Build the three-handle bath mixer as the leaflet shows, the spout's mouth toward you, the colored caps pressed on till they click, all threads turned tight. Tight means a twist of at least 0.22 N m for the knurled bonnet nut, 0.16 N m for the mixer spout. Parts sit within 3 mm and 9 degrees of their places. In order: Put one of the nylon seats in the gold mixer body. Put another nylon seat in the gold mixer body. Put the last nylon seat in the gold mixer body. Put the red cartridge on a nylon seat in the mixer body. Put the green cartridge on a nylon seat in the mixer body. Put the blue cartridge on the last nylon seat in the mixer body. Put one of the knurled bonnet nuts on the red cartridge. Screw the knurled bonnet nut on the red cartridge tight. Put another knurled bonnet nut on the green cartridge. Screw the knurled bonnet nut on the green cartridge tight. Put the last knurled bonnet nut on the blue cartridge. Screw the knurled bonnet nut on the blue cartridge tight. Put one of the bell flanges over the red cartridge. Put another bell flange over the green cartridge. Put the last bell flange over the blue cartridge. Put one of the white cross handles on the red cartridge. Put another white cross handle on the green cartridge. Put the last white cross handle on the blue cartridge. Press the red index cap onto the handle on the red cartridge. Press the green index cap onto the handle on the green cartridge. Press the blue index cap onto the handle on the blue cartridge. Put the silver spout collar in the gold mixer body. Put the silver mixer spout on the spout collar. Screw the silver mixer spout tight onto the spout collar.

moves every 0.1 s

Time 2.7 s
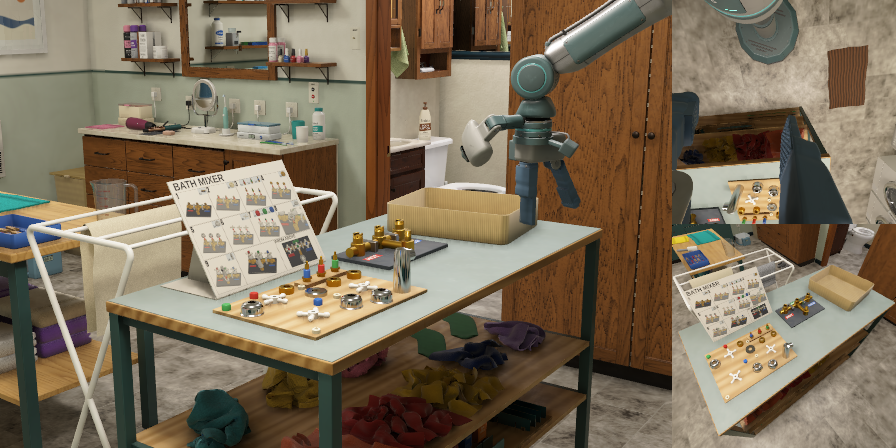C513 R586585644500600499414499450090e664476614

R502499500
B502500500
B508499500
R501499500 B516497500
B525496500
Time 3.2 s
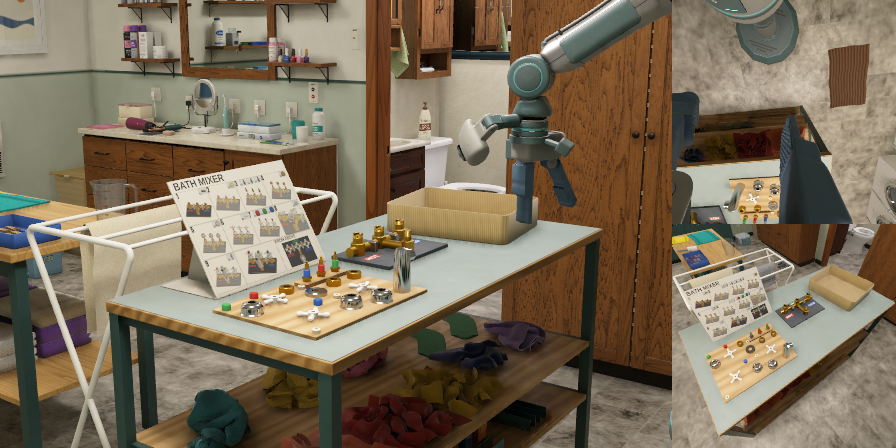C513 R584585648500600500414500450090e663476618

B533495500
B540494500
B547493500
B553492500
B558491500
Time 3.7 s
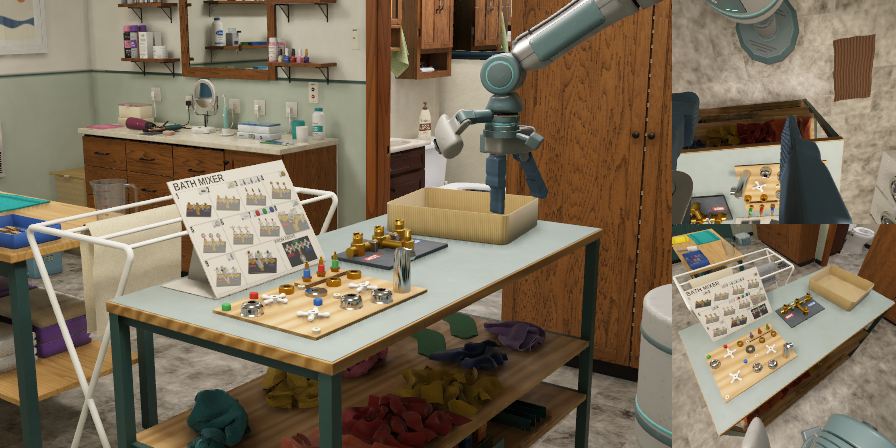C513 R575585671500600499414499450090e654476638

B563490500
B567490500
B570490500
B572490500
B572489500
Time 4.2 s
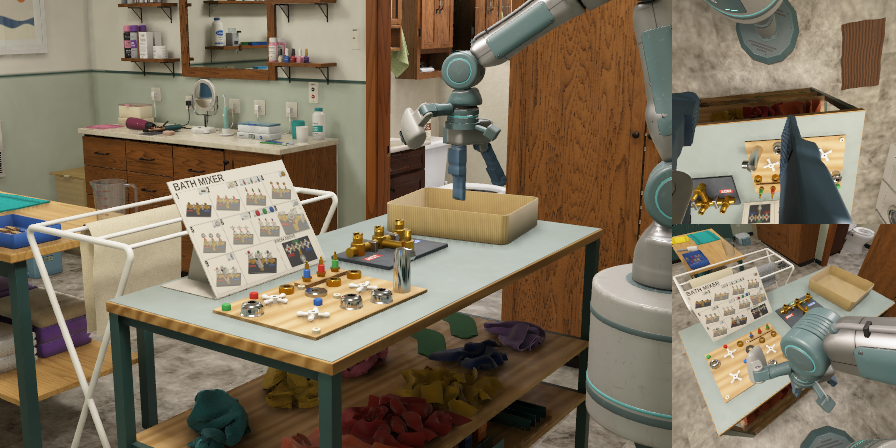C513 R561585705500600499414499449090e641476672

B572489500
B571489500
B569489501
B566490501
B562491500
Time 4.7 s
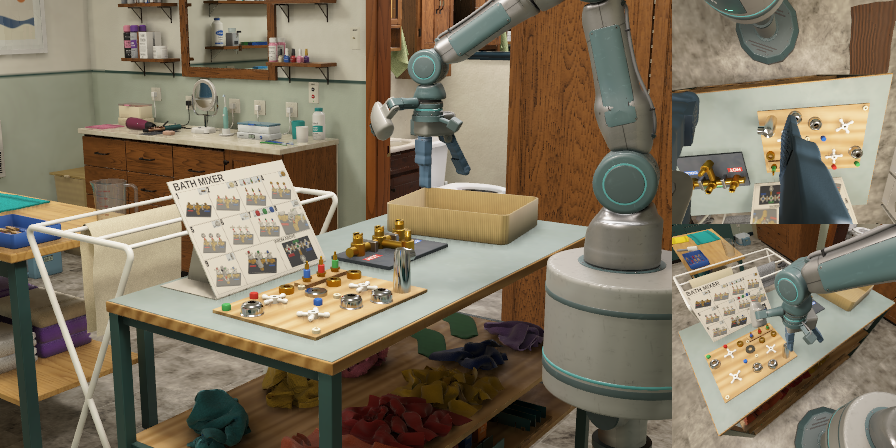C513 R548585739500600499414499449090e627476706

B557491500
B552492500
R502498499 B546493500
B538495500
B530496500
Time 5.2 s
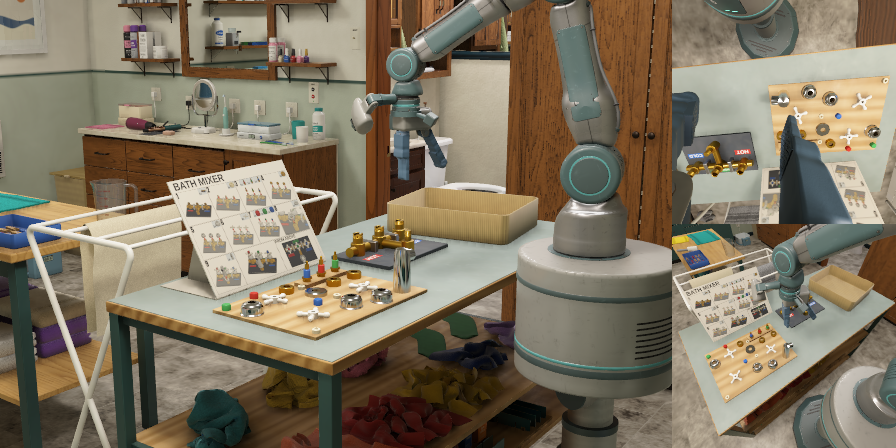C513 R539585762500600499414499449090e618476731

B523497500
B515497500
hold
hold
hold
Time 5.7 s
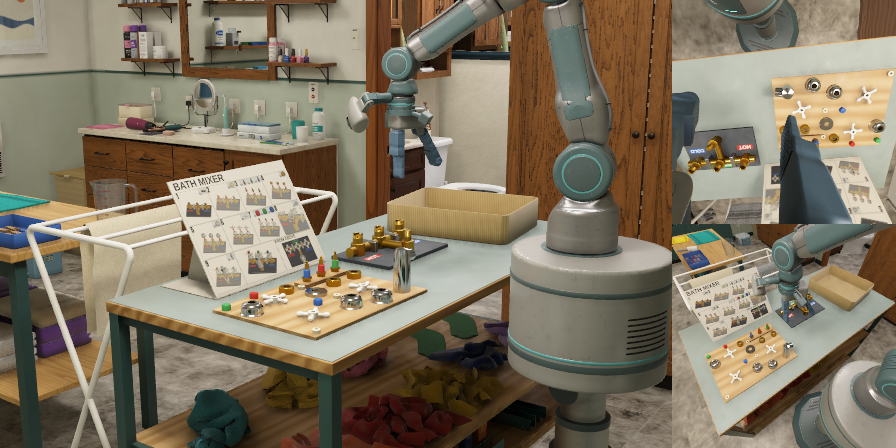C513 R537585767500600499414499449090e615476737

hold
hold
hold
hold
hold
R488495494500498501500
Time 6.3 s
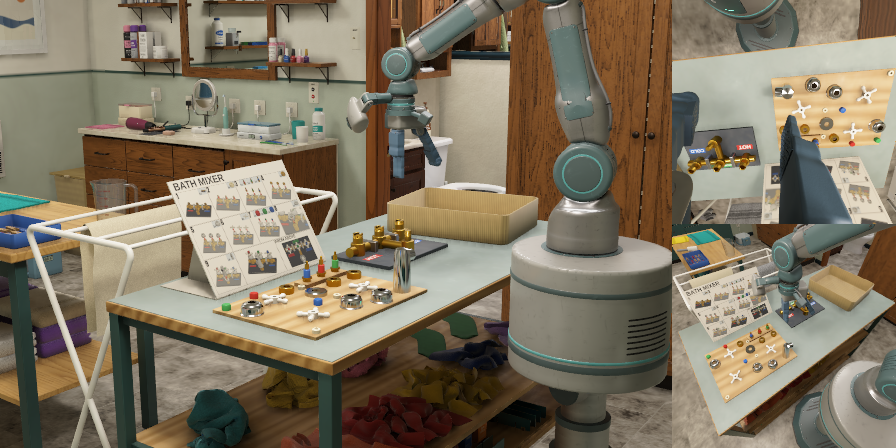C513 R537585767500600499414499449090e615476737

R472493488499495502500
R457494481498491503500
R450499478497487504460
R449510477496485505460
R453523478495485506460
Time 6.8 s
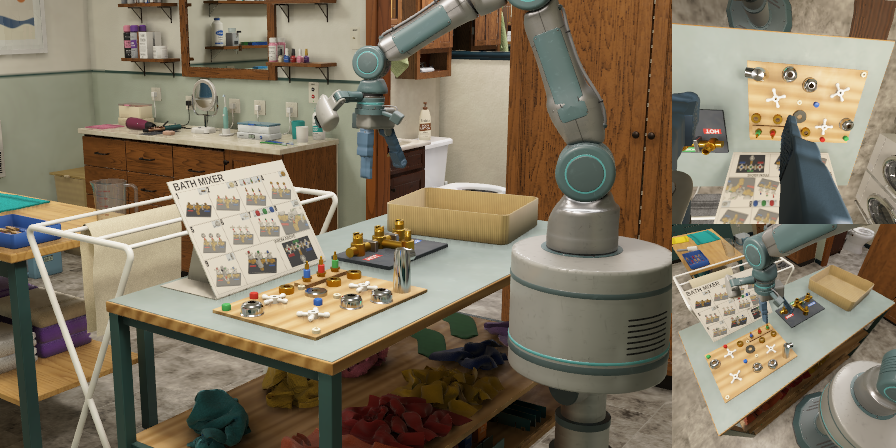C513 R515585758495600495424493435084e601480739

R463538482495485506460
R474549487495484506460
R483556491494484505500
R489559493494485505500
R494560495494485505500
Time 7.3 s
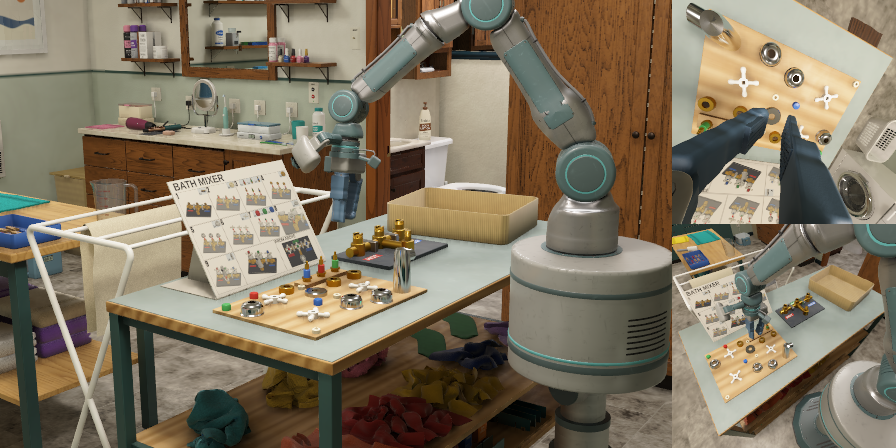C513 R500611751490598483447481418021e580490743

R497558496494486504500
R500552498496488503500
R501545499497492502500
R502533499498496502500
R502523499
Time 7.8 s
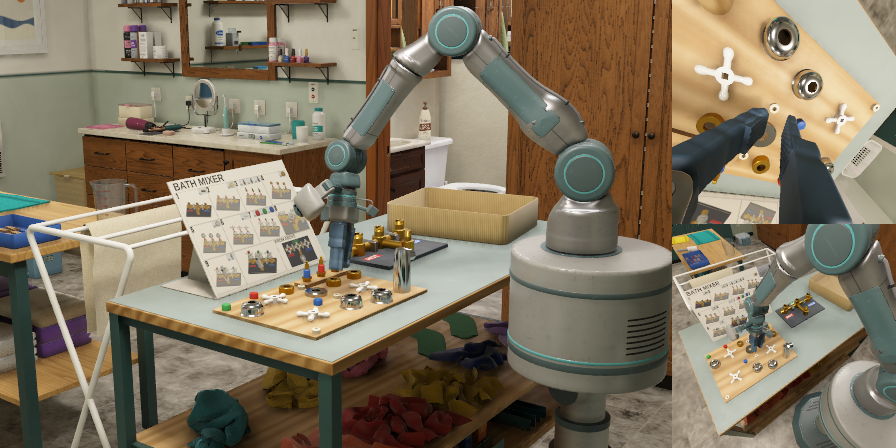C513 R499637750490596474463472411021e566503749

R502511500
hold
hold
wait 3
R502497499
hold
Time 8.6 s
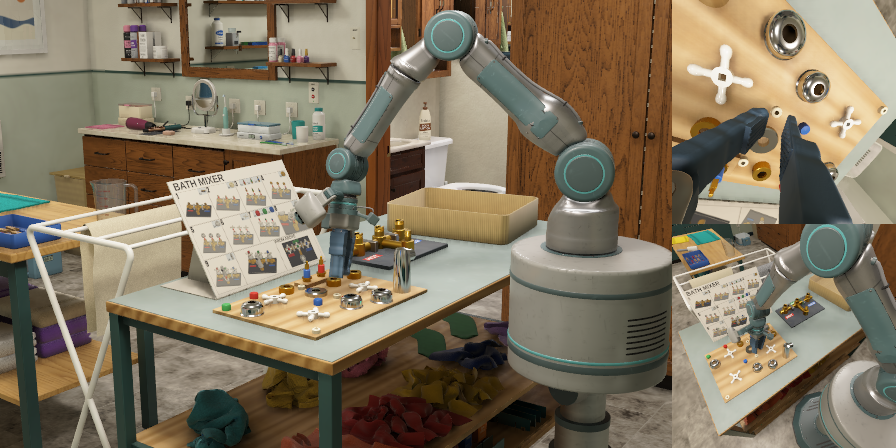C513 R499640750489596474464472411021e564504750

hold
hold
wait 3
R500506497
R499514495
R498520494
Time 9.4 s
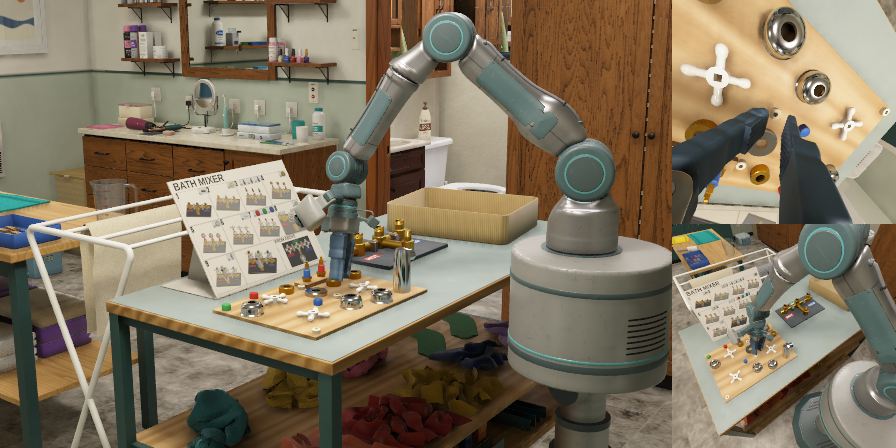C513 R499643749489596474464472411021e562506750

R498520495
R500517497
R501512498500499500500
R502507500
R501503501
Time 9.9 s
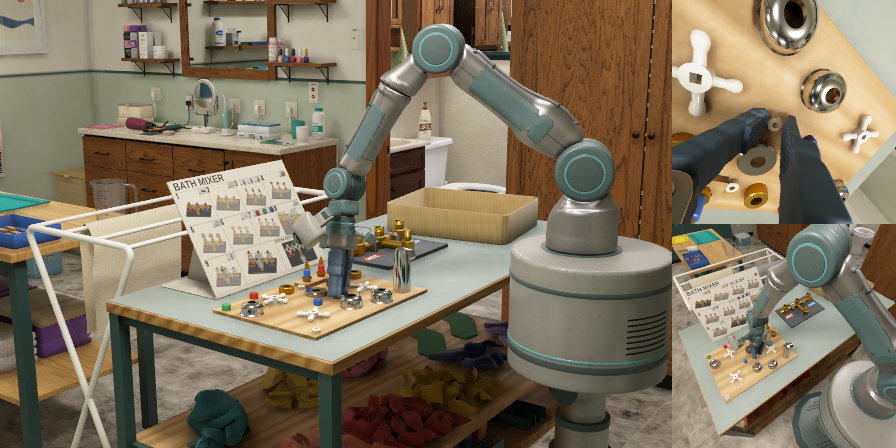C513 R498652747490596474464472411021e558512750

hold
hold
R502498499500500500493
hold
hold
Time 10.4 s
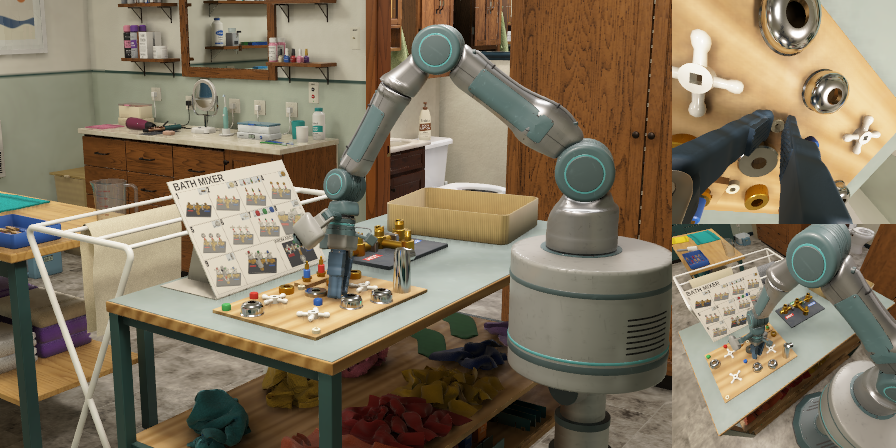C513 R498652747490596474464472411015e558512750

R501499500500500501497
hold
hold
R501499500500501500496
R501499500500500500509
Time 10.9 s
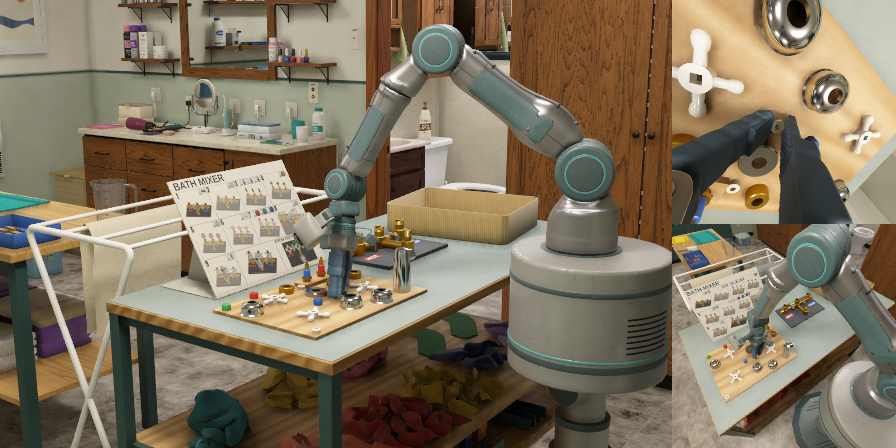C513 R498652748489596474464472411014e558512750

hold
R501499499501500500490
R501499499501501500509
R501499499500500500500
R502499500
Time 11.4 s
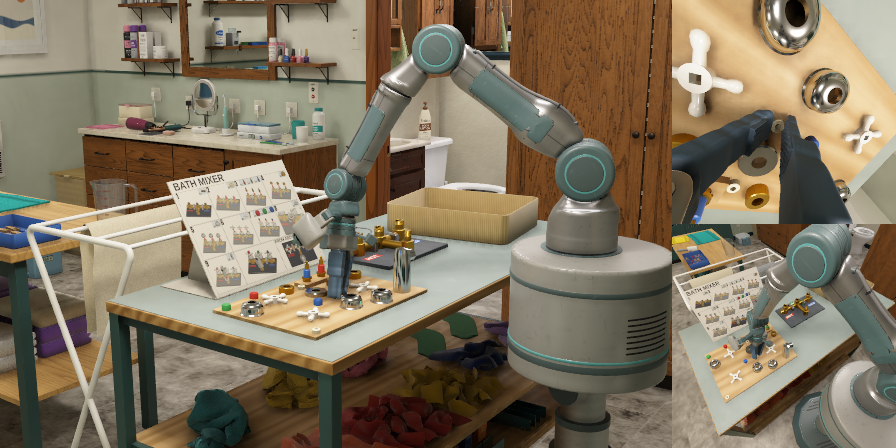C513 R498652748490596475464473411015e558512750

hold
hold
hold
R501495500
R501490500
R502475504500502500500
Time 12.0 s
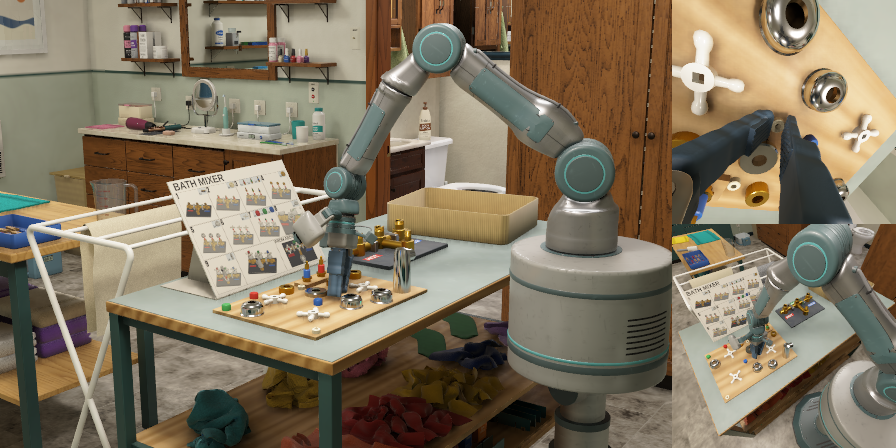C513 R498650748490596474464472411015e558511750

R503461511500505500500
R505453525500509500500
R508456540500512500500
R509466552500513500500
R510476558500512500500
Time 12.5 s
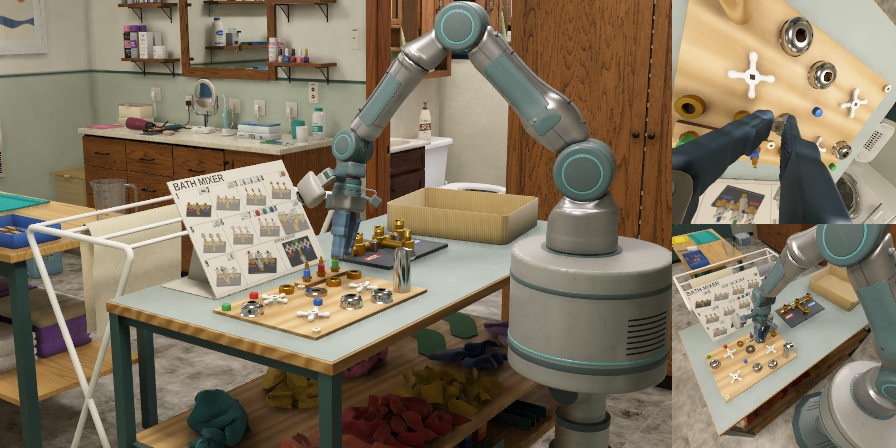C513 R500630764485596476450472418015e571499755

R511485562500512499500
R511489563501513500500
R512494563501513500500
R512497563501513500500
R511499564501512500500
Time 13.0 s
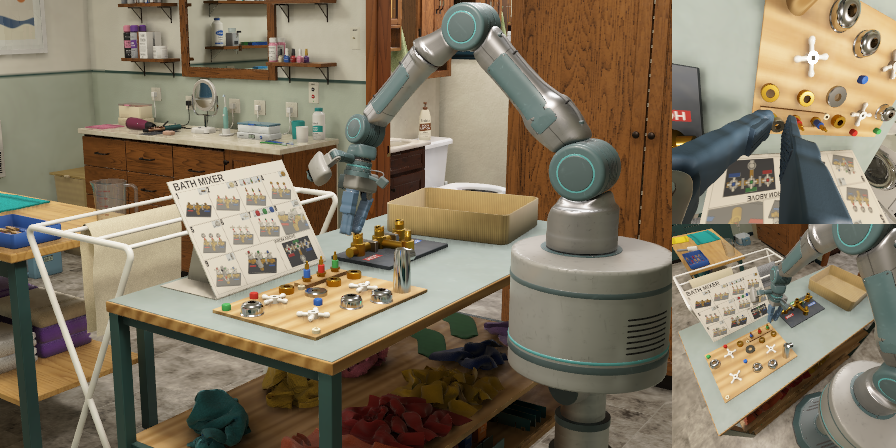C513 R506625797480596480432472432015e578501769

R511500564501512500500
R511501564501513500500
R511502563501513500500
R511504557501510500500
R509505548501508500500
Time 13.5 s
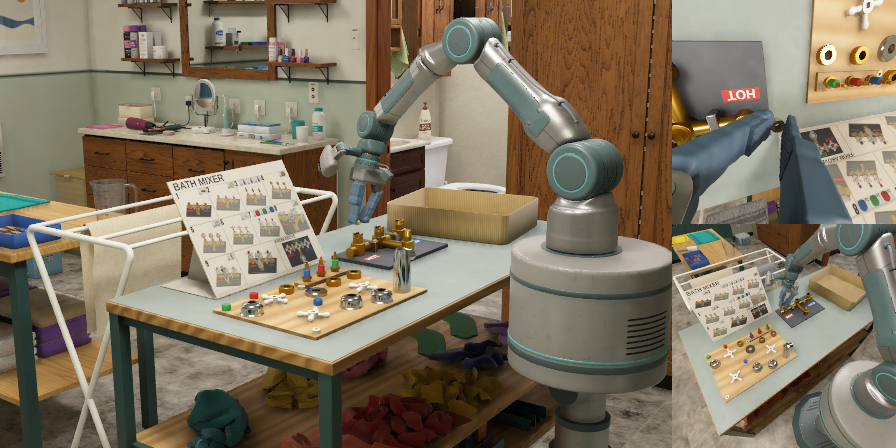C513 R511627831477596484419472448015e580509785

R507507534
R505508522
R503506510
R501501503
hold
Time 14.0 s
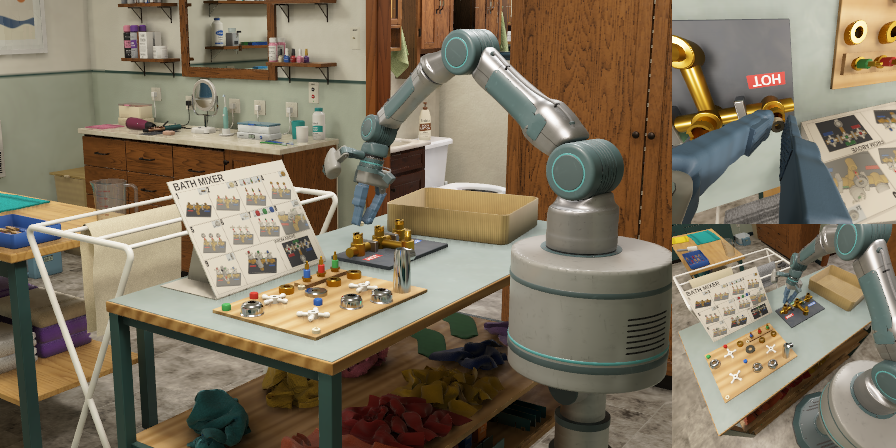C513 R513630842476596486417473451015e581515791

hold
hold
R501499499
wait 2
R498504499499500503500
R495509499497500505500
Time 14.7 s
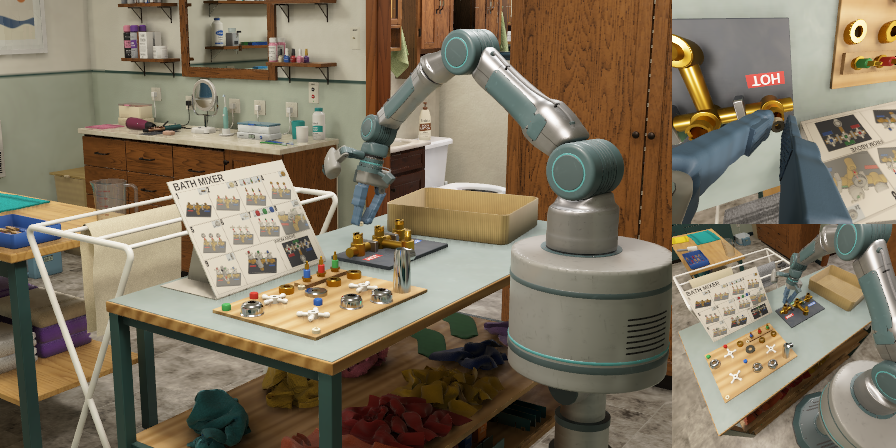C513 R512631842475596486418471451015e580515792

R496508500498500504500
hold
R502498499500500501500
hold
hold
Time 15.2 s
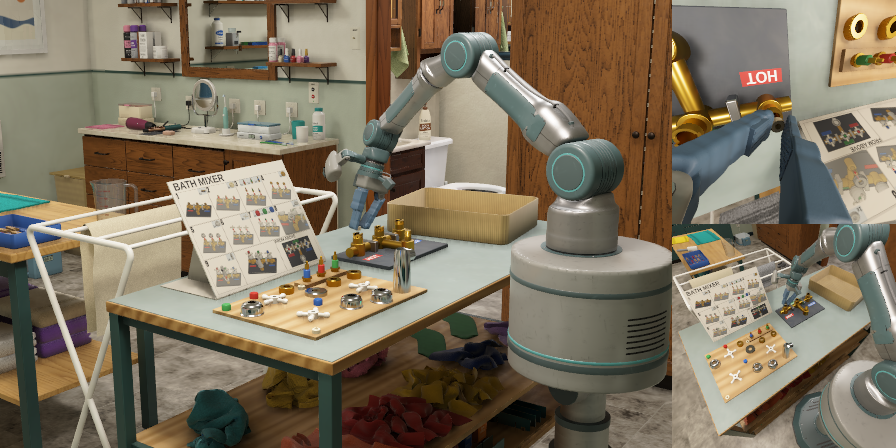C513 R511633842471594484419467452015e580517793

hold
hold
hold
R501501499
R501503499499500501500
R501504500
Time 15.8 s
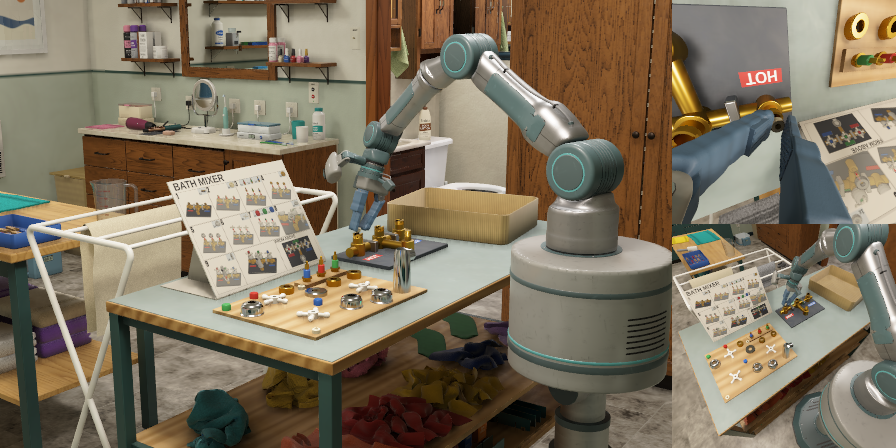C513 R511634842471594483419466452015e580518793

R501503500
R501502499
R501501499
R501501499
R501501500
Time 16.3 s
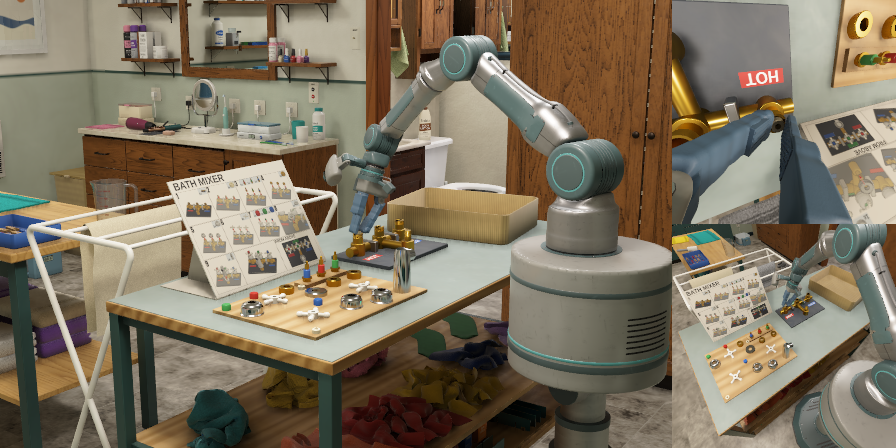C513 R511636842471594483419466452015e580519794

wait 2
R501500499500500500510
R501499499500500500503
R501498499
R501496499
R501493499
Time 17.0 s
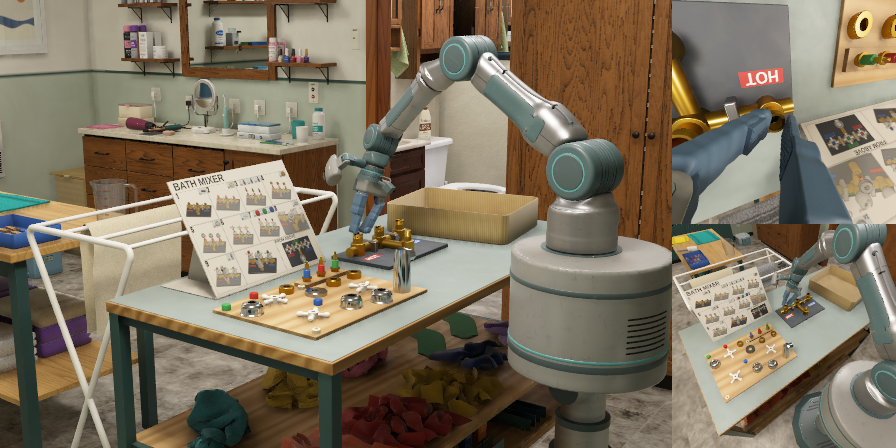C513 R511636842471594483419466452018e580519794

R501488499
R499486489500499500500
R496485470500497500500
R493486451500494500500
R491489439501492499500
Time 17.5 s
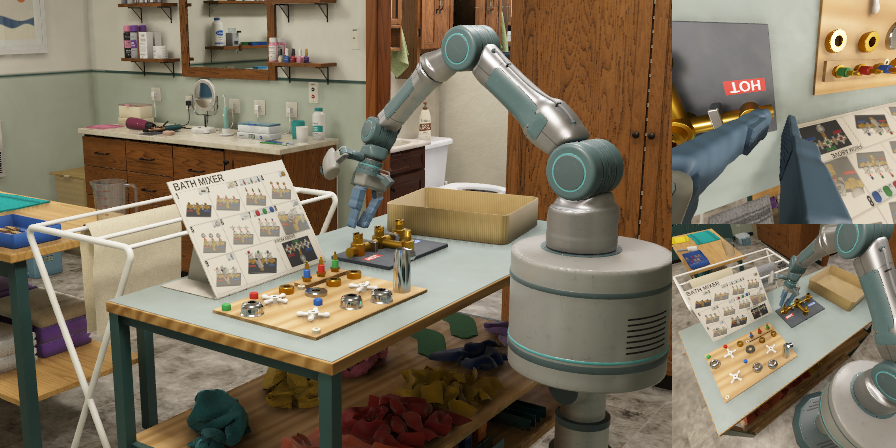C513 R509630831472594482421466449018e580511787

R491493433501490499503
R490495431500489499500
R490496432500489499500
R491497432500489499500
R491497432500489500500
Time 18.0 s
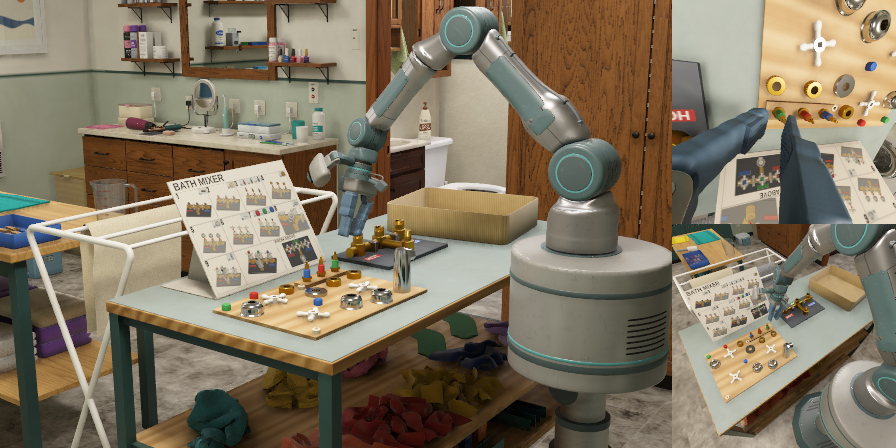C513 R503628795477595479432469434021e576502769

R491498432499490500500
R491498432499490500500
R490499432500489500500
R490498432500489500500
R491499432500489499500
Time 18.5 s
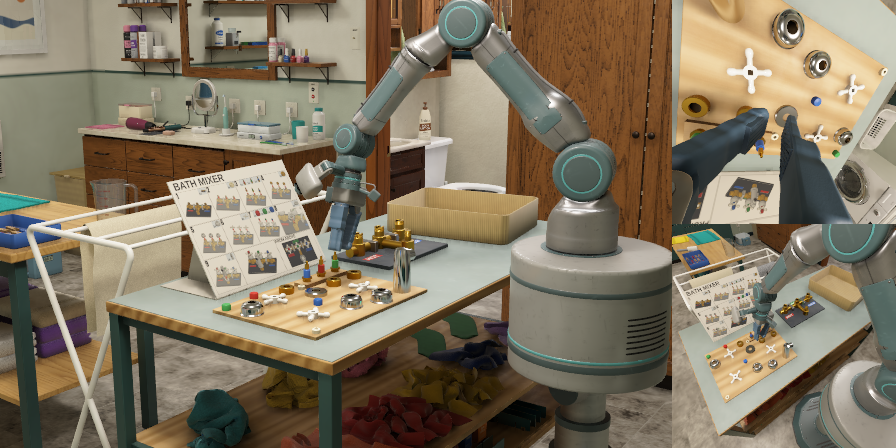C513 R498628759483595476446470422021e572498752

R491500433500490499500
R490502433500490500500
R490503433500489500500
R491505432500489500500
R491507433500490500500
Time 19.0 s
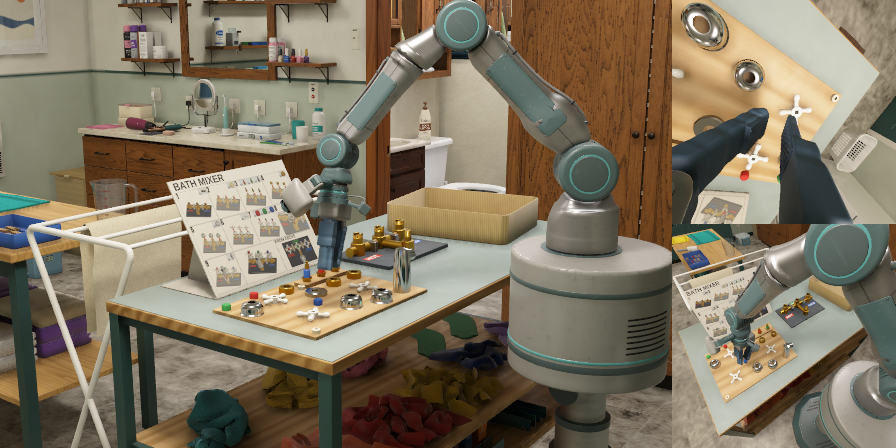C513 R493630723489596475461472412021e567500735

R490510434500490500500
R491515439499490500500
R492520446499492501500
R495522461499495501500
R497522477
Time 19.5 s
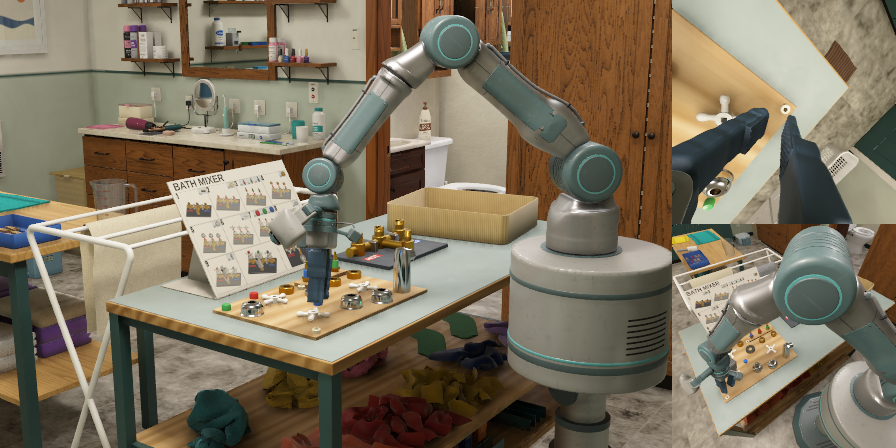C513 R488639693493596474475473407021e559508719

R499516491
R500507498
hold
hold
hold
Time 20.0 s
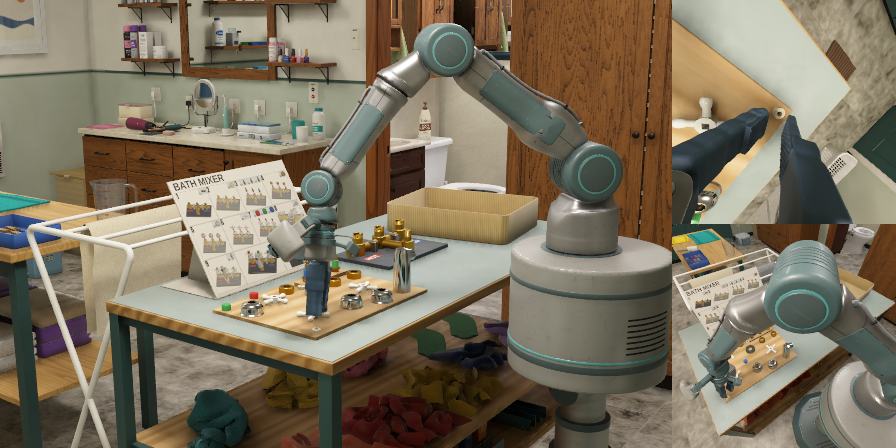C513 R488643691493596473475472407021e556511718

hold
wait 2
R502504496
R502510493
R502514492
R501514493
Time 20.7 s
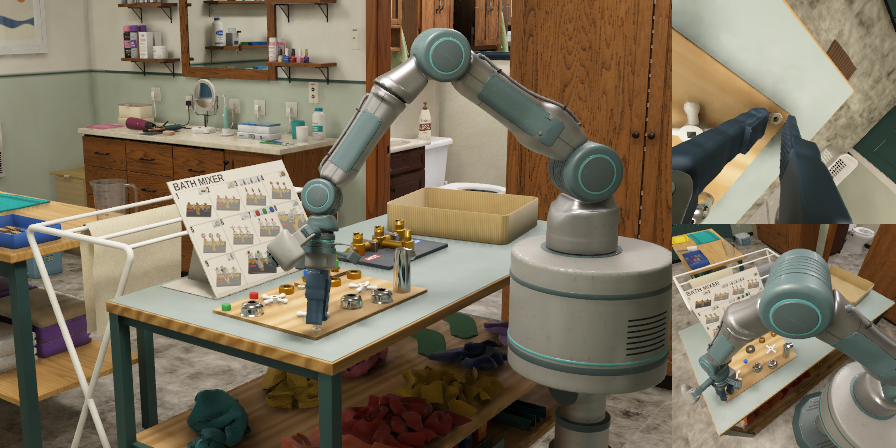C513 R488648688493596473476472407021e555514717

R501511496
R502509499
R502505500
R502502501
hold
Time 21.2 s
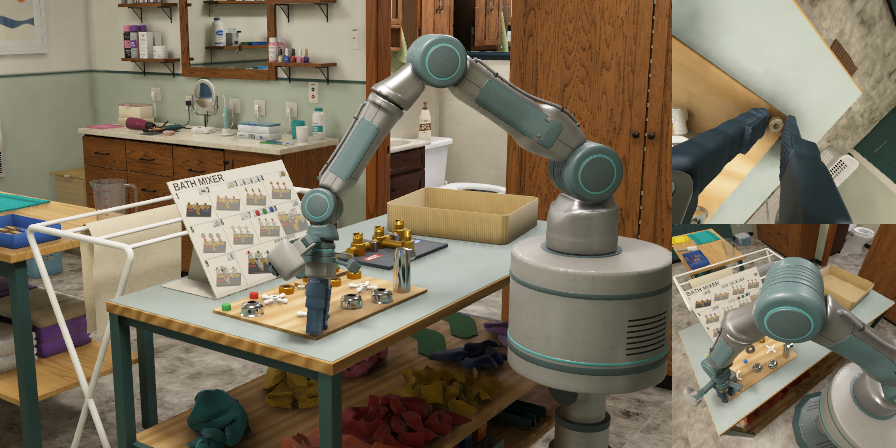C513 R488652688493596473475472407021e553516716

R501499500
hold
R501499500501499500493
hold
R502499499500500500500
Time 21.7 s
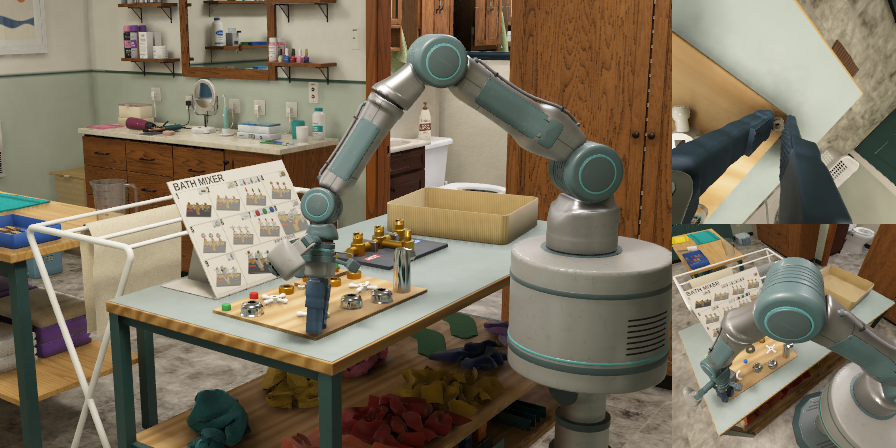C513 R488652688493596474476473407014e553516716

R502500499
hold
hold
R501496500
R502490501
R503475509500502500500
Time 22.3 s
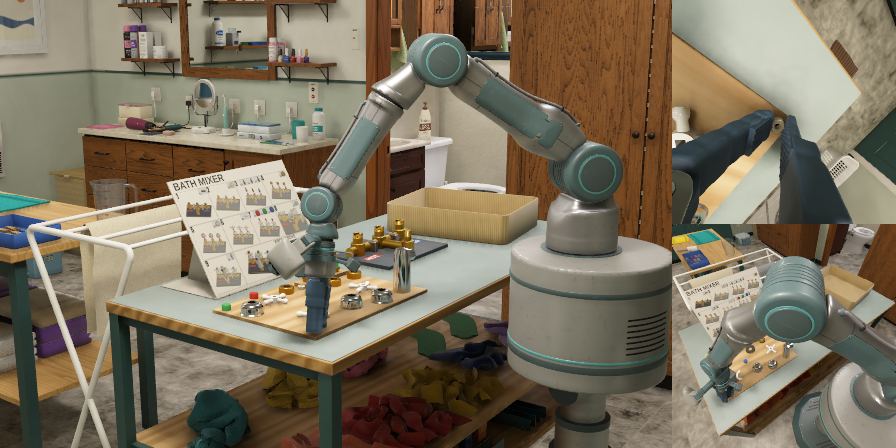C513 R488651688493596473476473407015e553516716

R505462519500505500500
R509460537500507500500
R513467552500509500500
R515475561500510500500
R516481563500510500500
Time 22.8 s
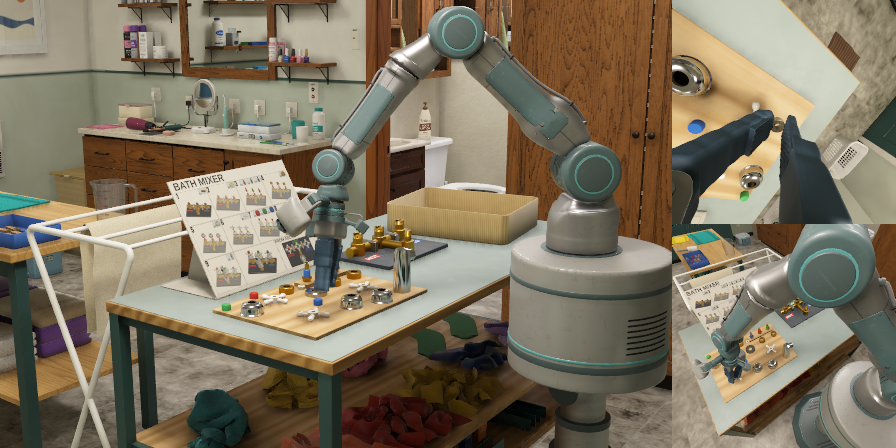C513 R492634709489596474464472411015e564502728

R516487565500510500500
R516490566501510500500
R516493566501510499500
R516495566501510499500
R516496567501511500500
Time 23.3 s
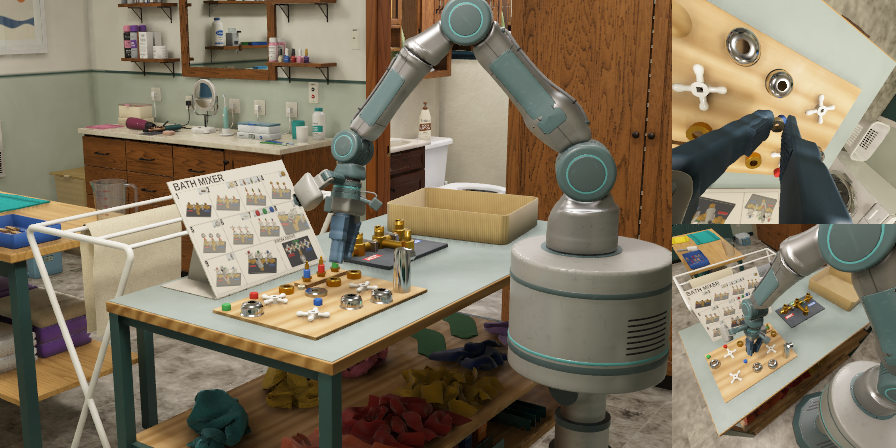C513 R500629744485596476448472419015e572496745

R517497567501511500500
R517498567501510500500
R516499567501510500500
R516500568501510500500
R516500568500510500500
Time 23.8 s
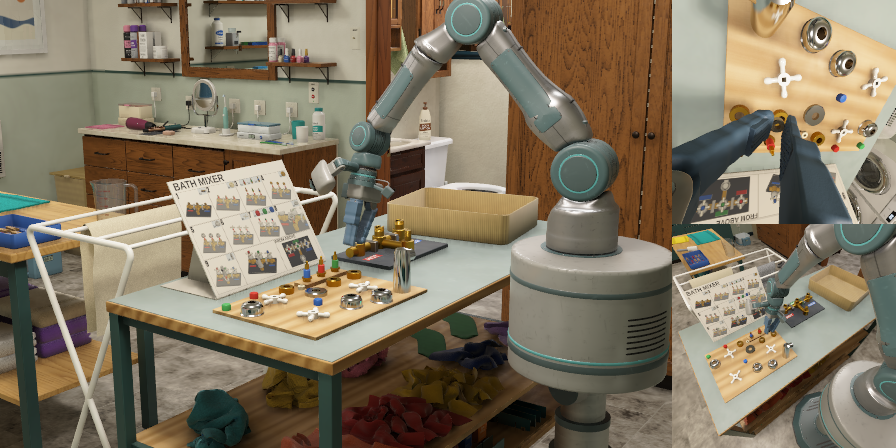C513 R508628780480596479434471431015e578497761

R516500567500511500500
R516500567501511500500
R516500567501510499500
R516500567501510500500
R516501567501510500500
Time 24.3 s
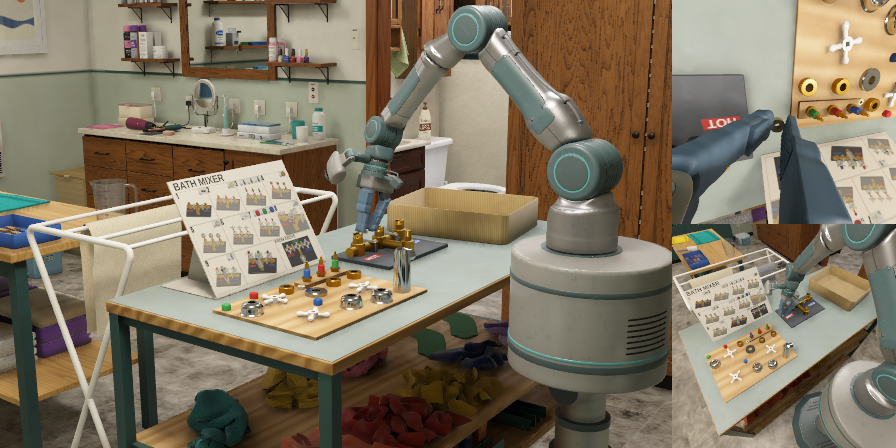C513 R516628815477596483422471445015e583503778

R516501567501511500500
R516502567501511500500
R516503566501510500500
R515504560501509500500
R513505552501507500500
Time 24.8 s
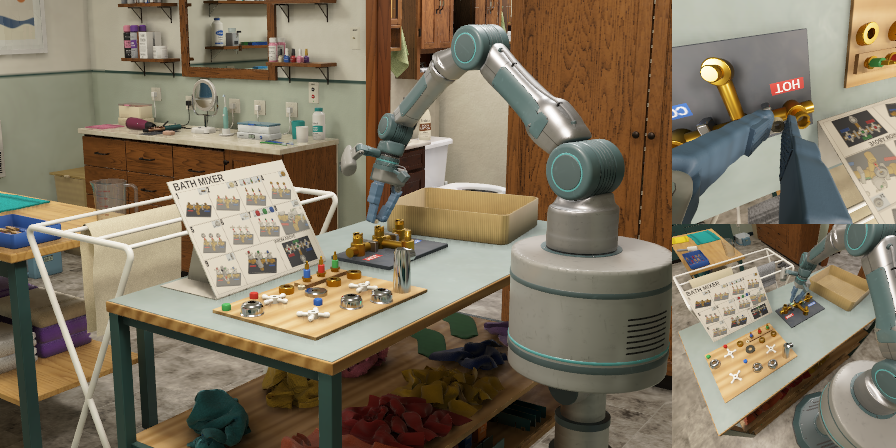C513 R523630850474596487413471460015e587514795

R509507538
R506508524
R503505511
hold
hold
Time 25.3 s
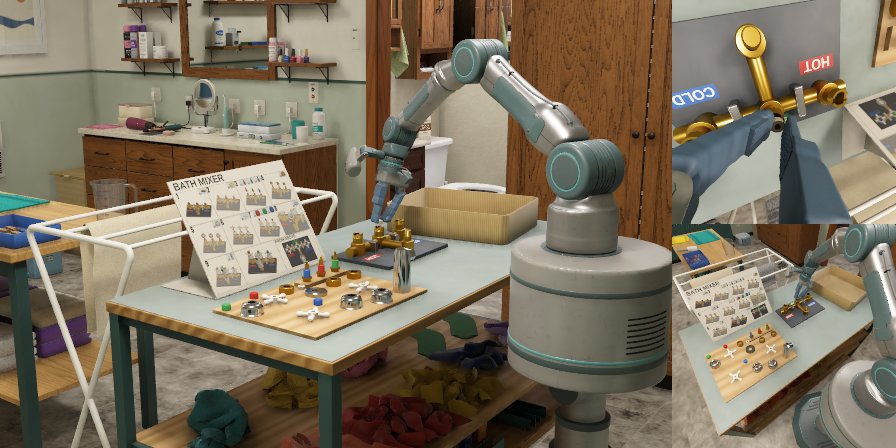C513 R526633862474596489412471462015e588521802

hold
hold
hold
R500499499
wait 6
R501501499502500497500
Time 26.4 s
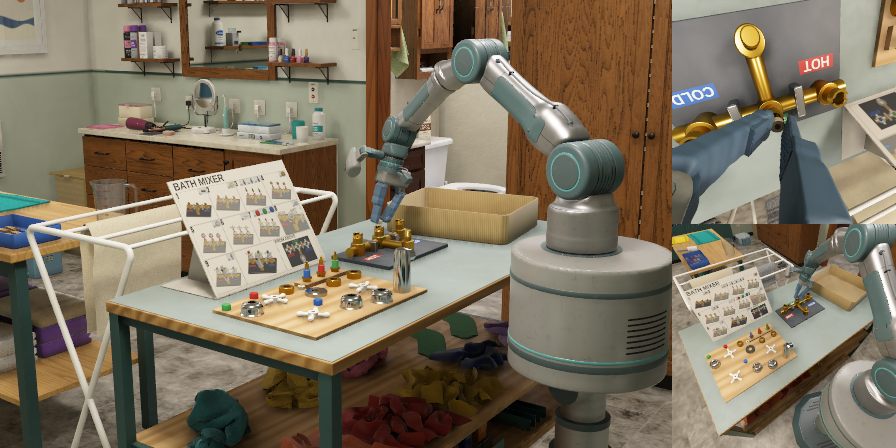C513 R526633862474596489412471462015e588521802

R501503499503500495500
R500503499502501496500
R500503499
R501503499
R501502499
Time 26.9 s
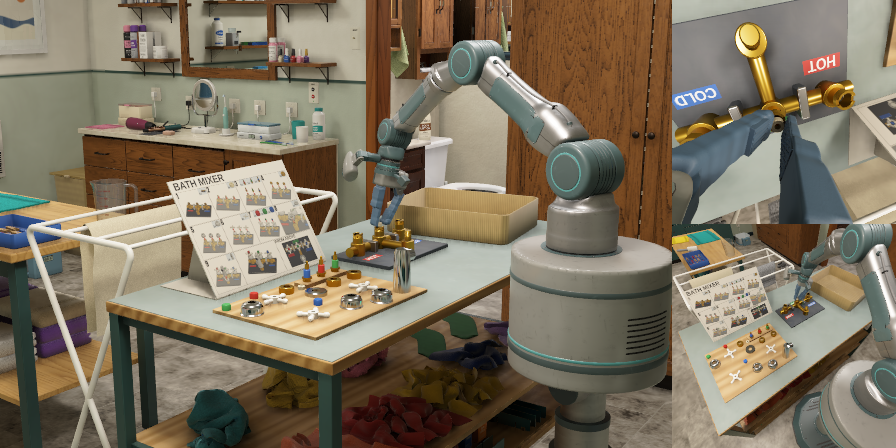C513 R526636862479597492410477462015e586522801

hold
hold
R501499499
hold
R500499499501500500503
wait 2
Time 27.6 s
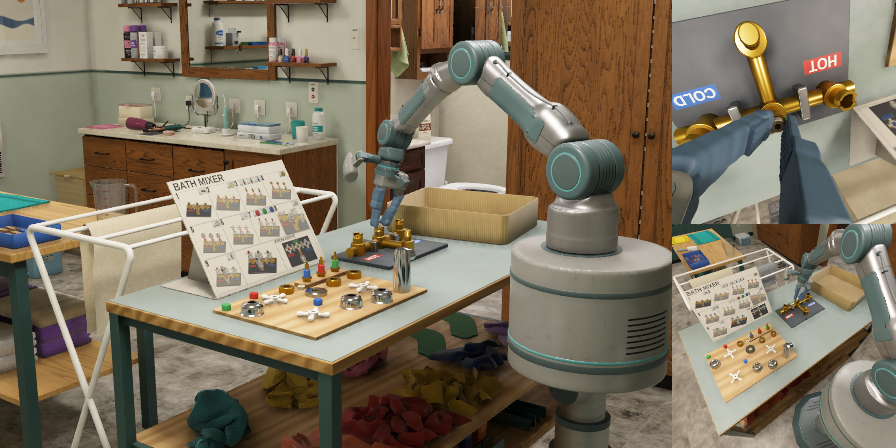C513 R526636862479597492410477462016e586522801

R501497499
R501494499
R501490499
R499486497500498500500
R492484483500492499500
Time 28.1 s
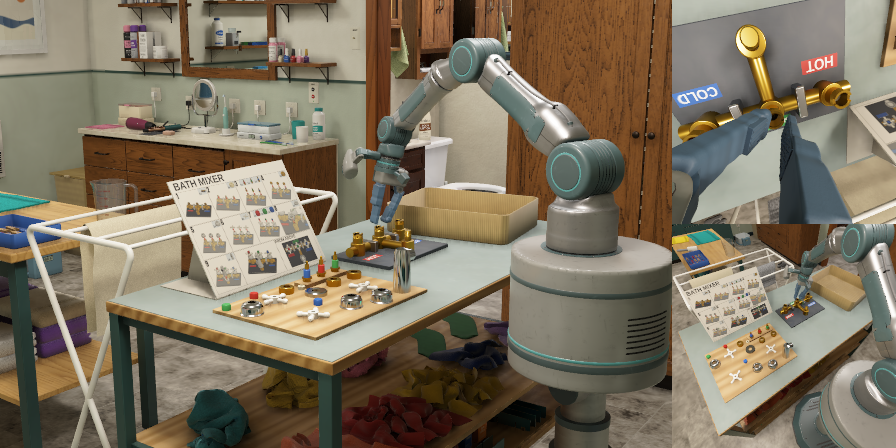C513 R526633862479597492411477461018e586520800

R484485466500484499500
R476488451501473498500
R472491443501464498525
R471495439501460498500
R472497439501459498500
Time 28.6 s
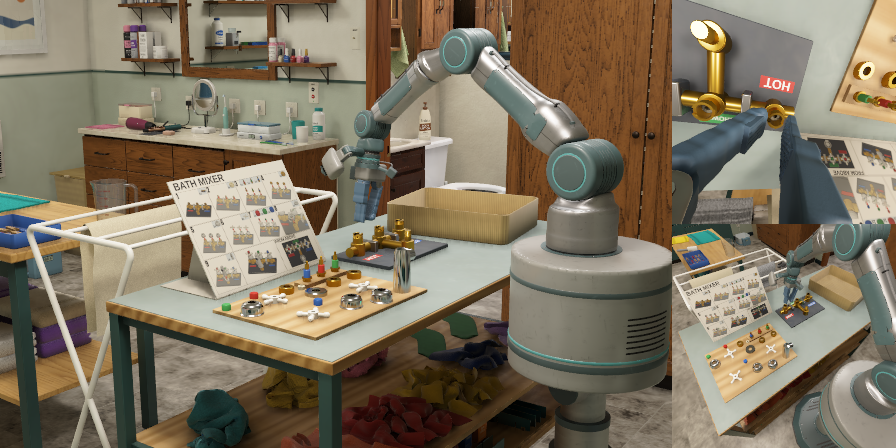C513 R513628837488598486441481422032e578514788

R471497440502459498500
R471497441502460499500
R471498440501460499500
R472498441501460500500
R471498442502460500500
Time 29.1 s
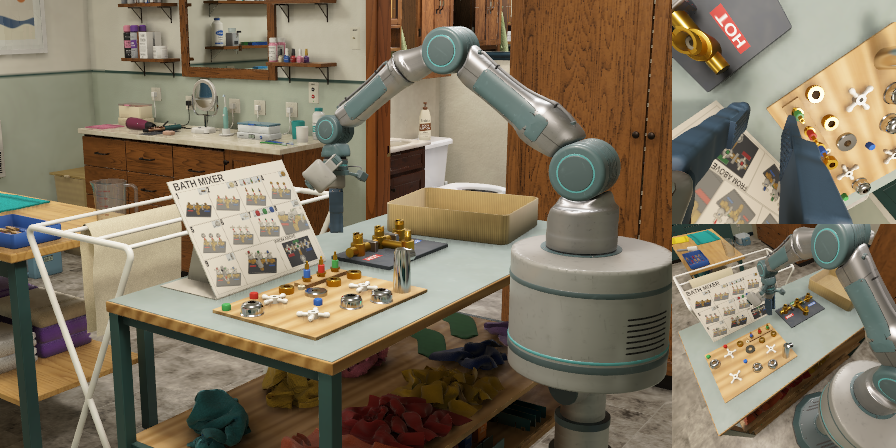C513 R497628805501599486510486401043e566513772

R471498441502460501500
R471500441502460501500
R471501442501460501500
R471506443501460502500
R472514445501461502500
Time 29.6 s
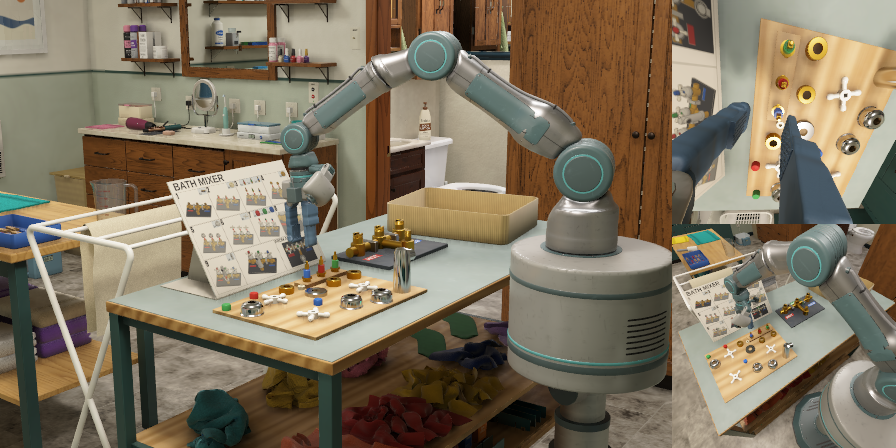C513 R482629774507600494575490434043e555516754

R477523454501467502500
R483530467500475502500
R492529482500487501500
R497523492500496501500
R500512497
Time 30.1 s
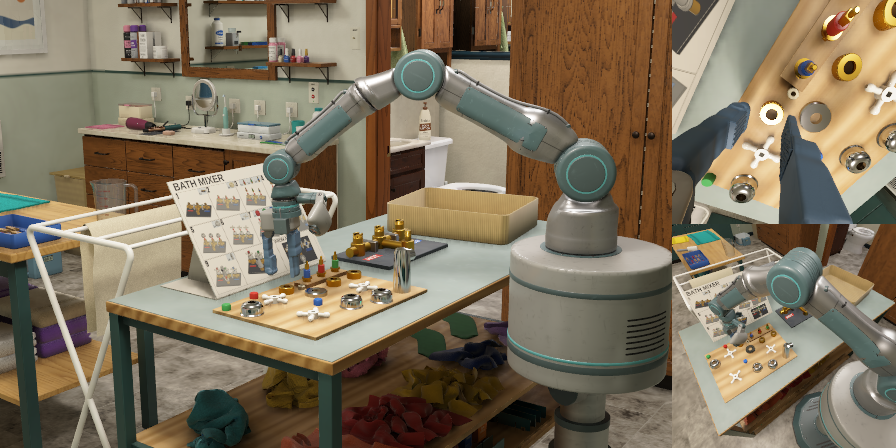C513 R473643759507600498594493467043e547526746

hold
hold
hold
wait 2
R502498501
hold
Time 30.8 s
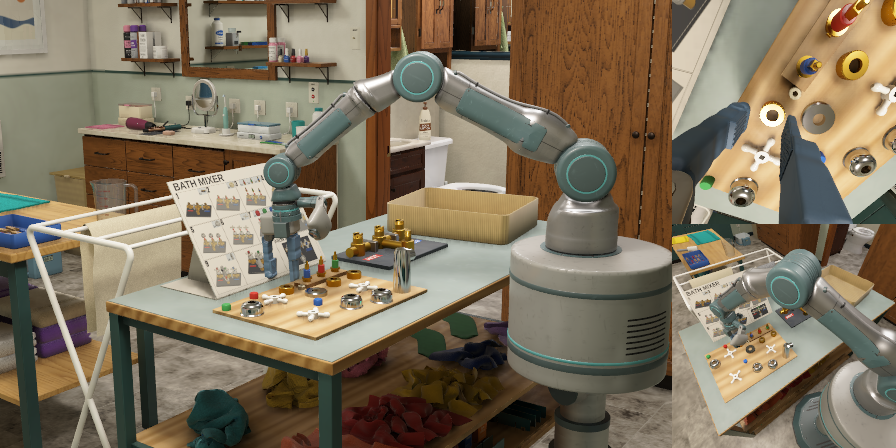C513 R473644759507600498594493466043e547526746

hold
hold
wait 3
R504507499
R505516498
R504518499
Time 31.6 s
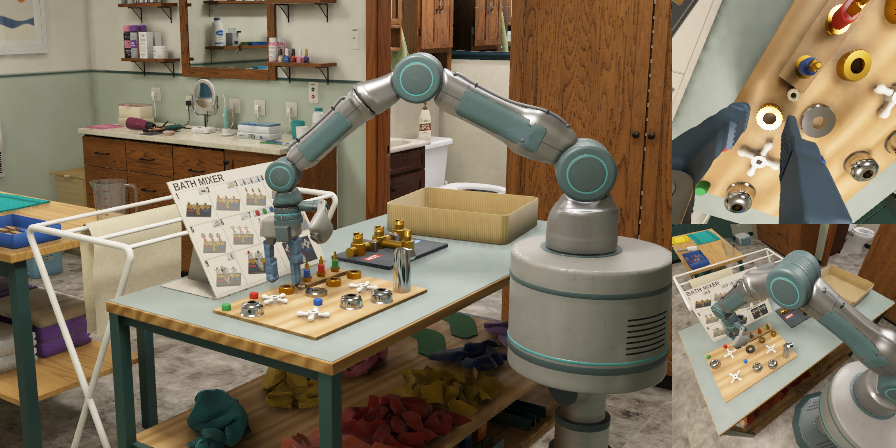C513 R474648759507600498594493466043e546527746

R502514500
R501508500
R500503500
hold
R501499500
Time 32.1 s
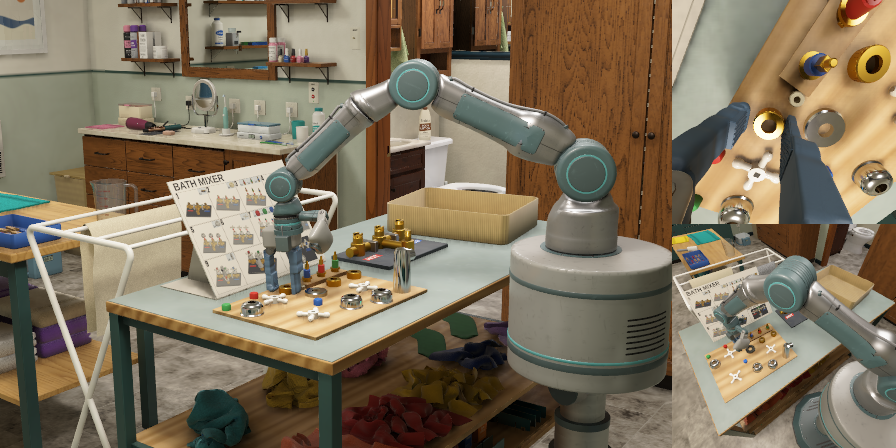C513 R474652759507600498594493466043e545530747

R501499500500500500486
hold
hold
hold
hold
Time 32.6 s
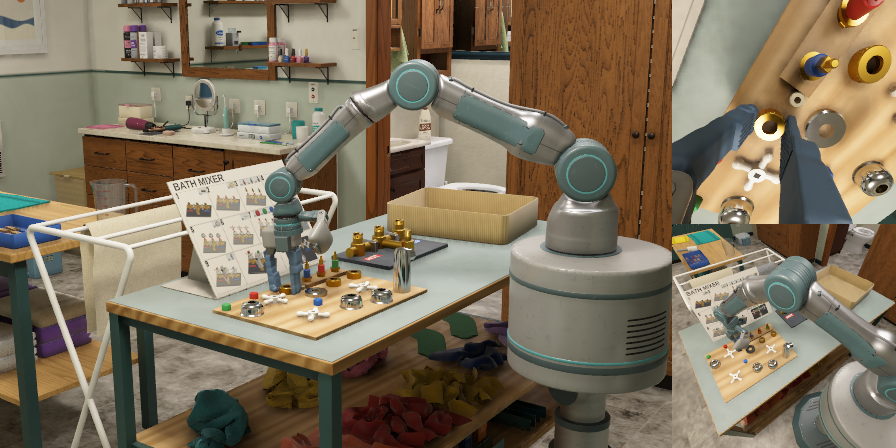C513 R474652759507600498594493466034e545530747

hold
R501498499500500500493
R501498499500500500504
hold
hold
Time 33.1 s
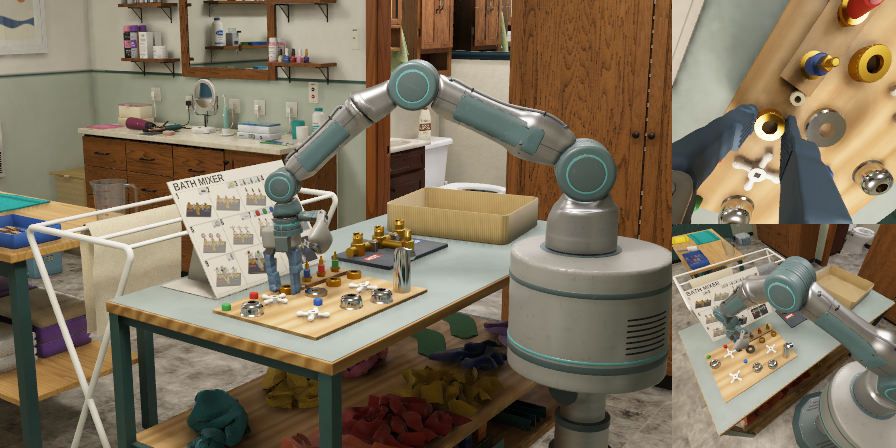C513 R474652759507600498594493466034e545531747

R502498500
hold
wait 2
R500496500
R499495500
R495495499
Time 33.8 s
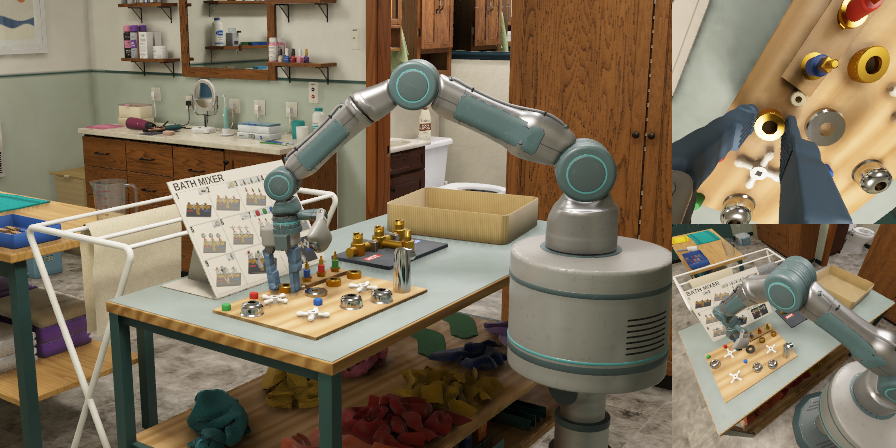C513 R473651759507600498594493466034e545530747

R491497499
R490499499
R491500499
R494501499500500501500
R498501500
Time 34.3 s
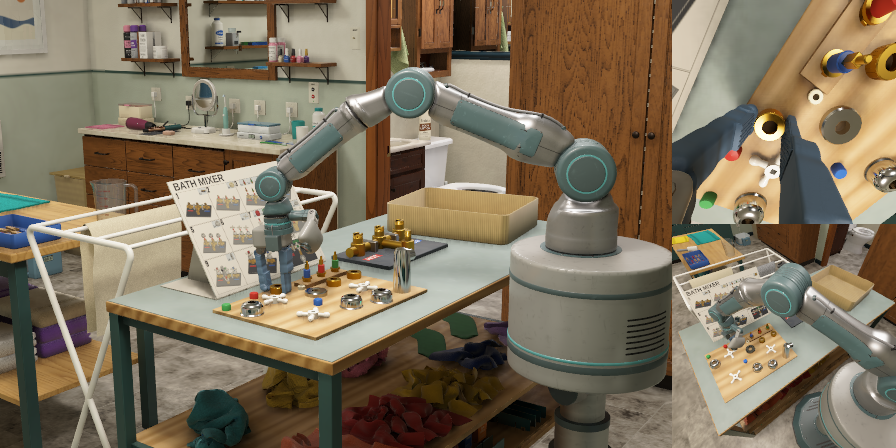C513 R468652759507600498594493466034e543535746

R500500500
hold
hold
R502498500500500500510
R502498500500500500509
hold
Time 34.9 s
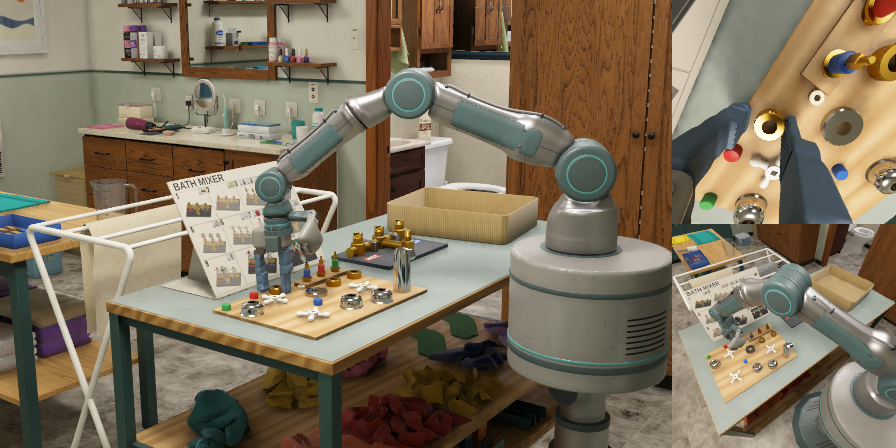C513 R468652759507600498594493466044e542535746

hold
R502497499
R503495499
R503489499
R502480499
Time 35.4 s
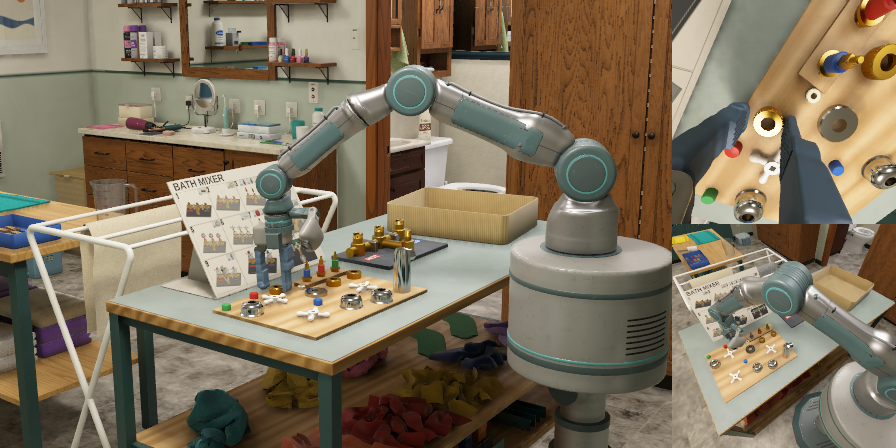C513 R469650759507600498594493466043e543533746

R507476503498506497477
R515480510495516490500
R520489516494522487500
R520497515494520488500
R515499510495513492500
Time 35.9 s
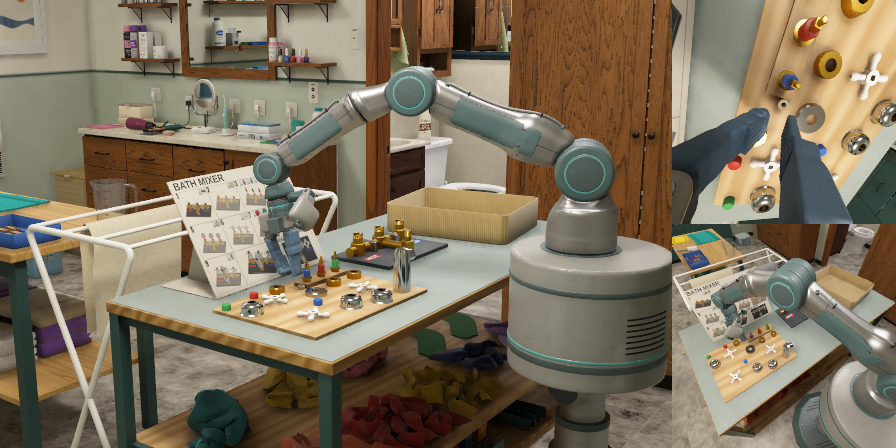C513 R476643765521597485578475443020e544534752

R508499504497506496500
hold
R502499499
hold
hold
hold
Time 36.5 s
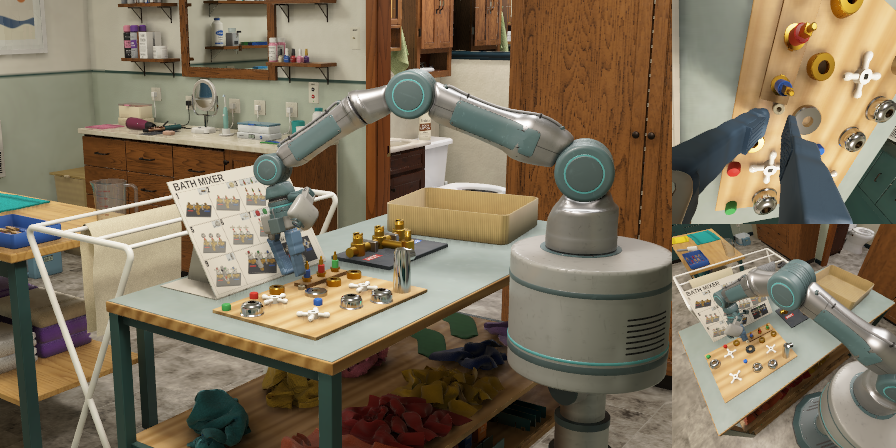C513 R477643765522596483576472442020e544536754

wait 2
R503504498
R505510497
R506513496
R505513496
R504511498
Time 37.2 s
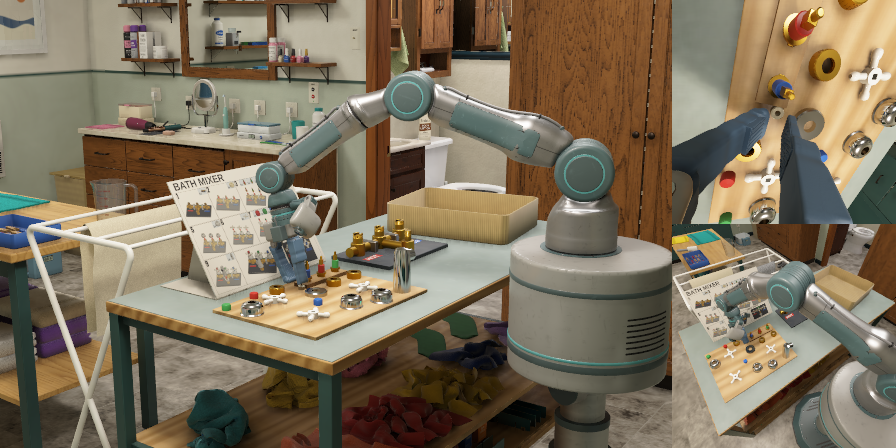C513 R478649764522596483576472442020e543537754

R503509499
R501505500
R500502500
hold
hold
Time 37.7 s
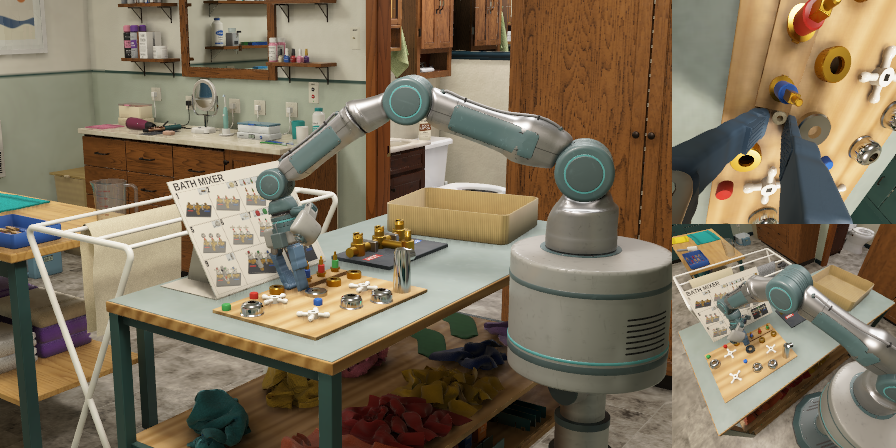C513 R478652764522596483576472442020e542539754

R502498500500500501494
hold
hold
hold
hold
hold
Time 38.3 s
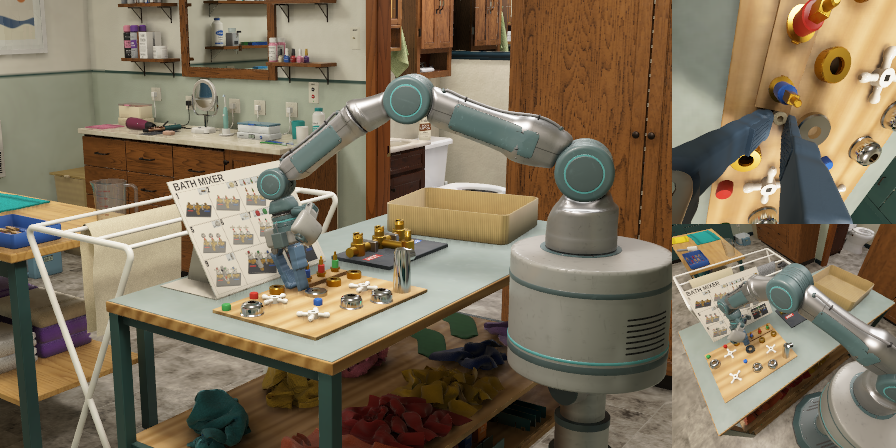C513 R479652764522596483576472442015e543539754

R501494499
R501487499
R501474499
R502463501500501500500
R505458507500506500500
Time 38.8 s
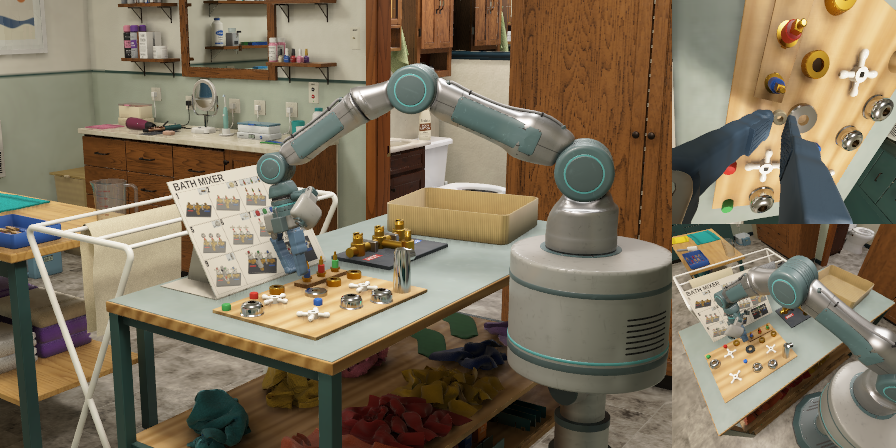C513 R479640764521596483576473440015e545533754

R510460516500512500500
R518466531500520500500
R525472544500526500500
R529480552500530500500
R530486553500530500500
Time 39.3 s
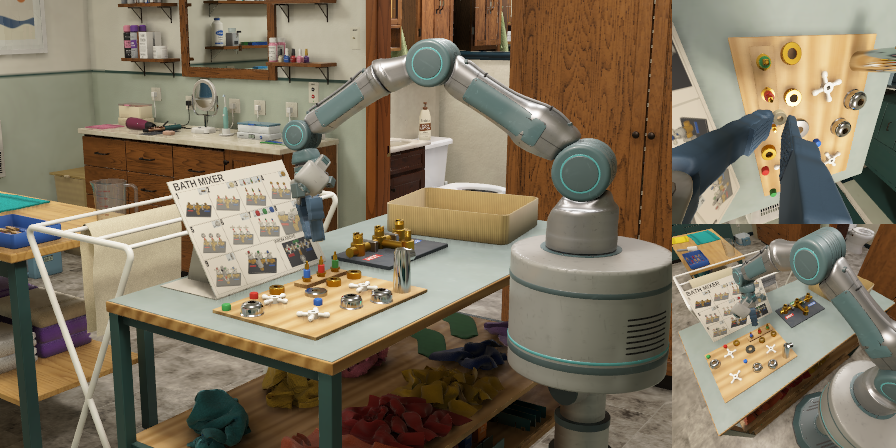C513 R489626785512596475544473414015e556520764

R530492554500530500500
R530494554500530500500
R531497555500530500500
R531497555500530500500
R531498555500530500500
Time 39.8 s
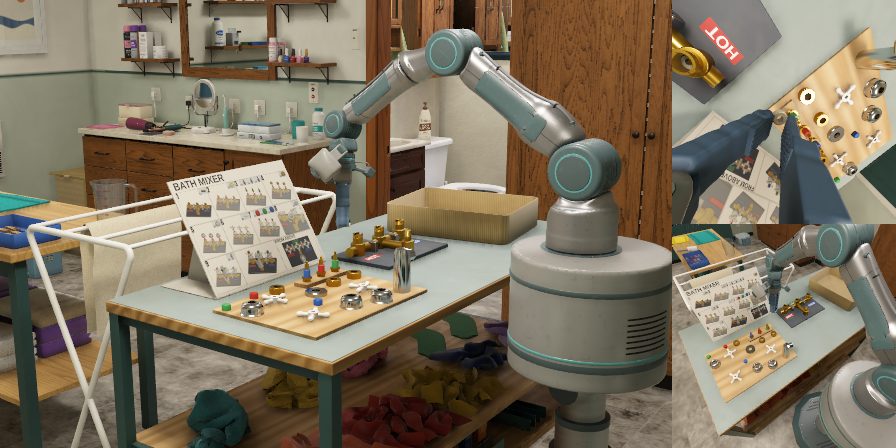C513 R505624814497596472492471405015e570515779

R530499555500530500500
R530500556501530500500
R530500556501530500500
R530499556501529500500
R530500556501529500500
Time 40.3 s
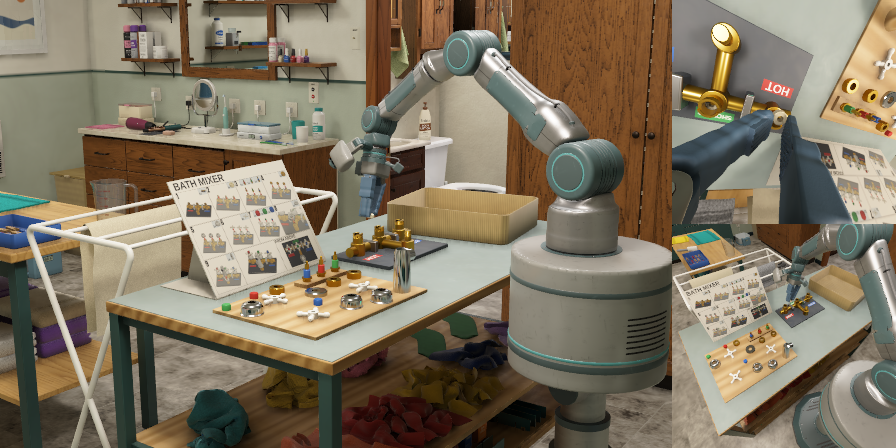C513 R520625844483596477443471423015e582516793

R530501556501530500500
R530502556501530500500
R530504556501530500500
R529506555501529500500
R526509549501524500500
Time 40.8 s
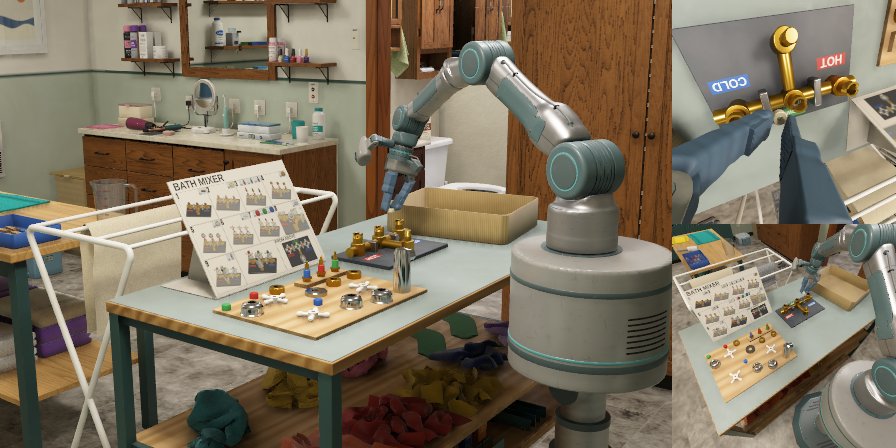C513 R535627874473596489411471464015e592522805

R522511541501517500500
R516512527501509500500
R509512515
R504507506
R501502501
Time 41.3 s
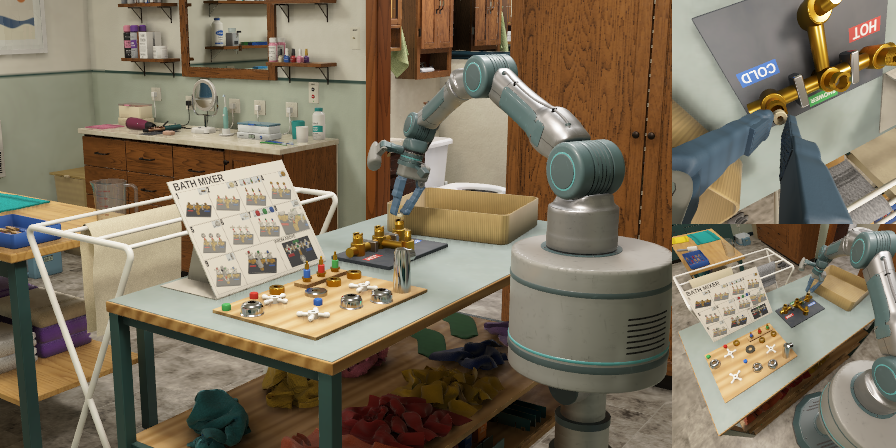C513 R541633886472596492408471475015e596531812

R500499498501500500500
hold
hold
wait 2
R499499498
hold
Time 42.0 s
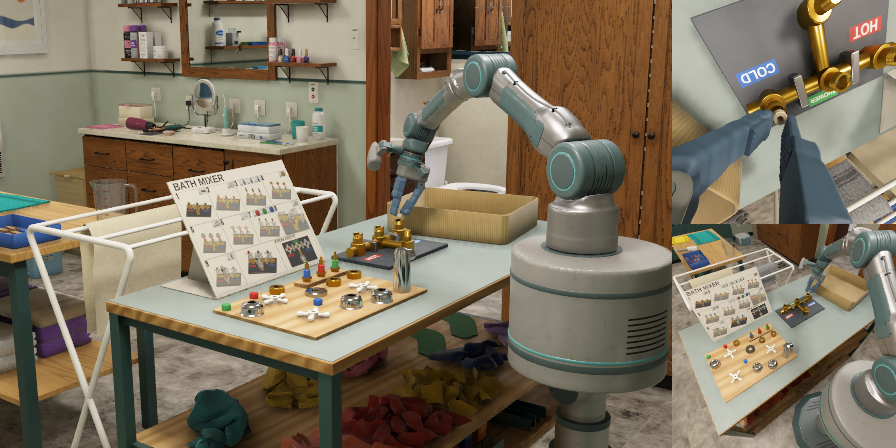C513 R541633885472596493408471474015e596530812

hold
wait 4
R500500499500500501500
R500502499499500502500
R501504499
R501503499
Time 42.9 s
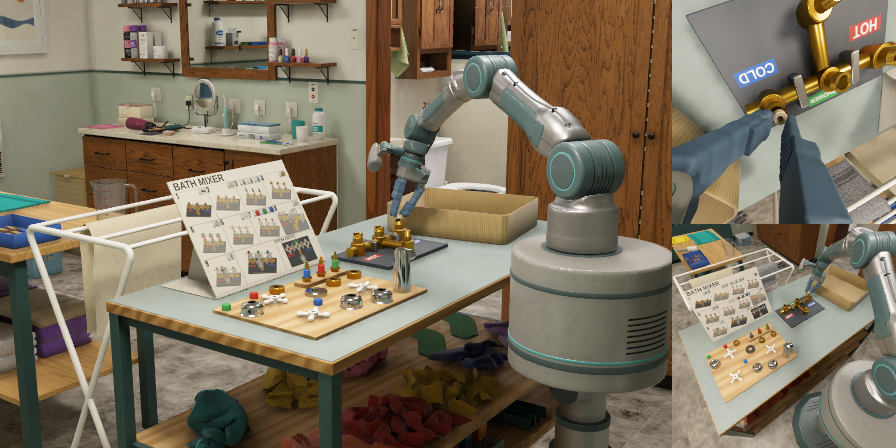C513 R541634886471595492408469475015e596531813

R500502499
R500501499
R500501498
R500501498
hold
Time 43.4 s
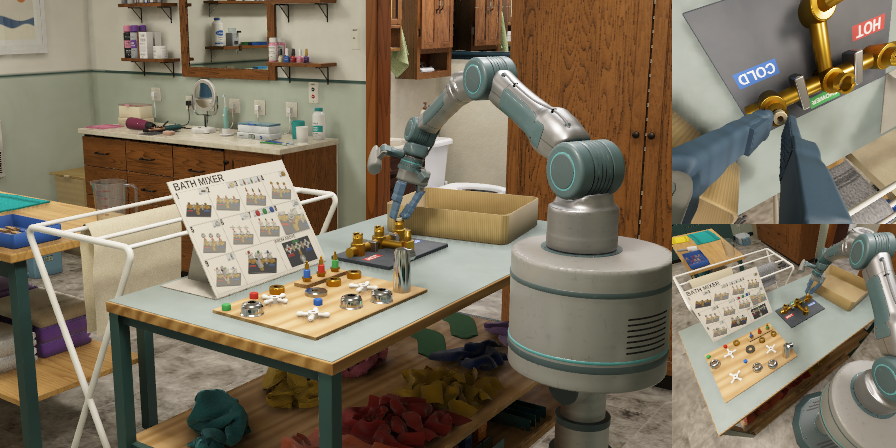C513 R540636885471595492408469475015e596532813

hold
hold
R501499499500500500503
hold
R500498499
R500496499
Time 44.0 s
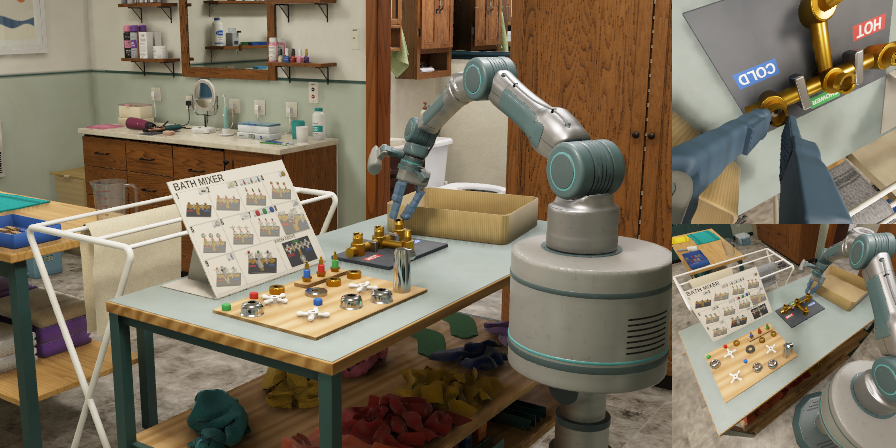C513 R540636885471595492408469475018e596532813

R500492499
R500488499
R496485490500499500500
R489484476500497499500
R480486461501495497500
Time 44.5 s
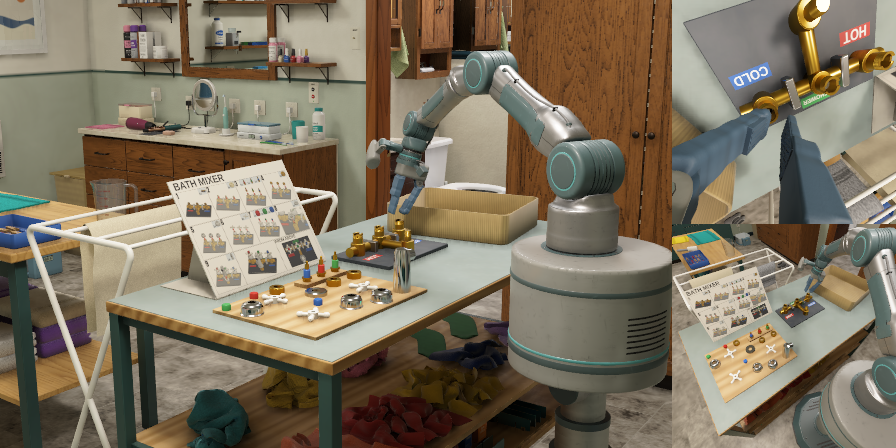C513 R538631881471595491409470473018e595527810

R475490450502493496500
R472493444502492495507
R472495443502491495500
R471496444502491495500
R471497444502491495500
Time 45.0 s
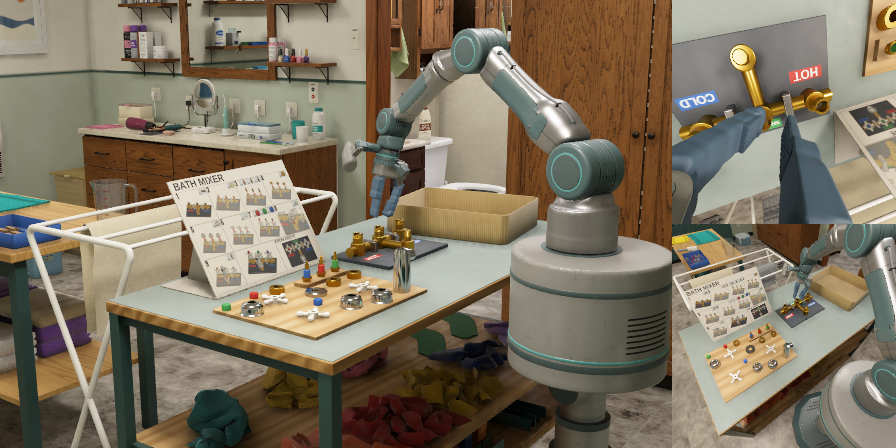C513 R524628853481598492411479459025e586514794

R472498444502491495500
R472498444502491496500
R472499444502491496500
R472499445502491496500
R472500445502491496500
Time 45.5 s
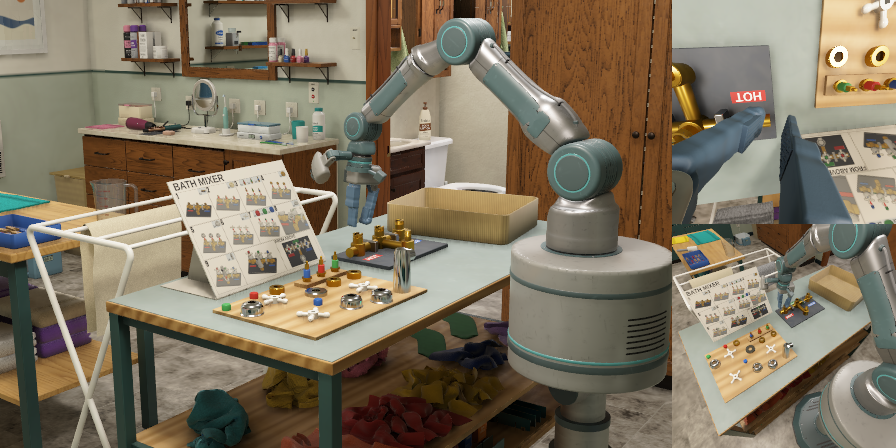C513 R509628824490599494418489444025e575508778

R472500445503491496500
R473502445503491496500
R473503445503491496500
R475505449502492497500
R477507455502494498500
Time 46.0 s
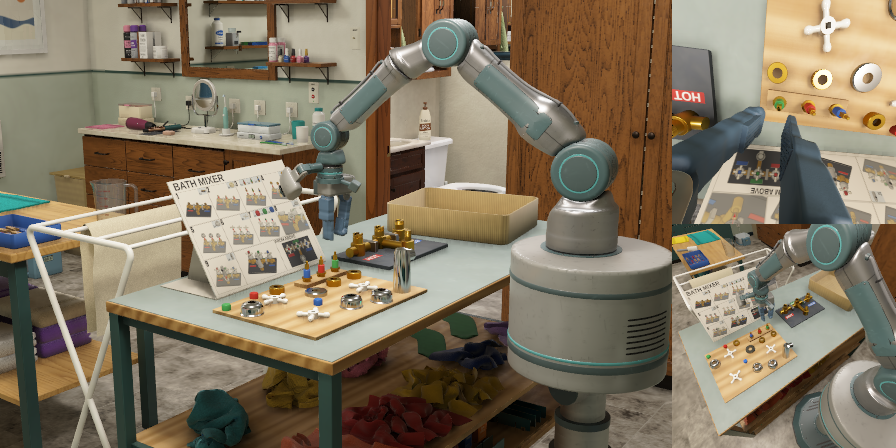C513 R494630795499600499427499431025e564509763

R483510466501496499500
R489512478
R495509489
R500504496
hold
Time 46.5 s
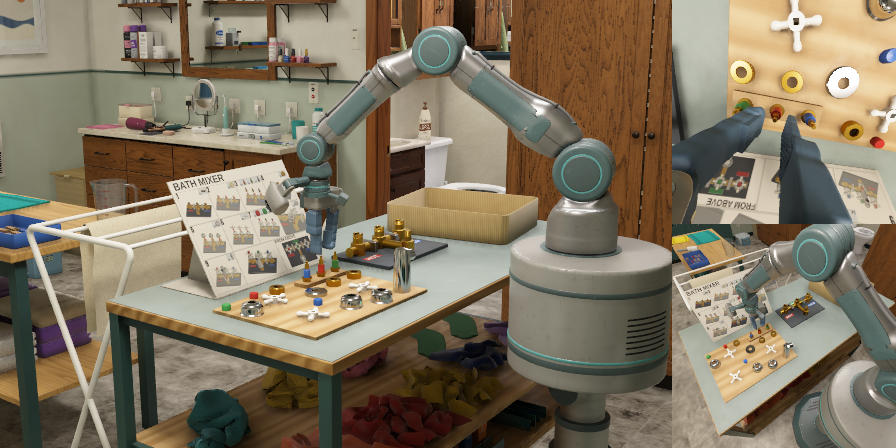C513 R488635784500600500430500429025e559513758

R502498499
hold
hold
hold
R502498501
hold
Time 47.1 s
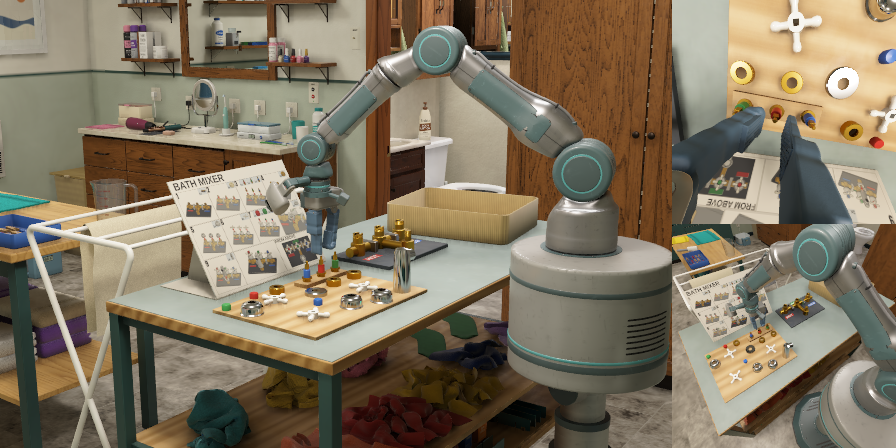C513 R488635784500600500430500429025e559513758

hold
hold
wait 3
R501506501
R500515501
R500520501
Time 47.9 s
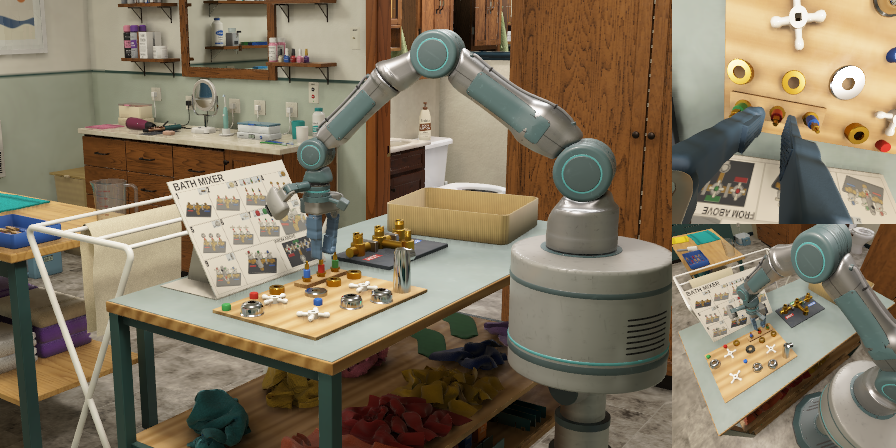C513 R488639785500600500430500429025e558515759

R501520501
R502517500
R502513500
R502507500
hold
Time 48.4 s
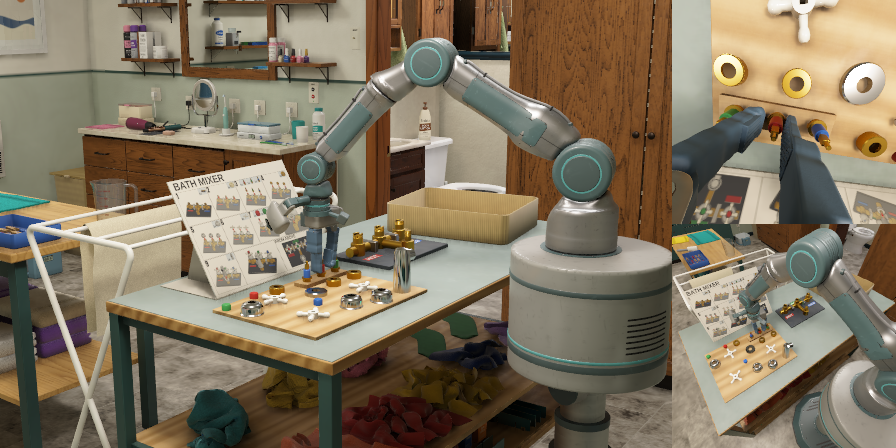C513 R488647785500600500430500429025e555519760

R502499500
R502499500500500500487
hold
hold
hold
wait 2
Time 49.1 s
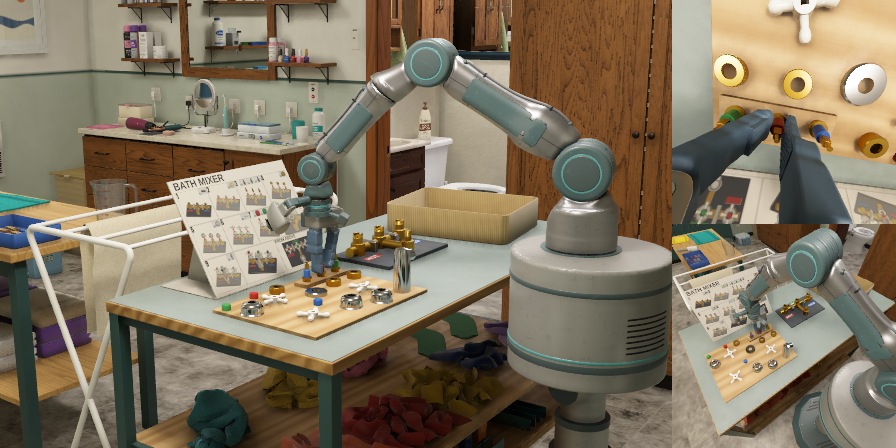C513 R488647785500600500430500429016e555519760

R501498500500500500495
hold
hold
hold
R502491499
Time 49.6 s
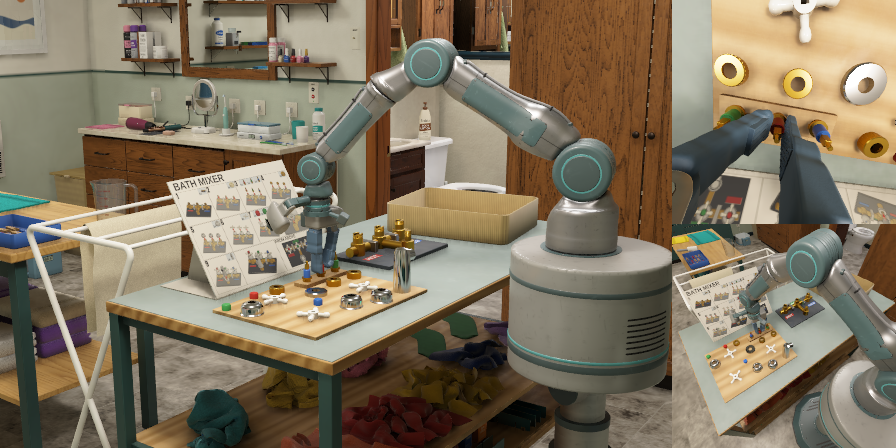C513 R488647785500600500430500429016e555519760

R502481500
R503468503
R505459508
R510455520
R515457533500501500500
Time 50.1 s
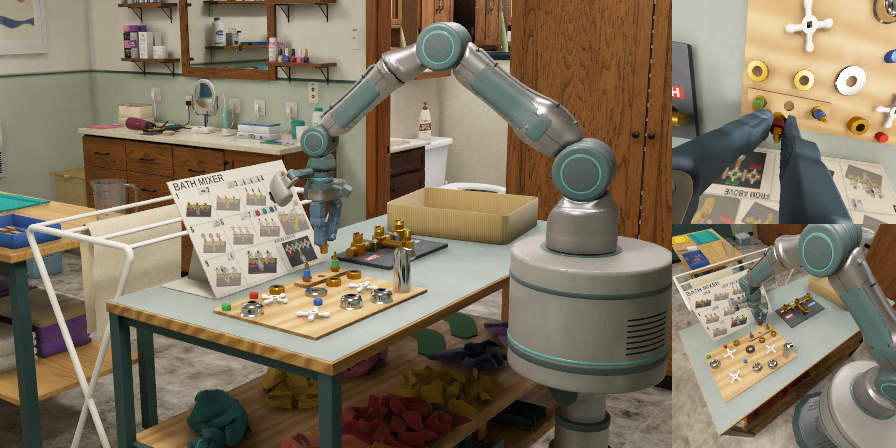C513 R491629791500600500430500429016e562511760

R520467545
R523478551500501500500
R524488555
R525495556501501501500
R525500556
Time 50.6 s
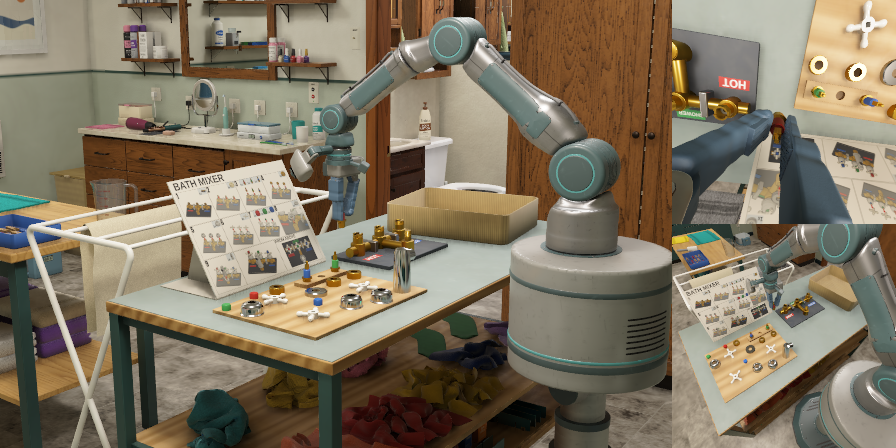C513 R502621820499600500429499430016e571508772

R525502554501501500500
R523506548
R519509540
R513511527
R508512515
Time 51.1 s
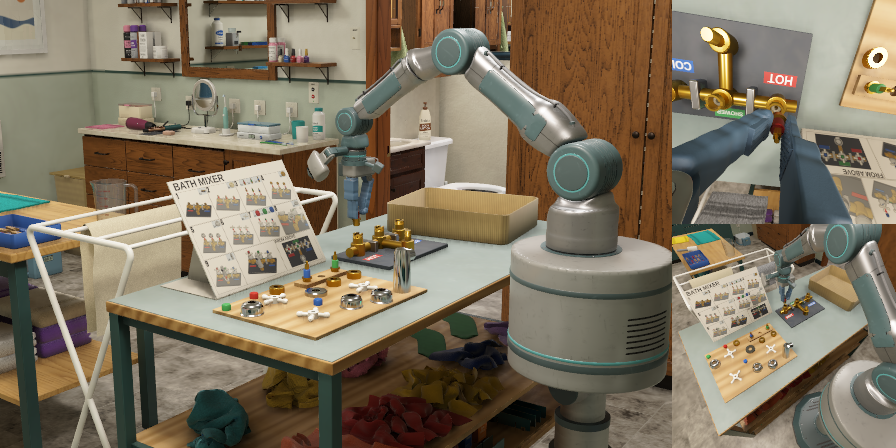C513 R511626841499600500428499430016e574514784

R504508506
hold
hold
hold
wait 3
R502500499499500501500
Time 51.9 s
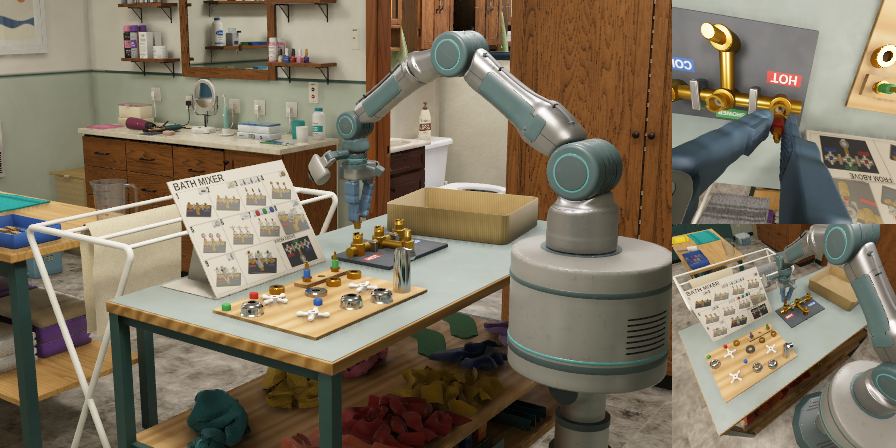C513 R511628842499600500428500430016e574516785

R502502498498498501500
R503504498498497501500
R502504498498497501500
R502503499
R502503499
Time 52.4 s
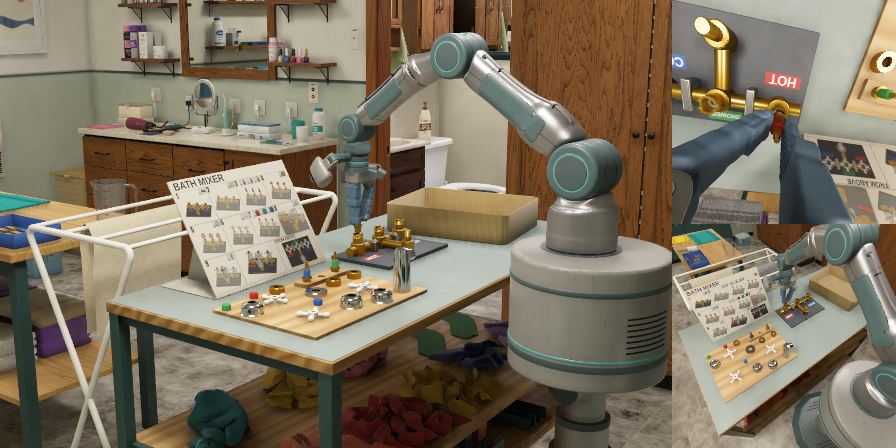C513 R512630841498600497431496428016e574517787

R501503499
R501504499
R501504500
R501504500
R501504500
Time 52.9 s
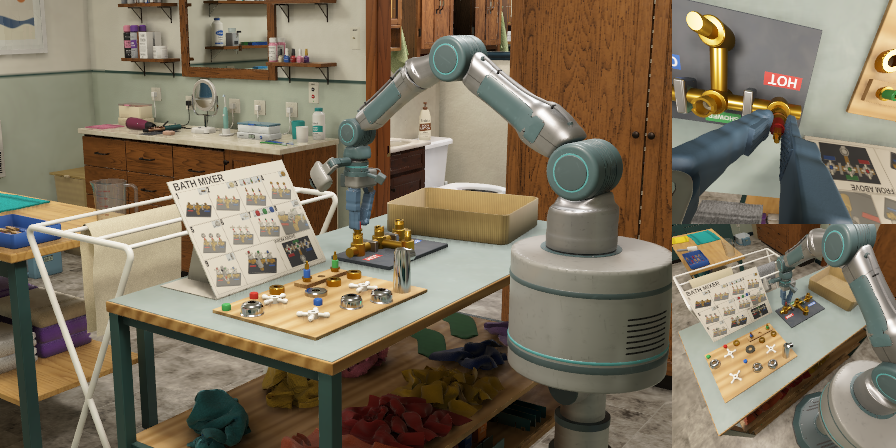C513 R512633841498600497431496428016e573518787

R502504499
R502503499
R501502499
R501501499
hold
hold
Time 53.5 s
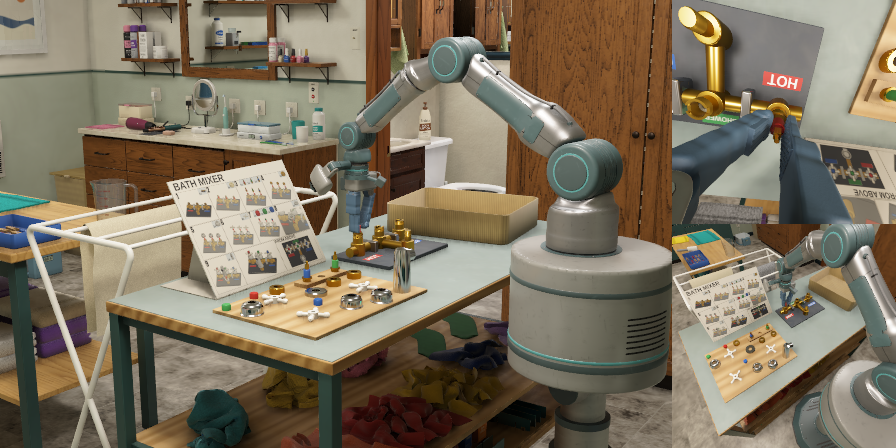C513 R512635841497600497431496428016e573519788

R502499499500499500510
hold
R501499500500500500500
R501499500
hold
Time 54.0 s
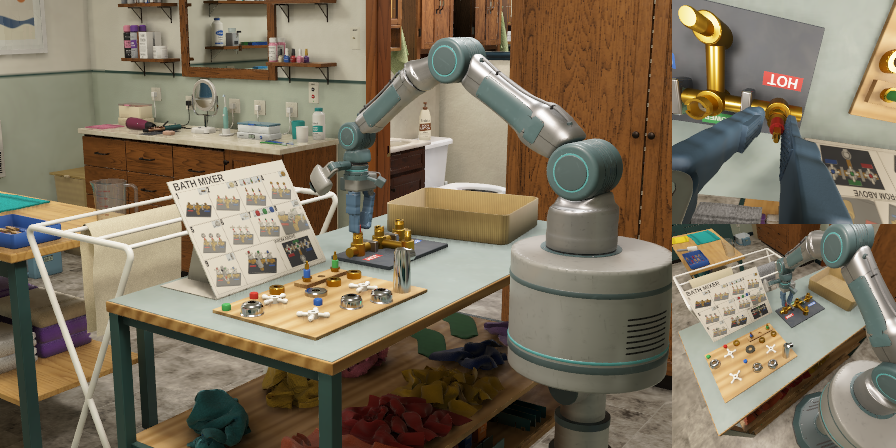C513 R512635841498600497431497428026e572519788

R501496498
R500492498
R500485498
R501478499
R501471500
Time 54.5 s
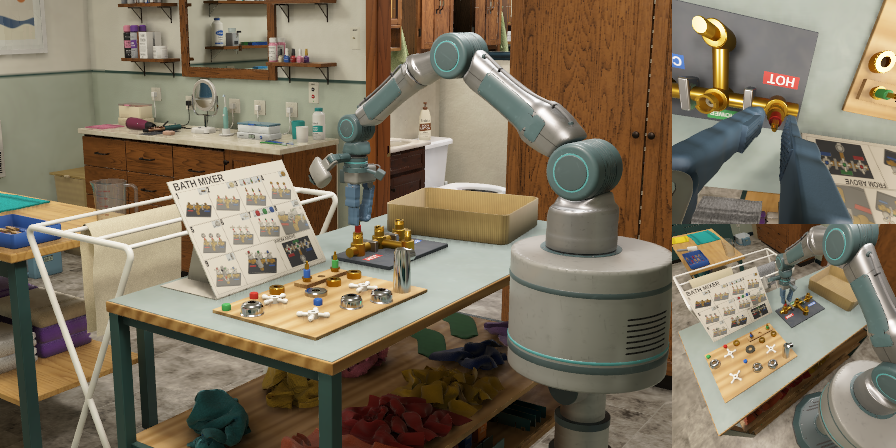C513 R511629841498600498431496428026e574517786

R500470496
R494476479
R488485460
R483492445501500499500
R481497438502501499500
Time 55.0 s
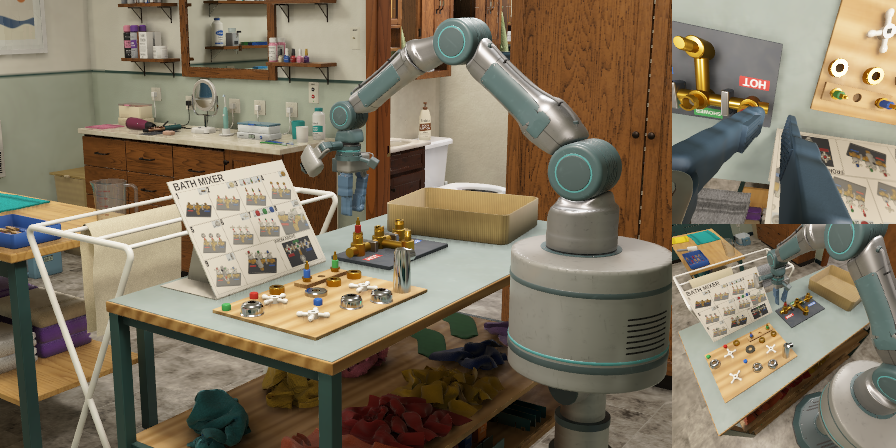C513 R505620823498600499431498428026e574508777

R480503435501501499500
R481510439
R484521450500500499500
R489529463
R495529479500501500500
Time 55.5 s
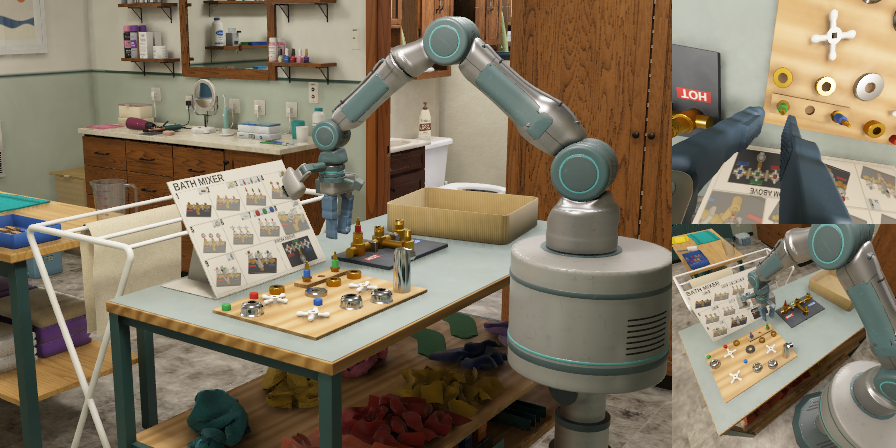C513 R497630796501600500430500429026e566508764

R499522491
R501511497
hold
hold
hold
hold
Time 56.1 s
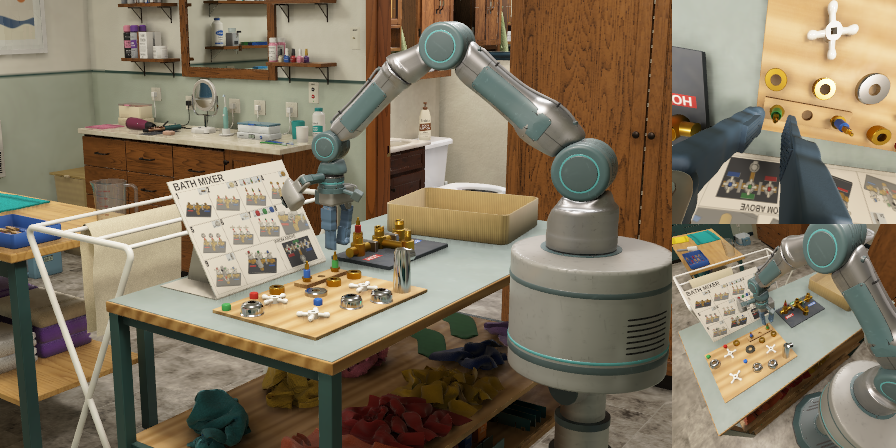C513 R496635795500600500429500429026e564510763

hold
hold
R501507501
R500515502
R500520502
R501520501
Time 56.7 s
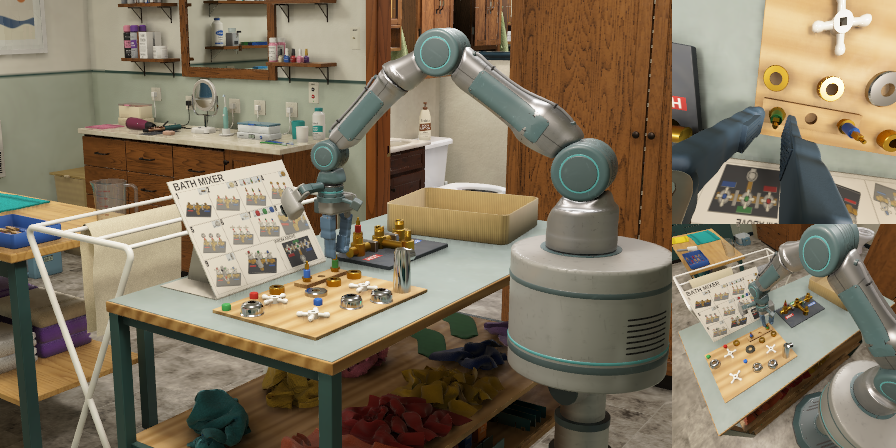C513 R496642796500600500429500429026e561514765

R502516500
R502512500
R501506500
R502503500
hold
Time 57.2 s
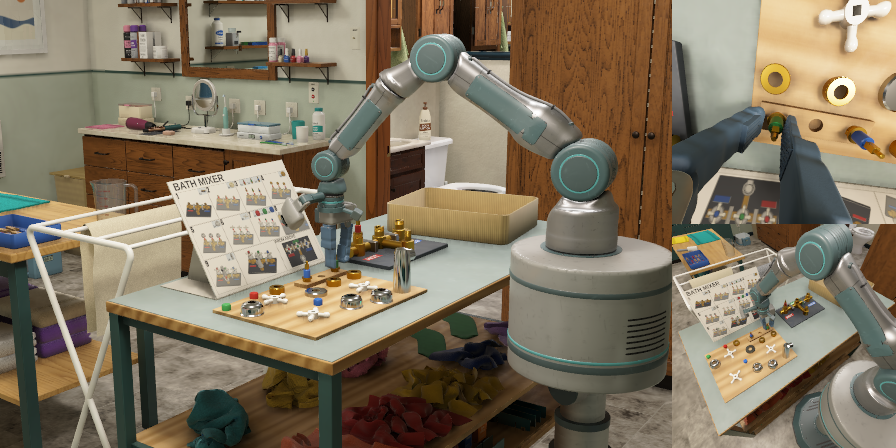C513 R496647796500600500429500429026e559517766

R502499500
R501498500500499500486
hold
hold
hold
hold
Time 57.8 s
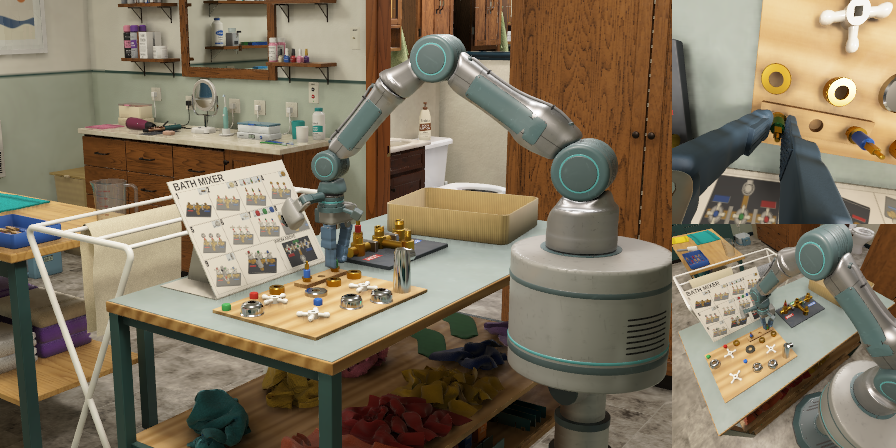C513 R496647796500600500430500429016e559517766

R502499500500500500495
hold
hold
R502491499
R502482500
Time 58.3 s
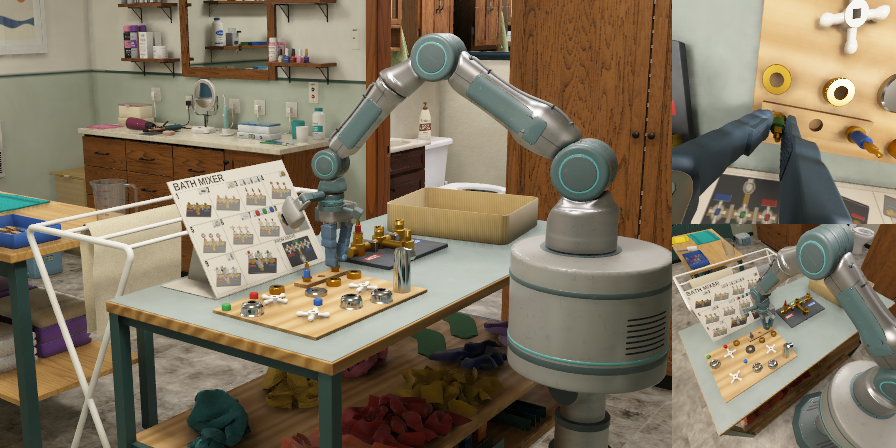C513 R496645796500600500430500429016e560517766

R502468501
R503458504
R506449510
R510446519500499500500
R516450530
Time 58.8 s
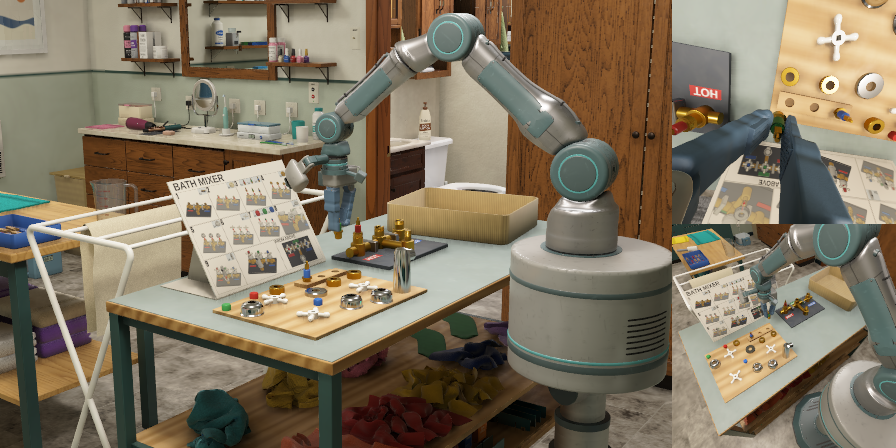C513 R499622802500600500431500428016e569506764

R520458539500499500500
R523470546
R525479551500499500500
R527489553
R528495554501499500500
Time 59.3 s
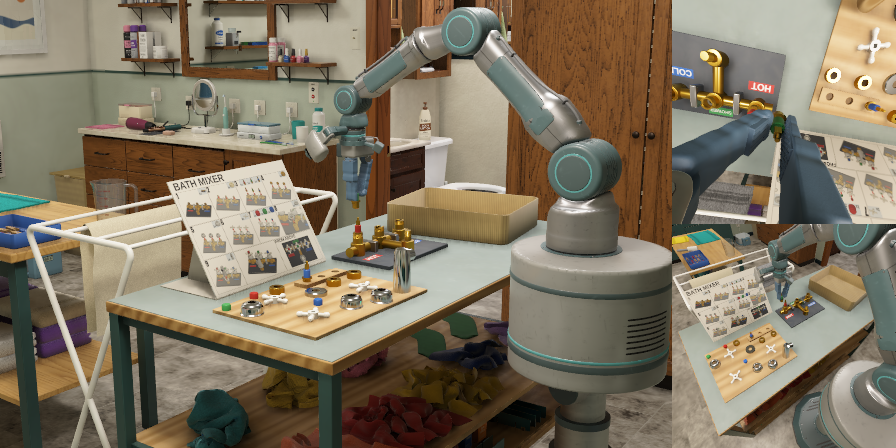C513 R511610828499600499432499427016e578503774

R528501555501499500500
R528505554
R527513552500499500500
R525520548
R520527538501499501500
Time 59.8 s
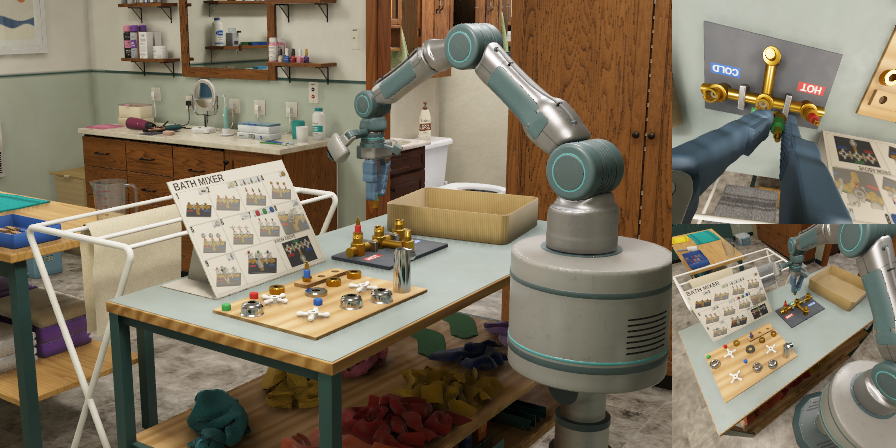C513 R525617856499600499433498426016e582512789

R514531526
R508527512
R503521504
R501510500
R501503500
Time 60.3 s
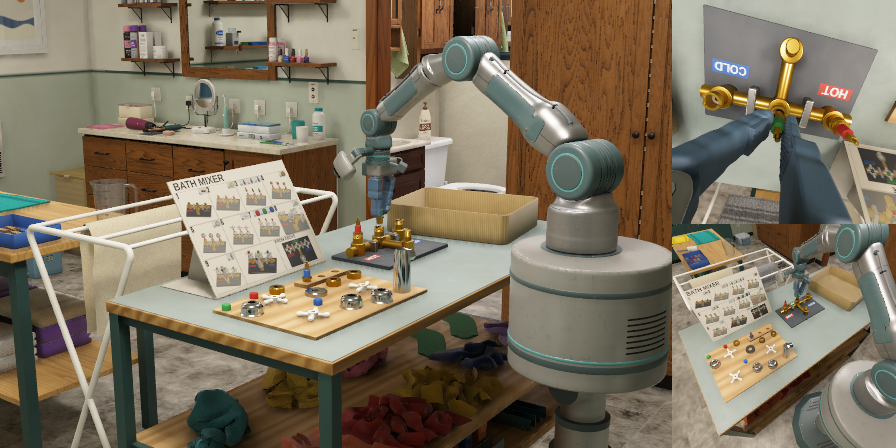C513 R527628861498600500434499425016e582519796

hold
hold
R501498499
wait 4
R501500500498501501500
R500502500497502501500
R501503500497502501500
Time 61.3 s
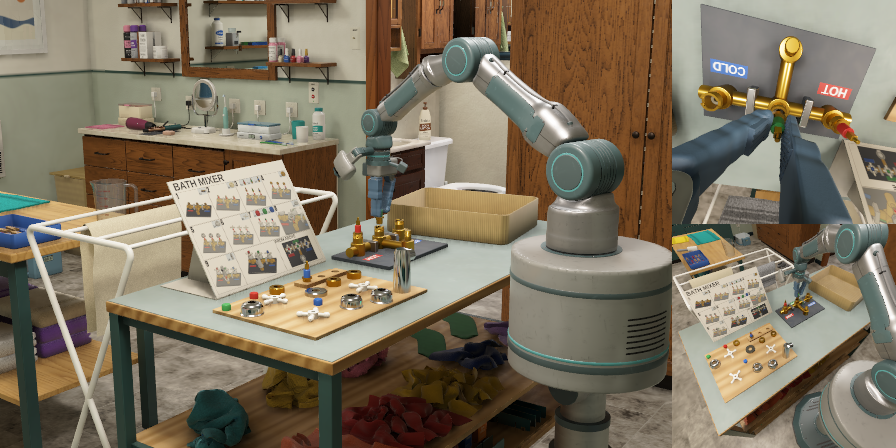C513 R527629862497600498433497426016e582520797

R501503499
R501503499
R501504499
R501504500
R501504500
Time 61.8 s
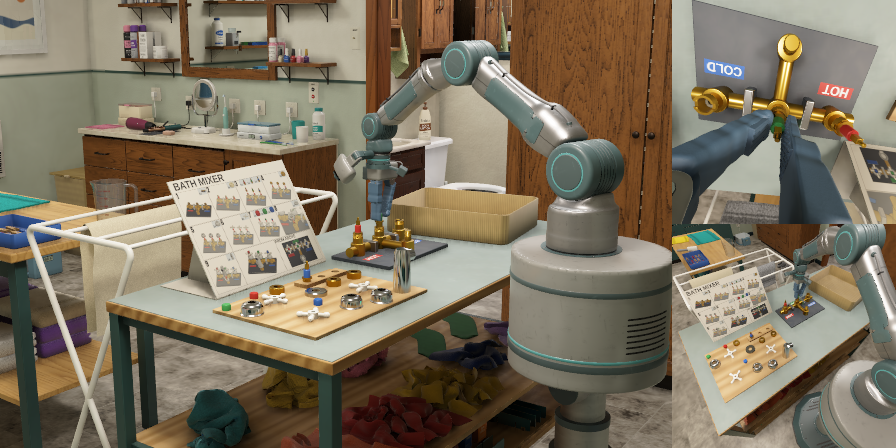C513 R527632862497600496432495427016e581522798

R501504499
R501505499
R501504499
R501503499
R501501499
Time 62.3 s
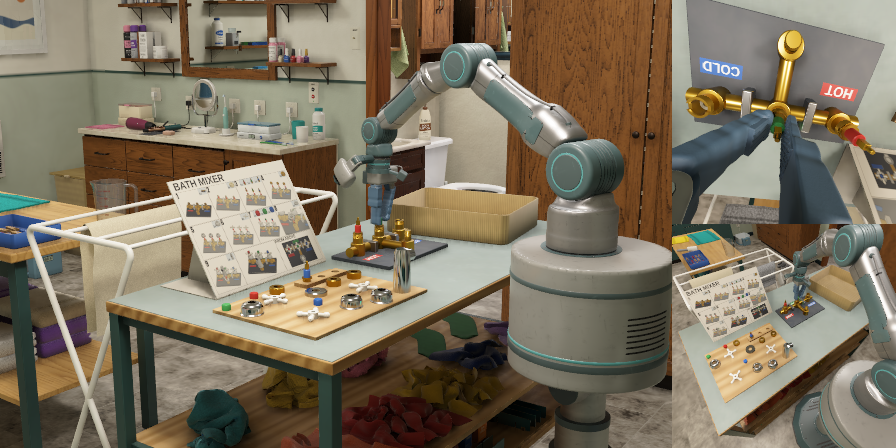C513 R527635862497600496432495427016e581523798

hold
hold
R501499499500500500510
hold
hold
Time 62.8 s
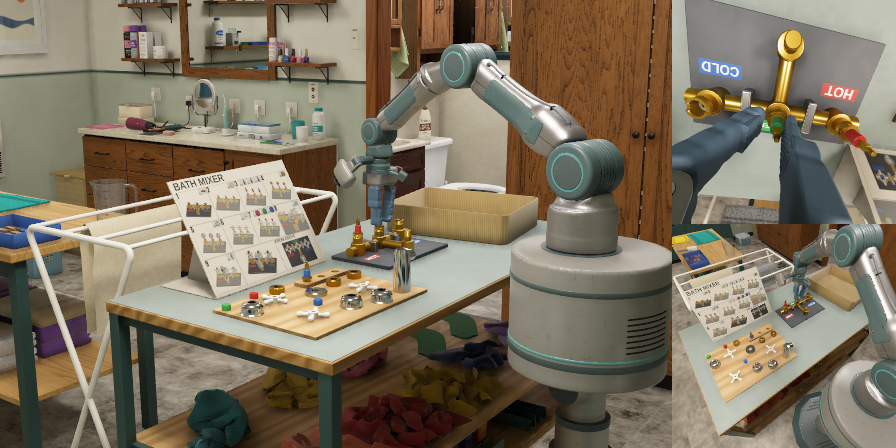C513 R527635862497600496432495427026e581523799

hold
R501497499
R500495498
R499491498
R499484498
R501477499
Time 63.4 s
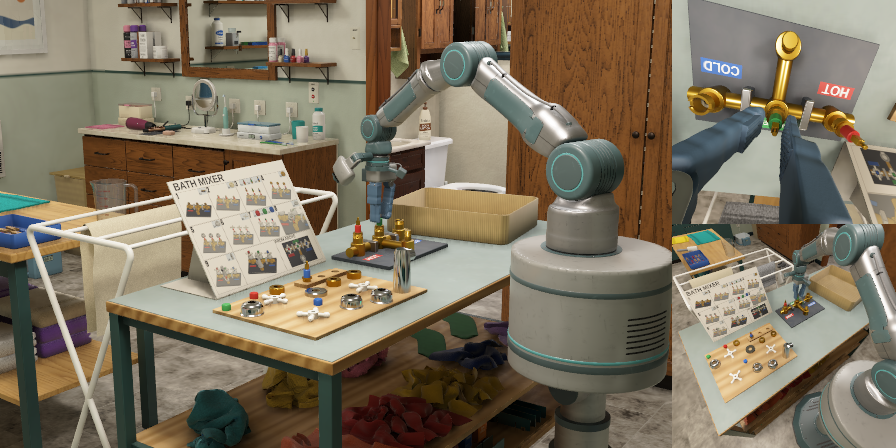C513 R526632861497600496432495427026e581522797

R501471499
R498470494
R490475480
R481482464501500500500
R474489450
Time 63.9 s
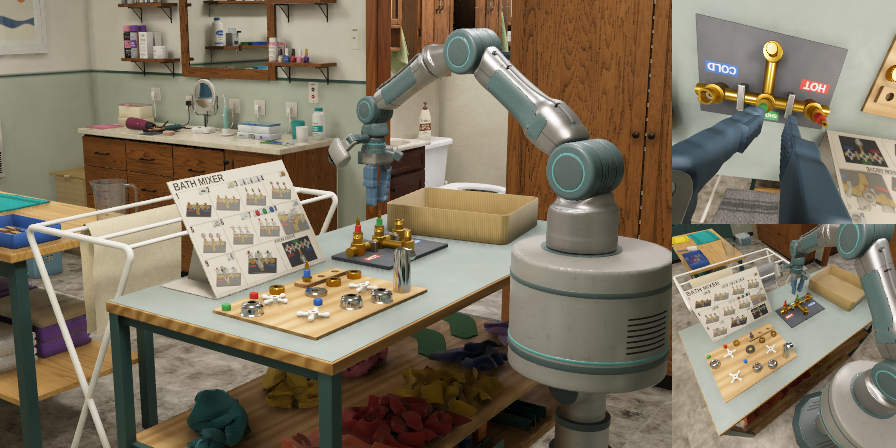C513 R522619854497600497432496427026e581513790

R470492444
R469495443500501499500
R469497443
R470498443
R470498443500500500500
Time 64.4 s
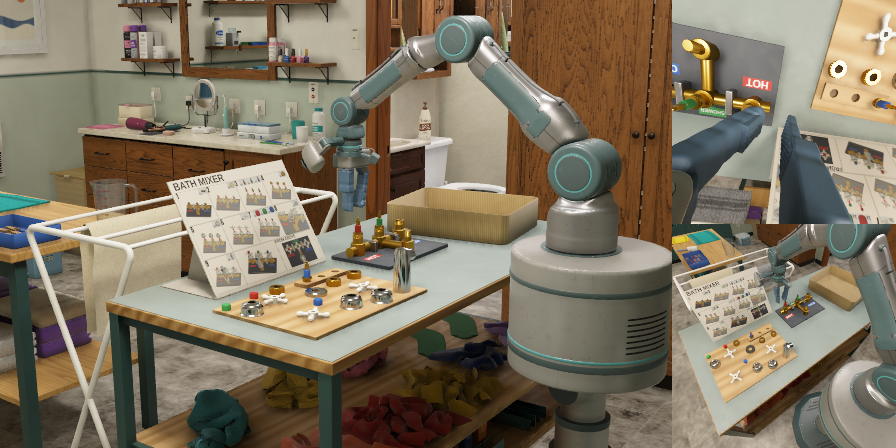C513 R506617824498600498431498428026e574507775

R470499443501501500500
R470501443
R470503444500500500500
R471508445500500500500
R471513445500501500500
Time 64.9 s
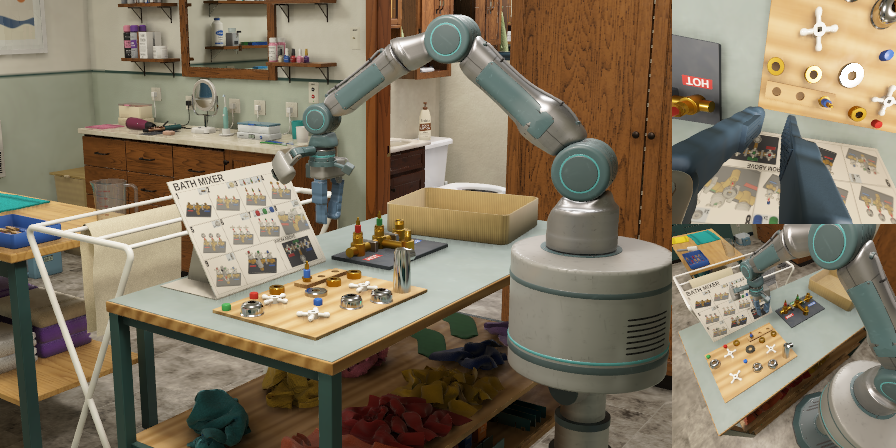C513 R489619794499600500430500428026e565507760

R474519449
R479525459500500500500
R485528471
R492525484
R498518493
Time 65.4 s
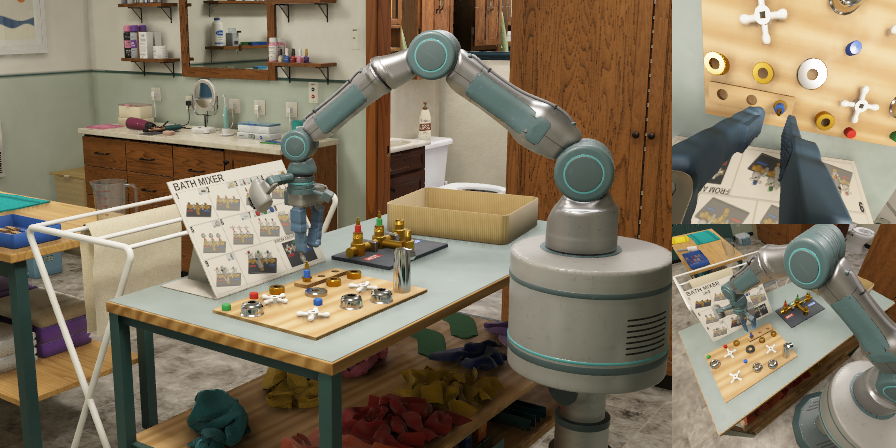C513 R479632775500600501430501429026e555515752

R501508498
hold
hold
hold
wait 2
R503506500
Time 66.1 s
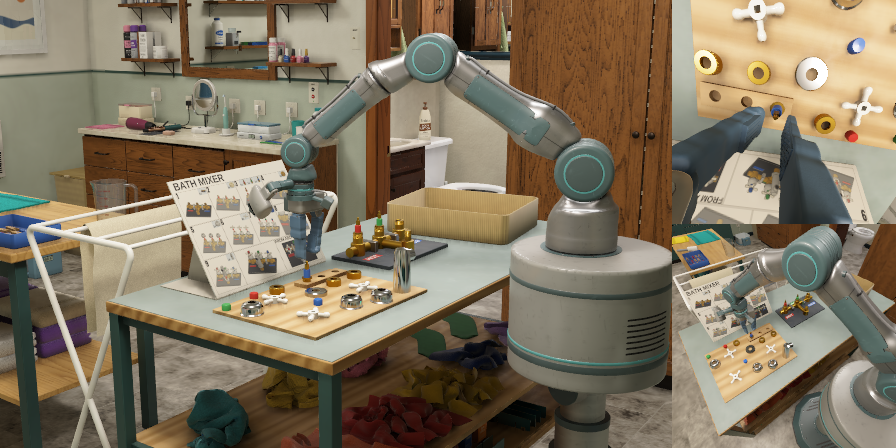C513 R479635774500600500430500429026e555516753

R503514500
R503520500
R502520500
R502517500
R502513500
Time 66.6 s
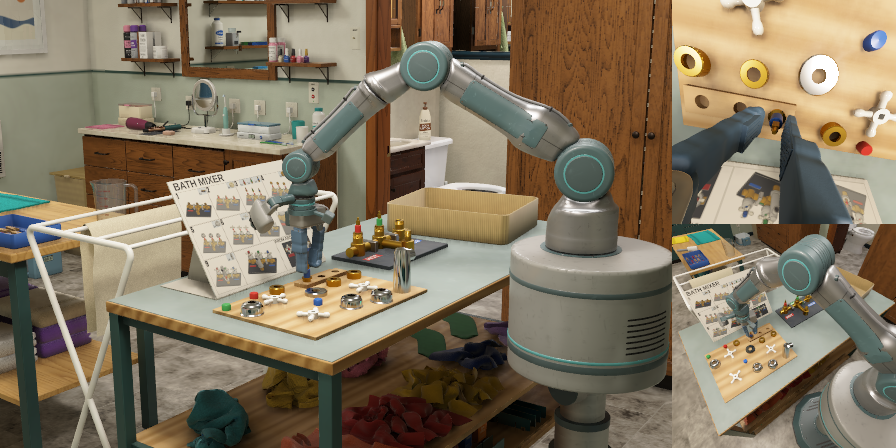C513 R479645774500600500430500429026e552521754

R502506500
R502502500
hold
hold
R501499500500500500486
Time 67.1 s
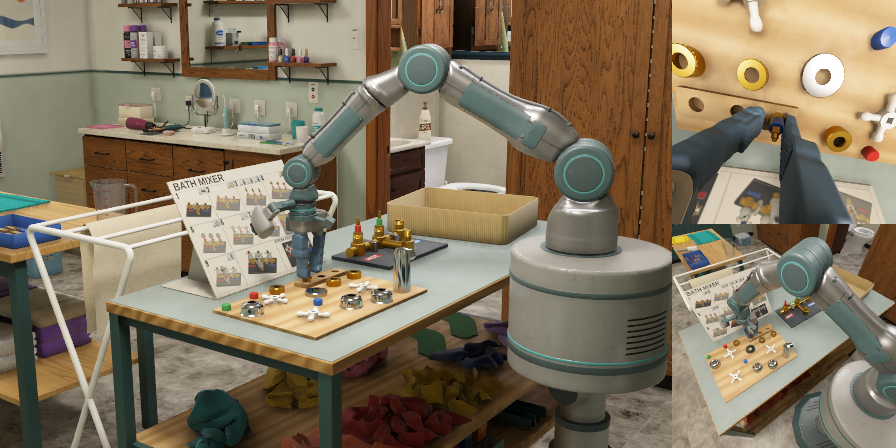C513 R479647775500600500430500429026e551522754

hold
hold
R502498499
hold
hold
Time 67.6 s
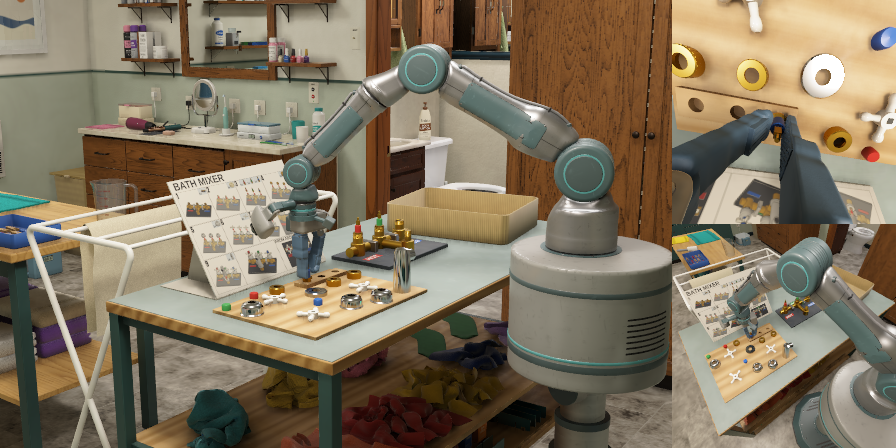C513 R480647775500600500430500429016e551522754

R501498500500500500495
hold
hold
hold
R502490500
R502481500
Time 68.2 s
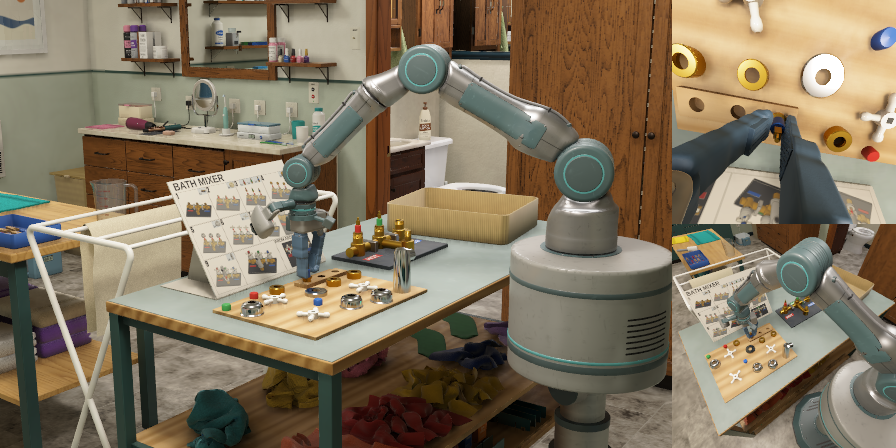C513 R480646775500600500430500429016e551522754

R503467503
R506458508500501500500
R513451519
R519452530500501500500
R525458540
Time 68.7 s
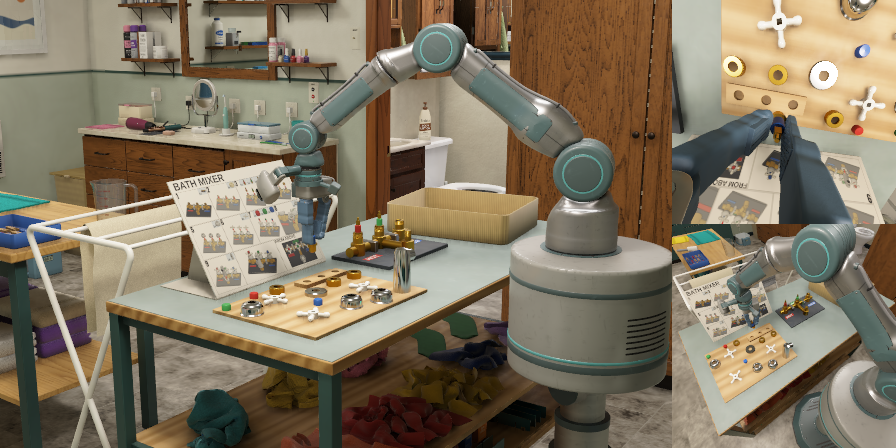C513 R484625782499600500429500429016e561510756

R529467546500501500500
R532476551
R533482553
R534488553500501499500
R533491554
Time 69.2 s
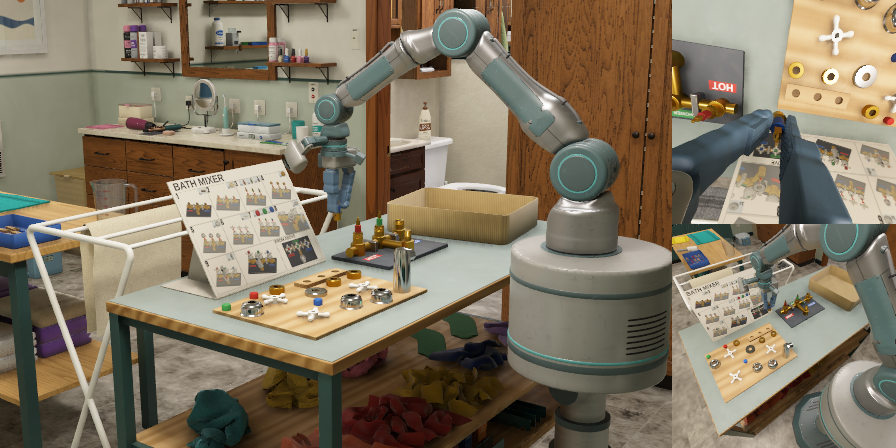C513 R500613809499600499428499430016e572504767

R534494555501501500500
R534496555501501500500
R534497554
R534498554500501500500
R534499555
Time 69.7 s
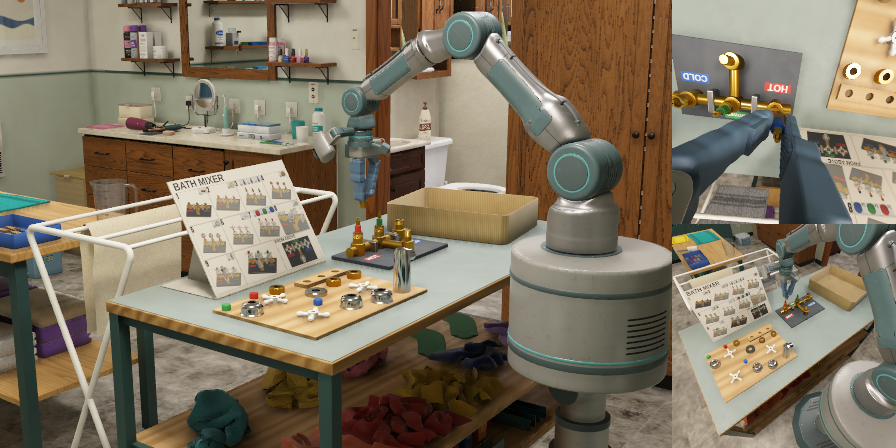C513 R517612838499600499427499431016e580506780

R534499555501501500500
R534499554501501500500
R534501554501501500500
R534508554501501500500
R532515551501501500500
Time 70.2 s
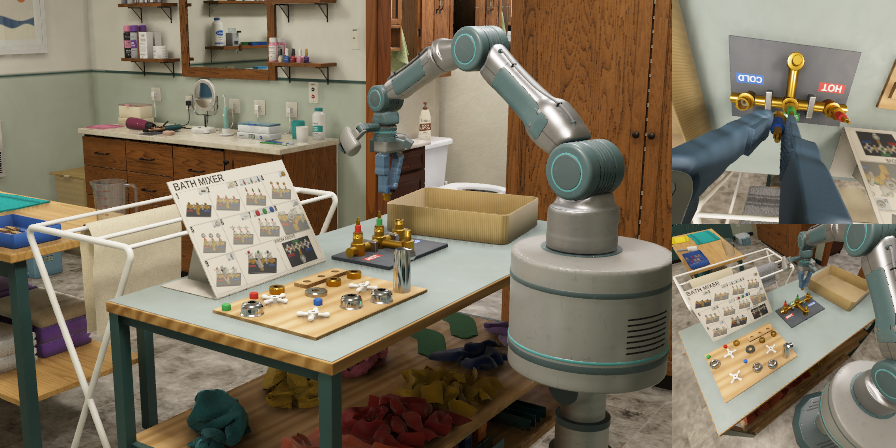C513 R534614868498600499426498433016e587515796

R525523540
R518529528501501500500
R510528515
R505522506
R501511501
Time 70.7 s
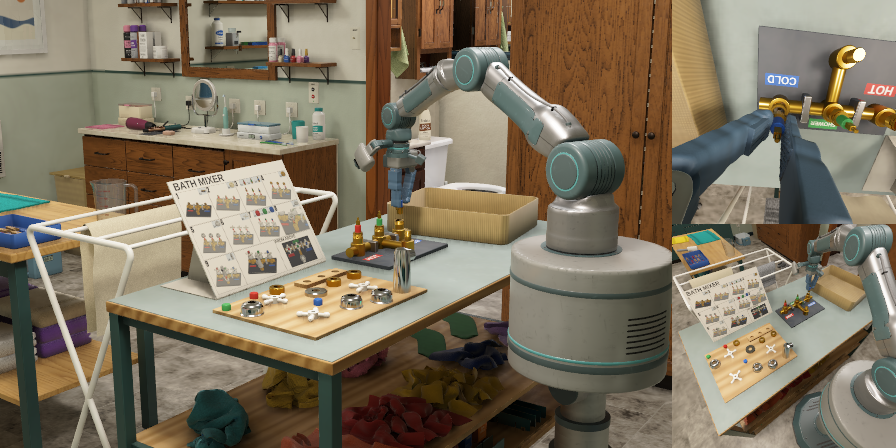C513 R542627882498600500425499434016e589526806

hold
R500498498
hold
hold
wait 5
R500498498
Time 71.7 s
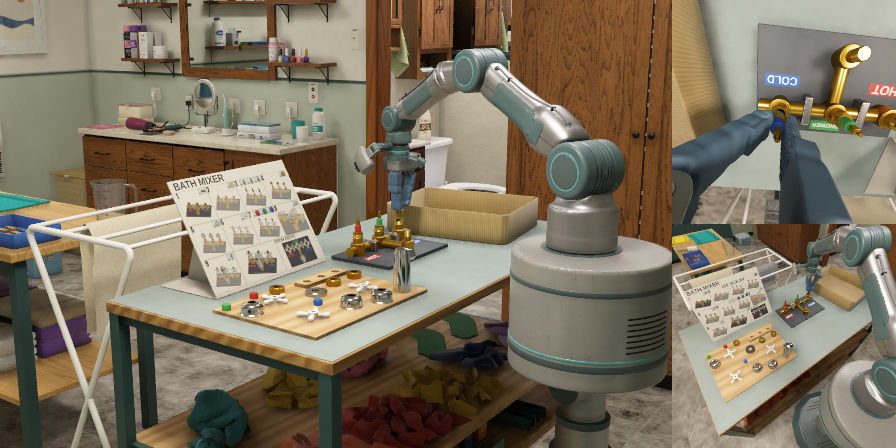C513 R542628882498600500425499434016e589527806

hold
hold
hold
R501499499500499500500
R501501499499496501500
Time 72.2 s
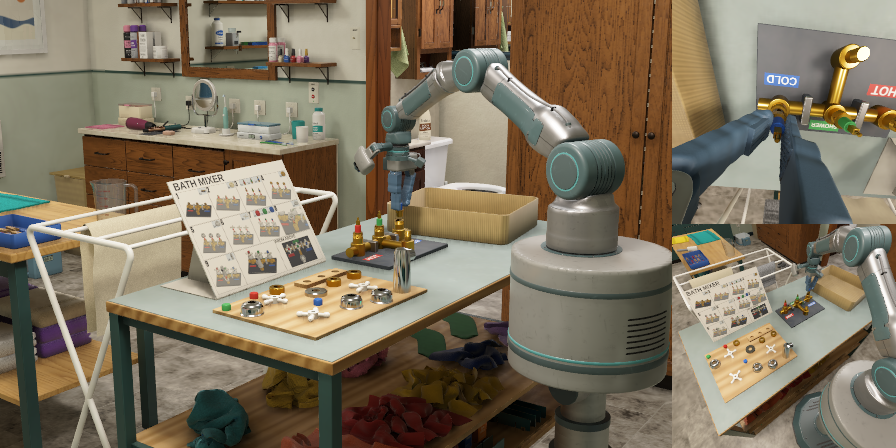C513 R542628882498600500426499433016e589527806

R500502499498493502500
R501503499498494502500
R501503499
R500504499
R500504499
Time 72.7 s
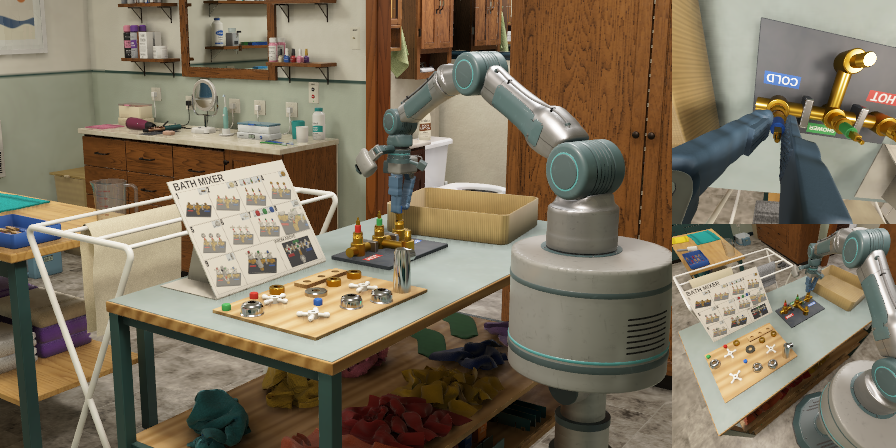C513 R542631882496600498431496428016e589528808

R500504499
R501504499
R501504499
R500504499
R500504499
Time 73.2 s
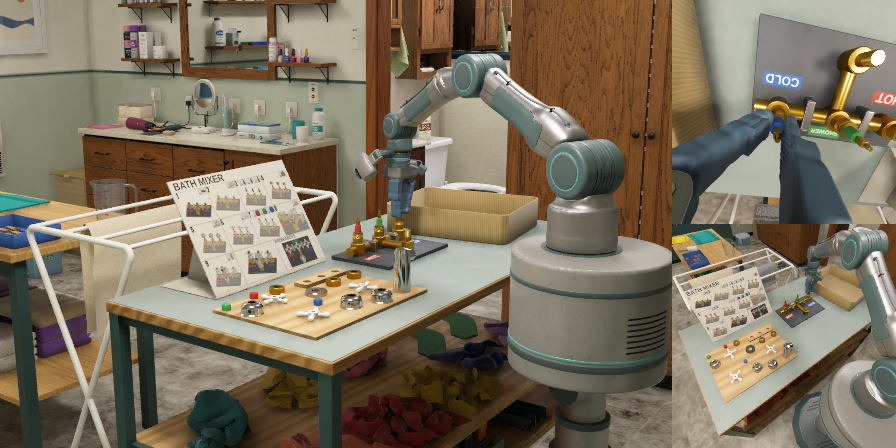C513 R542634882496600498431496428016e589530808

R500503499
hold
R501500498
hold
hold
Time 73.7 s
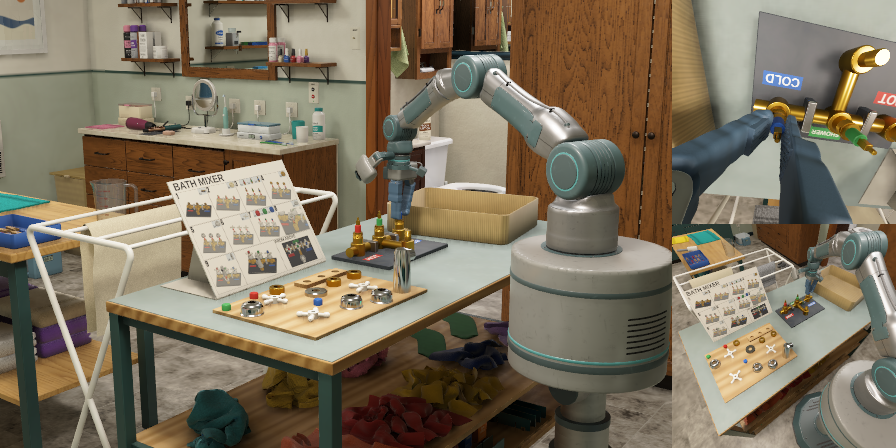C513 R542635882496600498431496428016e589530808

R500499499500500500510
hold
hold
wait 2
R500497498
R499494497
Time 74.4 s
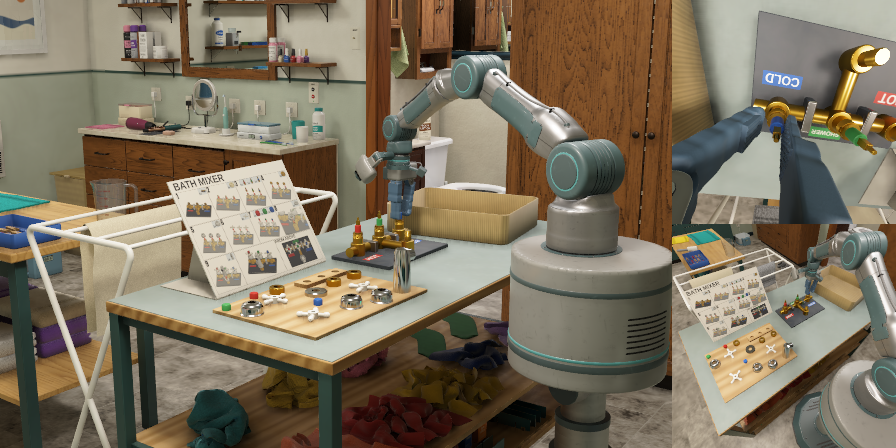C513 R542635882496600498431496428026e588530808

R499488497
R500480498
R501473499
R501469499
R496472486500499500500
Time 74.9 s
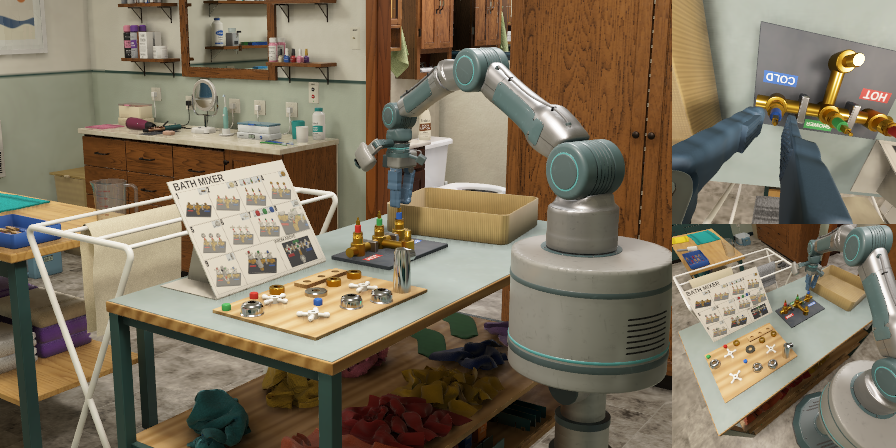C513 R542625881496600498431496428026e590525806

R489478469499497500500
R483485451499495500500
R479490440500494500517
R478493435500493500500
R477495434499493500500
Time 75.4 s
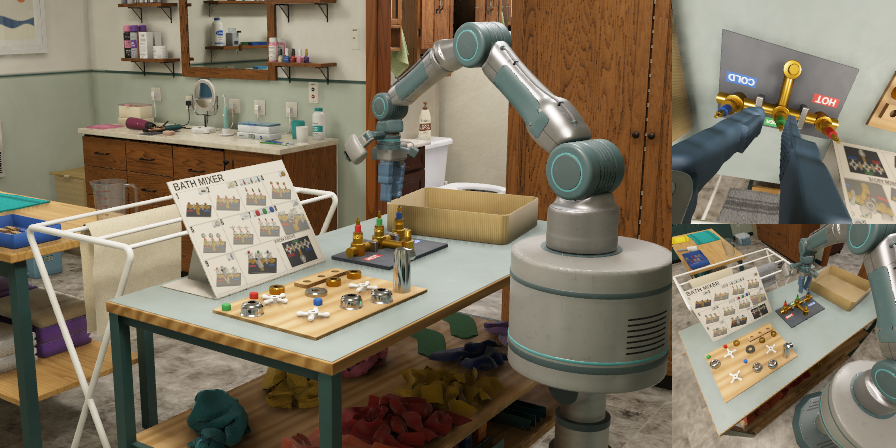C513 R533618856496600498437496422026e587509791

R477497435498493500500
R477499435498492500500
R478500435499492500500
R478502435499493501500
R478506435499493501500
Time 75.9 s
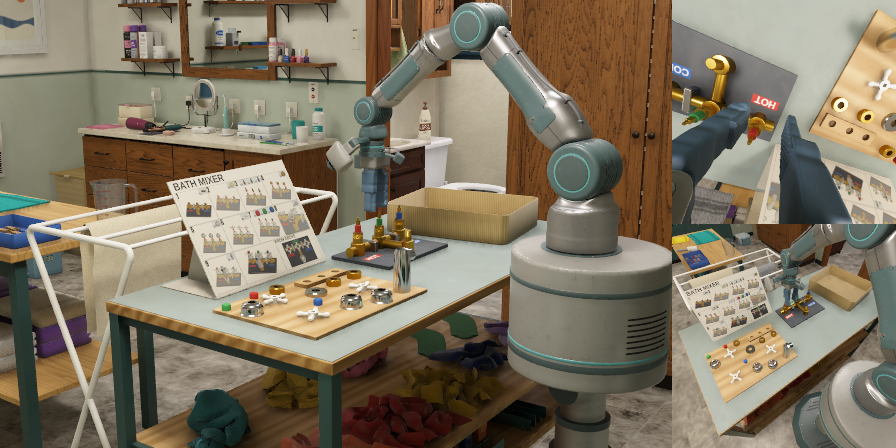C513 R520618822497600496448495414043e583500774

R479511437498493500500
R479520440498493500500
R480529444498493501500
R485537454499493501500
R490541467499495501500
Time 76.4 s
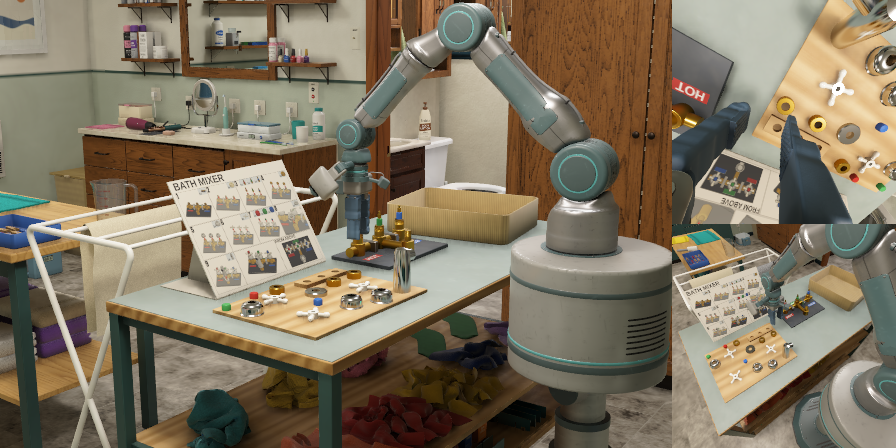C513 R509631792498600495460494409043e573501763

R495538482499497501500
R499530492
R501517497
hold
R501499500
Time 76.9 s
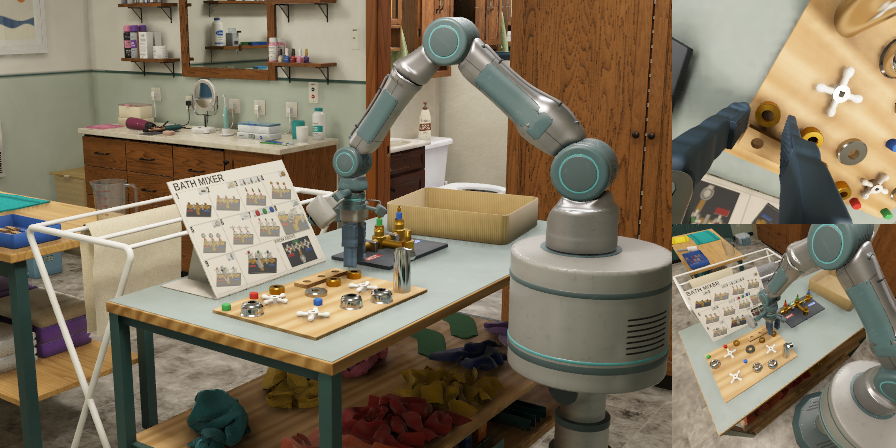C513 R508644787497600494462493408043e566508763

R501498500500500500500
hold
hold
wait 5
R502498501
hold
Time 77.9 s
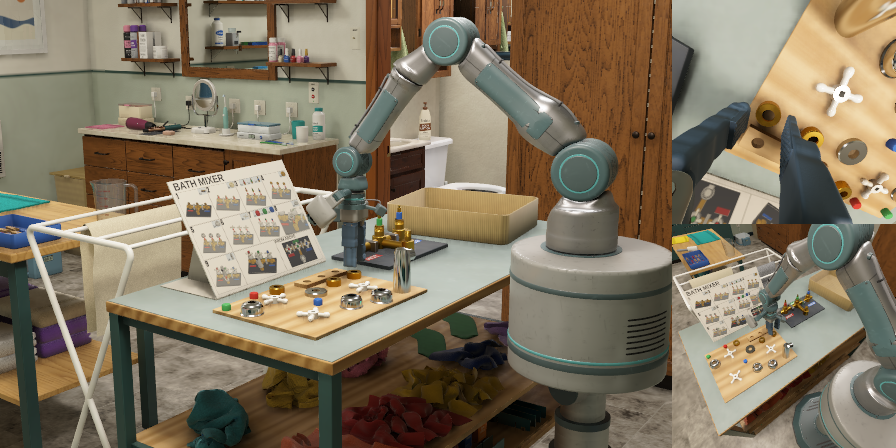C513 R508644787497600494462493408043e566508763

hold
hold
R501508500
R501517501
R501519502
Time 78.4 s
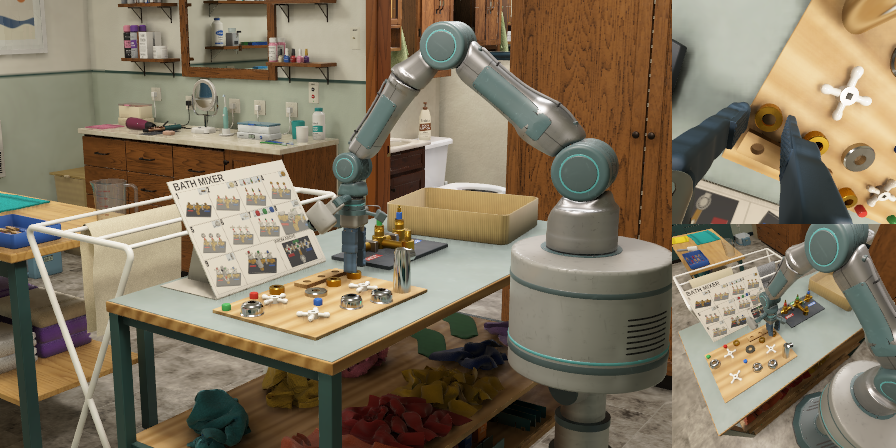C513 R508649788498600494462493408043e564510765

R502514501
R503508501
R502504501
hold
hold
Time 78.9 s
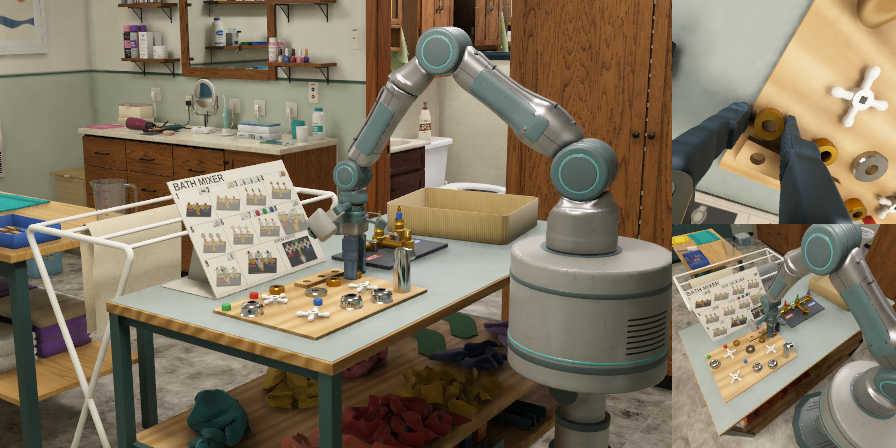C513 R508653788497600494462493408043e562513766

R502498499500500500486
hold
hold
hold
hold
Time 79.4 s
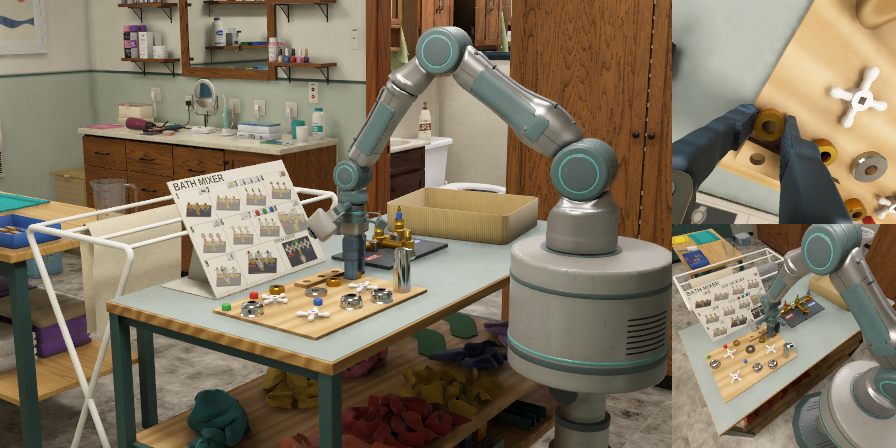C513 R508653788498600494462493408035e563513766

R501498500500500500492
hold
hold
hold
R501495499
R501490500500498501500
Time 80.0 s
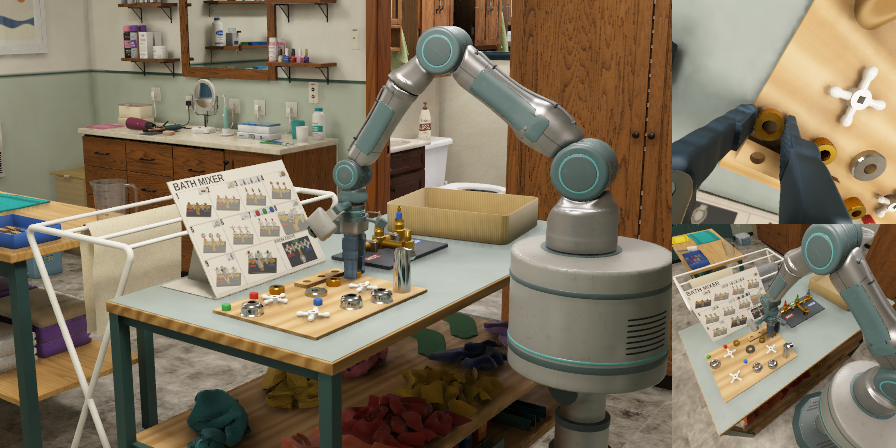C513 R508652788498600493463493408034e563513766

R502478501500490500500
R502466503500480500500
R502460505500470500500
R504462508500462499500
R504465514500458499500
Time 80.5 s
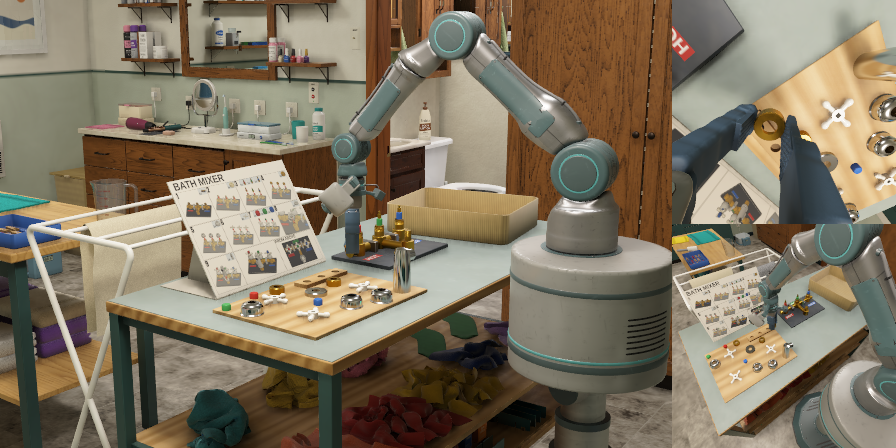C513 R509635791501600493511493401034e569505764

R504467519500458499500
R505471524500458499500
R506474528501458499500
R507480532501458500500
R507485535500458500500
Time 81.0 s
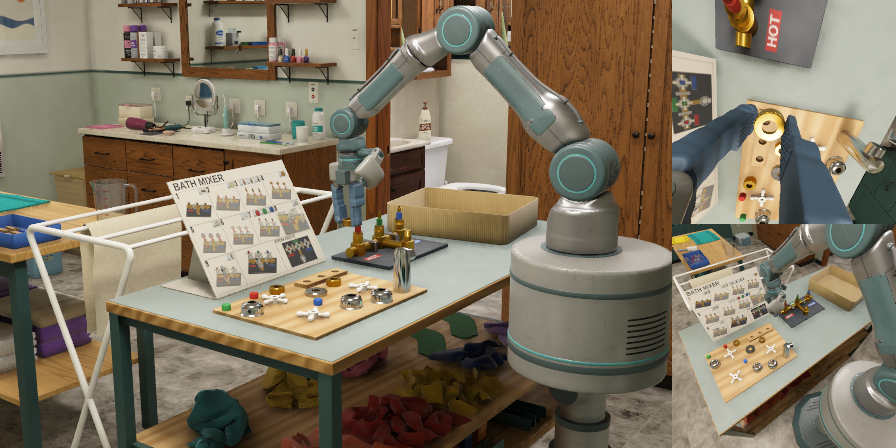C513 R511622806505600496578494437034e574502766

R507491536500457499500
R507495537501457499500
R507497537501458500500
R506497537501458501500
R507499538501458500500
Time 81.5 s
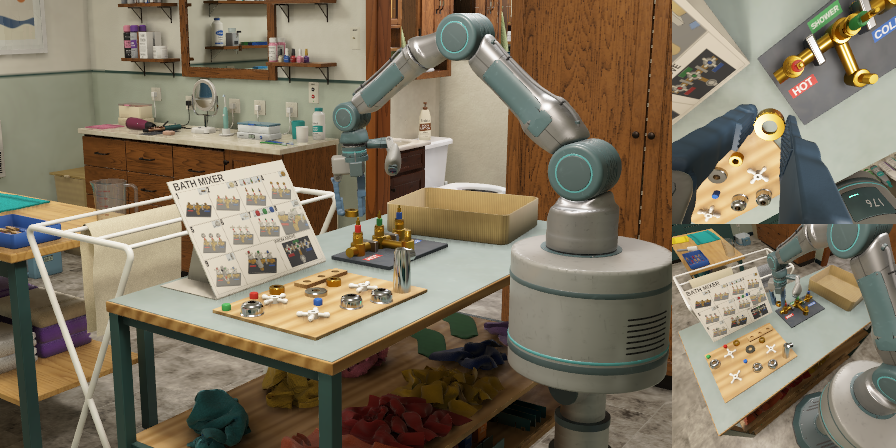C513 R514620825506600501599494510034e575506774

R507499537501458500500
R507500537500462500500
R507501537500468500500
R506504531501481501500
R504507522
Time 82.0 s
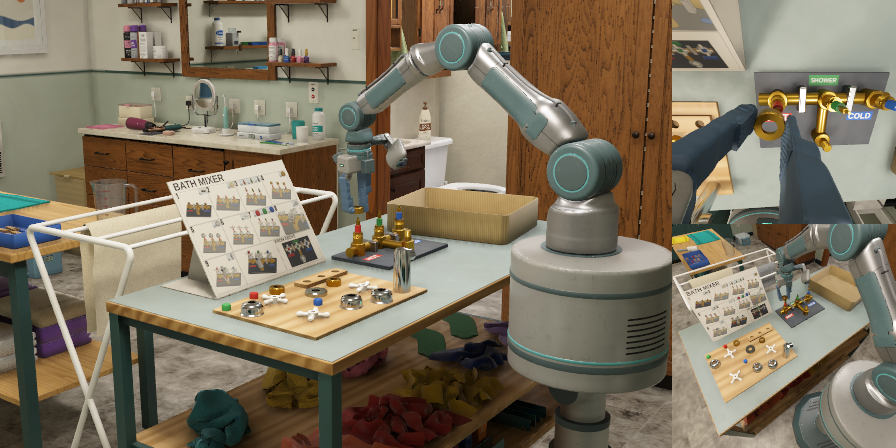C513 R516622844504600504580495559034e576512783

R503504511
R502501503
hold
hold
hold
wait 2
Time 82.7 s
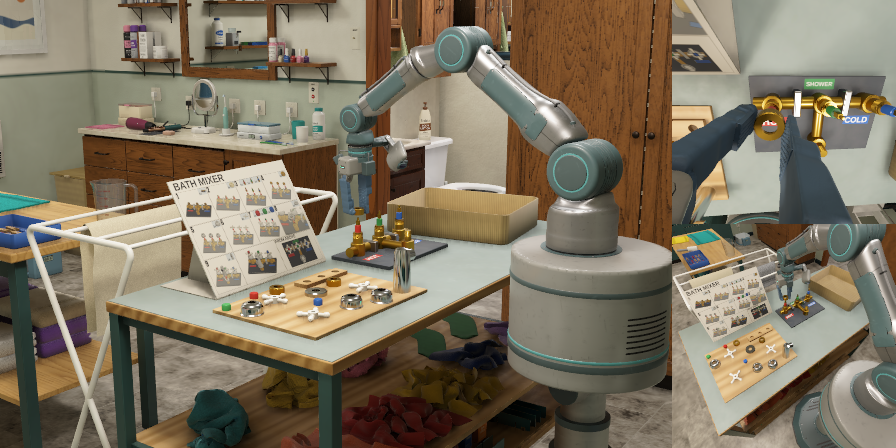C513 R517623846504600505580494559034e576513785

hold
R502507499
R503516498
R503521499
R502518499
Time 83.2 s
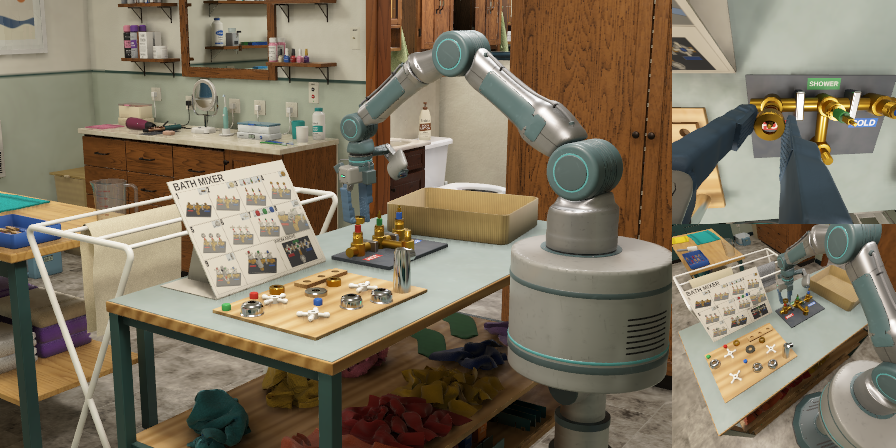C513 R517630845504600504581494559034e575516786

R501512499
R501506499
R501504499
R501505500
R501506500
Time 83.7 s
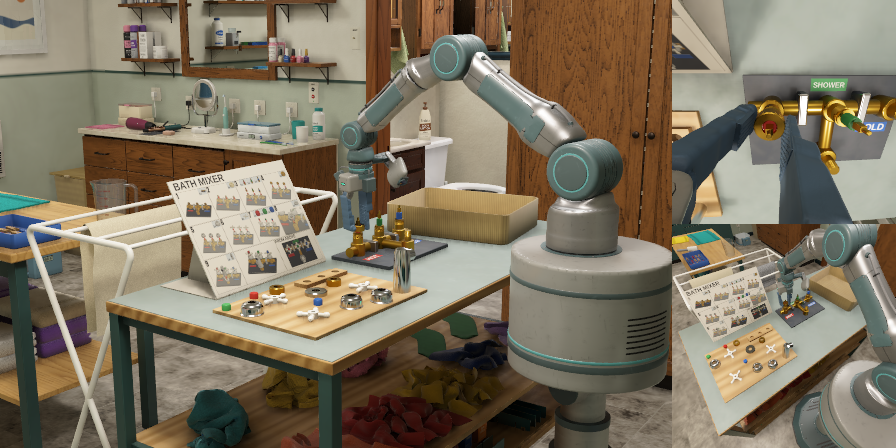C513 R517635845504600504581494559034e573518787

R501506500
R501504499
R502502499
hold
hold
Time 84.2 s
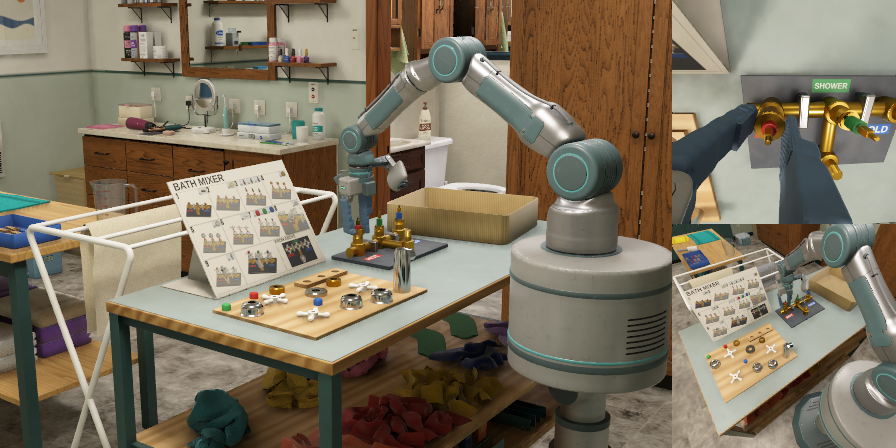C513 R517637845504600505581494559034e573519788

R503499496499524500500
R504499492499549500500
R504499490500560500500
R502499489500561500500
R500499490499561501500
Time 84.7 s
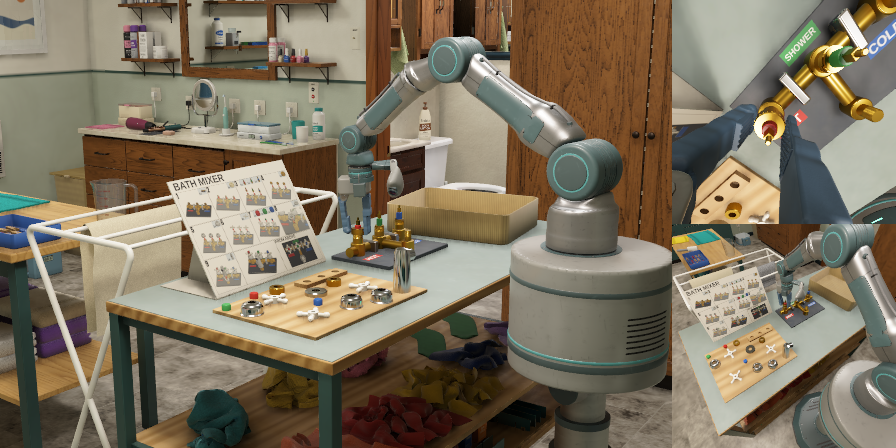C513 R518637842506600500596494473034e572519788

R498499490499561501500
R496499491499561501500
R494499493499561501500
R493499494500560501500
R493499496500560500500
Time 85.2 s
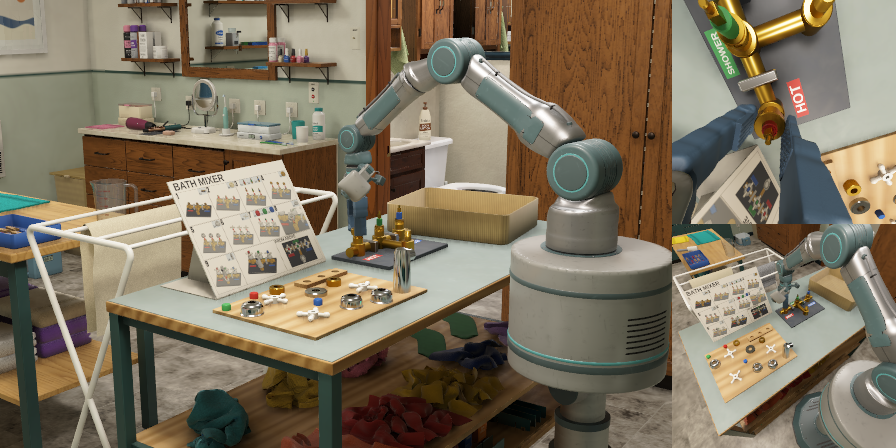C513 R514637838502600494519494402034e572520788

R492499498499561500500
R492499500500561501500
R493499502500561501500
R494499504500561501500
R495499506500561501500
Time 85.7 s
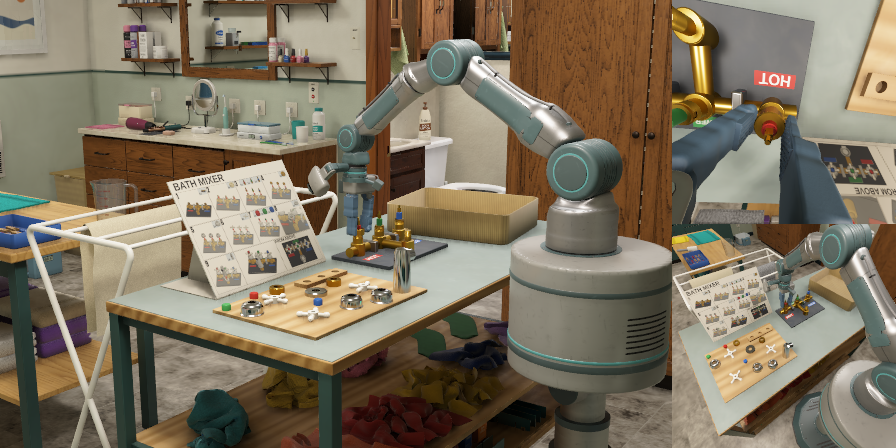C513 R510637840496600495420493440034e572521788

R497499507500561501500
R499499508500561501500
R501499508500558501500
R502499506500545501500
R502499503501530501500
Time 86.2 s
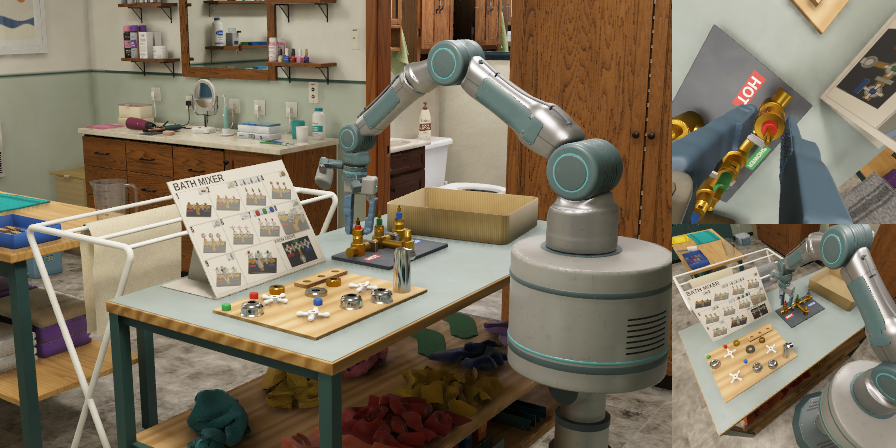C513 R509637844493600500405493531034e572521789

R502499502501522500500
R502499502500520500500
R502499502500520501500
R503499502500523500500
R505499503500536500500
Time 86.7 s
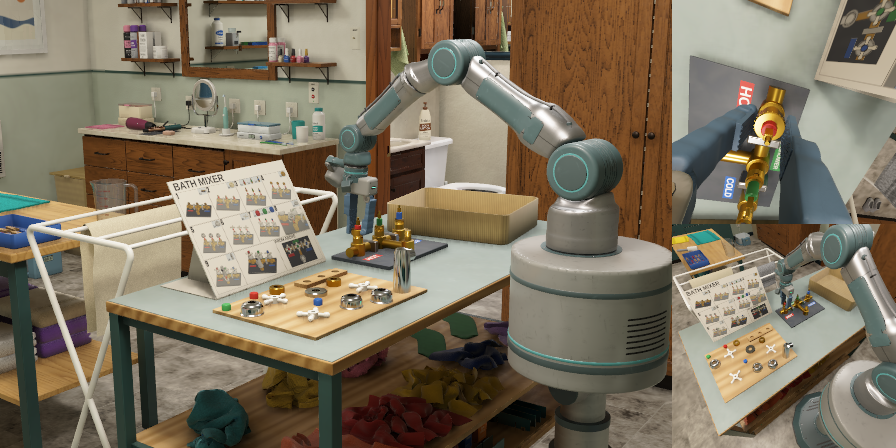C513 R510637846494600502426494567034e572521789

R507499504500551500500
R509499503500559500500
R510499502500560500500
R510499500500556499500
R509499498500549499500
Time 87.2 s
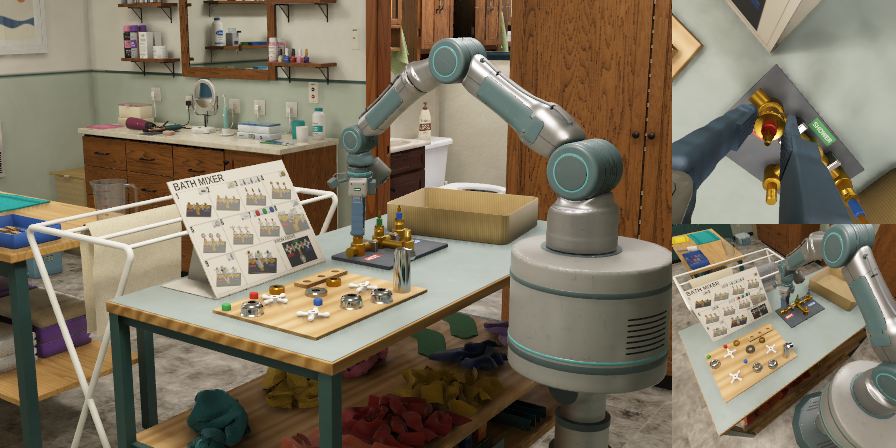C513 R514637847499600506518494598034e573520788

R507499497500538500500
R505499497500527500510
R503499498500514499508
R502499499500505499500
hold
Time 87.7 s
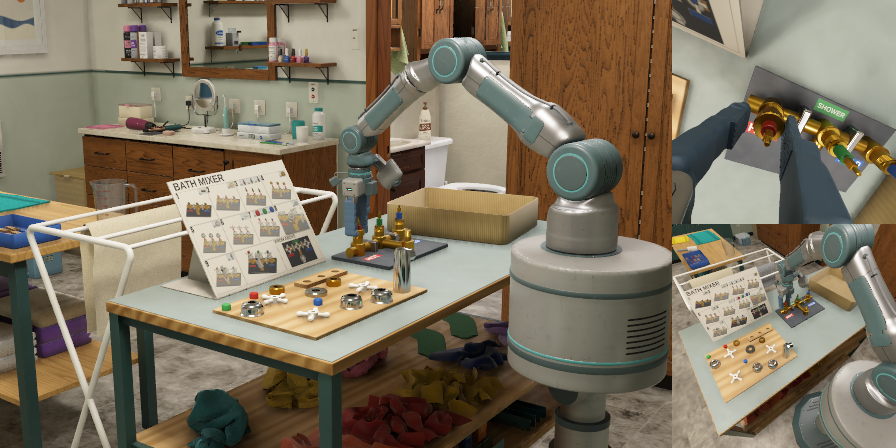C513 R516637847502600506550494586042e573520788

hold
hold
R497499502500475500500
R494499504500451500500
R491498503500440500500
R491498499500440501500
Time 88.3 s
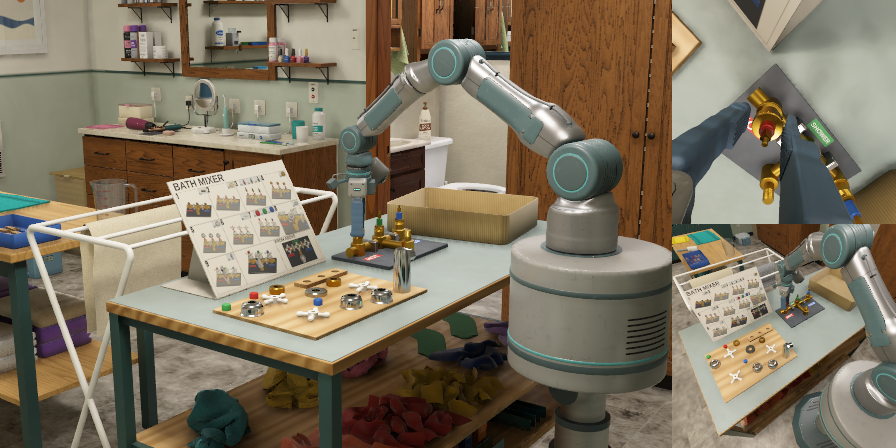C513 R513637848499600506496494600042e572521789

R491498496500440501500
R492498495500441501500
R493498493500441500500
R495499491500440500500
R497499489500440501500
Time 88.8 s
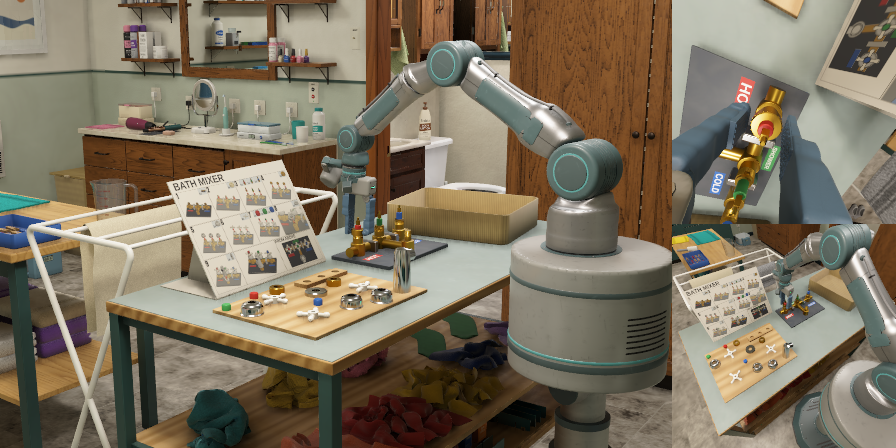C513 R508637845494600501410494543042e572522789

R500498489500441501500
R503498489500441501500
R504498489500440500500
R506498490500440500500
R508498491500440500500
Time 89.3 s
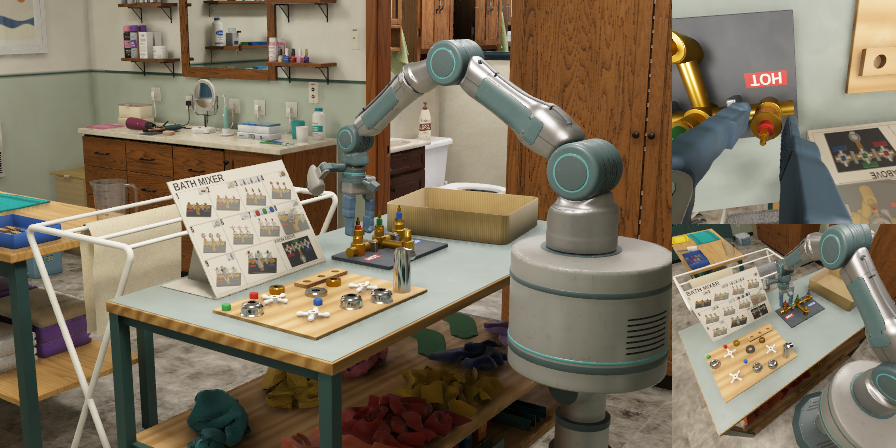C513 R509637839495600496421493439042e571521788

R510499493499441500500
R512499495499441500500
R513499498500441500500
R513498500500440500500
R512499502500440500500
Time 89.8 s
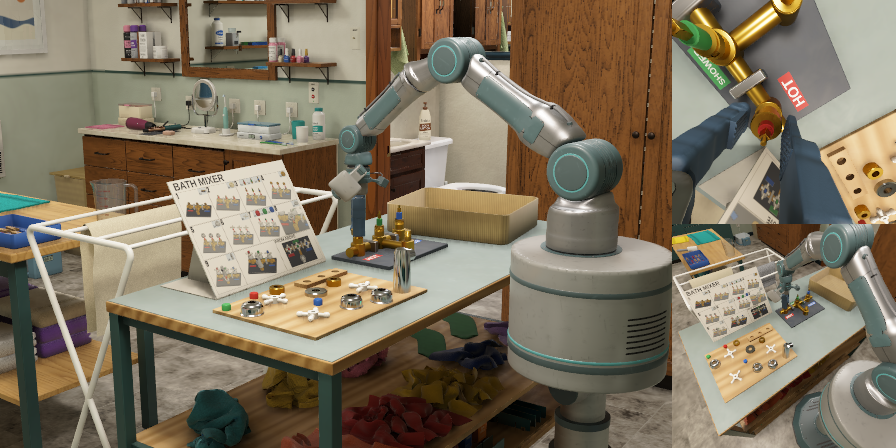C513 R514637837501600494517494402042e572519788

R511499504500441500500
R509499506500441500500
R508498508500440499500
R506499509501440499500
R504499509501441500500
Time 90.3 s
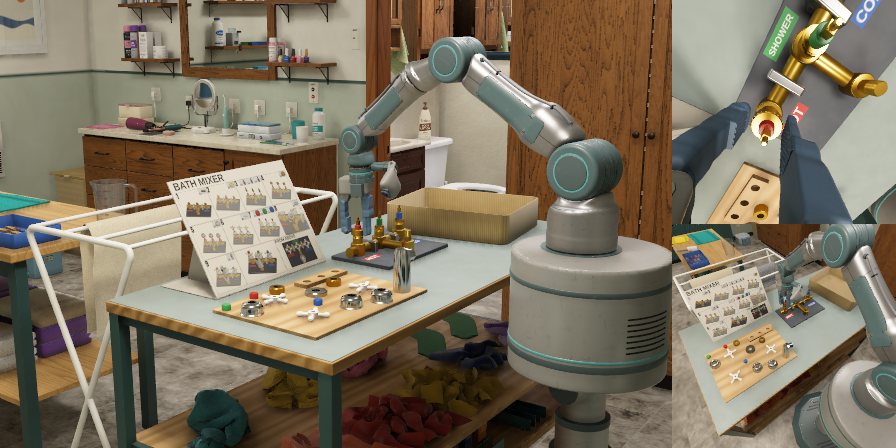C513 R518637841506600499595494470042e573519788

R502498509500446500500
R501498508500452500500
R498499506500462500500
R497499503501473500486
R498499501501486500500
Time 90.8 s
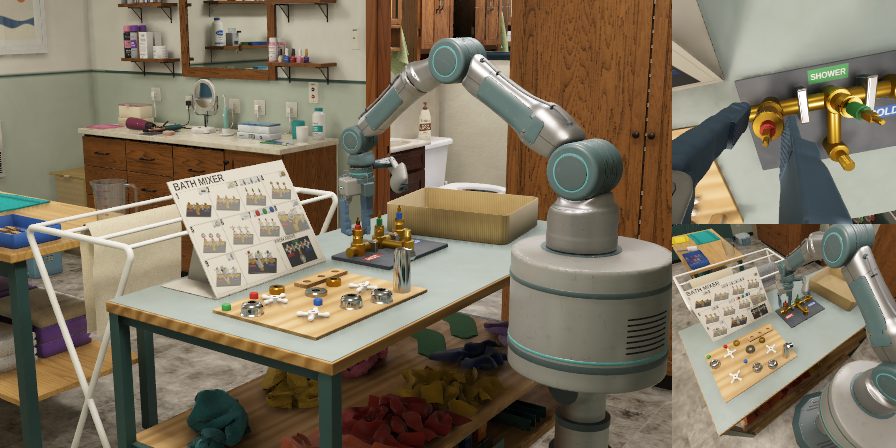C513 R518637845504600503588495547042e573520788

hold
R501498499
hold
R501498499500500501492
hold
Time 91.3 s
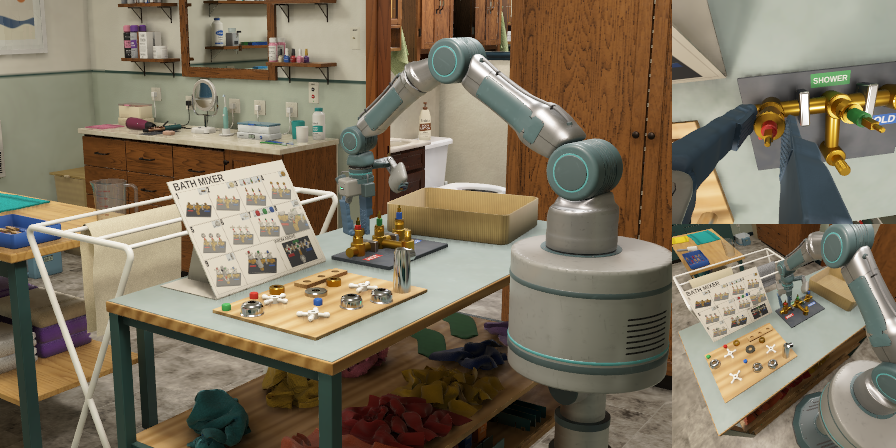C513 R517637845504600504586494550034e573520788

hold
hold
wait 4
R503498495500525500500
R503498491500549500500
R502498489499559500500
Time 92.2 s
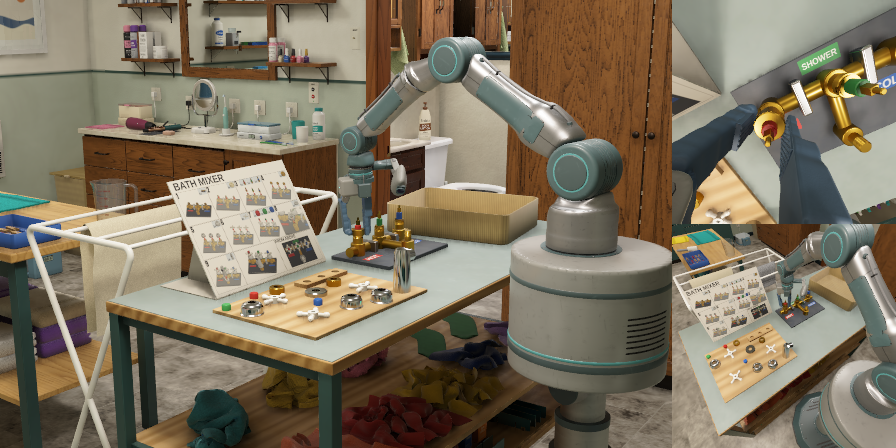C513 R518637843506600502600494507034e572519788

R500498489499559501500
R499498490499559501500
R497498490499560500500
R495498492499560500500
R494498493499560501500
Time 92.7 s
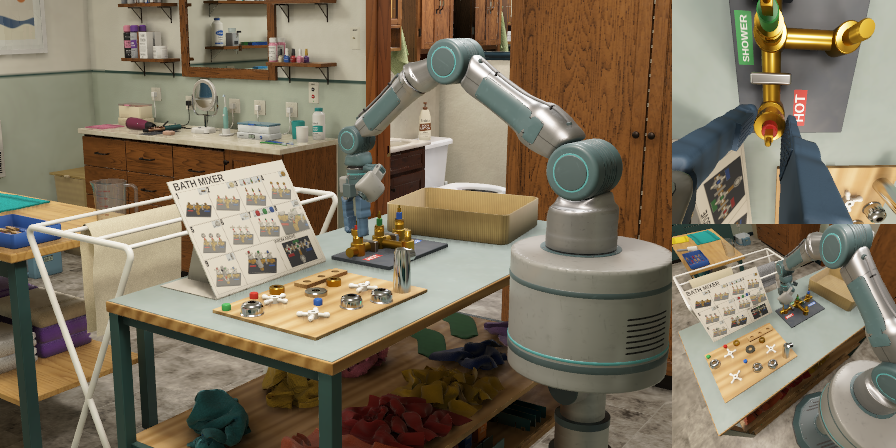C513 R516637839504600495552494415034e572520788

R493498495500559501500
R493498496500559501500
R492498498500560501500
R493498500500560501500
R493498502500560501500
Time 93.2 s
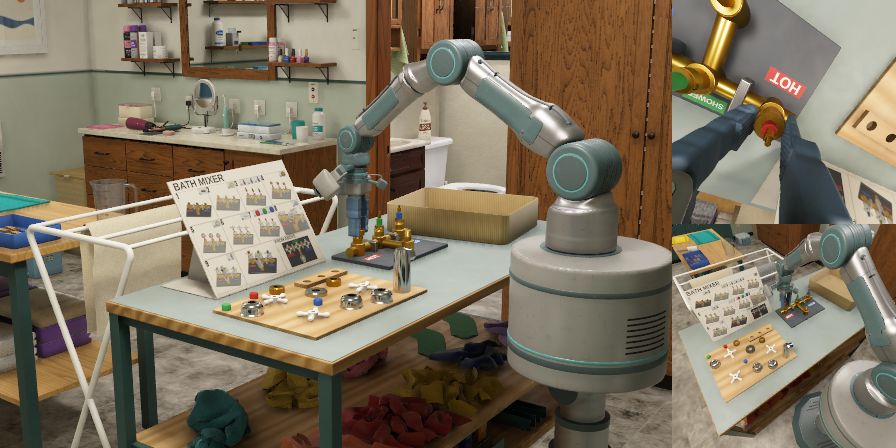C513 R511637839497600494449493414034e572521788

R494498504500560501500
R496498505500560501500
R498498506500557501500
R499498504500544501500
R500498502500529500500
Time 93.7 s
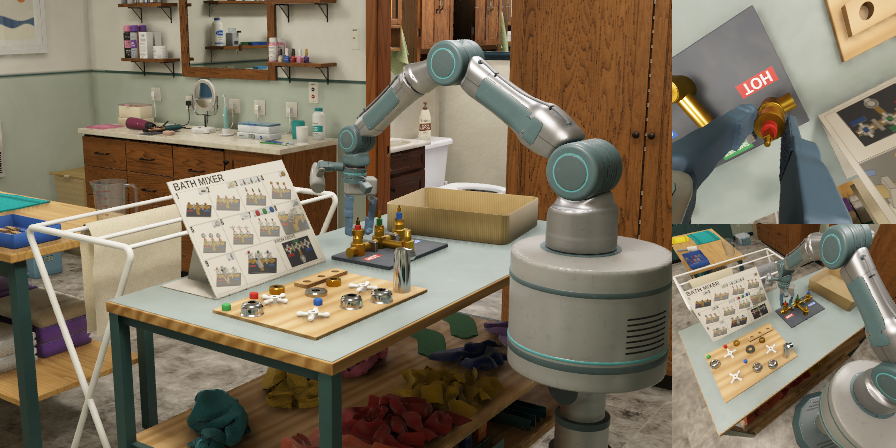C513 R509637843493600498401493491034e572521788

R501498501500522500500
R501498501500520501500
R501498501500520501500
R502498501500523500500
R503498503500536500500
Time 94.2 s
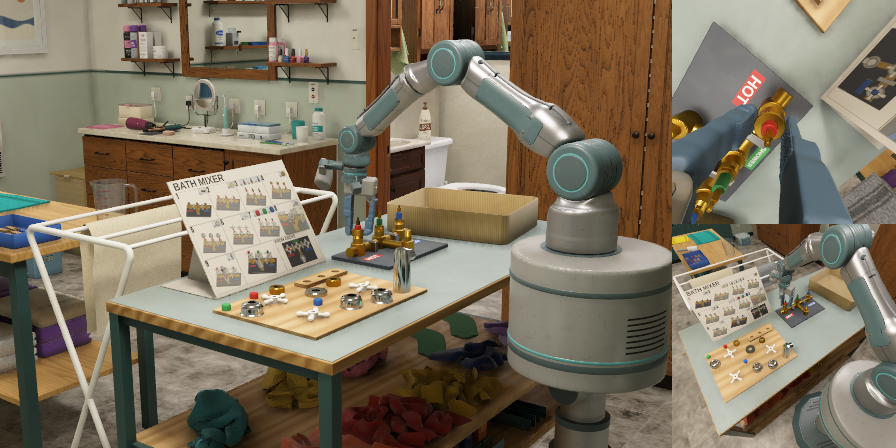C513 R509637844493600501405493531034e572521789

R504498504500550501500
R506498505500558501500
R508498504500560500500
R509498502500560500500
R509498500500559500500
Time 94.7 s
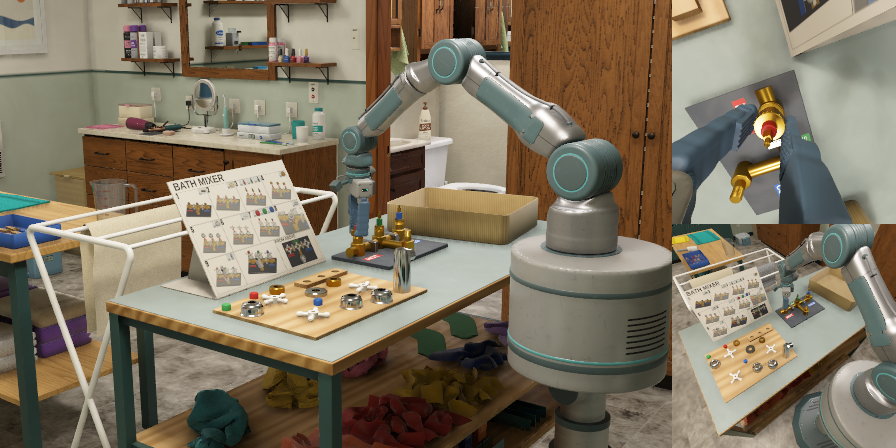C513 R513638847497600506480494598034e573520789

R509498499500555500500
R508498497500549500500
R506498497500538500500
R505498497499527500510
R503498497499515500508
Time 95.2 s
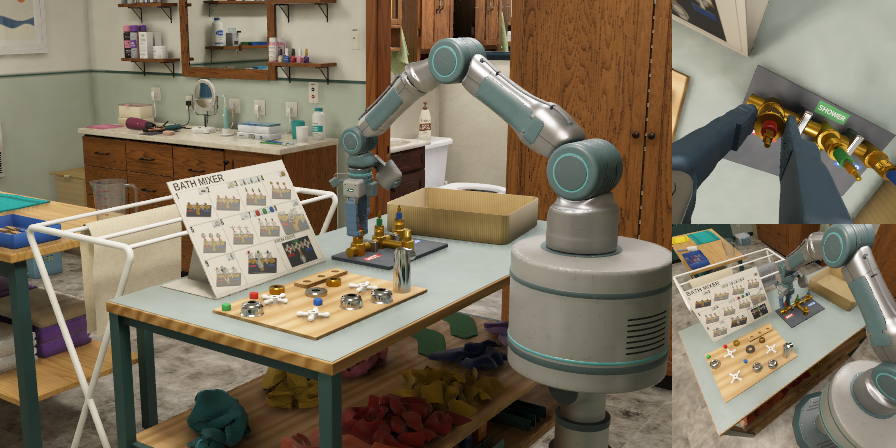C513 R516638847501600506549495587039e573520788

hold
hold
hold
hold
R497498501500475500500
R493498503500451500500
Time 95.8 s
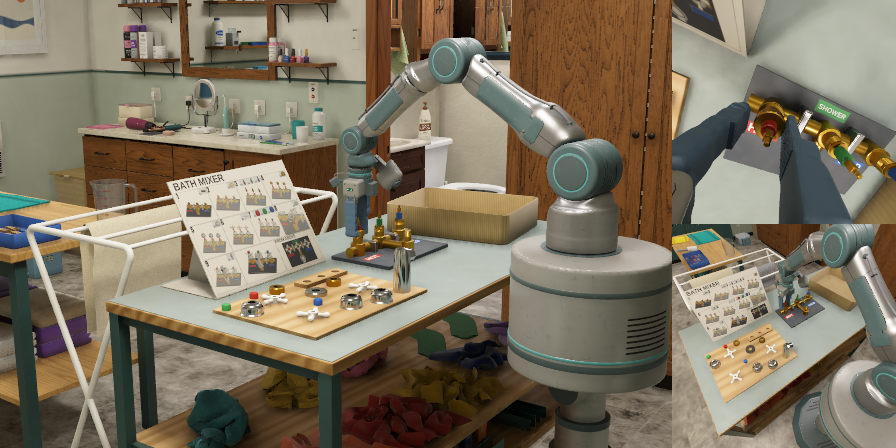C513 R515637847501600505540495591043e573520789

R490499502500440500500
R490499500501439500500
R491499497501440501500
R492498495500441501500
R494498493500441501500
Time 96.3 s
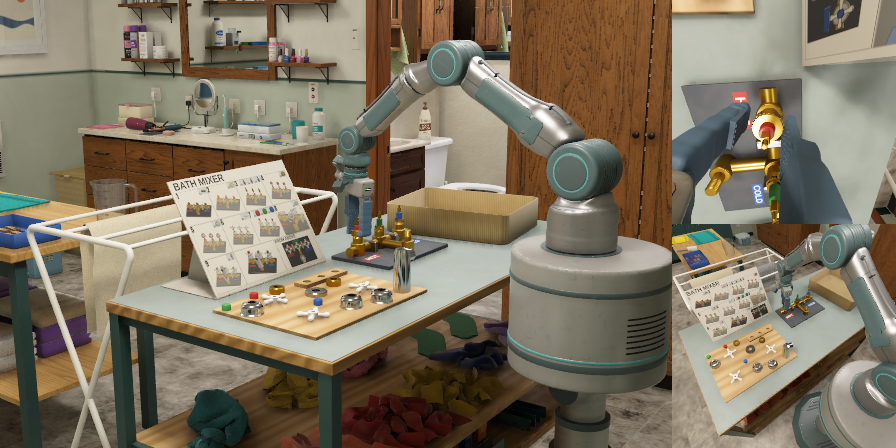C513 R510637846495600504437494578043e572521789

R495498491500440501500
R497498489500440500500
R499498489500440500500
R502499489500441501500
R505499489500441501500
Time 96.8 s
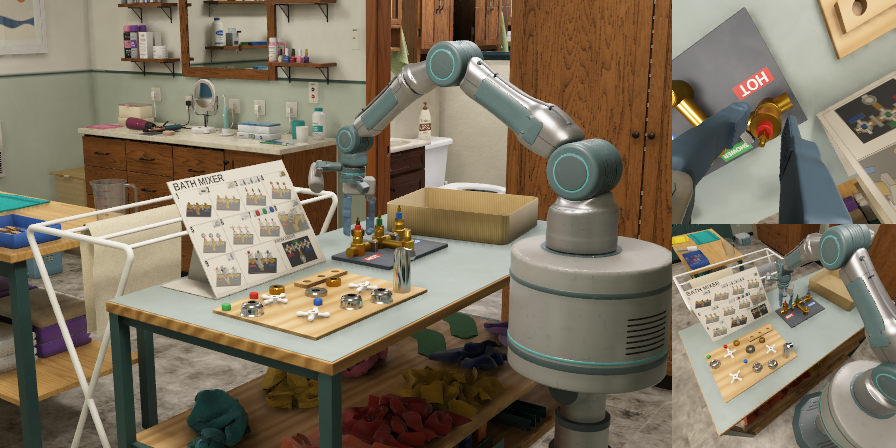C513 R508637841494600497402493480043e571521788

R507498490500440500500
R508498491500440500500
R510499493499441500500
R512499495499441500500
R512498498500441500500
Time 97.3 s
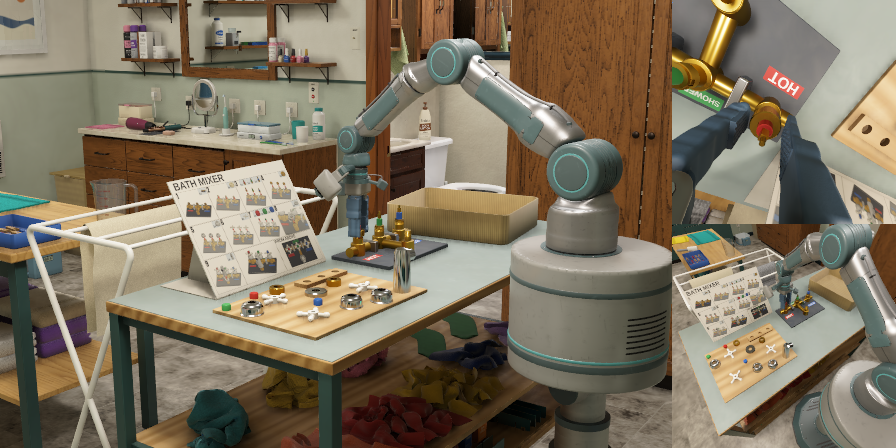C513 R512637837498600493473493404043e572520788

R512498500500440500500
R512499502500440500500
R511499504500441500500
R510498506500441500500
R509498507500440499500
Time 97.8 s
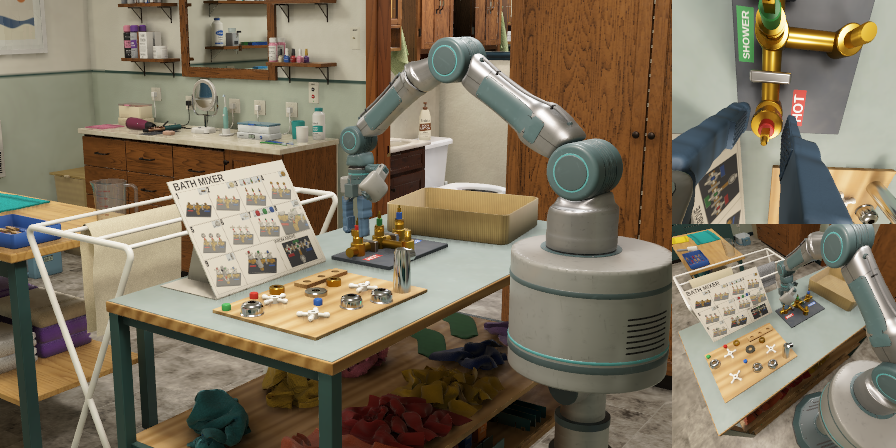C513 R517637839504600496573494432043e573519788

R507499509501440500500
R504499510501441500500
R502499509500446500500
R500499508500452500500
R498499506501462500500
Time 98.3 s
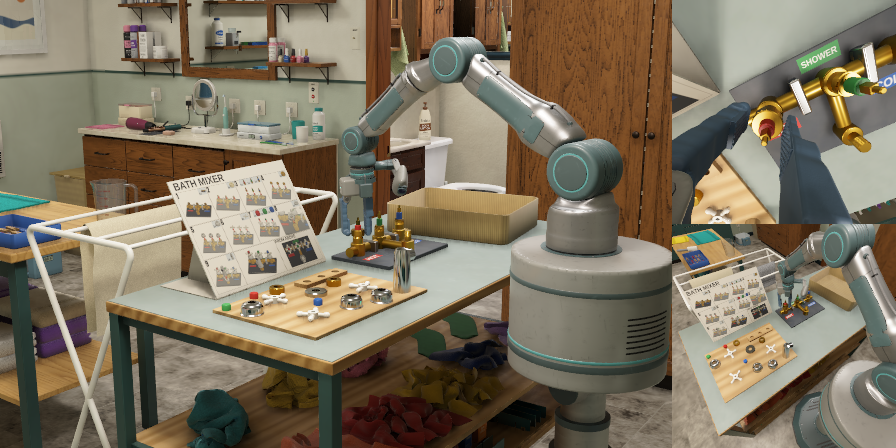C513 R518638844505600502596495526043e573519788

R497498503501473500486
R498498500500486500500
hold
hold
hold
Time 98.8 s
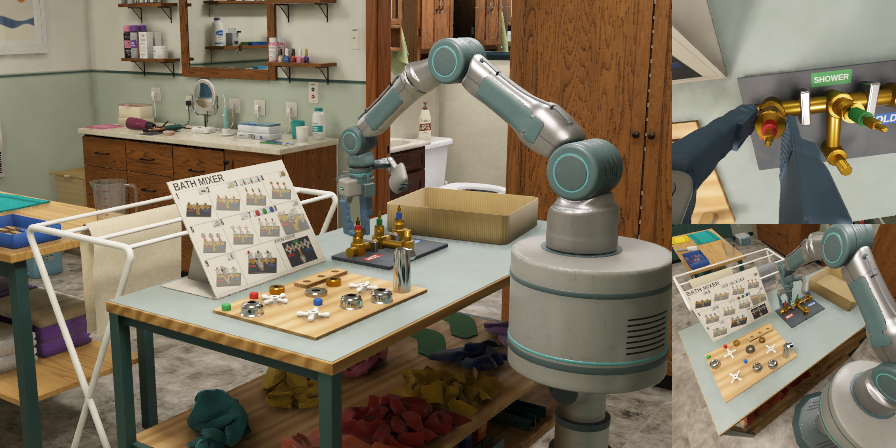C513 R517637845504600503587495550034e573520788

R501499500501500500493
R501499500501500500504
hold
hold
hold
hold
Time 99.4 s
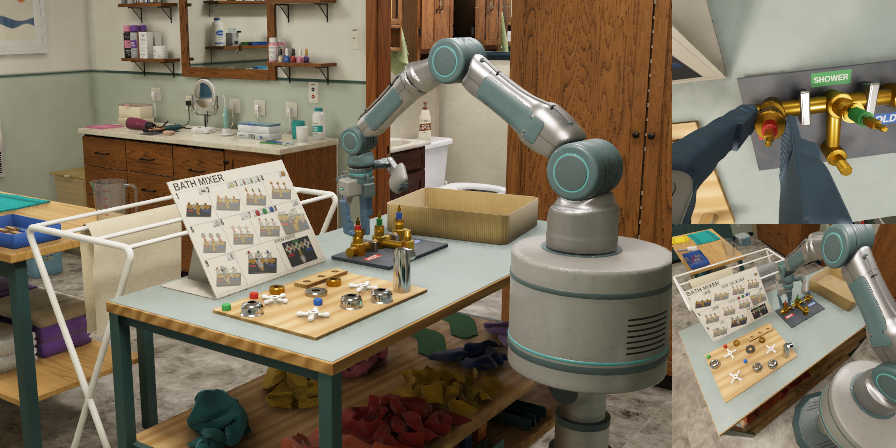C513 R517637845504600504587495550034e572520788

R502499496500525500500
R503499492500549500500
R502499490500559500500
R501499490500559500500
R499499490499560500500
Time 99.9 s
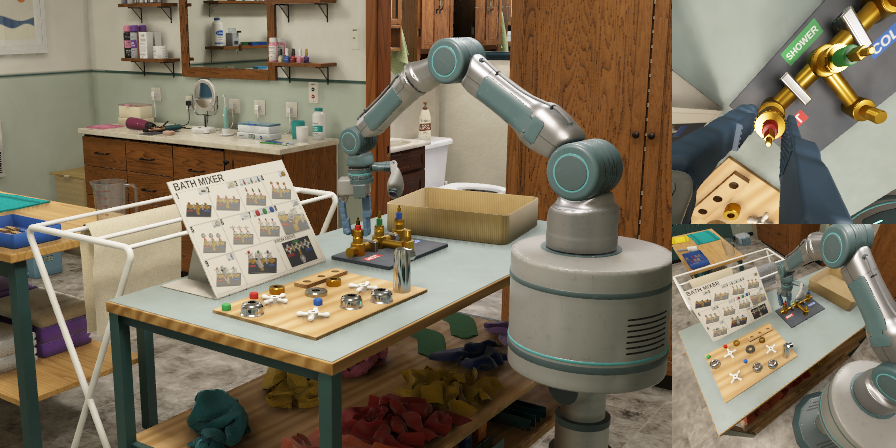C513 R518638841506600500597494475034e572520788

R497499491499560500500
R496499492499560501500
R495499493499559501500
R494499495499559500500
R493499497500560500500
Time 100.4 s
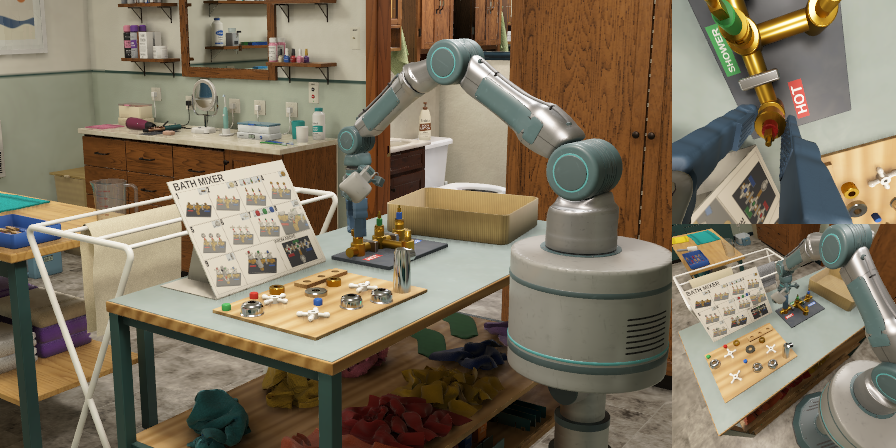C513 R514638838502600494522494403034e572521788

R493499498500560501500
R493499500500560501500
R494499502499560501500
R495499503499557501500
R497499502500543500500
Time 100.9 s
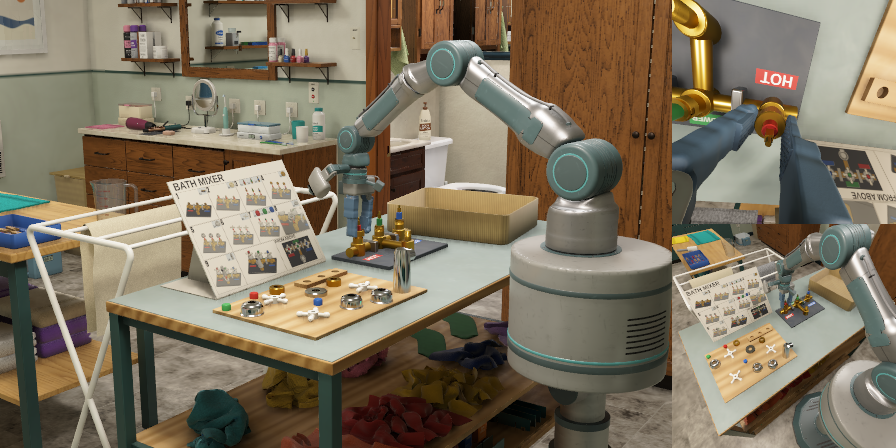C513 R510638840495600495425493435034e572521789

R499499501500529500500
R500498500500522501500
R500498500500520501500
R500499500500520500500
R500499500499520500500
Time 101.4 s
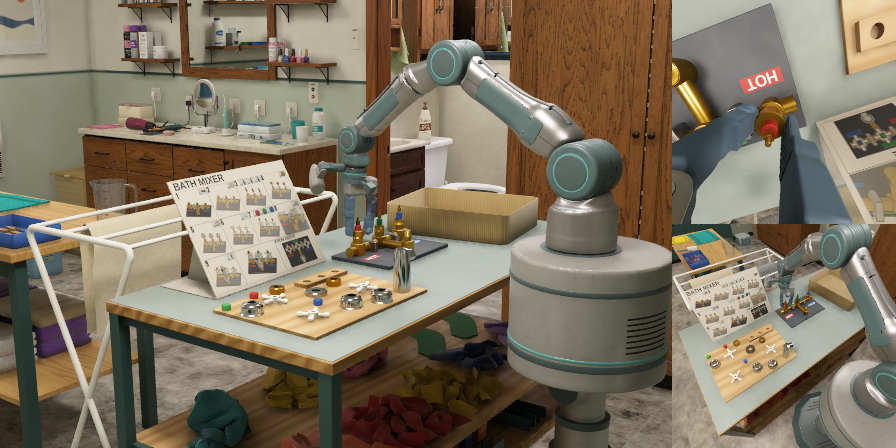C513 R509638842494600497404493473034e572521789

R500499500499520500500
R500499500500520500500
R501498500500520501500
R501498500500520501500
R501499500500520500500
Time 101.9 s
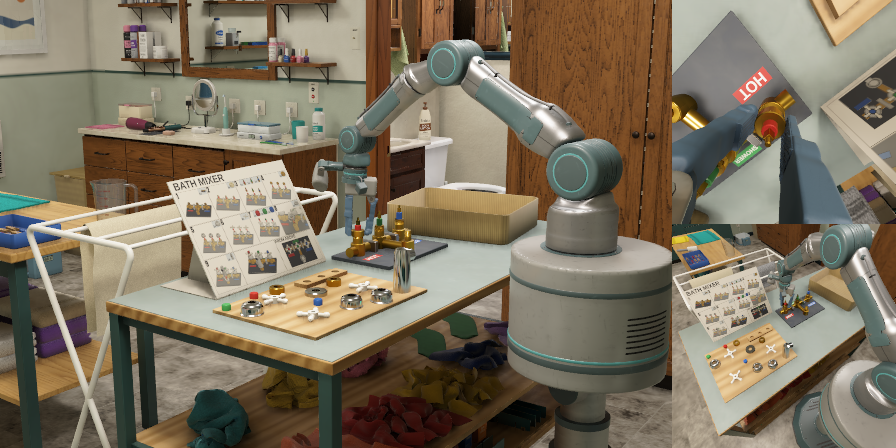C513 R509638844493600499401493510034e572521789

R501499500500522500500
R502499502500536500500
R504499504500551500500
R506499504500558500500
R507499503500560500500
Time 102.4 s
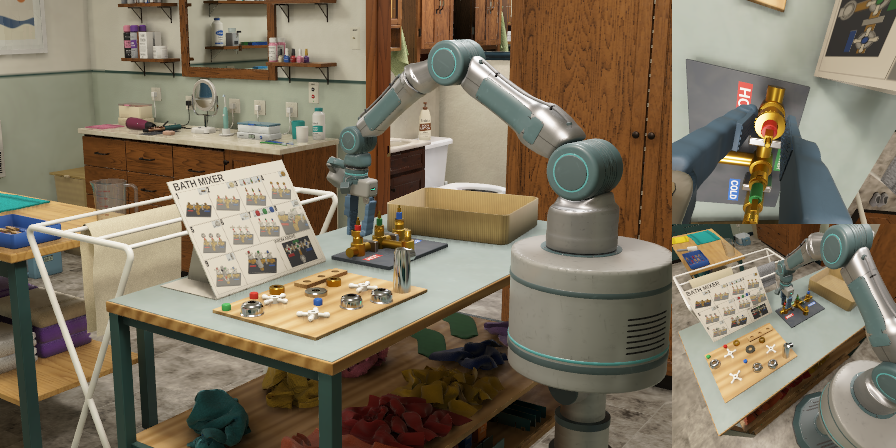C513 R511638846494600504433494574034e572521789

R508499502500560500500
R509499500500559500500
R508499499500555500500
R507499497500549500500
R506499497500538500500
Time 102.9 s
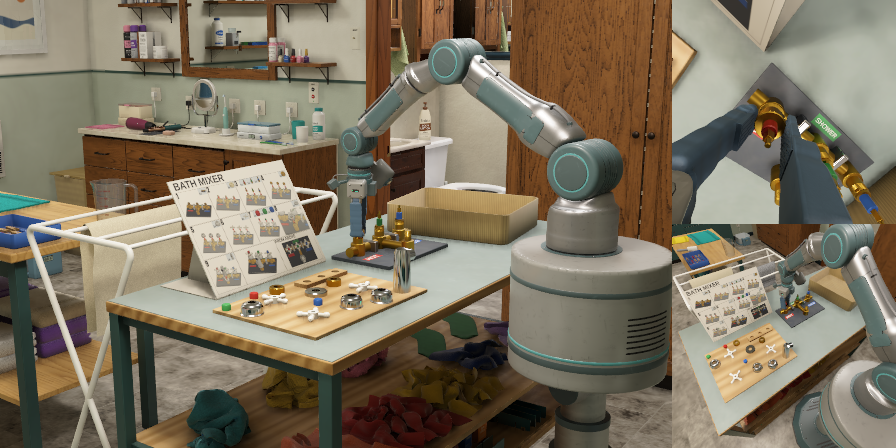C513 R515638847500600506527494596034e572520788

R504499497500527500510
R502499498500514500508
hold
hold
hold
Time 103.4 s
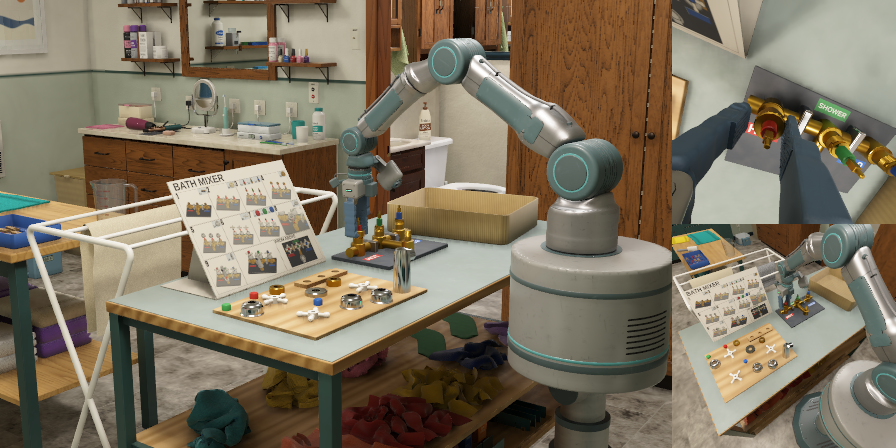C513 R516638847502600506551494586042e572520788

hold
R498498501500476500500
R494498503500451500500
R491498503500440501500
R490499500500440501500
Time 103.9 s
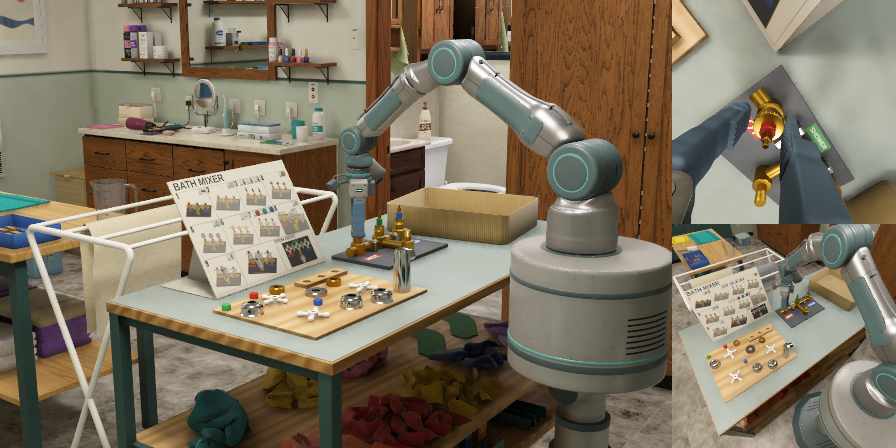C513 R513638848497600505487494599042e572521789

R491499497500440500500
R492498494500440500500
R493498492500440501500
R495498491500441501500
R497499490500441501500
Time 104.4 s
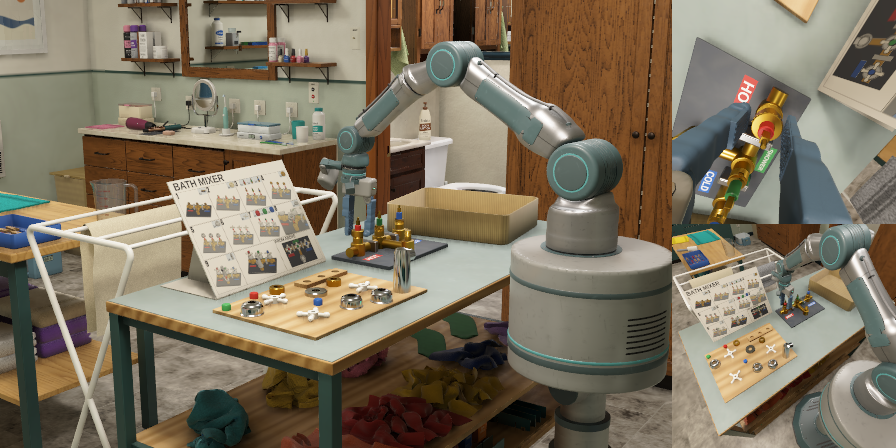C513 R508638844493600501406494534042e572522789

R499499489500441501500
R502499488500440501500
R504498489500440500500
R507498490500440500500
R508498492500441500500
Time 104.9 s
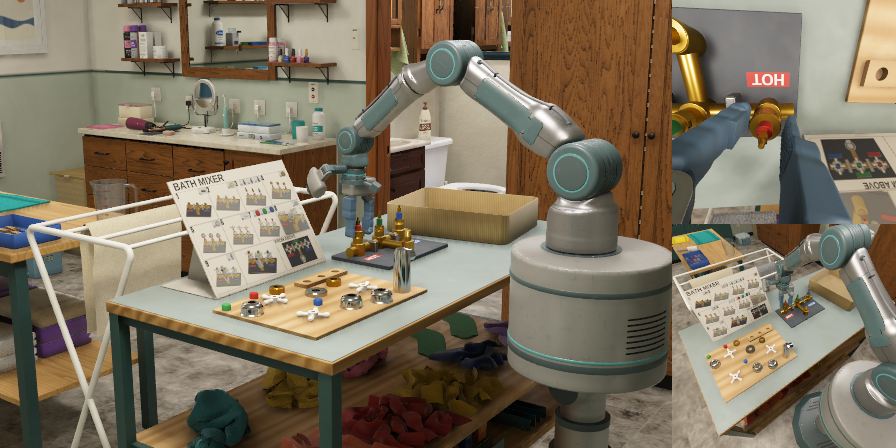C513 R509638839496600495427493432042e571521788

R510498493500441500500
R511498495500440500500
R512499497499440500500
R513499500499441500500
R513499502500441500500
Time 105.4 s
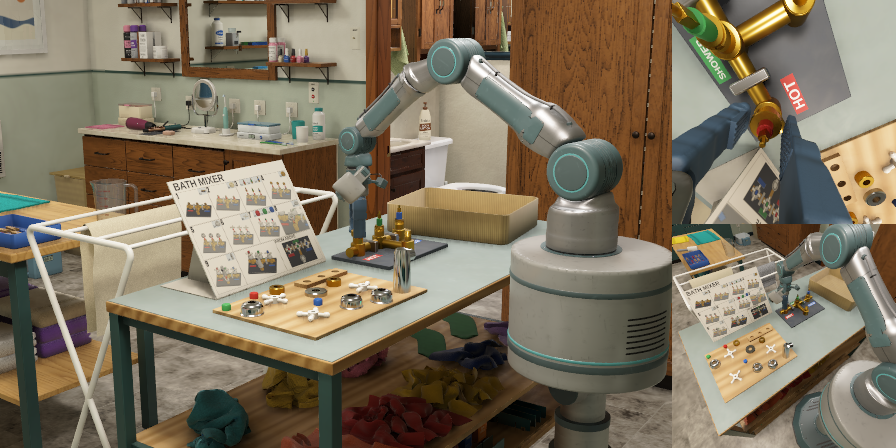C513 R515638837501600494527494404042e572520788

R511498504500441500500
R510498506500440499500
R508499508500440499500
R506499509500441500500
R504499509500442500500
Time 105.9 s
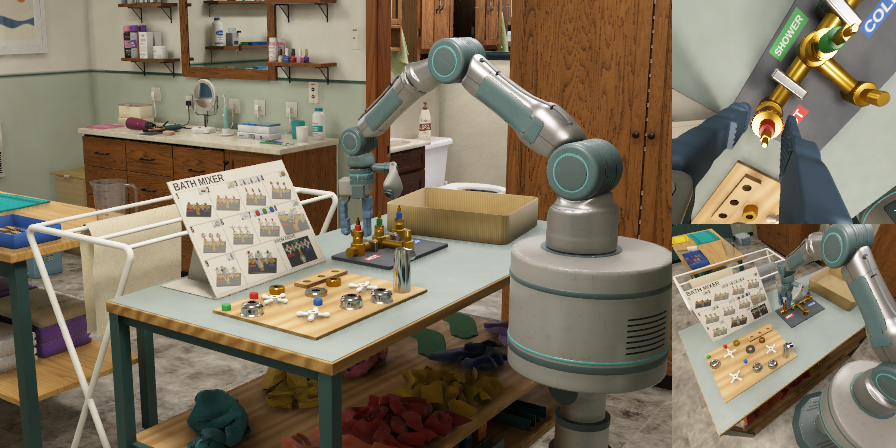C513 R518638841505600499598494479042e572520788

R502498509501445500500
R500499508501451500500
R499499506500462500500
R498499503500474500487
R498498501501486500500
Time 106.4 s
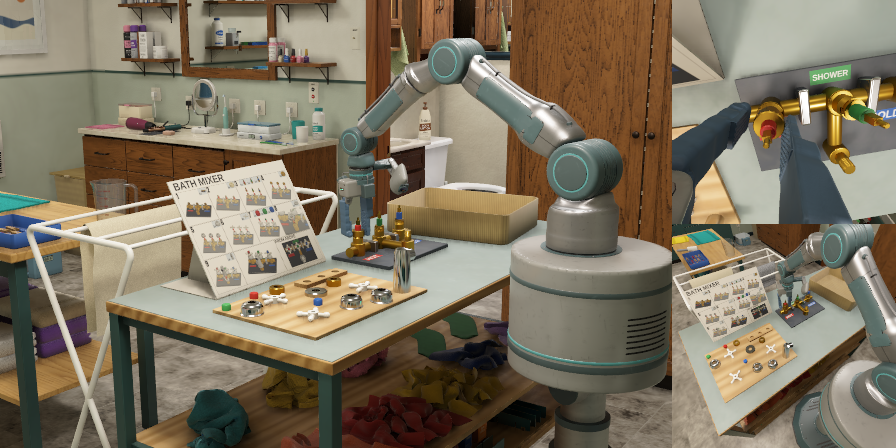C513 R518638845505600503588495548042e572520788

hold
R500498499
hold
hold
hold
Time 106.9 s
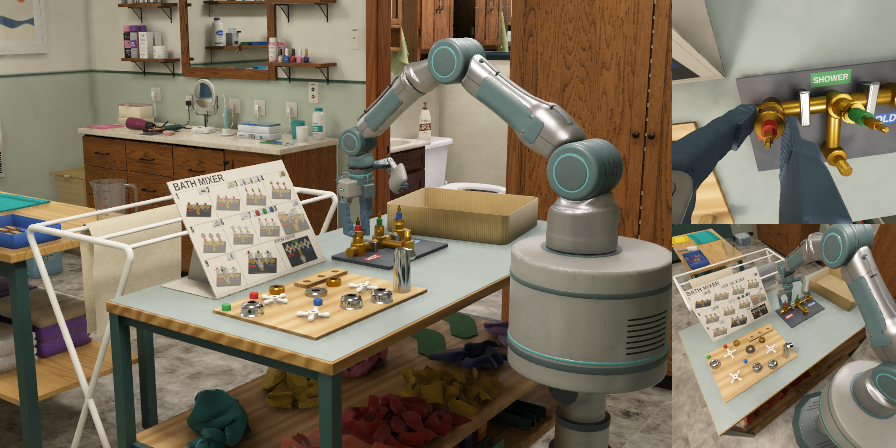C513 R517638845505600504587494549035e572520788

hold
R501498499499500501492
hold
hold
R502498496500524500500
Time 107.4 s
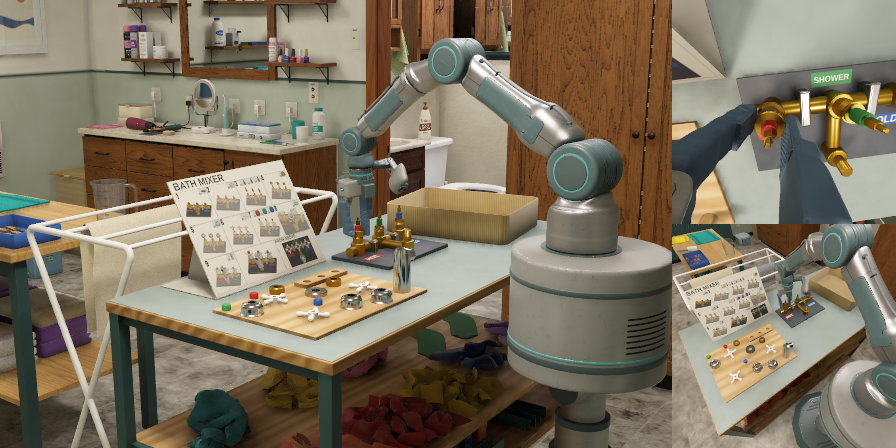C513 R517638845505600503588494547034e572520788

R503498492500548500500
R502498490500558500500
R500498490500558500500
R499498491500557500500
R497498491499557501500
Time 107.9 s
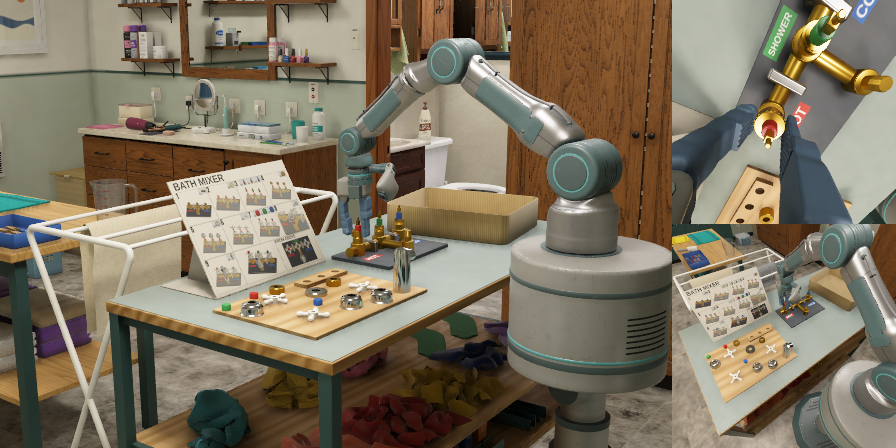C513 R517638840506600498585494447035e572520788

R496498492499558501500
R495498493500558501500
R494498495500558500500
R493498496500558501500
R493498498500558501500
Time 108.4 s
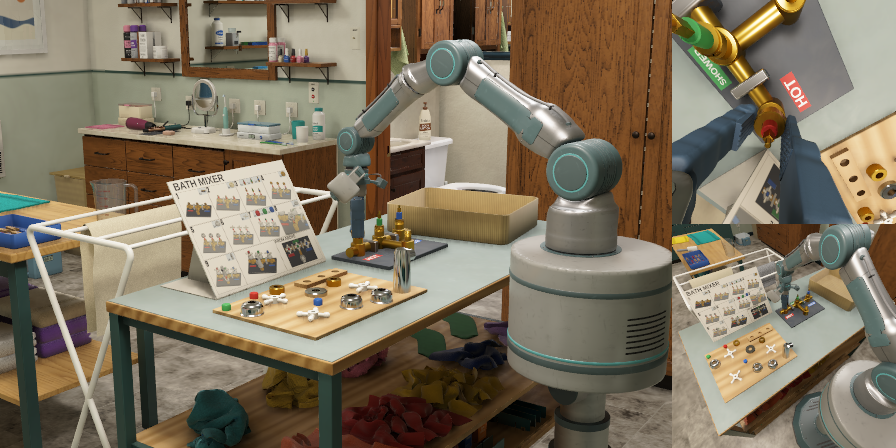C513 R513638838500600494495494400035e571521788

R493498500500558501500
R494498501500558501500
R495498503500558501500
R496498504500558500500
R497498505499558500500
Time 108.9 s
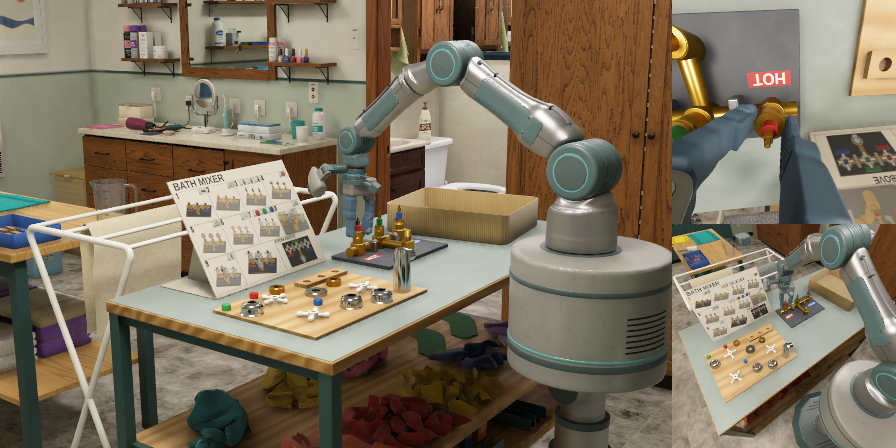C513 R509638841494600496411493455035e572521789

R499498506500558501500
R501498506500559501500
R502499506500559500500
R504499506500558500500
R505499505500558500500
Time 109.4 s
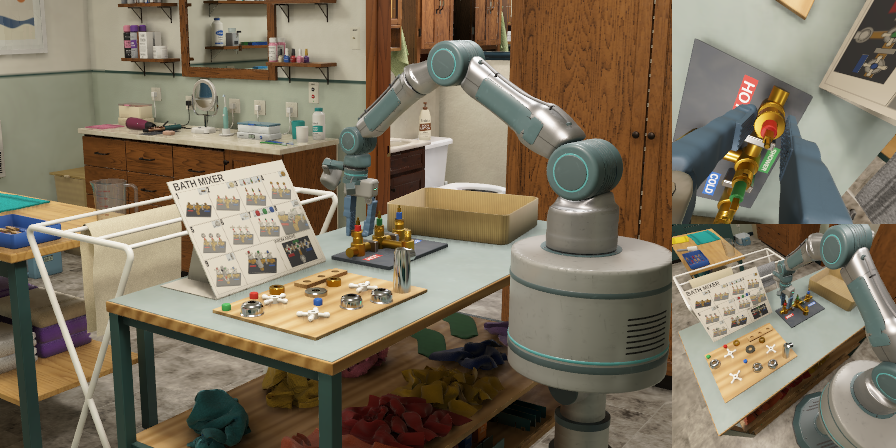C513 R510638846493600502417493556034e572521789

R507499504500557500500
R507499502500552500500
R507499501500546500500
R506499499500538500500
R505499499500530500500
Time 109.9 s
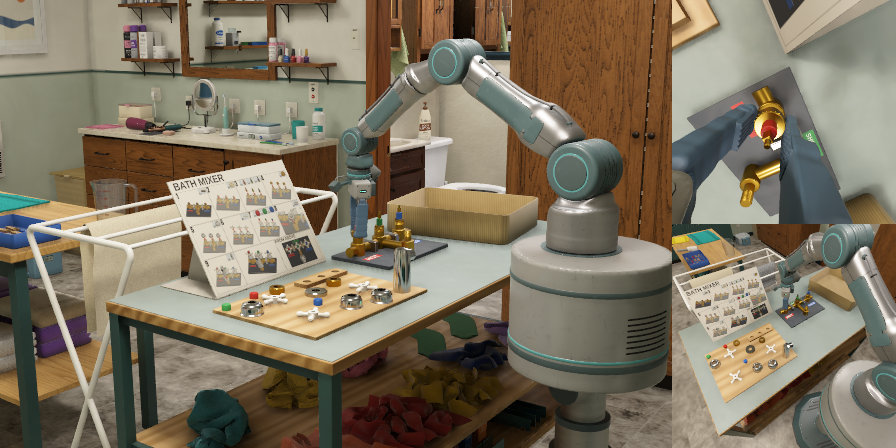C513 R513638847497600506487494599034e572521789

R503498498500517500500
R501498498500506500500
hold
hold
R502498498500510500500
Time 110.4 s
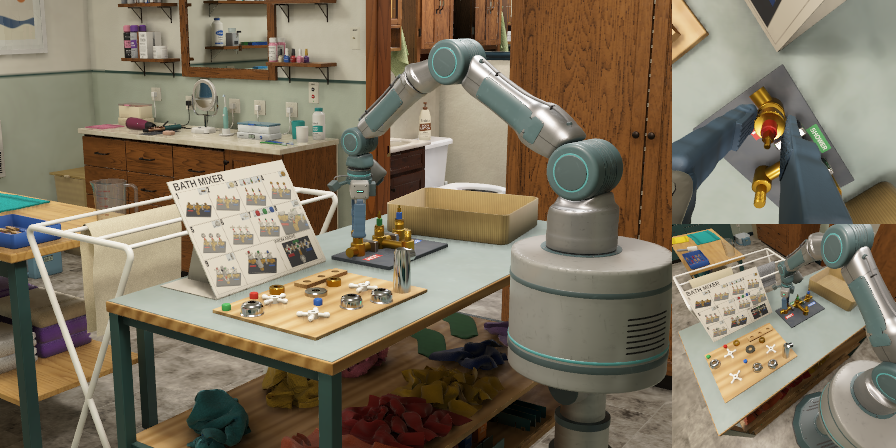C513 R513638847498600506498494600034e573520789

R503499498500518500500
R502499498500515500500
hold
hold
hold
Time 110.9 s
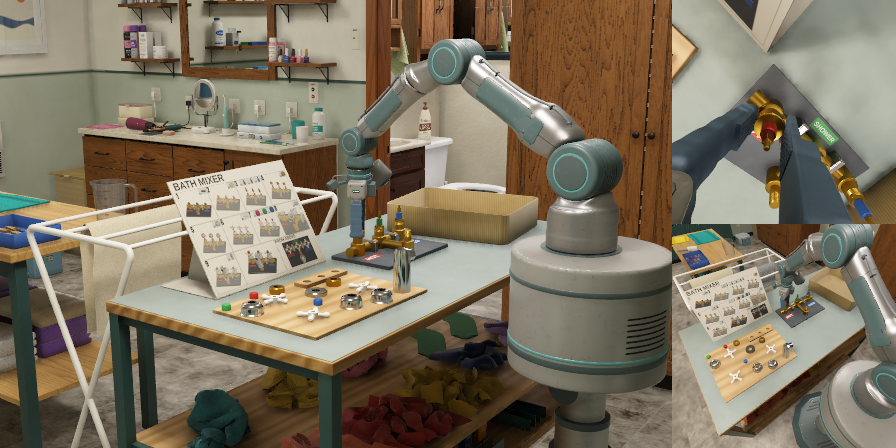C513 R514638847499600506514494599035e572520789

R503499498500510500500
R505499497500518500500
R504499497500514500500
hold
hold
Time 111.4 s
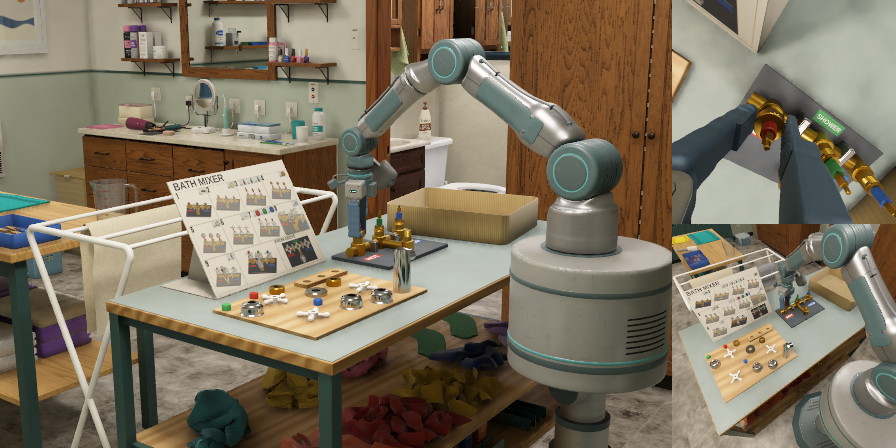C513 R515638847500600506531494595034e572520789

R501498499
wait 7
R501499499500500500510
R501499499500500500509
hold
hold
hold
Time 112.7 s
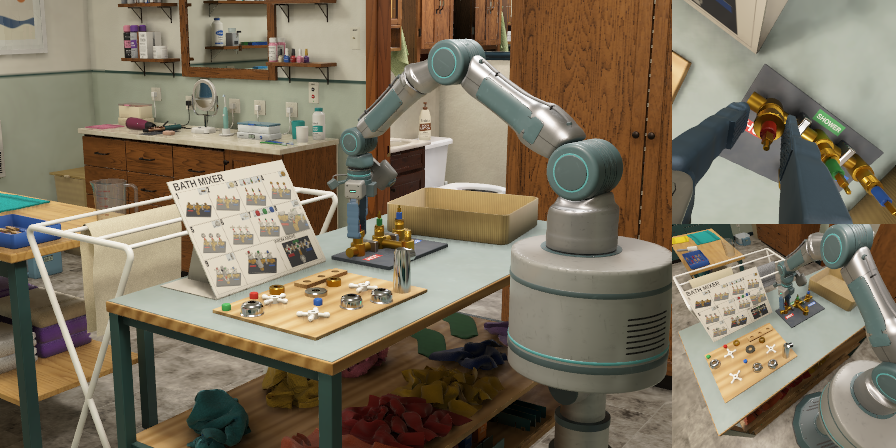C513 R515638847500600506531494595043e572521789

R502497500
R502495500
R502489500
R502482500
R502474500
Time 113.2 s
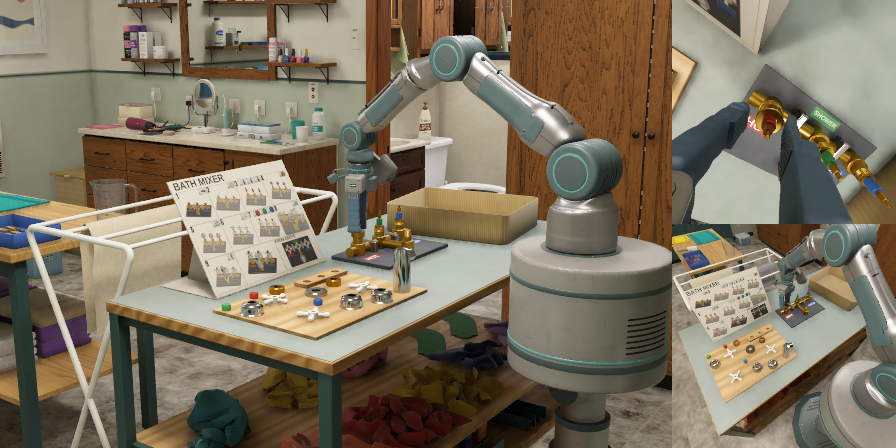C513 R515633847500600506531494595043e573519788

R502469500
R497469492500495500500
R489471480500487500500
R480477466500477499500
R475483458500467499500
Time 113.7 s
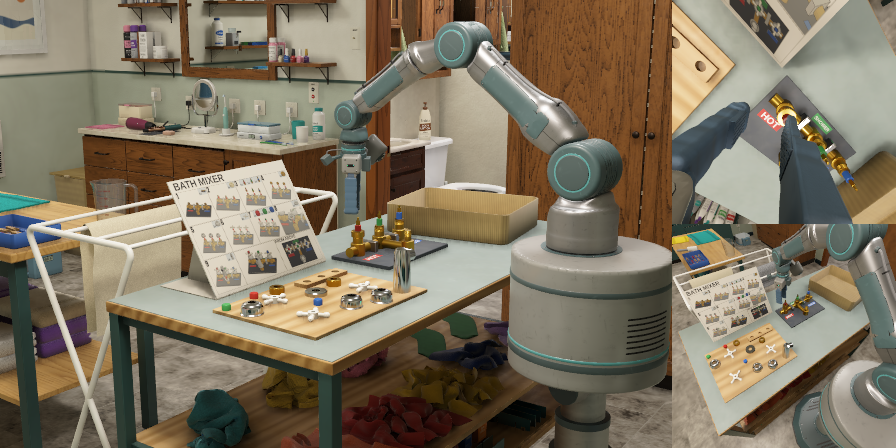C513 R509619837499600506507494600043e575511781

R472490453499461500500
R471493451499460500500
R471495451500460500500
R472496451500460500500
R472497452500461500500
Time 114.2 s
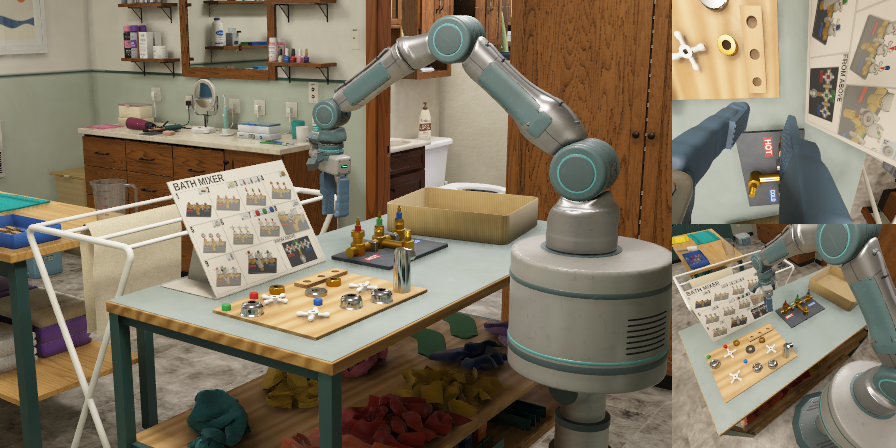C513 R493617812496600505438494578043e570507768

R472498452499461500500
R471500451499460500500
R471501451499460501500
R472502451500460501500
R472504451500460501500
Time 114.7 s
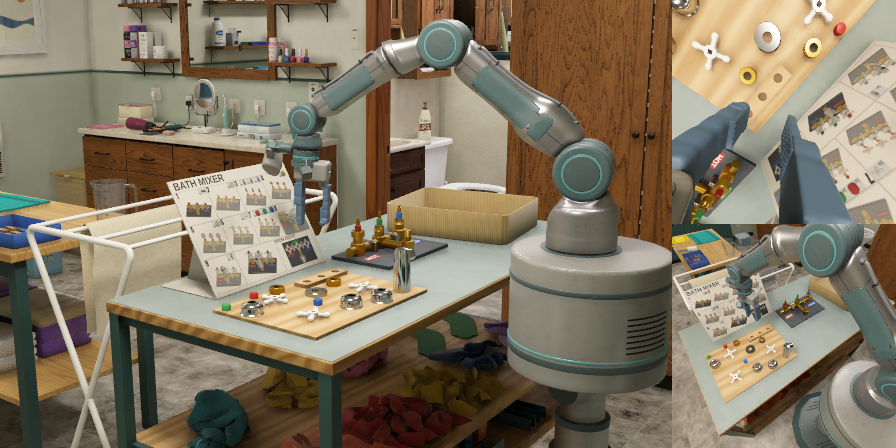C513 R477618786494600501402494516043e562509757

R473509451499460500500
R473514453499461500500
R475520456499461501500
R476527459499460501500
R481533466499464501500
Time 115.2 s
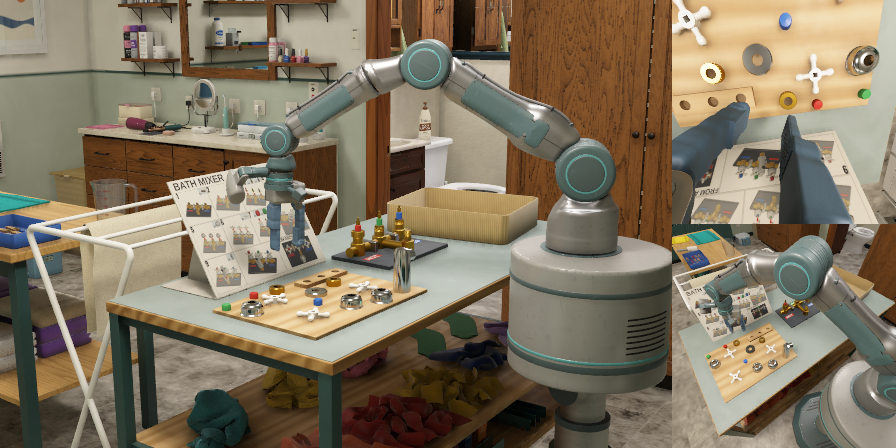C513 R463629762495600496416494446043e551520748

R487538475500471501500
R494535486500482501500
R498527493499492501500
R500515498
R501505500
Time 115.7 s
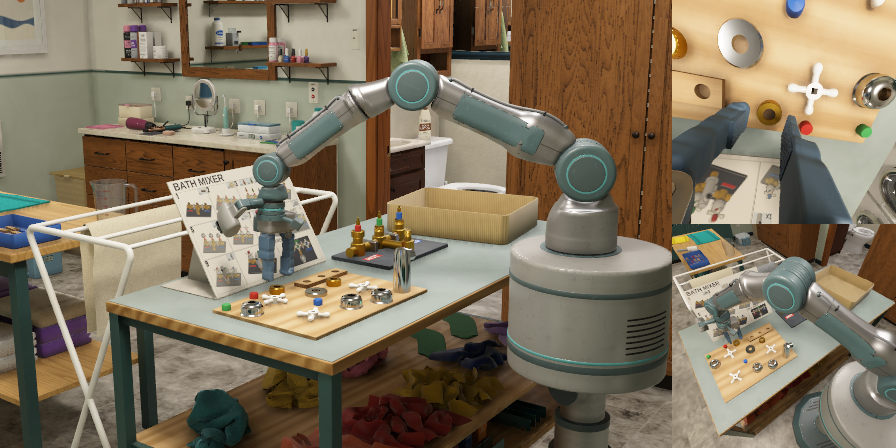C513 R460644757495600495430493429043e544531746

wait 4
R502499500
hold
hold
R502500500
R502507499
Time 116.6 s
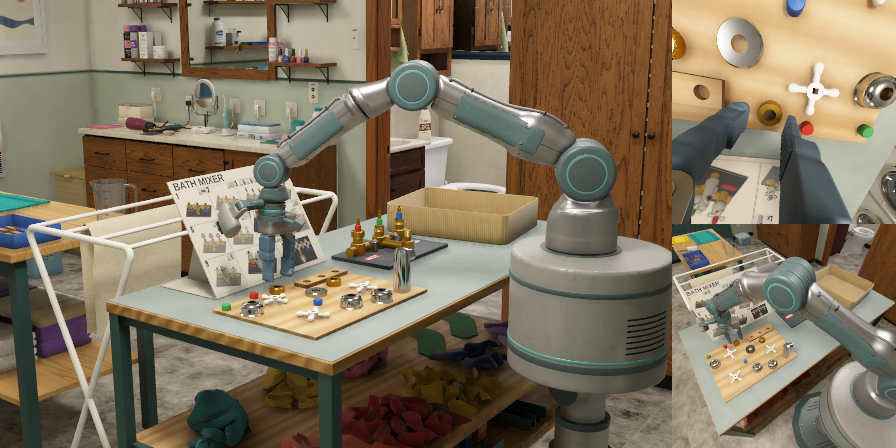C513 R460644757495600495430493429043e544531746

R502515499
R502518499
R502515500
R503508500
R503503500
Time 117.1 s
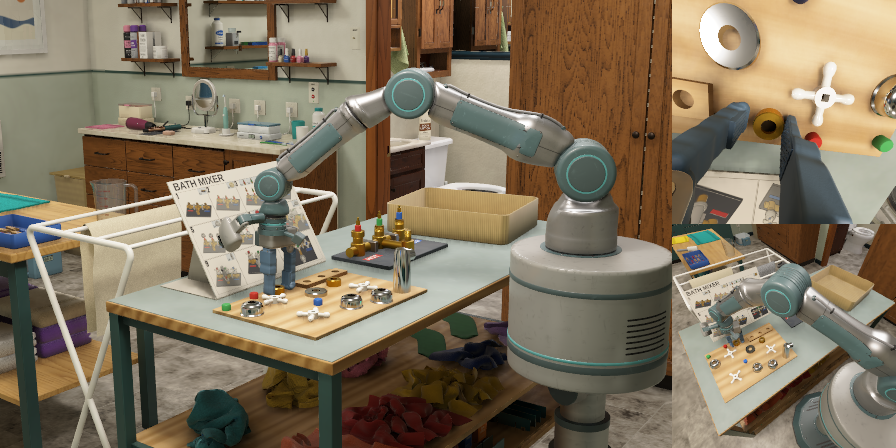C513 R461652757495600495430493429043e542535746

hold
hold
R502498500500500500485
hold
R501498500
hold
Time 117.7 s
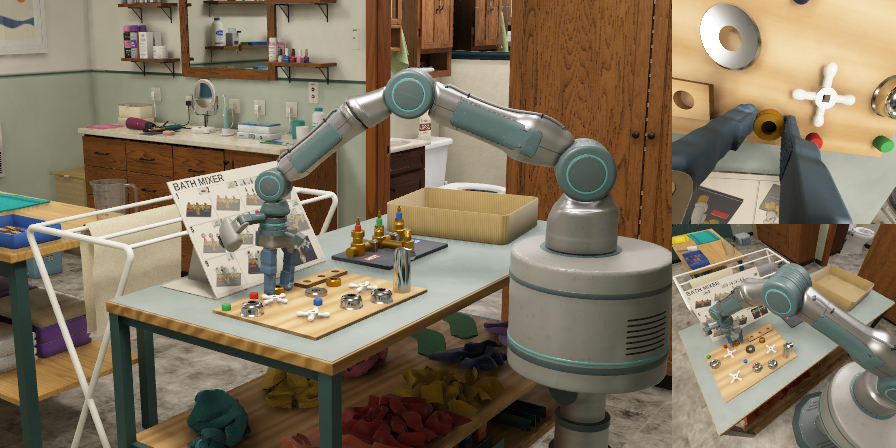C513 R461652757495600495430493429035e542535746

hold
hold
R502498500501500500492
hold
hold
hold
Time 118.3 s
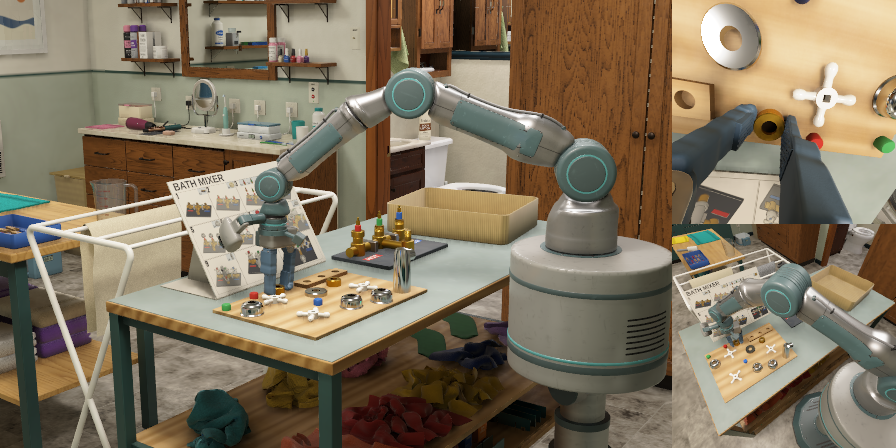C513 R461652757495600495430493429035e542535746

R501495499
R501489500500499500500
R503474502500493500500
R506459506500485500500
R512448515500475500500
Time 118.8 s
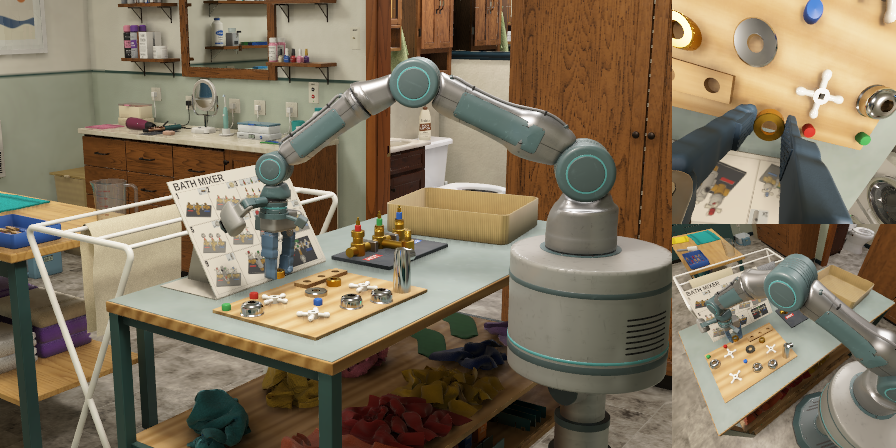C513 R462640759496600495442493419035e545529746

R519446524499466499500
R526452535499462499500
R530461542500462499500
R534470548500462499500
R536477550500462499500
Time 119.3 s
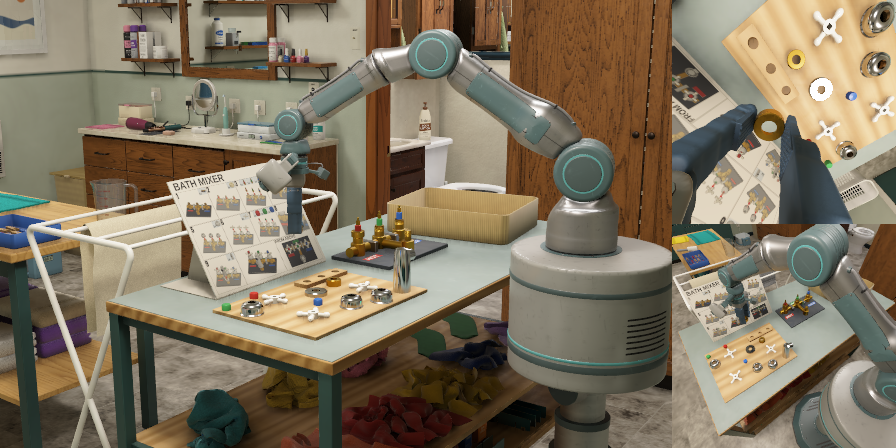C513 R476619780499600493507493400035e557514755

R538483552500462499500
R538487553501462499500
R538492553501462499500
R538494554501462499500
R538497554501462499500
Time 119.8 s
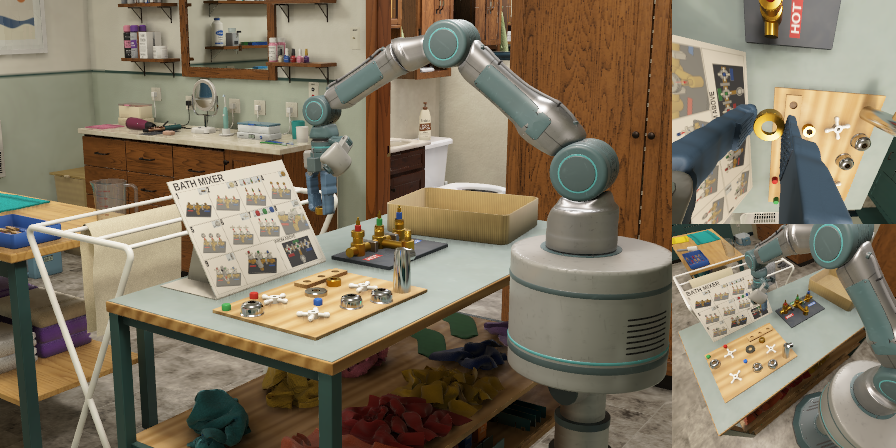C513 R495615808504600495569494428035e567509767

R538498554501462499500
R538500554500461499500
R538500554500461500500
R538501554501462500500
R538502554501462500500
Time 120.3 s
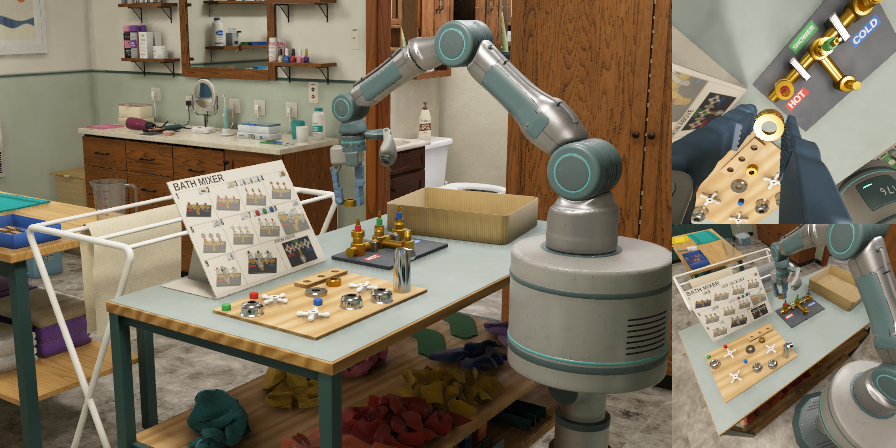C513 R515615837506600499599494490035e575510780

R537504553501462499500
R537505552501463500500
R533508547501469500500
R528510539501477500500
R519513527501487500500
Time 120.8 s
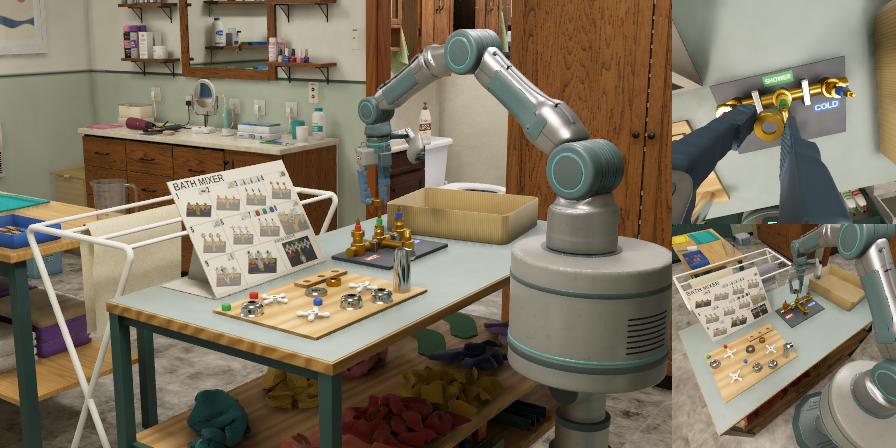C513 R531620862505600502590494543035e582515793

R512512516
R505507506
R502502501
hold
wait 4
R500498498
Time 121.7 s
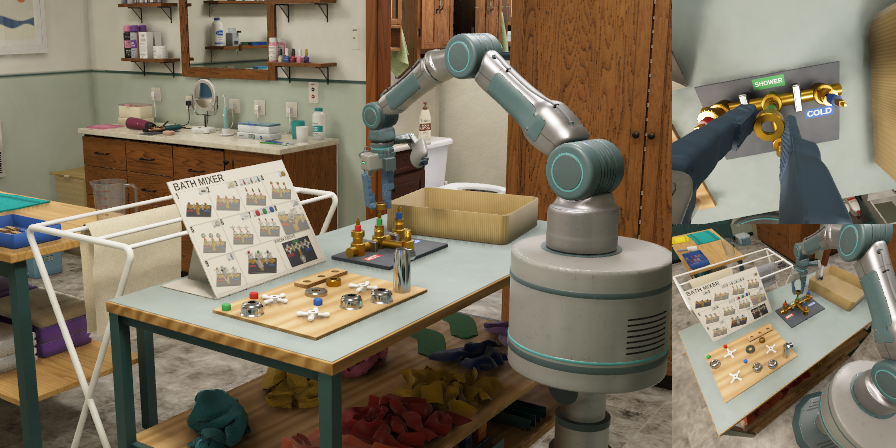C513 R533624865505600503589494544035e583517796

hold
hold
hold
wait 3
R501507500
R501515501
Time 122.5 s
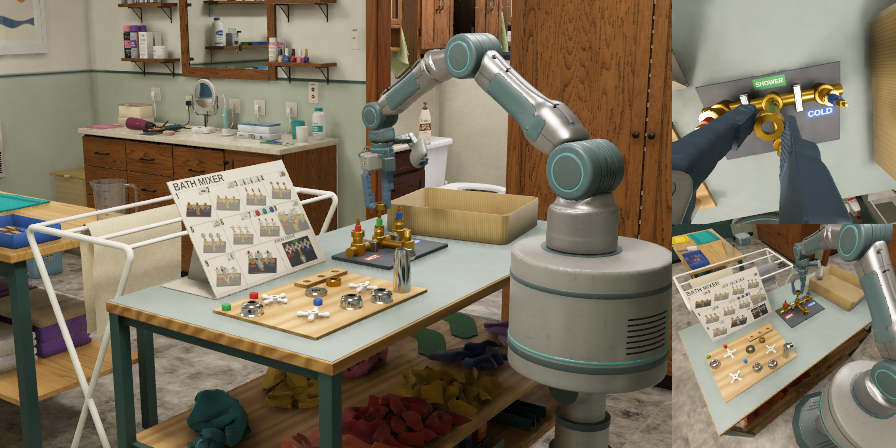C513 R533624865505600503589494544035e583518796

R501520501
R501517500
R501512498
R501505498
R501504499
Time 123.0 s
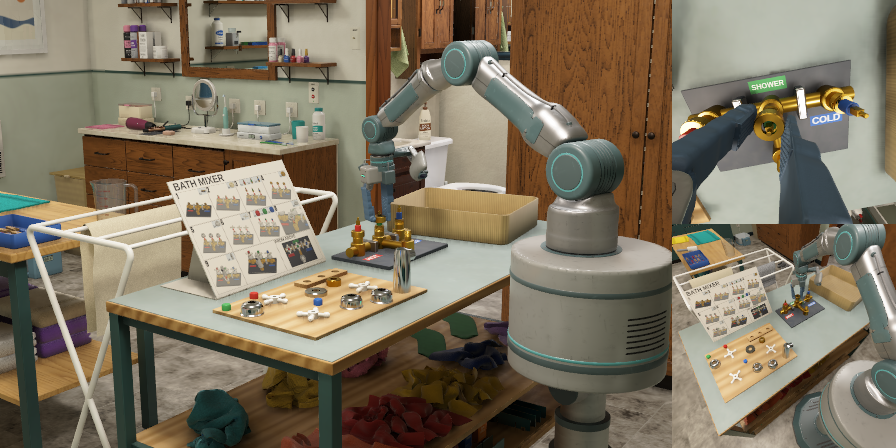C513 R533633865505600503590494544035e581522798

R501505499
R501506500
R501506499
R501504499
R500502499
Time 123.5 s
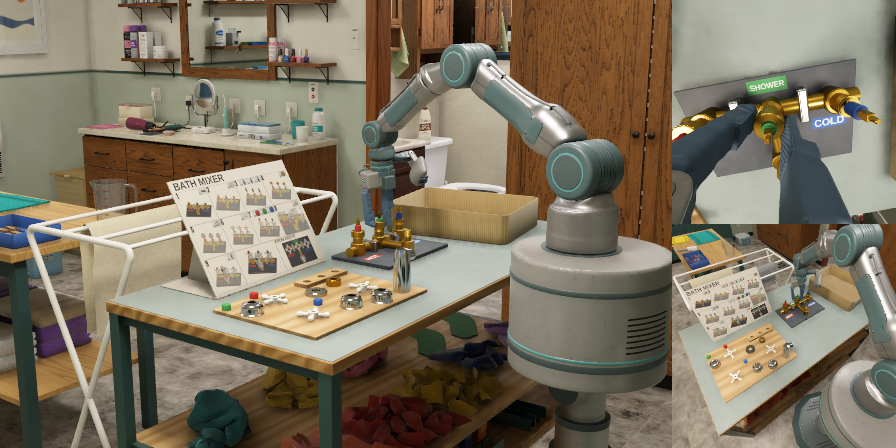C513 R533636865505600503590494544035e581523799

hold
hold
R502500495500524500500
R503500491500549500500
R502500489500560500500
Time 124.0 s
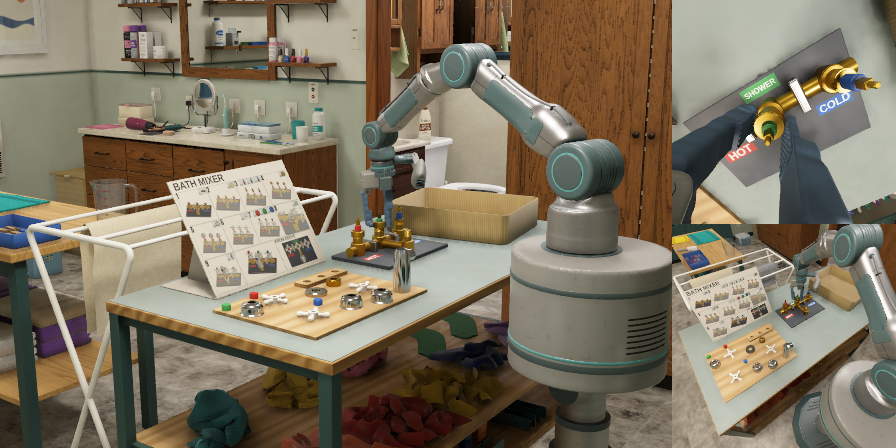C513 R533637863506600500600494501035e580523798

R500500489500561500500
R498500490499561500500
R496500490499561500500
R495500492500561500500
R493500493500562500500
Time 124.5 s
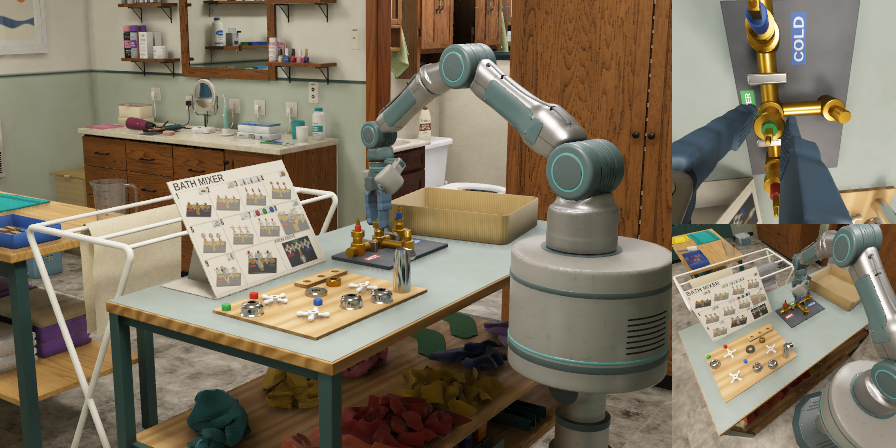C513 R531637859503600495545494411035e580524798

R492500495499561500500
R492500497499561501500
R492500499500561501500
R492500501500561500500
R493500503500561500500
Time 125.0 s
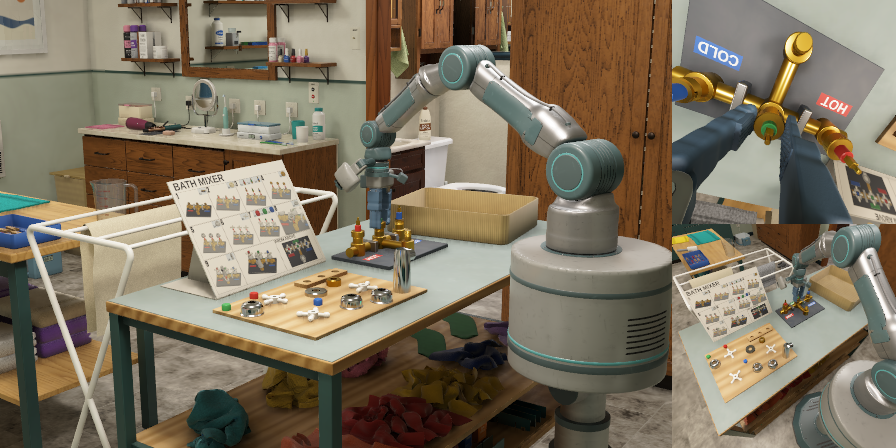C513 R526637859497600494440493420035e580524799

R494500505500561500500
R496500506500561501500
R497500507501561500500
R499500507501561500500
R501500507501559500500
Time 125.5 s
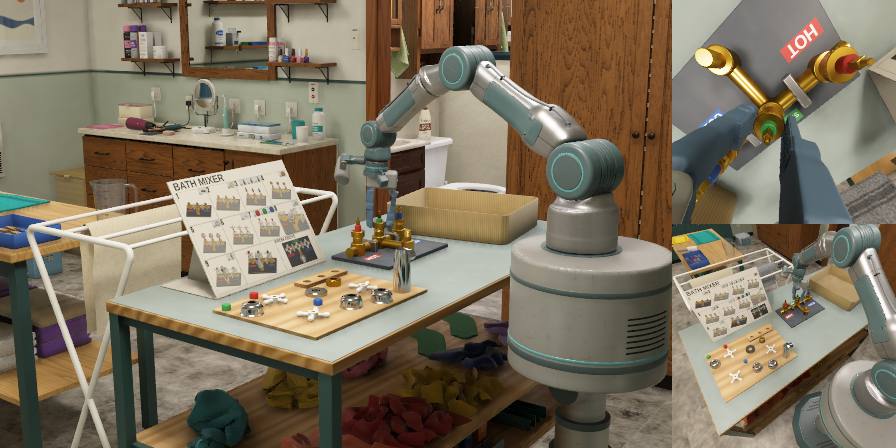C513 R524637864493600500402493518035e580525799

R502500505500545500500
R502499502500530500500
R502499501500522500500
R502499501500520500500
R502499501500520500500
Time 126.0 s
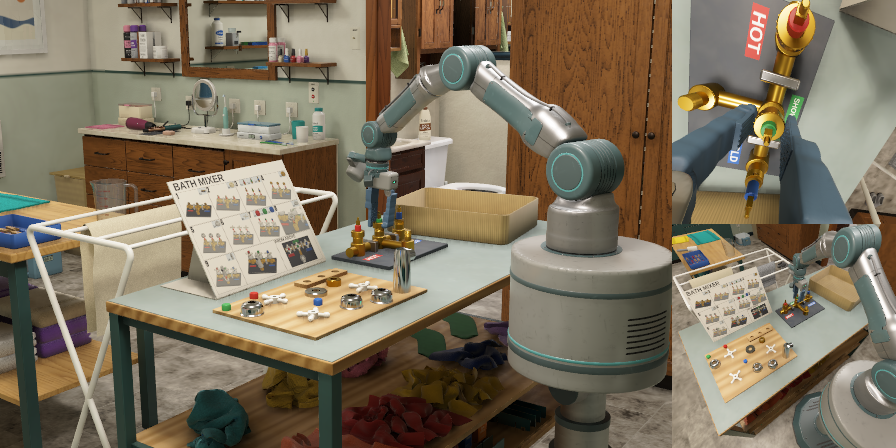C513 R525637866494600503423494564034e580525799

R503499501500523500500
R505500502500537500500
R507499503501552500500
R509500502500559499500
R510500500500560499500
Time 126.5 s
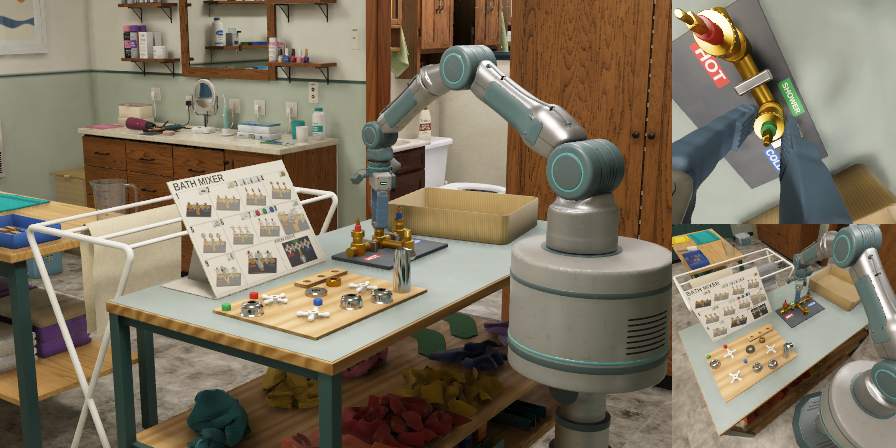C513 R528637868498600505495495600034e580524799

R509500498500556499500
R508499497500549499500
R506499496501538499500
R504499497501527500510
R502499498500515500507
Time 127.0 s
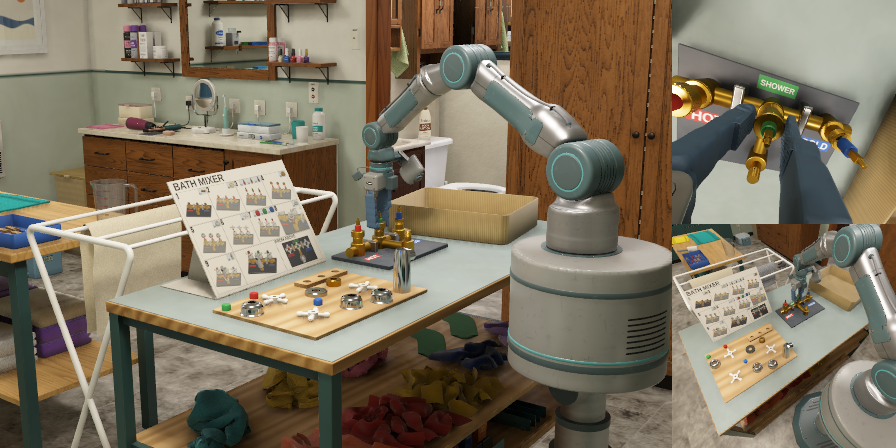C513 R531637867503600505561495579043e580524799

R501499498
hold
hold
hold
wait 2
R498499502500475500500
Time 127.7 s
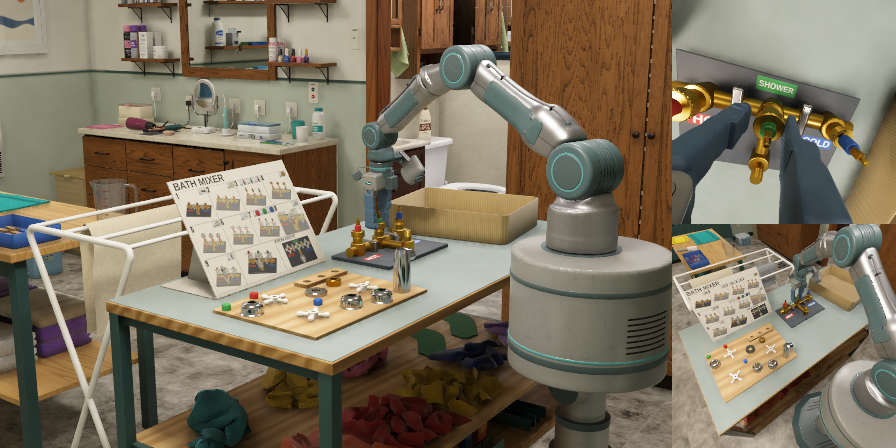C513 R531637867503600505560495579042e580524799

R494499504500451500500
R491499503500441500500
R490499501500440501500
R490498498500440501500
R491498495500440501500
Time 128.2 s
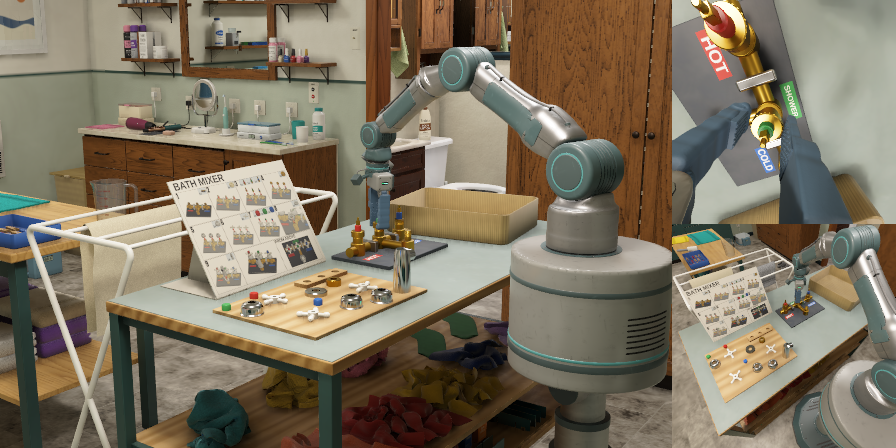C513 R526637868497600505459495591042e580525799

R492499493500441501500
R494499491500441501500
R496499490500440501500
R498498489500440501500
R500498489500441501500
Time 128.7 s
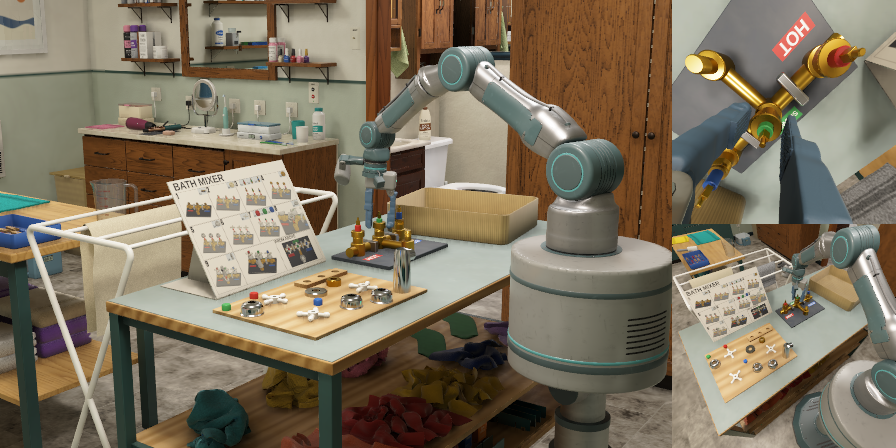C513 R523637863493600499400493505042e579525799

R502498488499441500500
R505498489499440500500
R507499490500440501500
R509499492500441501500
R511498493499441500500
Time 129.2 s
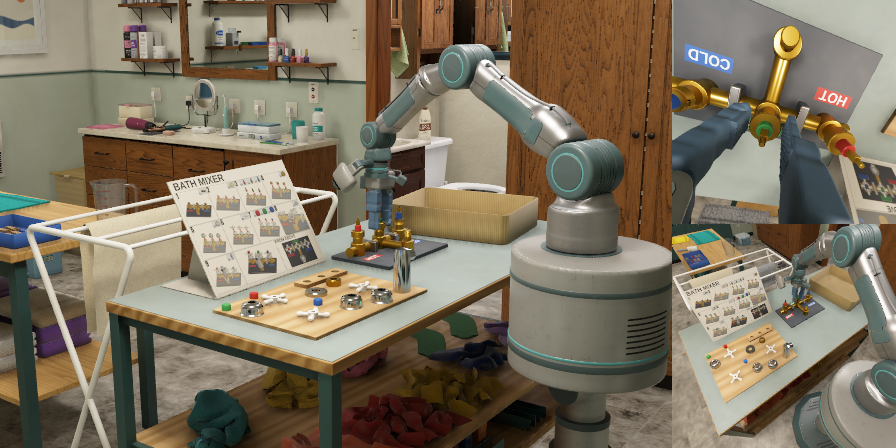C513 R526637858497600494449493414042e580524798

R512498496499440500500
R512498498500440500500
R512499500500441500500
R511499502500441500500
R511499505499441500500
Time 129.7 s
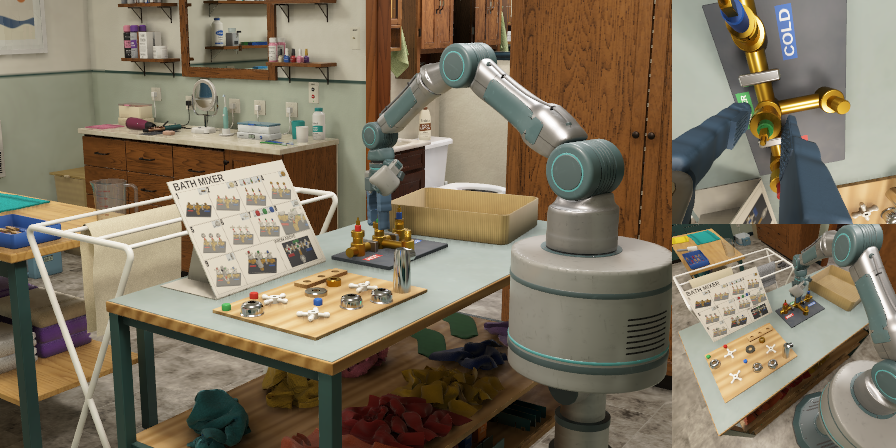C513 R531637858503600494553494415042e580523798

R509499507500440500500
R507499508500440500500
R505498509500441500500
R503498509500446500500
R501499509501452500500
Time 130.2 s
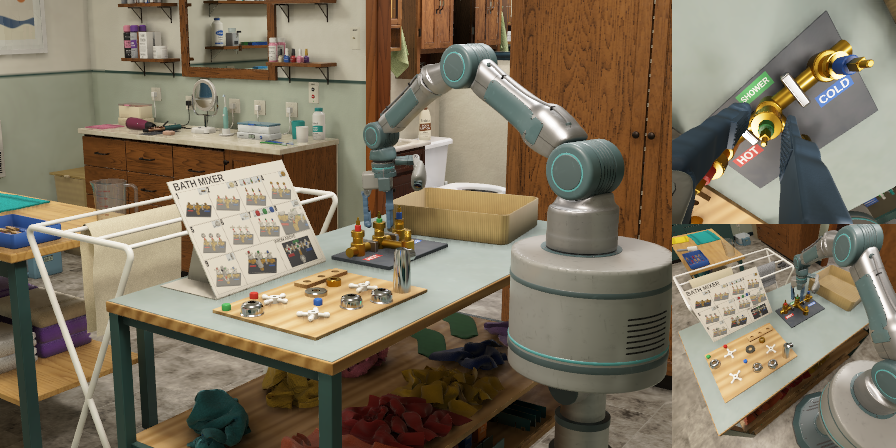C513 R534637863506600500600494503042e581524799

R498499506501462500500
R497499503500473500487
R498498501500486500500
hold
R500498499501500500500
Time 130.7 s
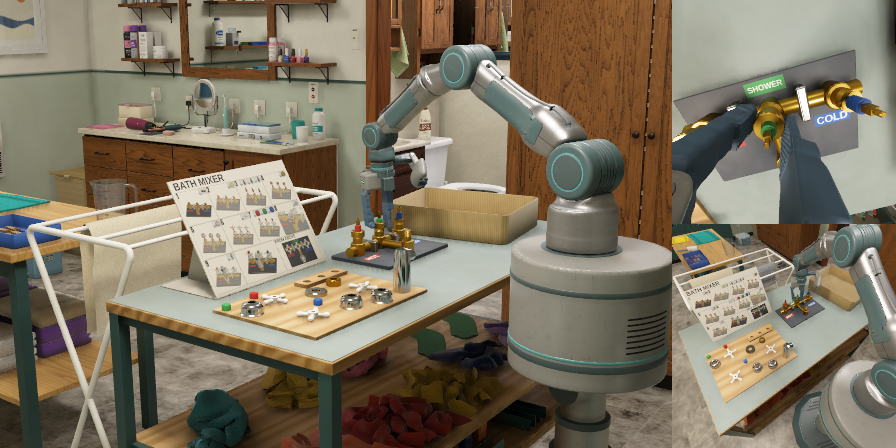C513 R533637865505600502593494536035e580524799

hold
hold
R501499499500500500492
hold
hold
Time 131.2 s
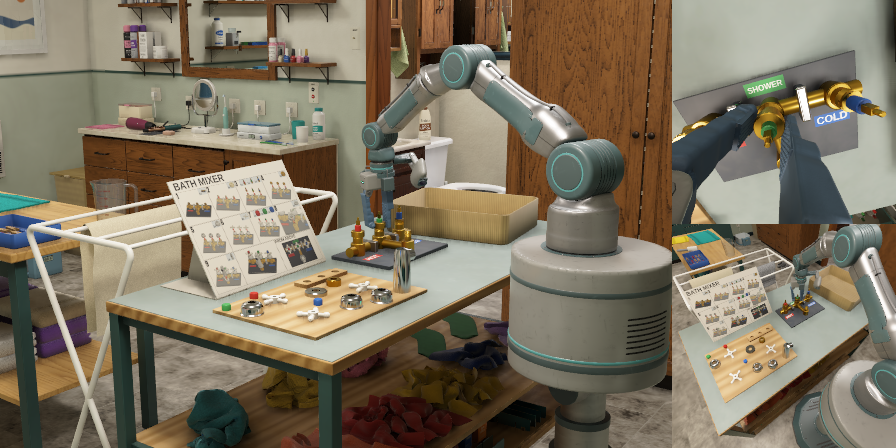C513 R533637865506600502593494536034e580524799

R502499495500524500500
R502499491500549500500
R501499489500559500500
R499499490500559500500
R497499490500560500500
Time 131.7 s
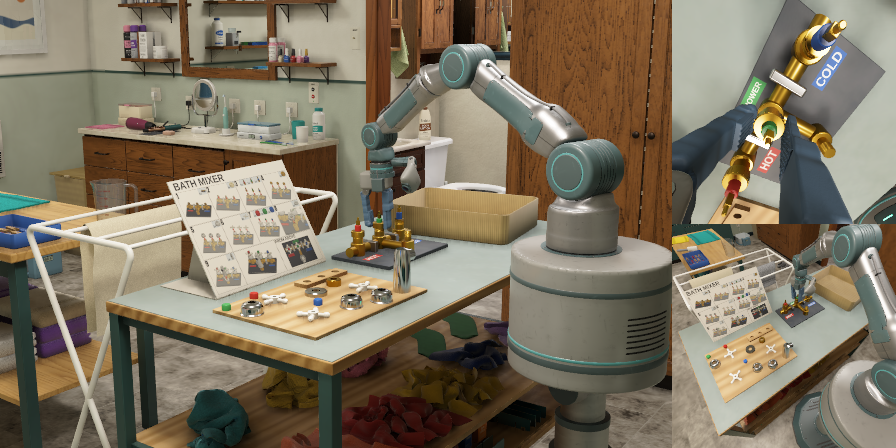C513 R533637861506600497587494451034e580524798

R496499491500560500500
R494499492499559500500
R493499494499559500500
R492499496500560500500
R492499498500560501500
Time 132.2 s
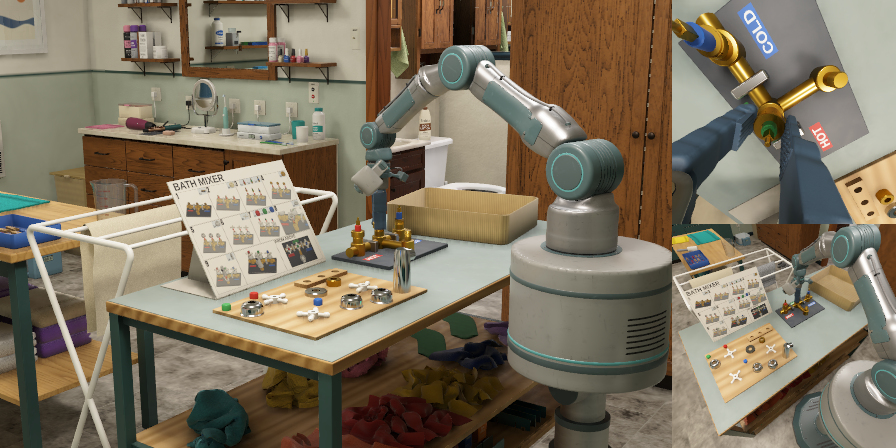C513 R528637859501600493496493400034e580524799

R492499499500559501500
R492499501500559501500
R493499503500560500500
R495499505500558500500
R497499504500544500500
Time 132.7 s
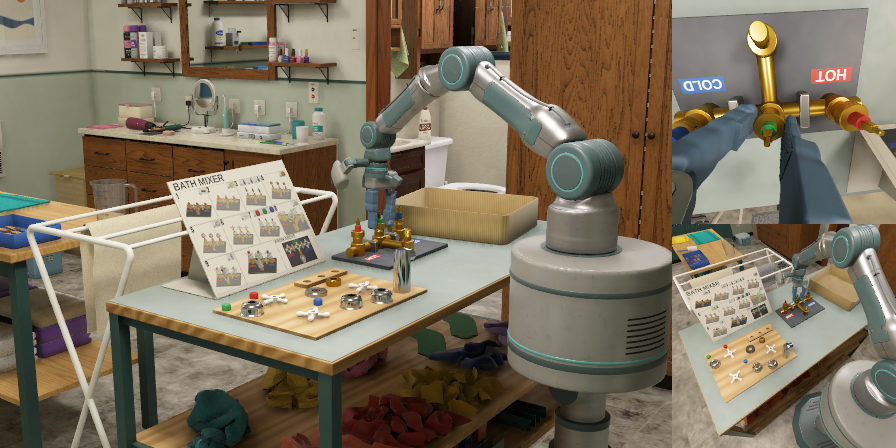C513 R525637861494600495411493454034e580525799

R499499502501529500500
R499499501501521500500
R500499501500520500500
R500499501500520500500
R500499501500522500500
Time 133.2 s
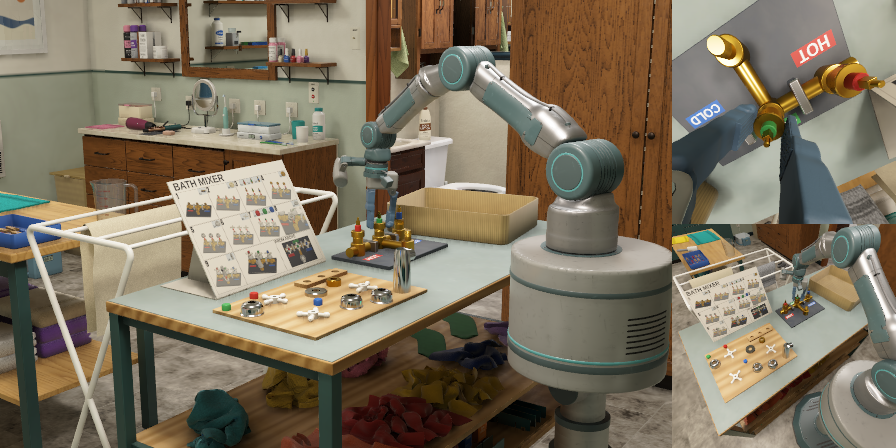C513 R524637863493600498401493492034e580525799

R501499504500536500500
R502499505500548500500
R502499504500542500500
R502499502500529500500
R502499501501521500500
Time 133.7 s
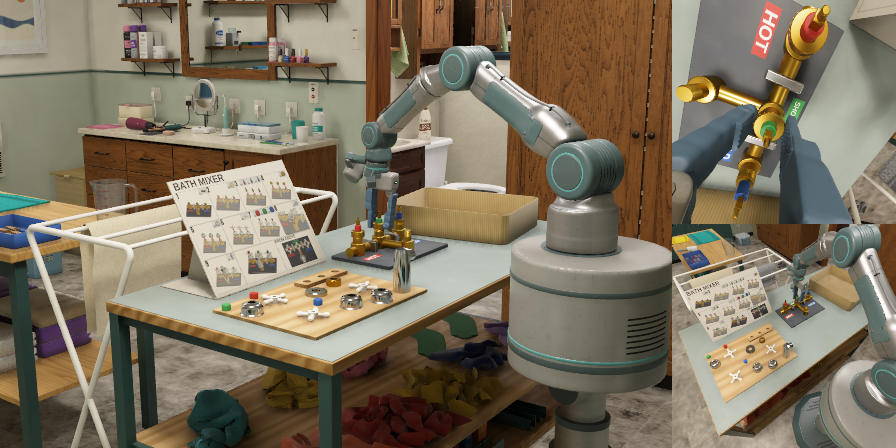C513 R525637866493600502416493554034e580525799

R502499501500520499500
R502499501500520500500
R503499501500523500500
R505499502500536500500
R507499502501550500500
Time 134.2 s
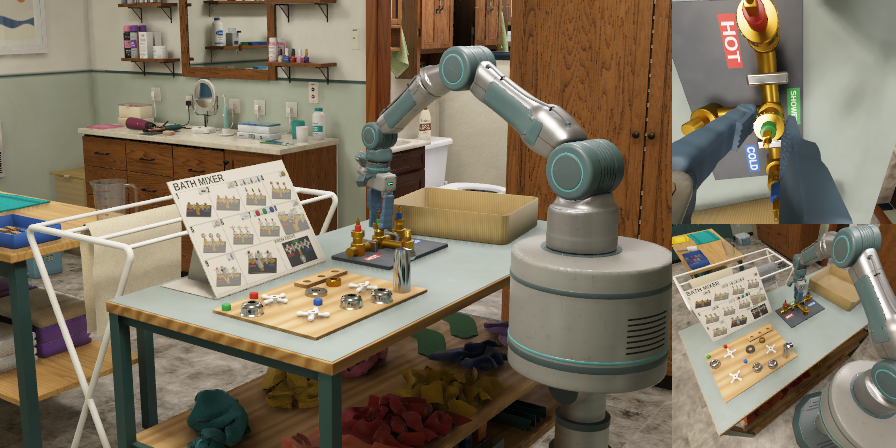C513 R526638867496600504455494589034e580525799

R509499502501558499500
R509499500500559499500
R509499498500555499500
R508499497501548499500
R506499496500538499500
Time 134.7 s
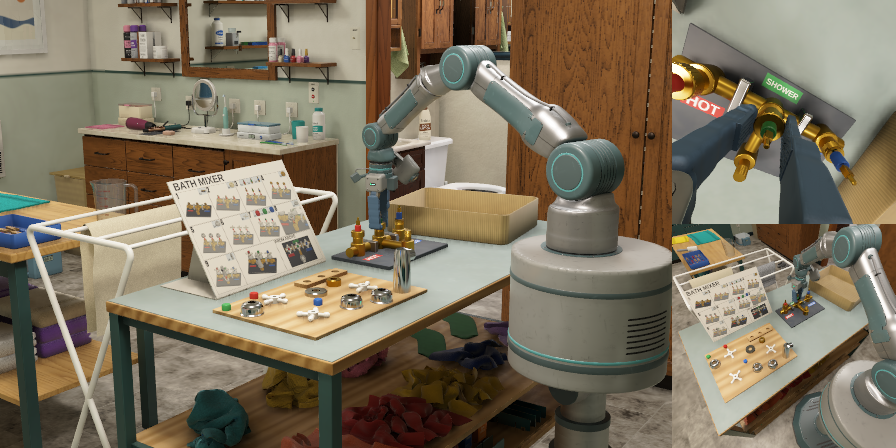C513 R531638867502600505548495588034e580524799

R504499497500527499510
R502498498501514499508
hold
R501499498500500500500
hold
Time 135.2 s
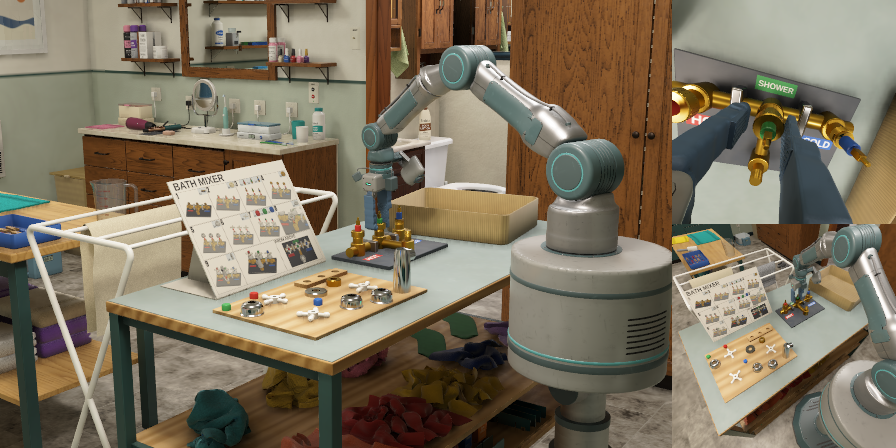C513 R531638867503600505563494577042e580524799

hold
hold
R497498502500475500500
R494498504500451500500
R491499504500441500500
R490499501500440501500
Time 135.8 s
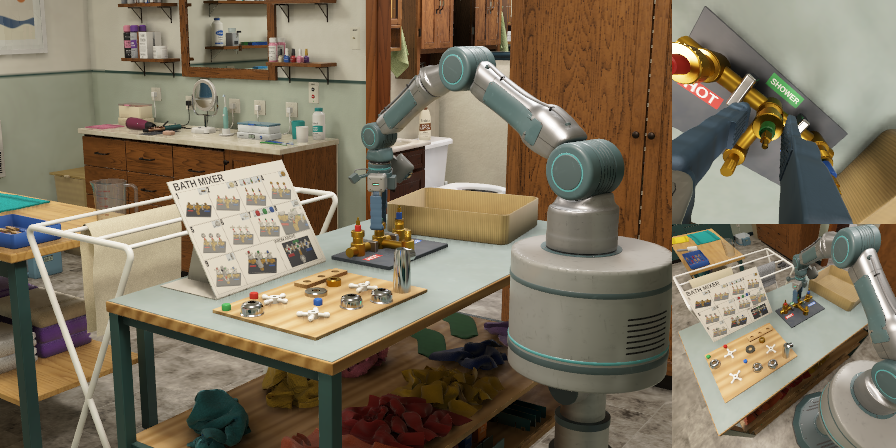C513 R529638868500600506512494599042e580525799

R490499498500440501500
R491498495500440501500
R492499493500441501500
R494499491500441501500
R496499490500440501500
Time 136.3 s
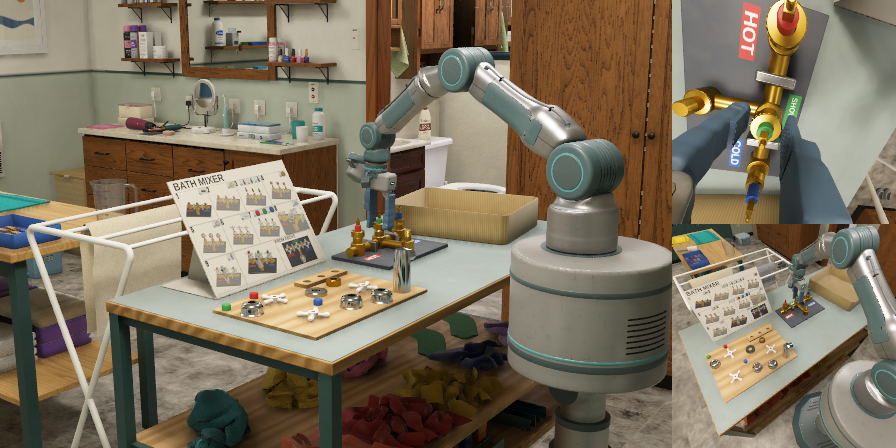C513 R524638866494600502418494557042e579526799

R498498489500440501500
R500498488500441500500
R502498488500441500500
R505498489499440500500
R507499490499440500500
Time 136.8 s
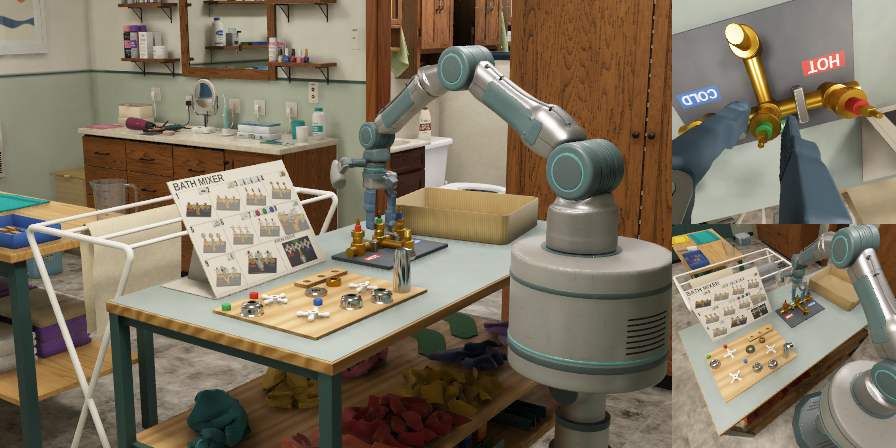C513 R524637860495600496412493453042e579525798

R509499492499441501500
R511498493499441500500
R512498496499441500500
R512498498500440500500
R512499500500440500500
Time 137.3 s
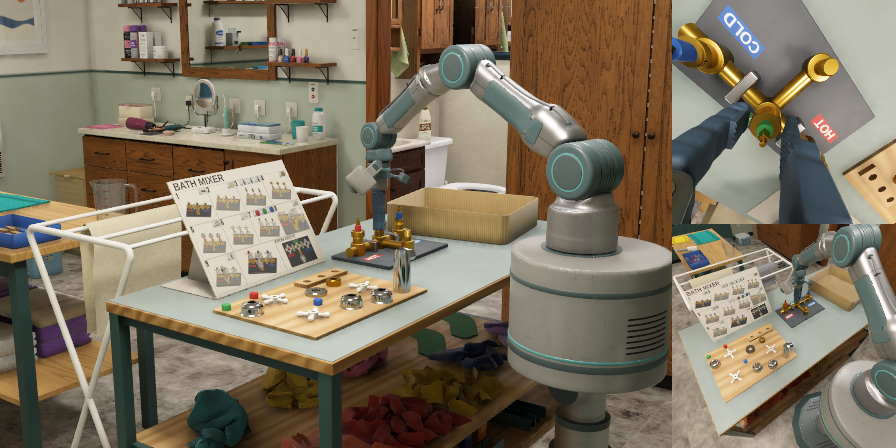C513 R529638858500600493501493400042e580524798

R511498503500441500500
R511499505499441500500
R510499507499440500500
R507499508500440500500
R505498509500441500500
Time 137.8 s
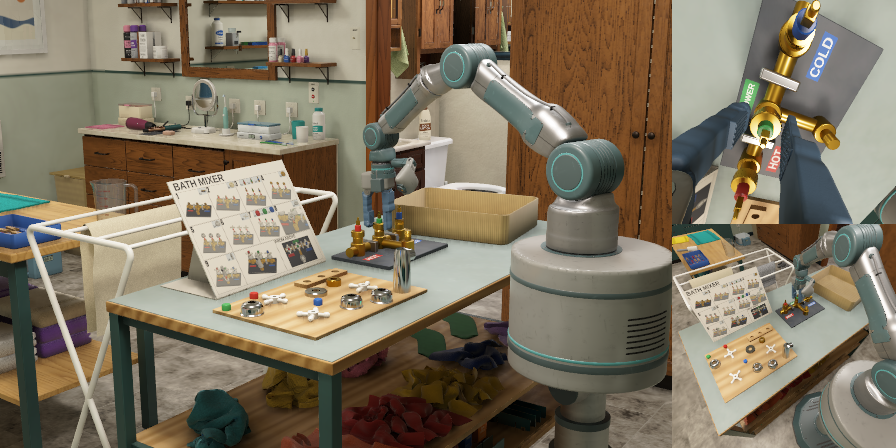C513 R533638861505600497589494456042e581524799

R503498509500446500500
R501499508500452500500
R498499506501462500500
R497499503501473500486
R498499501501486500500
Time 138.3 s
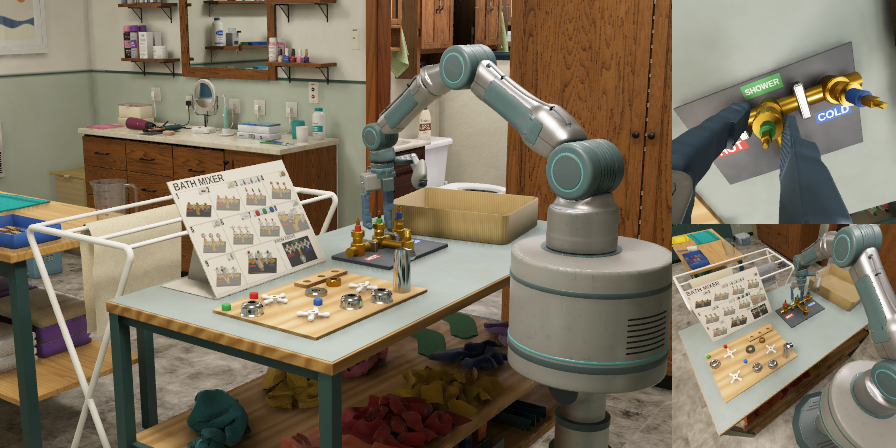C513 R533638865506600502595494532042e580524799

hold
R501498499500500500500
hold
R501498500500500500493
R501498500500500500504
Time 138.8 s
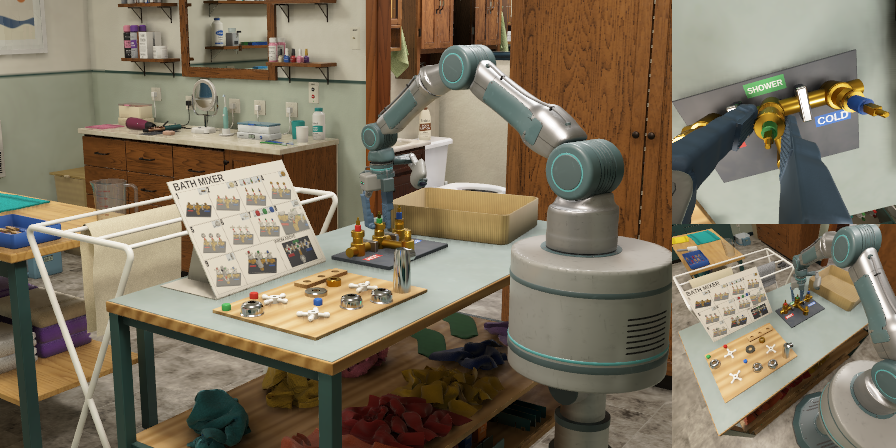C513 R533638865506600502593494536034e580524799

hold
hold
hold
hold
R502498496500525500500
R503499492501549500500
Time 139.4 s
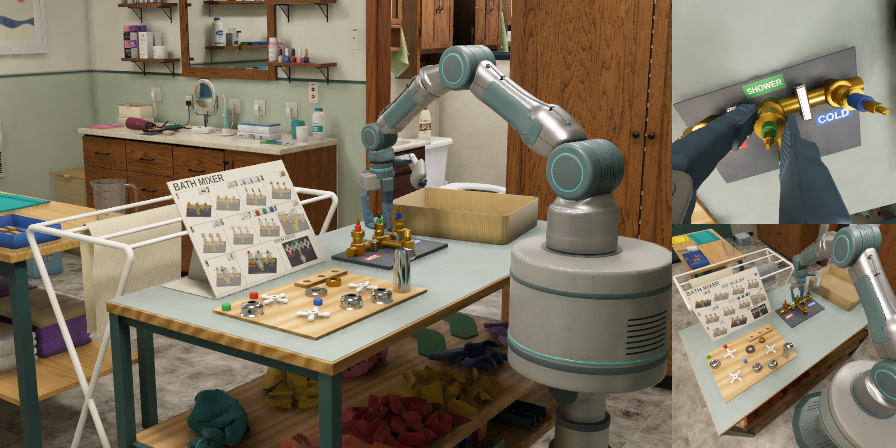C513 R533638864506600501597494524034e580524799

R501499490501559500500
R499498490500560500500
R498498490499560500500
R496498491499560500500
R495498492500560500500
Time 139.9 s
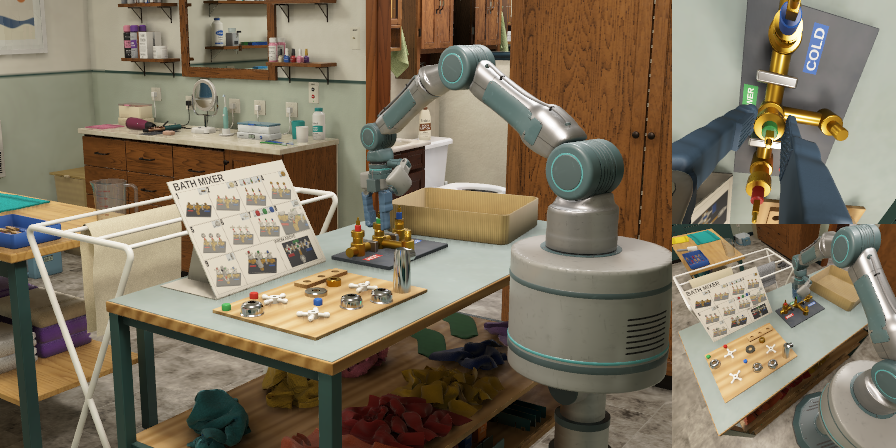C513 R531638860505600495566493425034e580524799

R493498494500560500500
R493499495500559501500
R492499497500559501500
R492499499500560500500
R493499501500560500500
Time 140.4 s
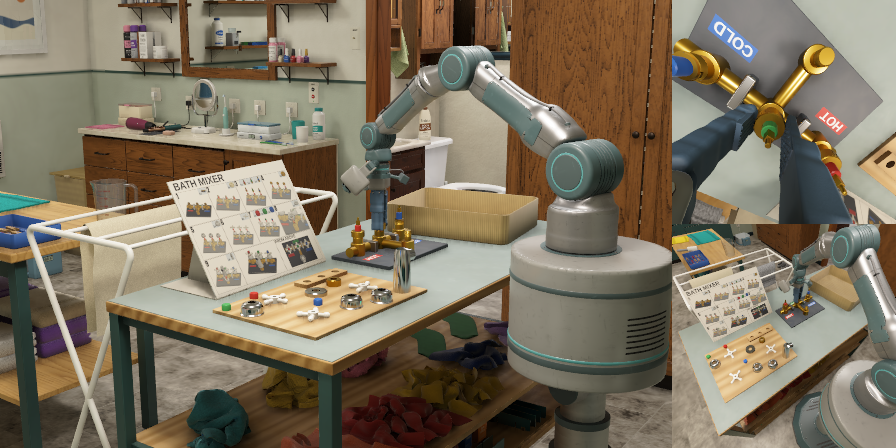C513 R527638859499600493464493407034e580525799

R493498503500560501500
R495499504501560500500
R496499506501560500500
R498498506501559500500
R499498507500560500500
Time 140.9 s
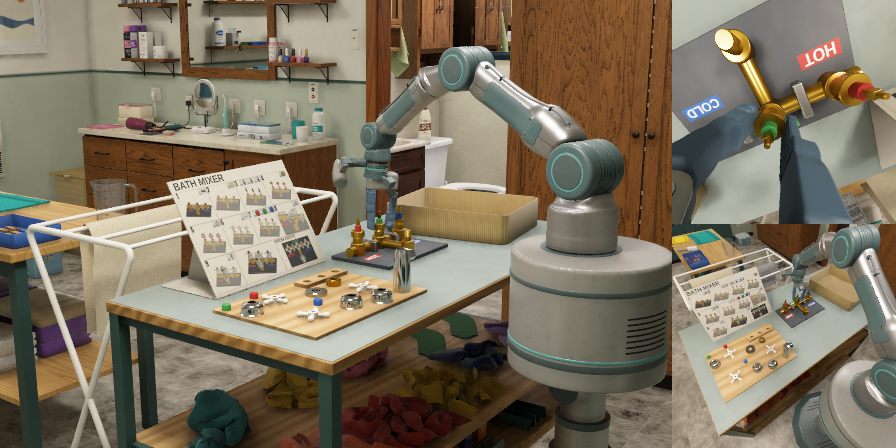C513 R524638863493600498401493489034e580525799

R501499507500560500500
R503498507501560500500
R505499506501560499500
R506498505501560499500
R508499504500560500500
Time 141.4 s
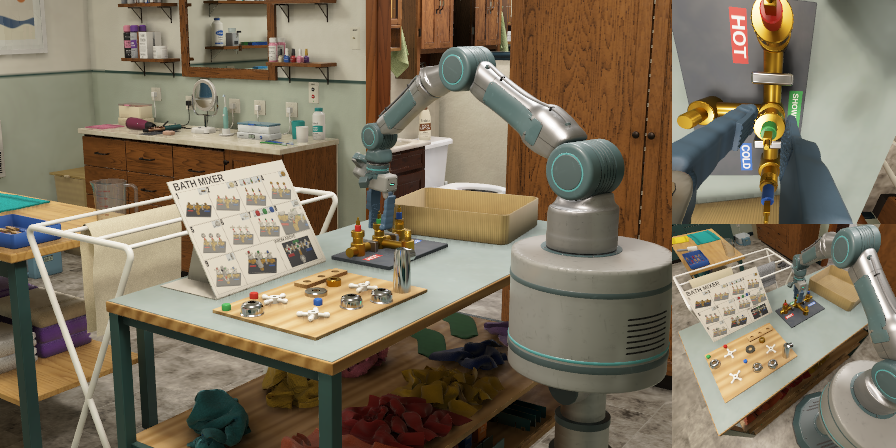C513 R526638867496600504445494583034e580525799

R509499502500559500500
R509498500501558499500
R509498498500555499500
R508498497500549499500
R506498497500538499500
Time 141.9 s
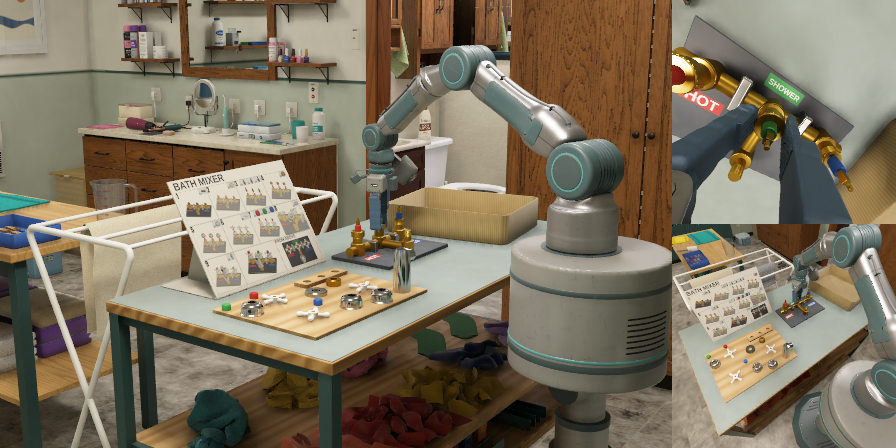C513 R530638867501600505542495591034e580525799

R504498497500527499510
R502498498500514500508
R501498499501505500500
hold
hold
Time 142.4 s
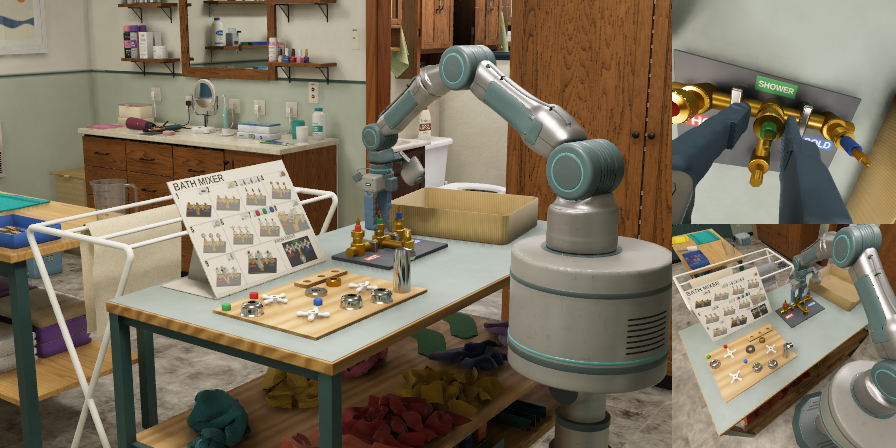C513 R531638867503600505563494577042e580524799

hold
R498499502499475500500
R494499504499451500500
R492499504500441500500
R491499501500441501500
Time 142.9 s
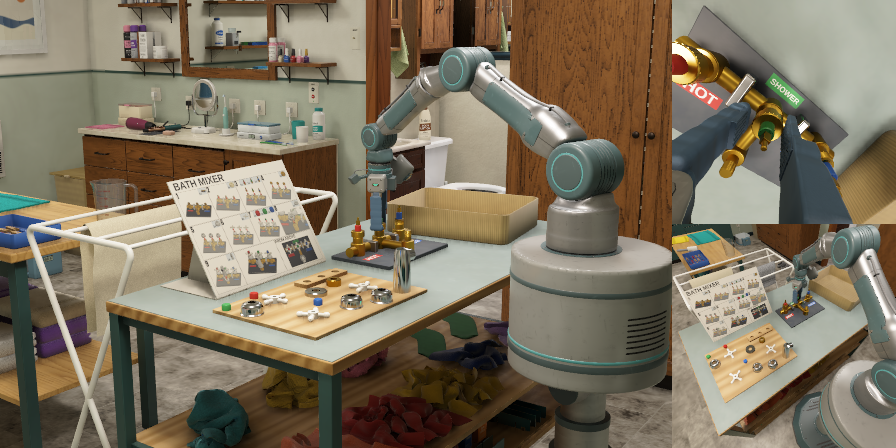C513 R529638868500600505513495599042e580526800

R490498498500441501500
R491498495500440501500
R492499492500440501500
R493499491500440501500
R495498490500441501500
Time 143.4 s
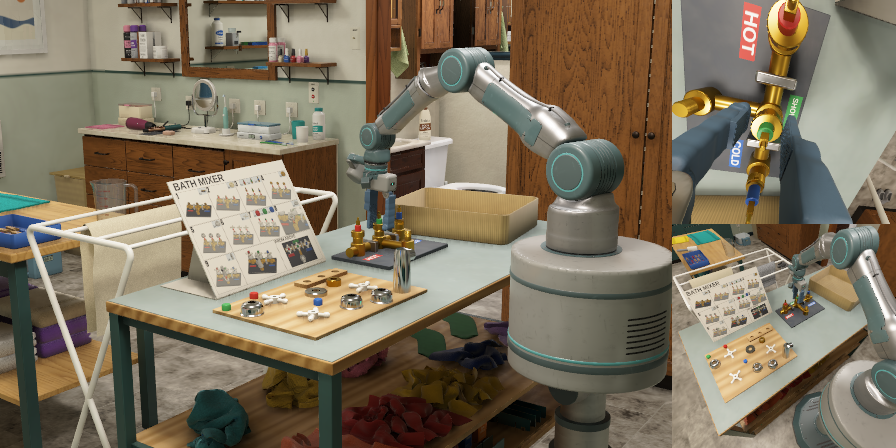C513 R524638866494600502418494557042e579526799

R498498489500441501500
R501498488500440501500
R503499489499440500500
R504499489499441500500
R506499490499441500500
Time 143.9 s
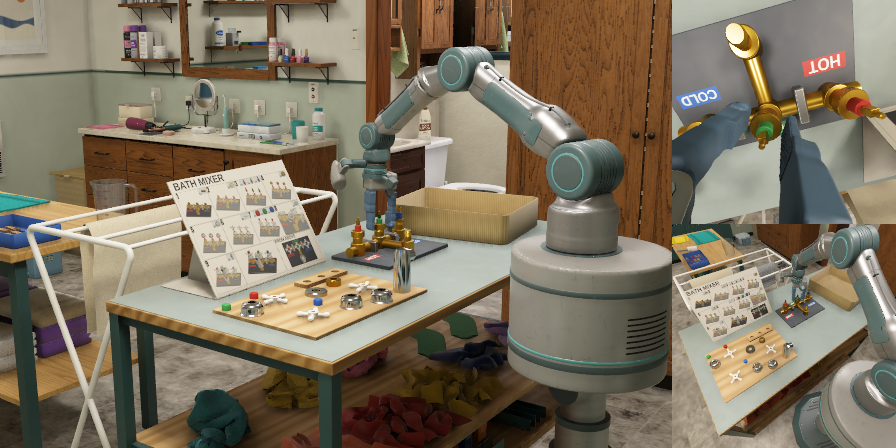C513 R524638860495600496412493453042e579525799

R509498491500440501500
R511498493500440501500
R512498496499441500500
R512498499499441500500
R512499501499441500500
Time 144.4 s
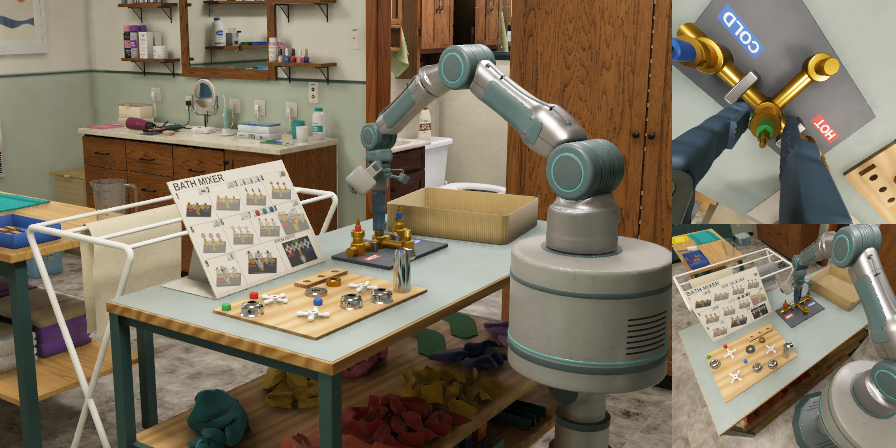C513 R529638858500600493501493400042e580524798

R512499502500440500500
R511499504500440500500
R509498507500441500500
R507498509500441500500
R505499509500441500500
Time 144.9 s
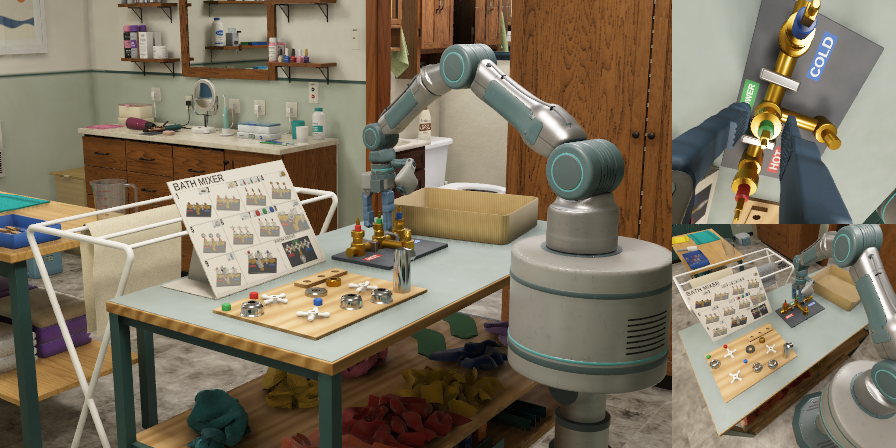C513 R533638861505600497589494455042e581524799

R503499509500445500500
R501499508500452500500
R498499506501462500500
R497499503501473500487
R498498500500486500500
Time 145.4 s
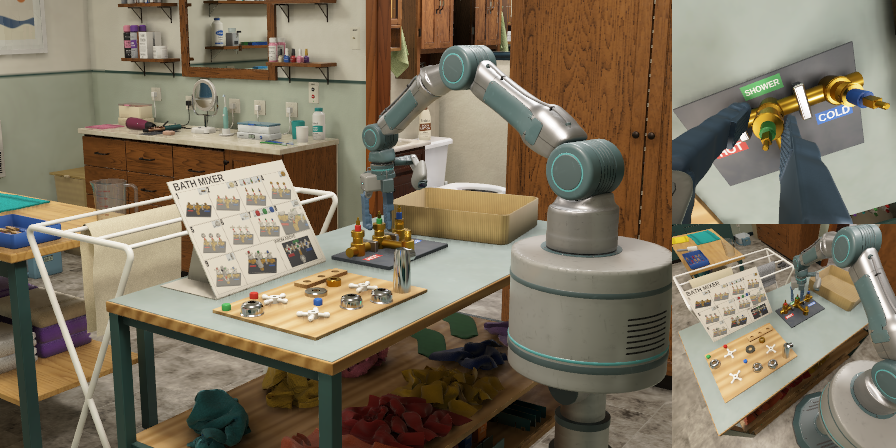C513 R533638865506600502595494532042e580524799

hold
hold
hold
R501498500501500500492
hold
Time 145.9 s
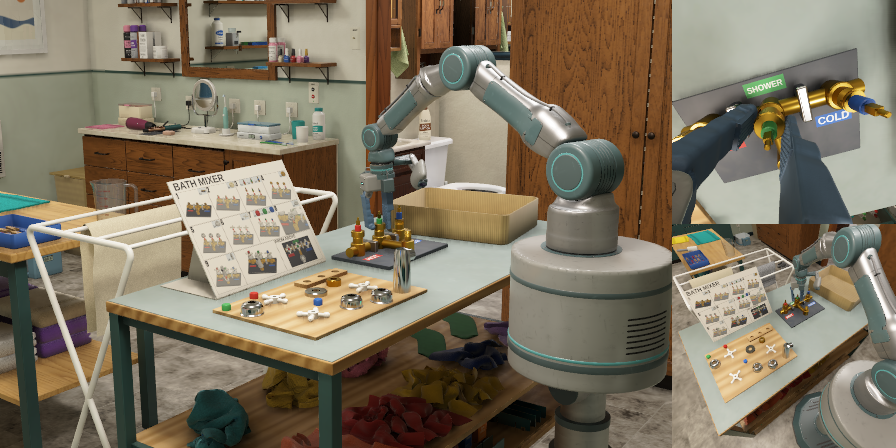C513 R533638865506600502593494536034e580524799

hold
hold
hold
R502498496500524500500
R502498492500548500500
R501498490500558500500
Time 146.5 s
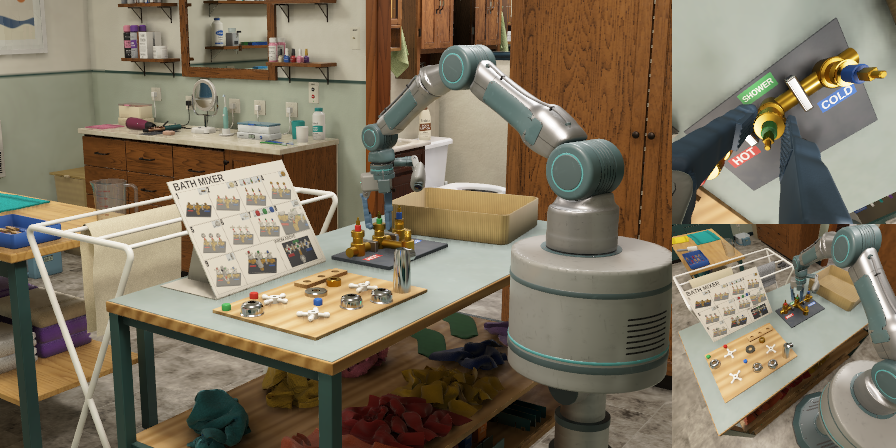C513 R533638863506600500600494492034e580524799

R499498490500558500500
R498498491500558500500
R496498491500558500500
R495498493500558500500
R494498494500558500500
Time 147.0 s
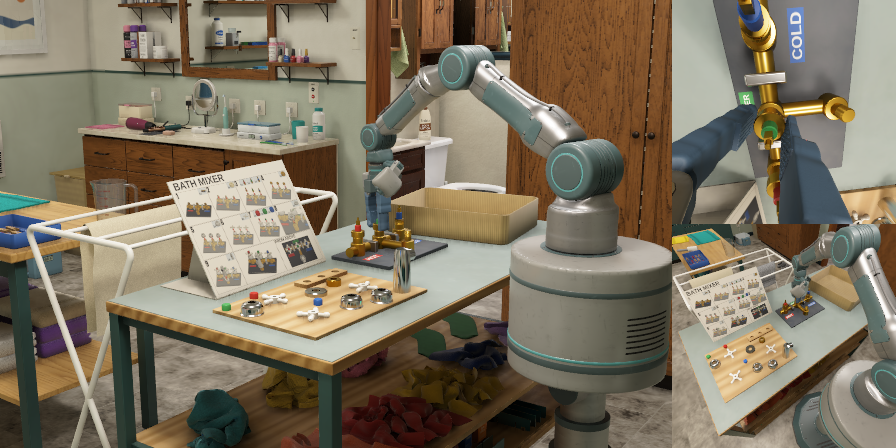C513 R530638859503600494542493409034e580524799

R493498495500558500500
R493498497500559501500
R493498499500559501500
R493498501500558500500
R494498502500558500500
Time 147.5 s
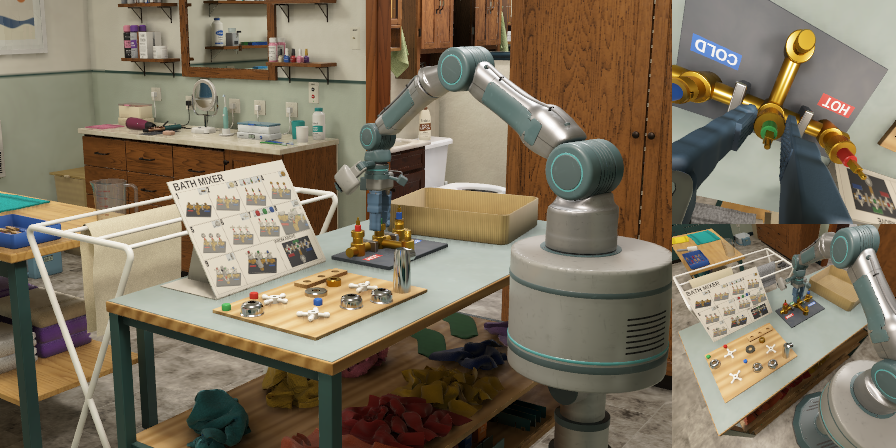C513 R526638860497600494441493420034e580525799

R495498504500559500500
R496499505501559500500
R498498506501558500500
R499498506500558500500
R501499507500559500500
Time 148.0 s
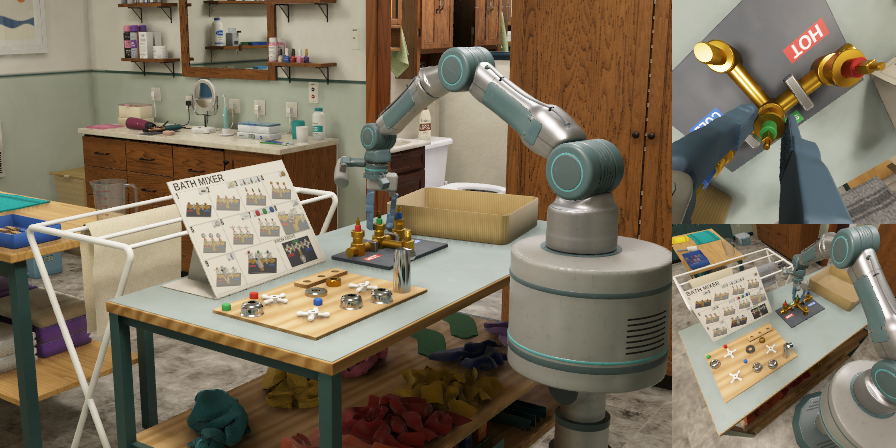C513 R524638864493600499401493513034e580525799

R503498507501559500500
R504498506501558500500
R506498505501558500500
R507499504500557500500
R507499502500552500500
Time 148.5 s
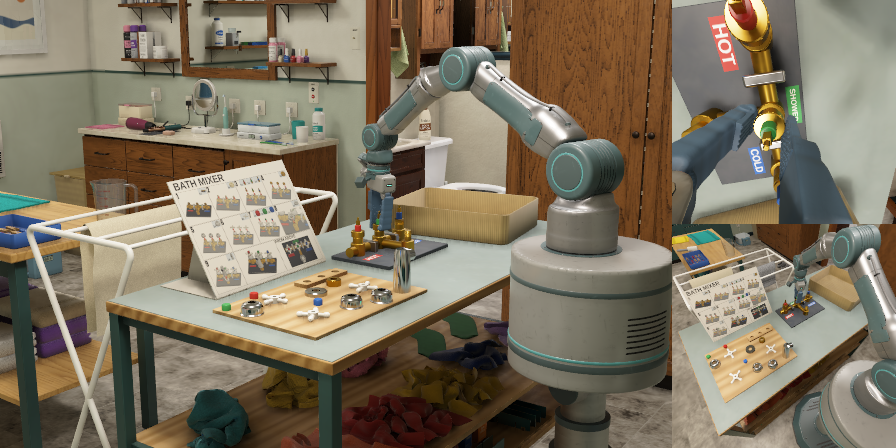C513 R527639867496600505462494592034e580525799

R507499501500546499500
R506499499500538499500
R505499499501531500500
R504499498501519500500
hold
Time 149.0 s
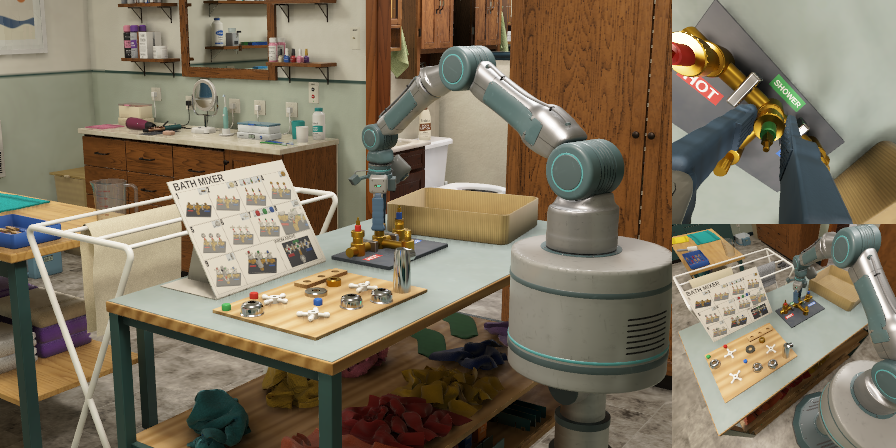C513 R529638868500600506514494599034e580525799

hold
R501499499
R501499499500502500500
R502499499500510500500
R504499498500517500500
R504499498500514500500
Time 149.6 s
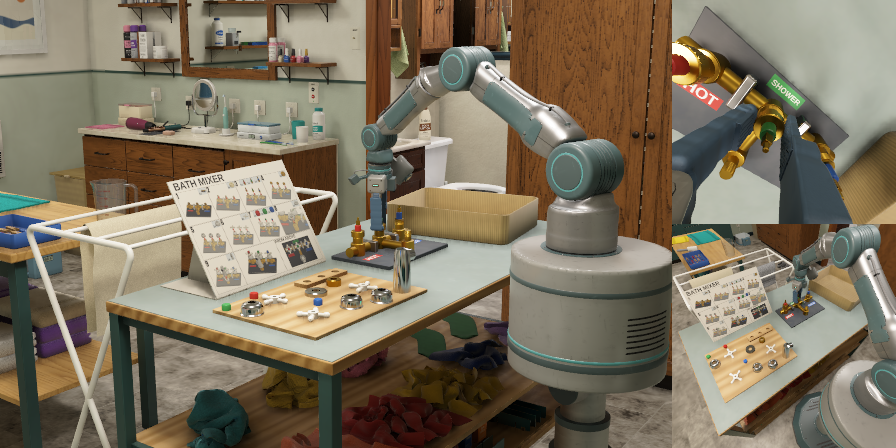C513 R529638868501600505526495597035e580525799

hold
hold
hold
R501499499501501500510
R501499499501501500509
hold
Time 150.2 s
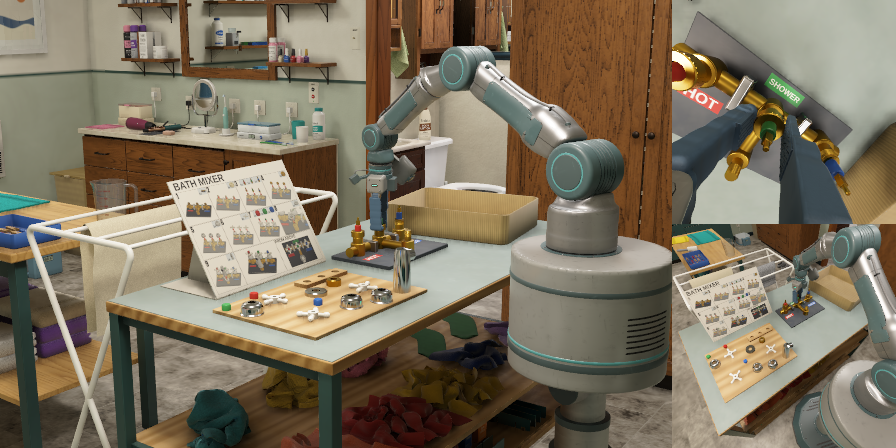C513 R530638868501600505531495595040e580525799

hold
R501498499
R501496500
R501489501
R501481501500500500500
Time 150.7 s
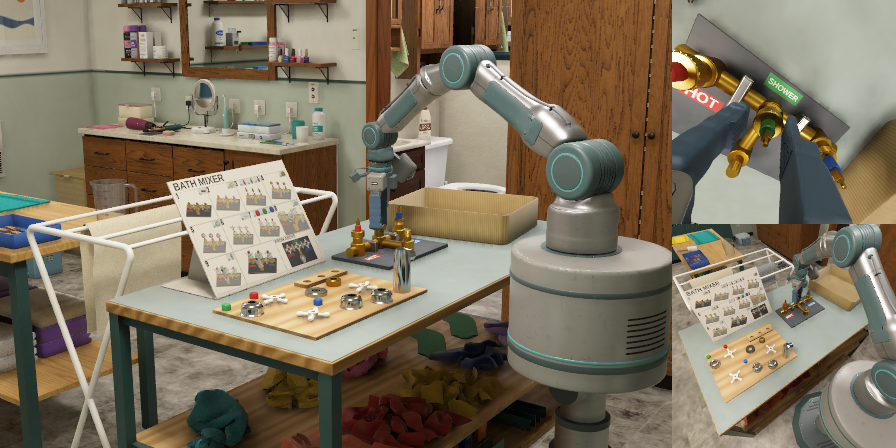C513 R530636868501600506531494595044e580524799

R501474500
R501470500
R498469492500496500500
R493470480500488500500
R487476465500477500500
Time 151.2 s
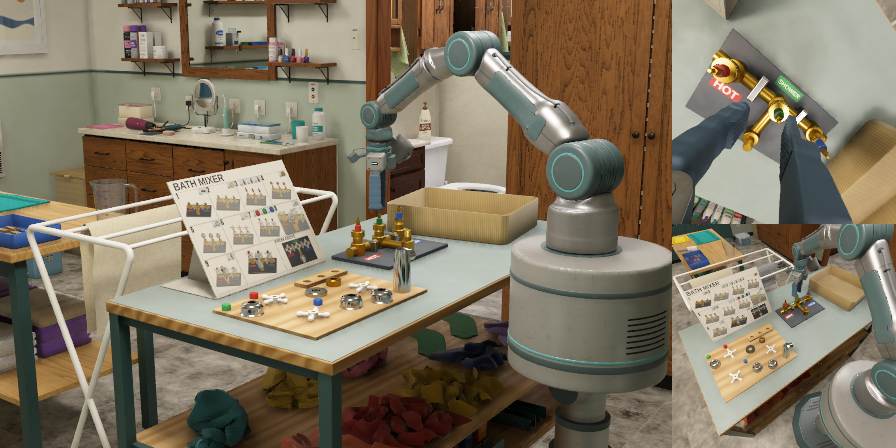C513 R528621863500600506520494598044e582516794

R484483455500467500500
R481489450500462499500
R481492448500461499500
R481495448499460500500
R481496448499460500500
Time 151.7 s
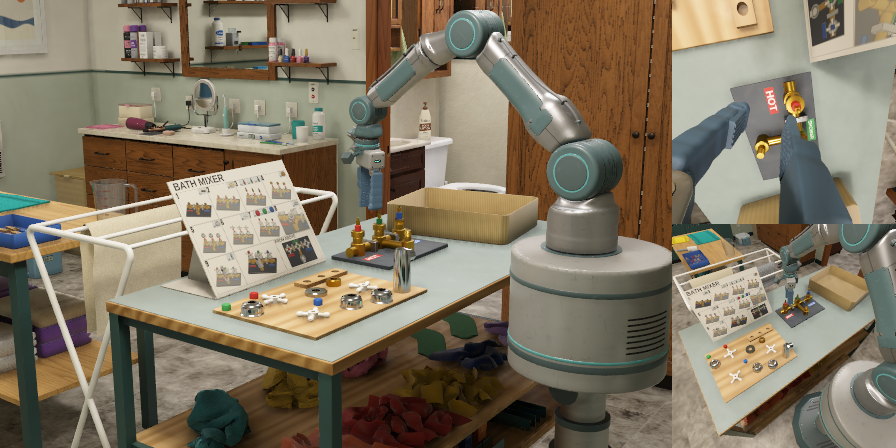C513 R518617836497600506451493587044e581504779

R481497448499460500500
R481498448499460500500
R482500448499461500500
R481500448499461501500
R481502448499460501500
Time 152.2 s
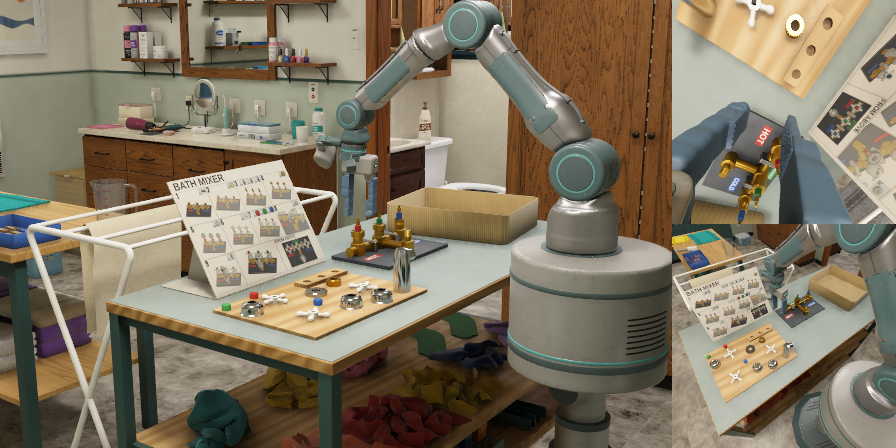C513 R507618809494600502406494532044e578499767

R482505448499460500500
R482509449499460500500
R483513450499460500500
R484519453499461501500
R485526456499461501500
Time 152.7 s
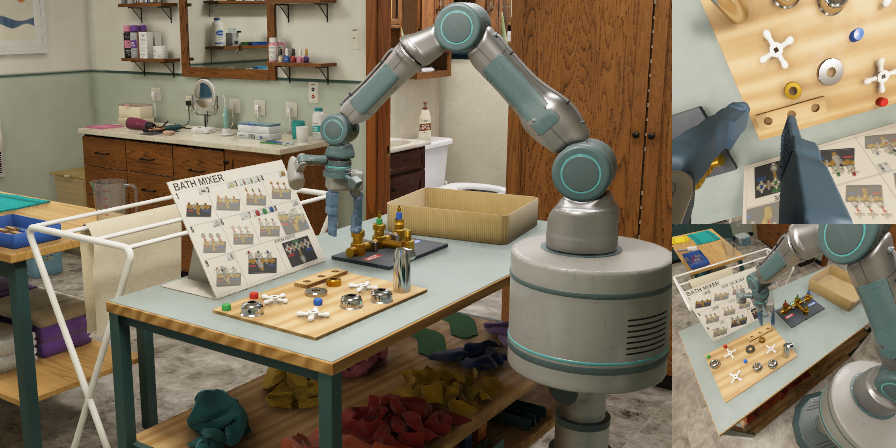C513 R497625783494600498408494461044e571500757

R488533464499464500500
R491538473499470500500
R496536484499480501500
R499528492499491501500
R501516497
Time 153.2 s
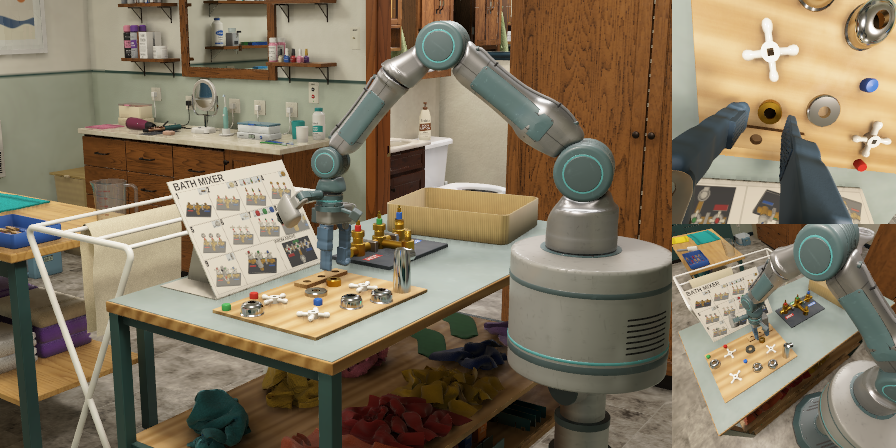C513 R494643772496600495430493429044e561510754

R501506499
R501500500
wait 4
R502498500
hold
hold
hold
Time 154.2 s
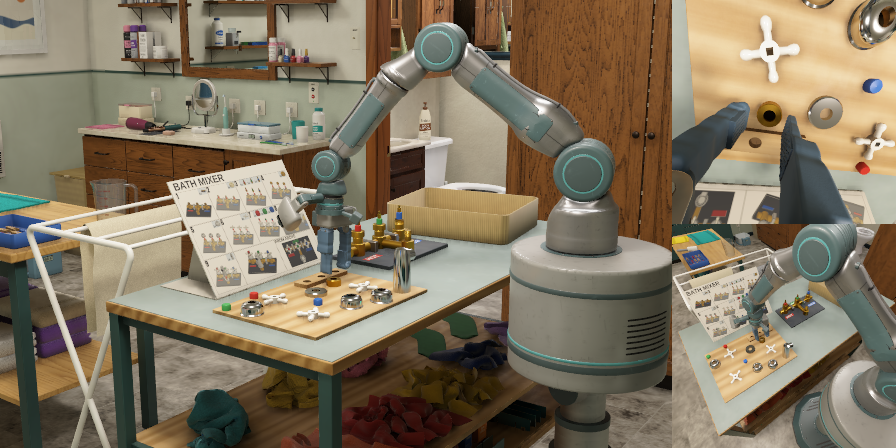C513 R494644772495600495430493429044e560511755

R501507500
R501516500
R502519500
R502515500
R502508500
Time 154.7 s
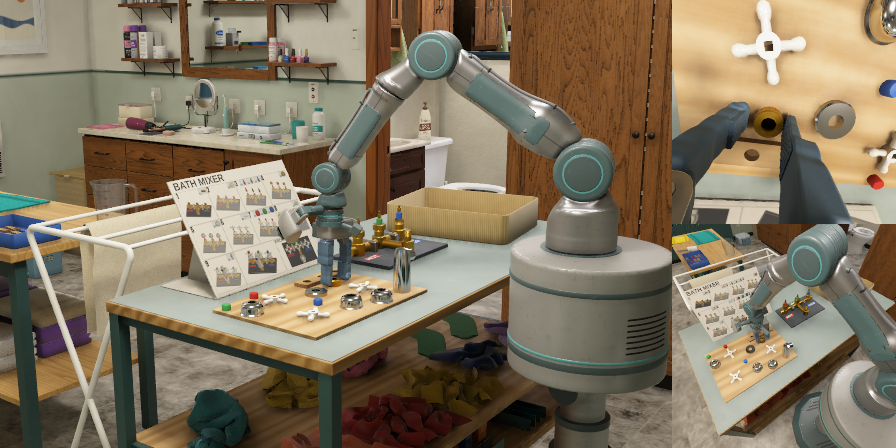C513 R494652773496600495430493429044e557515756

R503503500
hold
hold
R501499500
R501499500500500500485
hold
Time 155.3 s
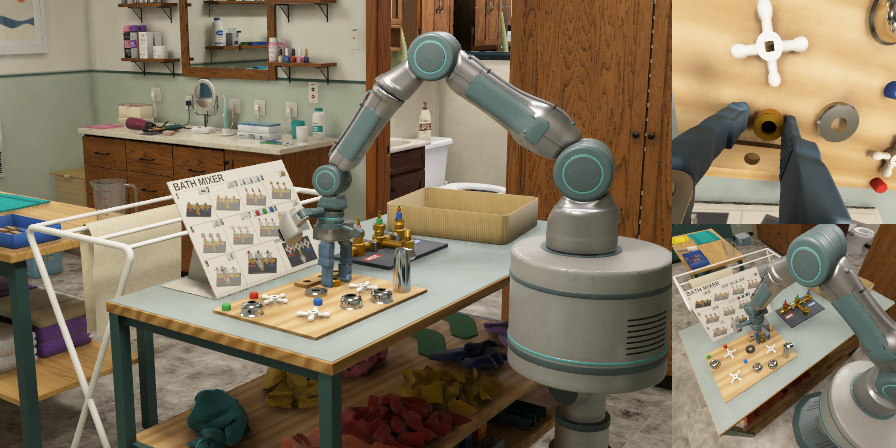C513 R494653773495600495430493429044e556516756

R501498500
hold
hold
R501498500500500501492
hold
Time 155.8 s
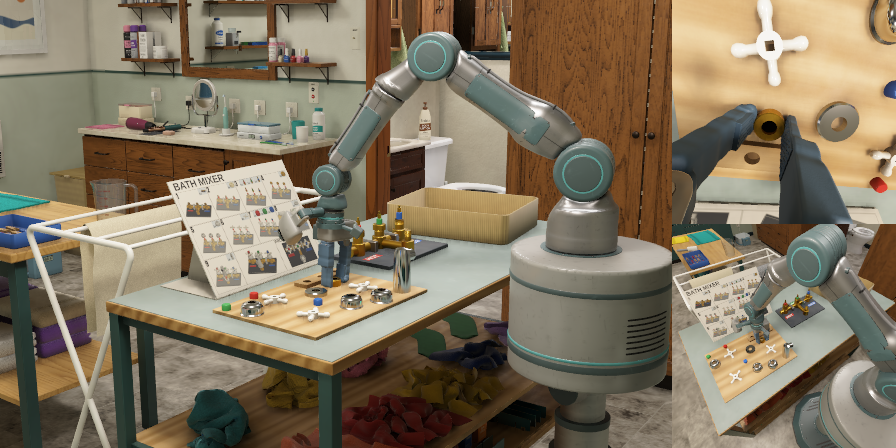C513 R494652773495600495430493429035e556516756

hold
hold
R502495499
R502489500500498500500
R503475502501493500500
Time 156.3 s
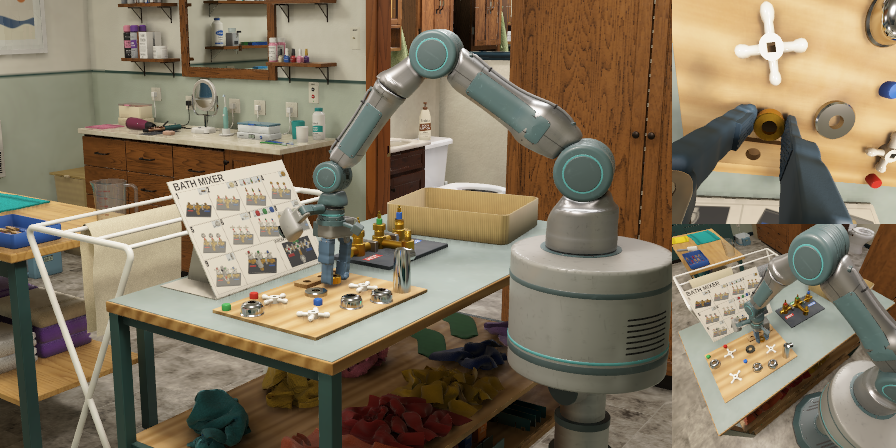C513 R494650773495600495431493428035e557514756

R504461506500486500500
R509450514500476499500
R514447524500468499500
R519452535500465499500
R522460543500464499500
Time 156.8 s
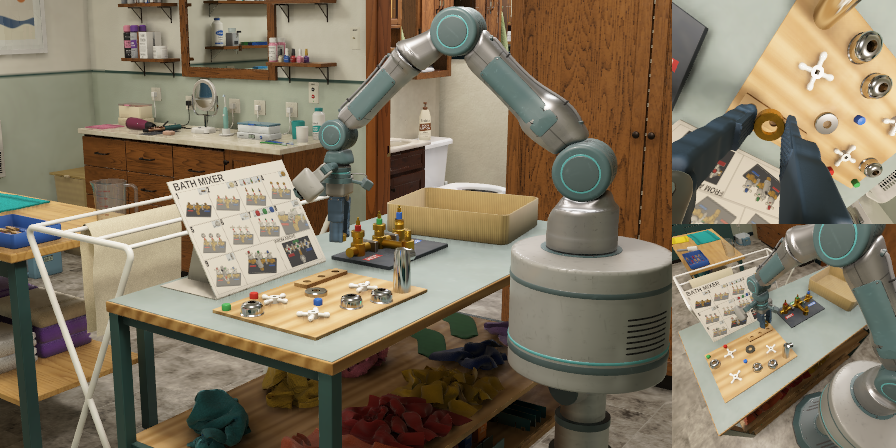C513 R500625785498600494475493403035e569503758

R525470549500464499500
R527477552500463499500
R529483555500463499500
R529487556500464499500
R529491556500464500500
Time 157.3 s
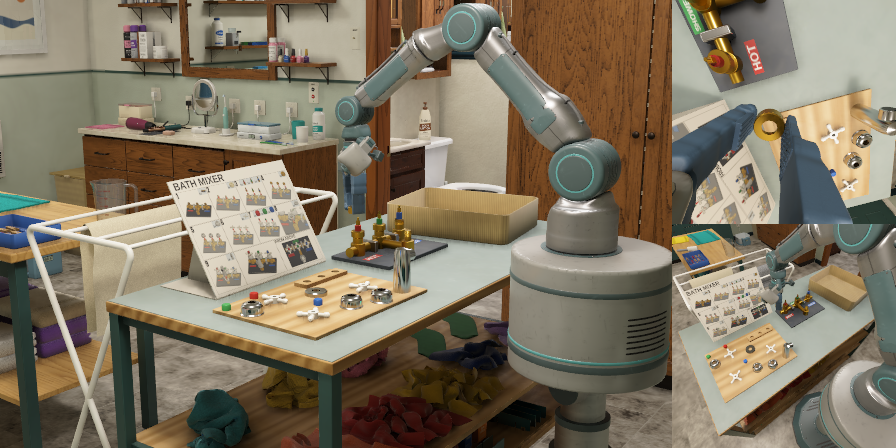C513 R514616814502600493541492409035e578501769

R529495556501463500500
R530497556501463500500
R529498556501464499500
R529499557501464499500
R529500557501463500500
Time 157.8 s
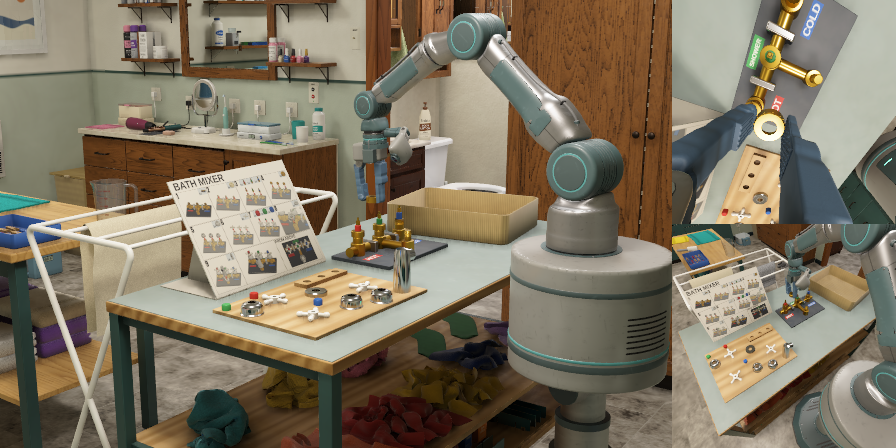C513 R529615844506600496589493454035e583506783

R529502557501463500500
R529503556500464500500
R528504556501464500500
R528506555501465500500
R525508548501471500500
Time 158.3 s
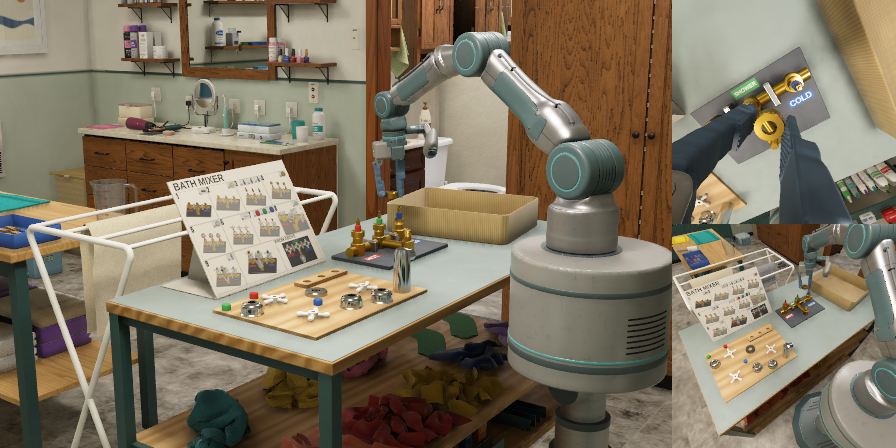C513 R543618874506600500598494517035e588517798

R520511540501479500500
R514513527501488500500
R508513516
R503507506
hold
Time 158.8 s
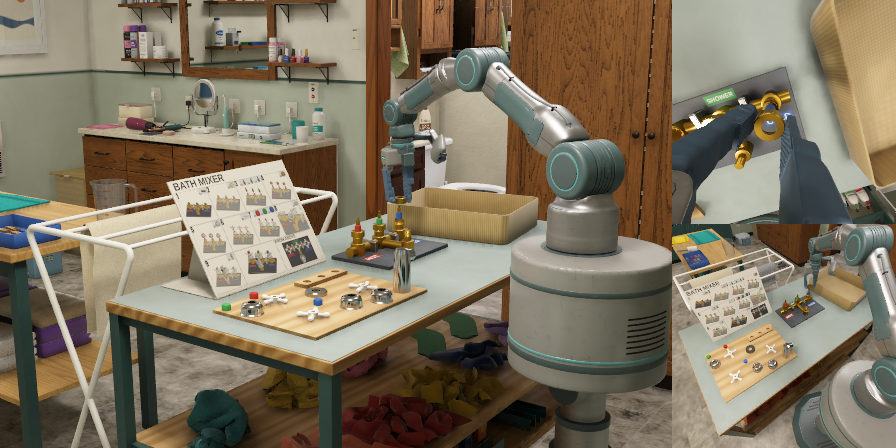C513 R549624885506600501595494532035e590526807

R500498499
hold
hold
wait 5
R500499498
hold
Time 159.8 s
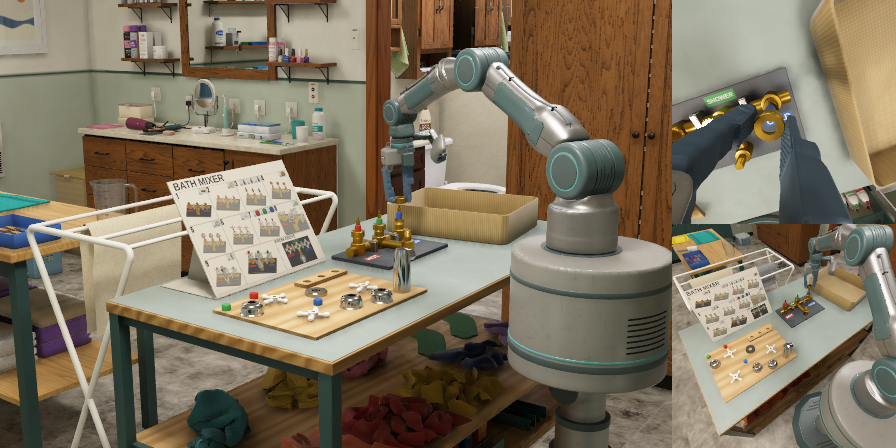C513 R548624885506600501595494532035e590526807

R500498498
hold
hold
R500507499501500501500
R500515499
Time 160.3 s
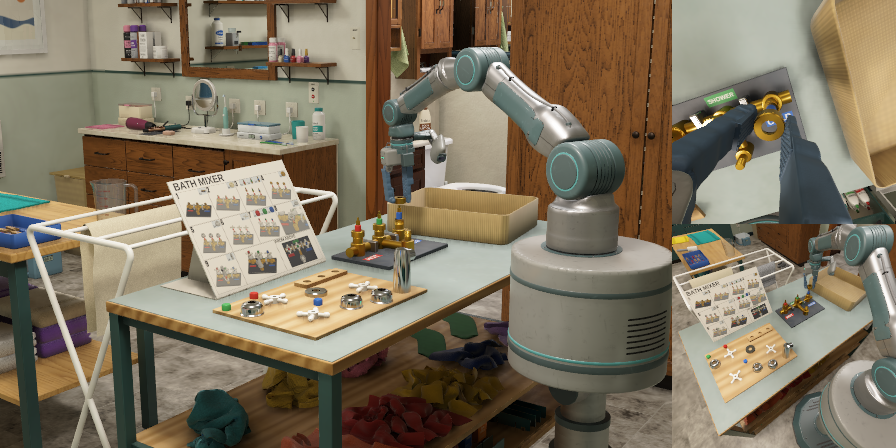C513 R548624885506600502595494532035e590526807

R500519499
R500517499
R500512499
R501506498
R501503498
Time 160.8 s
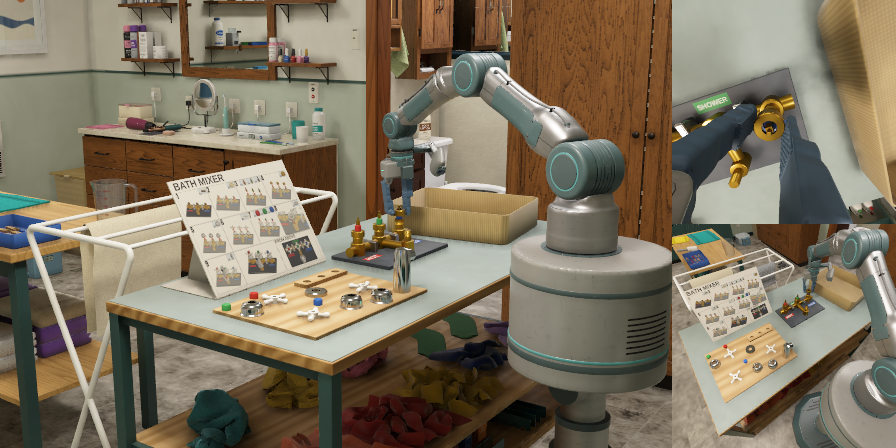C513 R548633885506600502595494532035e589529808

R501504499
R500506499
R500506499
R500505499
R501503499
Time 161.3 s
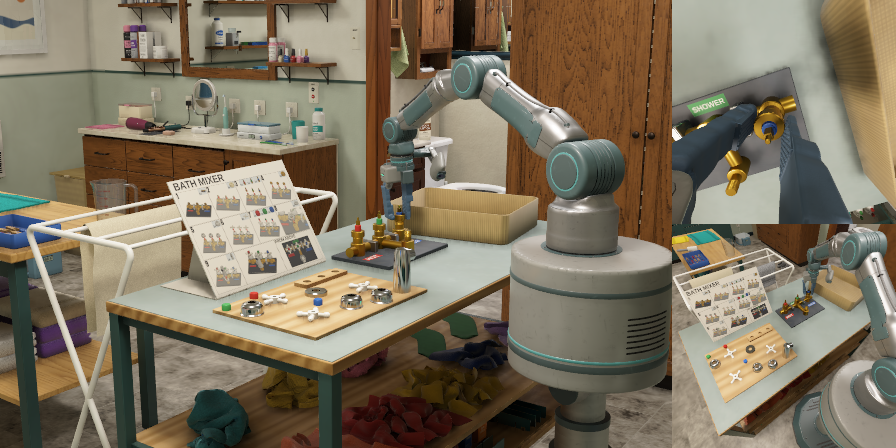C513 R548636885506600502595494532035e588531809

hold
hold
R501500494500525500500
R501500490501550500500
R500500489500560499500
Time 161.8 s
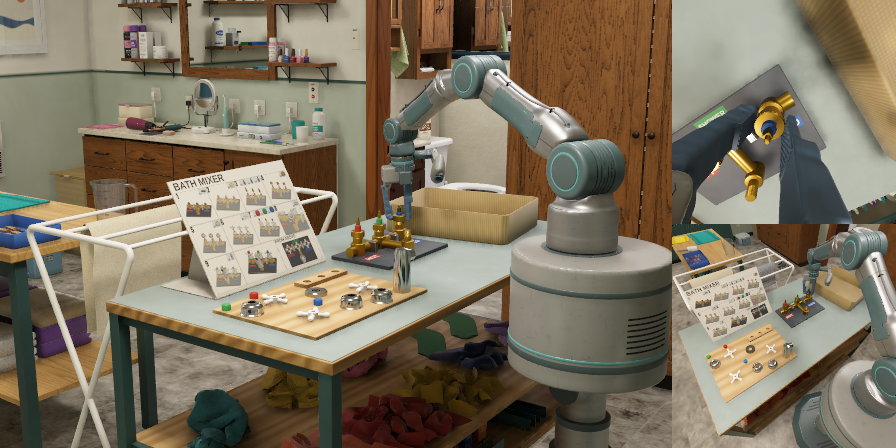C513 R548636883506600501600494497035e588530808

R498500489499560500500
R496500489499561500500
R494500490500561499500
R493500492500560500500
R492500494500560500500
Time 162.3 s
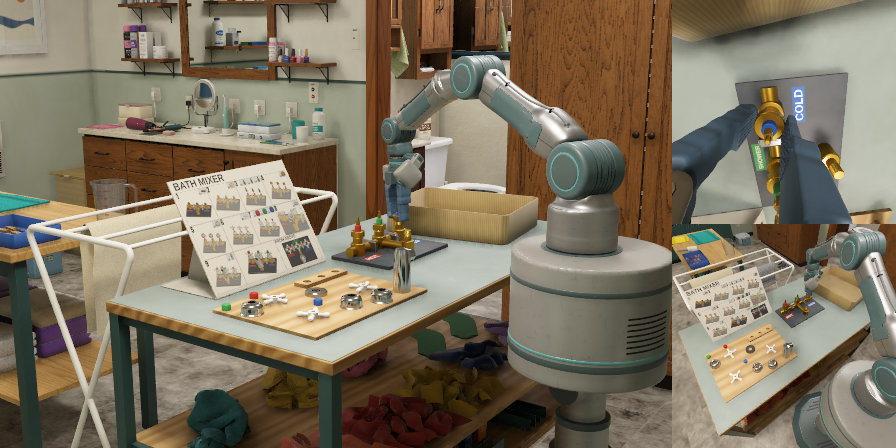C513 R546636879504600495542494409035e588531808

R491500496499561501500
R491500497500561501500
R491500500500561501500
R492500501500561500500
R493500503500561500500
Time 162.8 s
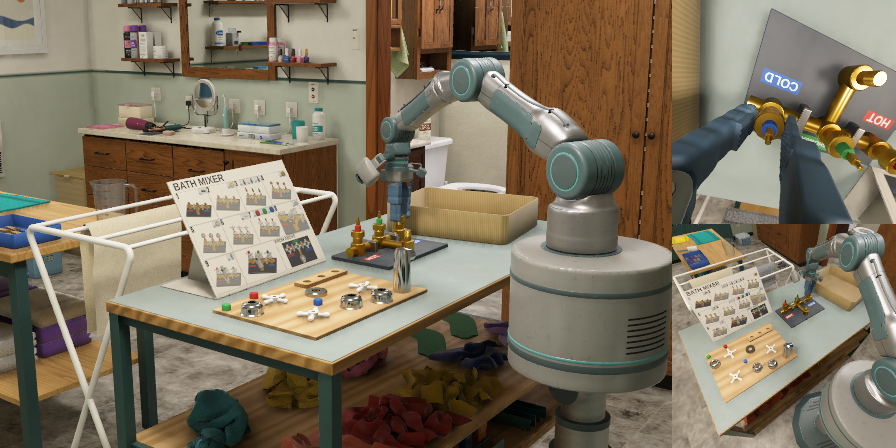C513 R541636880497600494437493422035e587532809

R495500505500561500500
R496500506501561500500
R498500506501558500500
R500500504501545500500
R500500502501530500500
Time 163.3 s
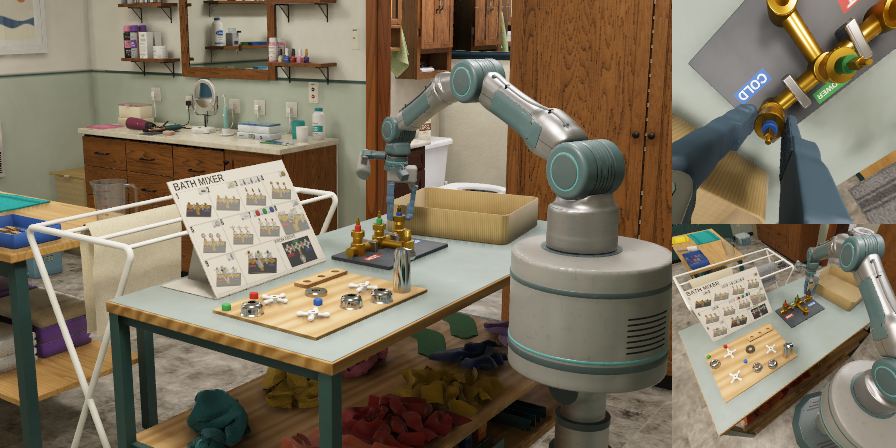C513 R539636884493600499401494513035e588533809

R500500501500522500500
R501500500500520500500
R501500500500520500500
R501500500500520500500
R501500500500521500500
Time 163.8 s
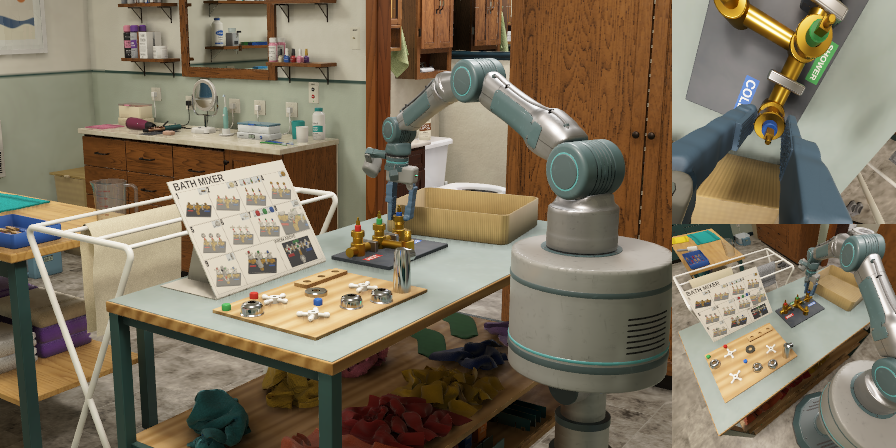C513 R540637886493600501413494549035e588533809

R501500500500521500500
R501500500500520500500
R502500500500520500500
R502500500500520500500
R502500500500523499500
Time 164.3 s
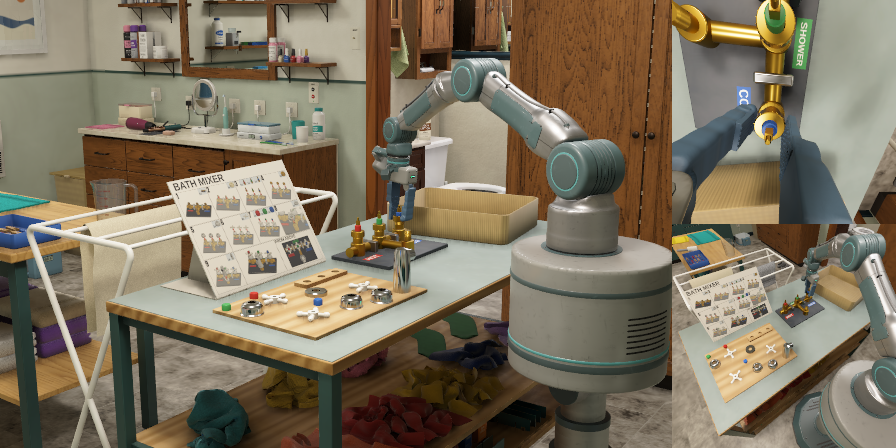C513 R541637887494600503437494577035e588533810

R505500501500537499500
R507500501500552500500
R509500500500559500500
R509500498500560499500
R508500496500556499500
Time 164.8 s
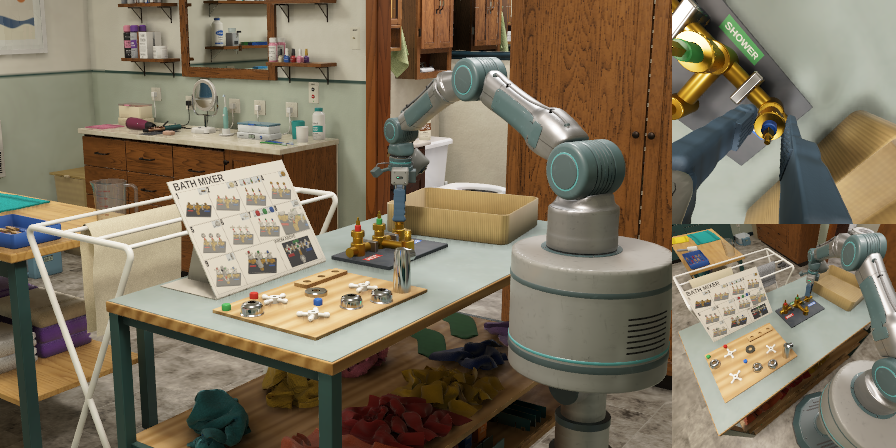C513 R545637888499600505520495598035e589532809

R507500495500549499500
R505500495500538499500
R503500495500527499510
R502500497500514499507
R501500498500505500500
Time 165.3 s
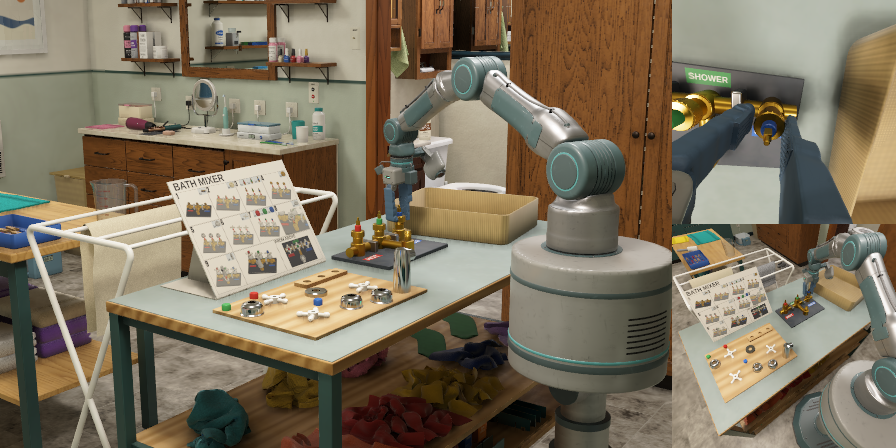C513 R547637887503600504573495568045e588532809

hold
hold
hold
R497498502500475500500
R494498505500451500500
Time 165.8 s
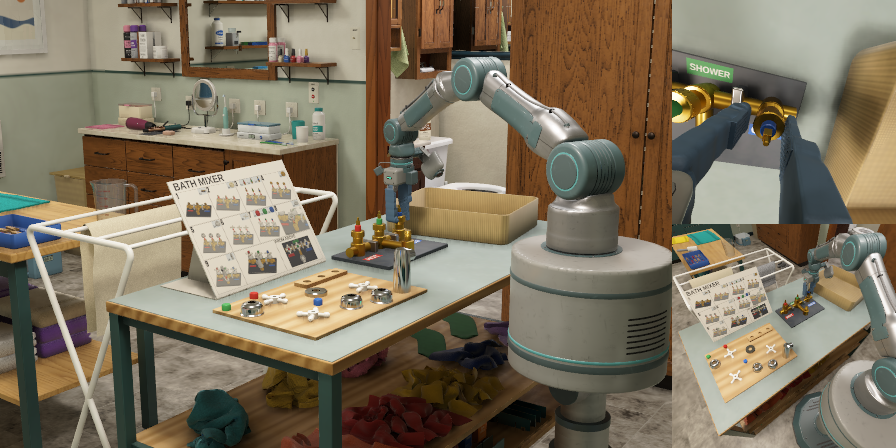C513 R546637887502600505557495582042e589532809

R491498504500440500500
R490499502500440501500
R490498499500440501500
R491498497500440501500
R491499494500441501500
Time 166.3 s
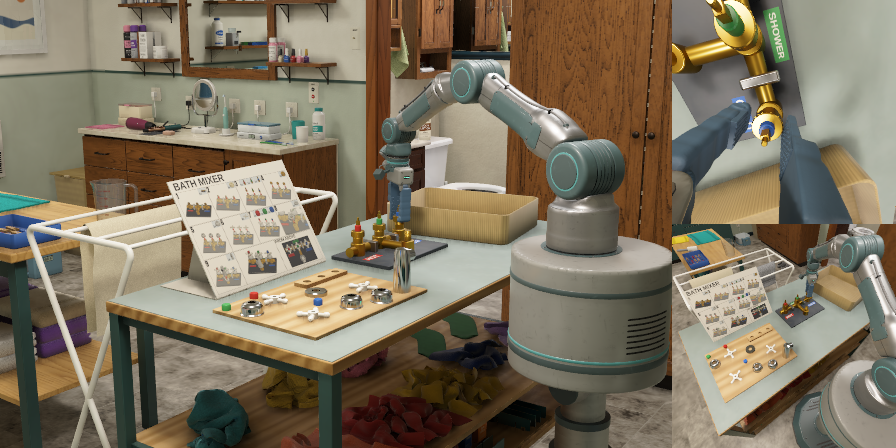C513 R541637888496600504452495588042e588534810

R492499492500441501500
R494499490500440501500
R496498489500440501500
R498498488500441501500
R500498488500441500500
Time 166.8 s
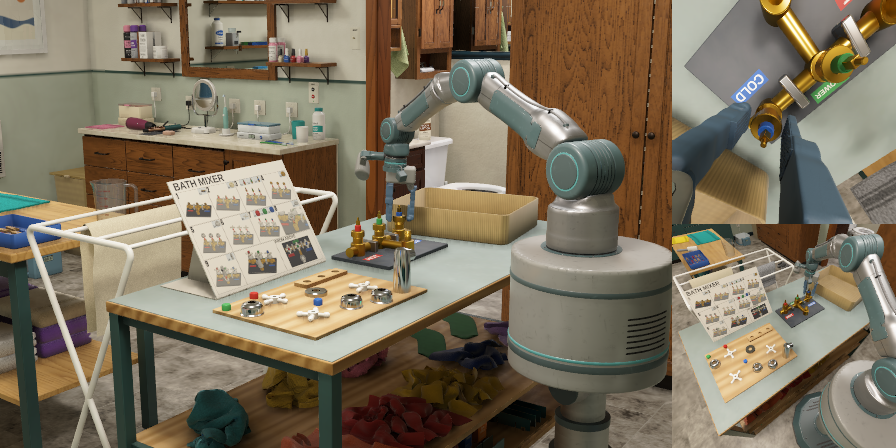C513 R538637883494600498400494499042e587533809

R503499488499440500500
R505499489499440500500
R507498491499441501500
R509498492499441501500
R511498494499441500500
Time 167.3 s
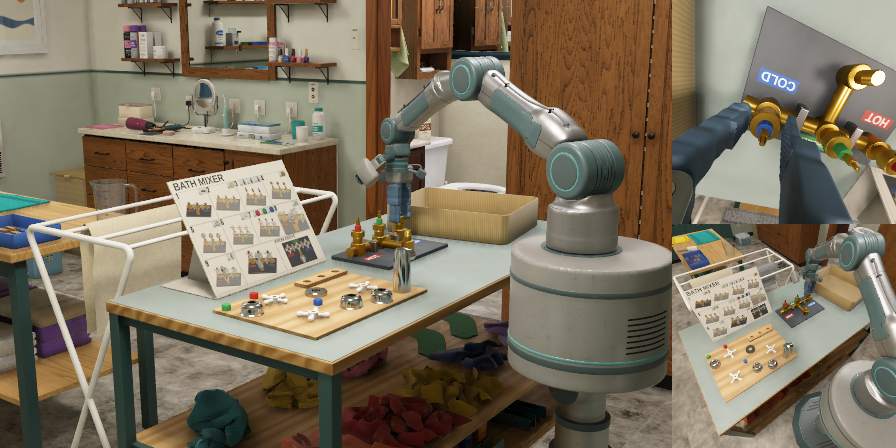C513 R541637878498600493455493411042e587532809

R512499496500440500500
R511499498500440500500
R511499500499441500500
R511499503499441500500
R510499505500441500500
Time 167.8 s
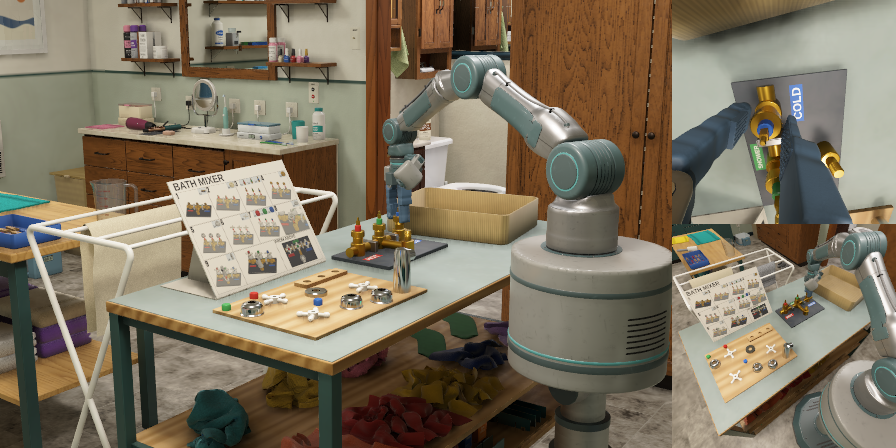C513 R547637879504600495559493419042e588531808

R508498507500440500500
R506498508500441500500
R504499508500445500500
R502499507500452500500
R499499506500462500500
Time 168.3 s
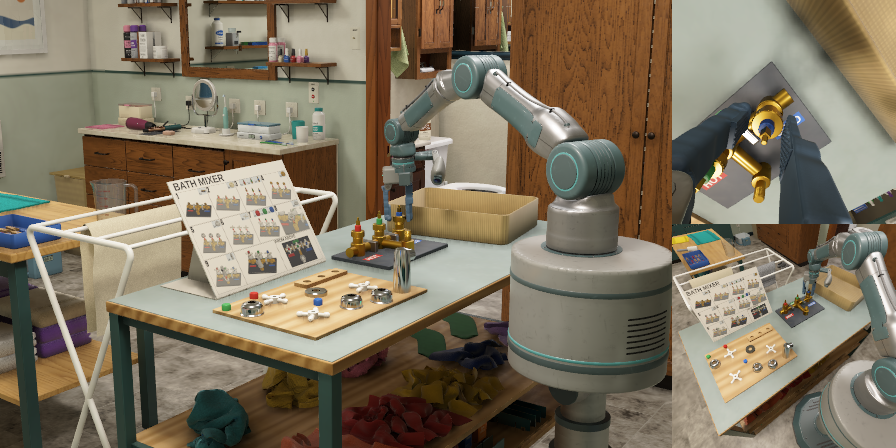C513 R549637883506600500600494504042e589531809

R498499504500473500487
R498499501501486500500
hold
hold
hold
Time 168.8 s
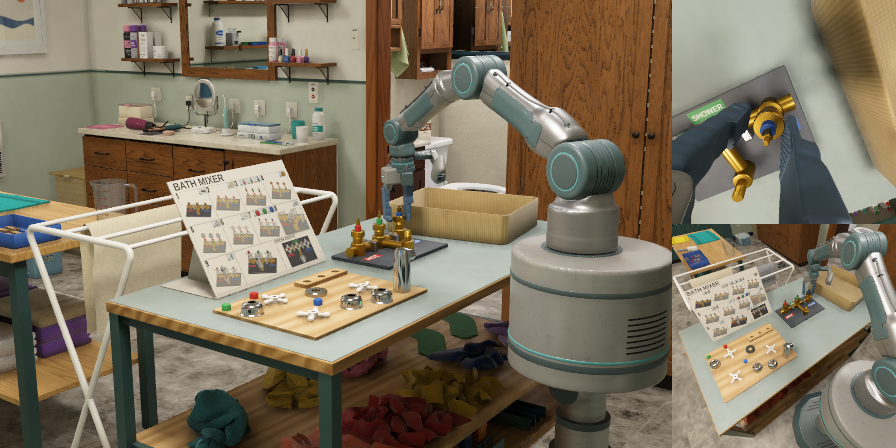C513 R548637884505600502597494522042e588531809

hold
hold
hold
hold
R500498498500500500492
hold
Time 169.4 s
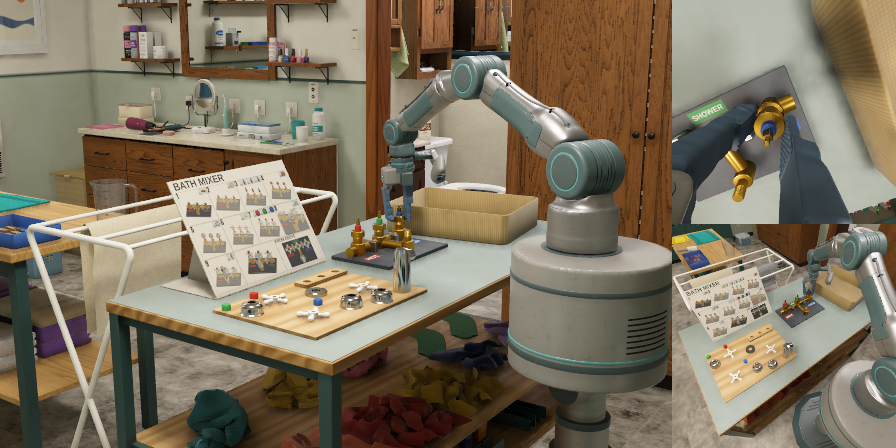C513 R548637884506600502597494522034e588531809

hold
R501498495500524500500
R500498491500548500500
R499498489500559500500
R497498490500559500500
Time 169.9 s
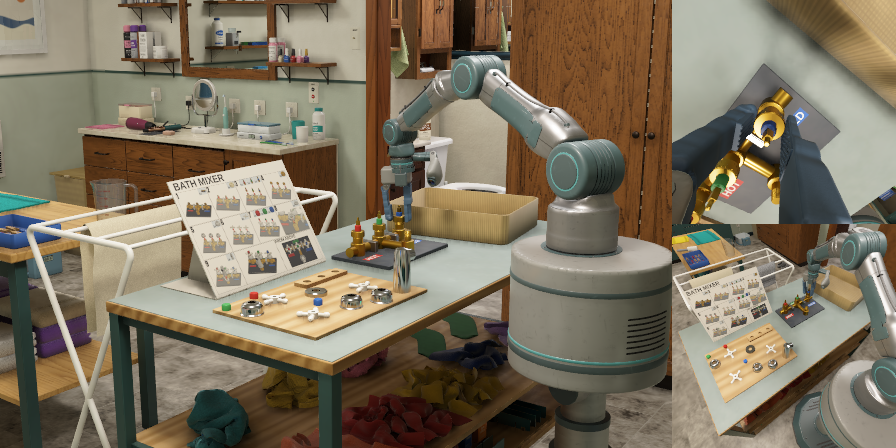C513 R548637882506600499594494467034e588531808

R495498490500559500500
R494498491500560500500
R493498493500560500500
R492498495500559500500
R492498496500559500500
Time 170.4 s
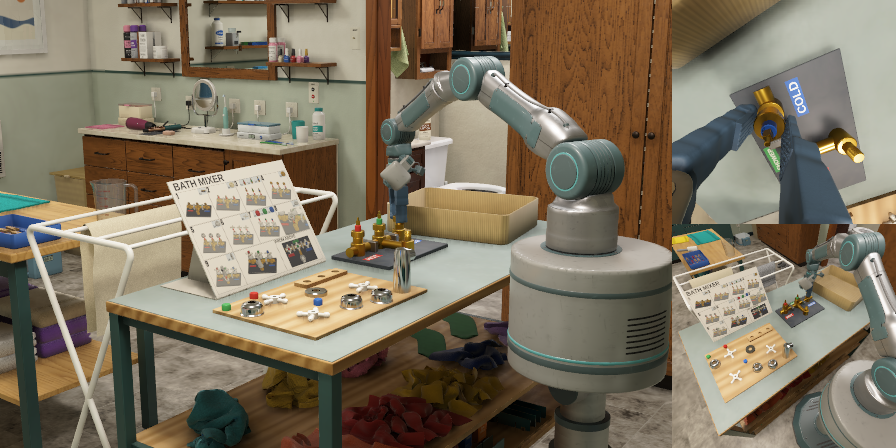C513 R544637879502600494514494401034e587532809

R492498498500560501500
R492498500500560501500
R493499502500560500500
R494499503500560500500
R496499504501557500500
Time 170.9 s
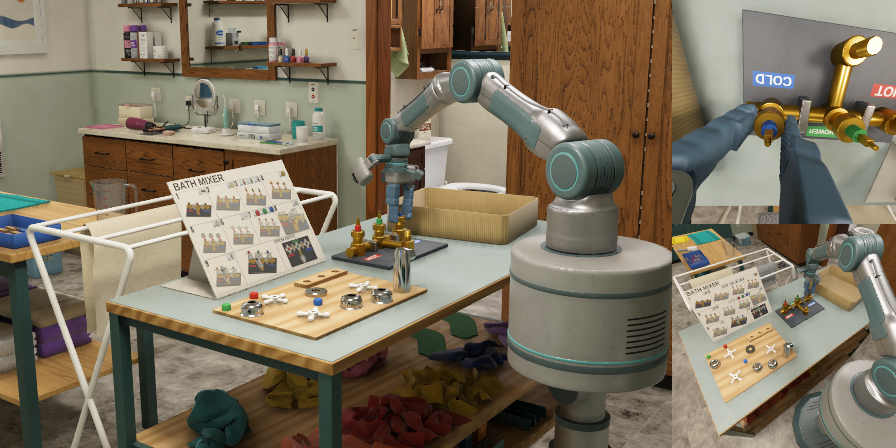C513 R540637881496600494419493442034e587533809

R498499503501544500500
R499498501500529500500
R500498500500521500500
R500498500500520500500
R500499500500520500500
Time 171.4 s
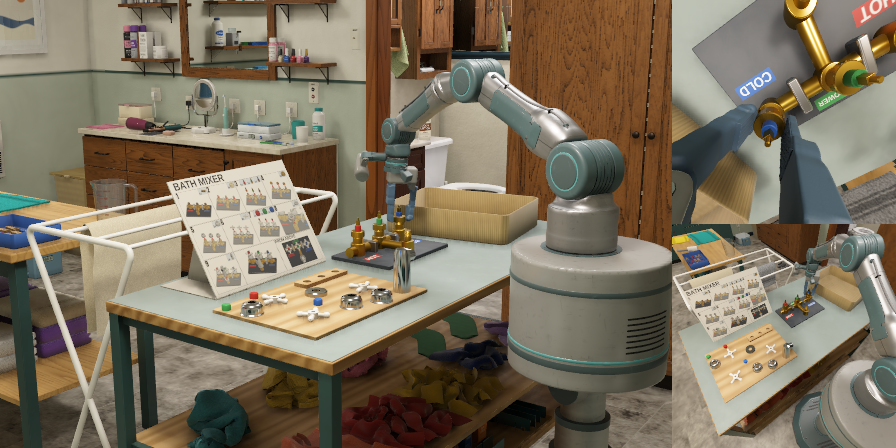C513 R539637883493600498400493495034e588533809

R500499500500520500500
R500499500500520500500
R500499500500520500500
R501499500500520500500
R501499500500520500500
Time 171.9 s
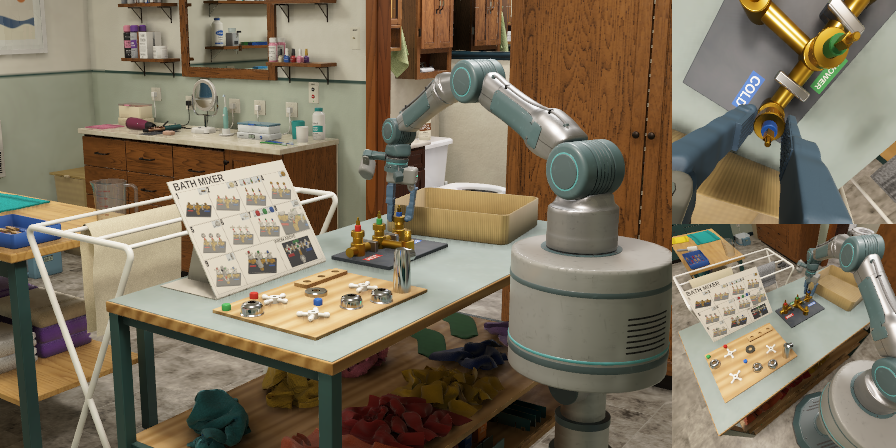C513 R539637885493600500405493531034e588533810

R501499500500520500500
R501499500500523500500
R503499502500536499500
R505499503500550499500
R507499503501558499500
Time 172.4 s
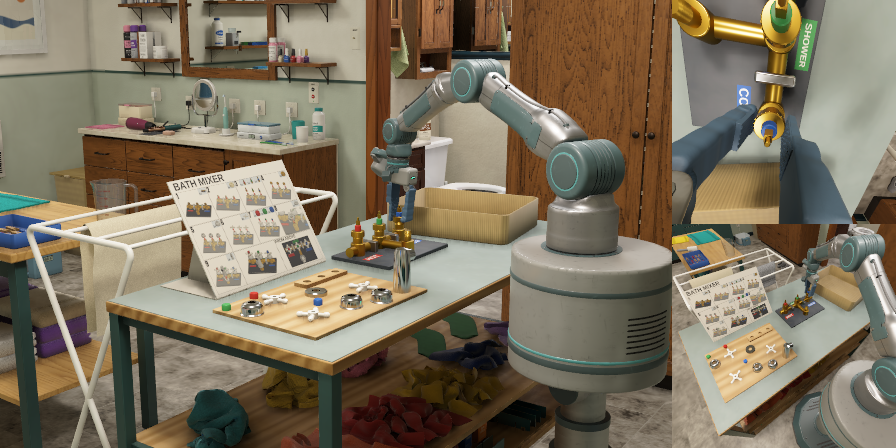C513 R541637887495600503438494578034e588533810

R508498501501557499500
R506499499500544499500
R504499498500529500500
R503499498500521500500
R503499498500520500500
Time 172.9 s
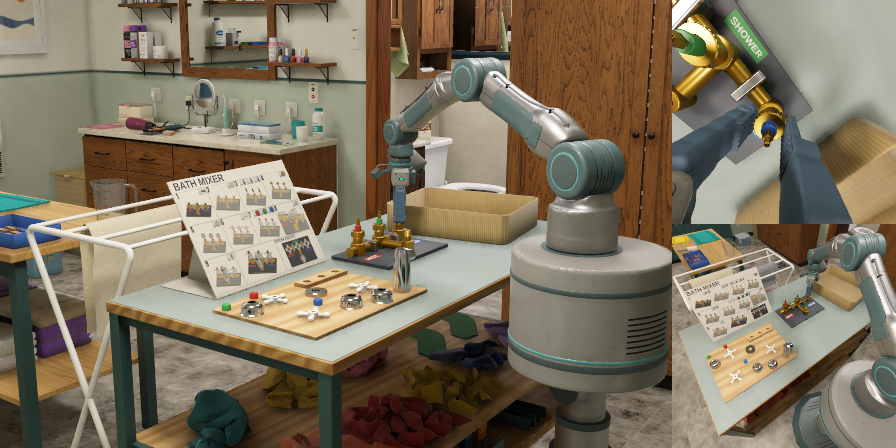C513 R544637888499600505505495600034e588532809

R503499497500520500500
R503499497500522500500
R504498496500531499500
R505498495500539499500
R505499495500536500500
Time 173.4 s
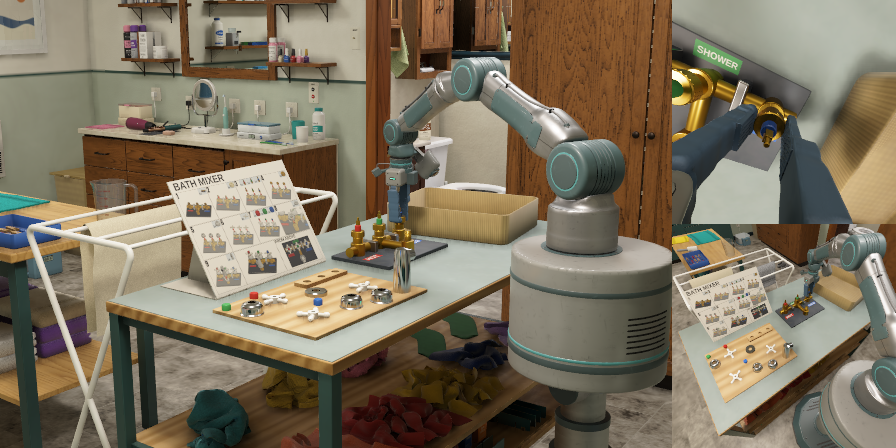C513 R546638887502600505554495584034e588532809

R503498495501527500510
R502498497500514499508
R500498498500505499500
hold
hold
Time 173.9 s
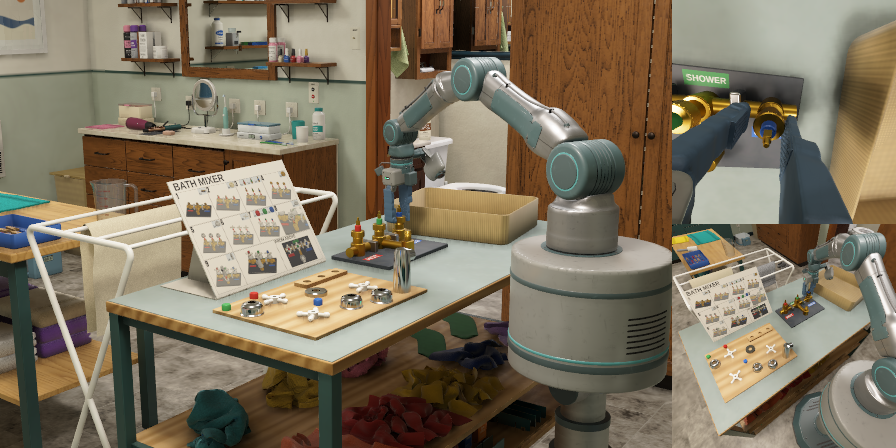C513 R547637887504600504574494567042e588532809

hold
R497499502500475501500
R494499505500450501500
R491498504500440500500
R490498502500440500500
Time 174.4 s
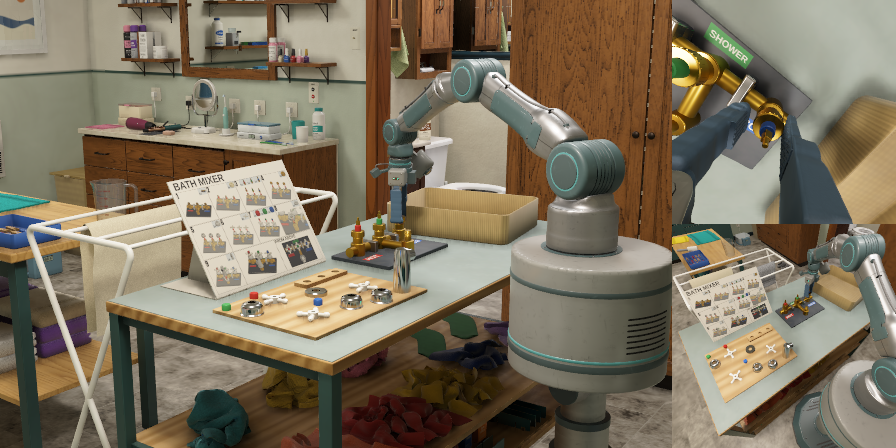C513 R544637888500600505516495599042e588533810

R490499499500440501500
R490499497500440501500
R491499494500441501500
R492498492500441501500
R494499490500440501500
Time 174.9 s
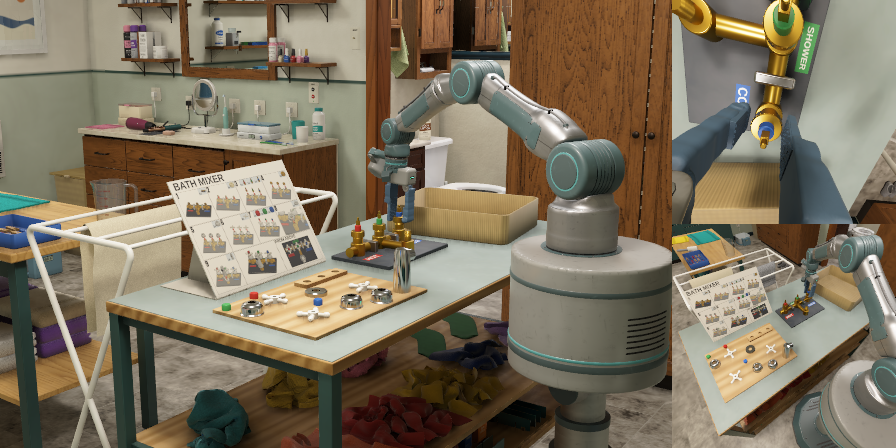C513 R539637886494600502420494559042e588534810

R496498489500440501500
R498499488499441500500
R501498488499441500500
R503499488499440501500
R506498489499440501500
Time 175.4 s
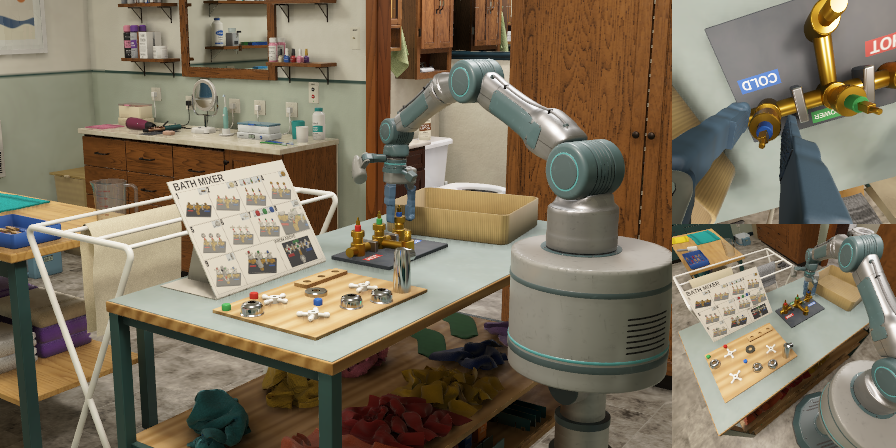C513 R539637880495600495411493456042e587533809

R507498491500441501500
R509498492500441501500
R510499493499440500500
R511499496499440500500
R512499498500441500500
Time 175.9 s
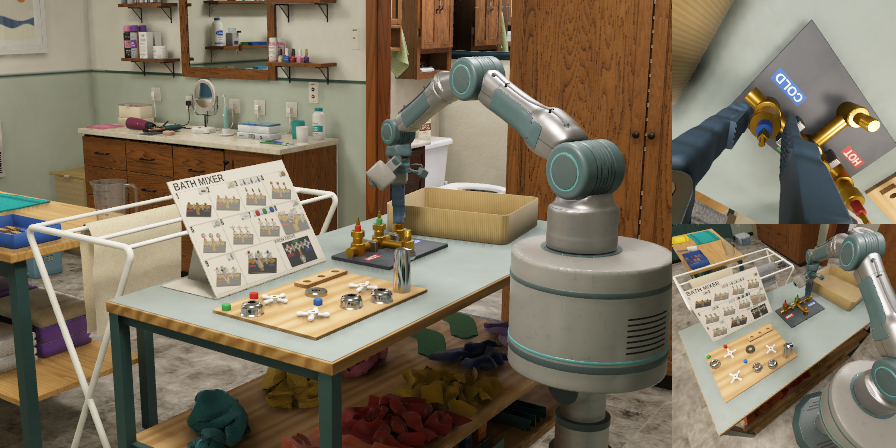C513 R544638878500600493498493400042e588532808

R512498501500441500500
R511498503500440500500
R509499505499440500500
R508499507500441500500
R507499508500442500500
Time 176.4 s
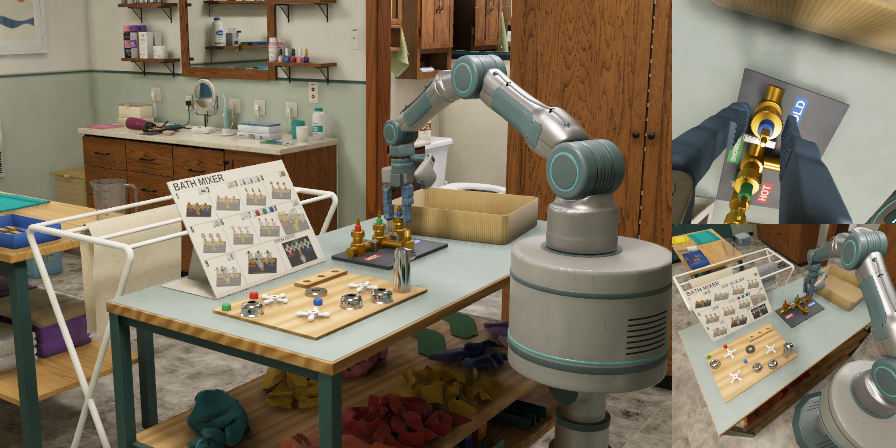C513 R548637881505600497588494452042e588531809

R504499508500445500500
R502499508500451500500
R499499506500462500500
R498498503501474500486
R498498501501486500500
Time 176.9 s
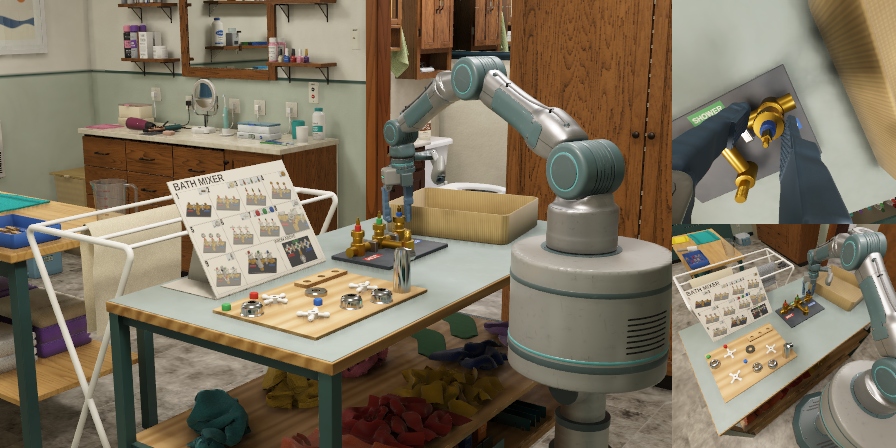C513 R548638884505600502598494521038e589531809

R499498499
hold
hold
R500498499500501500492
hold
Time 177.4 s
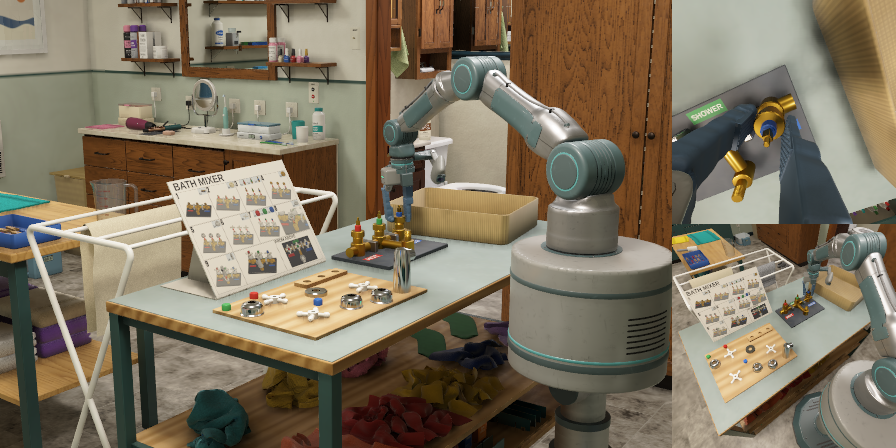C513 R548638884506600502597494522035e588531809

R500498499500500500500
hold
R500498498500504500500
R500499495500524500500
R500499492500546500500
R499499490501558500500
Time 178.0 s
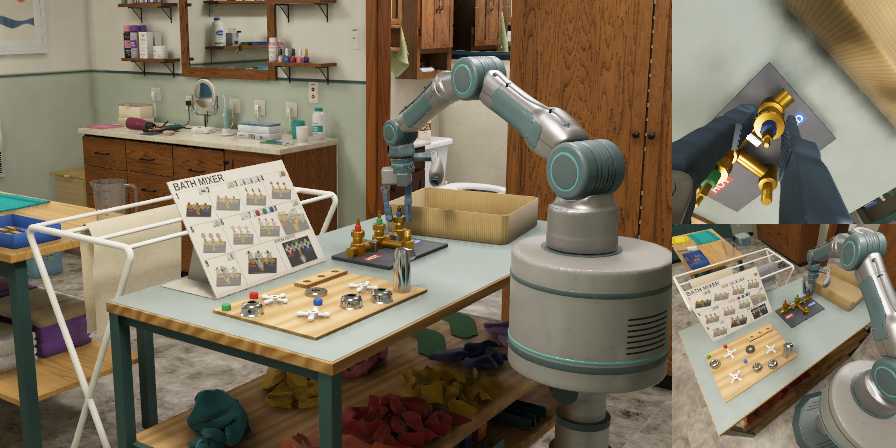C513 R548638882506600499598494479035e588531809

R497498490500560499500
R495499491500560500500
R494499492500560500500
R493499493500560500500
R492499495500560500500
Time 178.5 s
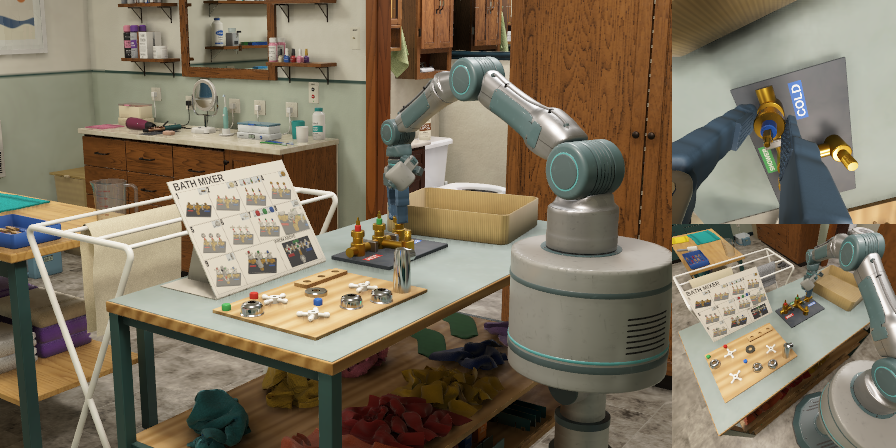C513 R545638879503600494525493403035e587532809

R492499497500560500500
R492499498500560501500
R493499500500559501500
R494499502500557500500
R496499501500544500500
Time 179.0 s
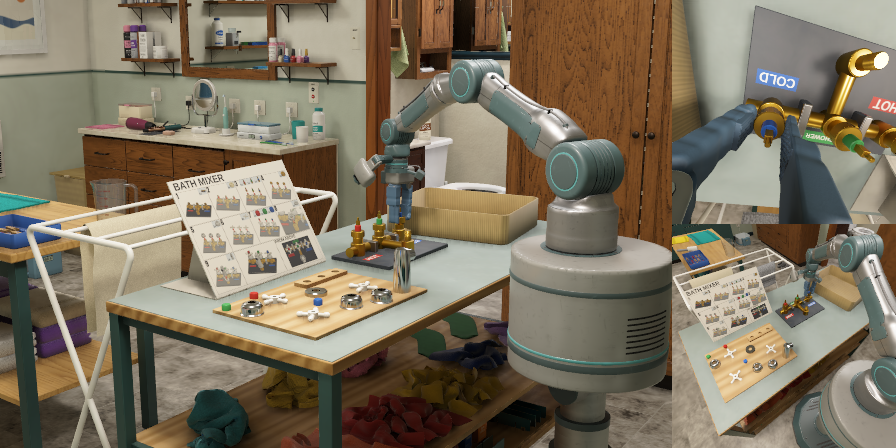C513 R540638880496600494429493430035e587533809

R498499500501529500500
R499499499501521500500
R499499499500520500500
R499499499500520500500
R500499499500520500500
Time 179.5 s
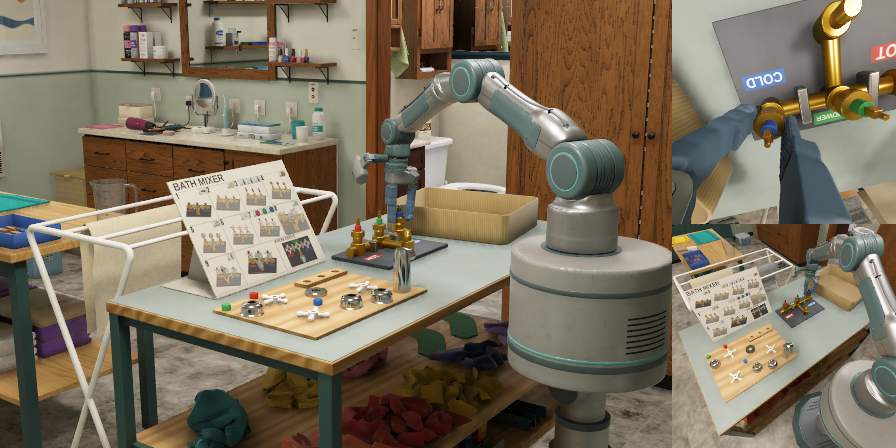C513 R539638882494600496407493463035e588533809

R500499499500520500500
R500499499499520500500
R500499499499520500500
R500499499500520500500
R500499499500520500500
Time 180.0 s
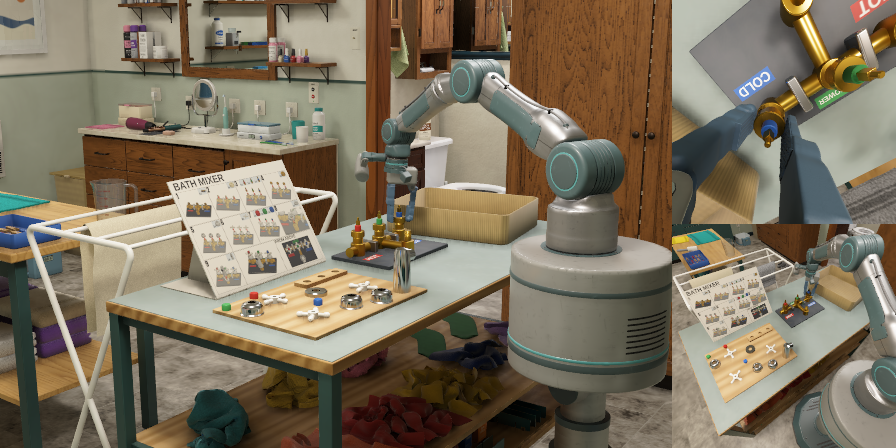C513 R539638884493600498400493499035e588533810

R500499499500520500500
R500499499500520500500
R500499499500520500500
R501499499500520500500
R501499499500520500500
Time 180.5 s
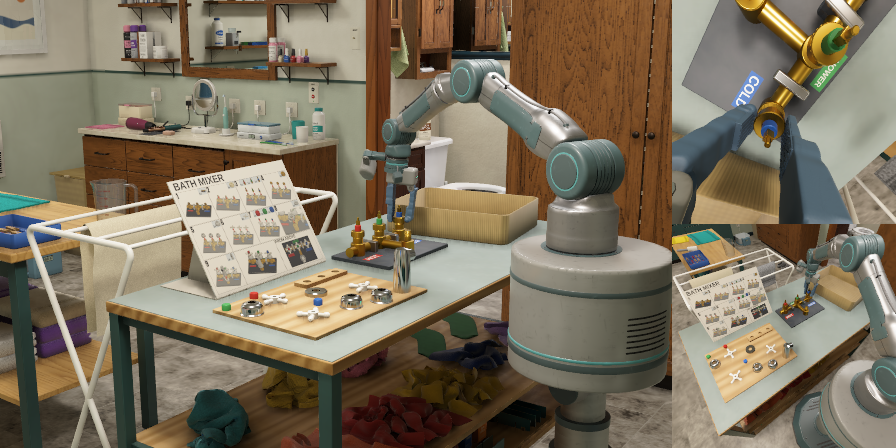C513 R540638885493600501406494534035e588533810

R501499499500520500500
R501499499500523500500
R503499501500536500500
R505499502500551500500
R507499502500559500500
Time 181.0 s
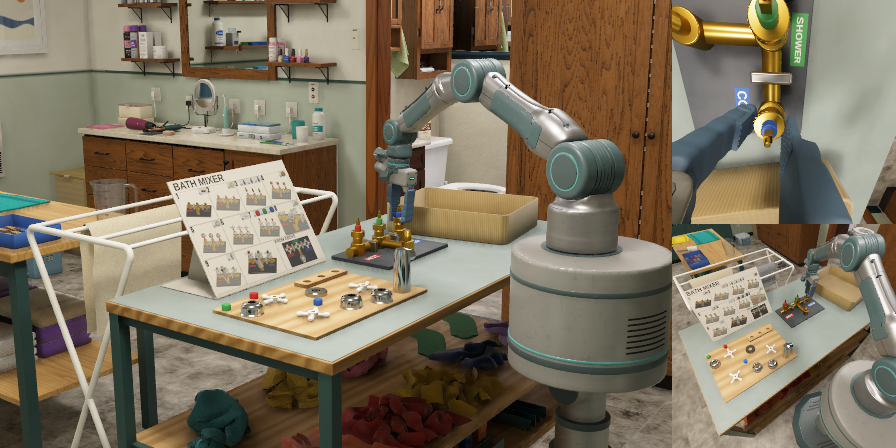C513 R542638888495600504447494585035e588533810

R508499501500560499500
R508499499500560499500
R508499497500559499500
R507499496500555500500
R506499495500549499500
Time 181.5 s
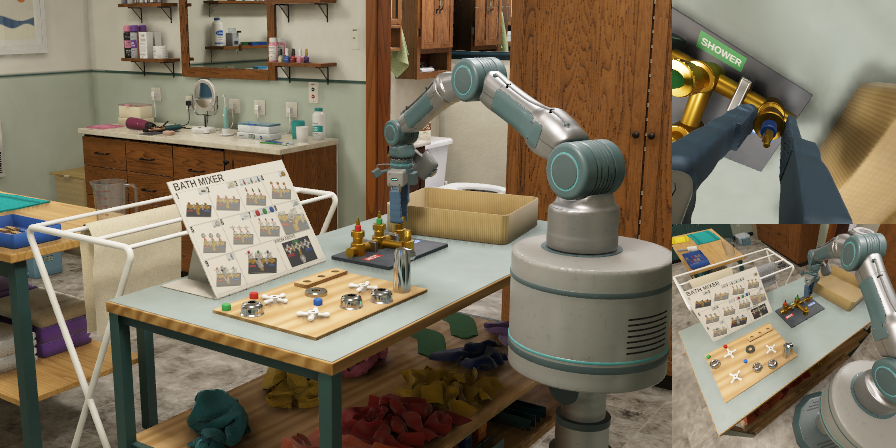C513 R546638887501600505547495588035e589532809

R504499495500538499500
R502499496500527499510
R501498497501514500507
R500498498501505500500
hold
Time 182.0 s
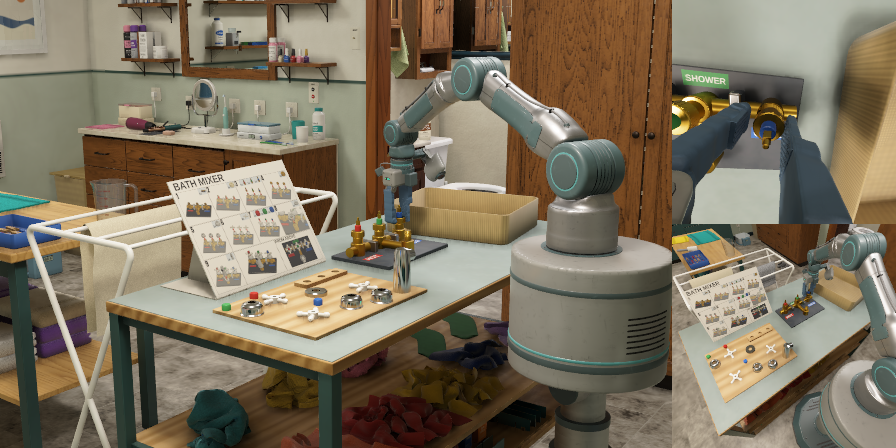C513 R547638887503600505574494567042e588532809

hold
hold
R497498501500475500500
R494498504500450500500
R491499504500440500500
R490499502500440500500
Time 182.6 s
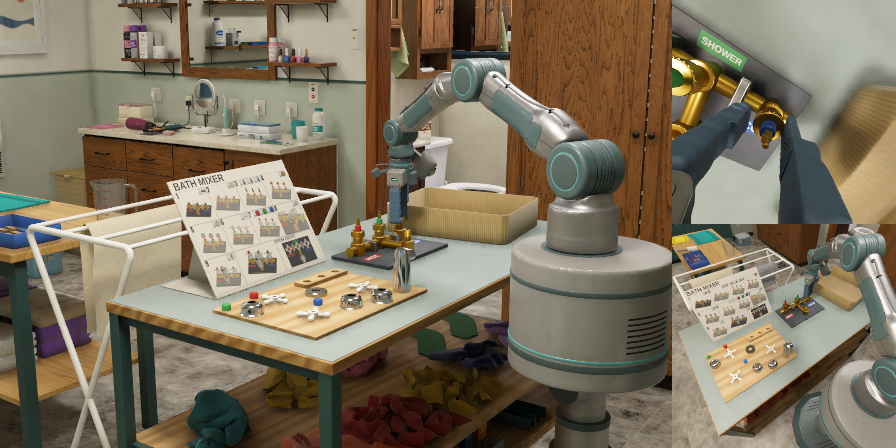C513 R545638888501600506527494596042e588533810

R490499499500440501500
R490498497500440501500
R491498494500440501500
R492499492500441501500
R494499490500441500500
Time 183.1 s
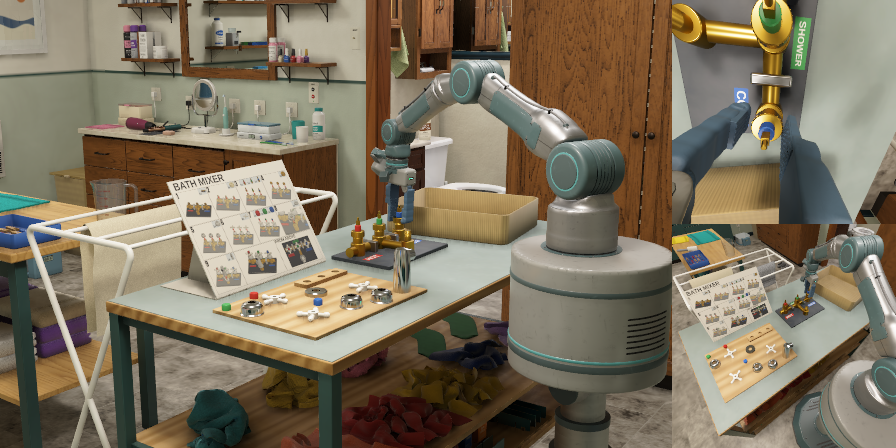C513 R540638887494600503427494568042e588534810

R496499489499440500500
R498498488499440501500
R501499488499441501500
R503498488500441501500
R505498489500440500500
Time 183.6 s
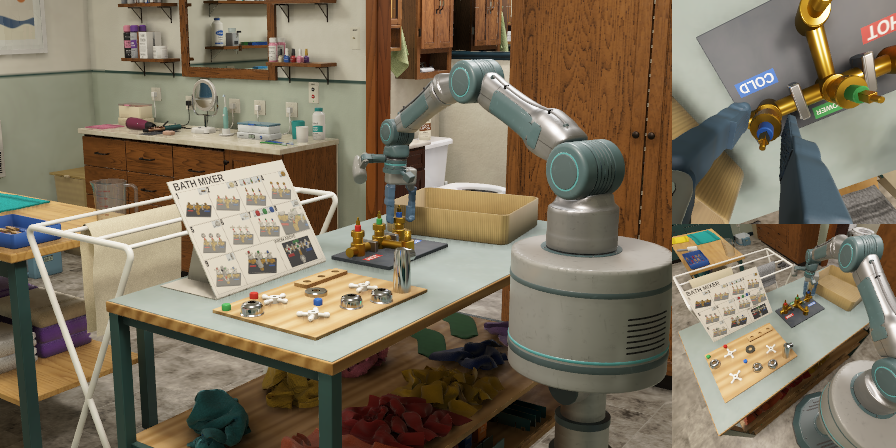C513 R539638881494600496406493466042e587533809

R507498490499440500500
R509499492499441500500
R510499494499441501500
R512498496499440500500
R512498499500440500500
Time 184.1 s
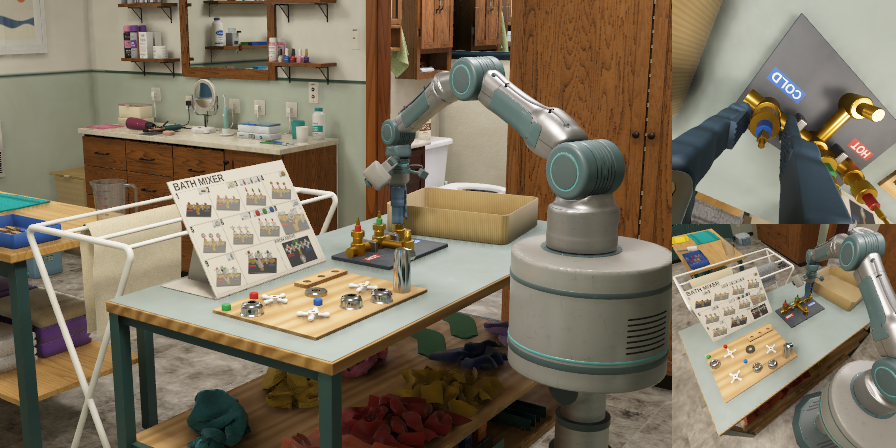C513 R543638878500600493487493401042e588532808

R511499501500441500500
R511499503499441500500
R510499505499441500500
R508499507500440500500
R506499508500441500500
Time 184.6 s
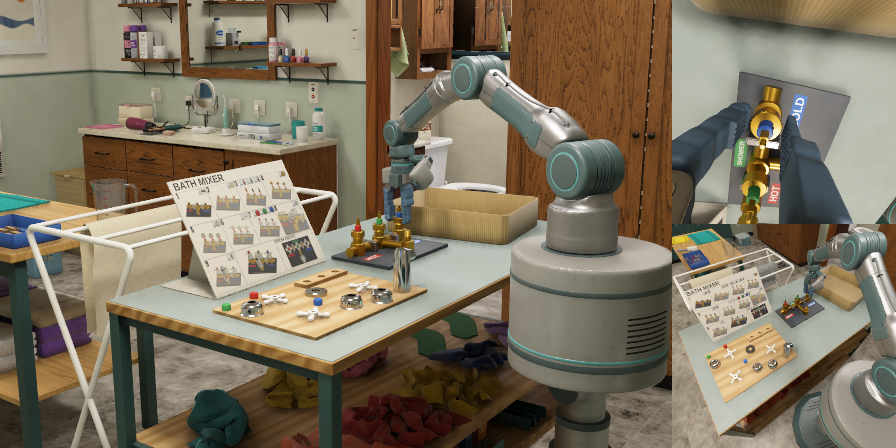C513 R548638880505600496582494443042e588531809

R504498508500445500500
R502499508500452500500
R499499505500463500500
R497499503501473500487
R498498501501486500500
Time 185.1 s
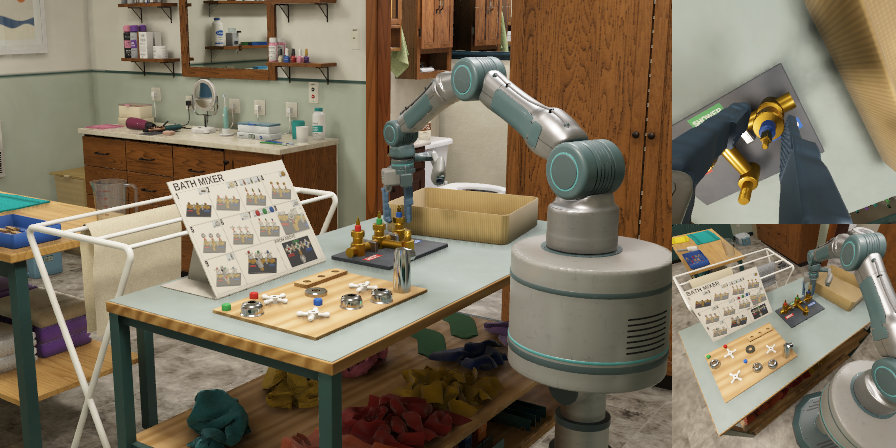C513 R549638884506600501598494518042e588532809

hold
R499498499500500500500
hold
R500498499500500500492
hold
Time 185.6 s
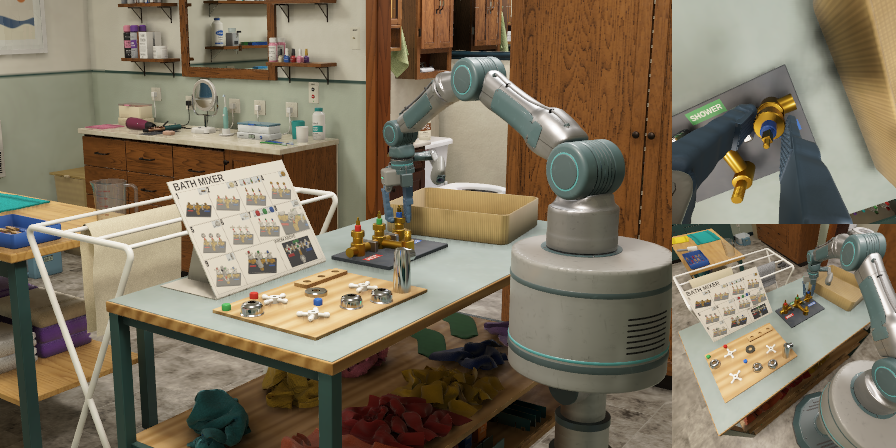C513 R548638884506600501597494522035e588532809

hold
R500498495501524500500
R500498491501548500500
R499498490500558500500
R497498490500558500500
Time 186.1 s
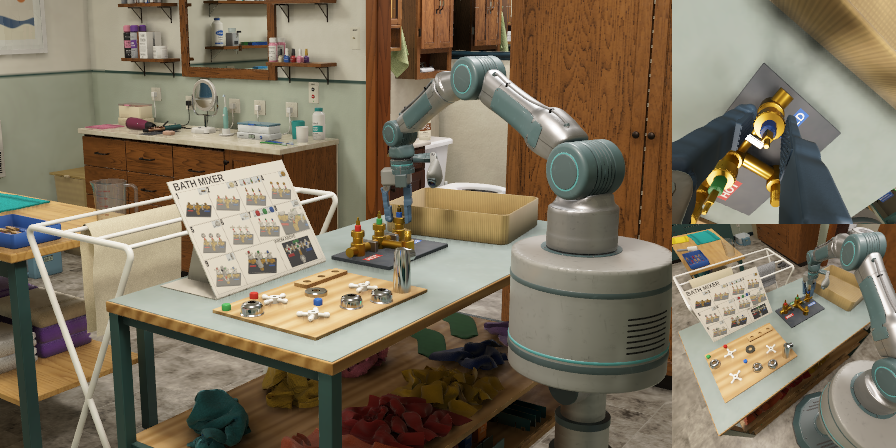C513 R548638882506600499595494468035e588531809

R496498491500558500500
R494498492500558500500
R493498493500558500500
R493498495500558500500
R492498496500558500500
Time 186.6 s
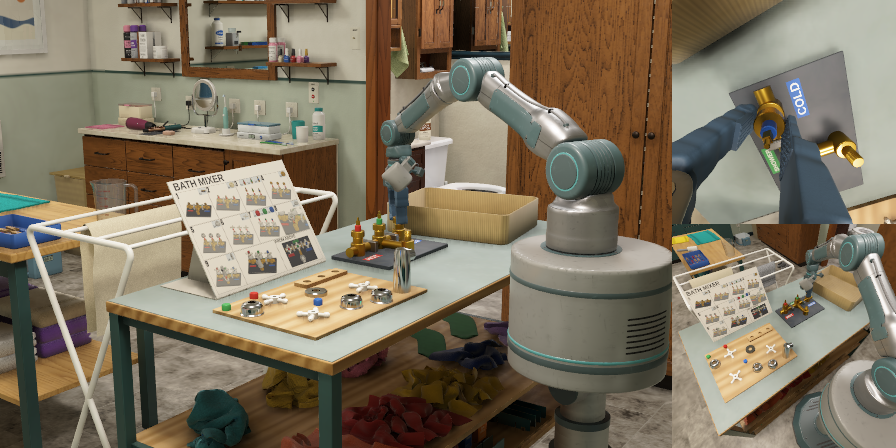C513 R544638879503600494518493402035e587532809

R492498498500559501500
R492498500500559501500
R493498501500558500500
R494498503500558500500
R496498504501558500500
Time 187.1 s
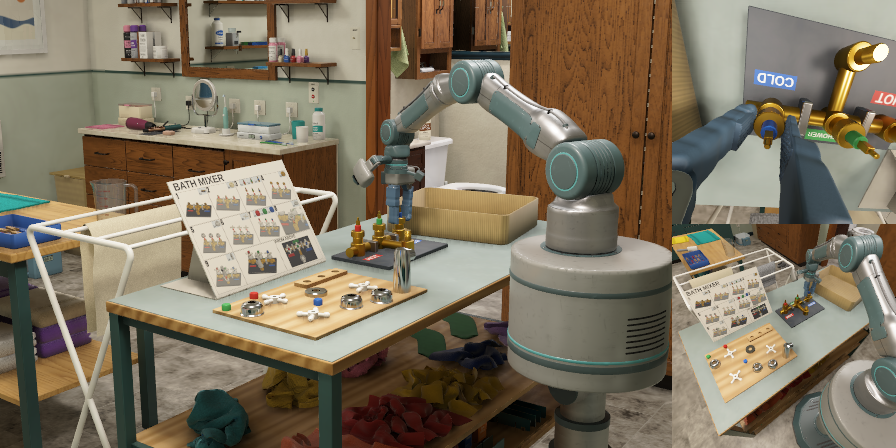C513 R540638881496600494423493437035e587533809

R497498505501559500500
R498498505501559500500
R500499506500559500500
R502499505500558500500
R504499505500558500500
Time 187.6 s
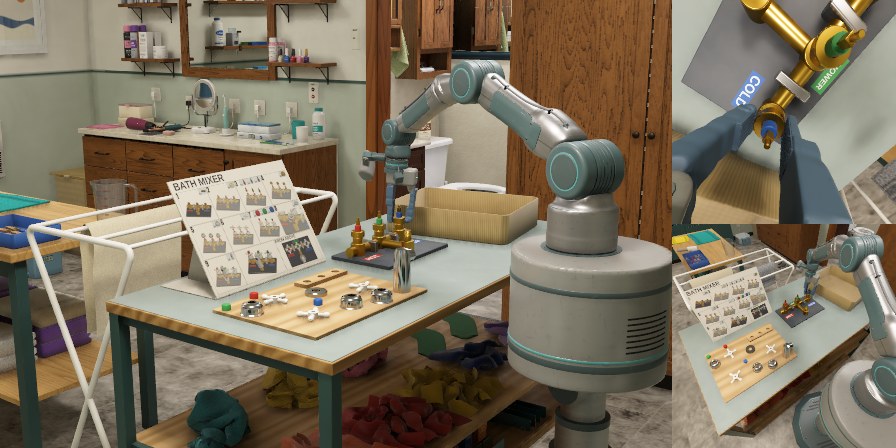C513 R540638885493600500407494537035e588534810

R505499504501559500500
R507499503501559499500
R507499501500557499500
R507499500500552500500
R506499498500546500500
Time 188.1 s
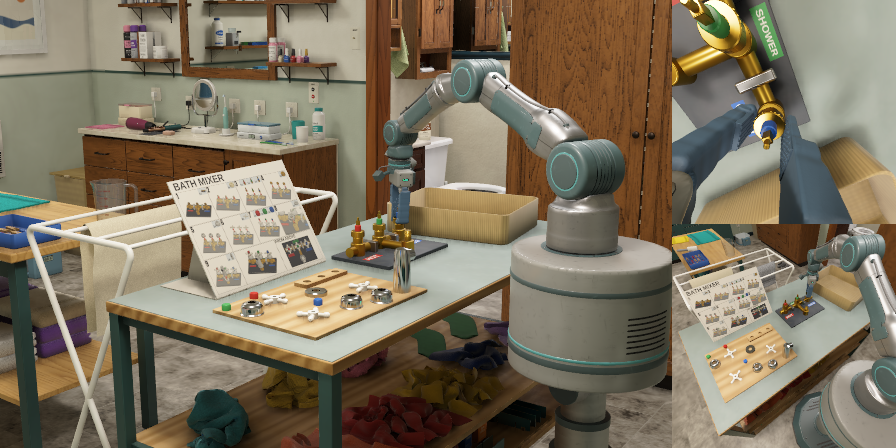C513 R543638888497600505484495599035e588533810

R505499498500538499500
R504498497500530499500
R502498497500517499500
R500498498501506500500
hold
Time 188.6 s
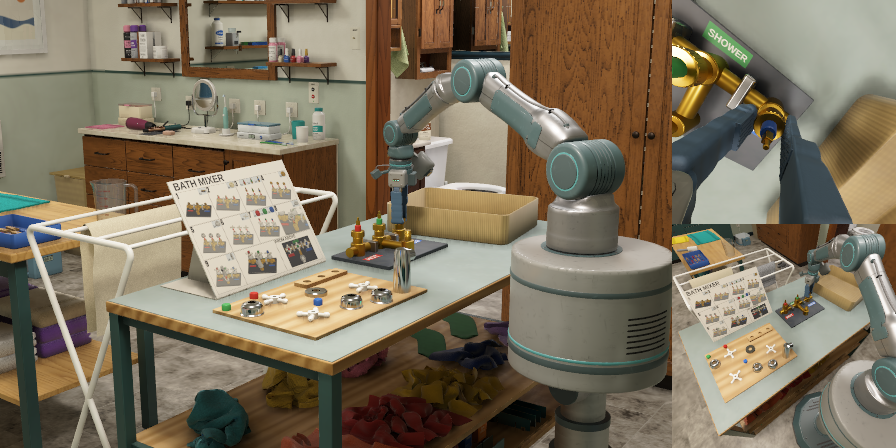C513 R545638888500600505528495596035e588533810

R499498498
R499498498500502500500
R501498497500510500500
R502498497501517500500
R501498497501513500500
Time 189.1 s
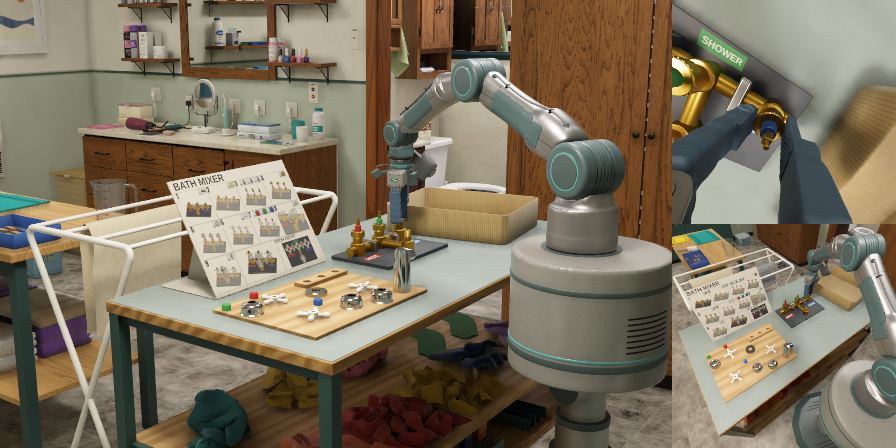C513 R546638888501600505540495591035e588532810

hold
hold
R502498497500510500500
R503499496500518500500
R502499497500514500500
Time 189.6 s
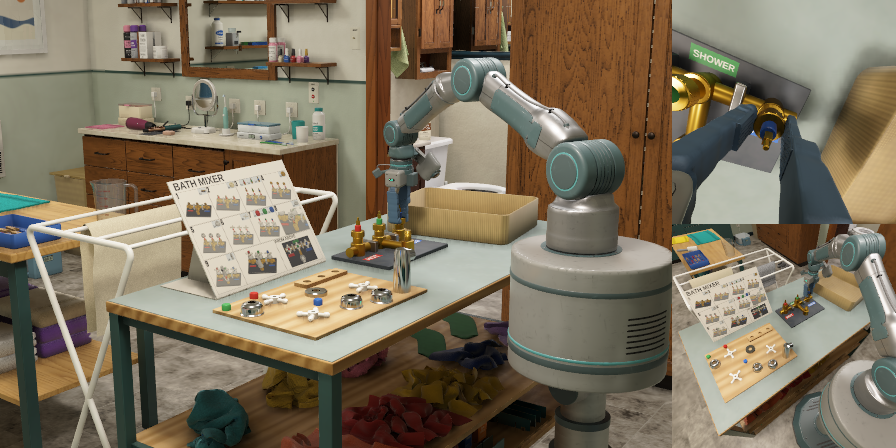C513 R546638887502600505555495584035e588532809

hold
hold
R500499498501501500510
R500499498501501500509
hold
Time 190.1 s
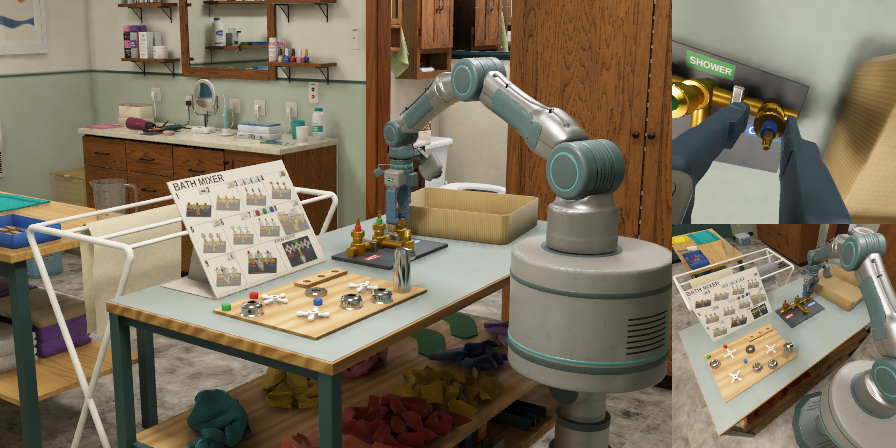C513 R546638887502600505559494581044e588532809

hold
R500498498
R501496499
R501493500
R501483500
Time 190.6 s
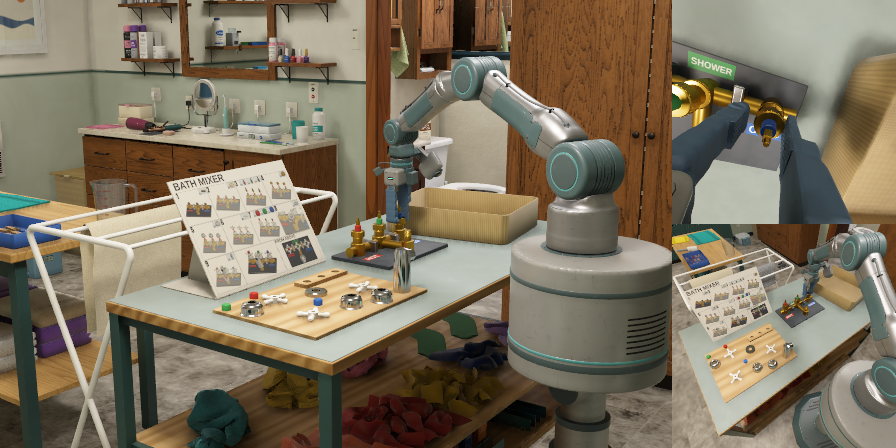C513 R547637887502600505559494581043e589532809

R501474500
R501466499
R500464496500499500500
R496471480500491500500
R491480462500481499500
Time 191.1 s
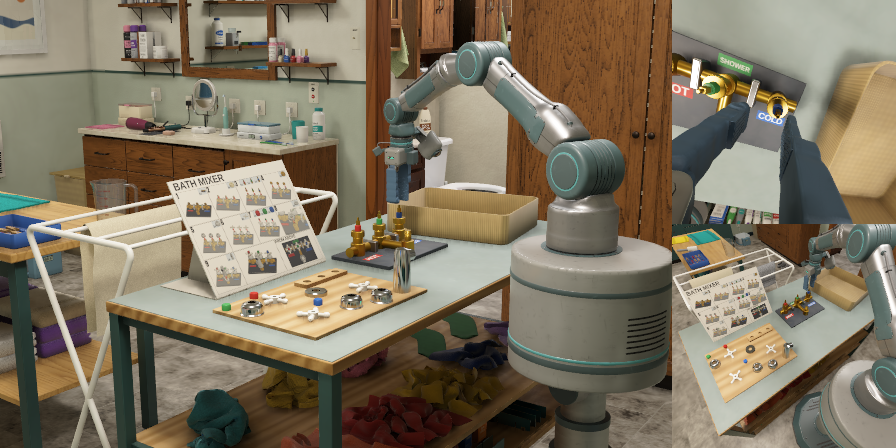C513 R545622882502600506552494585043e590522804

R486488447500470499500
R483492440500462499516
R482495437500458500500
R482495437500458500500
R483496438500458500500
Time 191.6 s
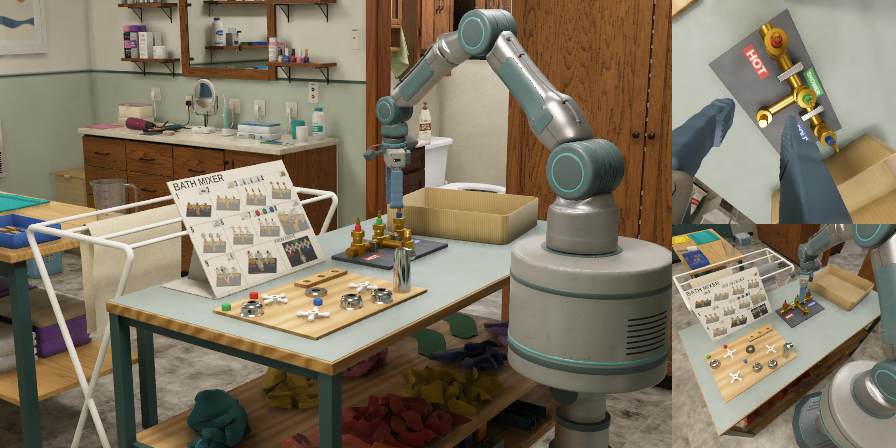C513 R536618851498600508484492598059e589504786

R482497437500457500500
R482498437499457500500
R483498437499458500500
R483498437499458500500
R484498437500457501500
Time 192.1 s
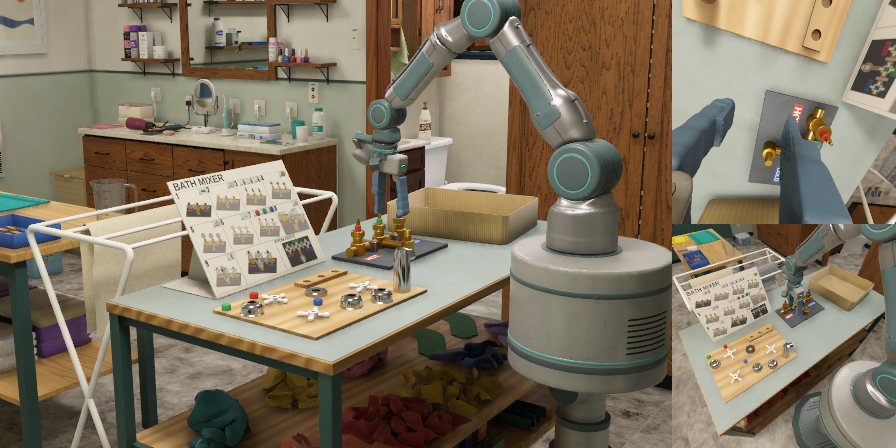C513 R527618818494600505419492558059e588494769

R484499437499457501500
R485499437499458501500
R485499437499458501500
R486498436499458501500
R486498436499457501500
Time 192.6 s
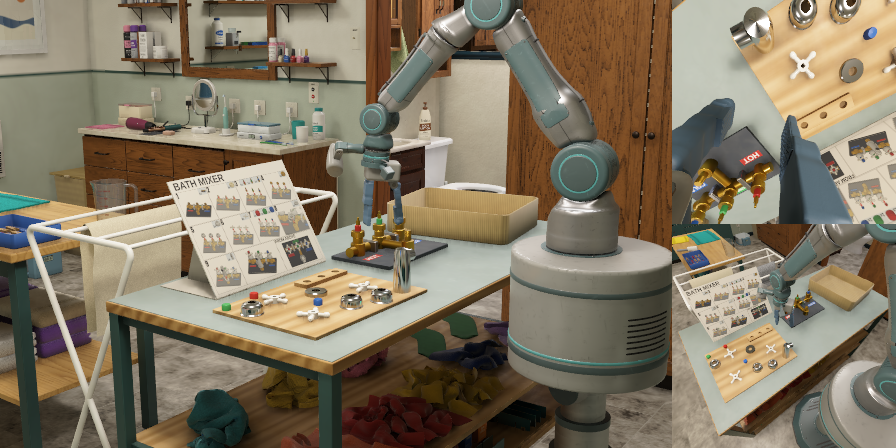C513 R519618784491600500402491483059e587489755

R487499436498457501500
R488501436498458500500
R487503436498458500500
R487506437498458501500
R487511438498458501500
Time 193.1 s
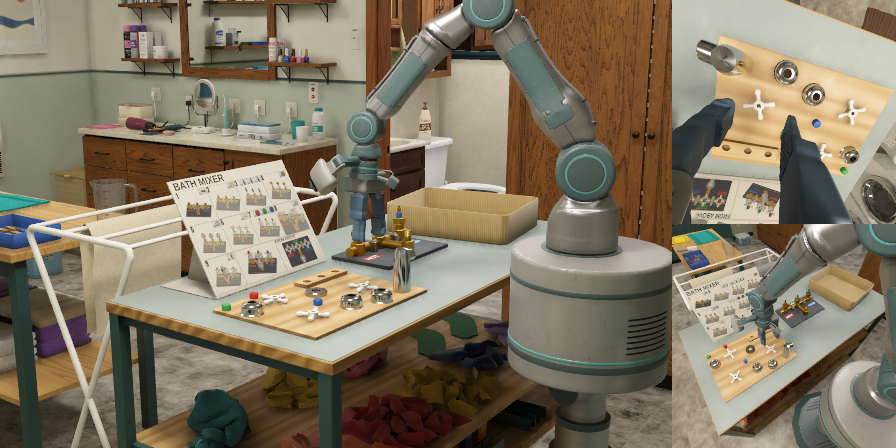C513 R512620751494599492442490419059e583489742

R488518440498457500500
R488526444498458500500
R490534456498466500500
R493539469498475500500
R497535484498487500500
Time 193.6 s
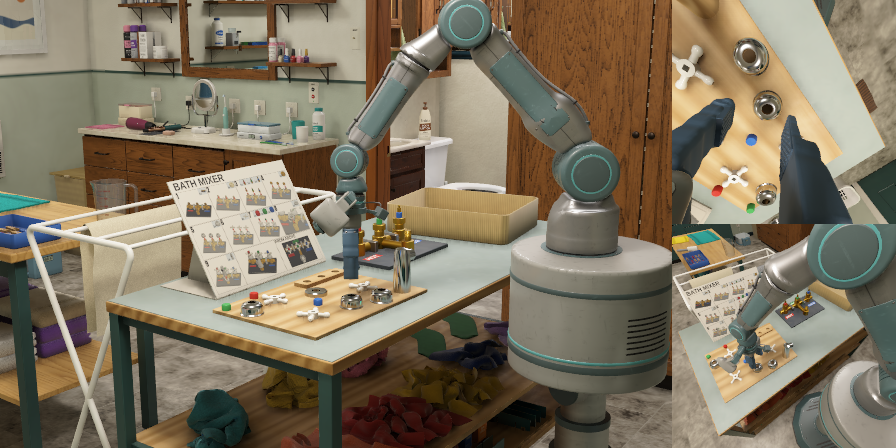C513 R507637727501599489500489401059e568498733

R499526494499496501500
R501513499
hold
hold
hold
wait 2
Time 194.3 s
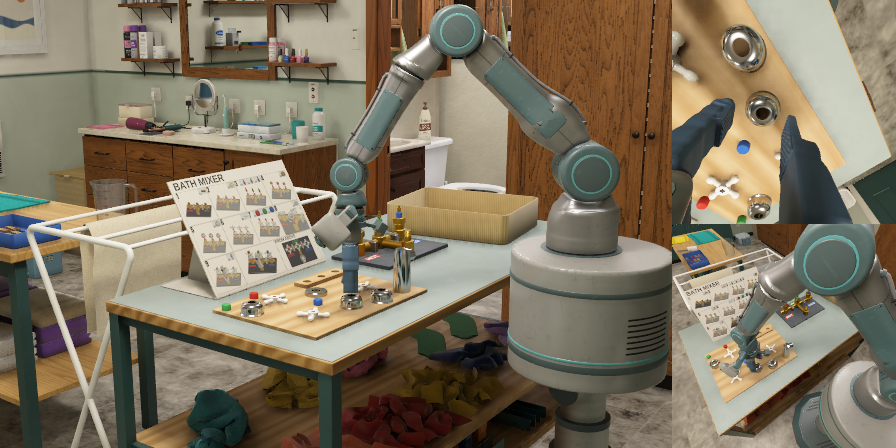C513 R507642727500599488501488401059e564502732

R501499500
R501499501
hold
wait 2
R502505500
R503511500
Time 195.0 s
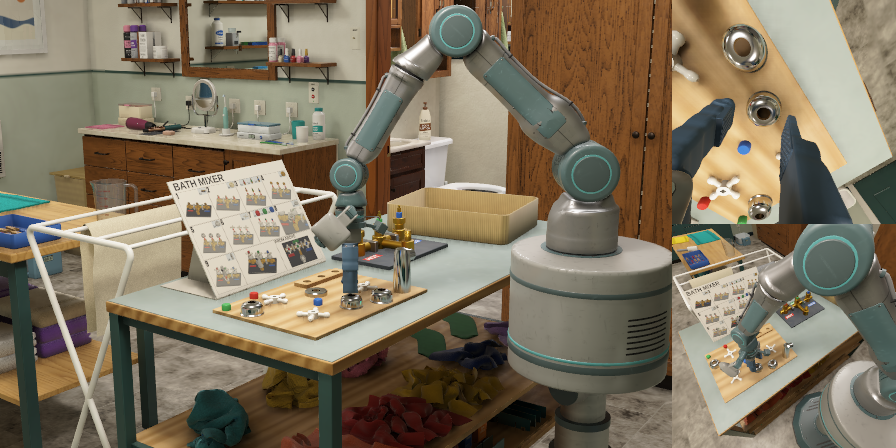C513 R507643727500599488501488401059e563502733

R503515501
R503514501
R502512500
R502509500
R501505501
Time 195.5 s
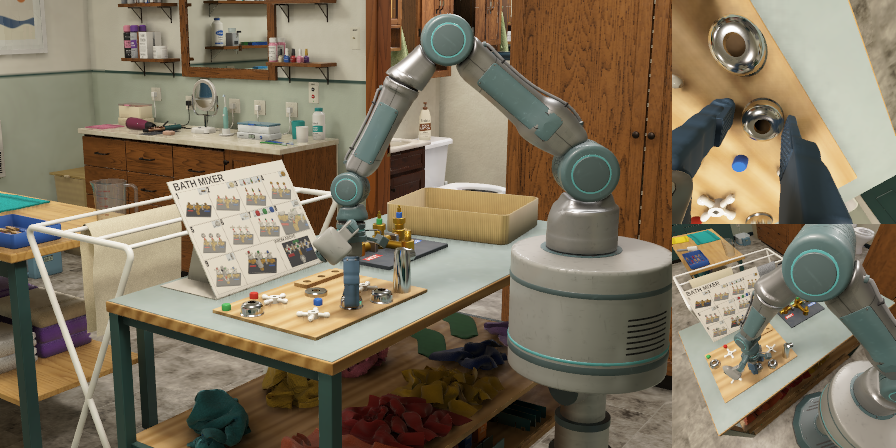C513 R507651728500599488500488401059e559507733

R501502502
hold
hold
R501498500500500500484
hold
hold
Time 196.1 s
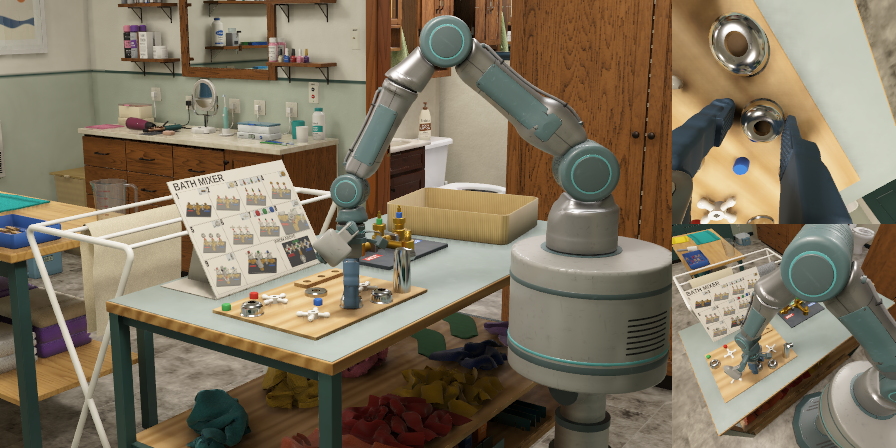C513 R507651728500599488501488401058e559507734

hold
R501499499
hold
R502499499500500500492
hold
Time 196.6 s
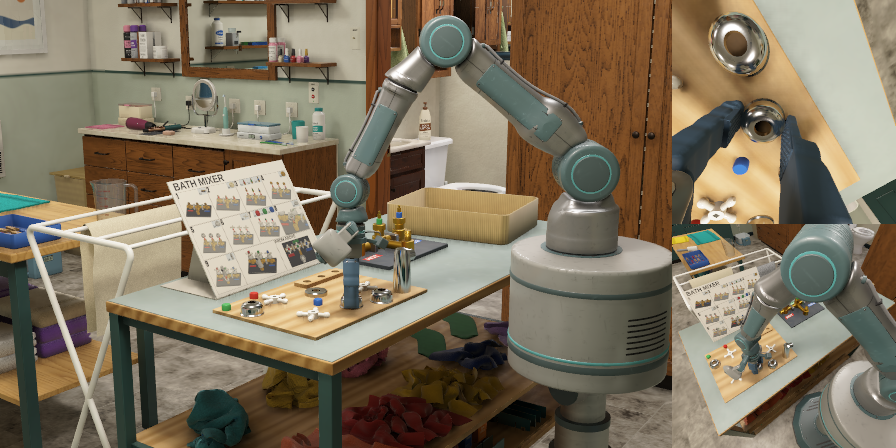C513 R507651728500599488500488401050e559507733

hold
R501499500
hold
R501498500
R501496500
R501490500
R501473503500502500500
R502456508500505500500
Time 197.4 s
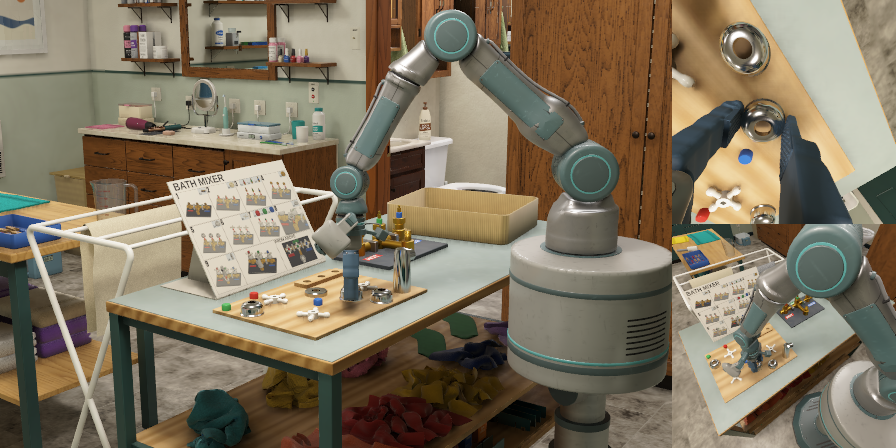C513 R507644729500599488498488401050e562504734

R502447521500509500500
R502447534500512500500
R501454548500513500500
R502464556500513499500
R502475562500513499500
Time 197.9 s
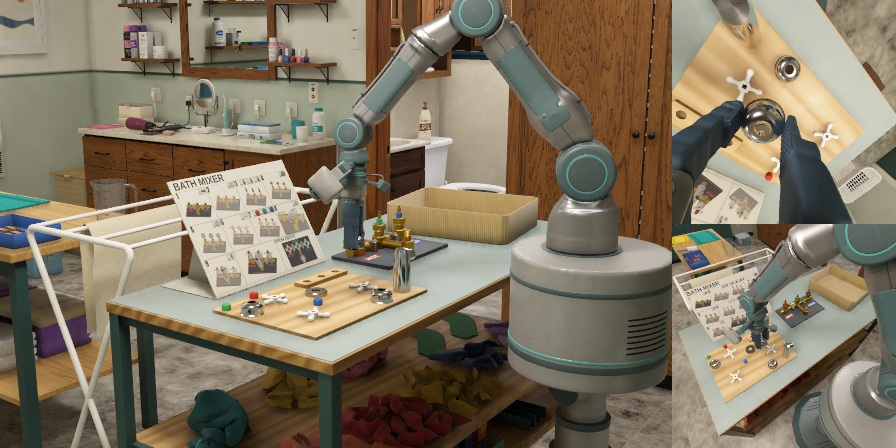C513 R508621752497599487477487404050e577493742

R502482565501513500500
R502488567501513500500
R502493567501513500500
R502497568501513500500
R502498568501513500500
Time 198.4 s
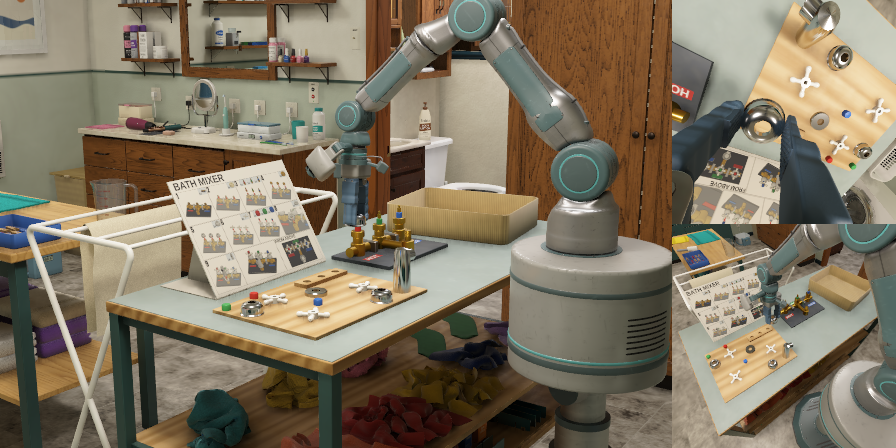C513 R508617787494599488454487412050e579495758

R503500568501513500500
R502501568501514500500
R502502568501514500500
R502503567501513500500
R502504561501511500500
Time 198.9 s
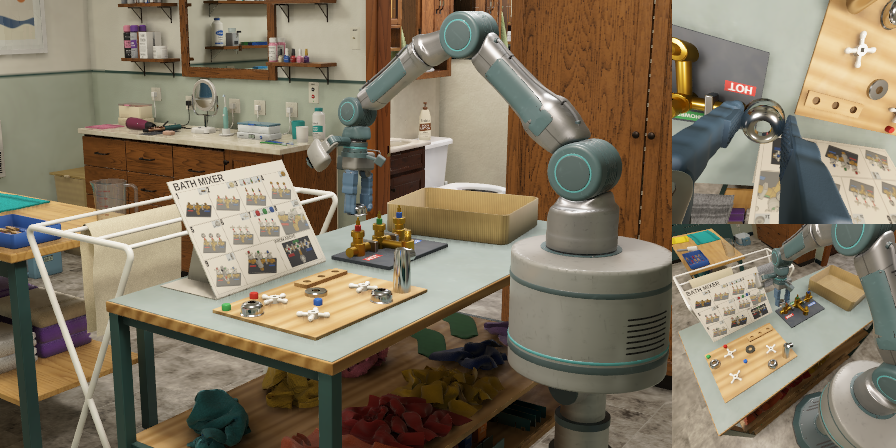C513 R508618823492599489434487426050e577505776

R502506552501508500500
R501508538501504501500
R501509525
R501505511
R501501503501500500500
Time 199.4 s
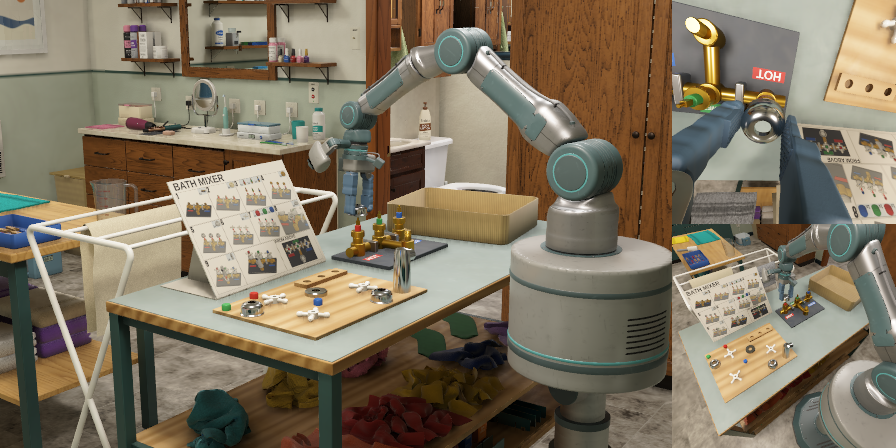C513 R508622838491599490431487429050e576514786

hold
hold
hold
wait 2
R501505499500500499500
R501513499
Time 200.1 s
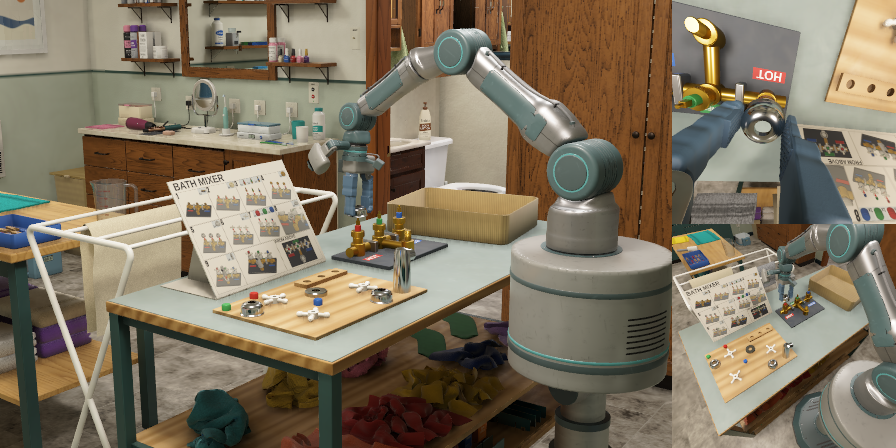C513 R508624838492599490430488429050e575515786

R501517499499500499500
R501516500
R501515500
R501514499
R501510499
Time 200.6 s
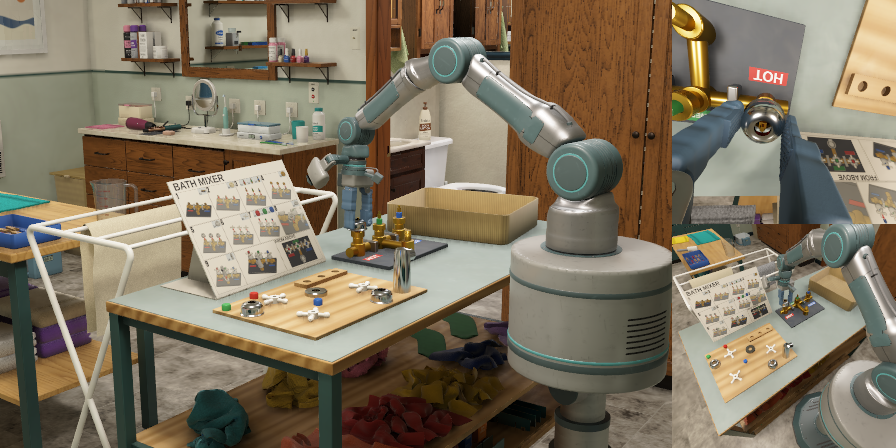C513 R508633838493599489430487429050e573520788

R502506499
R502505499
R501507499
R501508500
R500510500
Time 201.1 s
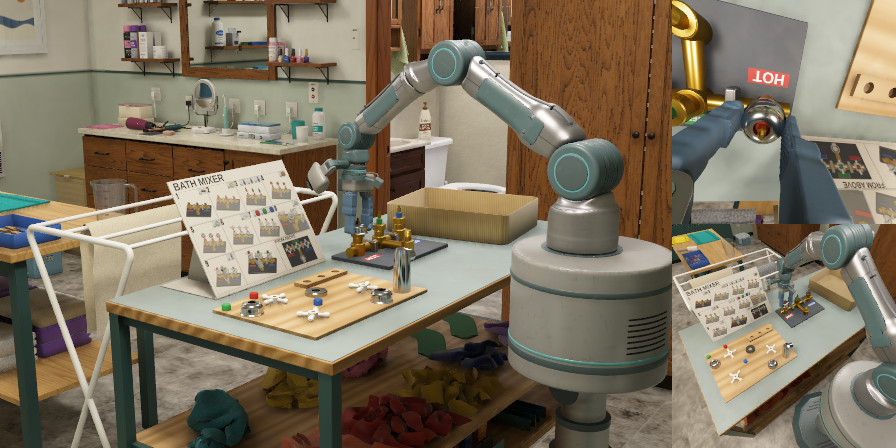C513 R509636838493599490430488429049e572521789

R500510500
R500508499500500501504
hold
R500508499
hold
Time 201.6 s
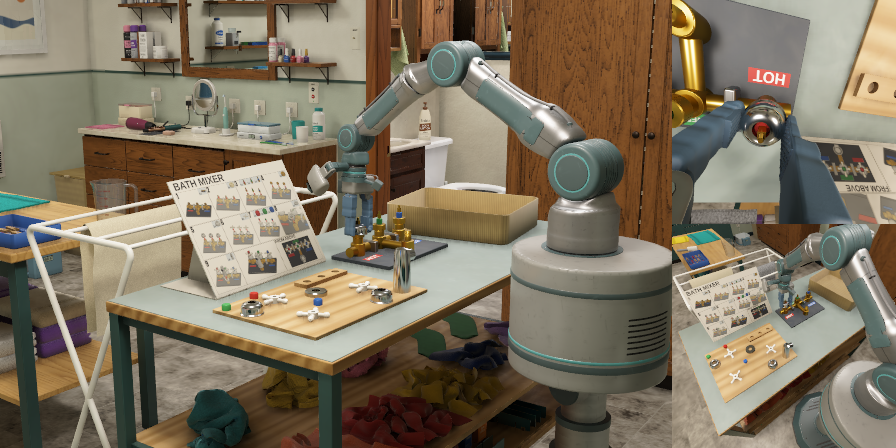C513 R508637838494599492430489430049e571522789

hold
hold
hold
hold
R501498499500500500500
hold
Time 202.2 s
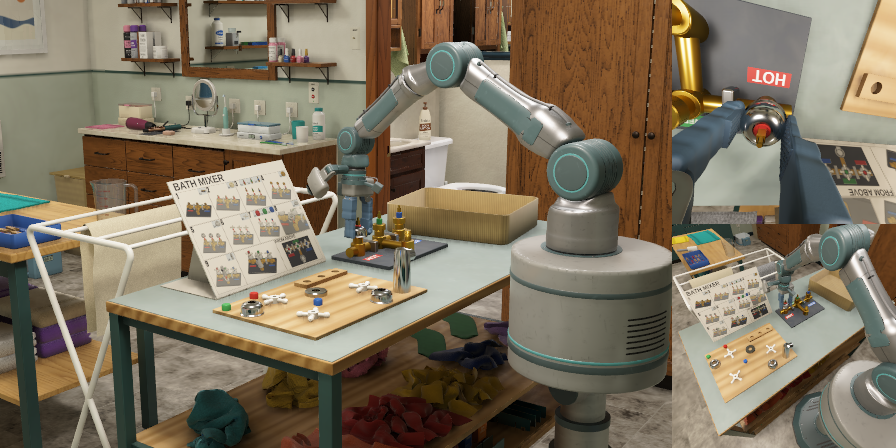C513 R508638838494599492430490430049e571522789

hold
hold
R501498499500500500510
hold
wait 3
R500498498499500501500
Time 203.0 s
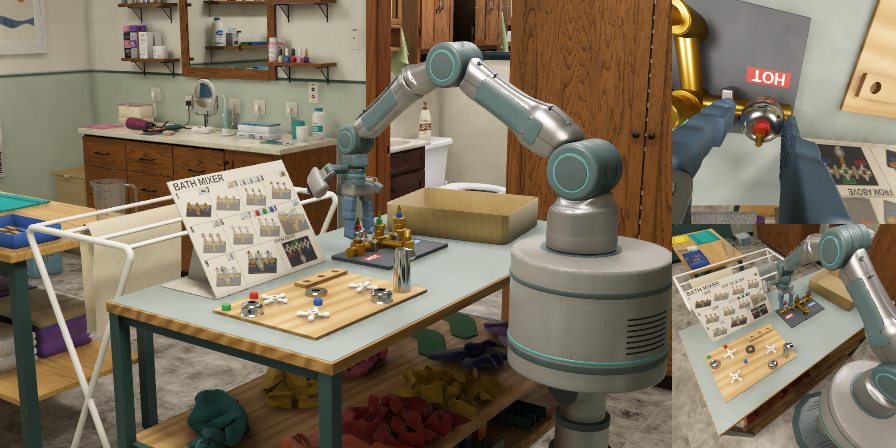C513 R508638838494599491430490430059e571522789

R499497497
R500497498499499501500
hold
hold
hold
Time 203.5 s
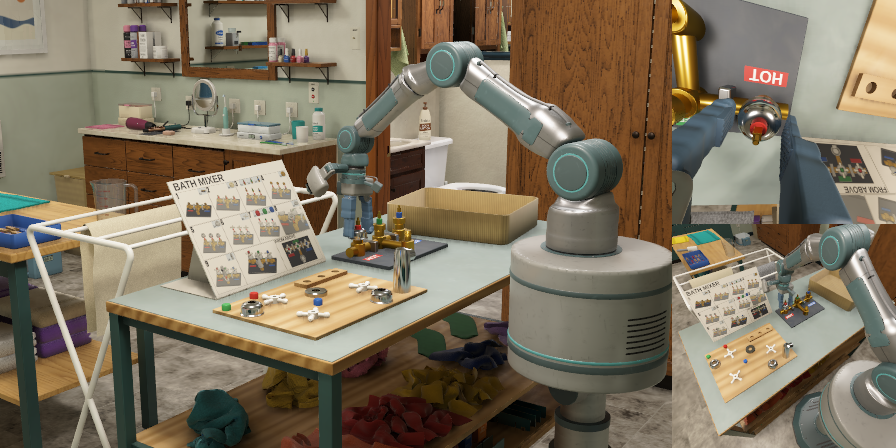C513 R508638838493599490430488429059e571522789

R501489500
R502478499500499500500
R503466493500494500500
R505460483500487500500
R509459467500478500500
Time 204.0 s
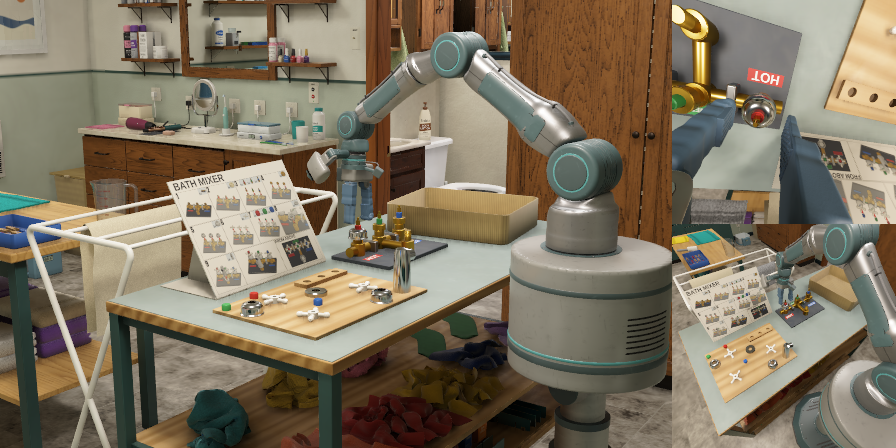C513 R508626834494599490437488423059e574515785

R513465452500471500500
R515474442500467500500
R516482438499466500500
R516489436499466500500
R516493436499467499500
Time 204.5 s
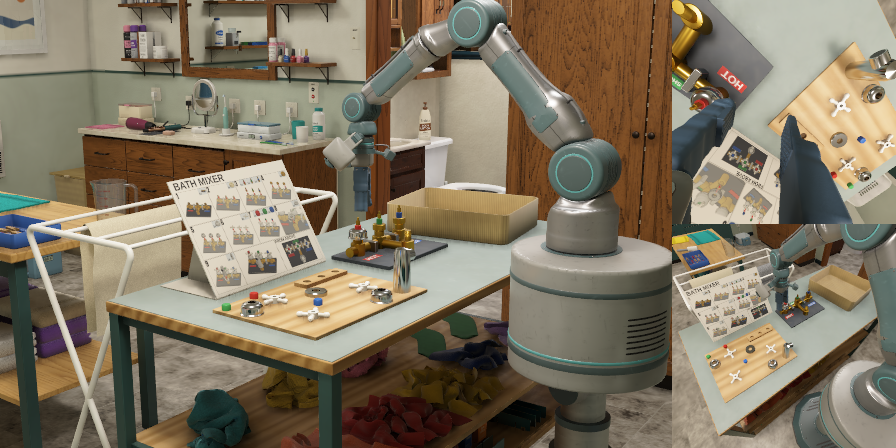C513 R516614805499599489490489401059e581497767

R517496435499467499500
R517499435499467500500
R517503436499466500500
R516506436499466500500
R516512437499467499500
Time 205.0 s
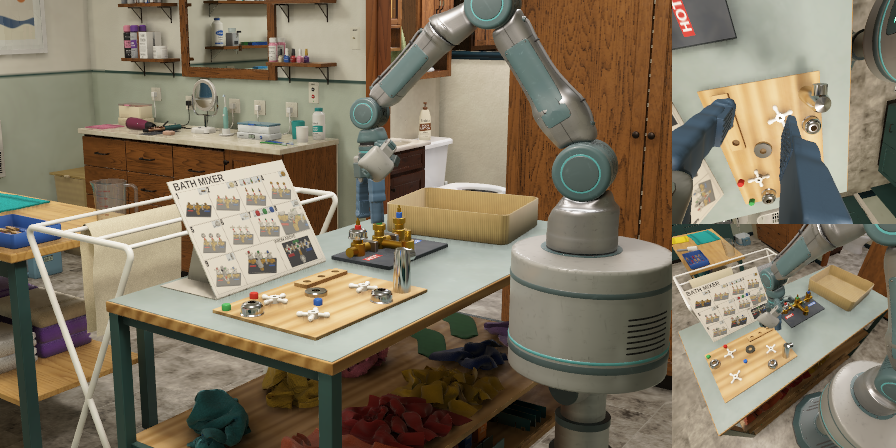C513 R524614772506599491548489413059e586488750

R516519439498467499500
R515529444498467500500
R513537452499468500500
R510543464499473500500
R506543477499479500500
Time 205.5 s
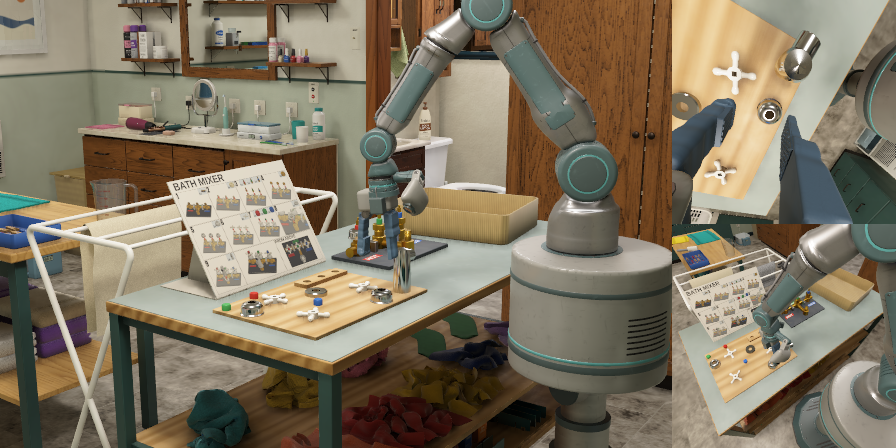C513 R530631745511599495588488454059e579490739

R504535489499489500500
R503525495
R502512498
R501503499
hold
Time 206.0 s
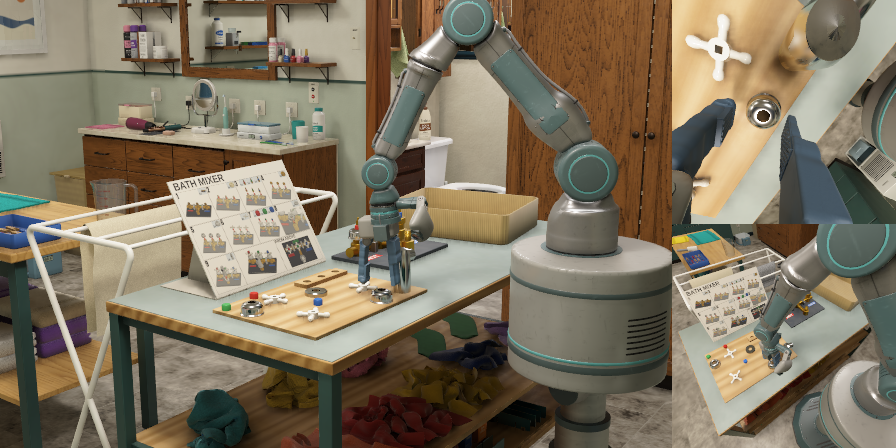C513 R531643742511599496592488462059e571496738

hold
hold
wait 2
R502505499
R502511499
R501515499
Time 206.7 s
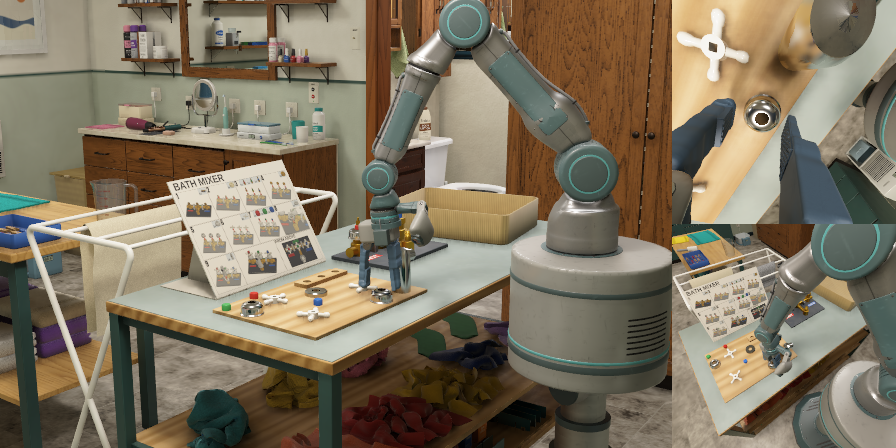C513 R531646742511599496592488462059e569498739

R500514500
R501512500
R501508500
R501505500
R500502500
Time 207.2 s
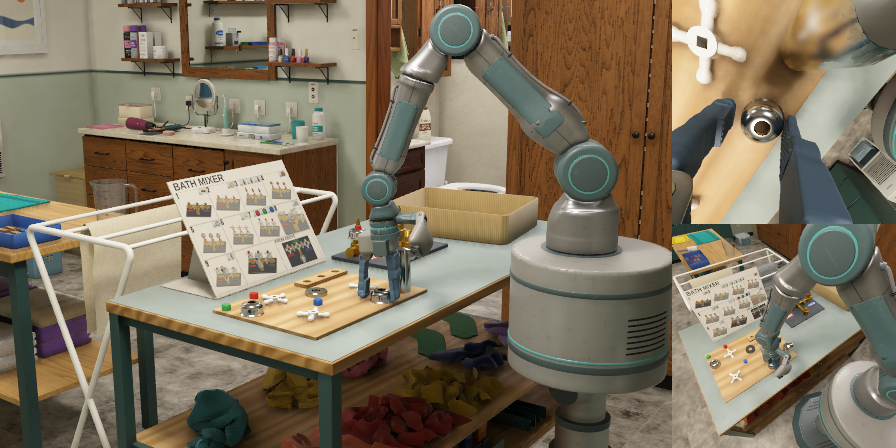C513 R531651742512599496592488462059e565502739

R500500500
hold
R501499500500499500485
hold
hold
hold
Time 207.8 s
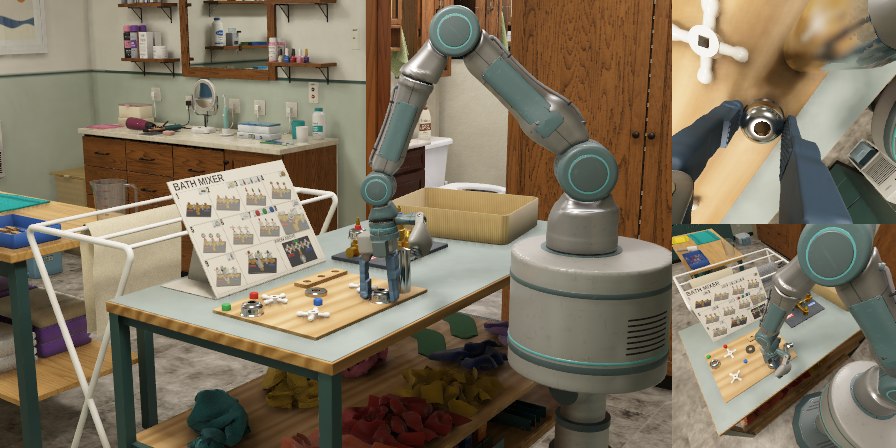C513 R531652742512599496592488463050e564502739

hold
hold
R501496500500500500492
R501490500500501500500
R501474500500506500500
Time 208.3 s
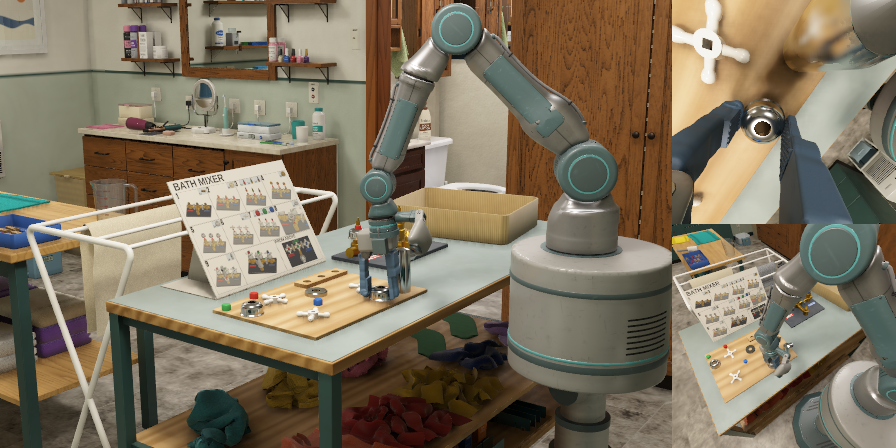C513 R531649742512599496592487462050e565501739

R501458501500512501500
R501445505500519500500
R501439510500525500500
R499440519499528500500
R499448530499528500500
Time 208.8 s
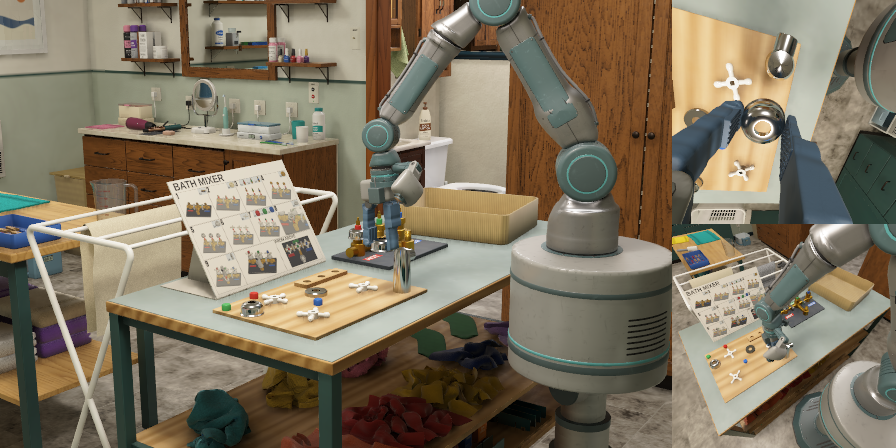C513 R530620748508599491569488429050e585487740

R498466545500529499500
R498483557500529499500
R497495563500528500500
R497498565501528500500
R498500564502529500500
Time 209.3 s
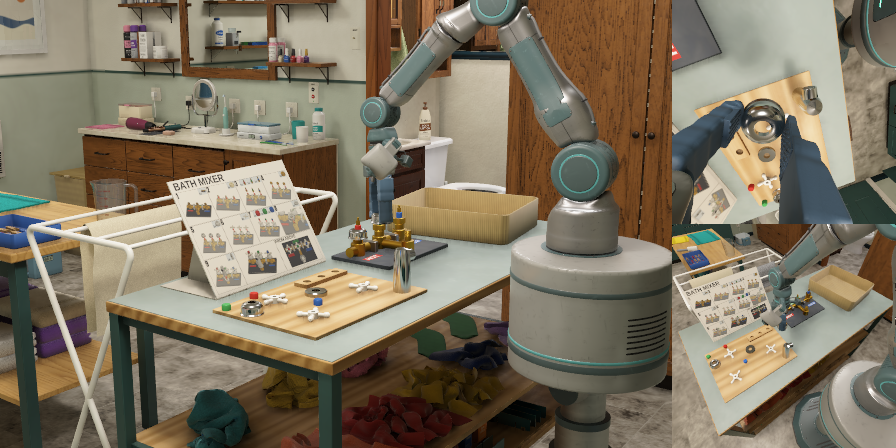C513 R528614779503599486524486404050e590487752

R498500564502529500500
R498500564501528500500
R497500565501528500500
R497500565501528501500
R498501565501529501500
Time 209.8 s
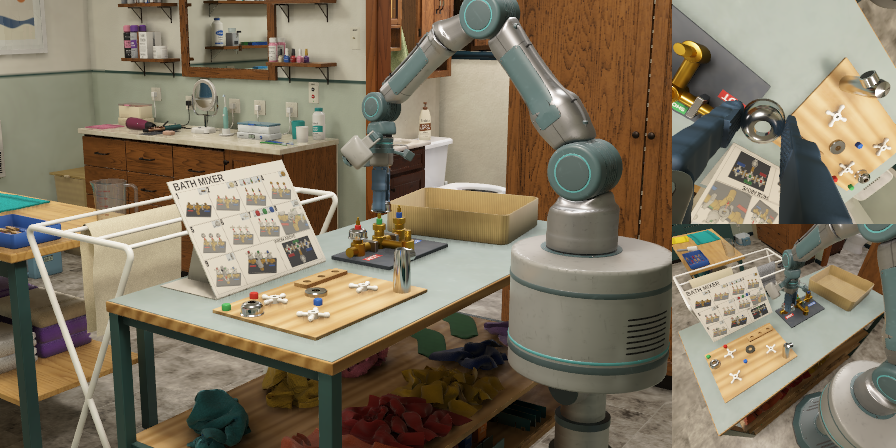C513 R526614813496599486473486405050e588494769

R498502565501529501500
R497503565501528500500
R497504565502528500500
R497507563502528500500
R497510556501523501500
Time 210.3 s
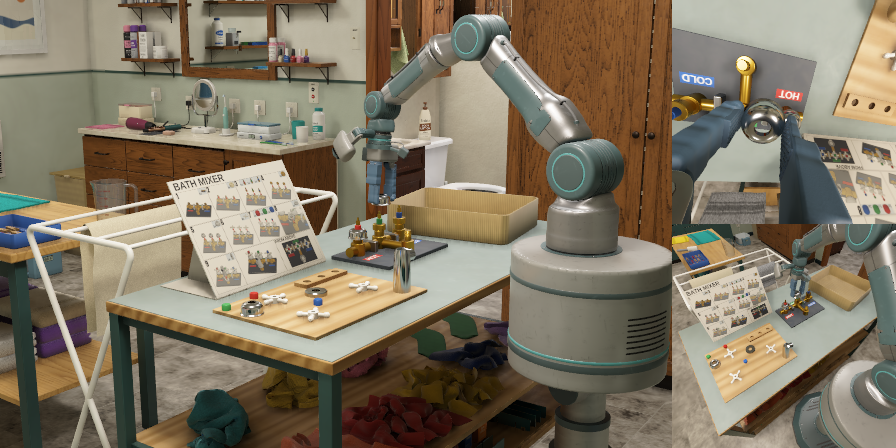C513 R524616847490599490429486431050e585507787

R498512548501517501500
R499514533502509501500
R500514519
R500509507501500500500
hold
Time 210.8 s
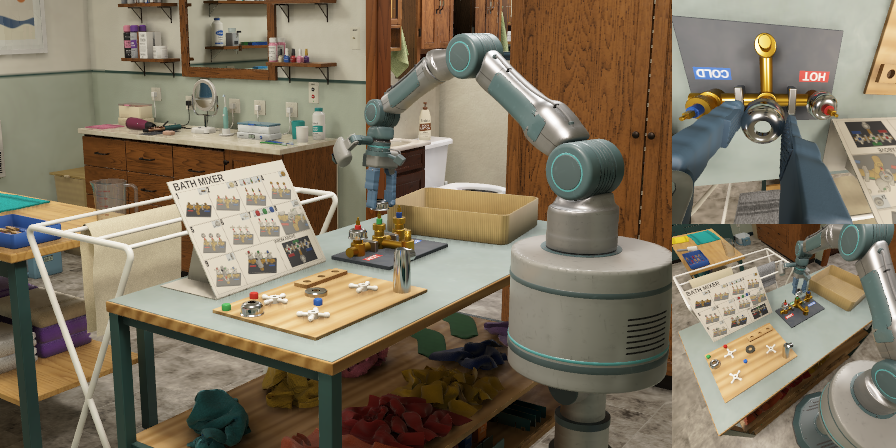C513 R524623859489599492422486439050e584517796

R500500499
hold
hold
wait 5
R501505499500500499500
R500512499499500498500
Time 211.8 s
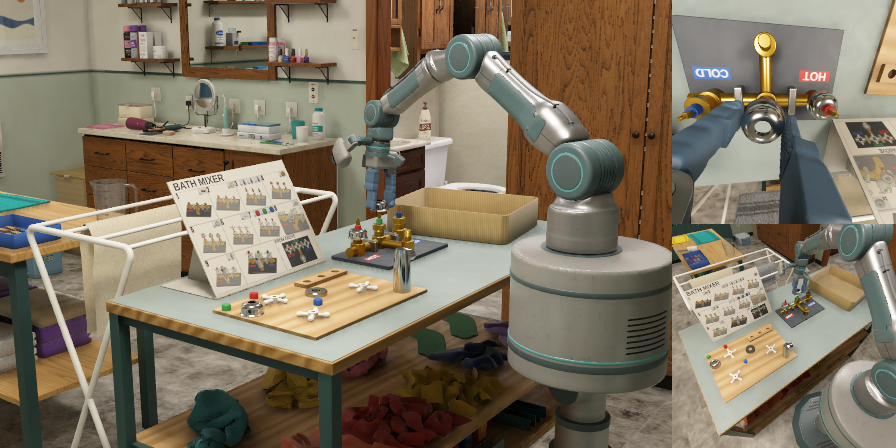C513 R524624859489599492422487439050e583518796

R500515499499500498500
R501515499
R501514498
R501513499
R501509499
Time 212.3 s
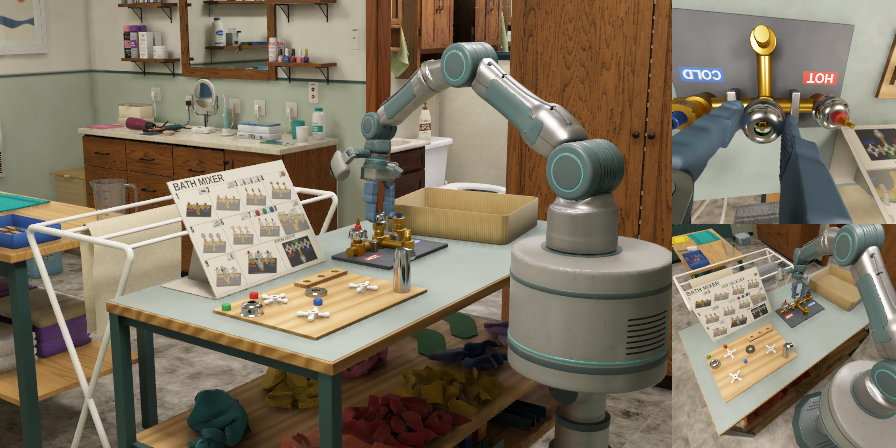C513 R523632859491599491422487439050e581523799

R501506499
R501504499
R501506499
R501508500
R501509499
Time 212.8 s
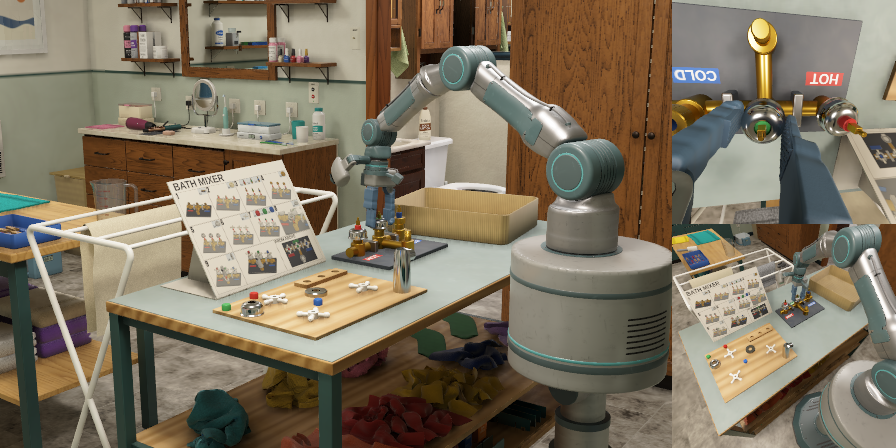C513 R523636859491599491422488439050e580525800

R501506499
R501502499
hold
hold
R501499499500500500500
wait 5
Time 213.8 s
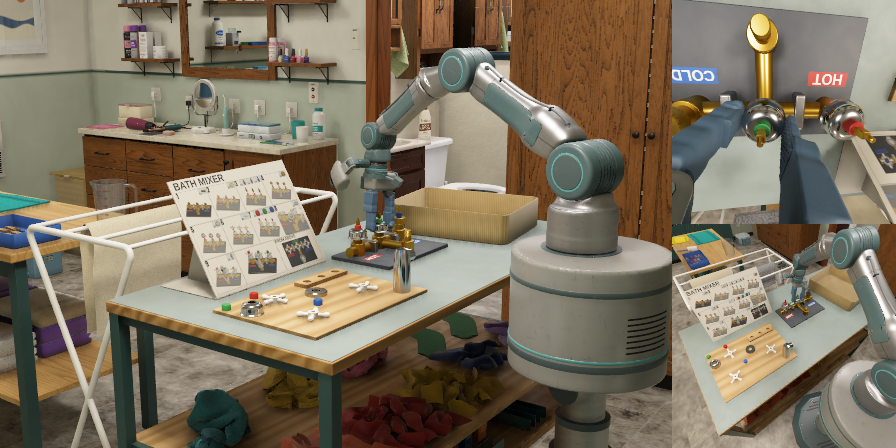C513 R523638859492599491422488439050e580526800

hold
hold
R501499499500500500510
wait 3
R501498499
R500497499
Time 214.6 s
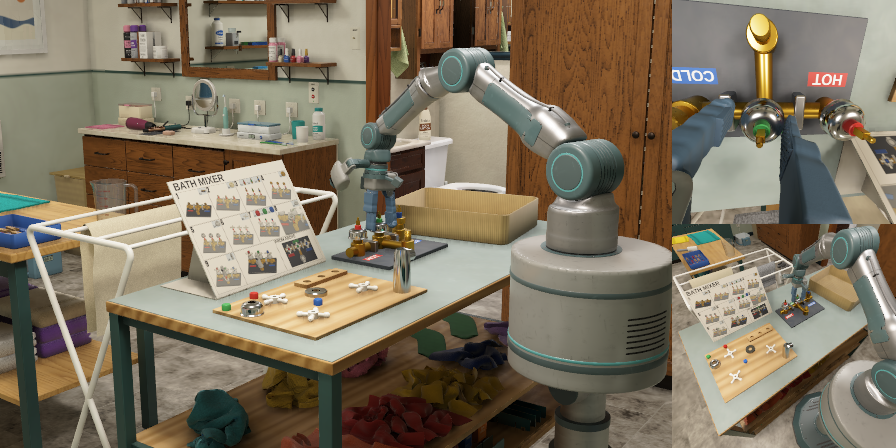C513 R523638859492599491422488439060e580526800

R498494498
R499487498500500501500
R500479498
R499467495500501500500
R495458489500502500500
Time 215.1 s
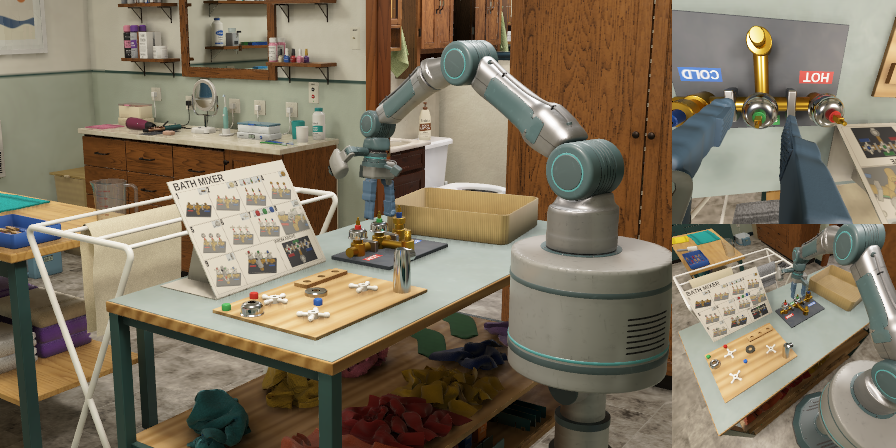C513 R522627858491599491421488440060e581522797

R486459473500502500500
R477468458500502500500
R471483446500503500500
R469494443500503500500
R469499442500503500500
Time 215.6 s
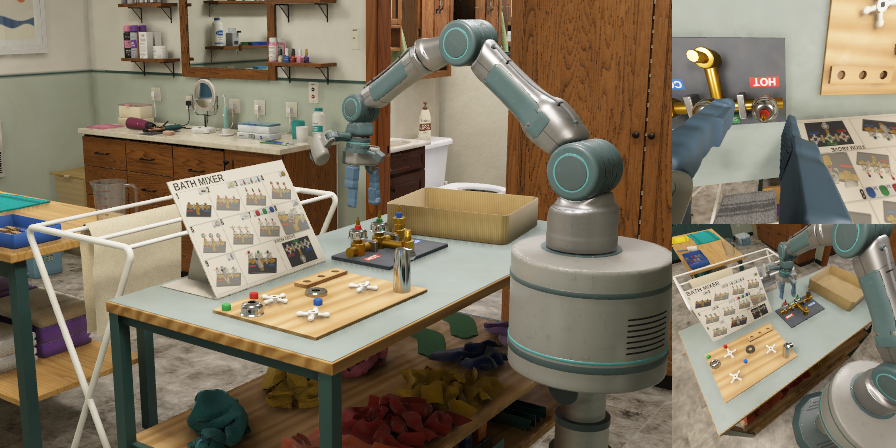C513 R508617833491599493418488444060e578510783

R468498443500503500500
R469498442499503501500
R469498442499503501500
R470499443500503501500
R469499443500502501500
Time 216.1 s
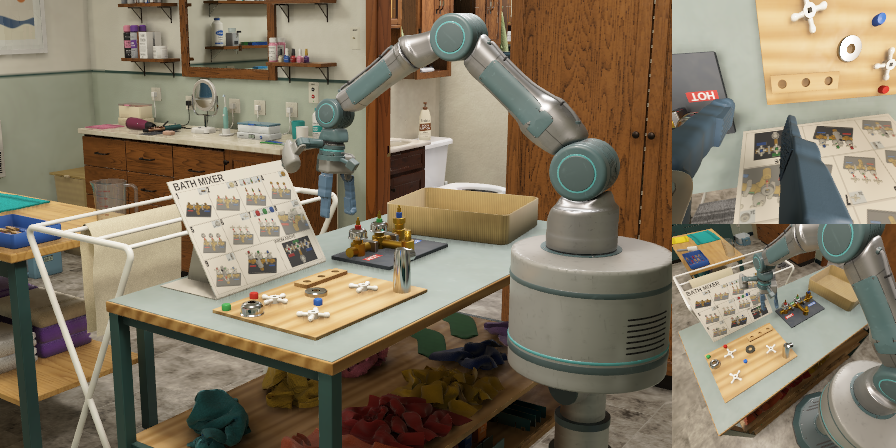C513 R491617803490599493415488448060e571506768

R469498443500502501500
R469498443500503501500
R469499443500503501500
R469500443499503500500
R469502443499503500500
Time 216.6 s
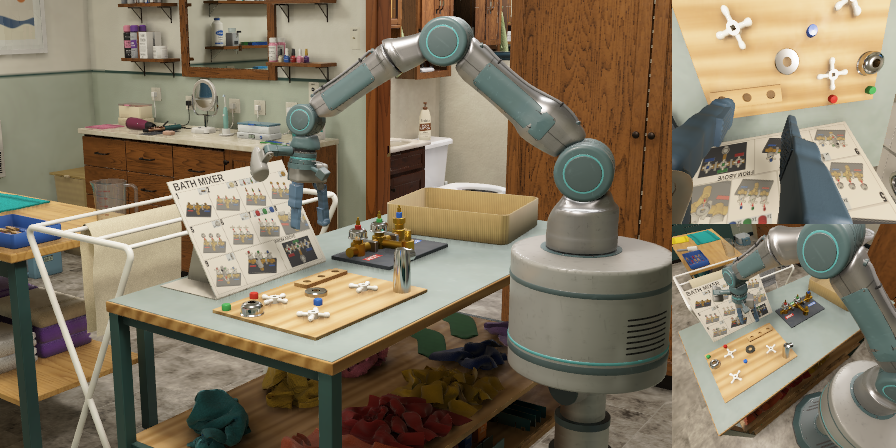C513 R474617772490599494412489453060e562508753

R469504443500503501500
R470505442500503501500
R470507443500503501500
R470510444500502501500
R470514445500502501500
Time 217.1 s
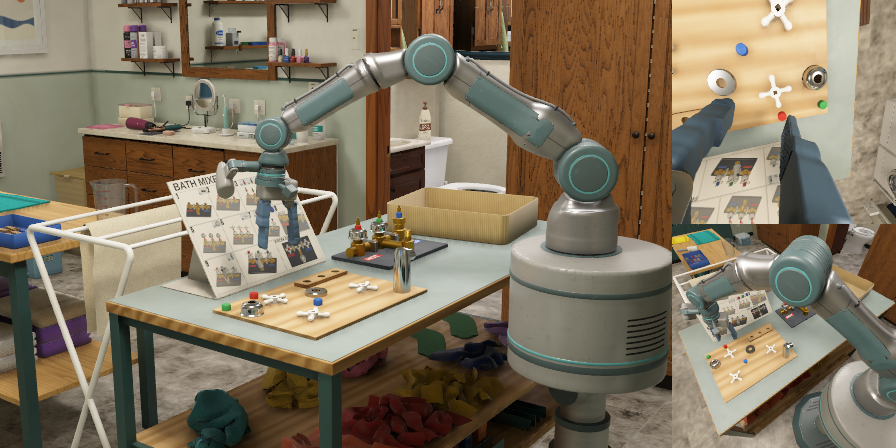C513 R457622742490599495410489457060e552517739

R471520446499503501500
R474525450499503501500
R479531461500502501500
R486534473500502501500
R493530485
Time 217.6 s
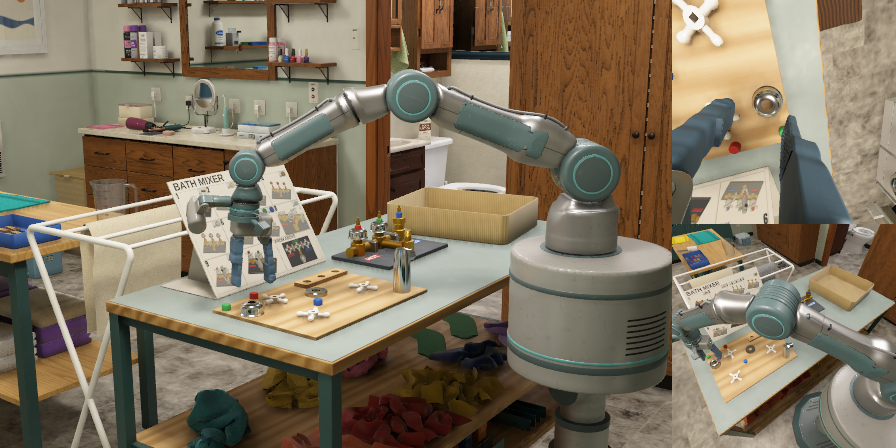C513 R446638721490599496408489462060e541535727

R498521494
R500510498
hold
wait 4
R502498500
hold
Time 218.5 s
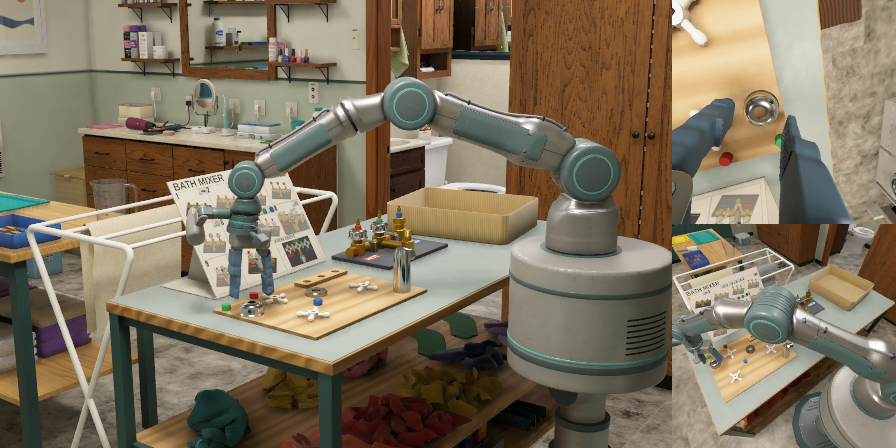C513 R445642720489599495408488462060e539539726

R502498500
R502498500
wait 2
R503502499
R504508499
R505512499
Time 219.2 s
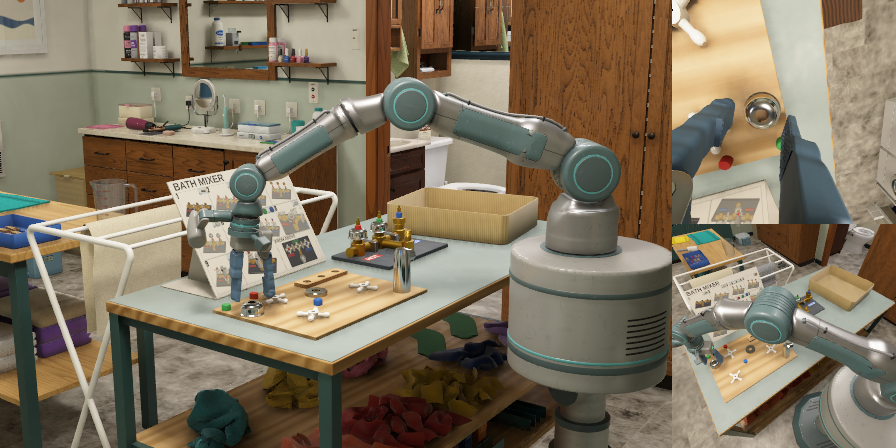C513 R446645720489599495408488462060e539539726

R504514499
R503513499
R502511500
R503506500
R503502501
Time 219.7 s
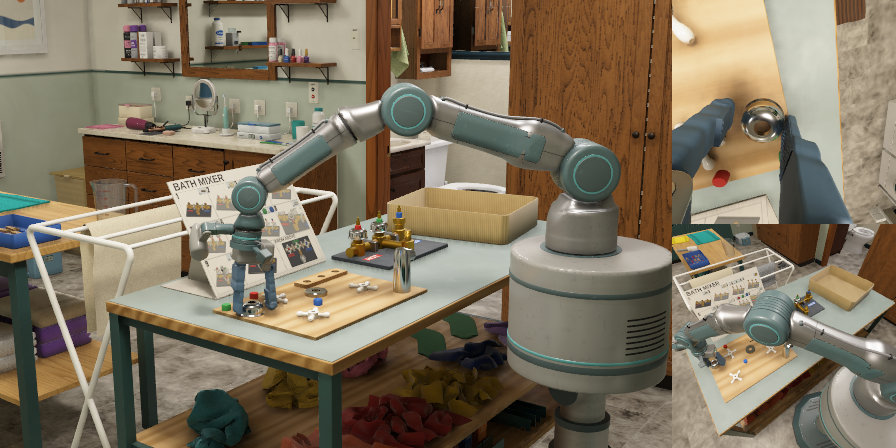C513 R447651720489599495408488462060e538542726

R503500500
hold
hold
R502498500500500501484
hold
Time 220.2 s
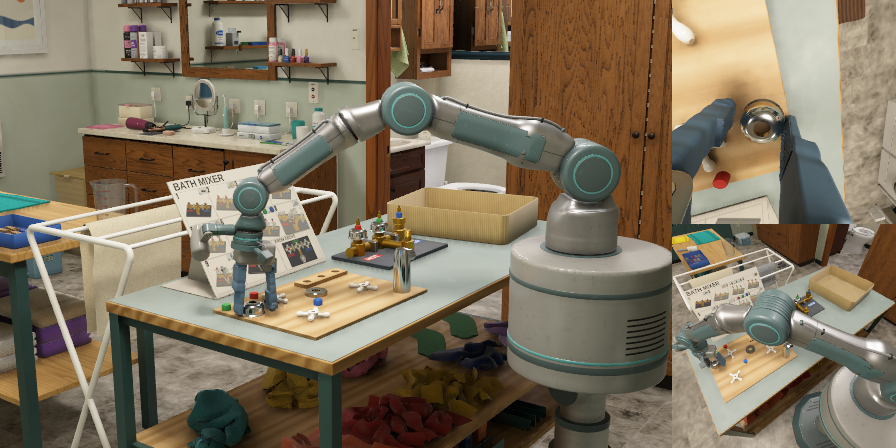C513 R447651720488599495408487462052e538541726

hold
hold
hold
R501499499500500500493
R501499499500500500504
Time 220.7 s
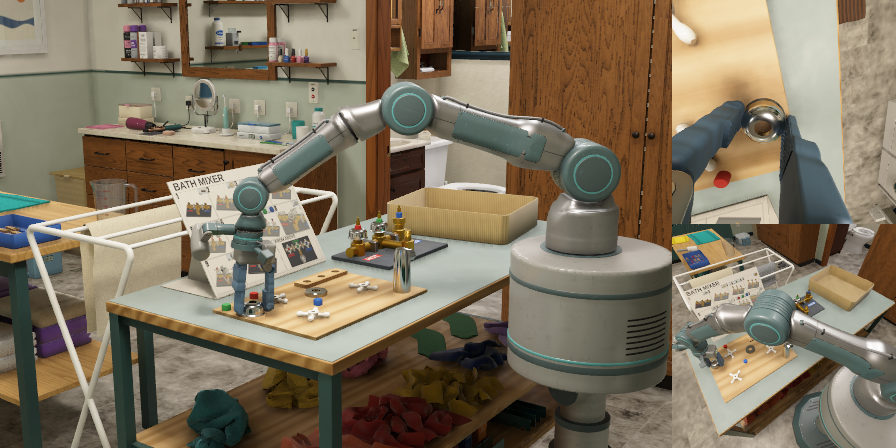C513 R447651720489599495408488462049e538541726

hold
hold
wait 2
R501495500
R502489500
R503474503
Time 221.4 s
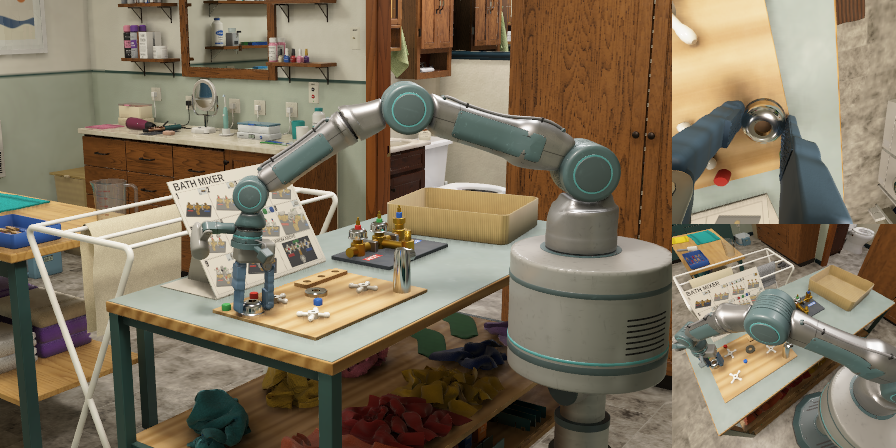C513 R447650720489599495408488462049e539540726

R506459508
R511449518
R518449529
R524455539
R528463545
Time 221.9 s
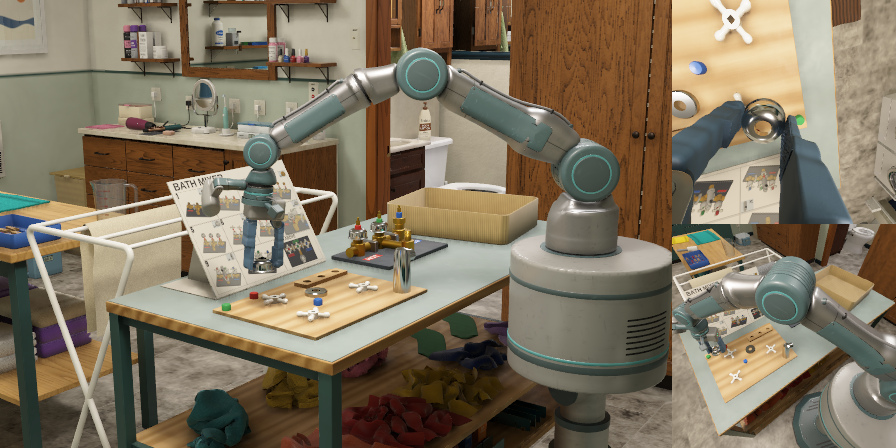C513 R454627732488599495409487462049e548522733

R531471550
R532477552
R532483554
R533486555
R533490555
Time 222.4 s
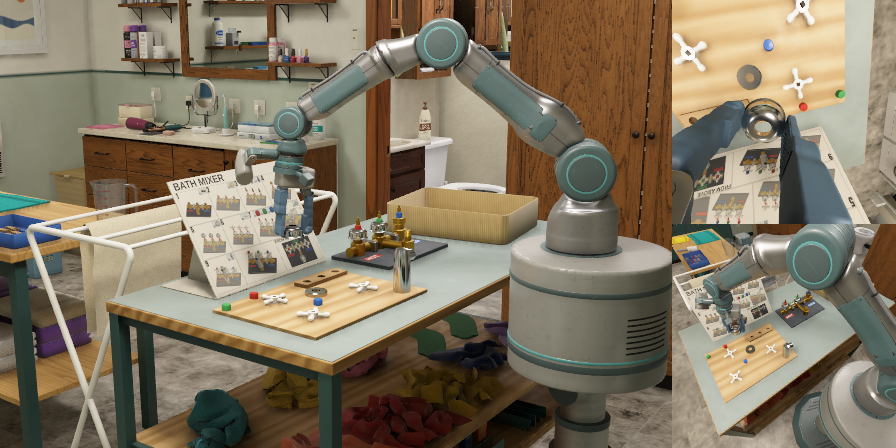C513 R470616760488599495409487462049e560508746

R533492555
R533494555
R534495555
R534497555
R534498556
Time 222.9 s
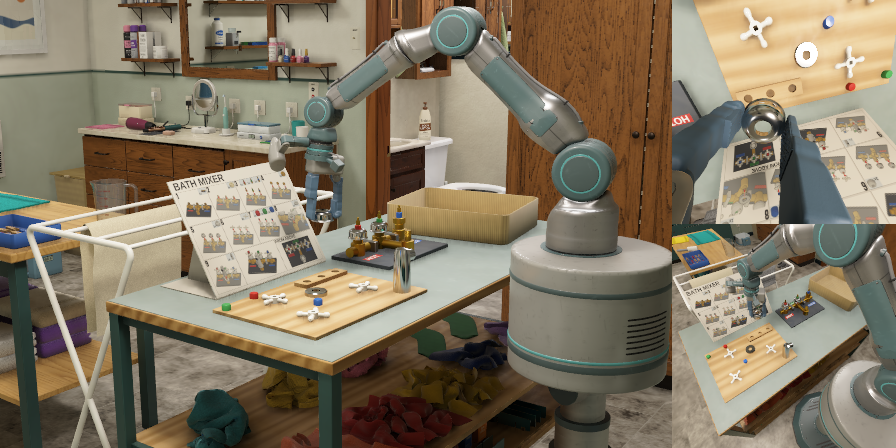C513 R486614790488599495409487462049e570502759

R533499556500500500500
R533498556
R533498555
R534499555
R534500555
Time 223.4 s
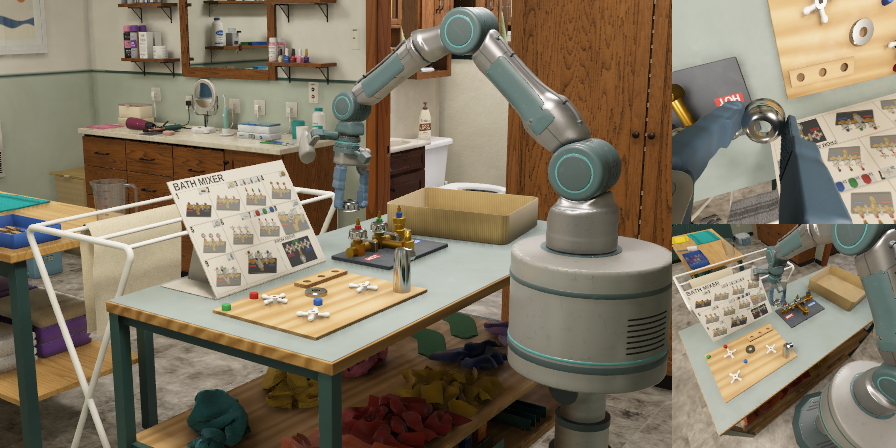C513 R503614820487599494409486462049e578503773

R533500555
R533499555
R533500555
R534502555
R533503556
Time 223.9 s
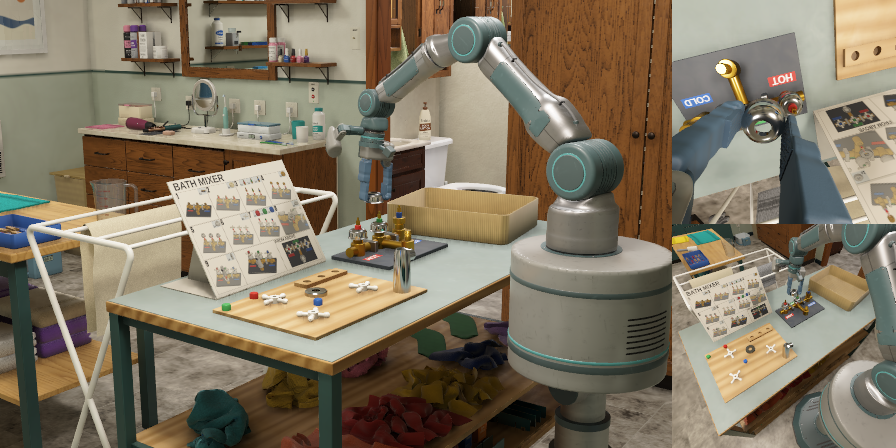C513 R520615849487599494409486461049e584509788

R533504555
R532505553
R529508548
R525510541
R518512528
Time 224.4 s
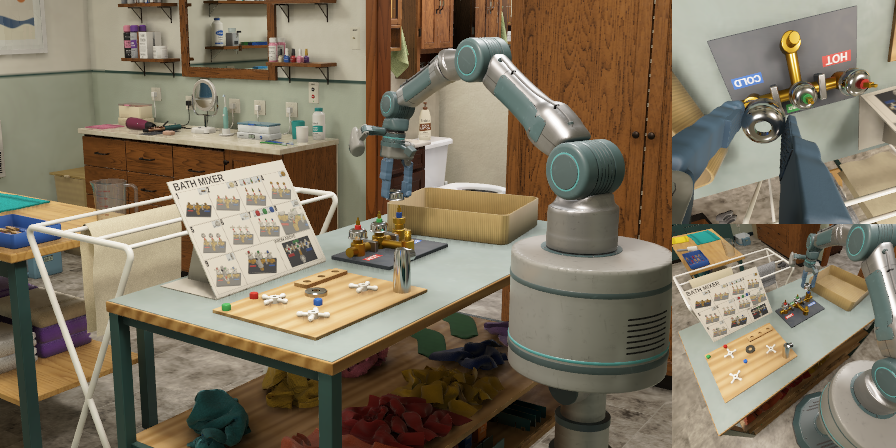C513 R535619876487599494409486461049e590521803

R511511516
R504507506
hold
hold
hold
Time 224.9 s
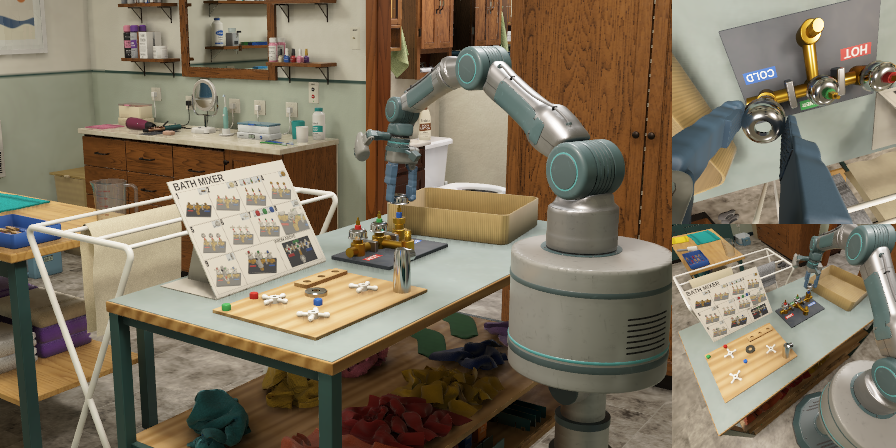C513 R538622881488599495409487461049e591525807

hold
hold
R500499498
R500499497
hold
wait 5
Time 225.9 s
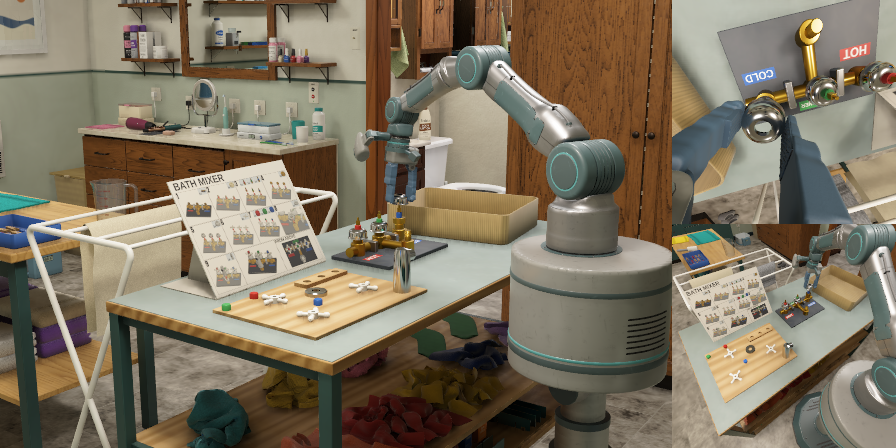C513 R538623881488599495409487461049e591525806

R500505500500500499500
R500512501500500498500
R500516500500500498500
R500515499
R501514498
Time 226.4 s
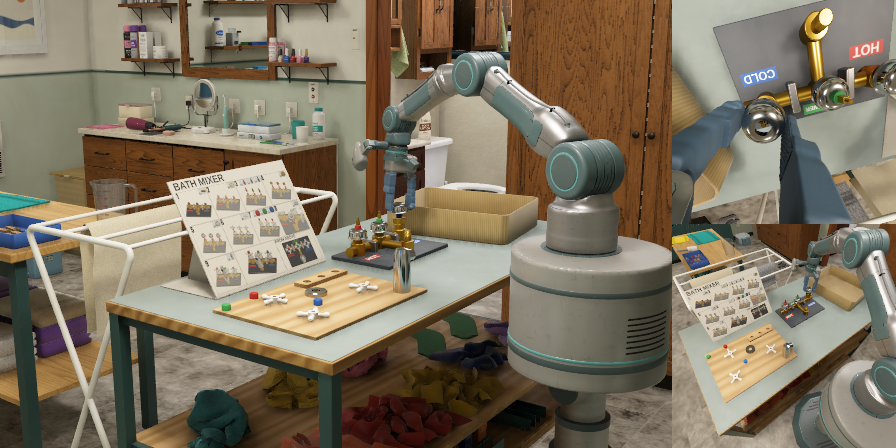C513 R538630881490599495408489462049e589529808

R501513499
R500509499
R500506499
R500505499
R501507499
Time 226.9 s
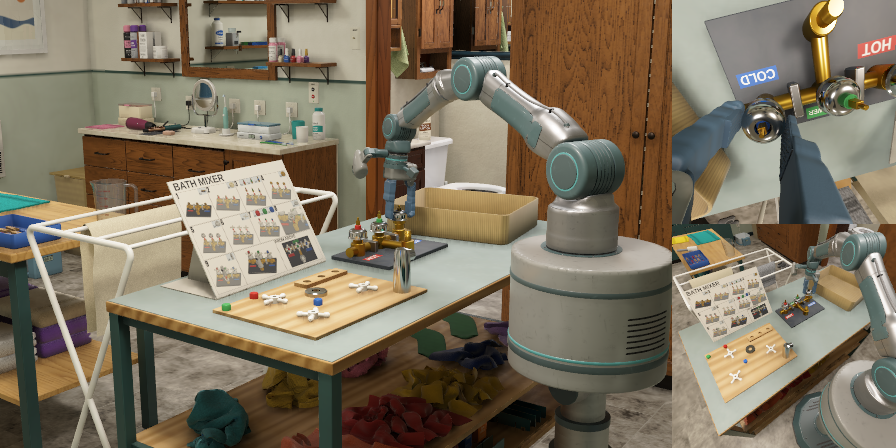C513 R538635881490599495408489462049e588532809

R501508499
R500508499
R500505499
R500502499
hold
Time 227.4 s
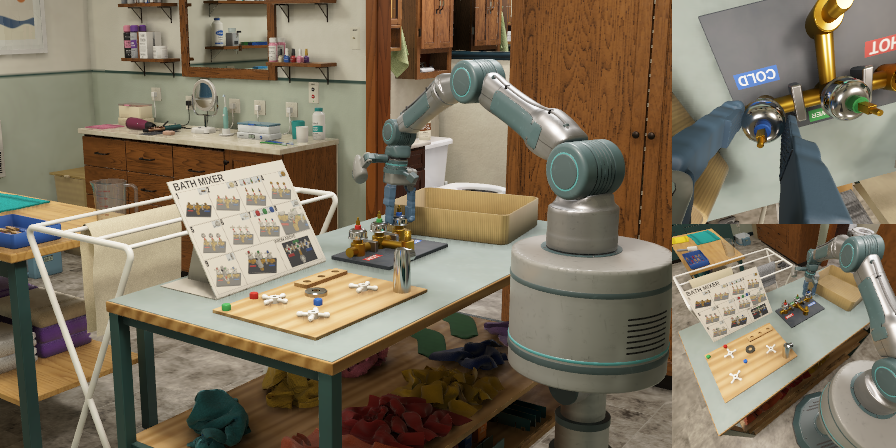C513 R538638881490599495408489462049e588533810

hold
R500500499500500500510
hold
hold
R501500498
R501497498
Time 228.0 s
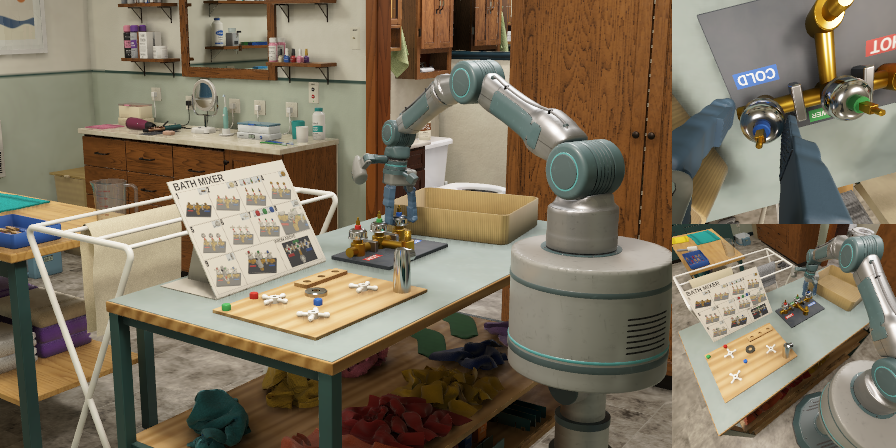C513 R537639881490599495408489462059e588534810

R499495498
R498490498
R499484498
R499474495
R498463488500499500500
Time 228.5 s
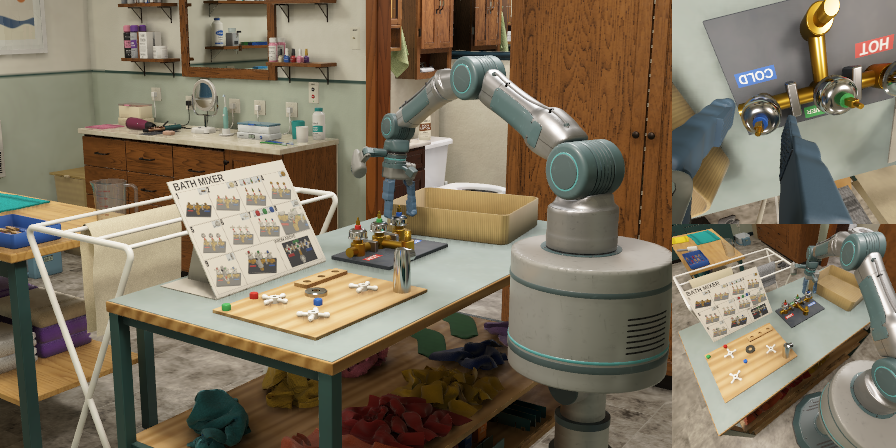C513 R537632881490599495408489462059e588530808

R493460474500498500500
R486464457500498500500
R482475443500498500500
R480485437500497500500
R479493436500497499500
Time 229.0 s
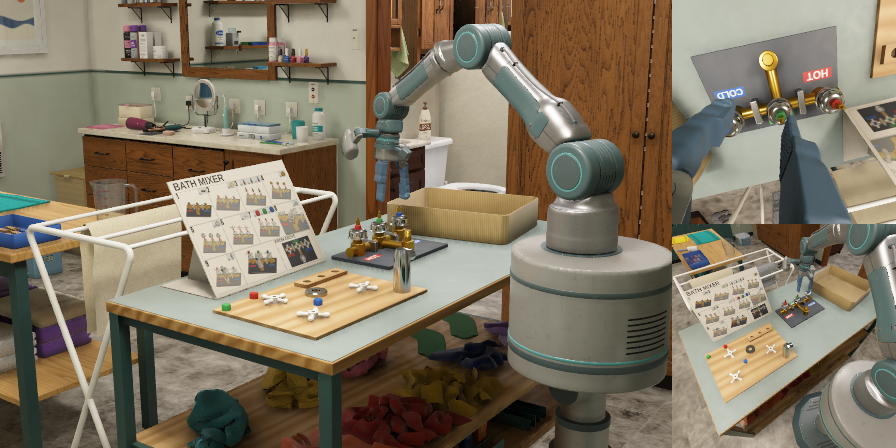C513 R529617858490599496410489458059e587510792

R479497436499497499500
R480499436499497500500
R480499436
R480498435500498500500
R480498436500497500500
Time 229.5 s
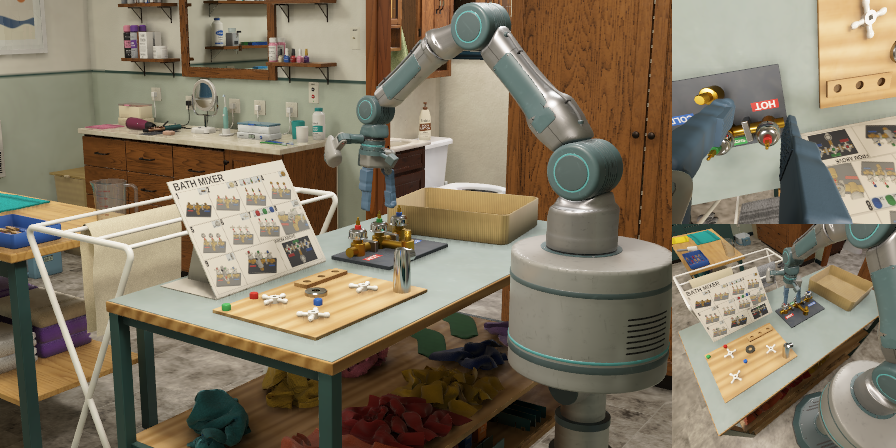C513 R518617824491600496412490454059e584499774

R480498436499497500500
R480499436499497500500
R480499436
R481499436499498500500
R480498436499497500500
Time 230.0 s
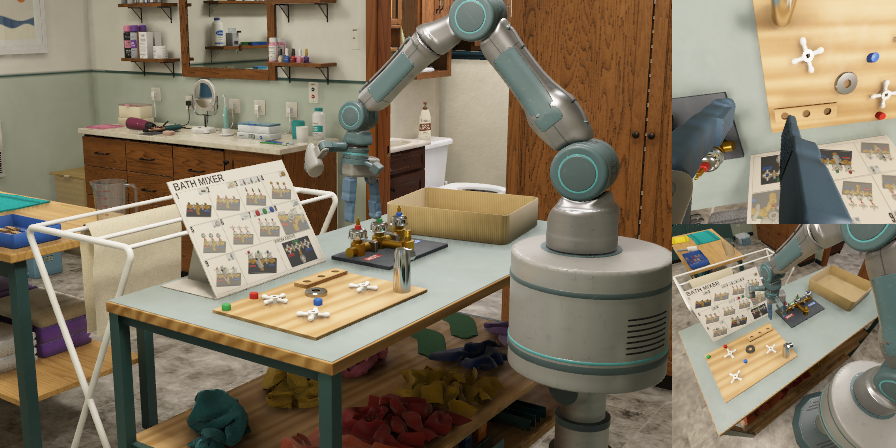C513 R507617790492600495414491450059e579495758

R480499437500497501500
R480501436500497501500
R480503436
R480504437499498500500
R480506437499497500500
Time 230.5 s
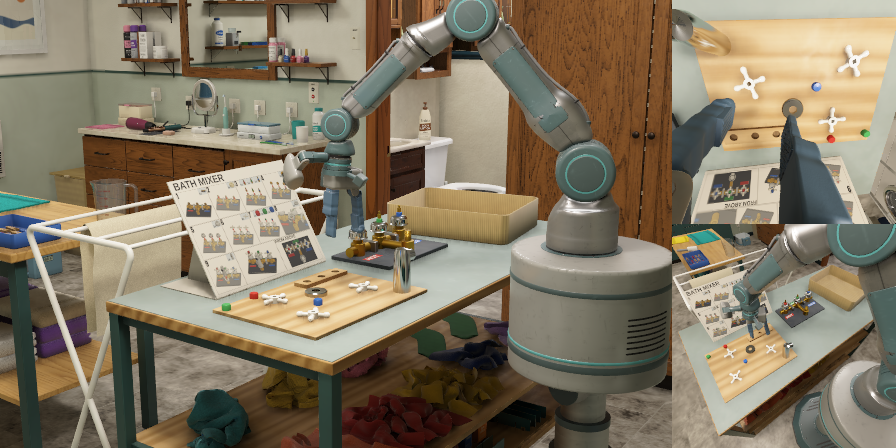C513 R496619756492600496416491446059e574495743

R480509437499497500500
R480512438499497500500
R481518439
R481524442499498501500
R484531449500497501500
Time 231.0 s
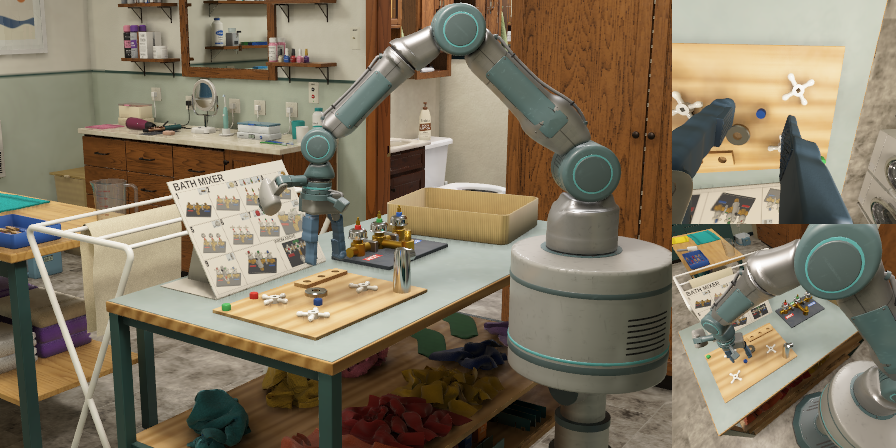C513 R485627723493600495419492442059e563502728

R488536461
R493535475499499501500
R497529489
R499518497
R500507499
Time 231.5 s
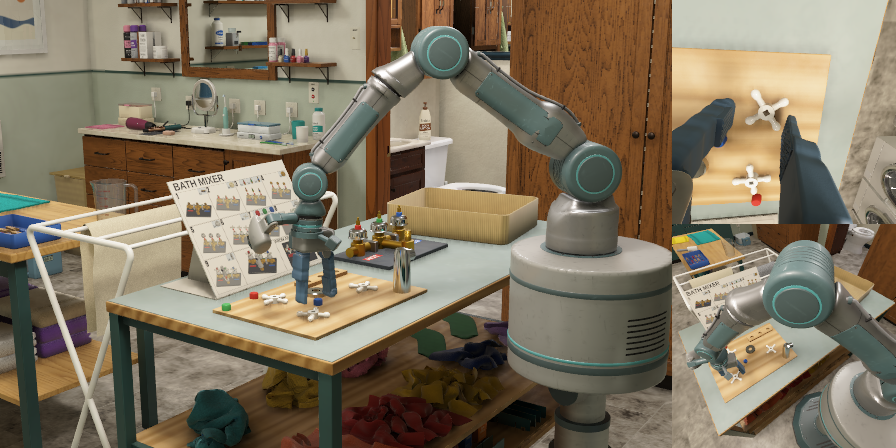C513 R481643711493600495420492441059e554513722

hold
hold
hold
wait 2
R502498501
hold
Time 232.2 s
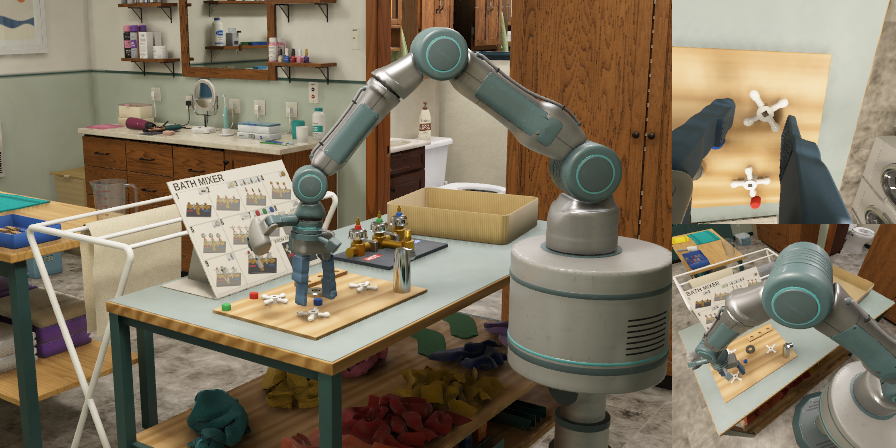C513 R481644711493600495420491441059e554513722

hold
R501499500
hold
R501500500
R501507499
R501516498
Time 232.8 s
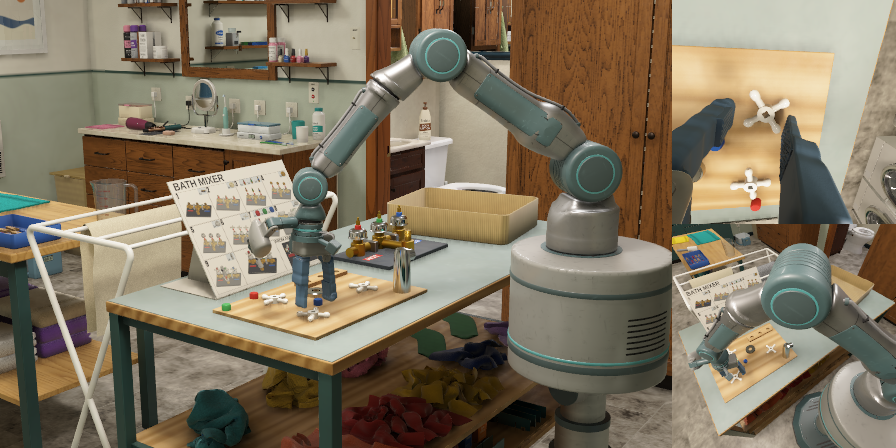C513 R481646711493600495420491441059e554514722

R501518498
R502515499
R502508501
R503504501
hold
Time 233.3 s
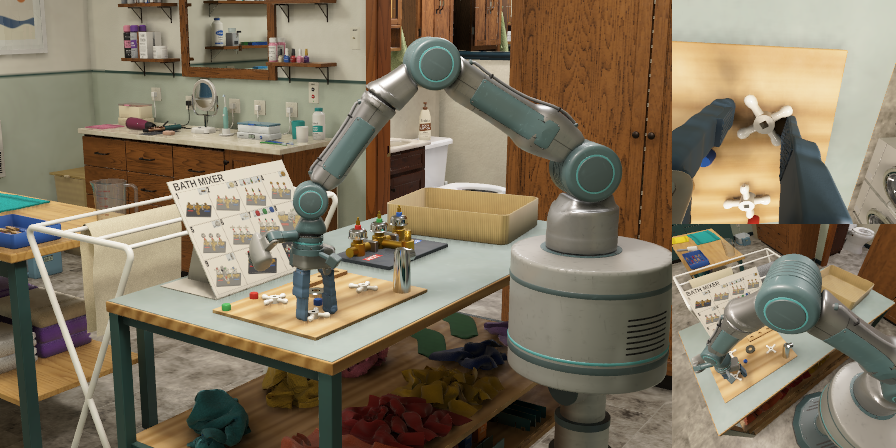C513 R482652711493600495420491441059e551518721

hold
R502498500500500500483
hold
hold
hold
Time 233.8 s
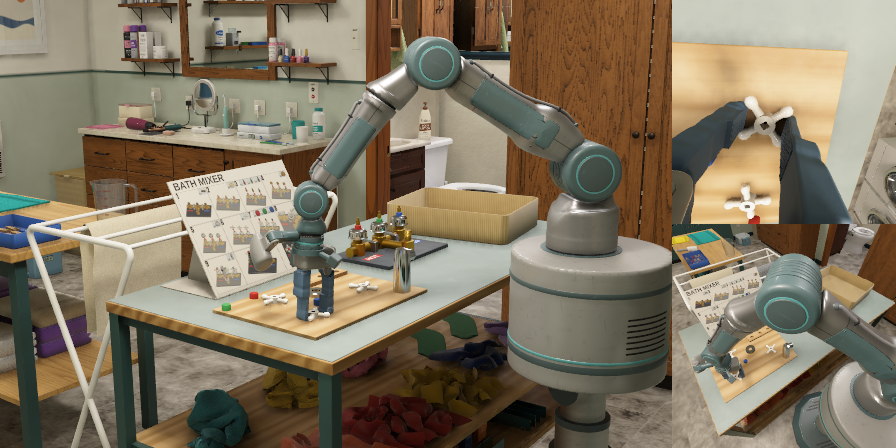C513 R482652711493600495420491441046e551518721

hold
hold
R501495500500500500495
R501489500
R502474503500502500500
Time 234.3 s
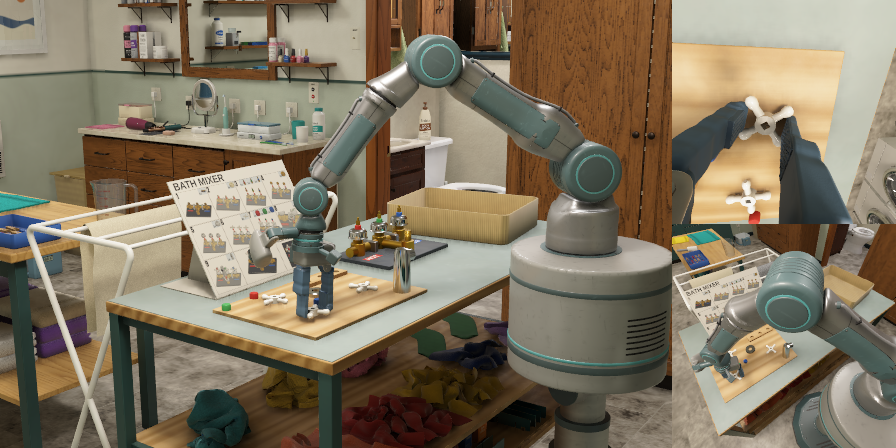C513 R482650712493600495420491441045e552517722

R503460508500503500500
R505450521500504500500
R508449534500506500500
R510456546500507500500
R512465553500507500500
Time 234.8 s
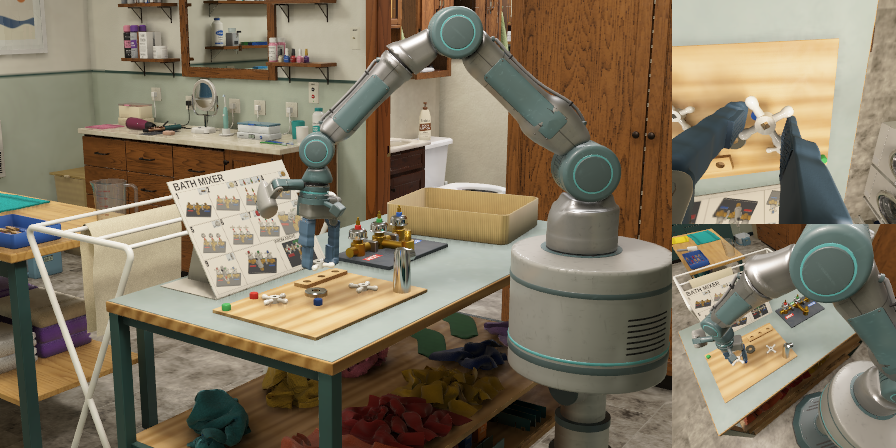C513 R485626728492600495414490449045e563503729

R513475558501506500500
R513481561501506500500
R513486562501507500500
R514489563501507499500
R514493563501506500500
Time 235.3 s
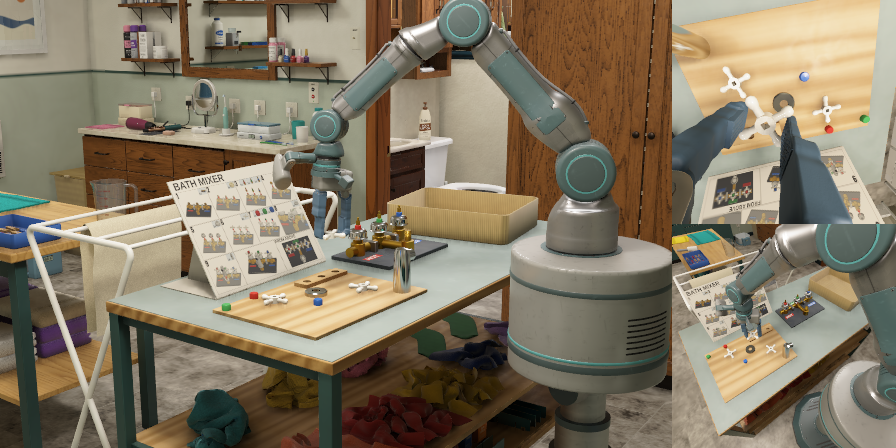C513 R491618761491600496409490460045e571497744

R514495563501506500500
R514497564501507500500
R514498564501507500500
R514499564501507500500
R514500563501507500500
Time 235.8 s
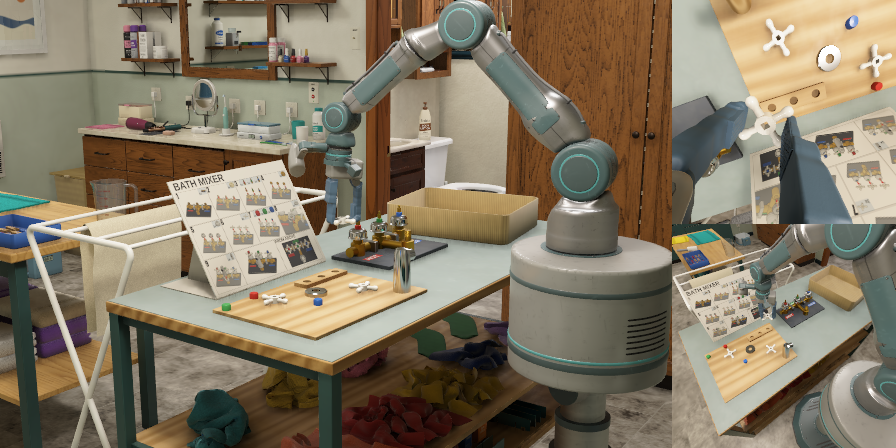C513 R498618795491600497405490471045e574499759

R514500563501507500500
R514501563501506500500
R514501564500506501500
R514502562500506501500
R513503556501506500500
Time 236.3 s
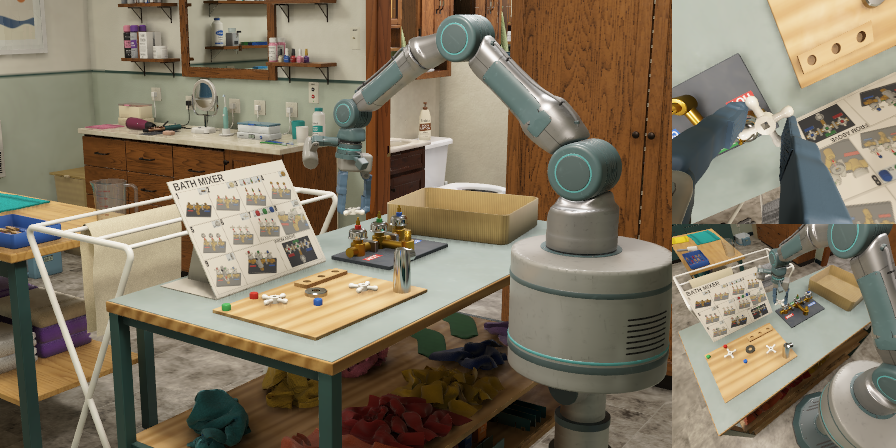C513 R504619828490599497402489482045e575507776

R511505548501505500500
R508507535
R506508522
R503504510
R501500503
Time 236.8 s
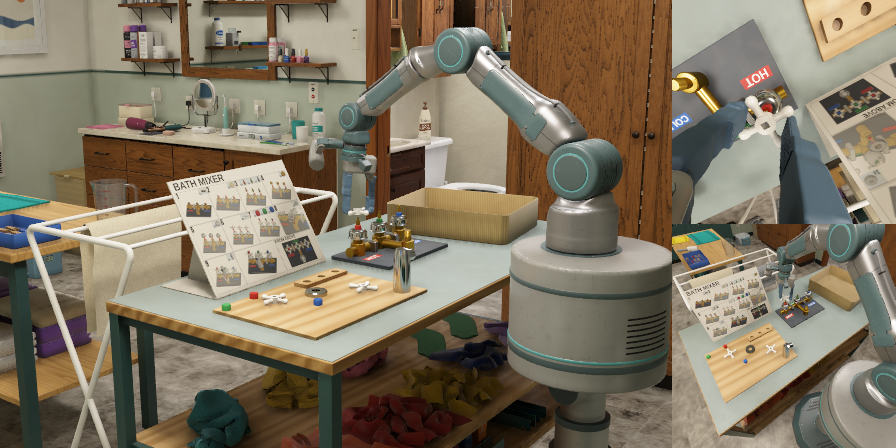C513 R507623842490599498402490486045e576514785

hold
hold
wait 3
R502498498
hold
hold
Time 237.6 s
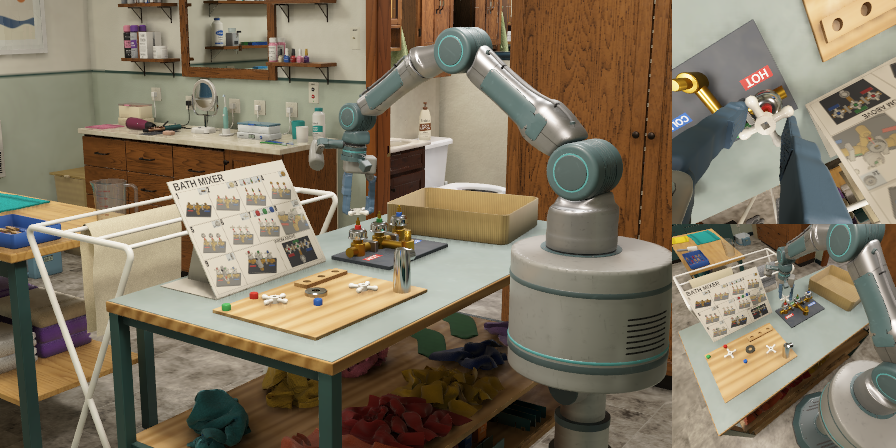C513 R507623842490599499402490486045e576514785

R501499500
hold
hold
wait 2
R502499499
R503500499501500500500
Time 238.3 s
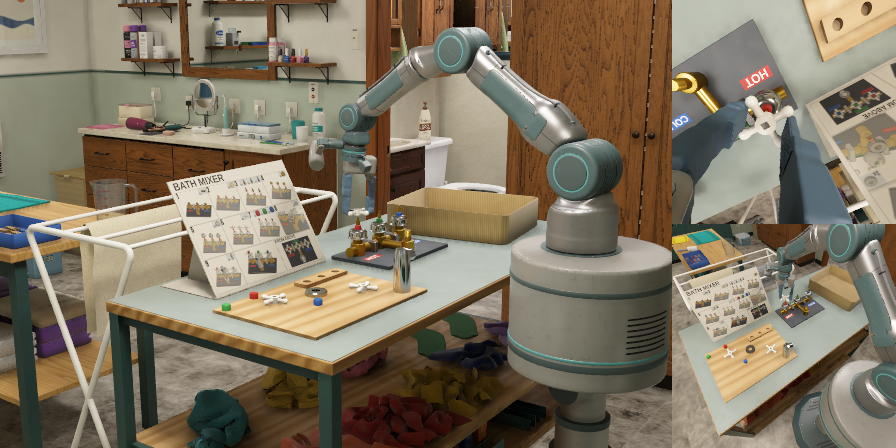C513 R507623842490599499402490486045e575514785

R503502499
R503502499
R502503499
R502504499
R501505499
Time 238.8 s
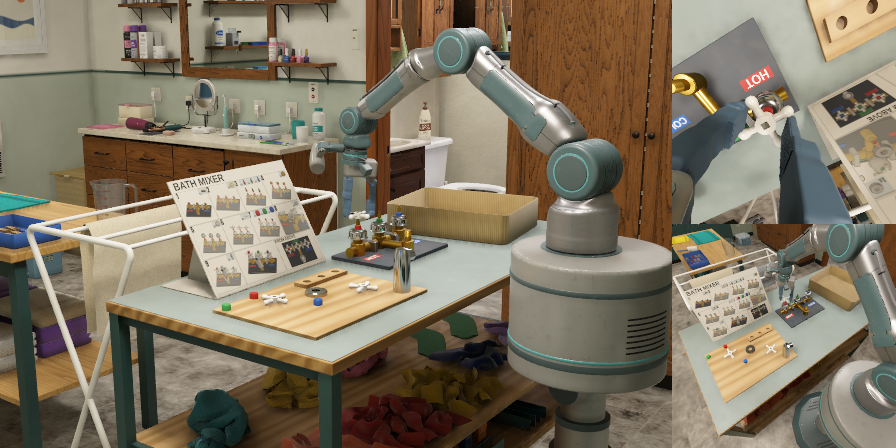C513 R508625842490599499402490485045e575514785

R501504499
R501504500
R502504500
R502505500
R501504499
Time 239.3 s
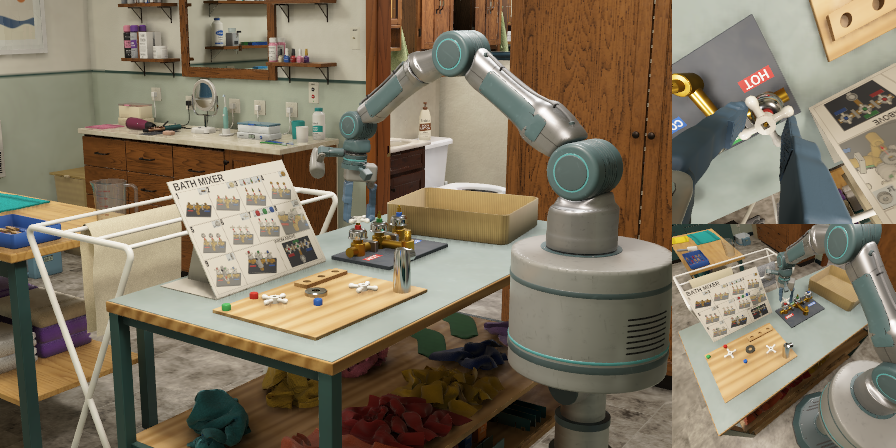C513 R508629842490599499402490485045e574516786

R501505499
R501503499
R501502500
hold
hold
R501499500500500500515
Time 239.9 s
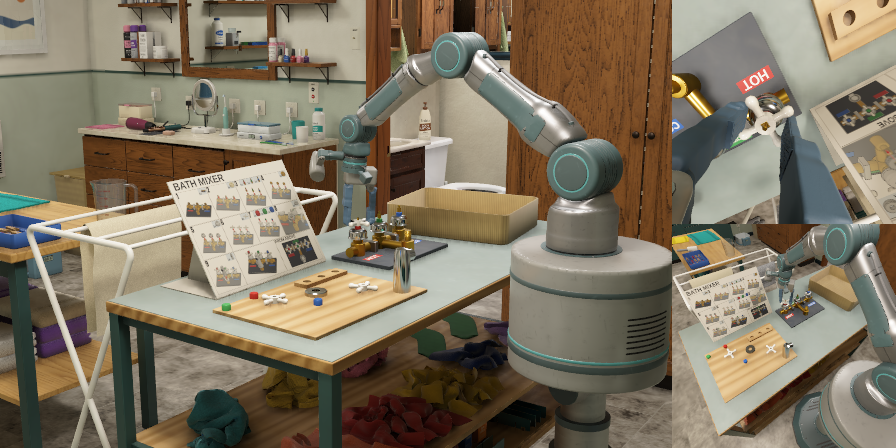C513 R508630842490600499402490486045e574517787

hold
hold
R502499499
R501498499
R499495499
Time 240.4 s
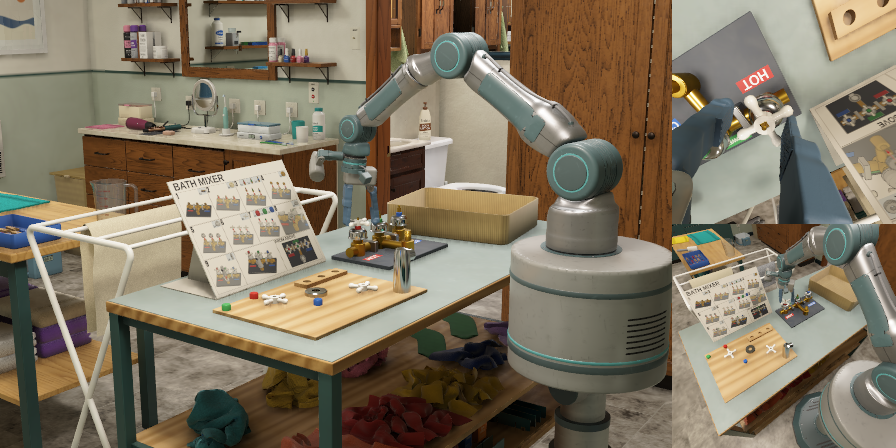C513 R507630842490600499402490486060e574517787

R497487499
R498474499
R497467492
R491472477
R482482459
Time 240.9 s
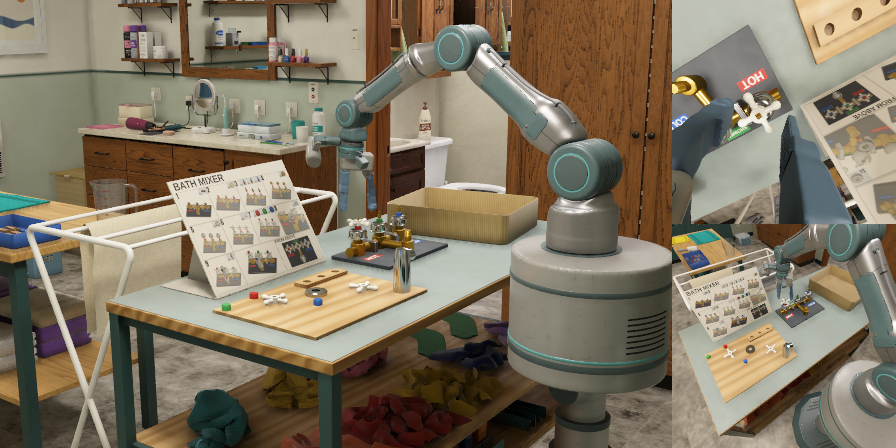C513 R504619838490599499402490486060e575512782

R475490447
R472493441500499500500
R472496439
R472496440
R472497440
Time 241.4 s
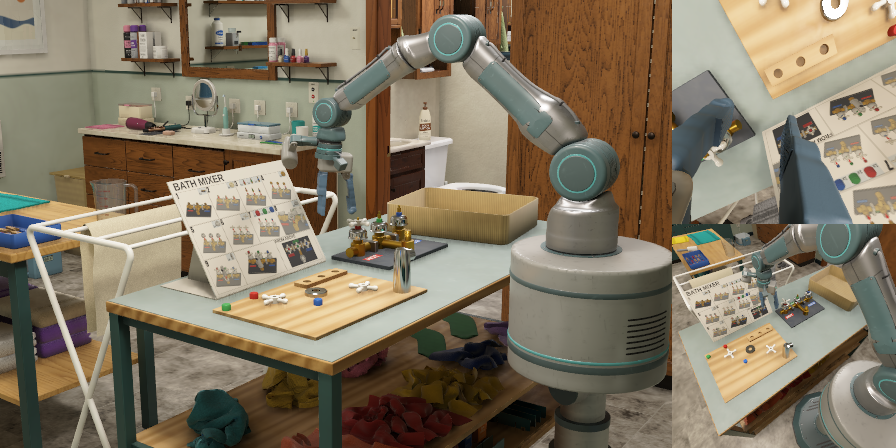C513 R490616808491600500402491485060e569507767

R472498440499499500500
R472499439
R472501440
R472503440
R472507440500499500500
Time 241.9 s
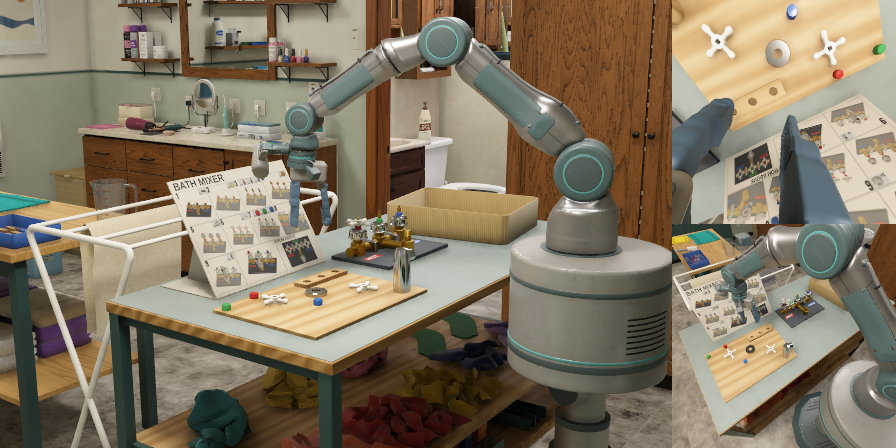C513 R474617776491600499402491484060e561508752

R473511441
R474518443499499501500
R475526447499499501500
R479534455
R486541468
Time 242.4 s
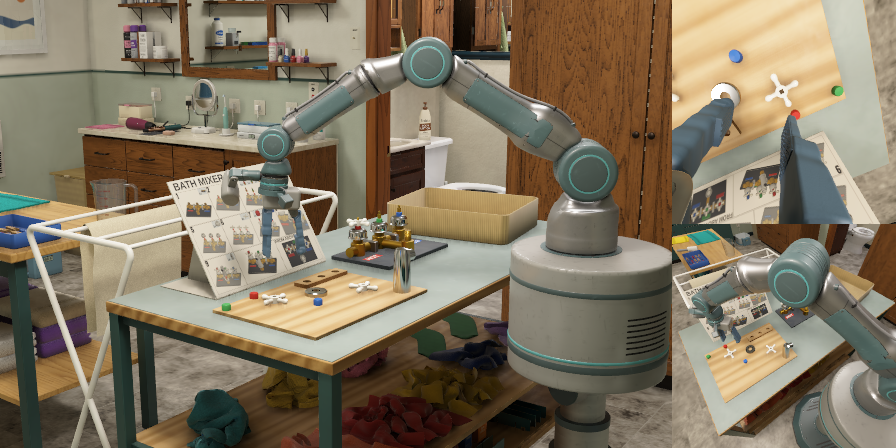C513 R460629747492600499402492483060e550520739

R493539481
R498532492
R500519498
R501508500
hold
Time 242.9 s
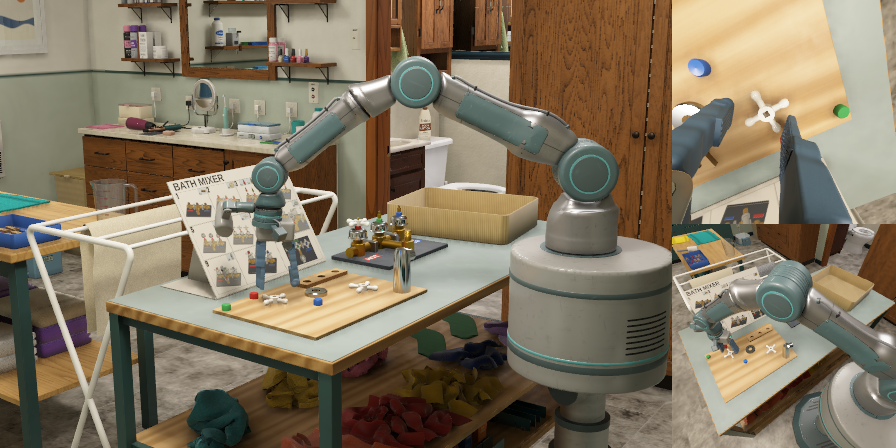C513 R458644742491600499402491483060e544528736

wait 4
R502498500
hold
hold
hold
R500507500
R500516500
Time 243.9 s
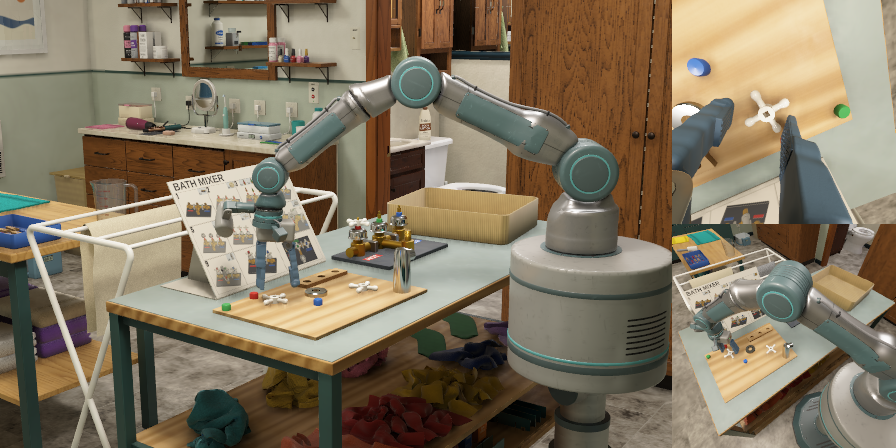C513 R458645742491600499402491483060e544529737

R501519499
R501514499
R503508500
R503503500
R503500500
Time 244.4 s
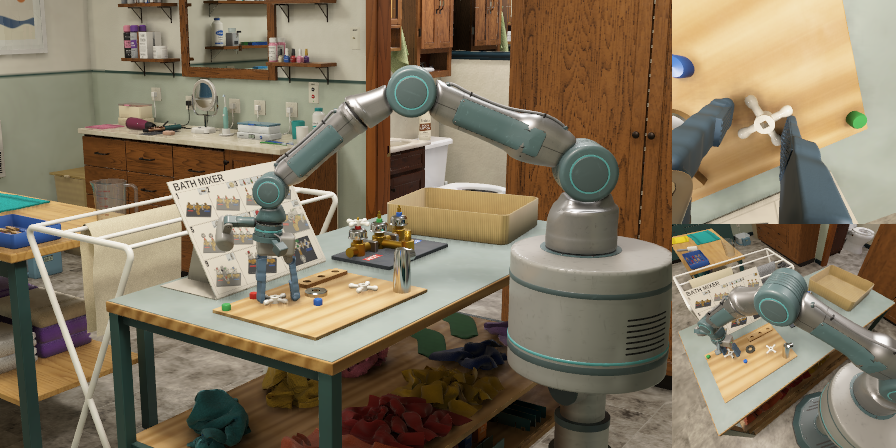C513 R458652742491600499402491483060e542533737

hold
hold
R501498500500500500481
hold
hold
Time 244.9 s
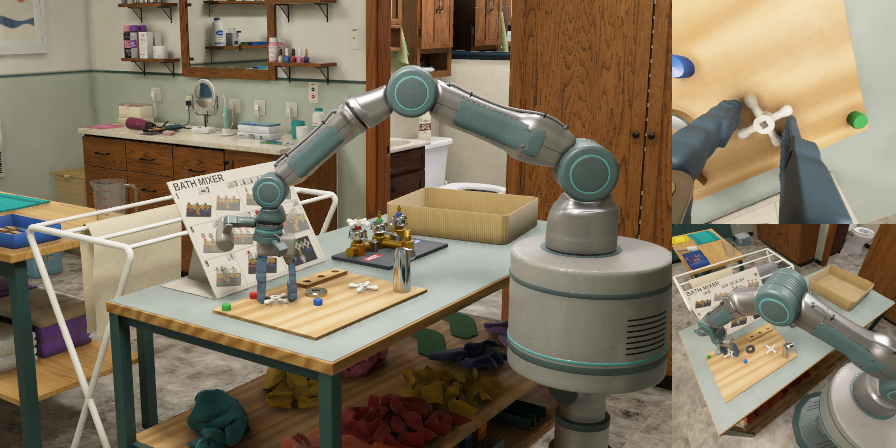C513 R458652742491600499402491483047e542533737

hold
hold
hold
R501498499500500500495
hold
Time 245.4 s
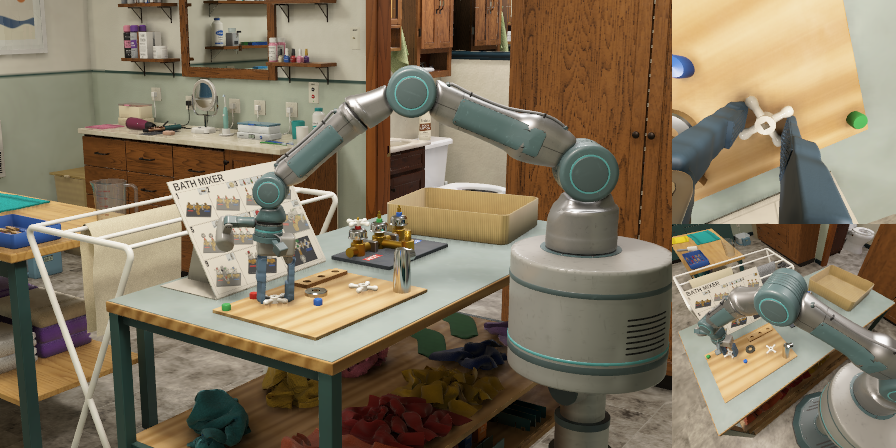C513 R458652742492600499402491483045e542533737

hold
hold
R502495500
R502489501
R503472503
R505456507
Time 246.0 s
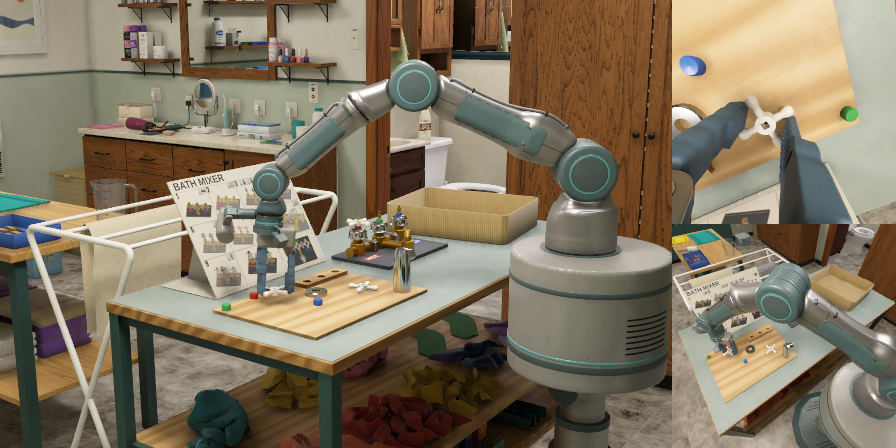C513 R458645743491600499402491483045e544530737

R511446518
R518446530
R524452541500501500500
R528461548
R531471553
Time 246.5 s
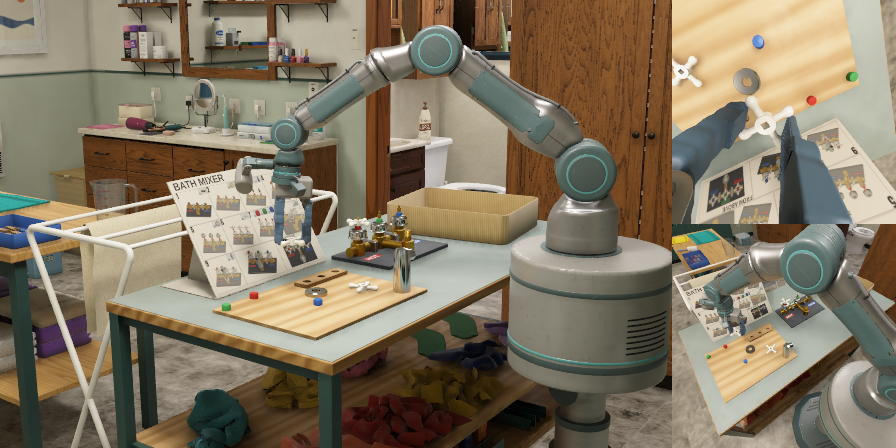C513 R469621762490600498402490483045e556512745

R532478556
R533484558500501500500
R533488558
R534492559
R534494559
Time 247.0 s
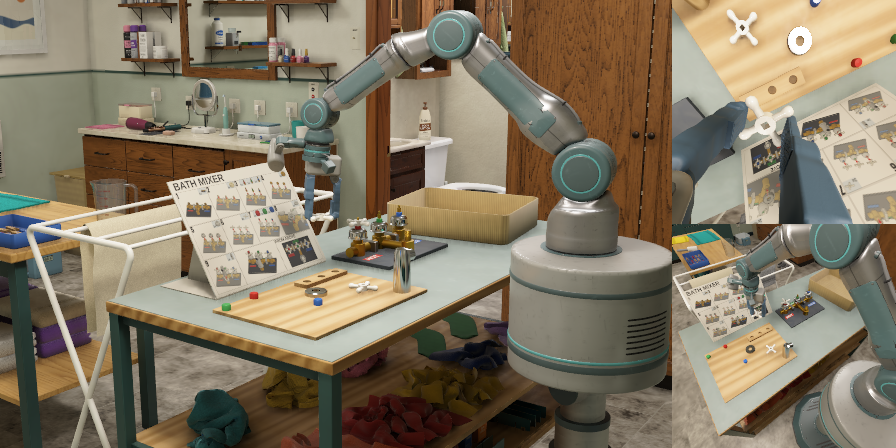C513 R486615793490599498402490484045e567504758

R534497559501501499500
R534498559
R534499559501501500500
R534500559
R534501559
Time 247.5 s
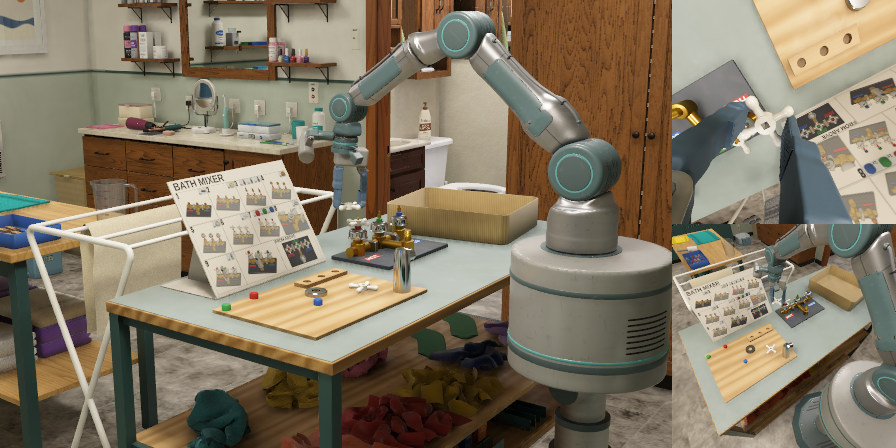C513 R503615825490599498402490485045e575505773

R533502559
R533503559500501500500
R533505558
R530508552
R526511544
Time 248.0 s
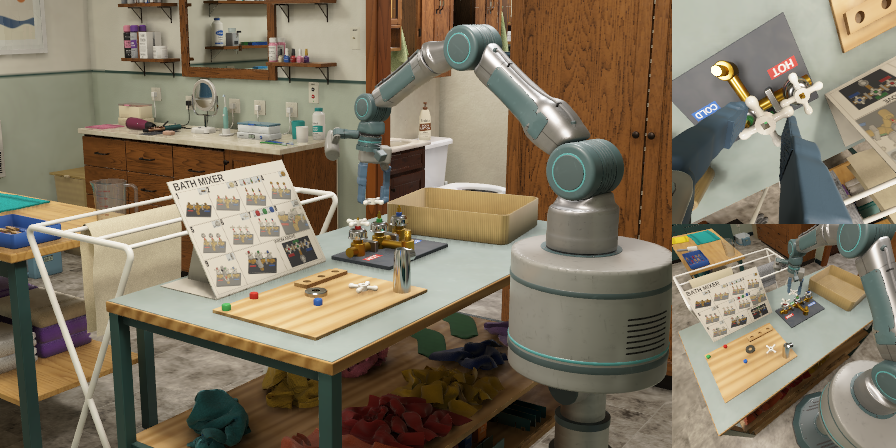C513 R519618855490599498402489486045e582512789

R519513531
R512513519
R505507508
hold
hold
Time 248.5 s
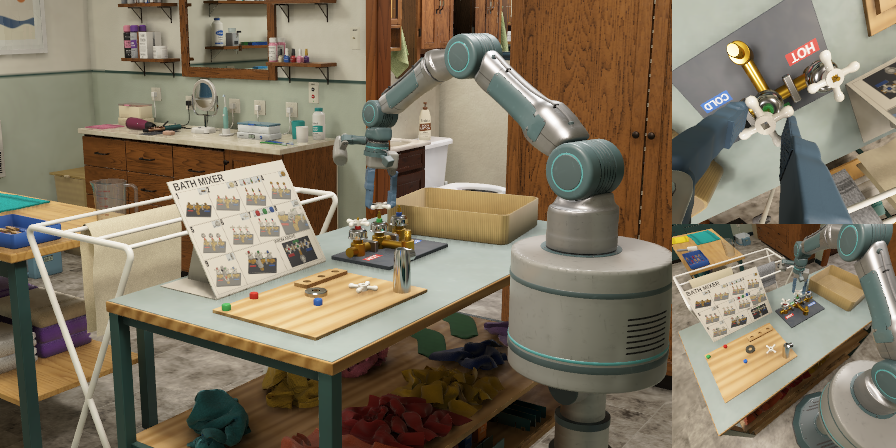C513 R523623863490599499402490486045e583518796

hold
hold
R501499499
R501500498
hold
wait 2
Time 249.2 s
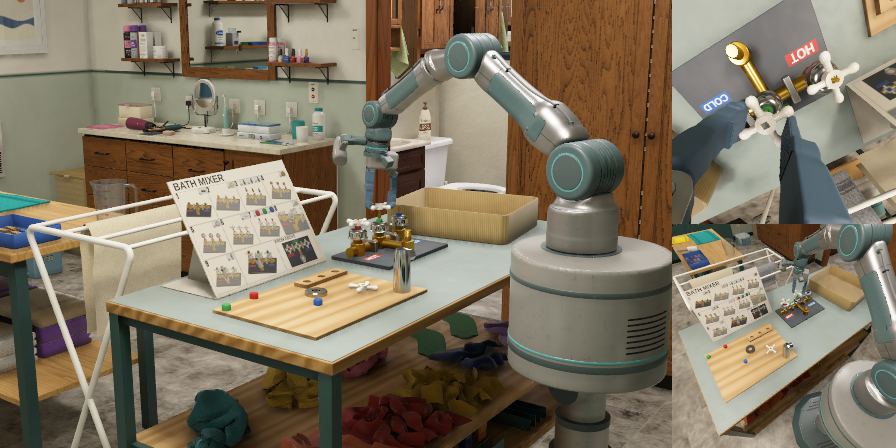C513 R523623862490599499402490486045e583517795

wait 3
R501499499
R501500499501500500500
R501501499
R501502499
R501503499
R501504499
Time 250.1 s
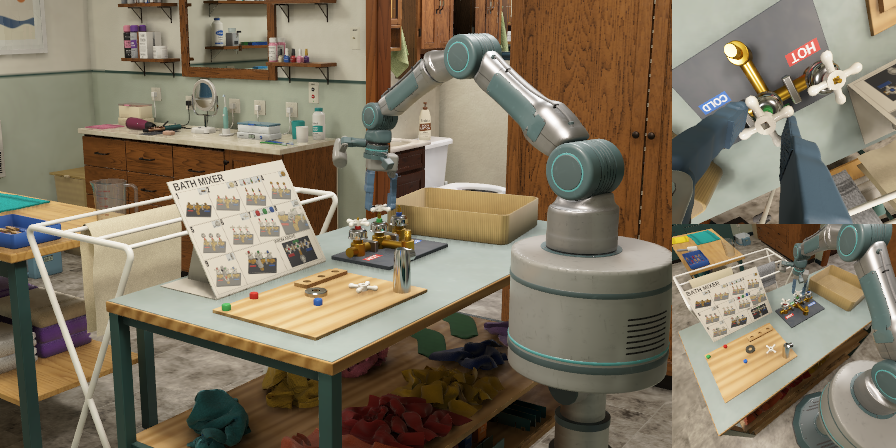C513 R523625862490599500401490486045e583518795

R501504499
R501504499
R501504500
R501504500
R501504500
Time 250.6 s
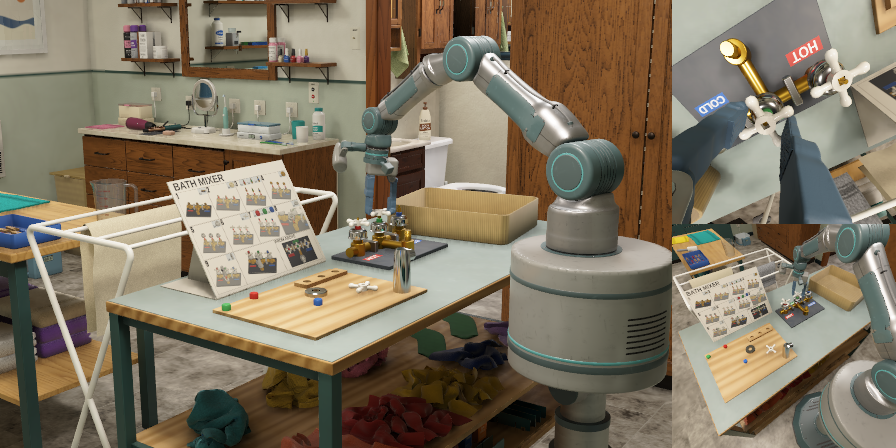C513 R523628862490600499401490486045e582519796

R501505499
R501505499
R501503499
R501502499
hold
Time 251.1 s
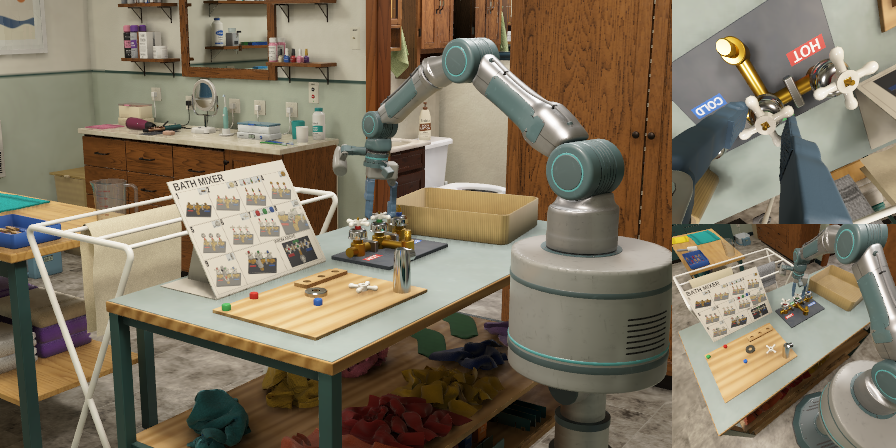C513 R523630862490600500401490486045e582520797

hold
R501499499
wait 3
R501499499500500500515
hold
hold
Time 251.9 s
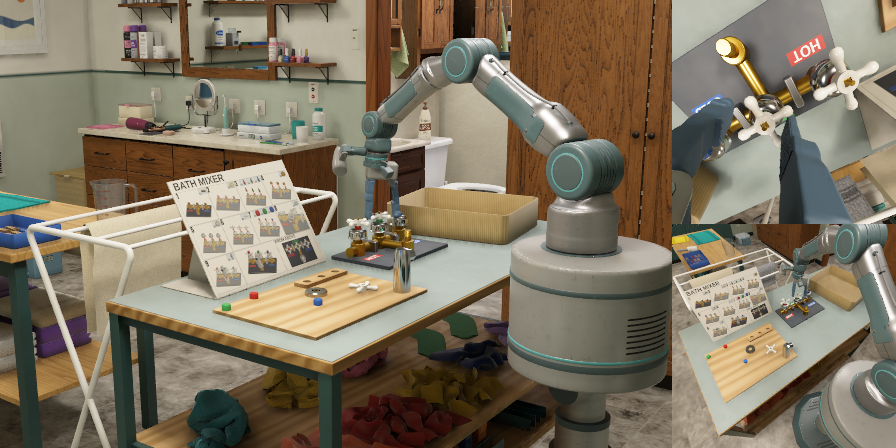C513 R523630862490600500401490486060e581520797

hold
R500498499
R498496499
R497491499
R498478499
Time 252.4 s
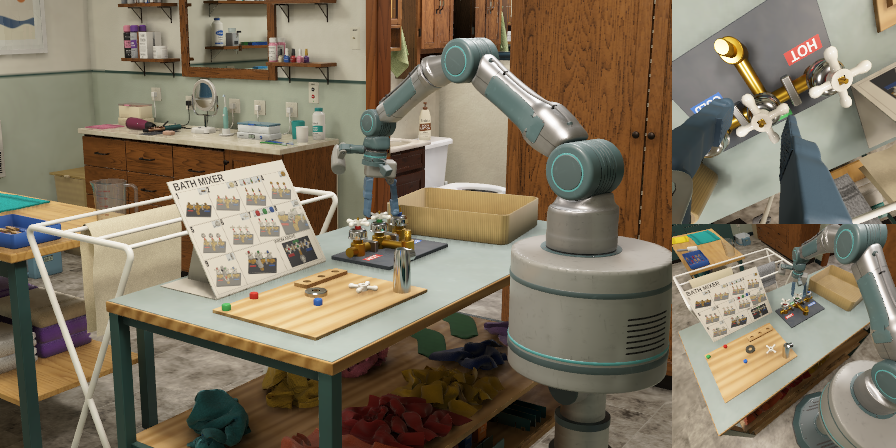C513 R522628862490600499401490486060e581520796

R500468494500498500500
R500471479500493500500
R499480462500486500500
R497488447500478500500
R497492440500471499500
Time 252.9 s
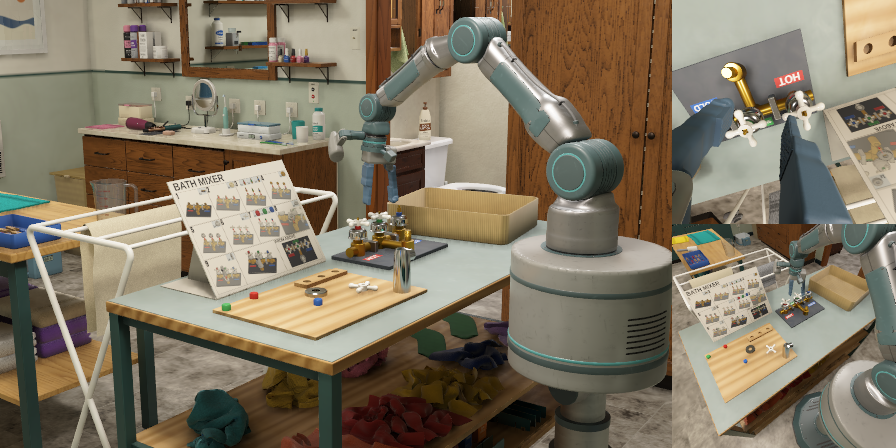C513 R521617845490600498408490462060e584508786

R498495436499468499500
R498496436499468499500
R498497436499468500500
R498498436499468500500
R498499437499468499500
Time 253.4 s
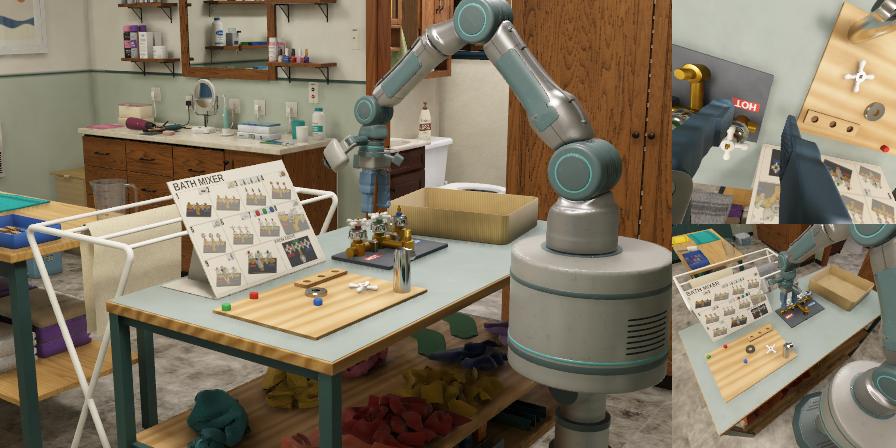C513 R519616811494600494445492417060e584497770

R498501437499468499500
R498504437499468499500
R499507437499468500500
R499512439499468500500
R499519441499468499500
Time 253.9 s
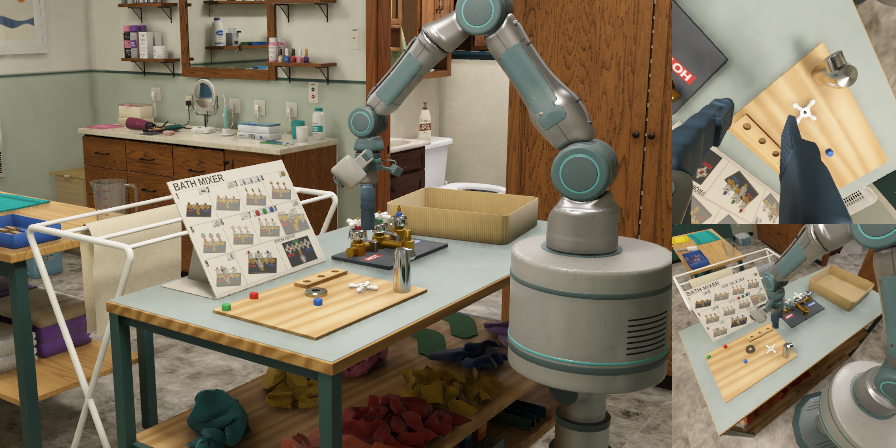C513 R518621779500600492500492400060e582492755

R498528446499468499500
R499535454499471500500
R500539468499478500500
R501538481499486500500
R501531492
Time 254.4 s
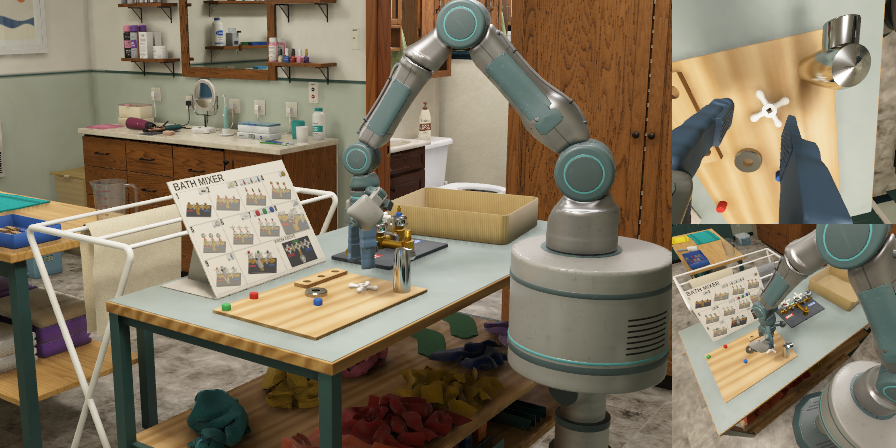C513 R517640761504600493540492409060e571499749

R501521497499499501500
R501509499
hold
hold
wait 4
R502498501
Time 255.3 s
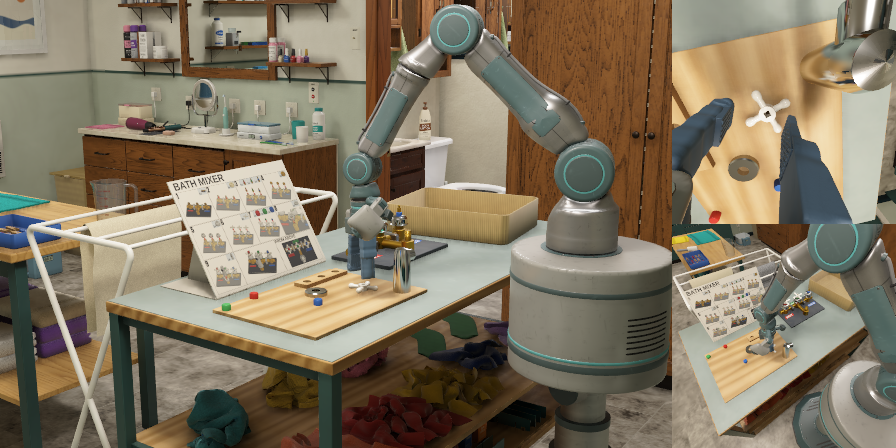C513 R517644760503600492540491409060e567502750

hold
hold
R501499499
hold
R502505499
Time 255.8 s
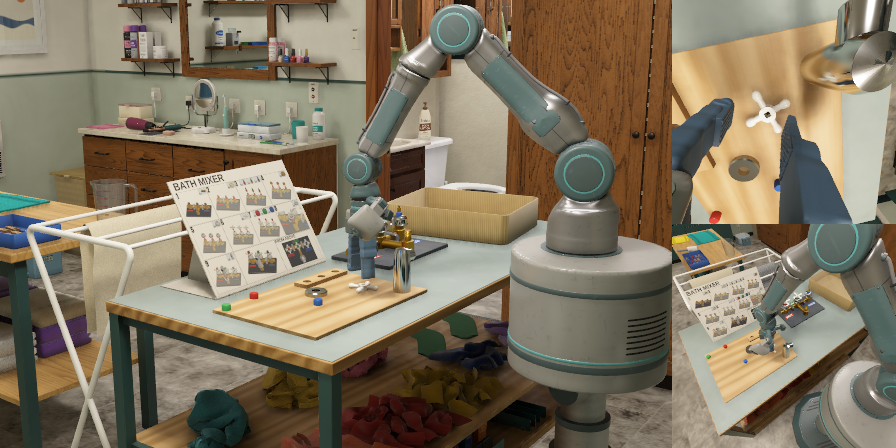C513 R517644761503600492540491409060e567502750

R502514498
R502518497
R501516498
R501510500
R501505501
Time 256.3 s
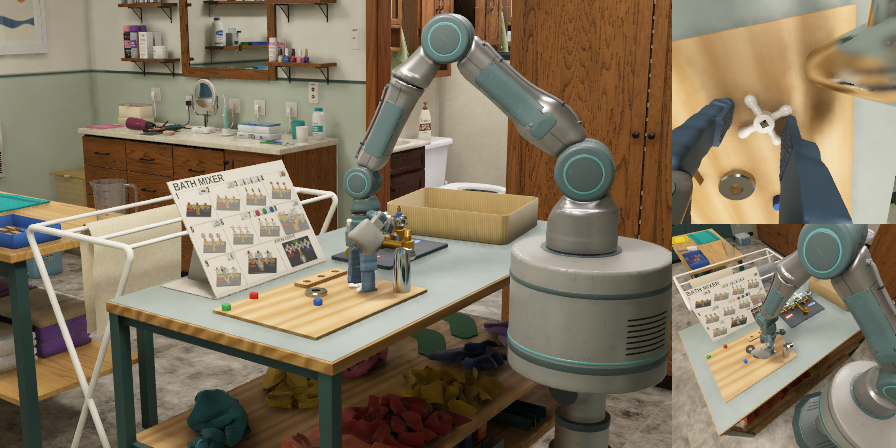C513 R517652760503600492540491409060e563506751

R501501501
hold
R501499500500501500481
hold
R501498500500500500500
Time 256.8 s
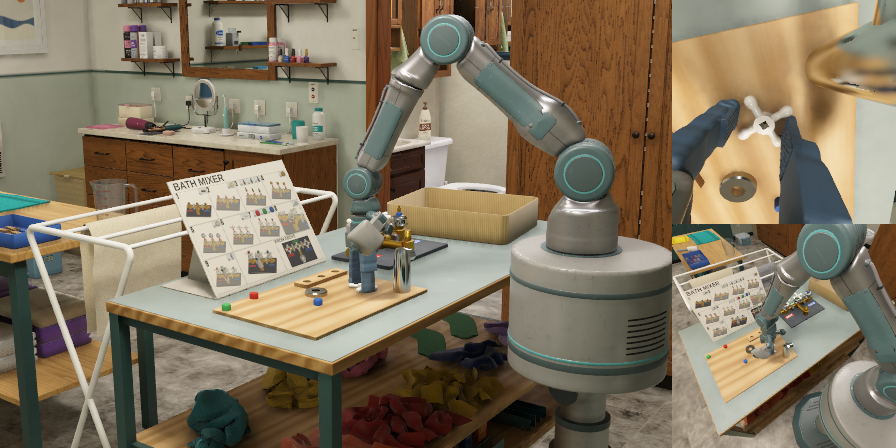C513 R517652760503600492539491408047e562507751

hold
hold
hold
R501495500500500500495
R502489500
R502473503500501500500
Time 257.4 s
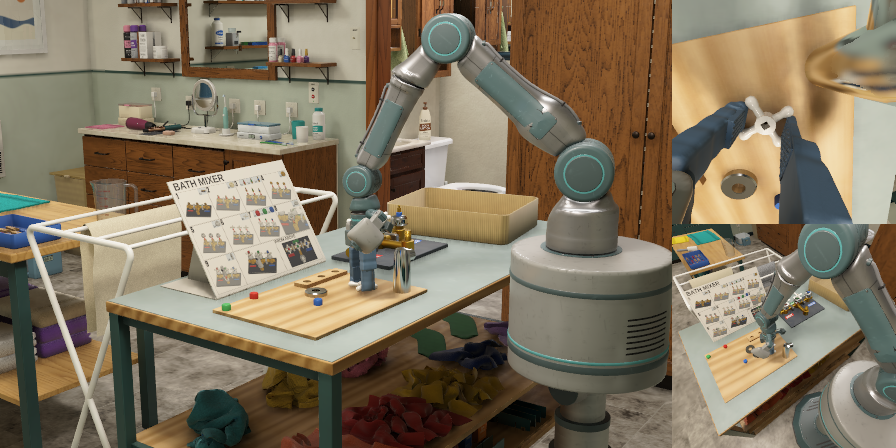C513 R517651760504600492539491408045e563506751

R503458507500502500500
R506447518500503500500
R509445530500503500500
R511451543500503500500
R513460551500504500500
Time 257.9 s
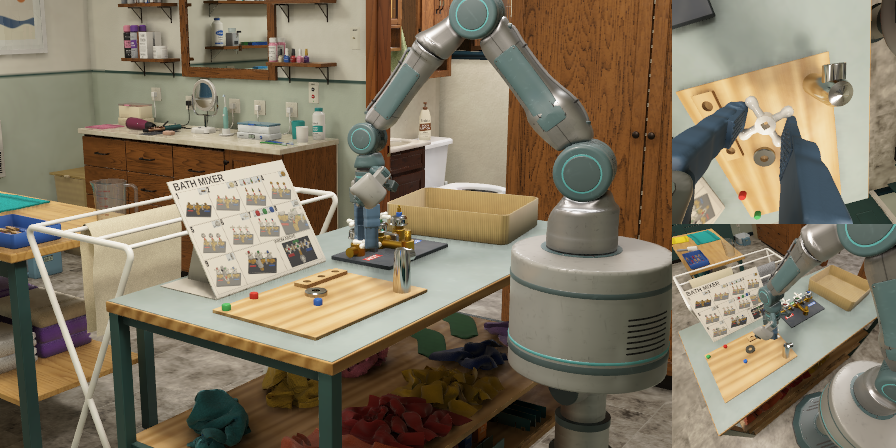C513 R520626773502600491535491407045e580493753

R514470558501504499500
R516478562501504499500
R517485564501504500500
R517490565501504500500
R517494565501504500500
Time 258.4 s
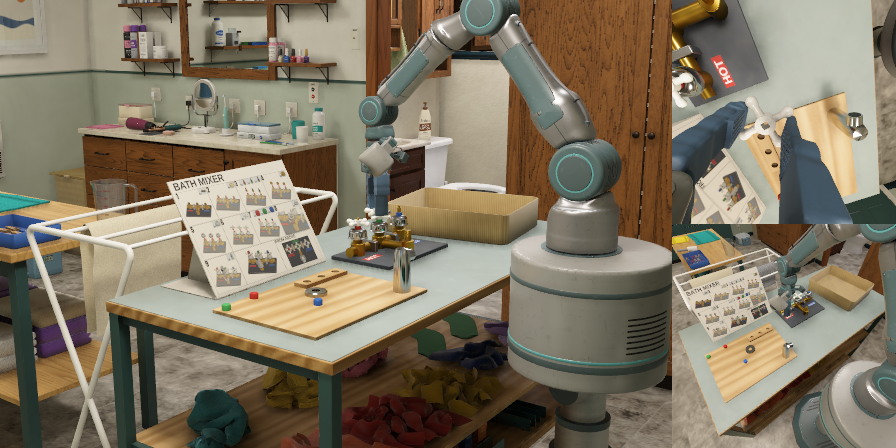C513 R528615805501600491528491404045e587493765

R517497565501504500500
R517499566501504500500
R517501566501504500500
R517502566501503500500
R517503565501503500500
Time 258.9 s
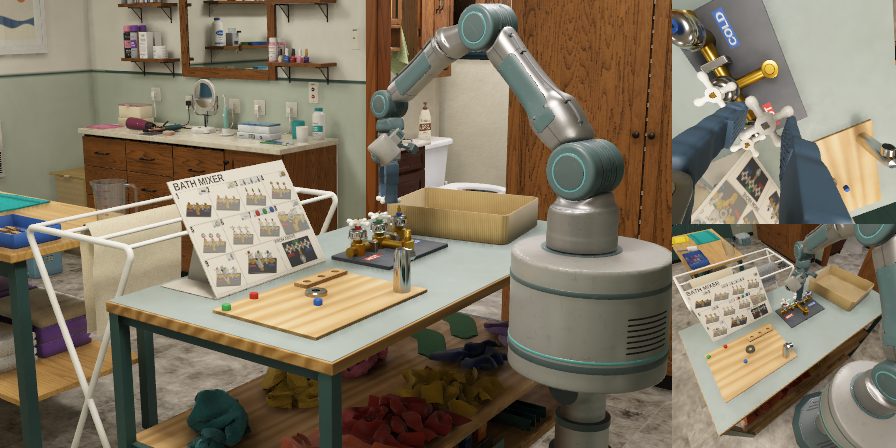C513 R536615840501600491521491403045e589502783

R517504565501504500500
R517507564501504500500
R515510558501503500500
R512512549502503500500
R508514534
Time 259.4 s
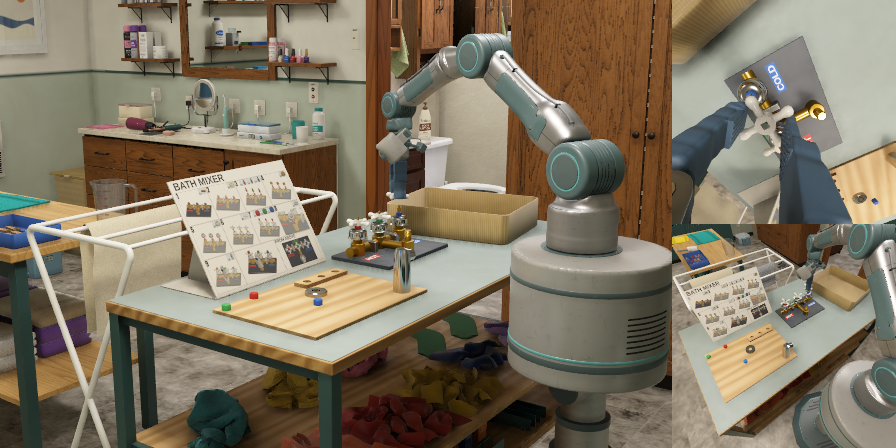C513 R544619872500600491515491402045e590519802

R505514520
R502509508
R501503501
R500499498500500500500
hold
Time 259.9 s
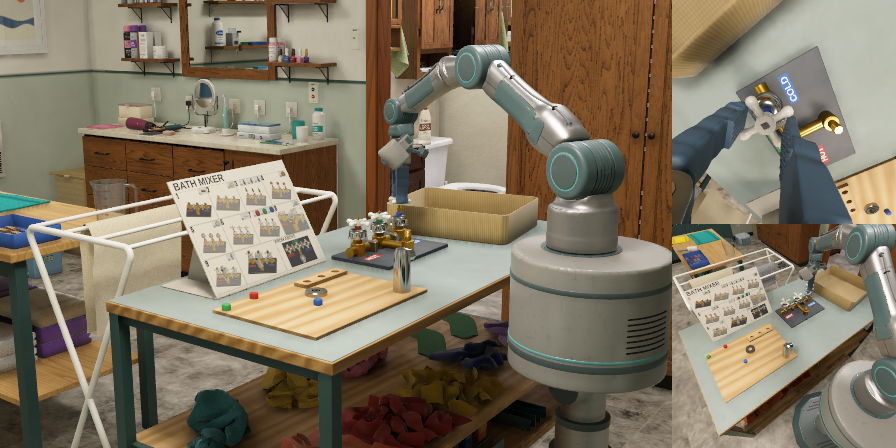C513 R545623877500600492515492401045e590525806

hold
hold
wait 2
R500499498
hold
hold
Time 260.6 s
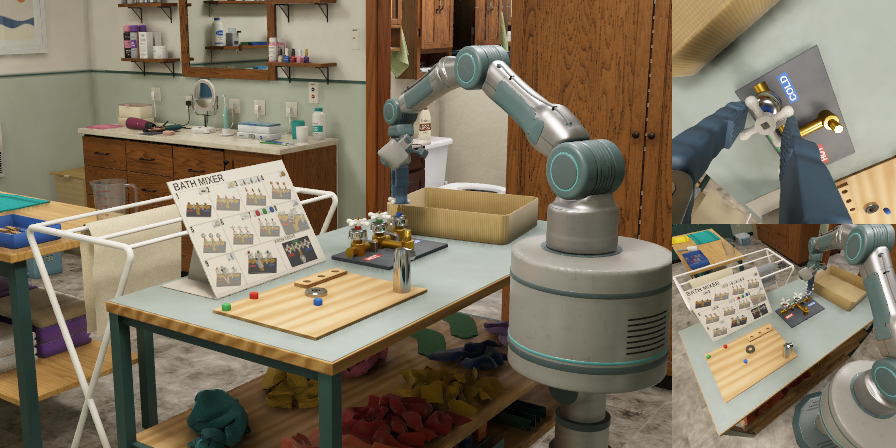C513 R545623877500600491515491401045e590525806

hold
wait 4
R501500500500500499500
R501502500
R500504499
R500505499
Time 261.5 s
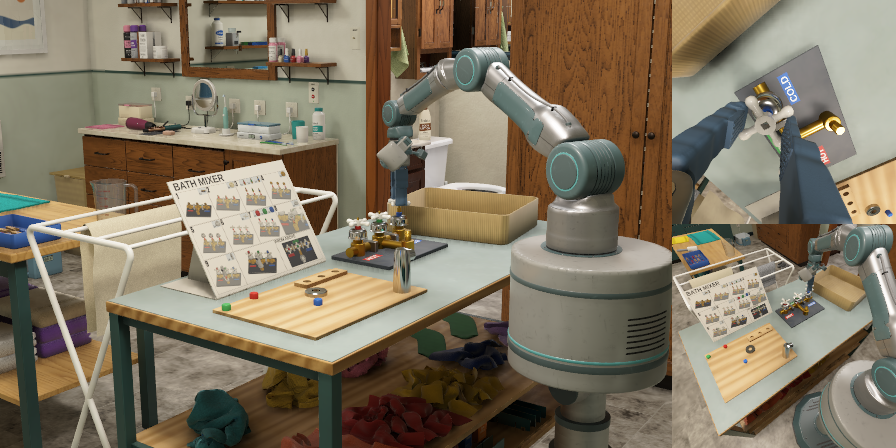C513 R545625877501600491514491401045e589526806

R501504499
R501504499
R501504499
R500505499
R500504499
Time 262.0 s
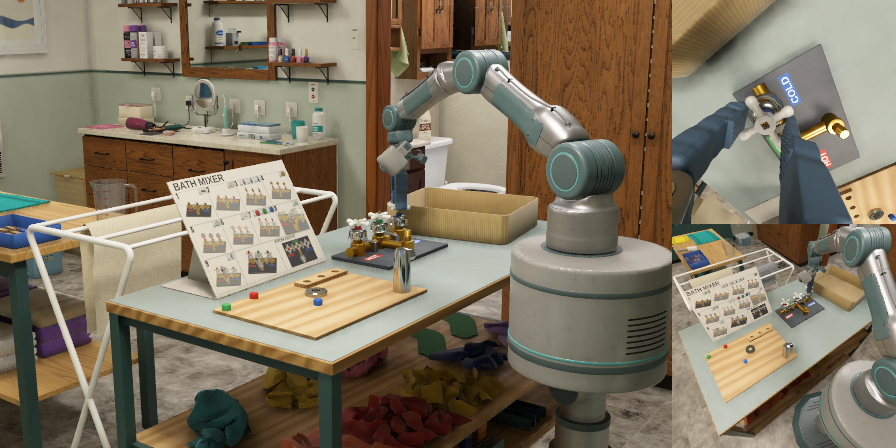C513 R544628878501600491514491401045e589527807

R500504498
R501503498
R501503498
hold
hold
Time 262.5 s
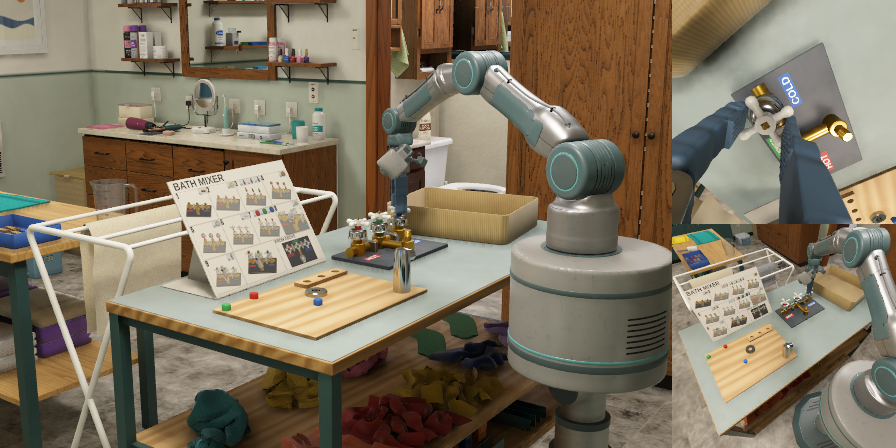C513 R545630878501600491514491401045e589528807

hold
R500499499500500500515
hold
hold
hold
R501498499
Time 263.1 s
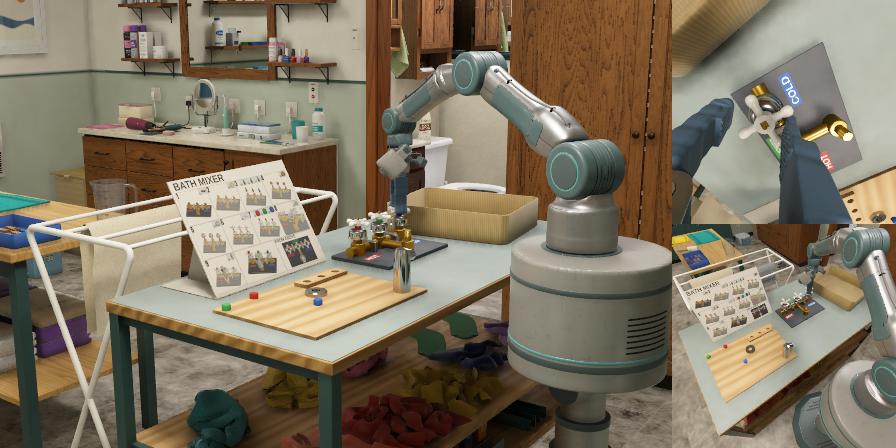C513 R544630878501600491514491401060e589528807

hold
R501497498
R501496496
R501488495
R501474496
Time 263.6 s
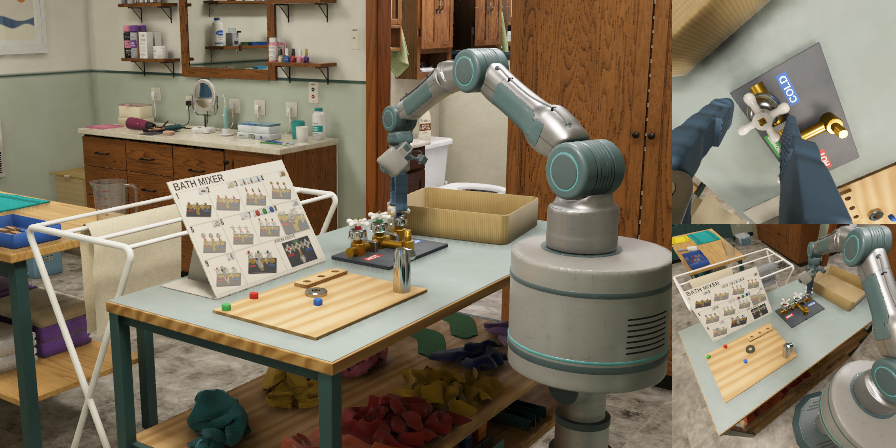C513 R545627876501600491514491401060e589526806

R496467491500501500500
R485474477499502500500
R473484462499503500500
R465490451499505500500
R461493446498506500466
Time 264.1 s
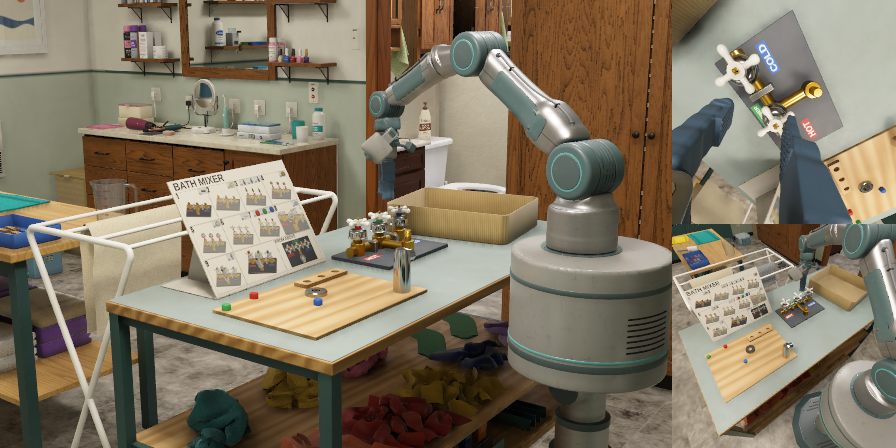C513 R532617860500600490508490401060e586516797

R460495444497506500500
R460496445497506500500
R460497445497507500500
R461497445498507500500
R461498445498507501500
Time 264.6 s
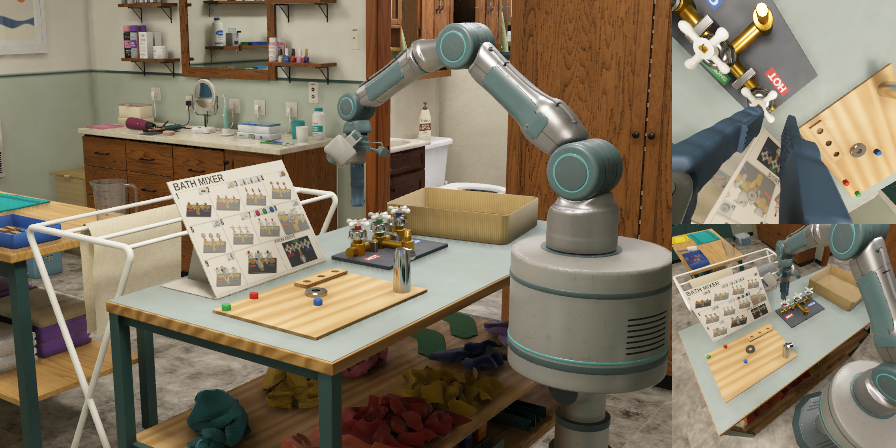C513 R511616830500599486496486401026e577511783

R461498445497506501500
R461498445497506501500
R460499445497506501500
R460499446498507501500
R461500446498507501500
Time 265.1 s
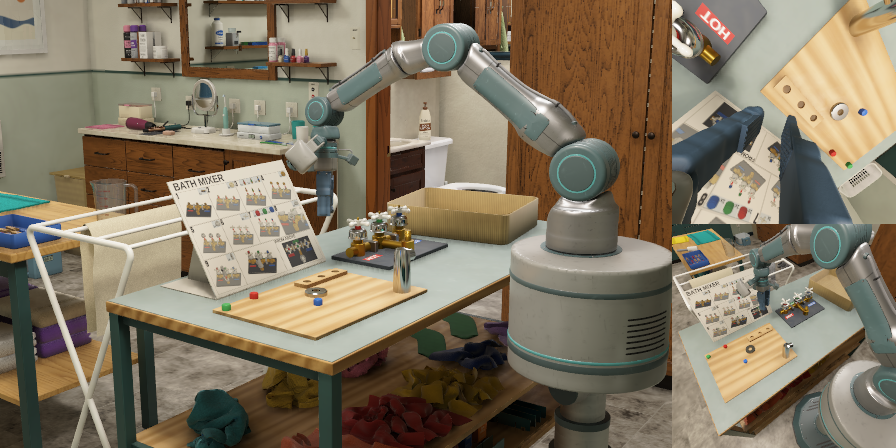C513 R489616801498598483484482403026e567511771

R461502445497506501500
R461504445497506502500
R461506446497507502500
R461509447498507502500
R462513447498506501500
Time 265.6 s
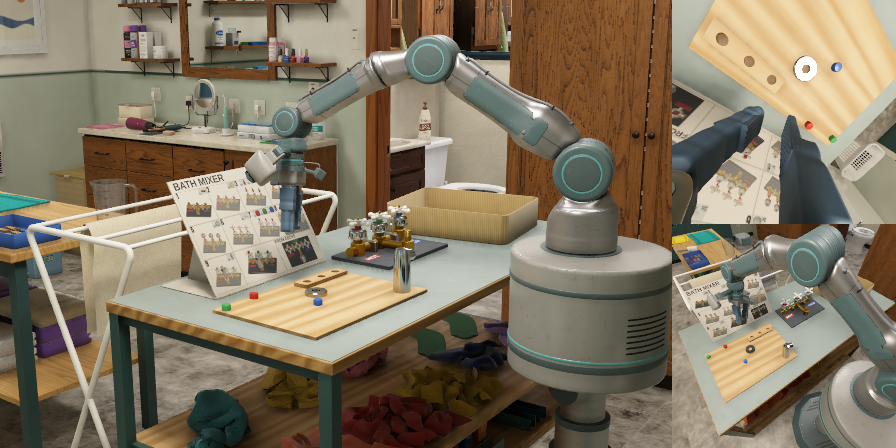C513 R468620772494598479473478406026e556518759

R463518448498506501500
R464525451497507502500
R469532457497506502500
R477538468498505502500
R486537480
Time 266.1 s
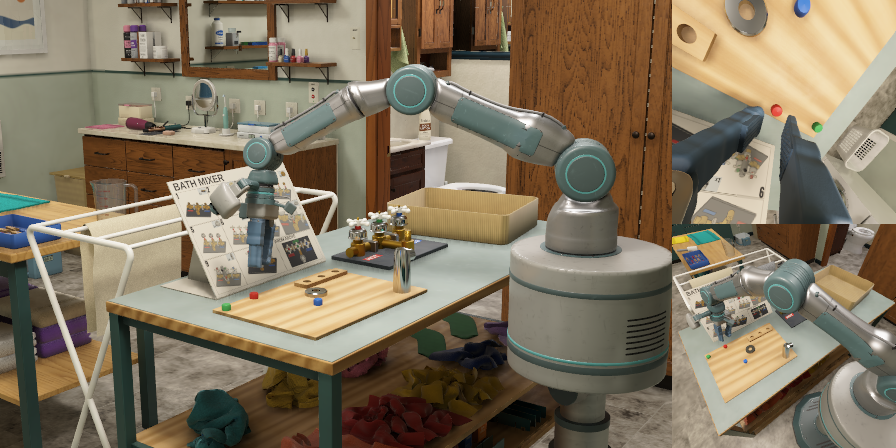C513 R452636750492597476464475410026e544533749

R494530491
R499520498
hold
R502501501
hold
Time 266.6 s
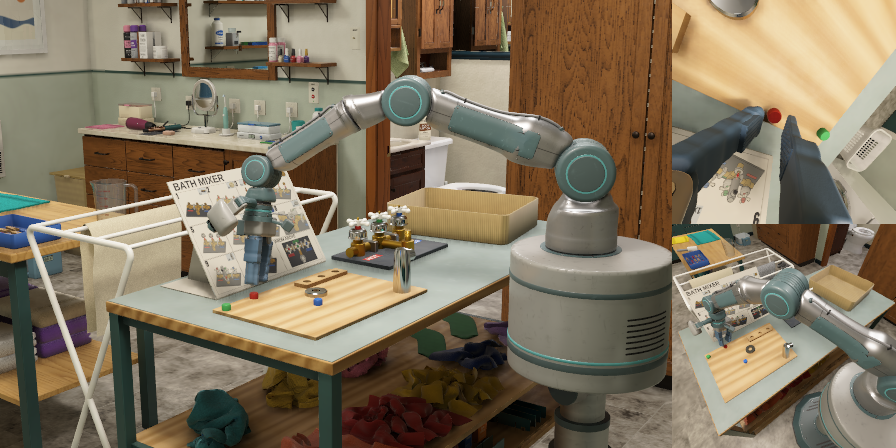C513 R451644749491597476464474410026e541539748

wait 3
R502498500
R503498501
hold
R502498500
hold
R501499499
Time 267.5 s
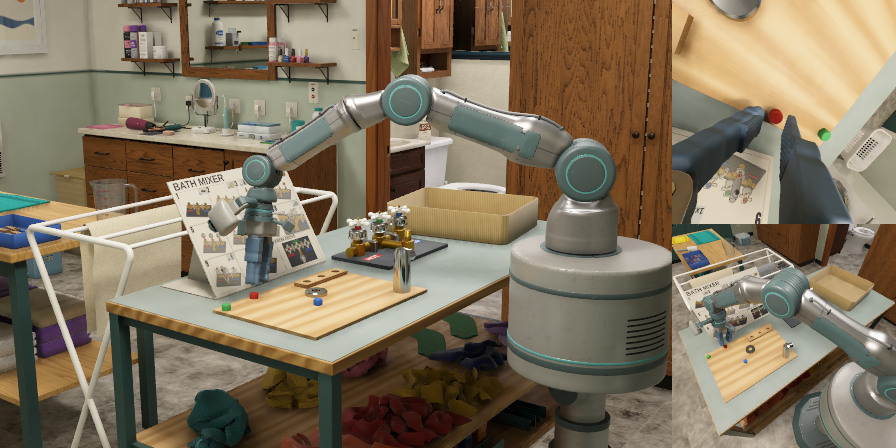C513 R451644749491597476464474410026e541539748

R500505497
R499513495
R499517495
R500514497
R501508500
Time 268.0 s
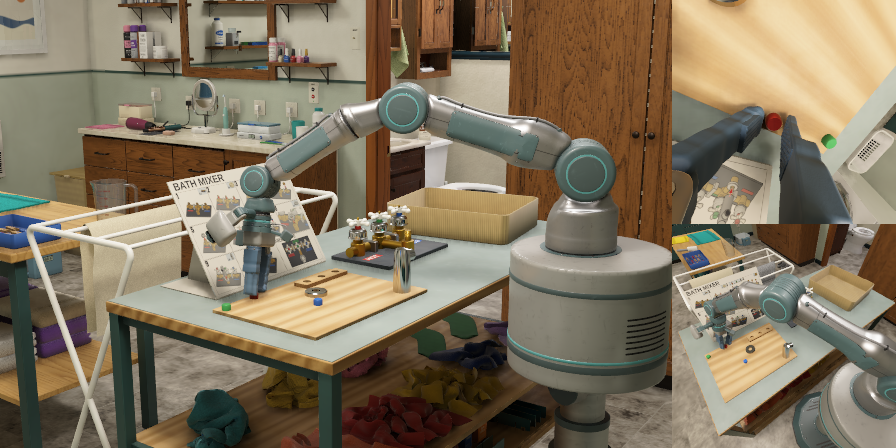C513 R450650748491597476464474410026e539543748

R502503501
hold
hold
R501499499500500500483
hold
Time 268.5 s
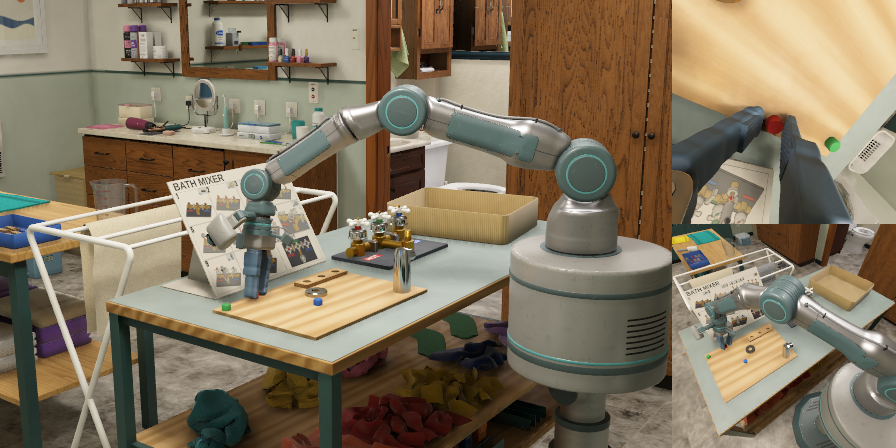C513 R450651748491597476464474410026e539544748

hold
hold
hold
hold
R502495500
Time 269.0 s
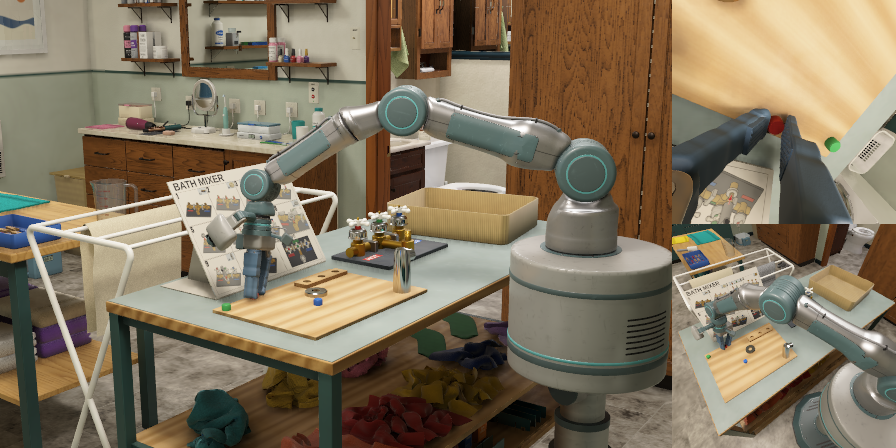C513 R450652748491597476464474410019e539544748

R502489500500501501500
R503474502500502501500
R505460505500504500500
R510450514500507500500
R517449523500509500500
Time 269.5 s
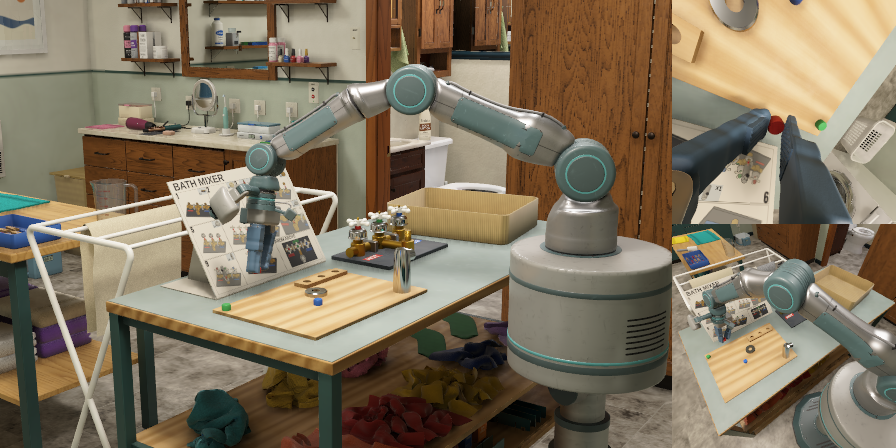C513 R453634752488597477457474414019e544533749

R524453534500509500500
R528461540500509499500
R532472546500510499500
R534479548500510500500
R535485550500510500500
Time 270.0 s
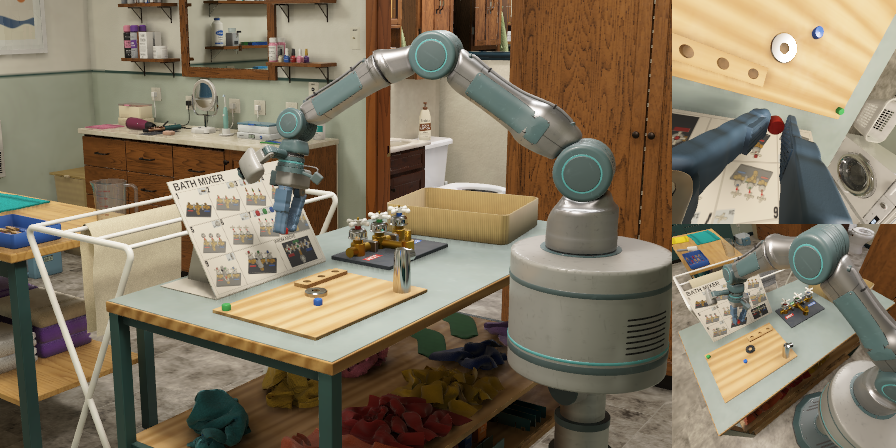C513 R468618775483596479442473423019e557515758

R535489551500510500500
R535494551500510499500
R536496551500509499500
R536497552501509500500
R536499552501510500500
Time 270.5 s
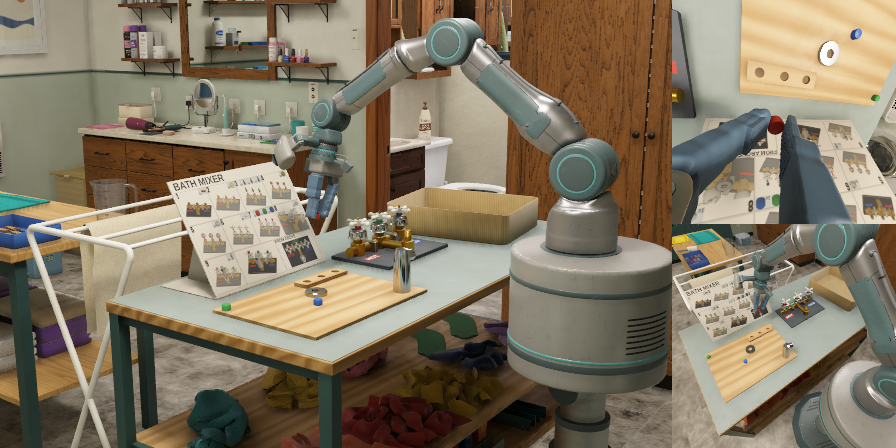C513 R486616803480596482430473434019e569509769

R535499551501510500500
R535500551500510500500
R536501551500510500500
R535503550501510500500
R531504545501508500500
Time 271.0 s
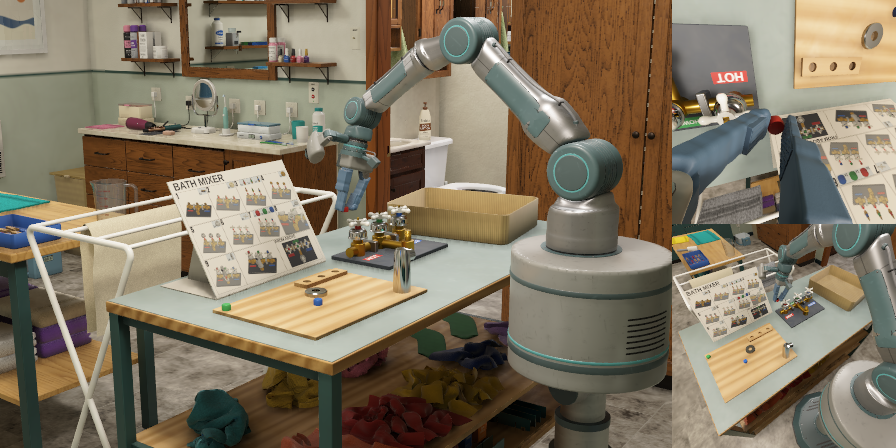C513 R503618830476596486419472448019e578508781

R526505538501505500500
R520507527501503499500
R513508517
R507505507500500500500
hold
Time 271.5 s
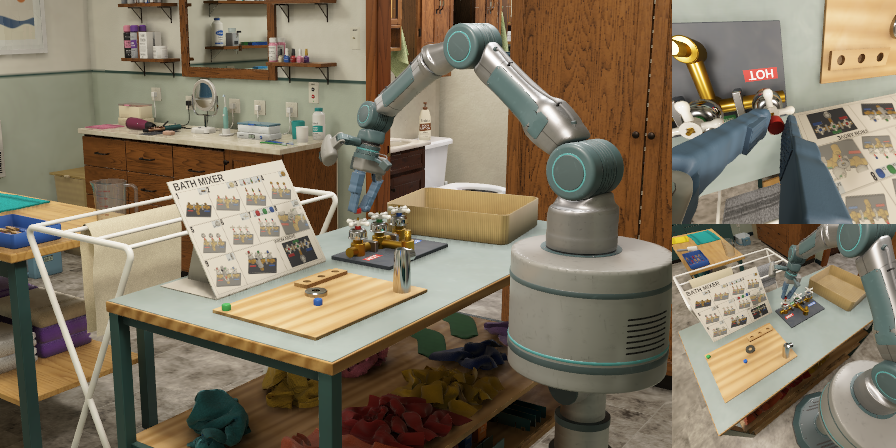C513 R510621841476596487417473451019e581511788

hold
hold
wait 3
R500499499
hold
hold
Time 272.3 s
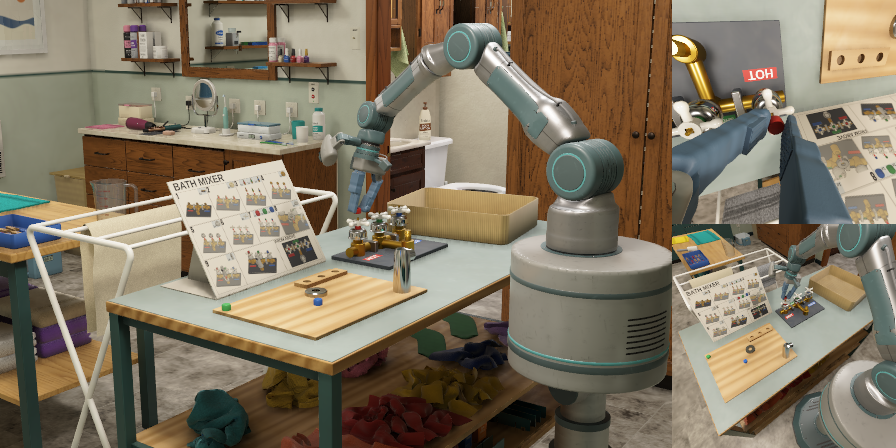C513 R510621841476596487417473451019e581512788

hold
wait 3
R502501500499500501500
R503504500498500503500
R503505500
R502504499
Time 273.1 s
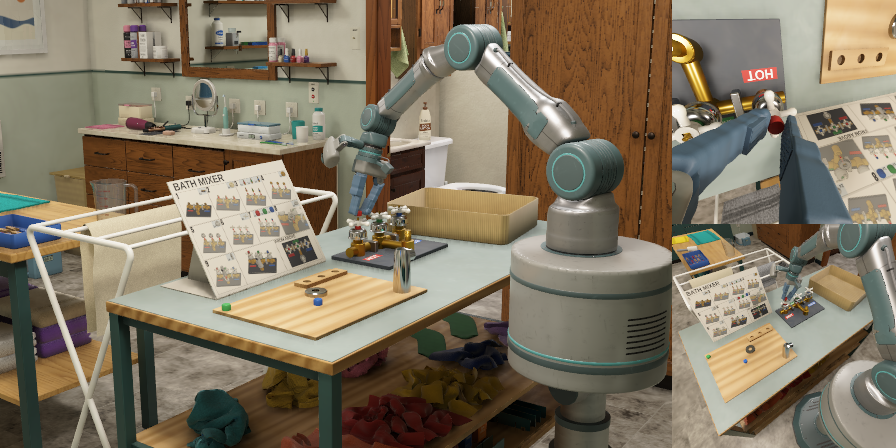C513 R511623841474595485418470452019e582512790

R501504498
R500504499
R501503499
R501502499
hold
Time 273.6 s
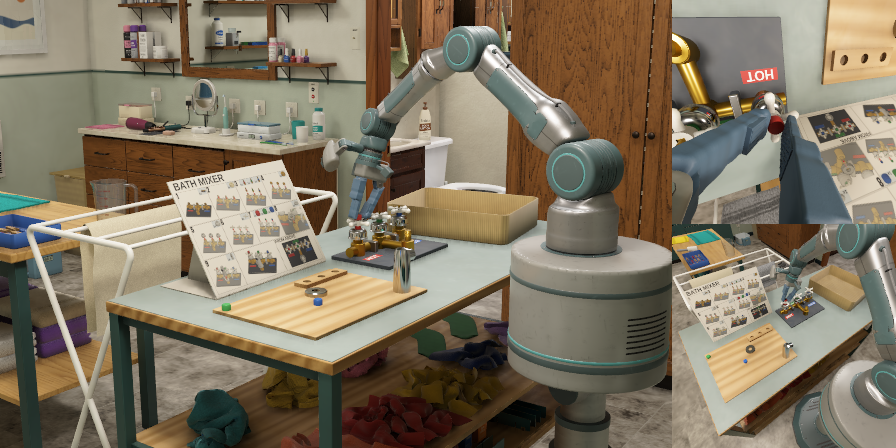C513 R511626841474595485418470452019e581513790

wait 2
R501502499
R502506499
R502509499
R502512498
hold
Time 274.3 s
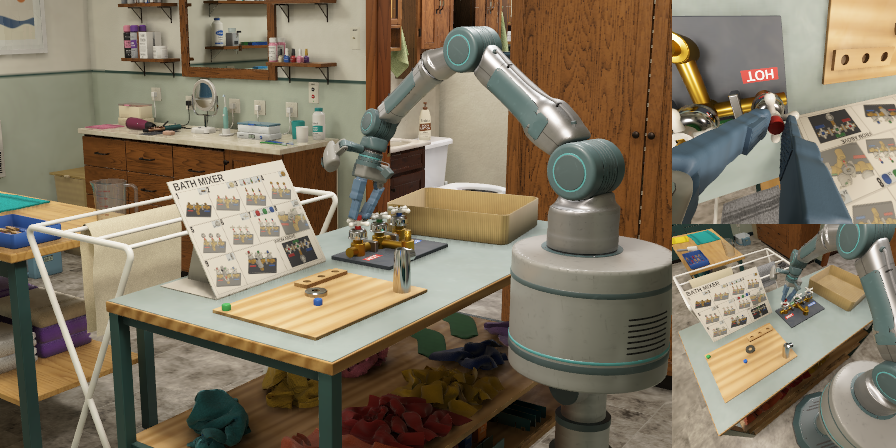C513 R511626841473595486418470451018e581514791

hold
R501507498
R501504499
R501500499
R501496499
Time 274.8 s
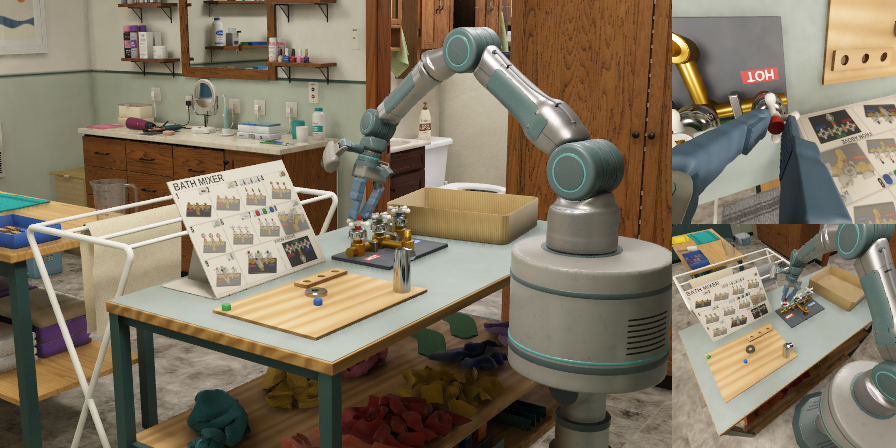C513 R511626841474595485418470452018e581514791

hold
hold
R501496499500501500510
R501496499500501500507
hold
hold
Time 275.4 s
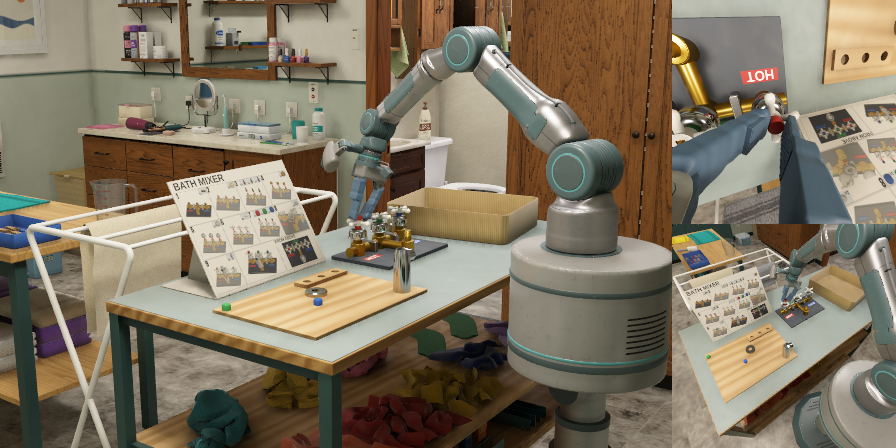C513 R511626841474595485417470452019e581513790

hold
hold
hold
hold
R502499500
R501498500
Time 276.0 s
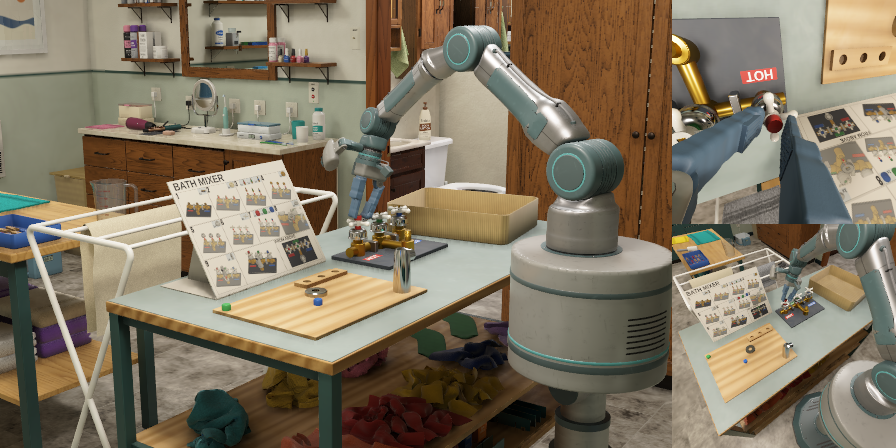C513 R511625841474595485417470452026e581513790

R500494499
R500487499
R500482497
R492482485500499500500
R482484469
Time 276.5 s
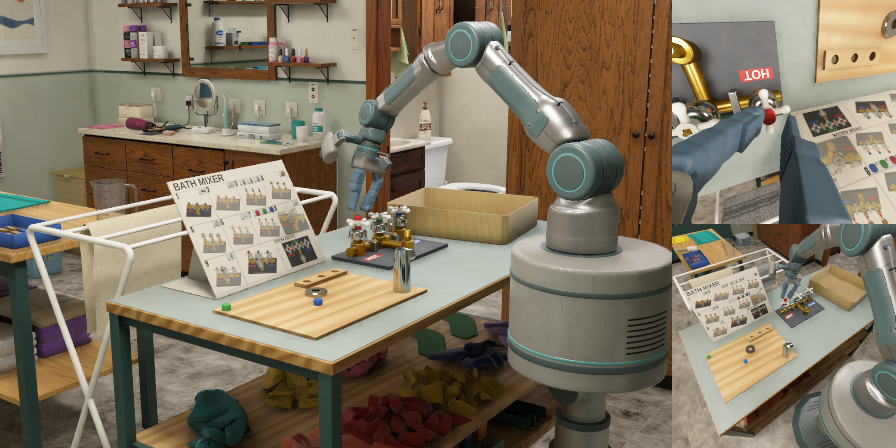C513 R509619839474595485418470452026e582510787

R472488456500499500500
R467492449500498500500
R465495446501498500500
R465496446501498500500
R465496446500498500500
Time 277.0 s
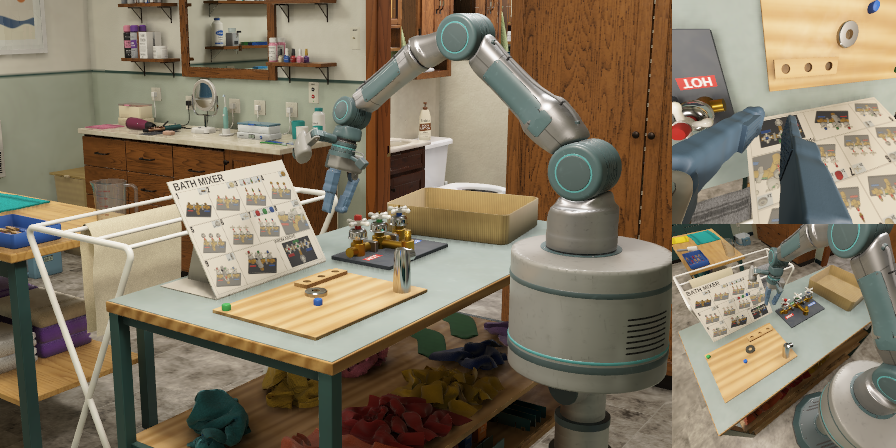C513 R492616813475596485419471449026e575506774

R466496446499498500500
R466497446500498500500
R466498446500498500500
R465499446500498500500
R465500446500498500500
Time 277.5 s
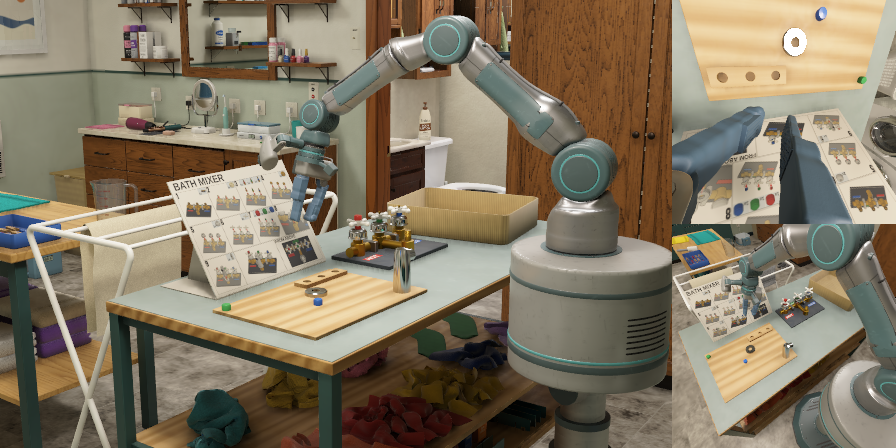C513 R473615784477596485420472446026e565508760

R465501446500498500500
R466502447
R466505447500498501500
R466508447500498501500
R466512447500498500500
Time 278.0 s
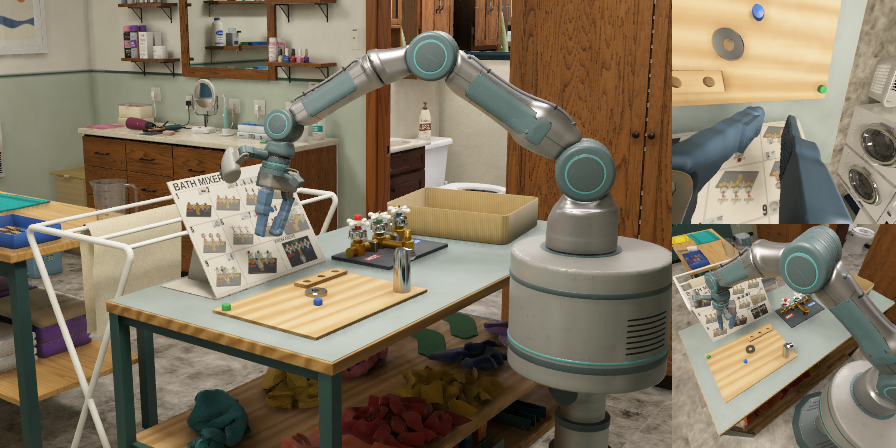C513 R454618756478596485422473444026e553517747

R467517449500498500500
R469524452
R473531456500498501500
R480536466
R487538478500499501500
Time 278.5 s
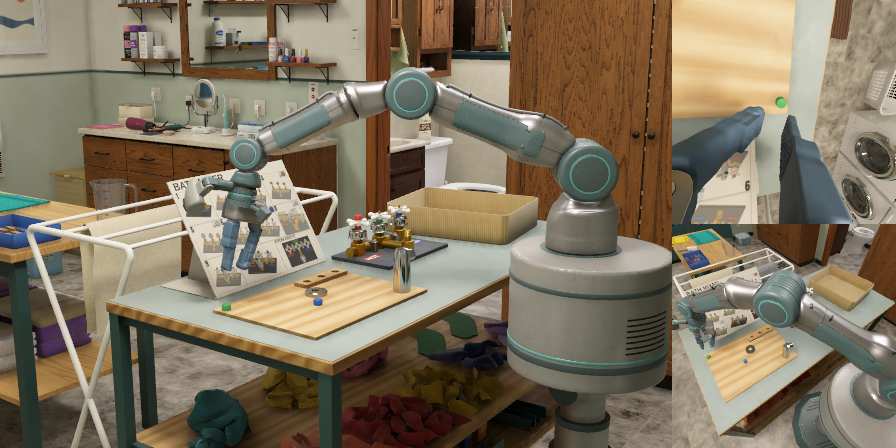C513 R438633732480597485423475441026e541536736

R493532489
R498523496
R501511499
hold
hold
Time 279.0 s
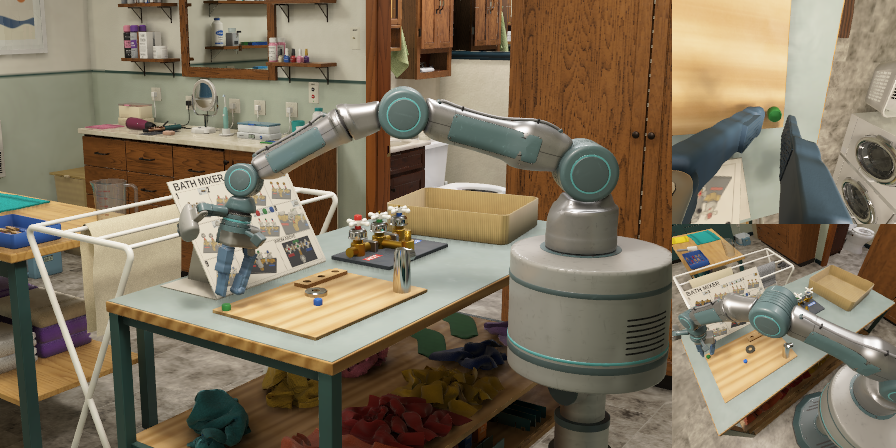C513 R436644729479597484424474441026e538544735

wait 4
R502498501
hold
R502498500
hold
hold
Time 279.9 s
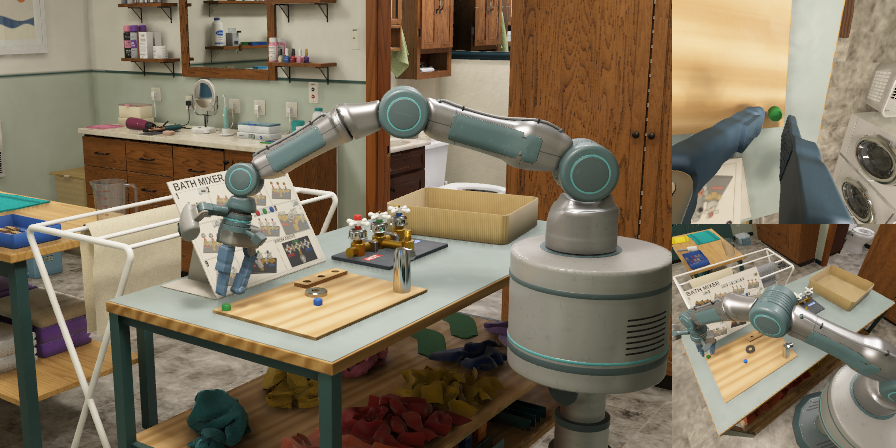C513 R436644729479597484424474441026e538544735

R500507498
R499515496
R499518496
R500513498
R502507500
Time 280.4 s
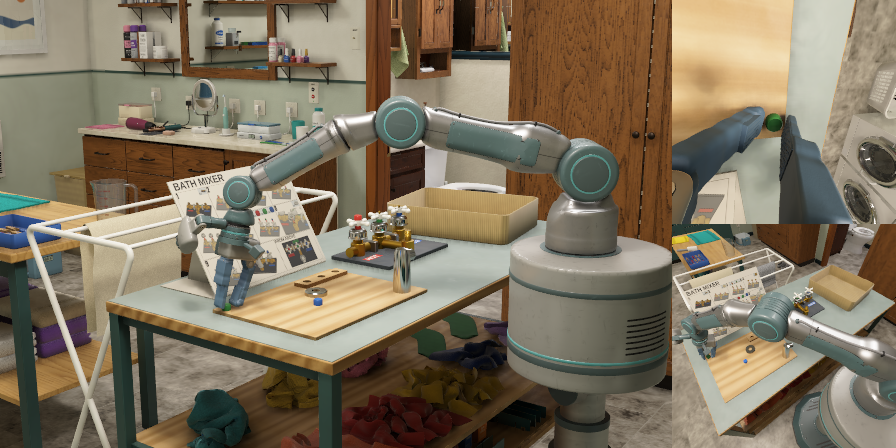C513 R435651728480597484424474441026e536549734

R502503500
R502500500
hold
R502498500500500500484
hold
hold
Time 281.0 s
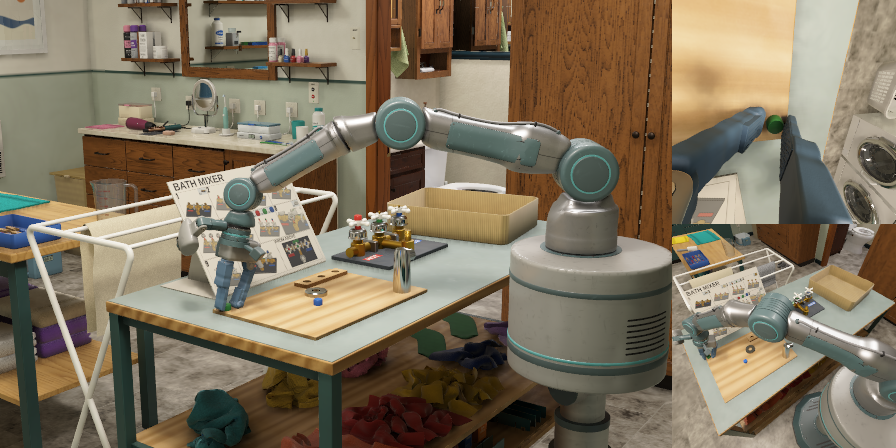C513 R435652728480597484424474441020e536550734

hold
hold
hold
R502495499
R502489500
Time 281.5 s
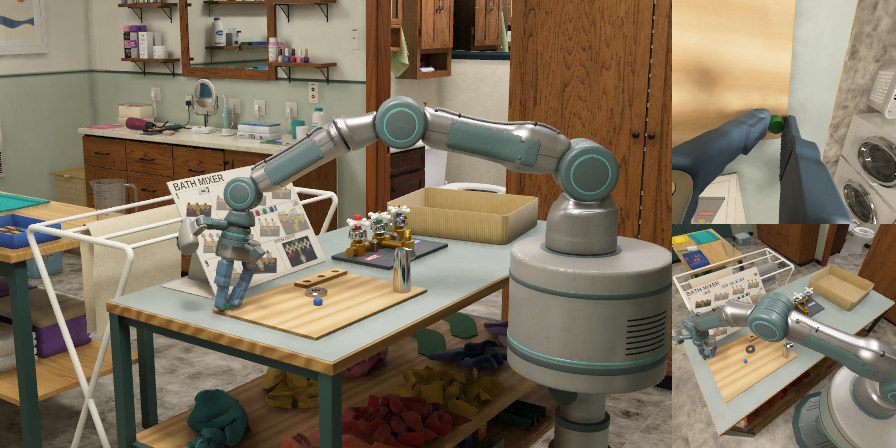C513 R435651728479597484424474441018e536549734

R503473503
R507458508500501500500
R514448518500502500500
R522448528500503500500
R528454538500503500500
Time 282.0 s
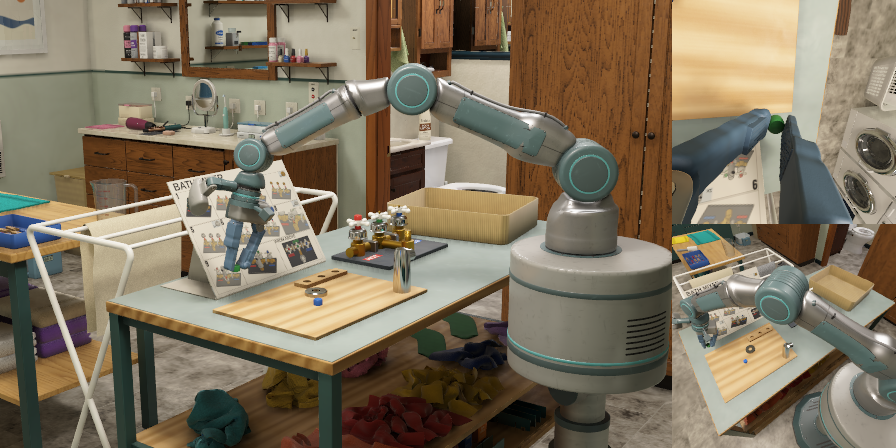C513 R442629737478596485422473443018e543532738

R532462544500503499500
R535471548500503499500
R536478551500503499500
R538483553500503499500
R538487553500502499500
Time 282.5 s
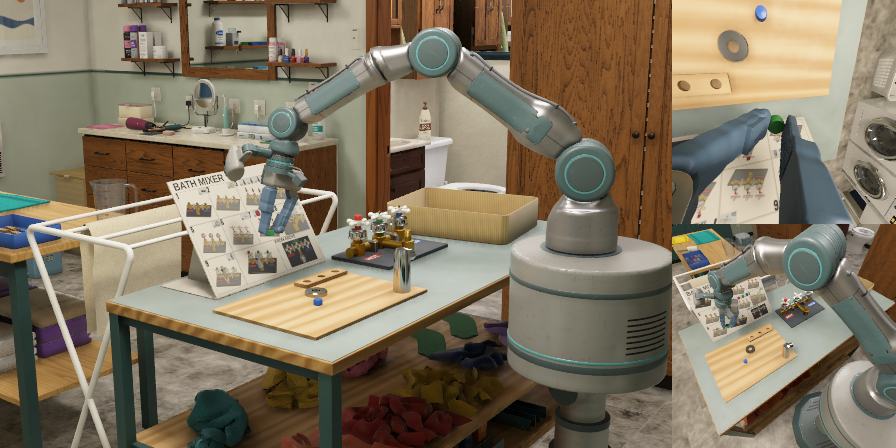C513 R460616764477596486419473448018e556513749

R539490553500502500500
R539492554500503500500
R539494555501503500500
R539496554501503499500
R539498554500503499500
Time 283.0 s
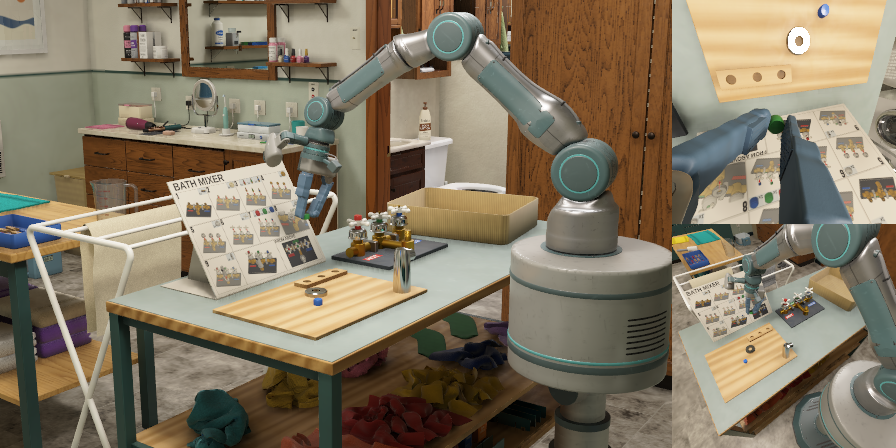C513 R479614793476596487417473452018e568505762

R538498554500503500500
R539499554501503500500
R539500554501503500500
R538500554500503499500
R538501554500503499500
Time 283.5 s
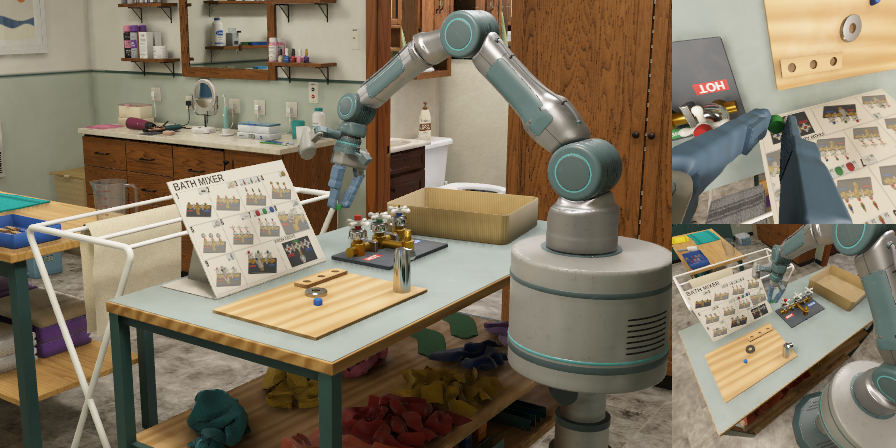C513 R499614822476596488414473457018e578504775

R538501554501503500500
R539502554501503500500
R539504554500503500500
R538506553500503500500
R534508547501503500500
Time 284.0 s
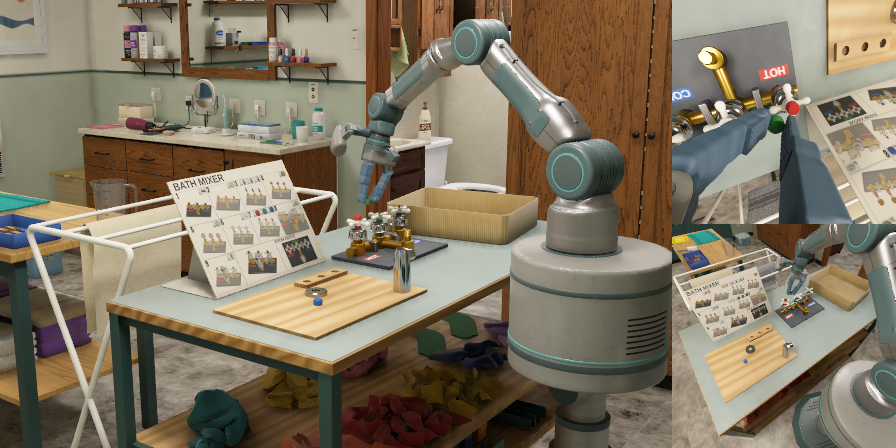C513 R518617851474596489412472461018e586509790

R529509540
R521512527501501499500
R513513516
R505508507
hold
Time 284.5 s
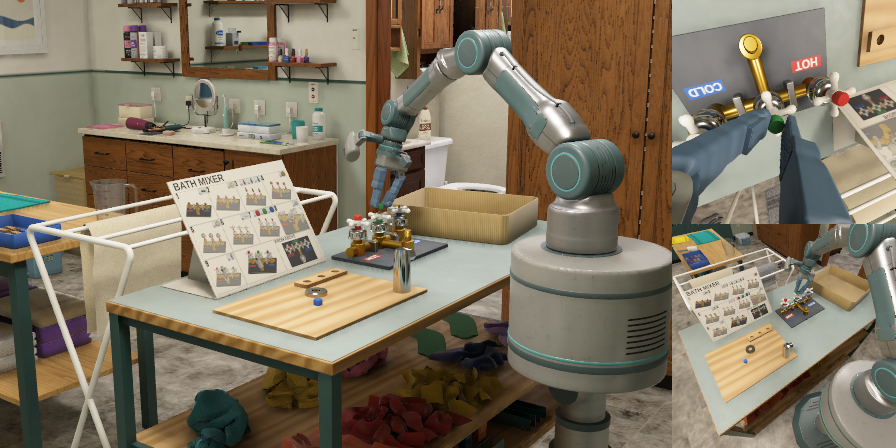C513 R526622862475596490411473462018e589515798

hold
hold
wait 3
R500499498
hold
hold
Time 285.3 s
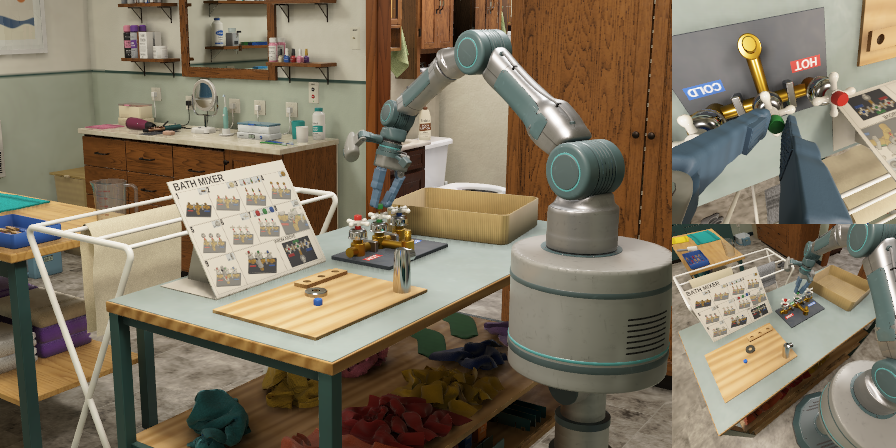C513 R526622862475596490411473462018e589515798

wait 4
R501500500501500499500
R502501501502500499500
R501502500502500499500
R501502499
R501503499
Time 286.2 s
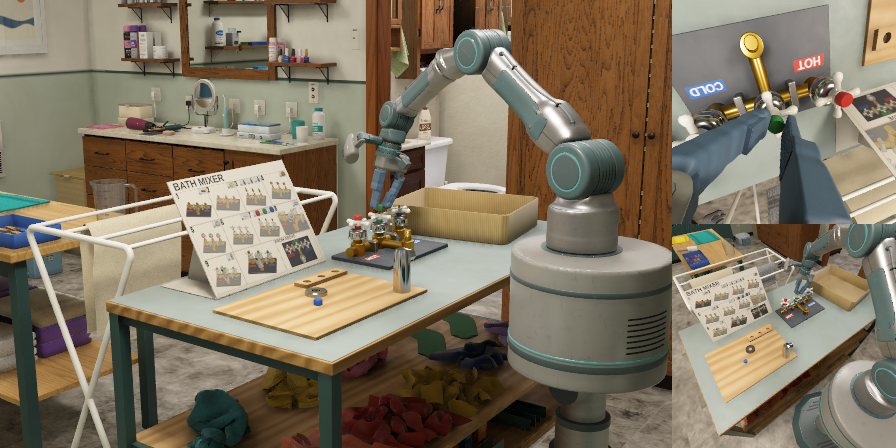C513 R526624862477597492411475462018e588515798

R501504500
R501504500
R501502499
R501500499
hold
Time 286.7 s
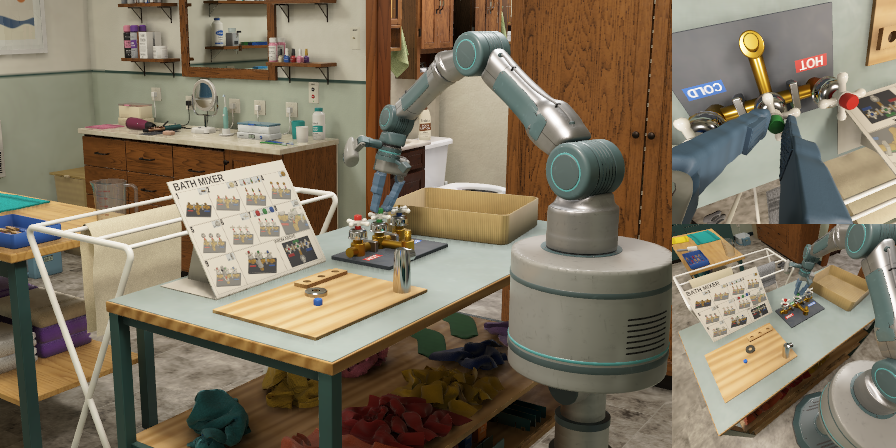C513 R526626862477597492411475462018e588516798

hold
R501503499
R501506498
R501509498
R501512498
R501513498
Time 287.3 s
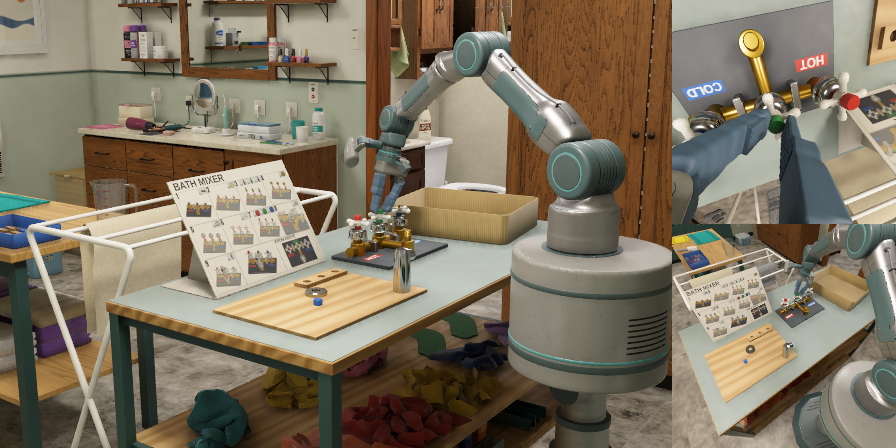C513 R526626862476597493411476462018e588517799

hold
hold
R501508498
R501504498
R501500499
R501497499
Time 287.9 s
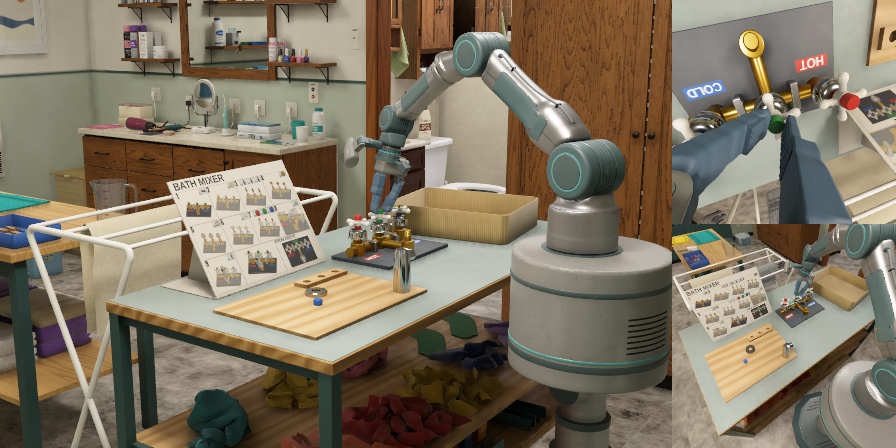C513 R526626862477597492411476462018e588517799

R501496499
hold
hold
R501498499
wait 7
R501499499500500500510
R501499499500500500507
hold
hold
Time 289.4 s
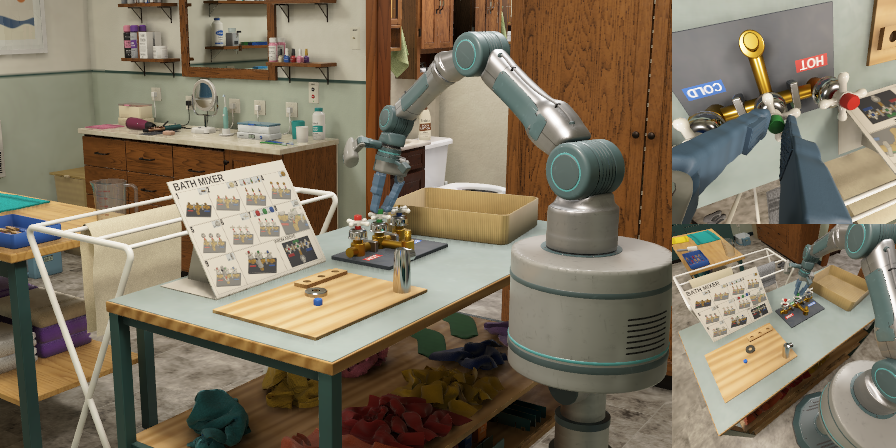C513 R526626862477597492411476462018e588516798

hold
hold
R501499499
hold
hold
R501495499
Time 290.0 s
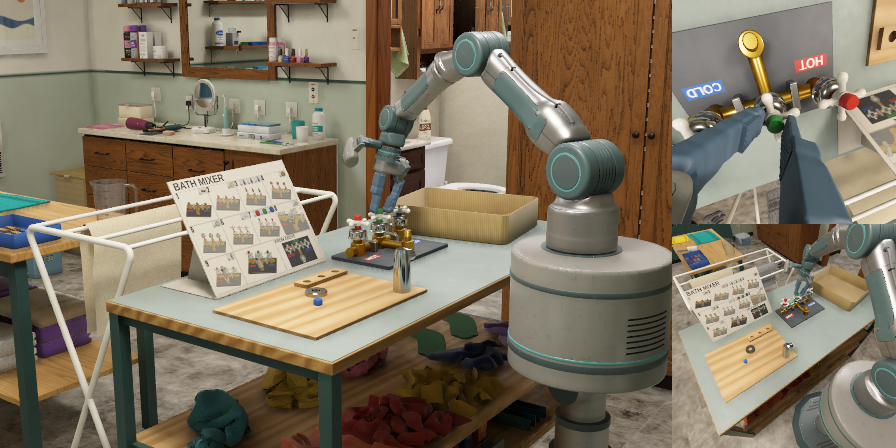C513 R526626862477597492411476462026e588517798

R501490499
R501484499
R499481495
R494481481500498500500
R490484464500495500500
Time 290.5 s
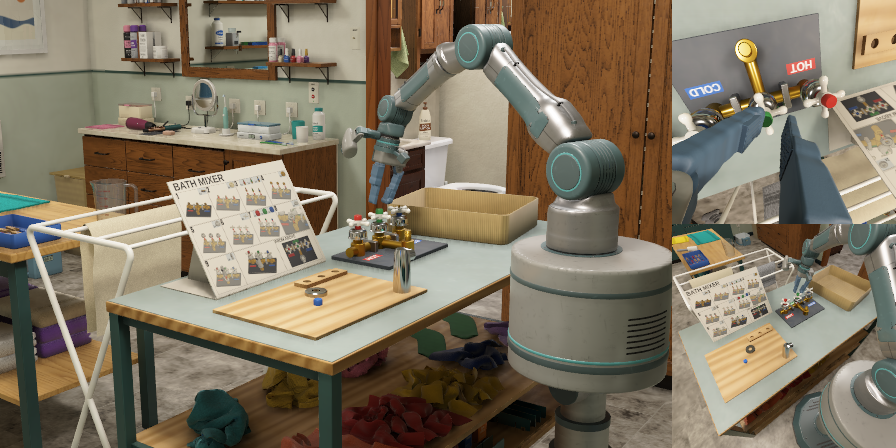C513 R524618857477597492412476460026e589512795

R485488450500492500500
R483492442499491500500
R482495439499490500500
R482496439499489500500
R482496438499489500500
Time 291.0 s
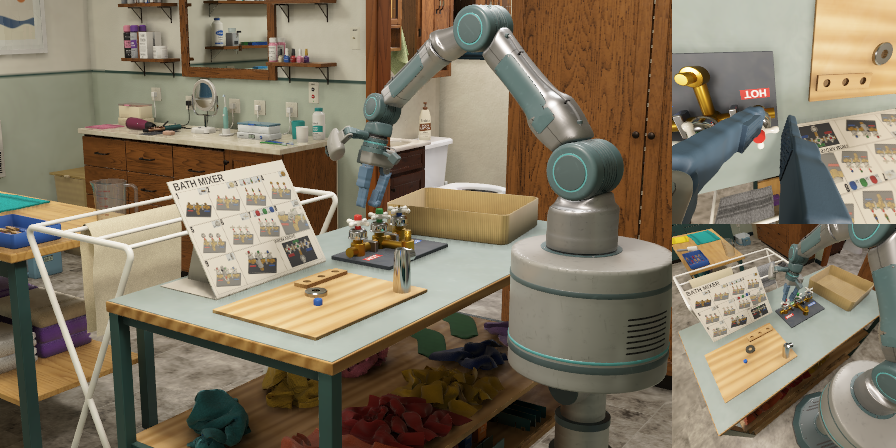C513 R515615827479597488420476445026e586501780

R483497438499489500500
R483498438499489500500
R483498439499489501500
R483499439499489500500
R483499440499489500500
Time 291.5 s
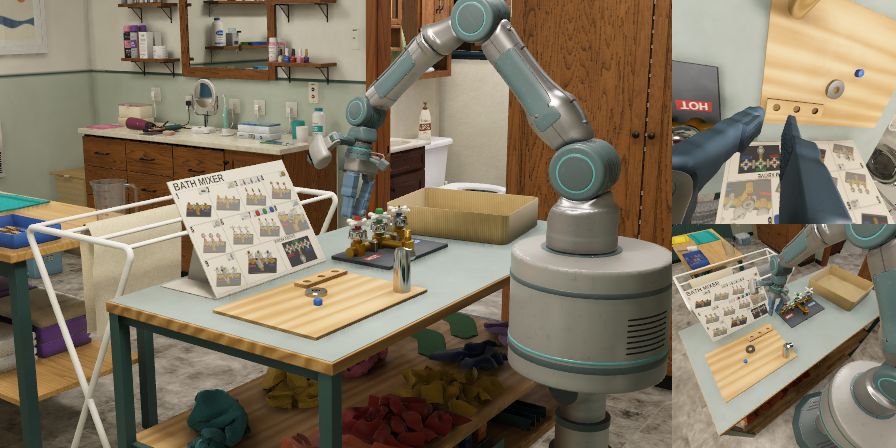C513 R505615794482597484433476430026e582496765

R483501439499489500500
R483503440499489501500
R483506440499490500500
R483509440499490500500
R483513441498489500500
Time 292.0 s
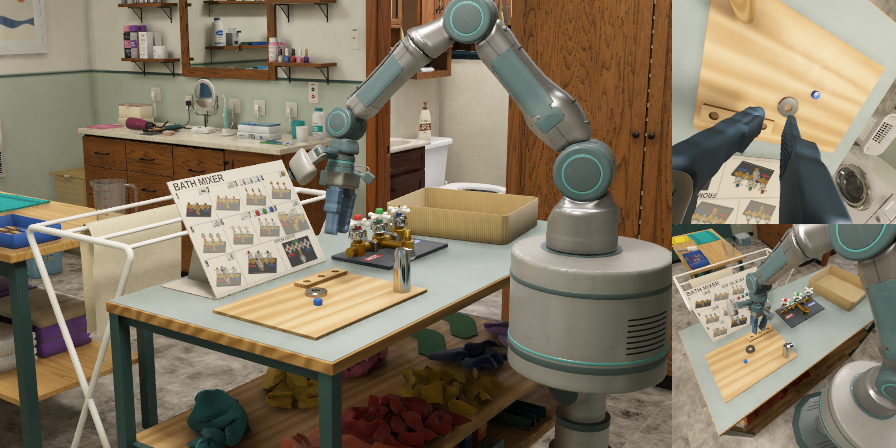C513 R496619762486597480447476419026e575496752

R484518443498489501500
R485526447499489501500
R487533453499490501500
R491538465499492500500
R495537478499494500500
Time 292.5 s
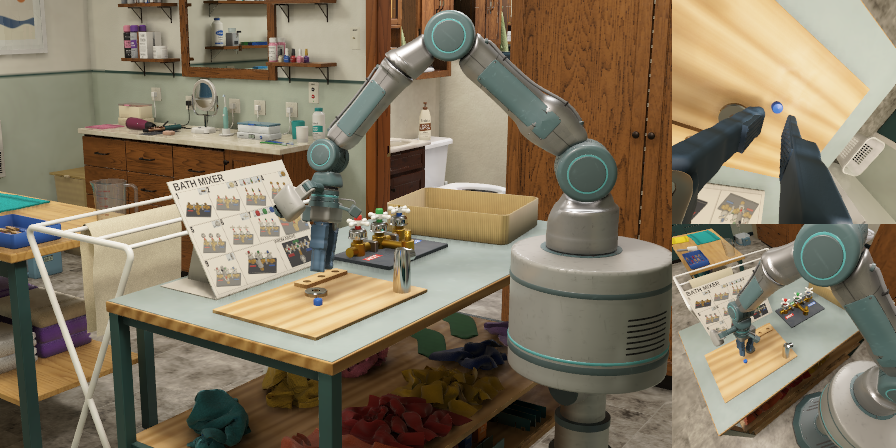C513 R489636738491597477462475411026e562504742

R498530490
R500521496
R501510499
R502503499
hold
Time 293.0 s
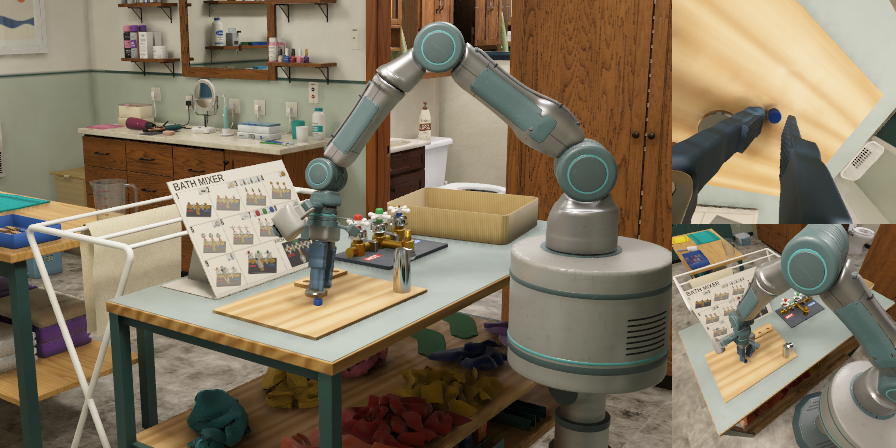C513 R488644736491597476464474410026e557510742

hold
hold
hold
R501498501
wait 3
R500507497
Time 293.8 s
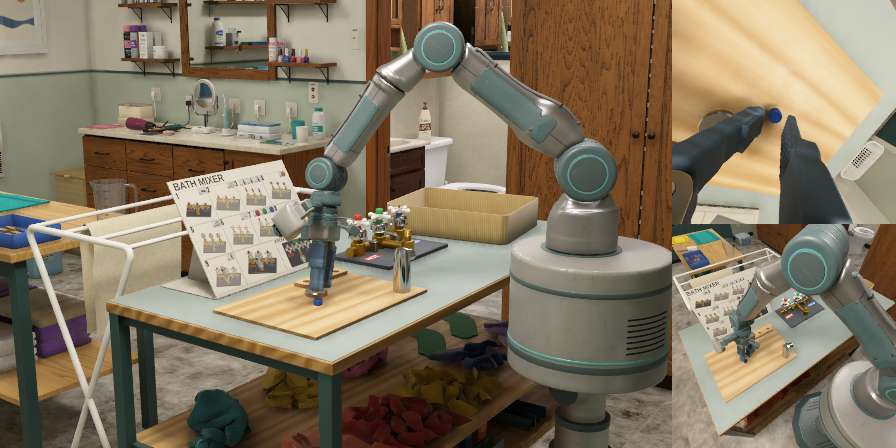C513 R488644736490597476464474411026e557510742

R498515496
R498517496
R500514498
R502508500
R502503501
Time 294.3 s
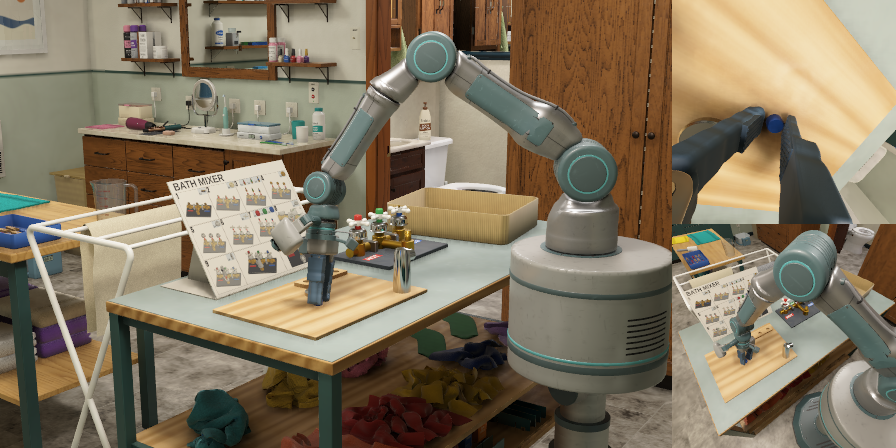C513 R487652735491597476464474410026e553515742

hold
hold
R501499499500500500484
hold
hold
hold
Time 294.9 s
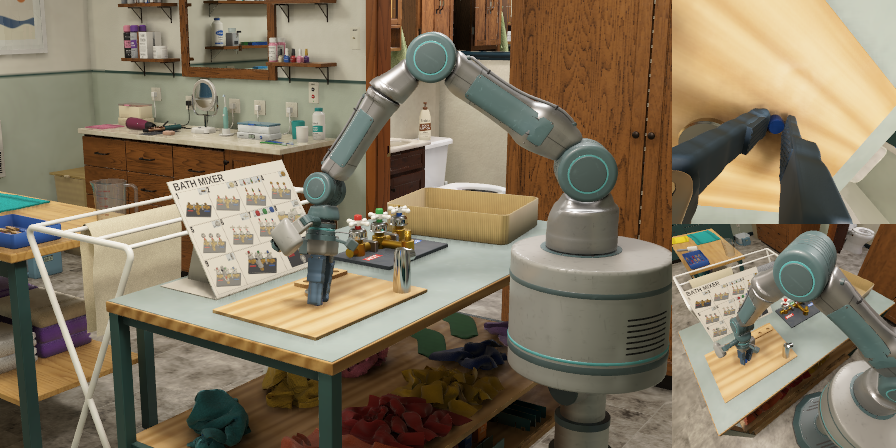C513 R487652735491597476464474411019e553516742

hold
hold
R502495500
R502489501
R502474503500502501500
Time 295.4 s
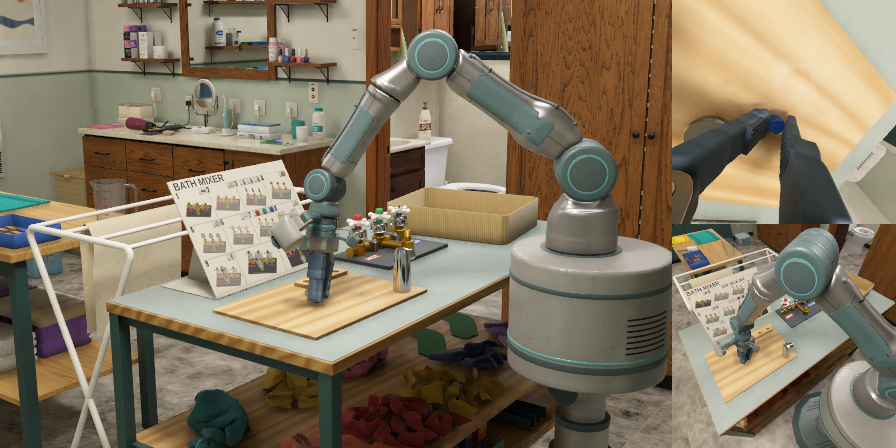C513 R487649736490597476463474411018e554514742

R504460507500504500500
R508450518500507500500
R512449530500509500500
R517455541500510500500
R519462548500510500500
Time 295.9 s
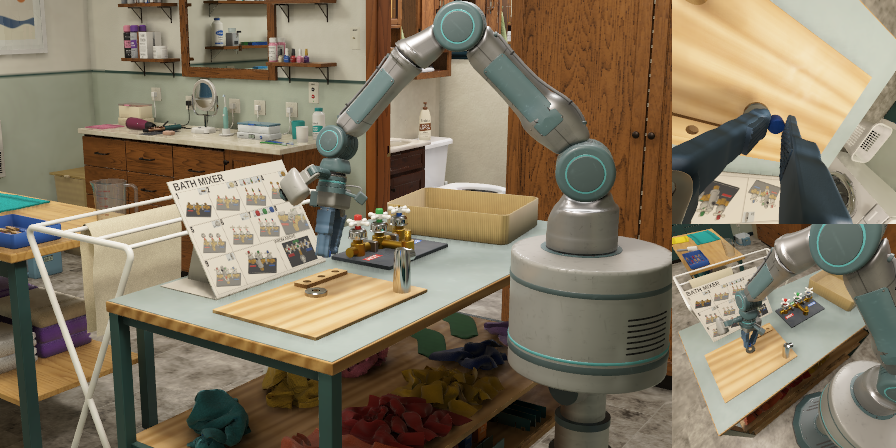C513 R493625750486596477451473417018e568500746

R521471553500510499500
R522477556500510499500
R523483558500511500500
R523486559501511500500
R524490560501510500500
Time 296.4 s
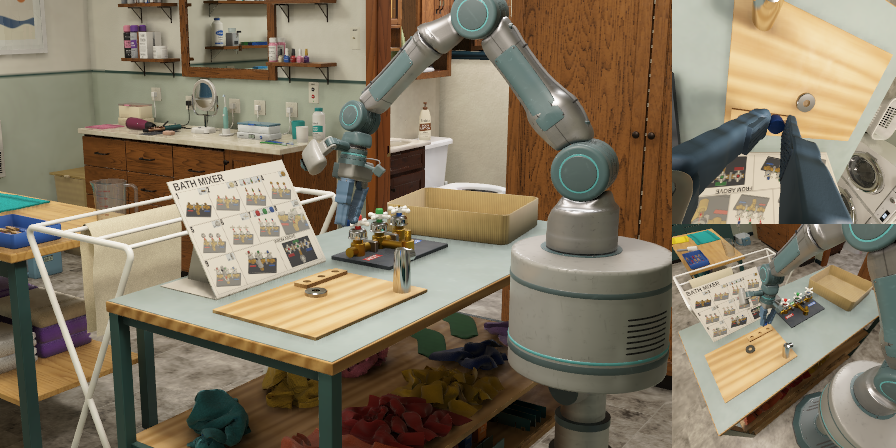C513 R504615781482596480436473428018e580494757

R523493560501510500500
R523495560500510500500
R524496560501510499500
R524498560501511499500
R524499560501511500500
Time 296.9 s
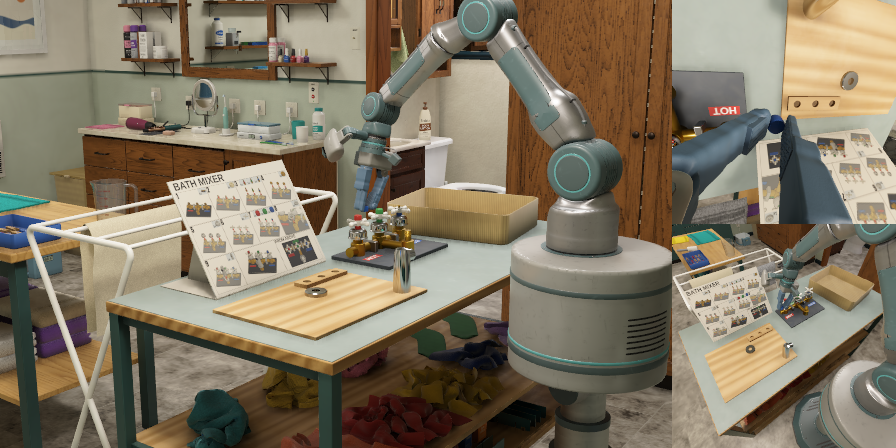C513 R515613813479596483423473442018e587495771

R524500560501510500500
R524500561501510500500
R523500560501510500500
R523501560501511500500
R523502560501511500500
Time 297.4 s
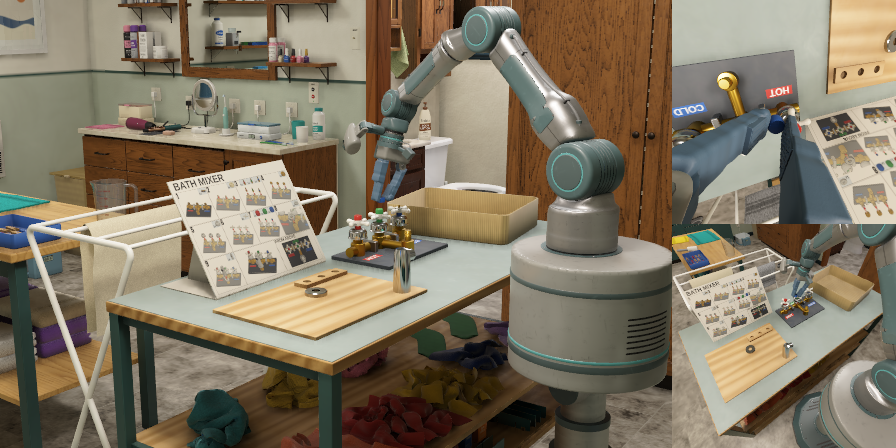C513 R527614845476596488414473458018e591502786

R523503560501511501500
R524505560501510501500
R523506558501510500500
R520508552501508500500
R517510543501506500500
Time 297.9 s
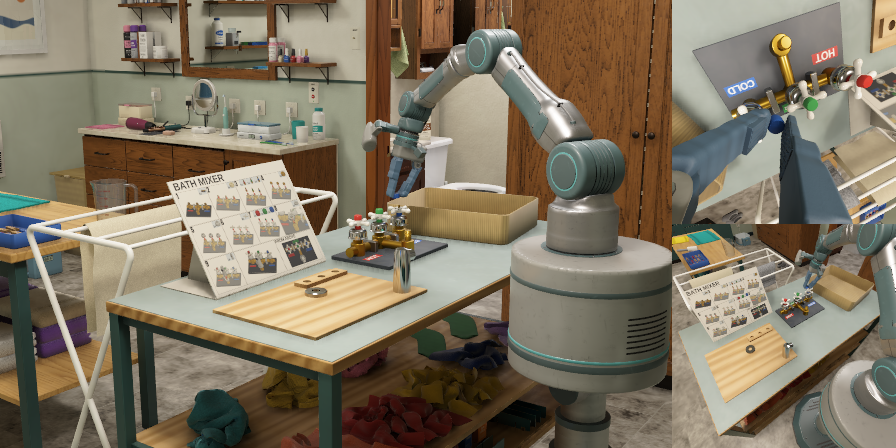C513 R538618876474596492408472472018e596515802

R512512530
R507512518
R503507507
hold
R500499498500501500500
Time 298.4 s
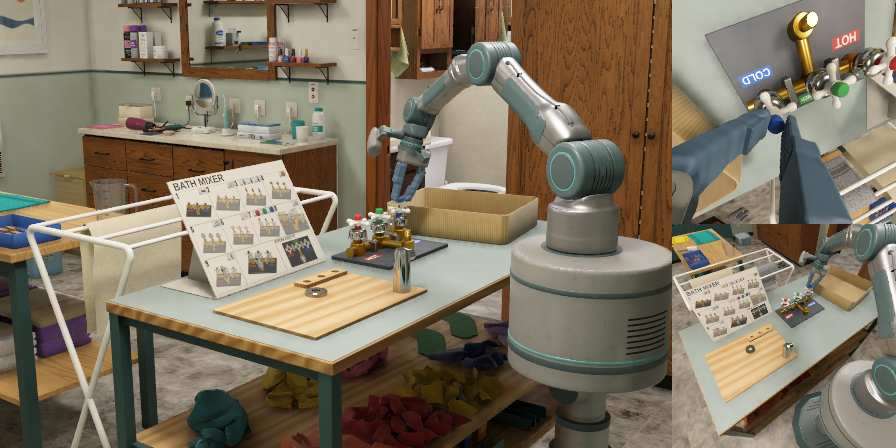C513 R541622883473596493407473474018e597523808

hold
R500499499500500500500
R500498499
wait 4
R500499498
hold
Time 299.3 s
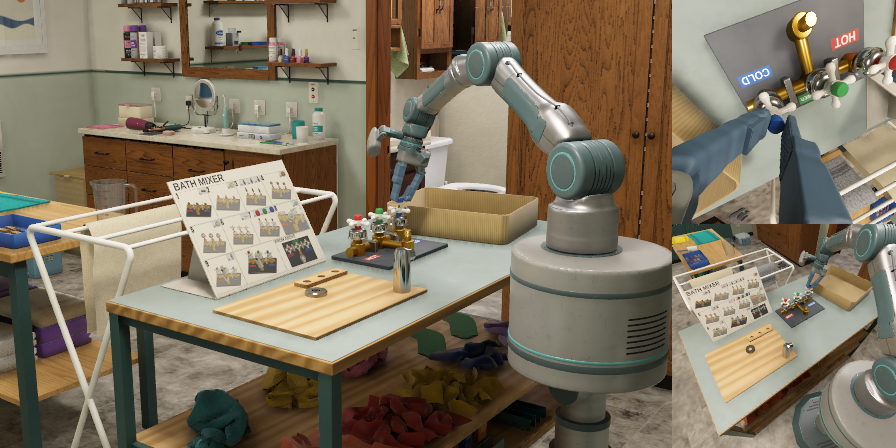C513 R541622883473596493407473474018e597523808

R500499498
hold
hold
R500500499499500502500
R500501499499500503500
R500502499499500503500
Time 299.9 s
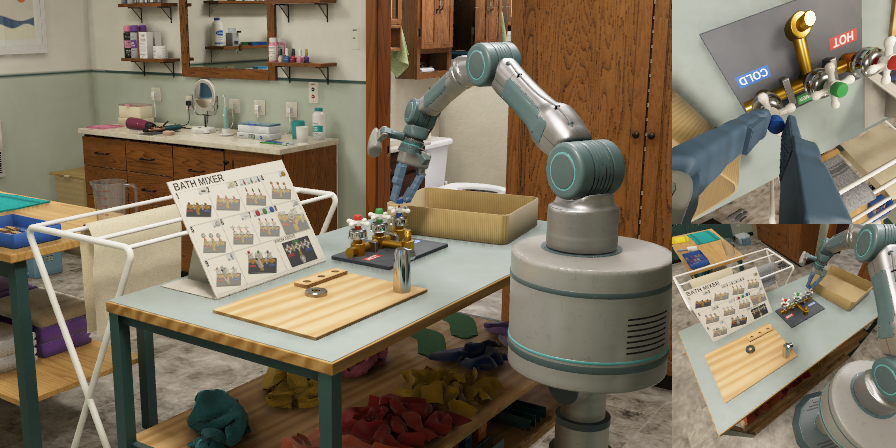C513 R541623883471595492408470475018e597523809

R500502498
R500503498
R500504499
R500504499
hold
R501503498
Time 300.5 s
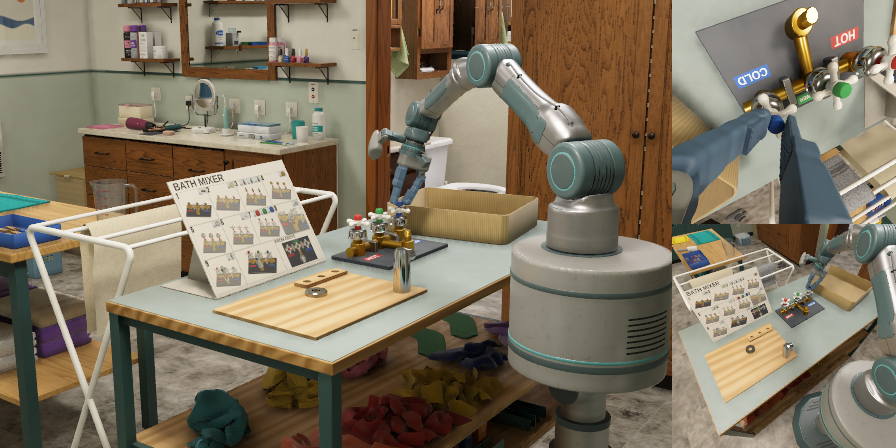C513 R541625883470595492408469475018e597524809

hold
hold
R500502498
R500501498
hold
R500500497
hold
R501500497
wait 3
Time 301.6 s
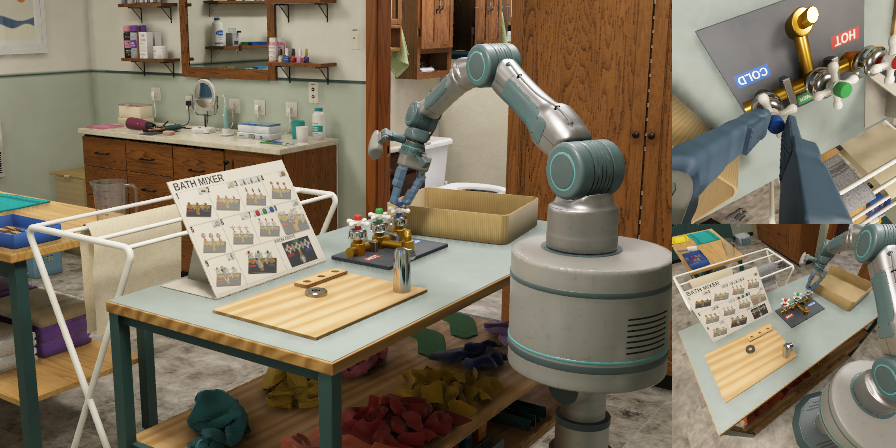C513 R541625883470595492408469475018e597524809

R501500498
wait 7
R501501498
R501502498
hold
hold
R501506497
R501510497
R501510497
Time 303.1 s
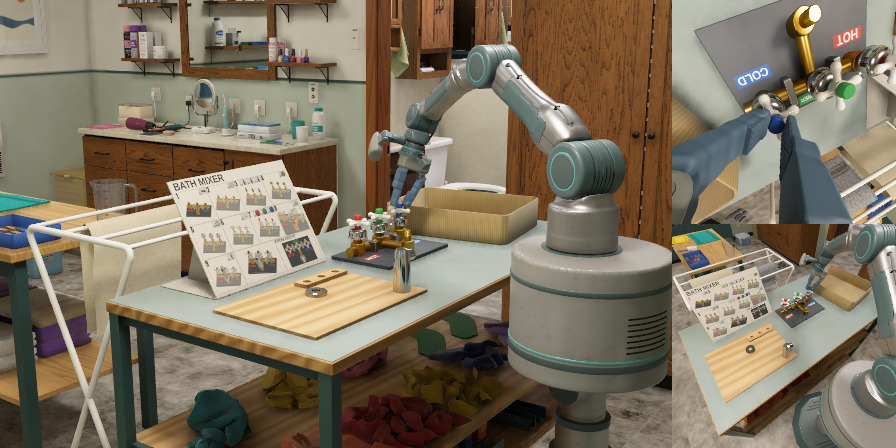C513 R541626883470595492408469475018e597525809

R501511496
R501512496
hold
R501512496499500500500
hold
R501511496
R501508496
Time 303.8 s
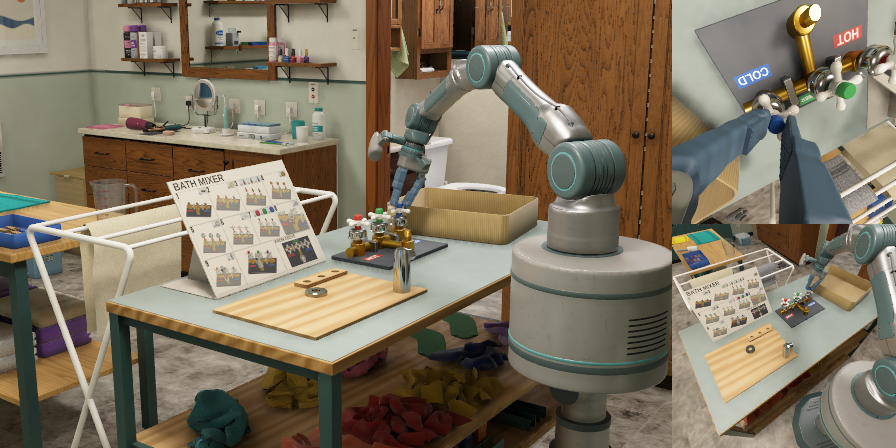C513 R541626883470595493408469475018e597525810

R501504497
R501500497
R501497497
R501496497
hold
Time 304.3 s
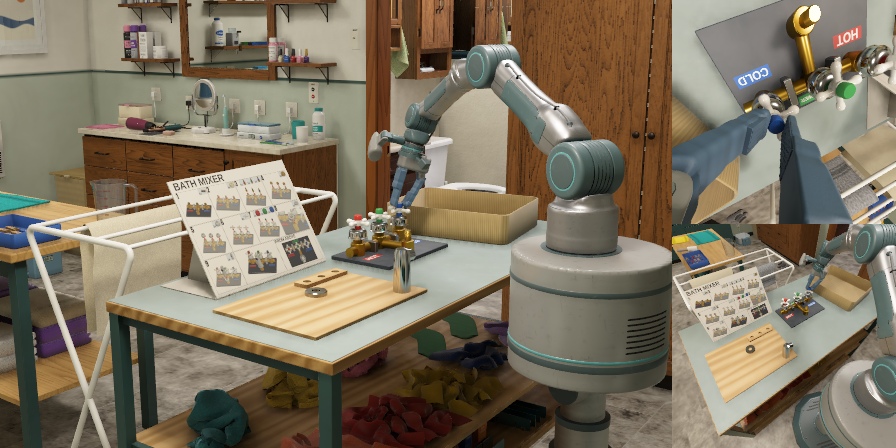C513 R541626883471595492408470475019e597524809

hold
R501498498500500500500
hold
hold
hold
R501499499500500500500
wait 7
R501499499500500500510
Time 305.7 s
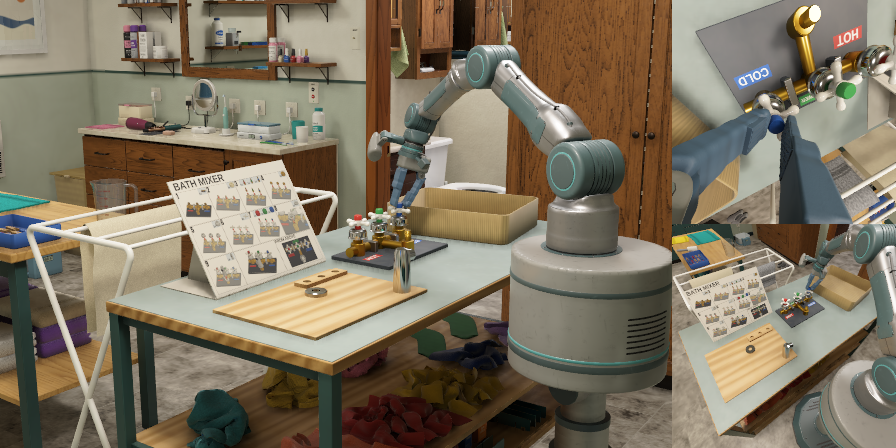C513 R541626883471595492408470475019e597525809

R501499499500500500507
hold
hold
R501499499
R501496498
R500492498500500501500
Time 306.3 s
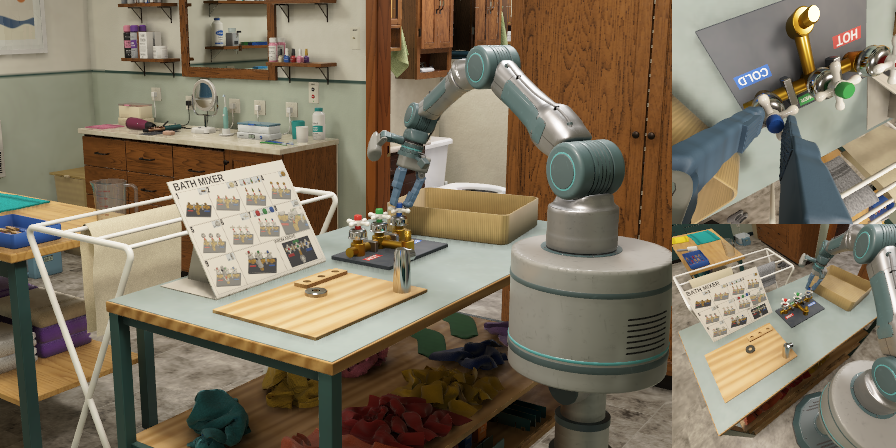C513 R540626883471595492408470475026e597525809

R500486498
R500481496
R493480483500499499500
R485483466500498499500
R477487450501496498500
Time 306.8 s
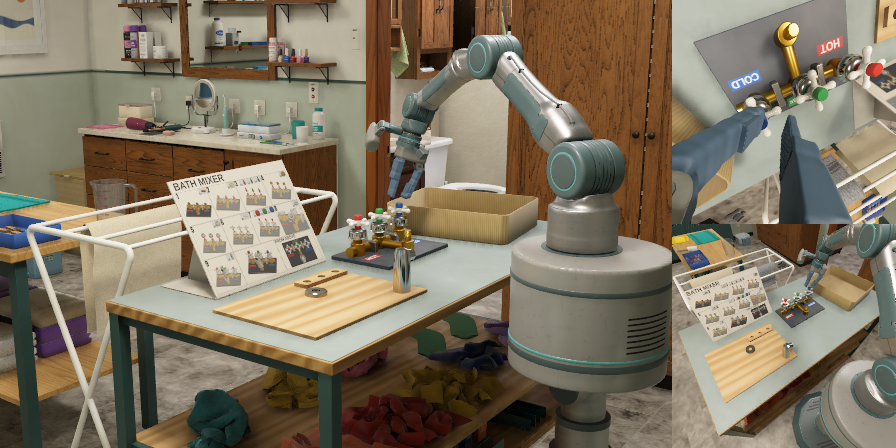C513 R538618876471595492408470474026e596517804

R473491441501495497535
R471494438501495497500
R472496438501495497500
R473497438501495497500
R472497438500494497500
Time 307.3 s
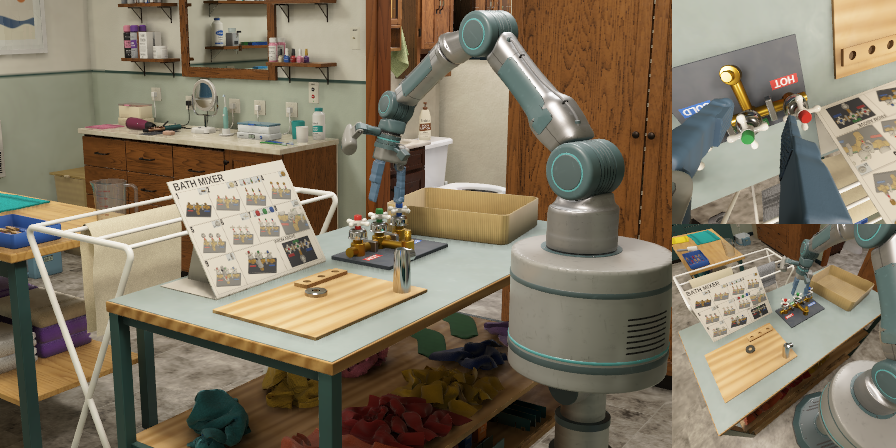C513 R523615844477597492410476465061e589504786

R472498438500494498500
R473498438501495498500
R473498438501495498500
R473499439501494497500
R473501440500494497500
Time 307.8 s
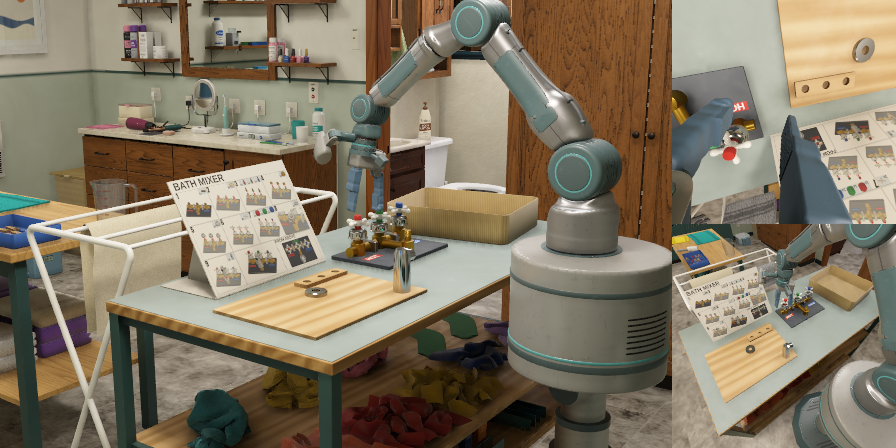C513 R508615812483598492412481456061e582498769

R473503439500494498500
R473505439501495498500
R473507439501495498500
R473511440501495498500
R474515442501495498500
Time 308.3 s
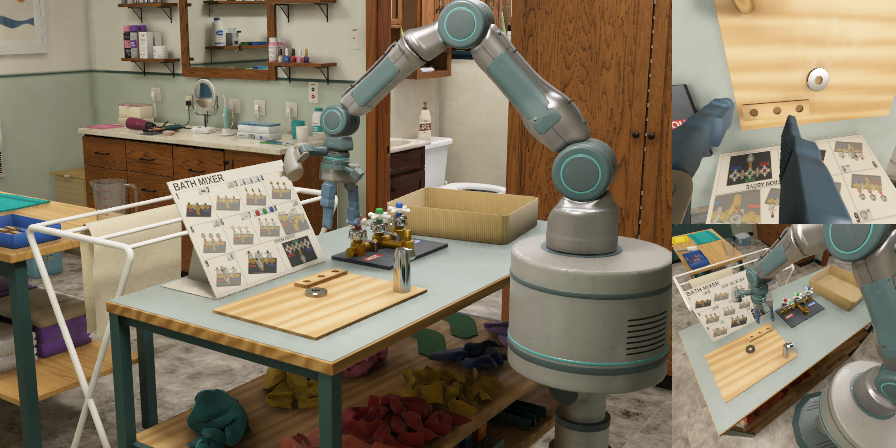C513 R493619779489599493416487447061e572499755

R475522444501494498500
R477530448501494499500
R482536459501495499500
R489539471500497499500
R494534484500498500500
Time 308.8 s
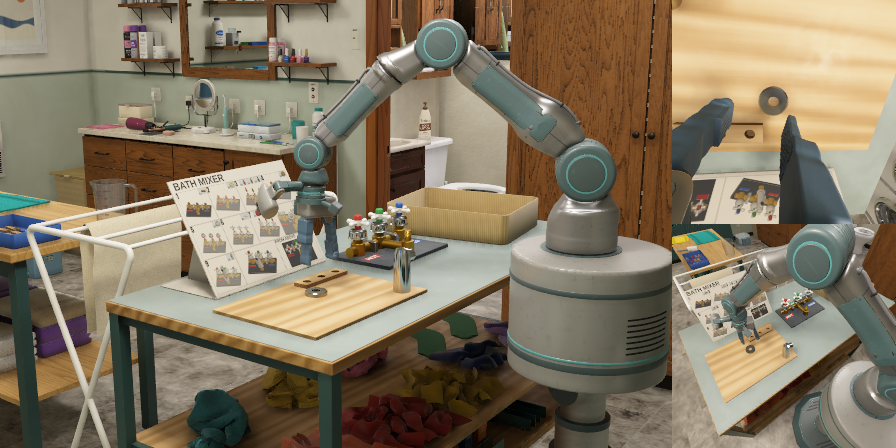C513 R482636755494600495421492439061e558510745

R498526493
R501514497
hold
hold
hold
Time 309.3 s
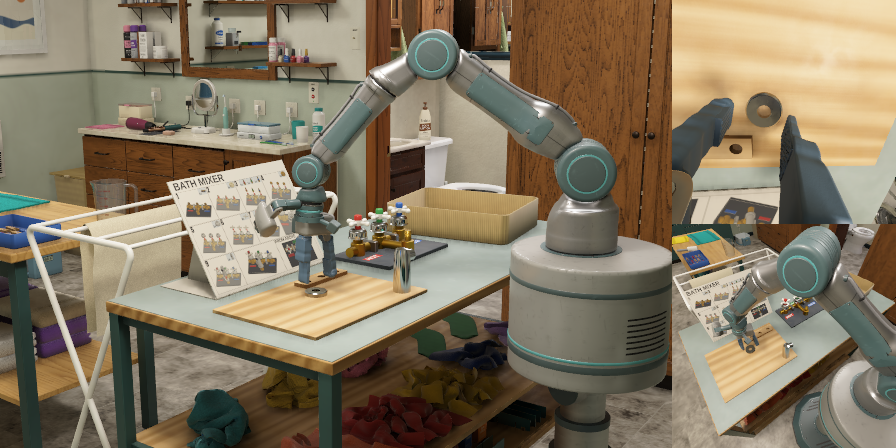C513 R481644753493600495422491439061e554514744

hold
hold
hold
R502498501
hold
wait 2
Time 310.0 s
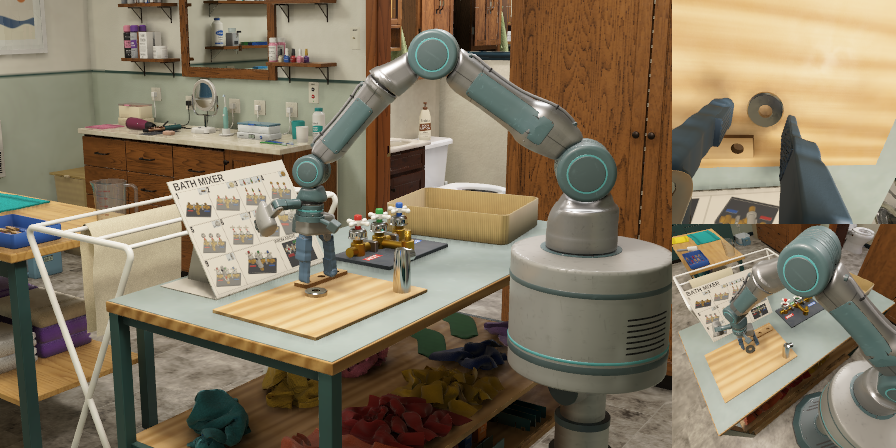C513 R481644754493600495421491439061e554514744

R501508499
R501516498
R502519498
R502514499
R503508500
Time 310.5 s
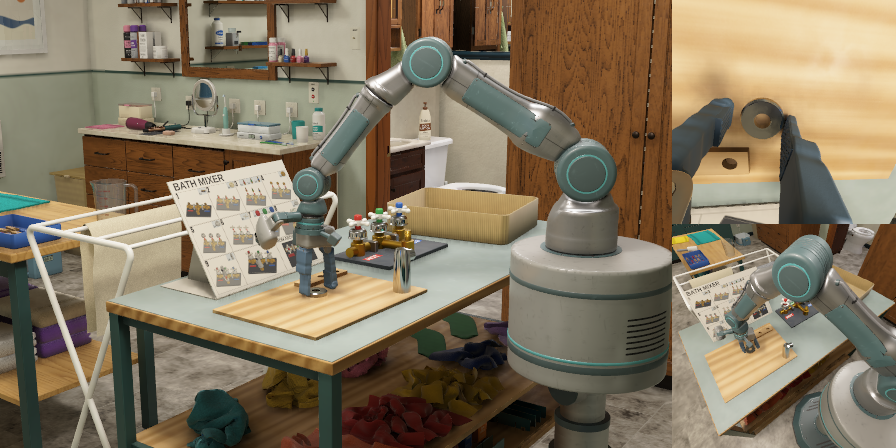C513 R482652753493600495421492439061e551518745

R502503501
hold
hold
R502498500500500500486
hold
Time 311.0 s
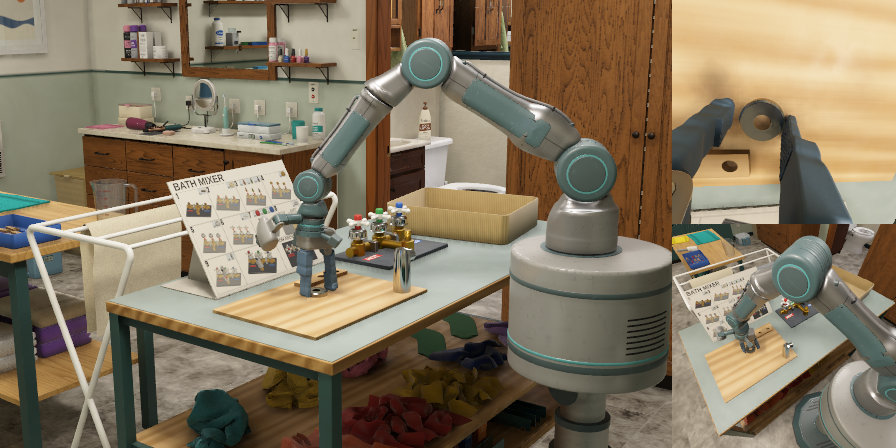C513 R482652753493600495421491439054e551519745

hold
hold
hold
R501499499500500500493
R501499499500500500504
hold
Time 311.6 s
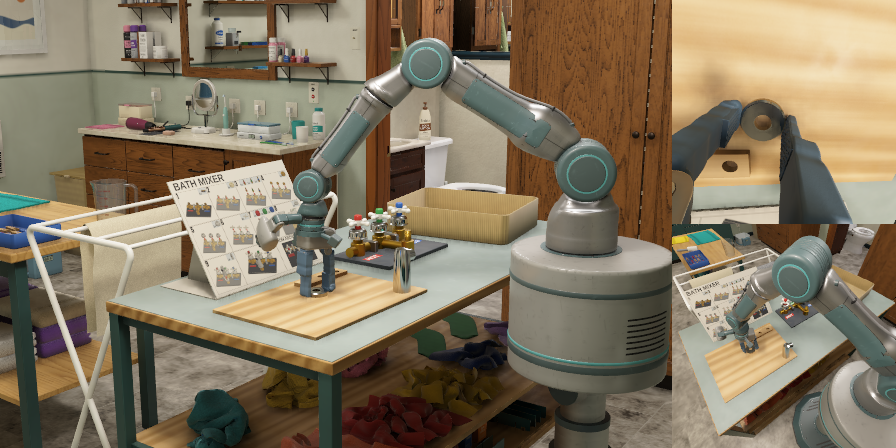C513 R482652753493600495421492439052e551519745

hold
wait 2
R501495500
R502489501
R504475505
R509462511500501501500
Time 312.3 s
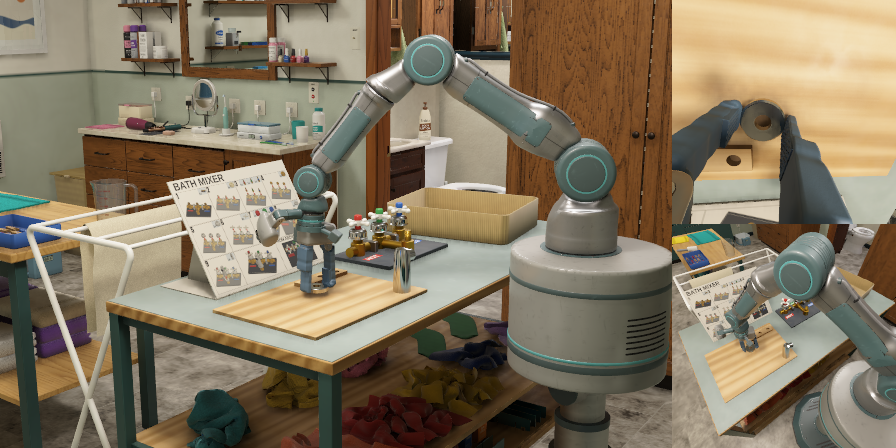C513 R482648754493600495421491439052e553516745

R518458525500502500500
R526461538500502500500
R531470547500502500500
R534479550500502500500
R536487552500502499500
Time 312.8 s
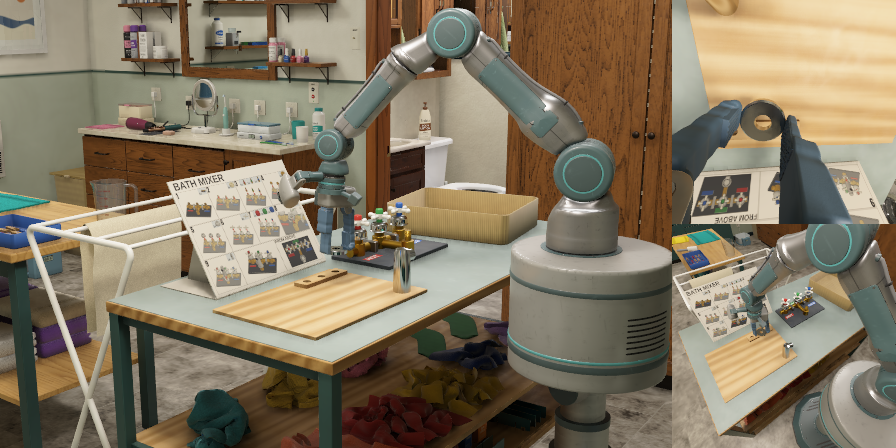C513 R495631774492599494419490442052e567503754

R536490553501503499500
R536493553
R537496553501502500500
R537498553500502500500
R536499554500503500500
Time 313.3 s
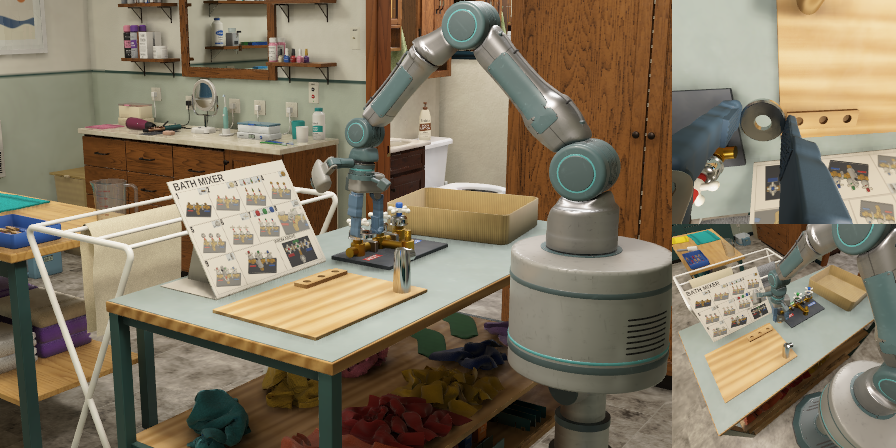C513 R514628803491599495417490445052e578500767

R536500554
R537501553501502499500
R537501553501503500500
R535502552
R532504548501502500500
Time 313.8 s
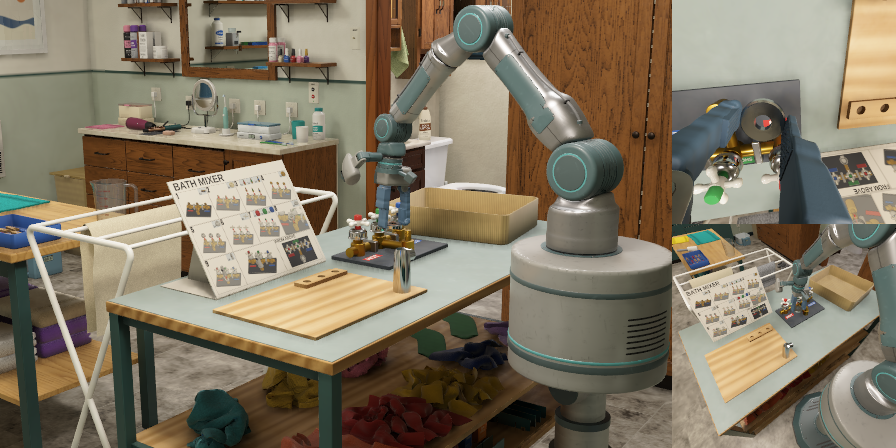C513 R532629831490599495415489448052e587502782

R528505540
R520507529
R513508518
R506506508
hold
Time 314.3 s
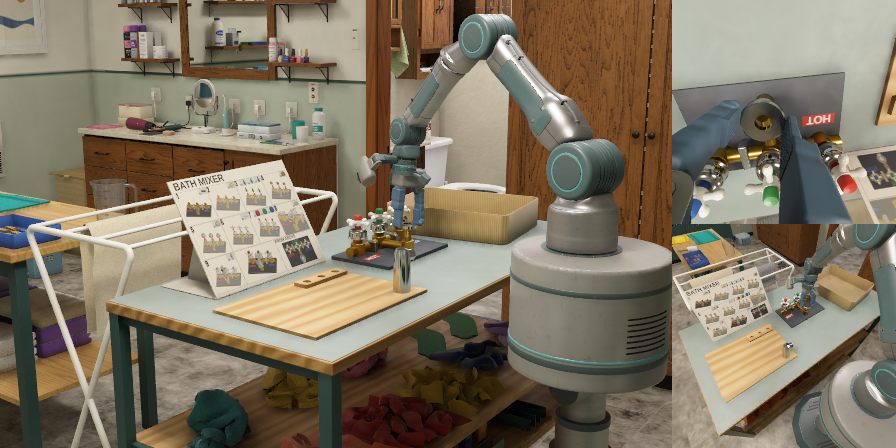C513 R541633846491599496414490449052e590507790

hold
hold
hold
hold
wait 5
R502501499500500499500
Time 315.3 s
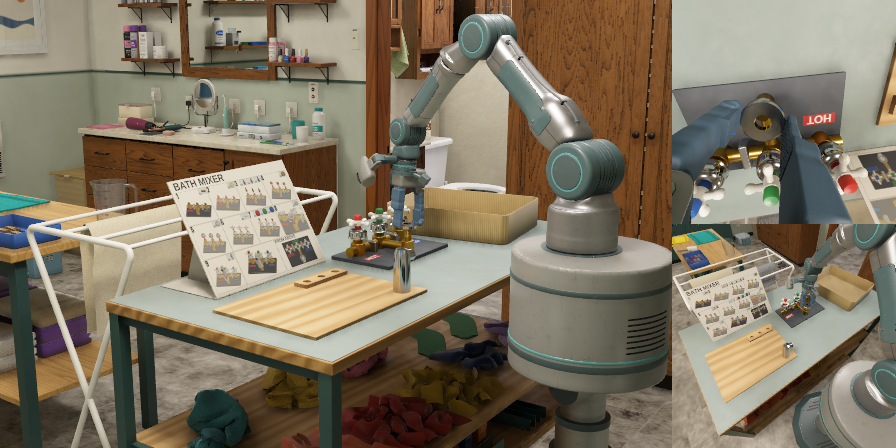C513 R541633846491600496414490449052e590507790

R503503500
R502504500500500499500
R501503500
R500504499
R501505499
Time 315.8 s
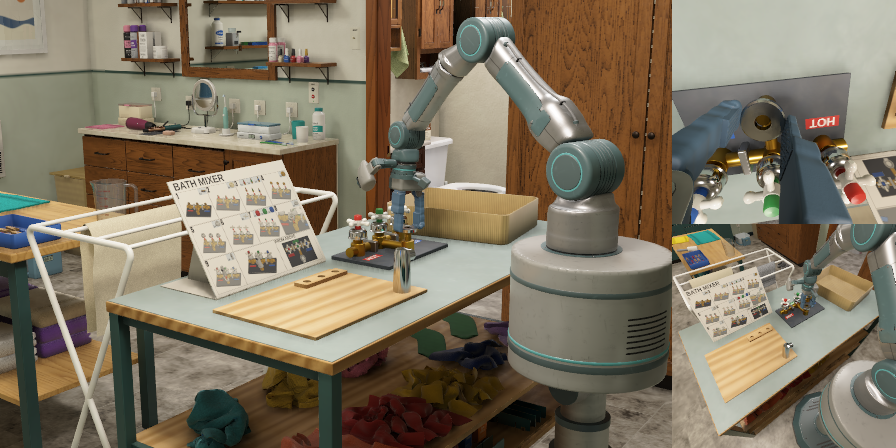C513 R541636846492600496414491449052e589508791

R501507499
R501508499
R500507499
R500506499
R500506499
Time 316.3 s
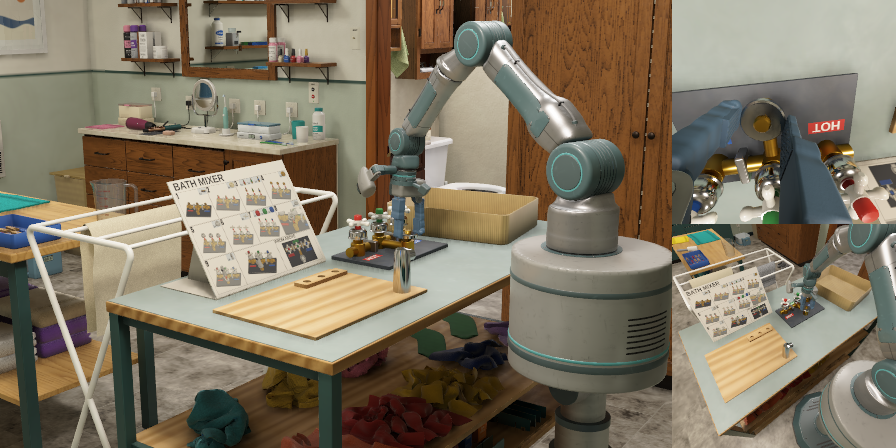C513 R542640846492600496414491449052e588510793

R500506499
R500505499
R500503499
hold
hold
R501499499
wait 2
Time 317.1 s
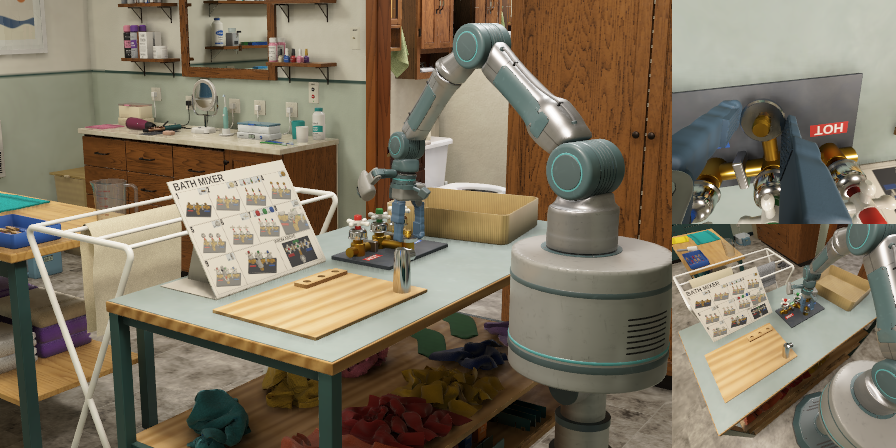C513 R542643846492600496414491449052e587512793

hold
R500499499500500500510
R500499499500500500509
hold
hold
R501498499
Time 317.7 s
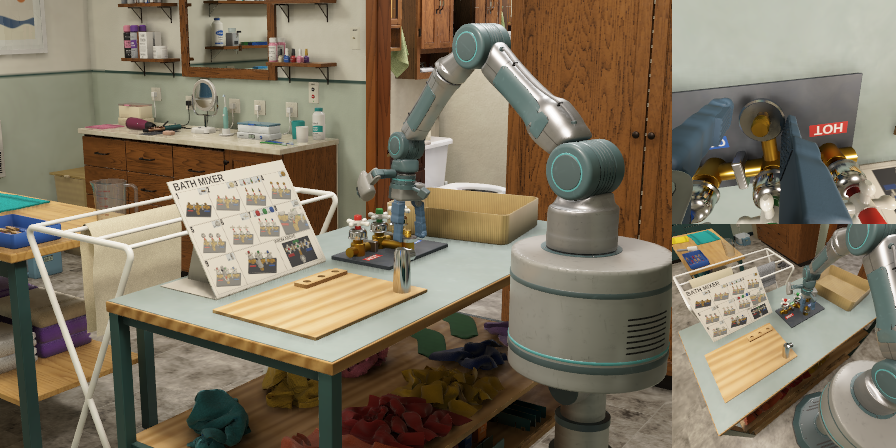C513 R541643846492600496414491449061e587512793

R500496498
R498492498
R499486499
R500478497500497500500
R501468492500488500500
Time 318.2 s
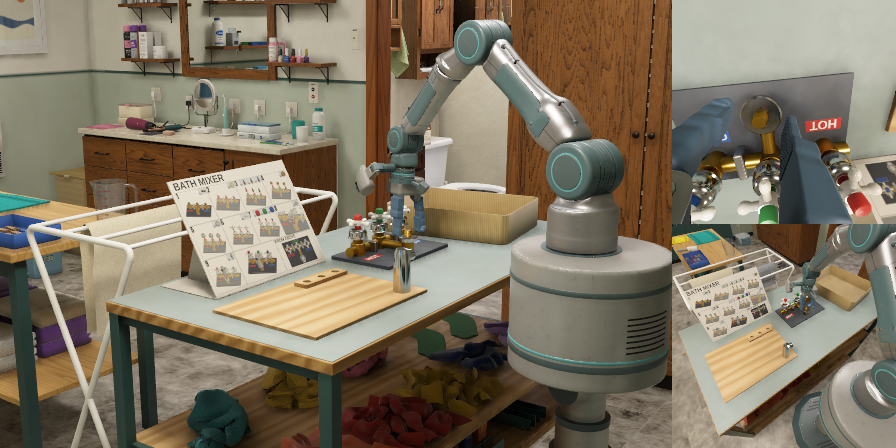C513 R541637845492600496415491448061e588509791

R502464483500478499500
R502467472501468499500
R502474462501461499491
R502481457500458499500
R502486456500458499500
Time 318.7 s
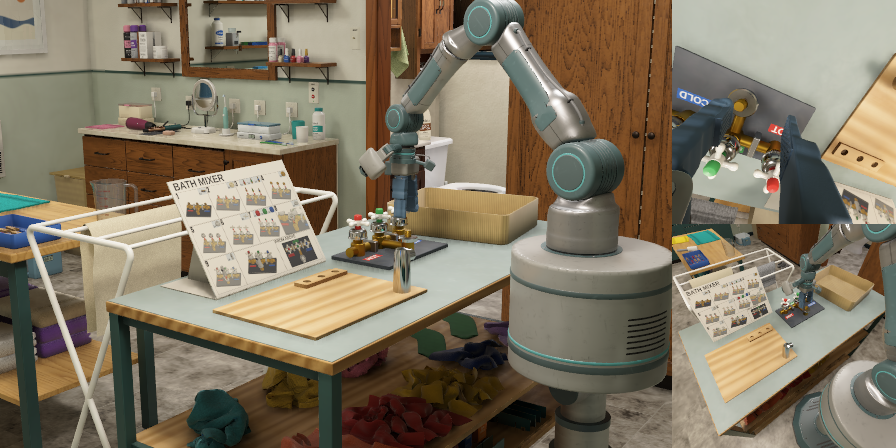C513 R541623830497600495458494409061e592497778

R503490455501459499500
R503493454501459499500
R502496454501459499500
R502497454500459500500
R502498454500459500500
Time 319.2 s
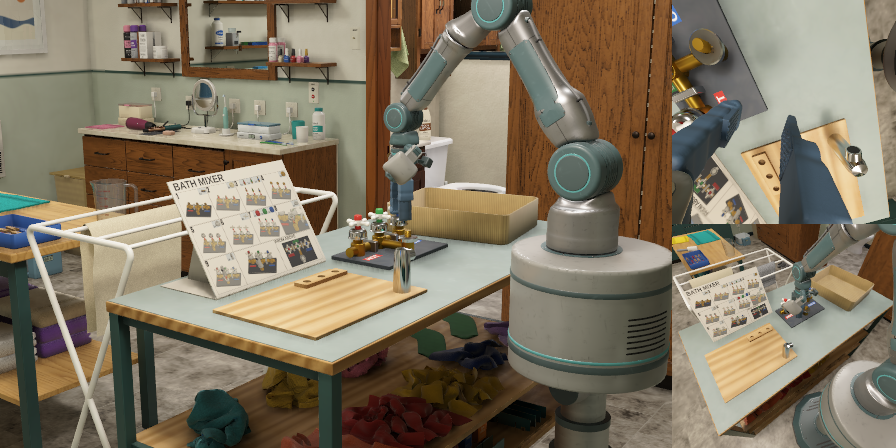C513 R542620806501600497533497406052e594489764

R503499454500459500500
R502499454500459501500
R502500454500459501500
R502501454500459501500
R502501455500461501500
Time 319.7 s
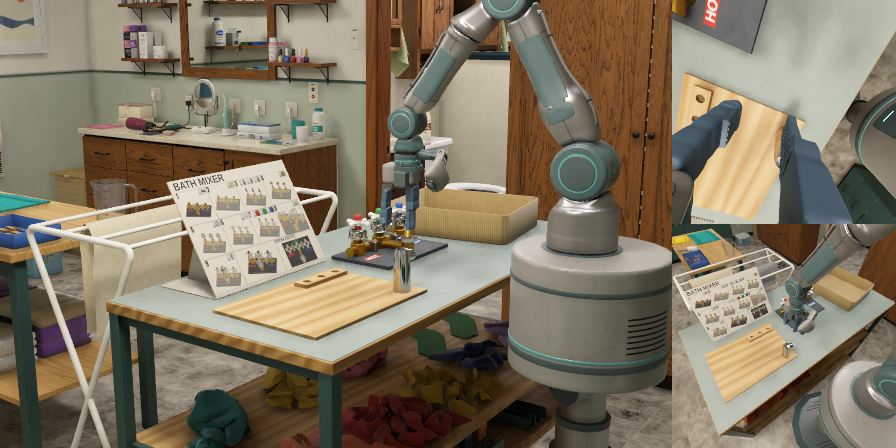C513 R543620781501600500589499454052e596484751

R502502456500465501500
R502504459499474501500
R502507468499487500500
R502507480
R502504491
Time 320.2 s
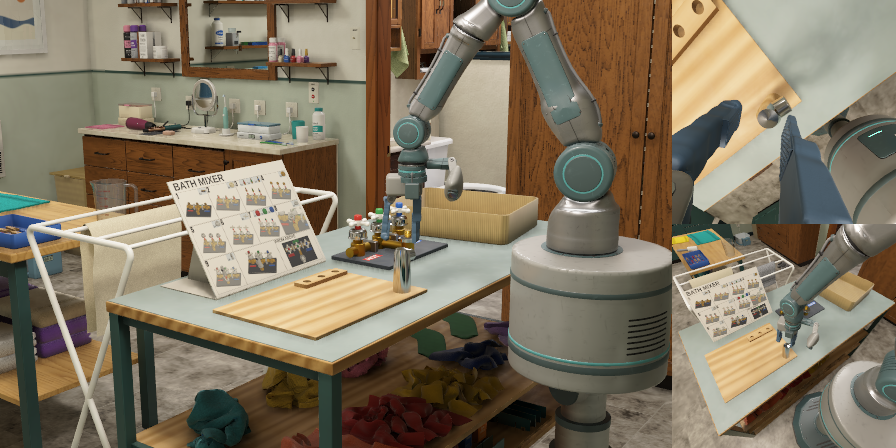C513 R543623763500600501600500491052e596482744

hold
hold
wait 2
R501499500
hold
hold
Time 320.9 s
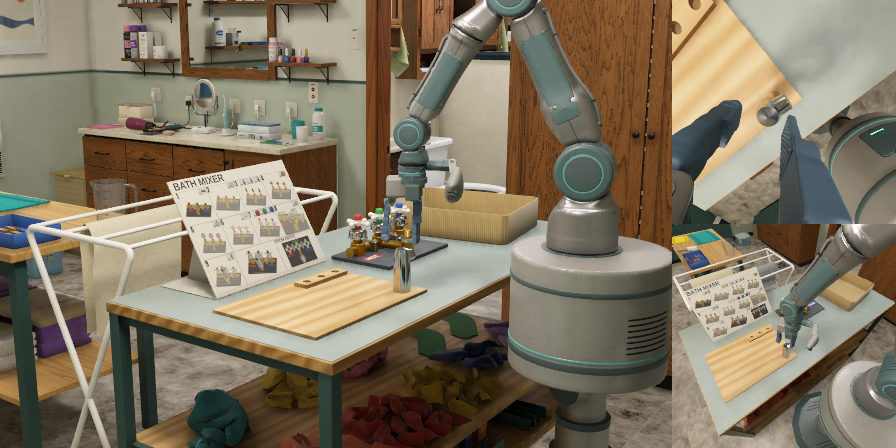C513 R543624763500600500600500491052e596482744

R502499500
hold
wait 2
R501498498500507501500
R500498497500515501500
R500499496500518500500
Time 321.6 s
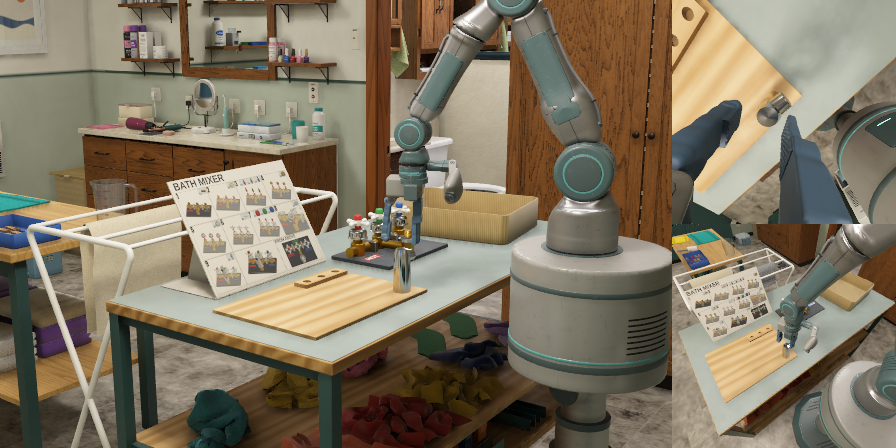C513 R543624762500600500597500477052e596482743

R500499496500518500500
R500499496500518500500
R500498496500517500500
R501499498500511500500
R501499499
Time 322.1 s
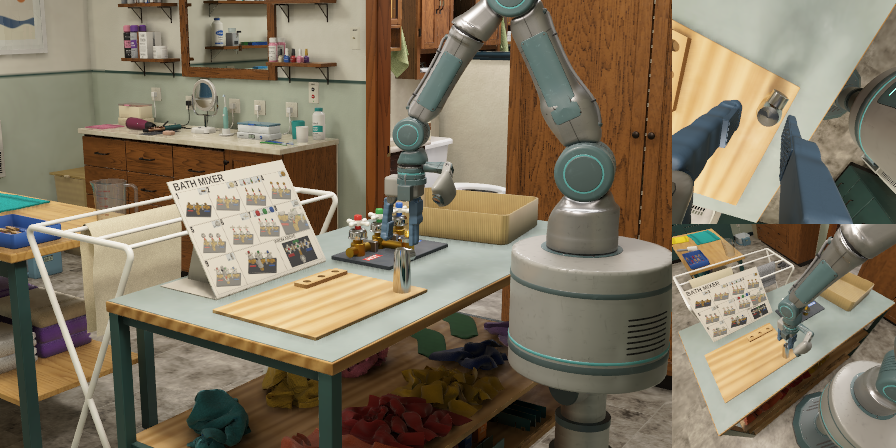C513 R543624761500600500588500452052e595482743

hold
hold
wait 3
R501499498500508501500
R499499497500516501500
R498498496500519500500
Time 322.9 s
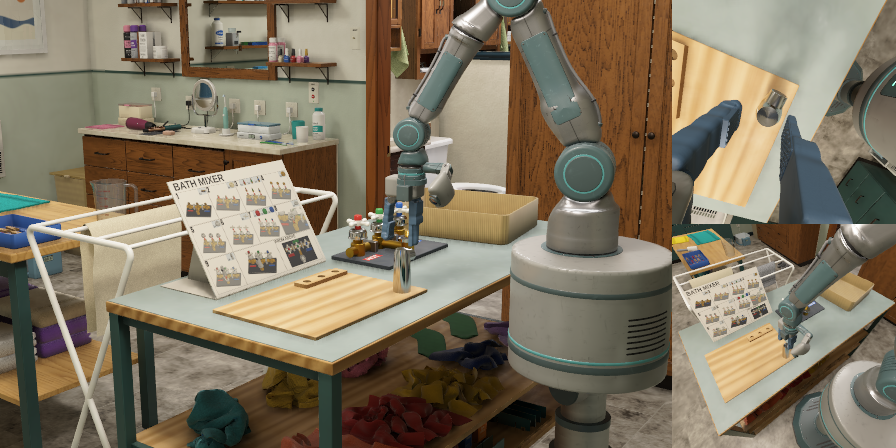C513 R542624760500600500582500443052e595482742

R498498496500518500500
R500499497500511500500
R502499499500504500500
R502499500
hold
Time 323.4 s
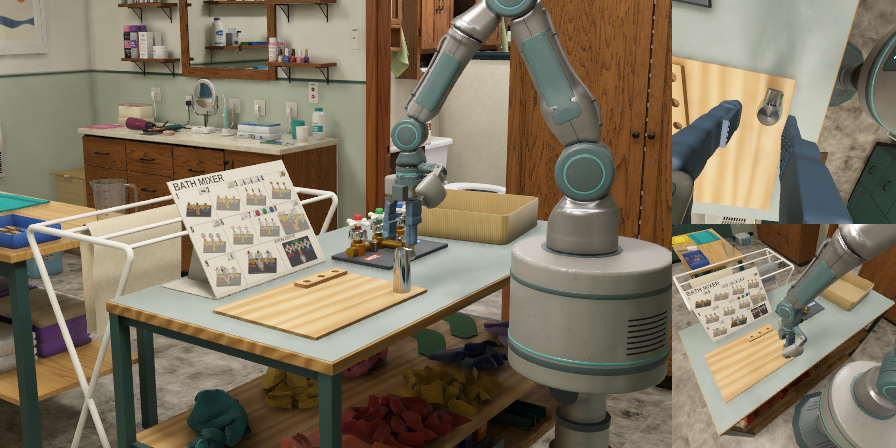C513 R542624759500600500571500430052e595482742

hold
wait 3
R501507500
R501515500500501500500
R501521500
R501521500
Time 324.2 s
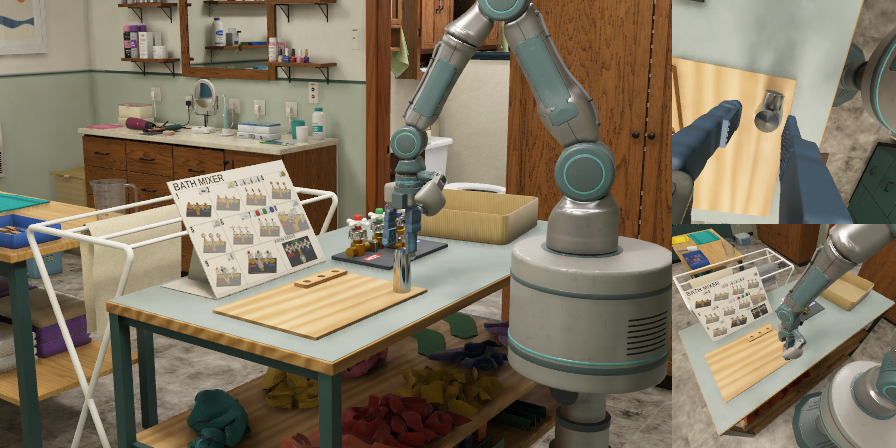C513 R541630759501600500571500429052e590485744

R501518500500500501500
R501513500
R501507500
R500502500
hold
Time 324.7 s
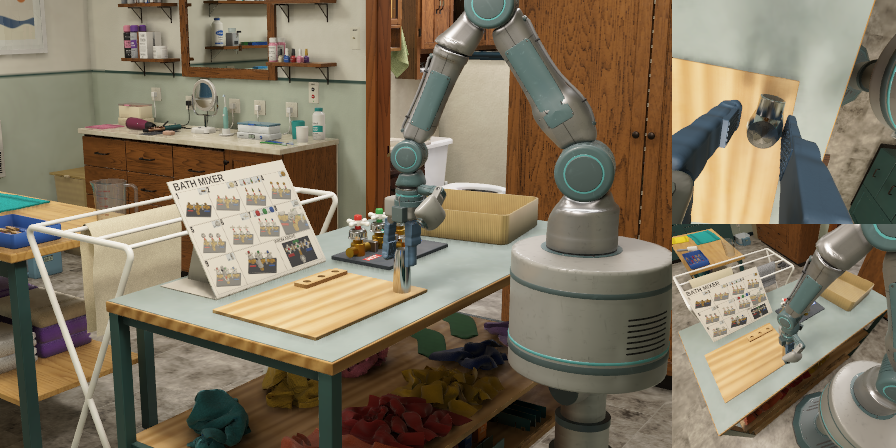C513 R541636759500600500570500429052e585488746

R500499500
R501499500500500500477
hold
hold
hold
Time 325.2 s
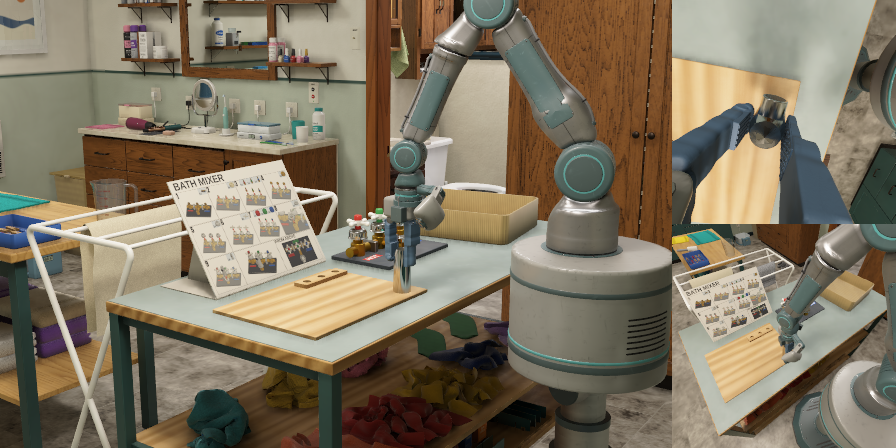C513 R541636760500600500570500429038e584488746

hold
hold
R502496500
R502490501500501500500
R501474505500506500500
R501460513500513500500
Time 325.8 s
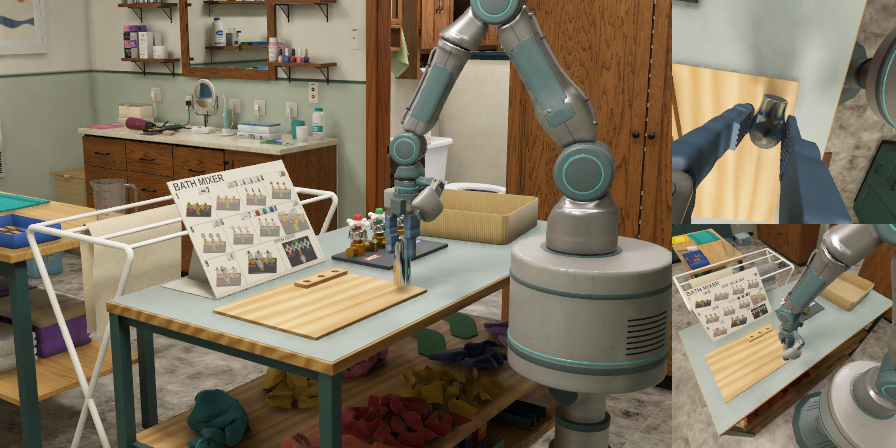C513 R541629761500600500566499425038e588486745

R503454530500522501500
R504459546500528501500
R504470558501531500500
R503481564501532499500
R503489566501533500500
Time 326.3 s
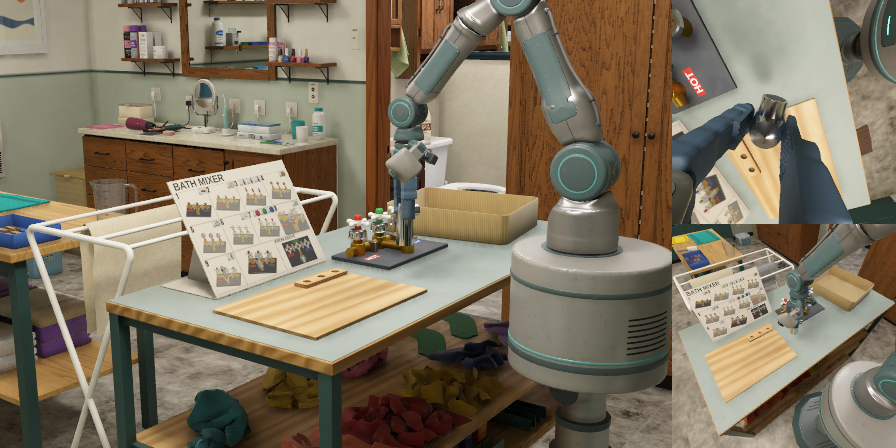C513 R542613788500600498519498402038e600482751

R504493567501533500500
R505497567502532500500
R505499567502532500500
R505501567501532500500
R504502567501531501500
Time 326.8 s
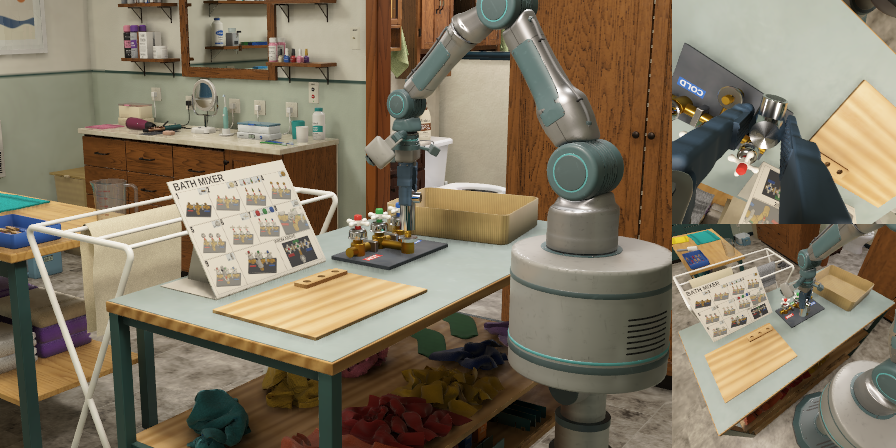C513 R544613823499600498461498408038e597489768

R504504561502527501500
R504505552502521500500
R503507538502512500500
R502509525501504500500
R501506512
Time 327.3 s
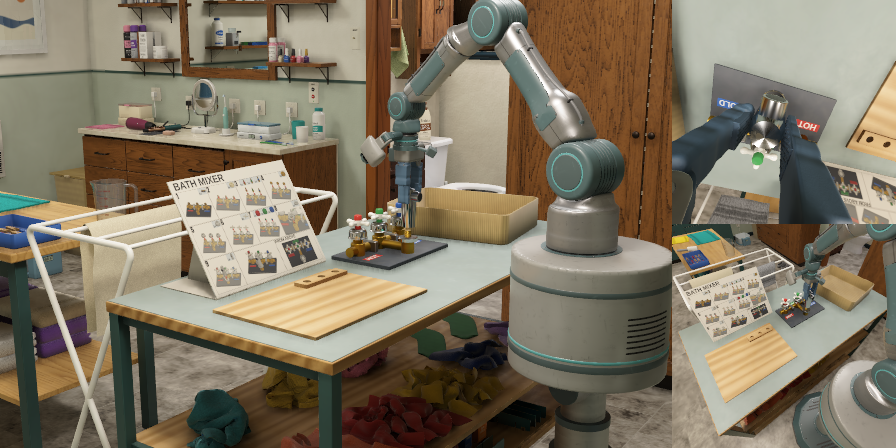C513 R545617845498600500439499421038e594498782

hold
hold
hold
hold
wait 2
R500499499
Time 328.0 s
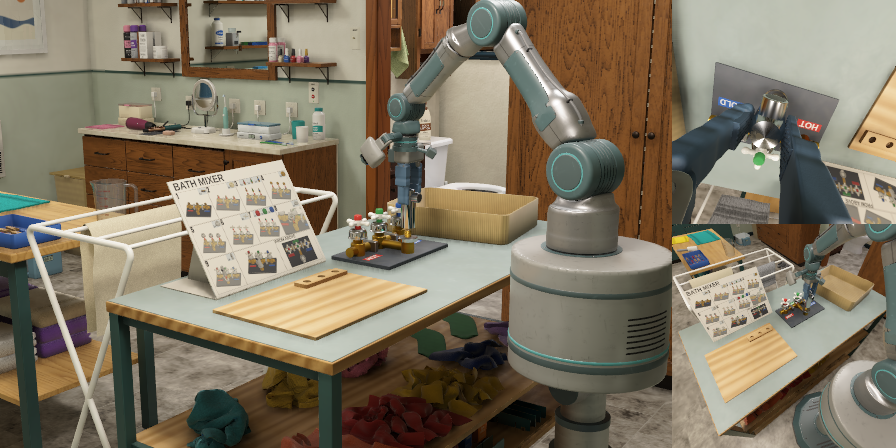C513 R545617845498600500439499421038e594499783

hold
hold
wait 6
R502497499
hold
hold
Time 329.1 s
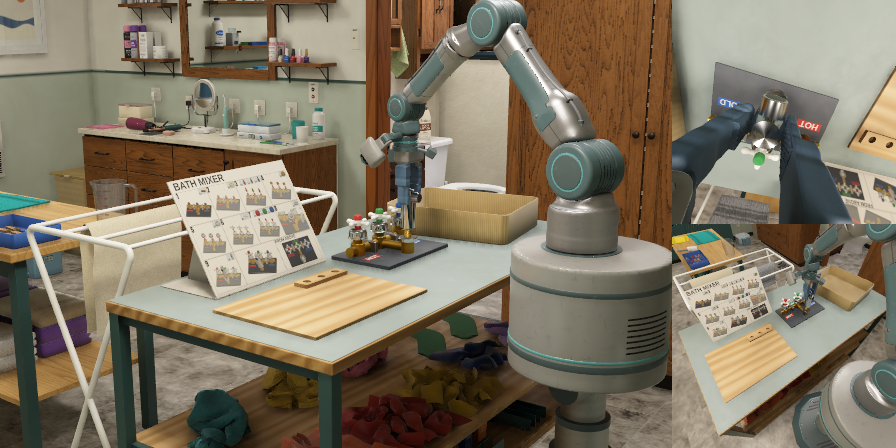C513 R545617845498600500439499421038e594498782

hold
R501500500500500499500
R501501500
R501502499
R501502499
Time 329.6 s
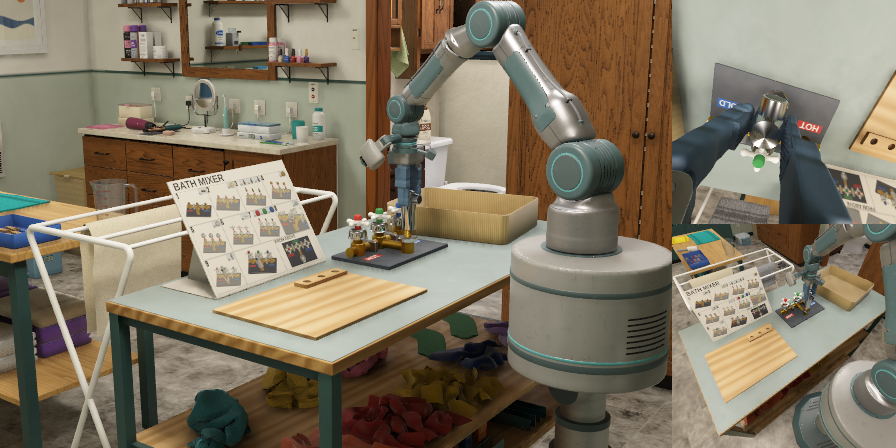C513 R545618845499600500439499421038e593499783

R501503499
R501503499
R501503499
R501503499
R501503499
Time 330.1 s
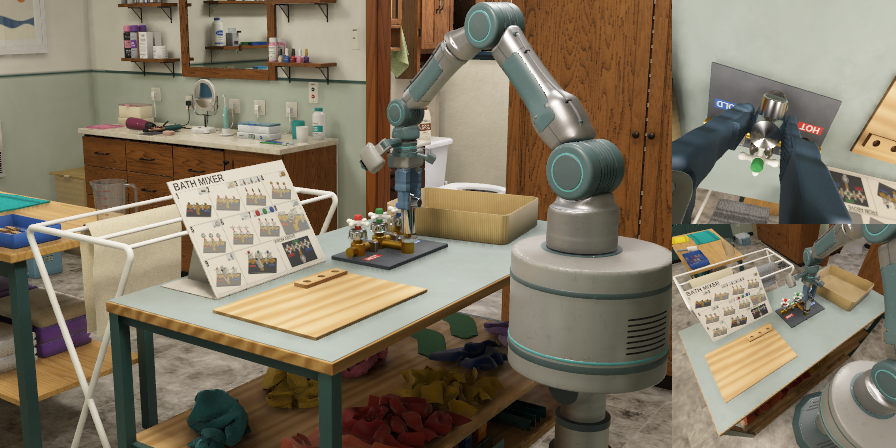C513 R545621845499600500439499421038e593500784

R501502500
hold
hold
hold
R499498502500519500500
R497498505500539500500
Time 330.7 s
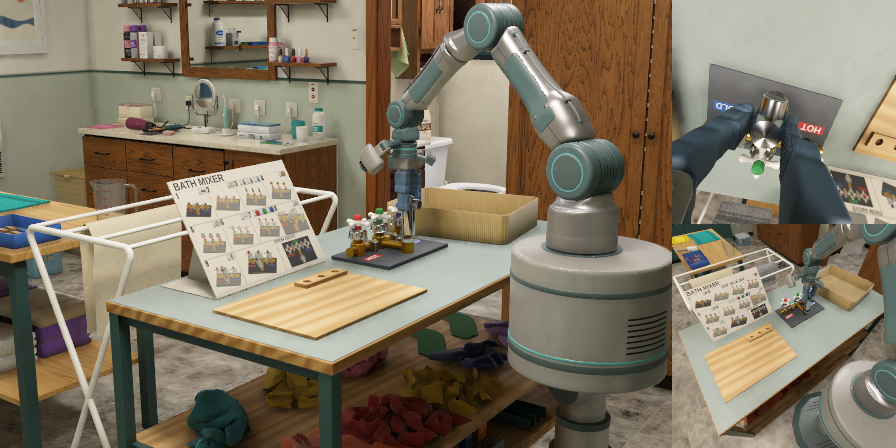C513 R544621845499600499432499427038e592501785

R497499506500548500500
R499498507500549499500
R501498507501549500500
R502498507501549500500
R503498507500549500500
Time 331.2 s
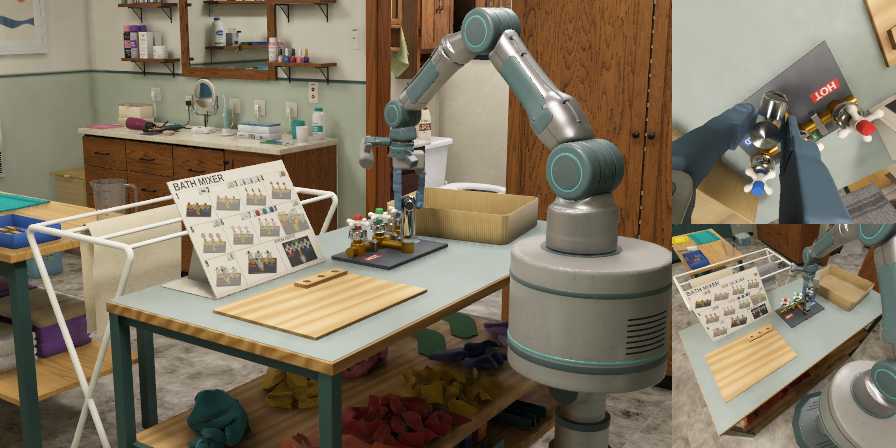C513 R543622850498600499400498508038e592503787

R505498507500549500500
R506498506500549500500
R507498505500548500500
R508498504500545500500
R508499502500539500528
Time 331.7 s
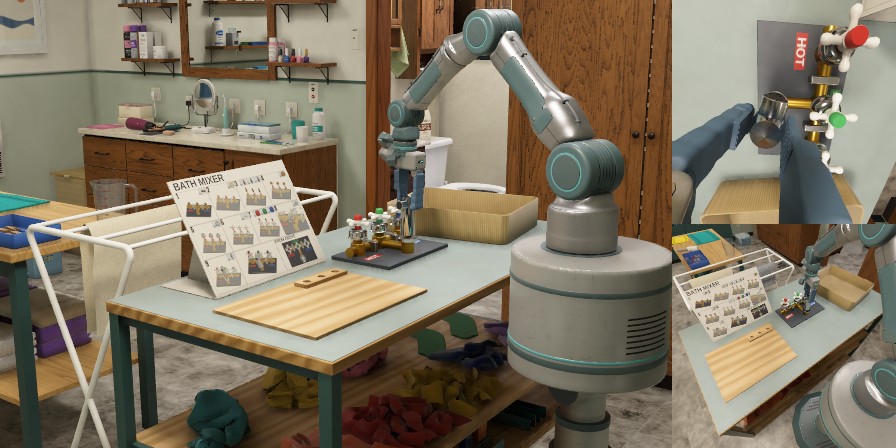C513 R545622853497600500442499582038e593504789

R506499501500524500500
hold
R502499498500501499500
R501498499
R499496502
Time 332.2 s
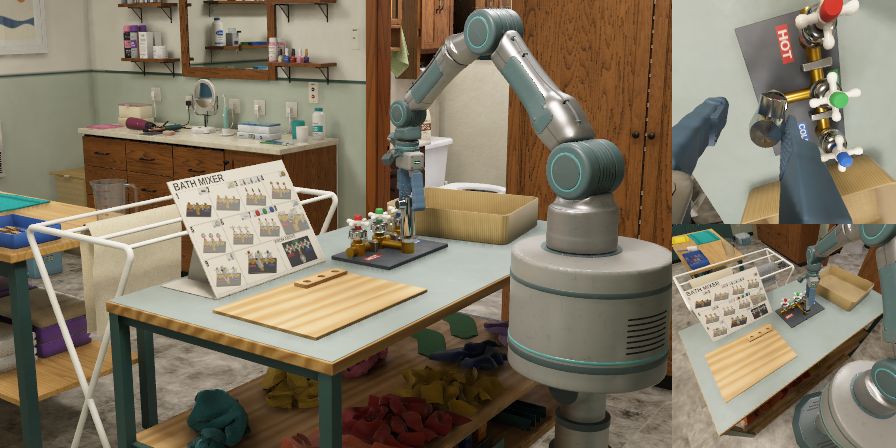C513 R546622854498600500462499592066e593504789

R500493506500498499500
R516492507500494499500
R532493503500488500500
R534495493500485501500
R525497483500485500500
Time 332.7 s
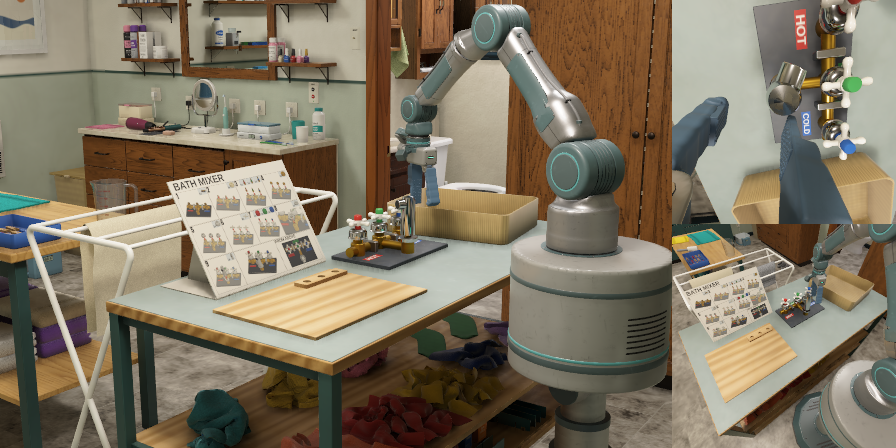C513 R556619855498600500448499586066e598500788

R511499474500485499500
R499499469500485499500
R482499466500485500500
R469499469500486500500
R465499481500486500500
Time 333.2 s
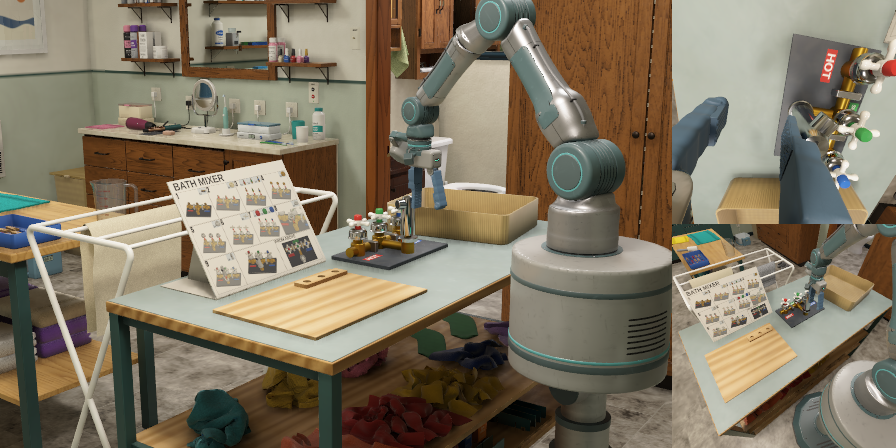C513 R552619840499600500427499569066e597495780

R469499496500485500500
R477499511500485500500
R485500521500485500500
R496499534500485501500
R509499541500486501500
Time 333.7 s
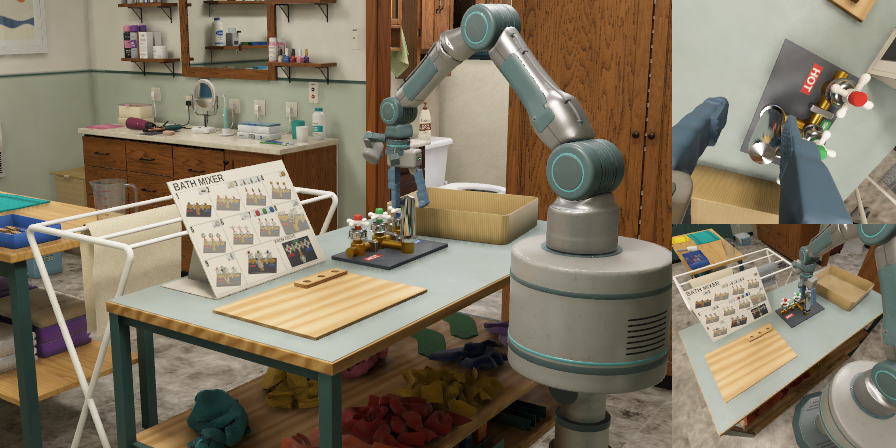C513 R540619847499600500411499546066e591502785

R522499538500486501500
R529499526500485500500
R530498510501485500500
R528499497501486500500
R524499482501486500500
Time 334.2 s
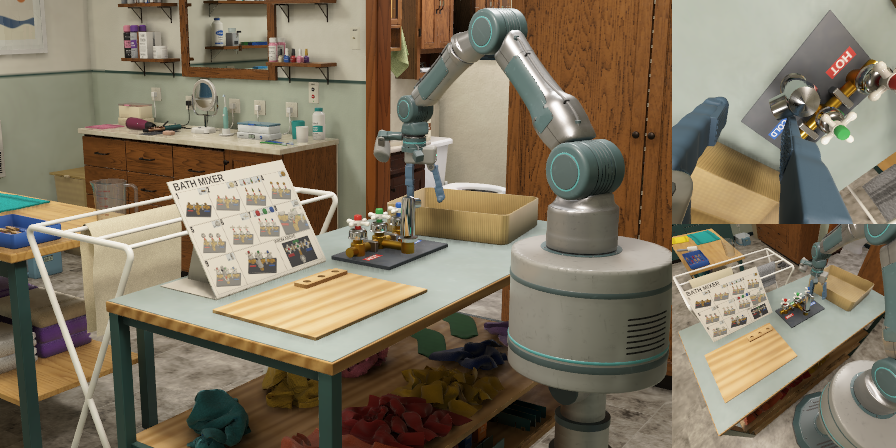C513 R553619858499600500402499521066e597503790

R517499470500485500500
R505498460500485500500
R493498457500485500500
R482499466500485499500
R476500481500485499500
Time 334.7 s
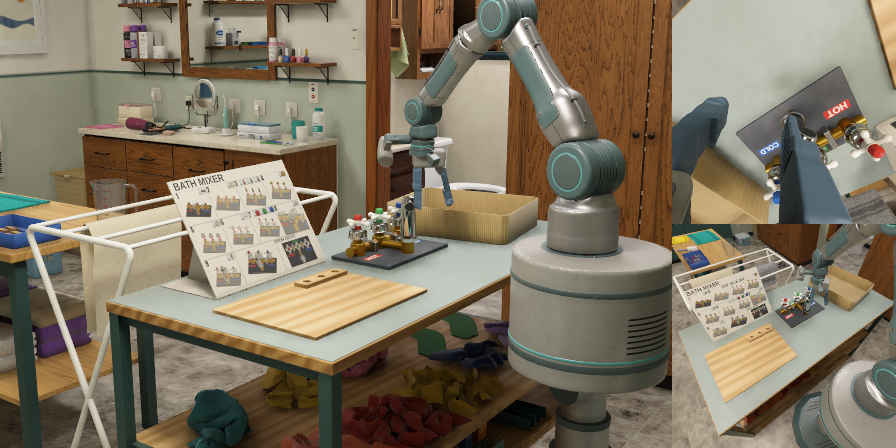C513 R554619840498600501400499493066e598495780

R473500497499486500500
R474499510499486500500
R477499527500485500500
R482499540500485501500
R495499542500486501500
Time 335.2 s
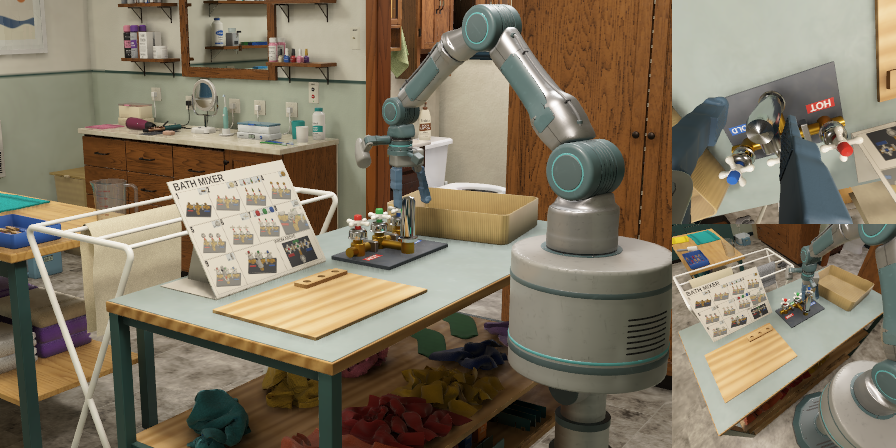C513 R541620849499600500406499466066e591503786

R508499534500486500500
R519499521501485500500
R523498512501486501500
R517498505501492501500
R507498501500497500500
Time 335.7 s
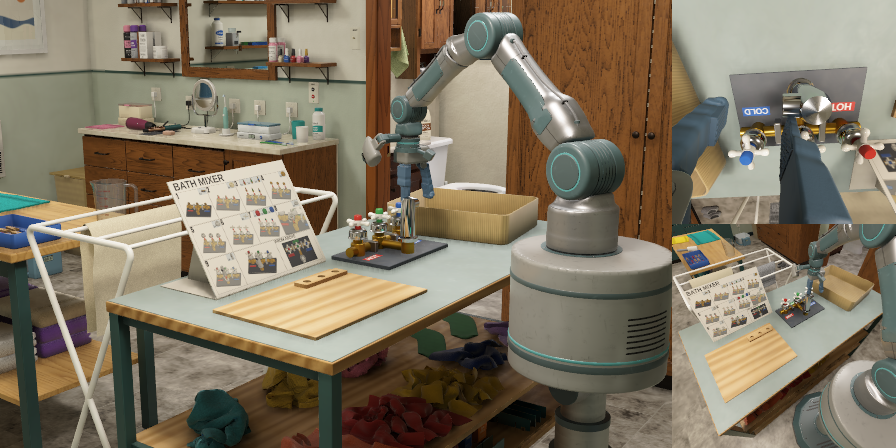C513 R548619860498600500416498445066e594505791

hold
hold
hold
hold
R516499490501494500500
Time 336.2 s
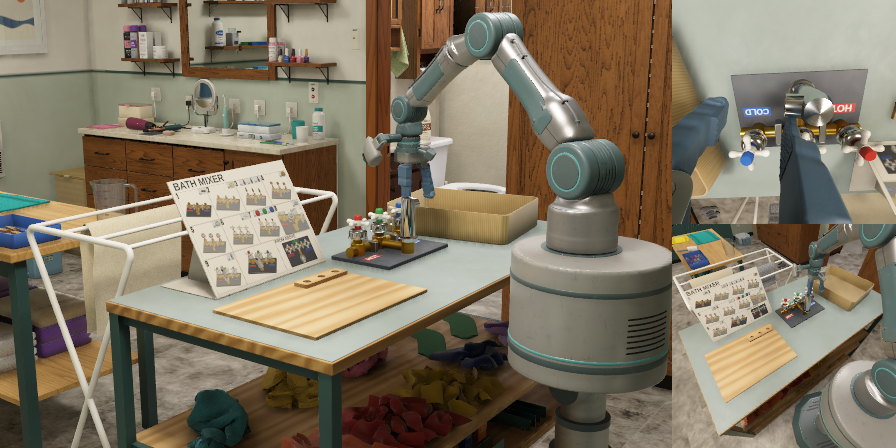C513 R548620860499600500417499444066e594506792

R529499479501488500500
R530499467500485500500
R519498463500485500500
R503499466499485500500
R489499473499485499500
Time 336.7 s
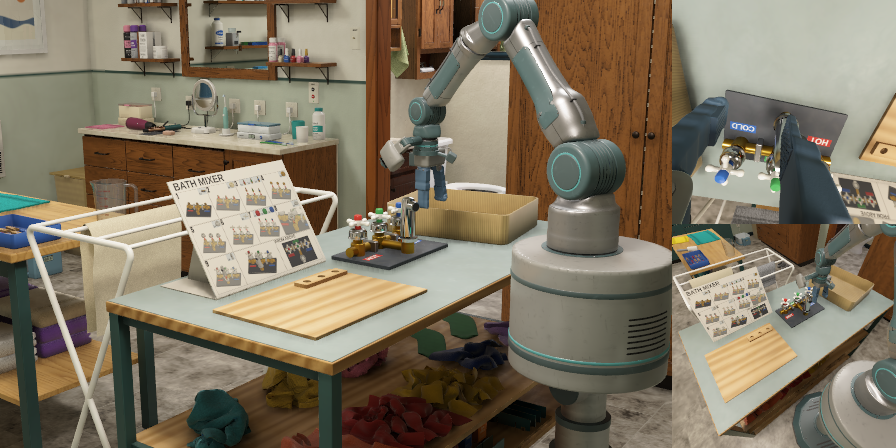C513 R557620844498600500435499424066e600496782

R477500484500485499500
R469500493500485500500
R463500508500486500500
R461499522500486500500
R472499529500485500500
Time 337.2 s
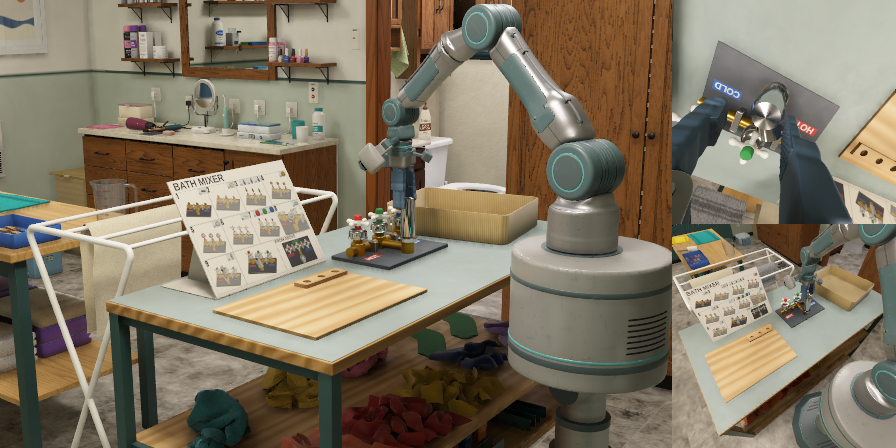C513 R540620847499600500458500409066e591501784

R489499529500485501500
R506499526500486501500
R517498522500486501500
R531498513500485500500
R543499504501485500500
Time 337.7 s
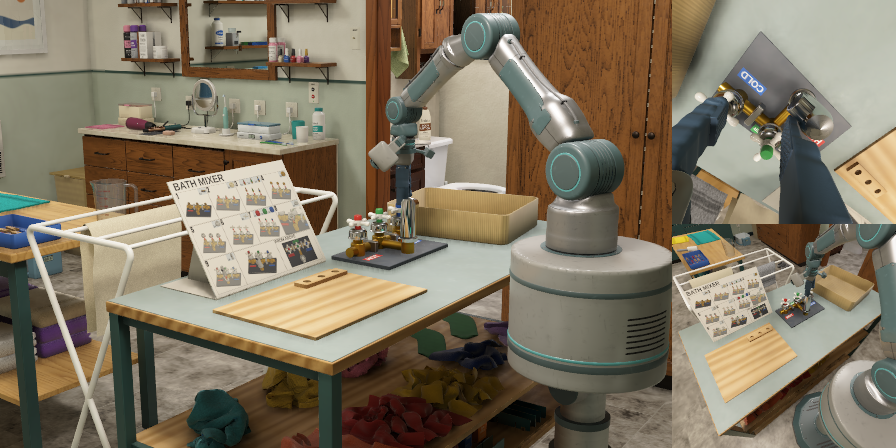C513 R547620858499600500485499401066e592506791

R542499491501485500500
R533499481500486500500
R517499474500485500500
R504499472500485499500
R488499472500485499500
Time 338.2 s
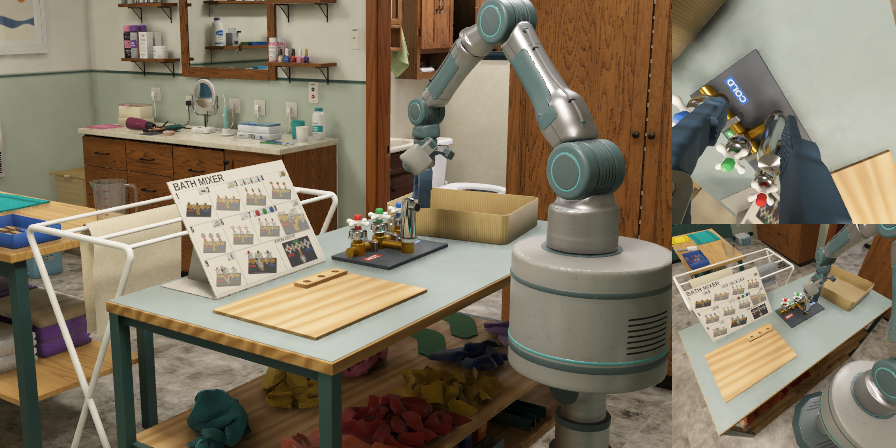C513 R558620848498600500512501401066e600497785

R475499475500486499500
R462499484500487500500
R457499495500488500500
R463499508500493500500
R476500517
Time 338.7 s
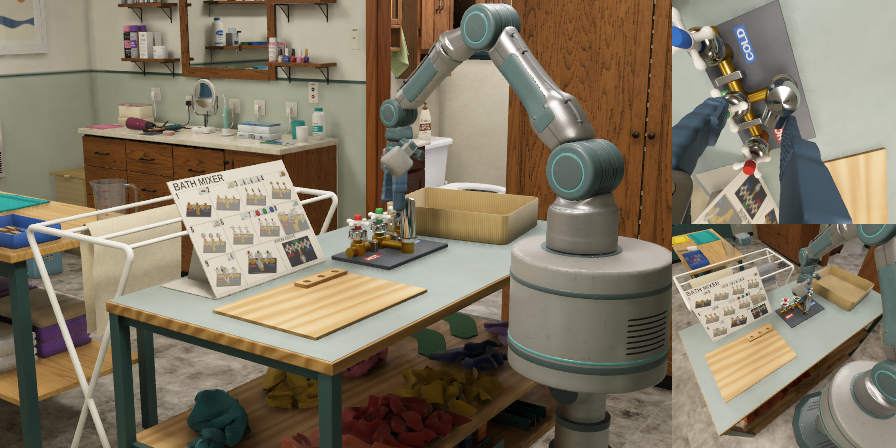C513 R539620844500600500531501405066e591501783

R490499525
R502499528500500501500
R518499528
R532499525
R541499513
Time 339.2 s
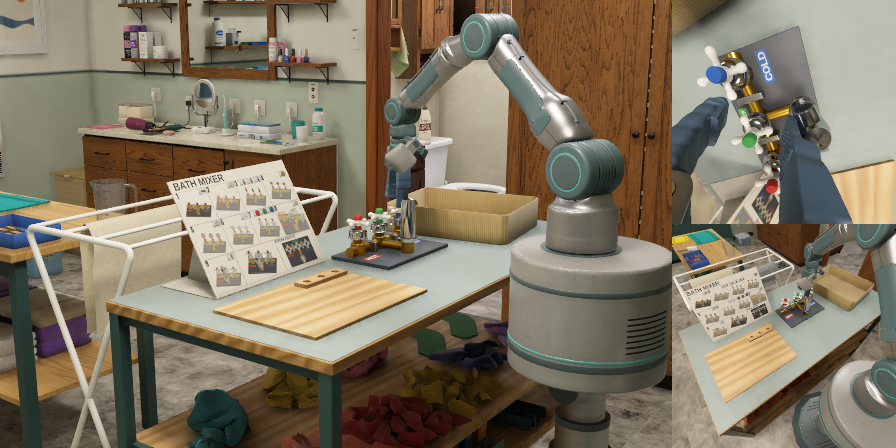C513 R546621858499600500531500405066e592506791

R538499501
R510501498
R478503499
R460503492
R462501480
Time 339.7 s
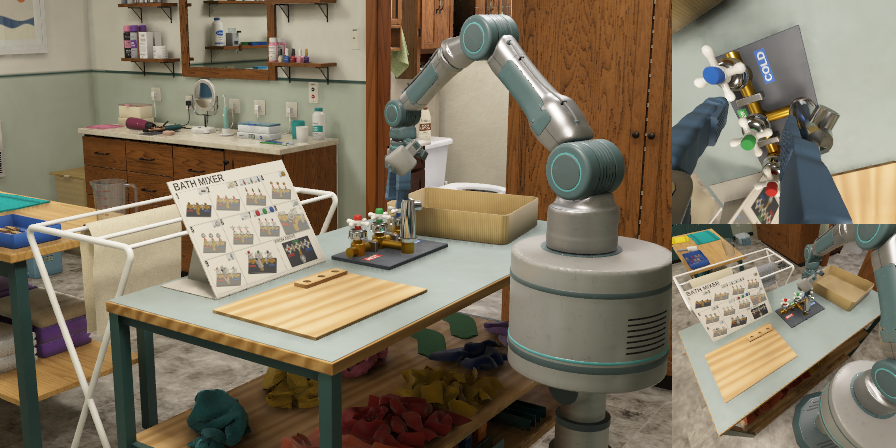C513 R541622856499600500531500405066e591507791

R477498472
R492497470
R506498473
R517499477
R528501488
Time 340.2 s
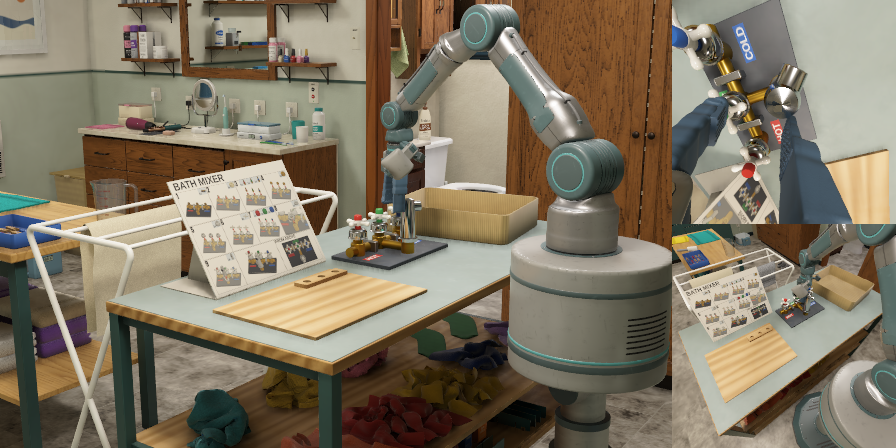C513 R542622843499600501531501405066e590501783

R534502498
R525503503
R510501503499500500486
R501500502
hold
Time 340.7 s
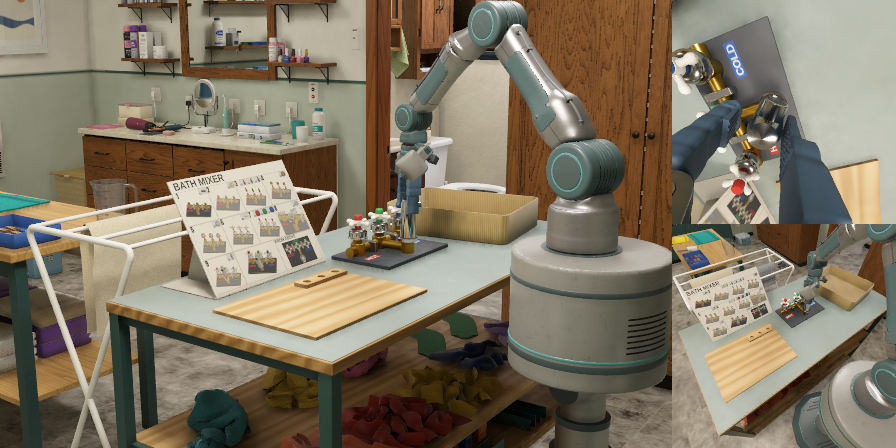C513 R549623844499600500531500405052e595499784

hold
R500499499501500500477
R500499499
hold
hold
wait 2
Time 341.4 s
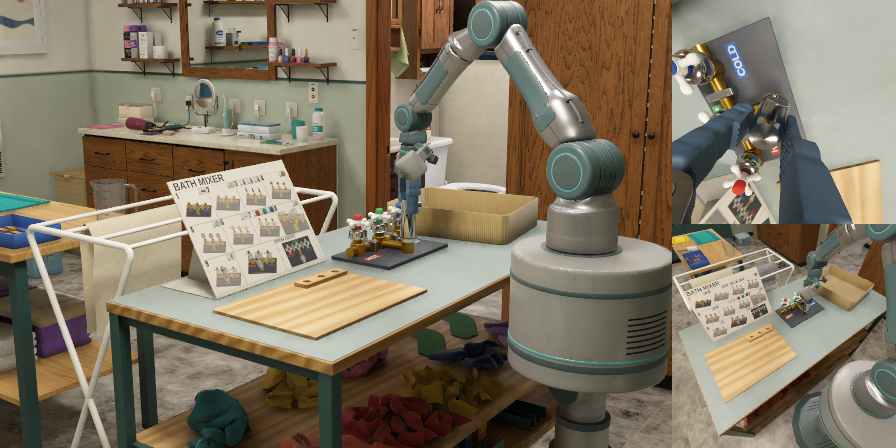C513 R549623844499600500531501405038e595499784

R499499497500513500500
R497499497500526500500
R495499497500532500500
R495499498499533501500
R495499499499534501500
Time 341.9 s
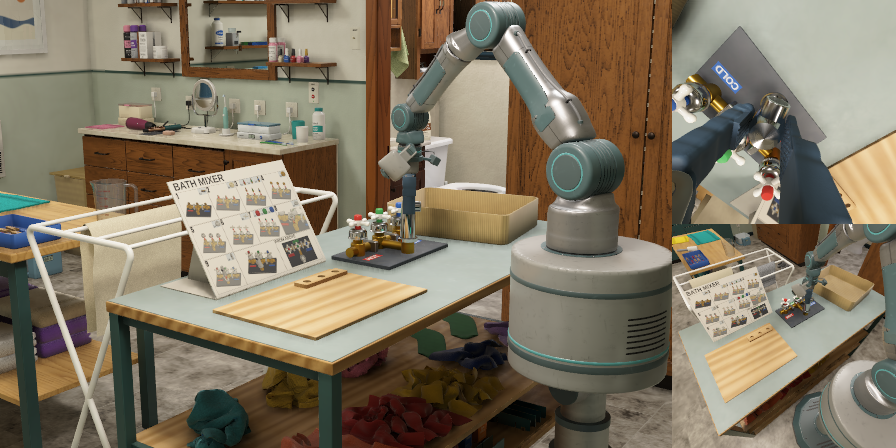C513 R547623844499600500489500401038e593500784

R495499500500533501500
R496499500500528501500
R497499500500522501500
R499499500500513501500
hold
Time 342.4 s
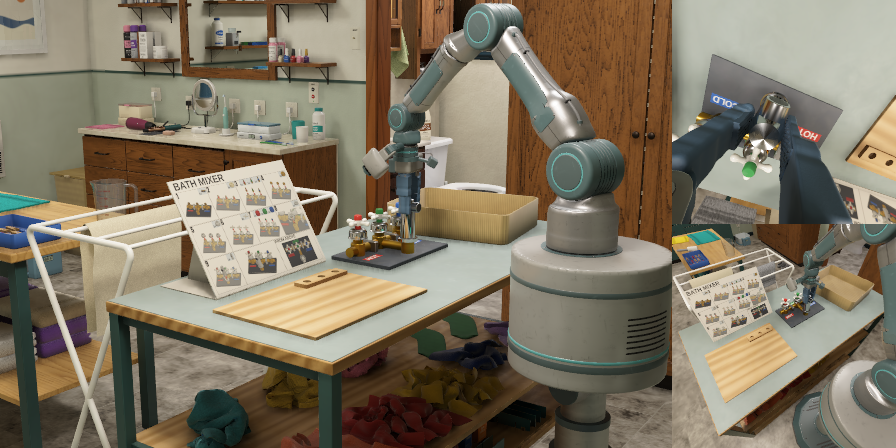C513 R545623845499600501447500415038e592501784

hold
R500499499500505500500
R500498499499507500500
R500498499499505500500
R500499499500503501500
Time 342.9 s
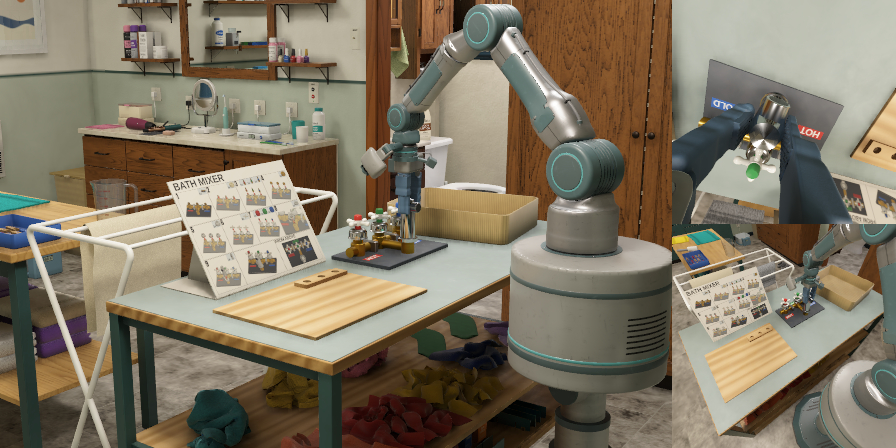C513 R545623845499600500442500418038e592501785

hold
hold
R501499499500501500514
hold
hold
hold
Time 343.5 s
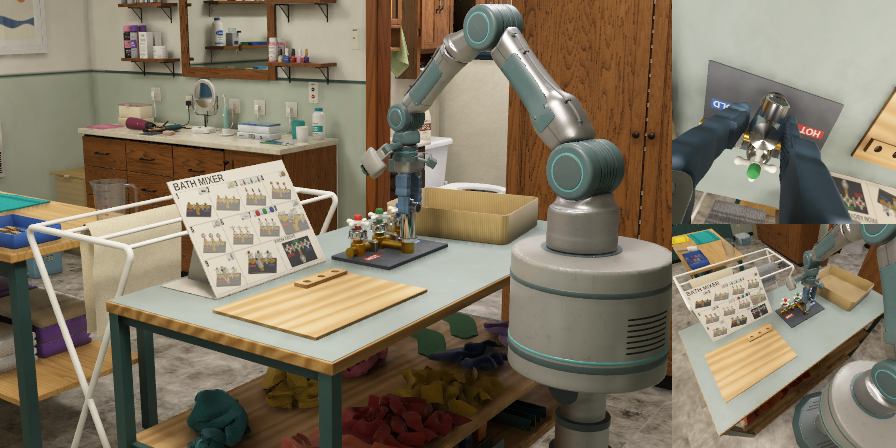C513 R545623845499600500441500419051e592501785

hold
hold
R500497499
R499491498
R498482496
R500470495
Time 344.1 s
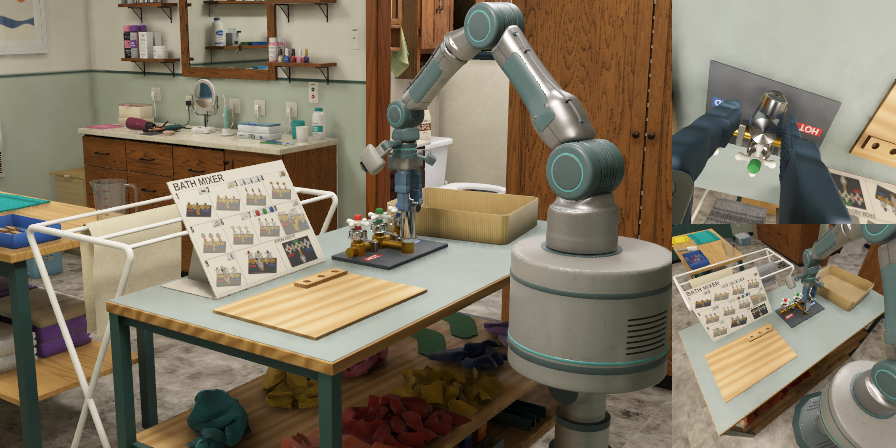C513 R544620844499600500441500419052e593499783

R502460496
R506455494
R509455490
R509462488
R508472490
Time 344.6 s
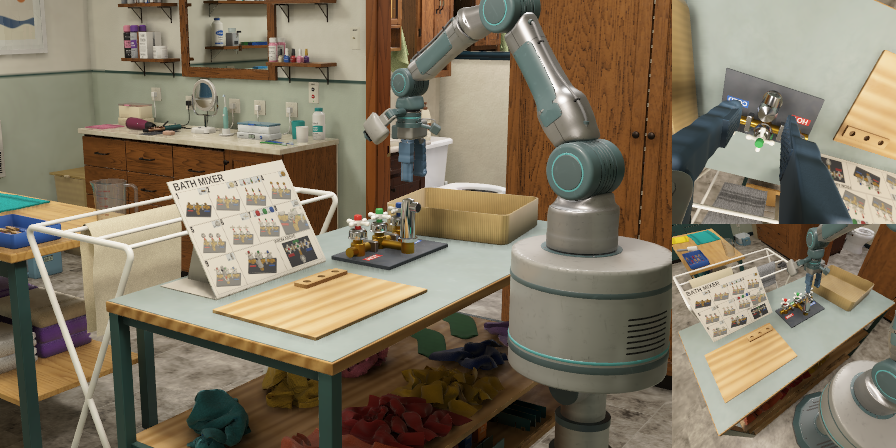C513 R547599840498600501441500419052e600490773

R505486494
hold
R501499499
hold
hold
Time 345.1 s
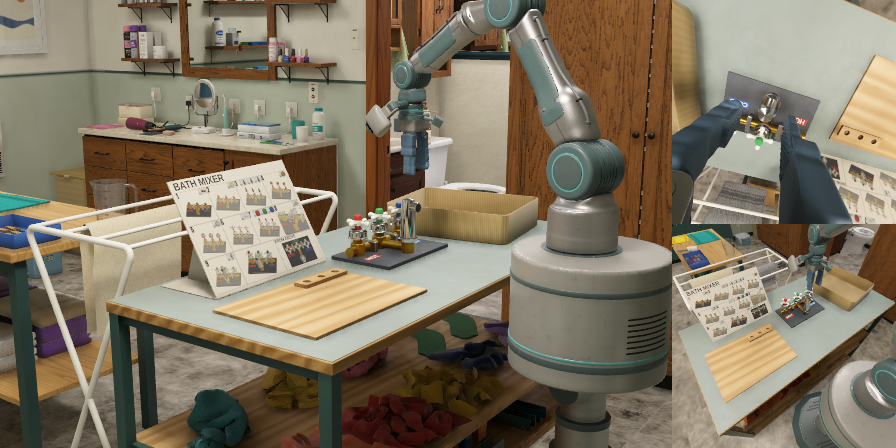C513 R548596839499600500441499419052e602489771

hold
hold
hold
hold
hold
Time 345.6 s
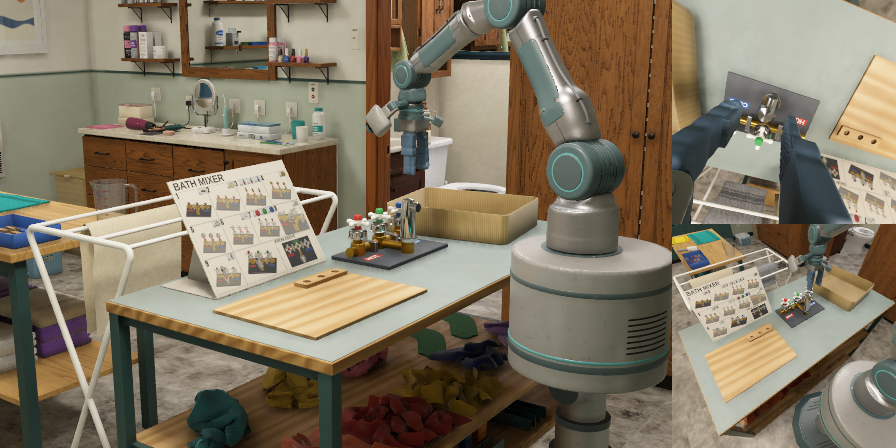C513 R548595839499600500441499419052e602489771

hold
hold
hold
hold
hold
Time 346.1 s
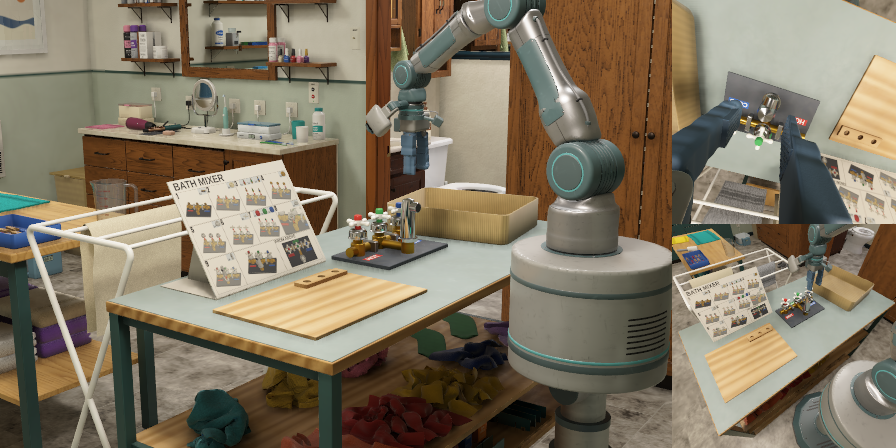C513 R548595839499600500441499419052e602489771

done
